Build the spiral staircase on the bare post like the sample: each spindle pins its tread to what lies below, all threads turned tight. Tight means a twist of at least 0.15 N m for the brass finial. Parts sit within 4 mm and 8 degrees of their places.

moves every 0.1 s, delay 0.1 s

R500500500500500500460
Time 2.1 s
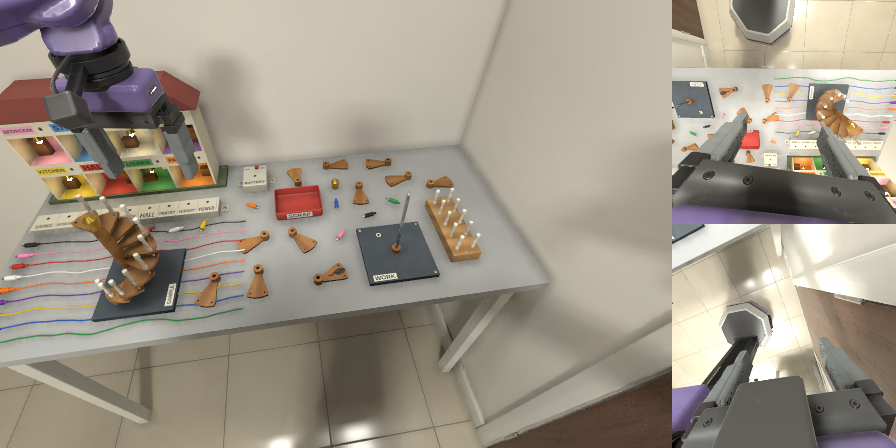C550 R609586283500600500600500497094e630568211 L439574340500600500400500503094e392529271

R499499496500499500460
R497498491500498500460
R494497480500495500478
R490495468500492500500
R486493455500489500500
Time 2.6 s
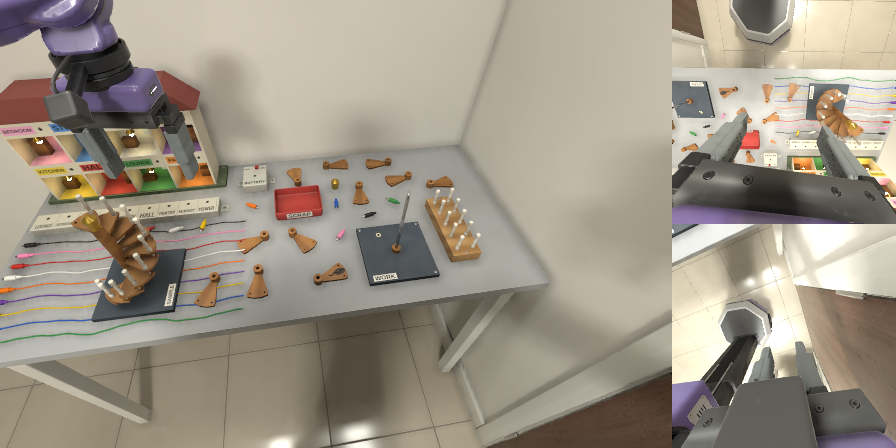C550 R608585279500600500600500500031e629568208 L439574340500600500400500503094e392529271

R483491446500487500500
R483491445500486500500
R484492449499487500500
R487494459499489500500
R491496470499492500500
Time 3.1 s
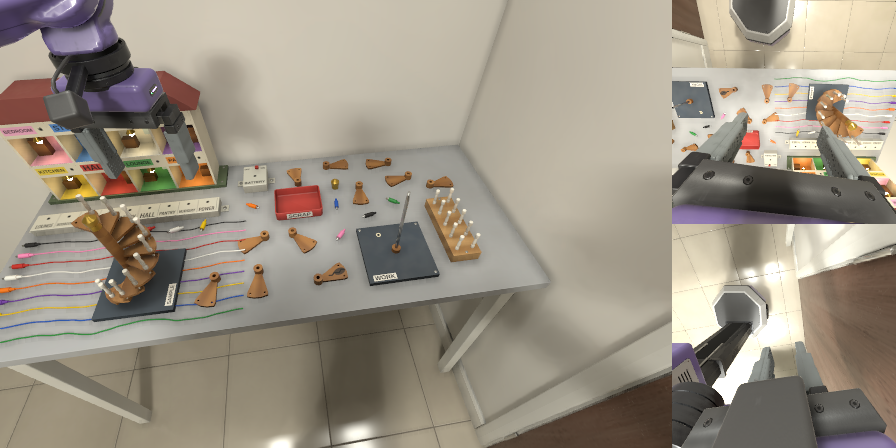C550 R602582260501600501599499517031e619569190 L439574340500600500400500503094e393529271

R494497481499495501500
hold
hold
hold
hold
B501500499
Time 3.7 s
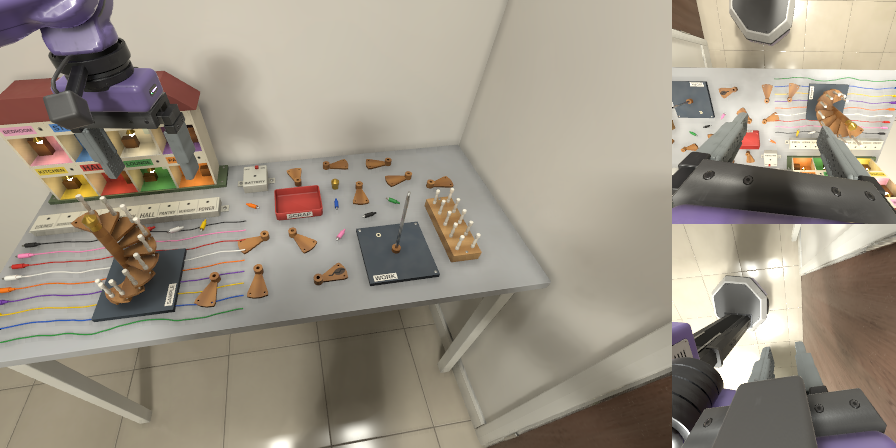C550 R600581253500600500597500523031e611569182 L439574340500600500400500503094e392529271

B508500491
B519500476
B533499458
R501501505 L502502506 B544498444
B554497433
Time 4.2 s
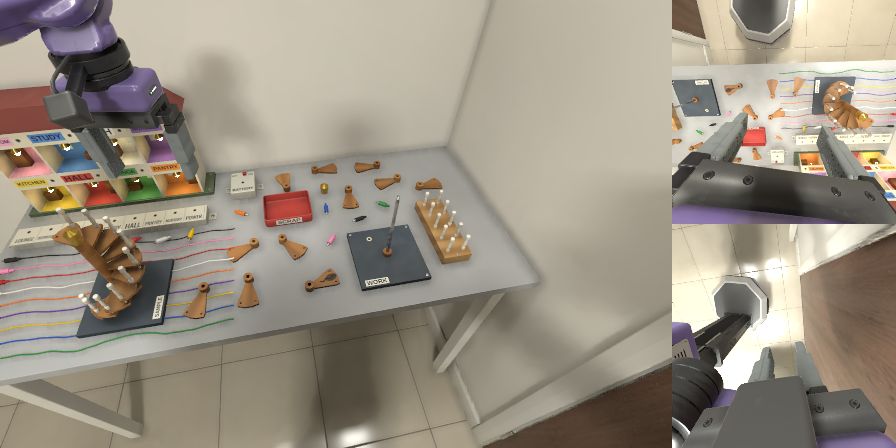C549 R600581254500600501597500522031e612569184 L439574340500600501400500503094e393529273

R502501502 L503501504 B559496427
B562496424
B560496426
B556496432
B548497440
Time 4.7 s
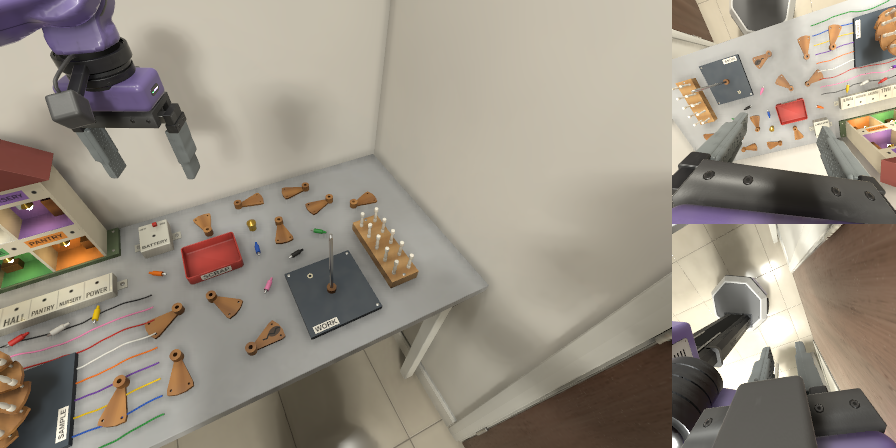C550 R600581253500600500597500522031e611568181 L440574340500600500400500503094e393529271

B538498454
L499499497 B525499470
R499499497 B512499486
R498499497 L497498495
hold
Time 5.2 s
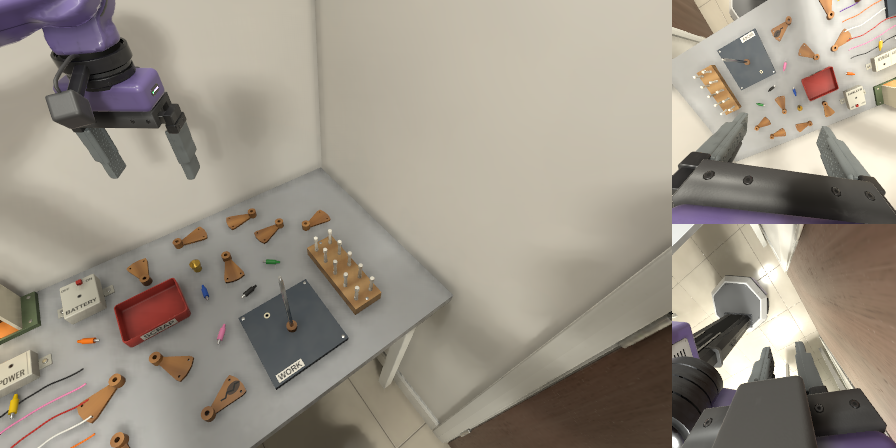C550 R600581253500600500597500522031e610568180 L439575340500600499400500503094e392529270

hold
hold
L501501502
hold
hold
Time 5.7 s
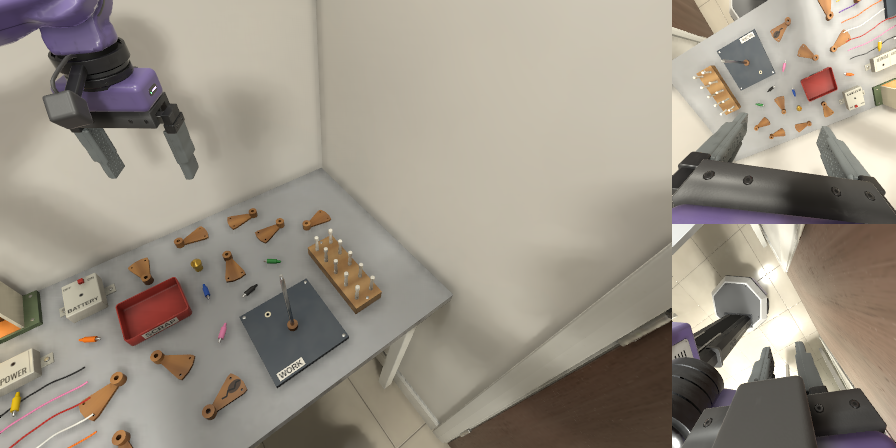C550 R600581253500600500597500522031e611569182 L439574340500600500400500503094e392529270

hold
hold
hold
L495506499499499500460
L489513495497497500460
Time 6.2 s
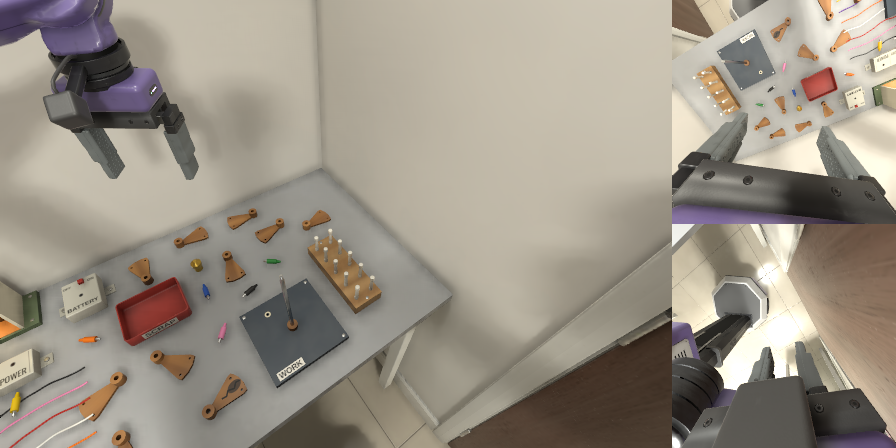C550 R600581253500600500597500522031e611569182 L439574340500600500400500503094e392529271

L480525490493494500460
L472536485490491500484
L467546481486489499500e481520496
L465552478483486498500e480523497
L466554476480485497500e482524499
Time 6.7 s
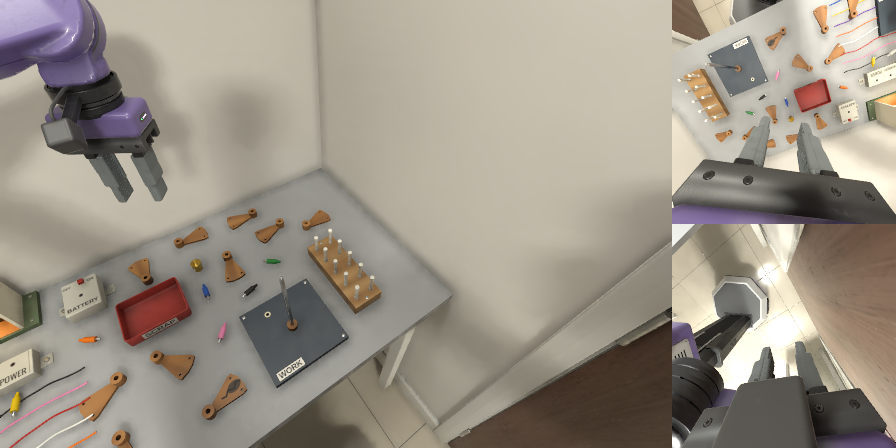C550 R600581253500600500597500522031e611569182 L433582337500600493400500497038e388533269

L468554475479483497500e484523500
L470554474479483496500
L471553475479482495500
L472553475480481493500
L473553475481481493500e485529498
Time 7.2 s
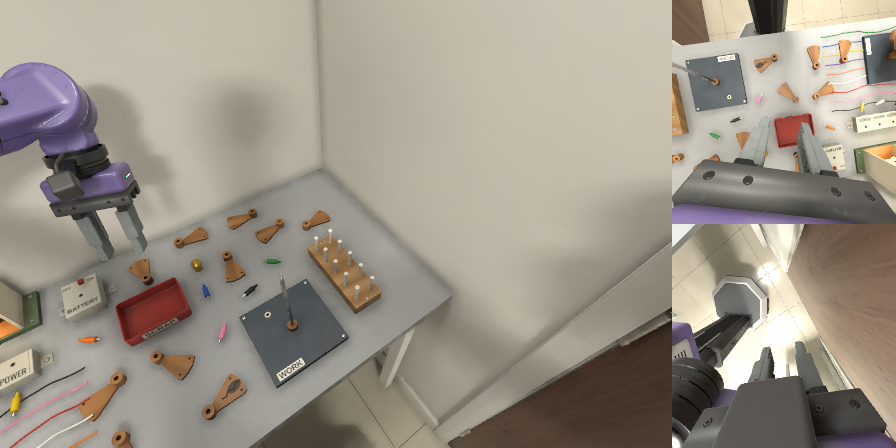C550 R600581253500600500597500522031e611569182 L419606326510593465404500473038e381543269

L473554475483481492500e484532495
L473555475484481492500e484534494
L472555475486481492500e485533492
L472556475487481492500e487533493
L470557475489482493500e488533491
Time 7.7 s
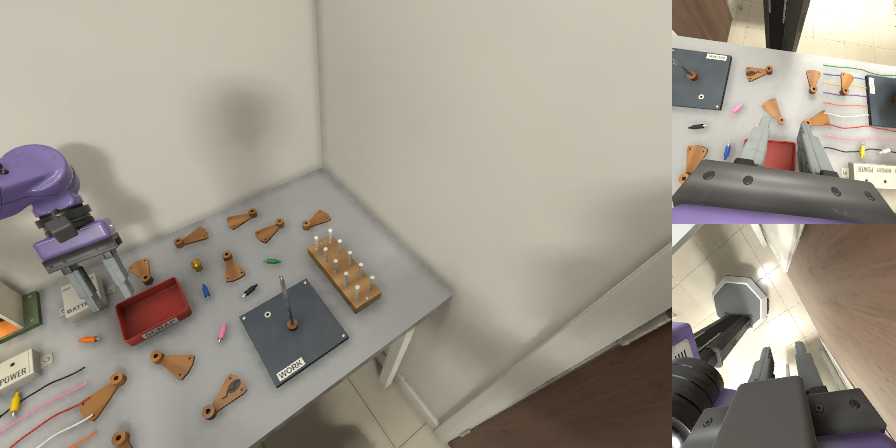C550 R600581253500600500597500522031e611568182 L409625318529581450413500451038e375555267

L469557475491484493500
L470554475494488495500
L473548476496492497500
L484537480
L495526485
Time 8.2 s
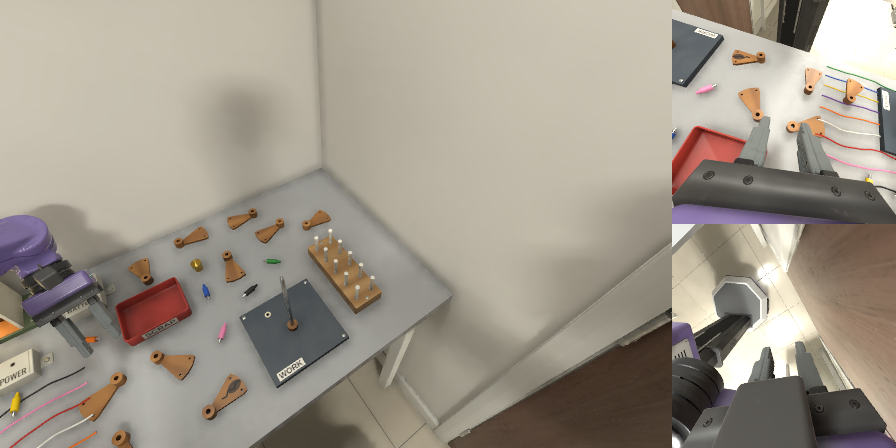C550 R600581253500600500597500522031e611569182 L396649307549570448427500432038e372566265

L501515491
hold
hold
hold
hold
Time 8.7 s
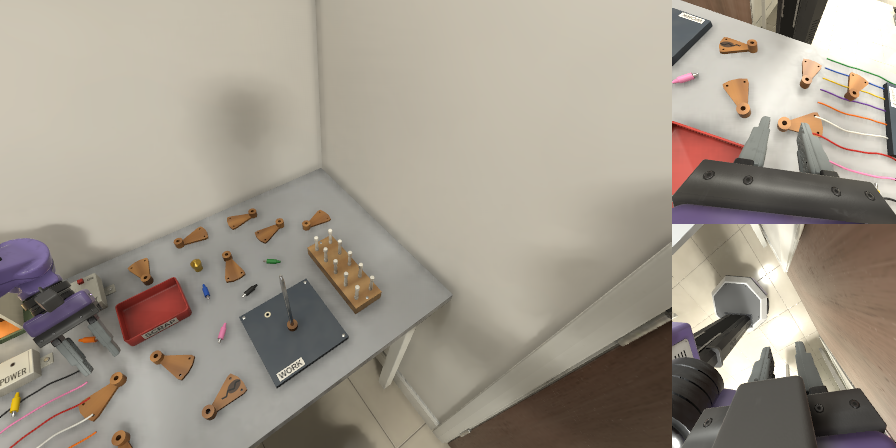C550 R600581253500600500597500522031e611569182 L394656303550569448428500431038e371569264

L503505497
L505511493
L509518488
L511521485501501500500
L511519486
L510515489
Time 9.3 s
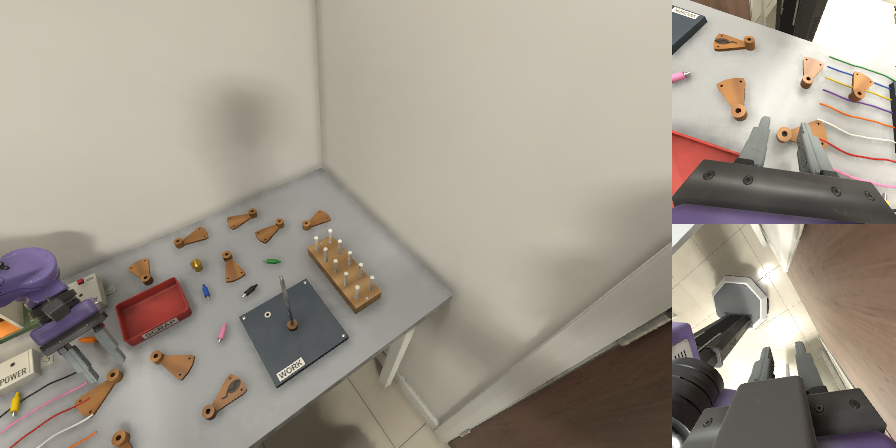C550 R600581253500600500597500522031e611569182 L396661300549569448428500431038e371570264

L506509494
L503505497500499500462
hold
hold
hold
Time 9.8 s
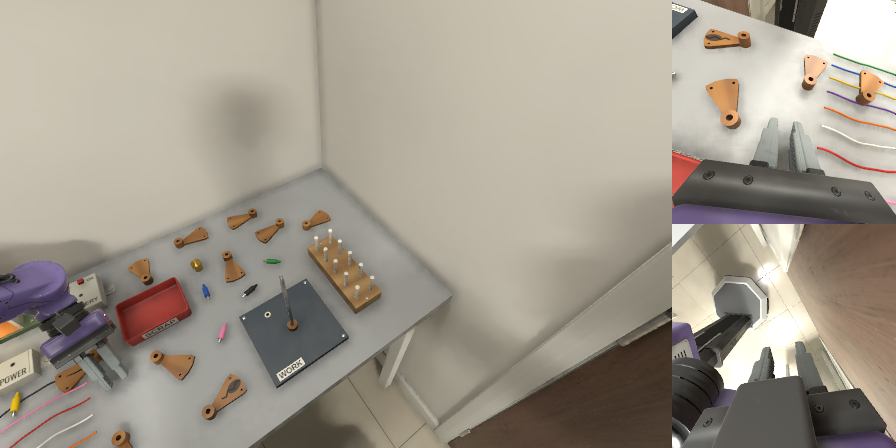C550 R600581253500600500597500522031e611569182 L399665297549570448428500431003e370571263

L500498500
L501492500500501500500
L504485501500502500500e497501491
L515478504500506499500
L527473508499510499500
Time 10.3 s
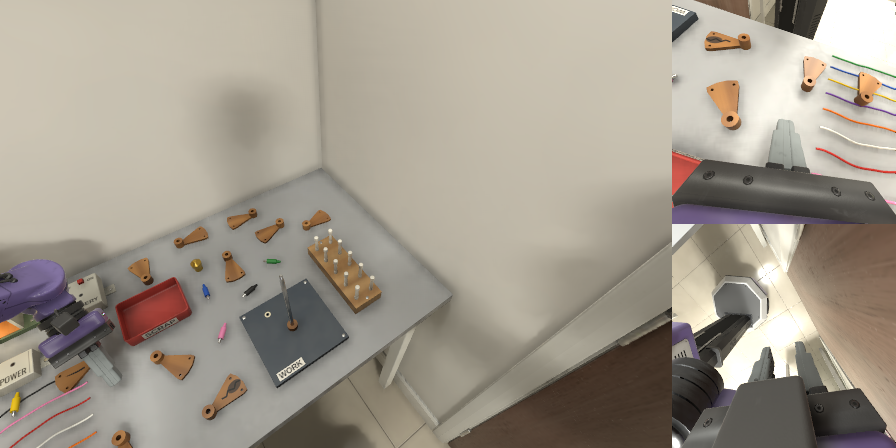C550 R600581253500600500597500522031e611569182 L399663297549570448427500431000e370571261

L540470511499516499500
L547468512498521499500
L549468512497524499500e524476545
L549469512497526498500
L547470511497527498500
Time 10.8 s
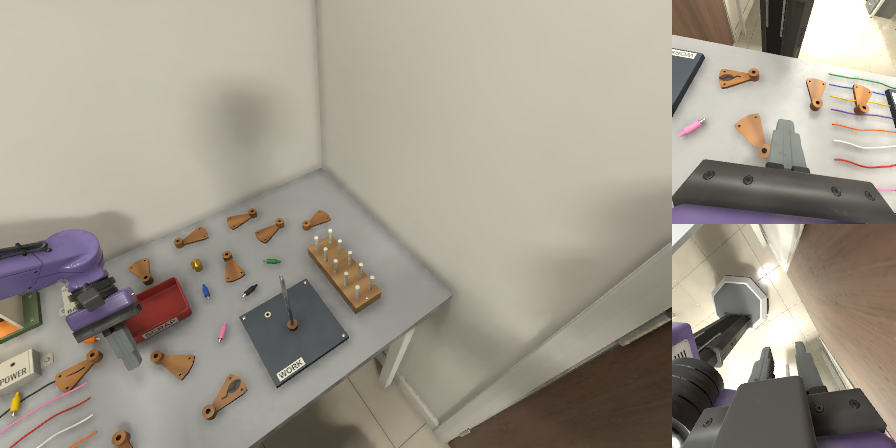C550 R600581253500600500597500522031e611569182 L413652301537568437414500449000e374564271

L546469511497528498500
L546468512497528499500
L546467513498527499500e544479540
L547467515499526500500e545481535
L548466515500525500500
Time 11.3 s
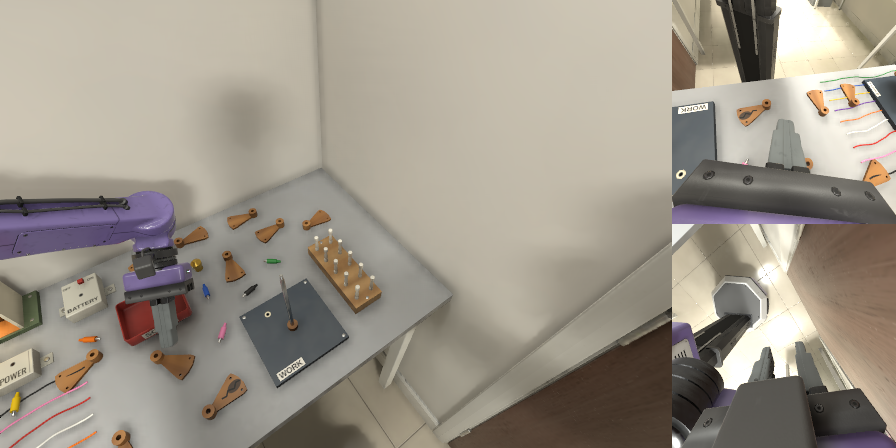C550 R600581253500600500597500522031e611568182 L432639306512565425401500484000e390554288

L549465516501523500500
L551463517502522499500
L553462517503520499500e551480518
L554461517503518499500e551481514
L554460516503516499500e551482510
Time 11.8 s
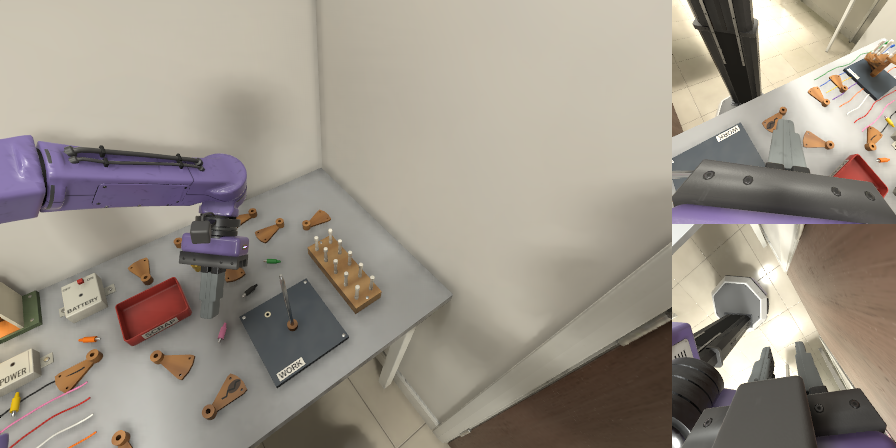C550 R600581253500600500597500522031e611568182 L452625312487566426401500517000e410546299

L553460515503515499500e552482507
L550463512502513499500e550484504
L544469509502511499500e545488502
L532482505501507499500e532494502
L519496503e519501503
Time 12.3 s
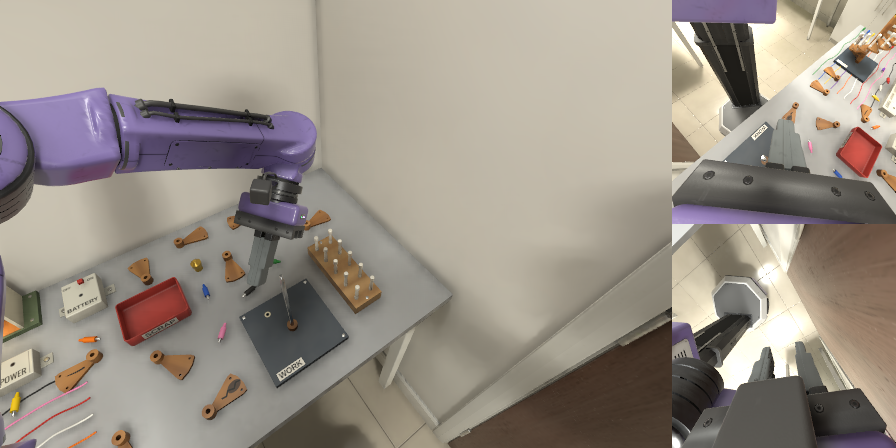C550 R600581253500600500597500522031e611569182 L472610317473569433407500537000e430539302

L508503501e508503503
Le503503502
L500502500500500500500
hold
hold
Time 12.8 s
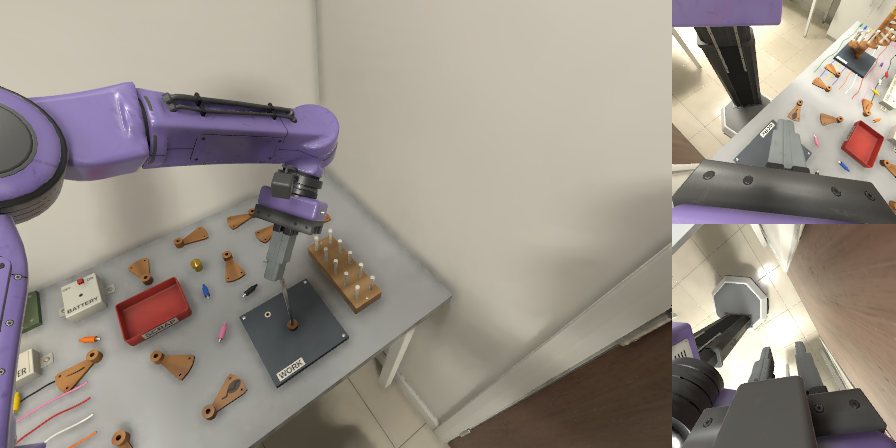C550 R600581253500600500597500522031e611569182 L477609318472570434408501540000e435539302

hold
L495499503500497500538
L490500507500493500500
L480502514501486500500
L472505520502480500500
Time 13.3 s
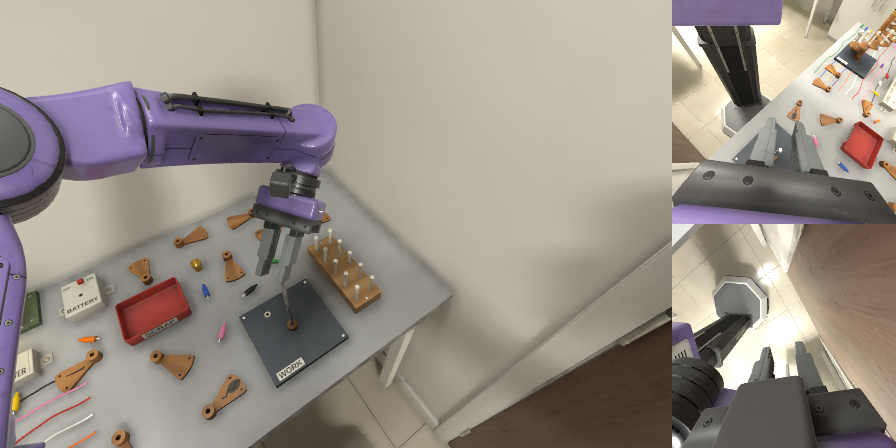C550 R600581253500600500597500522031e611568182 L476609319473570433407500538038e434539302

L464509525503474500500e465508499
L460513526503471500500e460512498
L460517526503468500500
L462520525503467500500
L466522523502466500500
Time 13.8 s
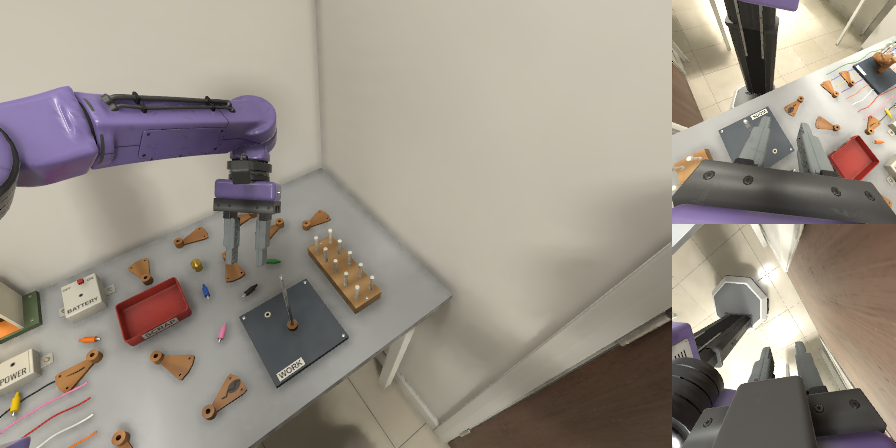C550 R600581253500600500597500522031e611569182 L463612328496572430400500505038e421543302

L470523523502465501500
L474523523501465500500
L477523525501464500500
L479524526500464500500e475517494
L480524527500464500500e476517494
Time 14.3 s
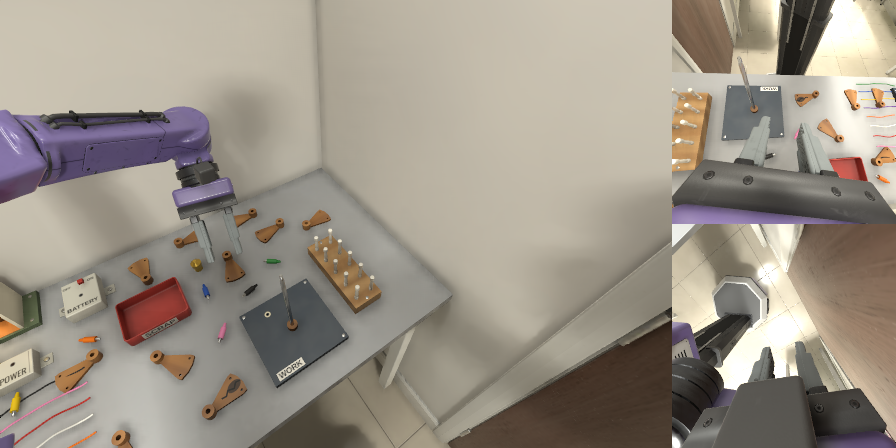C550 R600581253500600500597500522031e611569182 L452621337529573438409500458038e409548299

L481524529499464500500
L480525531499464499500
L479526533499465499500
L477528534500465498500
L475529534500466498500
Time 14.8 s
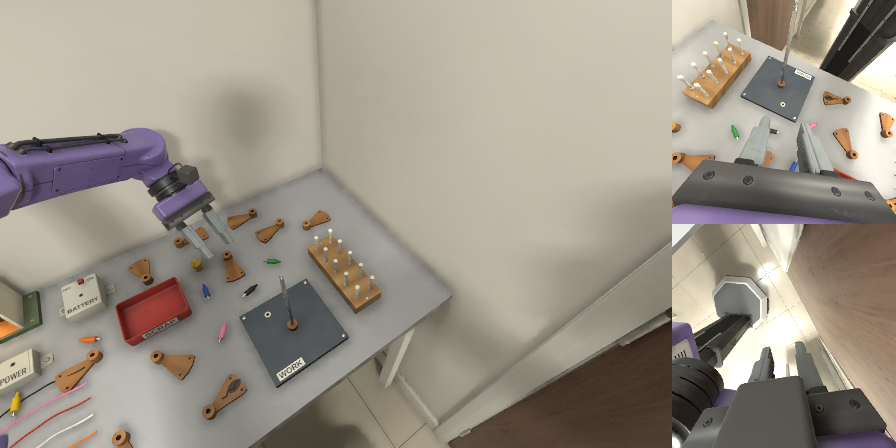C550 R600581253500600500597500522031e611569182 L444631349555572458440499420038e401555298

L472531534500466498500
L470534534500467498500
L469538532500468498500
L473541528500471499500
L480540523500476499500
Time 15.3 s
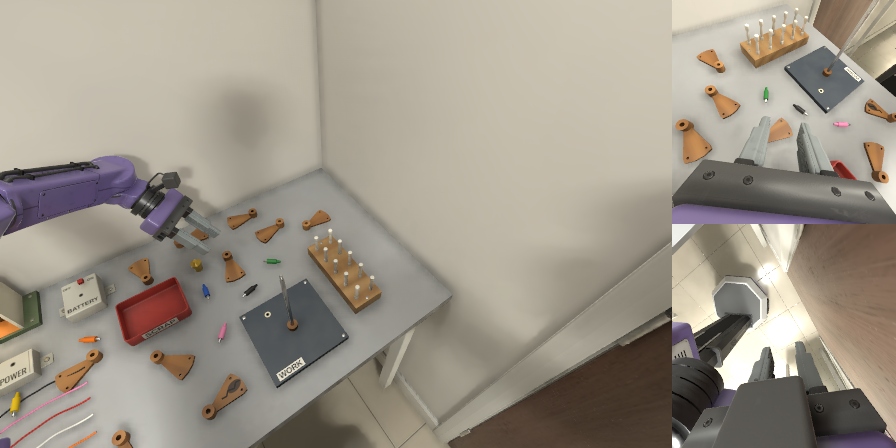C550 R600581253500600500597500522031e611569182 L433644363570570487482499402038e396564297

L492534516501483500500
L502525509501490500500
L506514504
hold
hold
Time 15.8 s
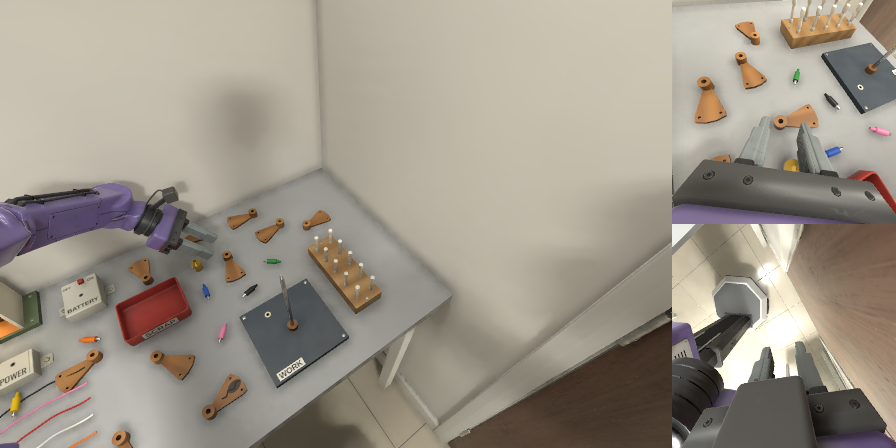C550 R600581253500600500597500522031e611569182 L429657369572569504506500400038e396571298

hold
hold
L504505501
L509510502
L515516503
L518519503
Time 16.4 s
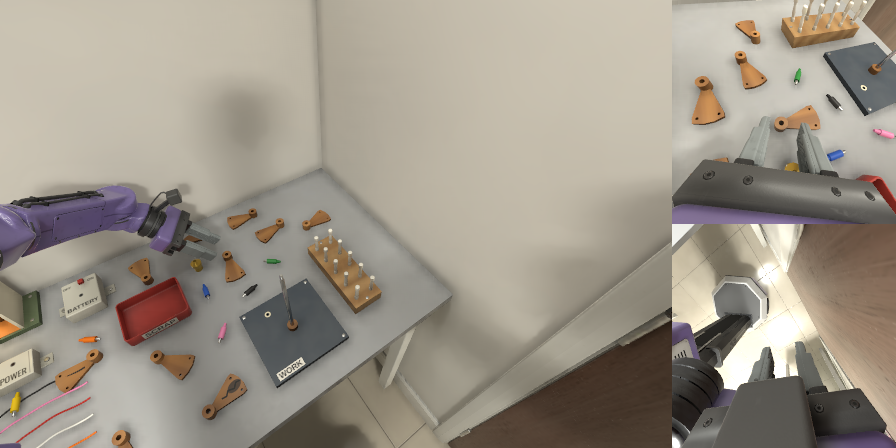C550 R600581253500600500597500522031e611569182 L431658370572569504506500400038e397572298

L517518503
L513515502
L508509501
L504505500500500500462
hold
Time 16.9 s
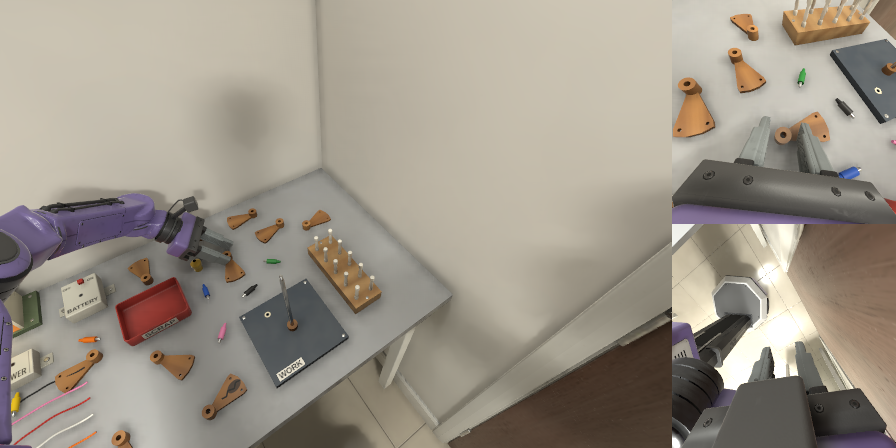C550 R600581253500600500597500522031e611569182 L437665370572569504506500400038e400576301

hold
L500500500
L500499500
L500492500
L501484498500502500500
L504473492500509501500
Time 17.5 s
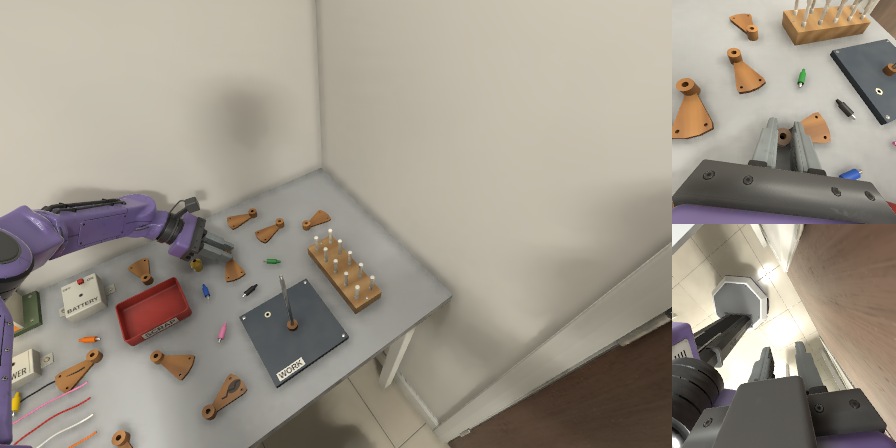C550 R600581253500600500597500522031e611569182 L437664370572569504506500400020e400576301

L507466485500518501500
L511462478500526501500
L514462473500532502500e506481502
L516465470500535502500
L517468469500536503500
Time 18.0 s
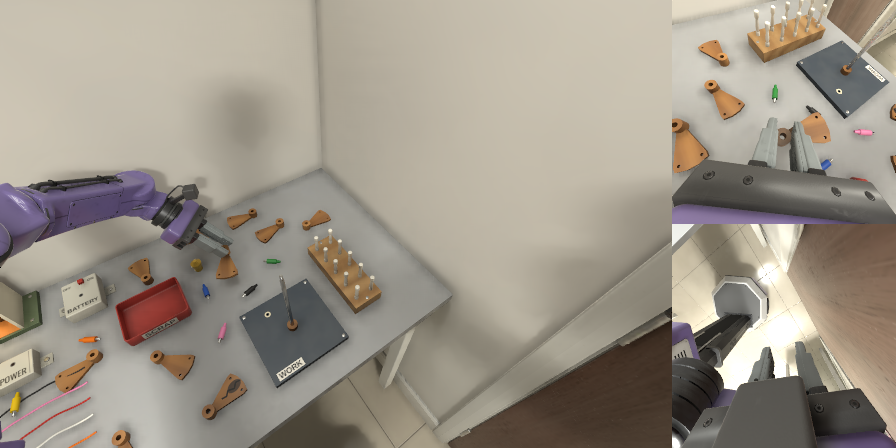C550 R600581253500600500597500522031e611569182 L440651364569571485478500402020e400568300

L517472469501537503500
L518475469501537503500
L518476470501537502500
L518477471501537502500
L518478471501537501500
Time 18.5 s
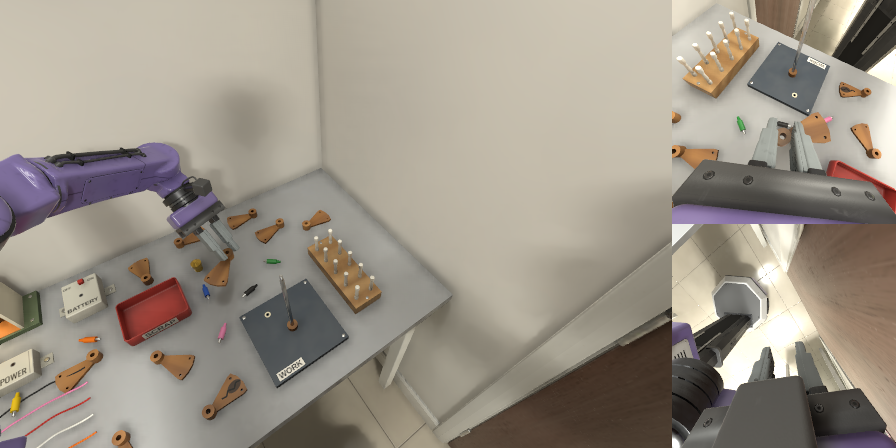C550 R600581253500600500597500522031e611569182 L447640351551574456434500424020e406561302

L518479472501537501500
L518479472500537501500
L519478473500537500500e520486504
L520477473499537500500
L521477473498536500500
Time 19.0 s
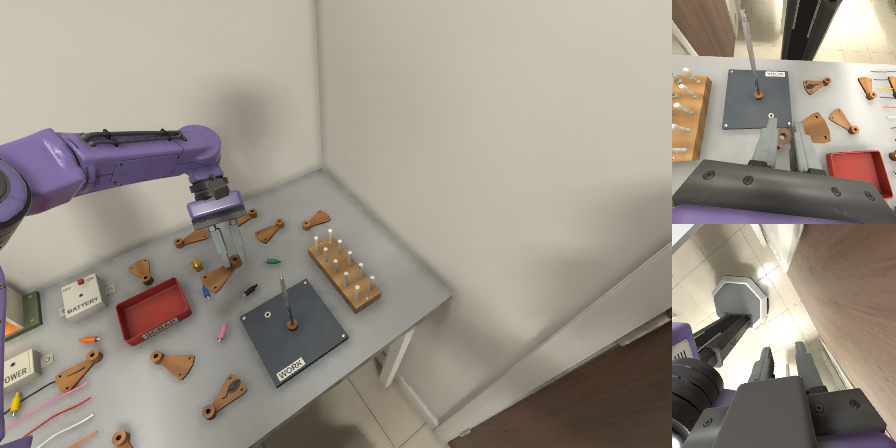C550 R600581253500600500597500522031e611569182 L454631340523575438406500466020e414554304

L522475473497536500500
L523474474497535500500
L525472474496535500500
L526470474496534501500e529482498
L527468474496533501500
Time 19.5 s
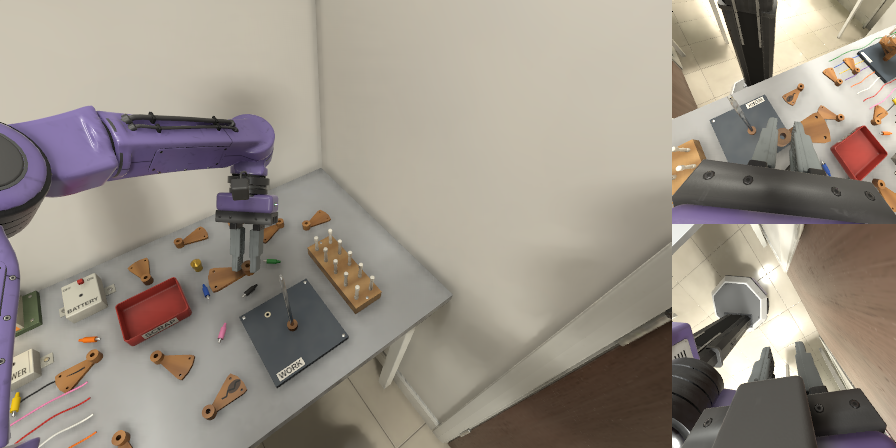C550 R600581253500600500597500522031e611569182 L463621330490573432401500515020e424547304

L528467475497532501500
L528467478497529501500
L526471480498525501500
L520484486498518501500
L512497491499511500500
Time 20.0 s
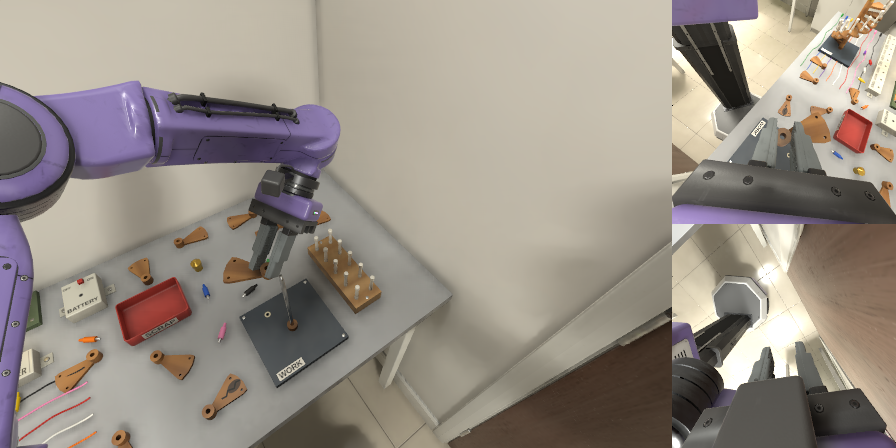C550 R600581253500600500597500522031e611569182 L474609321462570440415500553020e436539302

hold
hold
L500502500
hold
hold
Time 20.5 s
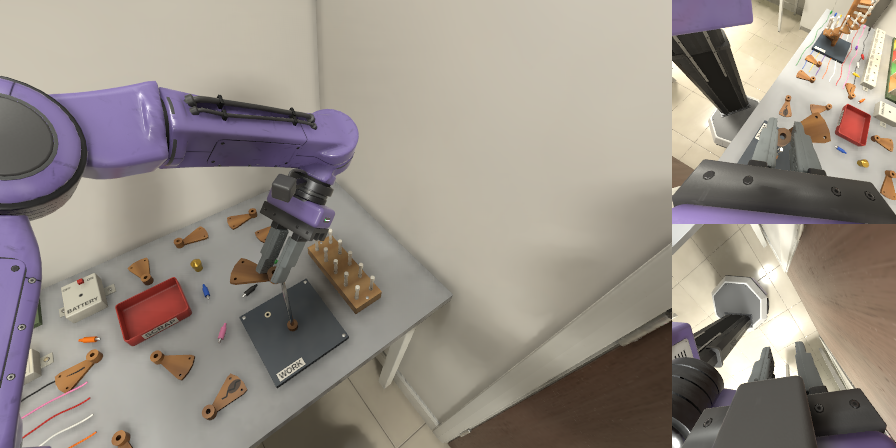C550 R600581253500600500597500522031e611569182 L476609319458569442419500559020e440538301

hold
L500500501
L501501503
L502502505
L502503506
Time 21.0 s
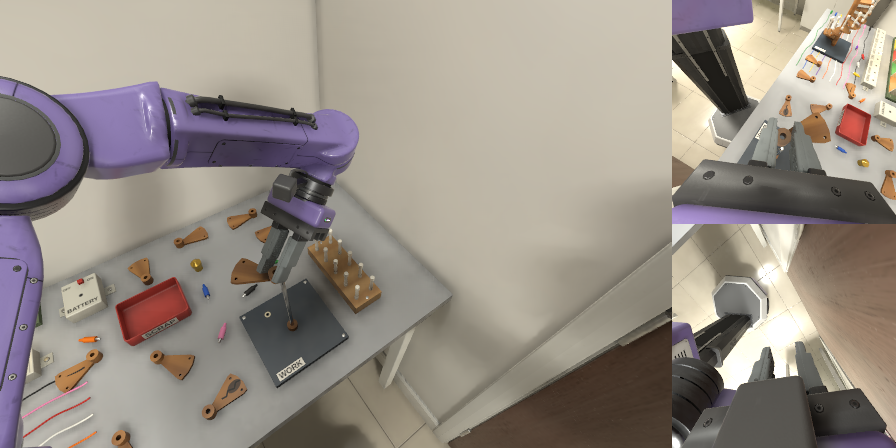C550 R600581253500600500597500522031e611569182 L476609319458569442419500559020e440538302

L502504507501501501500
L502504507
L502504505
L501505503
L501506501e498507504
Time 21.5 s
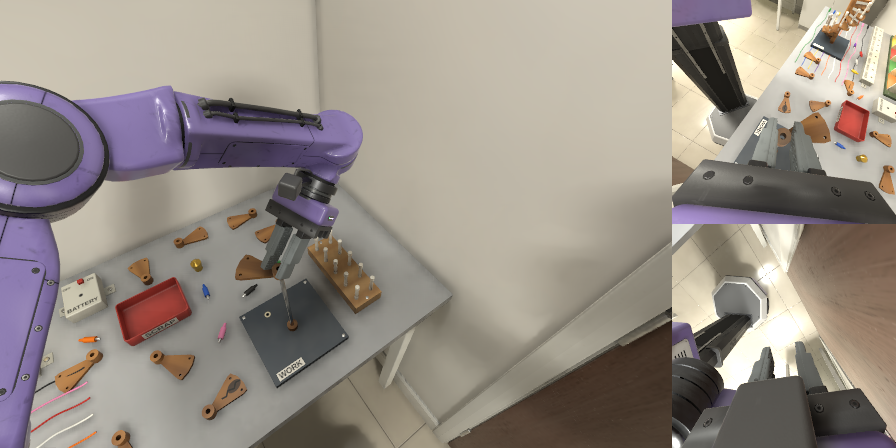C550 R600581253500600500597500522031e611569182 L477611322457570443420499559020e442540302

L500508500
L500508500
L499508500
L500507500
L500507500
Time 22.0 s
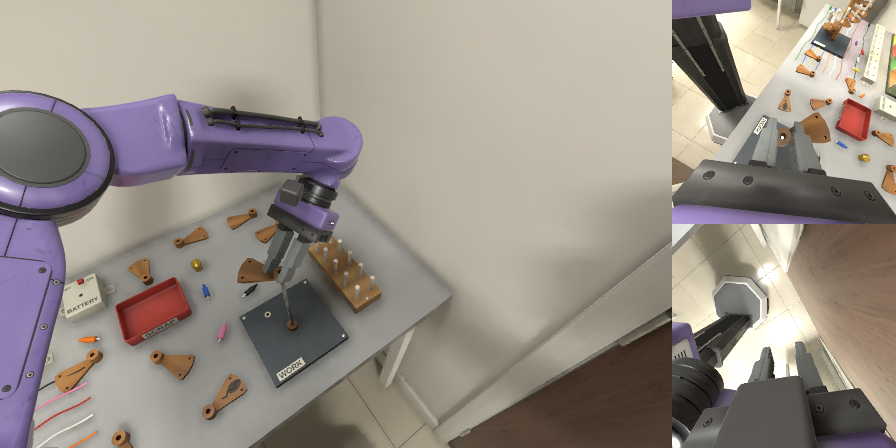C550 R600581253500600500597500522031e611569182 L477614322457570443420499559020e442542304

hold
hold
hold
hold
L500507499
L500517500499500499500
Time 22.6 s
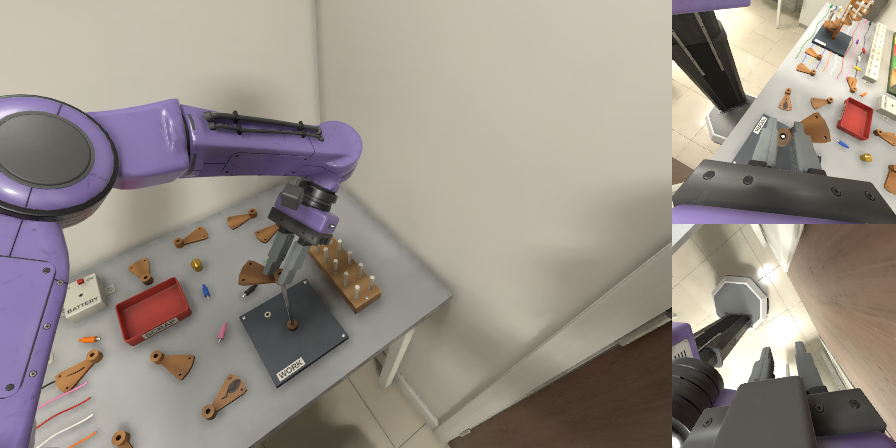C550 R600581253500600500597500522031e611569182 L477615322457570443420499559020e442543304

L500532500
L500545500e499531513
L500555500500499500500e501537514
L500560499e502540513
L501562499e504542511
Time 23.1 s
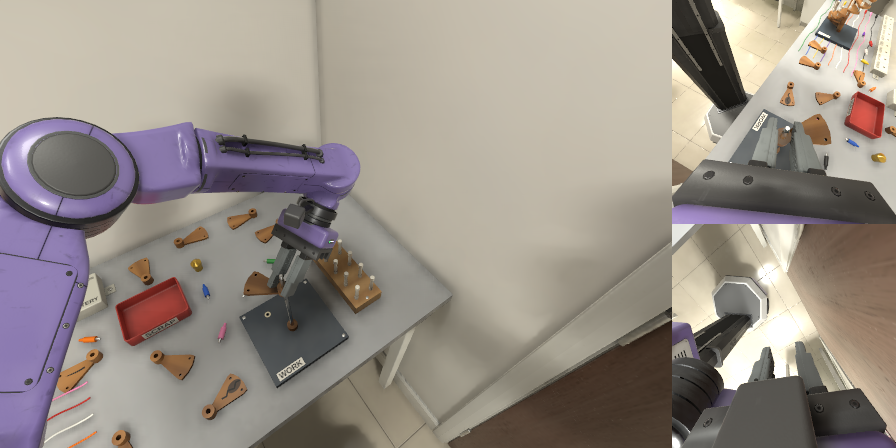C550 R600581253500600500597500522031e611569182 L477627322457569442419500559020e442552308

L500561499e504542509
L500557499e504541507
L500551499
L500540500
L500529500
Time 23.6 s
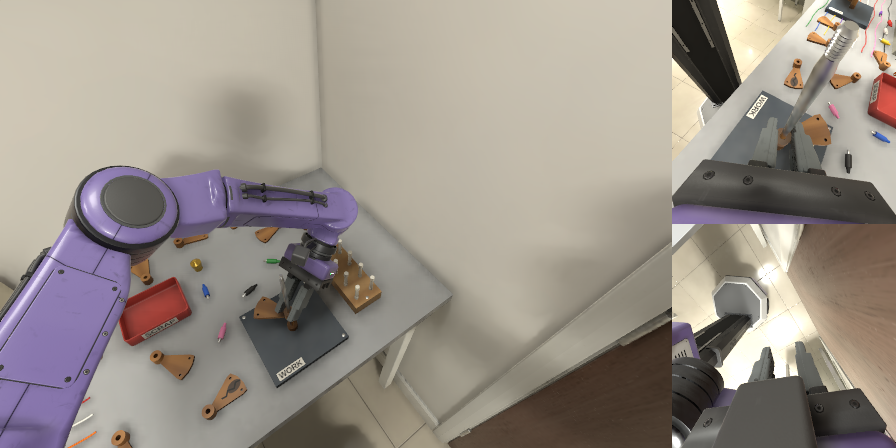C550 R600581253500600500597500522031e611568182 L477651322457569442419500559020e444568311

L500517500
hold
hold
L500500499500500500512
hold
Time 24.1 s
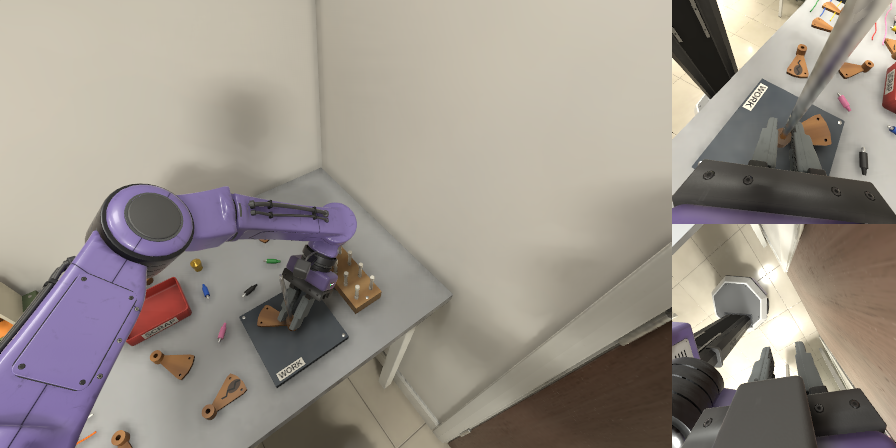C550 R600581253500600500597500522031e611568182 L477658322458569442419500559020e446573312

L500500500
L500500500
L501499501
L503495504
L507489509
L512481516
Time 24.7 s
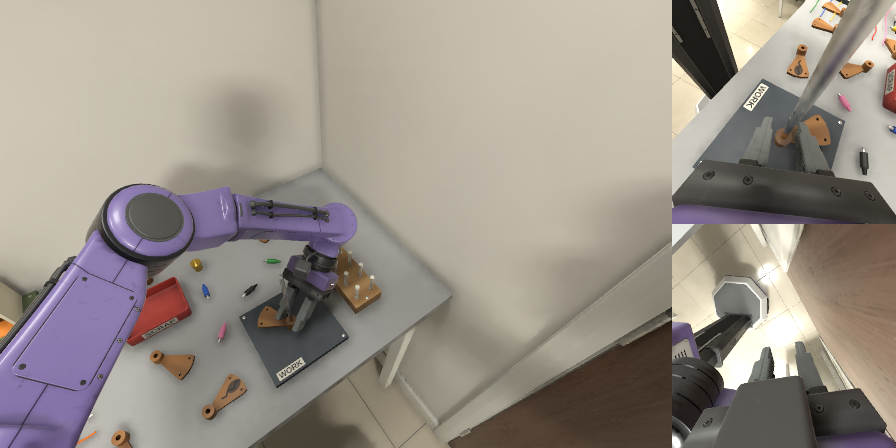C550 R600581253500600500597500522031e611568182 L478658322457569442419500559032e446573311

L516475522501500499500
L518473525507497495500
L519475524514494491492e489478499
L520480524521491487500e475474500
L521484524525489484500
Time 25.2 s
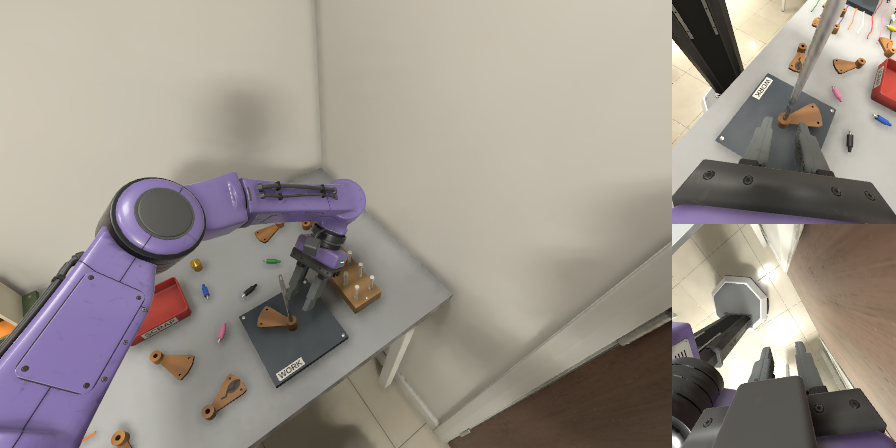C550 R600581253500600500597500522031e611568182 L483649330462574445418500557029e449569311

L524488527528488483500
L526491529529487484500
L529494533530486486500
L530495536529486488500e489485496
L528496537526487489500
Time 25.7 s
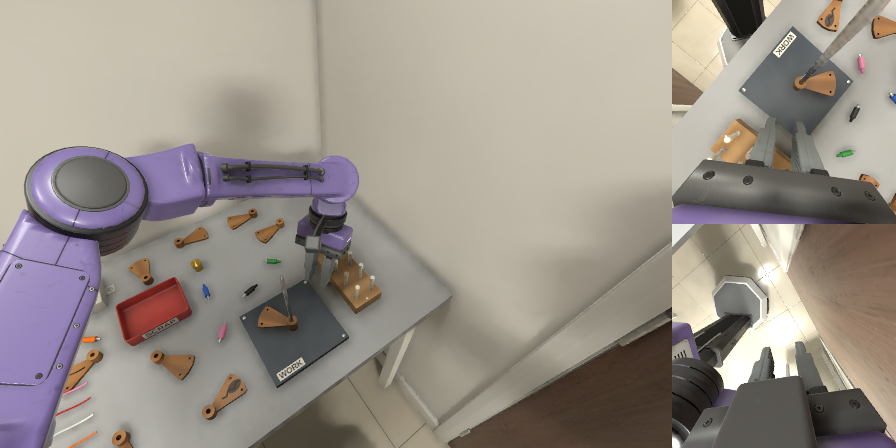C550 R600581253500600500597500522031e611569182 L493645340487595472409500542024e439559310

L525497535522489491500
L517503526515492494500
L510509515509495497500
L503510506
hold
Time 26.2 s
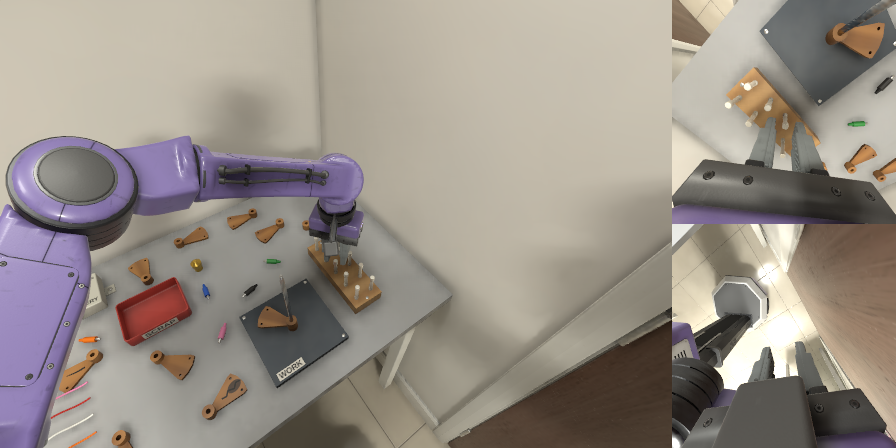C550 R600581253500600500597500522031e611569182 L502645352500600499404500529024e439556309

L499503501
hold
hold
hold
L499505501
L498510503
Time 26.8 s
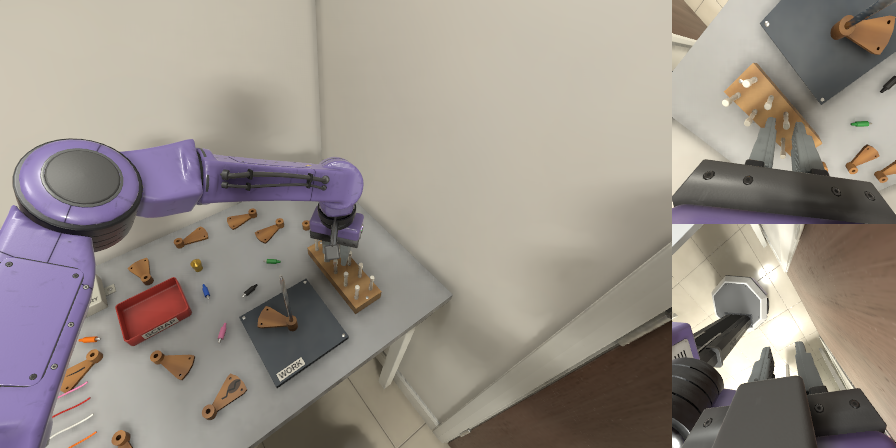C550 R600581253500600500597500522031e611569182 L502647353500600500404500528024e439557309

L498516504
L498520504
L499519502
L499516501
hold
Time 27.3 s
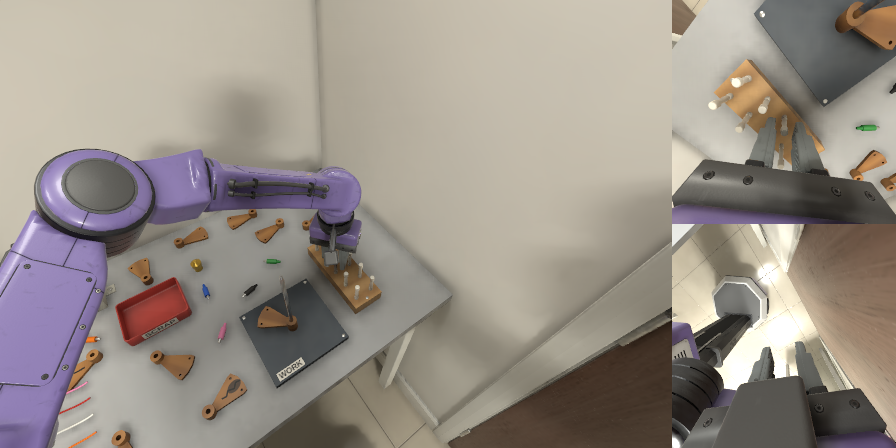C550 R600581253500600500597500522031e611569182 L502653354500600500404500528024e441560310

L499504500500500500476
hold
hold
hold
L500499500
L500493500
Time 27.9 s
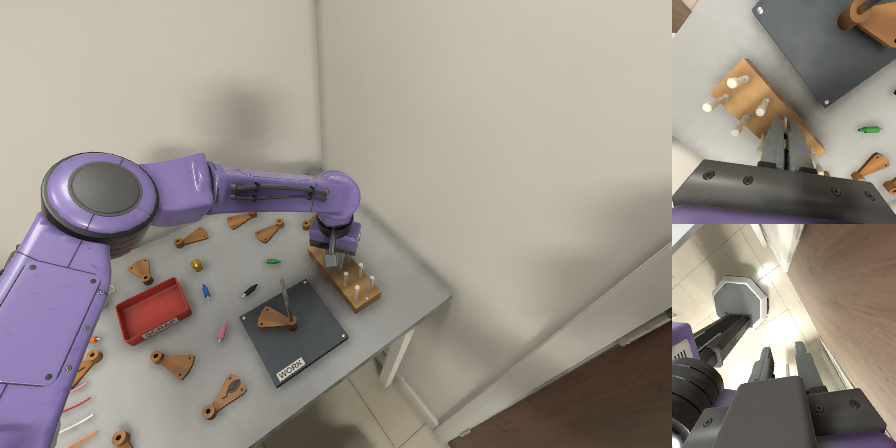C550 R600581253500600500597500522031e611569182 L502655354500600500404500528009e441562311

L500484500e496492498
L500471500e493487497
L498463498500499500500
L490465492500494500500
L479474484500489500500
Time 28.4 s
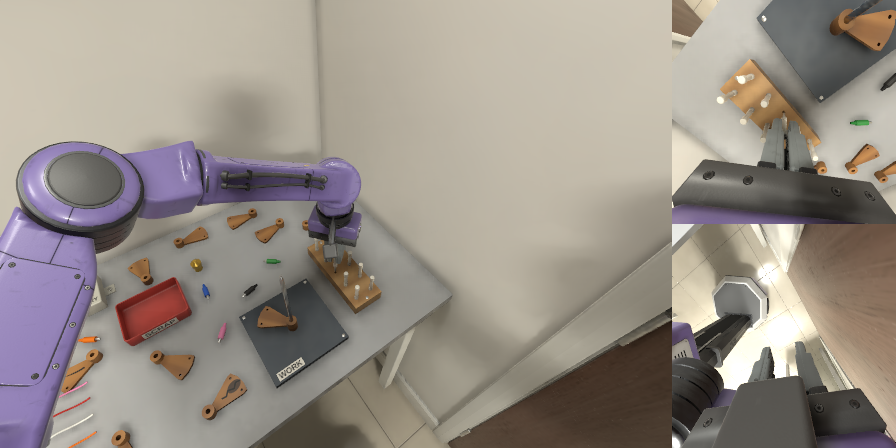C550 R600581253500600500597500522031e611569182 L502647354500600500404500528009e439558310

L466486477501482500500
L457496471501476500500e462472485
L452501468500472500500e461474482
L451503467500470500500e462476480
L450502468499470500500e463477478
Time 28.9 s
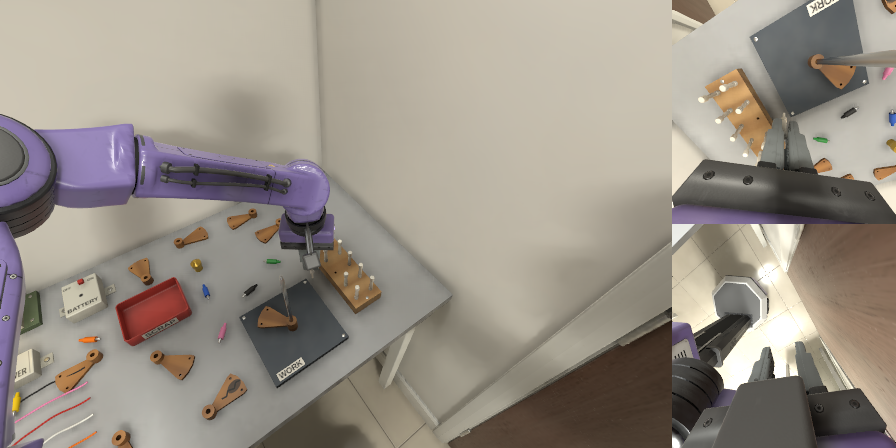C550 R600581253500600500597500522031e611569182 L487641345500600502400500500009e427546305

L450502468499470500500e464479477
L451503471498473500500e466483477
L455506474498478500500e470488479
L467510482498485500500e480496487
L480513490e489501495
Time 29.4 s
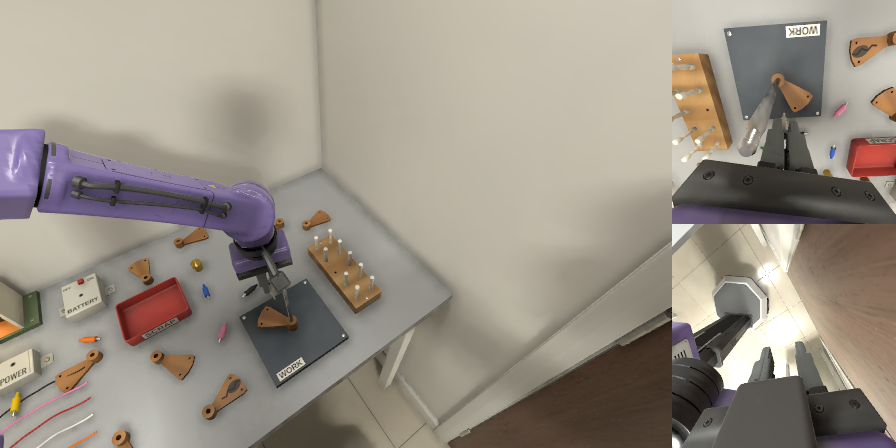C550 R600581253500600500597500522031e611569182 L470642334500600501406501466009e413538296

L492511496
hold
hold
hold
hold
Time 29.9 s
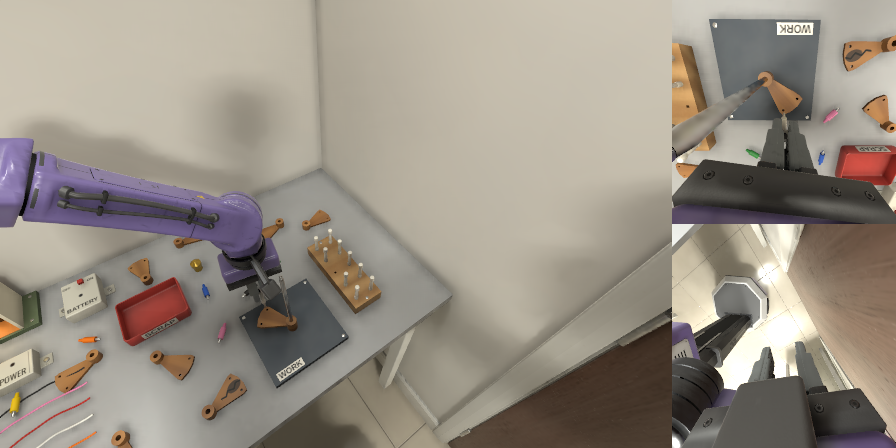C550 R600581253500600500597500522031e611569182 L464646332500600500408500460009e410539295

L500501500
L501503500
L502505500
L502507499
L501508499
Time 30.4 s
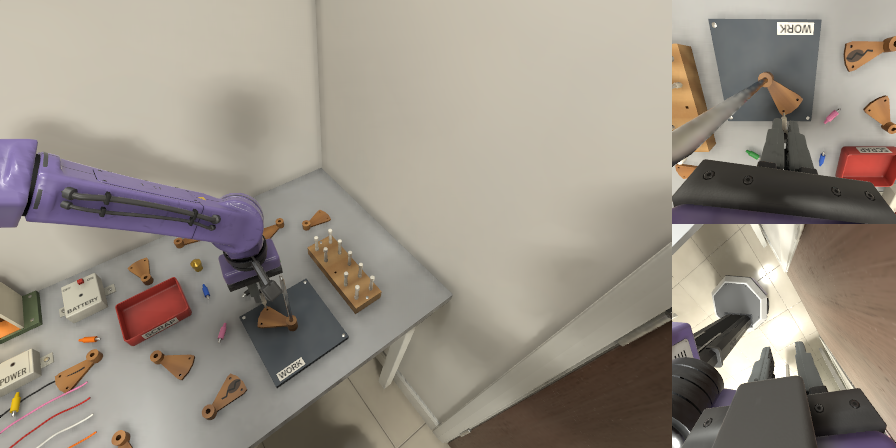C550 R600581253500600500597500522031e611569182 L465647332500600500408500460009e410539295

L500508499
L500508500
L500508500
L500508500
L500507500
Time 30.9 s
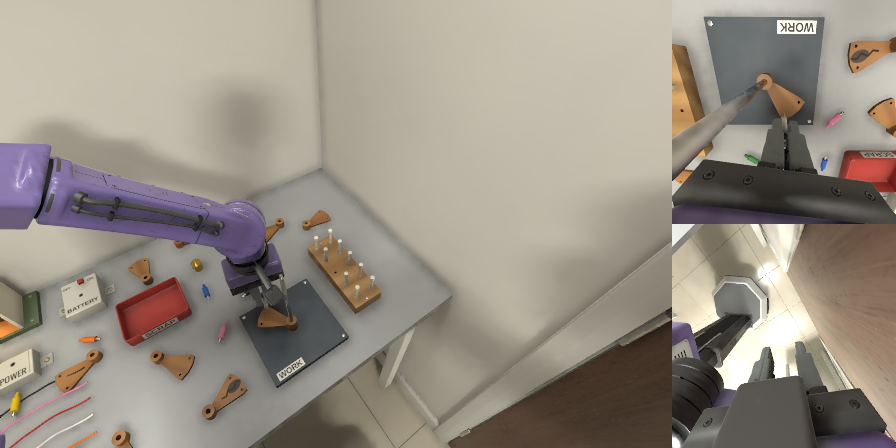C550 R600581253500600500597500522031e611569182 L465650331500600500408500460009e412540297

L499504498
hold
L499502497
L499504498
L499506499
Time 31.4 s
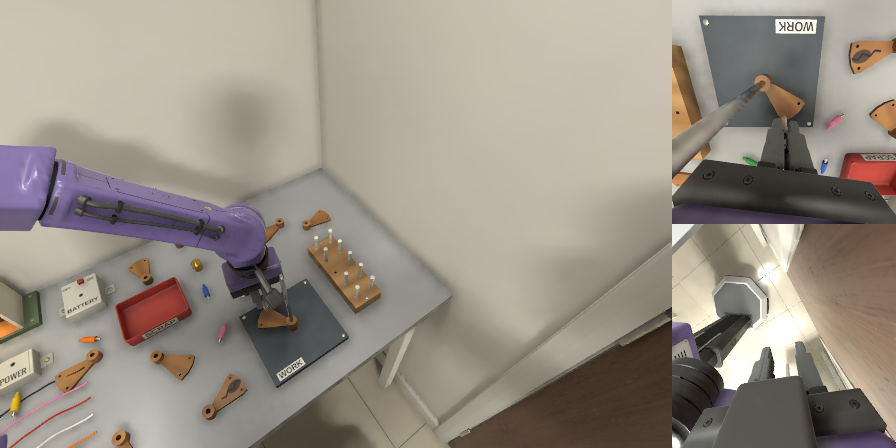C550 R600581253500600500597500522031e611569182 L465652331500600500408500460009e412541297

L500507500e499505503
L500507500
L500505500
hold
L500501500
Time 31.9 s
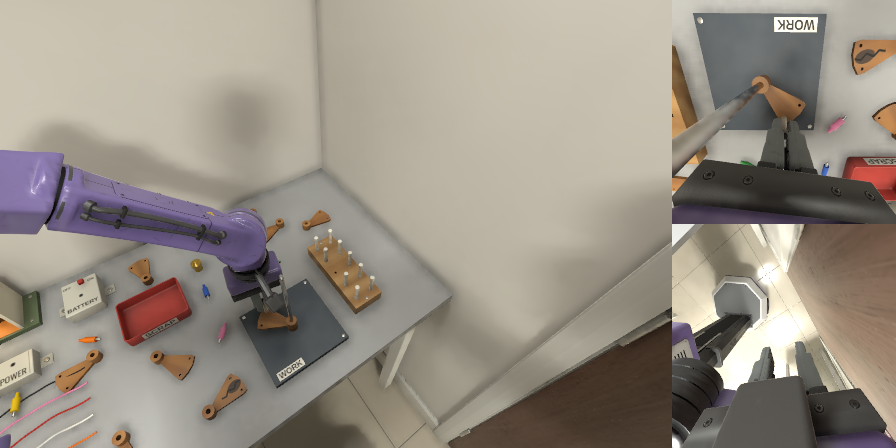C550 R600581253500600500597500522031e611569182 L465654331500600500408500460009e412542298

hold
hold
L500500500500500500511
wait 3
L500498500
L500492500
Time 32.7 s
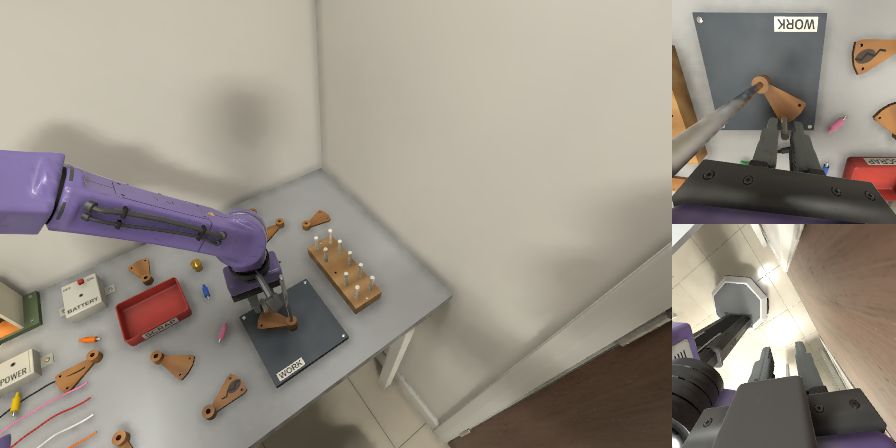C550 R600581253500600500597500522031e611569182 L465654331500600500408500460020e412543298

L499484500
L494473499
L485466497498500499518e476489479
L468470495494500497500
L451480492490500495500
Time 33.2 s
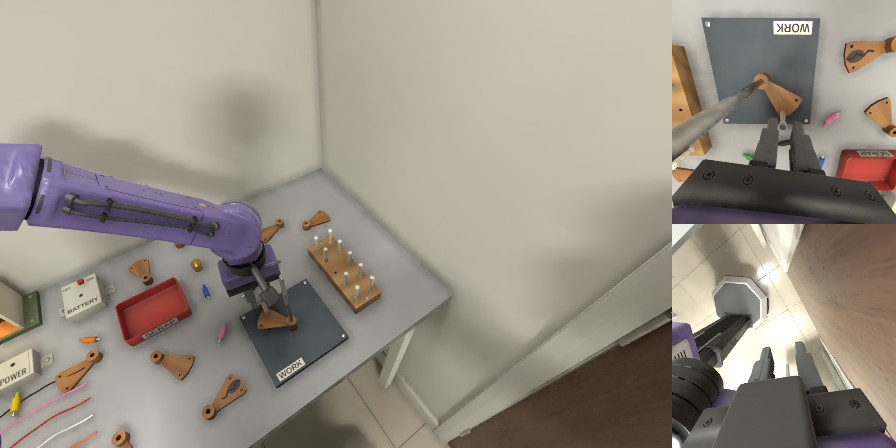C550 R600581253500600500597500522031e611569182 L464649331500600500408500460020e409539295

L438495491487500494500e448518470
L433505490485500493500e451525472
L432513489483500493500e457530476
L433516488482501493500e466531481
L434518488481502493500e475529487
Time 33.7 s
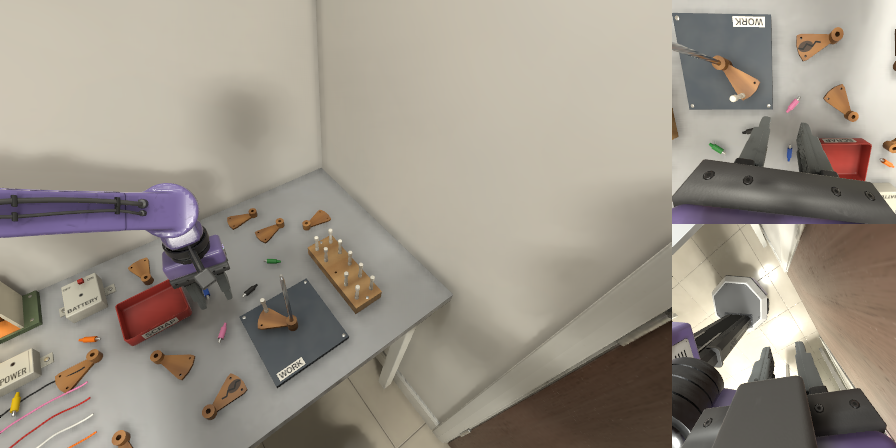C550 R600581253500600500597500522031e611569182 L441644328508598483408501460038e390545283

L434519488480504492500e483528494
L434518488480505492500e490526501
L434517488480506492500e496524507
L434515488480507493500e501523512
L434514488480508494500e506524517
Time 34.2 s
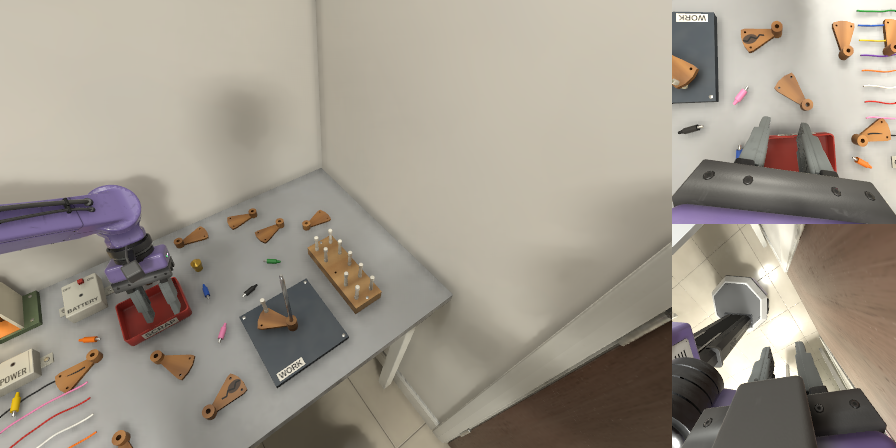C550 R600581253500600500597500522031e611569182 L415651323517589458407501464038e382556280

L433512488481508494500e508525518
L433509488482508495500e510526519
L437505489486507496500
L446503489489505498500
L464505489
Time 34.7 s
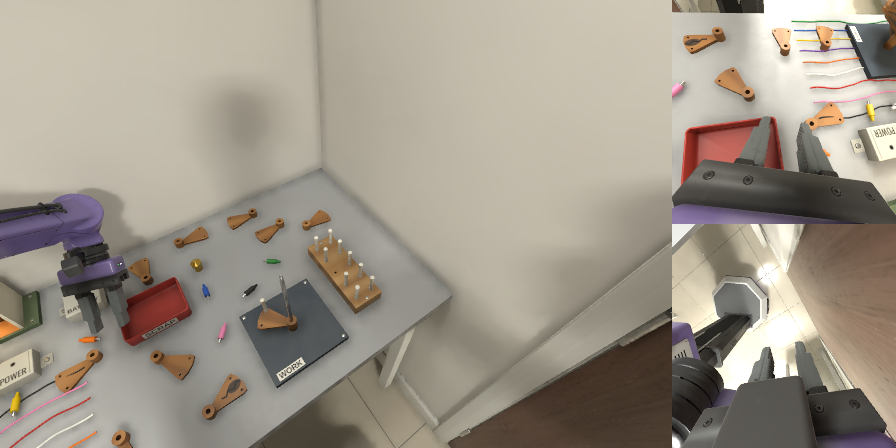C550 R600581253500600500597500522031e611569182 L389655319518573435404501474038e385566287

L481507489
L493506492
hold
hold
hold
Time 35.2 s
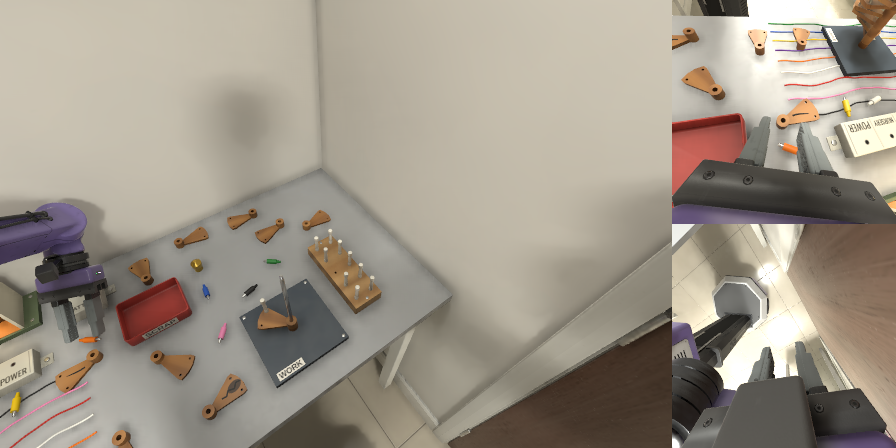C550 R600581253500600500597500522031e611569182 L379657316517570430403500476038e385570288

L502505495
L503510490
L505516484
L505519481500501500500
L505518481
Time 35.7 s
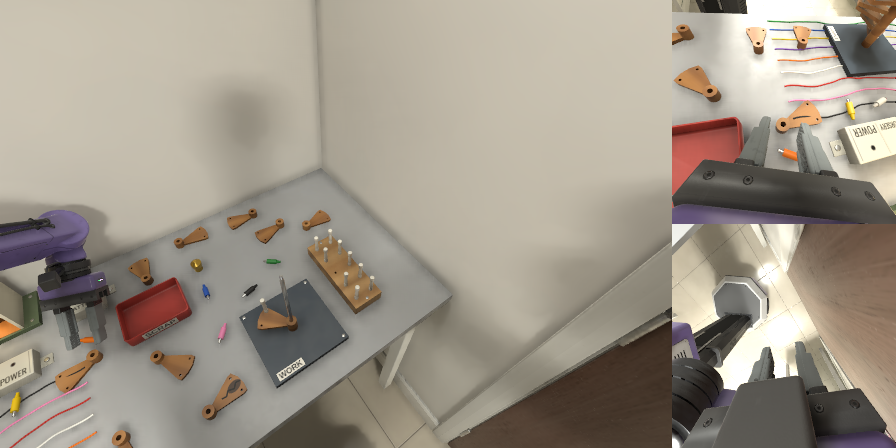C550 R600581253500600500597500522031e611569182 L380660313517570430403500476038e384570287

L504515485
L502509491
hold
hold
hold
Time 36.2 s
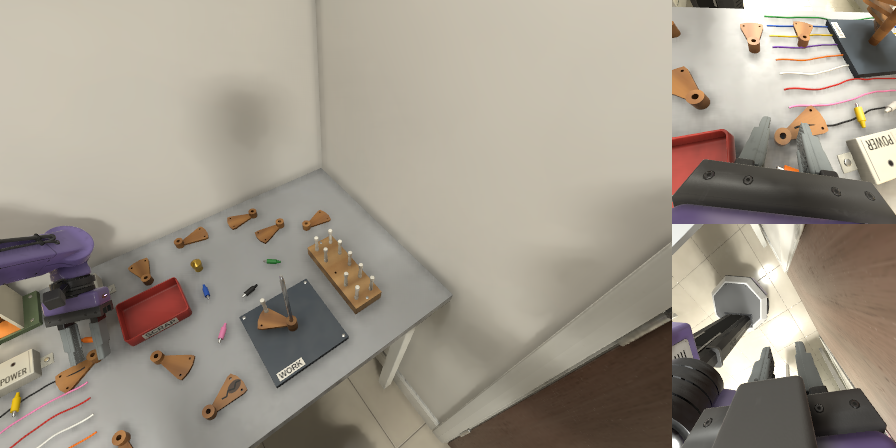C550 R600581253500600500597500522031e611569182 L381665308516570430403500477038e382571285

L500500500500500500462
hold
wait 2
L501499500
L501493500
L504485501e495493492
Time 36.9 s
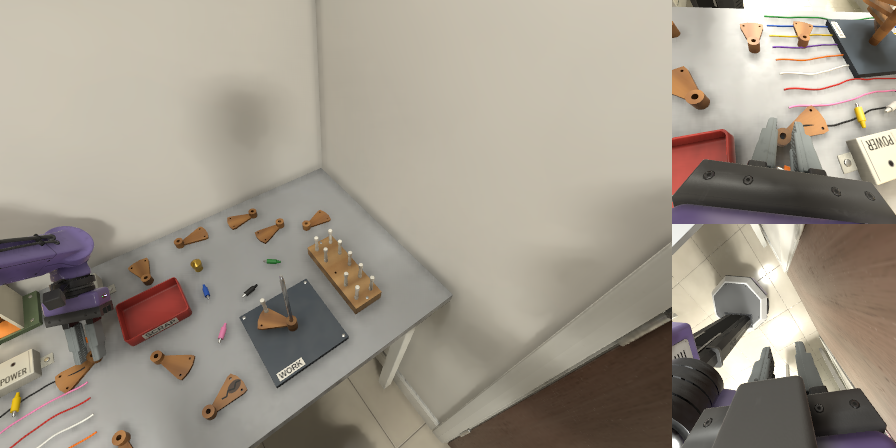C550 R600581253500600500597500522031e611569182 L381665308516570430403500477021e382571285

L515476504
L529470508499502499500
L545466511498504499500
L555464512497506499500
L561463511496507499500e518476515
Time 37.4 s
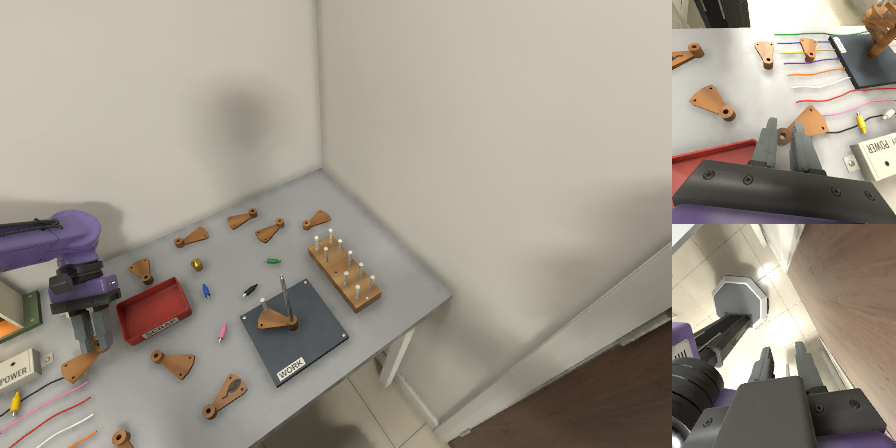C550 R600581254500600500597500522031e612569182 L389656310516569430402500479021e382565283

L562463508495508499500e521477517
L563463507495509499500e525478519
L563464506495510499500e529477520
L563465506497510500500e532477520
L563465505497511500500e534478519
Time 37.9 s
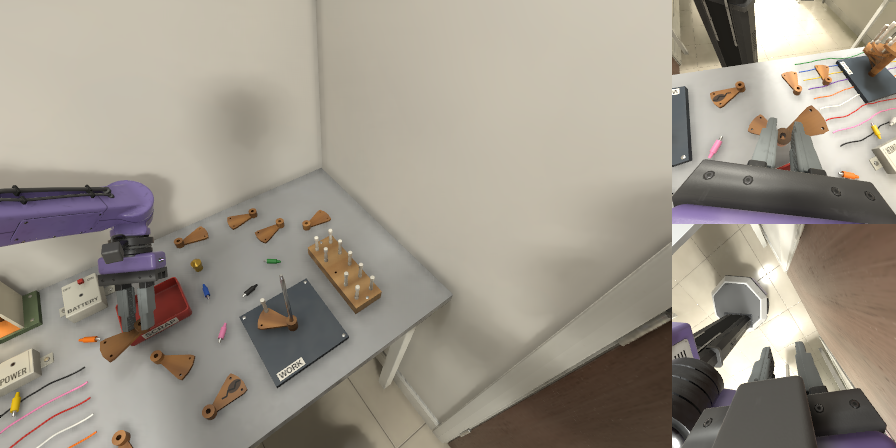C550 R600581253500600500597500522031e611569182 L416640313506565424400500491021e391555290

L563465505499512500500e536478518
L563465505500513499500e538478516
L562466506502514499500e539478514
L562467506503514499500e541480513
L562467506503514499500e543480511
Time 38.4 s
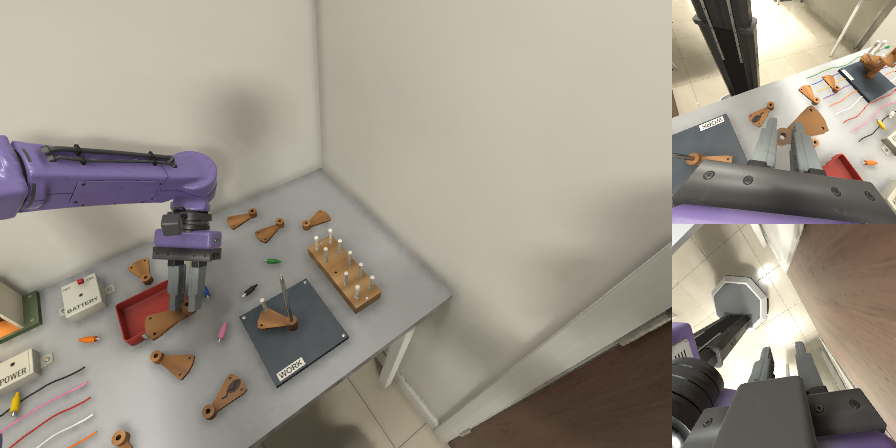C550 R600581253500600500597500522031e611568182 L441626315493565424400500509021e405546297

L562466506504513499500e545481509
L562466506504512499500e547482507
L561467506504511499500e547485505
L557469505503509499500e546488504
L550474504502506499500e541492503
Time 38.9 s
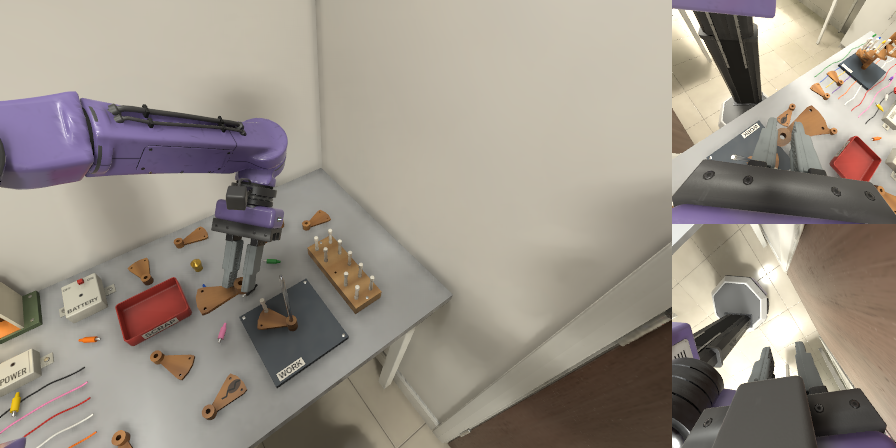C550 R600581253500600500597500522031e611569182 L465613318481569430404500527021e423539300

L536486503
L521497502500502500500
L509503501
hold
hold
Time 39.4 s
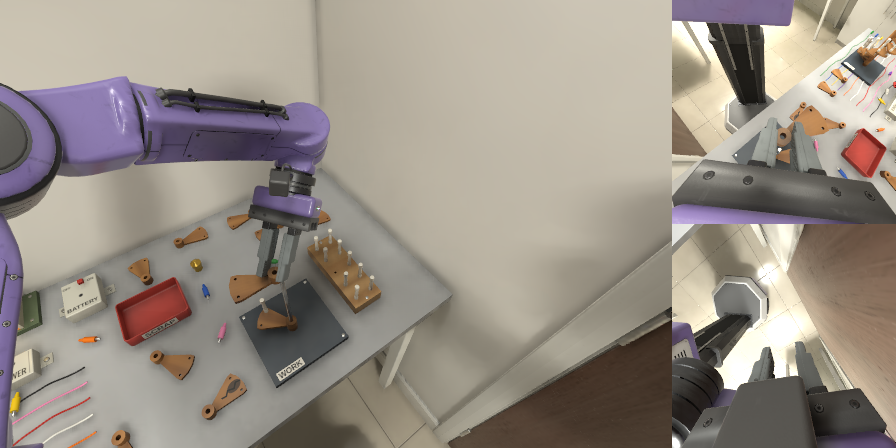C550 R600581253500600500597500522031e611569182 L477609318477569432405500531021e435537301

hold
L500500500
hold
L500501502
L501501503
L501502505
L502502506
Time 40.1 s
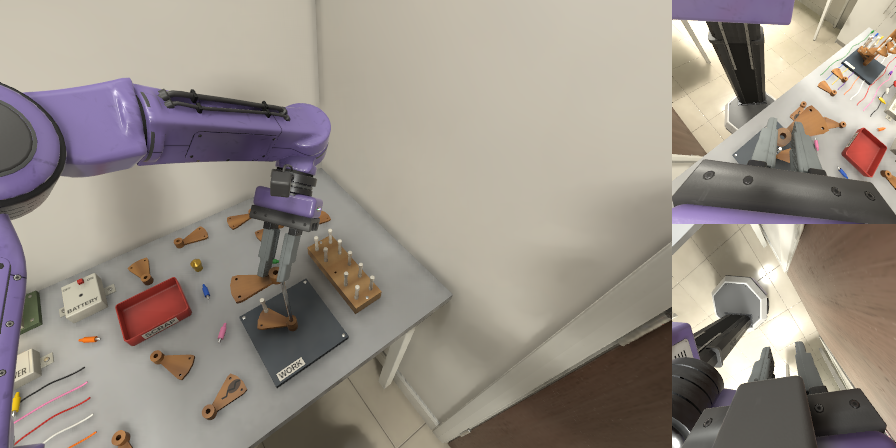C550 R600581253500600500597500522031e611569182 L477609319477570432405500531021e436538301

L501503507
L502503507
L501504506
L501506503
L500507502
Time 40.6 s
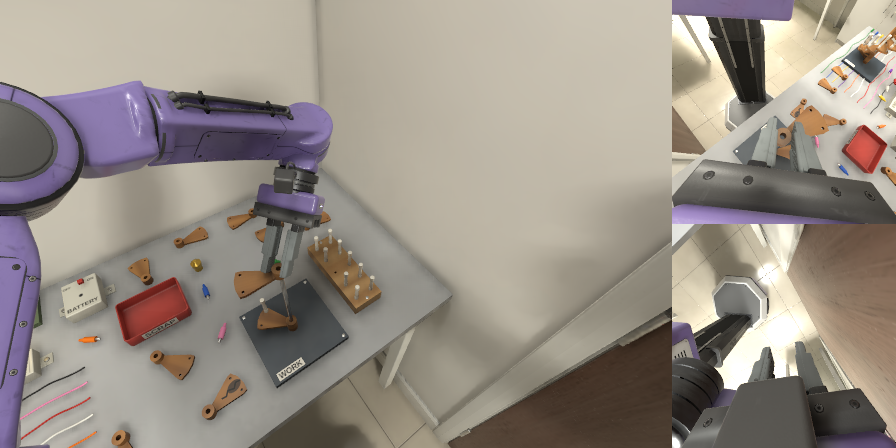C550 R600581253500600500597500522031e611569182 L478610321477569432405500531021e438539302

L500508500
L500508500
L500508500
L500507500
L500507500
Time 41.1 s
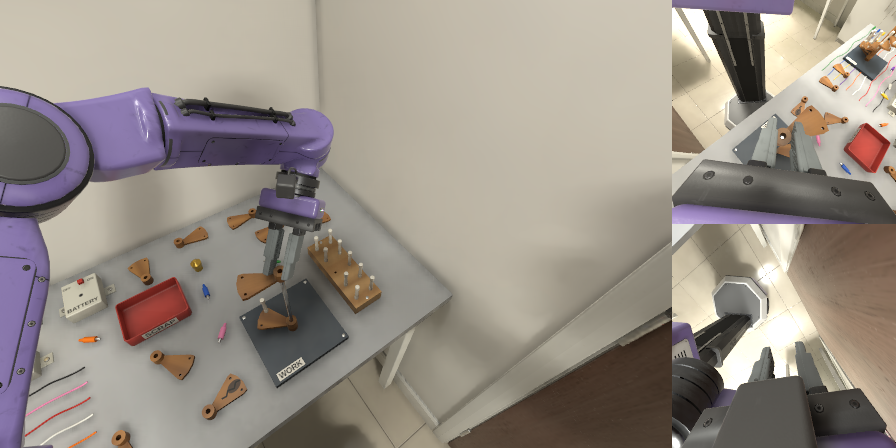C550 R600581253500600500597500522031e611569182 L478613322477570432405500531021e438541303

hold
hold
hold
hold
L500506500
L500515500
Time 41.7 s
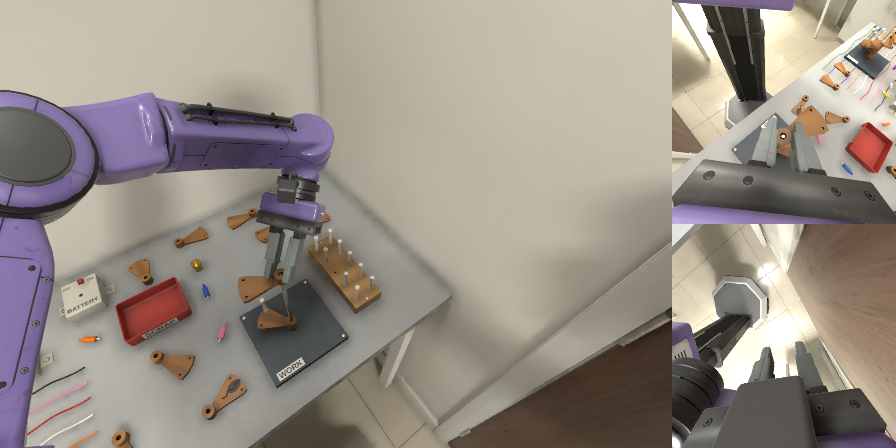C550 R600581253500600500597500522031e611569182 L478615322477570432405500531021e438542304

L500529500e497518508
L500540500
L500549500500499499500
L500554500
L500556500
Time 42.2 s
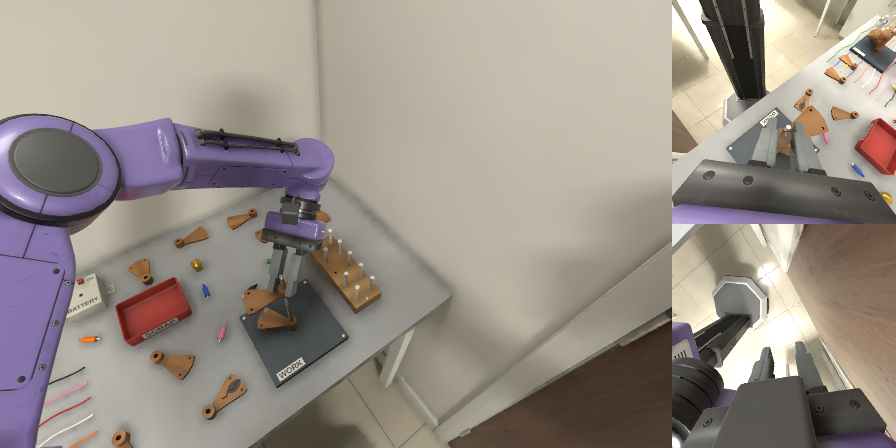C550 R600581253500600500597500522031e611569182 L478628322478569431405500531021e438549307

L500556500e506535510
L500552500e505534508
L500545500e505532507
L500535500
L500525500
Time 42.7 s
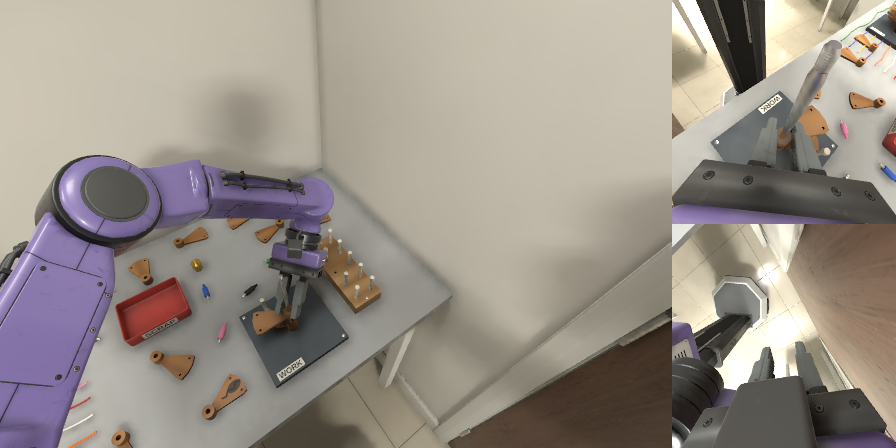C550 R600581253500600500597500522031e611569182 L478649322478569431405501530021e440562311

L500514500
hold
hold
L500500500500500500511
hold
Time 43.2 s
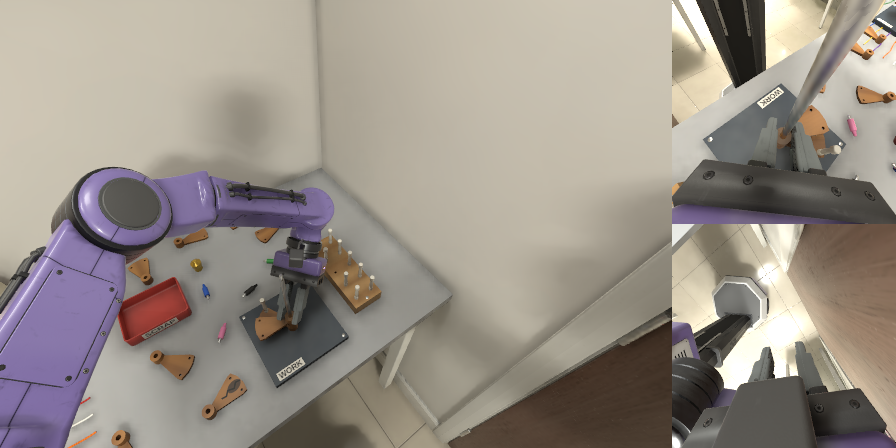C550 R600581253500600500597500522031e611569182 L478654322478570432405500530025e441567311

L500500500
hold
L500499501
L501495505
L503489511
L506481519
L507474526501501500500
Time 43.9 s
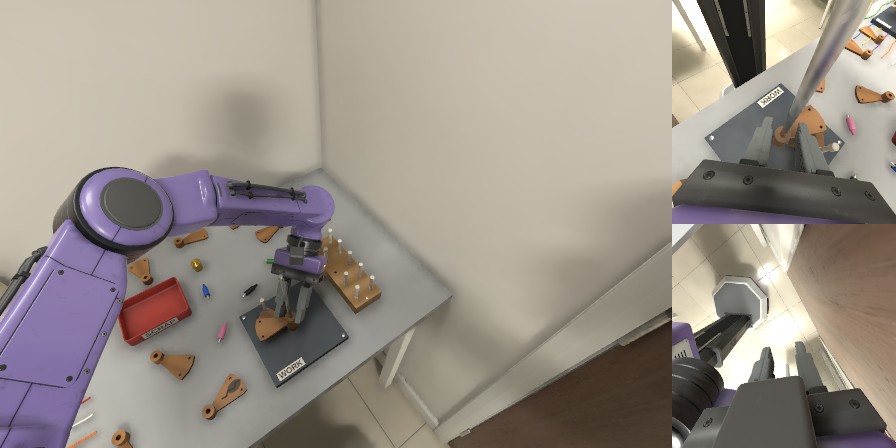C550 R600581253500600500597500522031e611569182 L478653323478570432405500530032e442567311

L504473532506506498500
L500475536512512496492
L499482540518517493500e498483497
L502488542521521490500e495485498
L508494543522523488500e493489498
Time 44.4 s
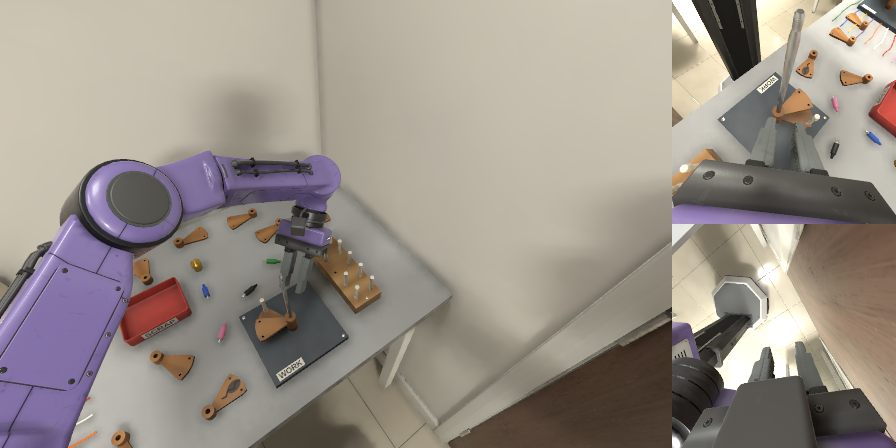C550 R600581253500600500597500522031e611569182 L480643335475577441408501540024e446563310

L514497542522524486500
L519499542522523485500
L522500543522522483500
L522500546521521482500
L520501548519520481500
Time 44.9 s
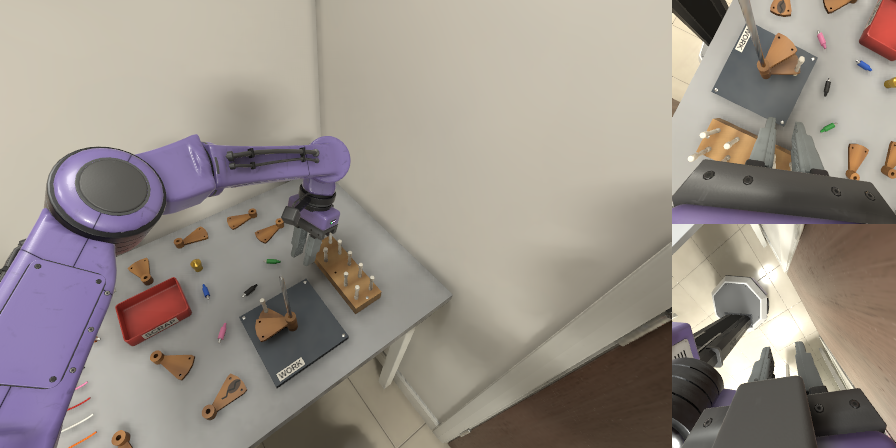C550 R600581253500600500597500522031e611569182 L485642352478594474425501566024e443559310

L513503547516518482500
L506506542513515484500e483515502
L501511530509510488500
L499515517506506493500
L499513507
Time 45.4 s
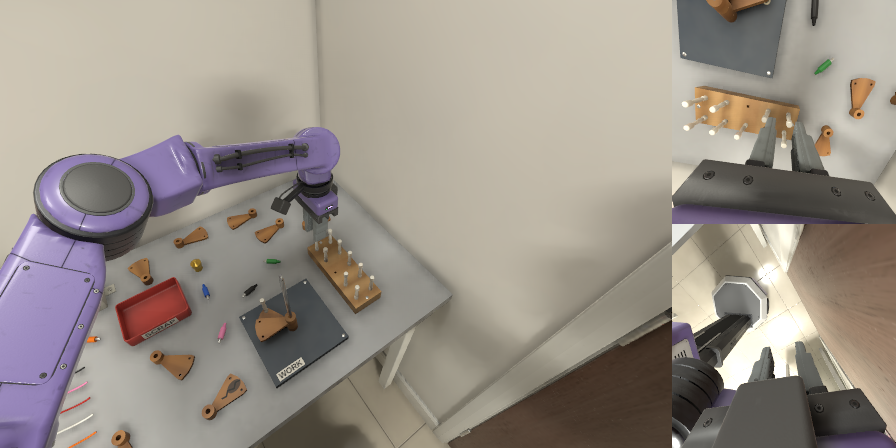C550 R600581253500600500597500522031e611569182 L491643368496600496442501581024e439563311

hold
hold
hold
hold
hold
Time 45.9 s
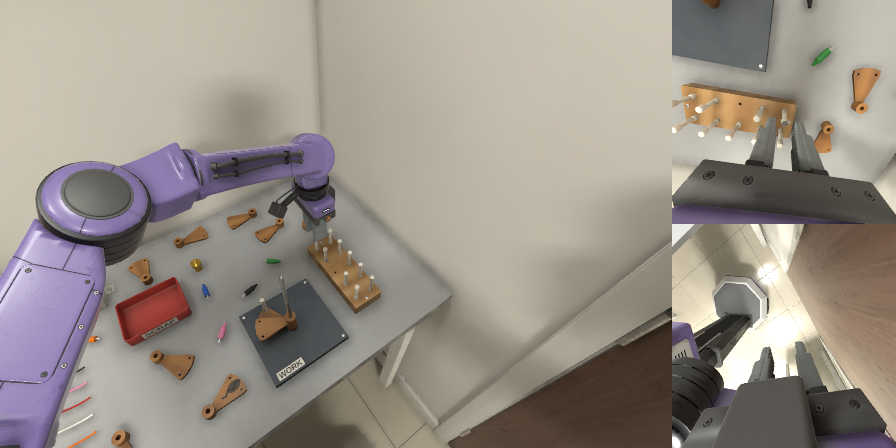C550 R600581253500600500597500522031e611568182 L490646371500600500445500583024e438565311

L500505500
L500510500
L500517501
L500520501
L500519501
L500515500
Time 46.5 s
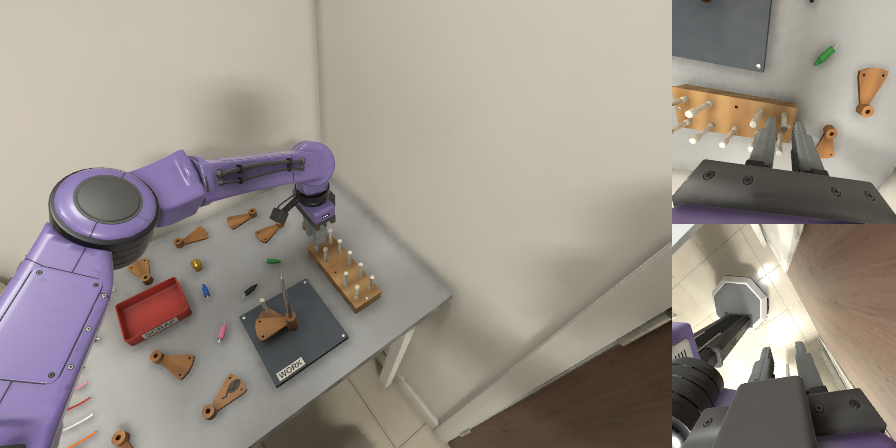C550 R600581253500600500597500522031e611568182 L491651371500600500445500583024e439567311

hold
L500504500500499500476
L500501500
hold
hold
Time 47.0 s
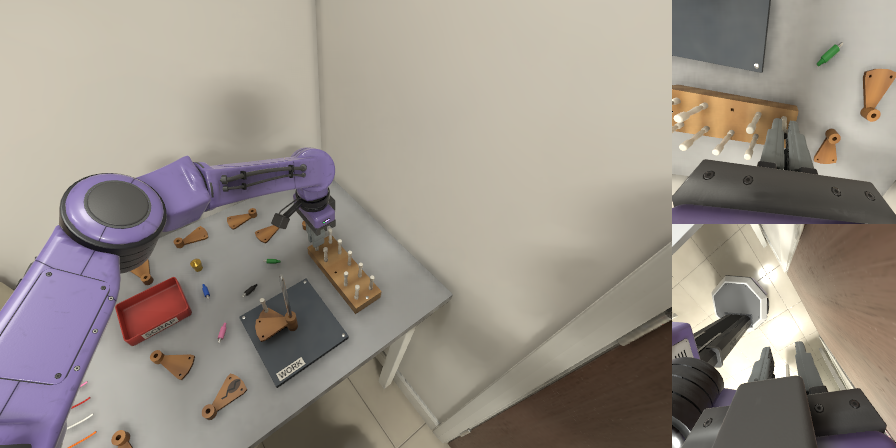C550 R600581253500600500597500522031e611568182 L491654371500600500444500583009e440569312

L500499500
L500493500
L500484500
L499471499
L497462495e488478497
L489461482501501499500e471469493
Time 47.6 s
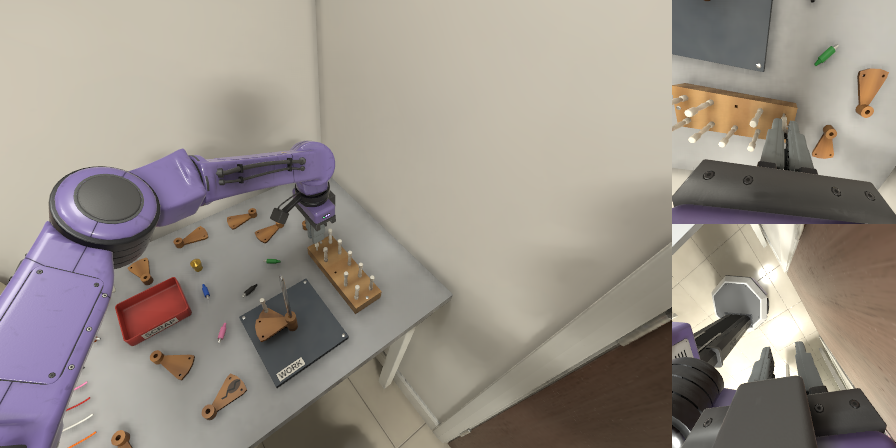C550 R600581253500600500597500522031e611568182 L491649371500600500444500583008e439567311

L481467465e456464488
L472474449501502498500e444460481
L469478438e440463475
L467482432e441467470
L466485429e445472467
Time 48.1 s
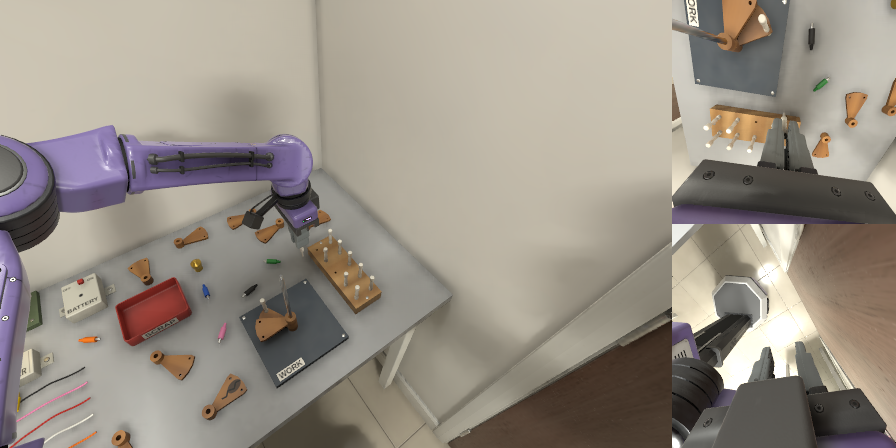C550 R600581253500600500597500522031e611569182 L482637356502600502445499584008e422553306

L464490429e449477465
L463496431498499502500e453483465
L465507439e461492470
L470517450498499502500e470500478
L480523467498499501500e482506489
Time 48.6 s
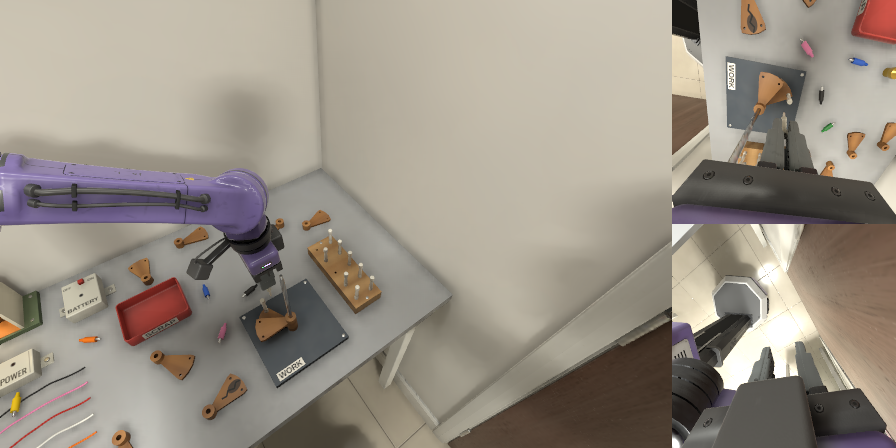C550 R600581254500600500597500522031e611569182 L468635330501600502445499583008e402544293

L489523483e492508498
L496516494e498506502
Le500504502
L499503499
hold
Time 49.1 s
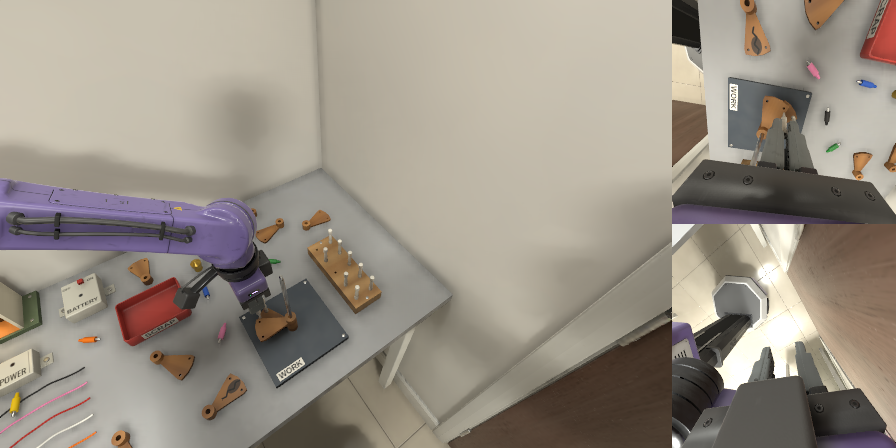C550 R600581253500600500597500522031e611569182 L464641323501600500444500583008e397546291

hold
L500500500
L500501500
L499503499
L499505498
L498507498
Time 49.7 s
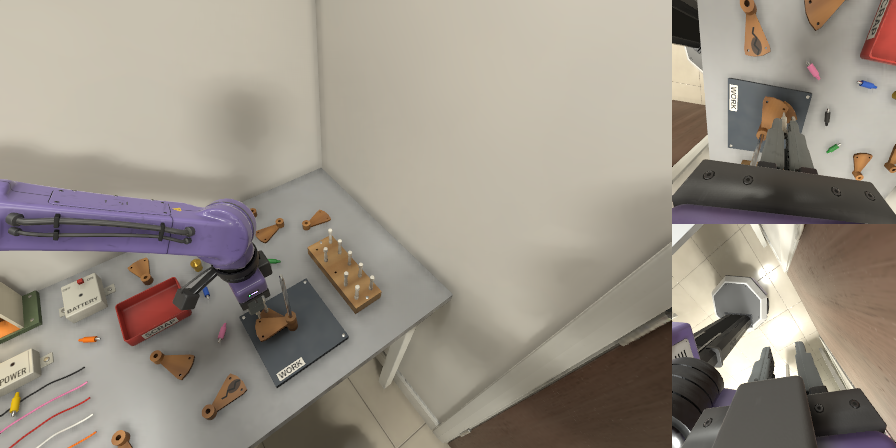C550 R600581253500600500597500522031e611568182 L463642323501600500444500583008e397546291

L499507498
L499508499
L500508500
L500508500
L500508500
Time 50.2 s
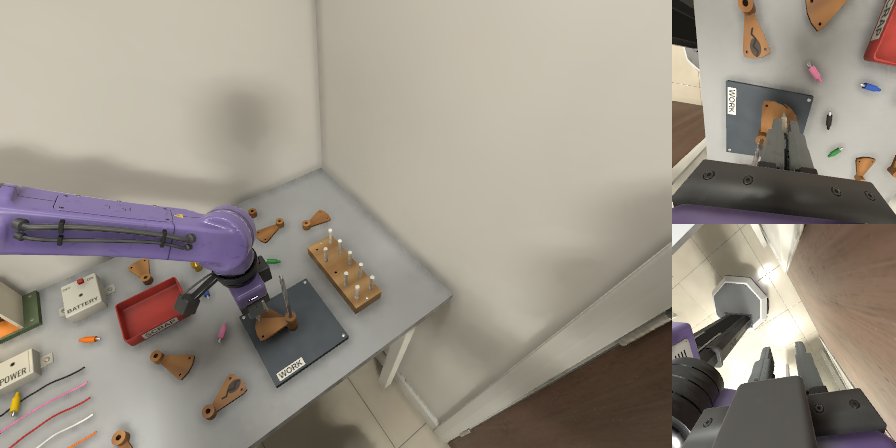C550 R600581253500600500597500522031e611568182 L463644323501600500444500583008e397547292

L500507500
L500507501
L500507501
L500508501
L500508500
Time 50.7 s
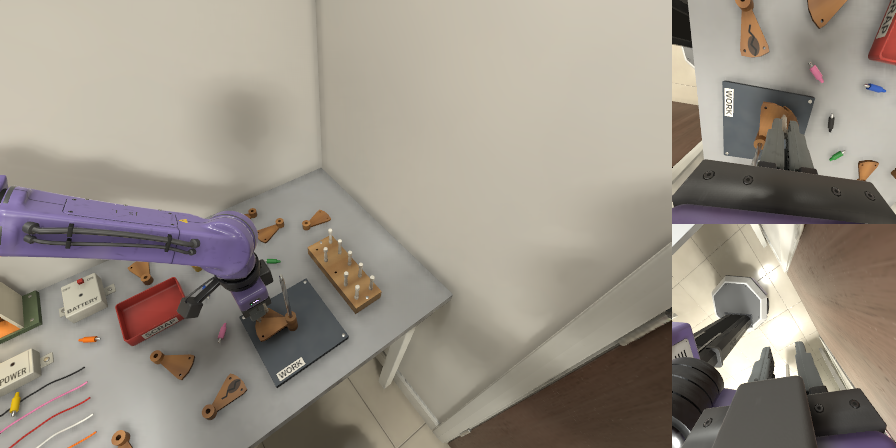C550 R600581253500600500597500522031e611569182 L463647323501600500444500583008e398548293

L500507500
hold
hold
L500500500 B500500500
hold
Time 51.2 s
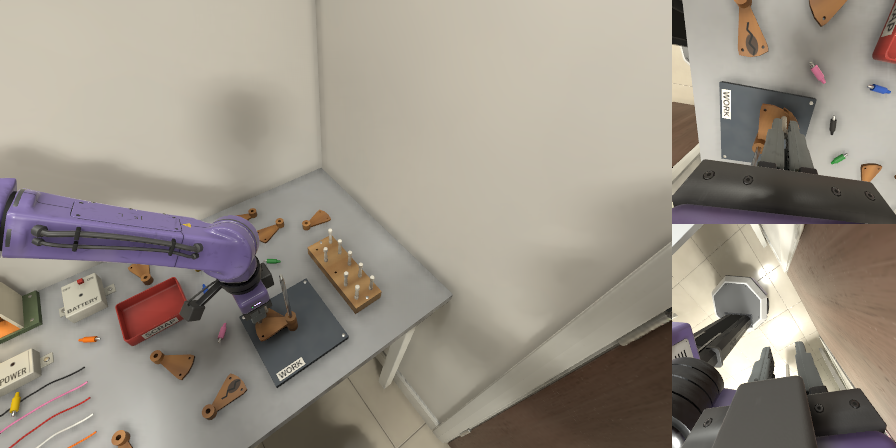C550 R600581253500600500597500522031e611569182 L463650323501600500444500583008e398549294

hold
hold
hold
hold
L500500501500500501512
L500498501
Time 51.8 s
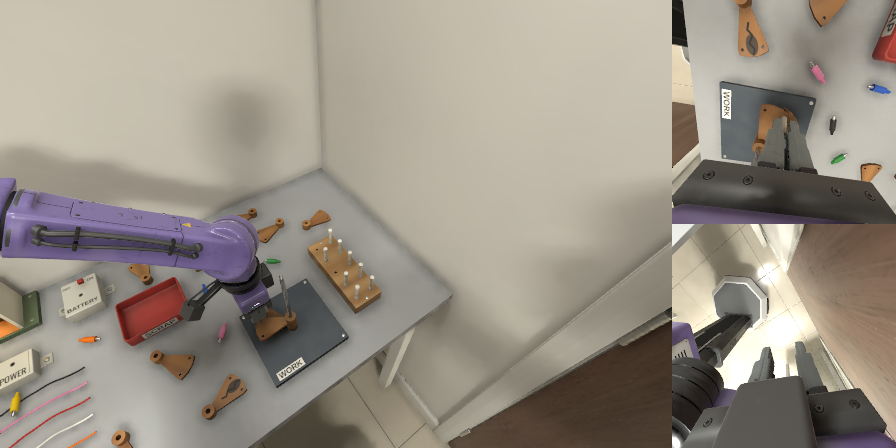C550 R600581253500600500597500522031e611568182 L463650323501600500444500583008e398549294

L500492501
L499485499
L493479495500499501500
L485479488498498503517
L471488478495495507500
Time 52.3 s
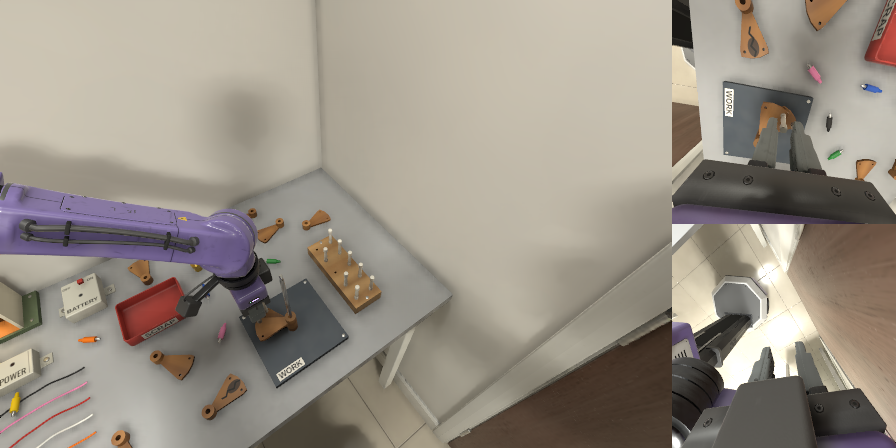C550 R600581253500600500597500522031e611568182 L462645322499600500444499583034e398547292

L460499469491492511500e489493485
L452509462488489515500e492495489
L450513459485487518500e497496495
L449513458483487519500e502496499
L450512457481487520500e506496503
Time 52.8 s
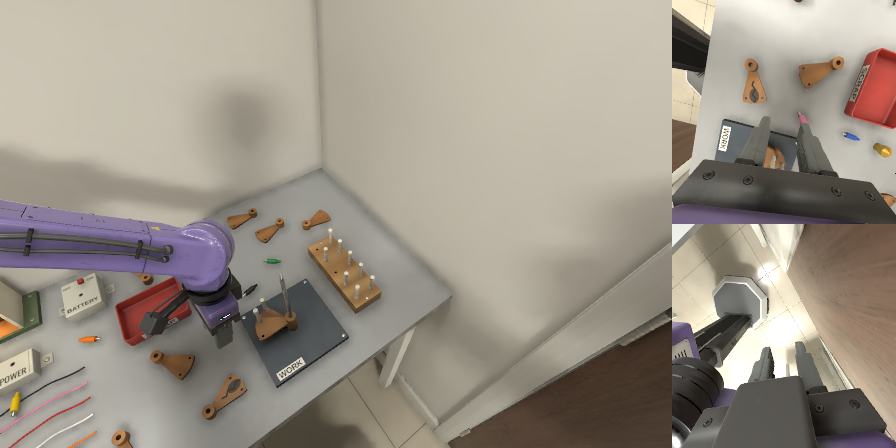C550 R600581253500600500597500522031e611568182 L446645310484598486434500575037e394544286

L450510457480488520500e507497505
L450509456479489520500e508500507
L450510456478491519500
L451511456479492517500
L455514458481493515500
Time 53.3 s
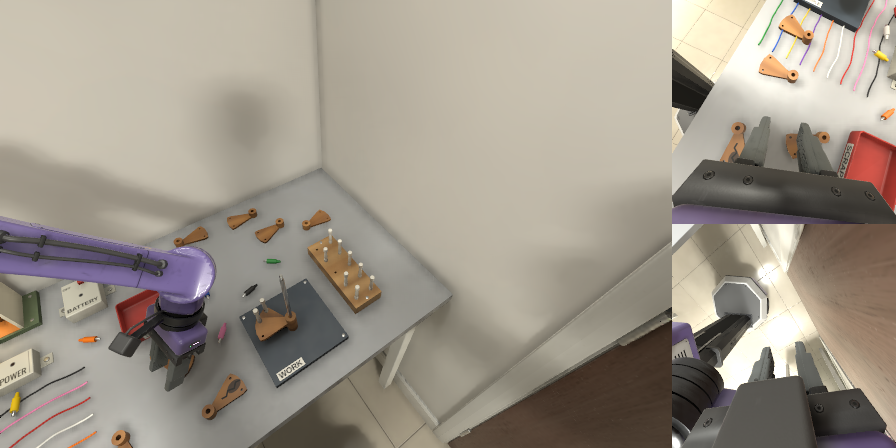C550 R600581253500600500597500522031e611569182 L426650293464583458424500565037e395543288

L461517463485494512500e500514509
L472518471490496508500e497516507
L481516479
L490511488
hold
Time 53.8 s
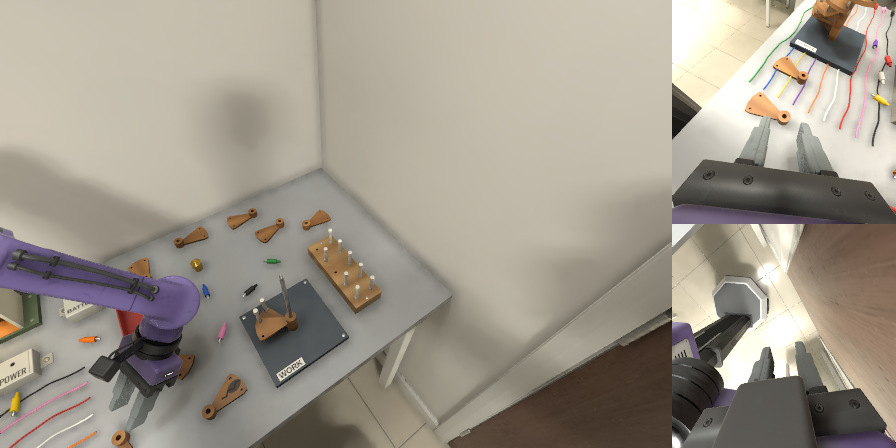C550 R600581253500600500597500522031e611569182 L413656281457569442420500559037e395548290

hold
hold
hold
L497504496
L493509492
L489516485500500499500
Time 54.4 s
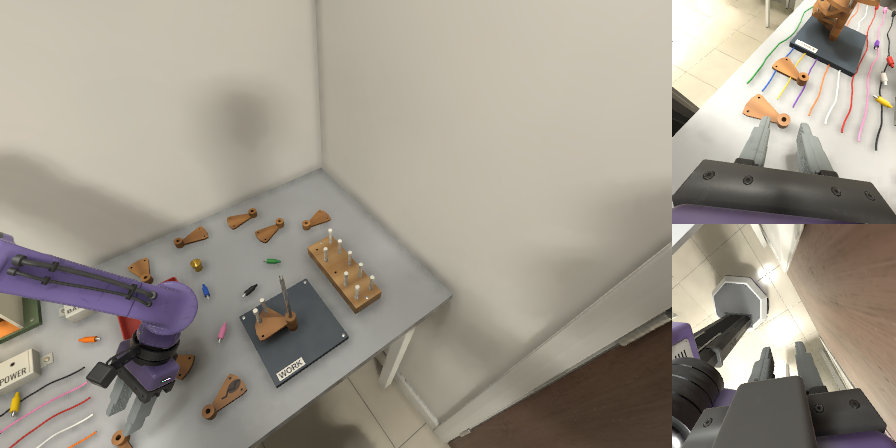C550 R600581253500600500597500522031e611568182 L412657280457569442420499559037e395549291

L486519482
L488519483
L490515487
L495509492e495508498
L497504496500500500462
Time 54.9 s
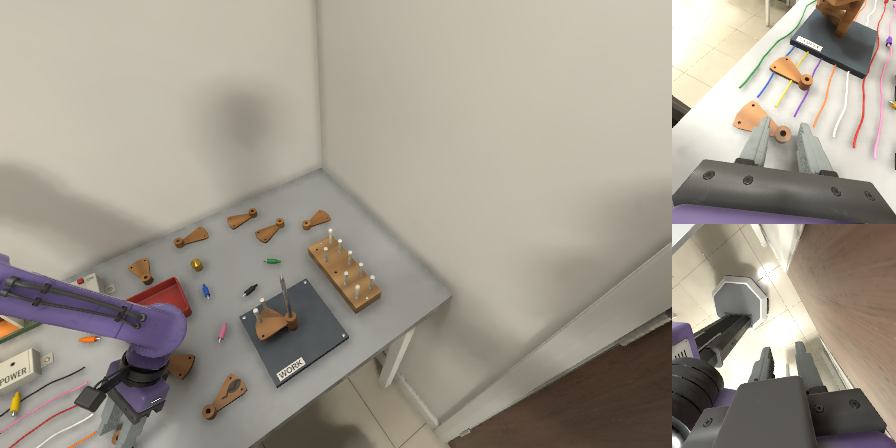C550 R600581253500600500597500522031e611568182 L408664274458570442420500559037e392553290

hold
hold
hold
L500499500
L500493501
L502485501500501500500
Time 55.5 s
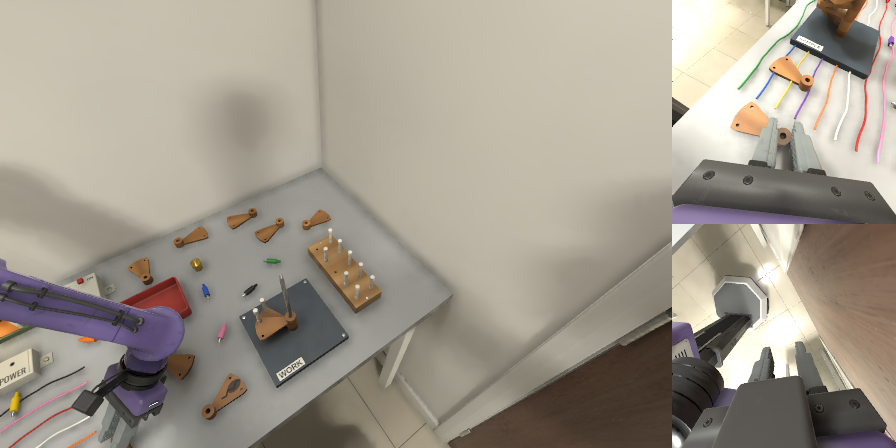C550 R600581253500600500597500522031e611568182 L407664273458570442420500559020e391554289

L511474505500504501500
L523466510499508501500e519477506
L535462516498513502500e533476516
L543461520496518503500e544478523
L546463524495521504500e555480526
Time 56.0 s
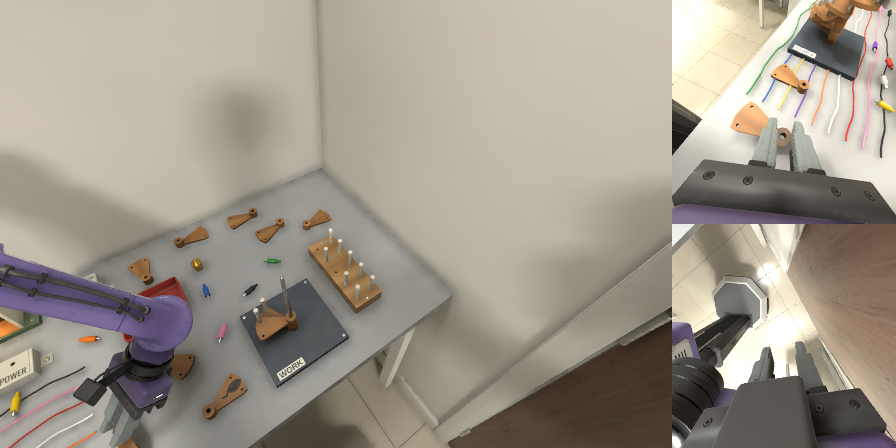C550 R600581254500600500597500522031e612568182 L413655276453569445424500565020e396547290

L547464525495523505500e560481525
L546466526496524505500e561482519
L545466528497525505500e559482514
L544467529497526504500e555483507
L544467531498527503500e549483502
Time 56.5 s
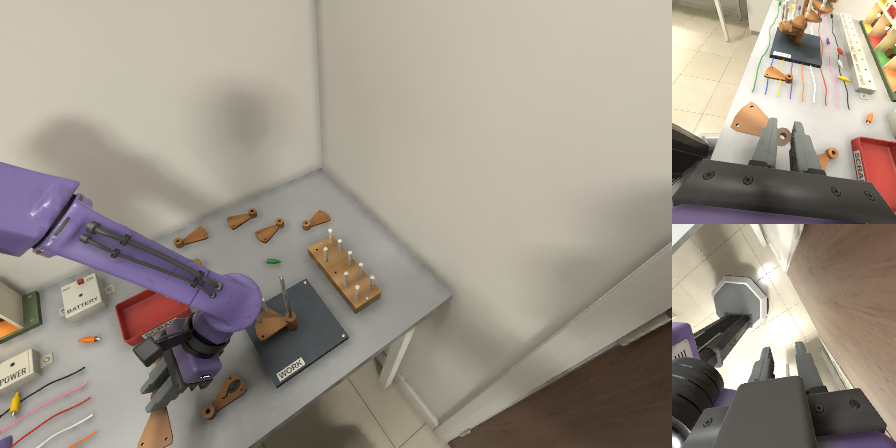C550 R600581253500600500597500522031e611568182 L431641285434563460448499585020e418539298

L543468533499527501500
L543468534500527499500
L542468536500527497500
L542468537500526496500
L541467539501526495500e510490493
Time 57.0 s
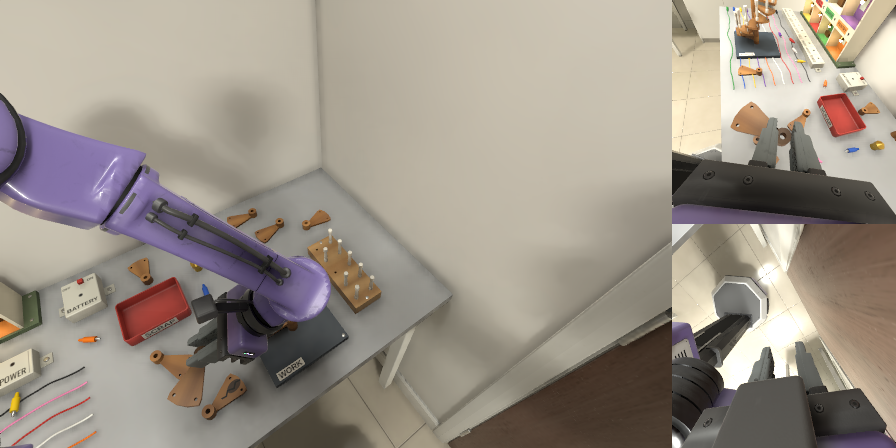C550 R600581253500600500597500522031e611568182 L448628298423562486482500598020e435532297

L541467541501525494500
L540467543500524494500
L539467544500522494500
L534469543499519496500
L529473539500516497500e502503503
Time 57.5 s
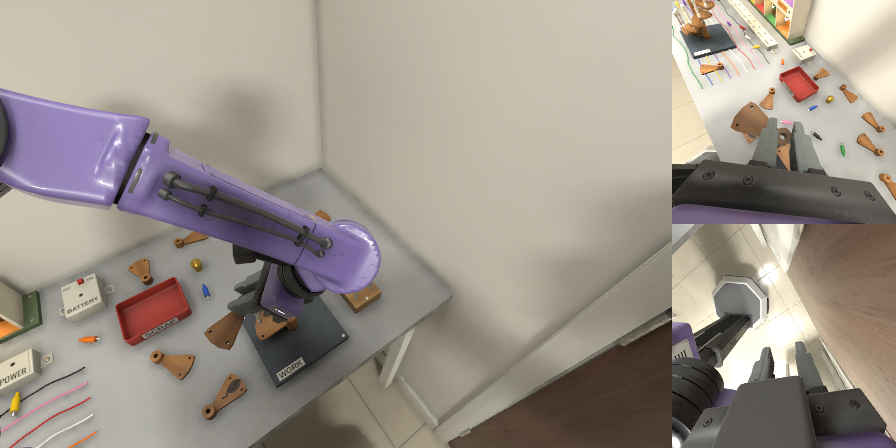C550 R600581253500600500597500522031e611569182 L465615315427568512516500599020e438529295

L520485529500511498500
L512496518500507499500
L505503509
hold
hold
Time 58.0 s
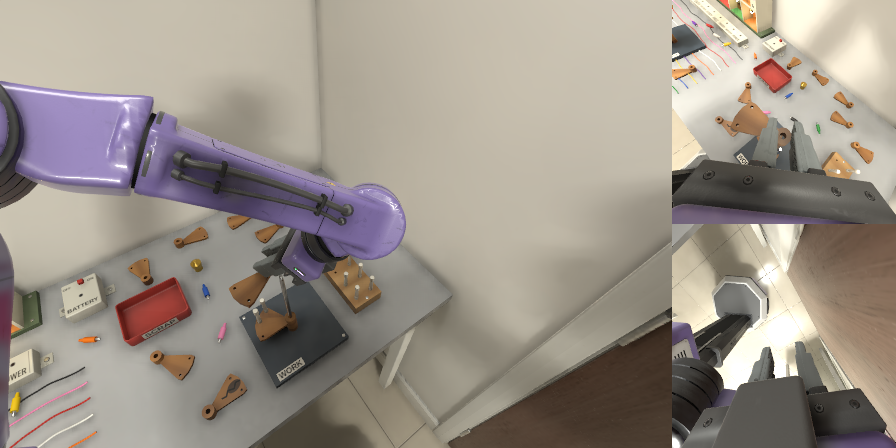C550 R600581253500600500597500522031e611569182 L473608325432570522531500595020e439531296

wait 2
L500500499
L502501499
L504502498
L506503498501501500500
L507504497
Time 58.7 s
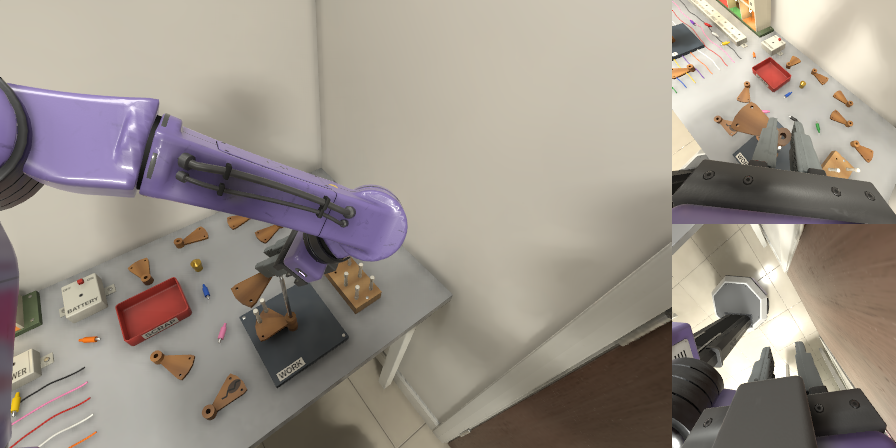C550 R600581253500600500597500522031e611569182 L474609325432570522531500595020e440531297

L507504498
L505505498
L502506499
L501507499
L500508500
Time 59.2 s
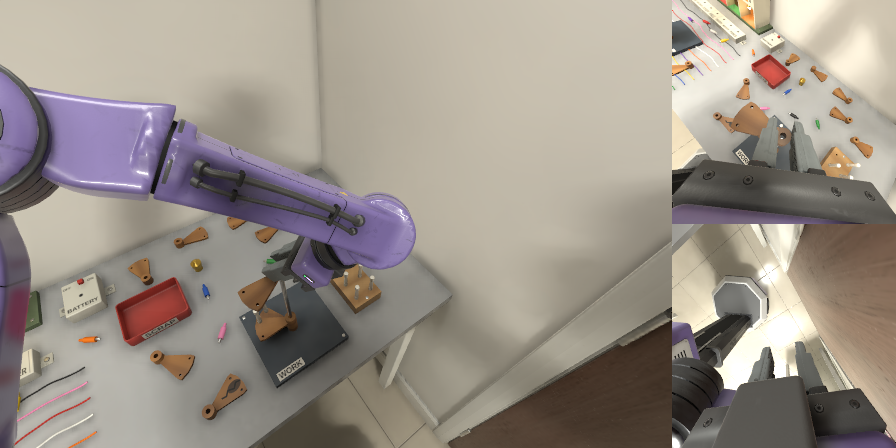C550 R600581253500600500597500522031e611569182 L476611325432569524532499595020e442532297

L500508500
L500508500
L500507500
L500506500
hold
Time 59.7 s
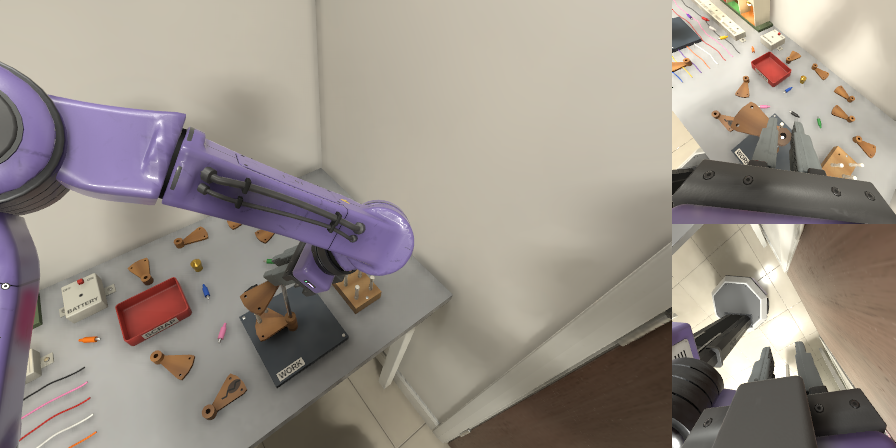C550 R600581253500600500597500522031e611569182 L476614325432569524532499595020e443533298

hold
hold
hold
L499508500e499507505
L499518500e501513508
L499534500e504523514
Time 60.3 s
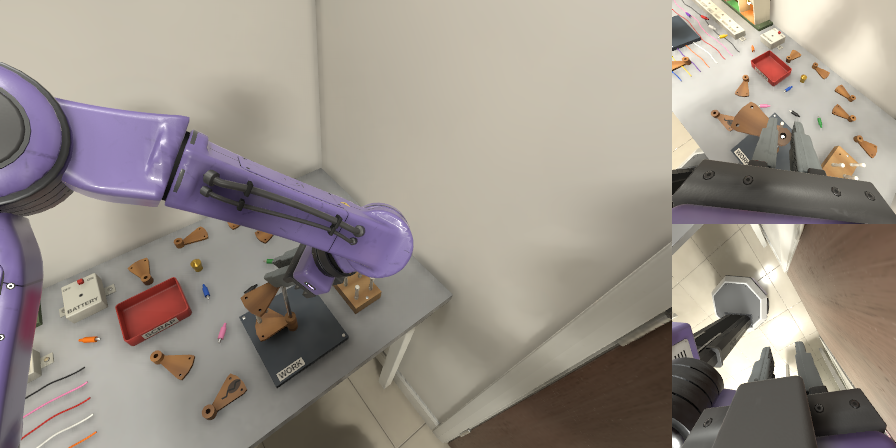C550 R600581253500600500597500522031e611569182 L476615325432569524532499595020e443534299

L499547500e508530517
L499556500e511537519
L500560500e512540518
L500558499e511540516
L500553499e509537513
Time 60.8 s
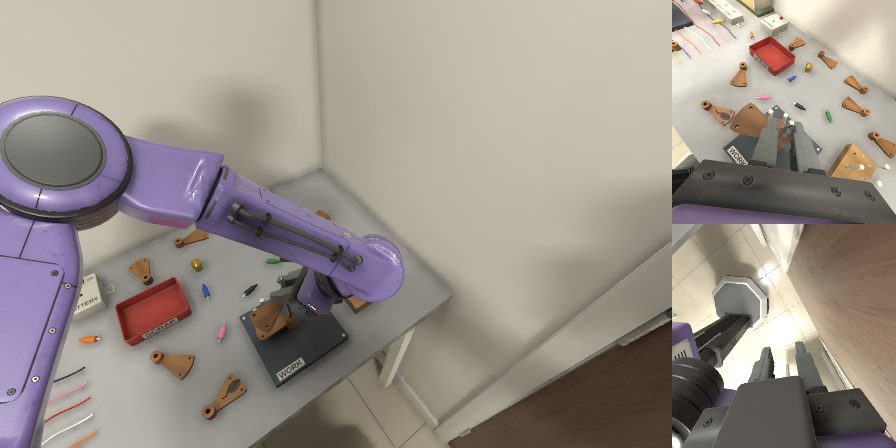C550 R600581253500600500597500522031e611569182 L476633325432569523532500595020e446545305

L500541499
L500530499
L500517499
hold
hold
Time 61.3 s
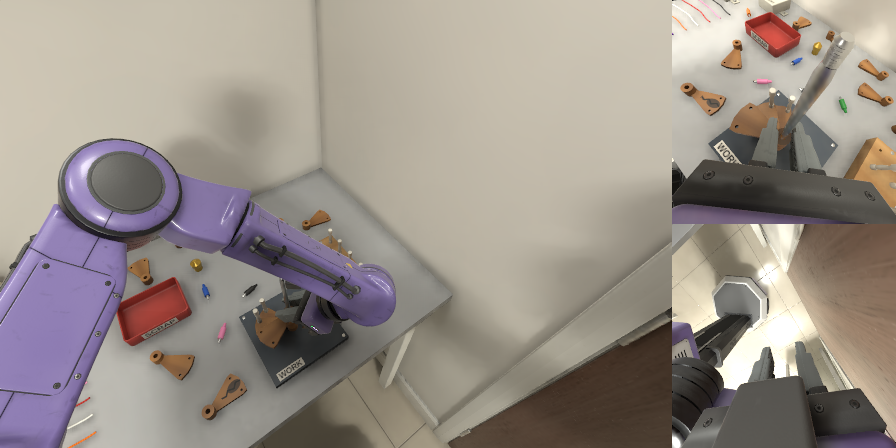C550 R600581253500600500597500522031e611568182 L476649325432569524532499595020e450556308

L500501499499500500512
hold
L500500500
hold
L500499500
L504495499
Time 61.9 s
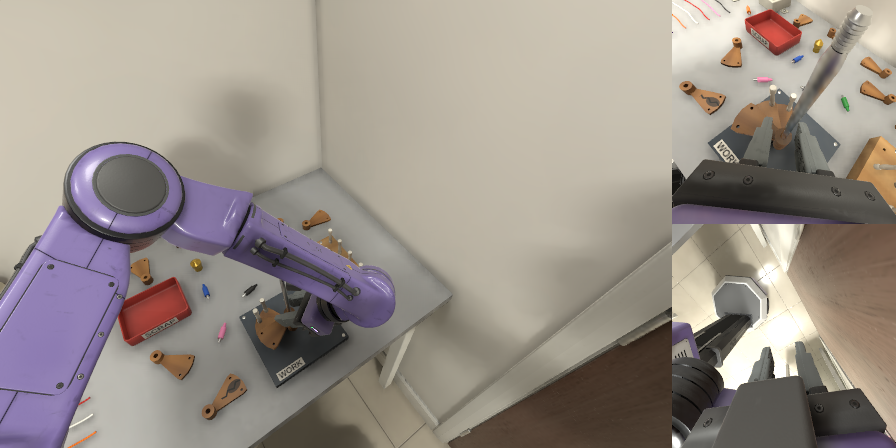C550 R600581253500600500597500522031e611568182 L476650325432569523532500595032e450557309

L510489497
L517482495
L523477495500500499500
L524482503499500496500e506494497
L522490515498500492500e495503502
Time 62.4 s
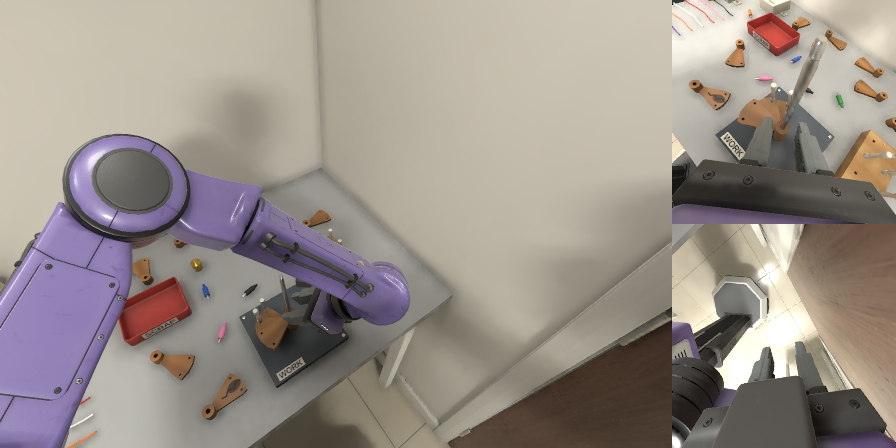C550 R600581253500600500597500522031e611568182 L482644323432570523532500595032e453554307

L518499531496501486500e478515508
L515503543494501481492e466521510
L512503550492502477500e457525510
L511501551491503474500e454527508
L510498549490505472500e454526505
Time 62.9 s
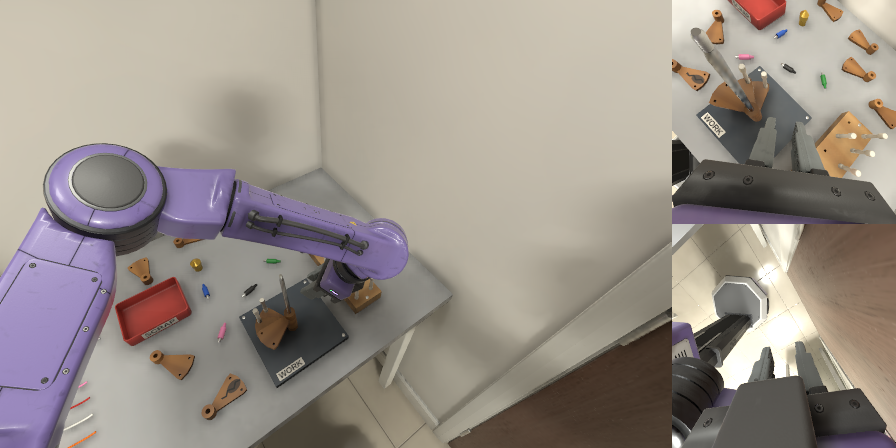C550 R600581253500600500597500522031e611568182 L489643336449584518533500594024e446558309

L510496547490506471500e459527503
L510496546490507472500e467527501
L511497545490507473500e476529500
L510501543491506476500
L509506537492505480500
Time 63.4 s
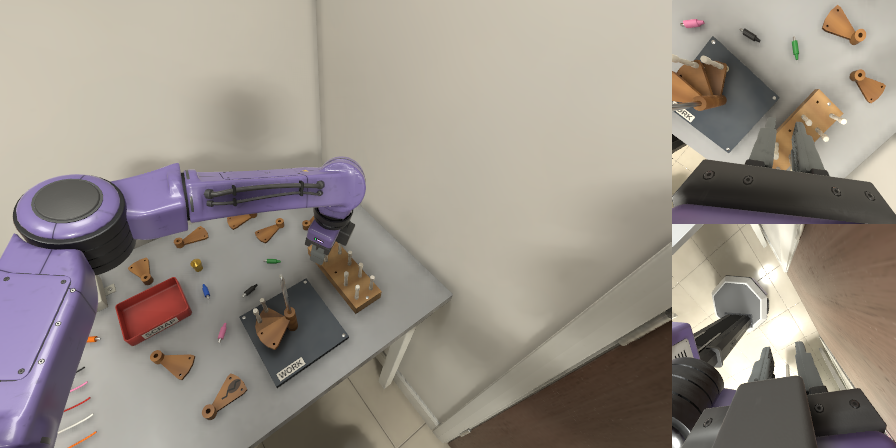C550 R600581253500600500597500522031e611569182 L494642355485599506541501591024e431569311

L506511526495503486500
L504515514
L502512505499501496500
hold
hold
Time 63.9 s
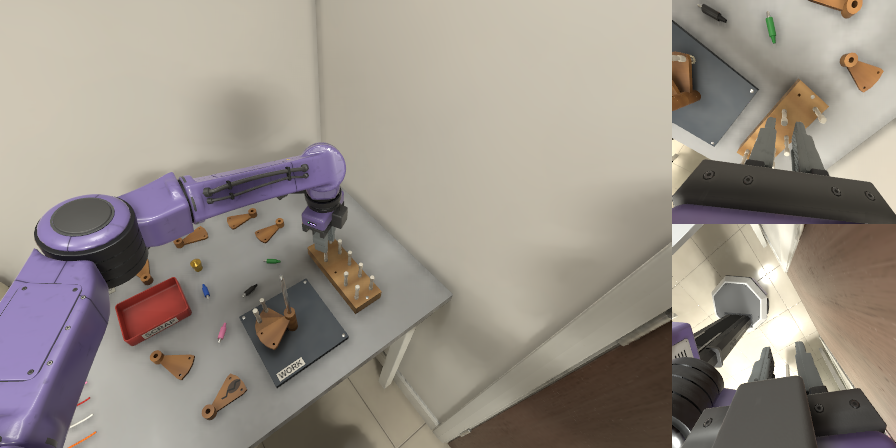C550 R600581253500600500597500522031e611569182 L496646363500600500544500590024e431577311

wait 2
L500505500
L500510500501500500500
L500516500
L500519501
L500519501
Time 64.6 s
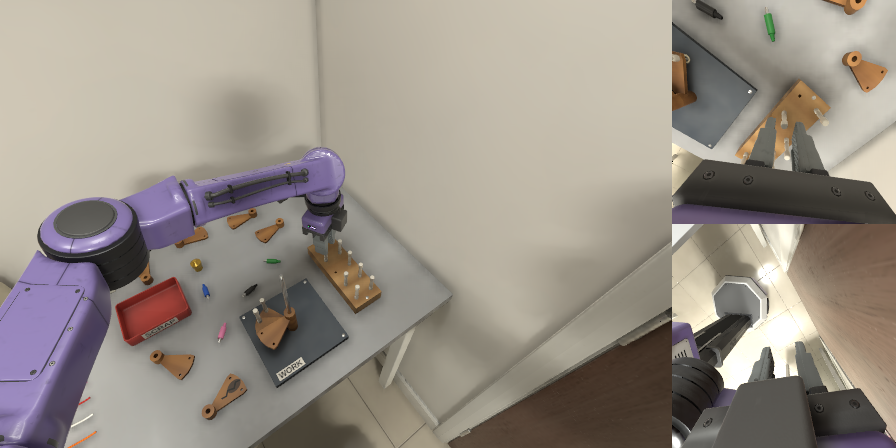C550 R600581253500600500597500522031e611568182 L496649363500600500544499590024e431578311

L500515500e504511501
L500509500
hold
hold
hold
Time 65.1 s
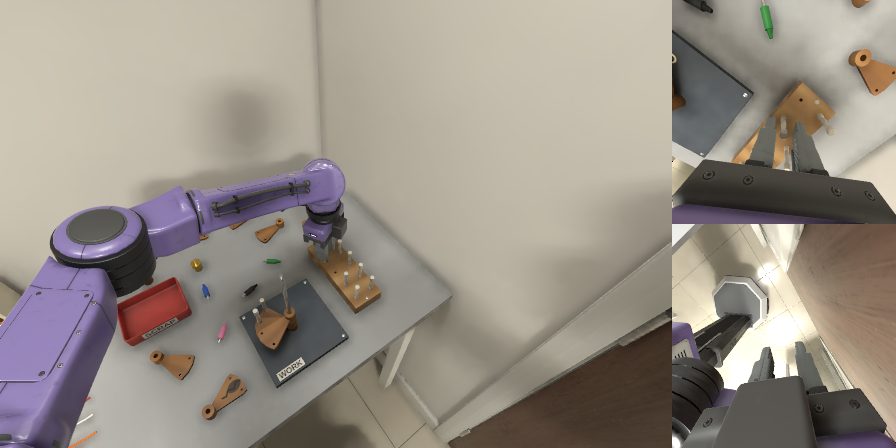C550 R600581253500600500597500522031e611569182 L496654363500600501544499590024e432582311

hold
L500500500500500500476
hold
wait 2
L500496500
L500489500
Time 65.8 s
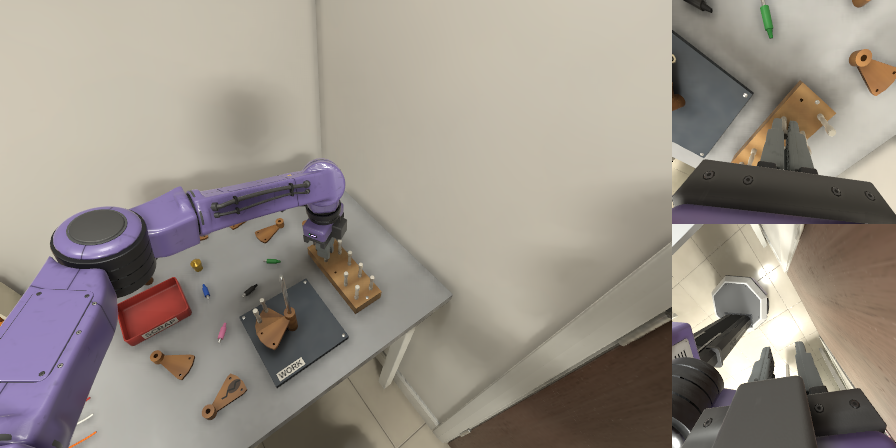C550 R600581253500600500597500522031e611569182 L496654363500600501544499590009e432582311

L500478500
L499466500
L492460497e488479499
L480461492e474481496
L465468483500501501500
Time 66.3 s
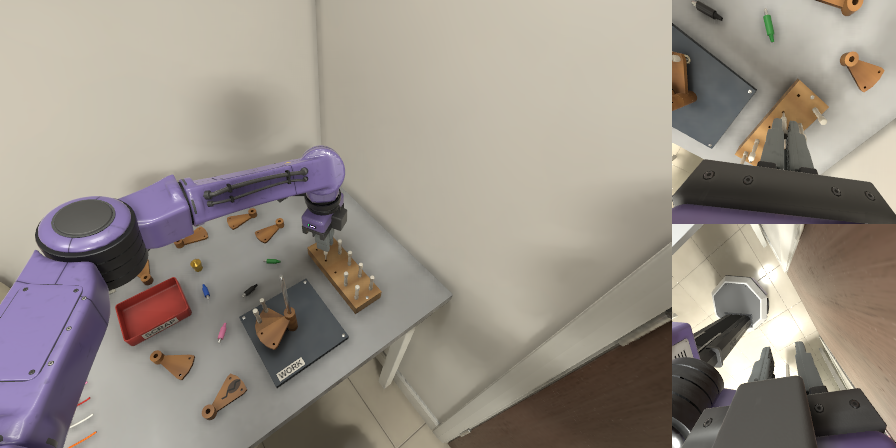C550 R600581253500600500597500522031e611569182 L496646363501600501544499590009e430577311

L452475471
L447481459
L448483448500501501500e436486472
L454484440e440489468
L462484435e445490465
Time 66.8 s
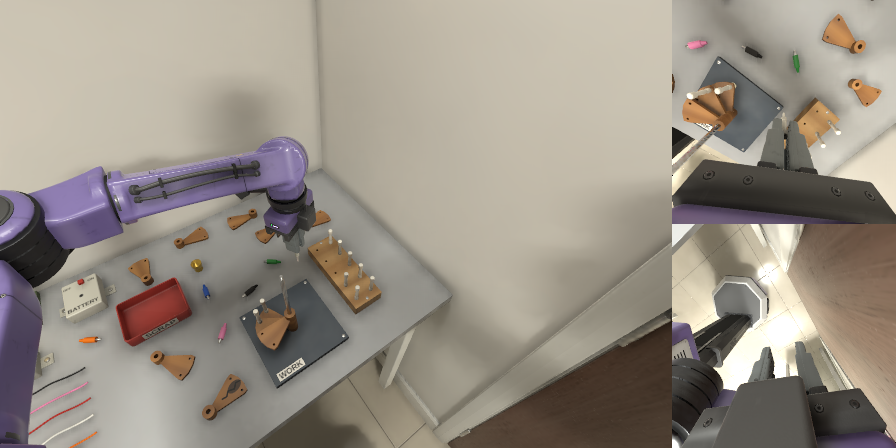C550 R600581253500600500597500522031e611569182 L479635352500600502545498589009e409570305

L470485431498500500500e453490465
L478488428498499500500e459492466
L486496432
L494509442498499500500
L499518458
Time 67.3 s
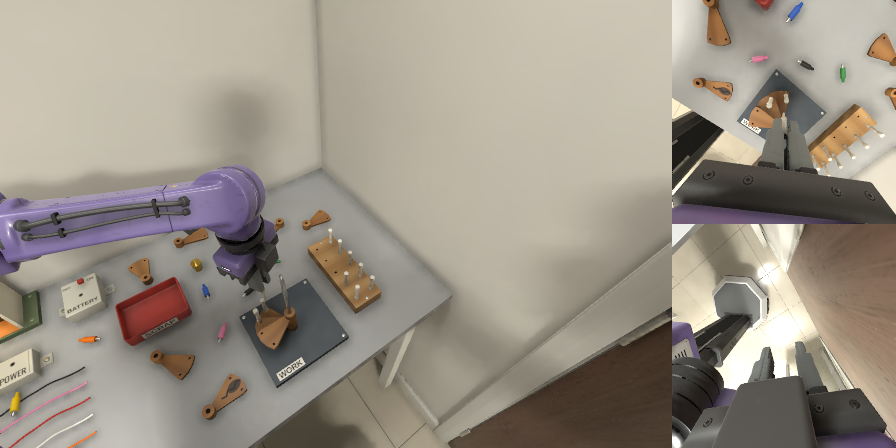C550 R600581253500600500597500522031e611568182 L467630326500600502545498589009e390566292

L501523475
L502519489
L501512497
hold
L500502500
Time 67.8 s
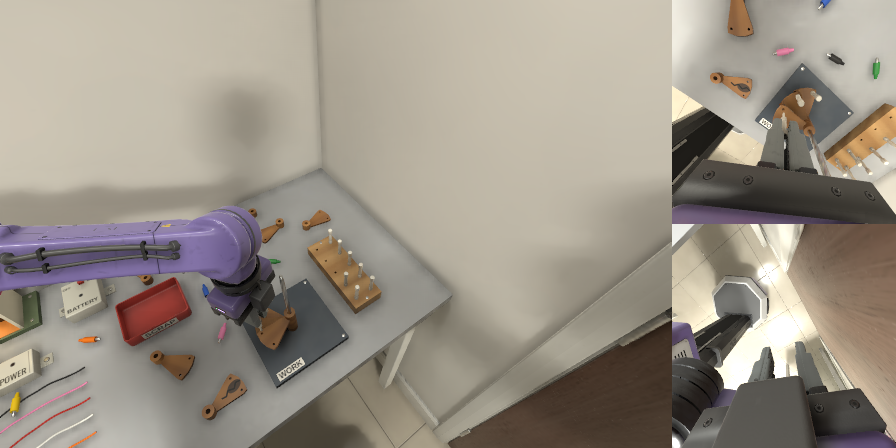C550 R600581253500600500597500522031e611569182 L466636315500600500545500590009e387568290

hold
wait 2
L499502500
L498504500
L497506500
L498507500
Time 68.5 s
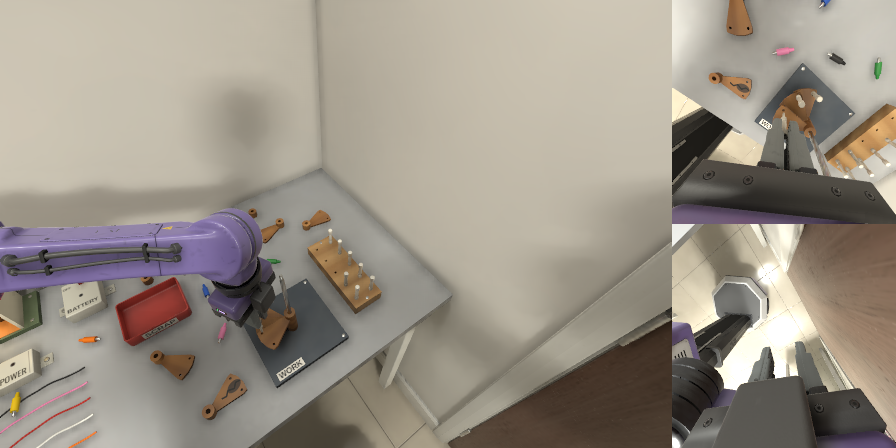C550 R600581253500600500597500522031e611569182 L466638315500600500545500590009e387568290

L499508500
L500508500
L500508500
L500508499
L500508499
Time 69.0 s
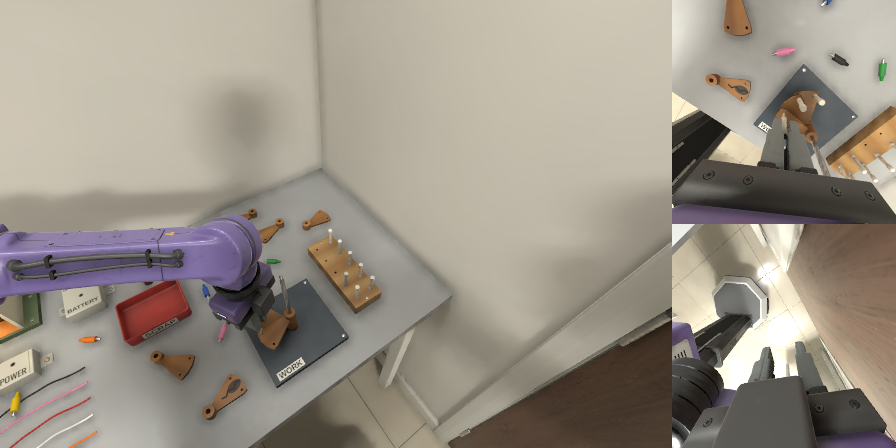C550 R600581253500600500597500522031e611569182 L466641315500600500545500590009e387570290

L499505500e500506500
L499502502
L498501502
L499503502
L499506500
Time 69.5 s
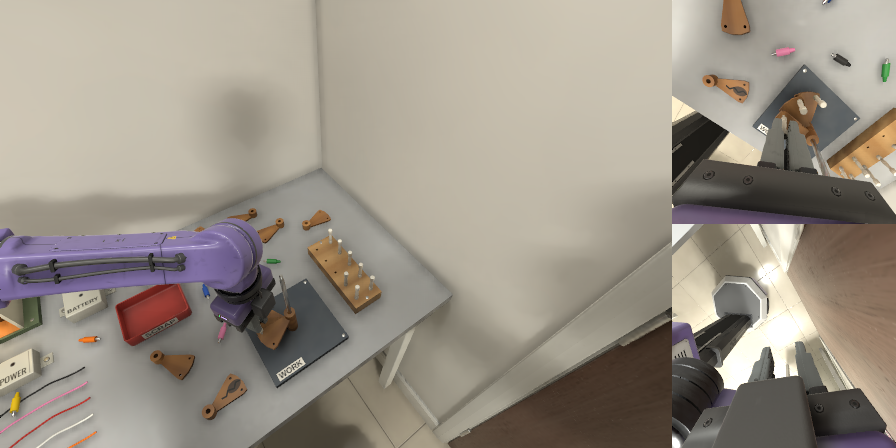C550 R600581253500600500597500522031e611569182 L466642315500600500545500590009e387571290

L500507500
L500507500
L500506500
L500504500
hold
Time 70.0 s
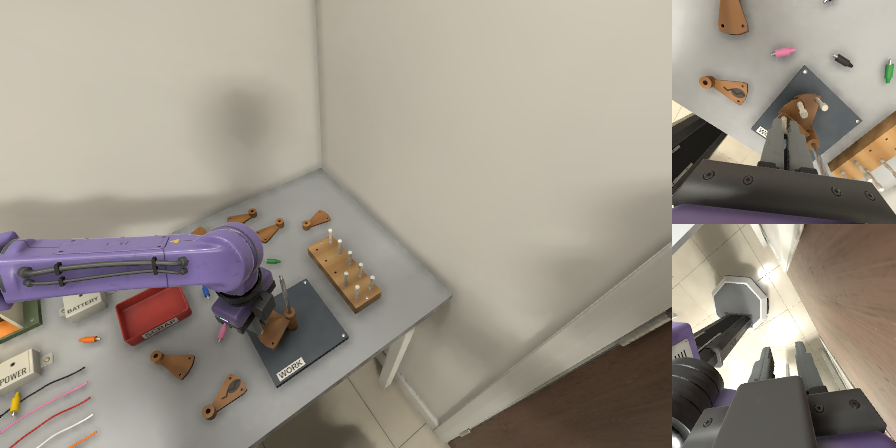C550 R600581253500600500597500522031e611569182 L465645315500600500545500590009e387572290

hold
hold
L500500500500500500511
hold
hold
hold
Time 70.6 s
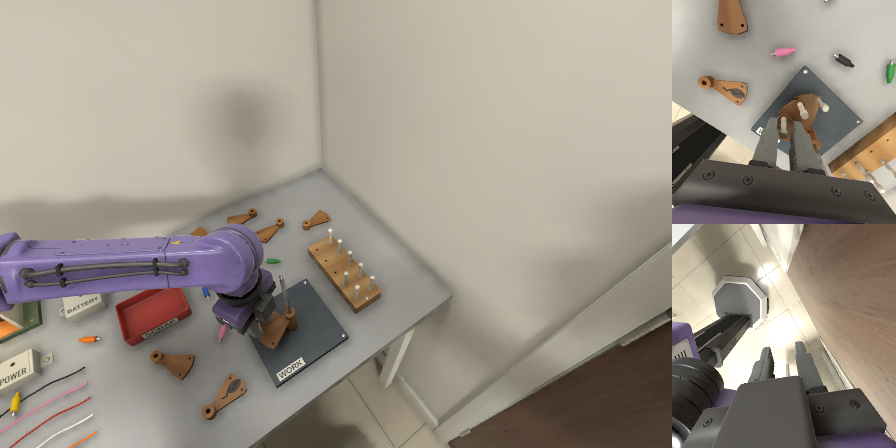C550 R600581253500600500597500522031e611569182 L465645315500600500545500590020e387573290

L500496500
L500489500
L499481503
L498474509
L494476522501501501518e501492500
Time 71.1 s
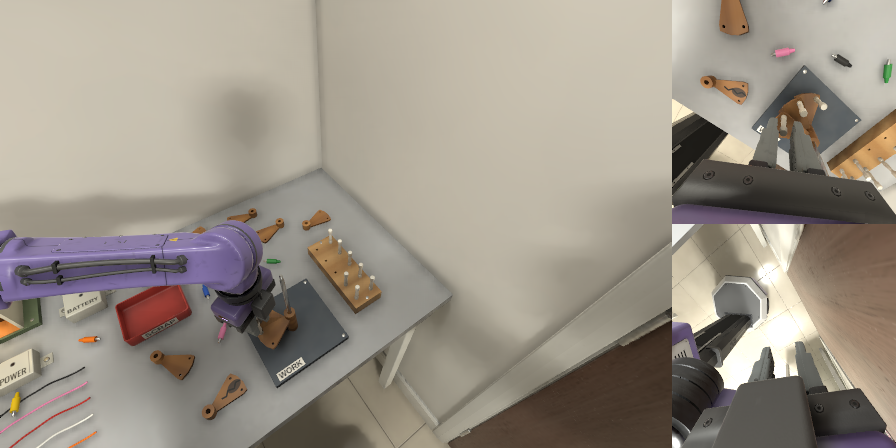C550 R600581253500600500597500522031e611569182 L465643315500600500545500590020e387571290

L489486538502503504500e506496506
L484498552504507507500e511501511
L481506562505510510500e516503516
L480510566507512512500e519505518
L480510568508513513500e521507519
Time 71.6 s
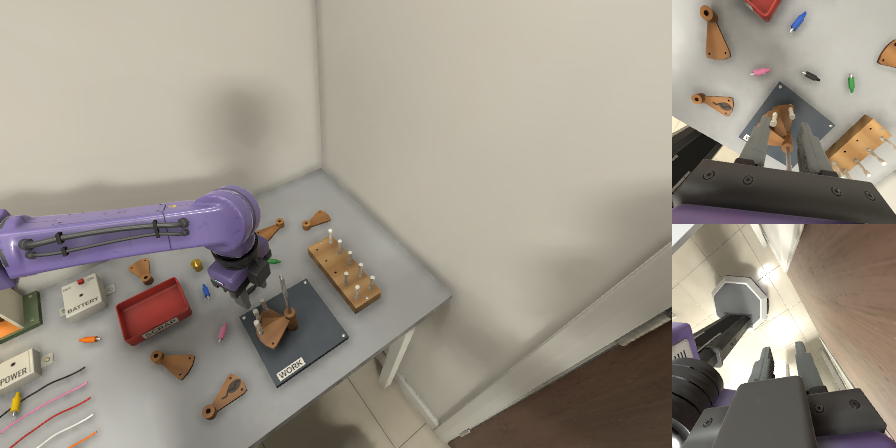C550 R600581253500600500597500522031e611569182 L461638330495600504550499587038e390569292

L480510568510514513500
L481510568511515513500
L482510569512515513500
L484511570512515513500e523512516
L486511571512514512500e525515517
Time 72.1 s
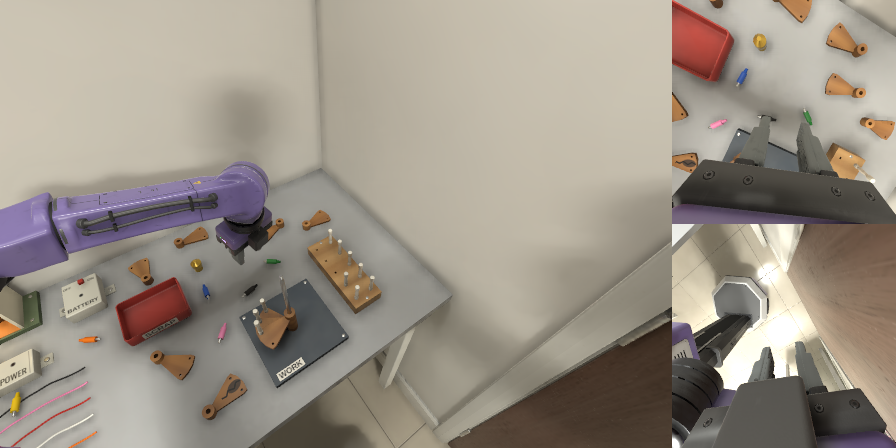C550 R600581253500600500597500522031e611569182 L454642357480596518565499576038e398572299

L488512571512514511500e528518516
L490514571512513510500e530519516
L493517571511512509500e536519516
L495519566511511508500e537520515
L497522558509509506500e537521512
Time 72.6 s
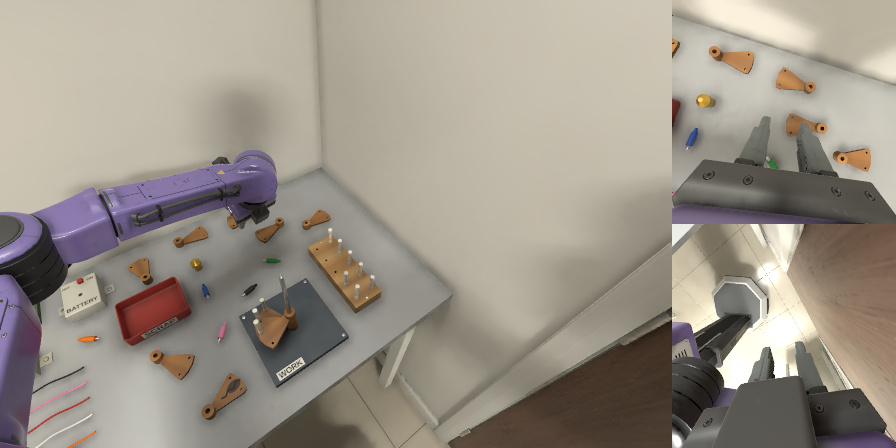C550 R600580253500600500597500522031e611568182 L450646385471589536578500563038e410578306

L497523544508507505500
L496521530
L496515517
L497509508
L499504503501501500500
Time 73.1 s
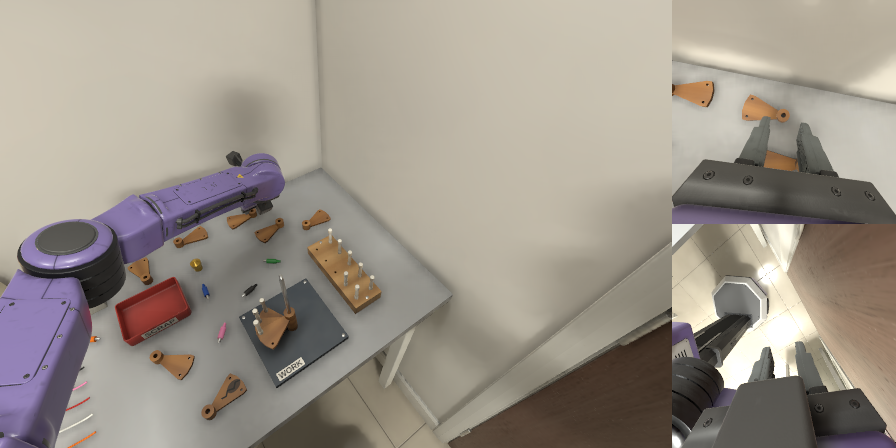C550 R600581253500600500597500522031e611568182 L448655402469583546583500556038e422585309

hold
hold
hold
L496505504
L492510508
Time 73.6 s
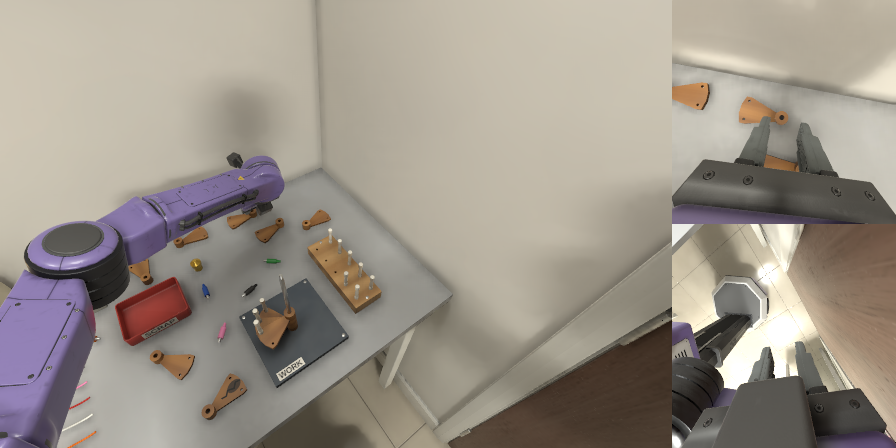C550 R600581253500600500597500522031e611568182 L448656403469583547583499555038e422586309

L488518512
L488523515
L489522514
L492518511
L495511507
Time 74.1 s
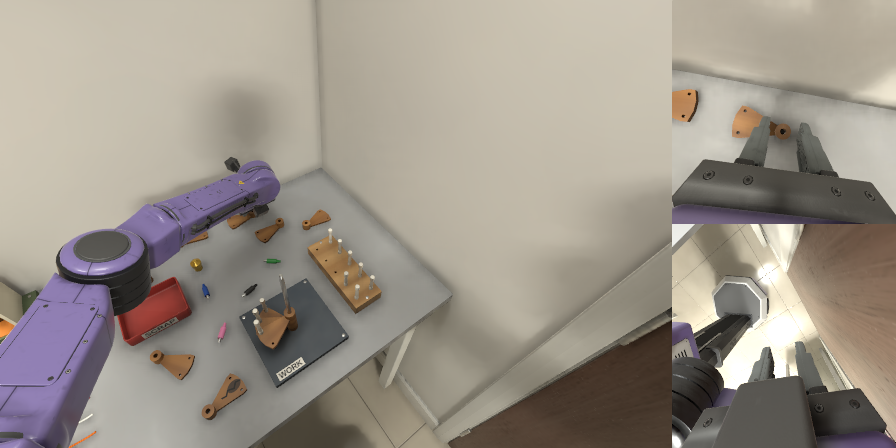C550 R600581253500600500597500522031e611568182 L444663408469583547583499556038e428590310

hold
hold
L500500500
hold
L500500500500500500462
hold
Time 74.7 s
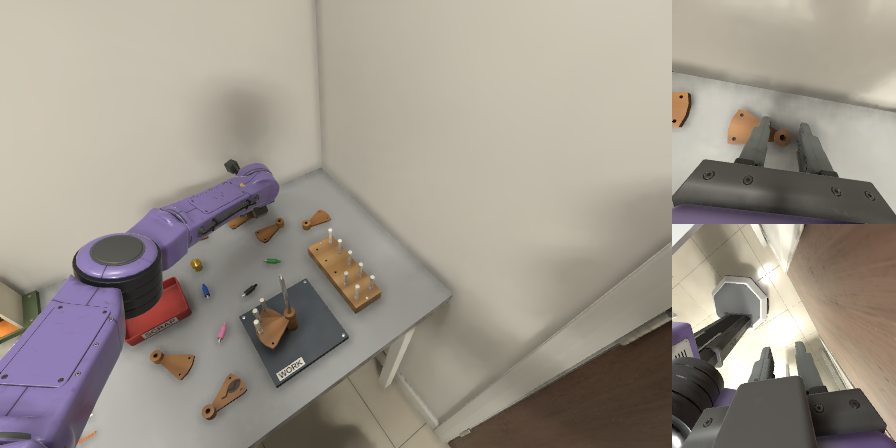C550 R600581253500600500597500522031e611568182 L443665409469583547583499555038e431592310

hold
hold
L500495499
L501488498
L504478491500498500500
L510469478500494500500e472481498
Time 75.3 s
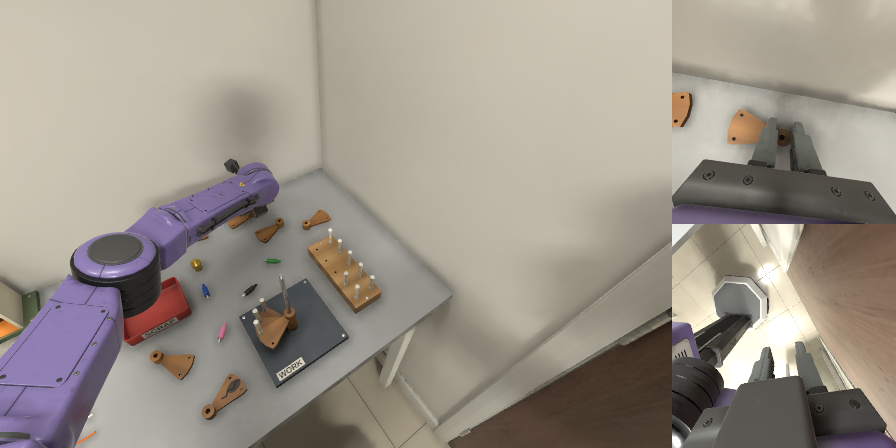C550 R600581253500600500597500522031e611568182 L443665409469583547583499555021e430591310

L516463463500490500500
L520458451500486501500
L521456445500483501500
L521456441500481501500e482471497
L520457441499479501500e488474498
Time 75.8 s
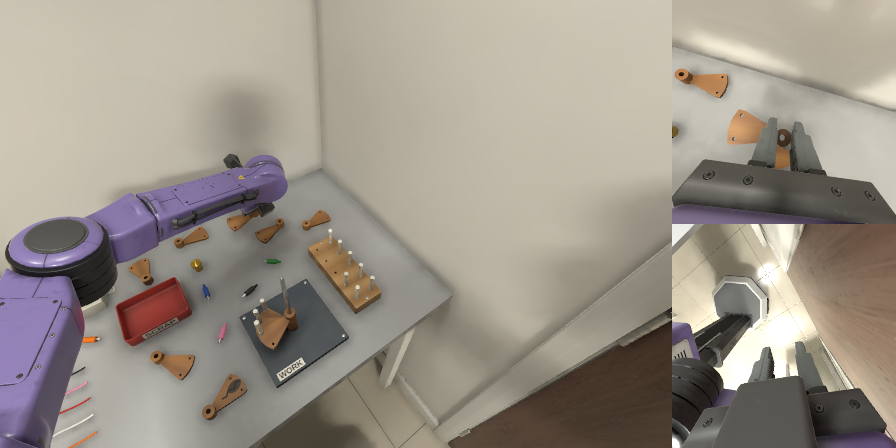C550 R600581253500600500597500522031e611569182 L448652398465583544577499564021e419582309

L520458440499478501500
L520458441499478501500
L520458440499477501500
L521459439499477501500e509459498
L522460438499477500500e513457497
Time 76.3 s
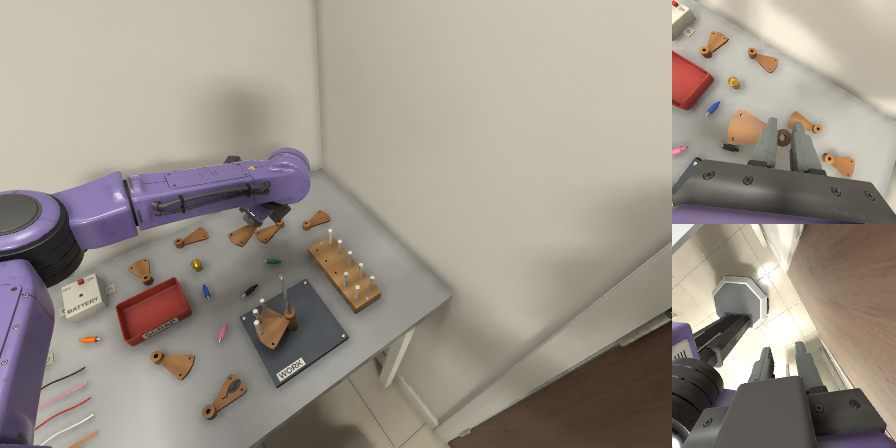C550 R600581253500600500597500522031e611569182 L457634372453582532554499584021e416570308

L523461438499478500500e514454494
L524461437499479500500e518451492
L525462436499480500500
L527464435498482500500
L528468437499485500500
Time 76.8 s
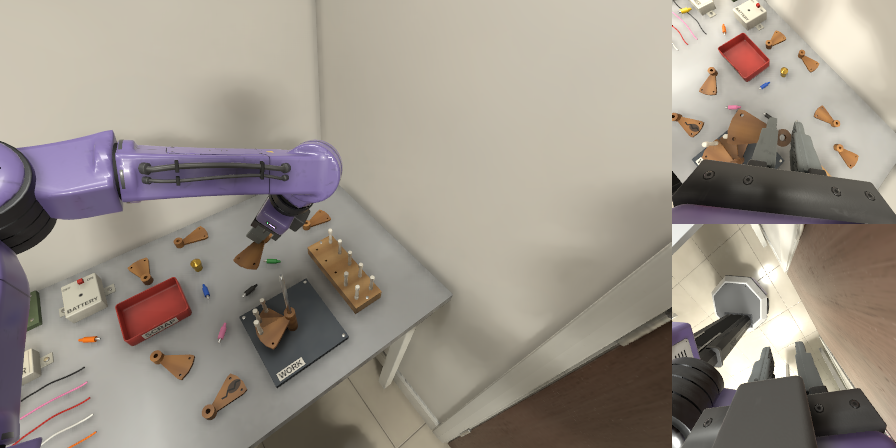C550 R600581253500600500597500522031e611568182 L466618348446583517528498596021e421552305

L527473442499489500500e522461484
L522483453
L516494468
L509502482
hold
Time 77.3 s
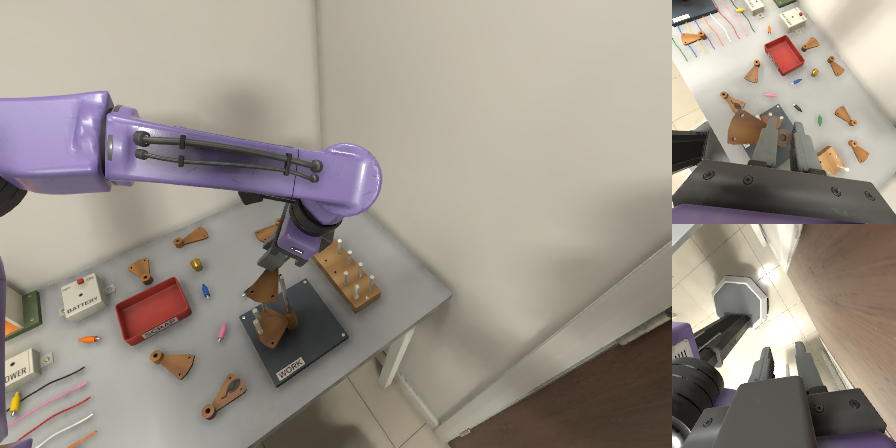C550 R600581254500600500597500522031e611568182 L475608326444583509514499599021e428537300

hold
hold
hold
L500501500
L500503500499500500500
L500505500
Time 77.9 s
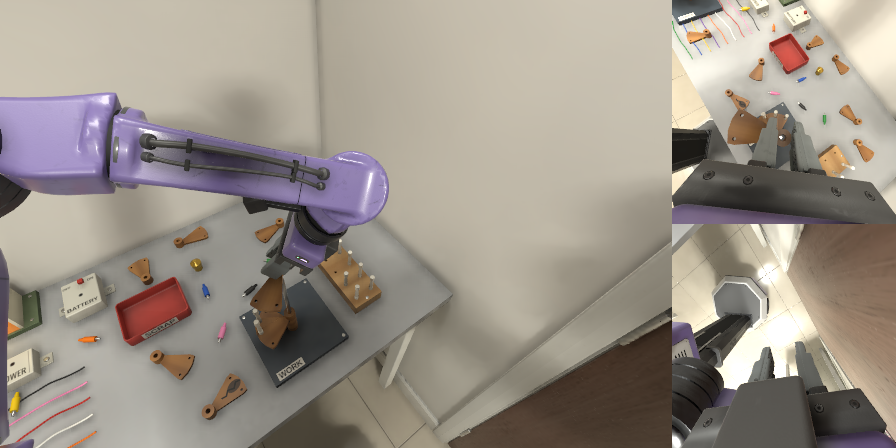C550 R600581253500600500597500522031e611568182 L476609324444583508514499599021e430536300

L500507500
L500507500
L500508500
L500508500
L500508500
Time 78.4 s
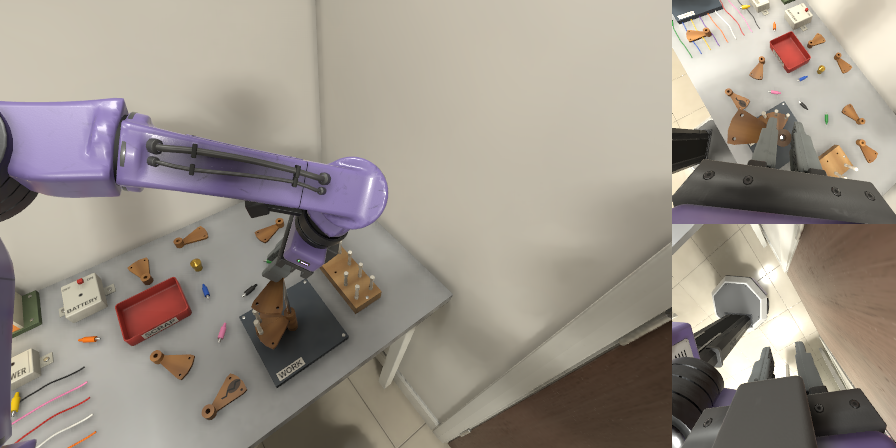C550 R600581253500600500597500522031e611568182 L476612324444583508514500599021e430538301

L500508500
L500507500
L500507500
hold
hold
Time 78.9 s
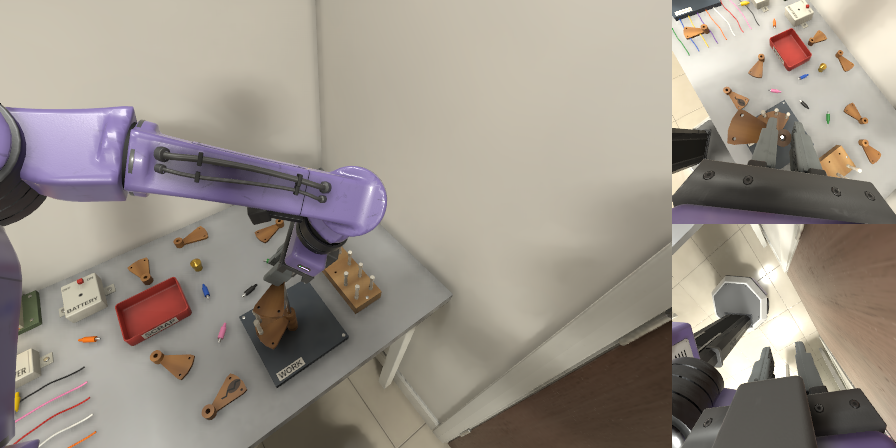C550 R600581253500600500597500522031e611568182 L476615324444583508514500599021e430539302

hold
hold
L500507500e499507504
L500515500e499511506
L500529500e501520511
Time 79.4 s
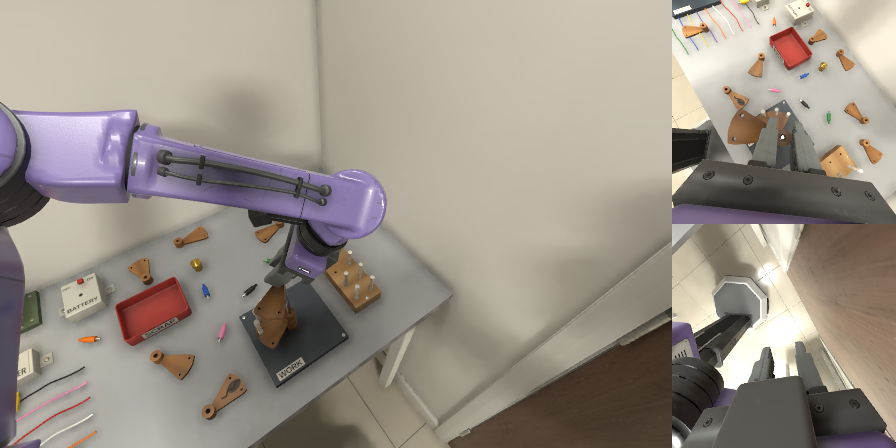C550 R600581253500600500597500522031e611568182 L476616324444583508514500599021e430540302

L500540500e503526513
L500549500e504533515
L500553500
L500551500
L500545500
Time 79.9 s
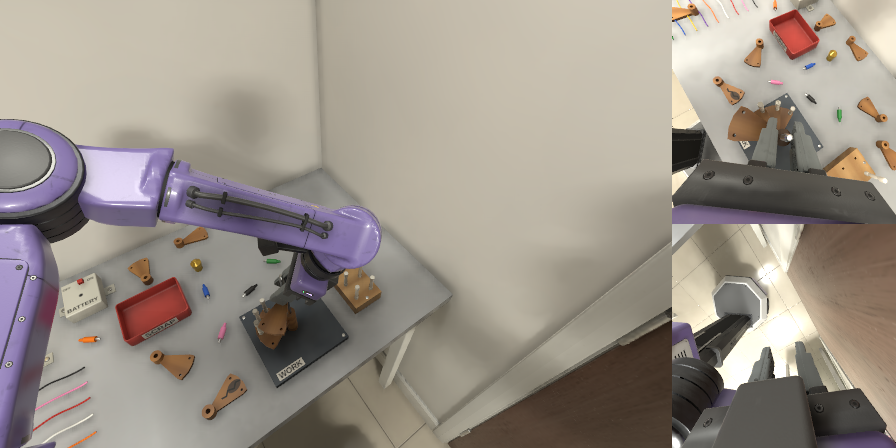C550 R600581253500600500597500522031e611569182 L476633324444582507514500599021e432550307

L500535500
L500525500e502519505
L500515500
hold
hold
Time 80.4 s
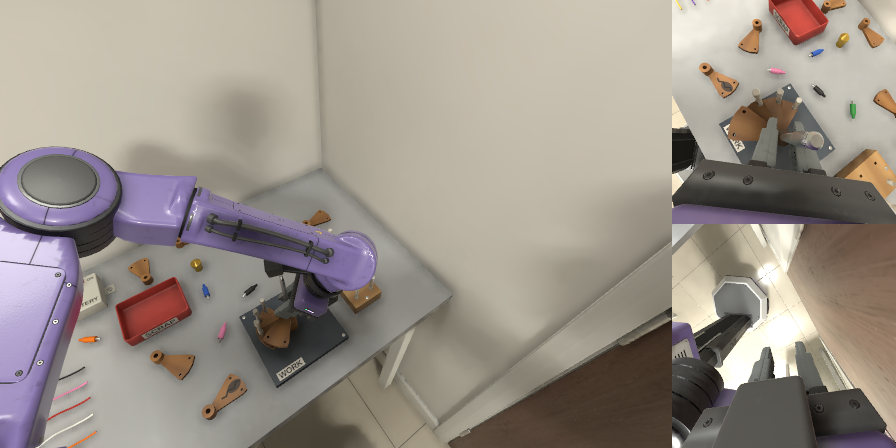C550 R600581253500600500597500522031e611569182 L476645324444583508514500599021e434559310

L500500500501500500511
hold
hold
hold
L500499500
L503494499
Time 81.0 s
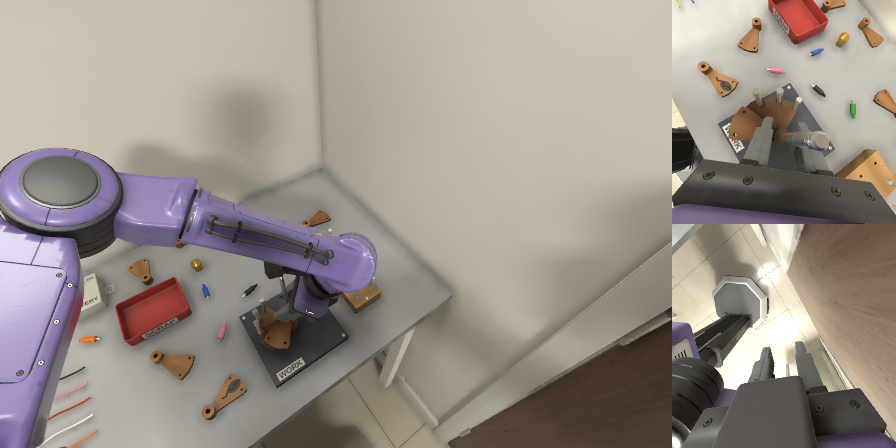C550 R600581253500600500597500522031e611569182 L476646324444583508514499599032e434560310

L508488499
L514479498
L519473498
L524471499499499498500e514484496
L527474500499499496493e512489497
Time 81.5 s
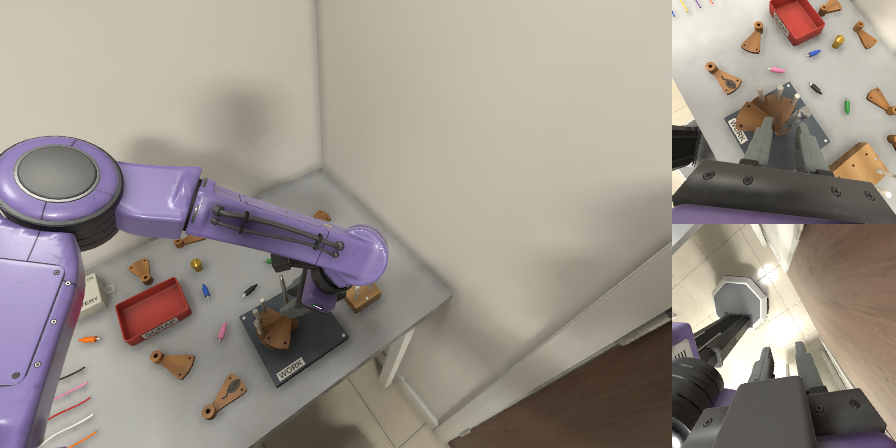C550 R600581253500600500597500522031e611569182 L480639324444583508514499599032e436556309

L531488506498499490500e504504501
L536504512498499483492e498518505
L540515518497498477500e491532508
L543519521497498472500
L544518524497499470500
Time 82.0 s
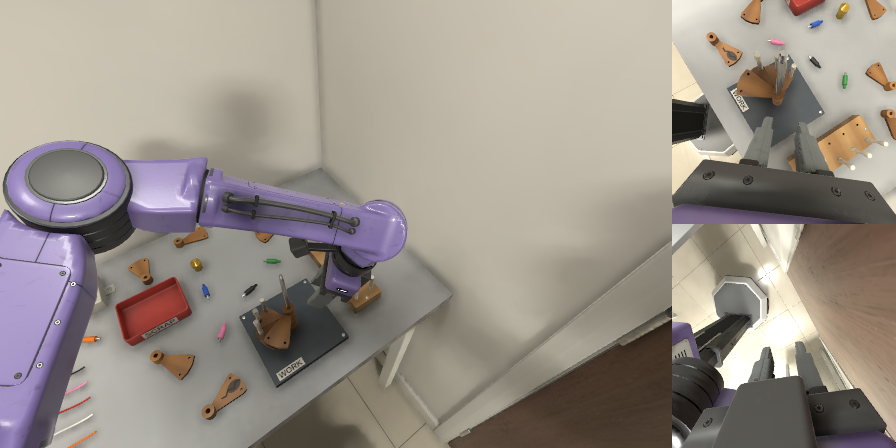C550 R600581253500600500597500522031e611568182 L494637327460592504512500599023e438558310

L544515525498499470500
L541513525498500473500e490535503
L535512524499500477500e494531502
L524515517499500485500e496526501
L513516510500500491500e498519500
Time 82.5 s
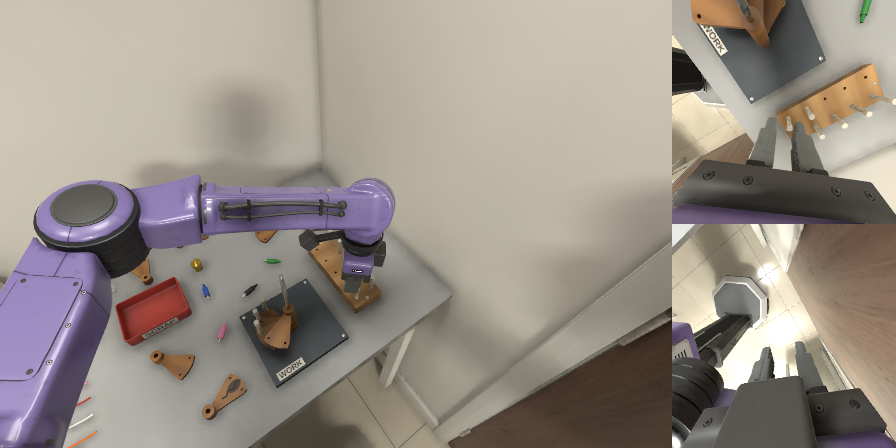C550 R600581253500600500597500522031e611569182 L510643336495600500511501599024e434572312

L505512504
hold
hold
L500501500
hold
hold
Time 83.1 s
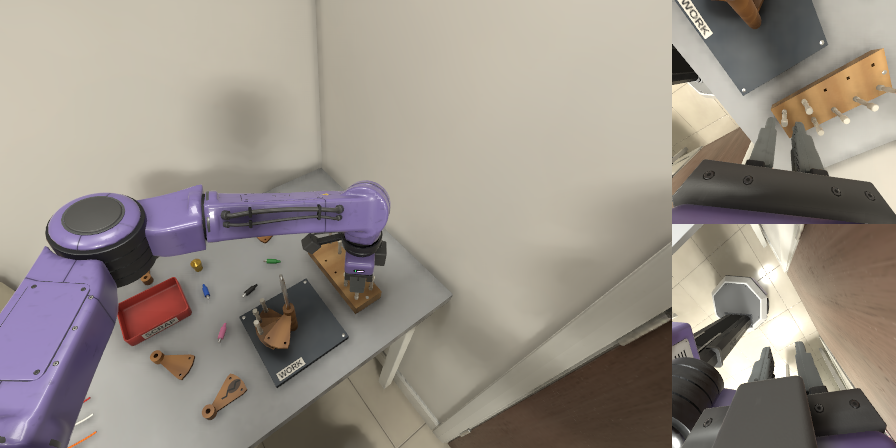C550 R600581253500600500597500522031e611569182 L513646338500600500511500599024e434576312

L500505500
L500510500
L500516501
L500520501
L500519501
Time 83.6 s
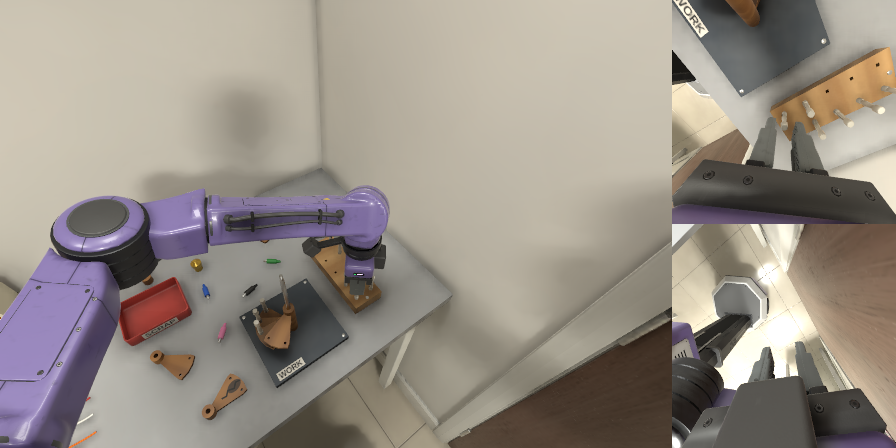C550 R600581253500600500597500522031e611569182 L513650338500600500511500599024e434578312

L500515500
L500509499
hold
hold
hold
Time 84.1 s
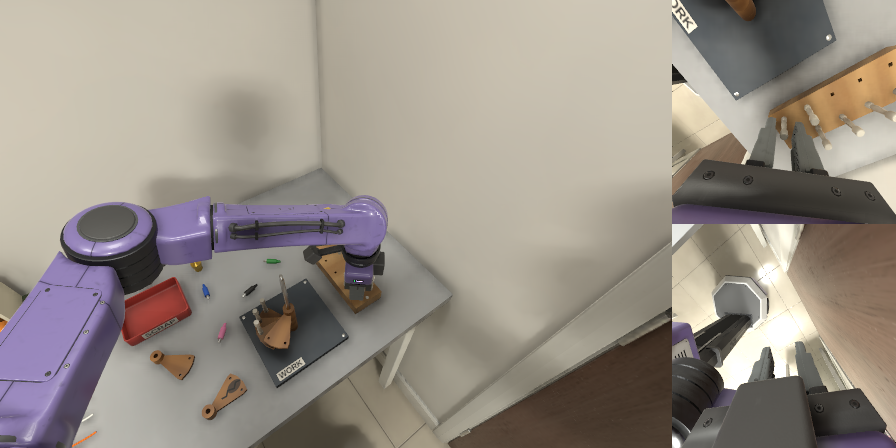C550 R600581253500600500597500522031e611569182 L513655338500600500511500599024e435580312

L500500500500500500476
hold
hold
hold
L500499500e500502500
L500493500e499500500
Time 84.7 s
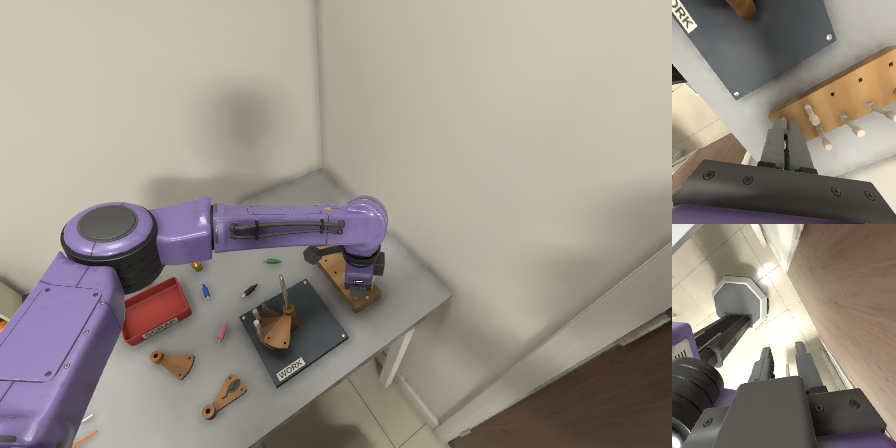C550 R600581253500600500597500522031e611569182 L513655338500600500511500599009e435580312

L499485500e497496500
L500474500
L498465499500501500500
L493462492500505500500
L484465484500509500500e477480497
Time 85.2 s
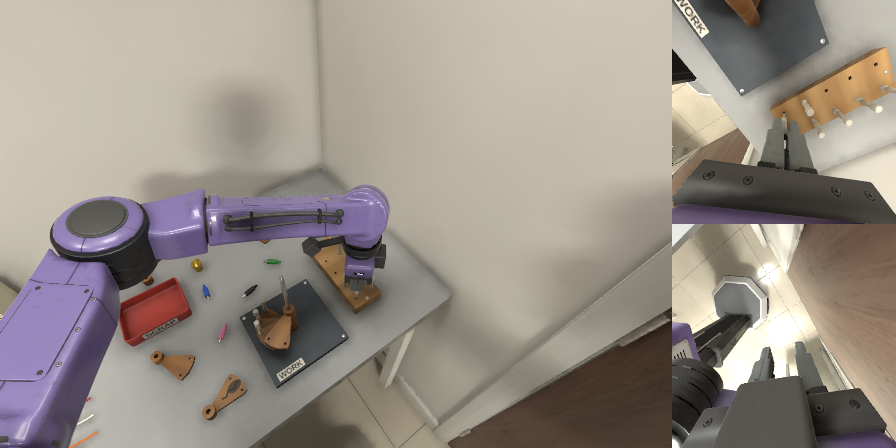C550 R600581253500600500597500522031e611569182 L513647338501600500511500599009e434578312

L473473474500515499500e463487494
L463481466499520499500e452494490
L456486463499523499500e449498487
L453490462499525499500
L453490464499526500500
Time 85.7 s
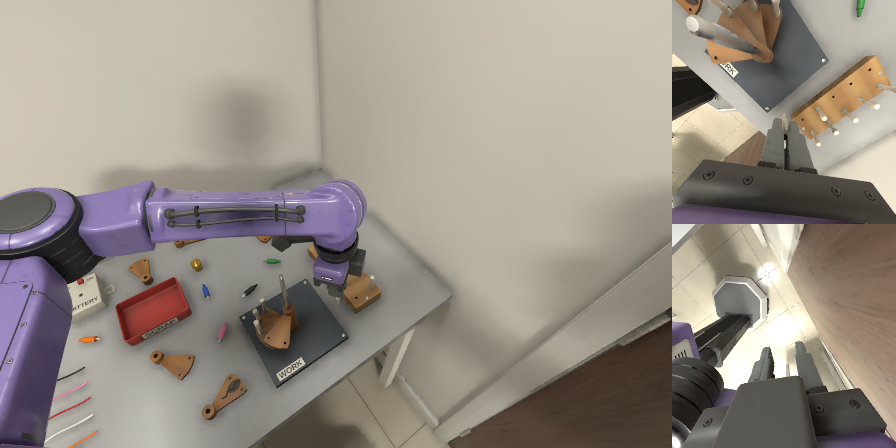C550 R600581253500600500597500522031e611569182 L501637327502600500534499594009e420572309

L452490466500527501500
L451487468500527502500e452497474
L450486470500525502500e454498471
L453486473500521502500e457500470
L459489477500515502500
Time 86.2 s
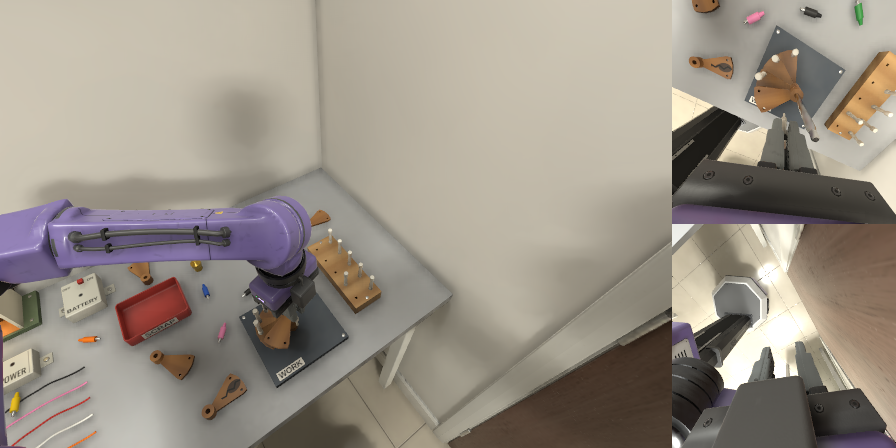C550 R600581253500600500597500522031e611569182 L481632315502600500564499577009e400571300

L471499483500509501500
L484507490
L494509496
hold
L500503500
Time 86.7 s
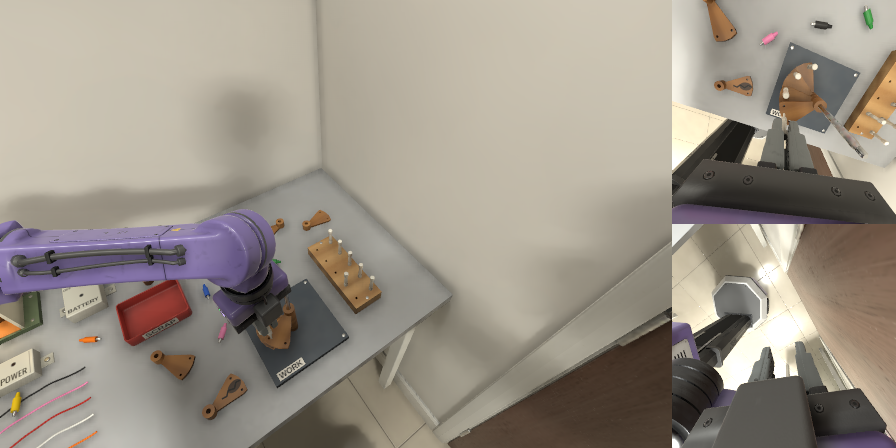C550 R600581253500600500597500522031e611569182 L472632309501600500572499569009e390572293

hold
hold
hold
L499501501
L497502502
L495503503
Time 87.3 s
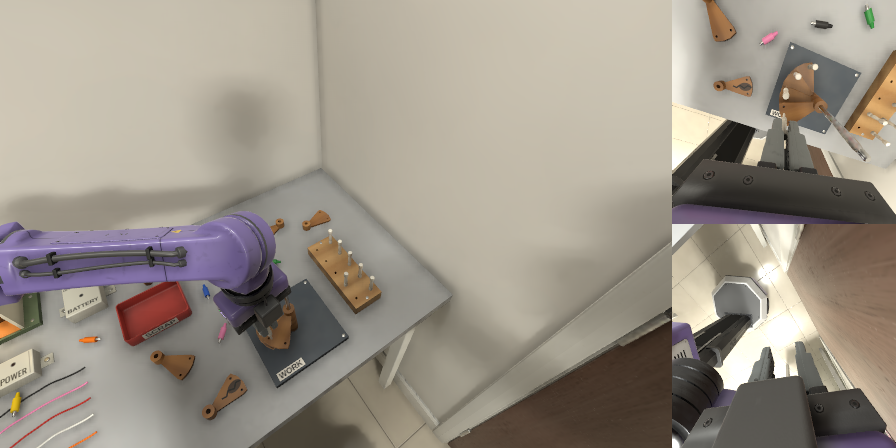C550 R600581253500600500597500522031e611569182 L472633309501600500572499569009e390573293

L494503503
L494504503
L495505502
L497506501
L499507501
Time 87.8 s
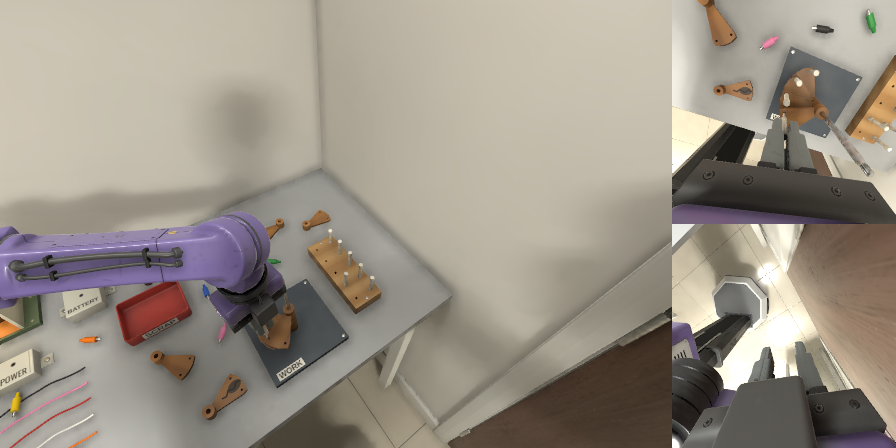C550 R600581253500600500597500522031e611569182 L470634311501600500572500569009e388573291

L500507500
L501508500
L500508500
L500500500
hold
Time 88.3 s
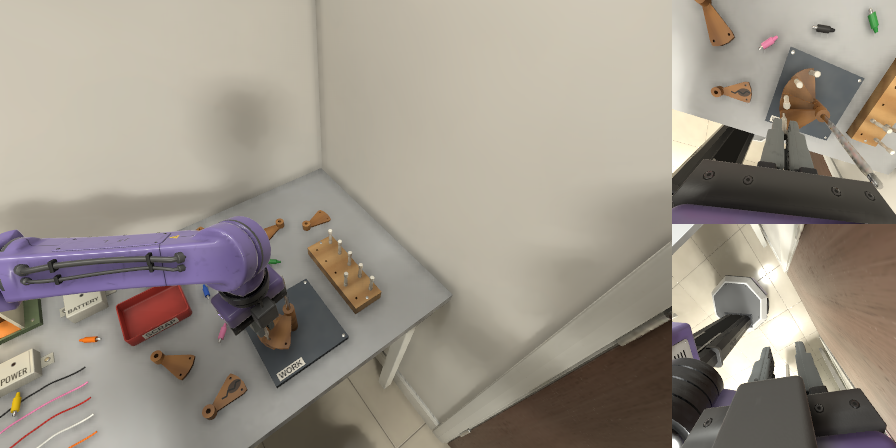C550 R600581254500600500597500522031e611569182 L470637311501600501572499569009e388575292

hold
hold
hold
hold
L500497500
L500493500
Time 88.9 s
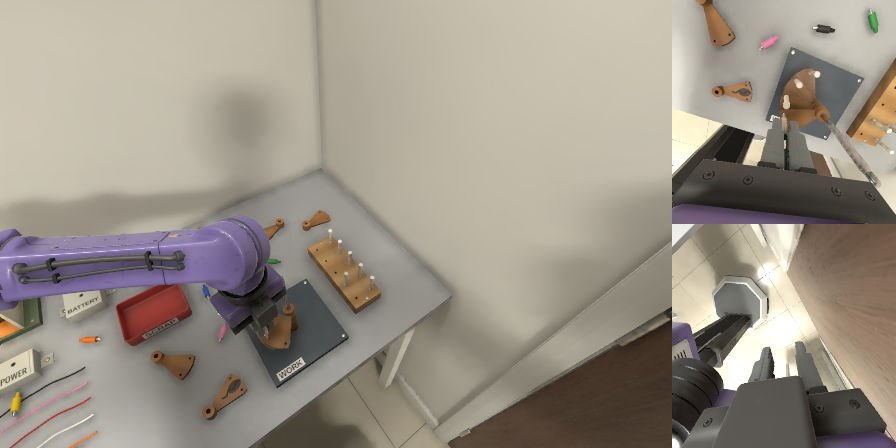C550 R600581253500600500597500522031e611569182 L470636311501600500572499569009e388574291

L501491499
L502490498
hold
L501496499
hold
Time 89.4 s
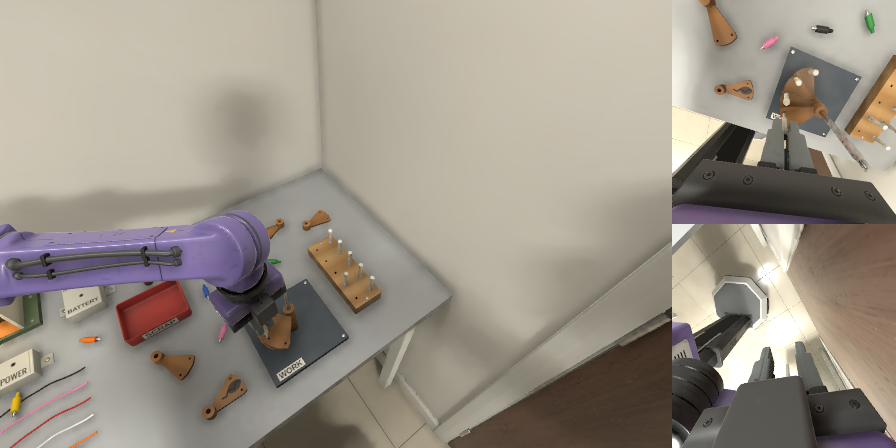C550 R600581253500600500597500522031e611569182 L470633310501600500572499569009e388572291

hold
hold
L499501500
L499503501
L499505502
L499507502
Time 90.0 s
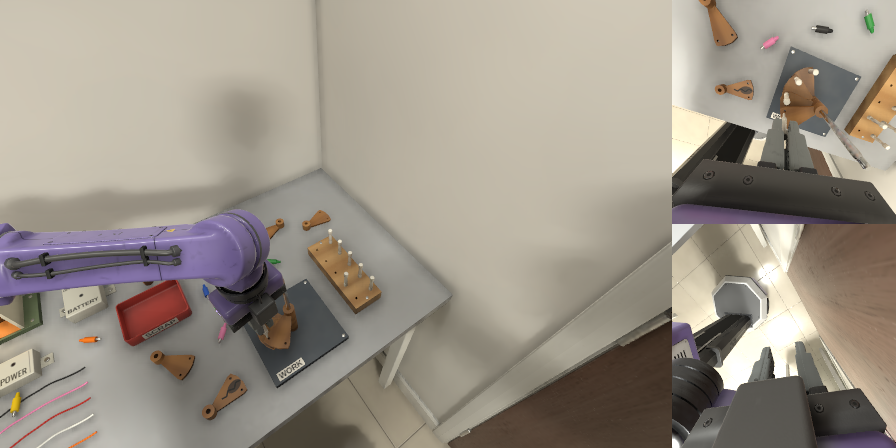C550 R600581253500600500597500522031e611569182 L470633310501600500572499569009e388572291

L499507501
L500508500
L500508500
L500508500
L500508500
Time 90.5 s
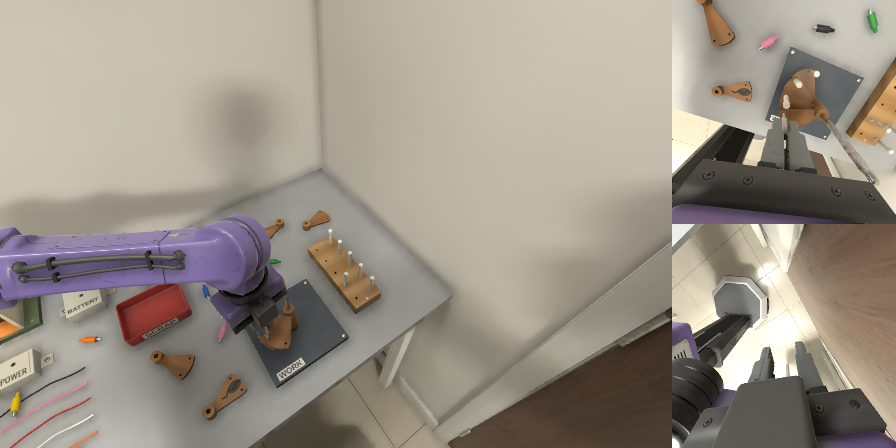C550 R600581253500600500597500522031e611569182 L470636311501600500572499569009e388573291

L500500500
hold
hold
hold
hold
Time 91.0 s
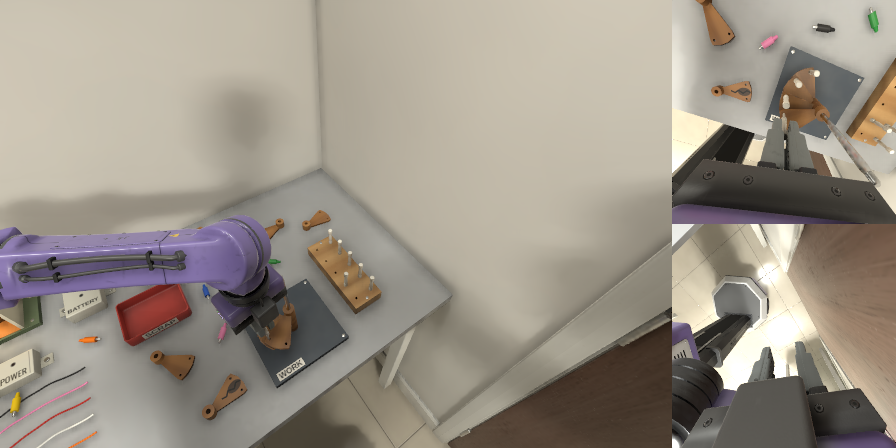C550 R600581253500600500597500522031e611569182 L470636311501600500572500569009e388573291

hold
L500497500
L500493500
L500490499
L501490498
L502493498
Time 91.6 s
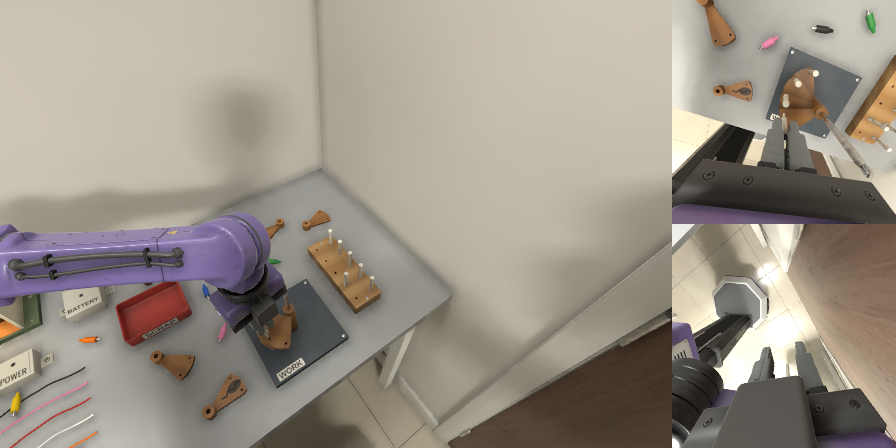C550 R600581253500600500597500522031e611569182 L470634310501600500572499569009e388572291

hold
hold
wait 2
L499501500
L499503501
L498505502
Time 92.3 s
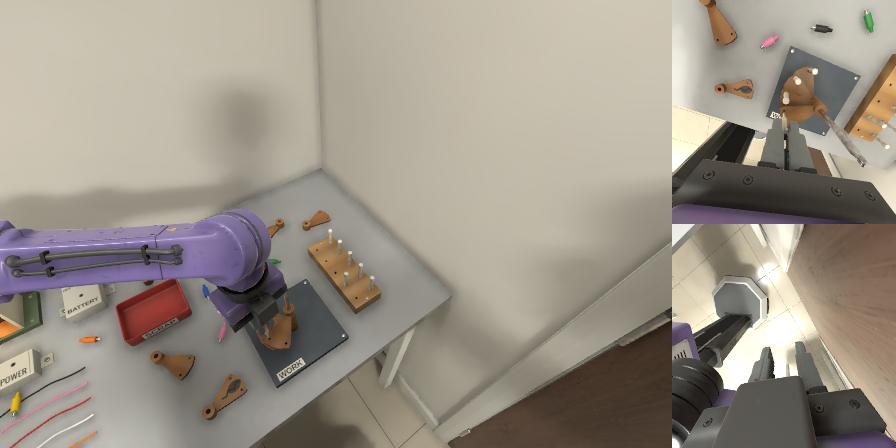C550 R600581253500600500597500522031e611569182 L471633310501600500572499569009e389571292

L498507502
L499507501
L499507501
L500507500
L500508500
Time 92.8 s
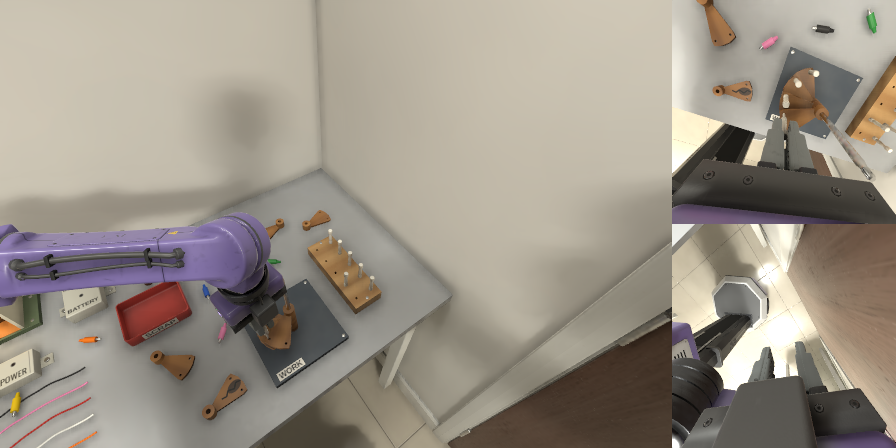C550 R600581253500600500597500522031e611569182 L470635311501600500572500570009e388572291

L500508500
L500508500
L500499500
hold
hold
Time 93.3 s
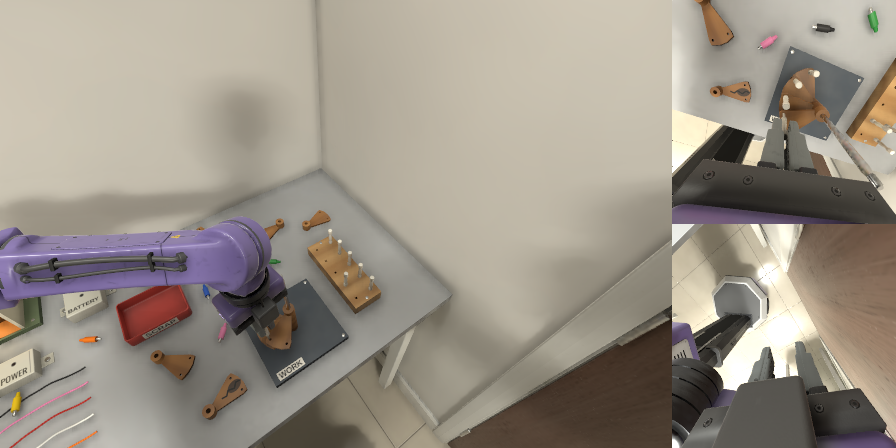C549 R600581254500600500597500522031e611569182 L470637311501600501572499569009e388573292

hold
hold
hold
L500497500
L500493500
L500490499
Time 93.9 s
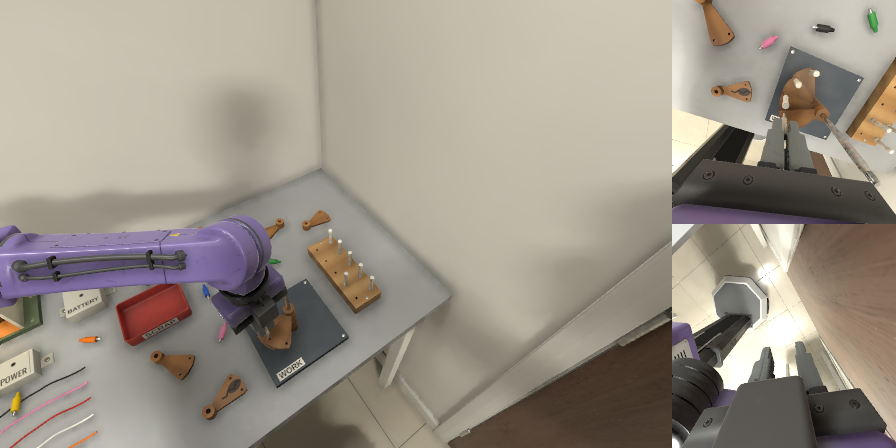C550 R600581253500600500597500522031e611569182 L470636311501600500572499569009e388572292

L501490498
L501493498
hold
hold
hold
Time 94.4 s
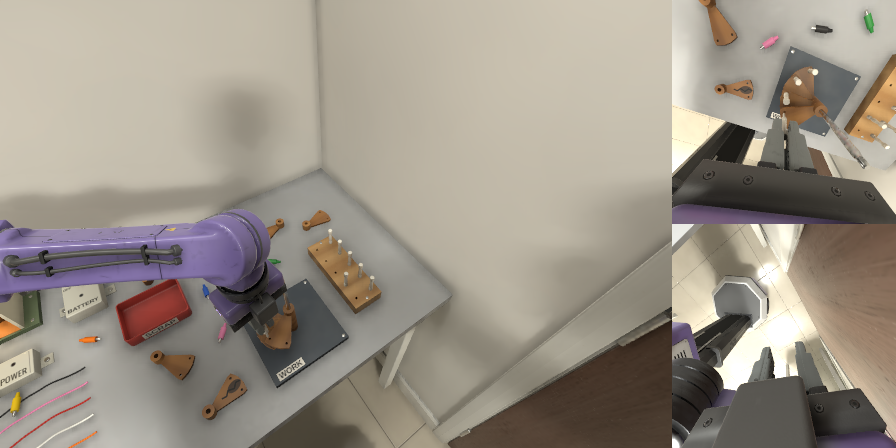C550 R600581253500600500597500522031e611569182 L470633310501600500572499569009e388571292

hold
L501502500
L501504500
L501507500
L501508500
L501508500
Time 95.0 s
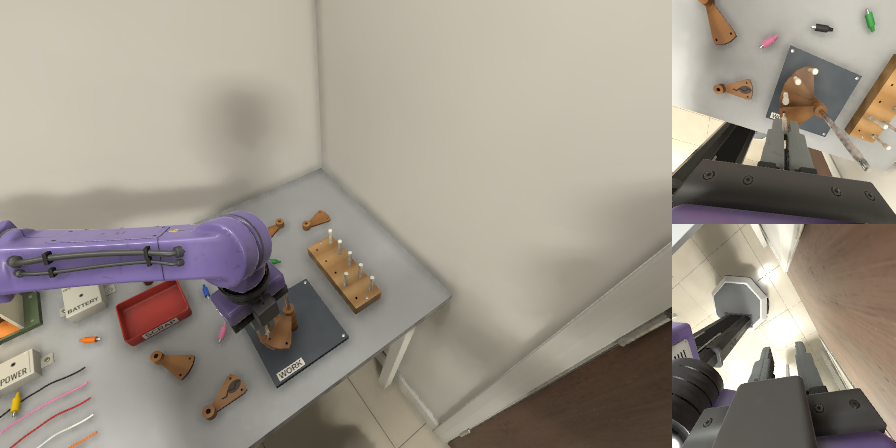C550 R600581253500600500597500522031e611569182 L471634310501600500572500569009e389571292

L500508500
L500508500
L500508500
L500507500
L501504499
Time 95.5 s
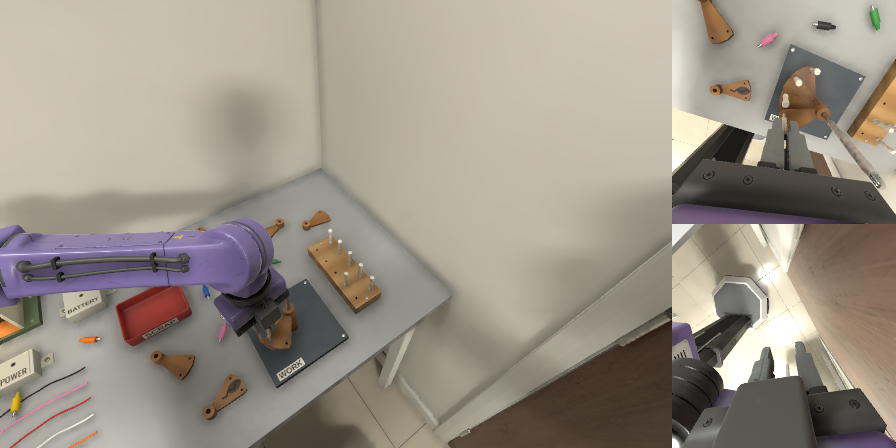C550 R600581253500600500597500522031e611569182 L471637310501600500572500570009e389572292

hold
L502502499
L501504499e501505501
L501506500e501507501
L500507500
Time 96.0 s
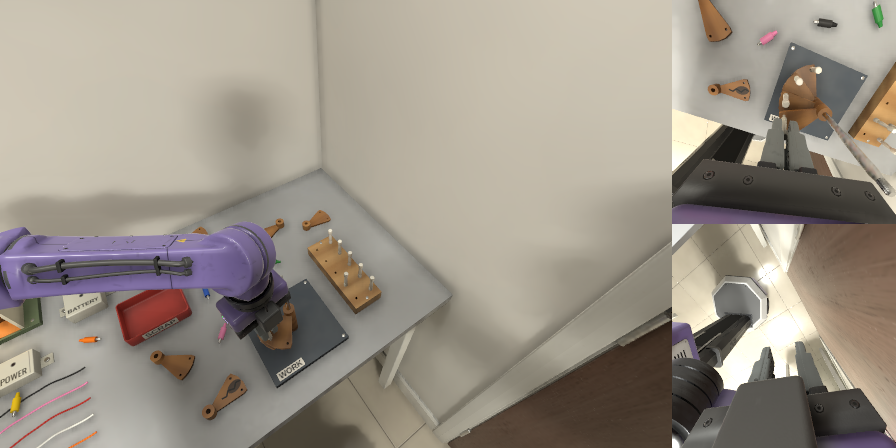C550 R600581253500600500597500522031e611569182 L471638310501600500572500569009e389573293

L499507500
L500506500
hold
hold
L500500500
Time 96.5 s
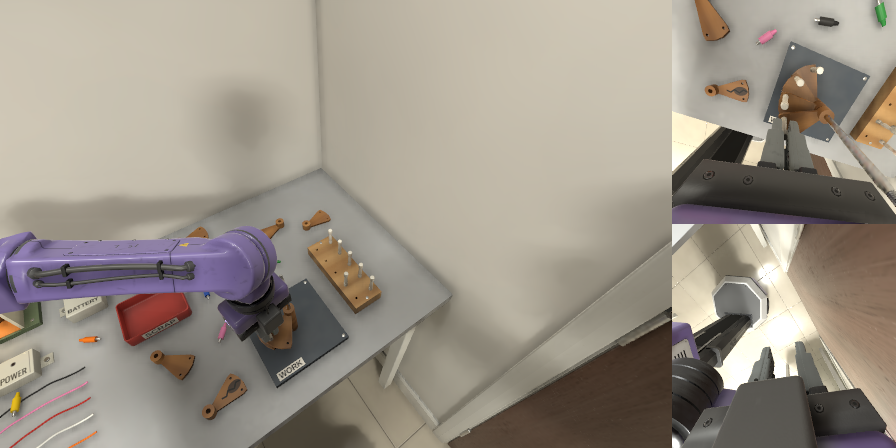C550 R600581254500600500597500522031e611569182 L471640310501600500572499569009e389575293

hold
hold
hold
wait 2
L499496500499500501500
L499493500
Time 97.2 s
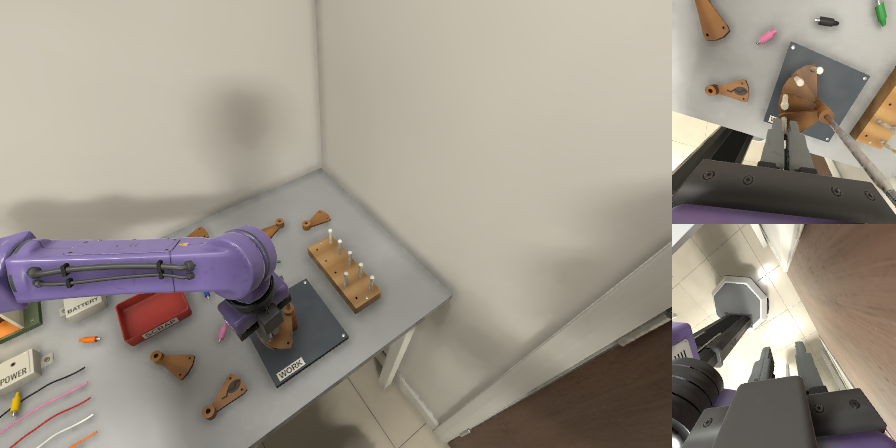C550 R600581253500600500597500522031e611569182 L471640310501600500572499569009e389575293

L500493500
L500495500
hold
hold
hold
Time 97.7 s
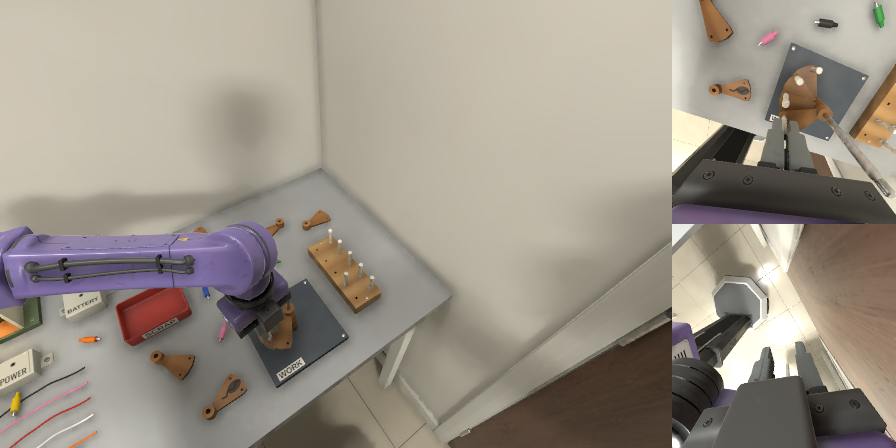C550 R600581253500600500597500522031e611569182 L471638310500600500572501569009e390573293

hold
L501500499
L502499499
L502501499
L501504499
L500507500
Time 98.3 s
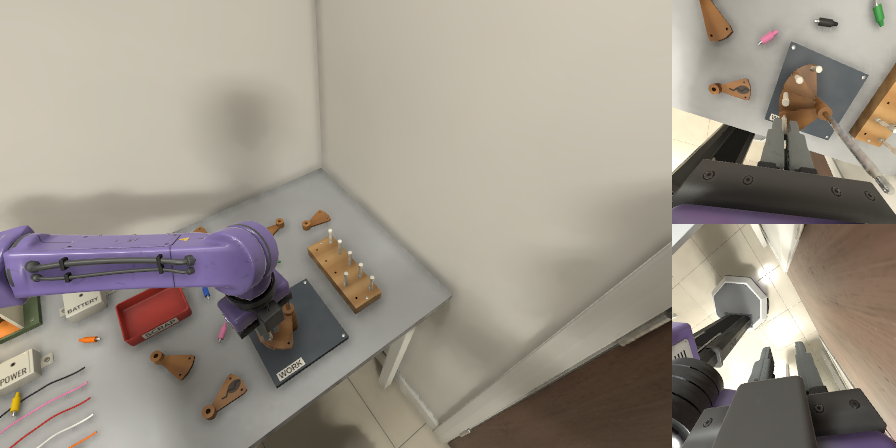C550 R600581253500600500597500522031e611569182 L472638310500600500572501569009e390573293

L500508500
L500507500
hold
L500502500501500499500
hold
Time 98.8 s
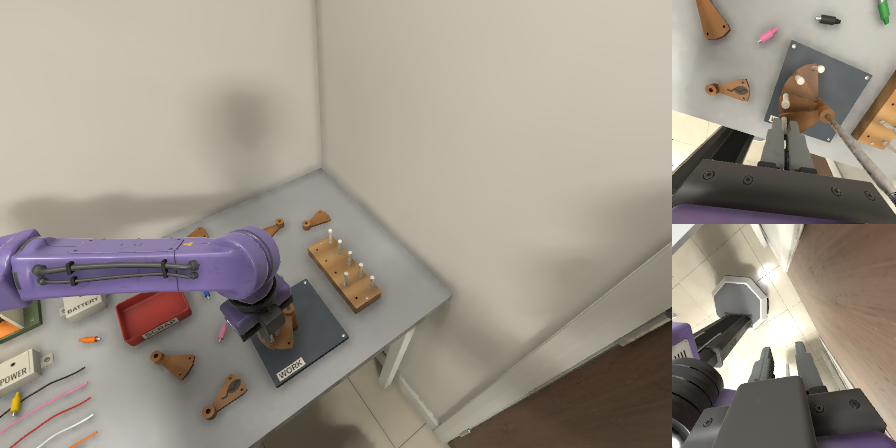C550 R600581253500600500597500522031e611569182 L472641310500600499572501569009e390574293

hold
L500500500500500500500
L500500500500500500511
hold
hold
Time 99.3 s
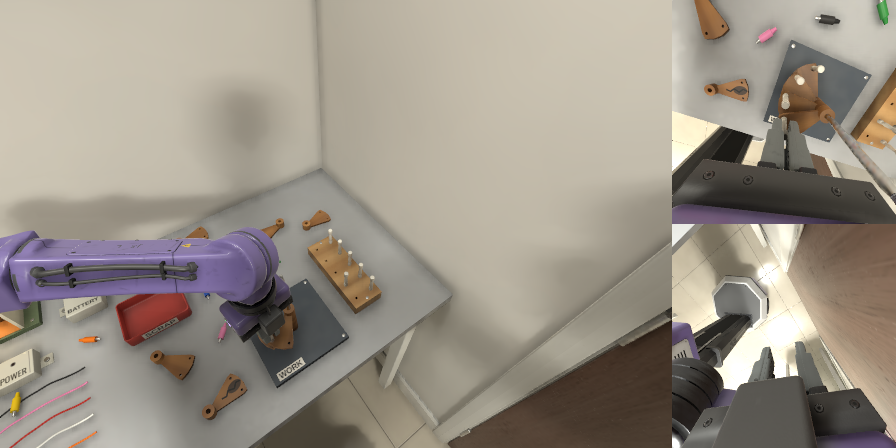C550 R600581253500600500597500522031e611569182 L472641310500600500572500569019e390574293

L500494500
L499487500
L496479503
L491475508500500501518
L481482522502499503500e492494492
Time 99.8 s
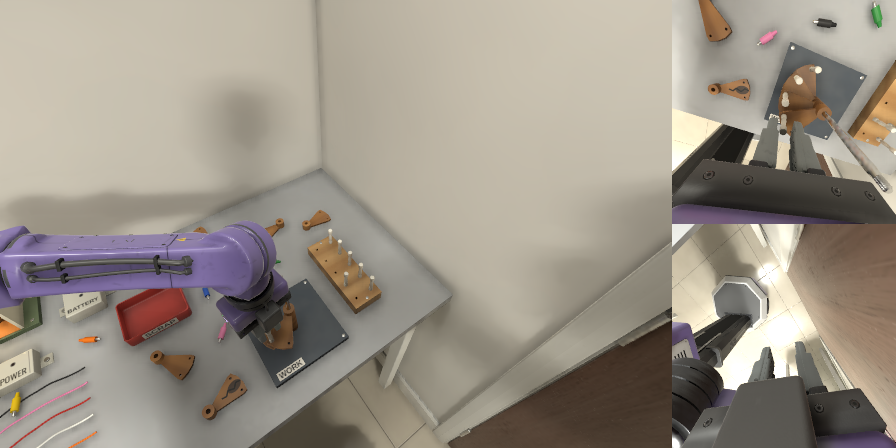C550 R600581253500600500597500522031e611569182 L471637310501600500572499570033e390573293

L473493538504499505500e493499493
L469504553508499508500e499505499
L470509562512500512500e507504507
L475510567515500515500e514502514
L481509568517501517500e522502520
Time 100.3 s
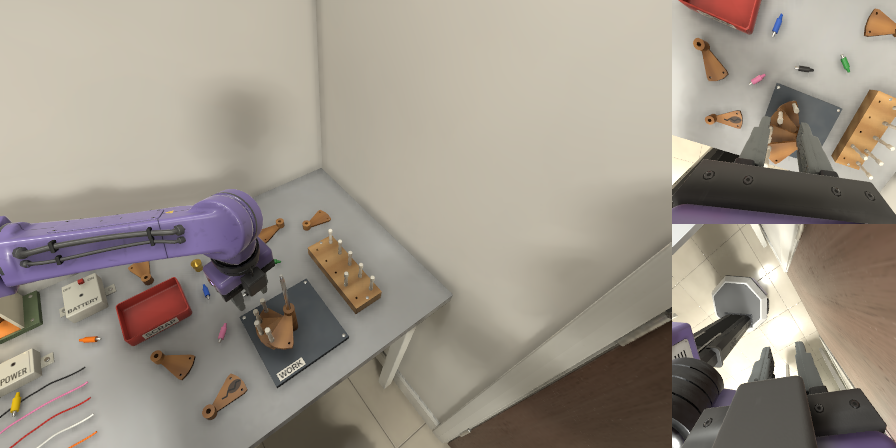C550 R600581253500600500597500522031e612569182 L462635327491599509571500570038e388572291

L487508569518502518500e527502523
L493507570519503518500e533505526
L499508570519505518500e536508526
L506509570519507517500e539512526
L513513568518508515500e543515524
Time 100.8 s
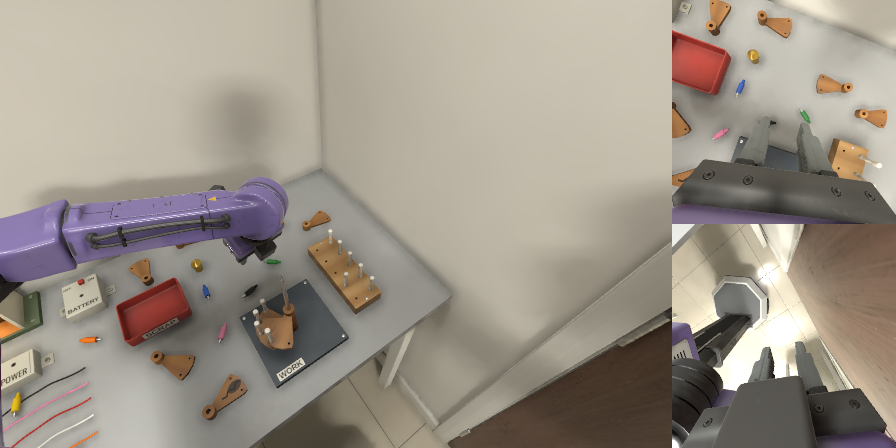C550 R600581253500600500597500522031e611569182 L457639355470590532574501568038e399573300

L520516567518509514500e546517522
L526521563516510512500e550521521
L530527559515510511500e552525517
L527533551512508508500
L521536542508506505500
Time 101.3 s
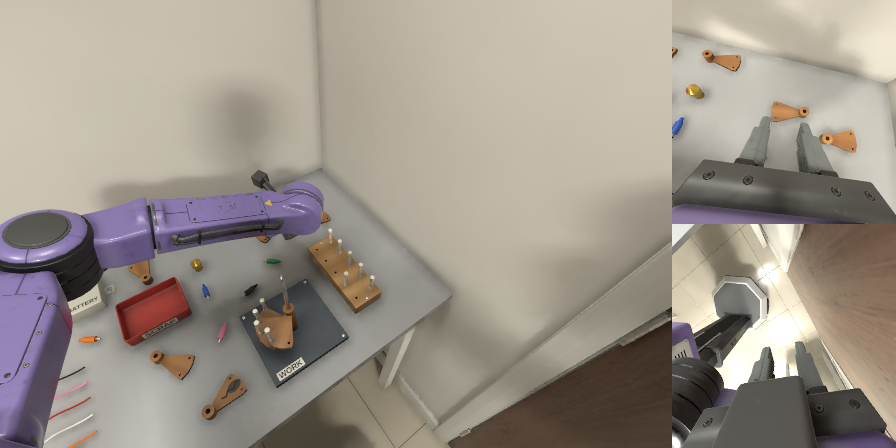C550 R600581253500600500597500522031e611569182 L466646380460574554581501559038e417580308

L511532531505504502500
L503526522
L499515513
hold
L500503502
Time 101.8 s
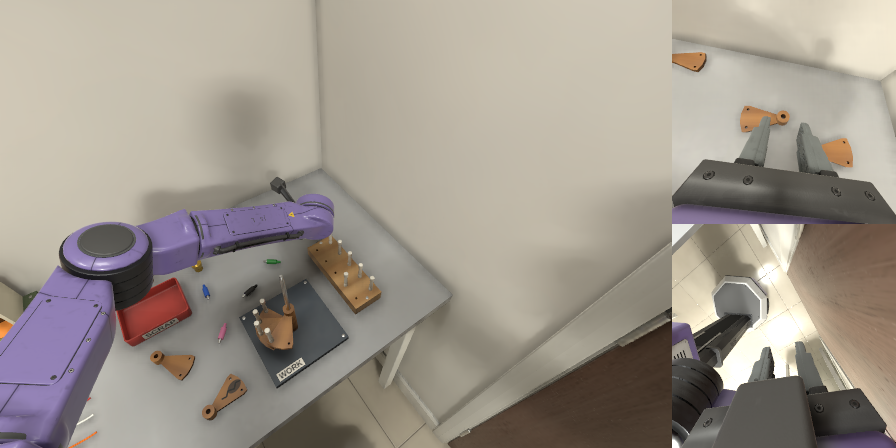C550 R600581253500600500597500522031e611569182 L469657391460570559583500556038e430588310

hold
hold
hold
L496504505
L492508510
L487514516
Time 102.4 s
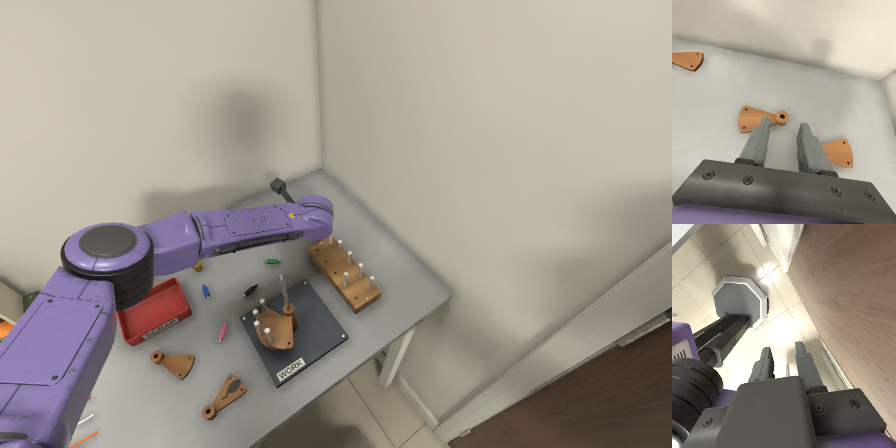C550 R600581253500600500597500522031e611569182 L469658392460569560583500555038e430588310

L486519519e506513497
L486519517
L490515513
L494509508
L497504504500501500462
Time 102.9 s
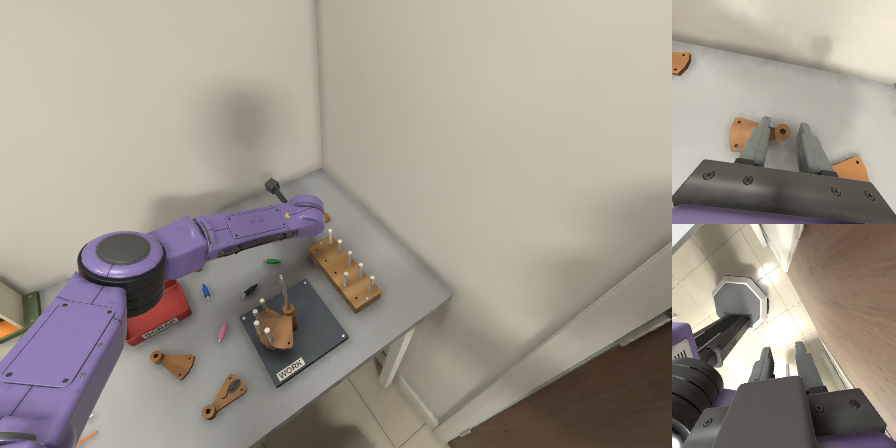C550 R600581253500600500597500522031e611569182 L464664398460570560583500556038e433592310

hold
L500500500
hold
L500499500
L500493500500499500500
L500485499500498500500
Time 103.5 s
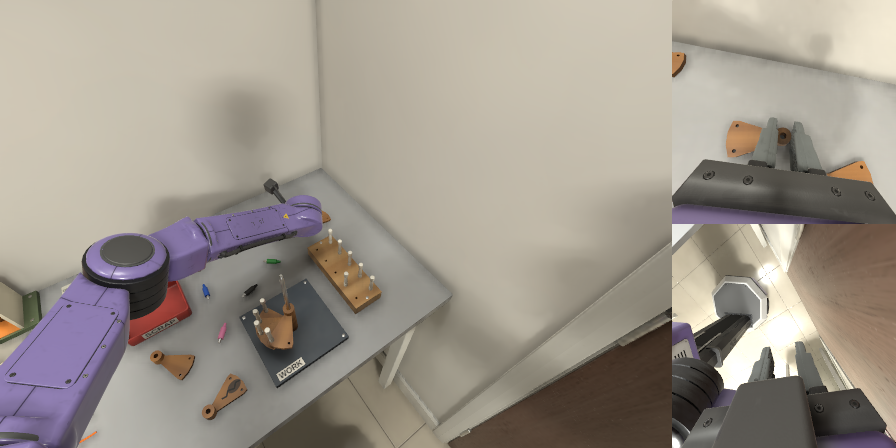C550 R600581253500600500597500522031e611569182 L463665399461570560584500555021e433592310

L500471495500494500500
L500459490500490500500e494482503
L502450482499484499500e496480503
L503446476499479499500e499479502
L504446471498475498500e505478503
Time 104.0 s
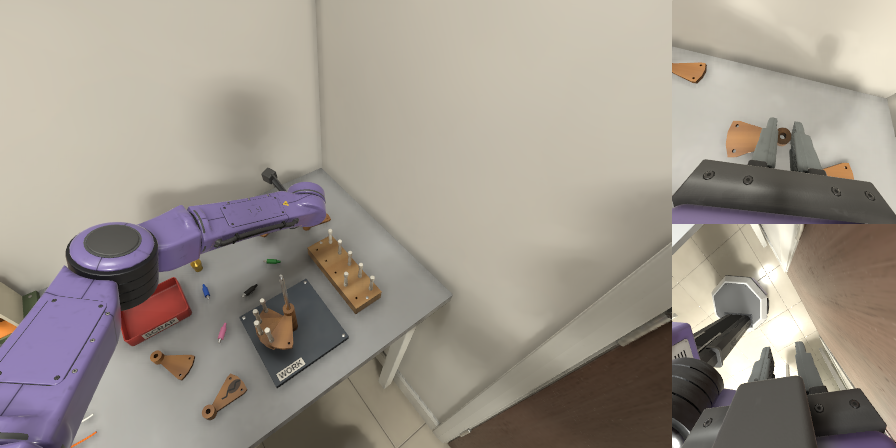C550 R600581253500600500597500522031e611569182 L464654397456570556578499562021e431587311

L504448467498473498500e508477503
L505450464498472498500e512477504
L506452461498472499500e512476503
L508455458498472499500
L509457455498472499500
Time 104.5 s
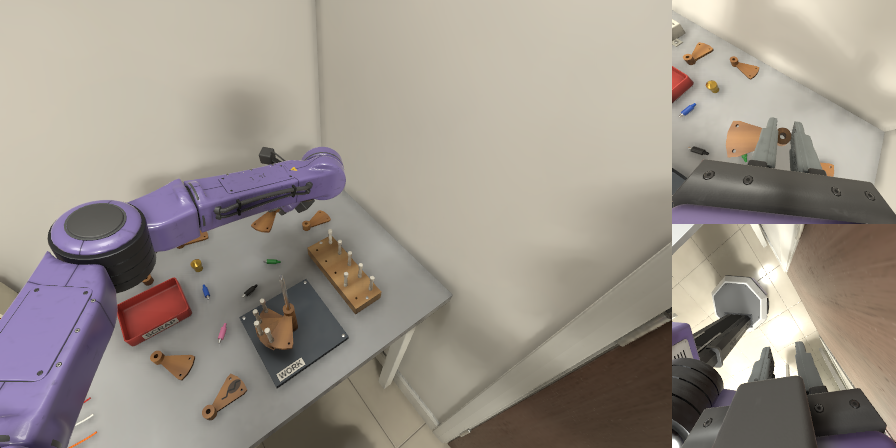C550 R600581253500600500597500522031e611569182 L465634384442572537552499585021e433578312

L510459452499473500500
L510460448499474500500e515445494
L510462443500475501500
L510465439499477502500
L511469434499478503500
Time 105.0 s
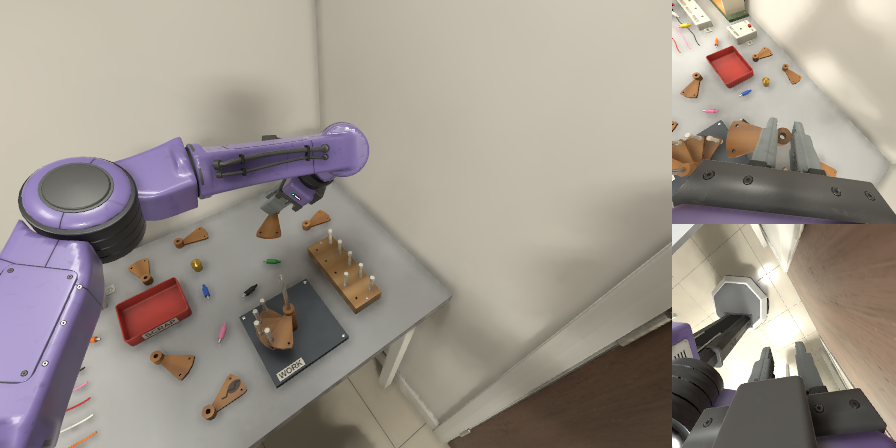C550 R600581253500600500597500522031e611569182 L469617365433573514520499598021e438560310

L510473432499480503500e515446479
L510478430499482503500e512451477
L508483429499483503500e509458477
L506491434499485503500e507466479
L504498443499487502500e505475484
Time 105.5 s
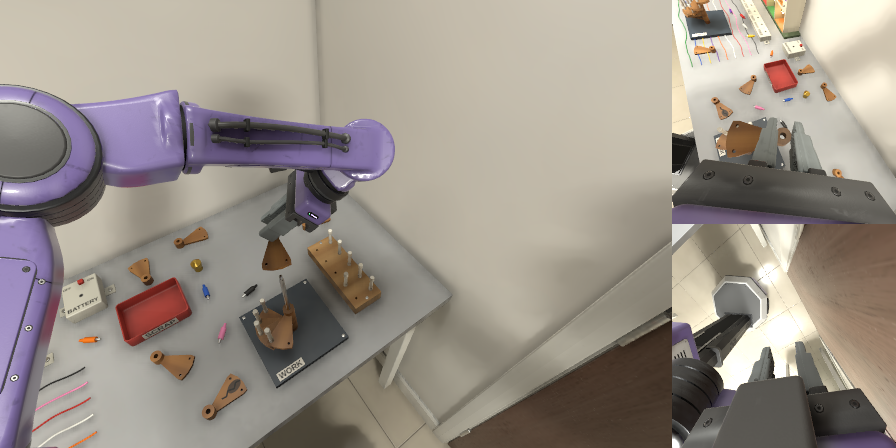C550 R600581253500600500597500522031e611569182 L472607339430571497494499600021e442539302

L502506460e503488492
L501511477499495500500
L501511490
L500507497
hold
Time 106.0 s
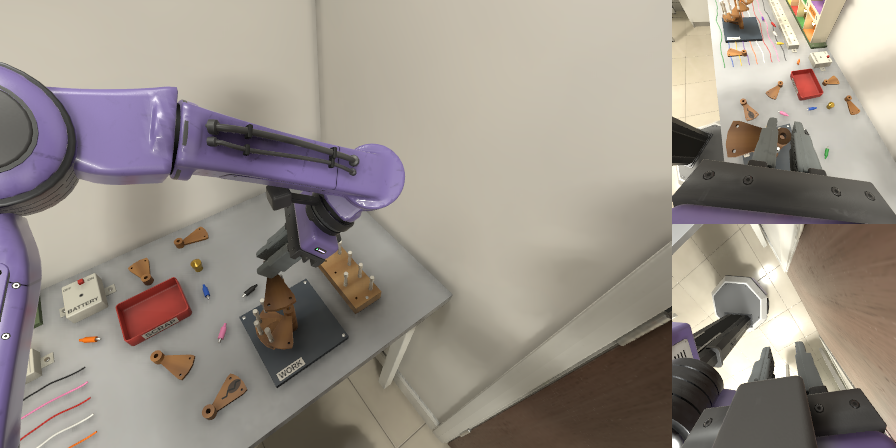C550 R600581253500600500597500522031e611569182 L473608323429570488483500599021e443534299

L500501500
hold
hold
L501501500
L503502501
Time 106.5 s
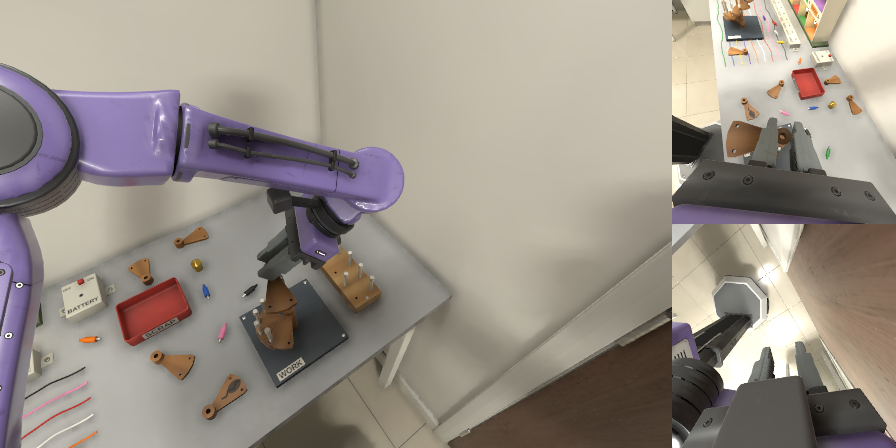C550 R600581253500600500597500522031e611569182 L473609323429570488482500598021e443534299

L505503501
L506503501
L507503501
L506503501
L505505501500499500500
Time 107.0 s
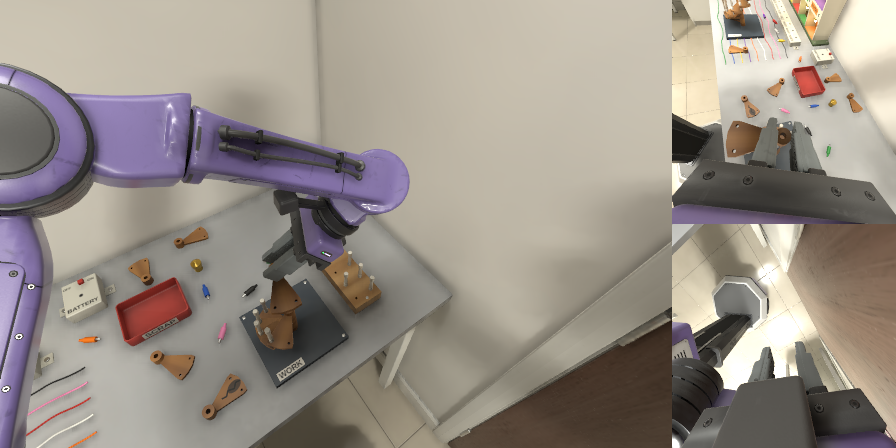C550 R600581253500600500597500522031e611569182 L475610323429570488482500598021e445535299

L502506501
L501507500
L500508500
L500508500
L500508500
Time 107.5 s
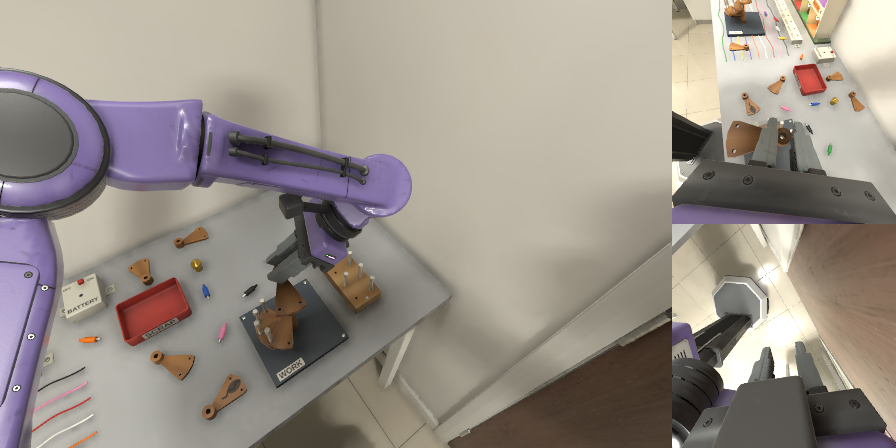C550 R600581253500600500597500522031e611569182 L476613324429570487482500598021e446537300

L500508500
L500506500
hold
hold
hold
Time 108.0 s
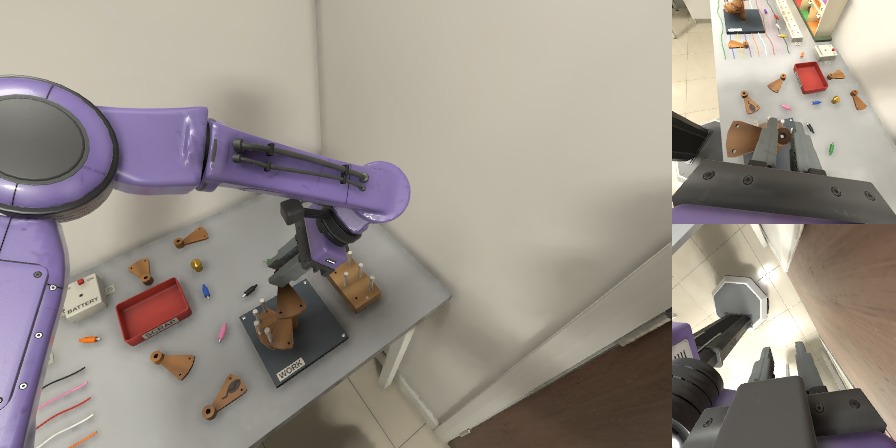C550 R600581253500600500597500522031e611569182 L476615324429570487481500598021e447538301

hold
L500509499e499507504
L500519500e499514508
L500535500500501500500e500525513
L500547500e502533516
L500553500e503537516
L500552500e504537514
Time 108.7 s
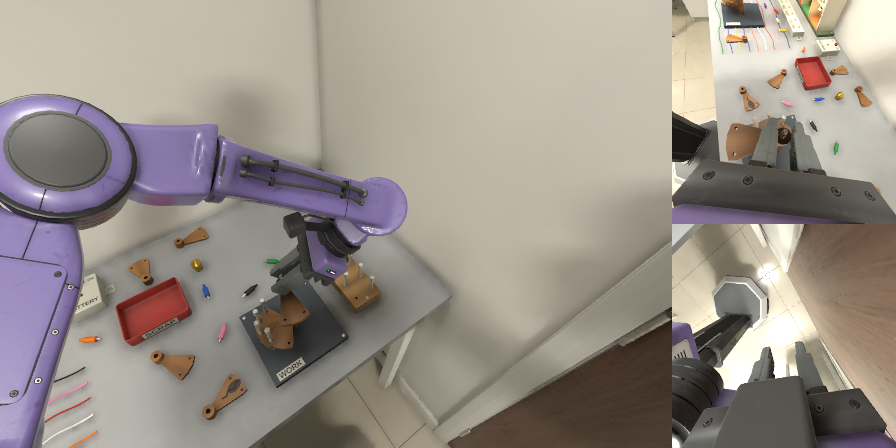C550 R600581253500600500597500522031e611569182 L476624324429569487482500598021e447544305

L500543500e503530510
L499531500e502522507
L499518500e501513504
Le500506502
hold
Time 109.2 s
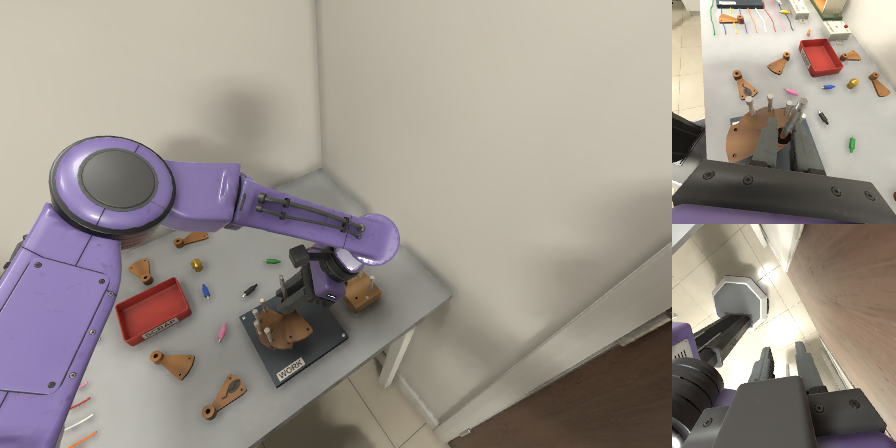C550 R600581253500600500597500522031e611569182 L476640324429570487482500598020e448556308

L500501500500500500512
hold
L500500500
hold
L500499500
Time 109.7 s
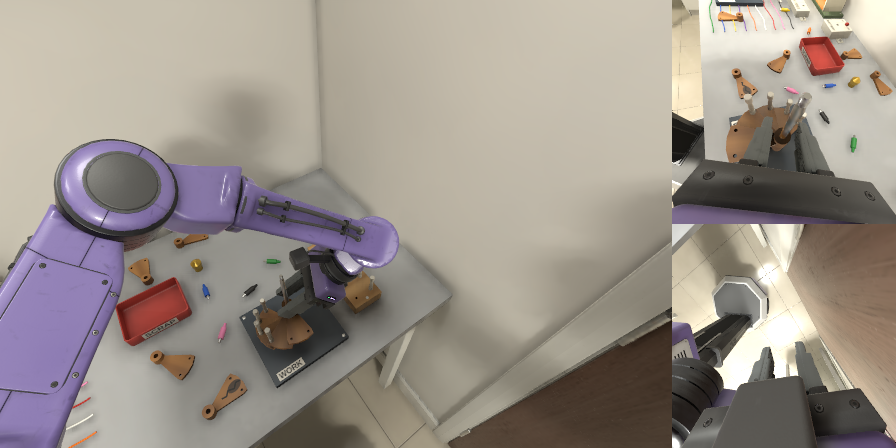C550 R600581253500600500597500522031e611569182 L476641324429570487482500598032e449556309

L505495501
L510489502
L519481504
L525477506501500499500
L527483511501500494500e509496497
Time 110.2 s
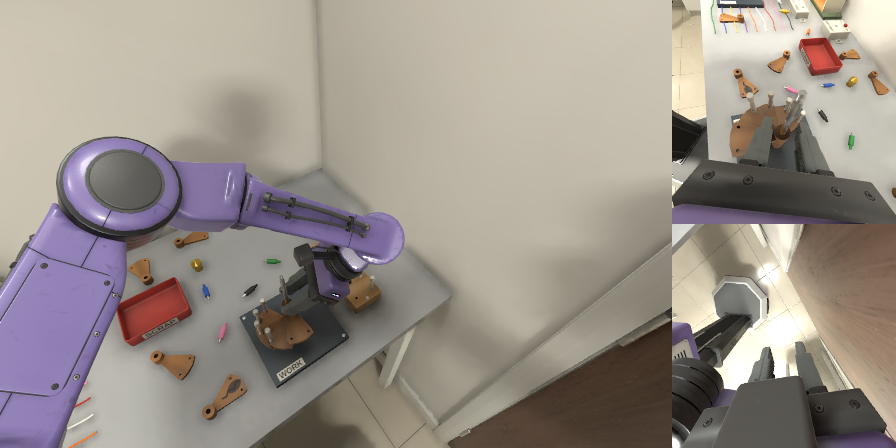C550 R600581253500600500597500522031e611569182 L479638324429570488482500598032e451555308

L527493517503499487492e495506503
L527505520504498478500
L528513523506497472500
L531516523507497468500
L534516523508497467500
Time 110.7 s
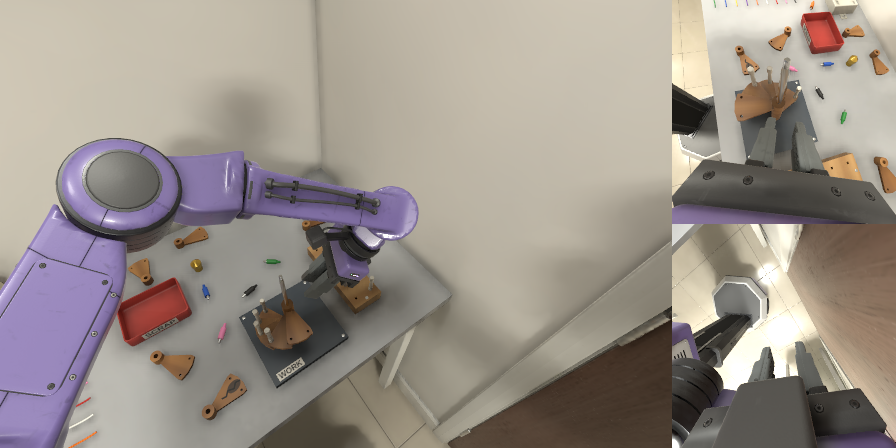C550 R600581253500600500597500522031e611569182 L490636330444582489481500598024e449557309

L536514525508498467500e465526506
L536513529508498467500
L529513532508498470500
L521514532507499475500
L512515524505499483500
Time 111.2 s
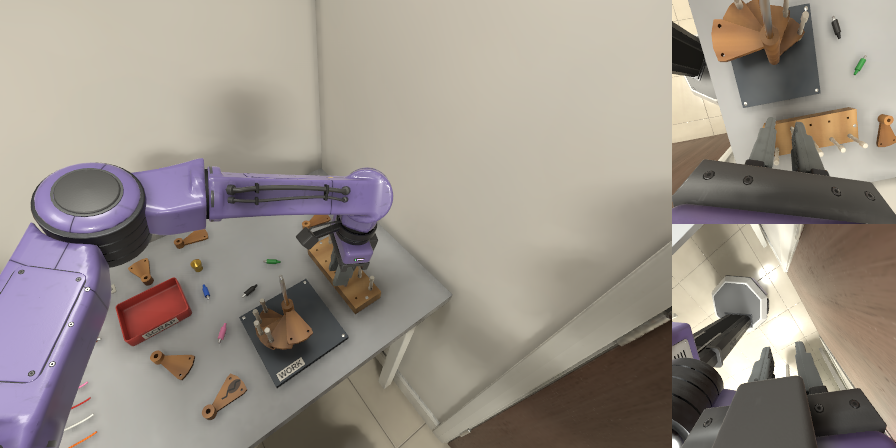C550 R600581253500600500597500522031e611569182 L504642340484599496477500597024e437566311

L507516514503500490500
L503512505
hold
hold
L499501500
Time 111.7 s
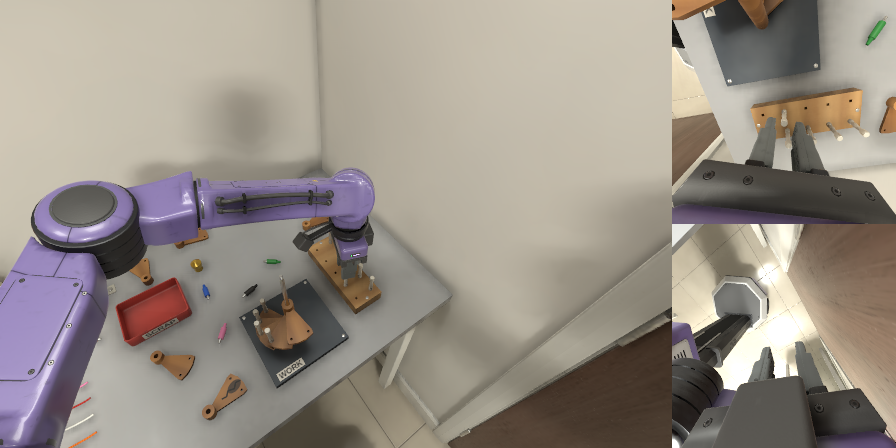C550 R600581253500600500597500522031e611569182 L507647346500600500477500597024e433572312

hold
hold
L500505500e499506500
L501510501
L500516501
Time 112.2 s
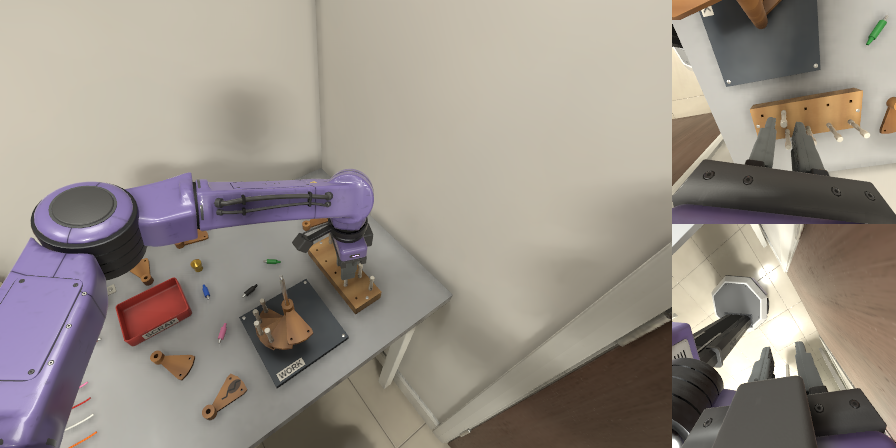C550 R600581253500600500597500522031e611569182 L507647346500600501477499597024e433572312

L500520501
L500519500
L500515500
L500509500
L500504500500500499476
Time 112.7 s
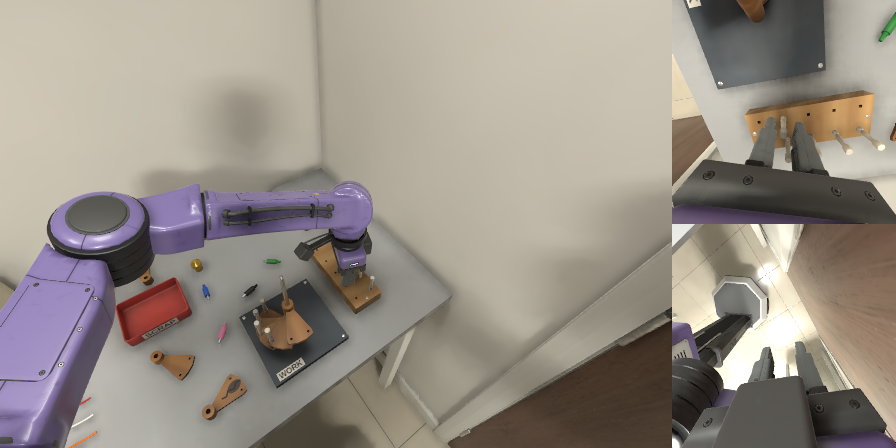C550 R600581253500600500597500522031e611569182 L507654346500600500477500597024e434576312

hold
hold
hold
L500499500
L500492500
L500483500e498493500
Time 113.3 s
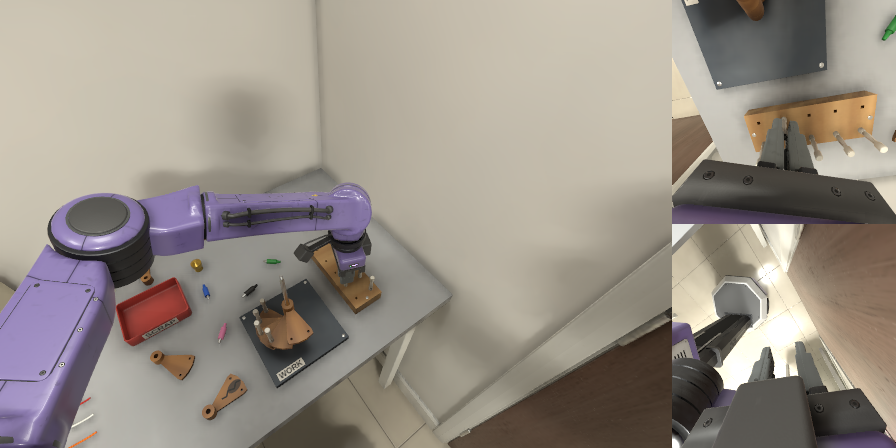C550 R600581253500600500597500522031e611569182 L507655346500600500477500597009e434577312

L499471498e496487500
L497464494500501500500e492482499
L491465481500507499500e478480496
L484469467500514498500e466481493
L477474456500521497500e457485490
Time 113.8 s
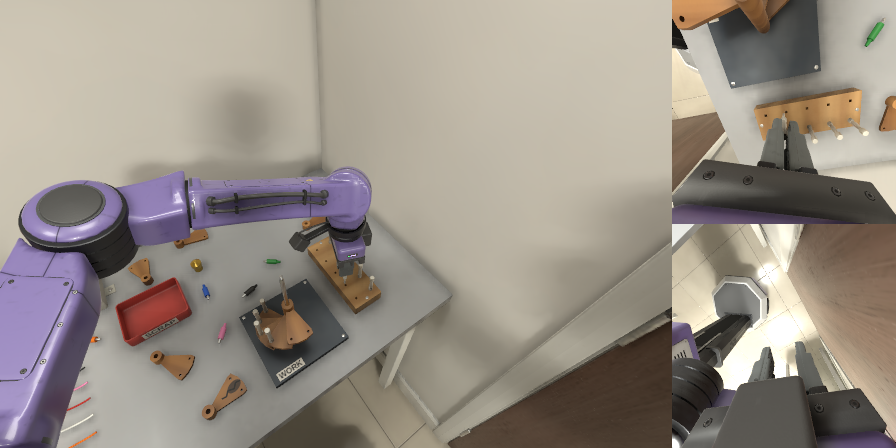C550 R600581253500600500597500522031e611569182 L506643343501600501480500598009e431571311

L472475452500526497500e453490487
L469474452500529498500e453490484
L467474452499530499500e455492482
L465475453499530502500e459490481
L464476453500529503500e464490480
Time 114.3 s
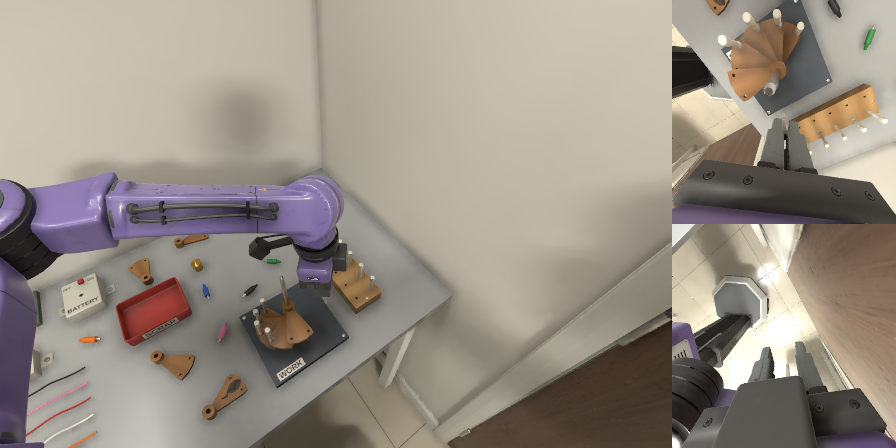C550 R600581253500600500597500522031e611569182 L494633325505600500515499599009e413566306

L464479454500525504500e466489479
L467484458500520504500e469491480
L476494468500512503500
L485504480
hold
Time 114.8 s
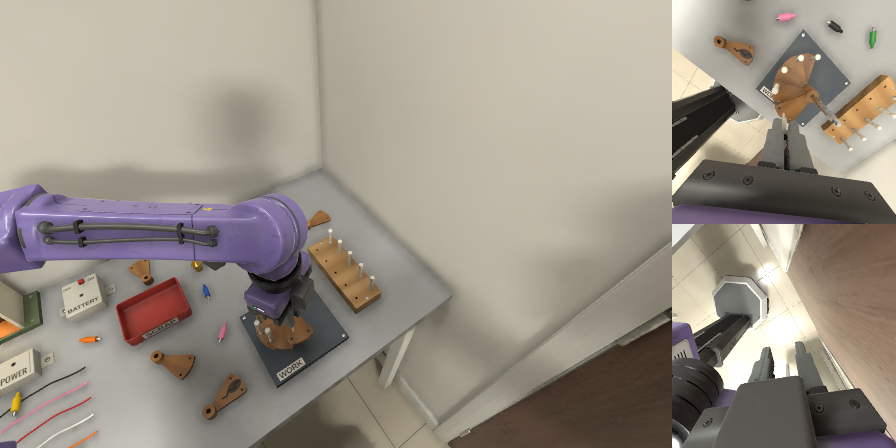C550 R600581254500600500597500522031e611569182 L482626310501600501543499590009e399563299

L498506497
hold
L500501499500501500500
hold
hold
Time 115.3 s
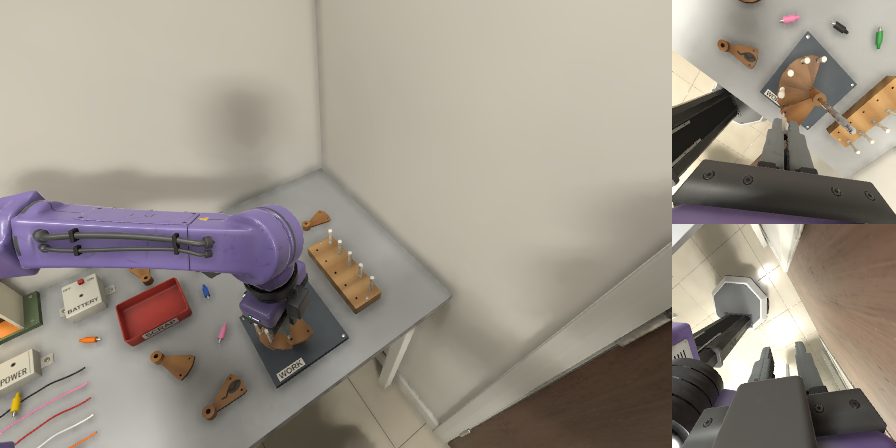C550 R600581253500600500597500522031e611569182 L481628308500600500544500590009e398564298

hold
L500501501
L501503502
L501505502
L501507502
L501508501
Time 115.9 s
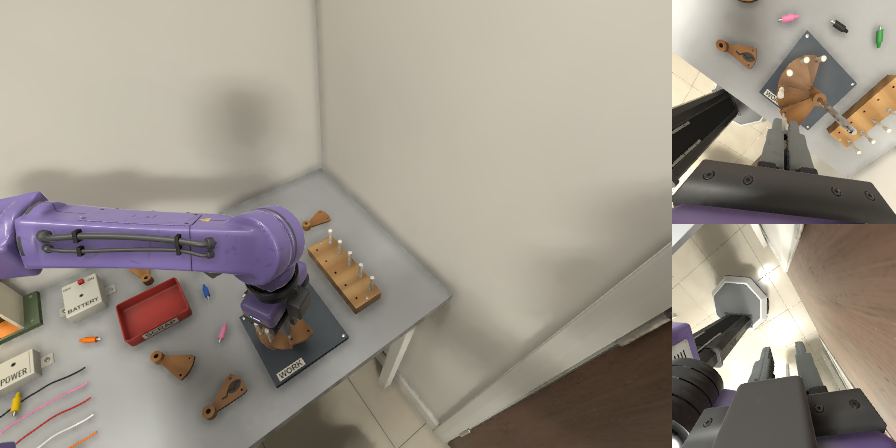C550 R600581253500600500597500522031e611569182 L481629308500600500544500590009e398564298

L500508501
L500508500
L500507500
L500508500
L500507500
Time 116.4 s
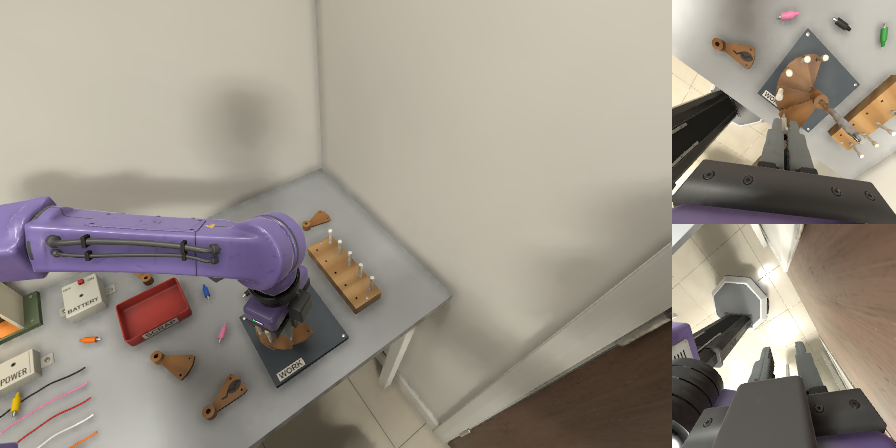C550 R600581253500600500597500522031e611569182 L481632308500600500544500590009e398565299

L498505500
L495501499
L494500499
L496502499e497505498
L498505499
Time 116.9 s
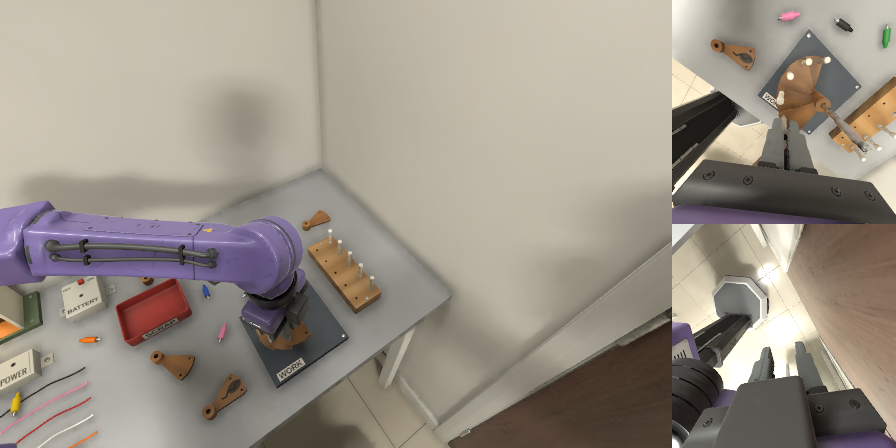C550 R600581253500600500597500522031e611569182 L480634308500600500544500590009e397566298

L499507500
L499507500
L499506500
L499504500
L499502500
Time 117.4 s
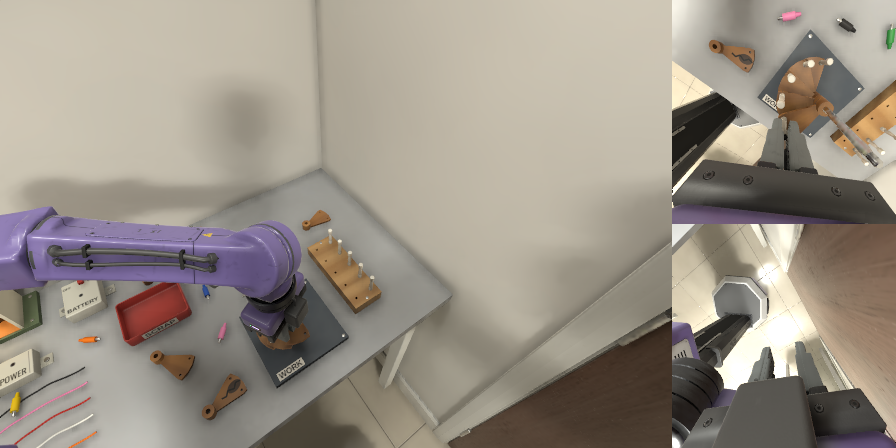C550 R600581253500600500597500522031e611569182 L479636308500600500544500590009e397568298

L499501500
hold
hold
L500500500500500500511
hold
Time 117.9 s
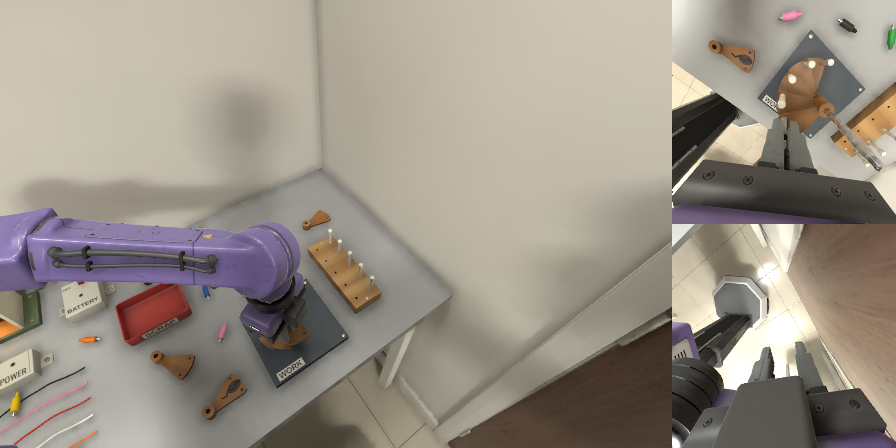C550 R600581253500600500597500522031e611569182 L479636308500600500544500590009e397568298

hold
hold
L500497500
L500490500
L497481501500498500500
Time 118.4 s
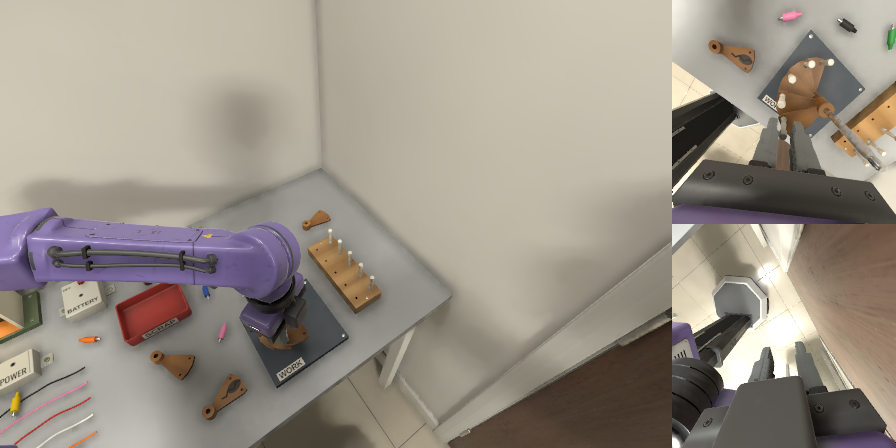C550 R600581253500600500597500522031e611569182 L479636308500600500544500590020e397568298

L490473504500495501500
L477472508501490503518e485485485
L461478512501485505500e475489477
L448486513502479506500e469494470
L440493513502475507500e468495466
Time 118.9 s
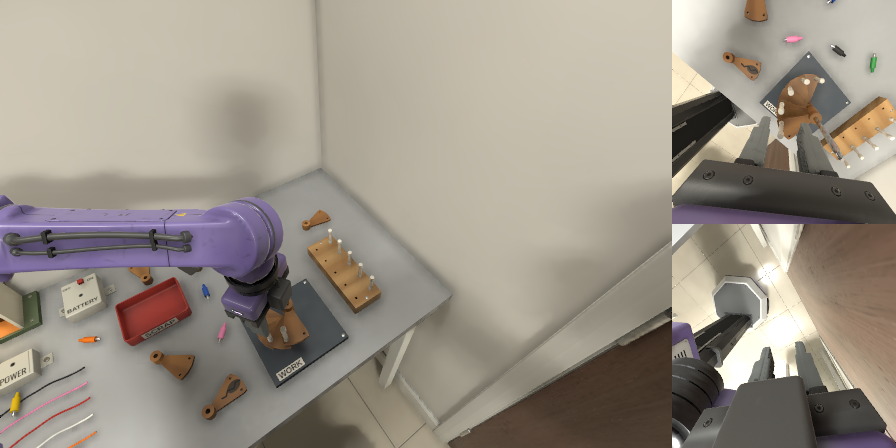C550 R600581253500600500597500522031e611569182 L471627311497600501534500594038e392563294

L438497510501472508500e470499466
L439500506501471509500
L440502503500471510500
L441503500499470510500
L442504497498469510500
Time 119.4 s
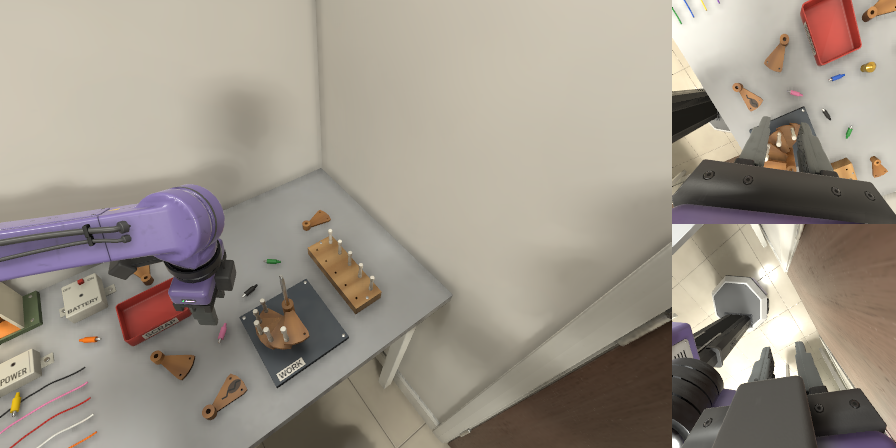C550 R600581253500600500597500522031e611569182 L448626315486599500497500600038e380563281

L443505493497469510500
L445506489497469510500
L446506486496469510500e485513471
L448507483496469509500
L449508481495469509500
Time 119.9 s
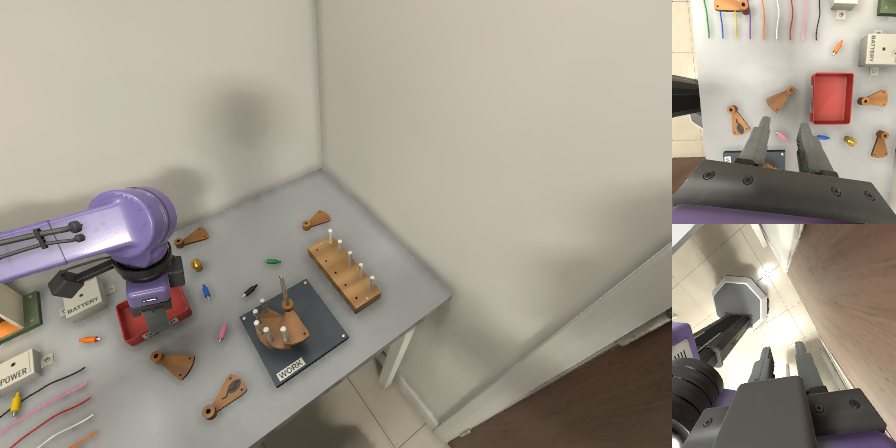C550 R600581253500600500597500522031e611569182 L426628312477597488456500590038e373565268

L450510477494469508500
L452511473494469507500
L454513469493469507500
L457515466493469506500
L460517462492469505500
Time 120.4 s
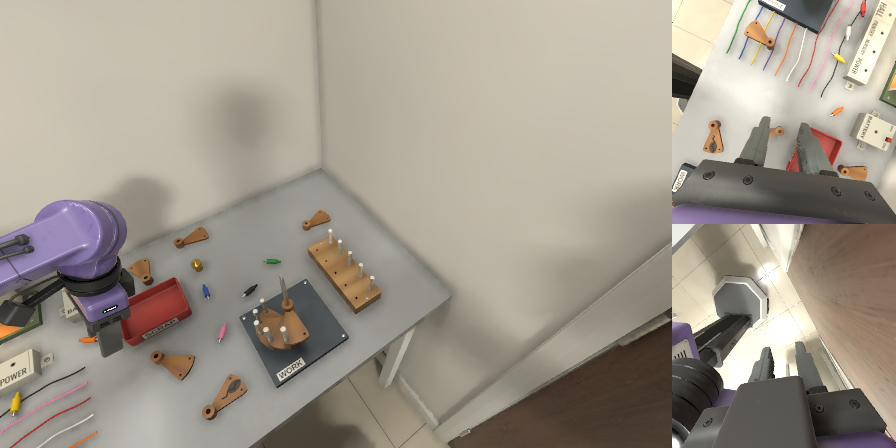C550 R600581253500600500597500522031e611569182 L407632302476593471423500564038e368573254

L463519458492470505500
L467522454492470504500
L472525451492471504500
L477528448493472503500e506512449
L482531446493473502500e508505449
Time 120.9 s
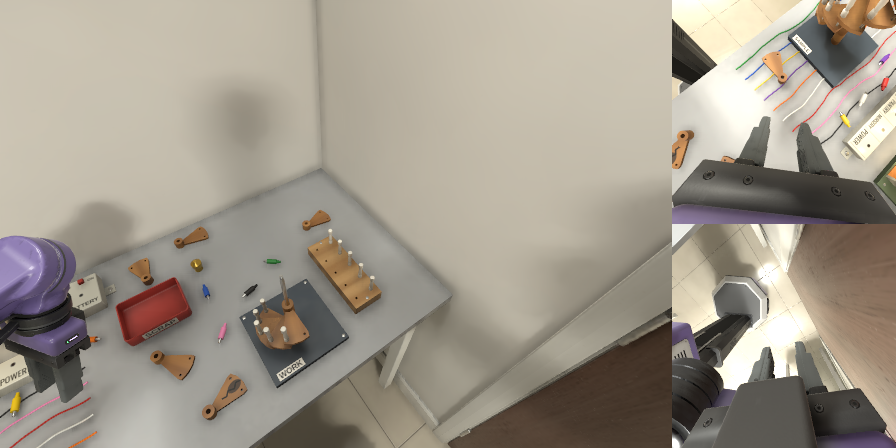C550 R600581253500600500597500522031e611569182 L393640285487588454404500527038e367584236

L487533447493475501500e510503453
L493533453494478501500e512509460
L498531462495483501500
L501526473
L501519483498495500500
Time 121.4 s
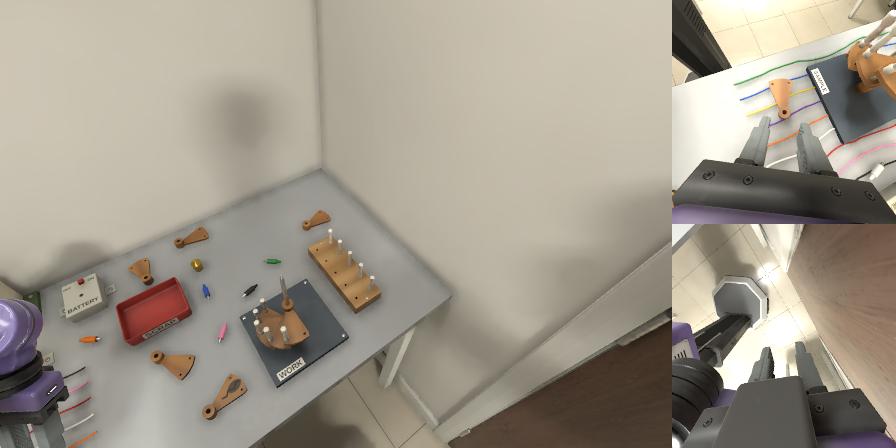C550 R600581254500600500597500522031e611569182 L389653267502584445400500496038e370587218

L501511492
hold
hold
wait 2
L500505496
L499510491
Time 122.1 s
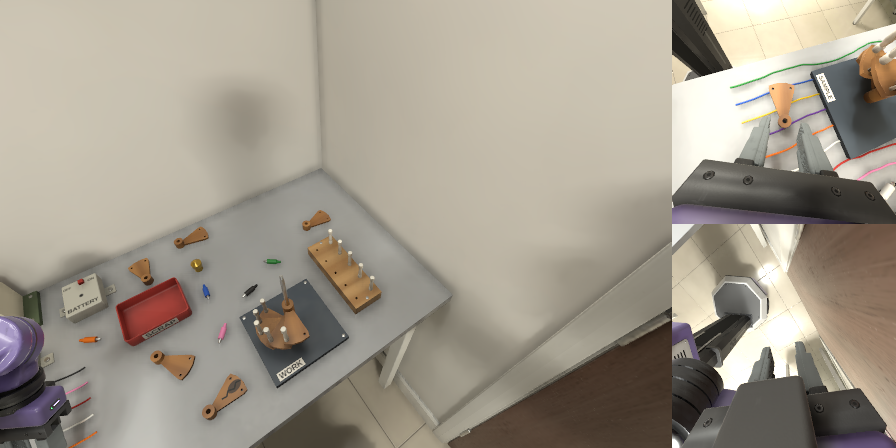C550 R600581253500600500597500522031e611569182 L389657263503583444400500493038e372590214

L499518486
L499522483
L500522484
L501517488e509512487
L501510493
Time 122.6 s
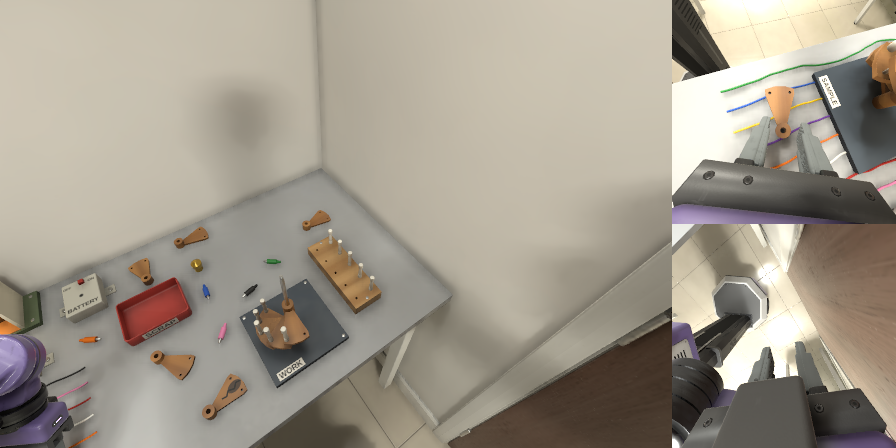C550 R600581253500600500597500522031e611569182 L388663259504583444400500493038e374593210

L500505497
hold
hold
hold
L500500500500500500462
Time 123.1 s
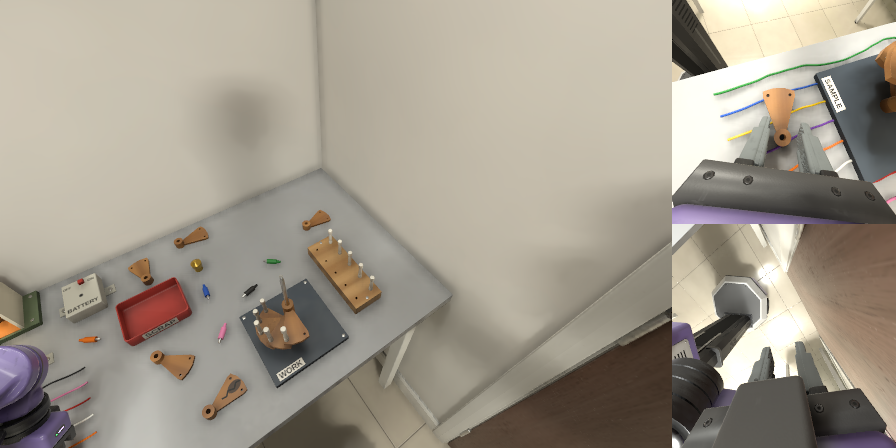C550 R600581253500600500597500522031e611569182 L388666257503583444400500494038e376595208

hold
hold
hold
L500498500
L500493500
L502486503
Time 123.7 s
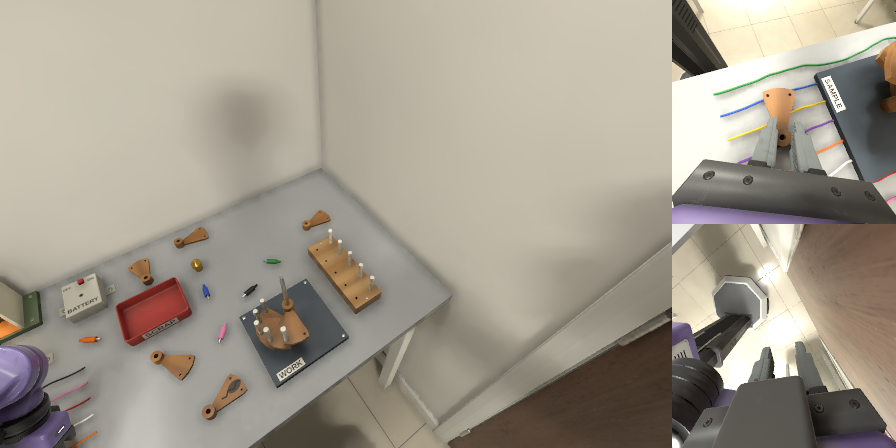C550 R600581253500600500597500522031e611569182 L388666257503583444400500494021e376595208

L510480514
L521476528
L533474540
L541472547499498499500
L546470547499496499500
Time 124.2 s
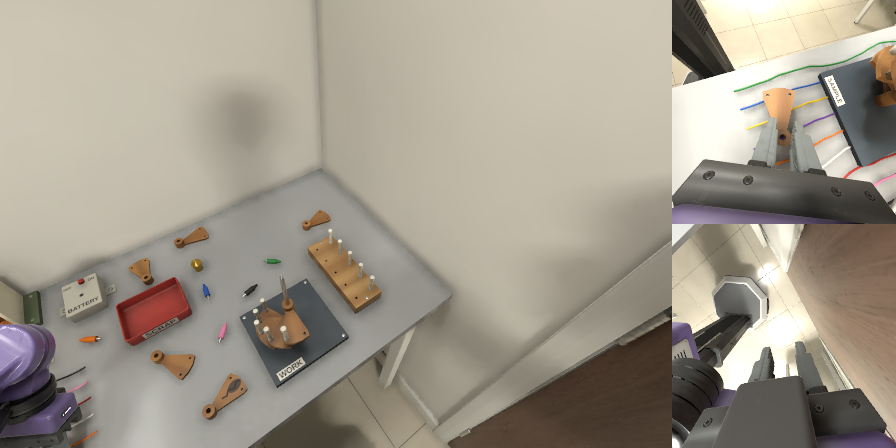C550 R600581254500600500597500522031e611569182 L392659262503583444400500494021e371589217

L550468546499494499500
L552466543499492499500
L553465541499491499500
L554464540499490499500
L555464539499489499500
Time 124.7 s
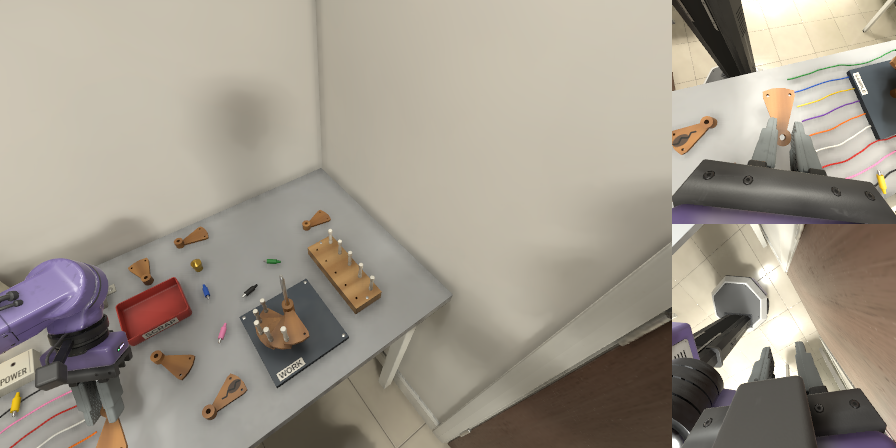C550 R600581253500600500597500522031e611569182 L413646281507582443401500487021e366580243

L556463538499487499500
L556463536500486500500
L556463535500485500500
L556463535501485500500
L557463535501484499500
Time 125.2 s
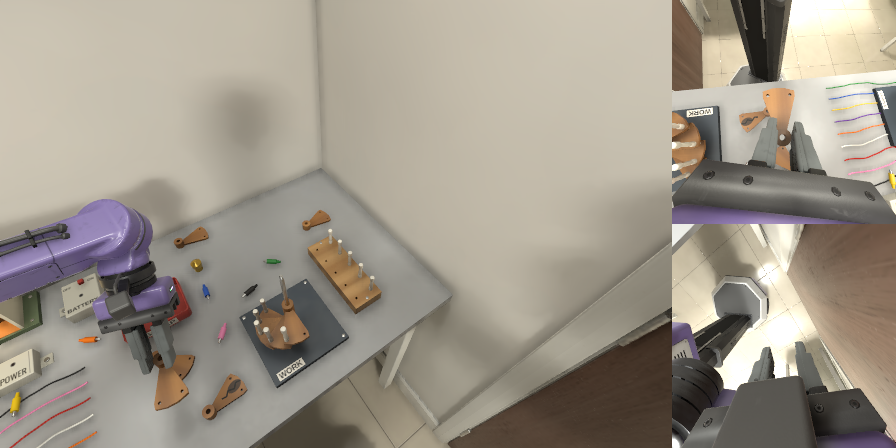C550 R600581253500600500597500522031e611569182 L435631295516581444404499471021e371569265

L557464534502484499500
L557464534502484500500
L558465534502484500500
L558466535502486500500e533476534
L558469535501488500500e536479534
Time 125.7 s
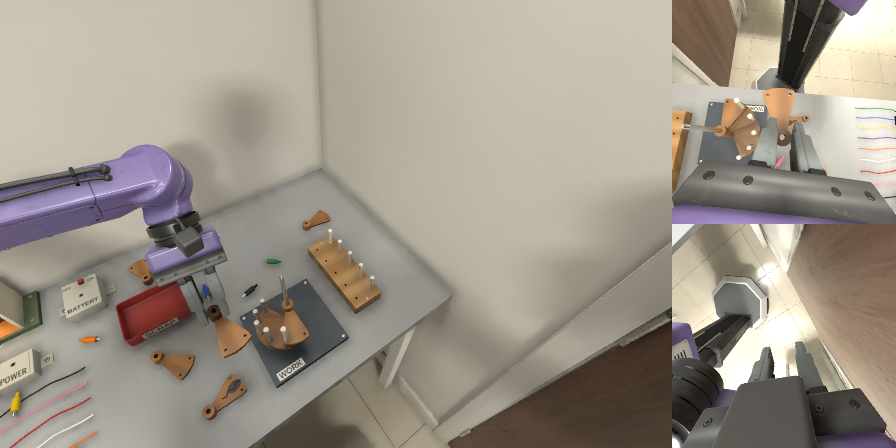C550 R600581253500600500597500522031e611569182 L458617308527582450412499452021e382558280

L554474533501491499500e538483533
L548481529e536487529
L534493521e527494521
L520503513e516500513
L508507506e507504507
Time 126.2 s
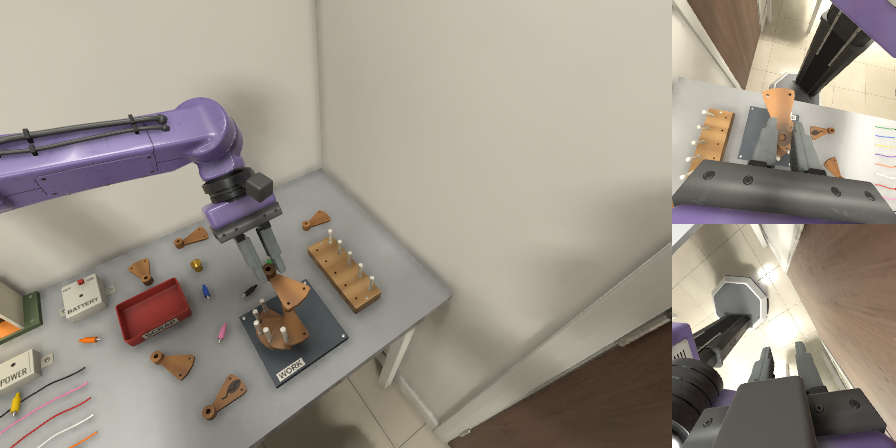C550 R600581253500600500597500522031e611569182 L478608320532583454418499442021e396551293

hold
hold
hold
hold
L500501500
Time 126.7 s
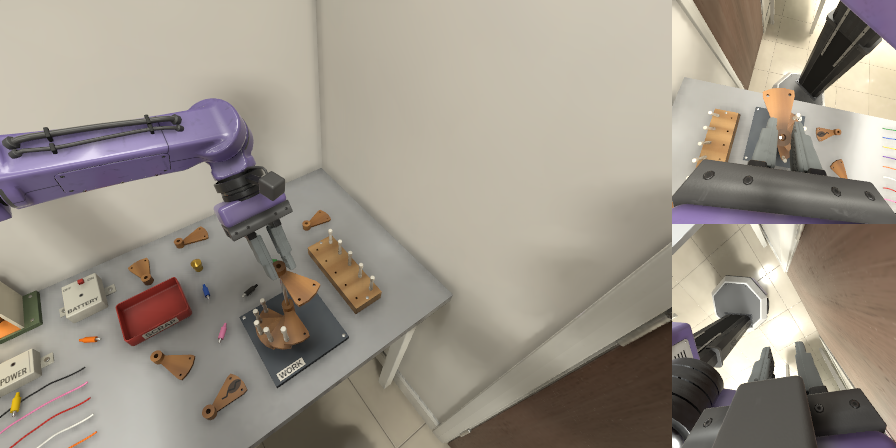C550 R600581253500600500597500522031e611569182 L480610321533583454419500442021e398552294

L500503501
L499505501
L499506502500501501500
L500507501
L500508501
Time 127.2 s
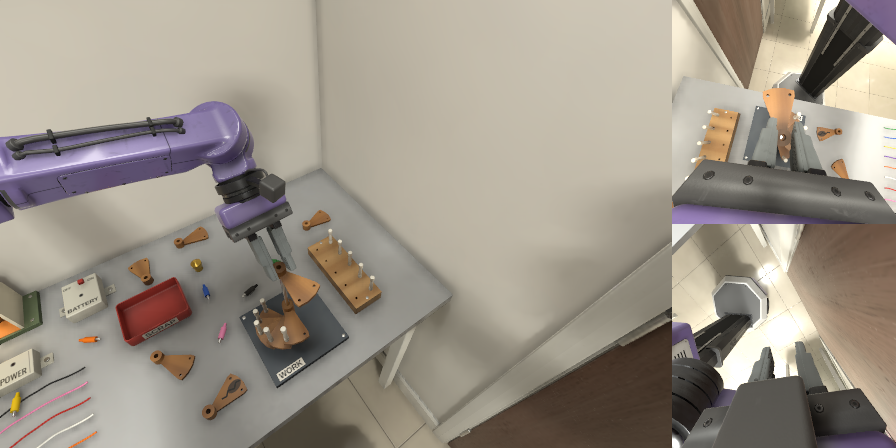C550 R600581253500600500597500522031e611569182 L480611322532583454418500442021e398552295

L500508500
L500508500
L500508500
L500508500
L500507500
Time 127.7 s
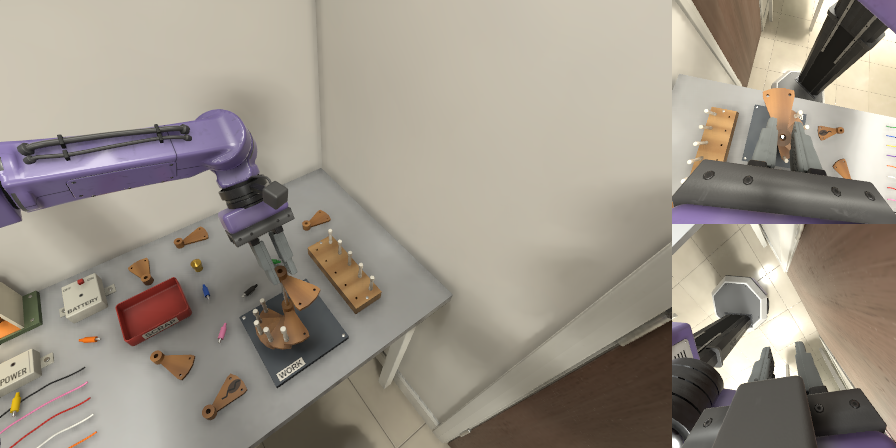C550 R600581253500600500597500522031e611569182 L480614322532583454418499443021e399553296

L500505500
hold
hold
hold
L500507500
L500515500501500499500
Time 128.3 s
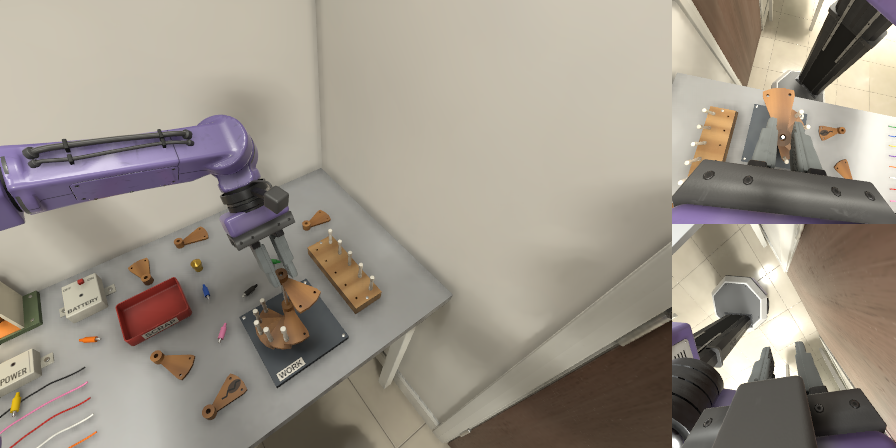C550 R600581253500600500597500522031e611569182 L480616322532583454418499443021e399554296

L500529500
L500539501e500518506
L500544501e501521507
L500543500e501522507
L500534500
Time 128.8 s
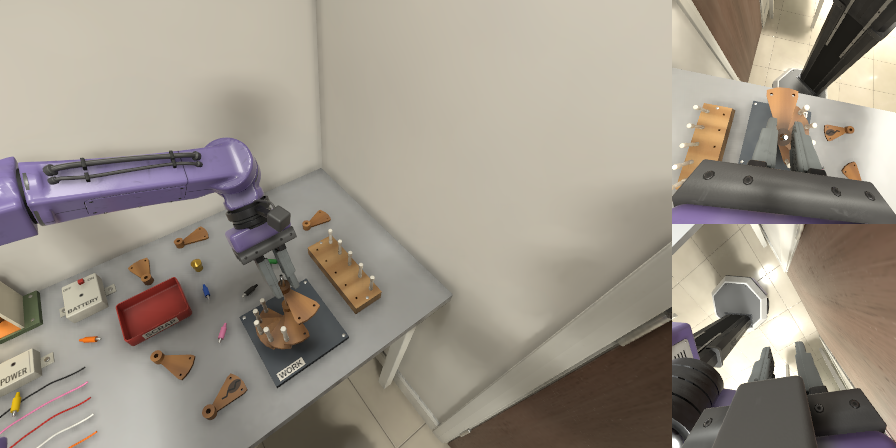C550 R600581253500600500597500522031e611569182 L480627322532583454418500443021e399559297

L500525500
L500515500
hold
hold
L500500500500500500512
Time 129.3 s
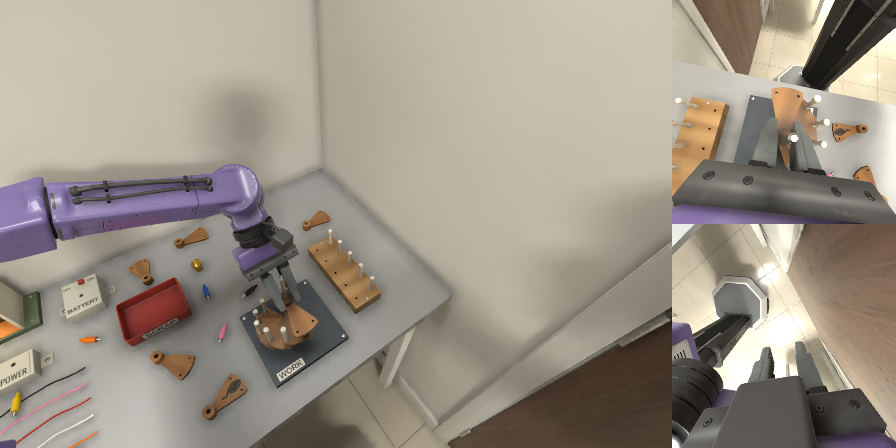C550 R600581253500600500597500522031e611569182 L480637322532583455418501443020e399564299

hold
hold
hold
hold
hold
L500499501
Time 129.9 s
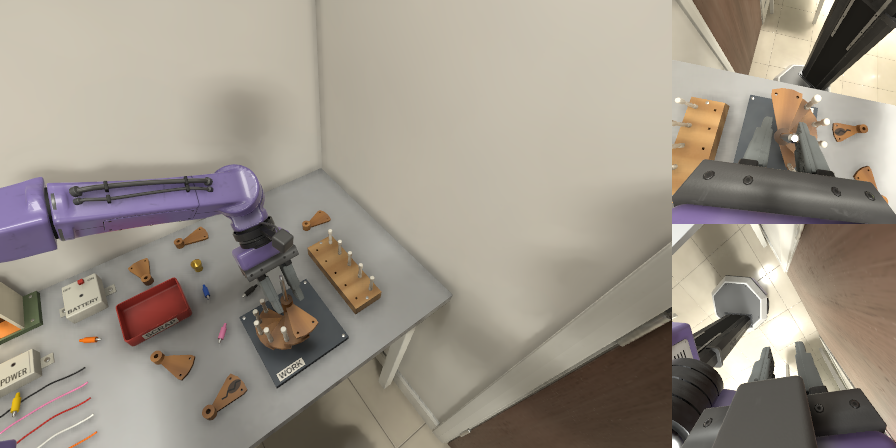C550 R600581253500600500597500522031e611569182 L480637322532583455418501443032e399564299

L498494503
L495486507
L491476513
L488470517
L491470520501502501500e504490500
L497477522502505502500
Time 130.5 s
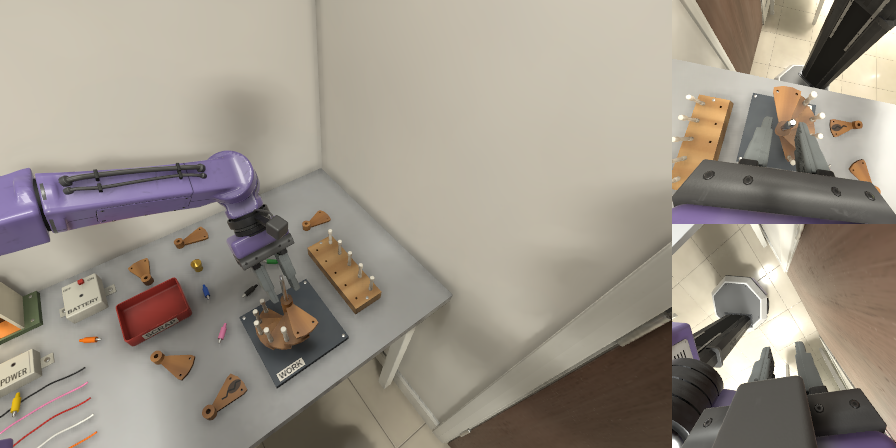C550 R600581253500600500597500522031e611569182 L479632324532583455418501443032e399561298

L511492523506511504500
L523507524509517506500
L532518524513523507500
L536523524516526507492
L537524524518528506500e551508520
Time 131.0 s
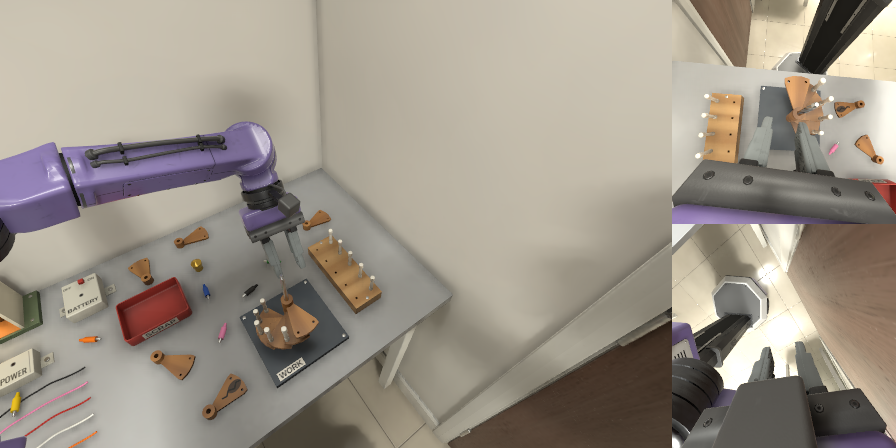C550 R600581253500600500597500522031e611569182 L482628334521588458410500456032e410559304

L537522524519528505500e547511516
L538521524519528503500
L540518524520528502500
L544517524519528501500
L546515523519528499500
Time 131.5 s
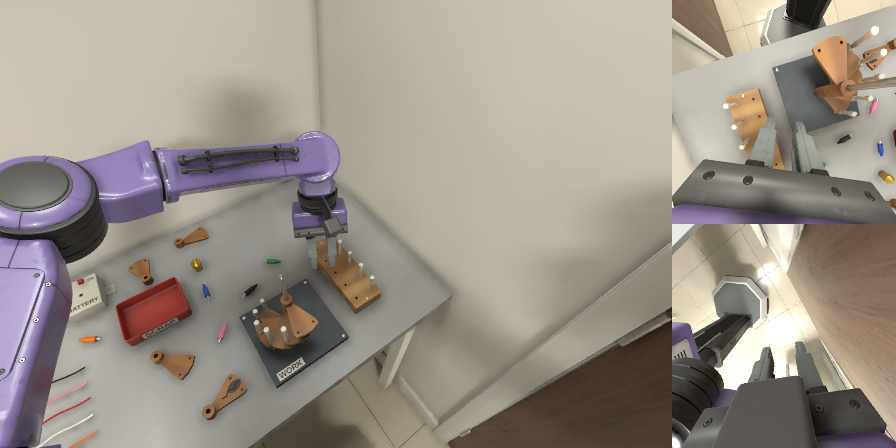C550 R600581253500600500597500522031e611569182 L497636344502597476400501493024e429562310

L546516521517525498500e538515504
L541517517515521497500e532516503
L529520511510514498500e522515501
L516520506506508498500e512513501
L506515502e505508501
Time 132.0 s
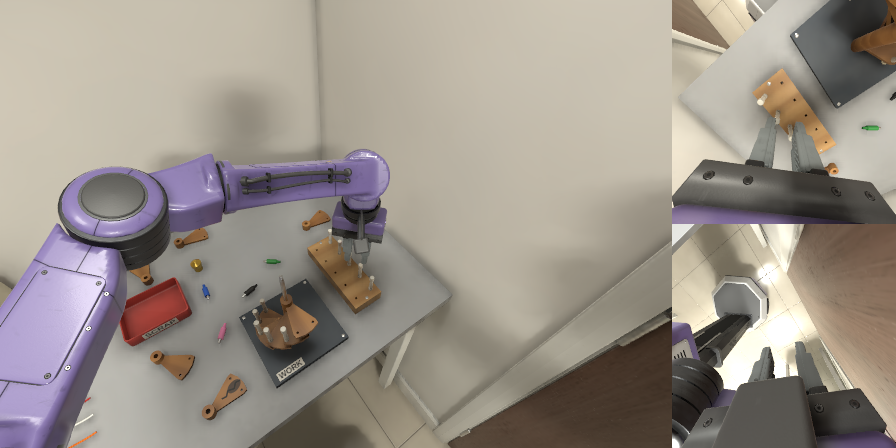C550 R600581253500600500597500522031e611569182 L514643351499600497403500525024e444567311

Le500506501
hold
L500500500501500500500
L500500500
hold
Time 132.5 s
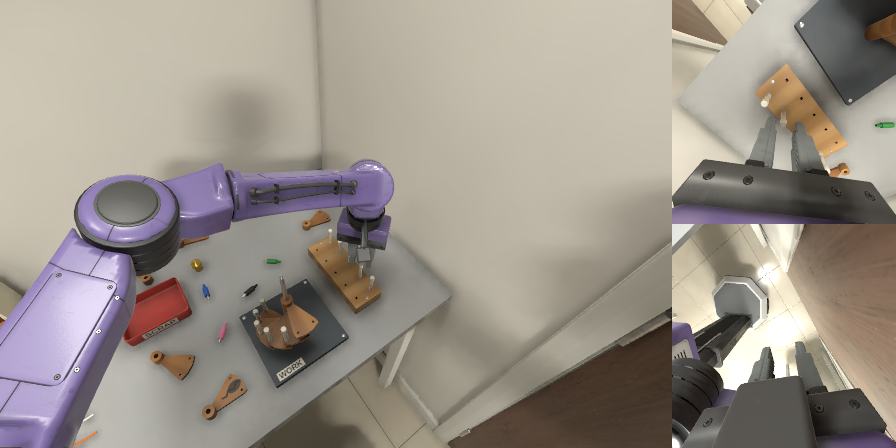C550 R600581253500600500597500522031e611569182 L515647352500600499404501528024e445570311

hold
L500504501
L500509501
L500516501
L500520501
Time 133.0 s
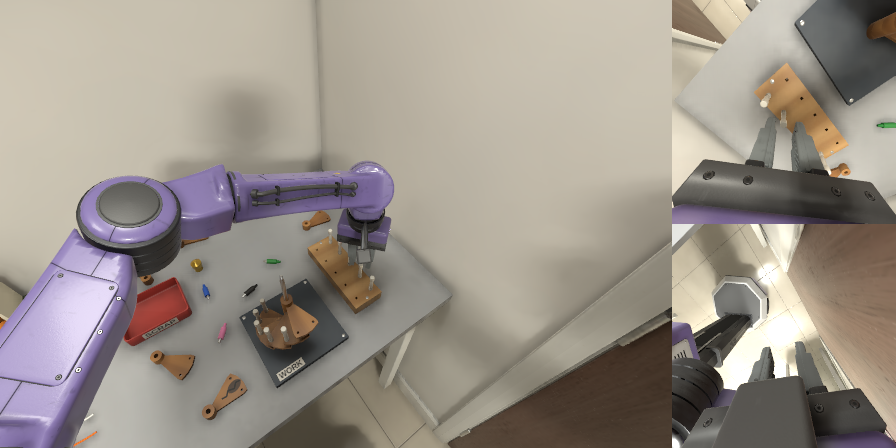C550 R600581253500600500597500522031e611569182 L515648352500600500404500528024e445570311

L500519501
L500515501
hold
L500504500
hold
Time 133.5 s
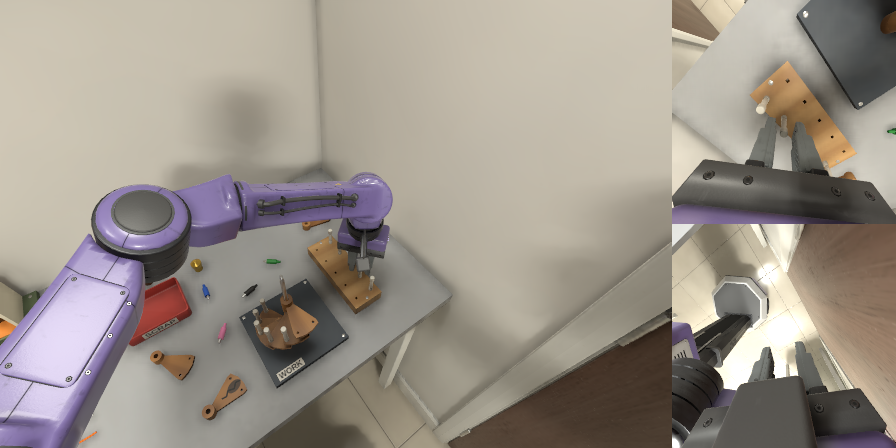C550 R600581253500600500597500522031e611569182 L516654352500600500404500528024e447573311

hold
L500500500500500500476
hold
hold
hold
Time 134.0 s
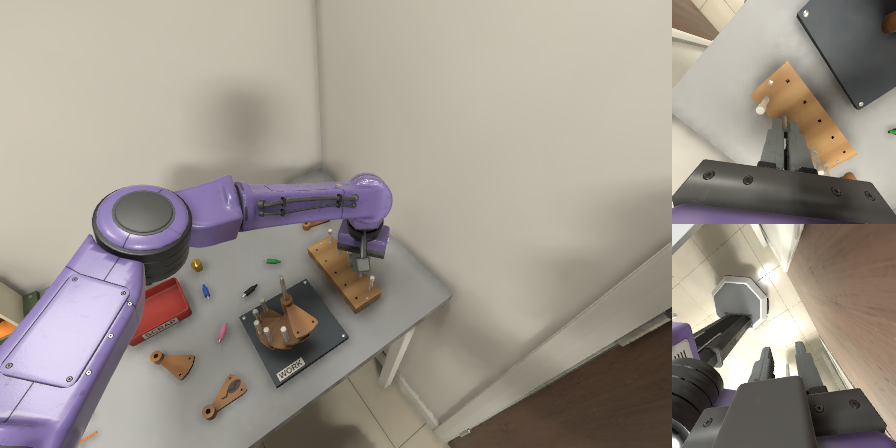C550 R600581253500600500597500522031e611569182 L516655352500600500404500528009e447573311

L500499500
L500493500
L500485500
L499472500e495487500
L498464497e490482499
L489463486e478477499
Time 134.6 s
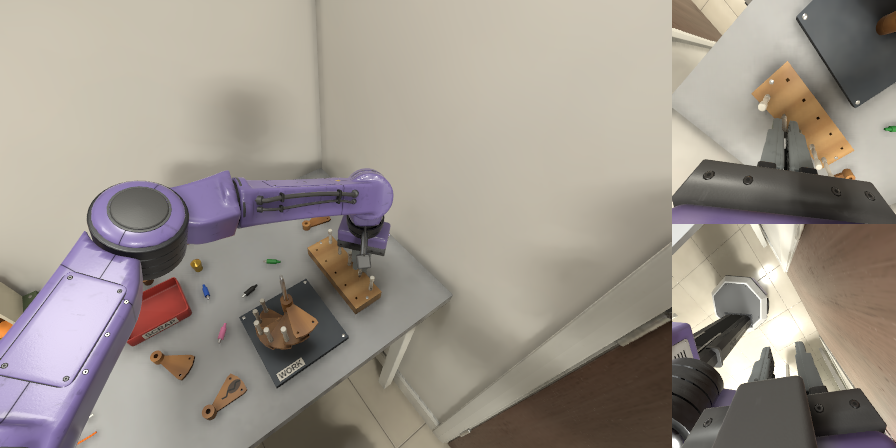C550 R600581253500600500597500522031e611569182 L516651352500600500404500528009e446571311

L479468473501499500500e465471497
L469472459502498500500e452466493
L464472450502498500500e448465489
L463469444501498500500e448465484
L463466442e451468481
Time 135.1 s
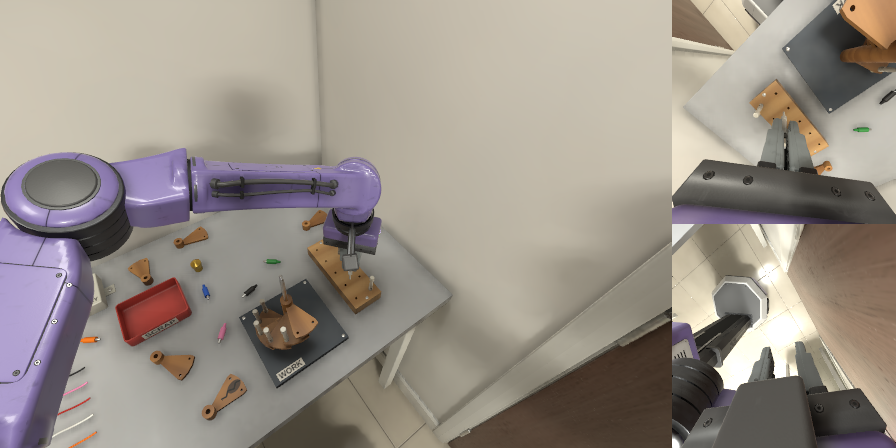C550 R600581253500600500597500522031e611569182 L508638342501600503404500527009e432560310

L464465442498501501500
L465466443497502501500
L466471447
L469478454497502501500e466483477
L478491467e477495486
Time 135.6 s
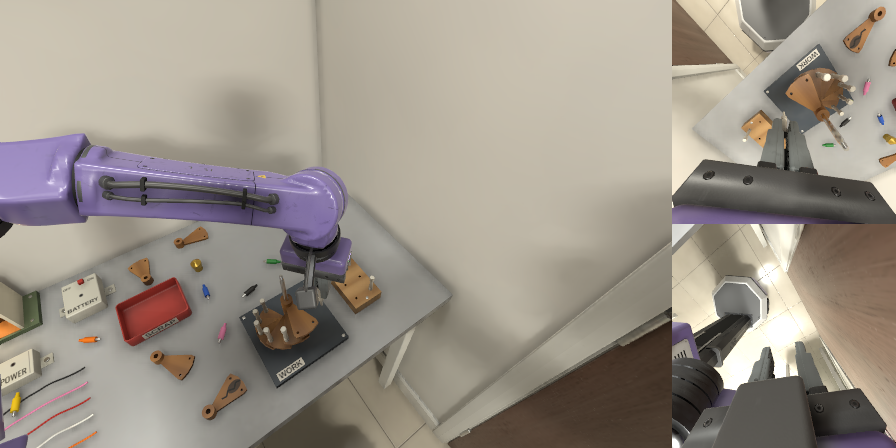C550 R600581253500600500597500522031e611569182 L493624320501600502404500527009e414548301

L487502481e487502494
L494507492
L498506498
hold
hold
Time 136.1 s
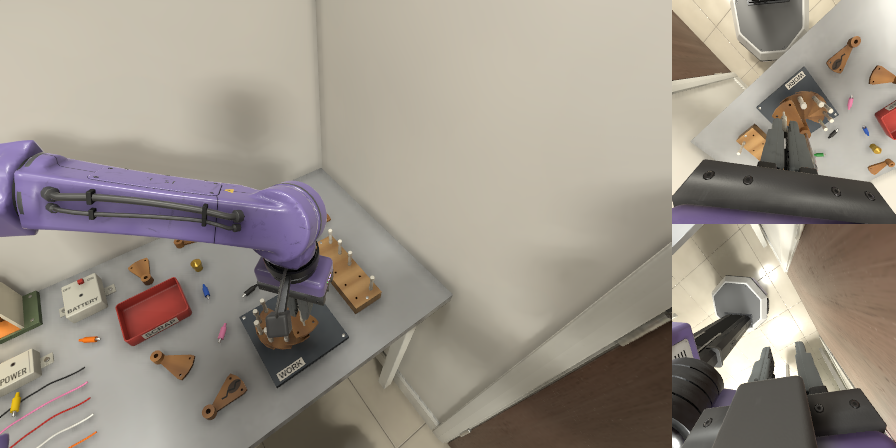C550 R600581253500600500597500522031e611569182 L488623312500600500404500529009e407546298

hold
hold
L499501499
L498502498
L496502496
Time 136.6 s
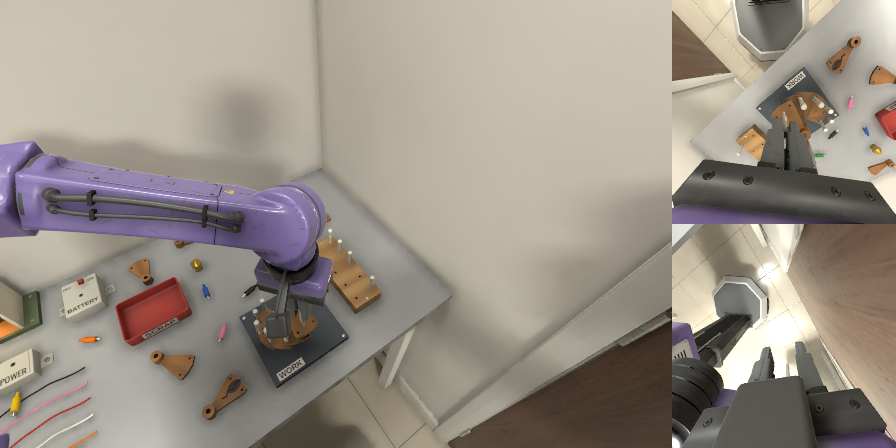C550 R600581253500600500597500522031e611569182 L487624311500600500404500529009e407547298

L495503496
L494503495
L494503495
L495503496
L496505497
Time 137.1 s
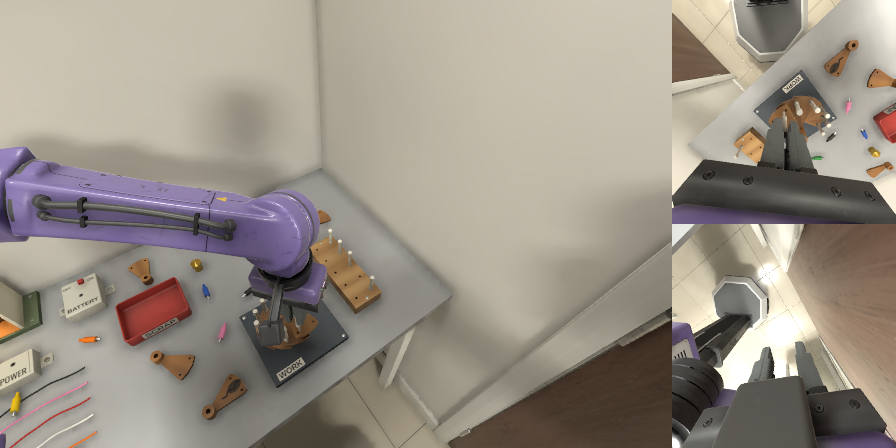C550 R600581253500600500597500522031e611569182 L485625310500600500404500529009e406547297

L498506499
L499508499
L500508500
L500508500
L500508500
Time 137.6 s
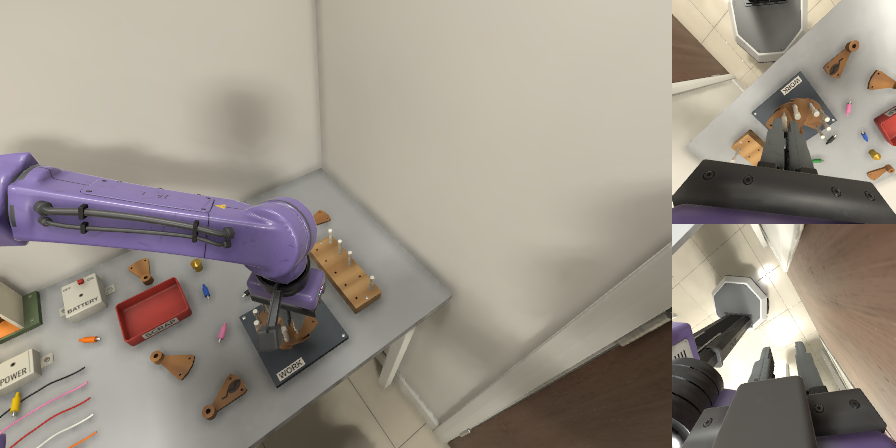C550 R600581253500600500597500522031e611569182 L485627309500600500404500529009e405548297

L501506500
L503504501
L505501503
L506500503
L507499504
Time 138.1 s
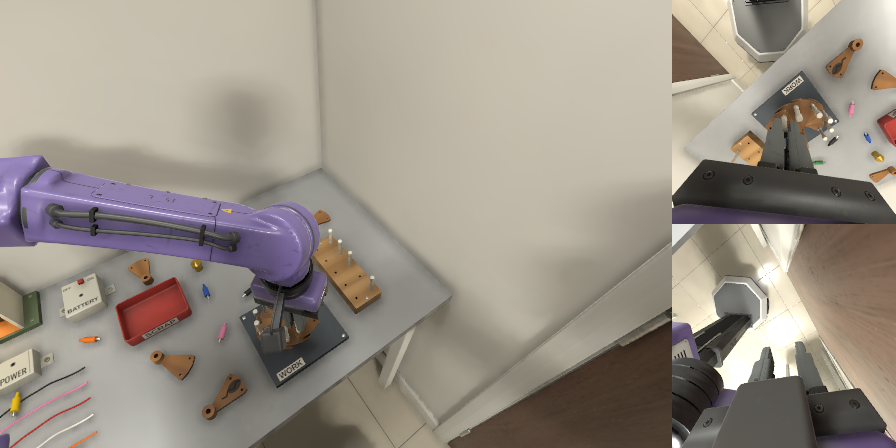C550 R600581253500600500597500522031e611569182 L486629310500600500404500529009e406548298

L506500503
L504502502e504504504
L501505501
L500507500
L500508500
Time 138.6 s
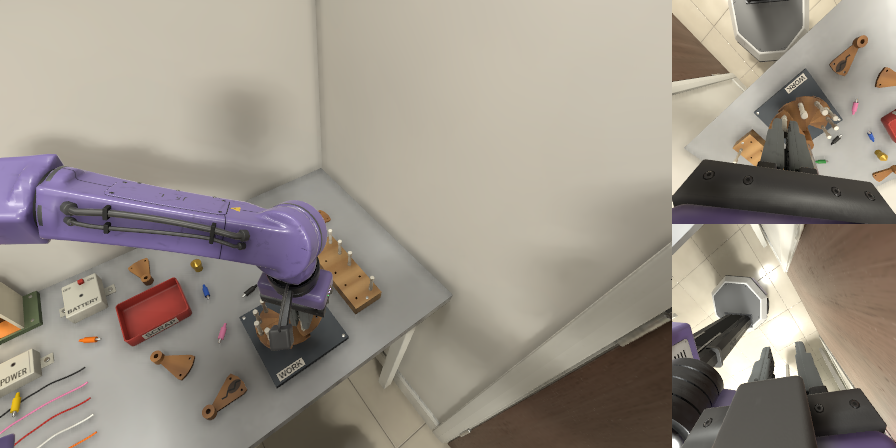C550 R600581253500600500597500522031e611569182 L487630311500600500404500529009e408549300

L500507500
hold
L500500500
hold
hold
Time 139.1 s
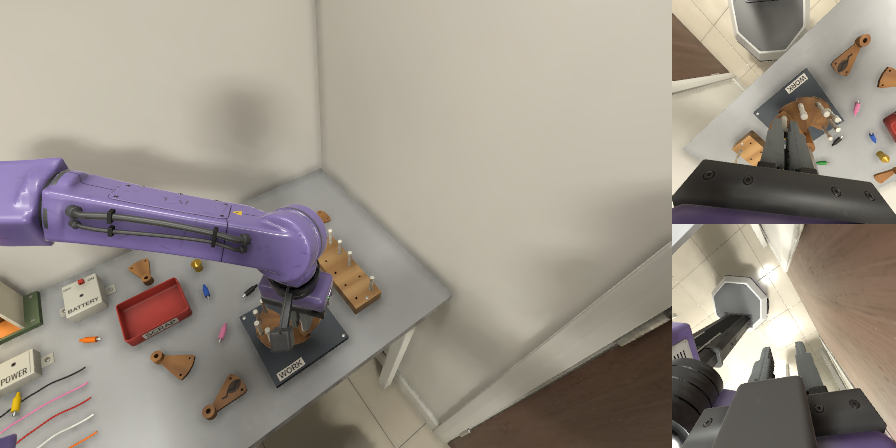C550 R600581254500600500597500522031e611569182 L487631311500600500404500529009e408550300

hold
hold
hold
L499497500
L499494500
hold
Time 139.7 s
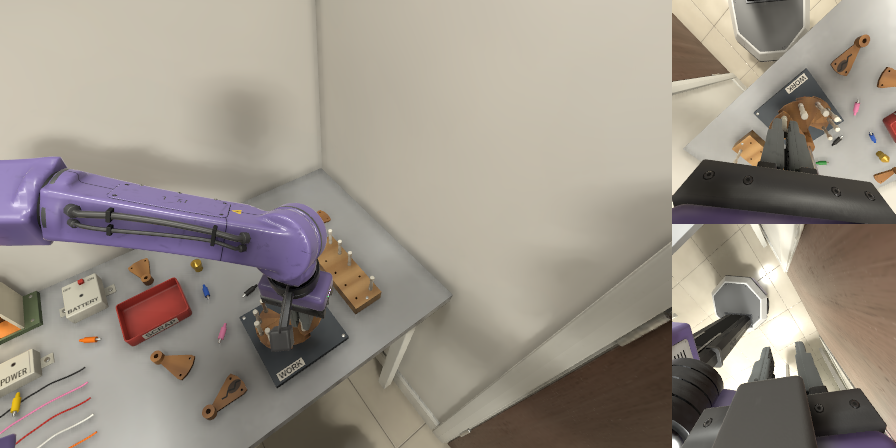C550 R600581253500600500597500522031e611569182 L487631311500600500404500529009e408550300

L500496499
hold
hold
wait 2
L501499501
hold
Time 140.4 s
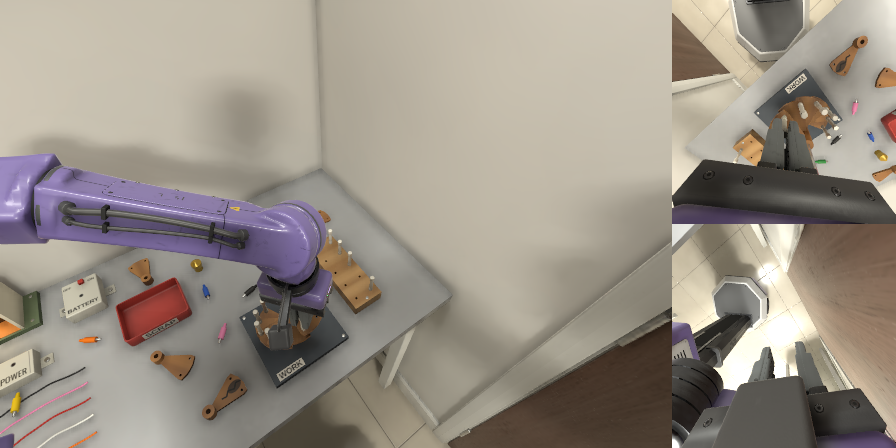C550 R600581253500600500597500522031e611569182 L487630311500600500404500529009e408549299

L502501502
L501504501
L500506501
L500507500
L500507500
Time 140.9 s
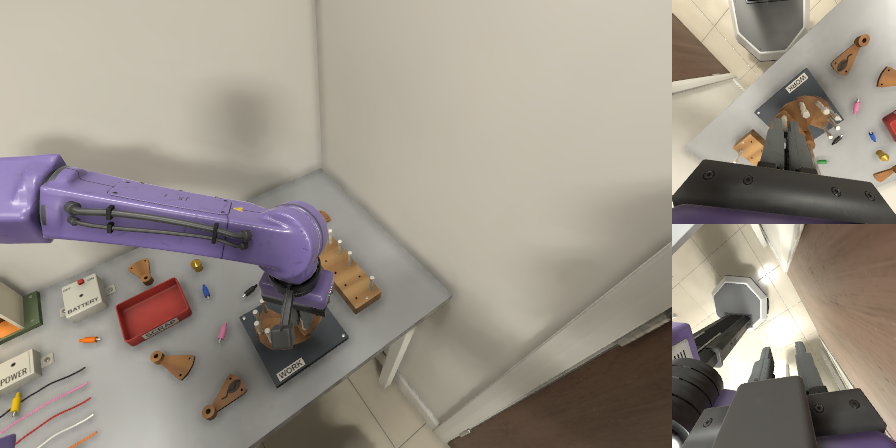C550 R600581253500600500597500522031e611569182 L488631311500600500404500529009e409549300

hold
hold
hold
hold
L500500500500500500511
hold
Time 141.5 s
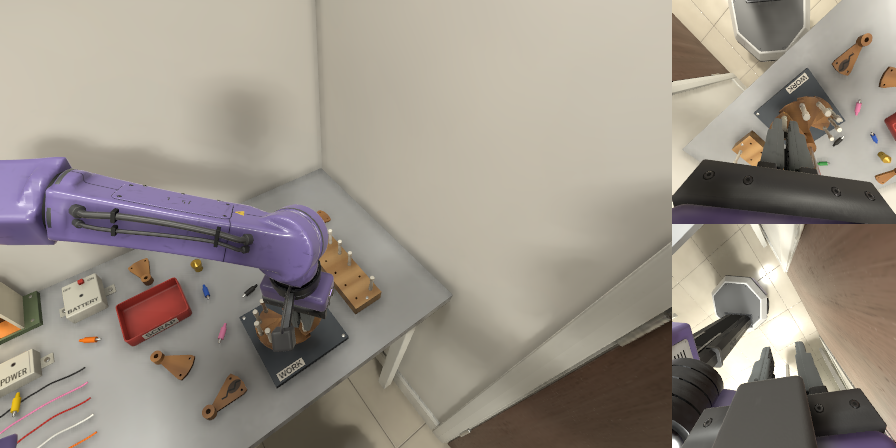C550 R600581253500600500597500522031e611569182 L488632311500600500404500529009e409550300

hold
hold
L499497500
L499490500
L498481500e497494495
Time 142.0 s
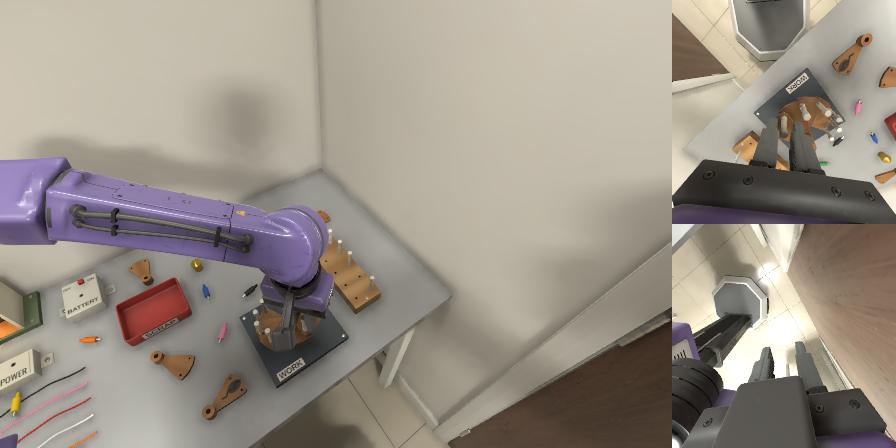C550 R600581253500600500597500522031e611569182 L488632311500600500404500529020e409550300

L494472502
L484473504500500501518
L468486508499501501500
L453502509498502501500e461513479
L440516508495504501500e452524475
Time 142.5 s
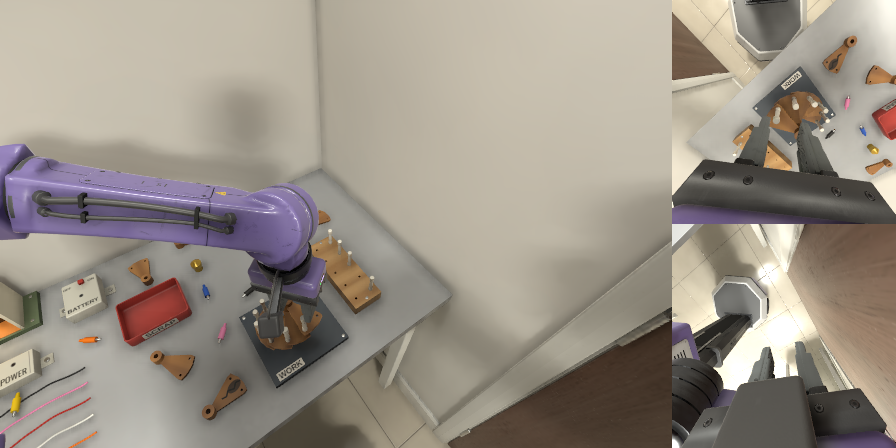C550 R600581253500600500597500522031e611569182 L484624312500600500404500529037e404547296

L432523506493506502500e452529472
L428525503492507503500e455528468
L428525499491507504500e459527466
L428523496490506505500e464525465
L427523495490506505500
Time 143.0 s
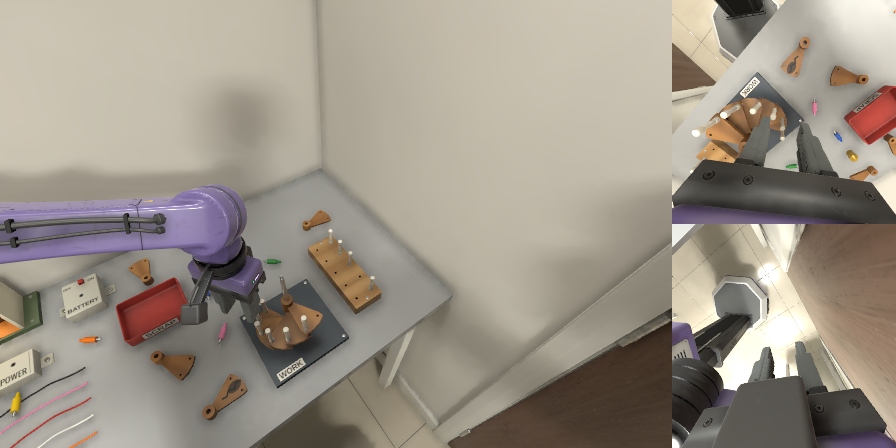C550 R600581253500600500597500522031e611569182 L458631315497600492407500536038e386557285

L427523494489505505500
L427526494489505505500
L430530493490504505500
L436534493491503505500
L447538493493502504500
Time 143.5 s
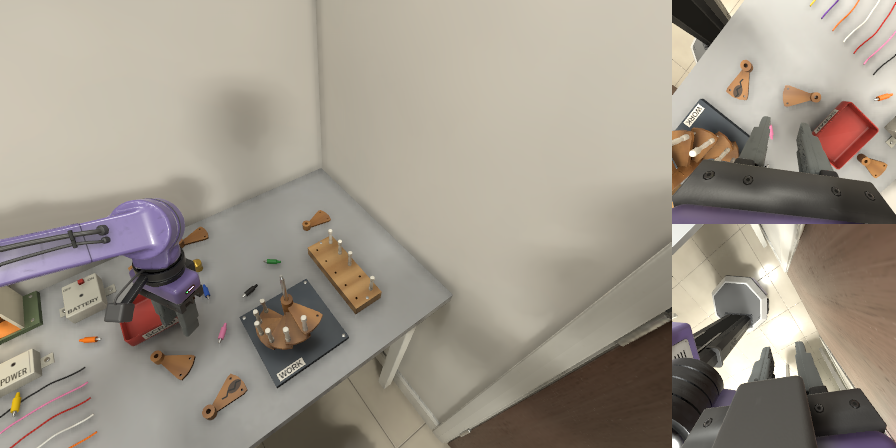C550 R600581253500600500597500522031e611569182 L433640314491598480409501542038e374566271

L460538493495502503500
L475533494e497514495
L487524495
hold
L499506499501500501500
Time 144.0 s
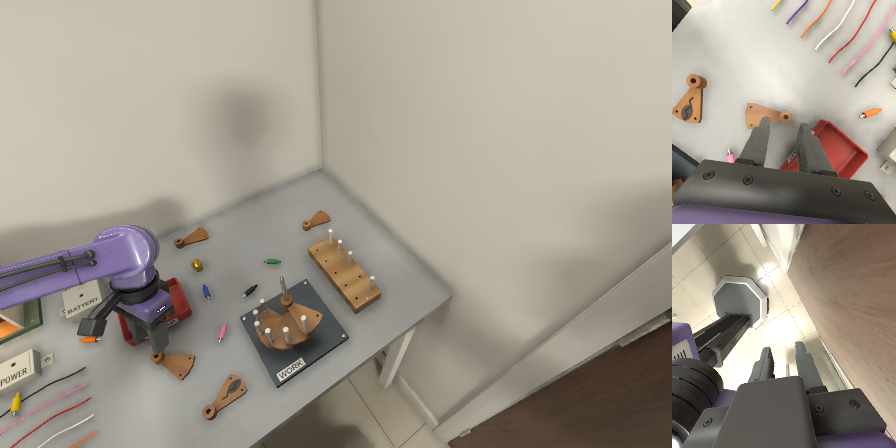C550 R600581253500600500597500522031e611569182 L414655311487595472410501544038e372572266

hold
hold
hold
L498506498
L496513496
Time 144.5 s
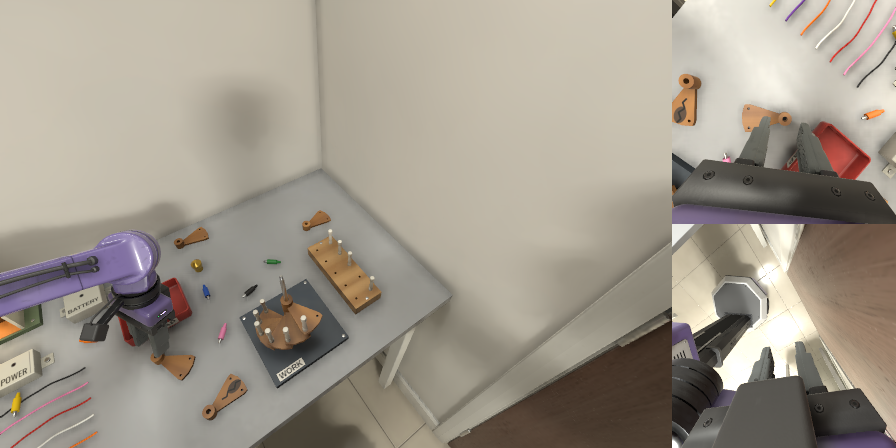C550 R600582253500600500597500522031e611569182 L414656311486595473410499544038e371572266

L495522493
L494526492
L495525493
L496520494
L498512497
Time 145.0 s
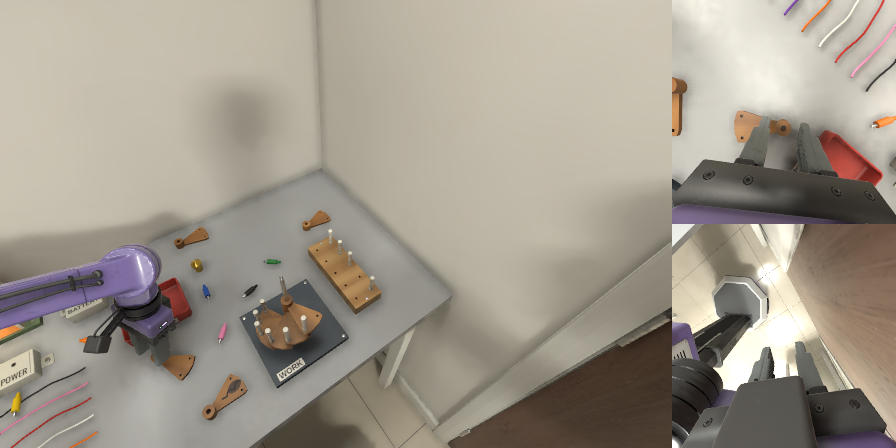C550 R600582253500600500597500522031e611569182 L412664308486595472410499544038e371574266

hold
L500501499500500499500
L500500500
hold
L500500500500500500462
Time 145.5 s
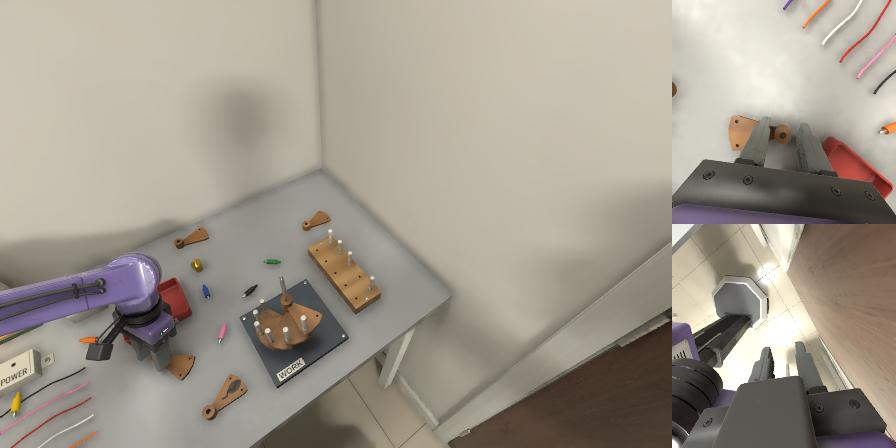C550 R600582253500600500597500522031e611569182 L411667307486595472410500544038e371575266

hold
hold
hold
L500499500
L500493500
L502484500
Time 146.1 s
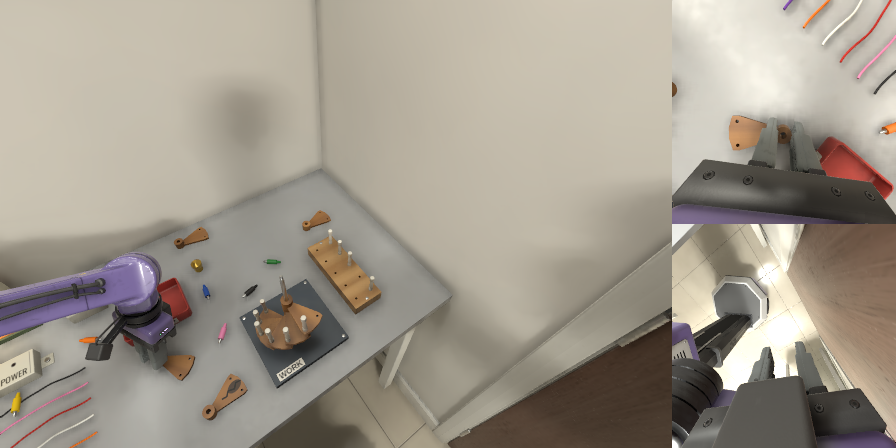C550 R600582253500600500597500522031e611569182 L411667308486595472410500544021e371575266

L508469501500501500500
L515456501500502500500
L525446502500504500500
L534441503500505500500e504485509
L542441503500506500500
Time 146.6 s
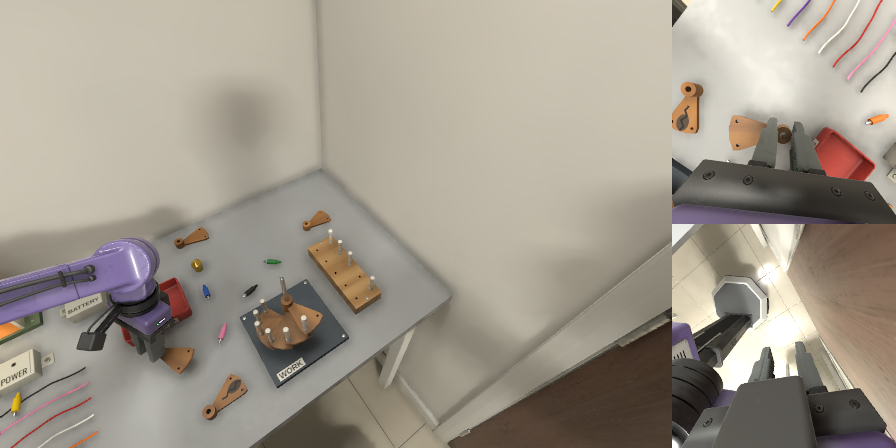C550 R600582253500600500597500522031e611569182 L415655308486595473411500546021e371572264

L548442504501506499500
L552446505
L556449507
L559453508500498500500
L562456510499495500500e539462540
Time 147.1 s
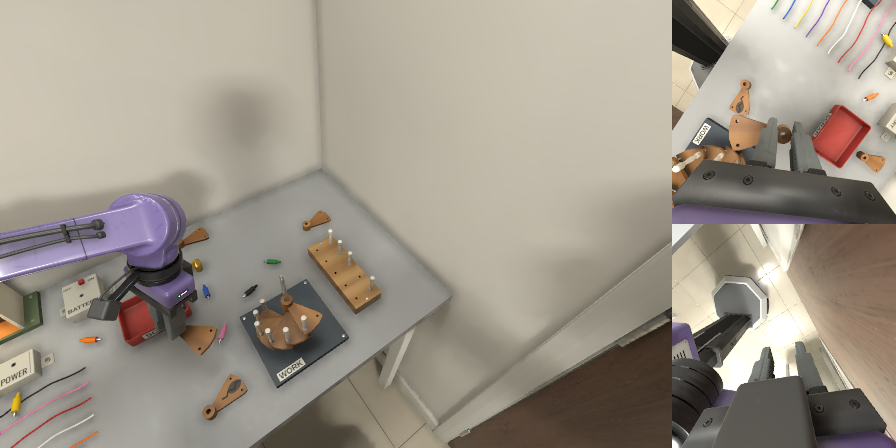C550 R600582253500600500597500522031e611569182 L434632310485596476414500552021e376562274

L564460512499492500500e544464539
L565463514498490500500e548468537
L566466517499488500500e551470534
L565469520499488500500e554474531
L560474523499491499500e552480527
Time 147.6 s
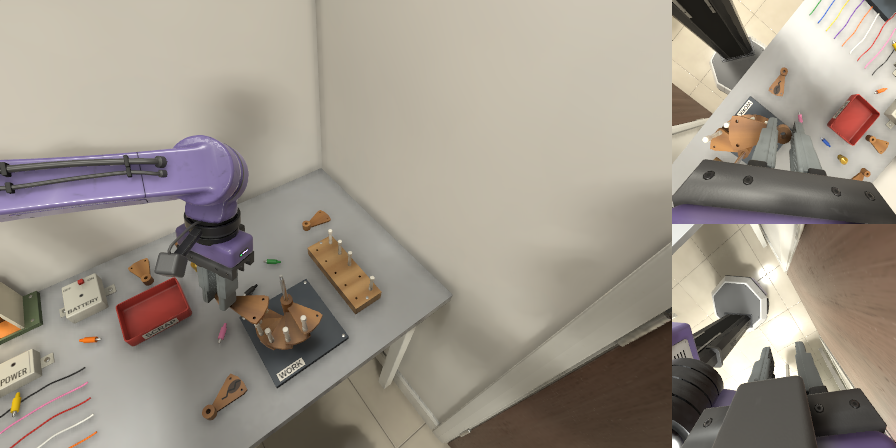C550 R600581253500600500597500522031e611569182 L458616314486595473410499543021e394547289

L552481524499493499500e547487523
L536493519
L521504513
hold
L502506503
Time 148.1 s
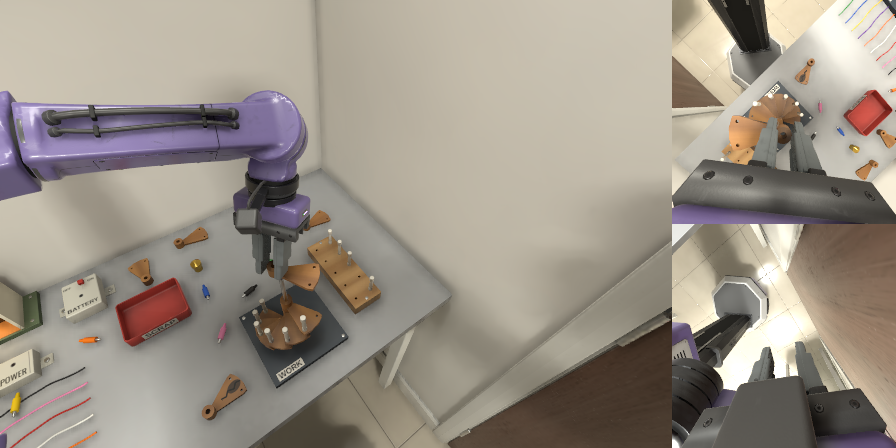C550 R600581253500600500597500522031e611569182 L477609322489595470406500535021e411542297

hold
hold
hold
hold
L500502500
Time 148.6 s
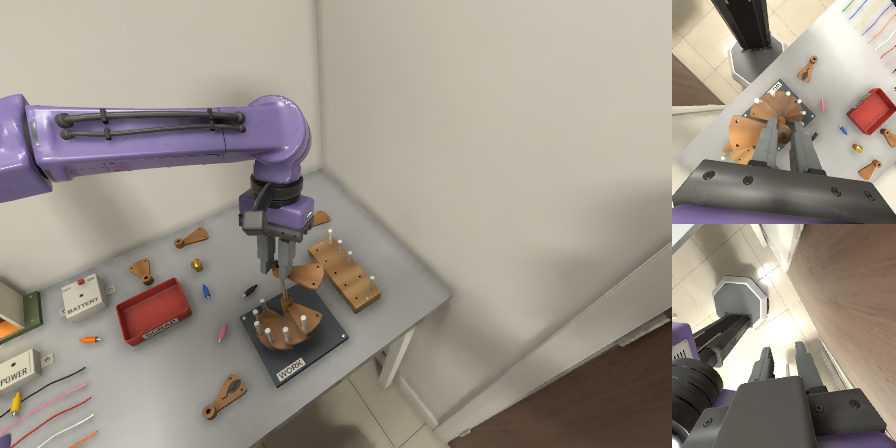C550 R600581253500600500597500522031e611569182 L478611322489595471406500534021e412543298

L500505499
L501507499
L501508500
L501507500
L500508500
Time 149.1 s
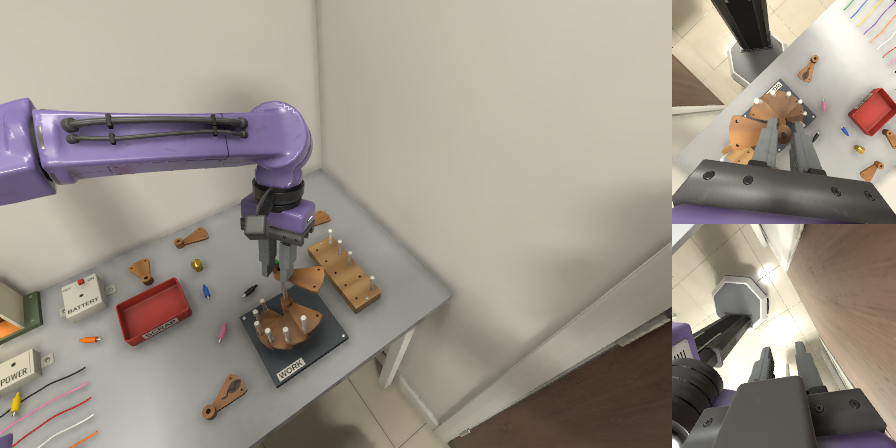C550 R600581253500600500597500522031e611569182 L478613322489595471406500534021e412543299

L499508500
L499508500
L500507500
L500507500
L500506500
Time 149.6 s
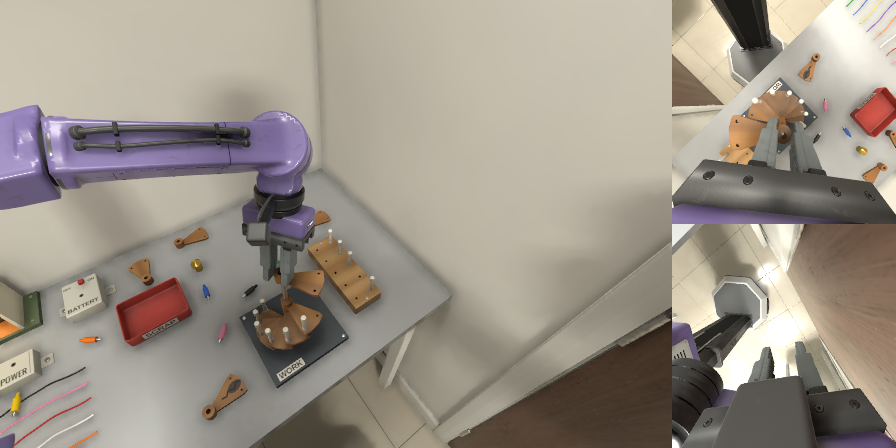C550 R600581253500600500597500522031e611569182 L478616322489595471406500534021e412545299

hold
hold
hold
L500508500e500506503
L500518500e500511505
L500532500e502518509
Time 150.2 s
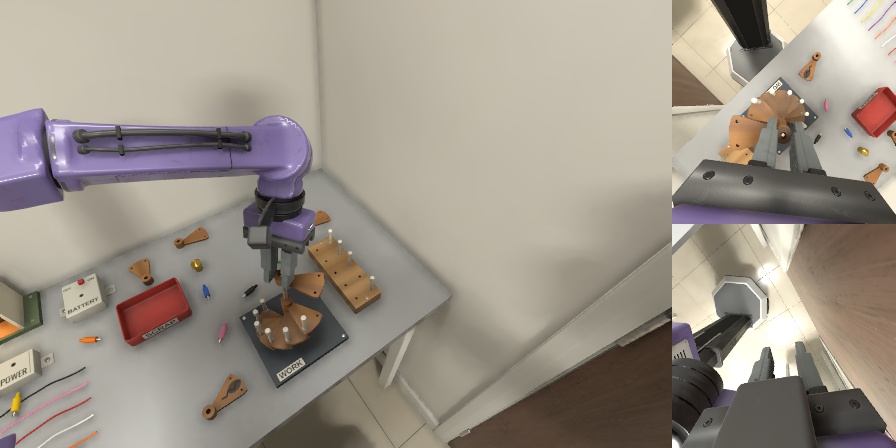C550 R600581253500600500597500522031e611569182 L478618322489595471406500534021e412545300

L500540500e500521509
L500539500501500500500e502520509
L500531500e502516507
L500518500e501510504
hold
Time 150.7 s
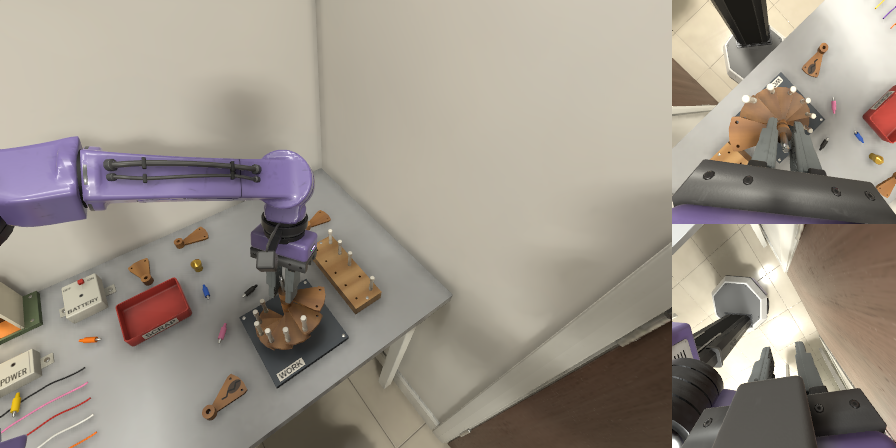C550 R600581253500600500597500522031e611569182 L478631322489595471406500534021e413552303

hold
L500501499500500500511
hold
hold
L500500500
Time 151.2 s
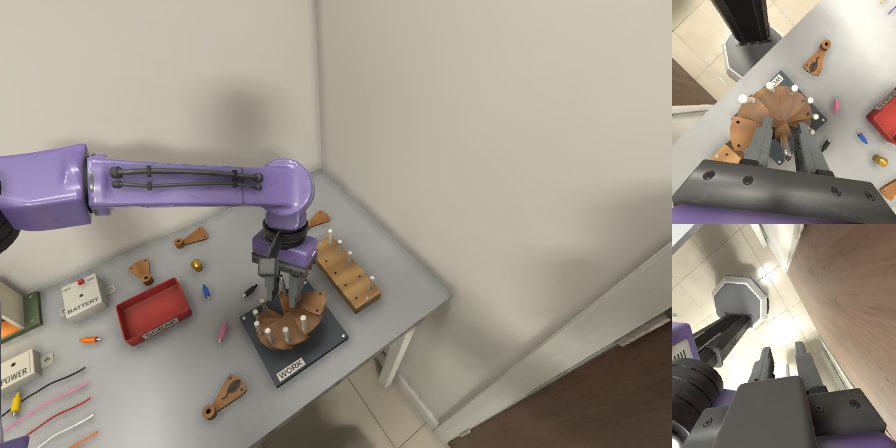C550 R600581253500600500597500522031e611569182 L478633322489595471406500534032e412554303

L500498501
L501492503
L502483505
L503472508
L504463511e506484496
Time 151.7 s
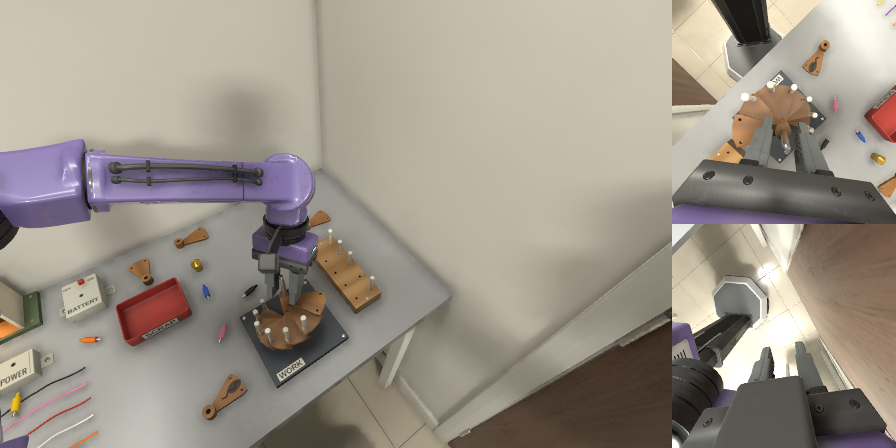C550 R600581253500600500597500522031e611569182 L479630323489595471406500534032e413553303

L504457513e507483496
L507457514500501500500
L514469514501502500500
L525487515503503499500
L539510516506506498500e533508514
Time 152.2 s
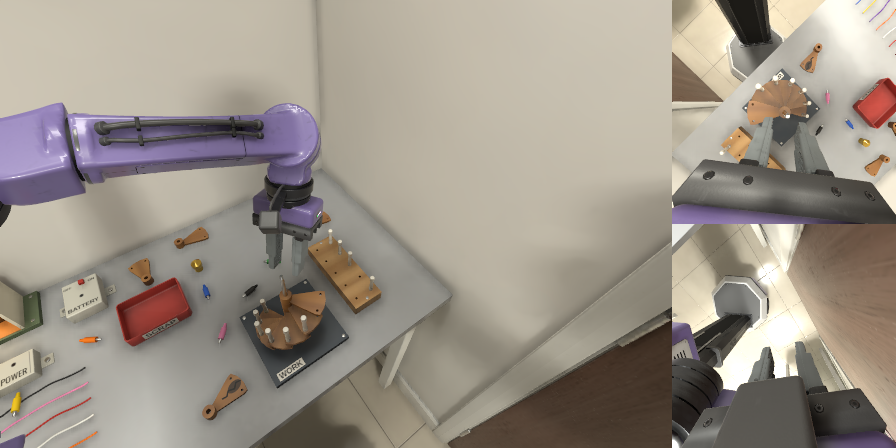C550 R600581253500600500597500522031e611569182 L482616328489595472406500535032e416546302

L550527519509509497492e539519518
L557539522511512495500e542527519
L560543524513513493500e542530517
L561545525514513492500e543534515
L560545524514513492500
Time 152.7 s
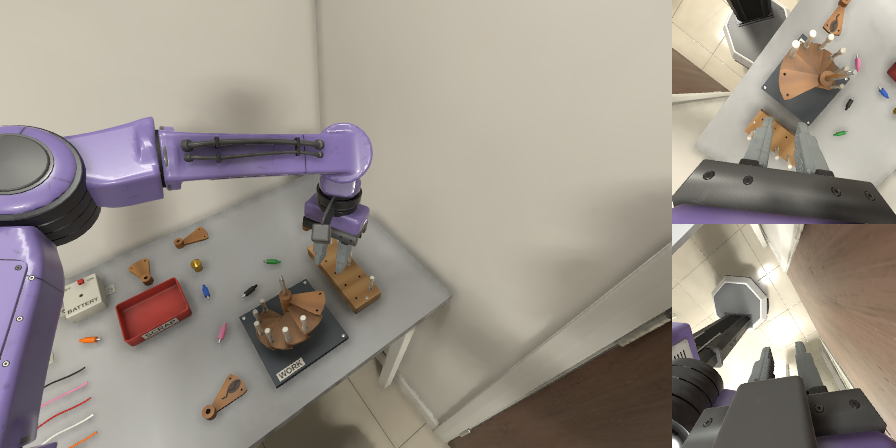C550 R600581253500600500597500522031e611569182 L502626336491598485412499547032e431552308

L554545521513511492500
L545543518511509493500
L530538512507506495500
L516530506504504497500e511521502
L506520502502502498500
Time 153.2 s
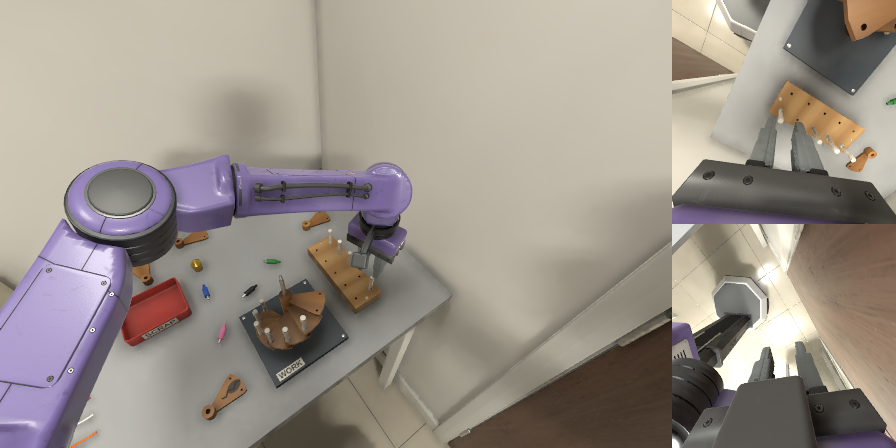C550 R600581253500600500597500522031e611569182 L520643343498600499419499558024e446564311

hold
hold
hold
hold
L500505501
L500510501
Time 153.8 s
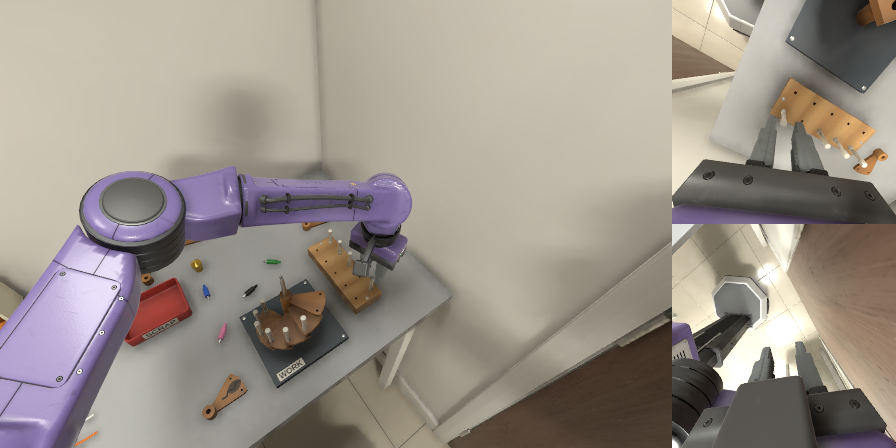C550 R600582253500600500597500522031e611569182 L521647343500600501420500559024e447568311

L500516501
L501520500
L501519500
L500515500
hold
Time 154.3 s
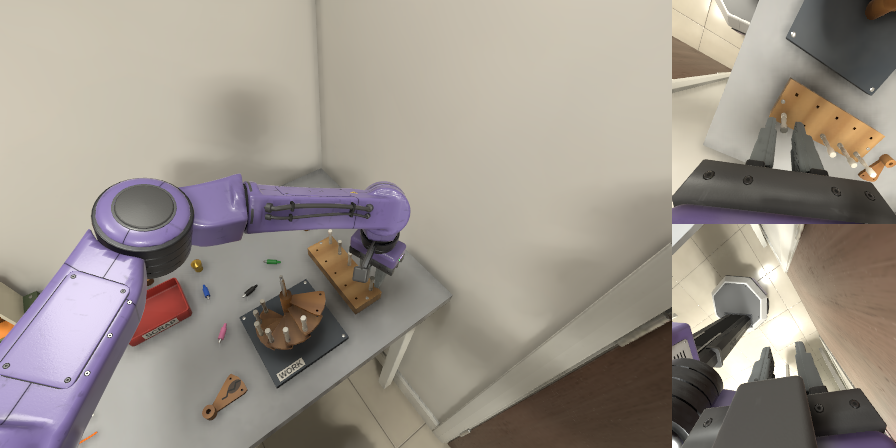C550 R600582253500600500597500522031e611569182 L521652344500600500420500559024e449571311

L499504500500500499476
hold
hold
hold
L500499500
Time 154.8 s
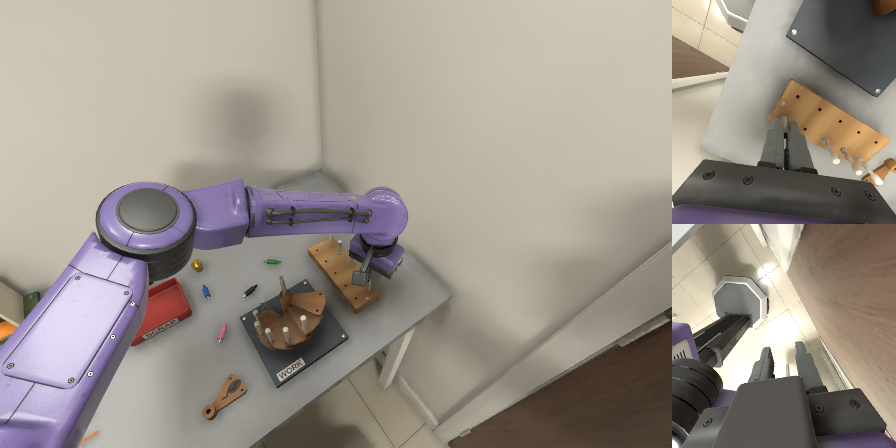C550 R600582253500600500597500522031e611569182 L521655344501600500420500559009e449572311

L500493500
L500483500e498492500
L500470500e497486500
L497460498e491480499
L487455489501500500500e478472498
L475455478501500499500e462466496
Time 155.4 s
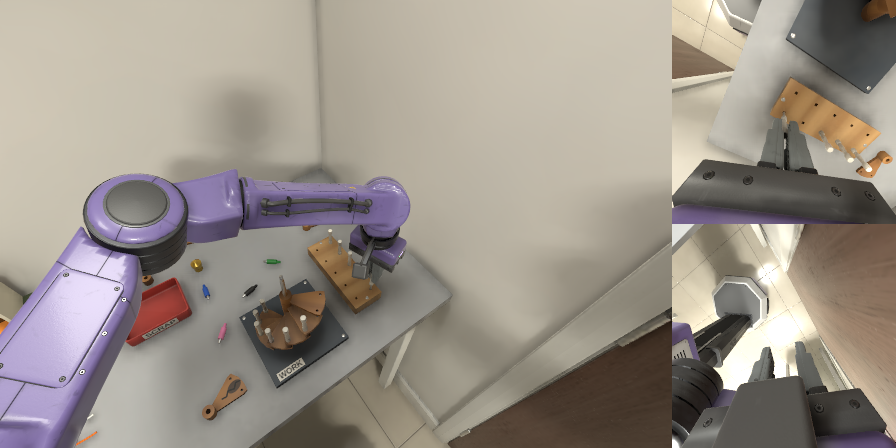C550 R600581253500600500597500522031e611569182 L521647344501600501420500559009e447568311

L464456466502500499500e449462492
L457456458e444462487
L454456453
L455456453498500501500
L458460456497500502500
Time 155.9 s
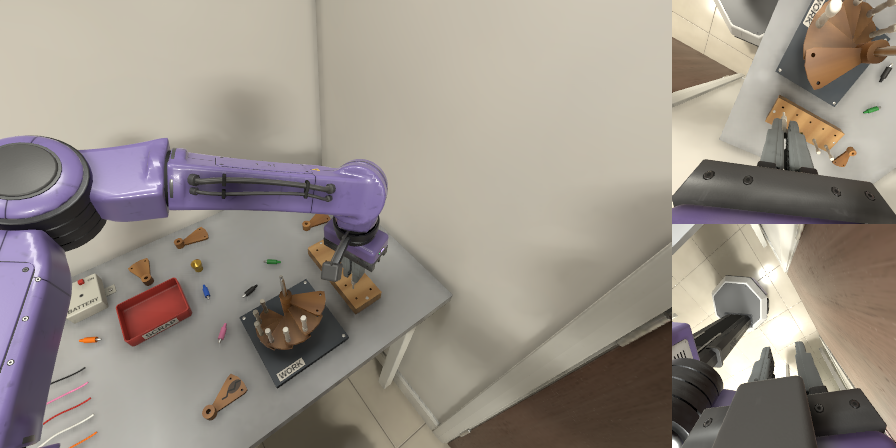C550 R600581253500600500597500522031e611569182 L508630332502600504420500559009e429554308

L462466462e461477478
L471482474497500502500
L482496485
L491504493
hold
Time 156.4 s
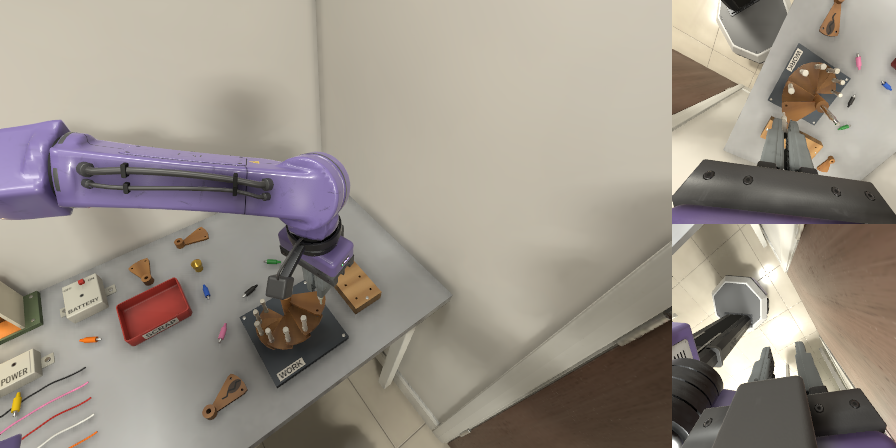C550 R600582254500600500597500522031e611569182 L494618319501600501420500559009e414545301

hold
hold
hold
hold
L499502500
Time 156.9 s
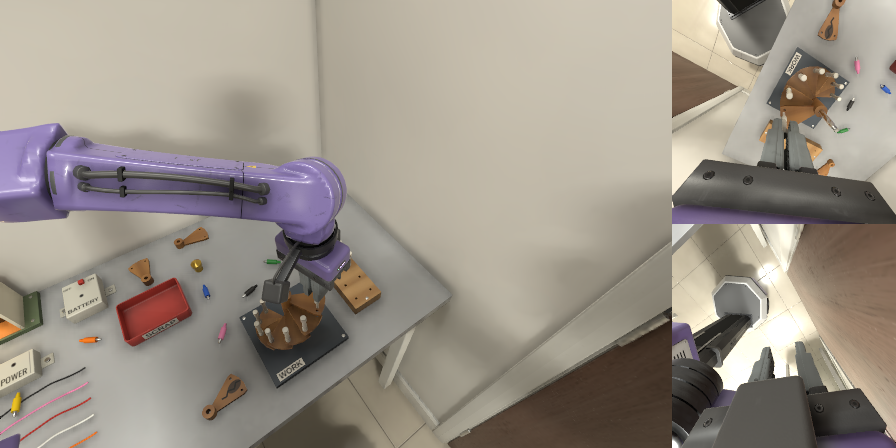C550 R600582253500600500597500522031e611569182 L493619318500600500420500559009e413546301

L499504500
L499506499
L499507499
L499507499
L499508500
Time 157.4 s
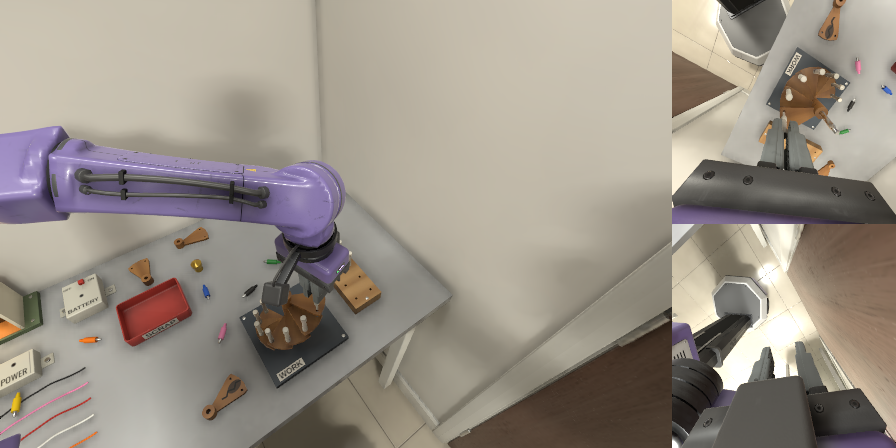C550 R600582253500600500597500522031e611569182 L493621318500600500420500559009e413546301

L500508500
L500508500
L500508500
L500507500
hold
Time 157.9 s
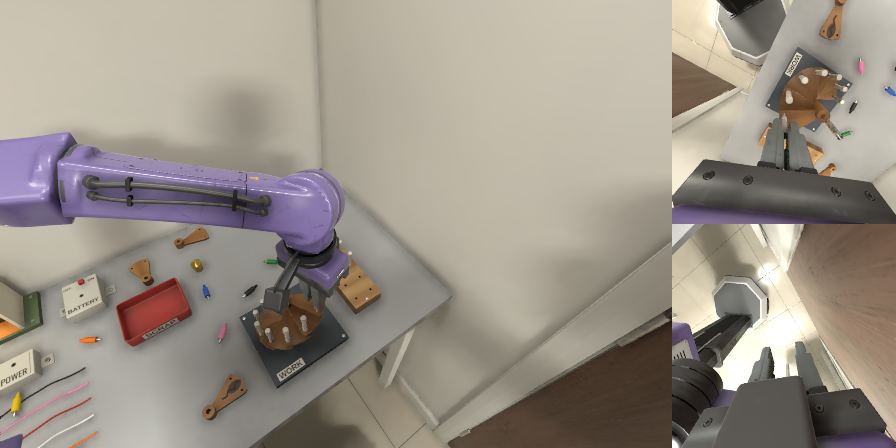C550 R600582253500600500597500522031e611569182 L493624318500600500420500559009e413547301

L499502499
L499502499
L499504499
L500506499e500505502
L500507500e500506502
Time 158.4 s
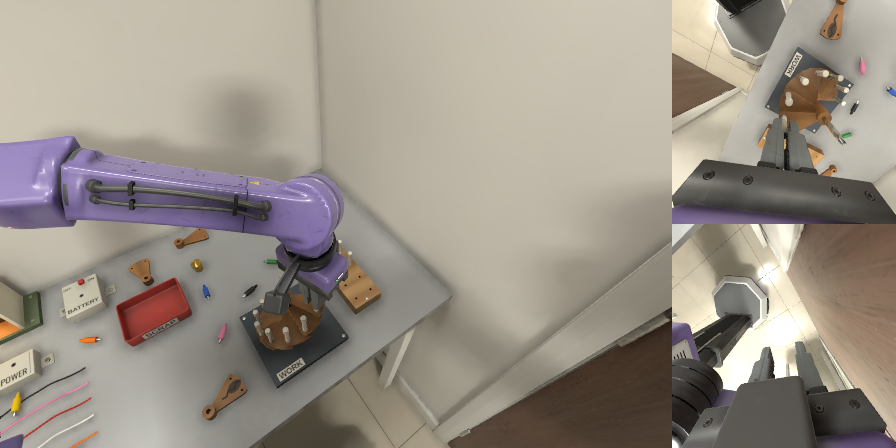C550 R600582253500600500597500522031e611569182 L493625317500600500420500559009e413548302

L500506499e500506502
L499505498
hold
hold
hold
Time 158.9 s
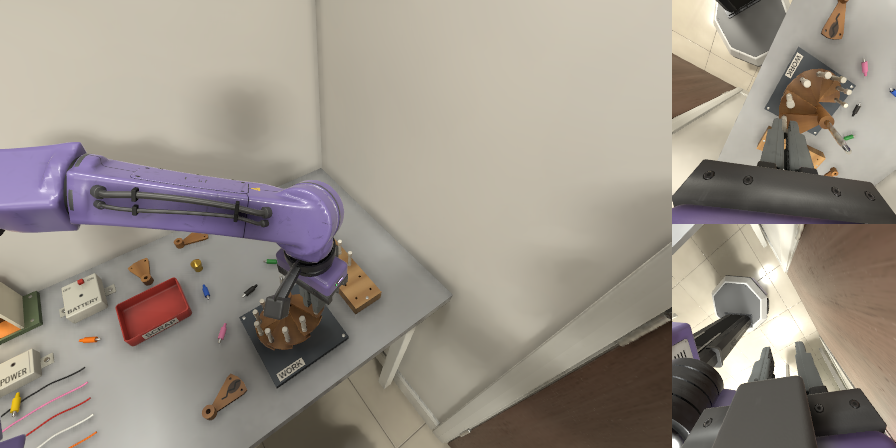C550 R600581253500600500597500522031e611569182 L493628317500600500420500560009e413550302

hold
L500500500500500500511
L500499500
L500493500
L499484500
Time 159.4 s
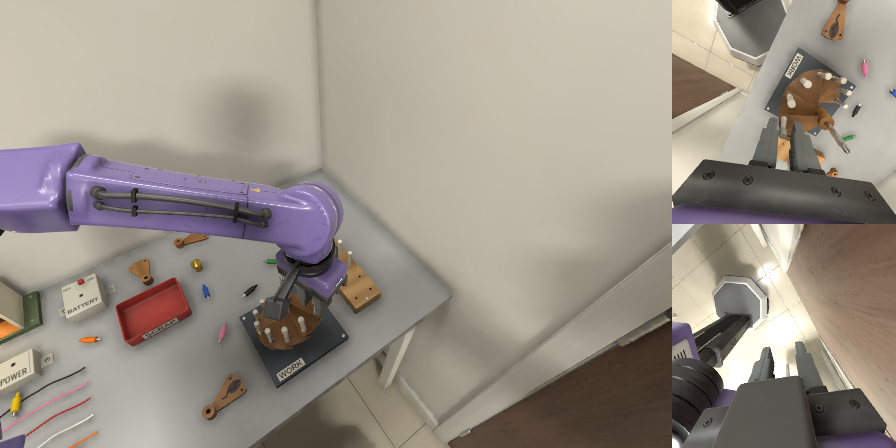C550 R600581253500600500597500522031e611569182 L493628317500600500420500559020e413550302

L495471503499503501500
L488461506497506503518e493486490
L475460515495512505500e486490489
L461467524493516506500e483497490
L450479531492520508500e481504492
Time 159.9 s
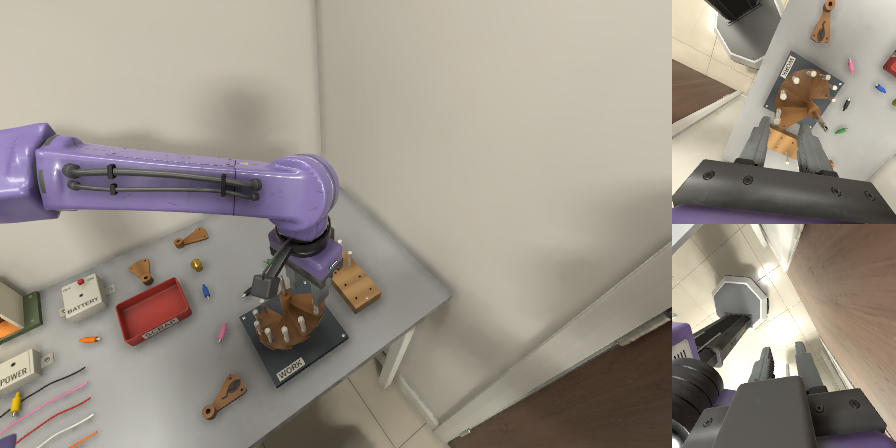C550 R600581253500600500597500522031e611569182 L490617319498600498423499564038e411545299

L445490534492522509500e484508495
L443499535492523510500e488512499
L444505535492524511500e491512501
L445510535493525512500e494513503
L445514534493525513500e497514504
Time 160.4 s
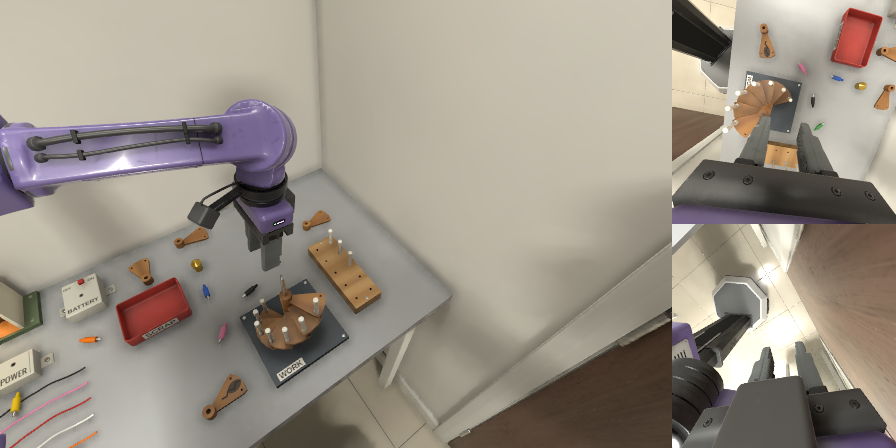C550 R600581253500600500597500522031e611569182 L469612332485598490445500583038e405548297

L446517534494525514500e497517505
L447520535495526515500
L449522535497526515500
L450525535498526515500
L452527536499525515500e494527504
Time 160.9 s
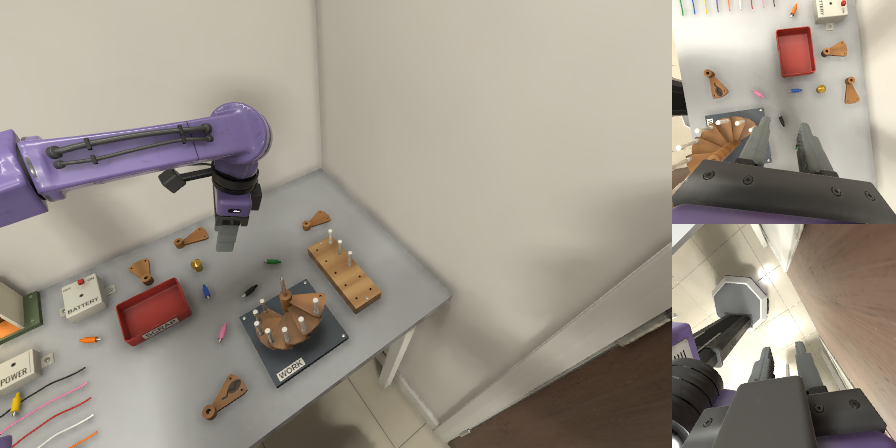C550 R600581253500600500597500522031e611569182 L449618346464593491477500597038e403555299

L453530536499525516500e494531504
L454533536501524516500e493535503
L455536536502524516500
L457539536503524515500
L459542536503523514500
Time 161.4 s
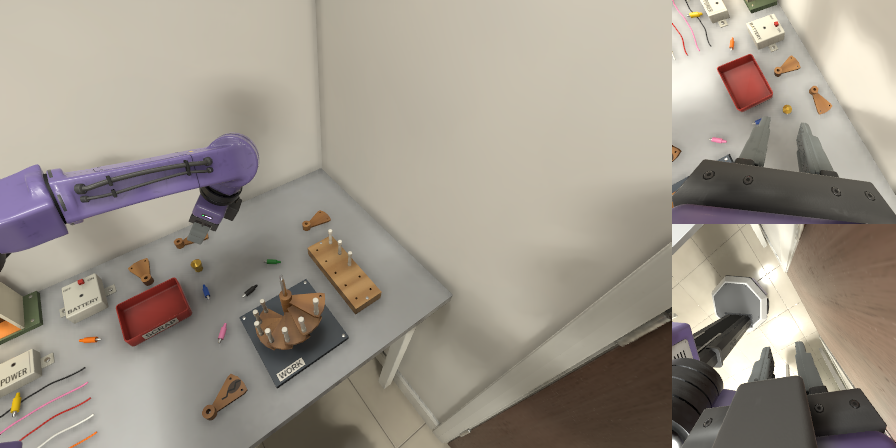C550 R600581253500600500597500522031e611569182 L430630360445584506510500600038e401566300

L462546534504522513500
L464549533504521512500e495530496
L467548528504518510500e496529496
L470545523503514507500e497525496
L476536517
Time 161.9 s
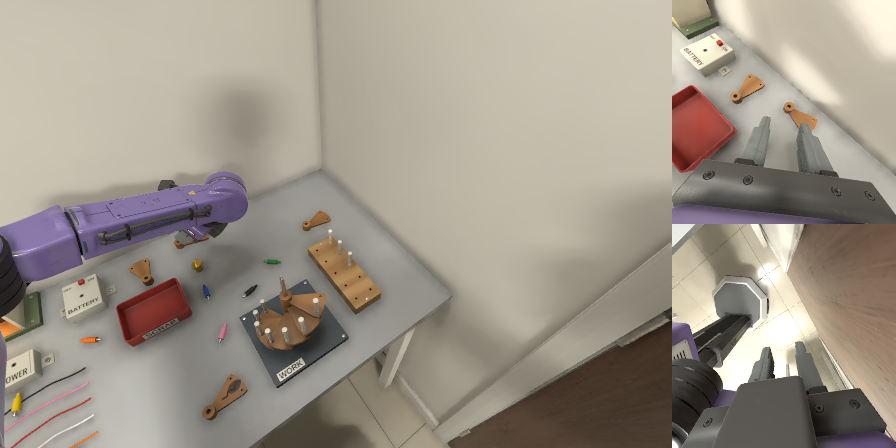C550 R600582253500600500597500522031e611569182 L415648374436573526537500593038e399579300

L482526512502505502500
L490514507
L495507503
hold
hold
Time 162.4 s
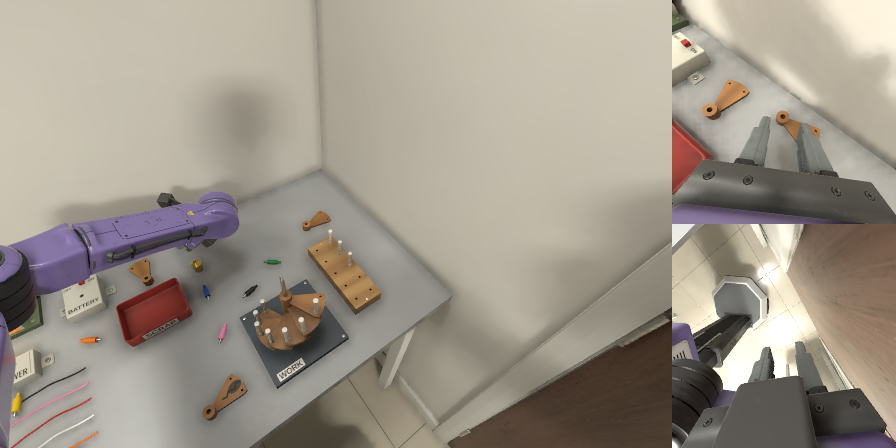C550 R600582253500600500597500522031e611569182 L408658378436570532544500590038e399584299

hold
L495504502
L489509505
L482515508
L478519510
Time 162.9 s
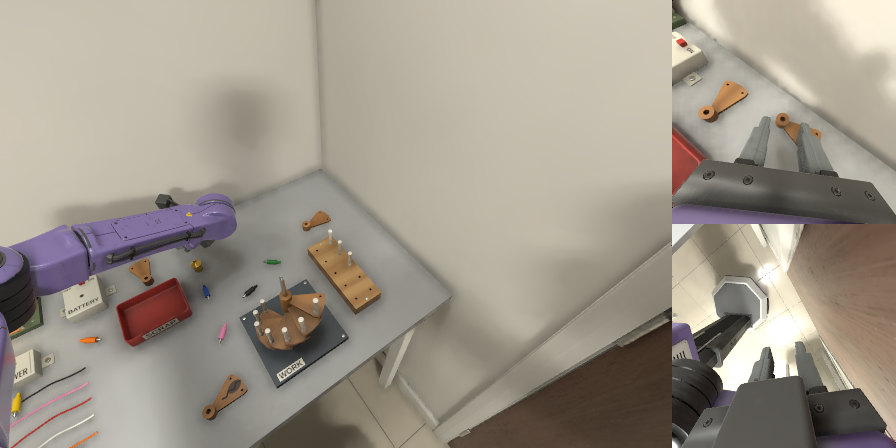C550 R600582253500600500597500522031e611569182 L406659379436570532545500590038e399584299

L479519509
L484516507
L491509504
L496504502500500500462
hold
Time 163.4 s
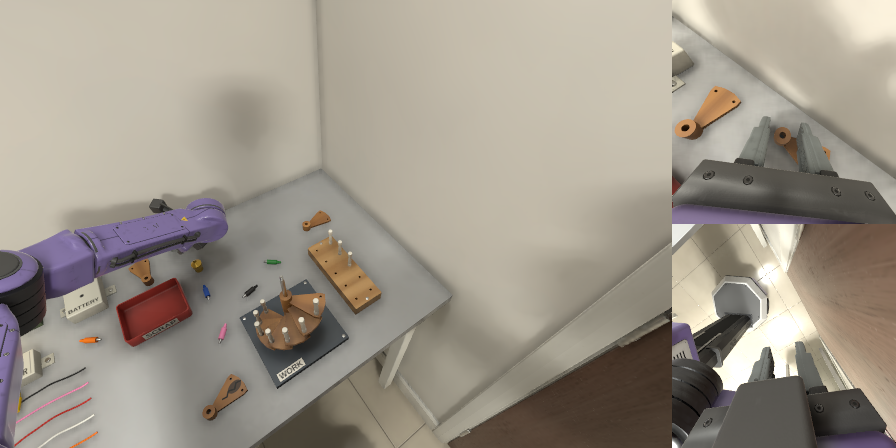C550 R600582253500600500597500522031e611569182 L400665382436570532544500590038e400587300

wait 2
L500499500
L501493499e497500499
L503484498e493496496
L515474490
L528467482500500499500
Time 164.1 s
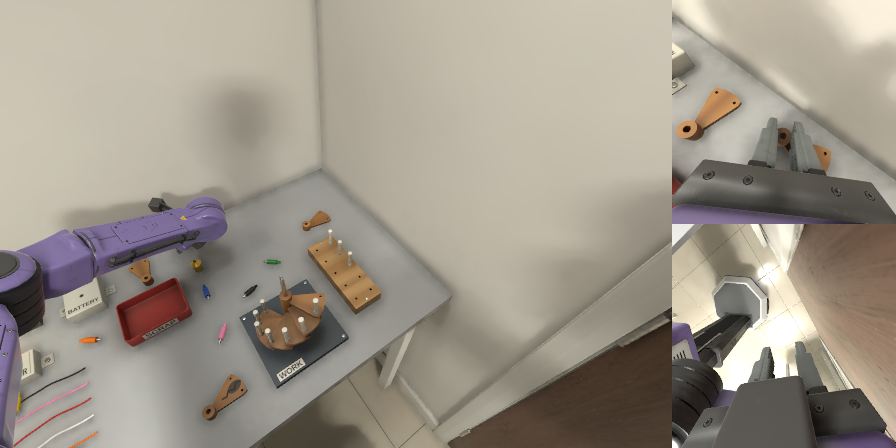C550 R600582253500600500597500522031e611569182 L400664382436570532544500590021e399587299

L542463473500501499500
L551462468499502498500e493482497
L556461466498503498500e495482498
L559461466498504497500e501482502
L559460466498505498500e504480504
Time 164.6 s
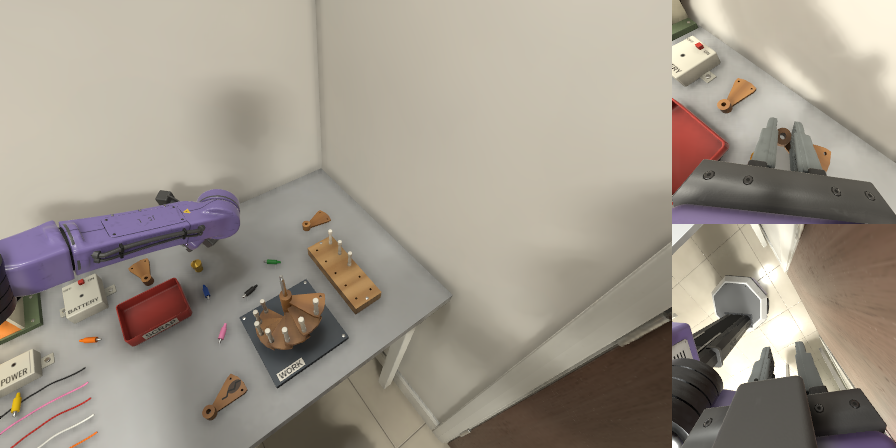C550 R600582253500600500597500522031e611569182 L415650372438571533546499589021e395580297

L559460466498506498500e509478506
L559460465499507499500e512477508
L559460465499508499500
L557459464500509501500
L557459464500509501500
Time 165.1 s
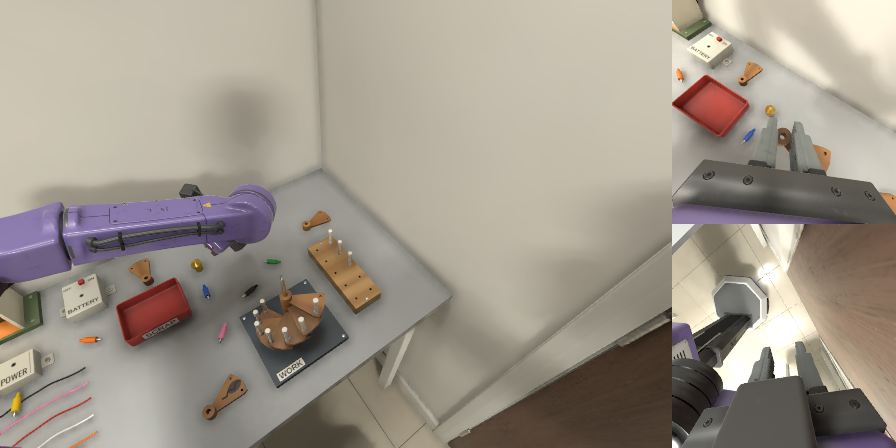C550 R600582253500600500597500522031e611569182 L436636360443573537553499585021e398571299

L555460462501510502500e528465510
L555460461501510502500e533463509
L553461458502510503500e535459506
L551462457502509503500e540457504
L546467457501508502500e540457500
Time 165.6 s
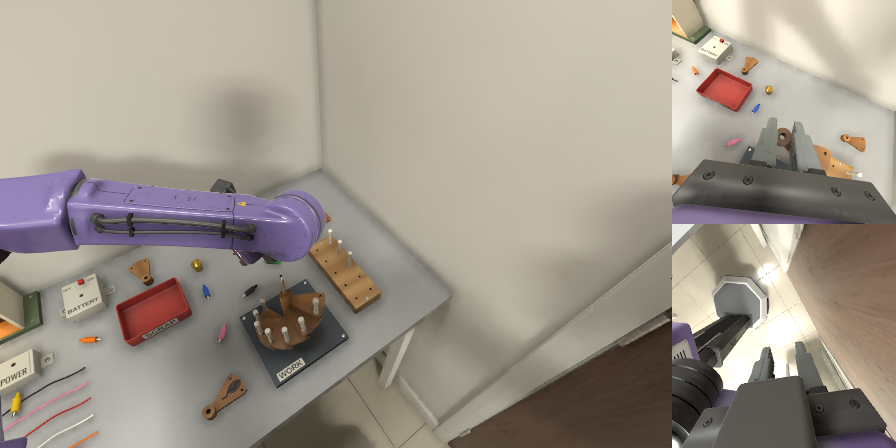C550 R600581253500600500597500522031e611569182 L460618344447571546565499576021e409557303

L539473460500506502500e536462497
L528486469500504501500
L517497480
L508503490
hold
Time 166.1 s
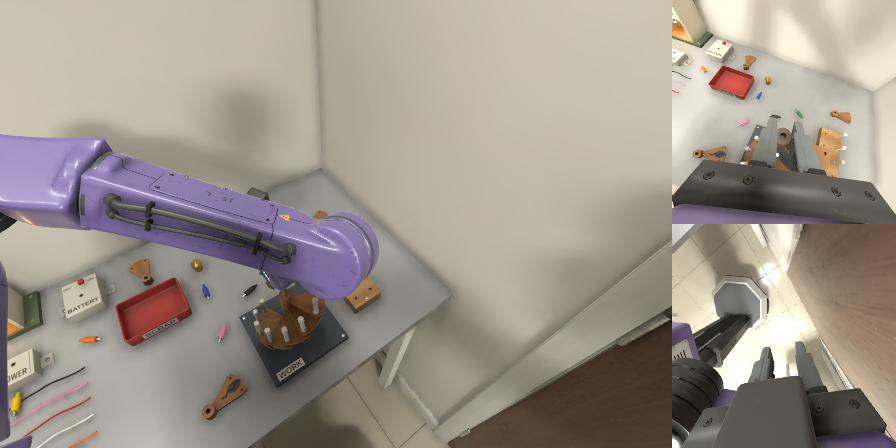C550 R600581254500600500597500522031e611569182 L474608329450569552571500570021e422544303

hold
hold
hold
L500500499
L501501498
L503502497
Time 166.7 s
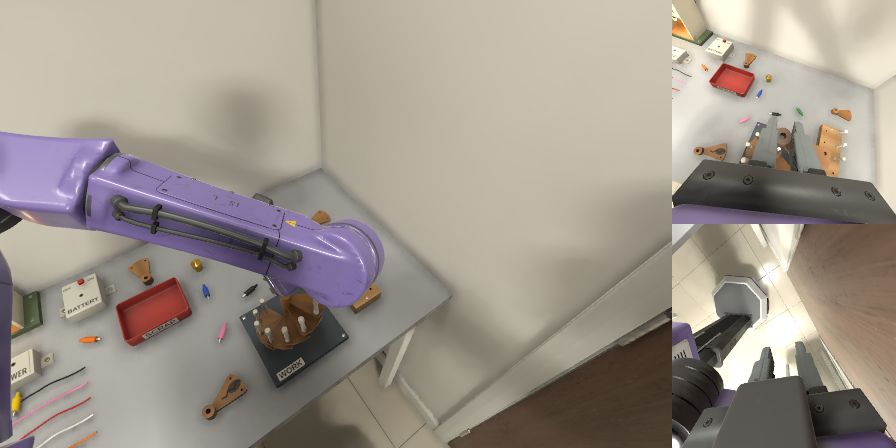C550 R600581253500600500597500522031e611569182 L475609328450569552571500570021e423543303

L504503495
L505503495
L505503495
L504503495
L503505496
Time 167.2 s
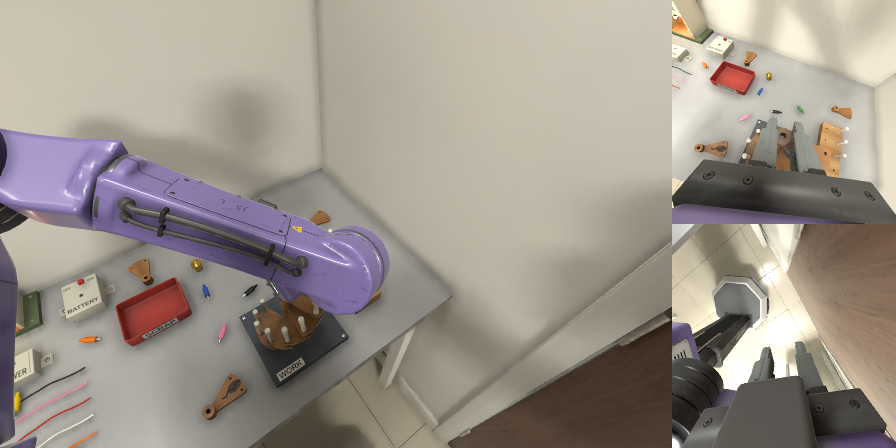C550 R600581253500600500597500522031e611569182 L476610326450569552571500570021e425543303

L501506498
L500508499
L500508500
L500508500
L500507500
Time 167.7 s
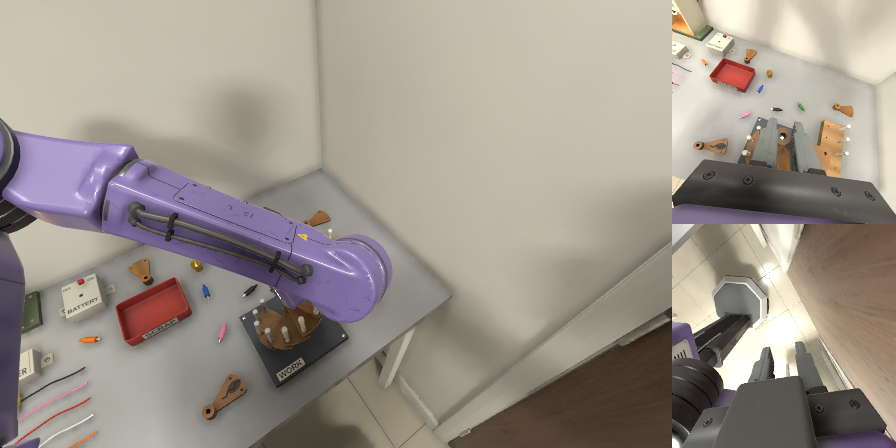C550 R600581253500600500597500522031e611569182 L477613325450569552571500570021e427543303

L500507500
L500506500
hold
hold
hold
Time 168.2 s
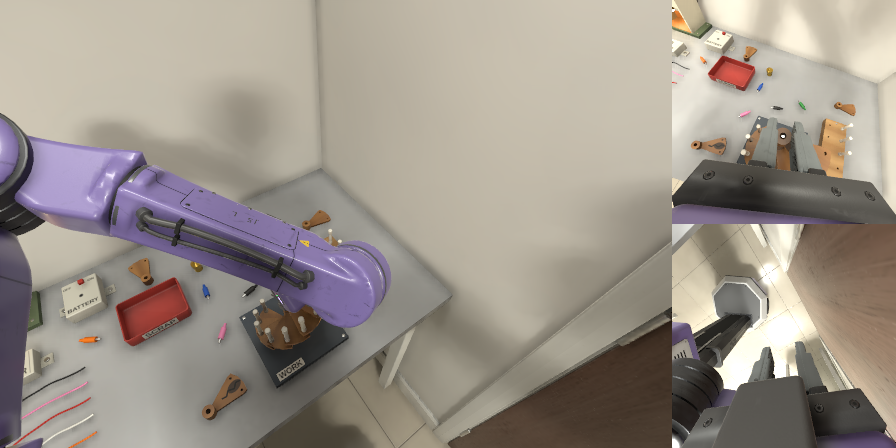C550 R600581253500600500597500522031e611569182 L477615326450569552571500570021e427545304

hold
L500506500e500506503
L500513500e500512506
L500523500
L500529500
L500528500
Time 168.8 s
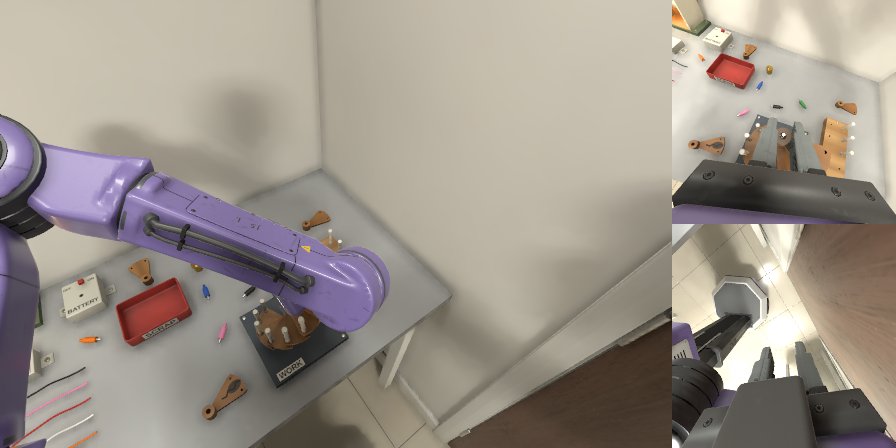C550 R600581253500600500597500522031e611569182 L477619326450569552571499570021e428548306

L500523499
hold
L500507500
hold
L500500500500500500512
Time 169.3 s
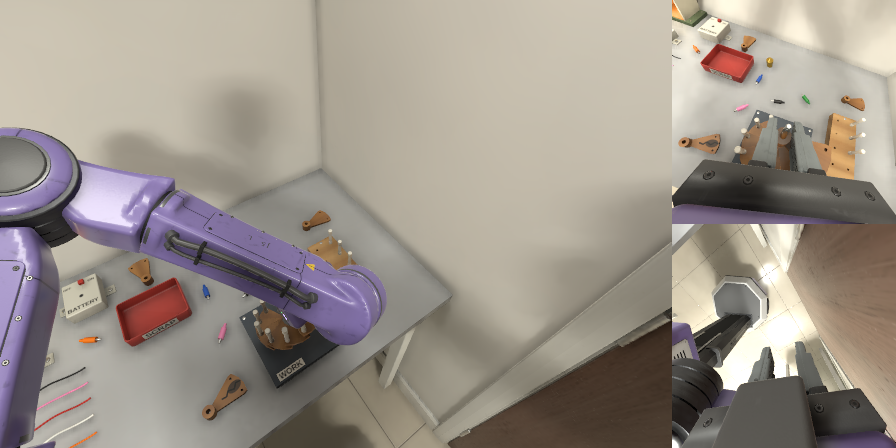C550 R600581253500600500597500522031e611569182 L477627325450569552571500570020e430553308

hold
hold
hold
L500499499
L503495496
L507490492
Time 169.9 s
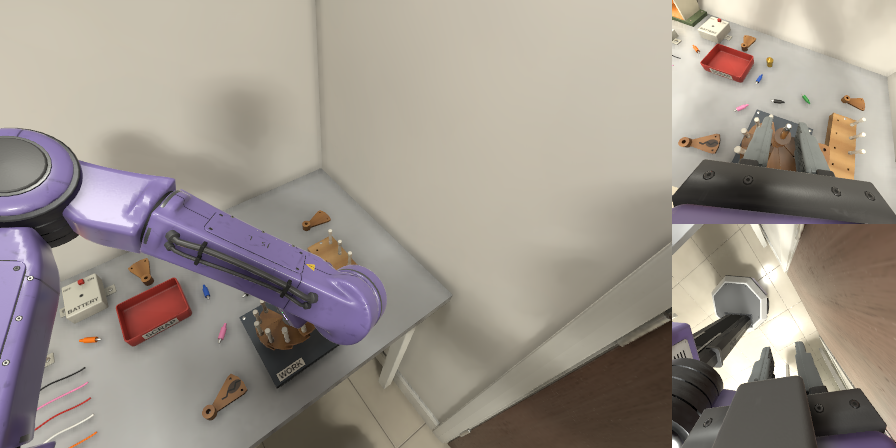C550 R600581253500600500597500522031e611569182 L477627325450569552571500570032e430553308

L513482487e512485496
L518478485499501499500
L522481494498502498500
L525488507495503496500
L529499526492506493500
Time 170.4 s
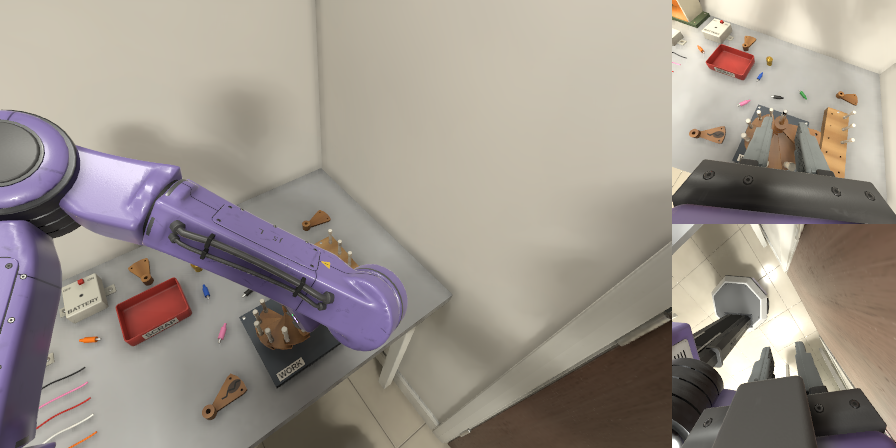C550 R600581254500600500597500522031e611569182 L483620322451570552572499569032e434548306

L533509539488508490492e489547514
L534515547486511487500
L534518549484512486500
L532519548482512485500
Re500500500 L530520546481512485500e500555504
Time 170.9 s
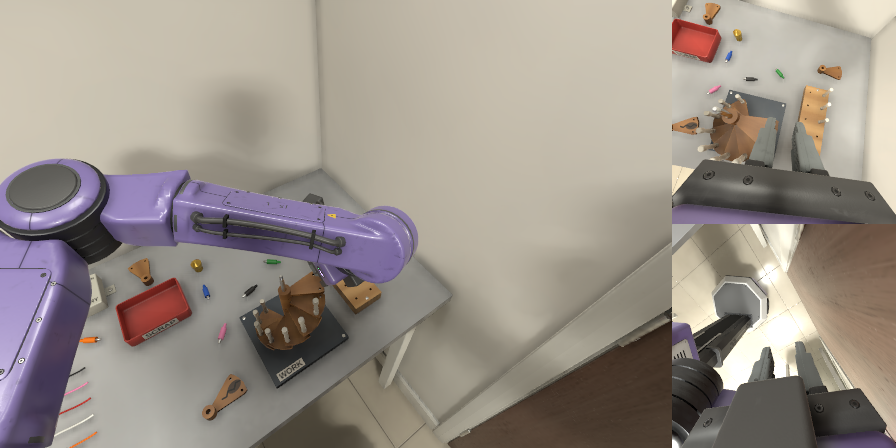C550 R600581253500600500597500522031e611569182 L497624336468585542580500560024e431563310

L528521544479512485500e507550502
L526523543478511485500e513544500
L522527542478511486500e520537499
L518531539479510486500e526531499
L512536530481509488500e524529497
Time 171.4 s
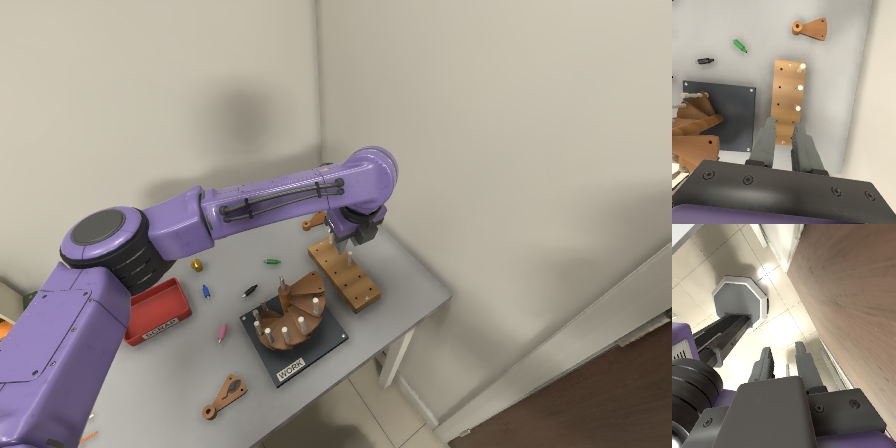C550 R600581253500600500597500522031e611569182 L508633353490598517588501547024e435582311

L506538521485507491500e520526496
L502535511490505494500
L500528505
L500517501
hold
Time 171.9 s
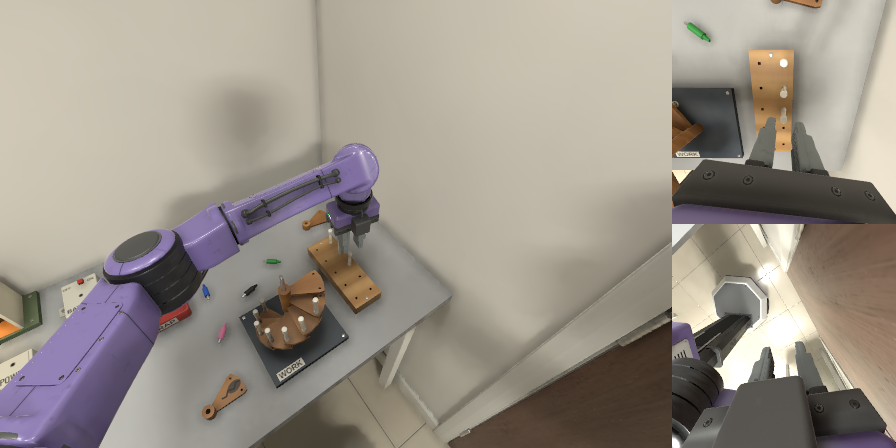C550 R600581253500600500597500522031e611569182 L510645360500600500592500540024e443591310

hold
hold
hold
L499505501
L499510501
L499517501
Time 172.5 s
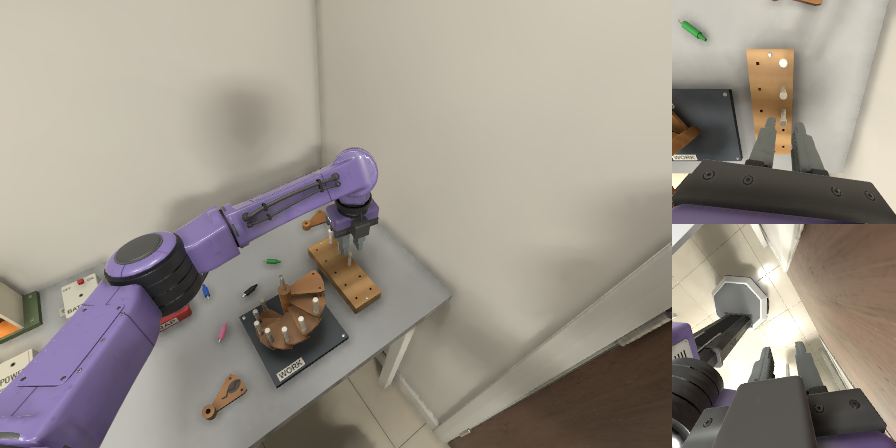C550 R600581253500600500597500522031e611569182 L510647360501600500592499540024e443592310

L499520500
L500519500
L500515500
L500509500
L500505500500499500476
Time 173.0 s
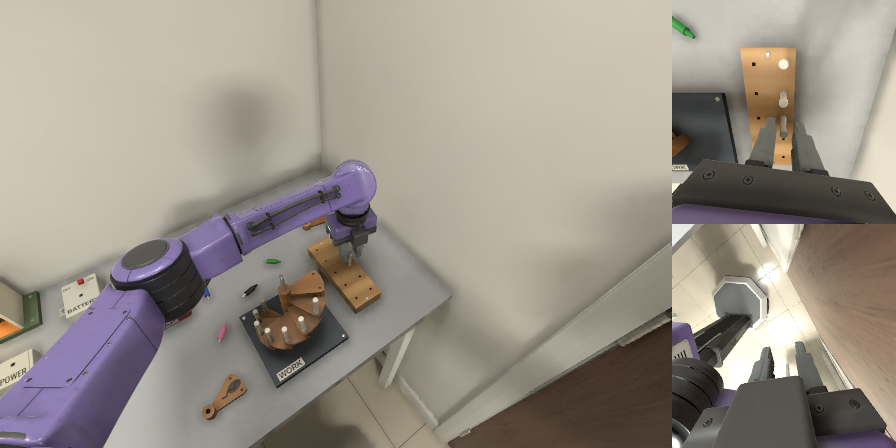C550 R600581253500600500597500522031e611569182 L510654361500600500592500540024e443594309

Le502504499
hold
L500500500500500500500
hold
hold
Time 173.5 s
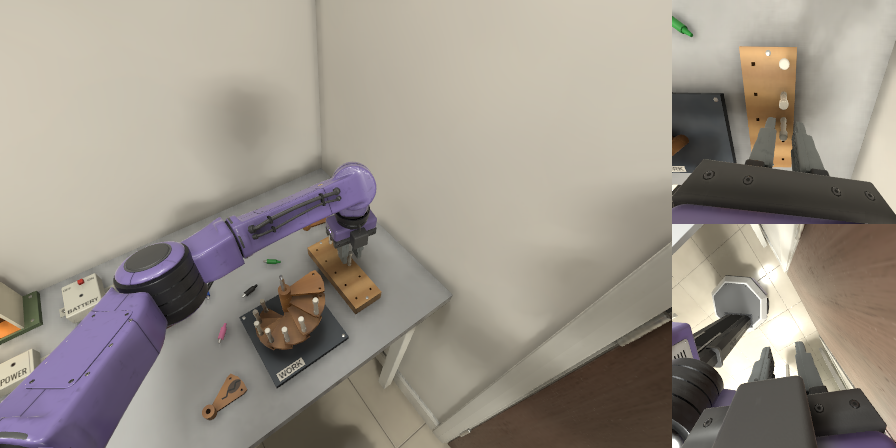C550 R600581253500600500597500522031e611569182 L510655361500600500591500541024e444596309

hold
hold
L500498500
L500491500
L500482499
L499469498
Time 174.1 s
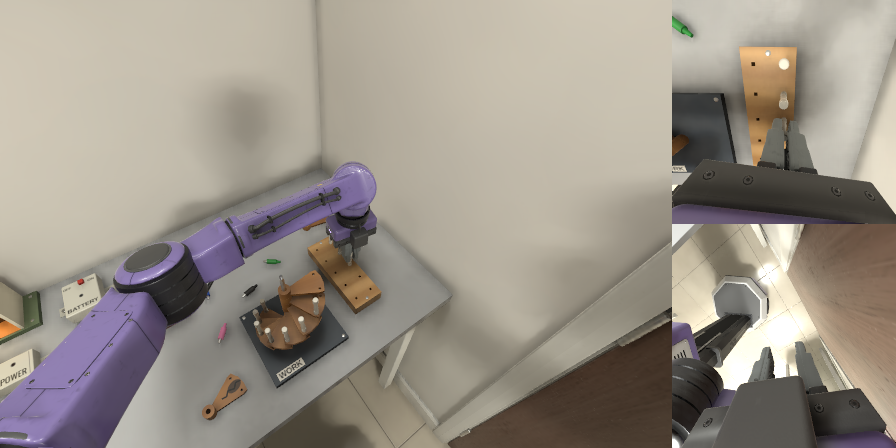C550 R600581253500600500597500522031e611569182 L510654361500600500591500541008e444596309

L498459493e489483504
L493453480501500501500e477481504
L487450464502501501500e464480503
L481450451503501502500e455475501
L476450444e452473498
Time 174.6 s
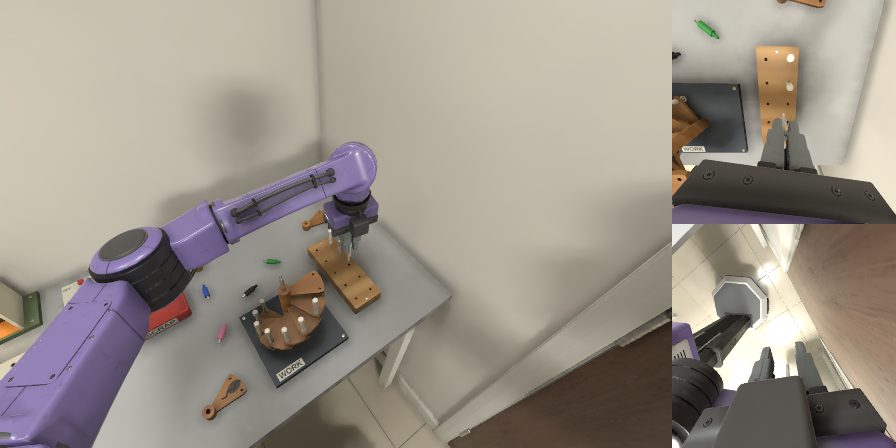C550 R600581253500600500597500522031e611569182 L509639356500600502591499540008e437589310

L474451441500500501500e456469496
L473452441497500500500e457467493
L476455444496500500500e463466491
L479461450495499499500e470470491
L485476464e480482493
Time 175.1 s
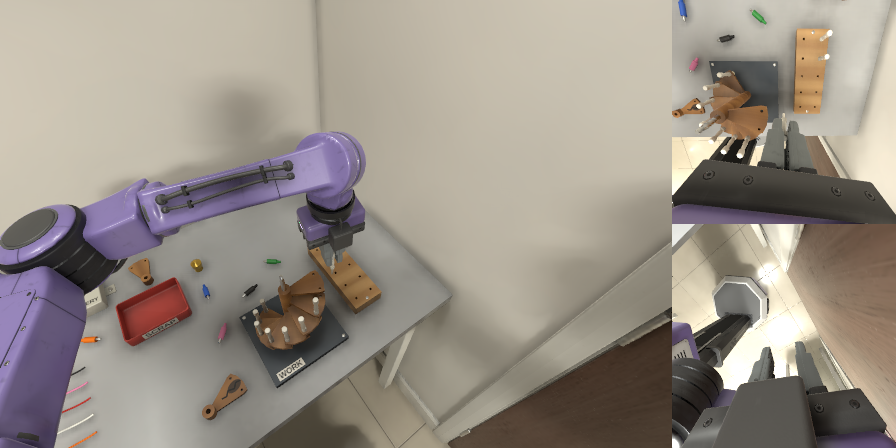C550 R600581253500600500597500522031e611569182 L499620334500600503592498540008e419577309

L491492478
L496502490
hold
hold
hold
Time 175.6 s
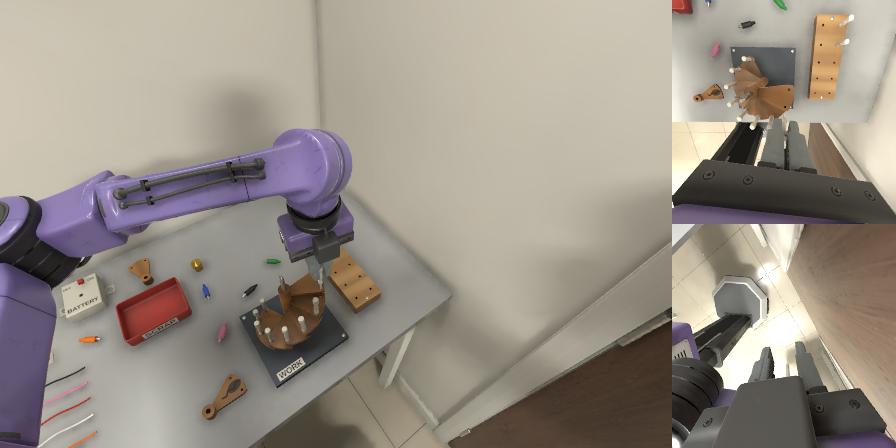C550 R600581253500600500597500522031e611569182 L495615324501600500591499541008e413573307

hold
L499500501
L498502503
L498503505
L497505505
L498505504
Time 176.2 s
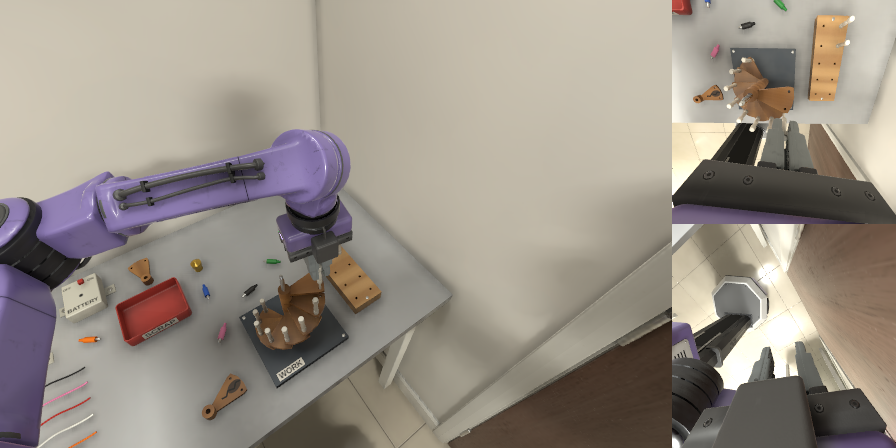C550 R600581253500600500597500522031e611569182 L494615325501600500591499541008e413574307

L498506502
L500507501
L500508500
L500508500
L500508500
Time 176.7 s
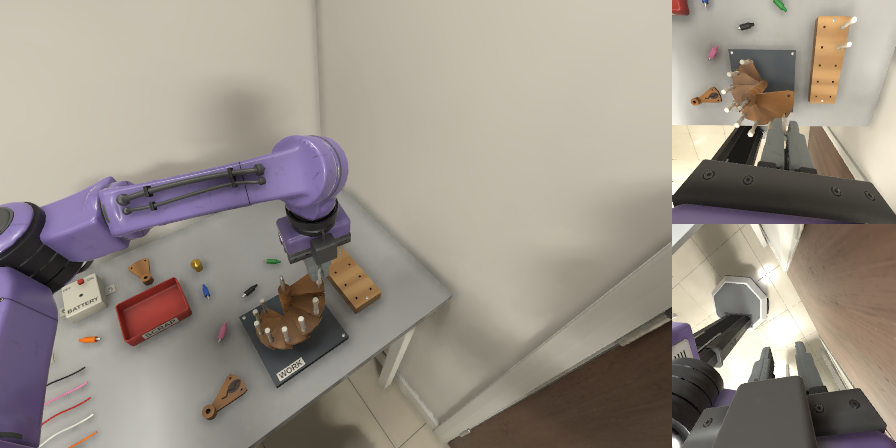C550 R600581253500600500597500522031e611569182 L494618326501600500591499541008e413575307

L500507500
L500505498
L500502496
L500502495
L500503497
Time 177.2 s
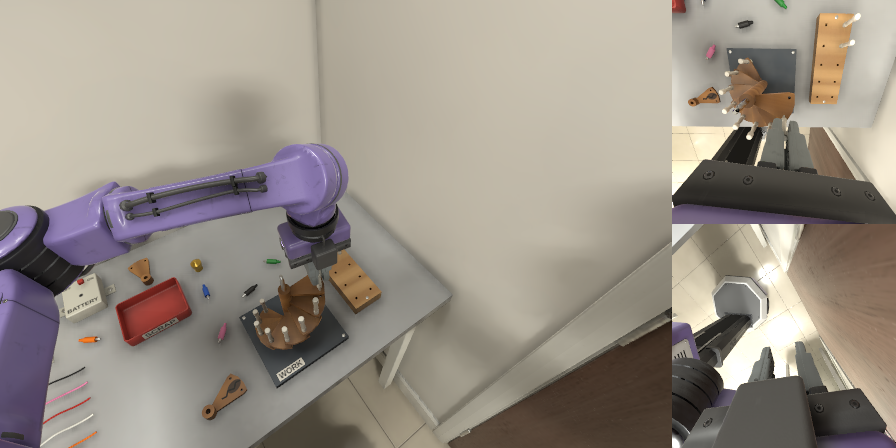C550 R600581253500600500597500522031e611569182 L494620325501600500591499541009e413577307

L500505498
L500507500
L500507500
L500506499
L500504499
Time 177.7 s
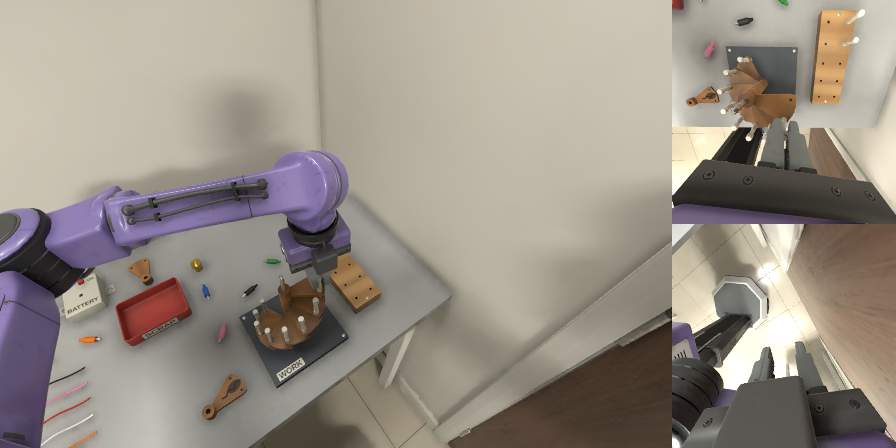C550 R600581253500600500597500522031e611569182 L494622325501600500591499541009e412578307

Le501505500
hold
hold
hold
hold
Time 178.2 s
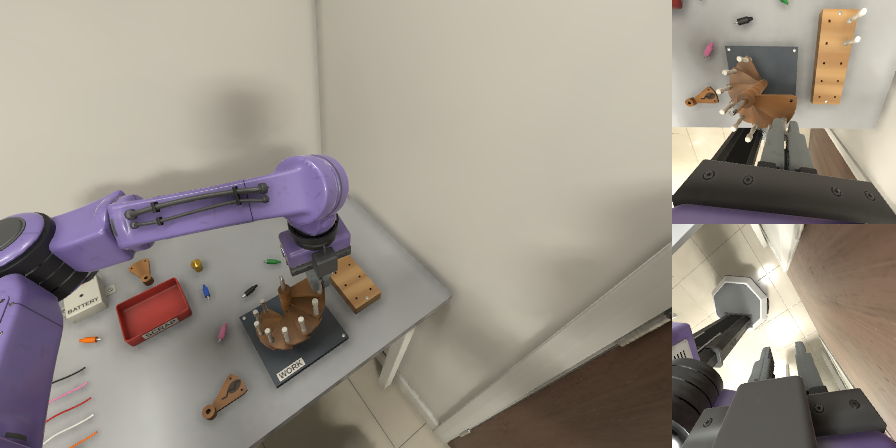C550 R600581253500600500597500522031e611569182 L494623325501600500591499541009e412579307

L500500500500501501511
L500498500
L500492500
L499484501500500500500
L497480508
L494483518500500500518
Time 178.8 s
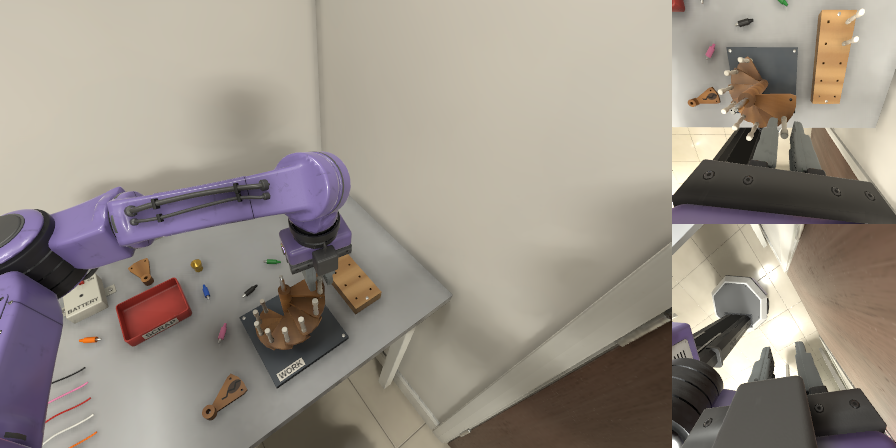C550 R600581253500600500597500522031e611569182 L494622325500600500592500540020e413578307

L492499535501501500500e503505501
L492516549502502501500e507519502
L493531561505505502500e515530504
L495537568508506503500e519531504
L496539571511508504500e524532504
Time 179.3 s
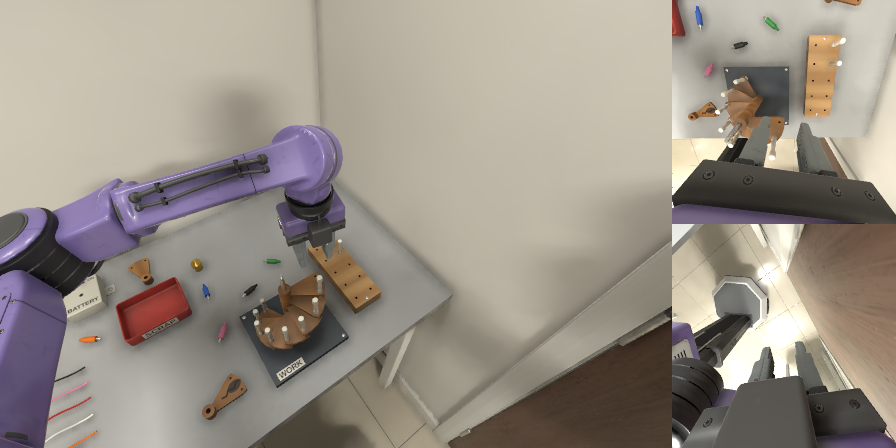C550 R600581253500600500597500522031e611569182 L492621338499600501592500538038e415579308

L497538572512508504500e526529503
L496537573513507504500e529526503
L494537573514507504500e529523502
L490538573514506504500e529518502
L486538570513505504500e528514501
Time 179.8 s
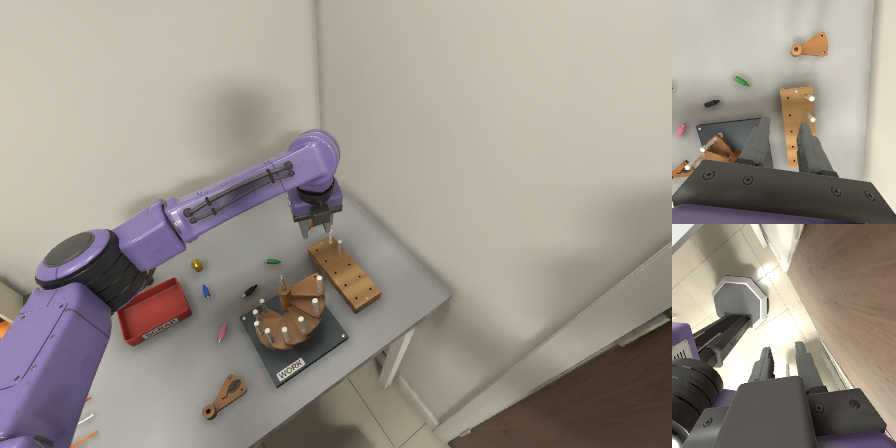C550 R600581253500600500597500522031e611569182 L491636367495599516596500529038e426590309

L483539561511504503500e524511500
L482538550509503502500e521510499
L486534534e516509498
L490528521
L495518510
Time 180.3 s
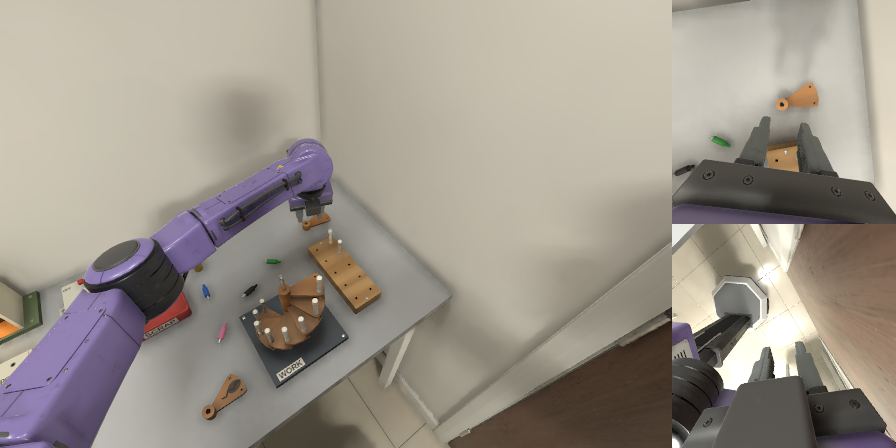C550 R600581253500600500597500522031e611569182 L485651390493596528597500524038e436595309

hold
hold
hold
hold
L499506503501500500500
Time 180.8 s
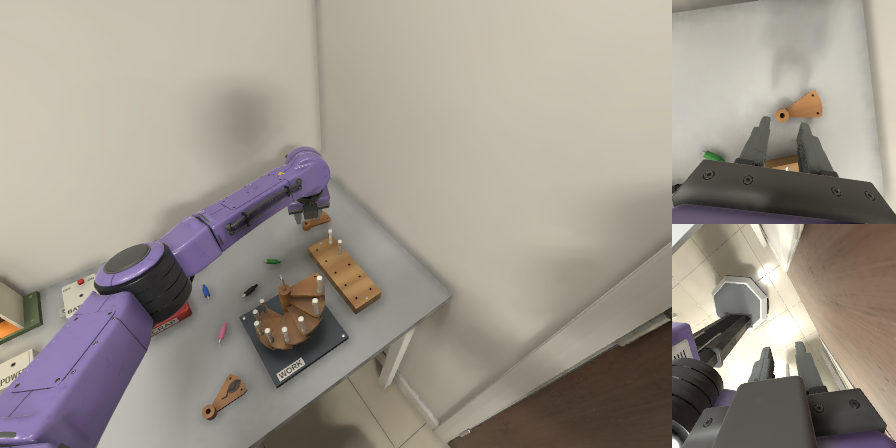C550 R600581253500600500597500522031e611569182 L484656392493595530597500523038e438596309

L497512507
L495522510
L495526512
L496526510
L497520508
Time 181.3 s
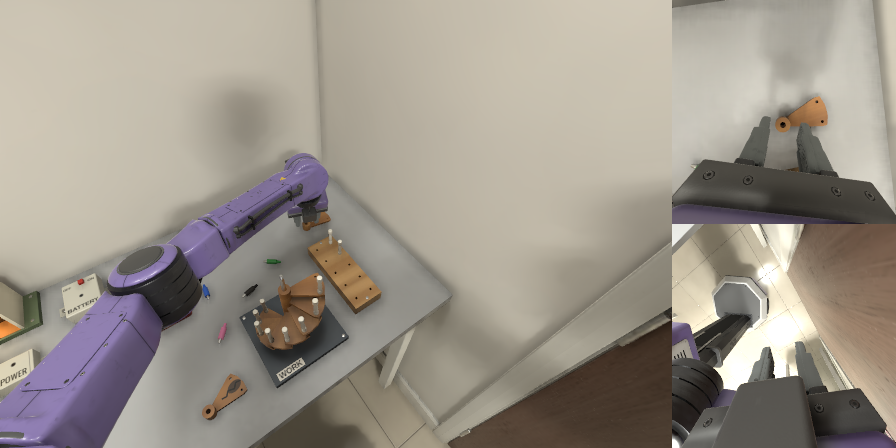C550 R600581253500600500597500522031e611569182 L483663395493595530597500524038e441597309

L498512504
hold
L500502501
hold
hold
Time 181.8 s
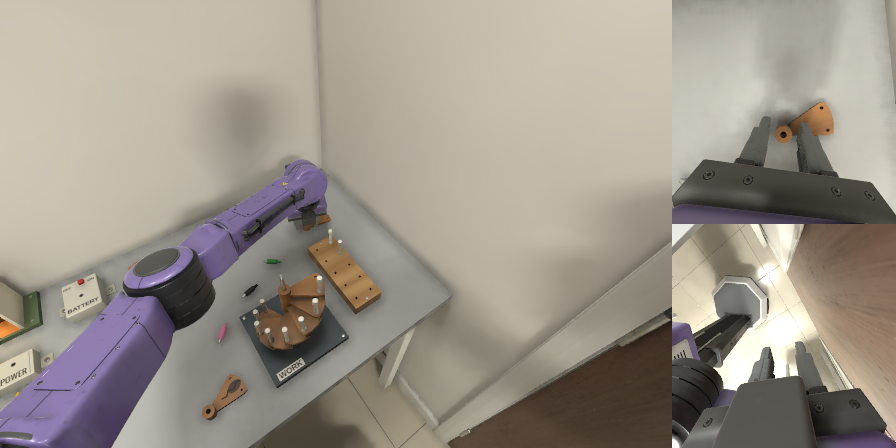C550 R600581253500600500597500522031e611569182 L482667397493595531597500523038e446598308

hold
hold
L500500500500500500462
hold
hold
hold
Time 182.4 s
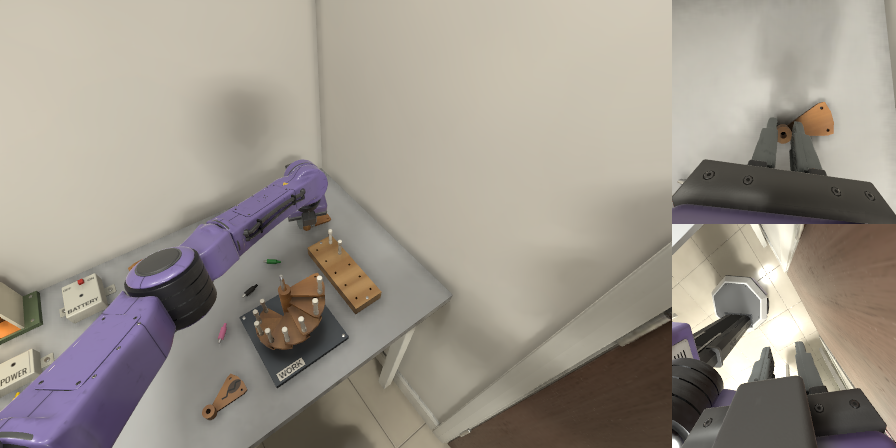C550 R600581253500600500597500522031e611569182 L482667397493595531597500523021e447598308

L500496500
L500489499
L499478494e479499502
L499467484500499499500e464500502
L498458471499498499500
L498453457498497499500
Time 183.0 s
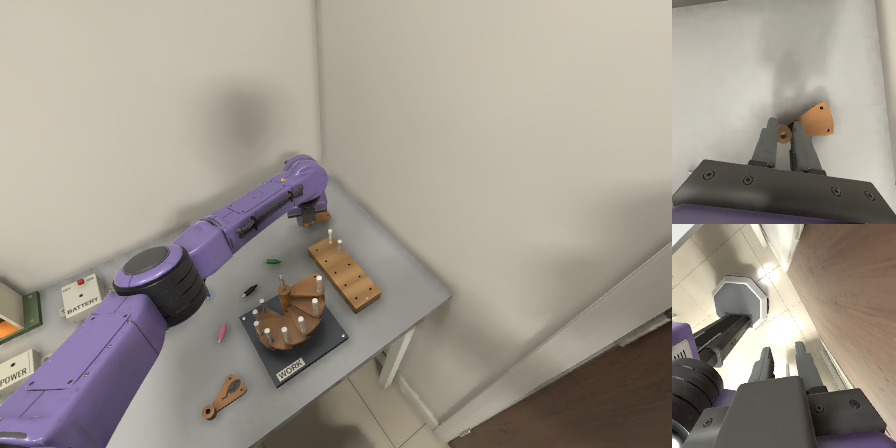C550 R600581253500600500597500522031e611569182 L482661395493595531597500523021e441597308

L498452447498496500500
L498453441497495500500e453490494
L498456439497495500500e460490493
L498457438497495500500e465487493
L498458438498496500500e467481493
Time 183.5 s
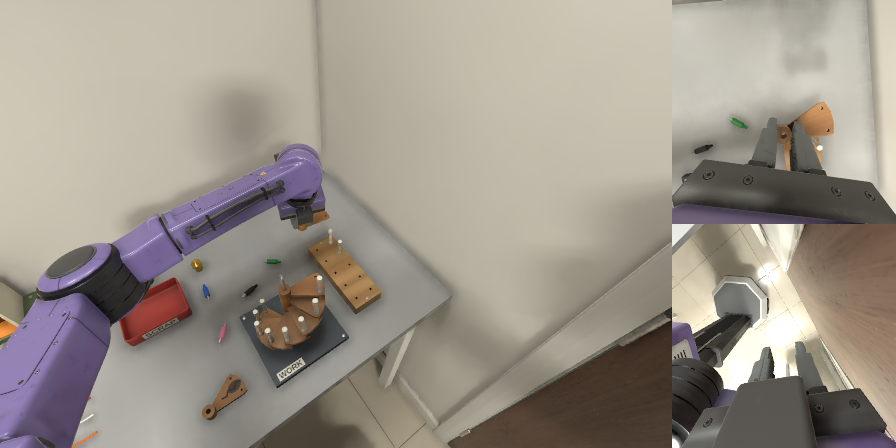C550 R600581253500600500597500522031e611569182 L482643376492595529596499529021e421594307

L498458437e471477494
L497459437499497501500e473473494
L497459437500498501500e476470494
L497458438e479465494
L496458438501500501500e481464493
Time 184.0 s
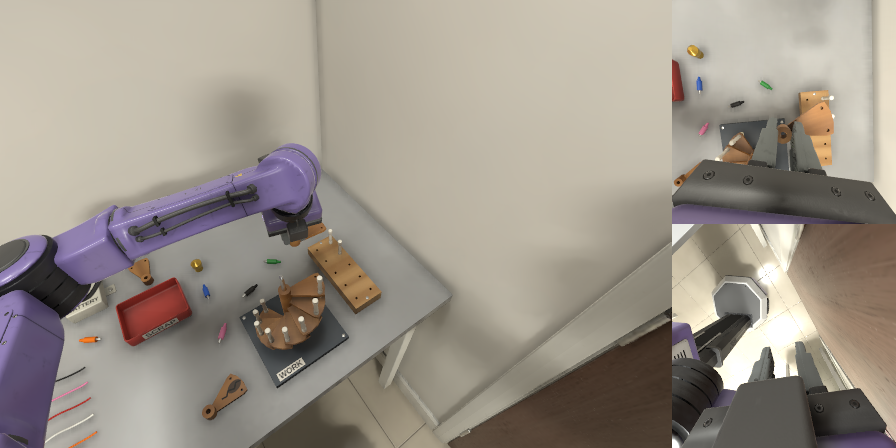C550 R600581253500600500597500522031e611569182 L481626352491595529595499533021e408586304

Re500500500 L495460441e484463493
L495465447500500501500e488466493
L496475458
L498488472
L499498485
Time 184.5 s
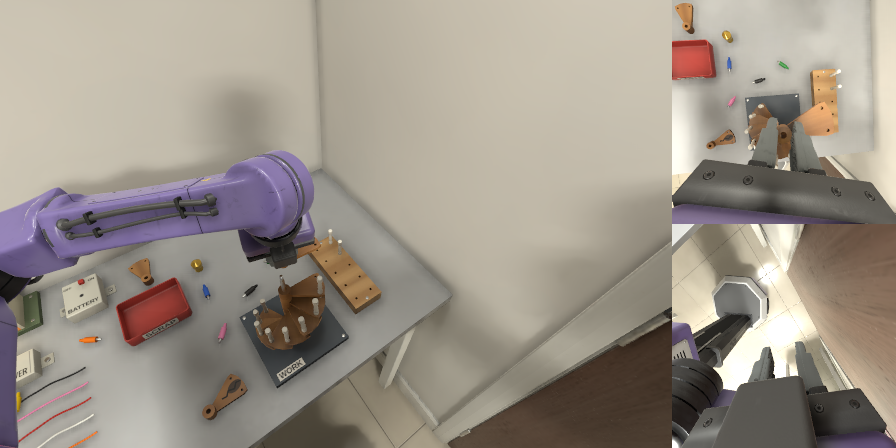C550 R600581254500600500597500522031e611569182 L479611330491595531595499533021e402573302

hold
L499502498
hold
hold
hold
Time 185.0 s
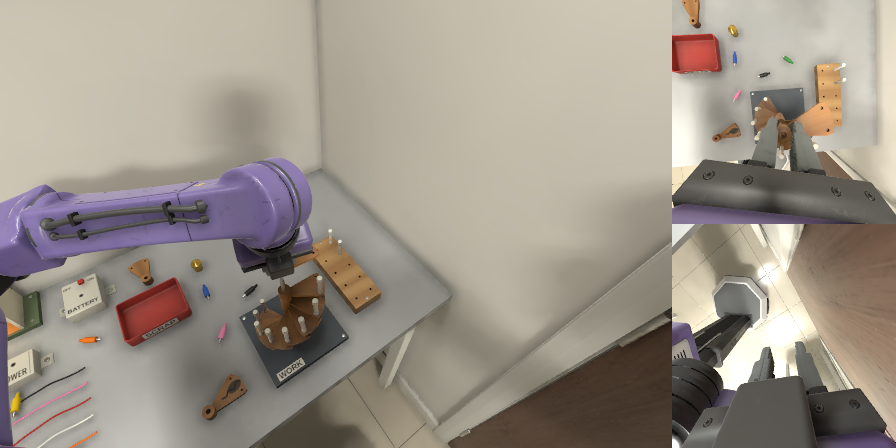C550 R600581253500600500597500522031e611569182 L478611326490595530594499533021e401571301

hold
L500502500
L500505500
L500507499
L500508499
L500508499
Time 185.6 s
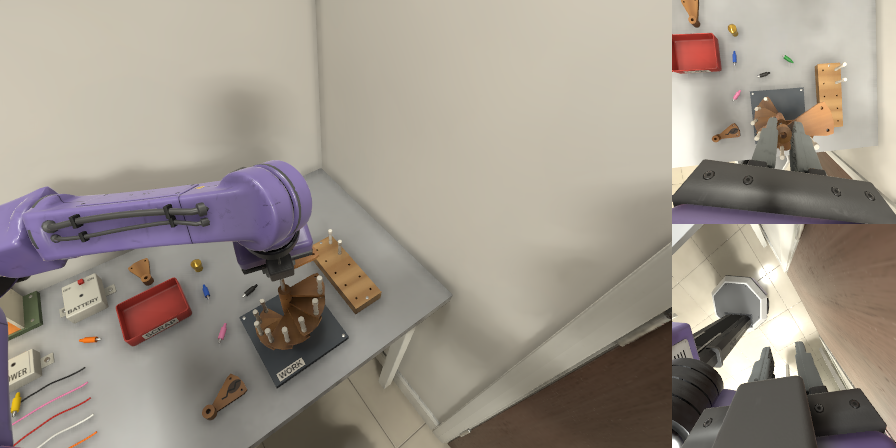C550 R600581253500600500597500522031e611569182 L478612326490595530594499533021e401571301

L500508500
L500508500
L500507500
L500507500
L500506500
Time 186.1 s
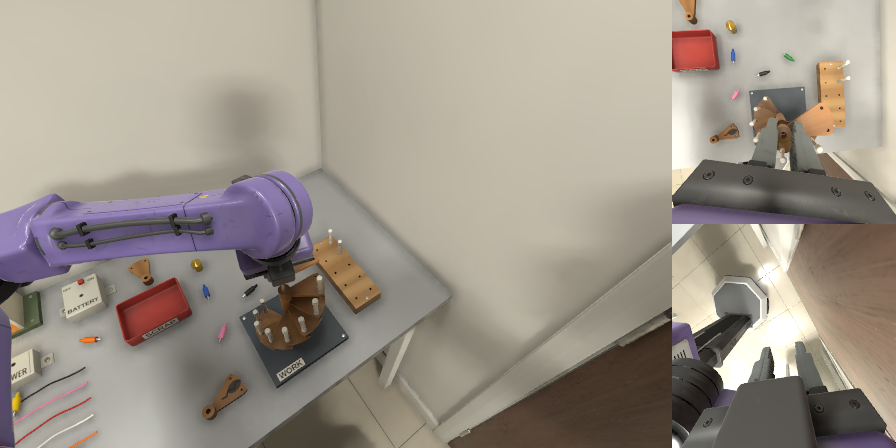C550 R600581253500600500597500522031e611569182 L478615325490595530594499533021e401573301

L500505500
hold
hold
hold
L499507500500500501500
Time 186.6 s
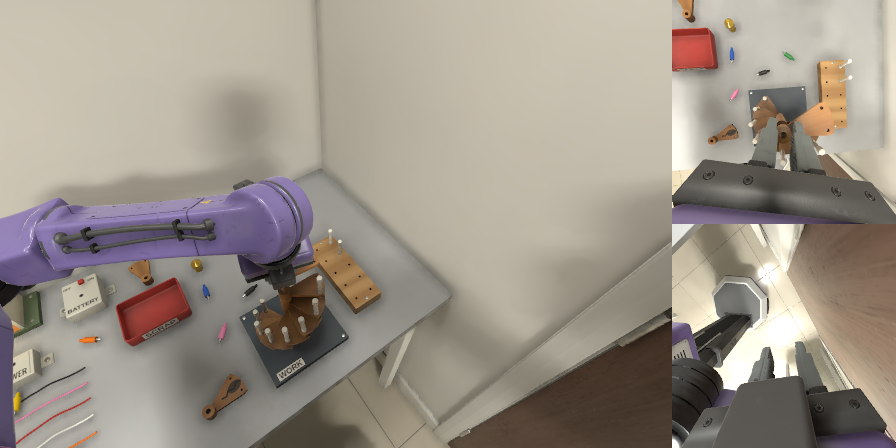C550 R600581253500600500597500522031e611569182 L478617325490595530594499533021e401574301

L499515500e500512500
L500521500e499517500
L500521500
L500514500
L500508500500500500512
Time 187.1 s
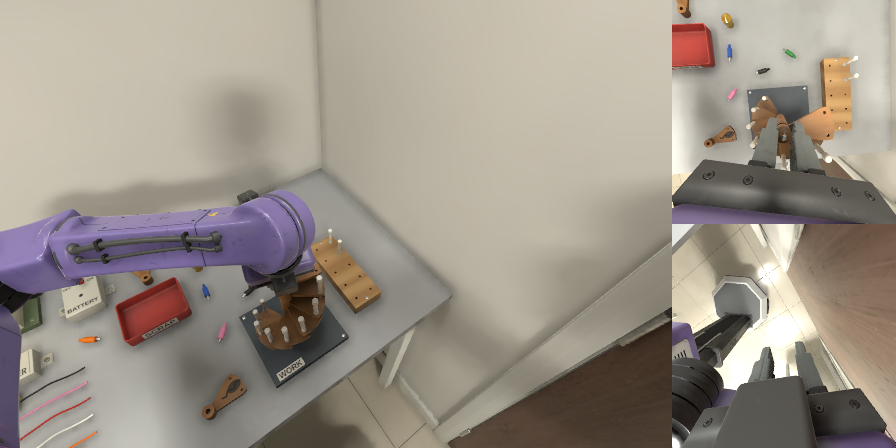C550 R600581253500600500597500522031e611569182 L478623325489595530594500533020e401578301

hold
hold
hold
L500498499
L500492497
L501483495
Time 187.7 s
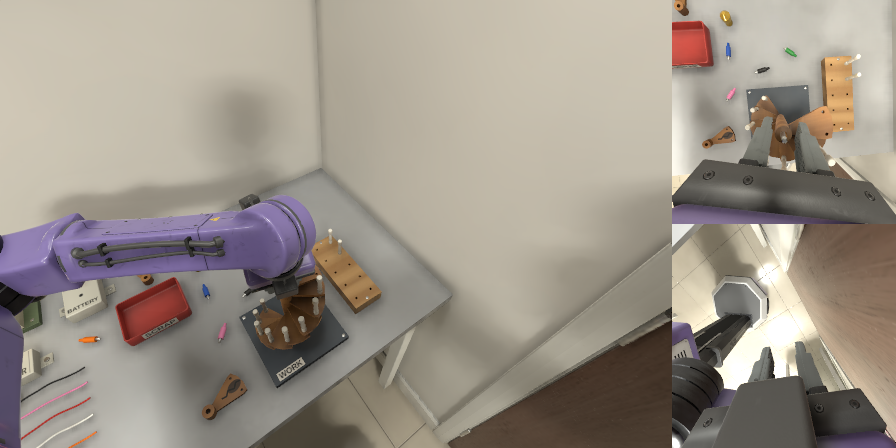C550 R600581253500600500597500522031e611569182 L478624325490595530594500533032e401579301

L503472492
L506466492e505474503
L514472503500499500500e514480508
L523485519499497500492e526490514
L530502538497492499500e534502518
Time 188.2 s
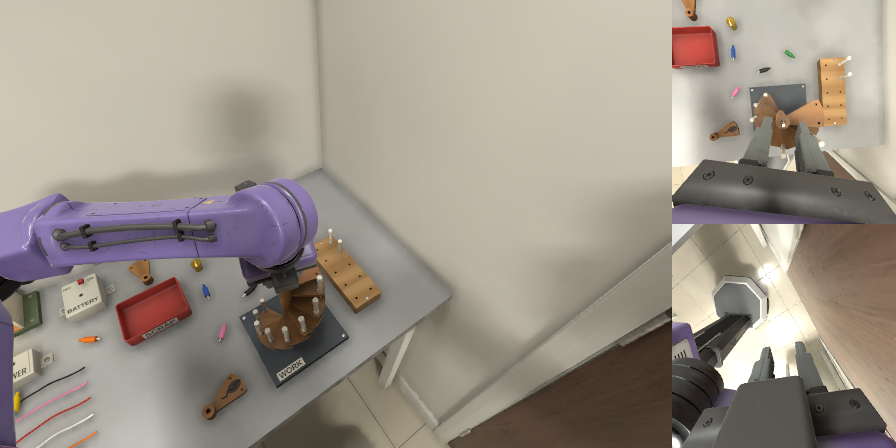C550 R600581253500600500597500522031e611569182 L480614323490595530594500533032e402572302

L532514551494488498500e539512519
L530524558492484496500e542520517
L526529560491482495500e540525514
L523534558490481493500
L522538557490481492500
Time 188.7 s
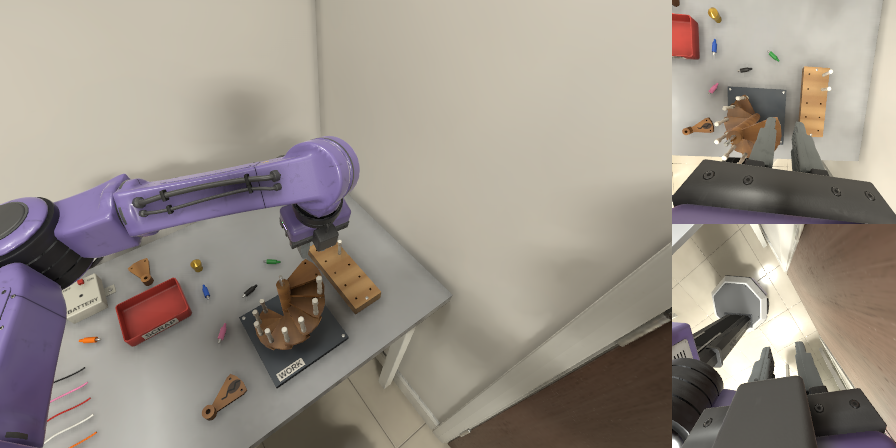C550 R600581253500600500597500522031e611569182 L492619341488597520588501548024e417576309

L522542555489482490500
L523545552490484490500e546528503
L521547545492489491500e546527501
L518547537495493494500e545524498
L512541524e533519497
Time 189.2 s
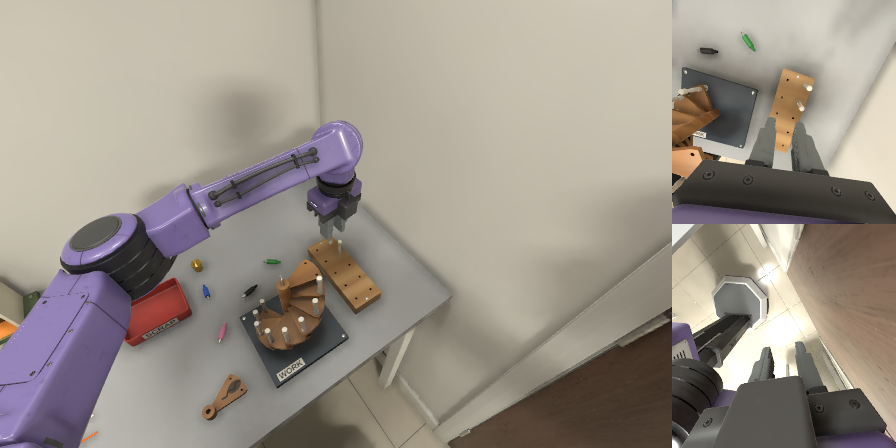C550 R600581253500600500597500522031e611569182 L501635363497600502575501567024e436586311

L507532513
L503521505
hold
hold
hold
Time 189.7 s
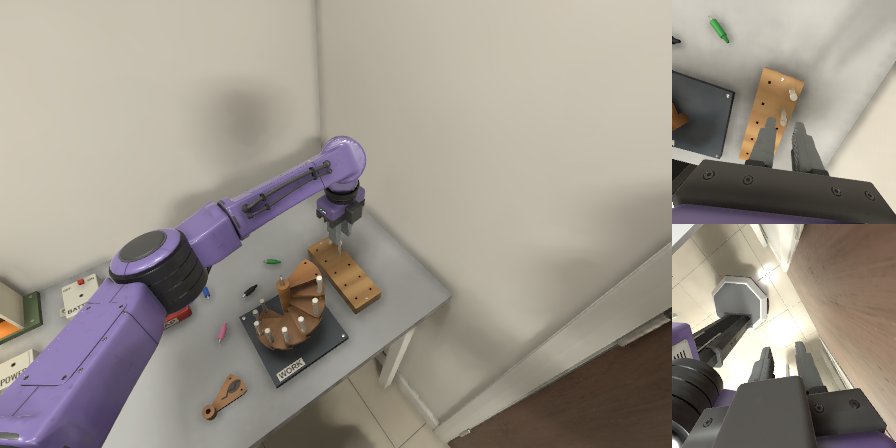C550 R600581253500600500597500522031e611569182 L505647369499600500573500569024e445591310

hold
L499504500500499499500
L499510499
L499516499
L500520499
L500519500
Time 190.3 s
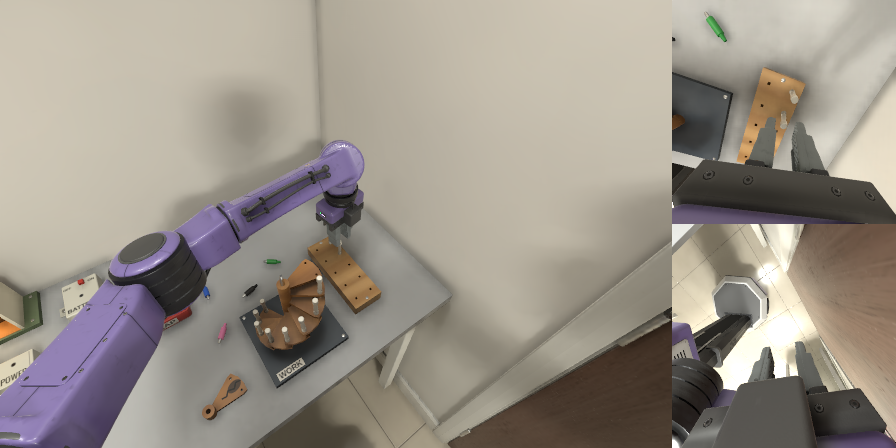C550 R600581253500600500597500522031e611569182 L504649369500600500572500569024e444592310

L500515500
L500509500
hold
hold
hold
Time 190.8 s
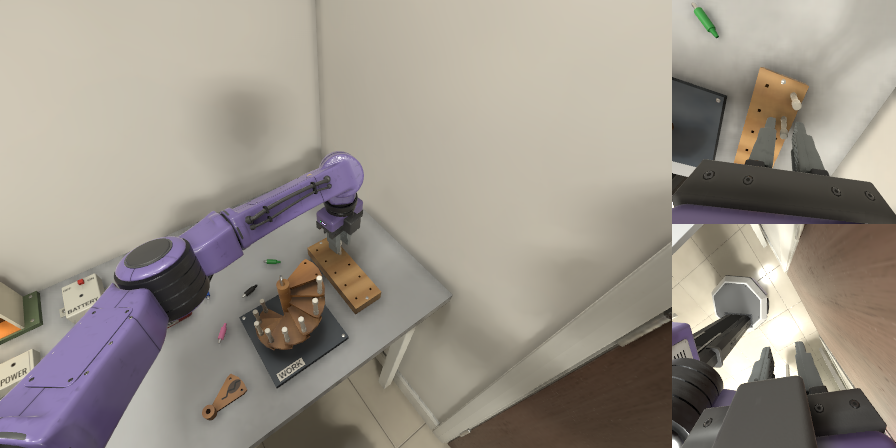C550 R600581253500600500597500522031e611569182 L504655369500600500572500569024e445594309

L500500500499500500476
hold
hold
hold
L500499500
L500493500
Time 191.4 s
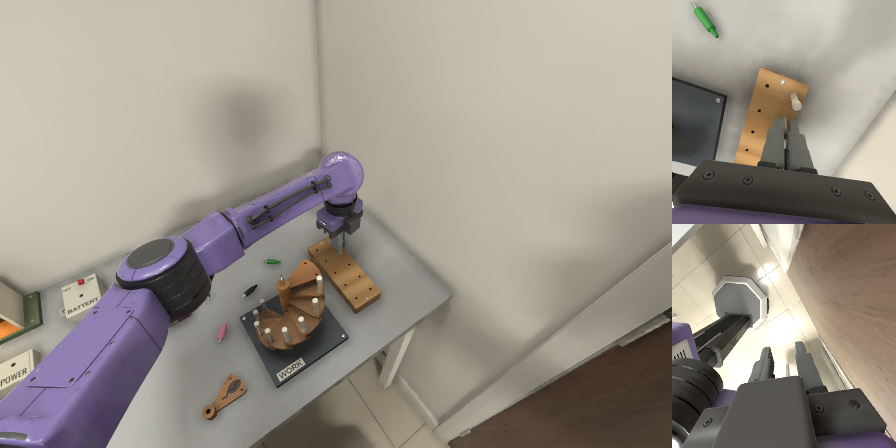C550 R600581253500600500597500522031e611569182 L504655369500600500572500569009e445594309

L500485500
L499474500e495492502
L498464498e490488502
L493456488501499500500e477486504
L488451476501498500500e464484503
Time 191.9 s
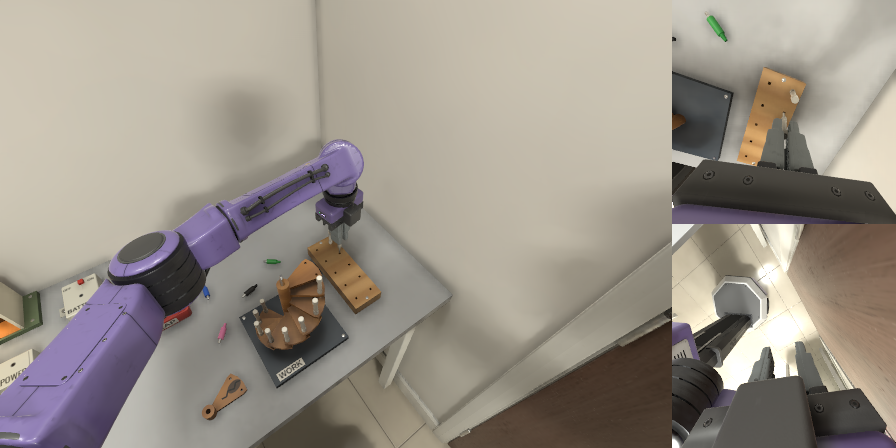C550 R600581253500600500597500522031e611569182 L504647368500600500572500569009e444591310

L484449464501497501500
L482449456501496502500
L482449451
L484451448499499501500e460470495
L486453446498502500500e465471494
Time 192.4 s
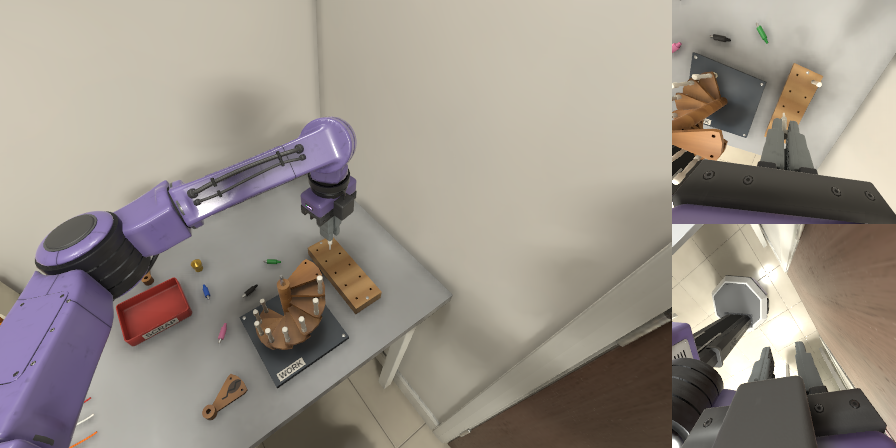C550 R600581253500600500597500522031e612569182 L498626354499600503569498572009e428583311

L488455446497503499500e469473492
L489459450497503499500e475472492
L490466456497503499500e479475492
L493481469e485486494
L496496482
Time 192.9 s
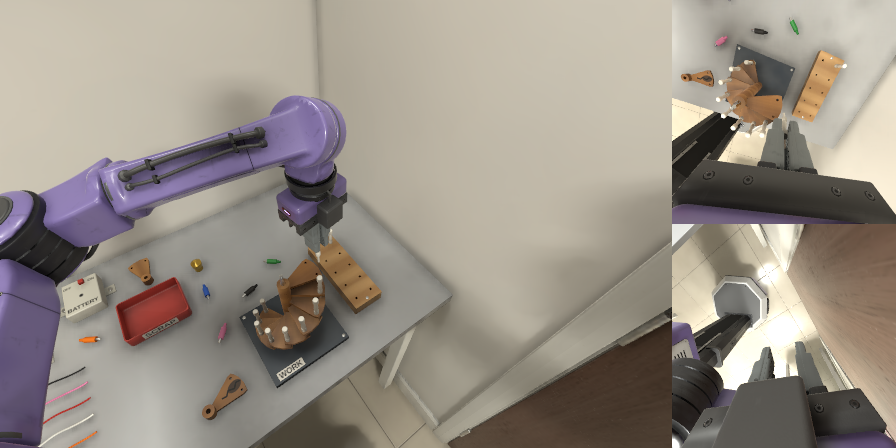C550 R600581253500600500597500522031e611569182 L493610335501600501572499570009e416572308

hold
hold
L500502500
hold
hold
hold
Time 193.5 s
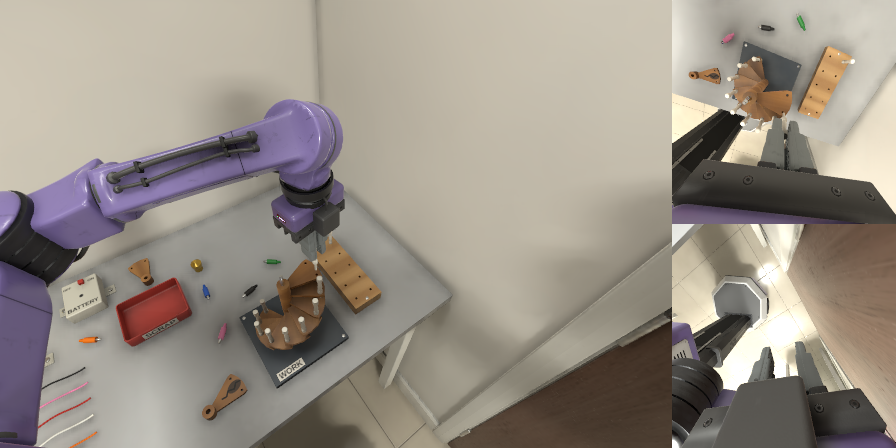C550 R600581253500600500597500522031e611569182 L493610331501600500572500569009e413571307

L500501499
L500503498
L501505497
L501507497
L500508498
L500508499
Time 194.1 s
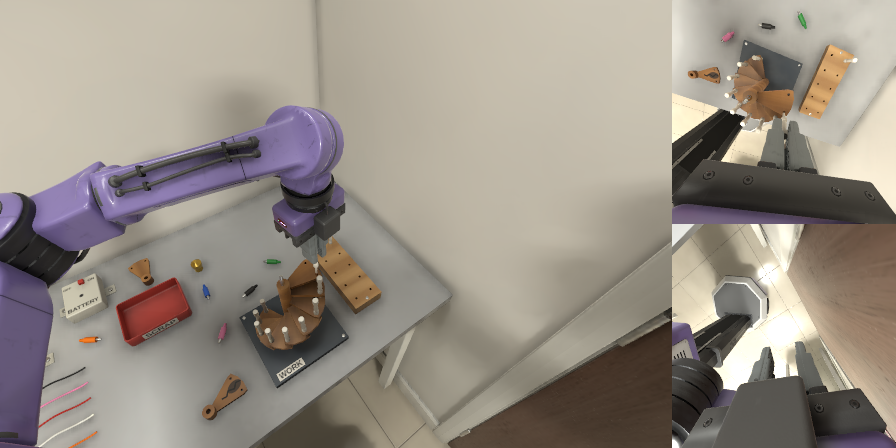C550 R600581253500600500597500522031e611569182 L493612331501600500572500569009e413572307

L500508500
L500507500
L500507500
L500507500
L499506502
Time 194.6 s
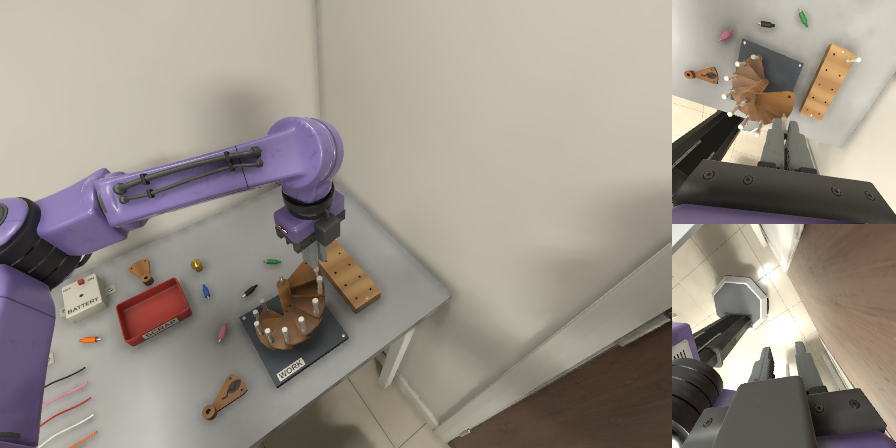C550 R600581253500600500597500522031e611569182 L493615331501600500572500569009e413574307

L498503504
L496500505
L497500505
L498503503e499504500
L499506501e501506500
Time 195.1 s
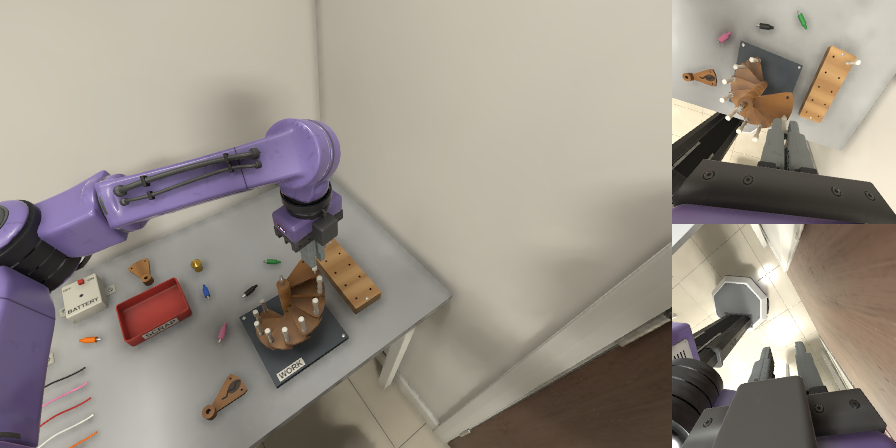C550 R600581253500600500597500522031e611569182 L492616332501600500572499569009e412574307

L500507500e500508500
L500507500
L500506500
hold
hold
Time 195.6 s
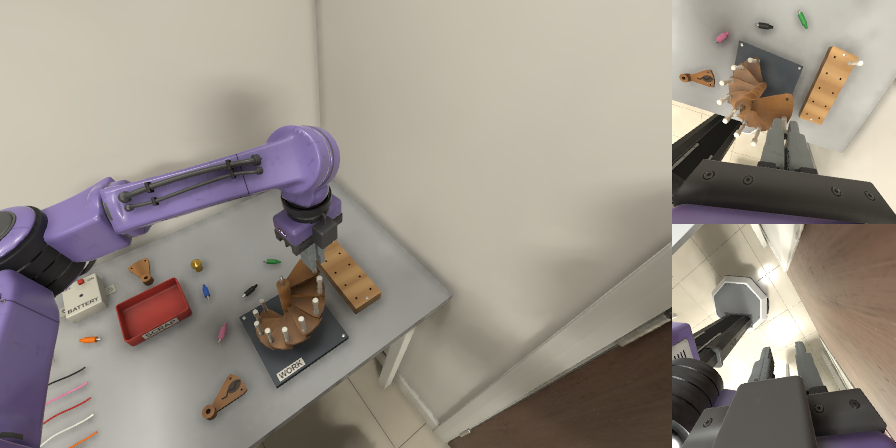C550 R600581253500600500597500522031e611569182 L492618332501600500572500569009e412577307

hold
L500500500500500500511
L500499500
L500492500
L499484500
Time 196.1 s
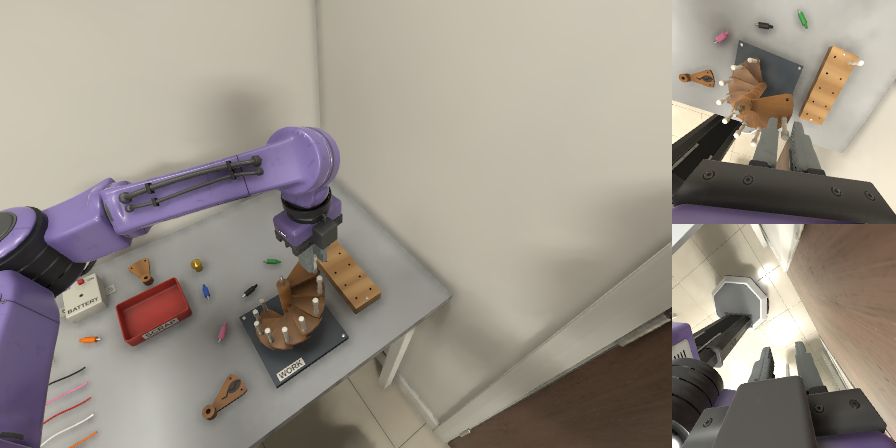C550 R600581253500600500597500522031e611569182 L492619332501600500572500569020e412577307

L493475502500499500500
L485473505500499500518
L469485510500498500500e478495490
L454503515500497500500e467509484
L441521518499496500500e460521478
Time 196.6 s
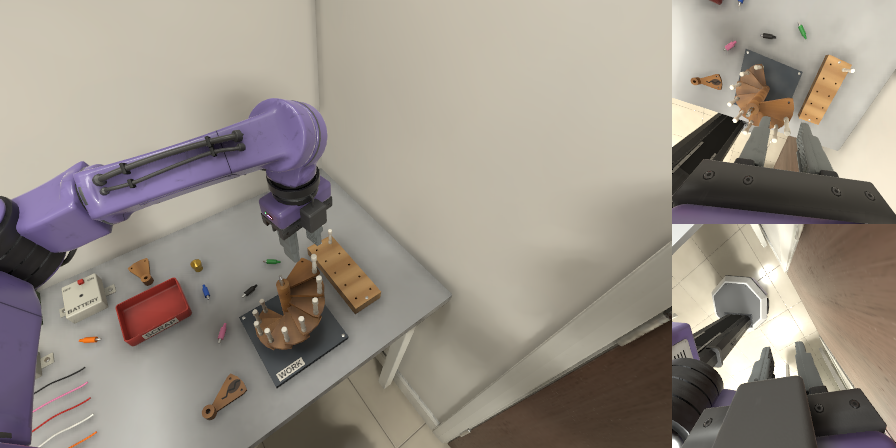C550 R600582254500600500597500522031e611569182 L486611334501600500571499570038e410572306

L435531520499496500500e458526474
L433536519499495499500e458526470
L432537518499494499500e462523469
L432537518499493500500e465520468
L431535517499491500500e469517468
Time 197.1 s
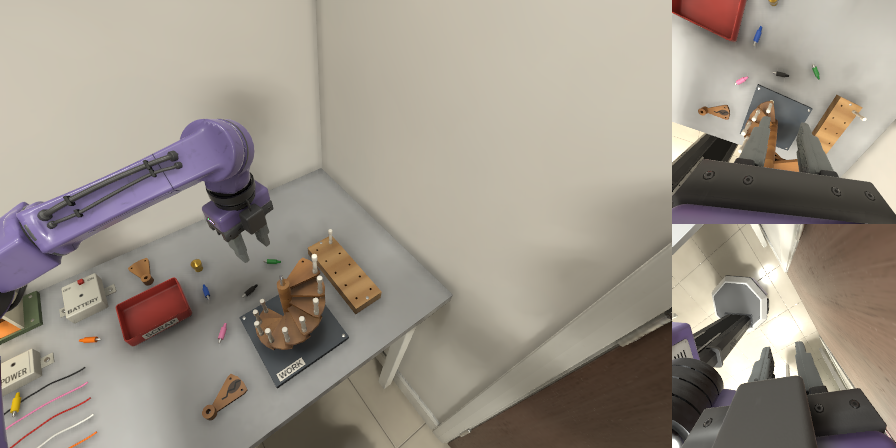C550 R600581253500600500597500522031e611569182 L461623342503600499566499575038e394581296

L431534516500489500500e473515469
L430533515500487501500
L430532514501485501500
L430531513501483502500
L429529512501482502500e484504476
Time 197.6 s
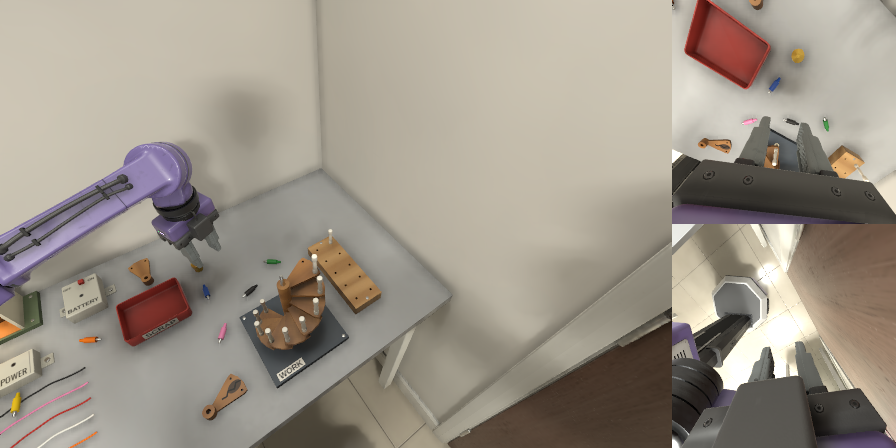C550 R600581253500600500597500522031e612569182 L434637349503600499553500585038e383586284

L429528510501483502500e486504477
L428527509501484502500e488504479
L428527507501485502500e490503482
L433526505501488502500
L442525503
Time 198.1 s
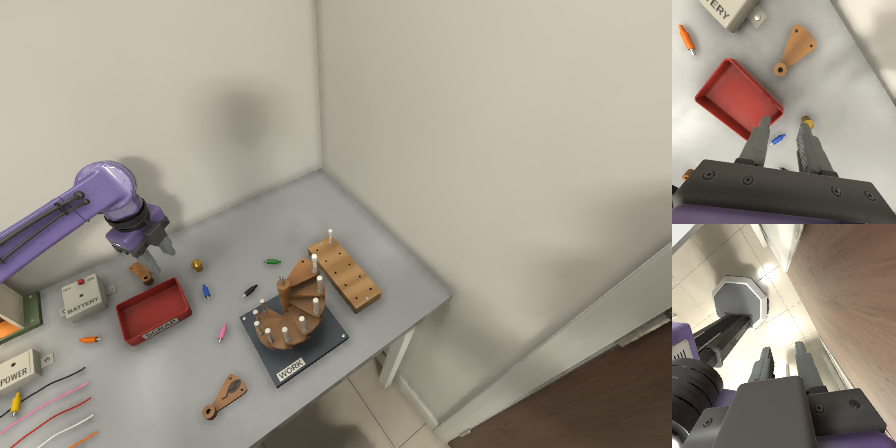C550 R600581253500600500597500522031e611569182 L405648353500600500533500595038e377588275

L460523502
L477521501
L490515500
hold
hold
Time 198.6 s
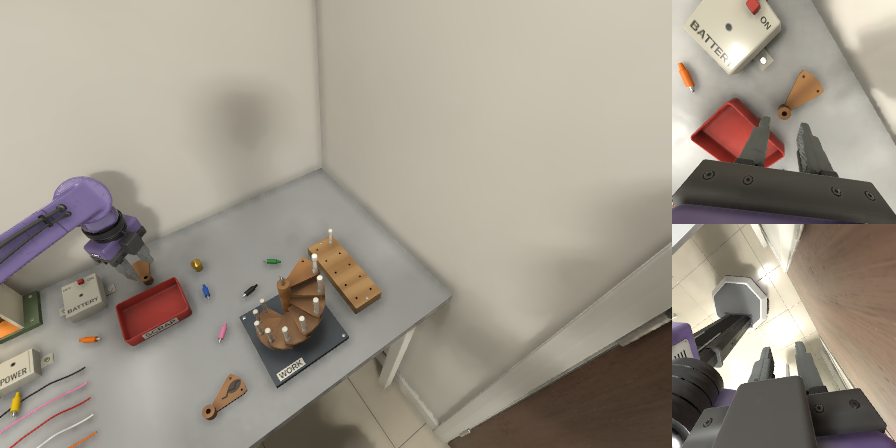C550 R600581253500600500597500522031e612569182 L392656354500600500529500596038e376589273

L500500500500499500500
hold
hold
hold
L499506501
L498514501
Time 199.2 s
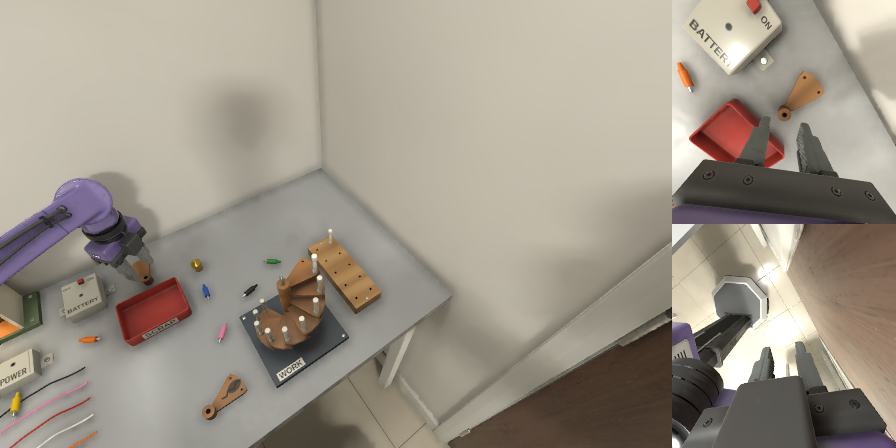C550 R600581253500600500597500522031e611569182 L392656354500600500528500596038e376589273

L497523501
L496528501
L498526501
L499521500e503509500
L500513500
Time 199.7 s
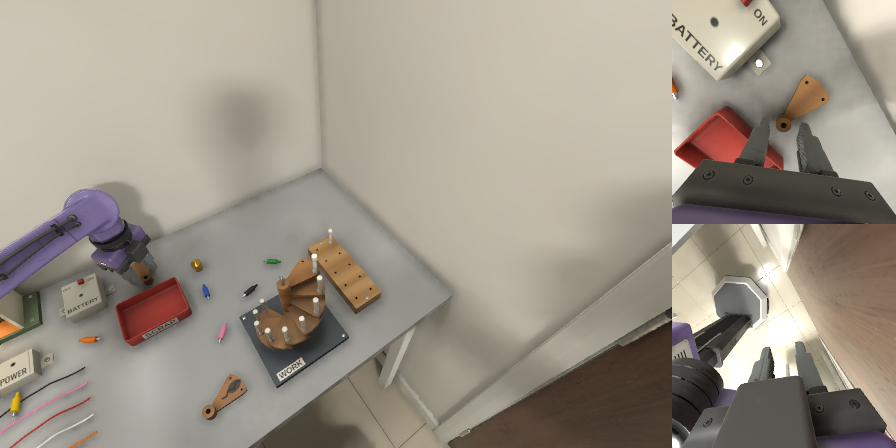C550 R600581253500600500597500522031e612569182 L391664355500600500528500596038e377591274

hold
hold
hold
hold
L500500500500501499462
hold
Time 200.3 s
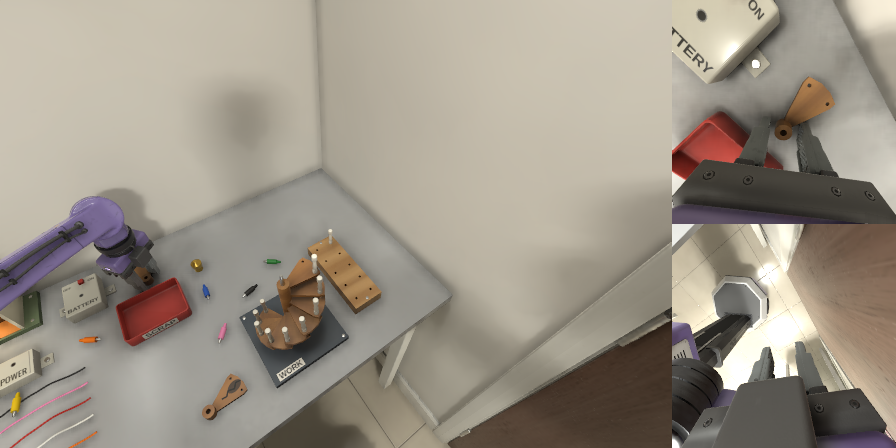C550 R600581253500600500597500522031e611569182 L391668355500600500528500596038e377593274

hold
L500500500500500500500
L500496500
L501489500
L510480500500502500500
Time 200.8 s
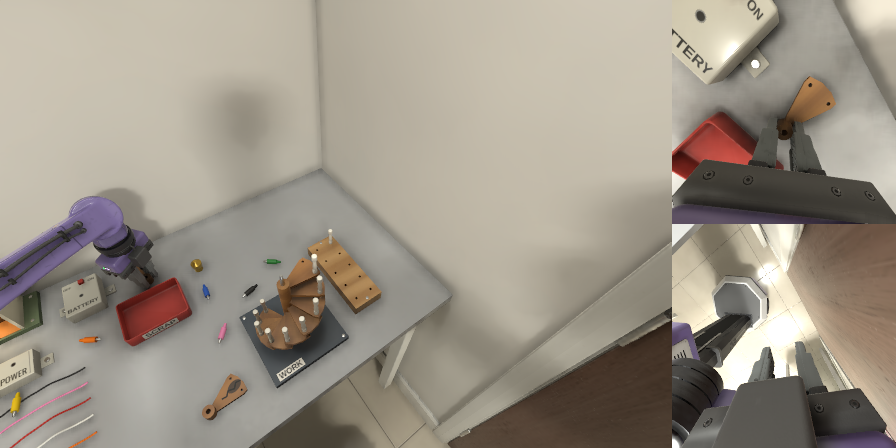C550 R600581253500600500597500522031e611569182 L391667355500600500528500596020e377593274

L524472500500505500500
L540466499500507500500
L552463496500509499500e501494505
L559462492499510499500e502495505
L562462488499511499500e503495507
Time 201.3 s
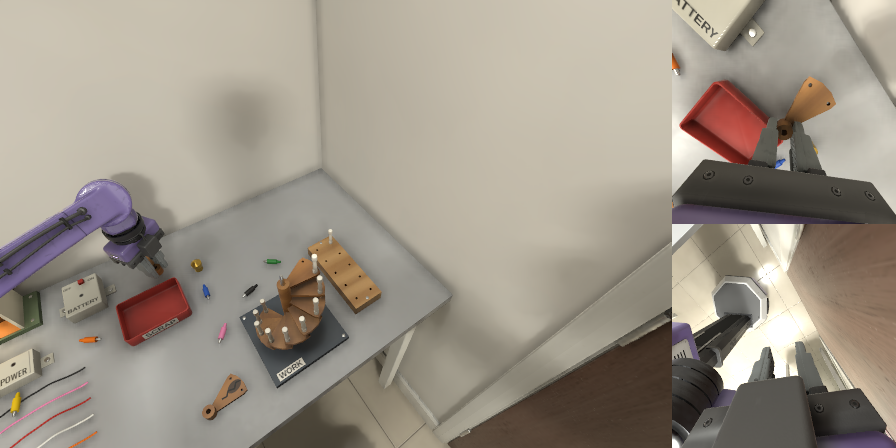C550 R600581253500600500597500522031e611569182 L403656354501600501535499593020e377590274

L563463484499513499500e504494509
L563464482499514498500e506494512
L562466479499516498500e507495513
L561467478499518499500
L559468477499521500500
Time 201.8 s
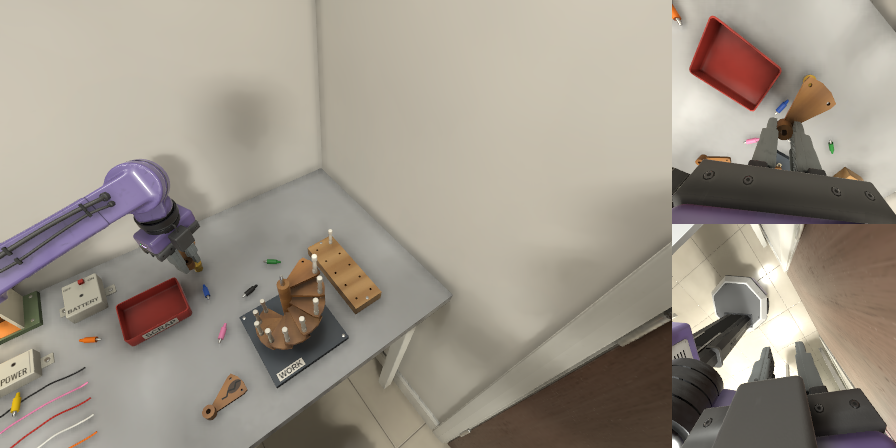C550 R600581253500600500597500522031e611569182 L428641347502600500552499585020e378588278

L558469477499523500500
L555469477500524500500e515495521
L553470476500525500500
L552469476500526500500
L551469476500526501500
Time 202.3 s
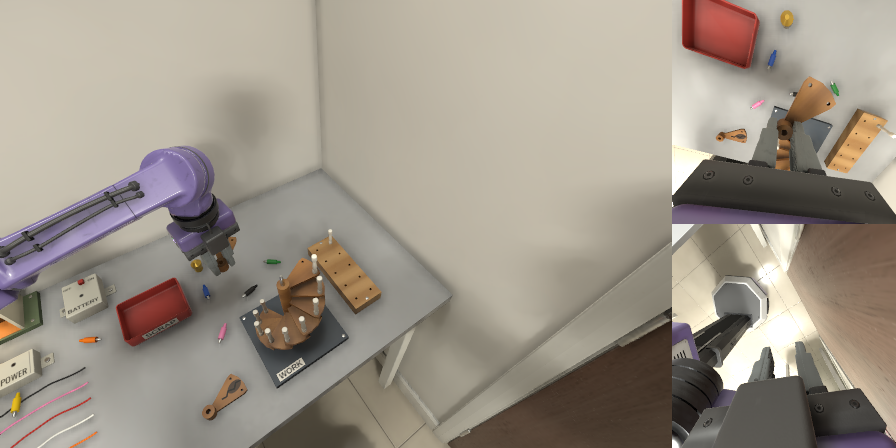C550 R600582253500600500597500522031e611569182 L450629337501600499576500565020e383585285

L552467476501525501500
L552466476501524500500e527485527
L551466477501520500500e530483527
L546467479500514500500e529481525
L537475483500508500500e525483519
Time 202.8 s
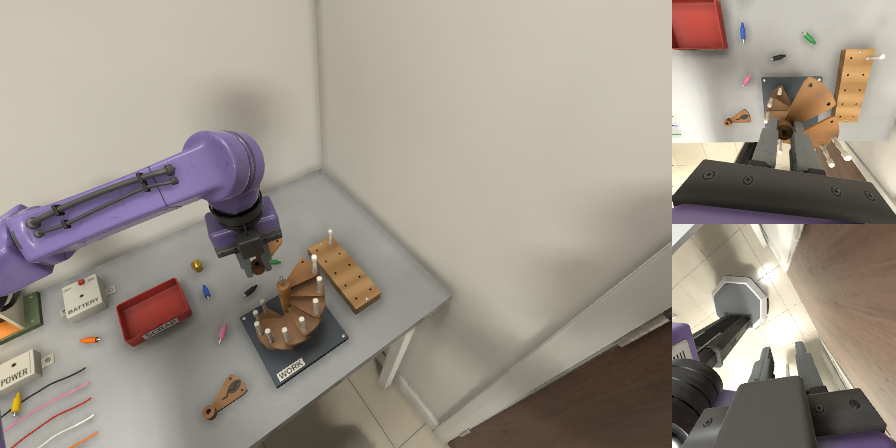C550 R600582253500600500597500522031e611569182 L470616328500600500593500536020e393580296

L525488489
L514498494
hold
L501503499
hold
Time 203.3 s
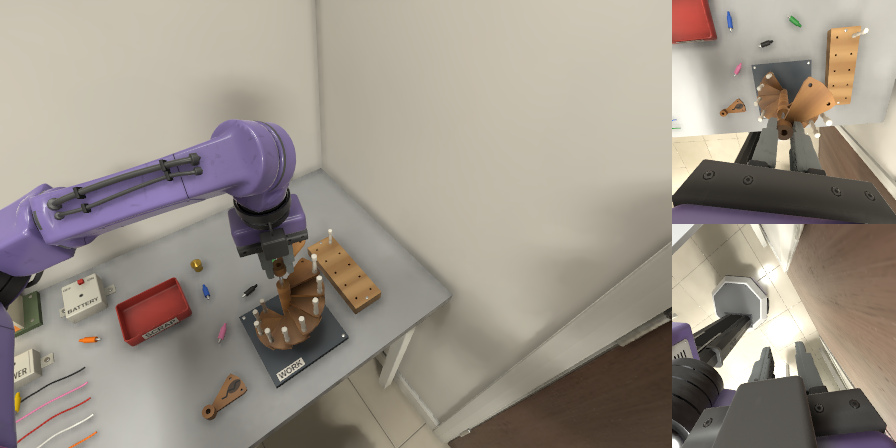C550 R600581253500600500597500522031e611569182 L479612324500600500595500532020e400575301

hold
hold
hold
L500502500
L500504499500499500500
L500506499
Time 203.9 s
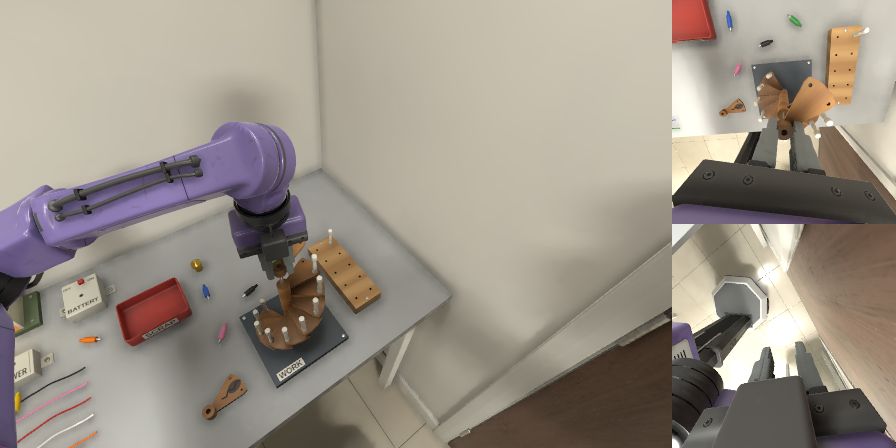C550 R600581253500600500597500522031e611569182 L479612324500600500595500532020e400576301

L500507499
L500508499
L500508499
L500508500
L499508500
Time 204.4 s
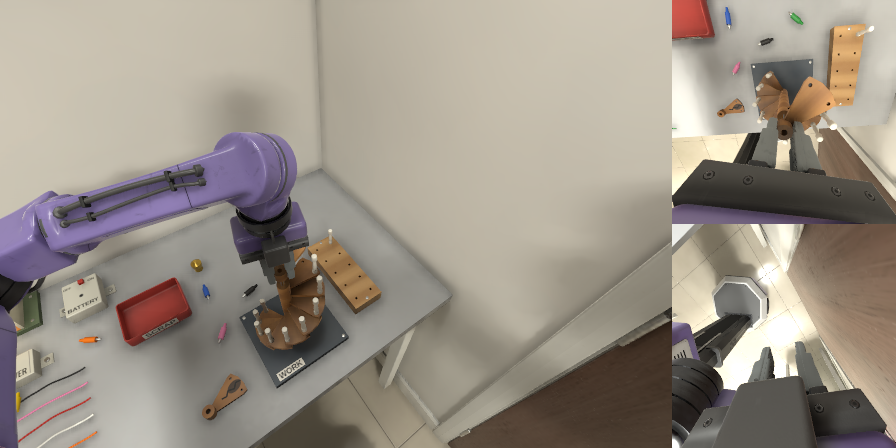C550 R600581253500600500597500522031e611569182 L479615323500600500594500533020e400577301

L499508500
L500507500
L500505500
hold
hold
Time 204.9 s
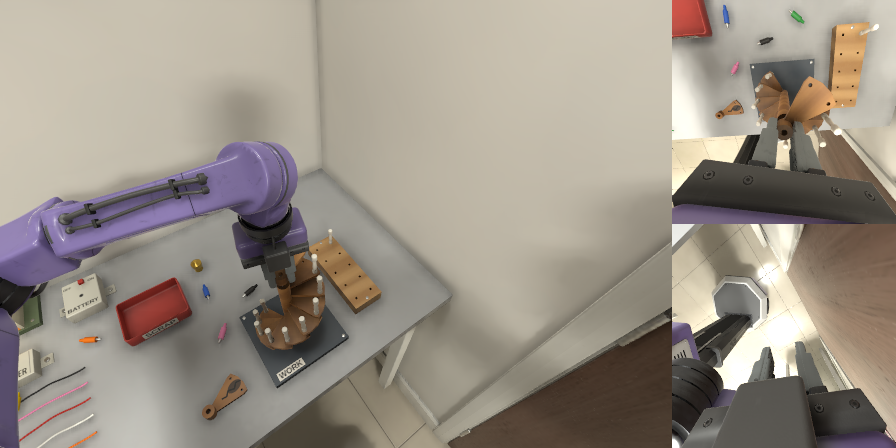C550 R600581253500600500597500522031e611569182 L479618324500600500594500533020e400579300

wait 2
L500505500
L500510500
L500510500
L500506499500499500512
hold
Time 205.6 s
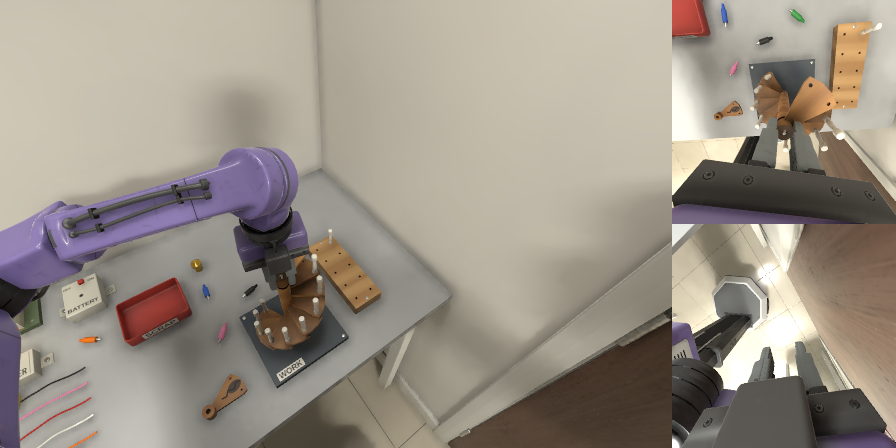C550 R600581253500600500597500522031e611569182 L479620324500600500594500533020e400580300

hold
L500500500
L500499500
L500493500e499499500
L500486501e500495501
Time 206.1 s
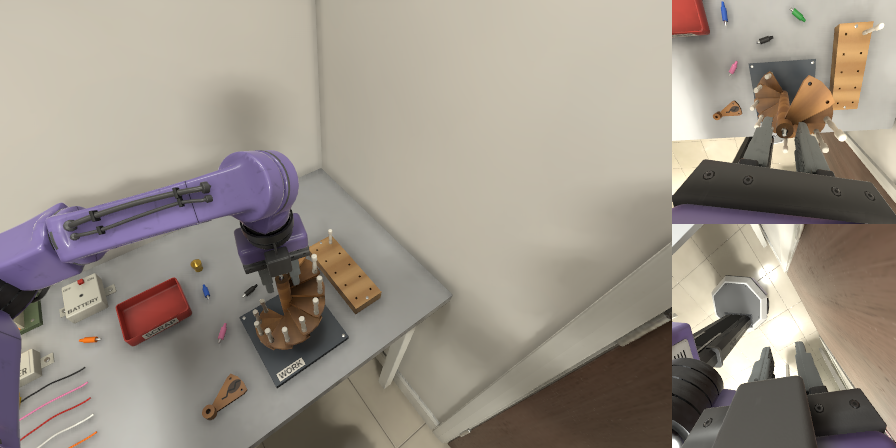C550 R600581253500600500597500522031e611569182 L479621323500600500594500534032e399581300

L501479507
L503478516500500500492
L509485532
L515496547499500499500e527503515
L520508557497499499500e538512519
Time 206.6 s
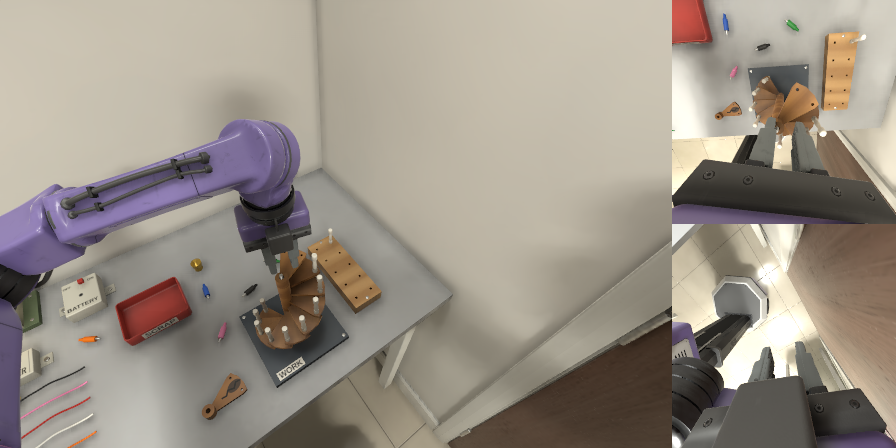C550 R600581254500600500597500522031e612569182 L480613329500600500594500534024e402577302

L523516562497498498500
L524524563498498499500
L525529562499497499500
L525533560501497500500e554520512
L524537558503497500500
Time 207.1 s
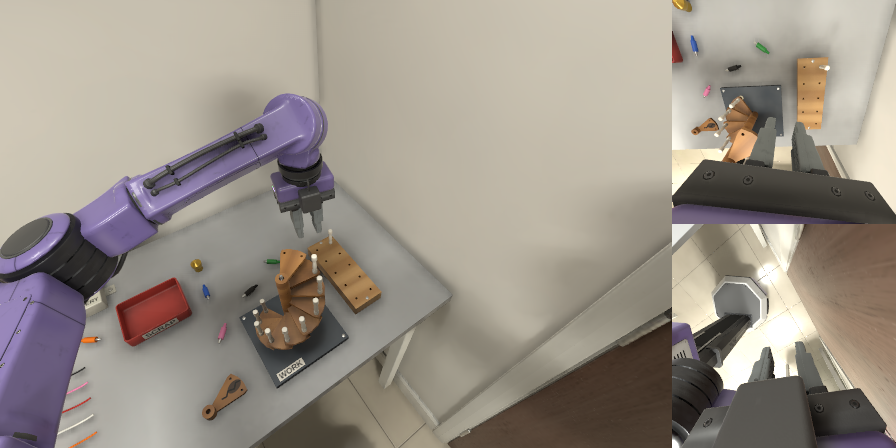C550 R600581253500600500597500522031e611569182 L490621353502600495593500536024e419582309

L522542555504497501500
L519547551504497501500
L514548542504497501500
L509546531504498501500
L505538519
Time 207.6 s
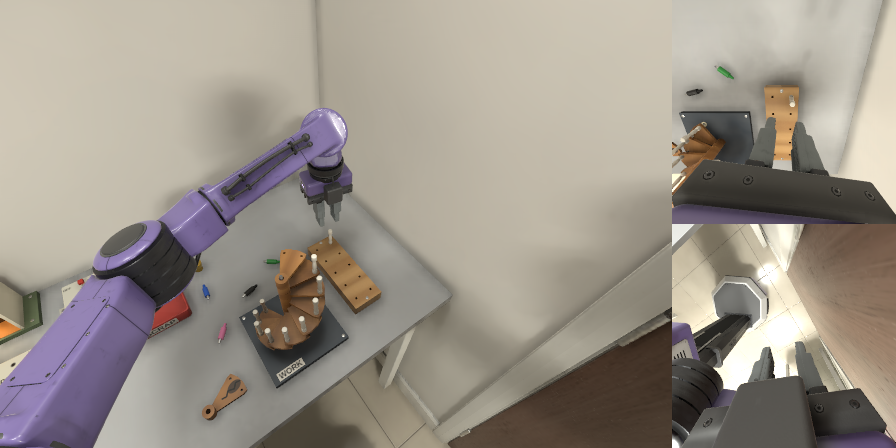C550 R600581253500600500597500522031e611569182 L498638373501600498592500540024e441588311

L502529510e515511497
L501517504
L500509501
hold
hold
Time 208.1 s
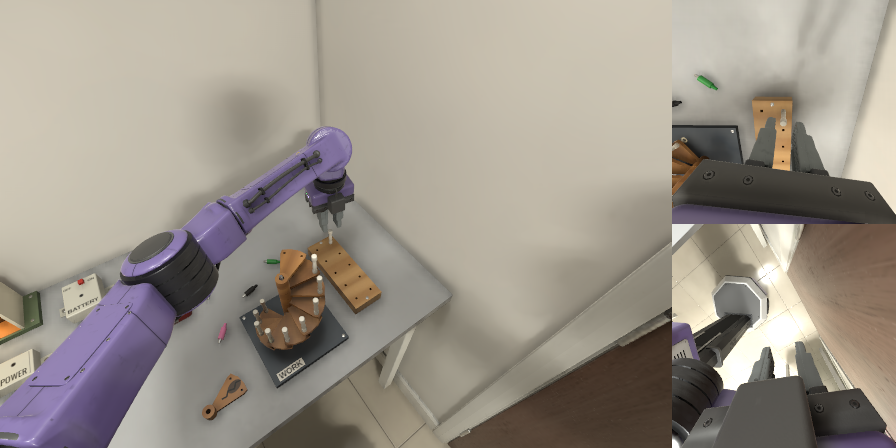C550 R600581253500600500597500522031e611569182 L499647377500600500591499540024e448591310

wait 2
L500504500
L500509500499500500500
L500516499
L500520499
L500519499
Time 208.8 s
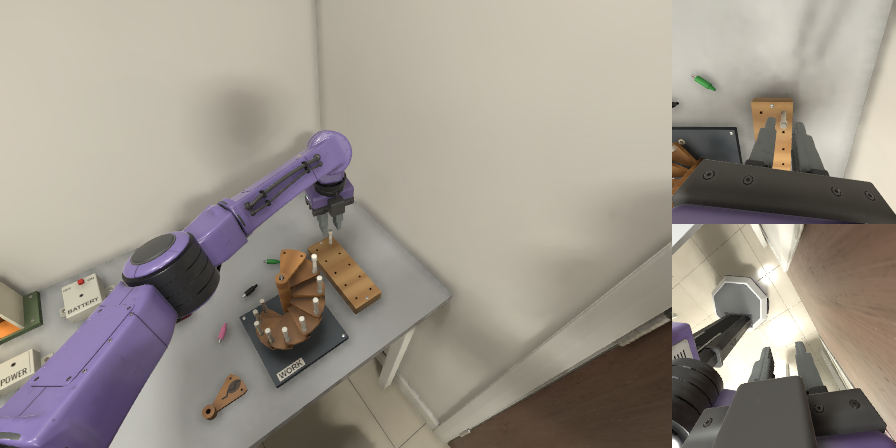C550 R600581253500600500597500522031e611569182 L499649377500600500592500540024e449592309

L500515500
hold
hold
hold
hold
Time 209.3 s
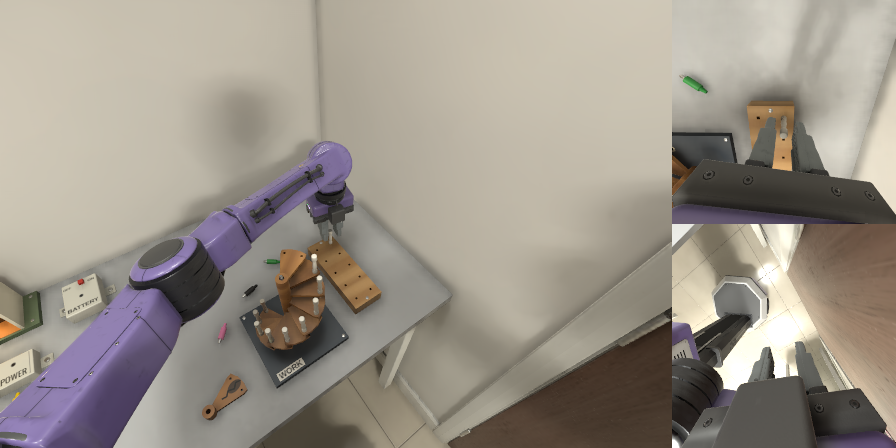C550 R600581253500600500597500522031e611569182 L499655377500600500591500540024e450593309

L500500500500500500476
hold
hold
hold
L500496500
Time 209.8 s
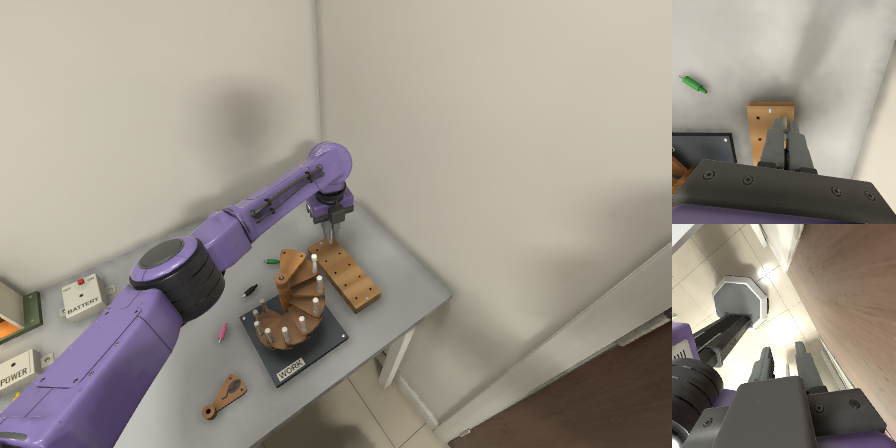C550 R600581253500600500597500522031e611569182 L499655377500600500591500540008e450593309

L500489500
L500478500
L500466499e493491503
L498455492
L495448479
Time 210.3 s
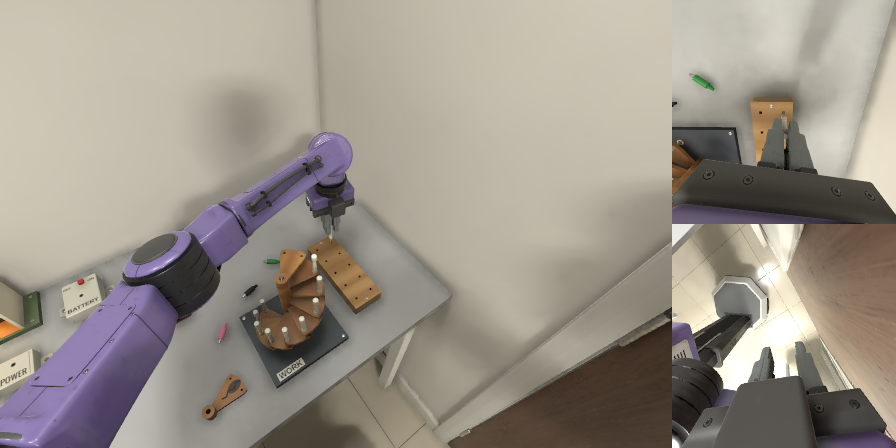C550 R600581253500600500597500522031e611569182 L499649377500600500591500540009e449591309

L491446465
L487447452e447489501
L484450445e447486498
L482453441e448481495
L481453441e451473493
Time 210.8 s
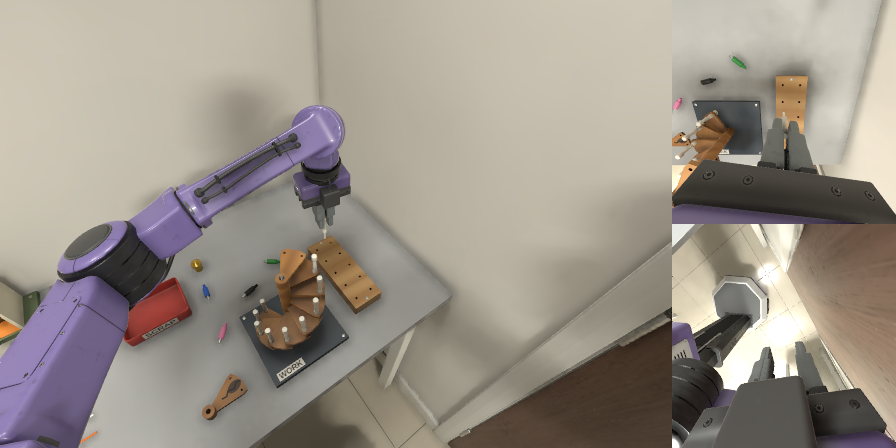C550 R600581253500600500597500522031e612569182 L495627362501600501591499541009e432587311

L481452442e457467492
L482451447e464466492
L484453454
L488465466
L493482479
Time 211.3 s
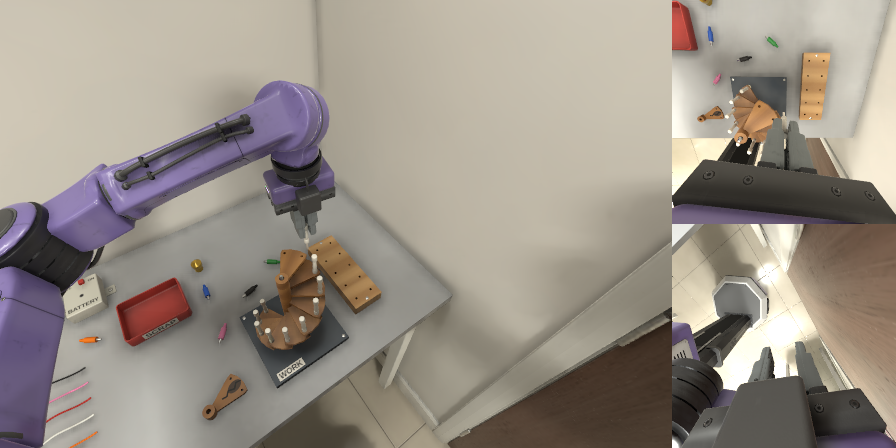C550 R600582254500600500597500522031e612569182 L488608341501600501591499540009e415576308

L496496489
hold
L499502499
hold
hold
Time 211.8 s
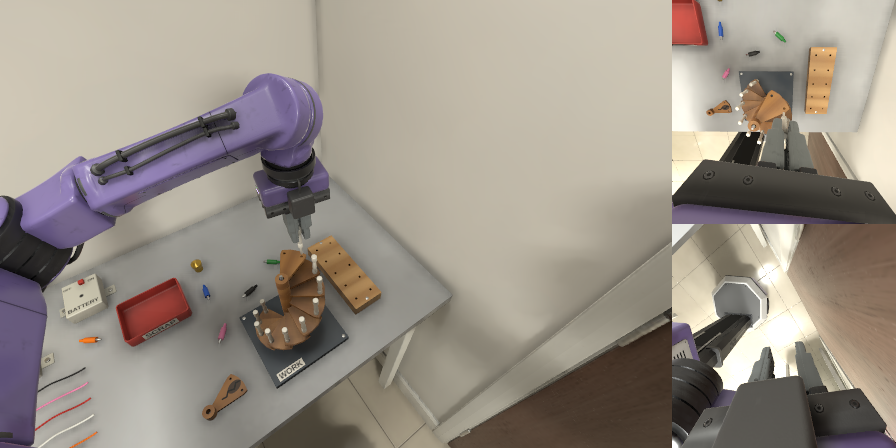C550 R600582253500600500597500522031e611569182 L486606337500600500591500540009e411572306

hold
L500501500
L499504502
L499506502
L498507503
L499507502
L499507501
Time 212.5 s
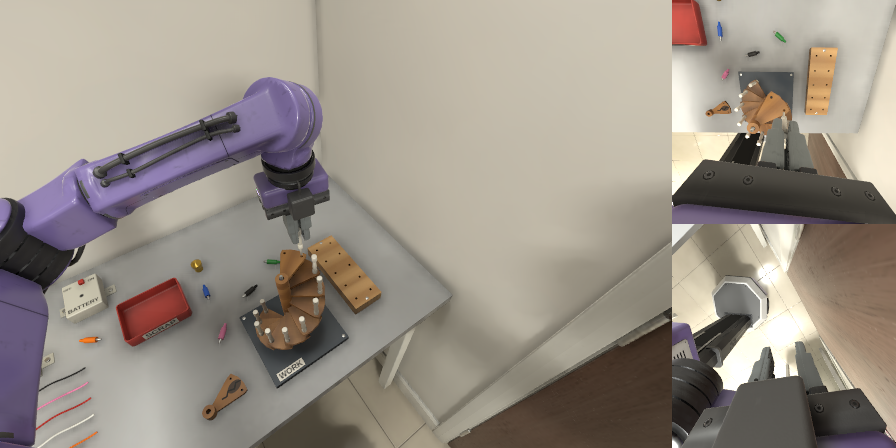C550 R600582253500600500597500522031e611569182 L486607337500600500591500540009e411573306

L500507500
L500508500
L500508500
L500508500
L500508500
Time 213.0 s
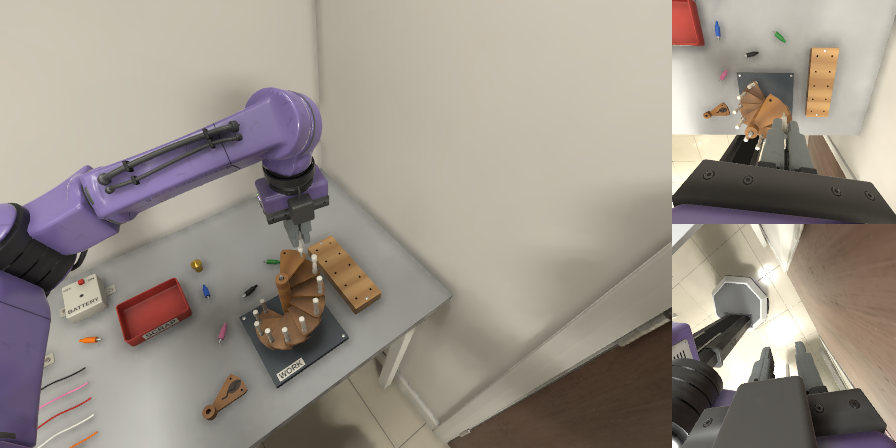C550 R600582253500600500597500522031e611569182 L486610338500600500591500540009e411575306

L500508500
L500508500
L500507499e500509500
L500506499e501509500
Le500505500
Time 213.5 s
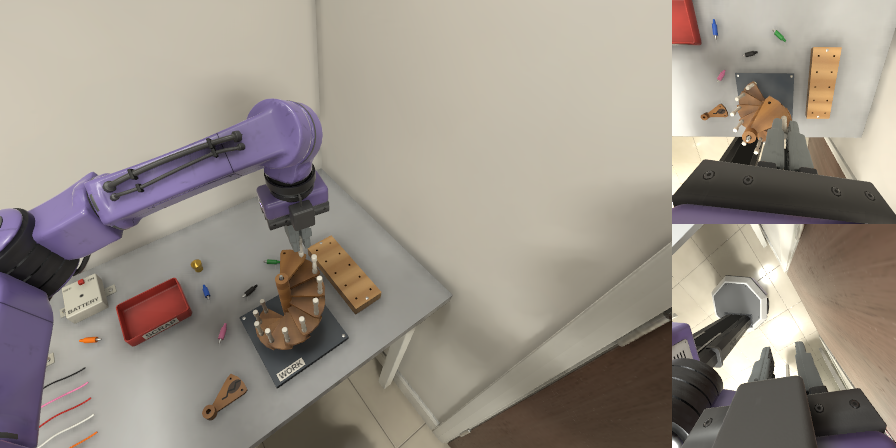C550 R600582253500600500597500522031e611569182 L486613338500600500591500541009e411577306

L500502500
hold
hold
hold
L500500500500500500511
L500499500
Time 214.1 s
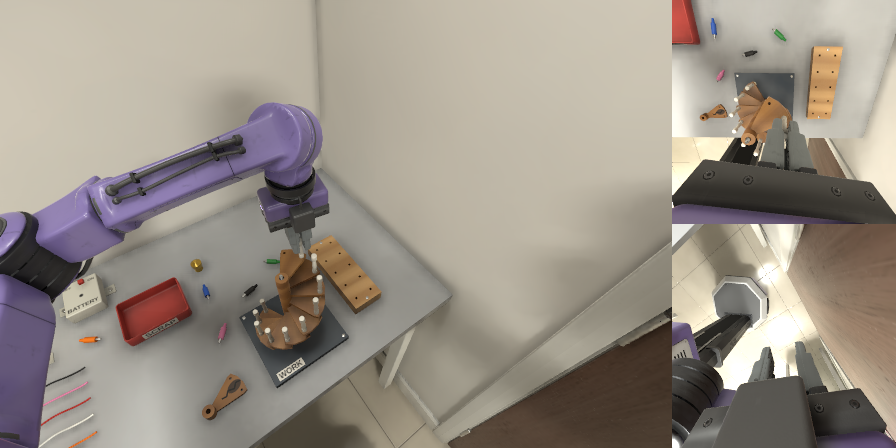C550 R600581253500600500597500522031e611569182 L486614338500600500591500540009e411578306

L500492500
L500484501
L497477505500497500500
L492477510500493500522
L482489519501486500500e493494497
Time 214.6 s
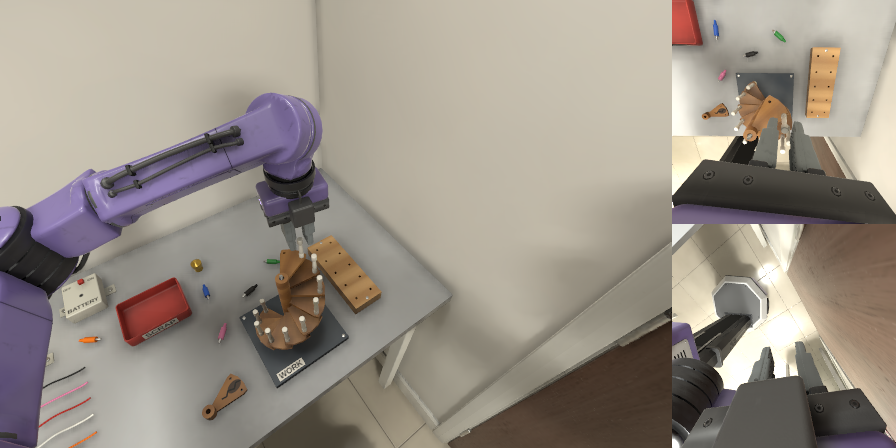C550 R600581253500600500597500522031e611569182 L486611338500600500591500541020e411575306

L472506526501481500500
L465522529501476500500
L461531529501472501500
L461534526501470501500
L461534522501469501500e483515490
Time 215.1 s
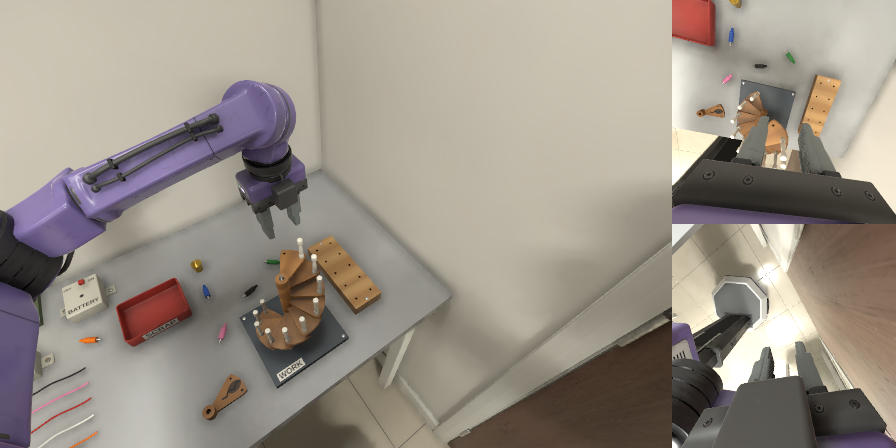C550 R600582253500600500597500522031e611569182 L476613347500600501578499563042e406576304

L462534518501468501500e483516489
L462533516501468501500
L462533514500467500500
L461532513500467500500
L462531511500467500500e484511487
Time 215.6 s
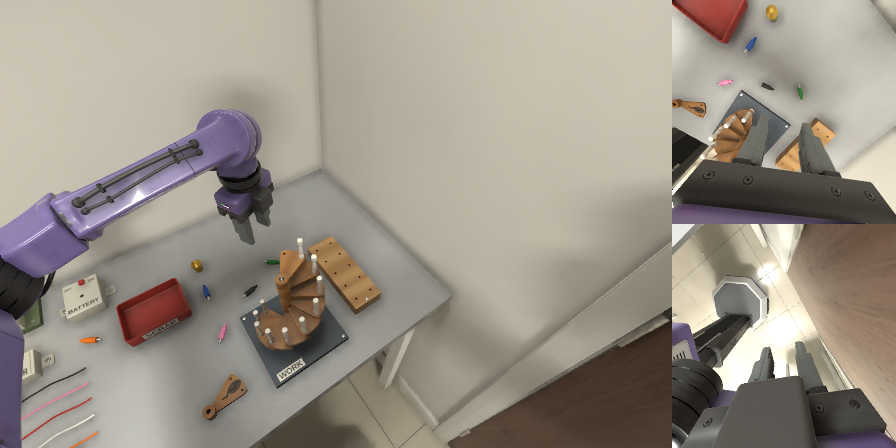C550 R600582253500600500597500522031e611570182 L461626355499600501544500590042e399582300

L462530510500467500500
L461530508500467500500
L460529507500467500500
L459530506500467500500
L457529506501467499500e485508485
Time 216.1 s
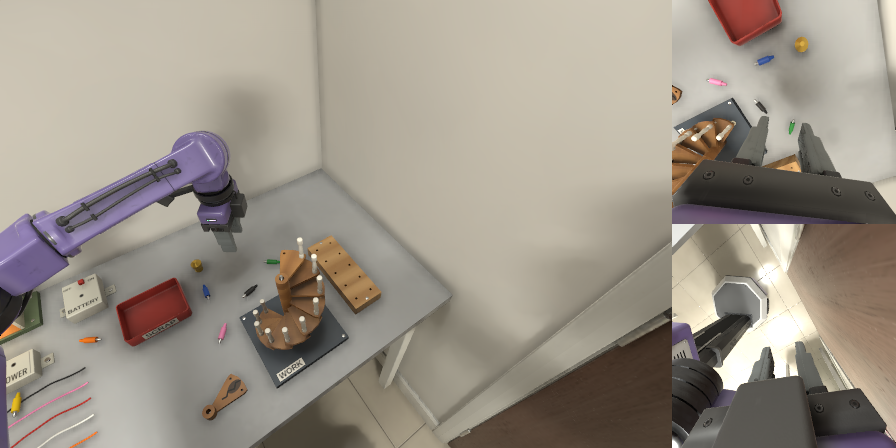C550 R600582253500600500597500522031e611569182 L446638360499600500499500600042e393585295

L454529506501468499500e485509484
L452528505501470499500e485509483
L452524504500473500500e487505485
L456521503500478500500e489504487
L468518502500485500500e493504491
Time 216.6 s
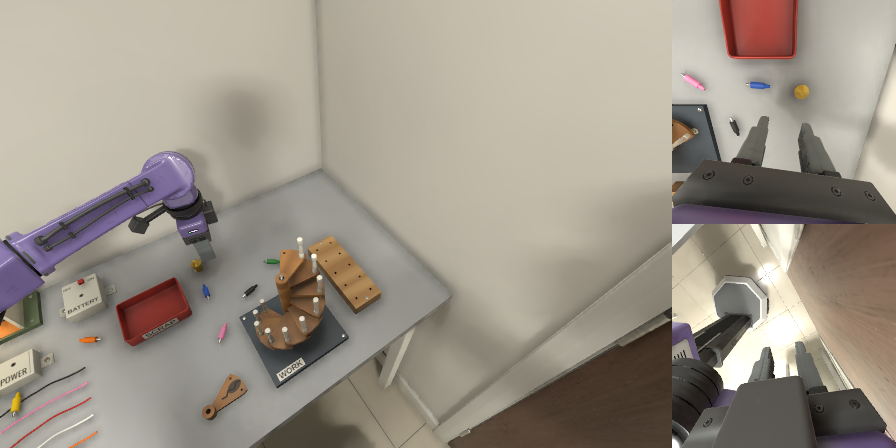C550 R600581253500600500597500522031e611569182 L428650362500600500457500590042e387588289

L481517501
L492512500
L498507500500499500500
hold
hold
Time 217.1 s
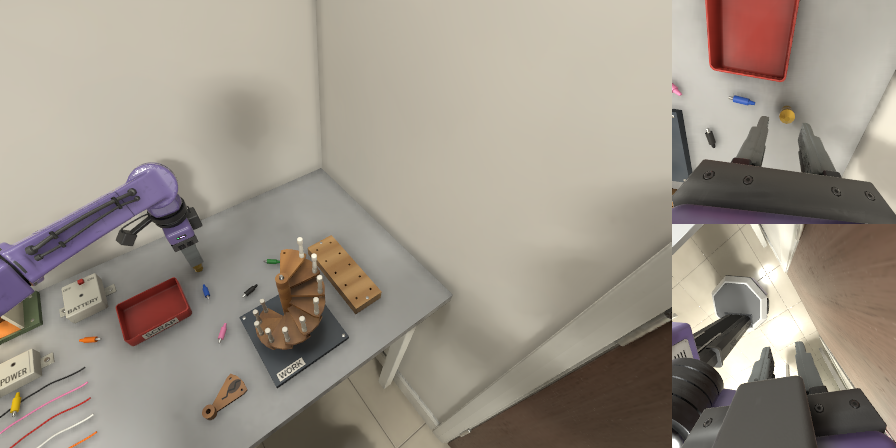C550 R600581253500600500597500522031e611569182 L419656363500600500445500584042e385589287

hold
L498506500
L497514501500499500500
L496524501
L497530501
L498528501501500500500
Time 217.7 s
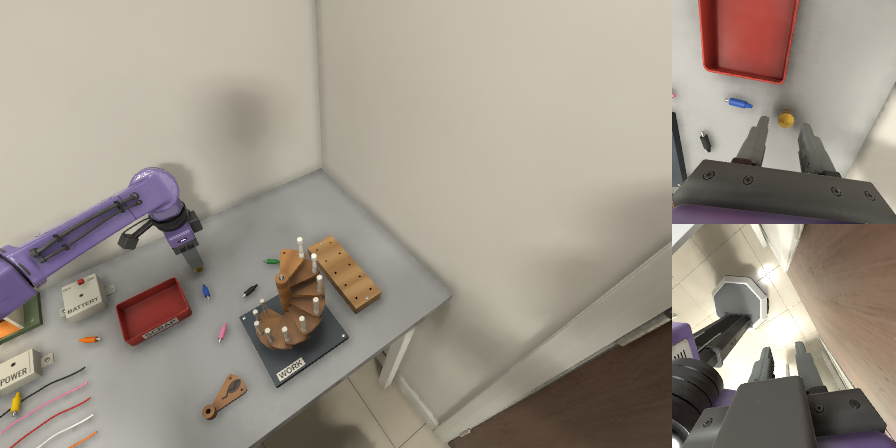C550 R600581253500600500597500522031e611569182 L419659363500600500444500583042e386590287

L499523500
L499513500
L499506500500500500460
L500502500500500500460
L500500500500500500465
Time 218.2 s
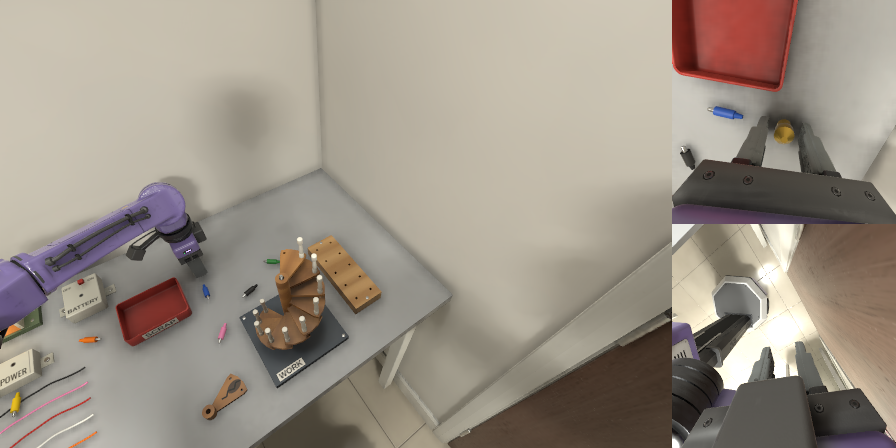C550 R600581253500600500597500522031e611569182 L418667363500600501444499583035e387593287

hold
L501499500
L502494499500499500500e499501498
L506487497500498500500e498499498
L517479491500492500500
L529473485500486500500
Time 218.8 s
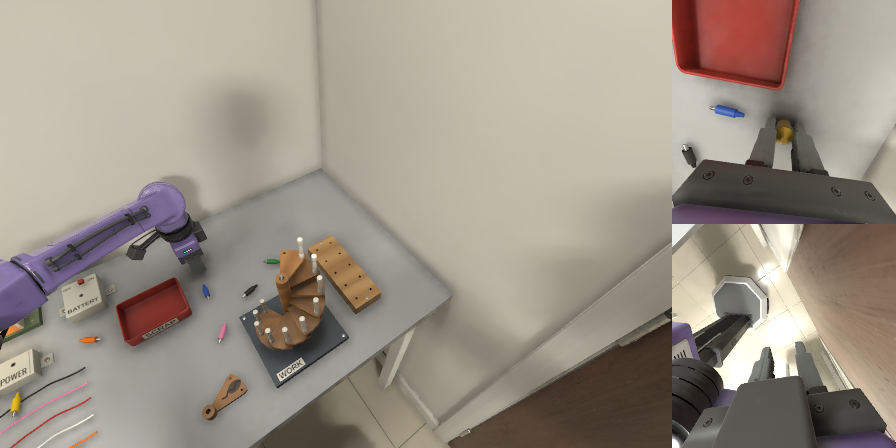C550 R600581253500600500597500522031e612569182 L419666363500600501444499583024e387593287

L540467479500480499500
L544463476500476499500
L544461474500473499500e496487499
L541460474500470499500
L540461474500469499500
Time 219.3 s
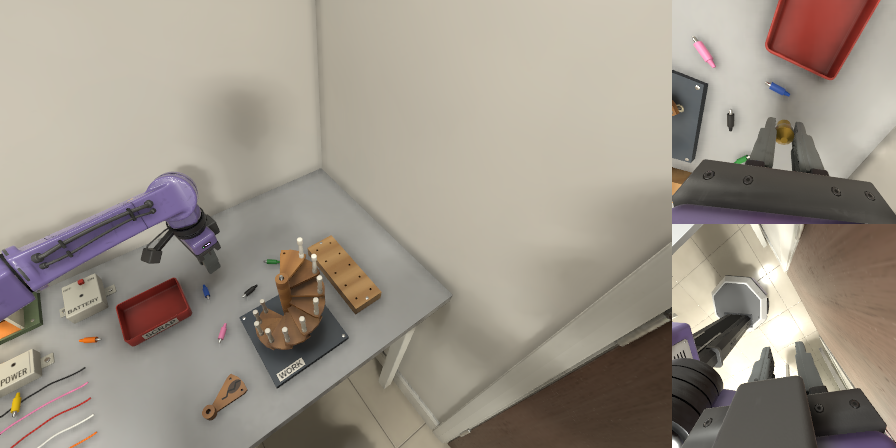C550 R600582253500600500597500522031e611569182 L432654355500600501425499566024e385588286

L538460475500468499500
L538461475500469500500
L537460475500469500500
L538460476500469500500e508479511
L538460476499468500500e510479513
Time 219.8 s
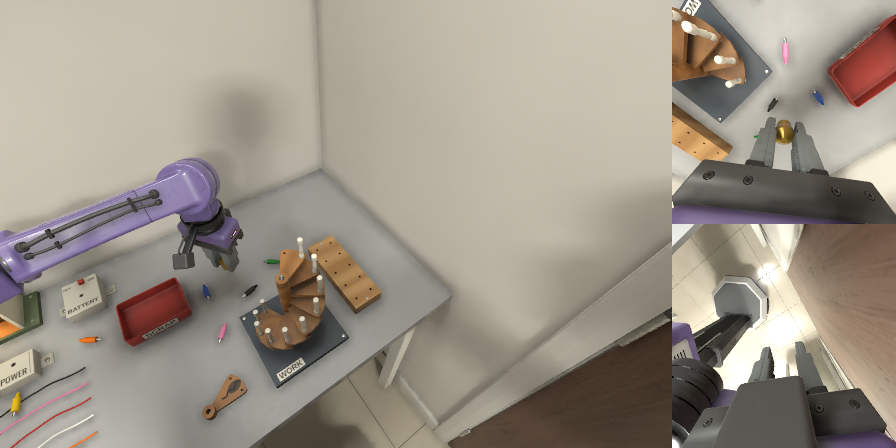C550 R600581253500600500597500522031e612569182 L448638345500600502404499529024e385581288

L538459475499469500500
L539459474498469500500
L541458474499471500500
L543459474499472500500
L542462475499476499500e523469514
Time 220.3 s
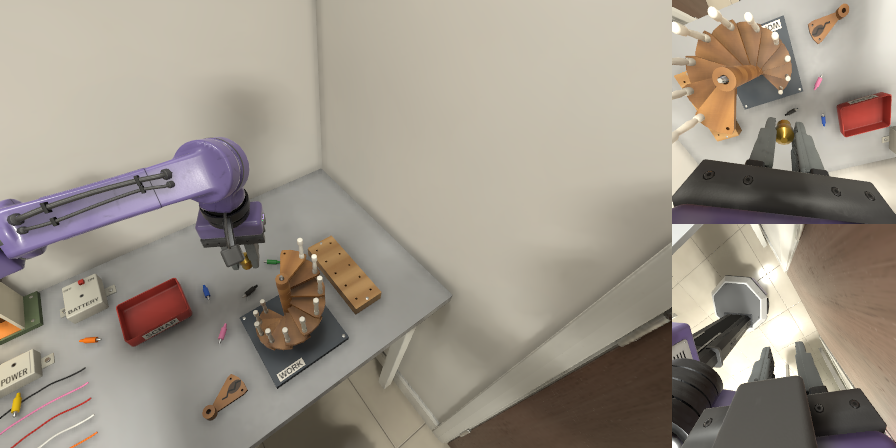C550 R600582253500600500597500522031e612569182 L463623335499600501401499486024e390571293

L538468477499479499500e523473512
L529481483499486499500e517483509
L519493490499491500500e512492507
L509501496e506498504
hold
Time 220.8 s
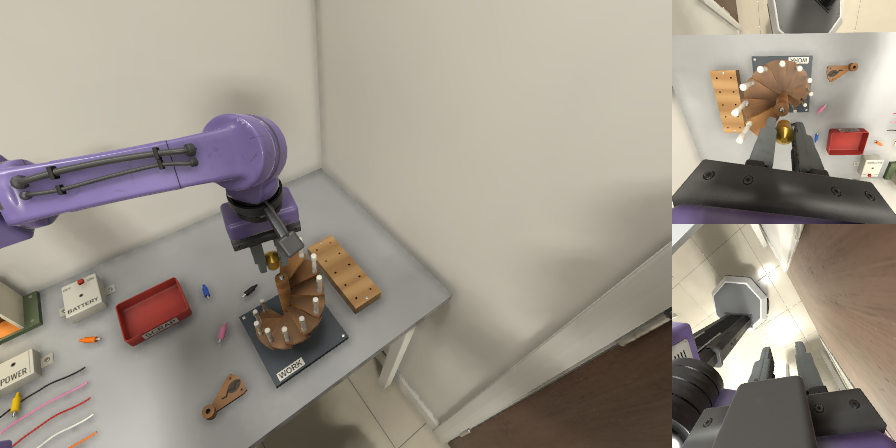C550 R600581253500600500597500522031e611569182 L476611327499600500408499461024e398560298

hold
hold
L500500499
hold
L501501499
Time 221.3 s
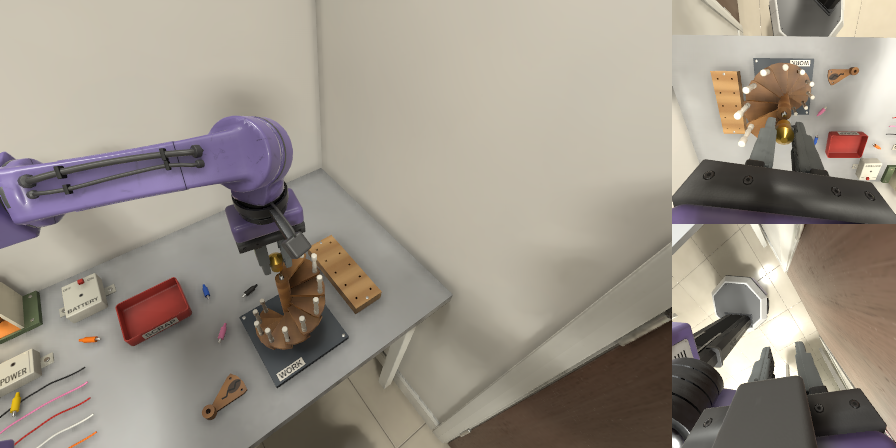C550 R600581253500600500597500522031e611569182 L477612326499600500409499459024e399560298

L502501497501500499500
L503502496
L503502494
L503502494
L503503494
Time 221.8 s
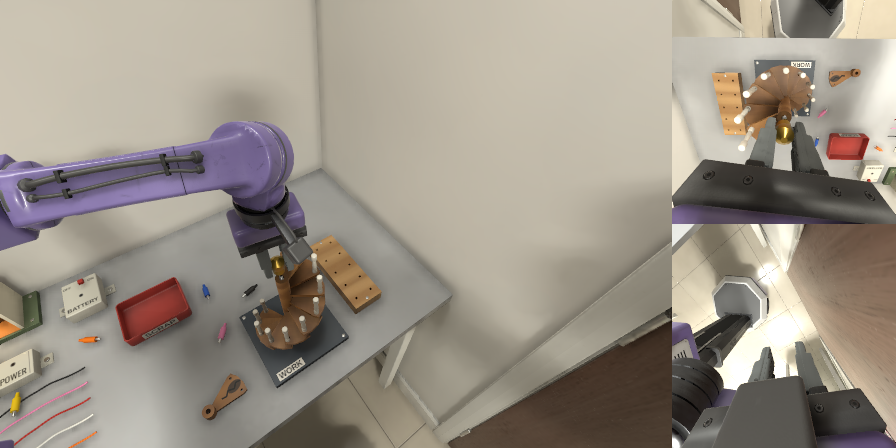C550 R600581253500600500597500522031e611569182 L478612325500600500409500459024e399560298

hold
L501503498
L501505500
L500506500
L500507500
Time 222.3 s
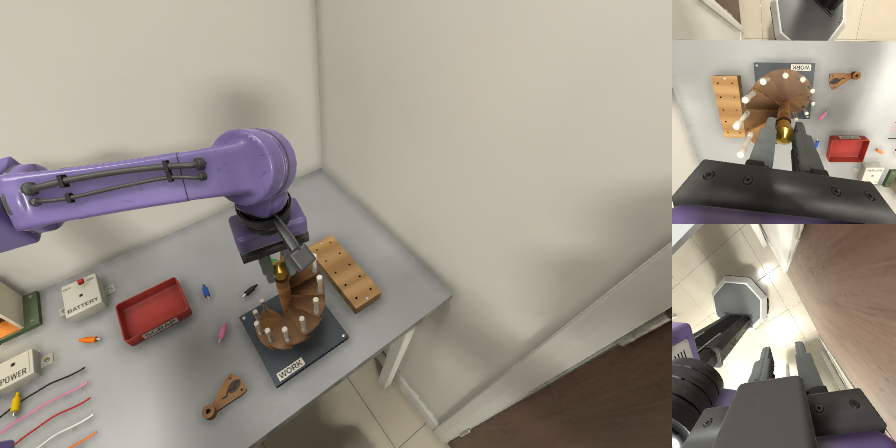C550 R600581253500600500597500522031e611569182 L479613324500600500409500459024e399561298

L500507500
L500500500
hold
hold
hold
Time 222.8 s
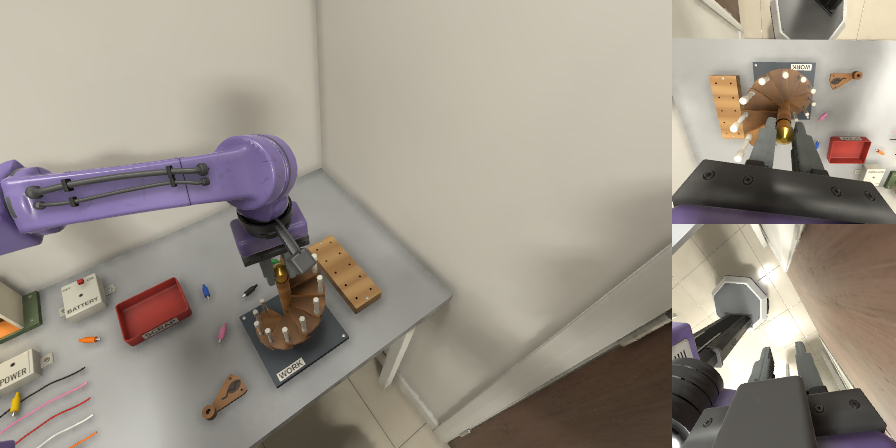C550 R600581253500600500597500522031e612569182 L479615324500600500409500459024e399561298

hold
hold
hold
hold
L499501502
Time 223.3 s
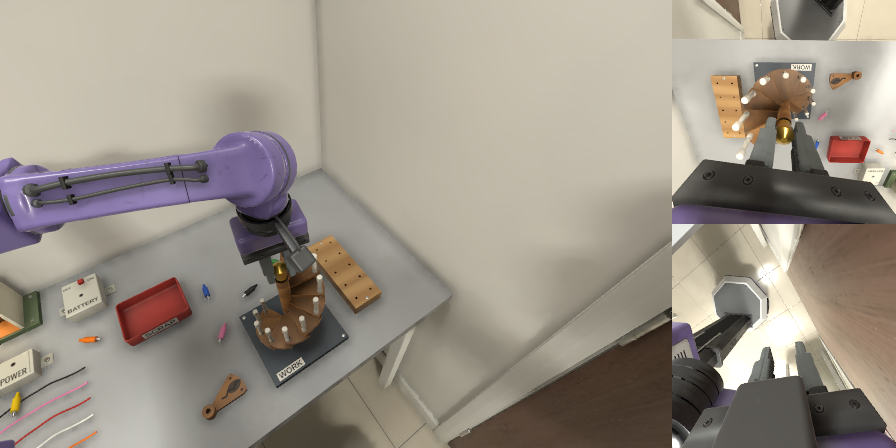C550 R600581253500600500597500522031e611569182 L479614324500600500409500459024e399561298

L499502502
L500502502
L502502502
L503503501
L503502500
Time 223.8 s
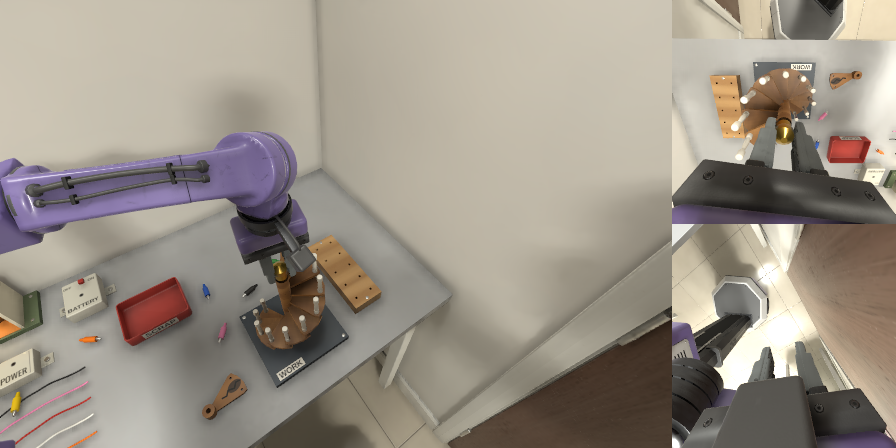C550 R600581254500600500597500522031e612569182 L479615324500600500409500459024e399561299

L504502499
L503501498
L503501497
L503502497
L502502496
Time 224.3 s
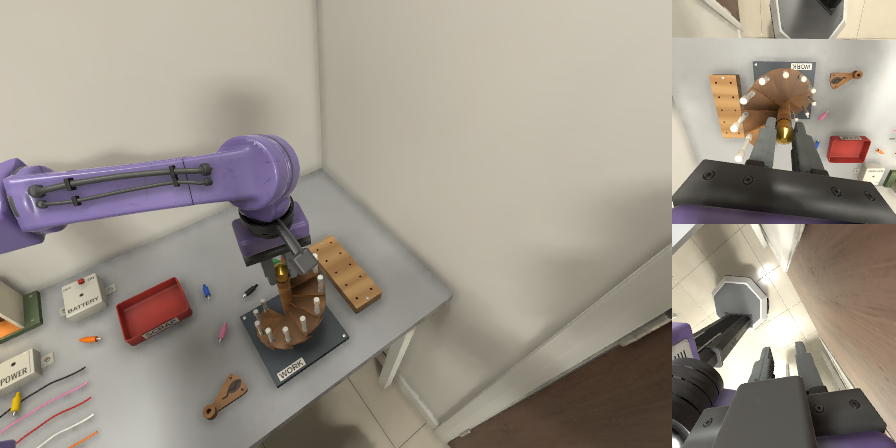C550 R600581253500600500597500522031e612569182 L479615324499600501409500459024e400561299

L501502496
L500502496
L499502497
hold
L498502498
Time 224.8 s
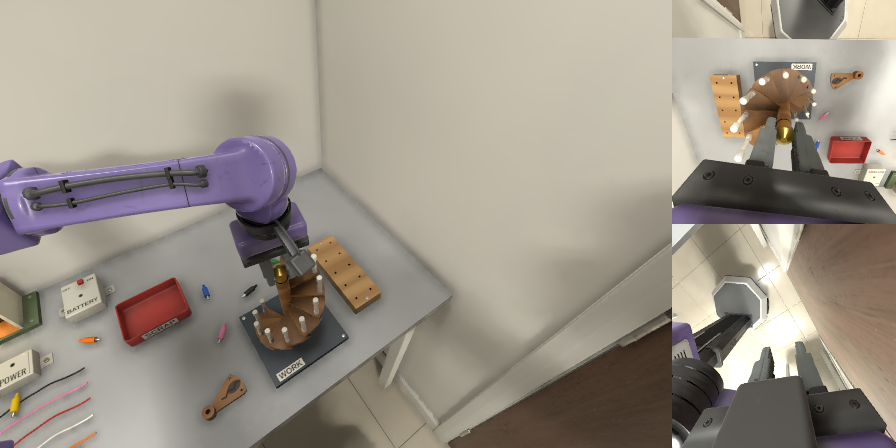C550 R600581253500600500597500522031e611569182 L479615323500600501409501459024e399561298

L498502499
L498502500
L498502501
L499503501
L501503500
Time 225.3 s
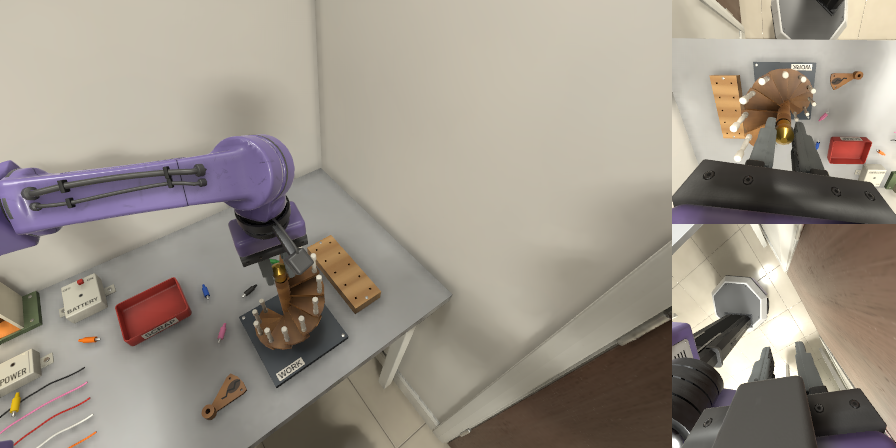C550 R600581254500600500597500522031e611569182 L478615324500600501409501459024e398561298

hold
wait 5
L501503499
hold
L500502499
L499502500
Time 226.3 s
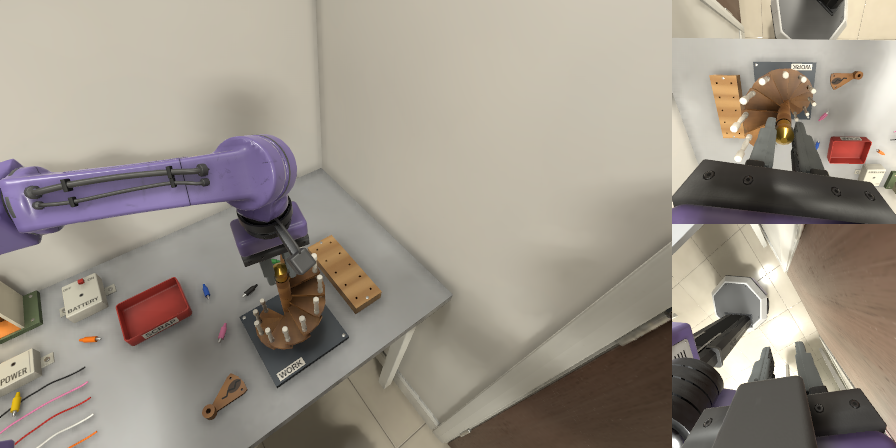C550 R600581253500600500597500522031e611569182 L479615324500600501409500459024e399561298

hold
L500503501
hold
L500502501
hold
L501503500
hold
L500502499
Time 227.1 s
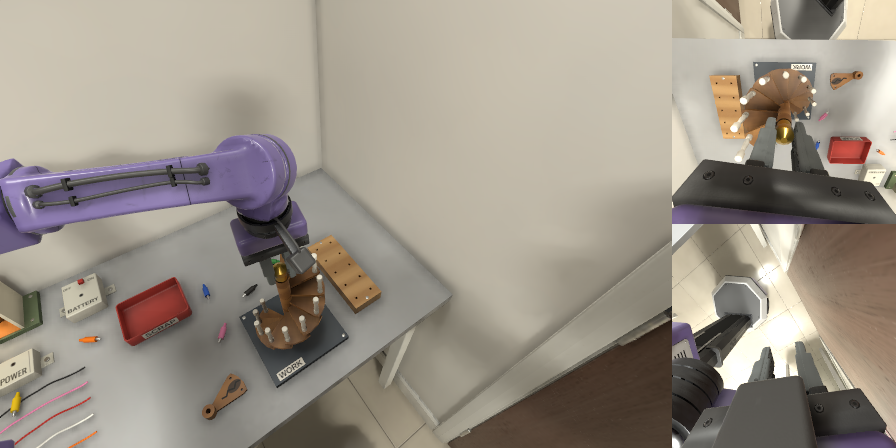C550 R600581254500600500597500522031e611569182 L479615324500600501409500459024e399561298

L500502498
hold
hold
L499503497
L498502498
L497502498
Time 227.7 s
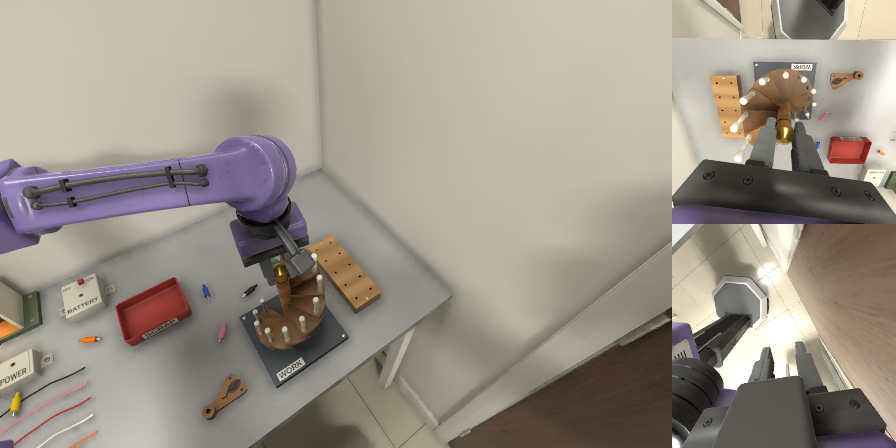C550 R600581253500600500597500522031e611569182 L479615324500600501409501459024e399561298

hold
L498503499
L497503500
hold
L497502500
L497502501
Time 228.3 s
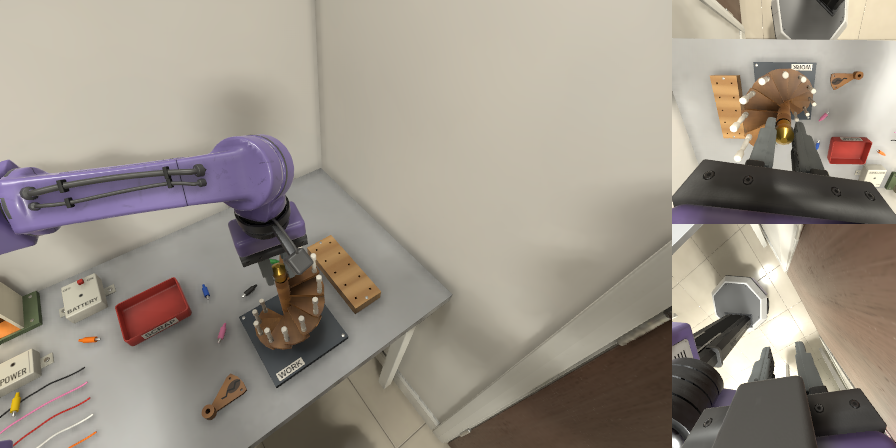C550 R600581254500600500597500522031e611569182 L478615324501600501409501459024e398561298

L498503502
hold
L498503502
L499503503
L500502502
L501503502
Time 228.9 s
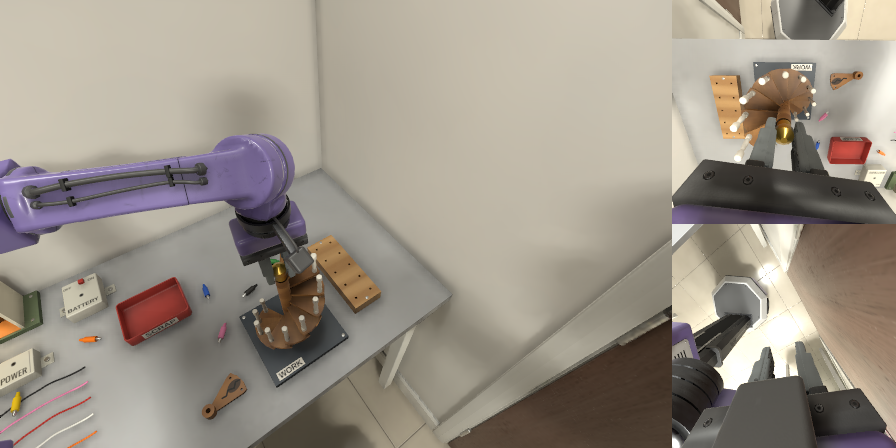C549 R600581254500600500597500522031e611569183 L478616324500600500409501459024e398561298

hold
hold
L502502501
L502502500
L502502499
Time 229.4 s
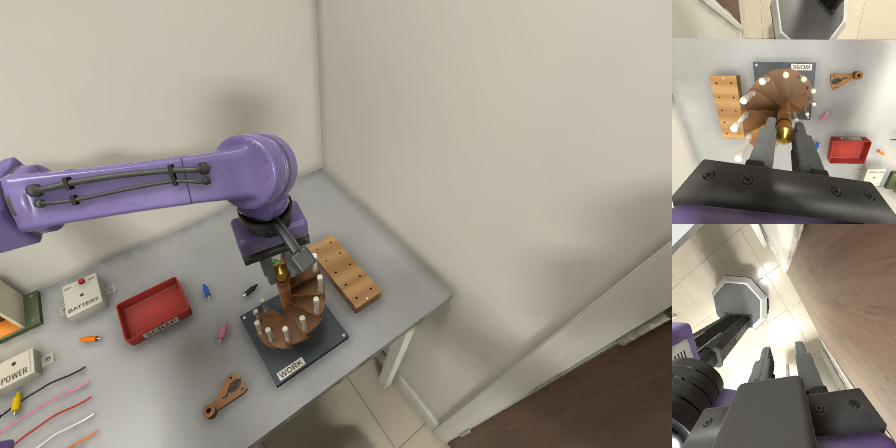C549 R600581254500600500597500522031e612569183 L479616324500600500409500459024e399560299

hold
L502502498
hold
L502502497
L501502496
L500502496
L500502495
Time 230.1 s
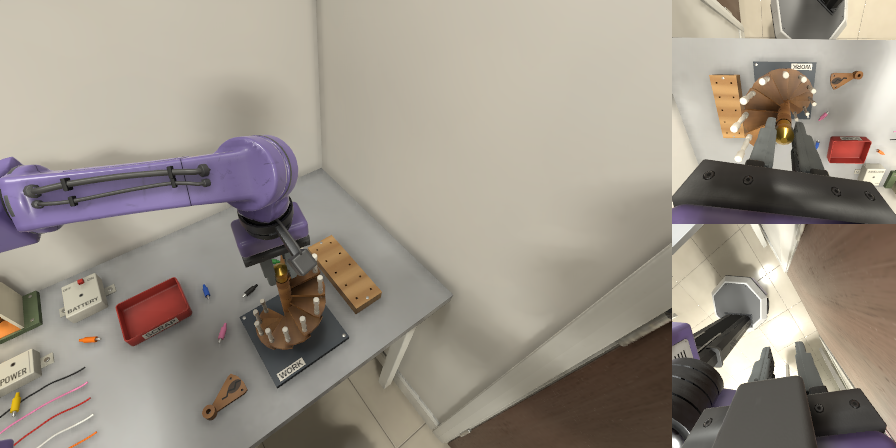C550 R600581253500600500597500522031e612569182 L479615324500600501409500459024e399560298

hold
L499502495
L498502496
hold
L498502498
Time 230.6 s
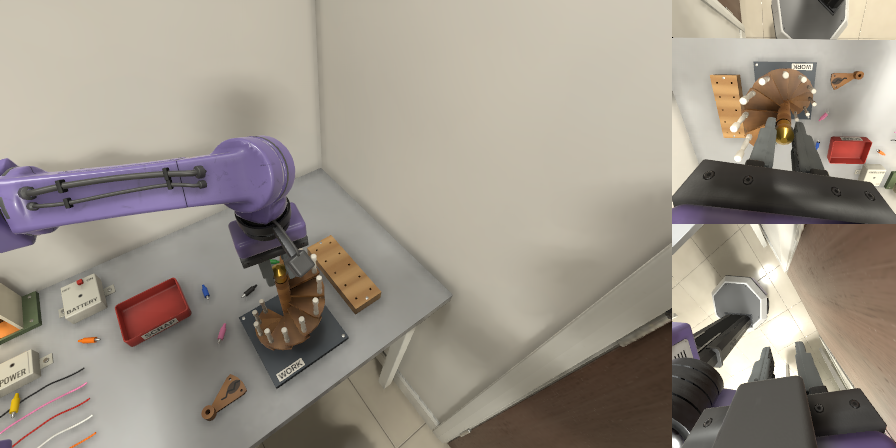C550 R600581253500600500597500522031e611569182 L478615323500600501409501459024e398560297

L498502499
L498502500
L499502501
L499503502
L500503502
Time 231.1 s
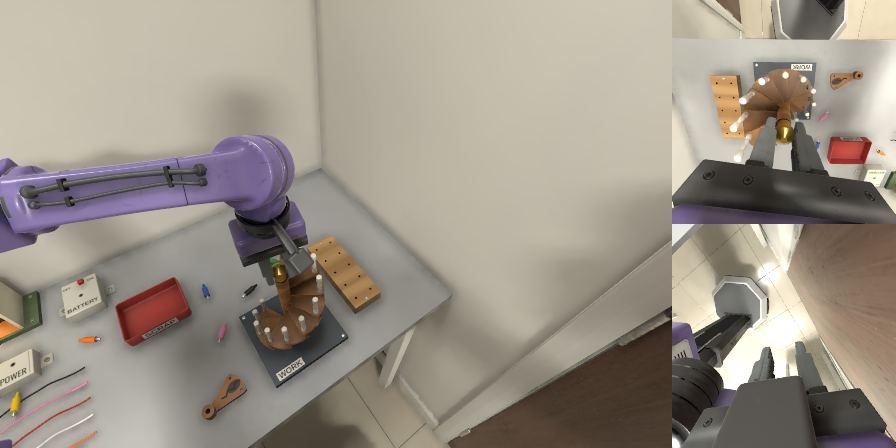C550 R600581254500600500597500522031e611569182 L478615324500600501409501459024e398560298

L501502502
hold
hold
L499503502
L498502502
L498502503
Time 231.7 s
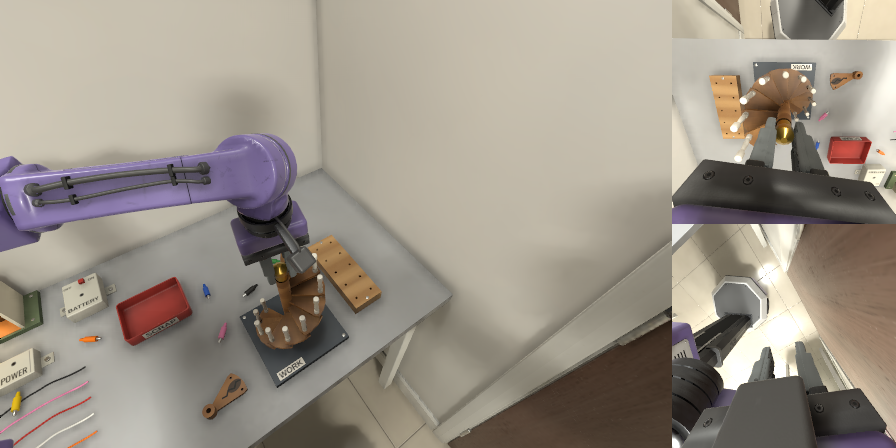C550 R600581254500600500597500522031e612569182 L479616324500600500409500460024e399560298

L499502504
L498503505
hold
L498502507
L500500502500500500500
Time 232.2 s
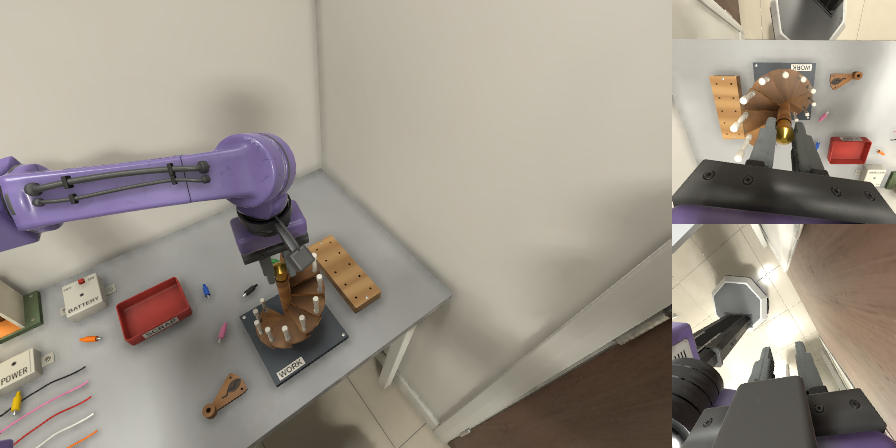C549 R600581254500600500597500522031e611569183 L479616325500600500409500460024e399560299

hold
hold
hold
hold
L500502502
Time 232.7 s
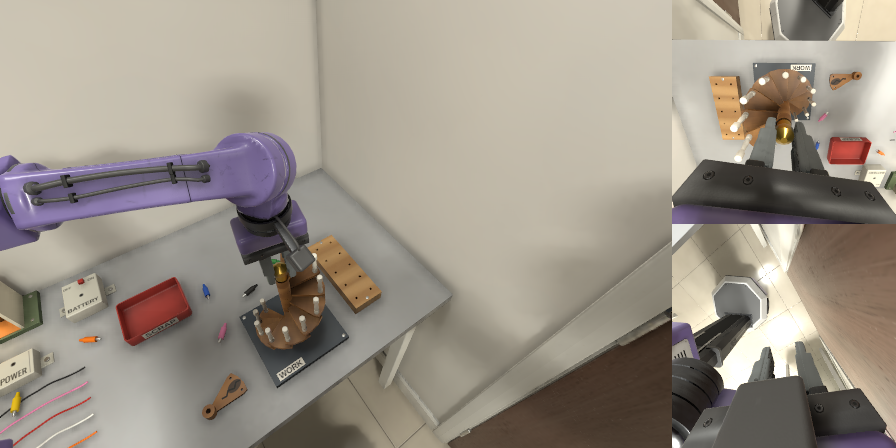C550 R600581254500600500597500522031e612569182 L479615324500600499409500460024e399559298

L500503502500504500500
L500503502500522500500e499509502
L500503502500544500500
L500503502500561500500e498523504
L500503502500569500500
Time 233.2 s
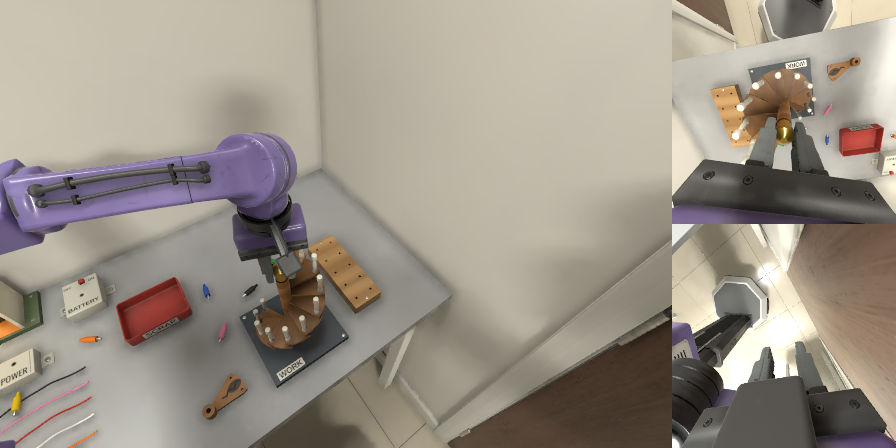C549 R600581254500600500597500522031e611569183 L479616324500600499401500485024e399561299

L500503502500572500500e499526504
L500503502500573500500
L500503502500573500500e501528504
L500502502500573500500
L500502502500573500500e503528503
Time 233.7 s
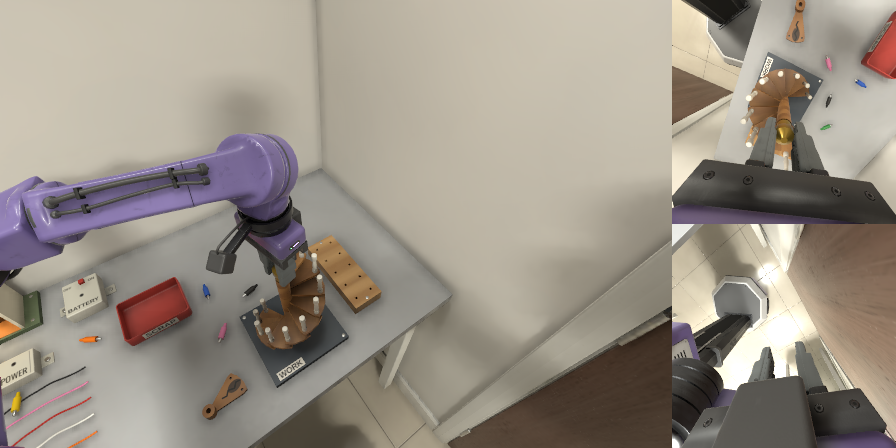C549 R600581254500600500597500522031e611569183 L479616324499600499432500573024e399570300

L500502502500573500500
L500502502500573500500e504528502
L500502502500573499500
L500502502500573499500e506529501
L500502502500573499500
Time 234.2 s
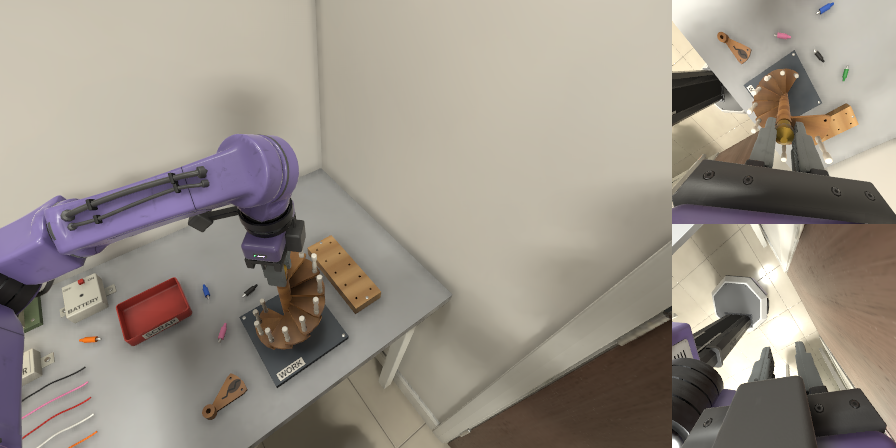C550 R600581254500600500597500522031e611569182 L479616324499600500525500597024e401580301

L500502502500573500500
L500502502500573500500e503514500
L500502502500573500500e502508500
L500502502500573500500e501505500
L500502502500573500500e501503500
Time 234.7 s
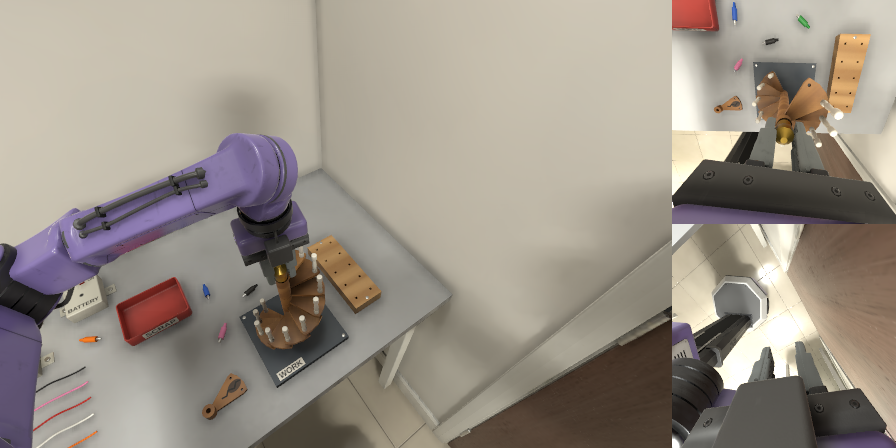C549 R600581254500600500597500522031e611569183 L479616324500600500595500532024e402587302

L500502502500570500500e498502499
L500500502500551500500
L500499502
L500498502500512500500
hold
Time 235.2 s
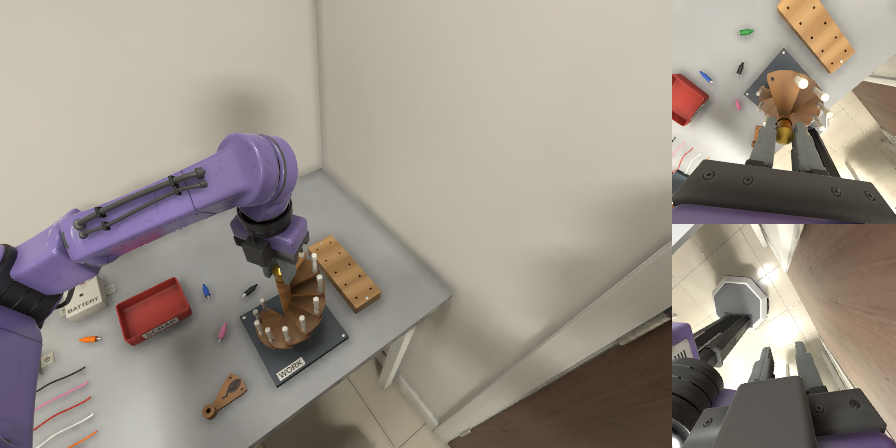C550 R600581254500600500597500522031e611569182 L479616324500600500592500461024e403587301

hold
hold
L500500502501500500510
L500501502501496500500
L500502501500478500500
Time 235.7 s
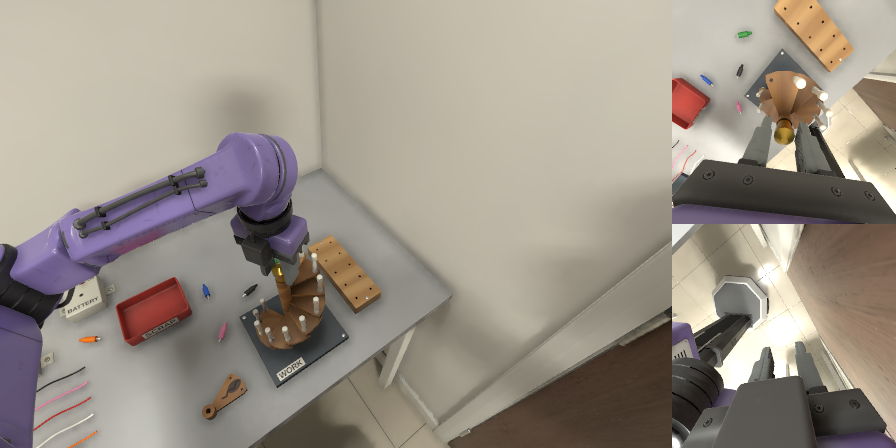C550 R600581253500600500597500522031e611569182 L479615325500600500591500459034e403587301

L500502500500457500500
L499500500500439500500e494479499
L500499500500431500500
L500500500500429500500
L500500500500428500500e495475497
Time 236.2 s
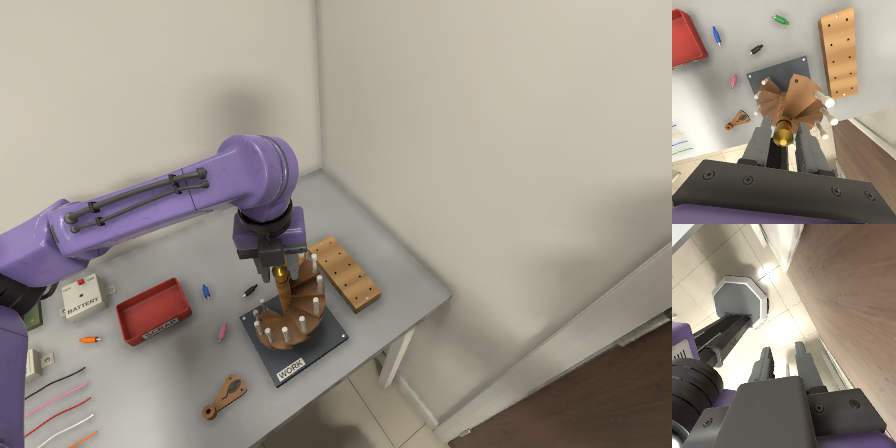C550 R600581253500600500597500522031e611569182 L479616325499600500597501522034e401581301

L500500500500428500500
L500499499500428500500e496477497
L500499500500429500500
L499500500500429500500e499478497
L499500500500429500500
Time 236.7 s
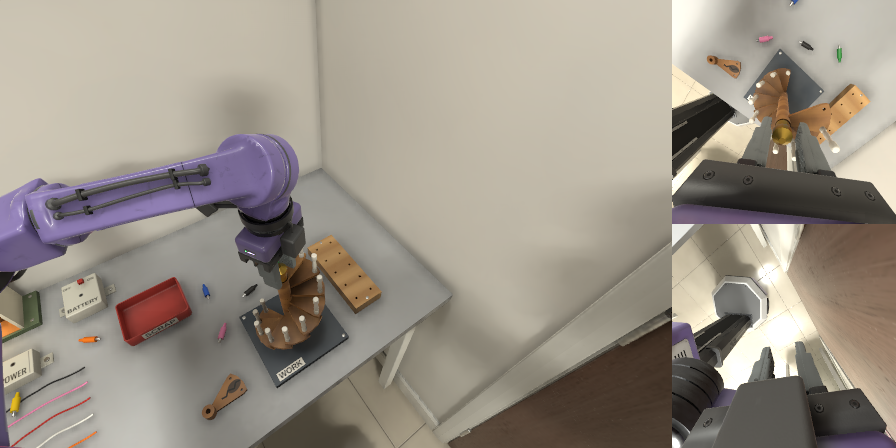C550 R600581253500600500597500522031e611569182 L479616324499600500535500594034e399571300

L500500500500428500500e499478496
L500500500500428500500e500479496
L500500500500428500500
L500500500500428500500e500479495
L500499500500428500500
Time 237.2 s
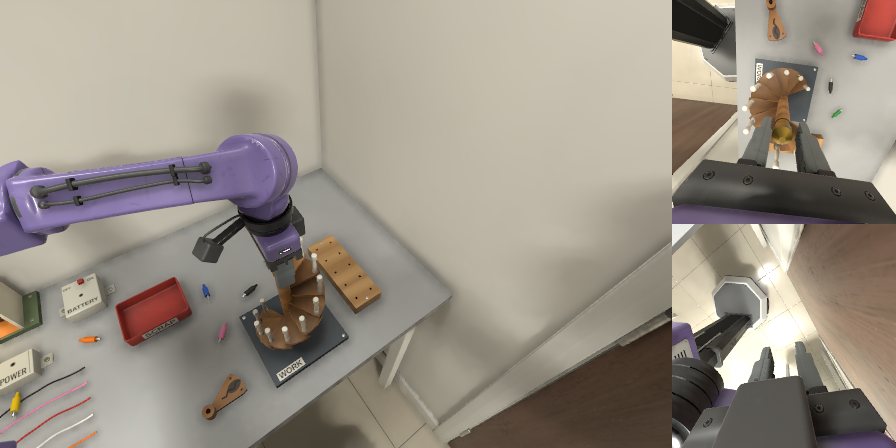C550 R600581253500600500597500522031e611569182 L479616325500600499441500581034e399562299

L500499499500428500500e503478495
L500499499500428500500
L500500500500429500500e503479494
L500500500500429500500
L500500500500429500500e506479494
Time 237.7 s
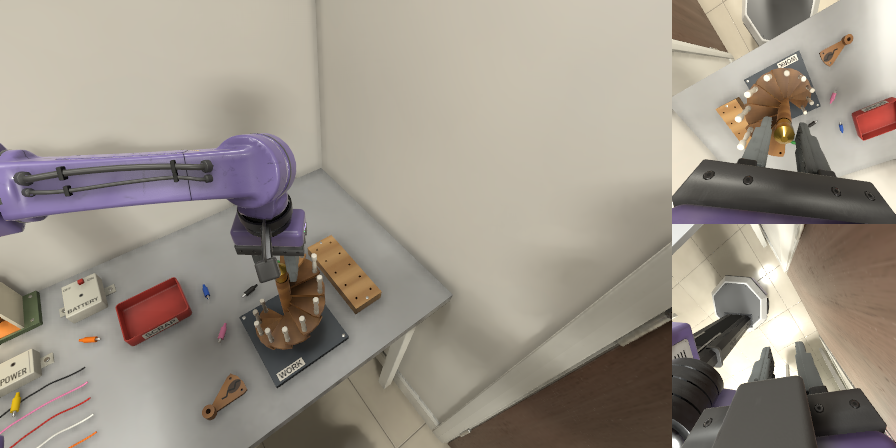C550 R600581253500600500597500522031e611569182 L479616324500600499400500495034e400552296

L500500500500428500500
L500500500500428500500e507477492
L500500500500436500500e512467488
L500499500500473500500e511472490
L500499500500517500486
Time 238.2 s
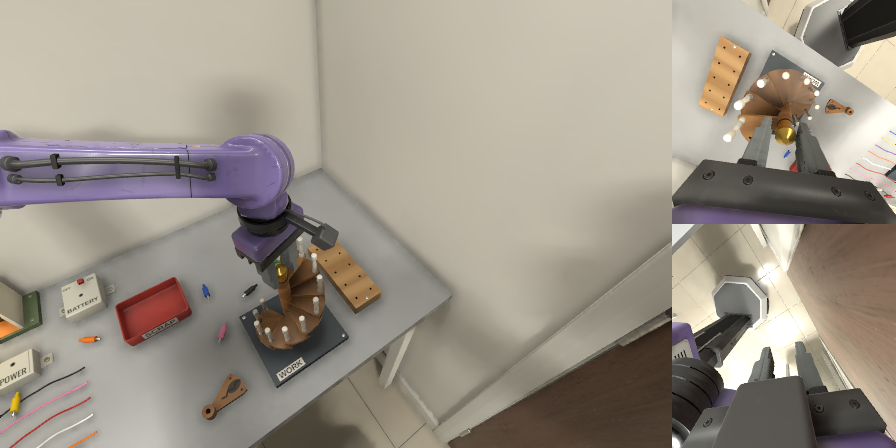C550 R600581253500600500597500522031e612569182 L479616324500600499446500416034e403543293

L500499500501553500500e496508503
L500500502501570499500
L500500502500575499500e489527509
L500500502500577500500
L500500502500577500500e492528509
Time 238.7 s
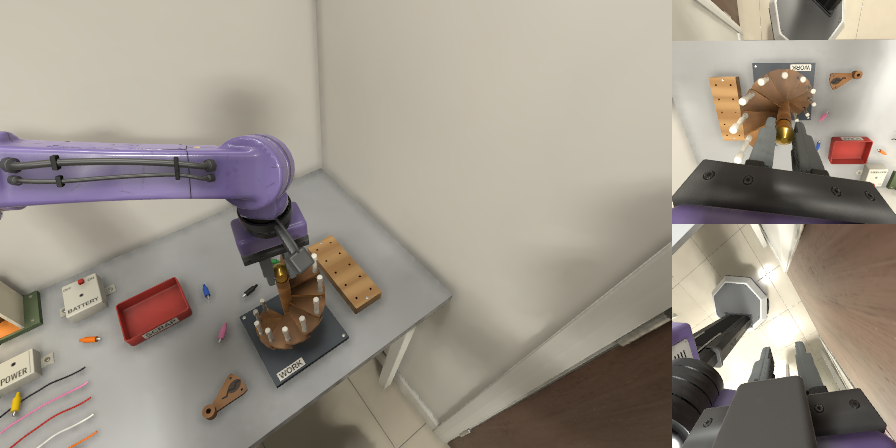C550 R600581253500600500597500522031e612569182 L479616324500600499404500471024e403543294

L500500502500577500500
L500500502500576500500e493528508
L500500502500576499500
L500500502500576499500e493528506
L500500502500577499500
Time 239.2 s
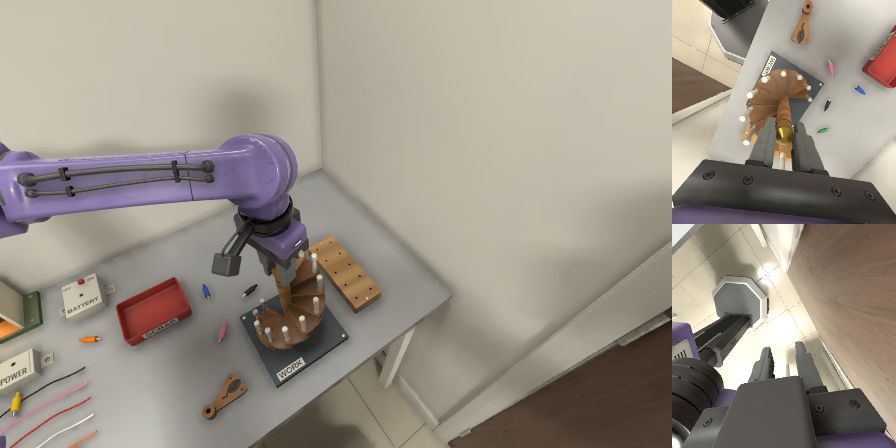C550 R600581254500600500597500522031e611569182 L479616324499600499427500568024e400553297

L500500502501577500500e497527506
L500500502501577500500
L499500502501577500500e499527505
L499500502500576500500
L499500502500576500500e500528504
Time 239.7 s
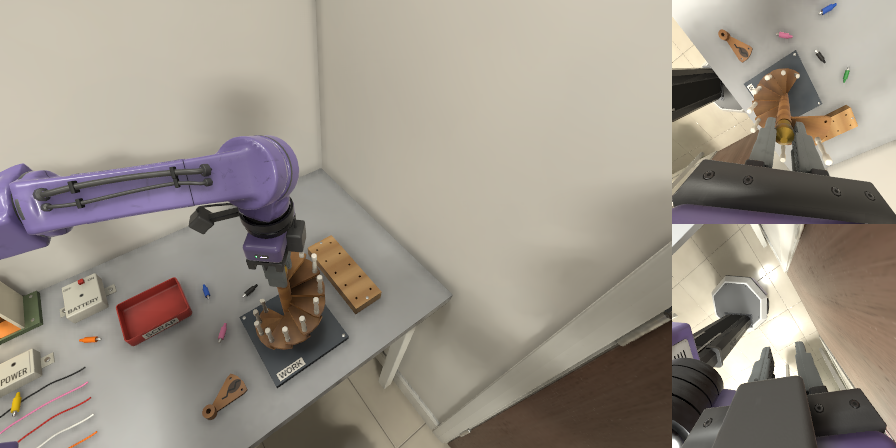C550 R600581254500600500597500522031e611569182 L479616324499600500523500597024e399563299

L500500502500576499500
L500500502500577499500e501527503
L500500502500577499500
L500500502501577500500e502529502
L500500502501577500500
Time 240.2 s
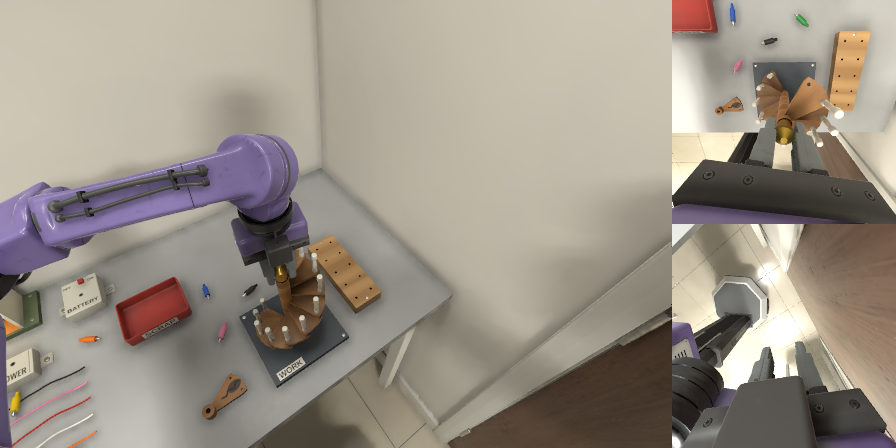C550 R600581253500600500597500522031e612569182 L479616324499600500592501539024e400573300

L500500502501576499500e506529502
L500500502500576499500
L500500502500576499500e508530501
L500500502500577499500
L500500502500577499500e505517500
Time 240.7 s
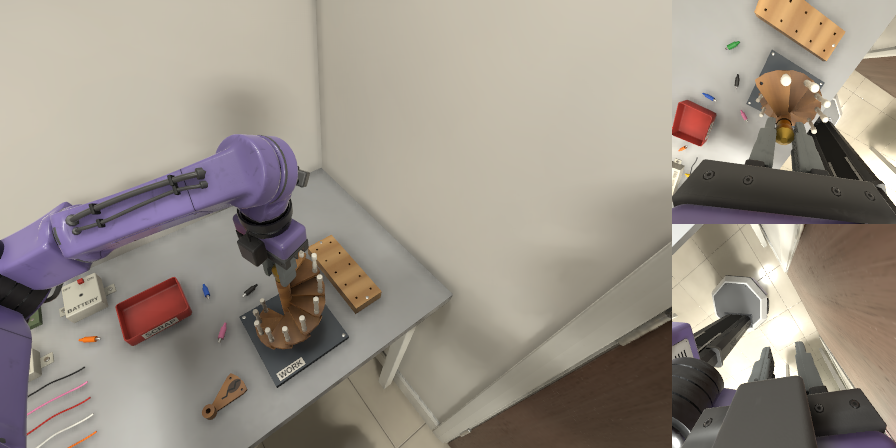C550 R600581254500600500597500522031e612569182 L479616324500600500573500432024e401583301

L500500502500573499500
L500500502501553500500
L500500502501531500500
hold
hold
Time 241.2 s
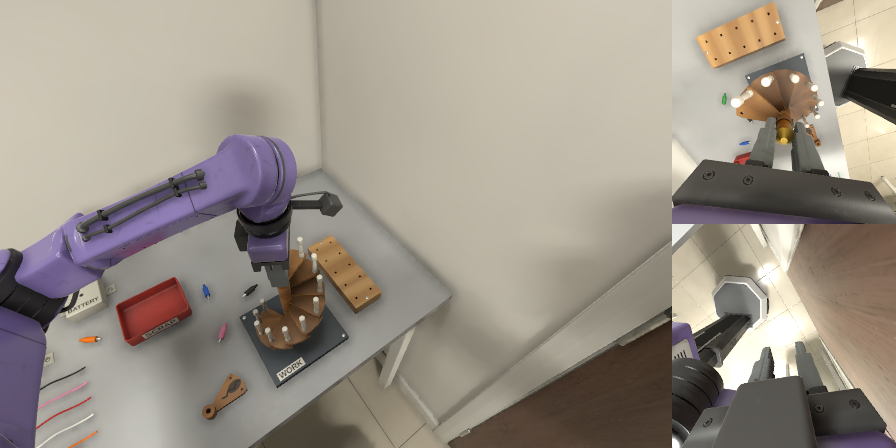C550 R600581254500600500597500522031e612569182 L479616324500600500505500400024e403589301

hold
hold
L500500502500476500510
L500500502500453500500
L500500501500433500500
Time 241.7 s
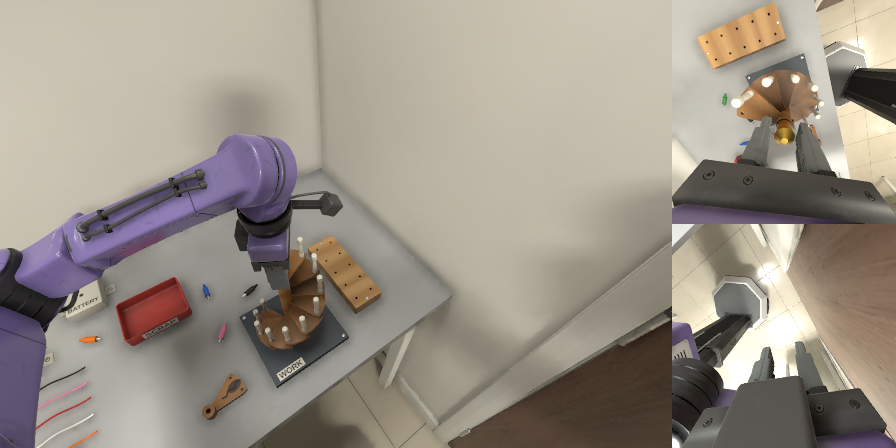C550 R600581253500600500597500522031e612569182 L479616324500600500513500401034e403589301

L499499500500426500500e491473498
L499499500500425500500
L499499500500424500500e496475499
L500500501500424500500
L500500500500424500500e498475498
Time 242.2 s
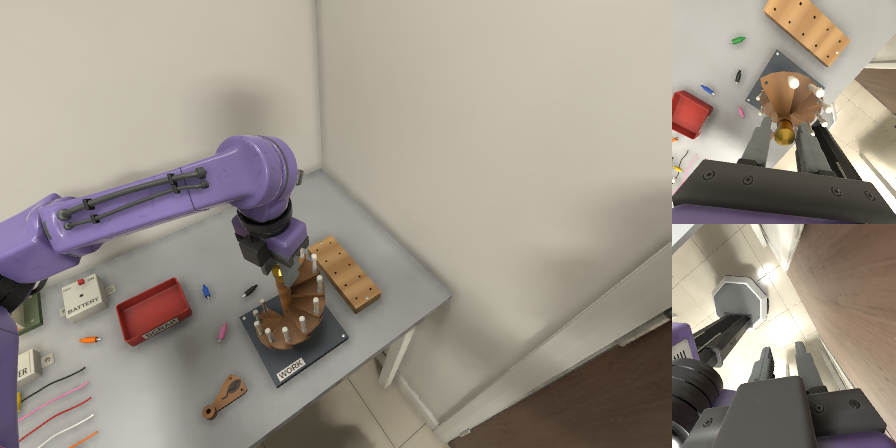C550 R600581253500600500597500522031e612569182 L479616325500600500591500458034e400578301

L500499500501424500500
L500499500501424500500e498477497
L499499500500424500500
L499500500500424500500
L499500500500424500500e499475495
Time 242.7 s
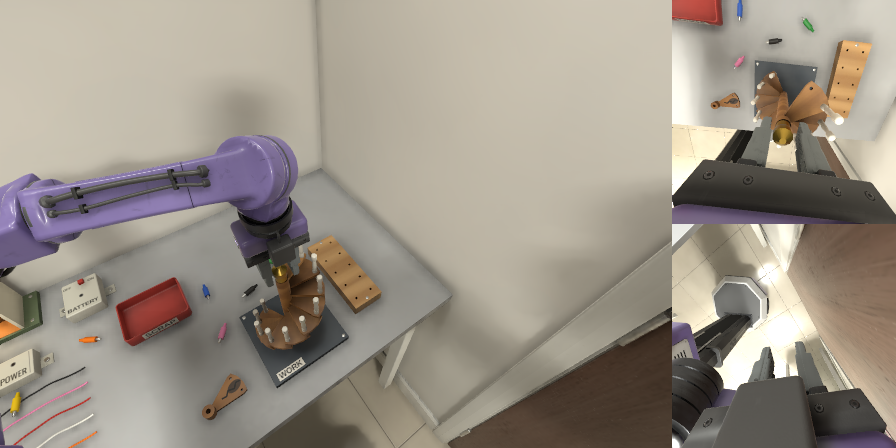C550 R600581253500600500597500522031e611569182 L479616324500600500582500558034e399568300

L500500500500424500500
L500500500500424500500e502478496
L500499500500424500500
L500499500500424500500e503477495
L500499500500424500500
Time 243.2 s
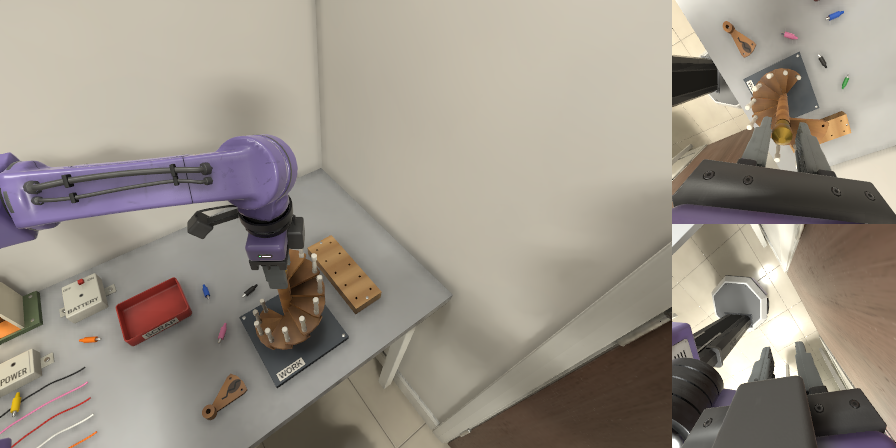C550 R600581253500600500597500522031e611569182 L479616325499600500491500600034e399558298

L500500500500424500500e505477494
L500500500500424500500
L500500500500424500500e505476492
L500500500500424499500
L500500499500424499500e508476491
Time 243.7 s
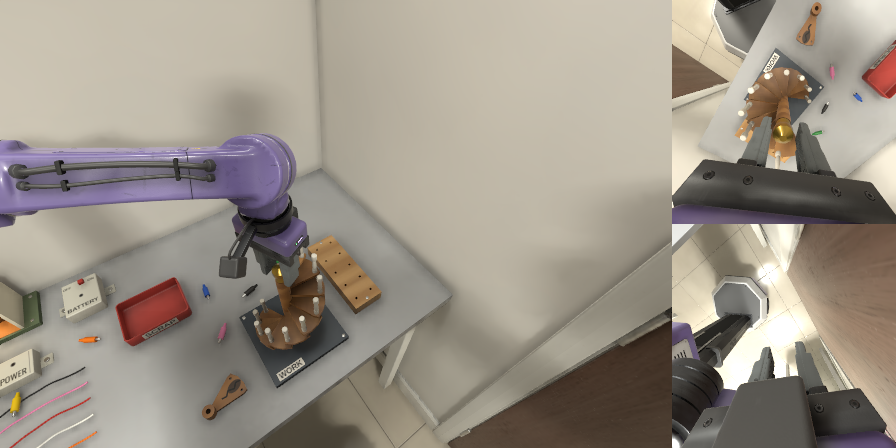C550 R600581253500600500597500522031e611569182 L479616325500600499409500542034e402548295

L500500500500424500500
L500499500500424500500e511474490
L500499500500424500500
L500499500500424500500e514473488
L500500500500432500500
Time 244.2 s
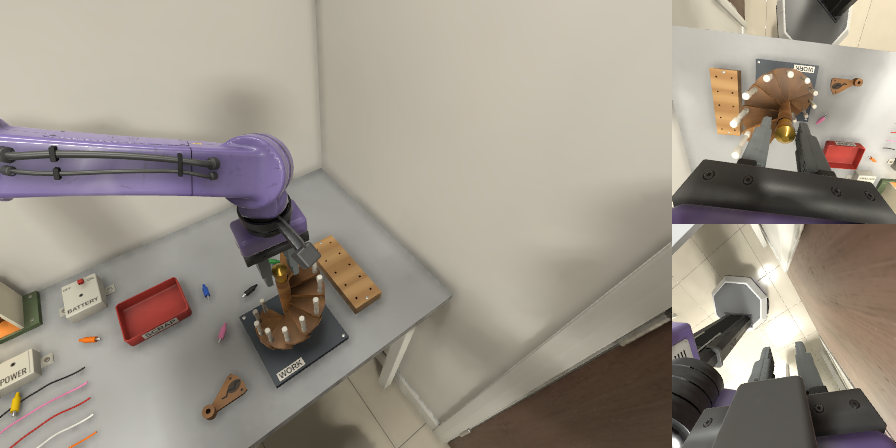C550 R600581253500600500597500522031e611569182 L479616324500600500418500442034e405537291

L500500500500470500500e505491496
L500500500500515500486
L500500500500552500500e487522510
L499500501500569500500
L500500502500574500500e485529512
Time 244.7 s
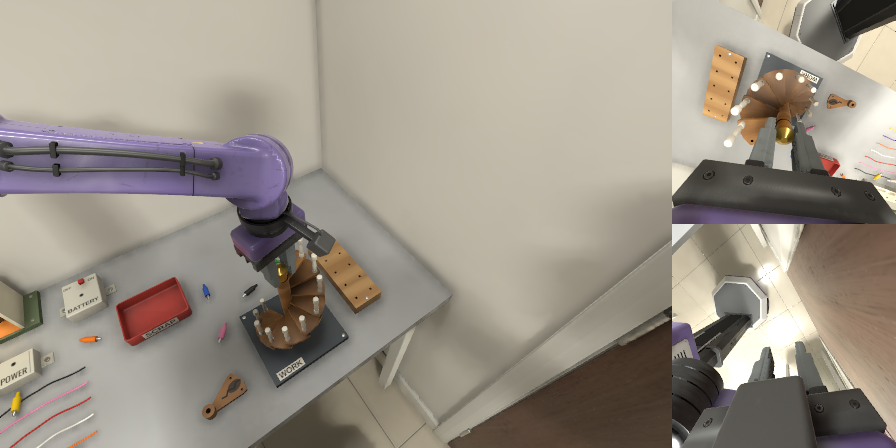C550 R600581254500600500597500522031e611569182 L479616324500600499425500434024e407534290

L500500502500575500500
L500500502500575499500e488529510
L500500502500575499500
L500500502500575499500e490529509
L500500502500575500500
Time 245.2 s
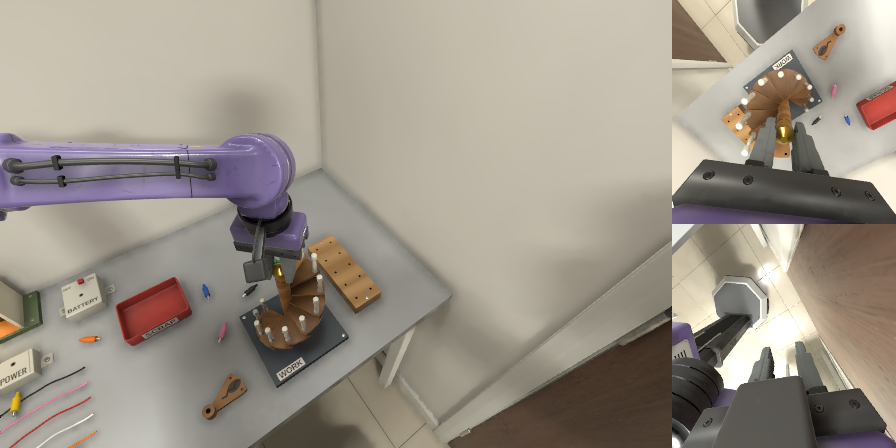C550 R600581254500600500597500522031e611569182 L479616324500600499404500529024e402544294

L500500502501575500500e493527508
L500500502501575500500
L500500502500575499500e494527506
L499500502500575500500
L499500502500576500500e496528506
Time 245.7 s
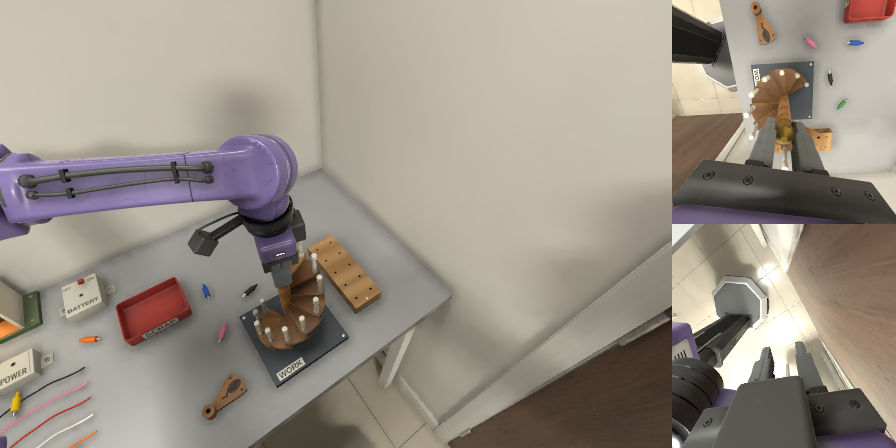C550 R600581254500600500597500522031e611569182 L479616324499600499475500597024e400554297

L499500502501576500500
L499500502500576500500e497528505
L499500502500575499500
L500500502500575499500
L500500502500575499500e499525503
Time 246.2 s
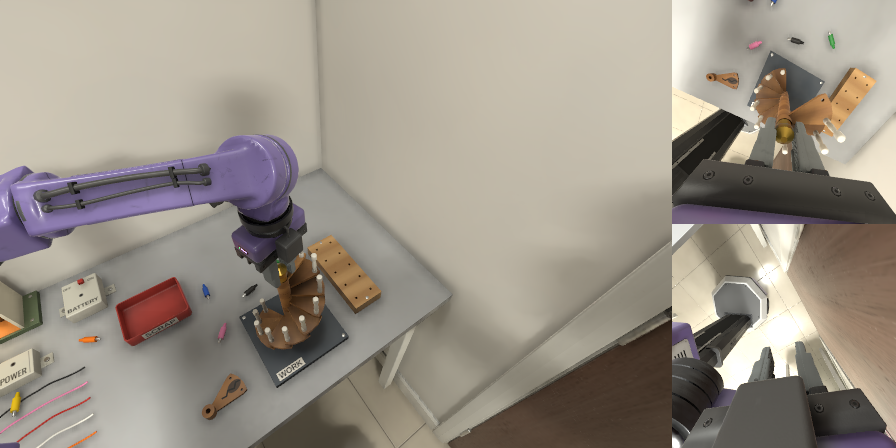C550 R600581254500600500597500522031e611569182 L479616324499600500570501571024e399564299

L500500502501575500500
L500500502501575500500e503528504
L500500502501575500500
L500500502500575499500
L500500502500575499500e505528502
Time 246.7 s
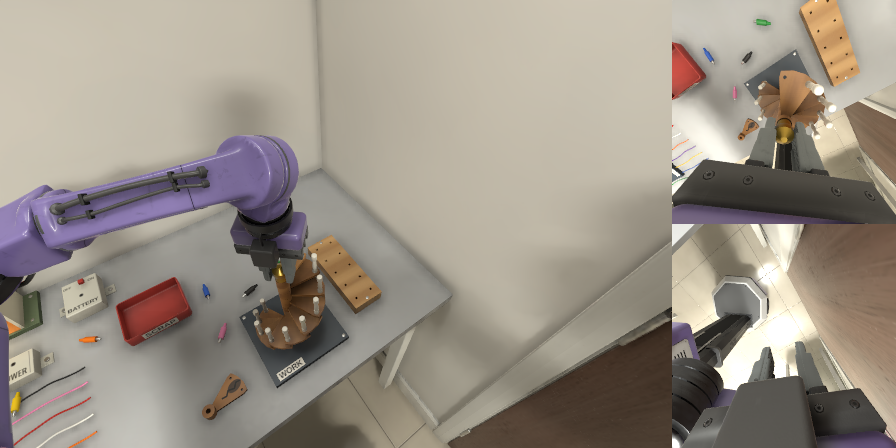C550 R600581254500600500597500522031e611569182 L479616324499600500597501477024e400574301

L500500502500575499500
L500500502500575499500
L500500502501576499500e508528501
L500500502501575500500
L500500502501575500500e509530500
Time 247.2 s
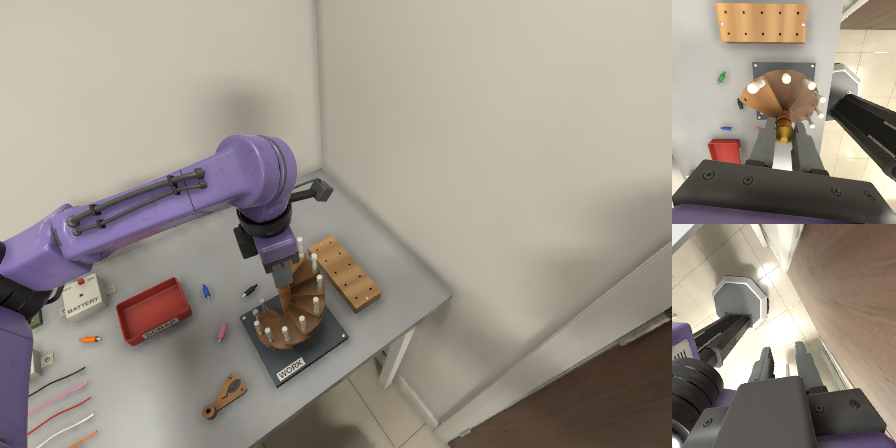C550 R600581254500600500597500522031e611569182 L479616324500600500531500405024e401584301

L500500502500575500500
L500500502500572499500
L500500502500553499500
hold
hold
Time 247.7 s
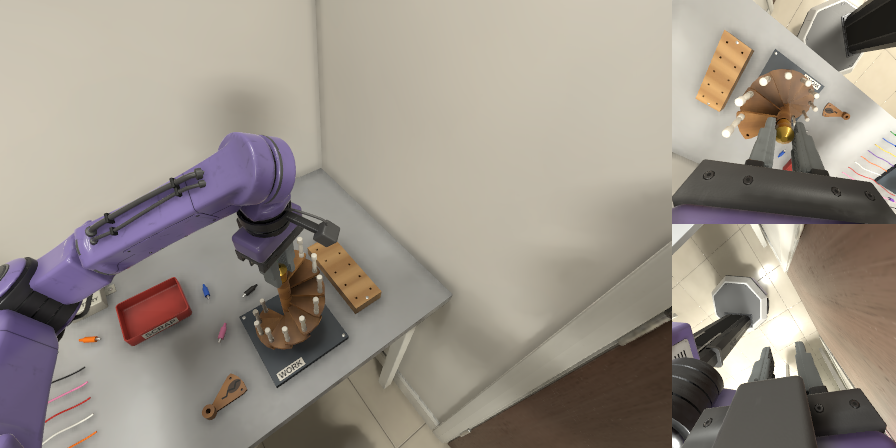C550 R600581254500600500597500522031e611569182 L479616324500600499443500418024e405593301

L500500502501504500500
hold
hold
L500500501500499500500
hold
hold
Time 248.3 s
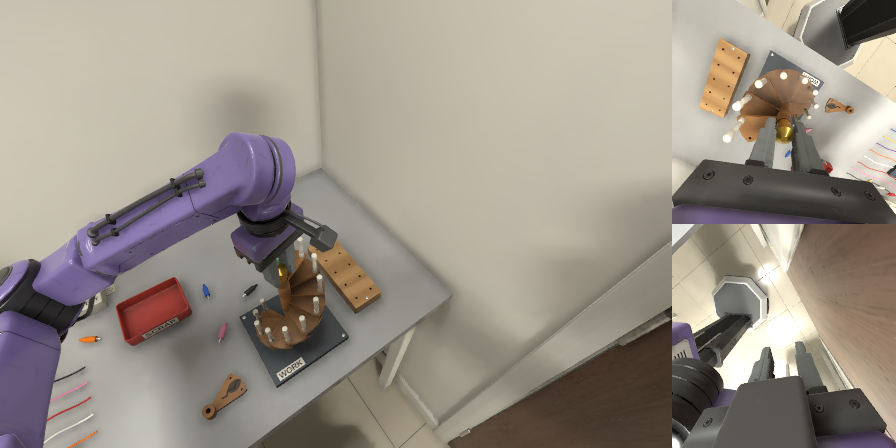C550 R600581254500600500597500522031e612569182 L479616324500600500438500421024e405594301

hold
L500500501500478500510
L500500502500455500500
L500500502500434500500e490477500
L500500501500427500500
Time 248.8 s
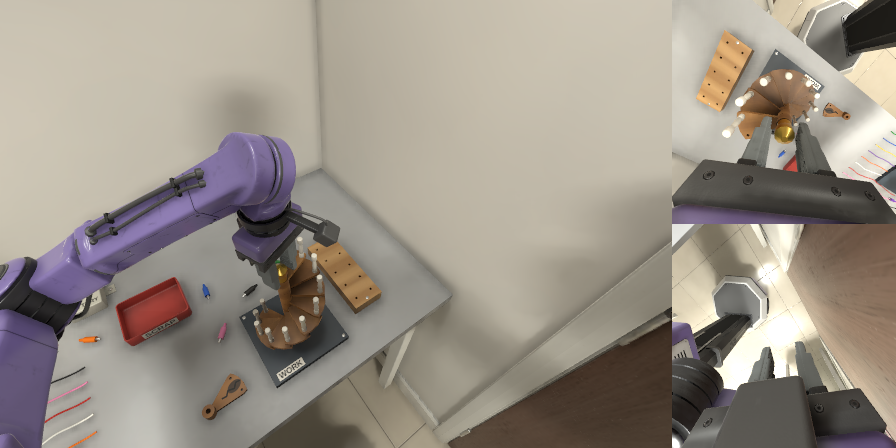C550 R600581253500600500597500522031e611569182 L479616324500600500454500411034e404592301

L500500500500425500500e490474499
L500500500501424500500e492475499
L500500500501424500500
L500499500500424500500e495475499
L499499500500424500500
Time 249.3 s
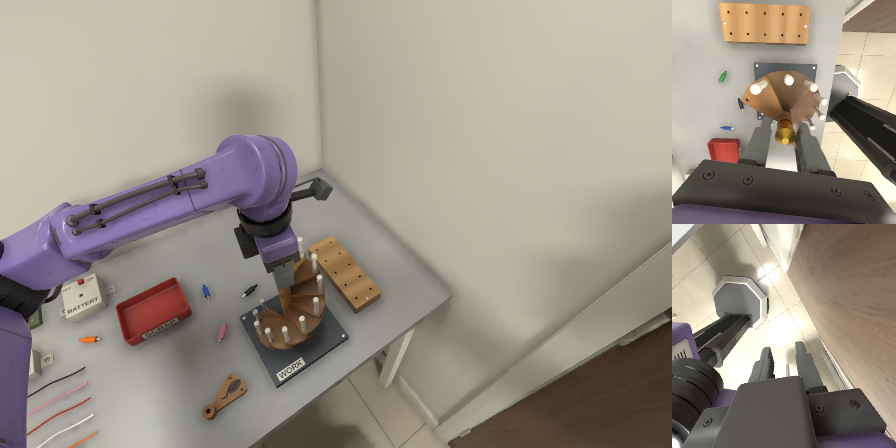C550 R600581253500600500597500522031e611569182 L479616324500600500552500414034e401582301

L499499500500424500500e496475498
L500500500500424500500
L500500500500424500500e497475497
L500500500500424500500
L499500500500424500500e498476496
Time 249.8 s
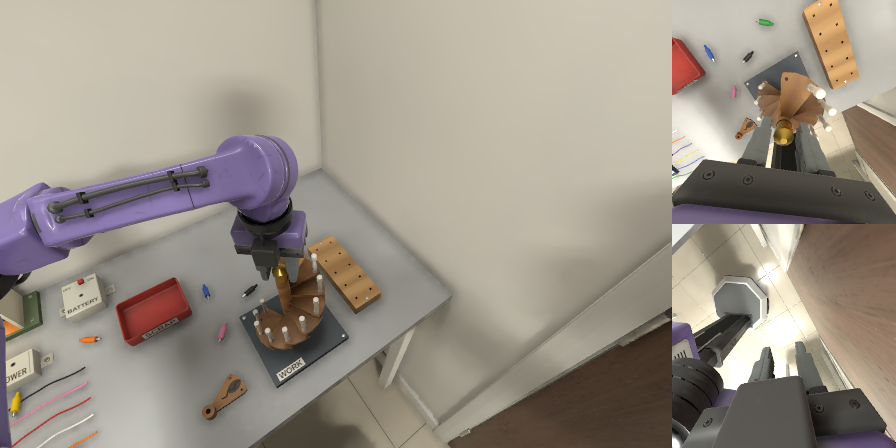C550 R600581253500600500597500522031e612569182 L479616324500600500600500502034e399572300

L500499500500424500500
L500499500500424500500e500477496
L500499500500424500500
L500500500500424500500e502477495
L500500500500424500500
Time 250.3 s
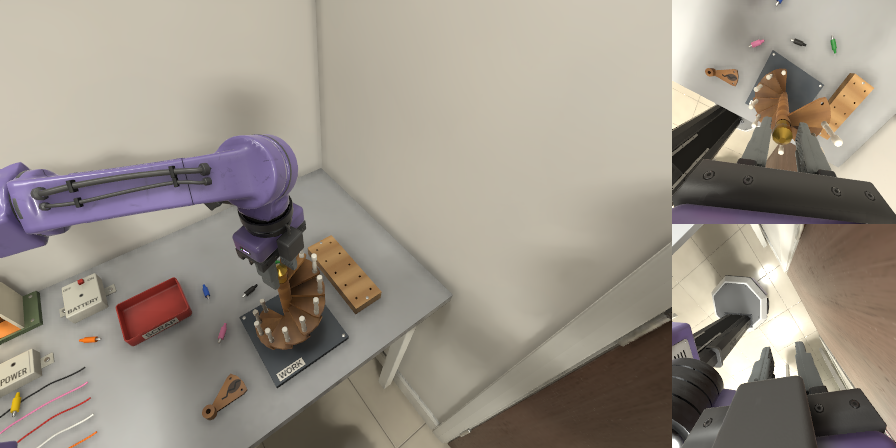C550 R600581253500600500597500522031e611569182 L479616324499600500548500588034e399562299

L500500500500424500500e502477494
L500499500500424500500
L500500500500424500500e504477494
L500500500500424500500
L500500500500424500500e506477493
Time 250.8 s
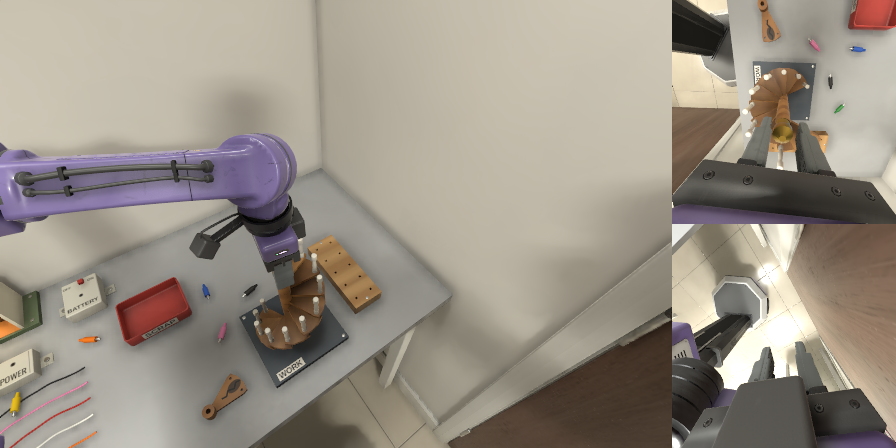C550 R600581253500600500597500522031e612569182 L479616324500600500448500586034e401551296

L500499500500424500500
L500500499500424500500e508475491
L500499500500424500500
L500500500500432500500e509477491
L500499500500471500500
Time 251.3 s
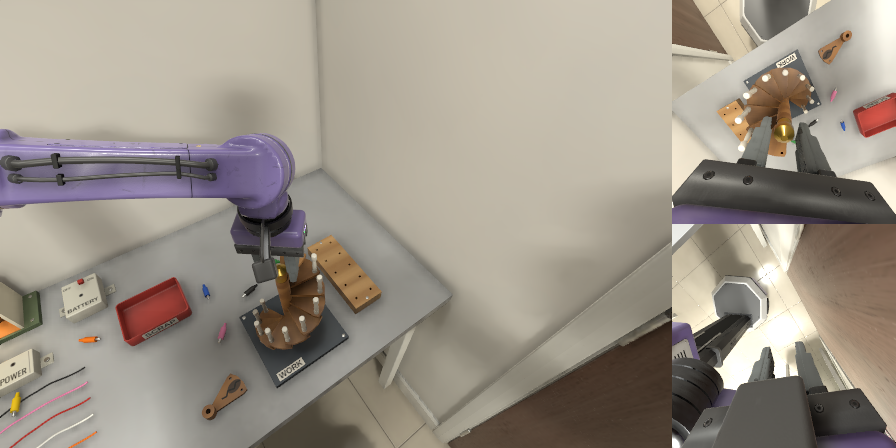C550 R600581253500600500597500522031e611569182 L479616324500600499400500498034e404541293

L500500500500516500486e496509503
L499500500500553500500
L499501500500570500500e490527510
L500500501500575500500
L500500501500577500500e491529510
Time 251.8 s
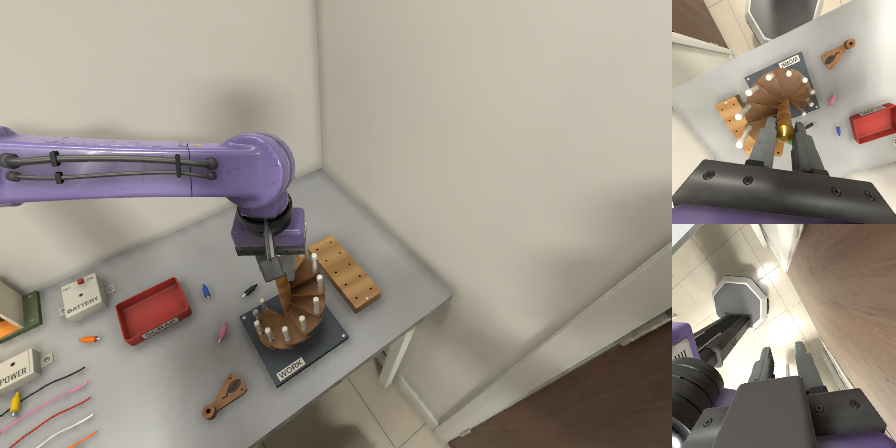C550 R600581253500600500597500522031e612569182 L479616324500600499400500509024e403542293

L499500501500577500500
L499500501500576500500e493528508
L499500501500576500500
L499500501500576500500e495528507
L499500501500576500500
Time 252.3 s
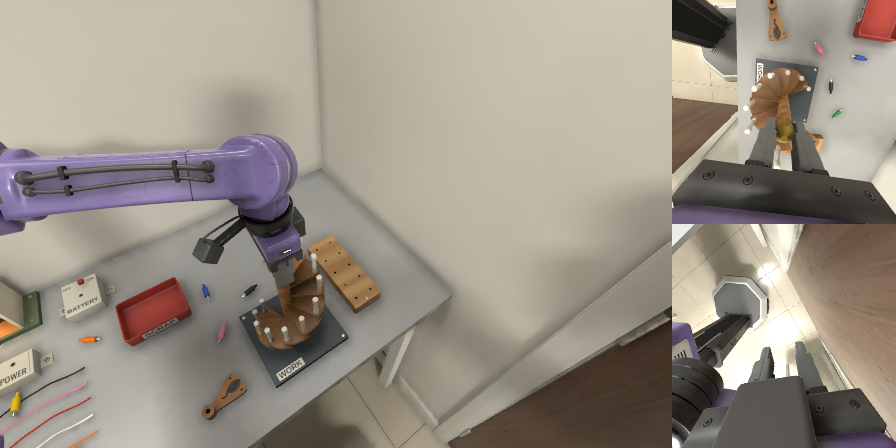C550 R600581253500600500597500522031e611569182 L479616324499600500449500586024e400553297

L499500502500576500500
L499500502500576500500e496524504
L499500502500576500500
L499500503500576500500e497528504
L499500503500576499500
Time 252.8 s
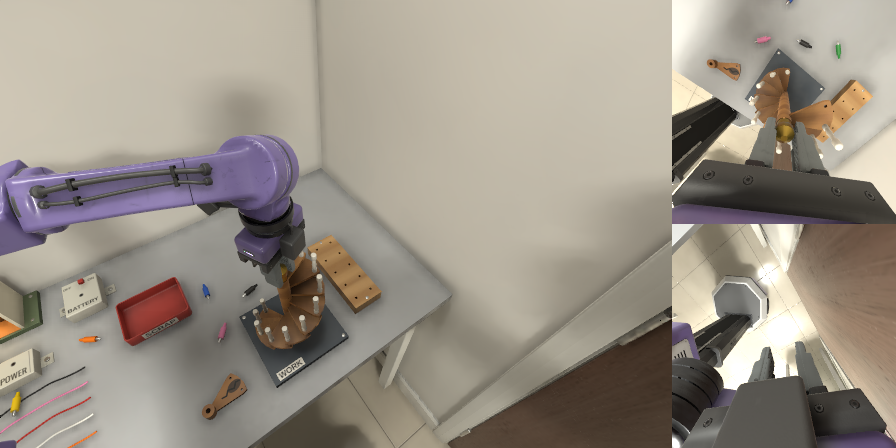C550 R600581254500600500597500522031e611569182 L479616324499600500557501582024e399562299

L499500503500577499500e499527503
L499500503500577499500
L499500503501576500500e501527503
L500500503501576500500
L500500503501576500500e505529503
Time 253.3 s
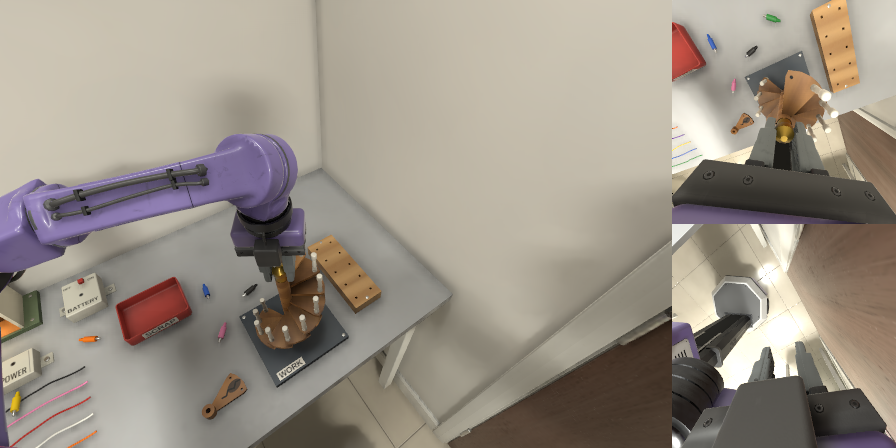C550 R600581254500600500597500522031e611569182 L479616324500600500600500491024e399572300

L500500503500576499500
L500500502500576499500e505531501
L500501502500576499500
L500500502501576499500
L500501502501577499500e509529500
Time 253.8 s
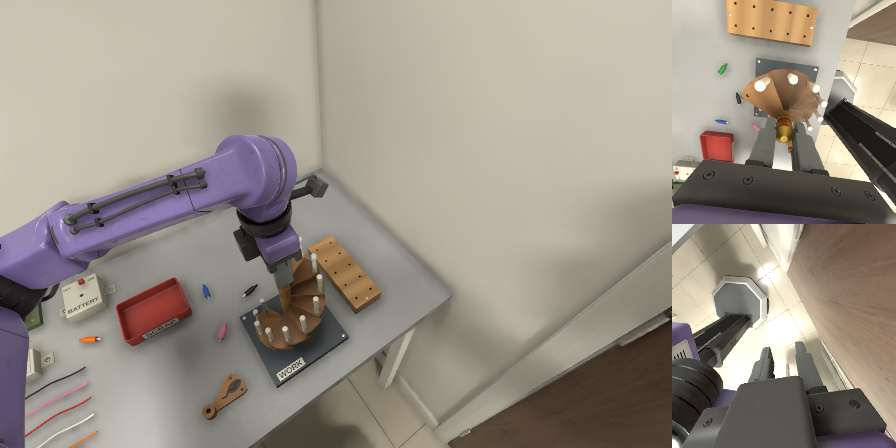C550 R600581254500600500597500522031e611569182 L479616324500600500542500409024e401583301

L500500502501577500500
L500500502500573500500
L501501502500553500500
hold
hold
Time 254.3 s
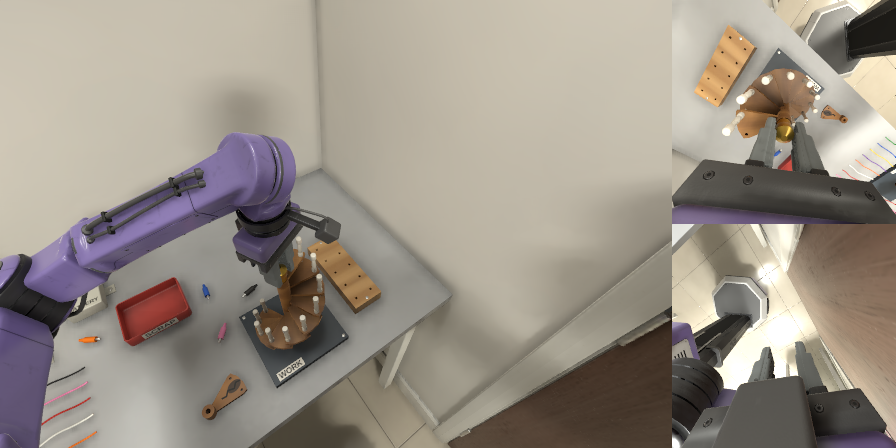C550 R600581254500600500597500522031e611569182 L479616324500600500447500415024e404592301

hold
hold
hold
L500501501500500500510
L500501500500496500500
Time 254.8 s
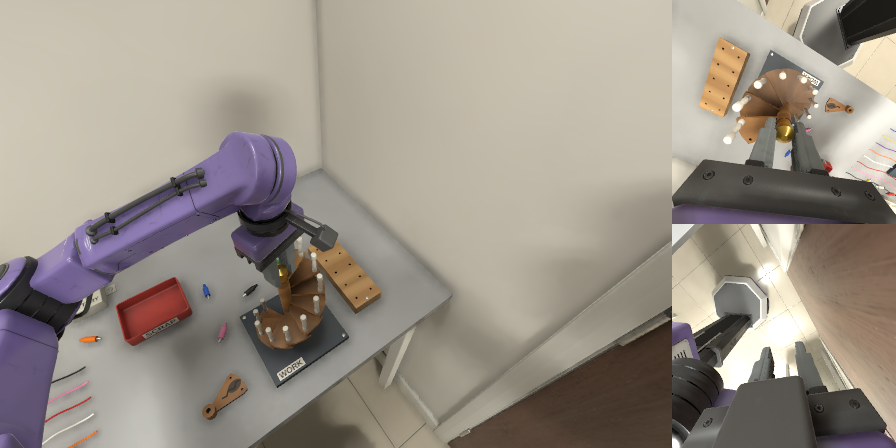C550 R600581254500600500597500522031e612569183 L479616324500600499438500421024e405593301

L500500500500477500500e496497499
L500500499501454500500
L499499499501436500500
L499499499501427500500e489476499
L500499500500425499500
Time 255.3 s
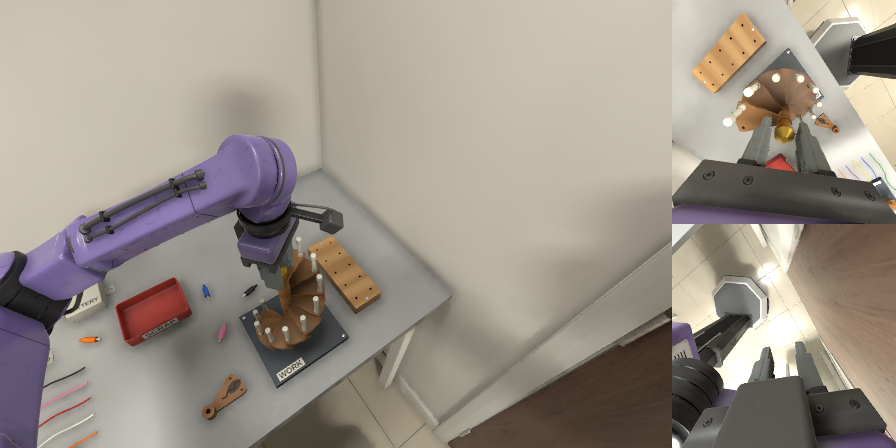C550 R600581253500600500597500522031e611569182 L479616324500600500481500402034e403590301

L500500501500424499500
L500500501500424499500e492475498
L500500500500424500500
L500500500500424500500e495476499
L500499500500424500500
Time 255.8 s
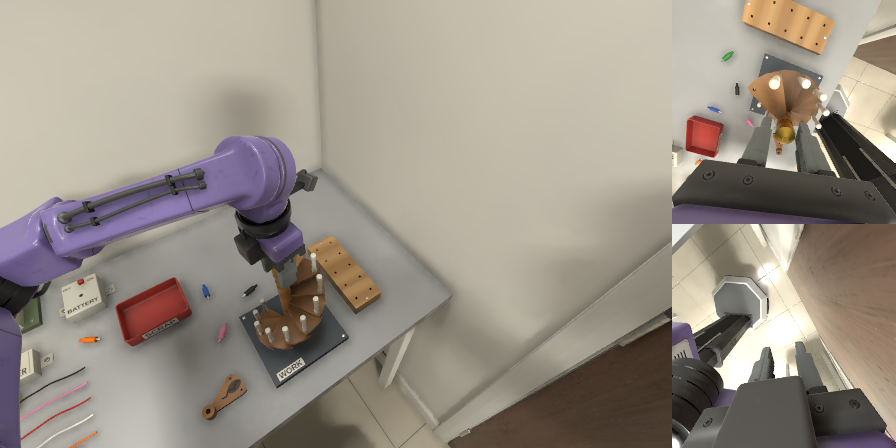C550 R600581253500600500597500522031e611569182 L479616324500600500576500435034e400580300

L500499500500424500500e498475498
L499499500500424500500
L499500500500424500500e499476497
L499500500500424500500
L500500500500424500500e499477496
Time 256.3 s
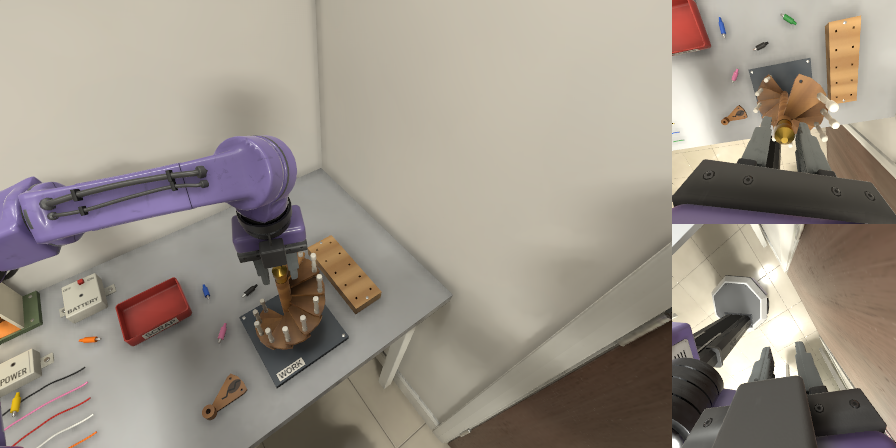C550 R600581253500600500597500522031e611569182 L478616324500600500594500533034e399569300

L500499500500424500500
L500500500500424500500e502477496
L500500500500424500500
L500500500500424500500e503477495
L500499500500424500500
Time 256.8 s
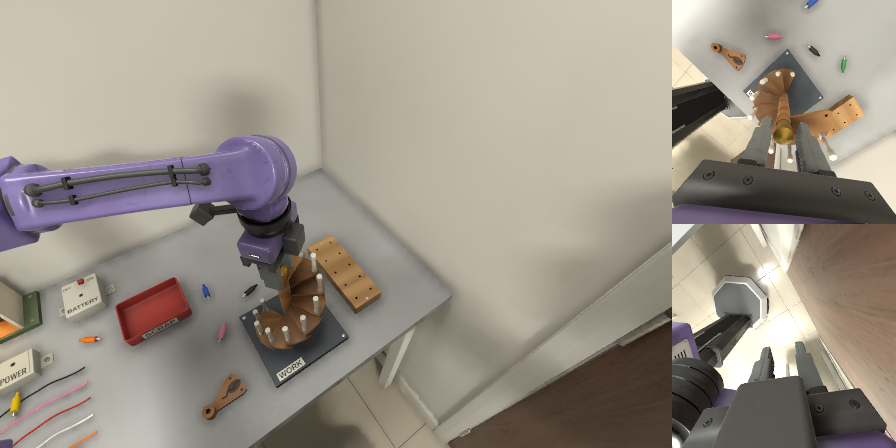C550 R600581253500600500597500522031e611569182 L478616324499600500519500598034e399559298

L500499500500424500500e503477494
L500499500500424500500
L500500500500424500500e505478494
L500500500500424500500
L500500500500424500500e507476492
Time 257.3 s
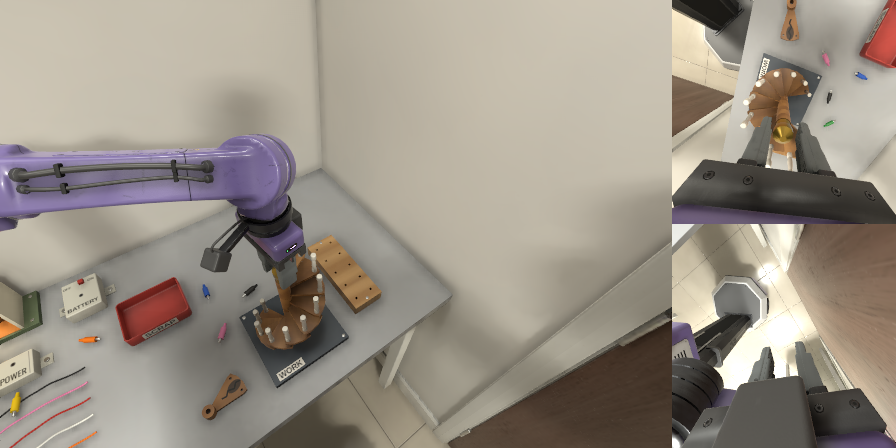C550 R600581253500600500597500522031e611569182 L479616324500600500424500565034e401549295

L500500500500424500500
L500500500500424500500e509474490
L500499500500432500500
L500499500500470500500
L500499500500515500486e496506502
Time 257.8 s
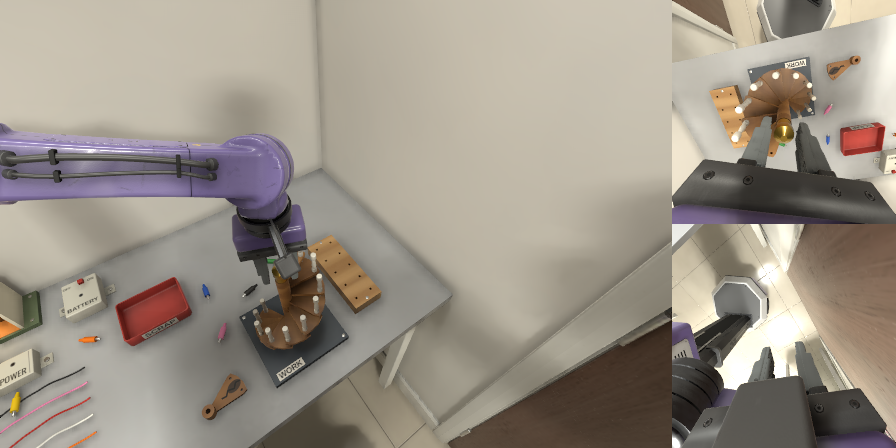C550 R600581253500600500597500522031e611569182 L479616324500600499404500471034e404539292

L500500500500551500500
L499501500500568500500e488527510
L499501500500573499500
L499501500500574500500e490528509
L499501500500574500500
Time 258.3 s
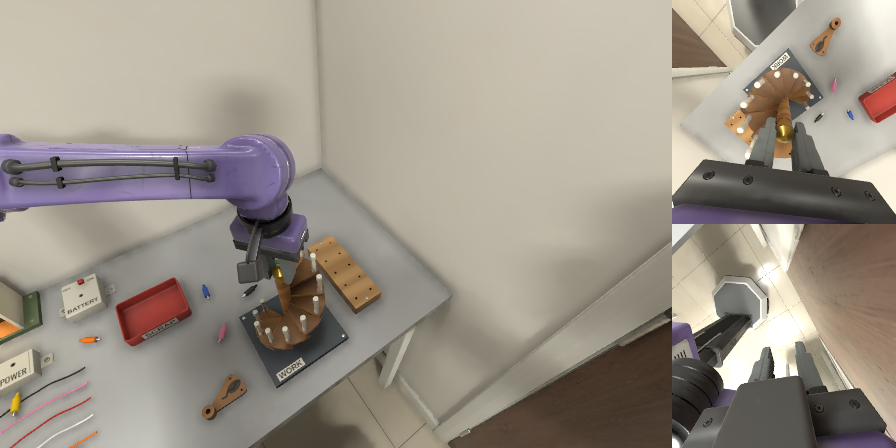C550 R600581253500600500597500522031e611569182 L479616324500600500407500537024e402544294

L499500500500574500500e492527507
L499500500500574500500
L499500500500573500500e494526506
L498500500500573500500
L498500500500573500500e495526505
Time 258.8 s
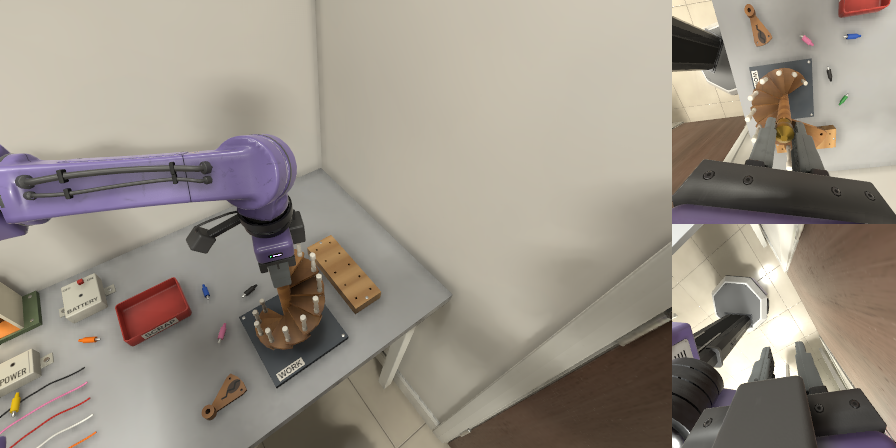C550 R600581253500600500597500522031e611569182 L479616324499600500482500598024e400554297

L498500501500574500500
L498500501500574500500e498526505
L499500501500574500500
L499500501500574500500e499525504
L499501501500574500500
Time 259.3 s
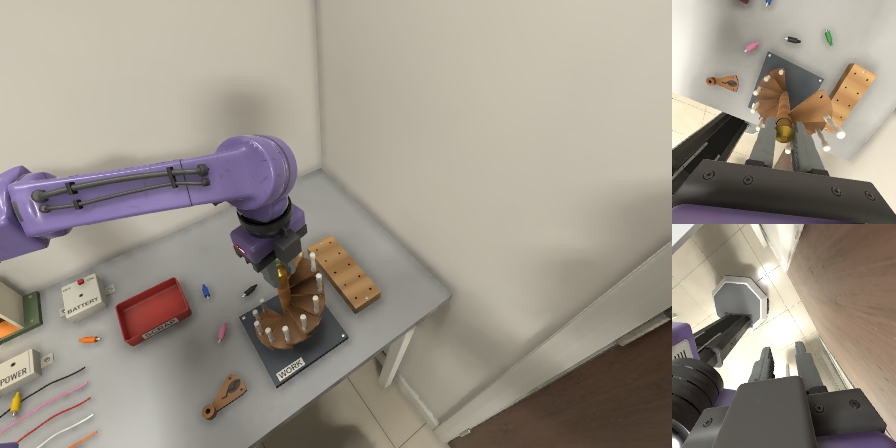C550 R600581253500600500597500522031e611569182 L479616324499600500574500567024e399564299

L499501501500574500500e500525503
L499501501500574500500
L499501501500574499500e501526503
L499501501500574499500
L499501500500574499500e502528501
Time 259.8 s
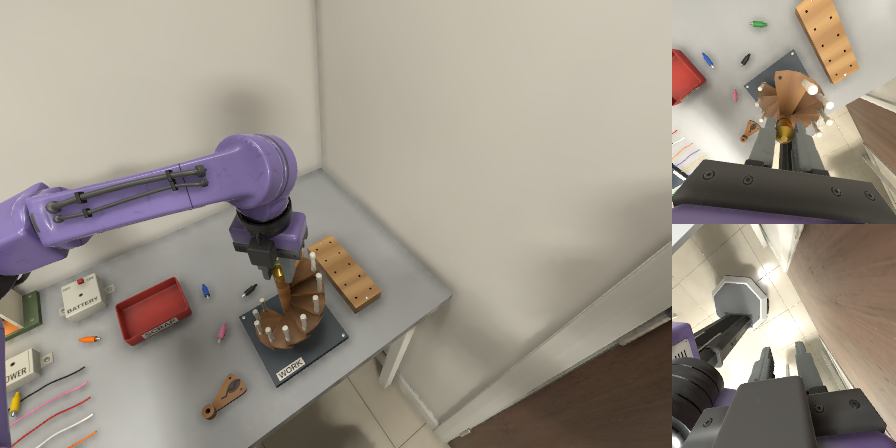C550 R600581253500600500597500522031e611569182 L479616324500600500596500472025e399573300

L499501500500574500500
L499500500500572500490e506527502
L499501500500563500500
L499501500500552500500
L499501500500544500500e505518500
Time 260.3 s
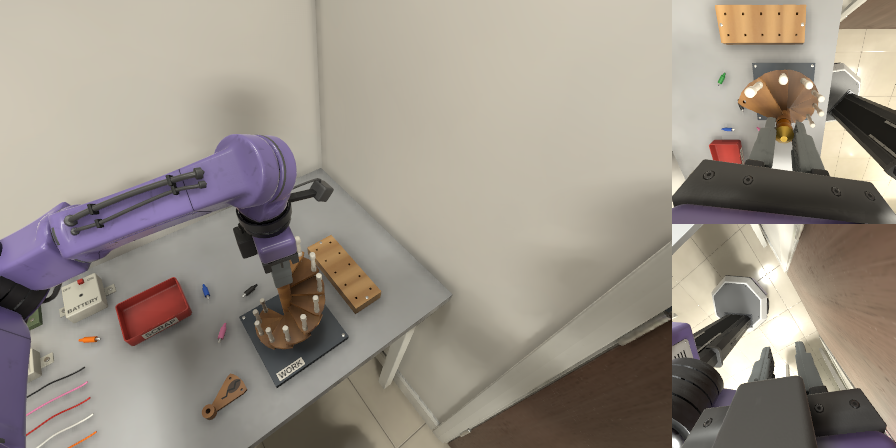C550 R600581253500600500597500522031e611569182 L479616324500600500533500405025e401583301

L499501501500540500500
L499501501500539500500
L499501501500537500500
L500501501500527500500
hold
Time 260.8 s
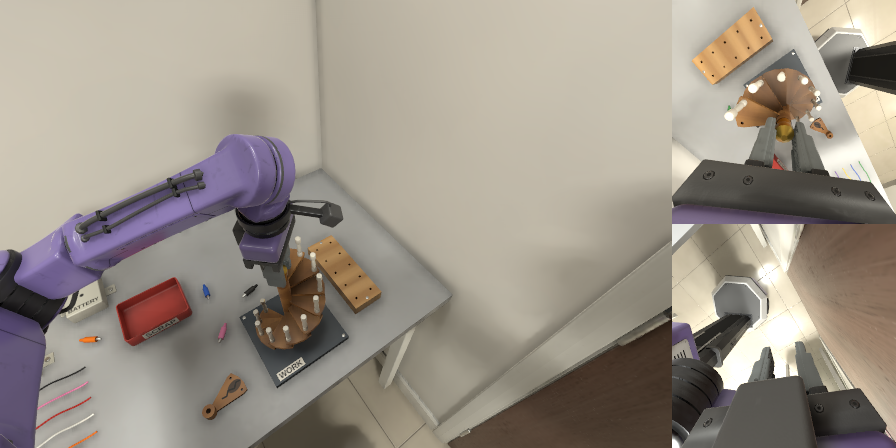C550 R600581254500600500597500522031e611569182 L478616324500600500479500402025e403589301

L500500500500506500500
hold
hold
hold
L500500500500500500522
hold
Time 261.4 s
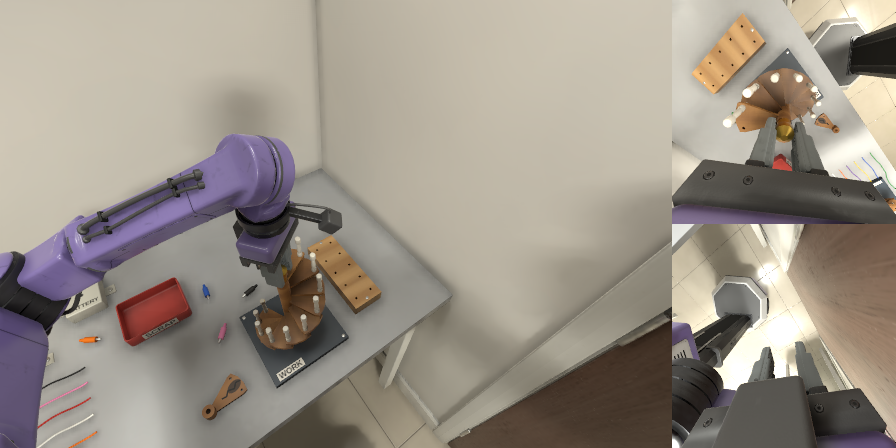C550 R600581253500600500597500522031e611569182 L478616324501600500471500404024e403590301

hold
hold
L500496500
L500488500
L499473498
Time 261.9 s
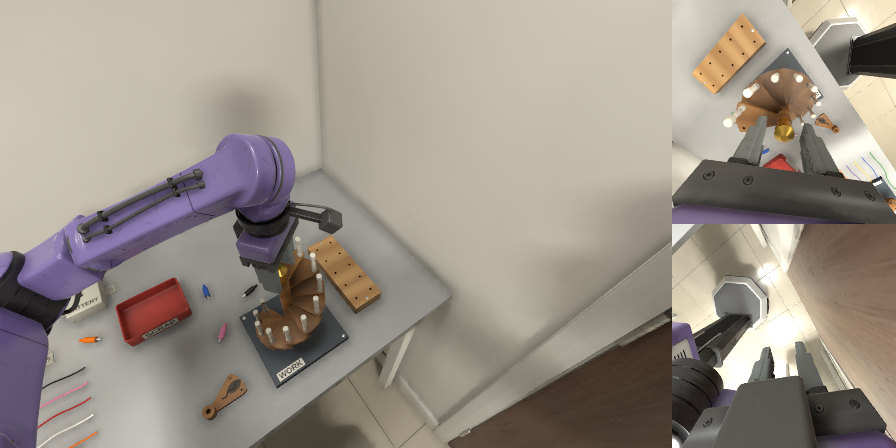C550 R600581253500600500597500522031e611569182 L479616324500600500471500404046e403590301

L498457495
L494448487e494457501
L489449476e488458494
L486459469
L487473470
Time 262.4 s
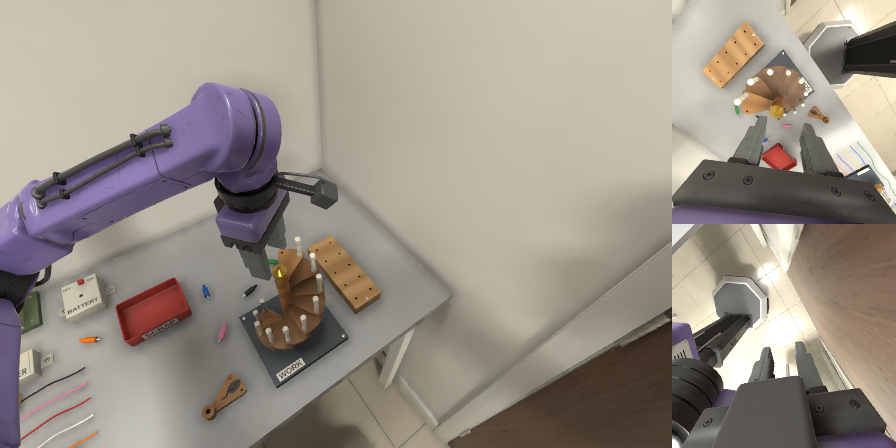C550 R600581253500600500597500522031e611569182 L476599320501600500471500404046e401577301

L490485478
hold
L498498495
hold
hold
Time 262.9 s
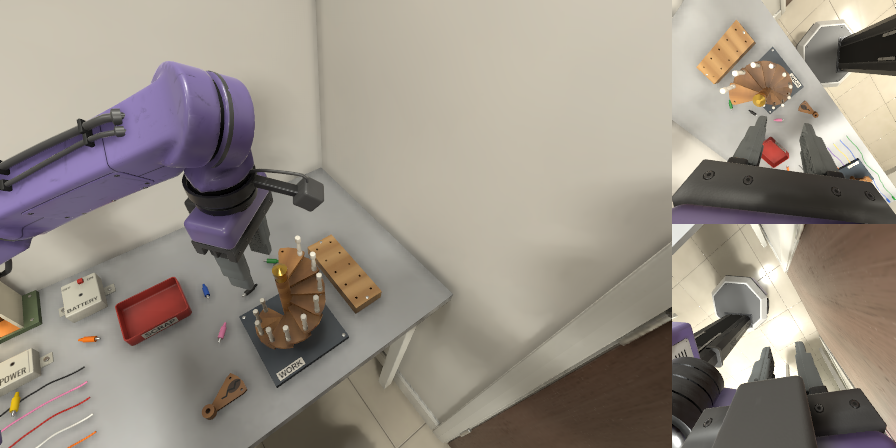C550 R600581253500600500597500522031e611569182 L473593313501600500471500404046e397570298

hold
hold
hold
hold
hold
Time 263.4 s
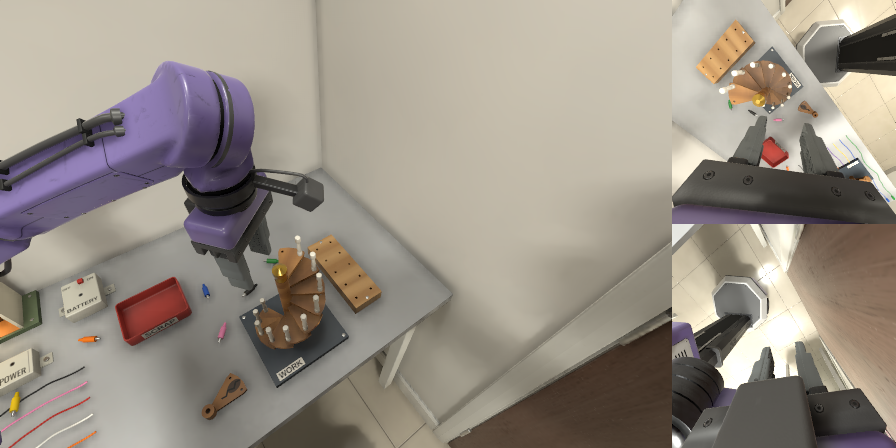C550 R600581253500600500597500522031e612569182 L473593313500600500471500404046e397570298

hold
hold
hold
hold
hold
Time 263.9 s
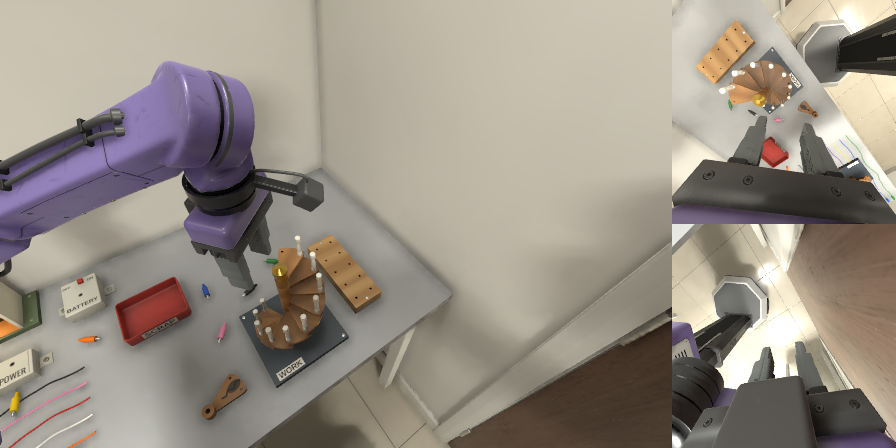C550 R600581253500600500597500522031e611569182 L473593313500600500471500404046e397570298

done
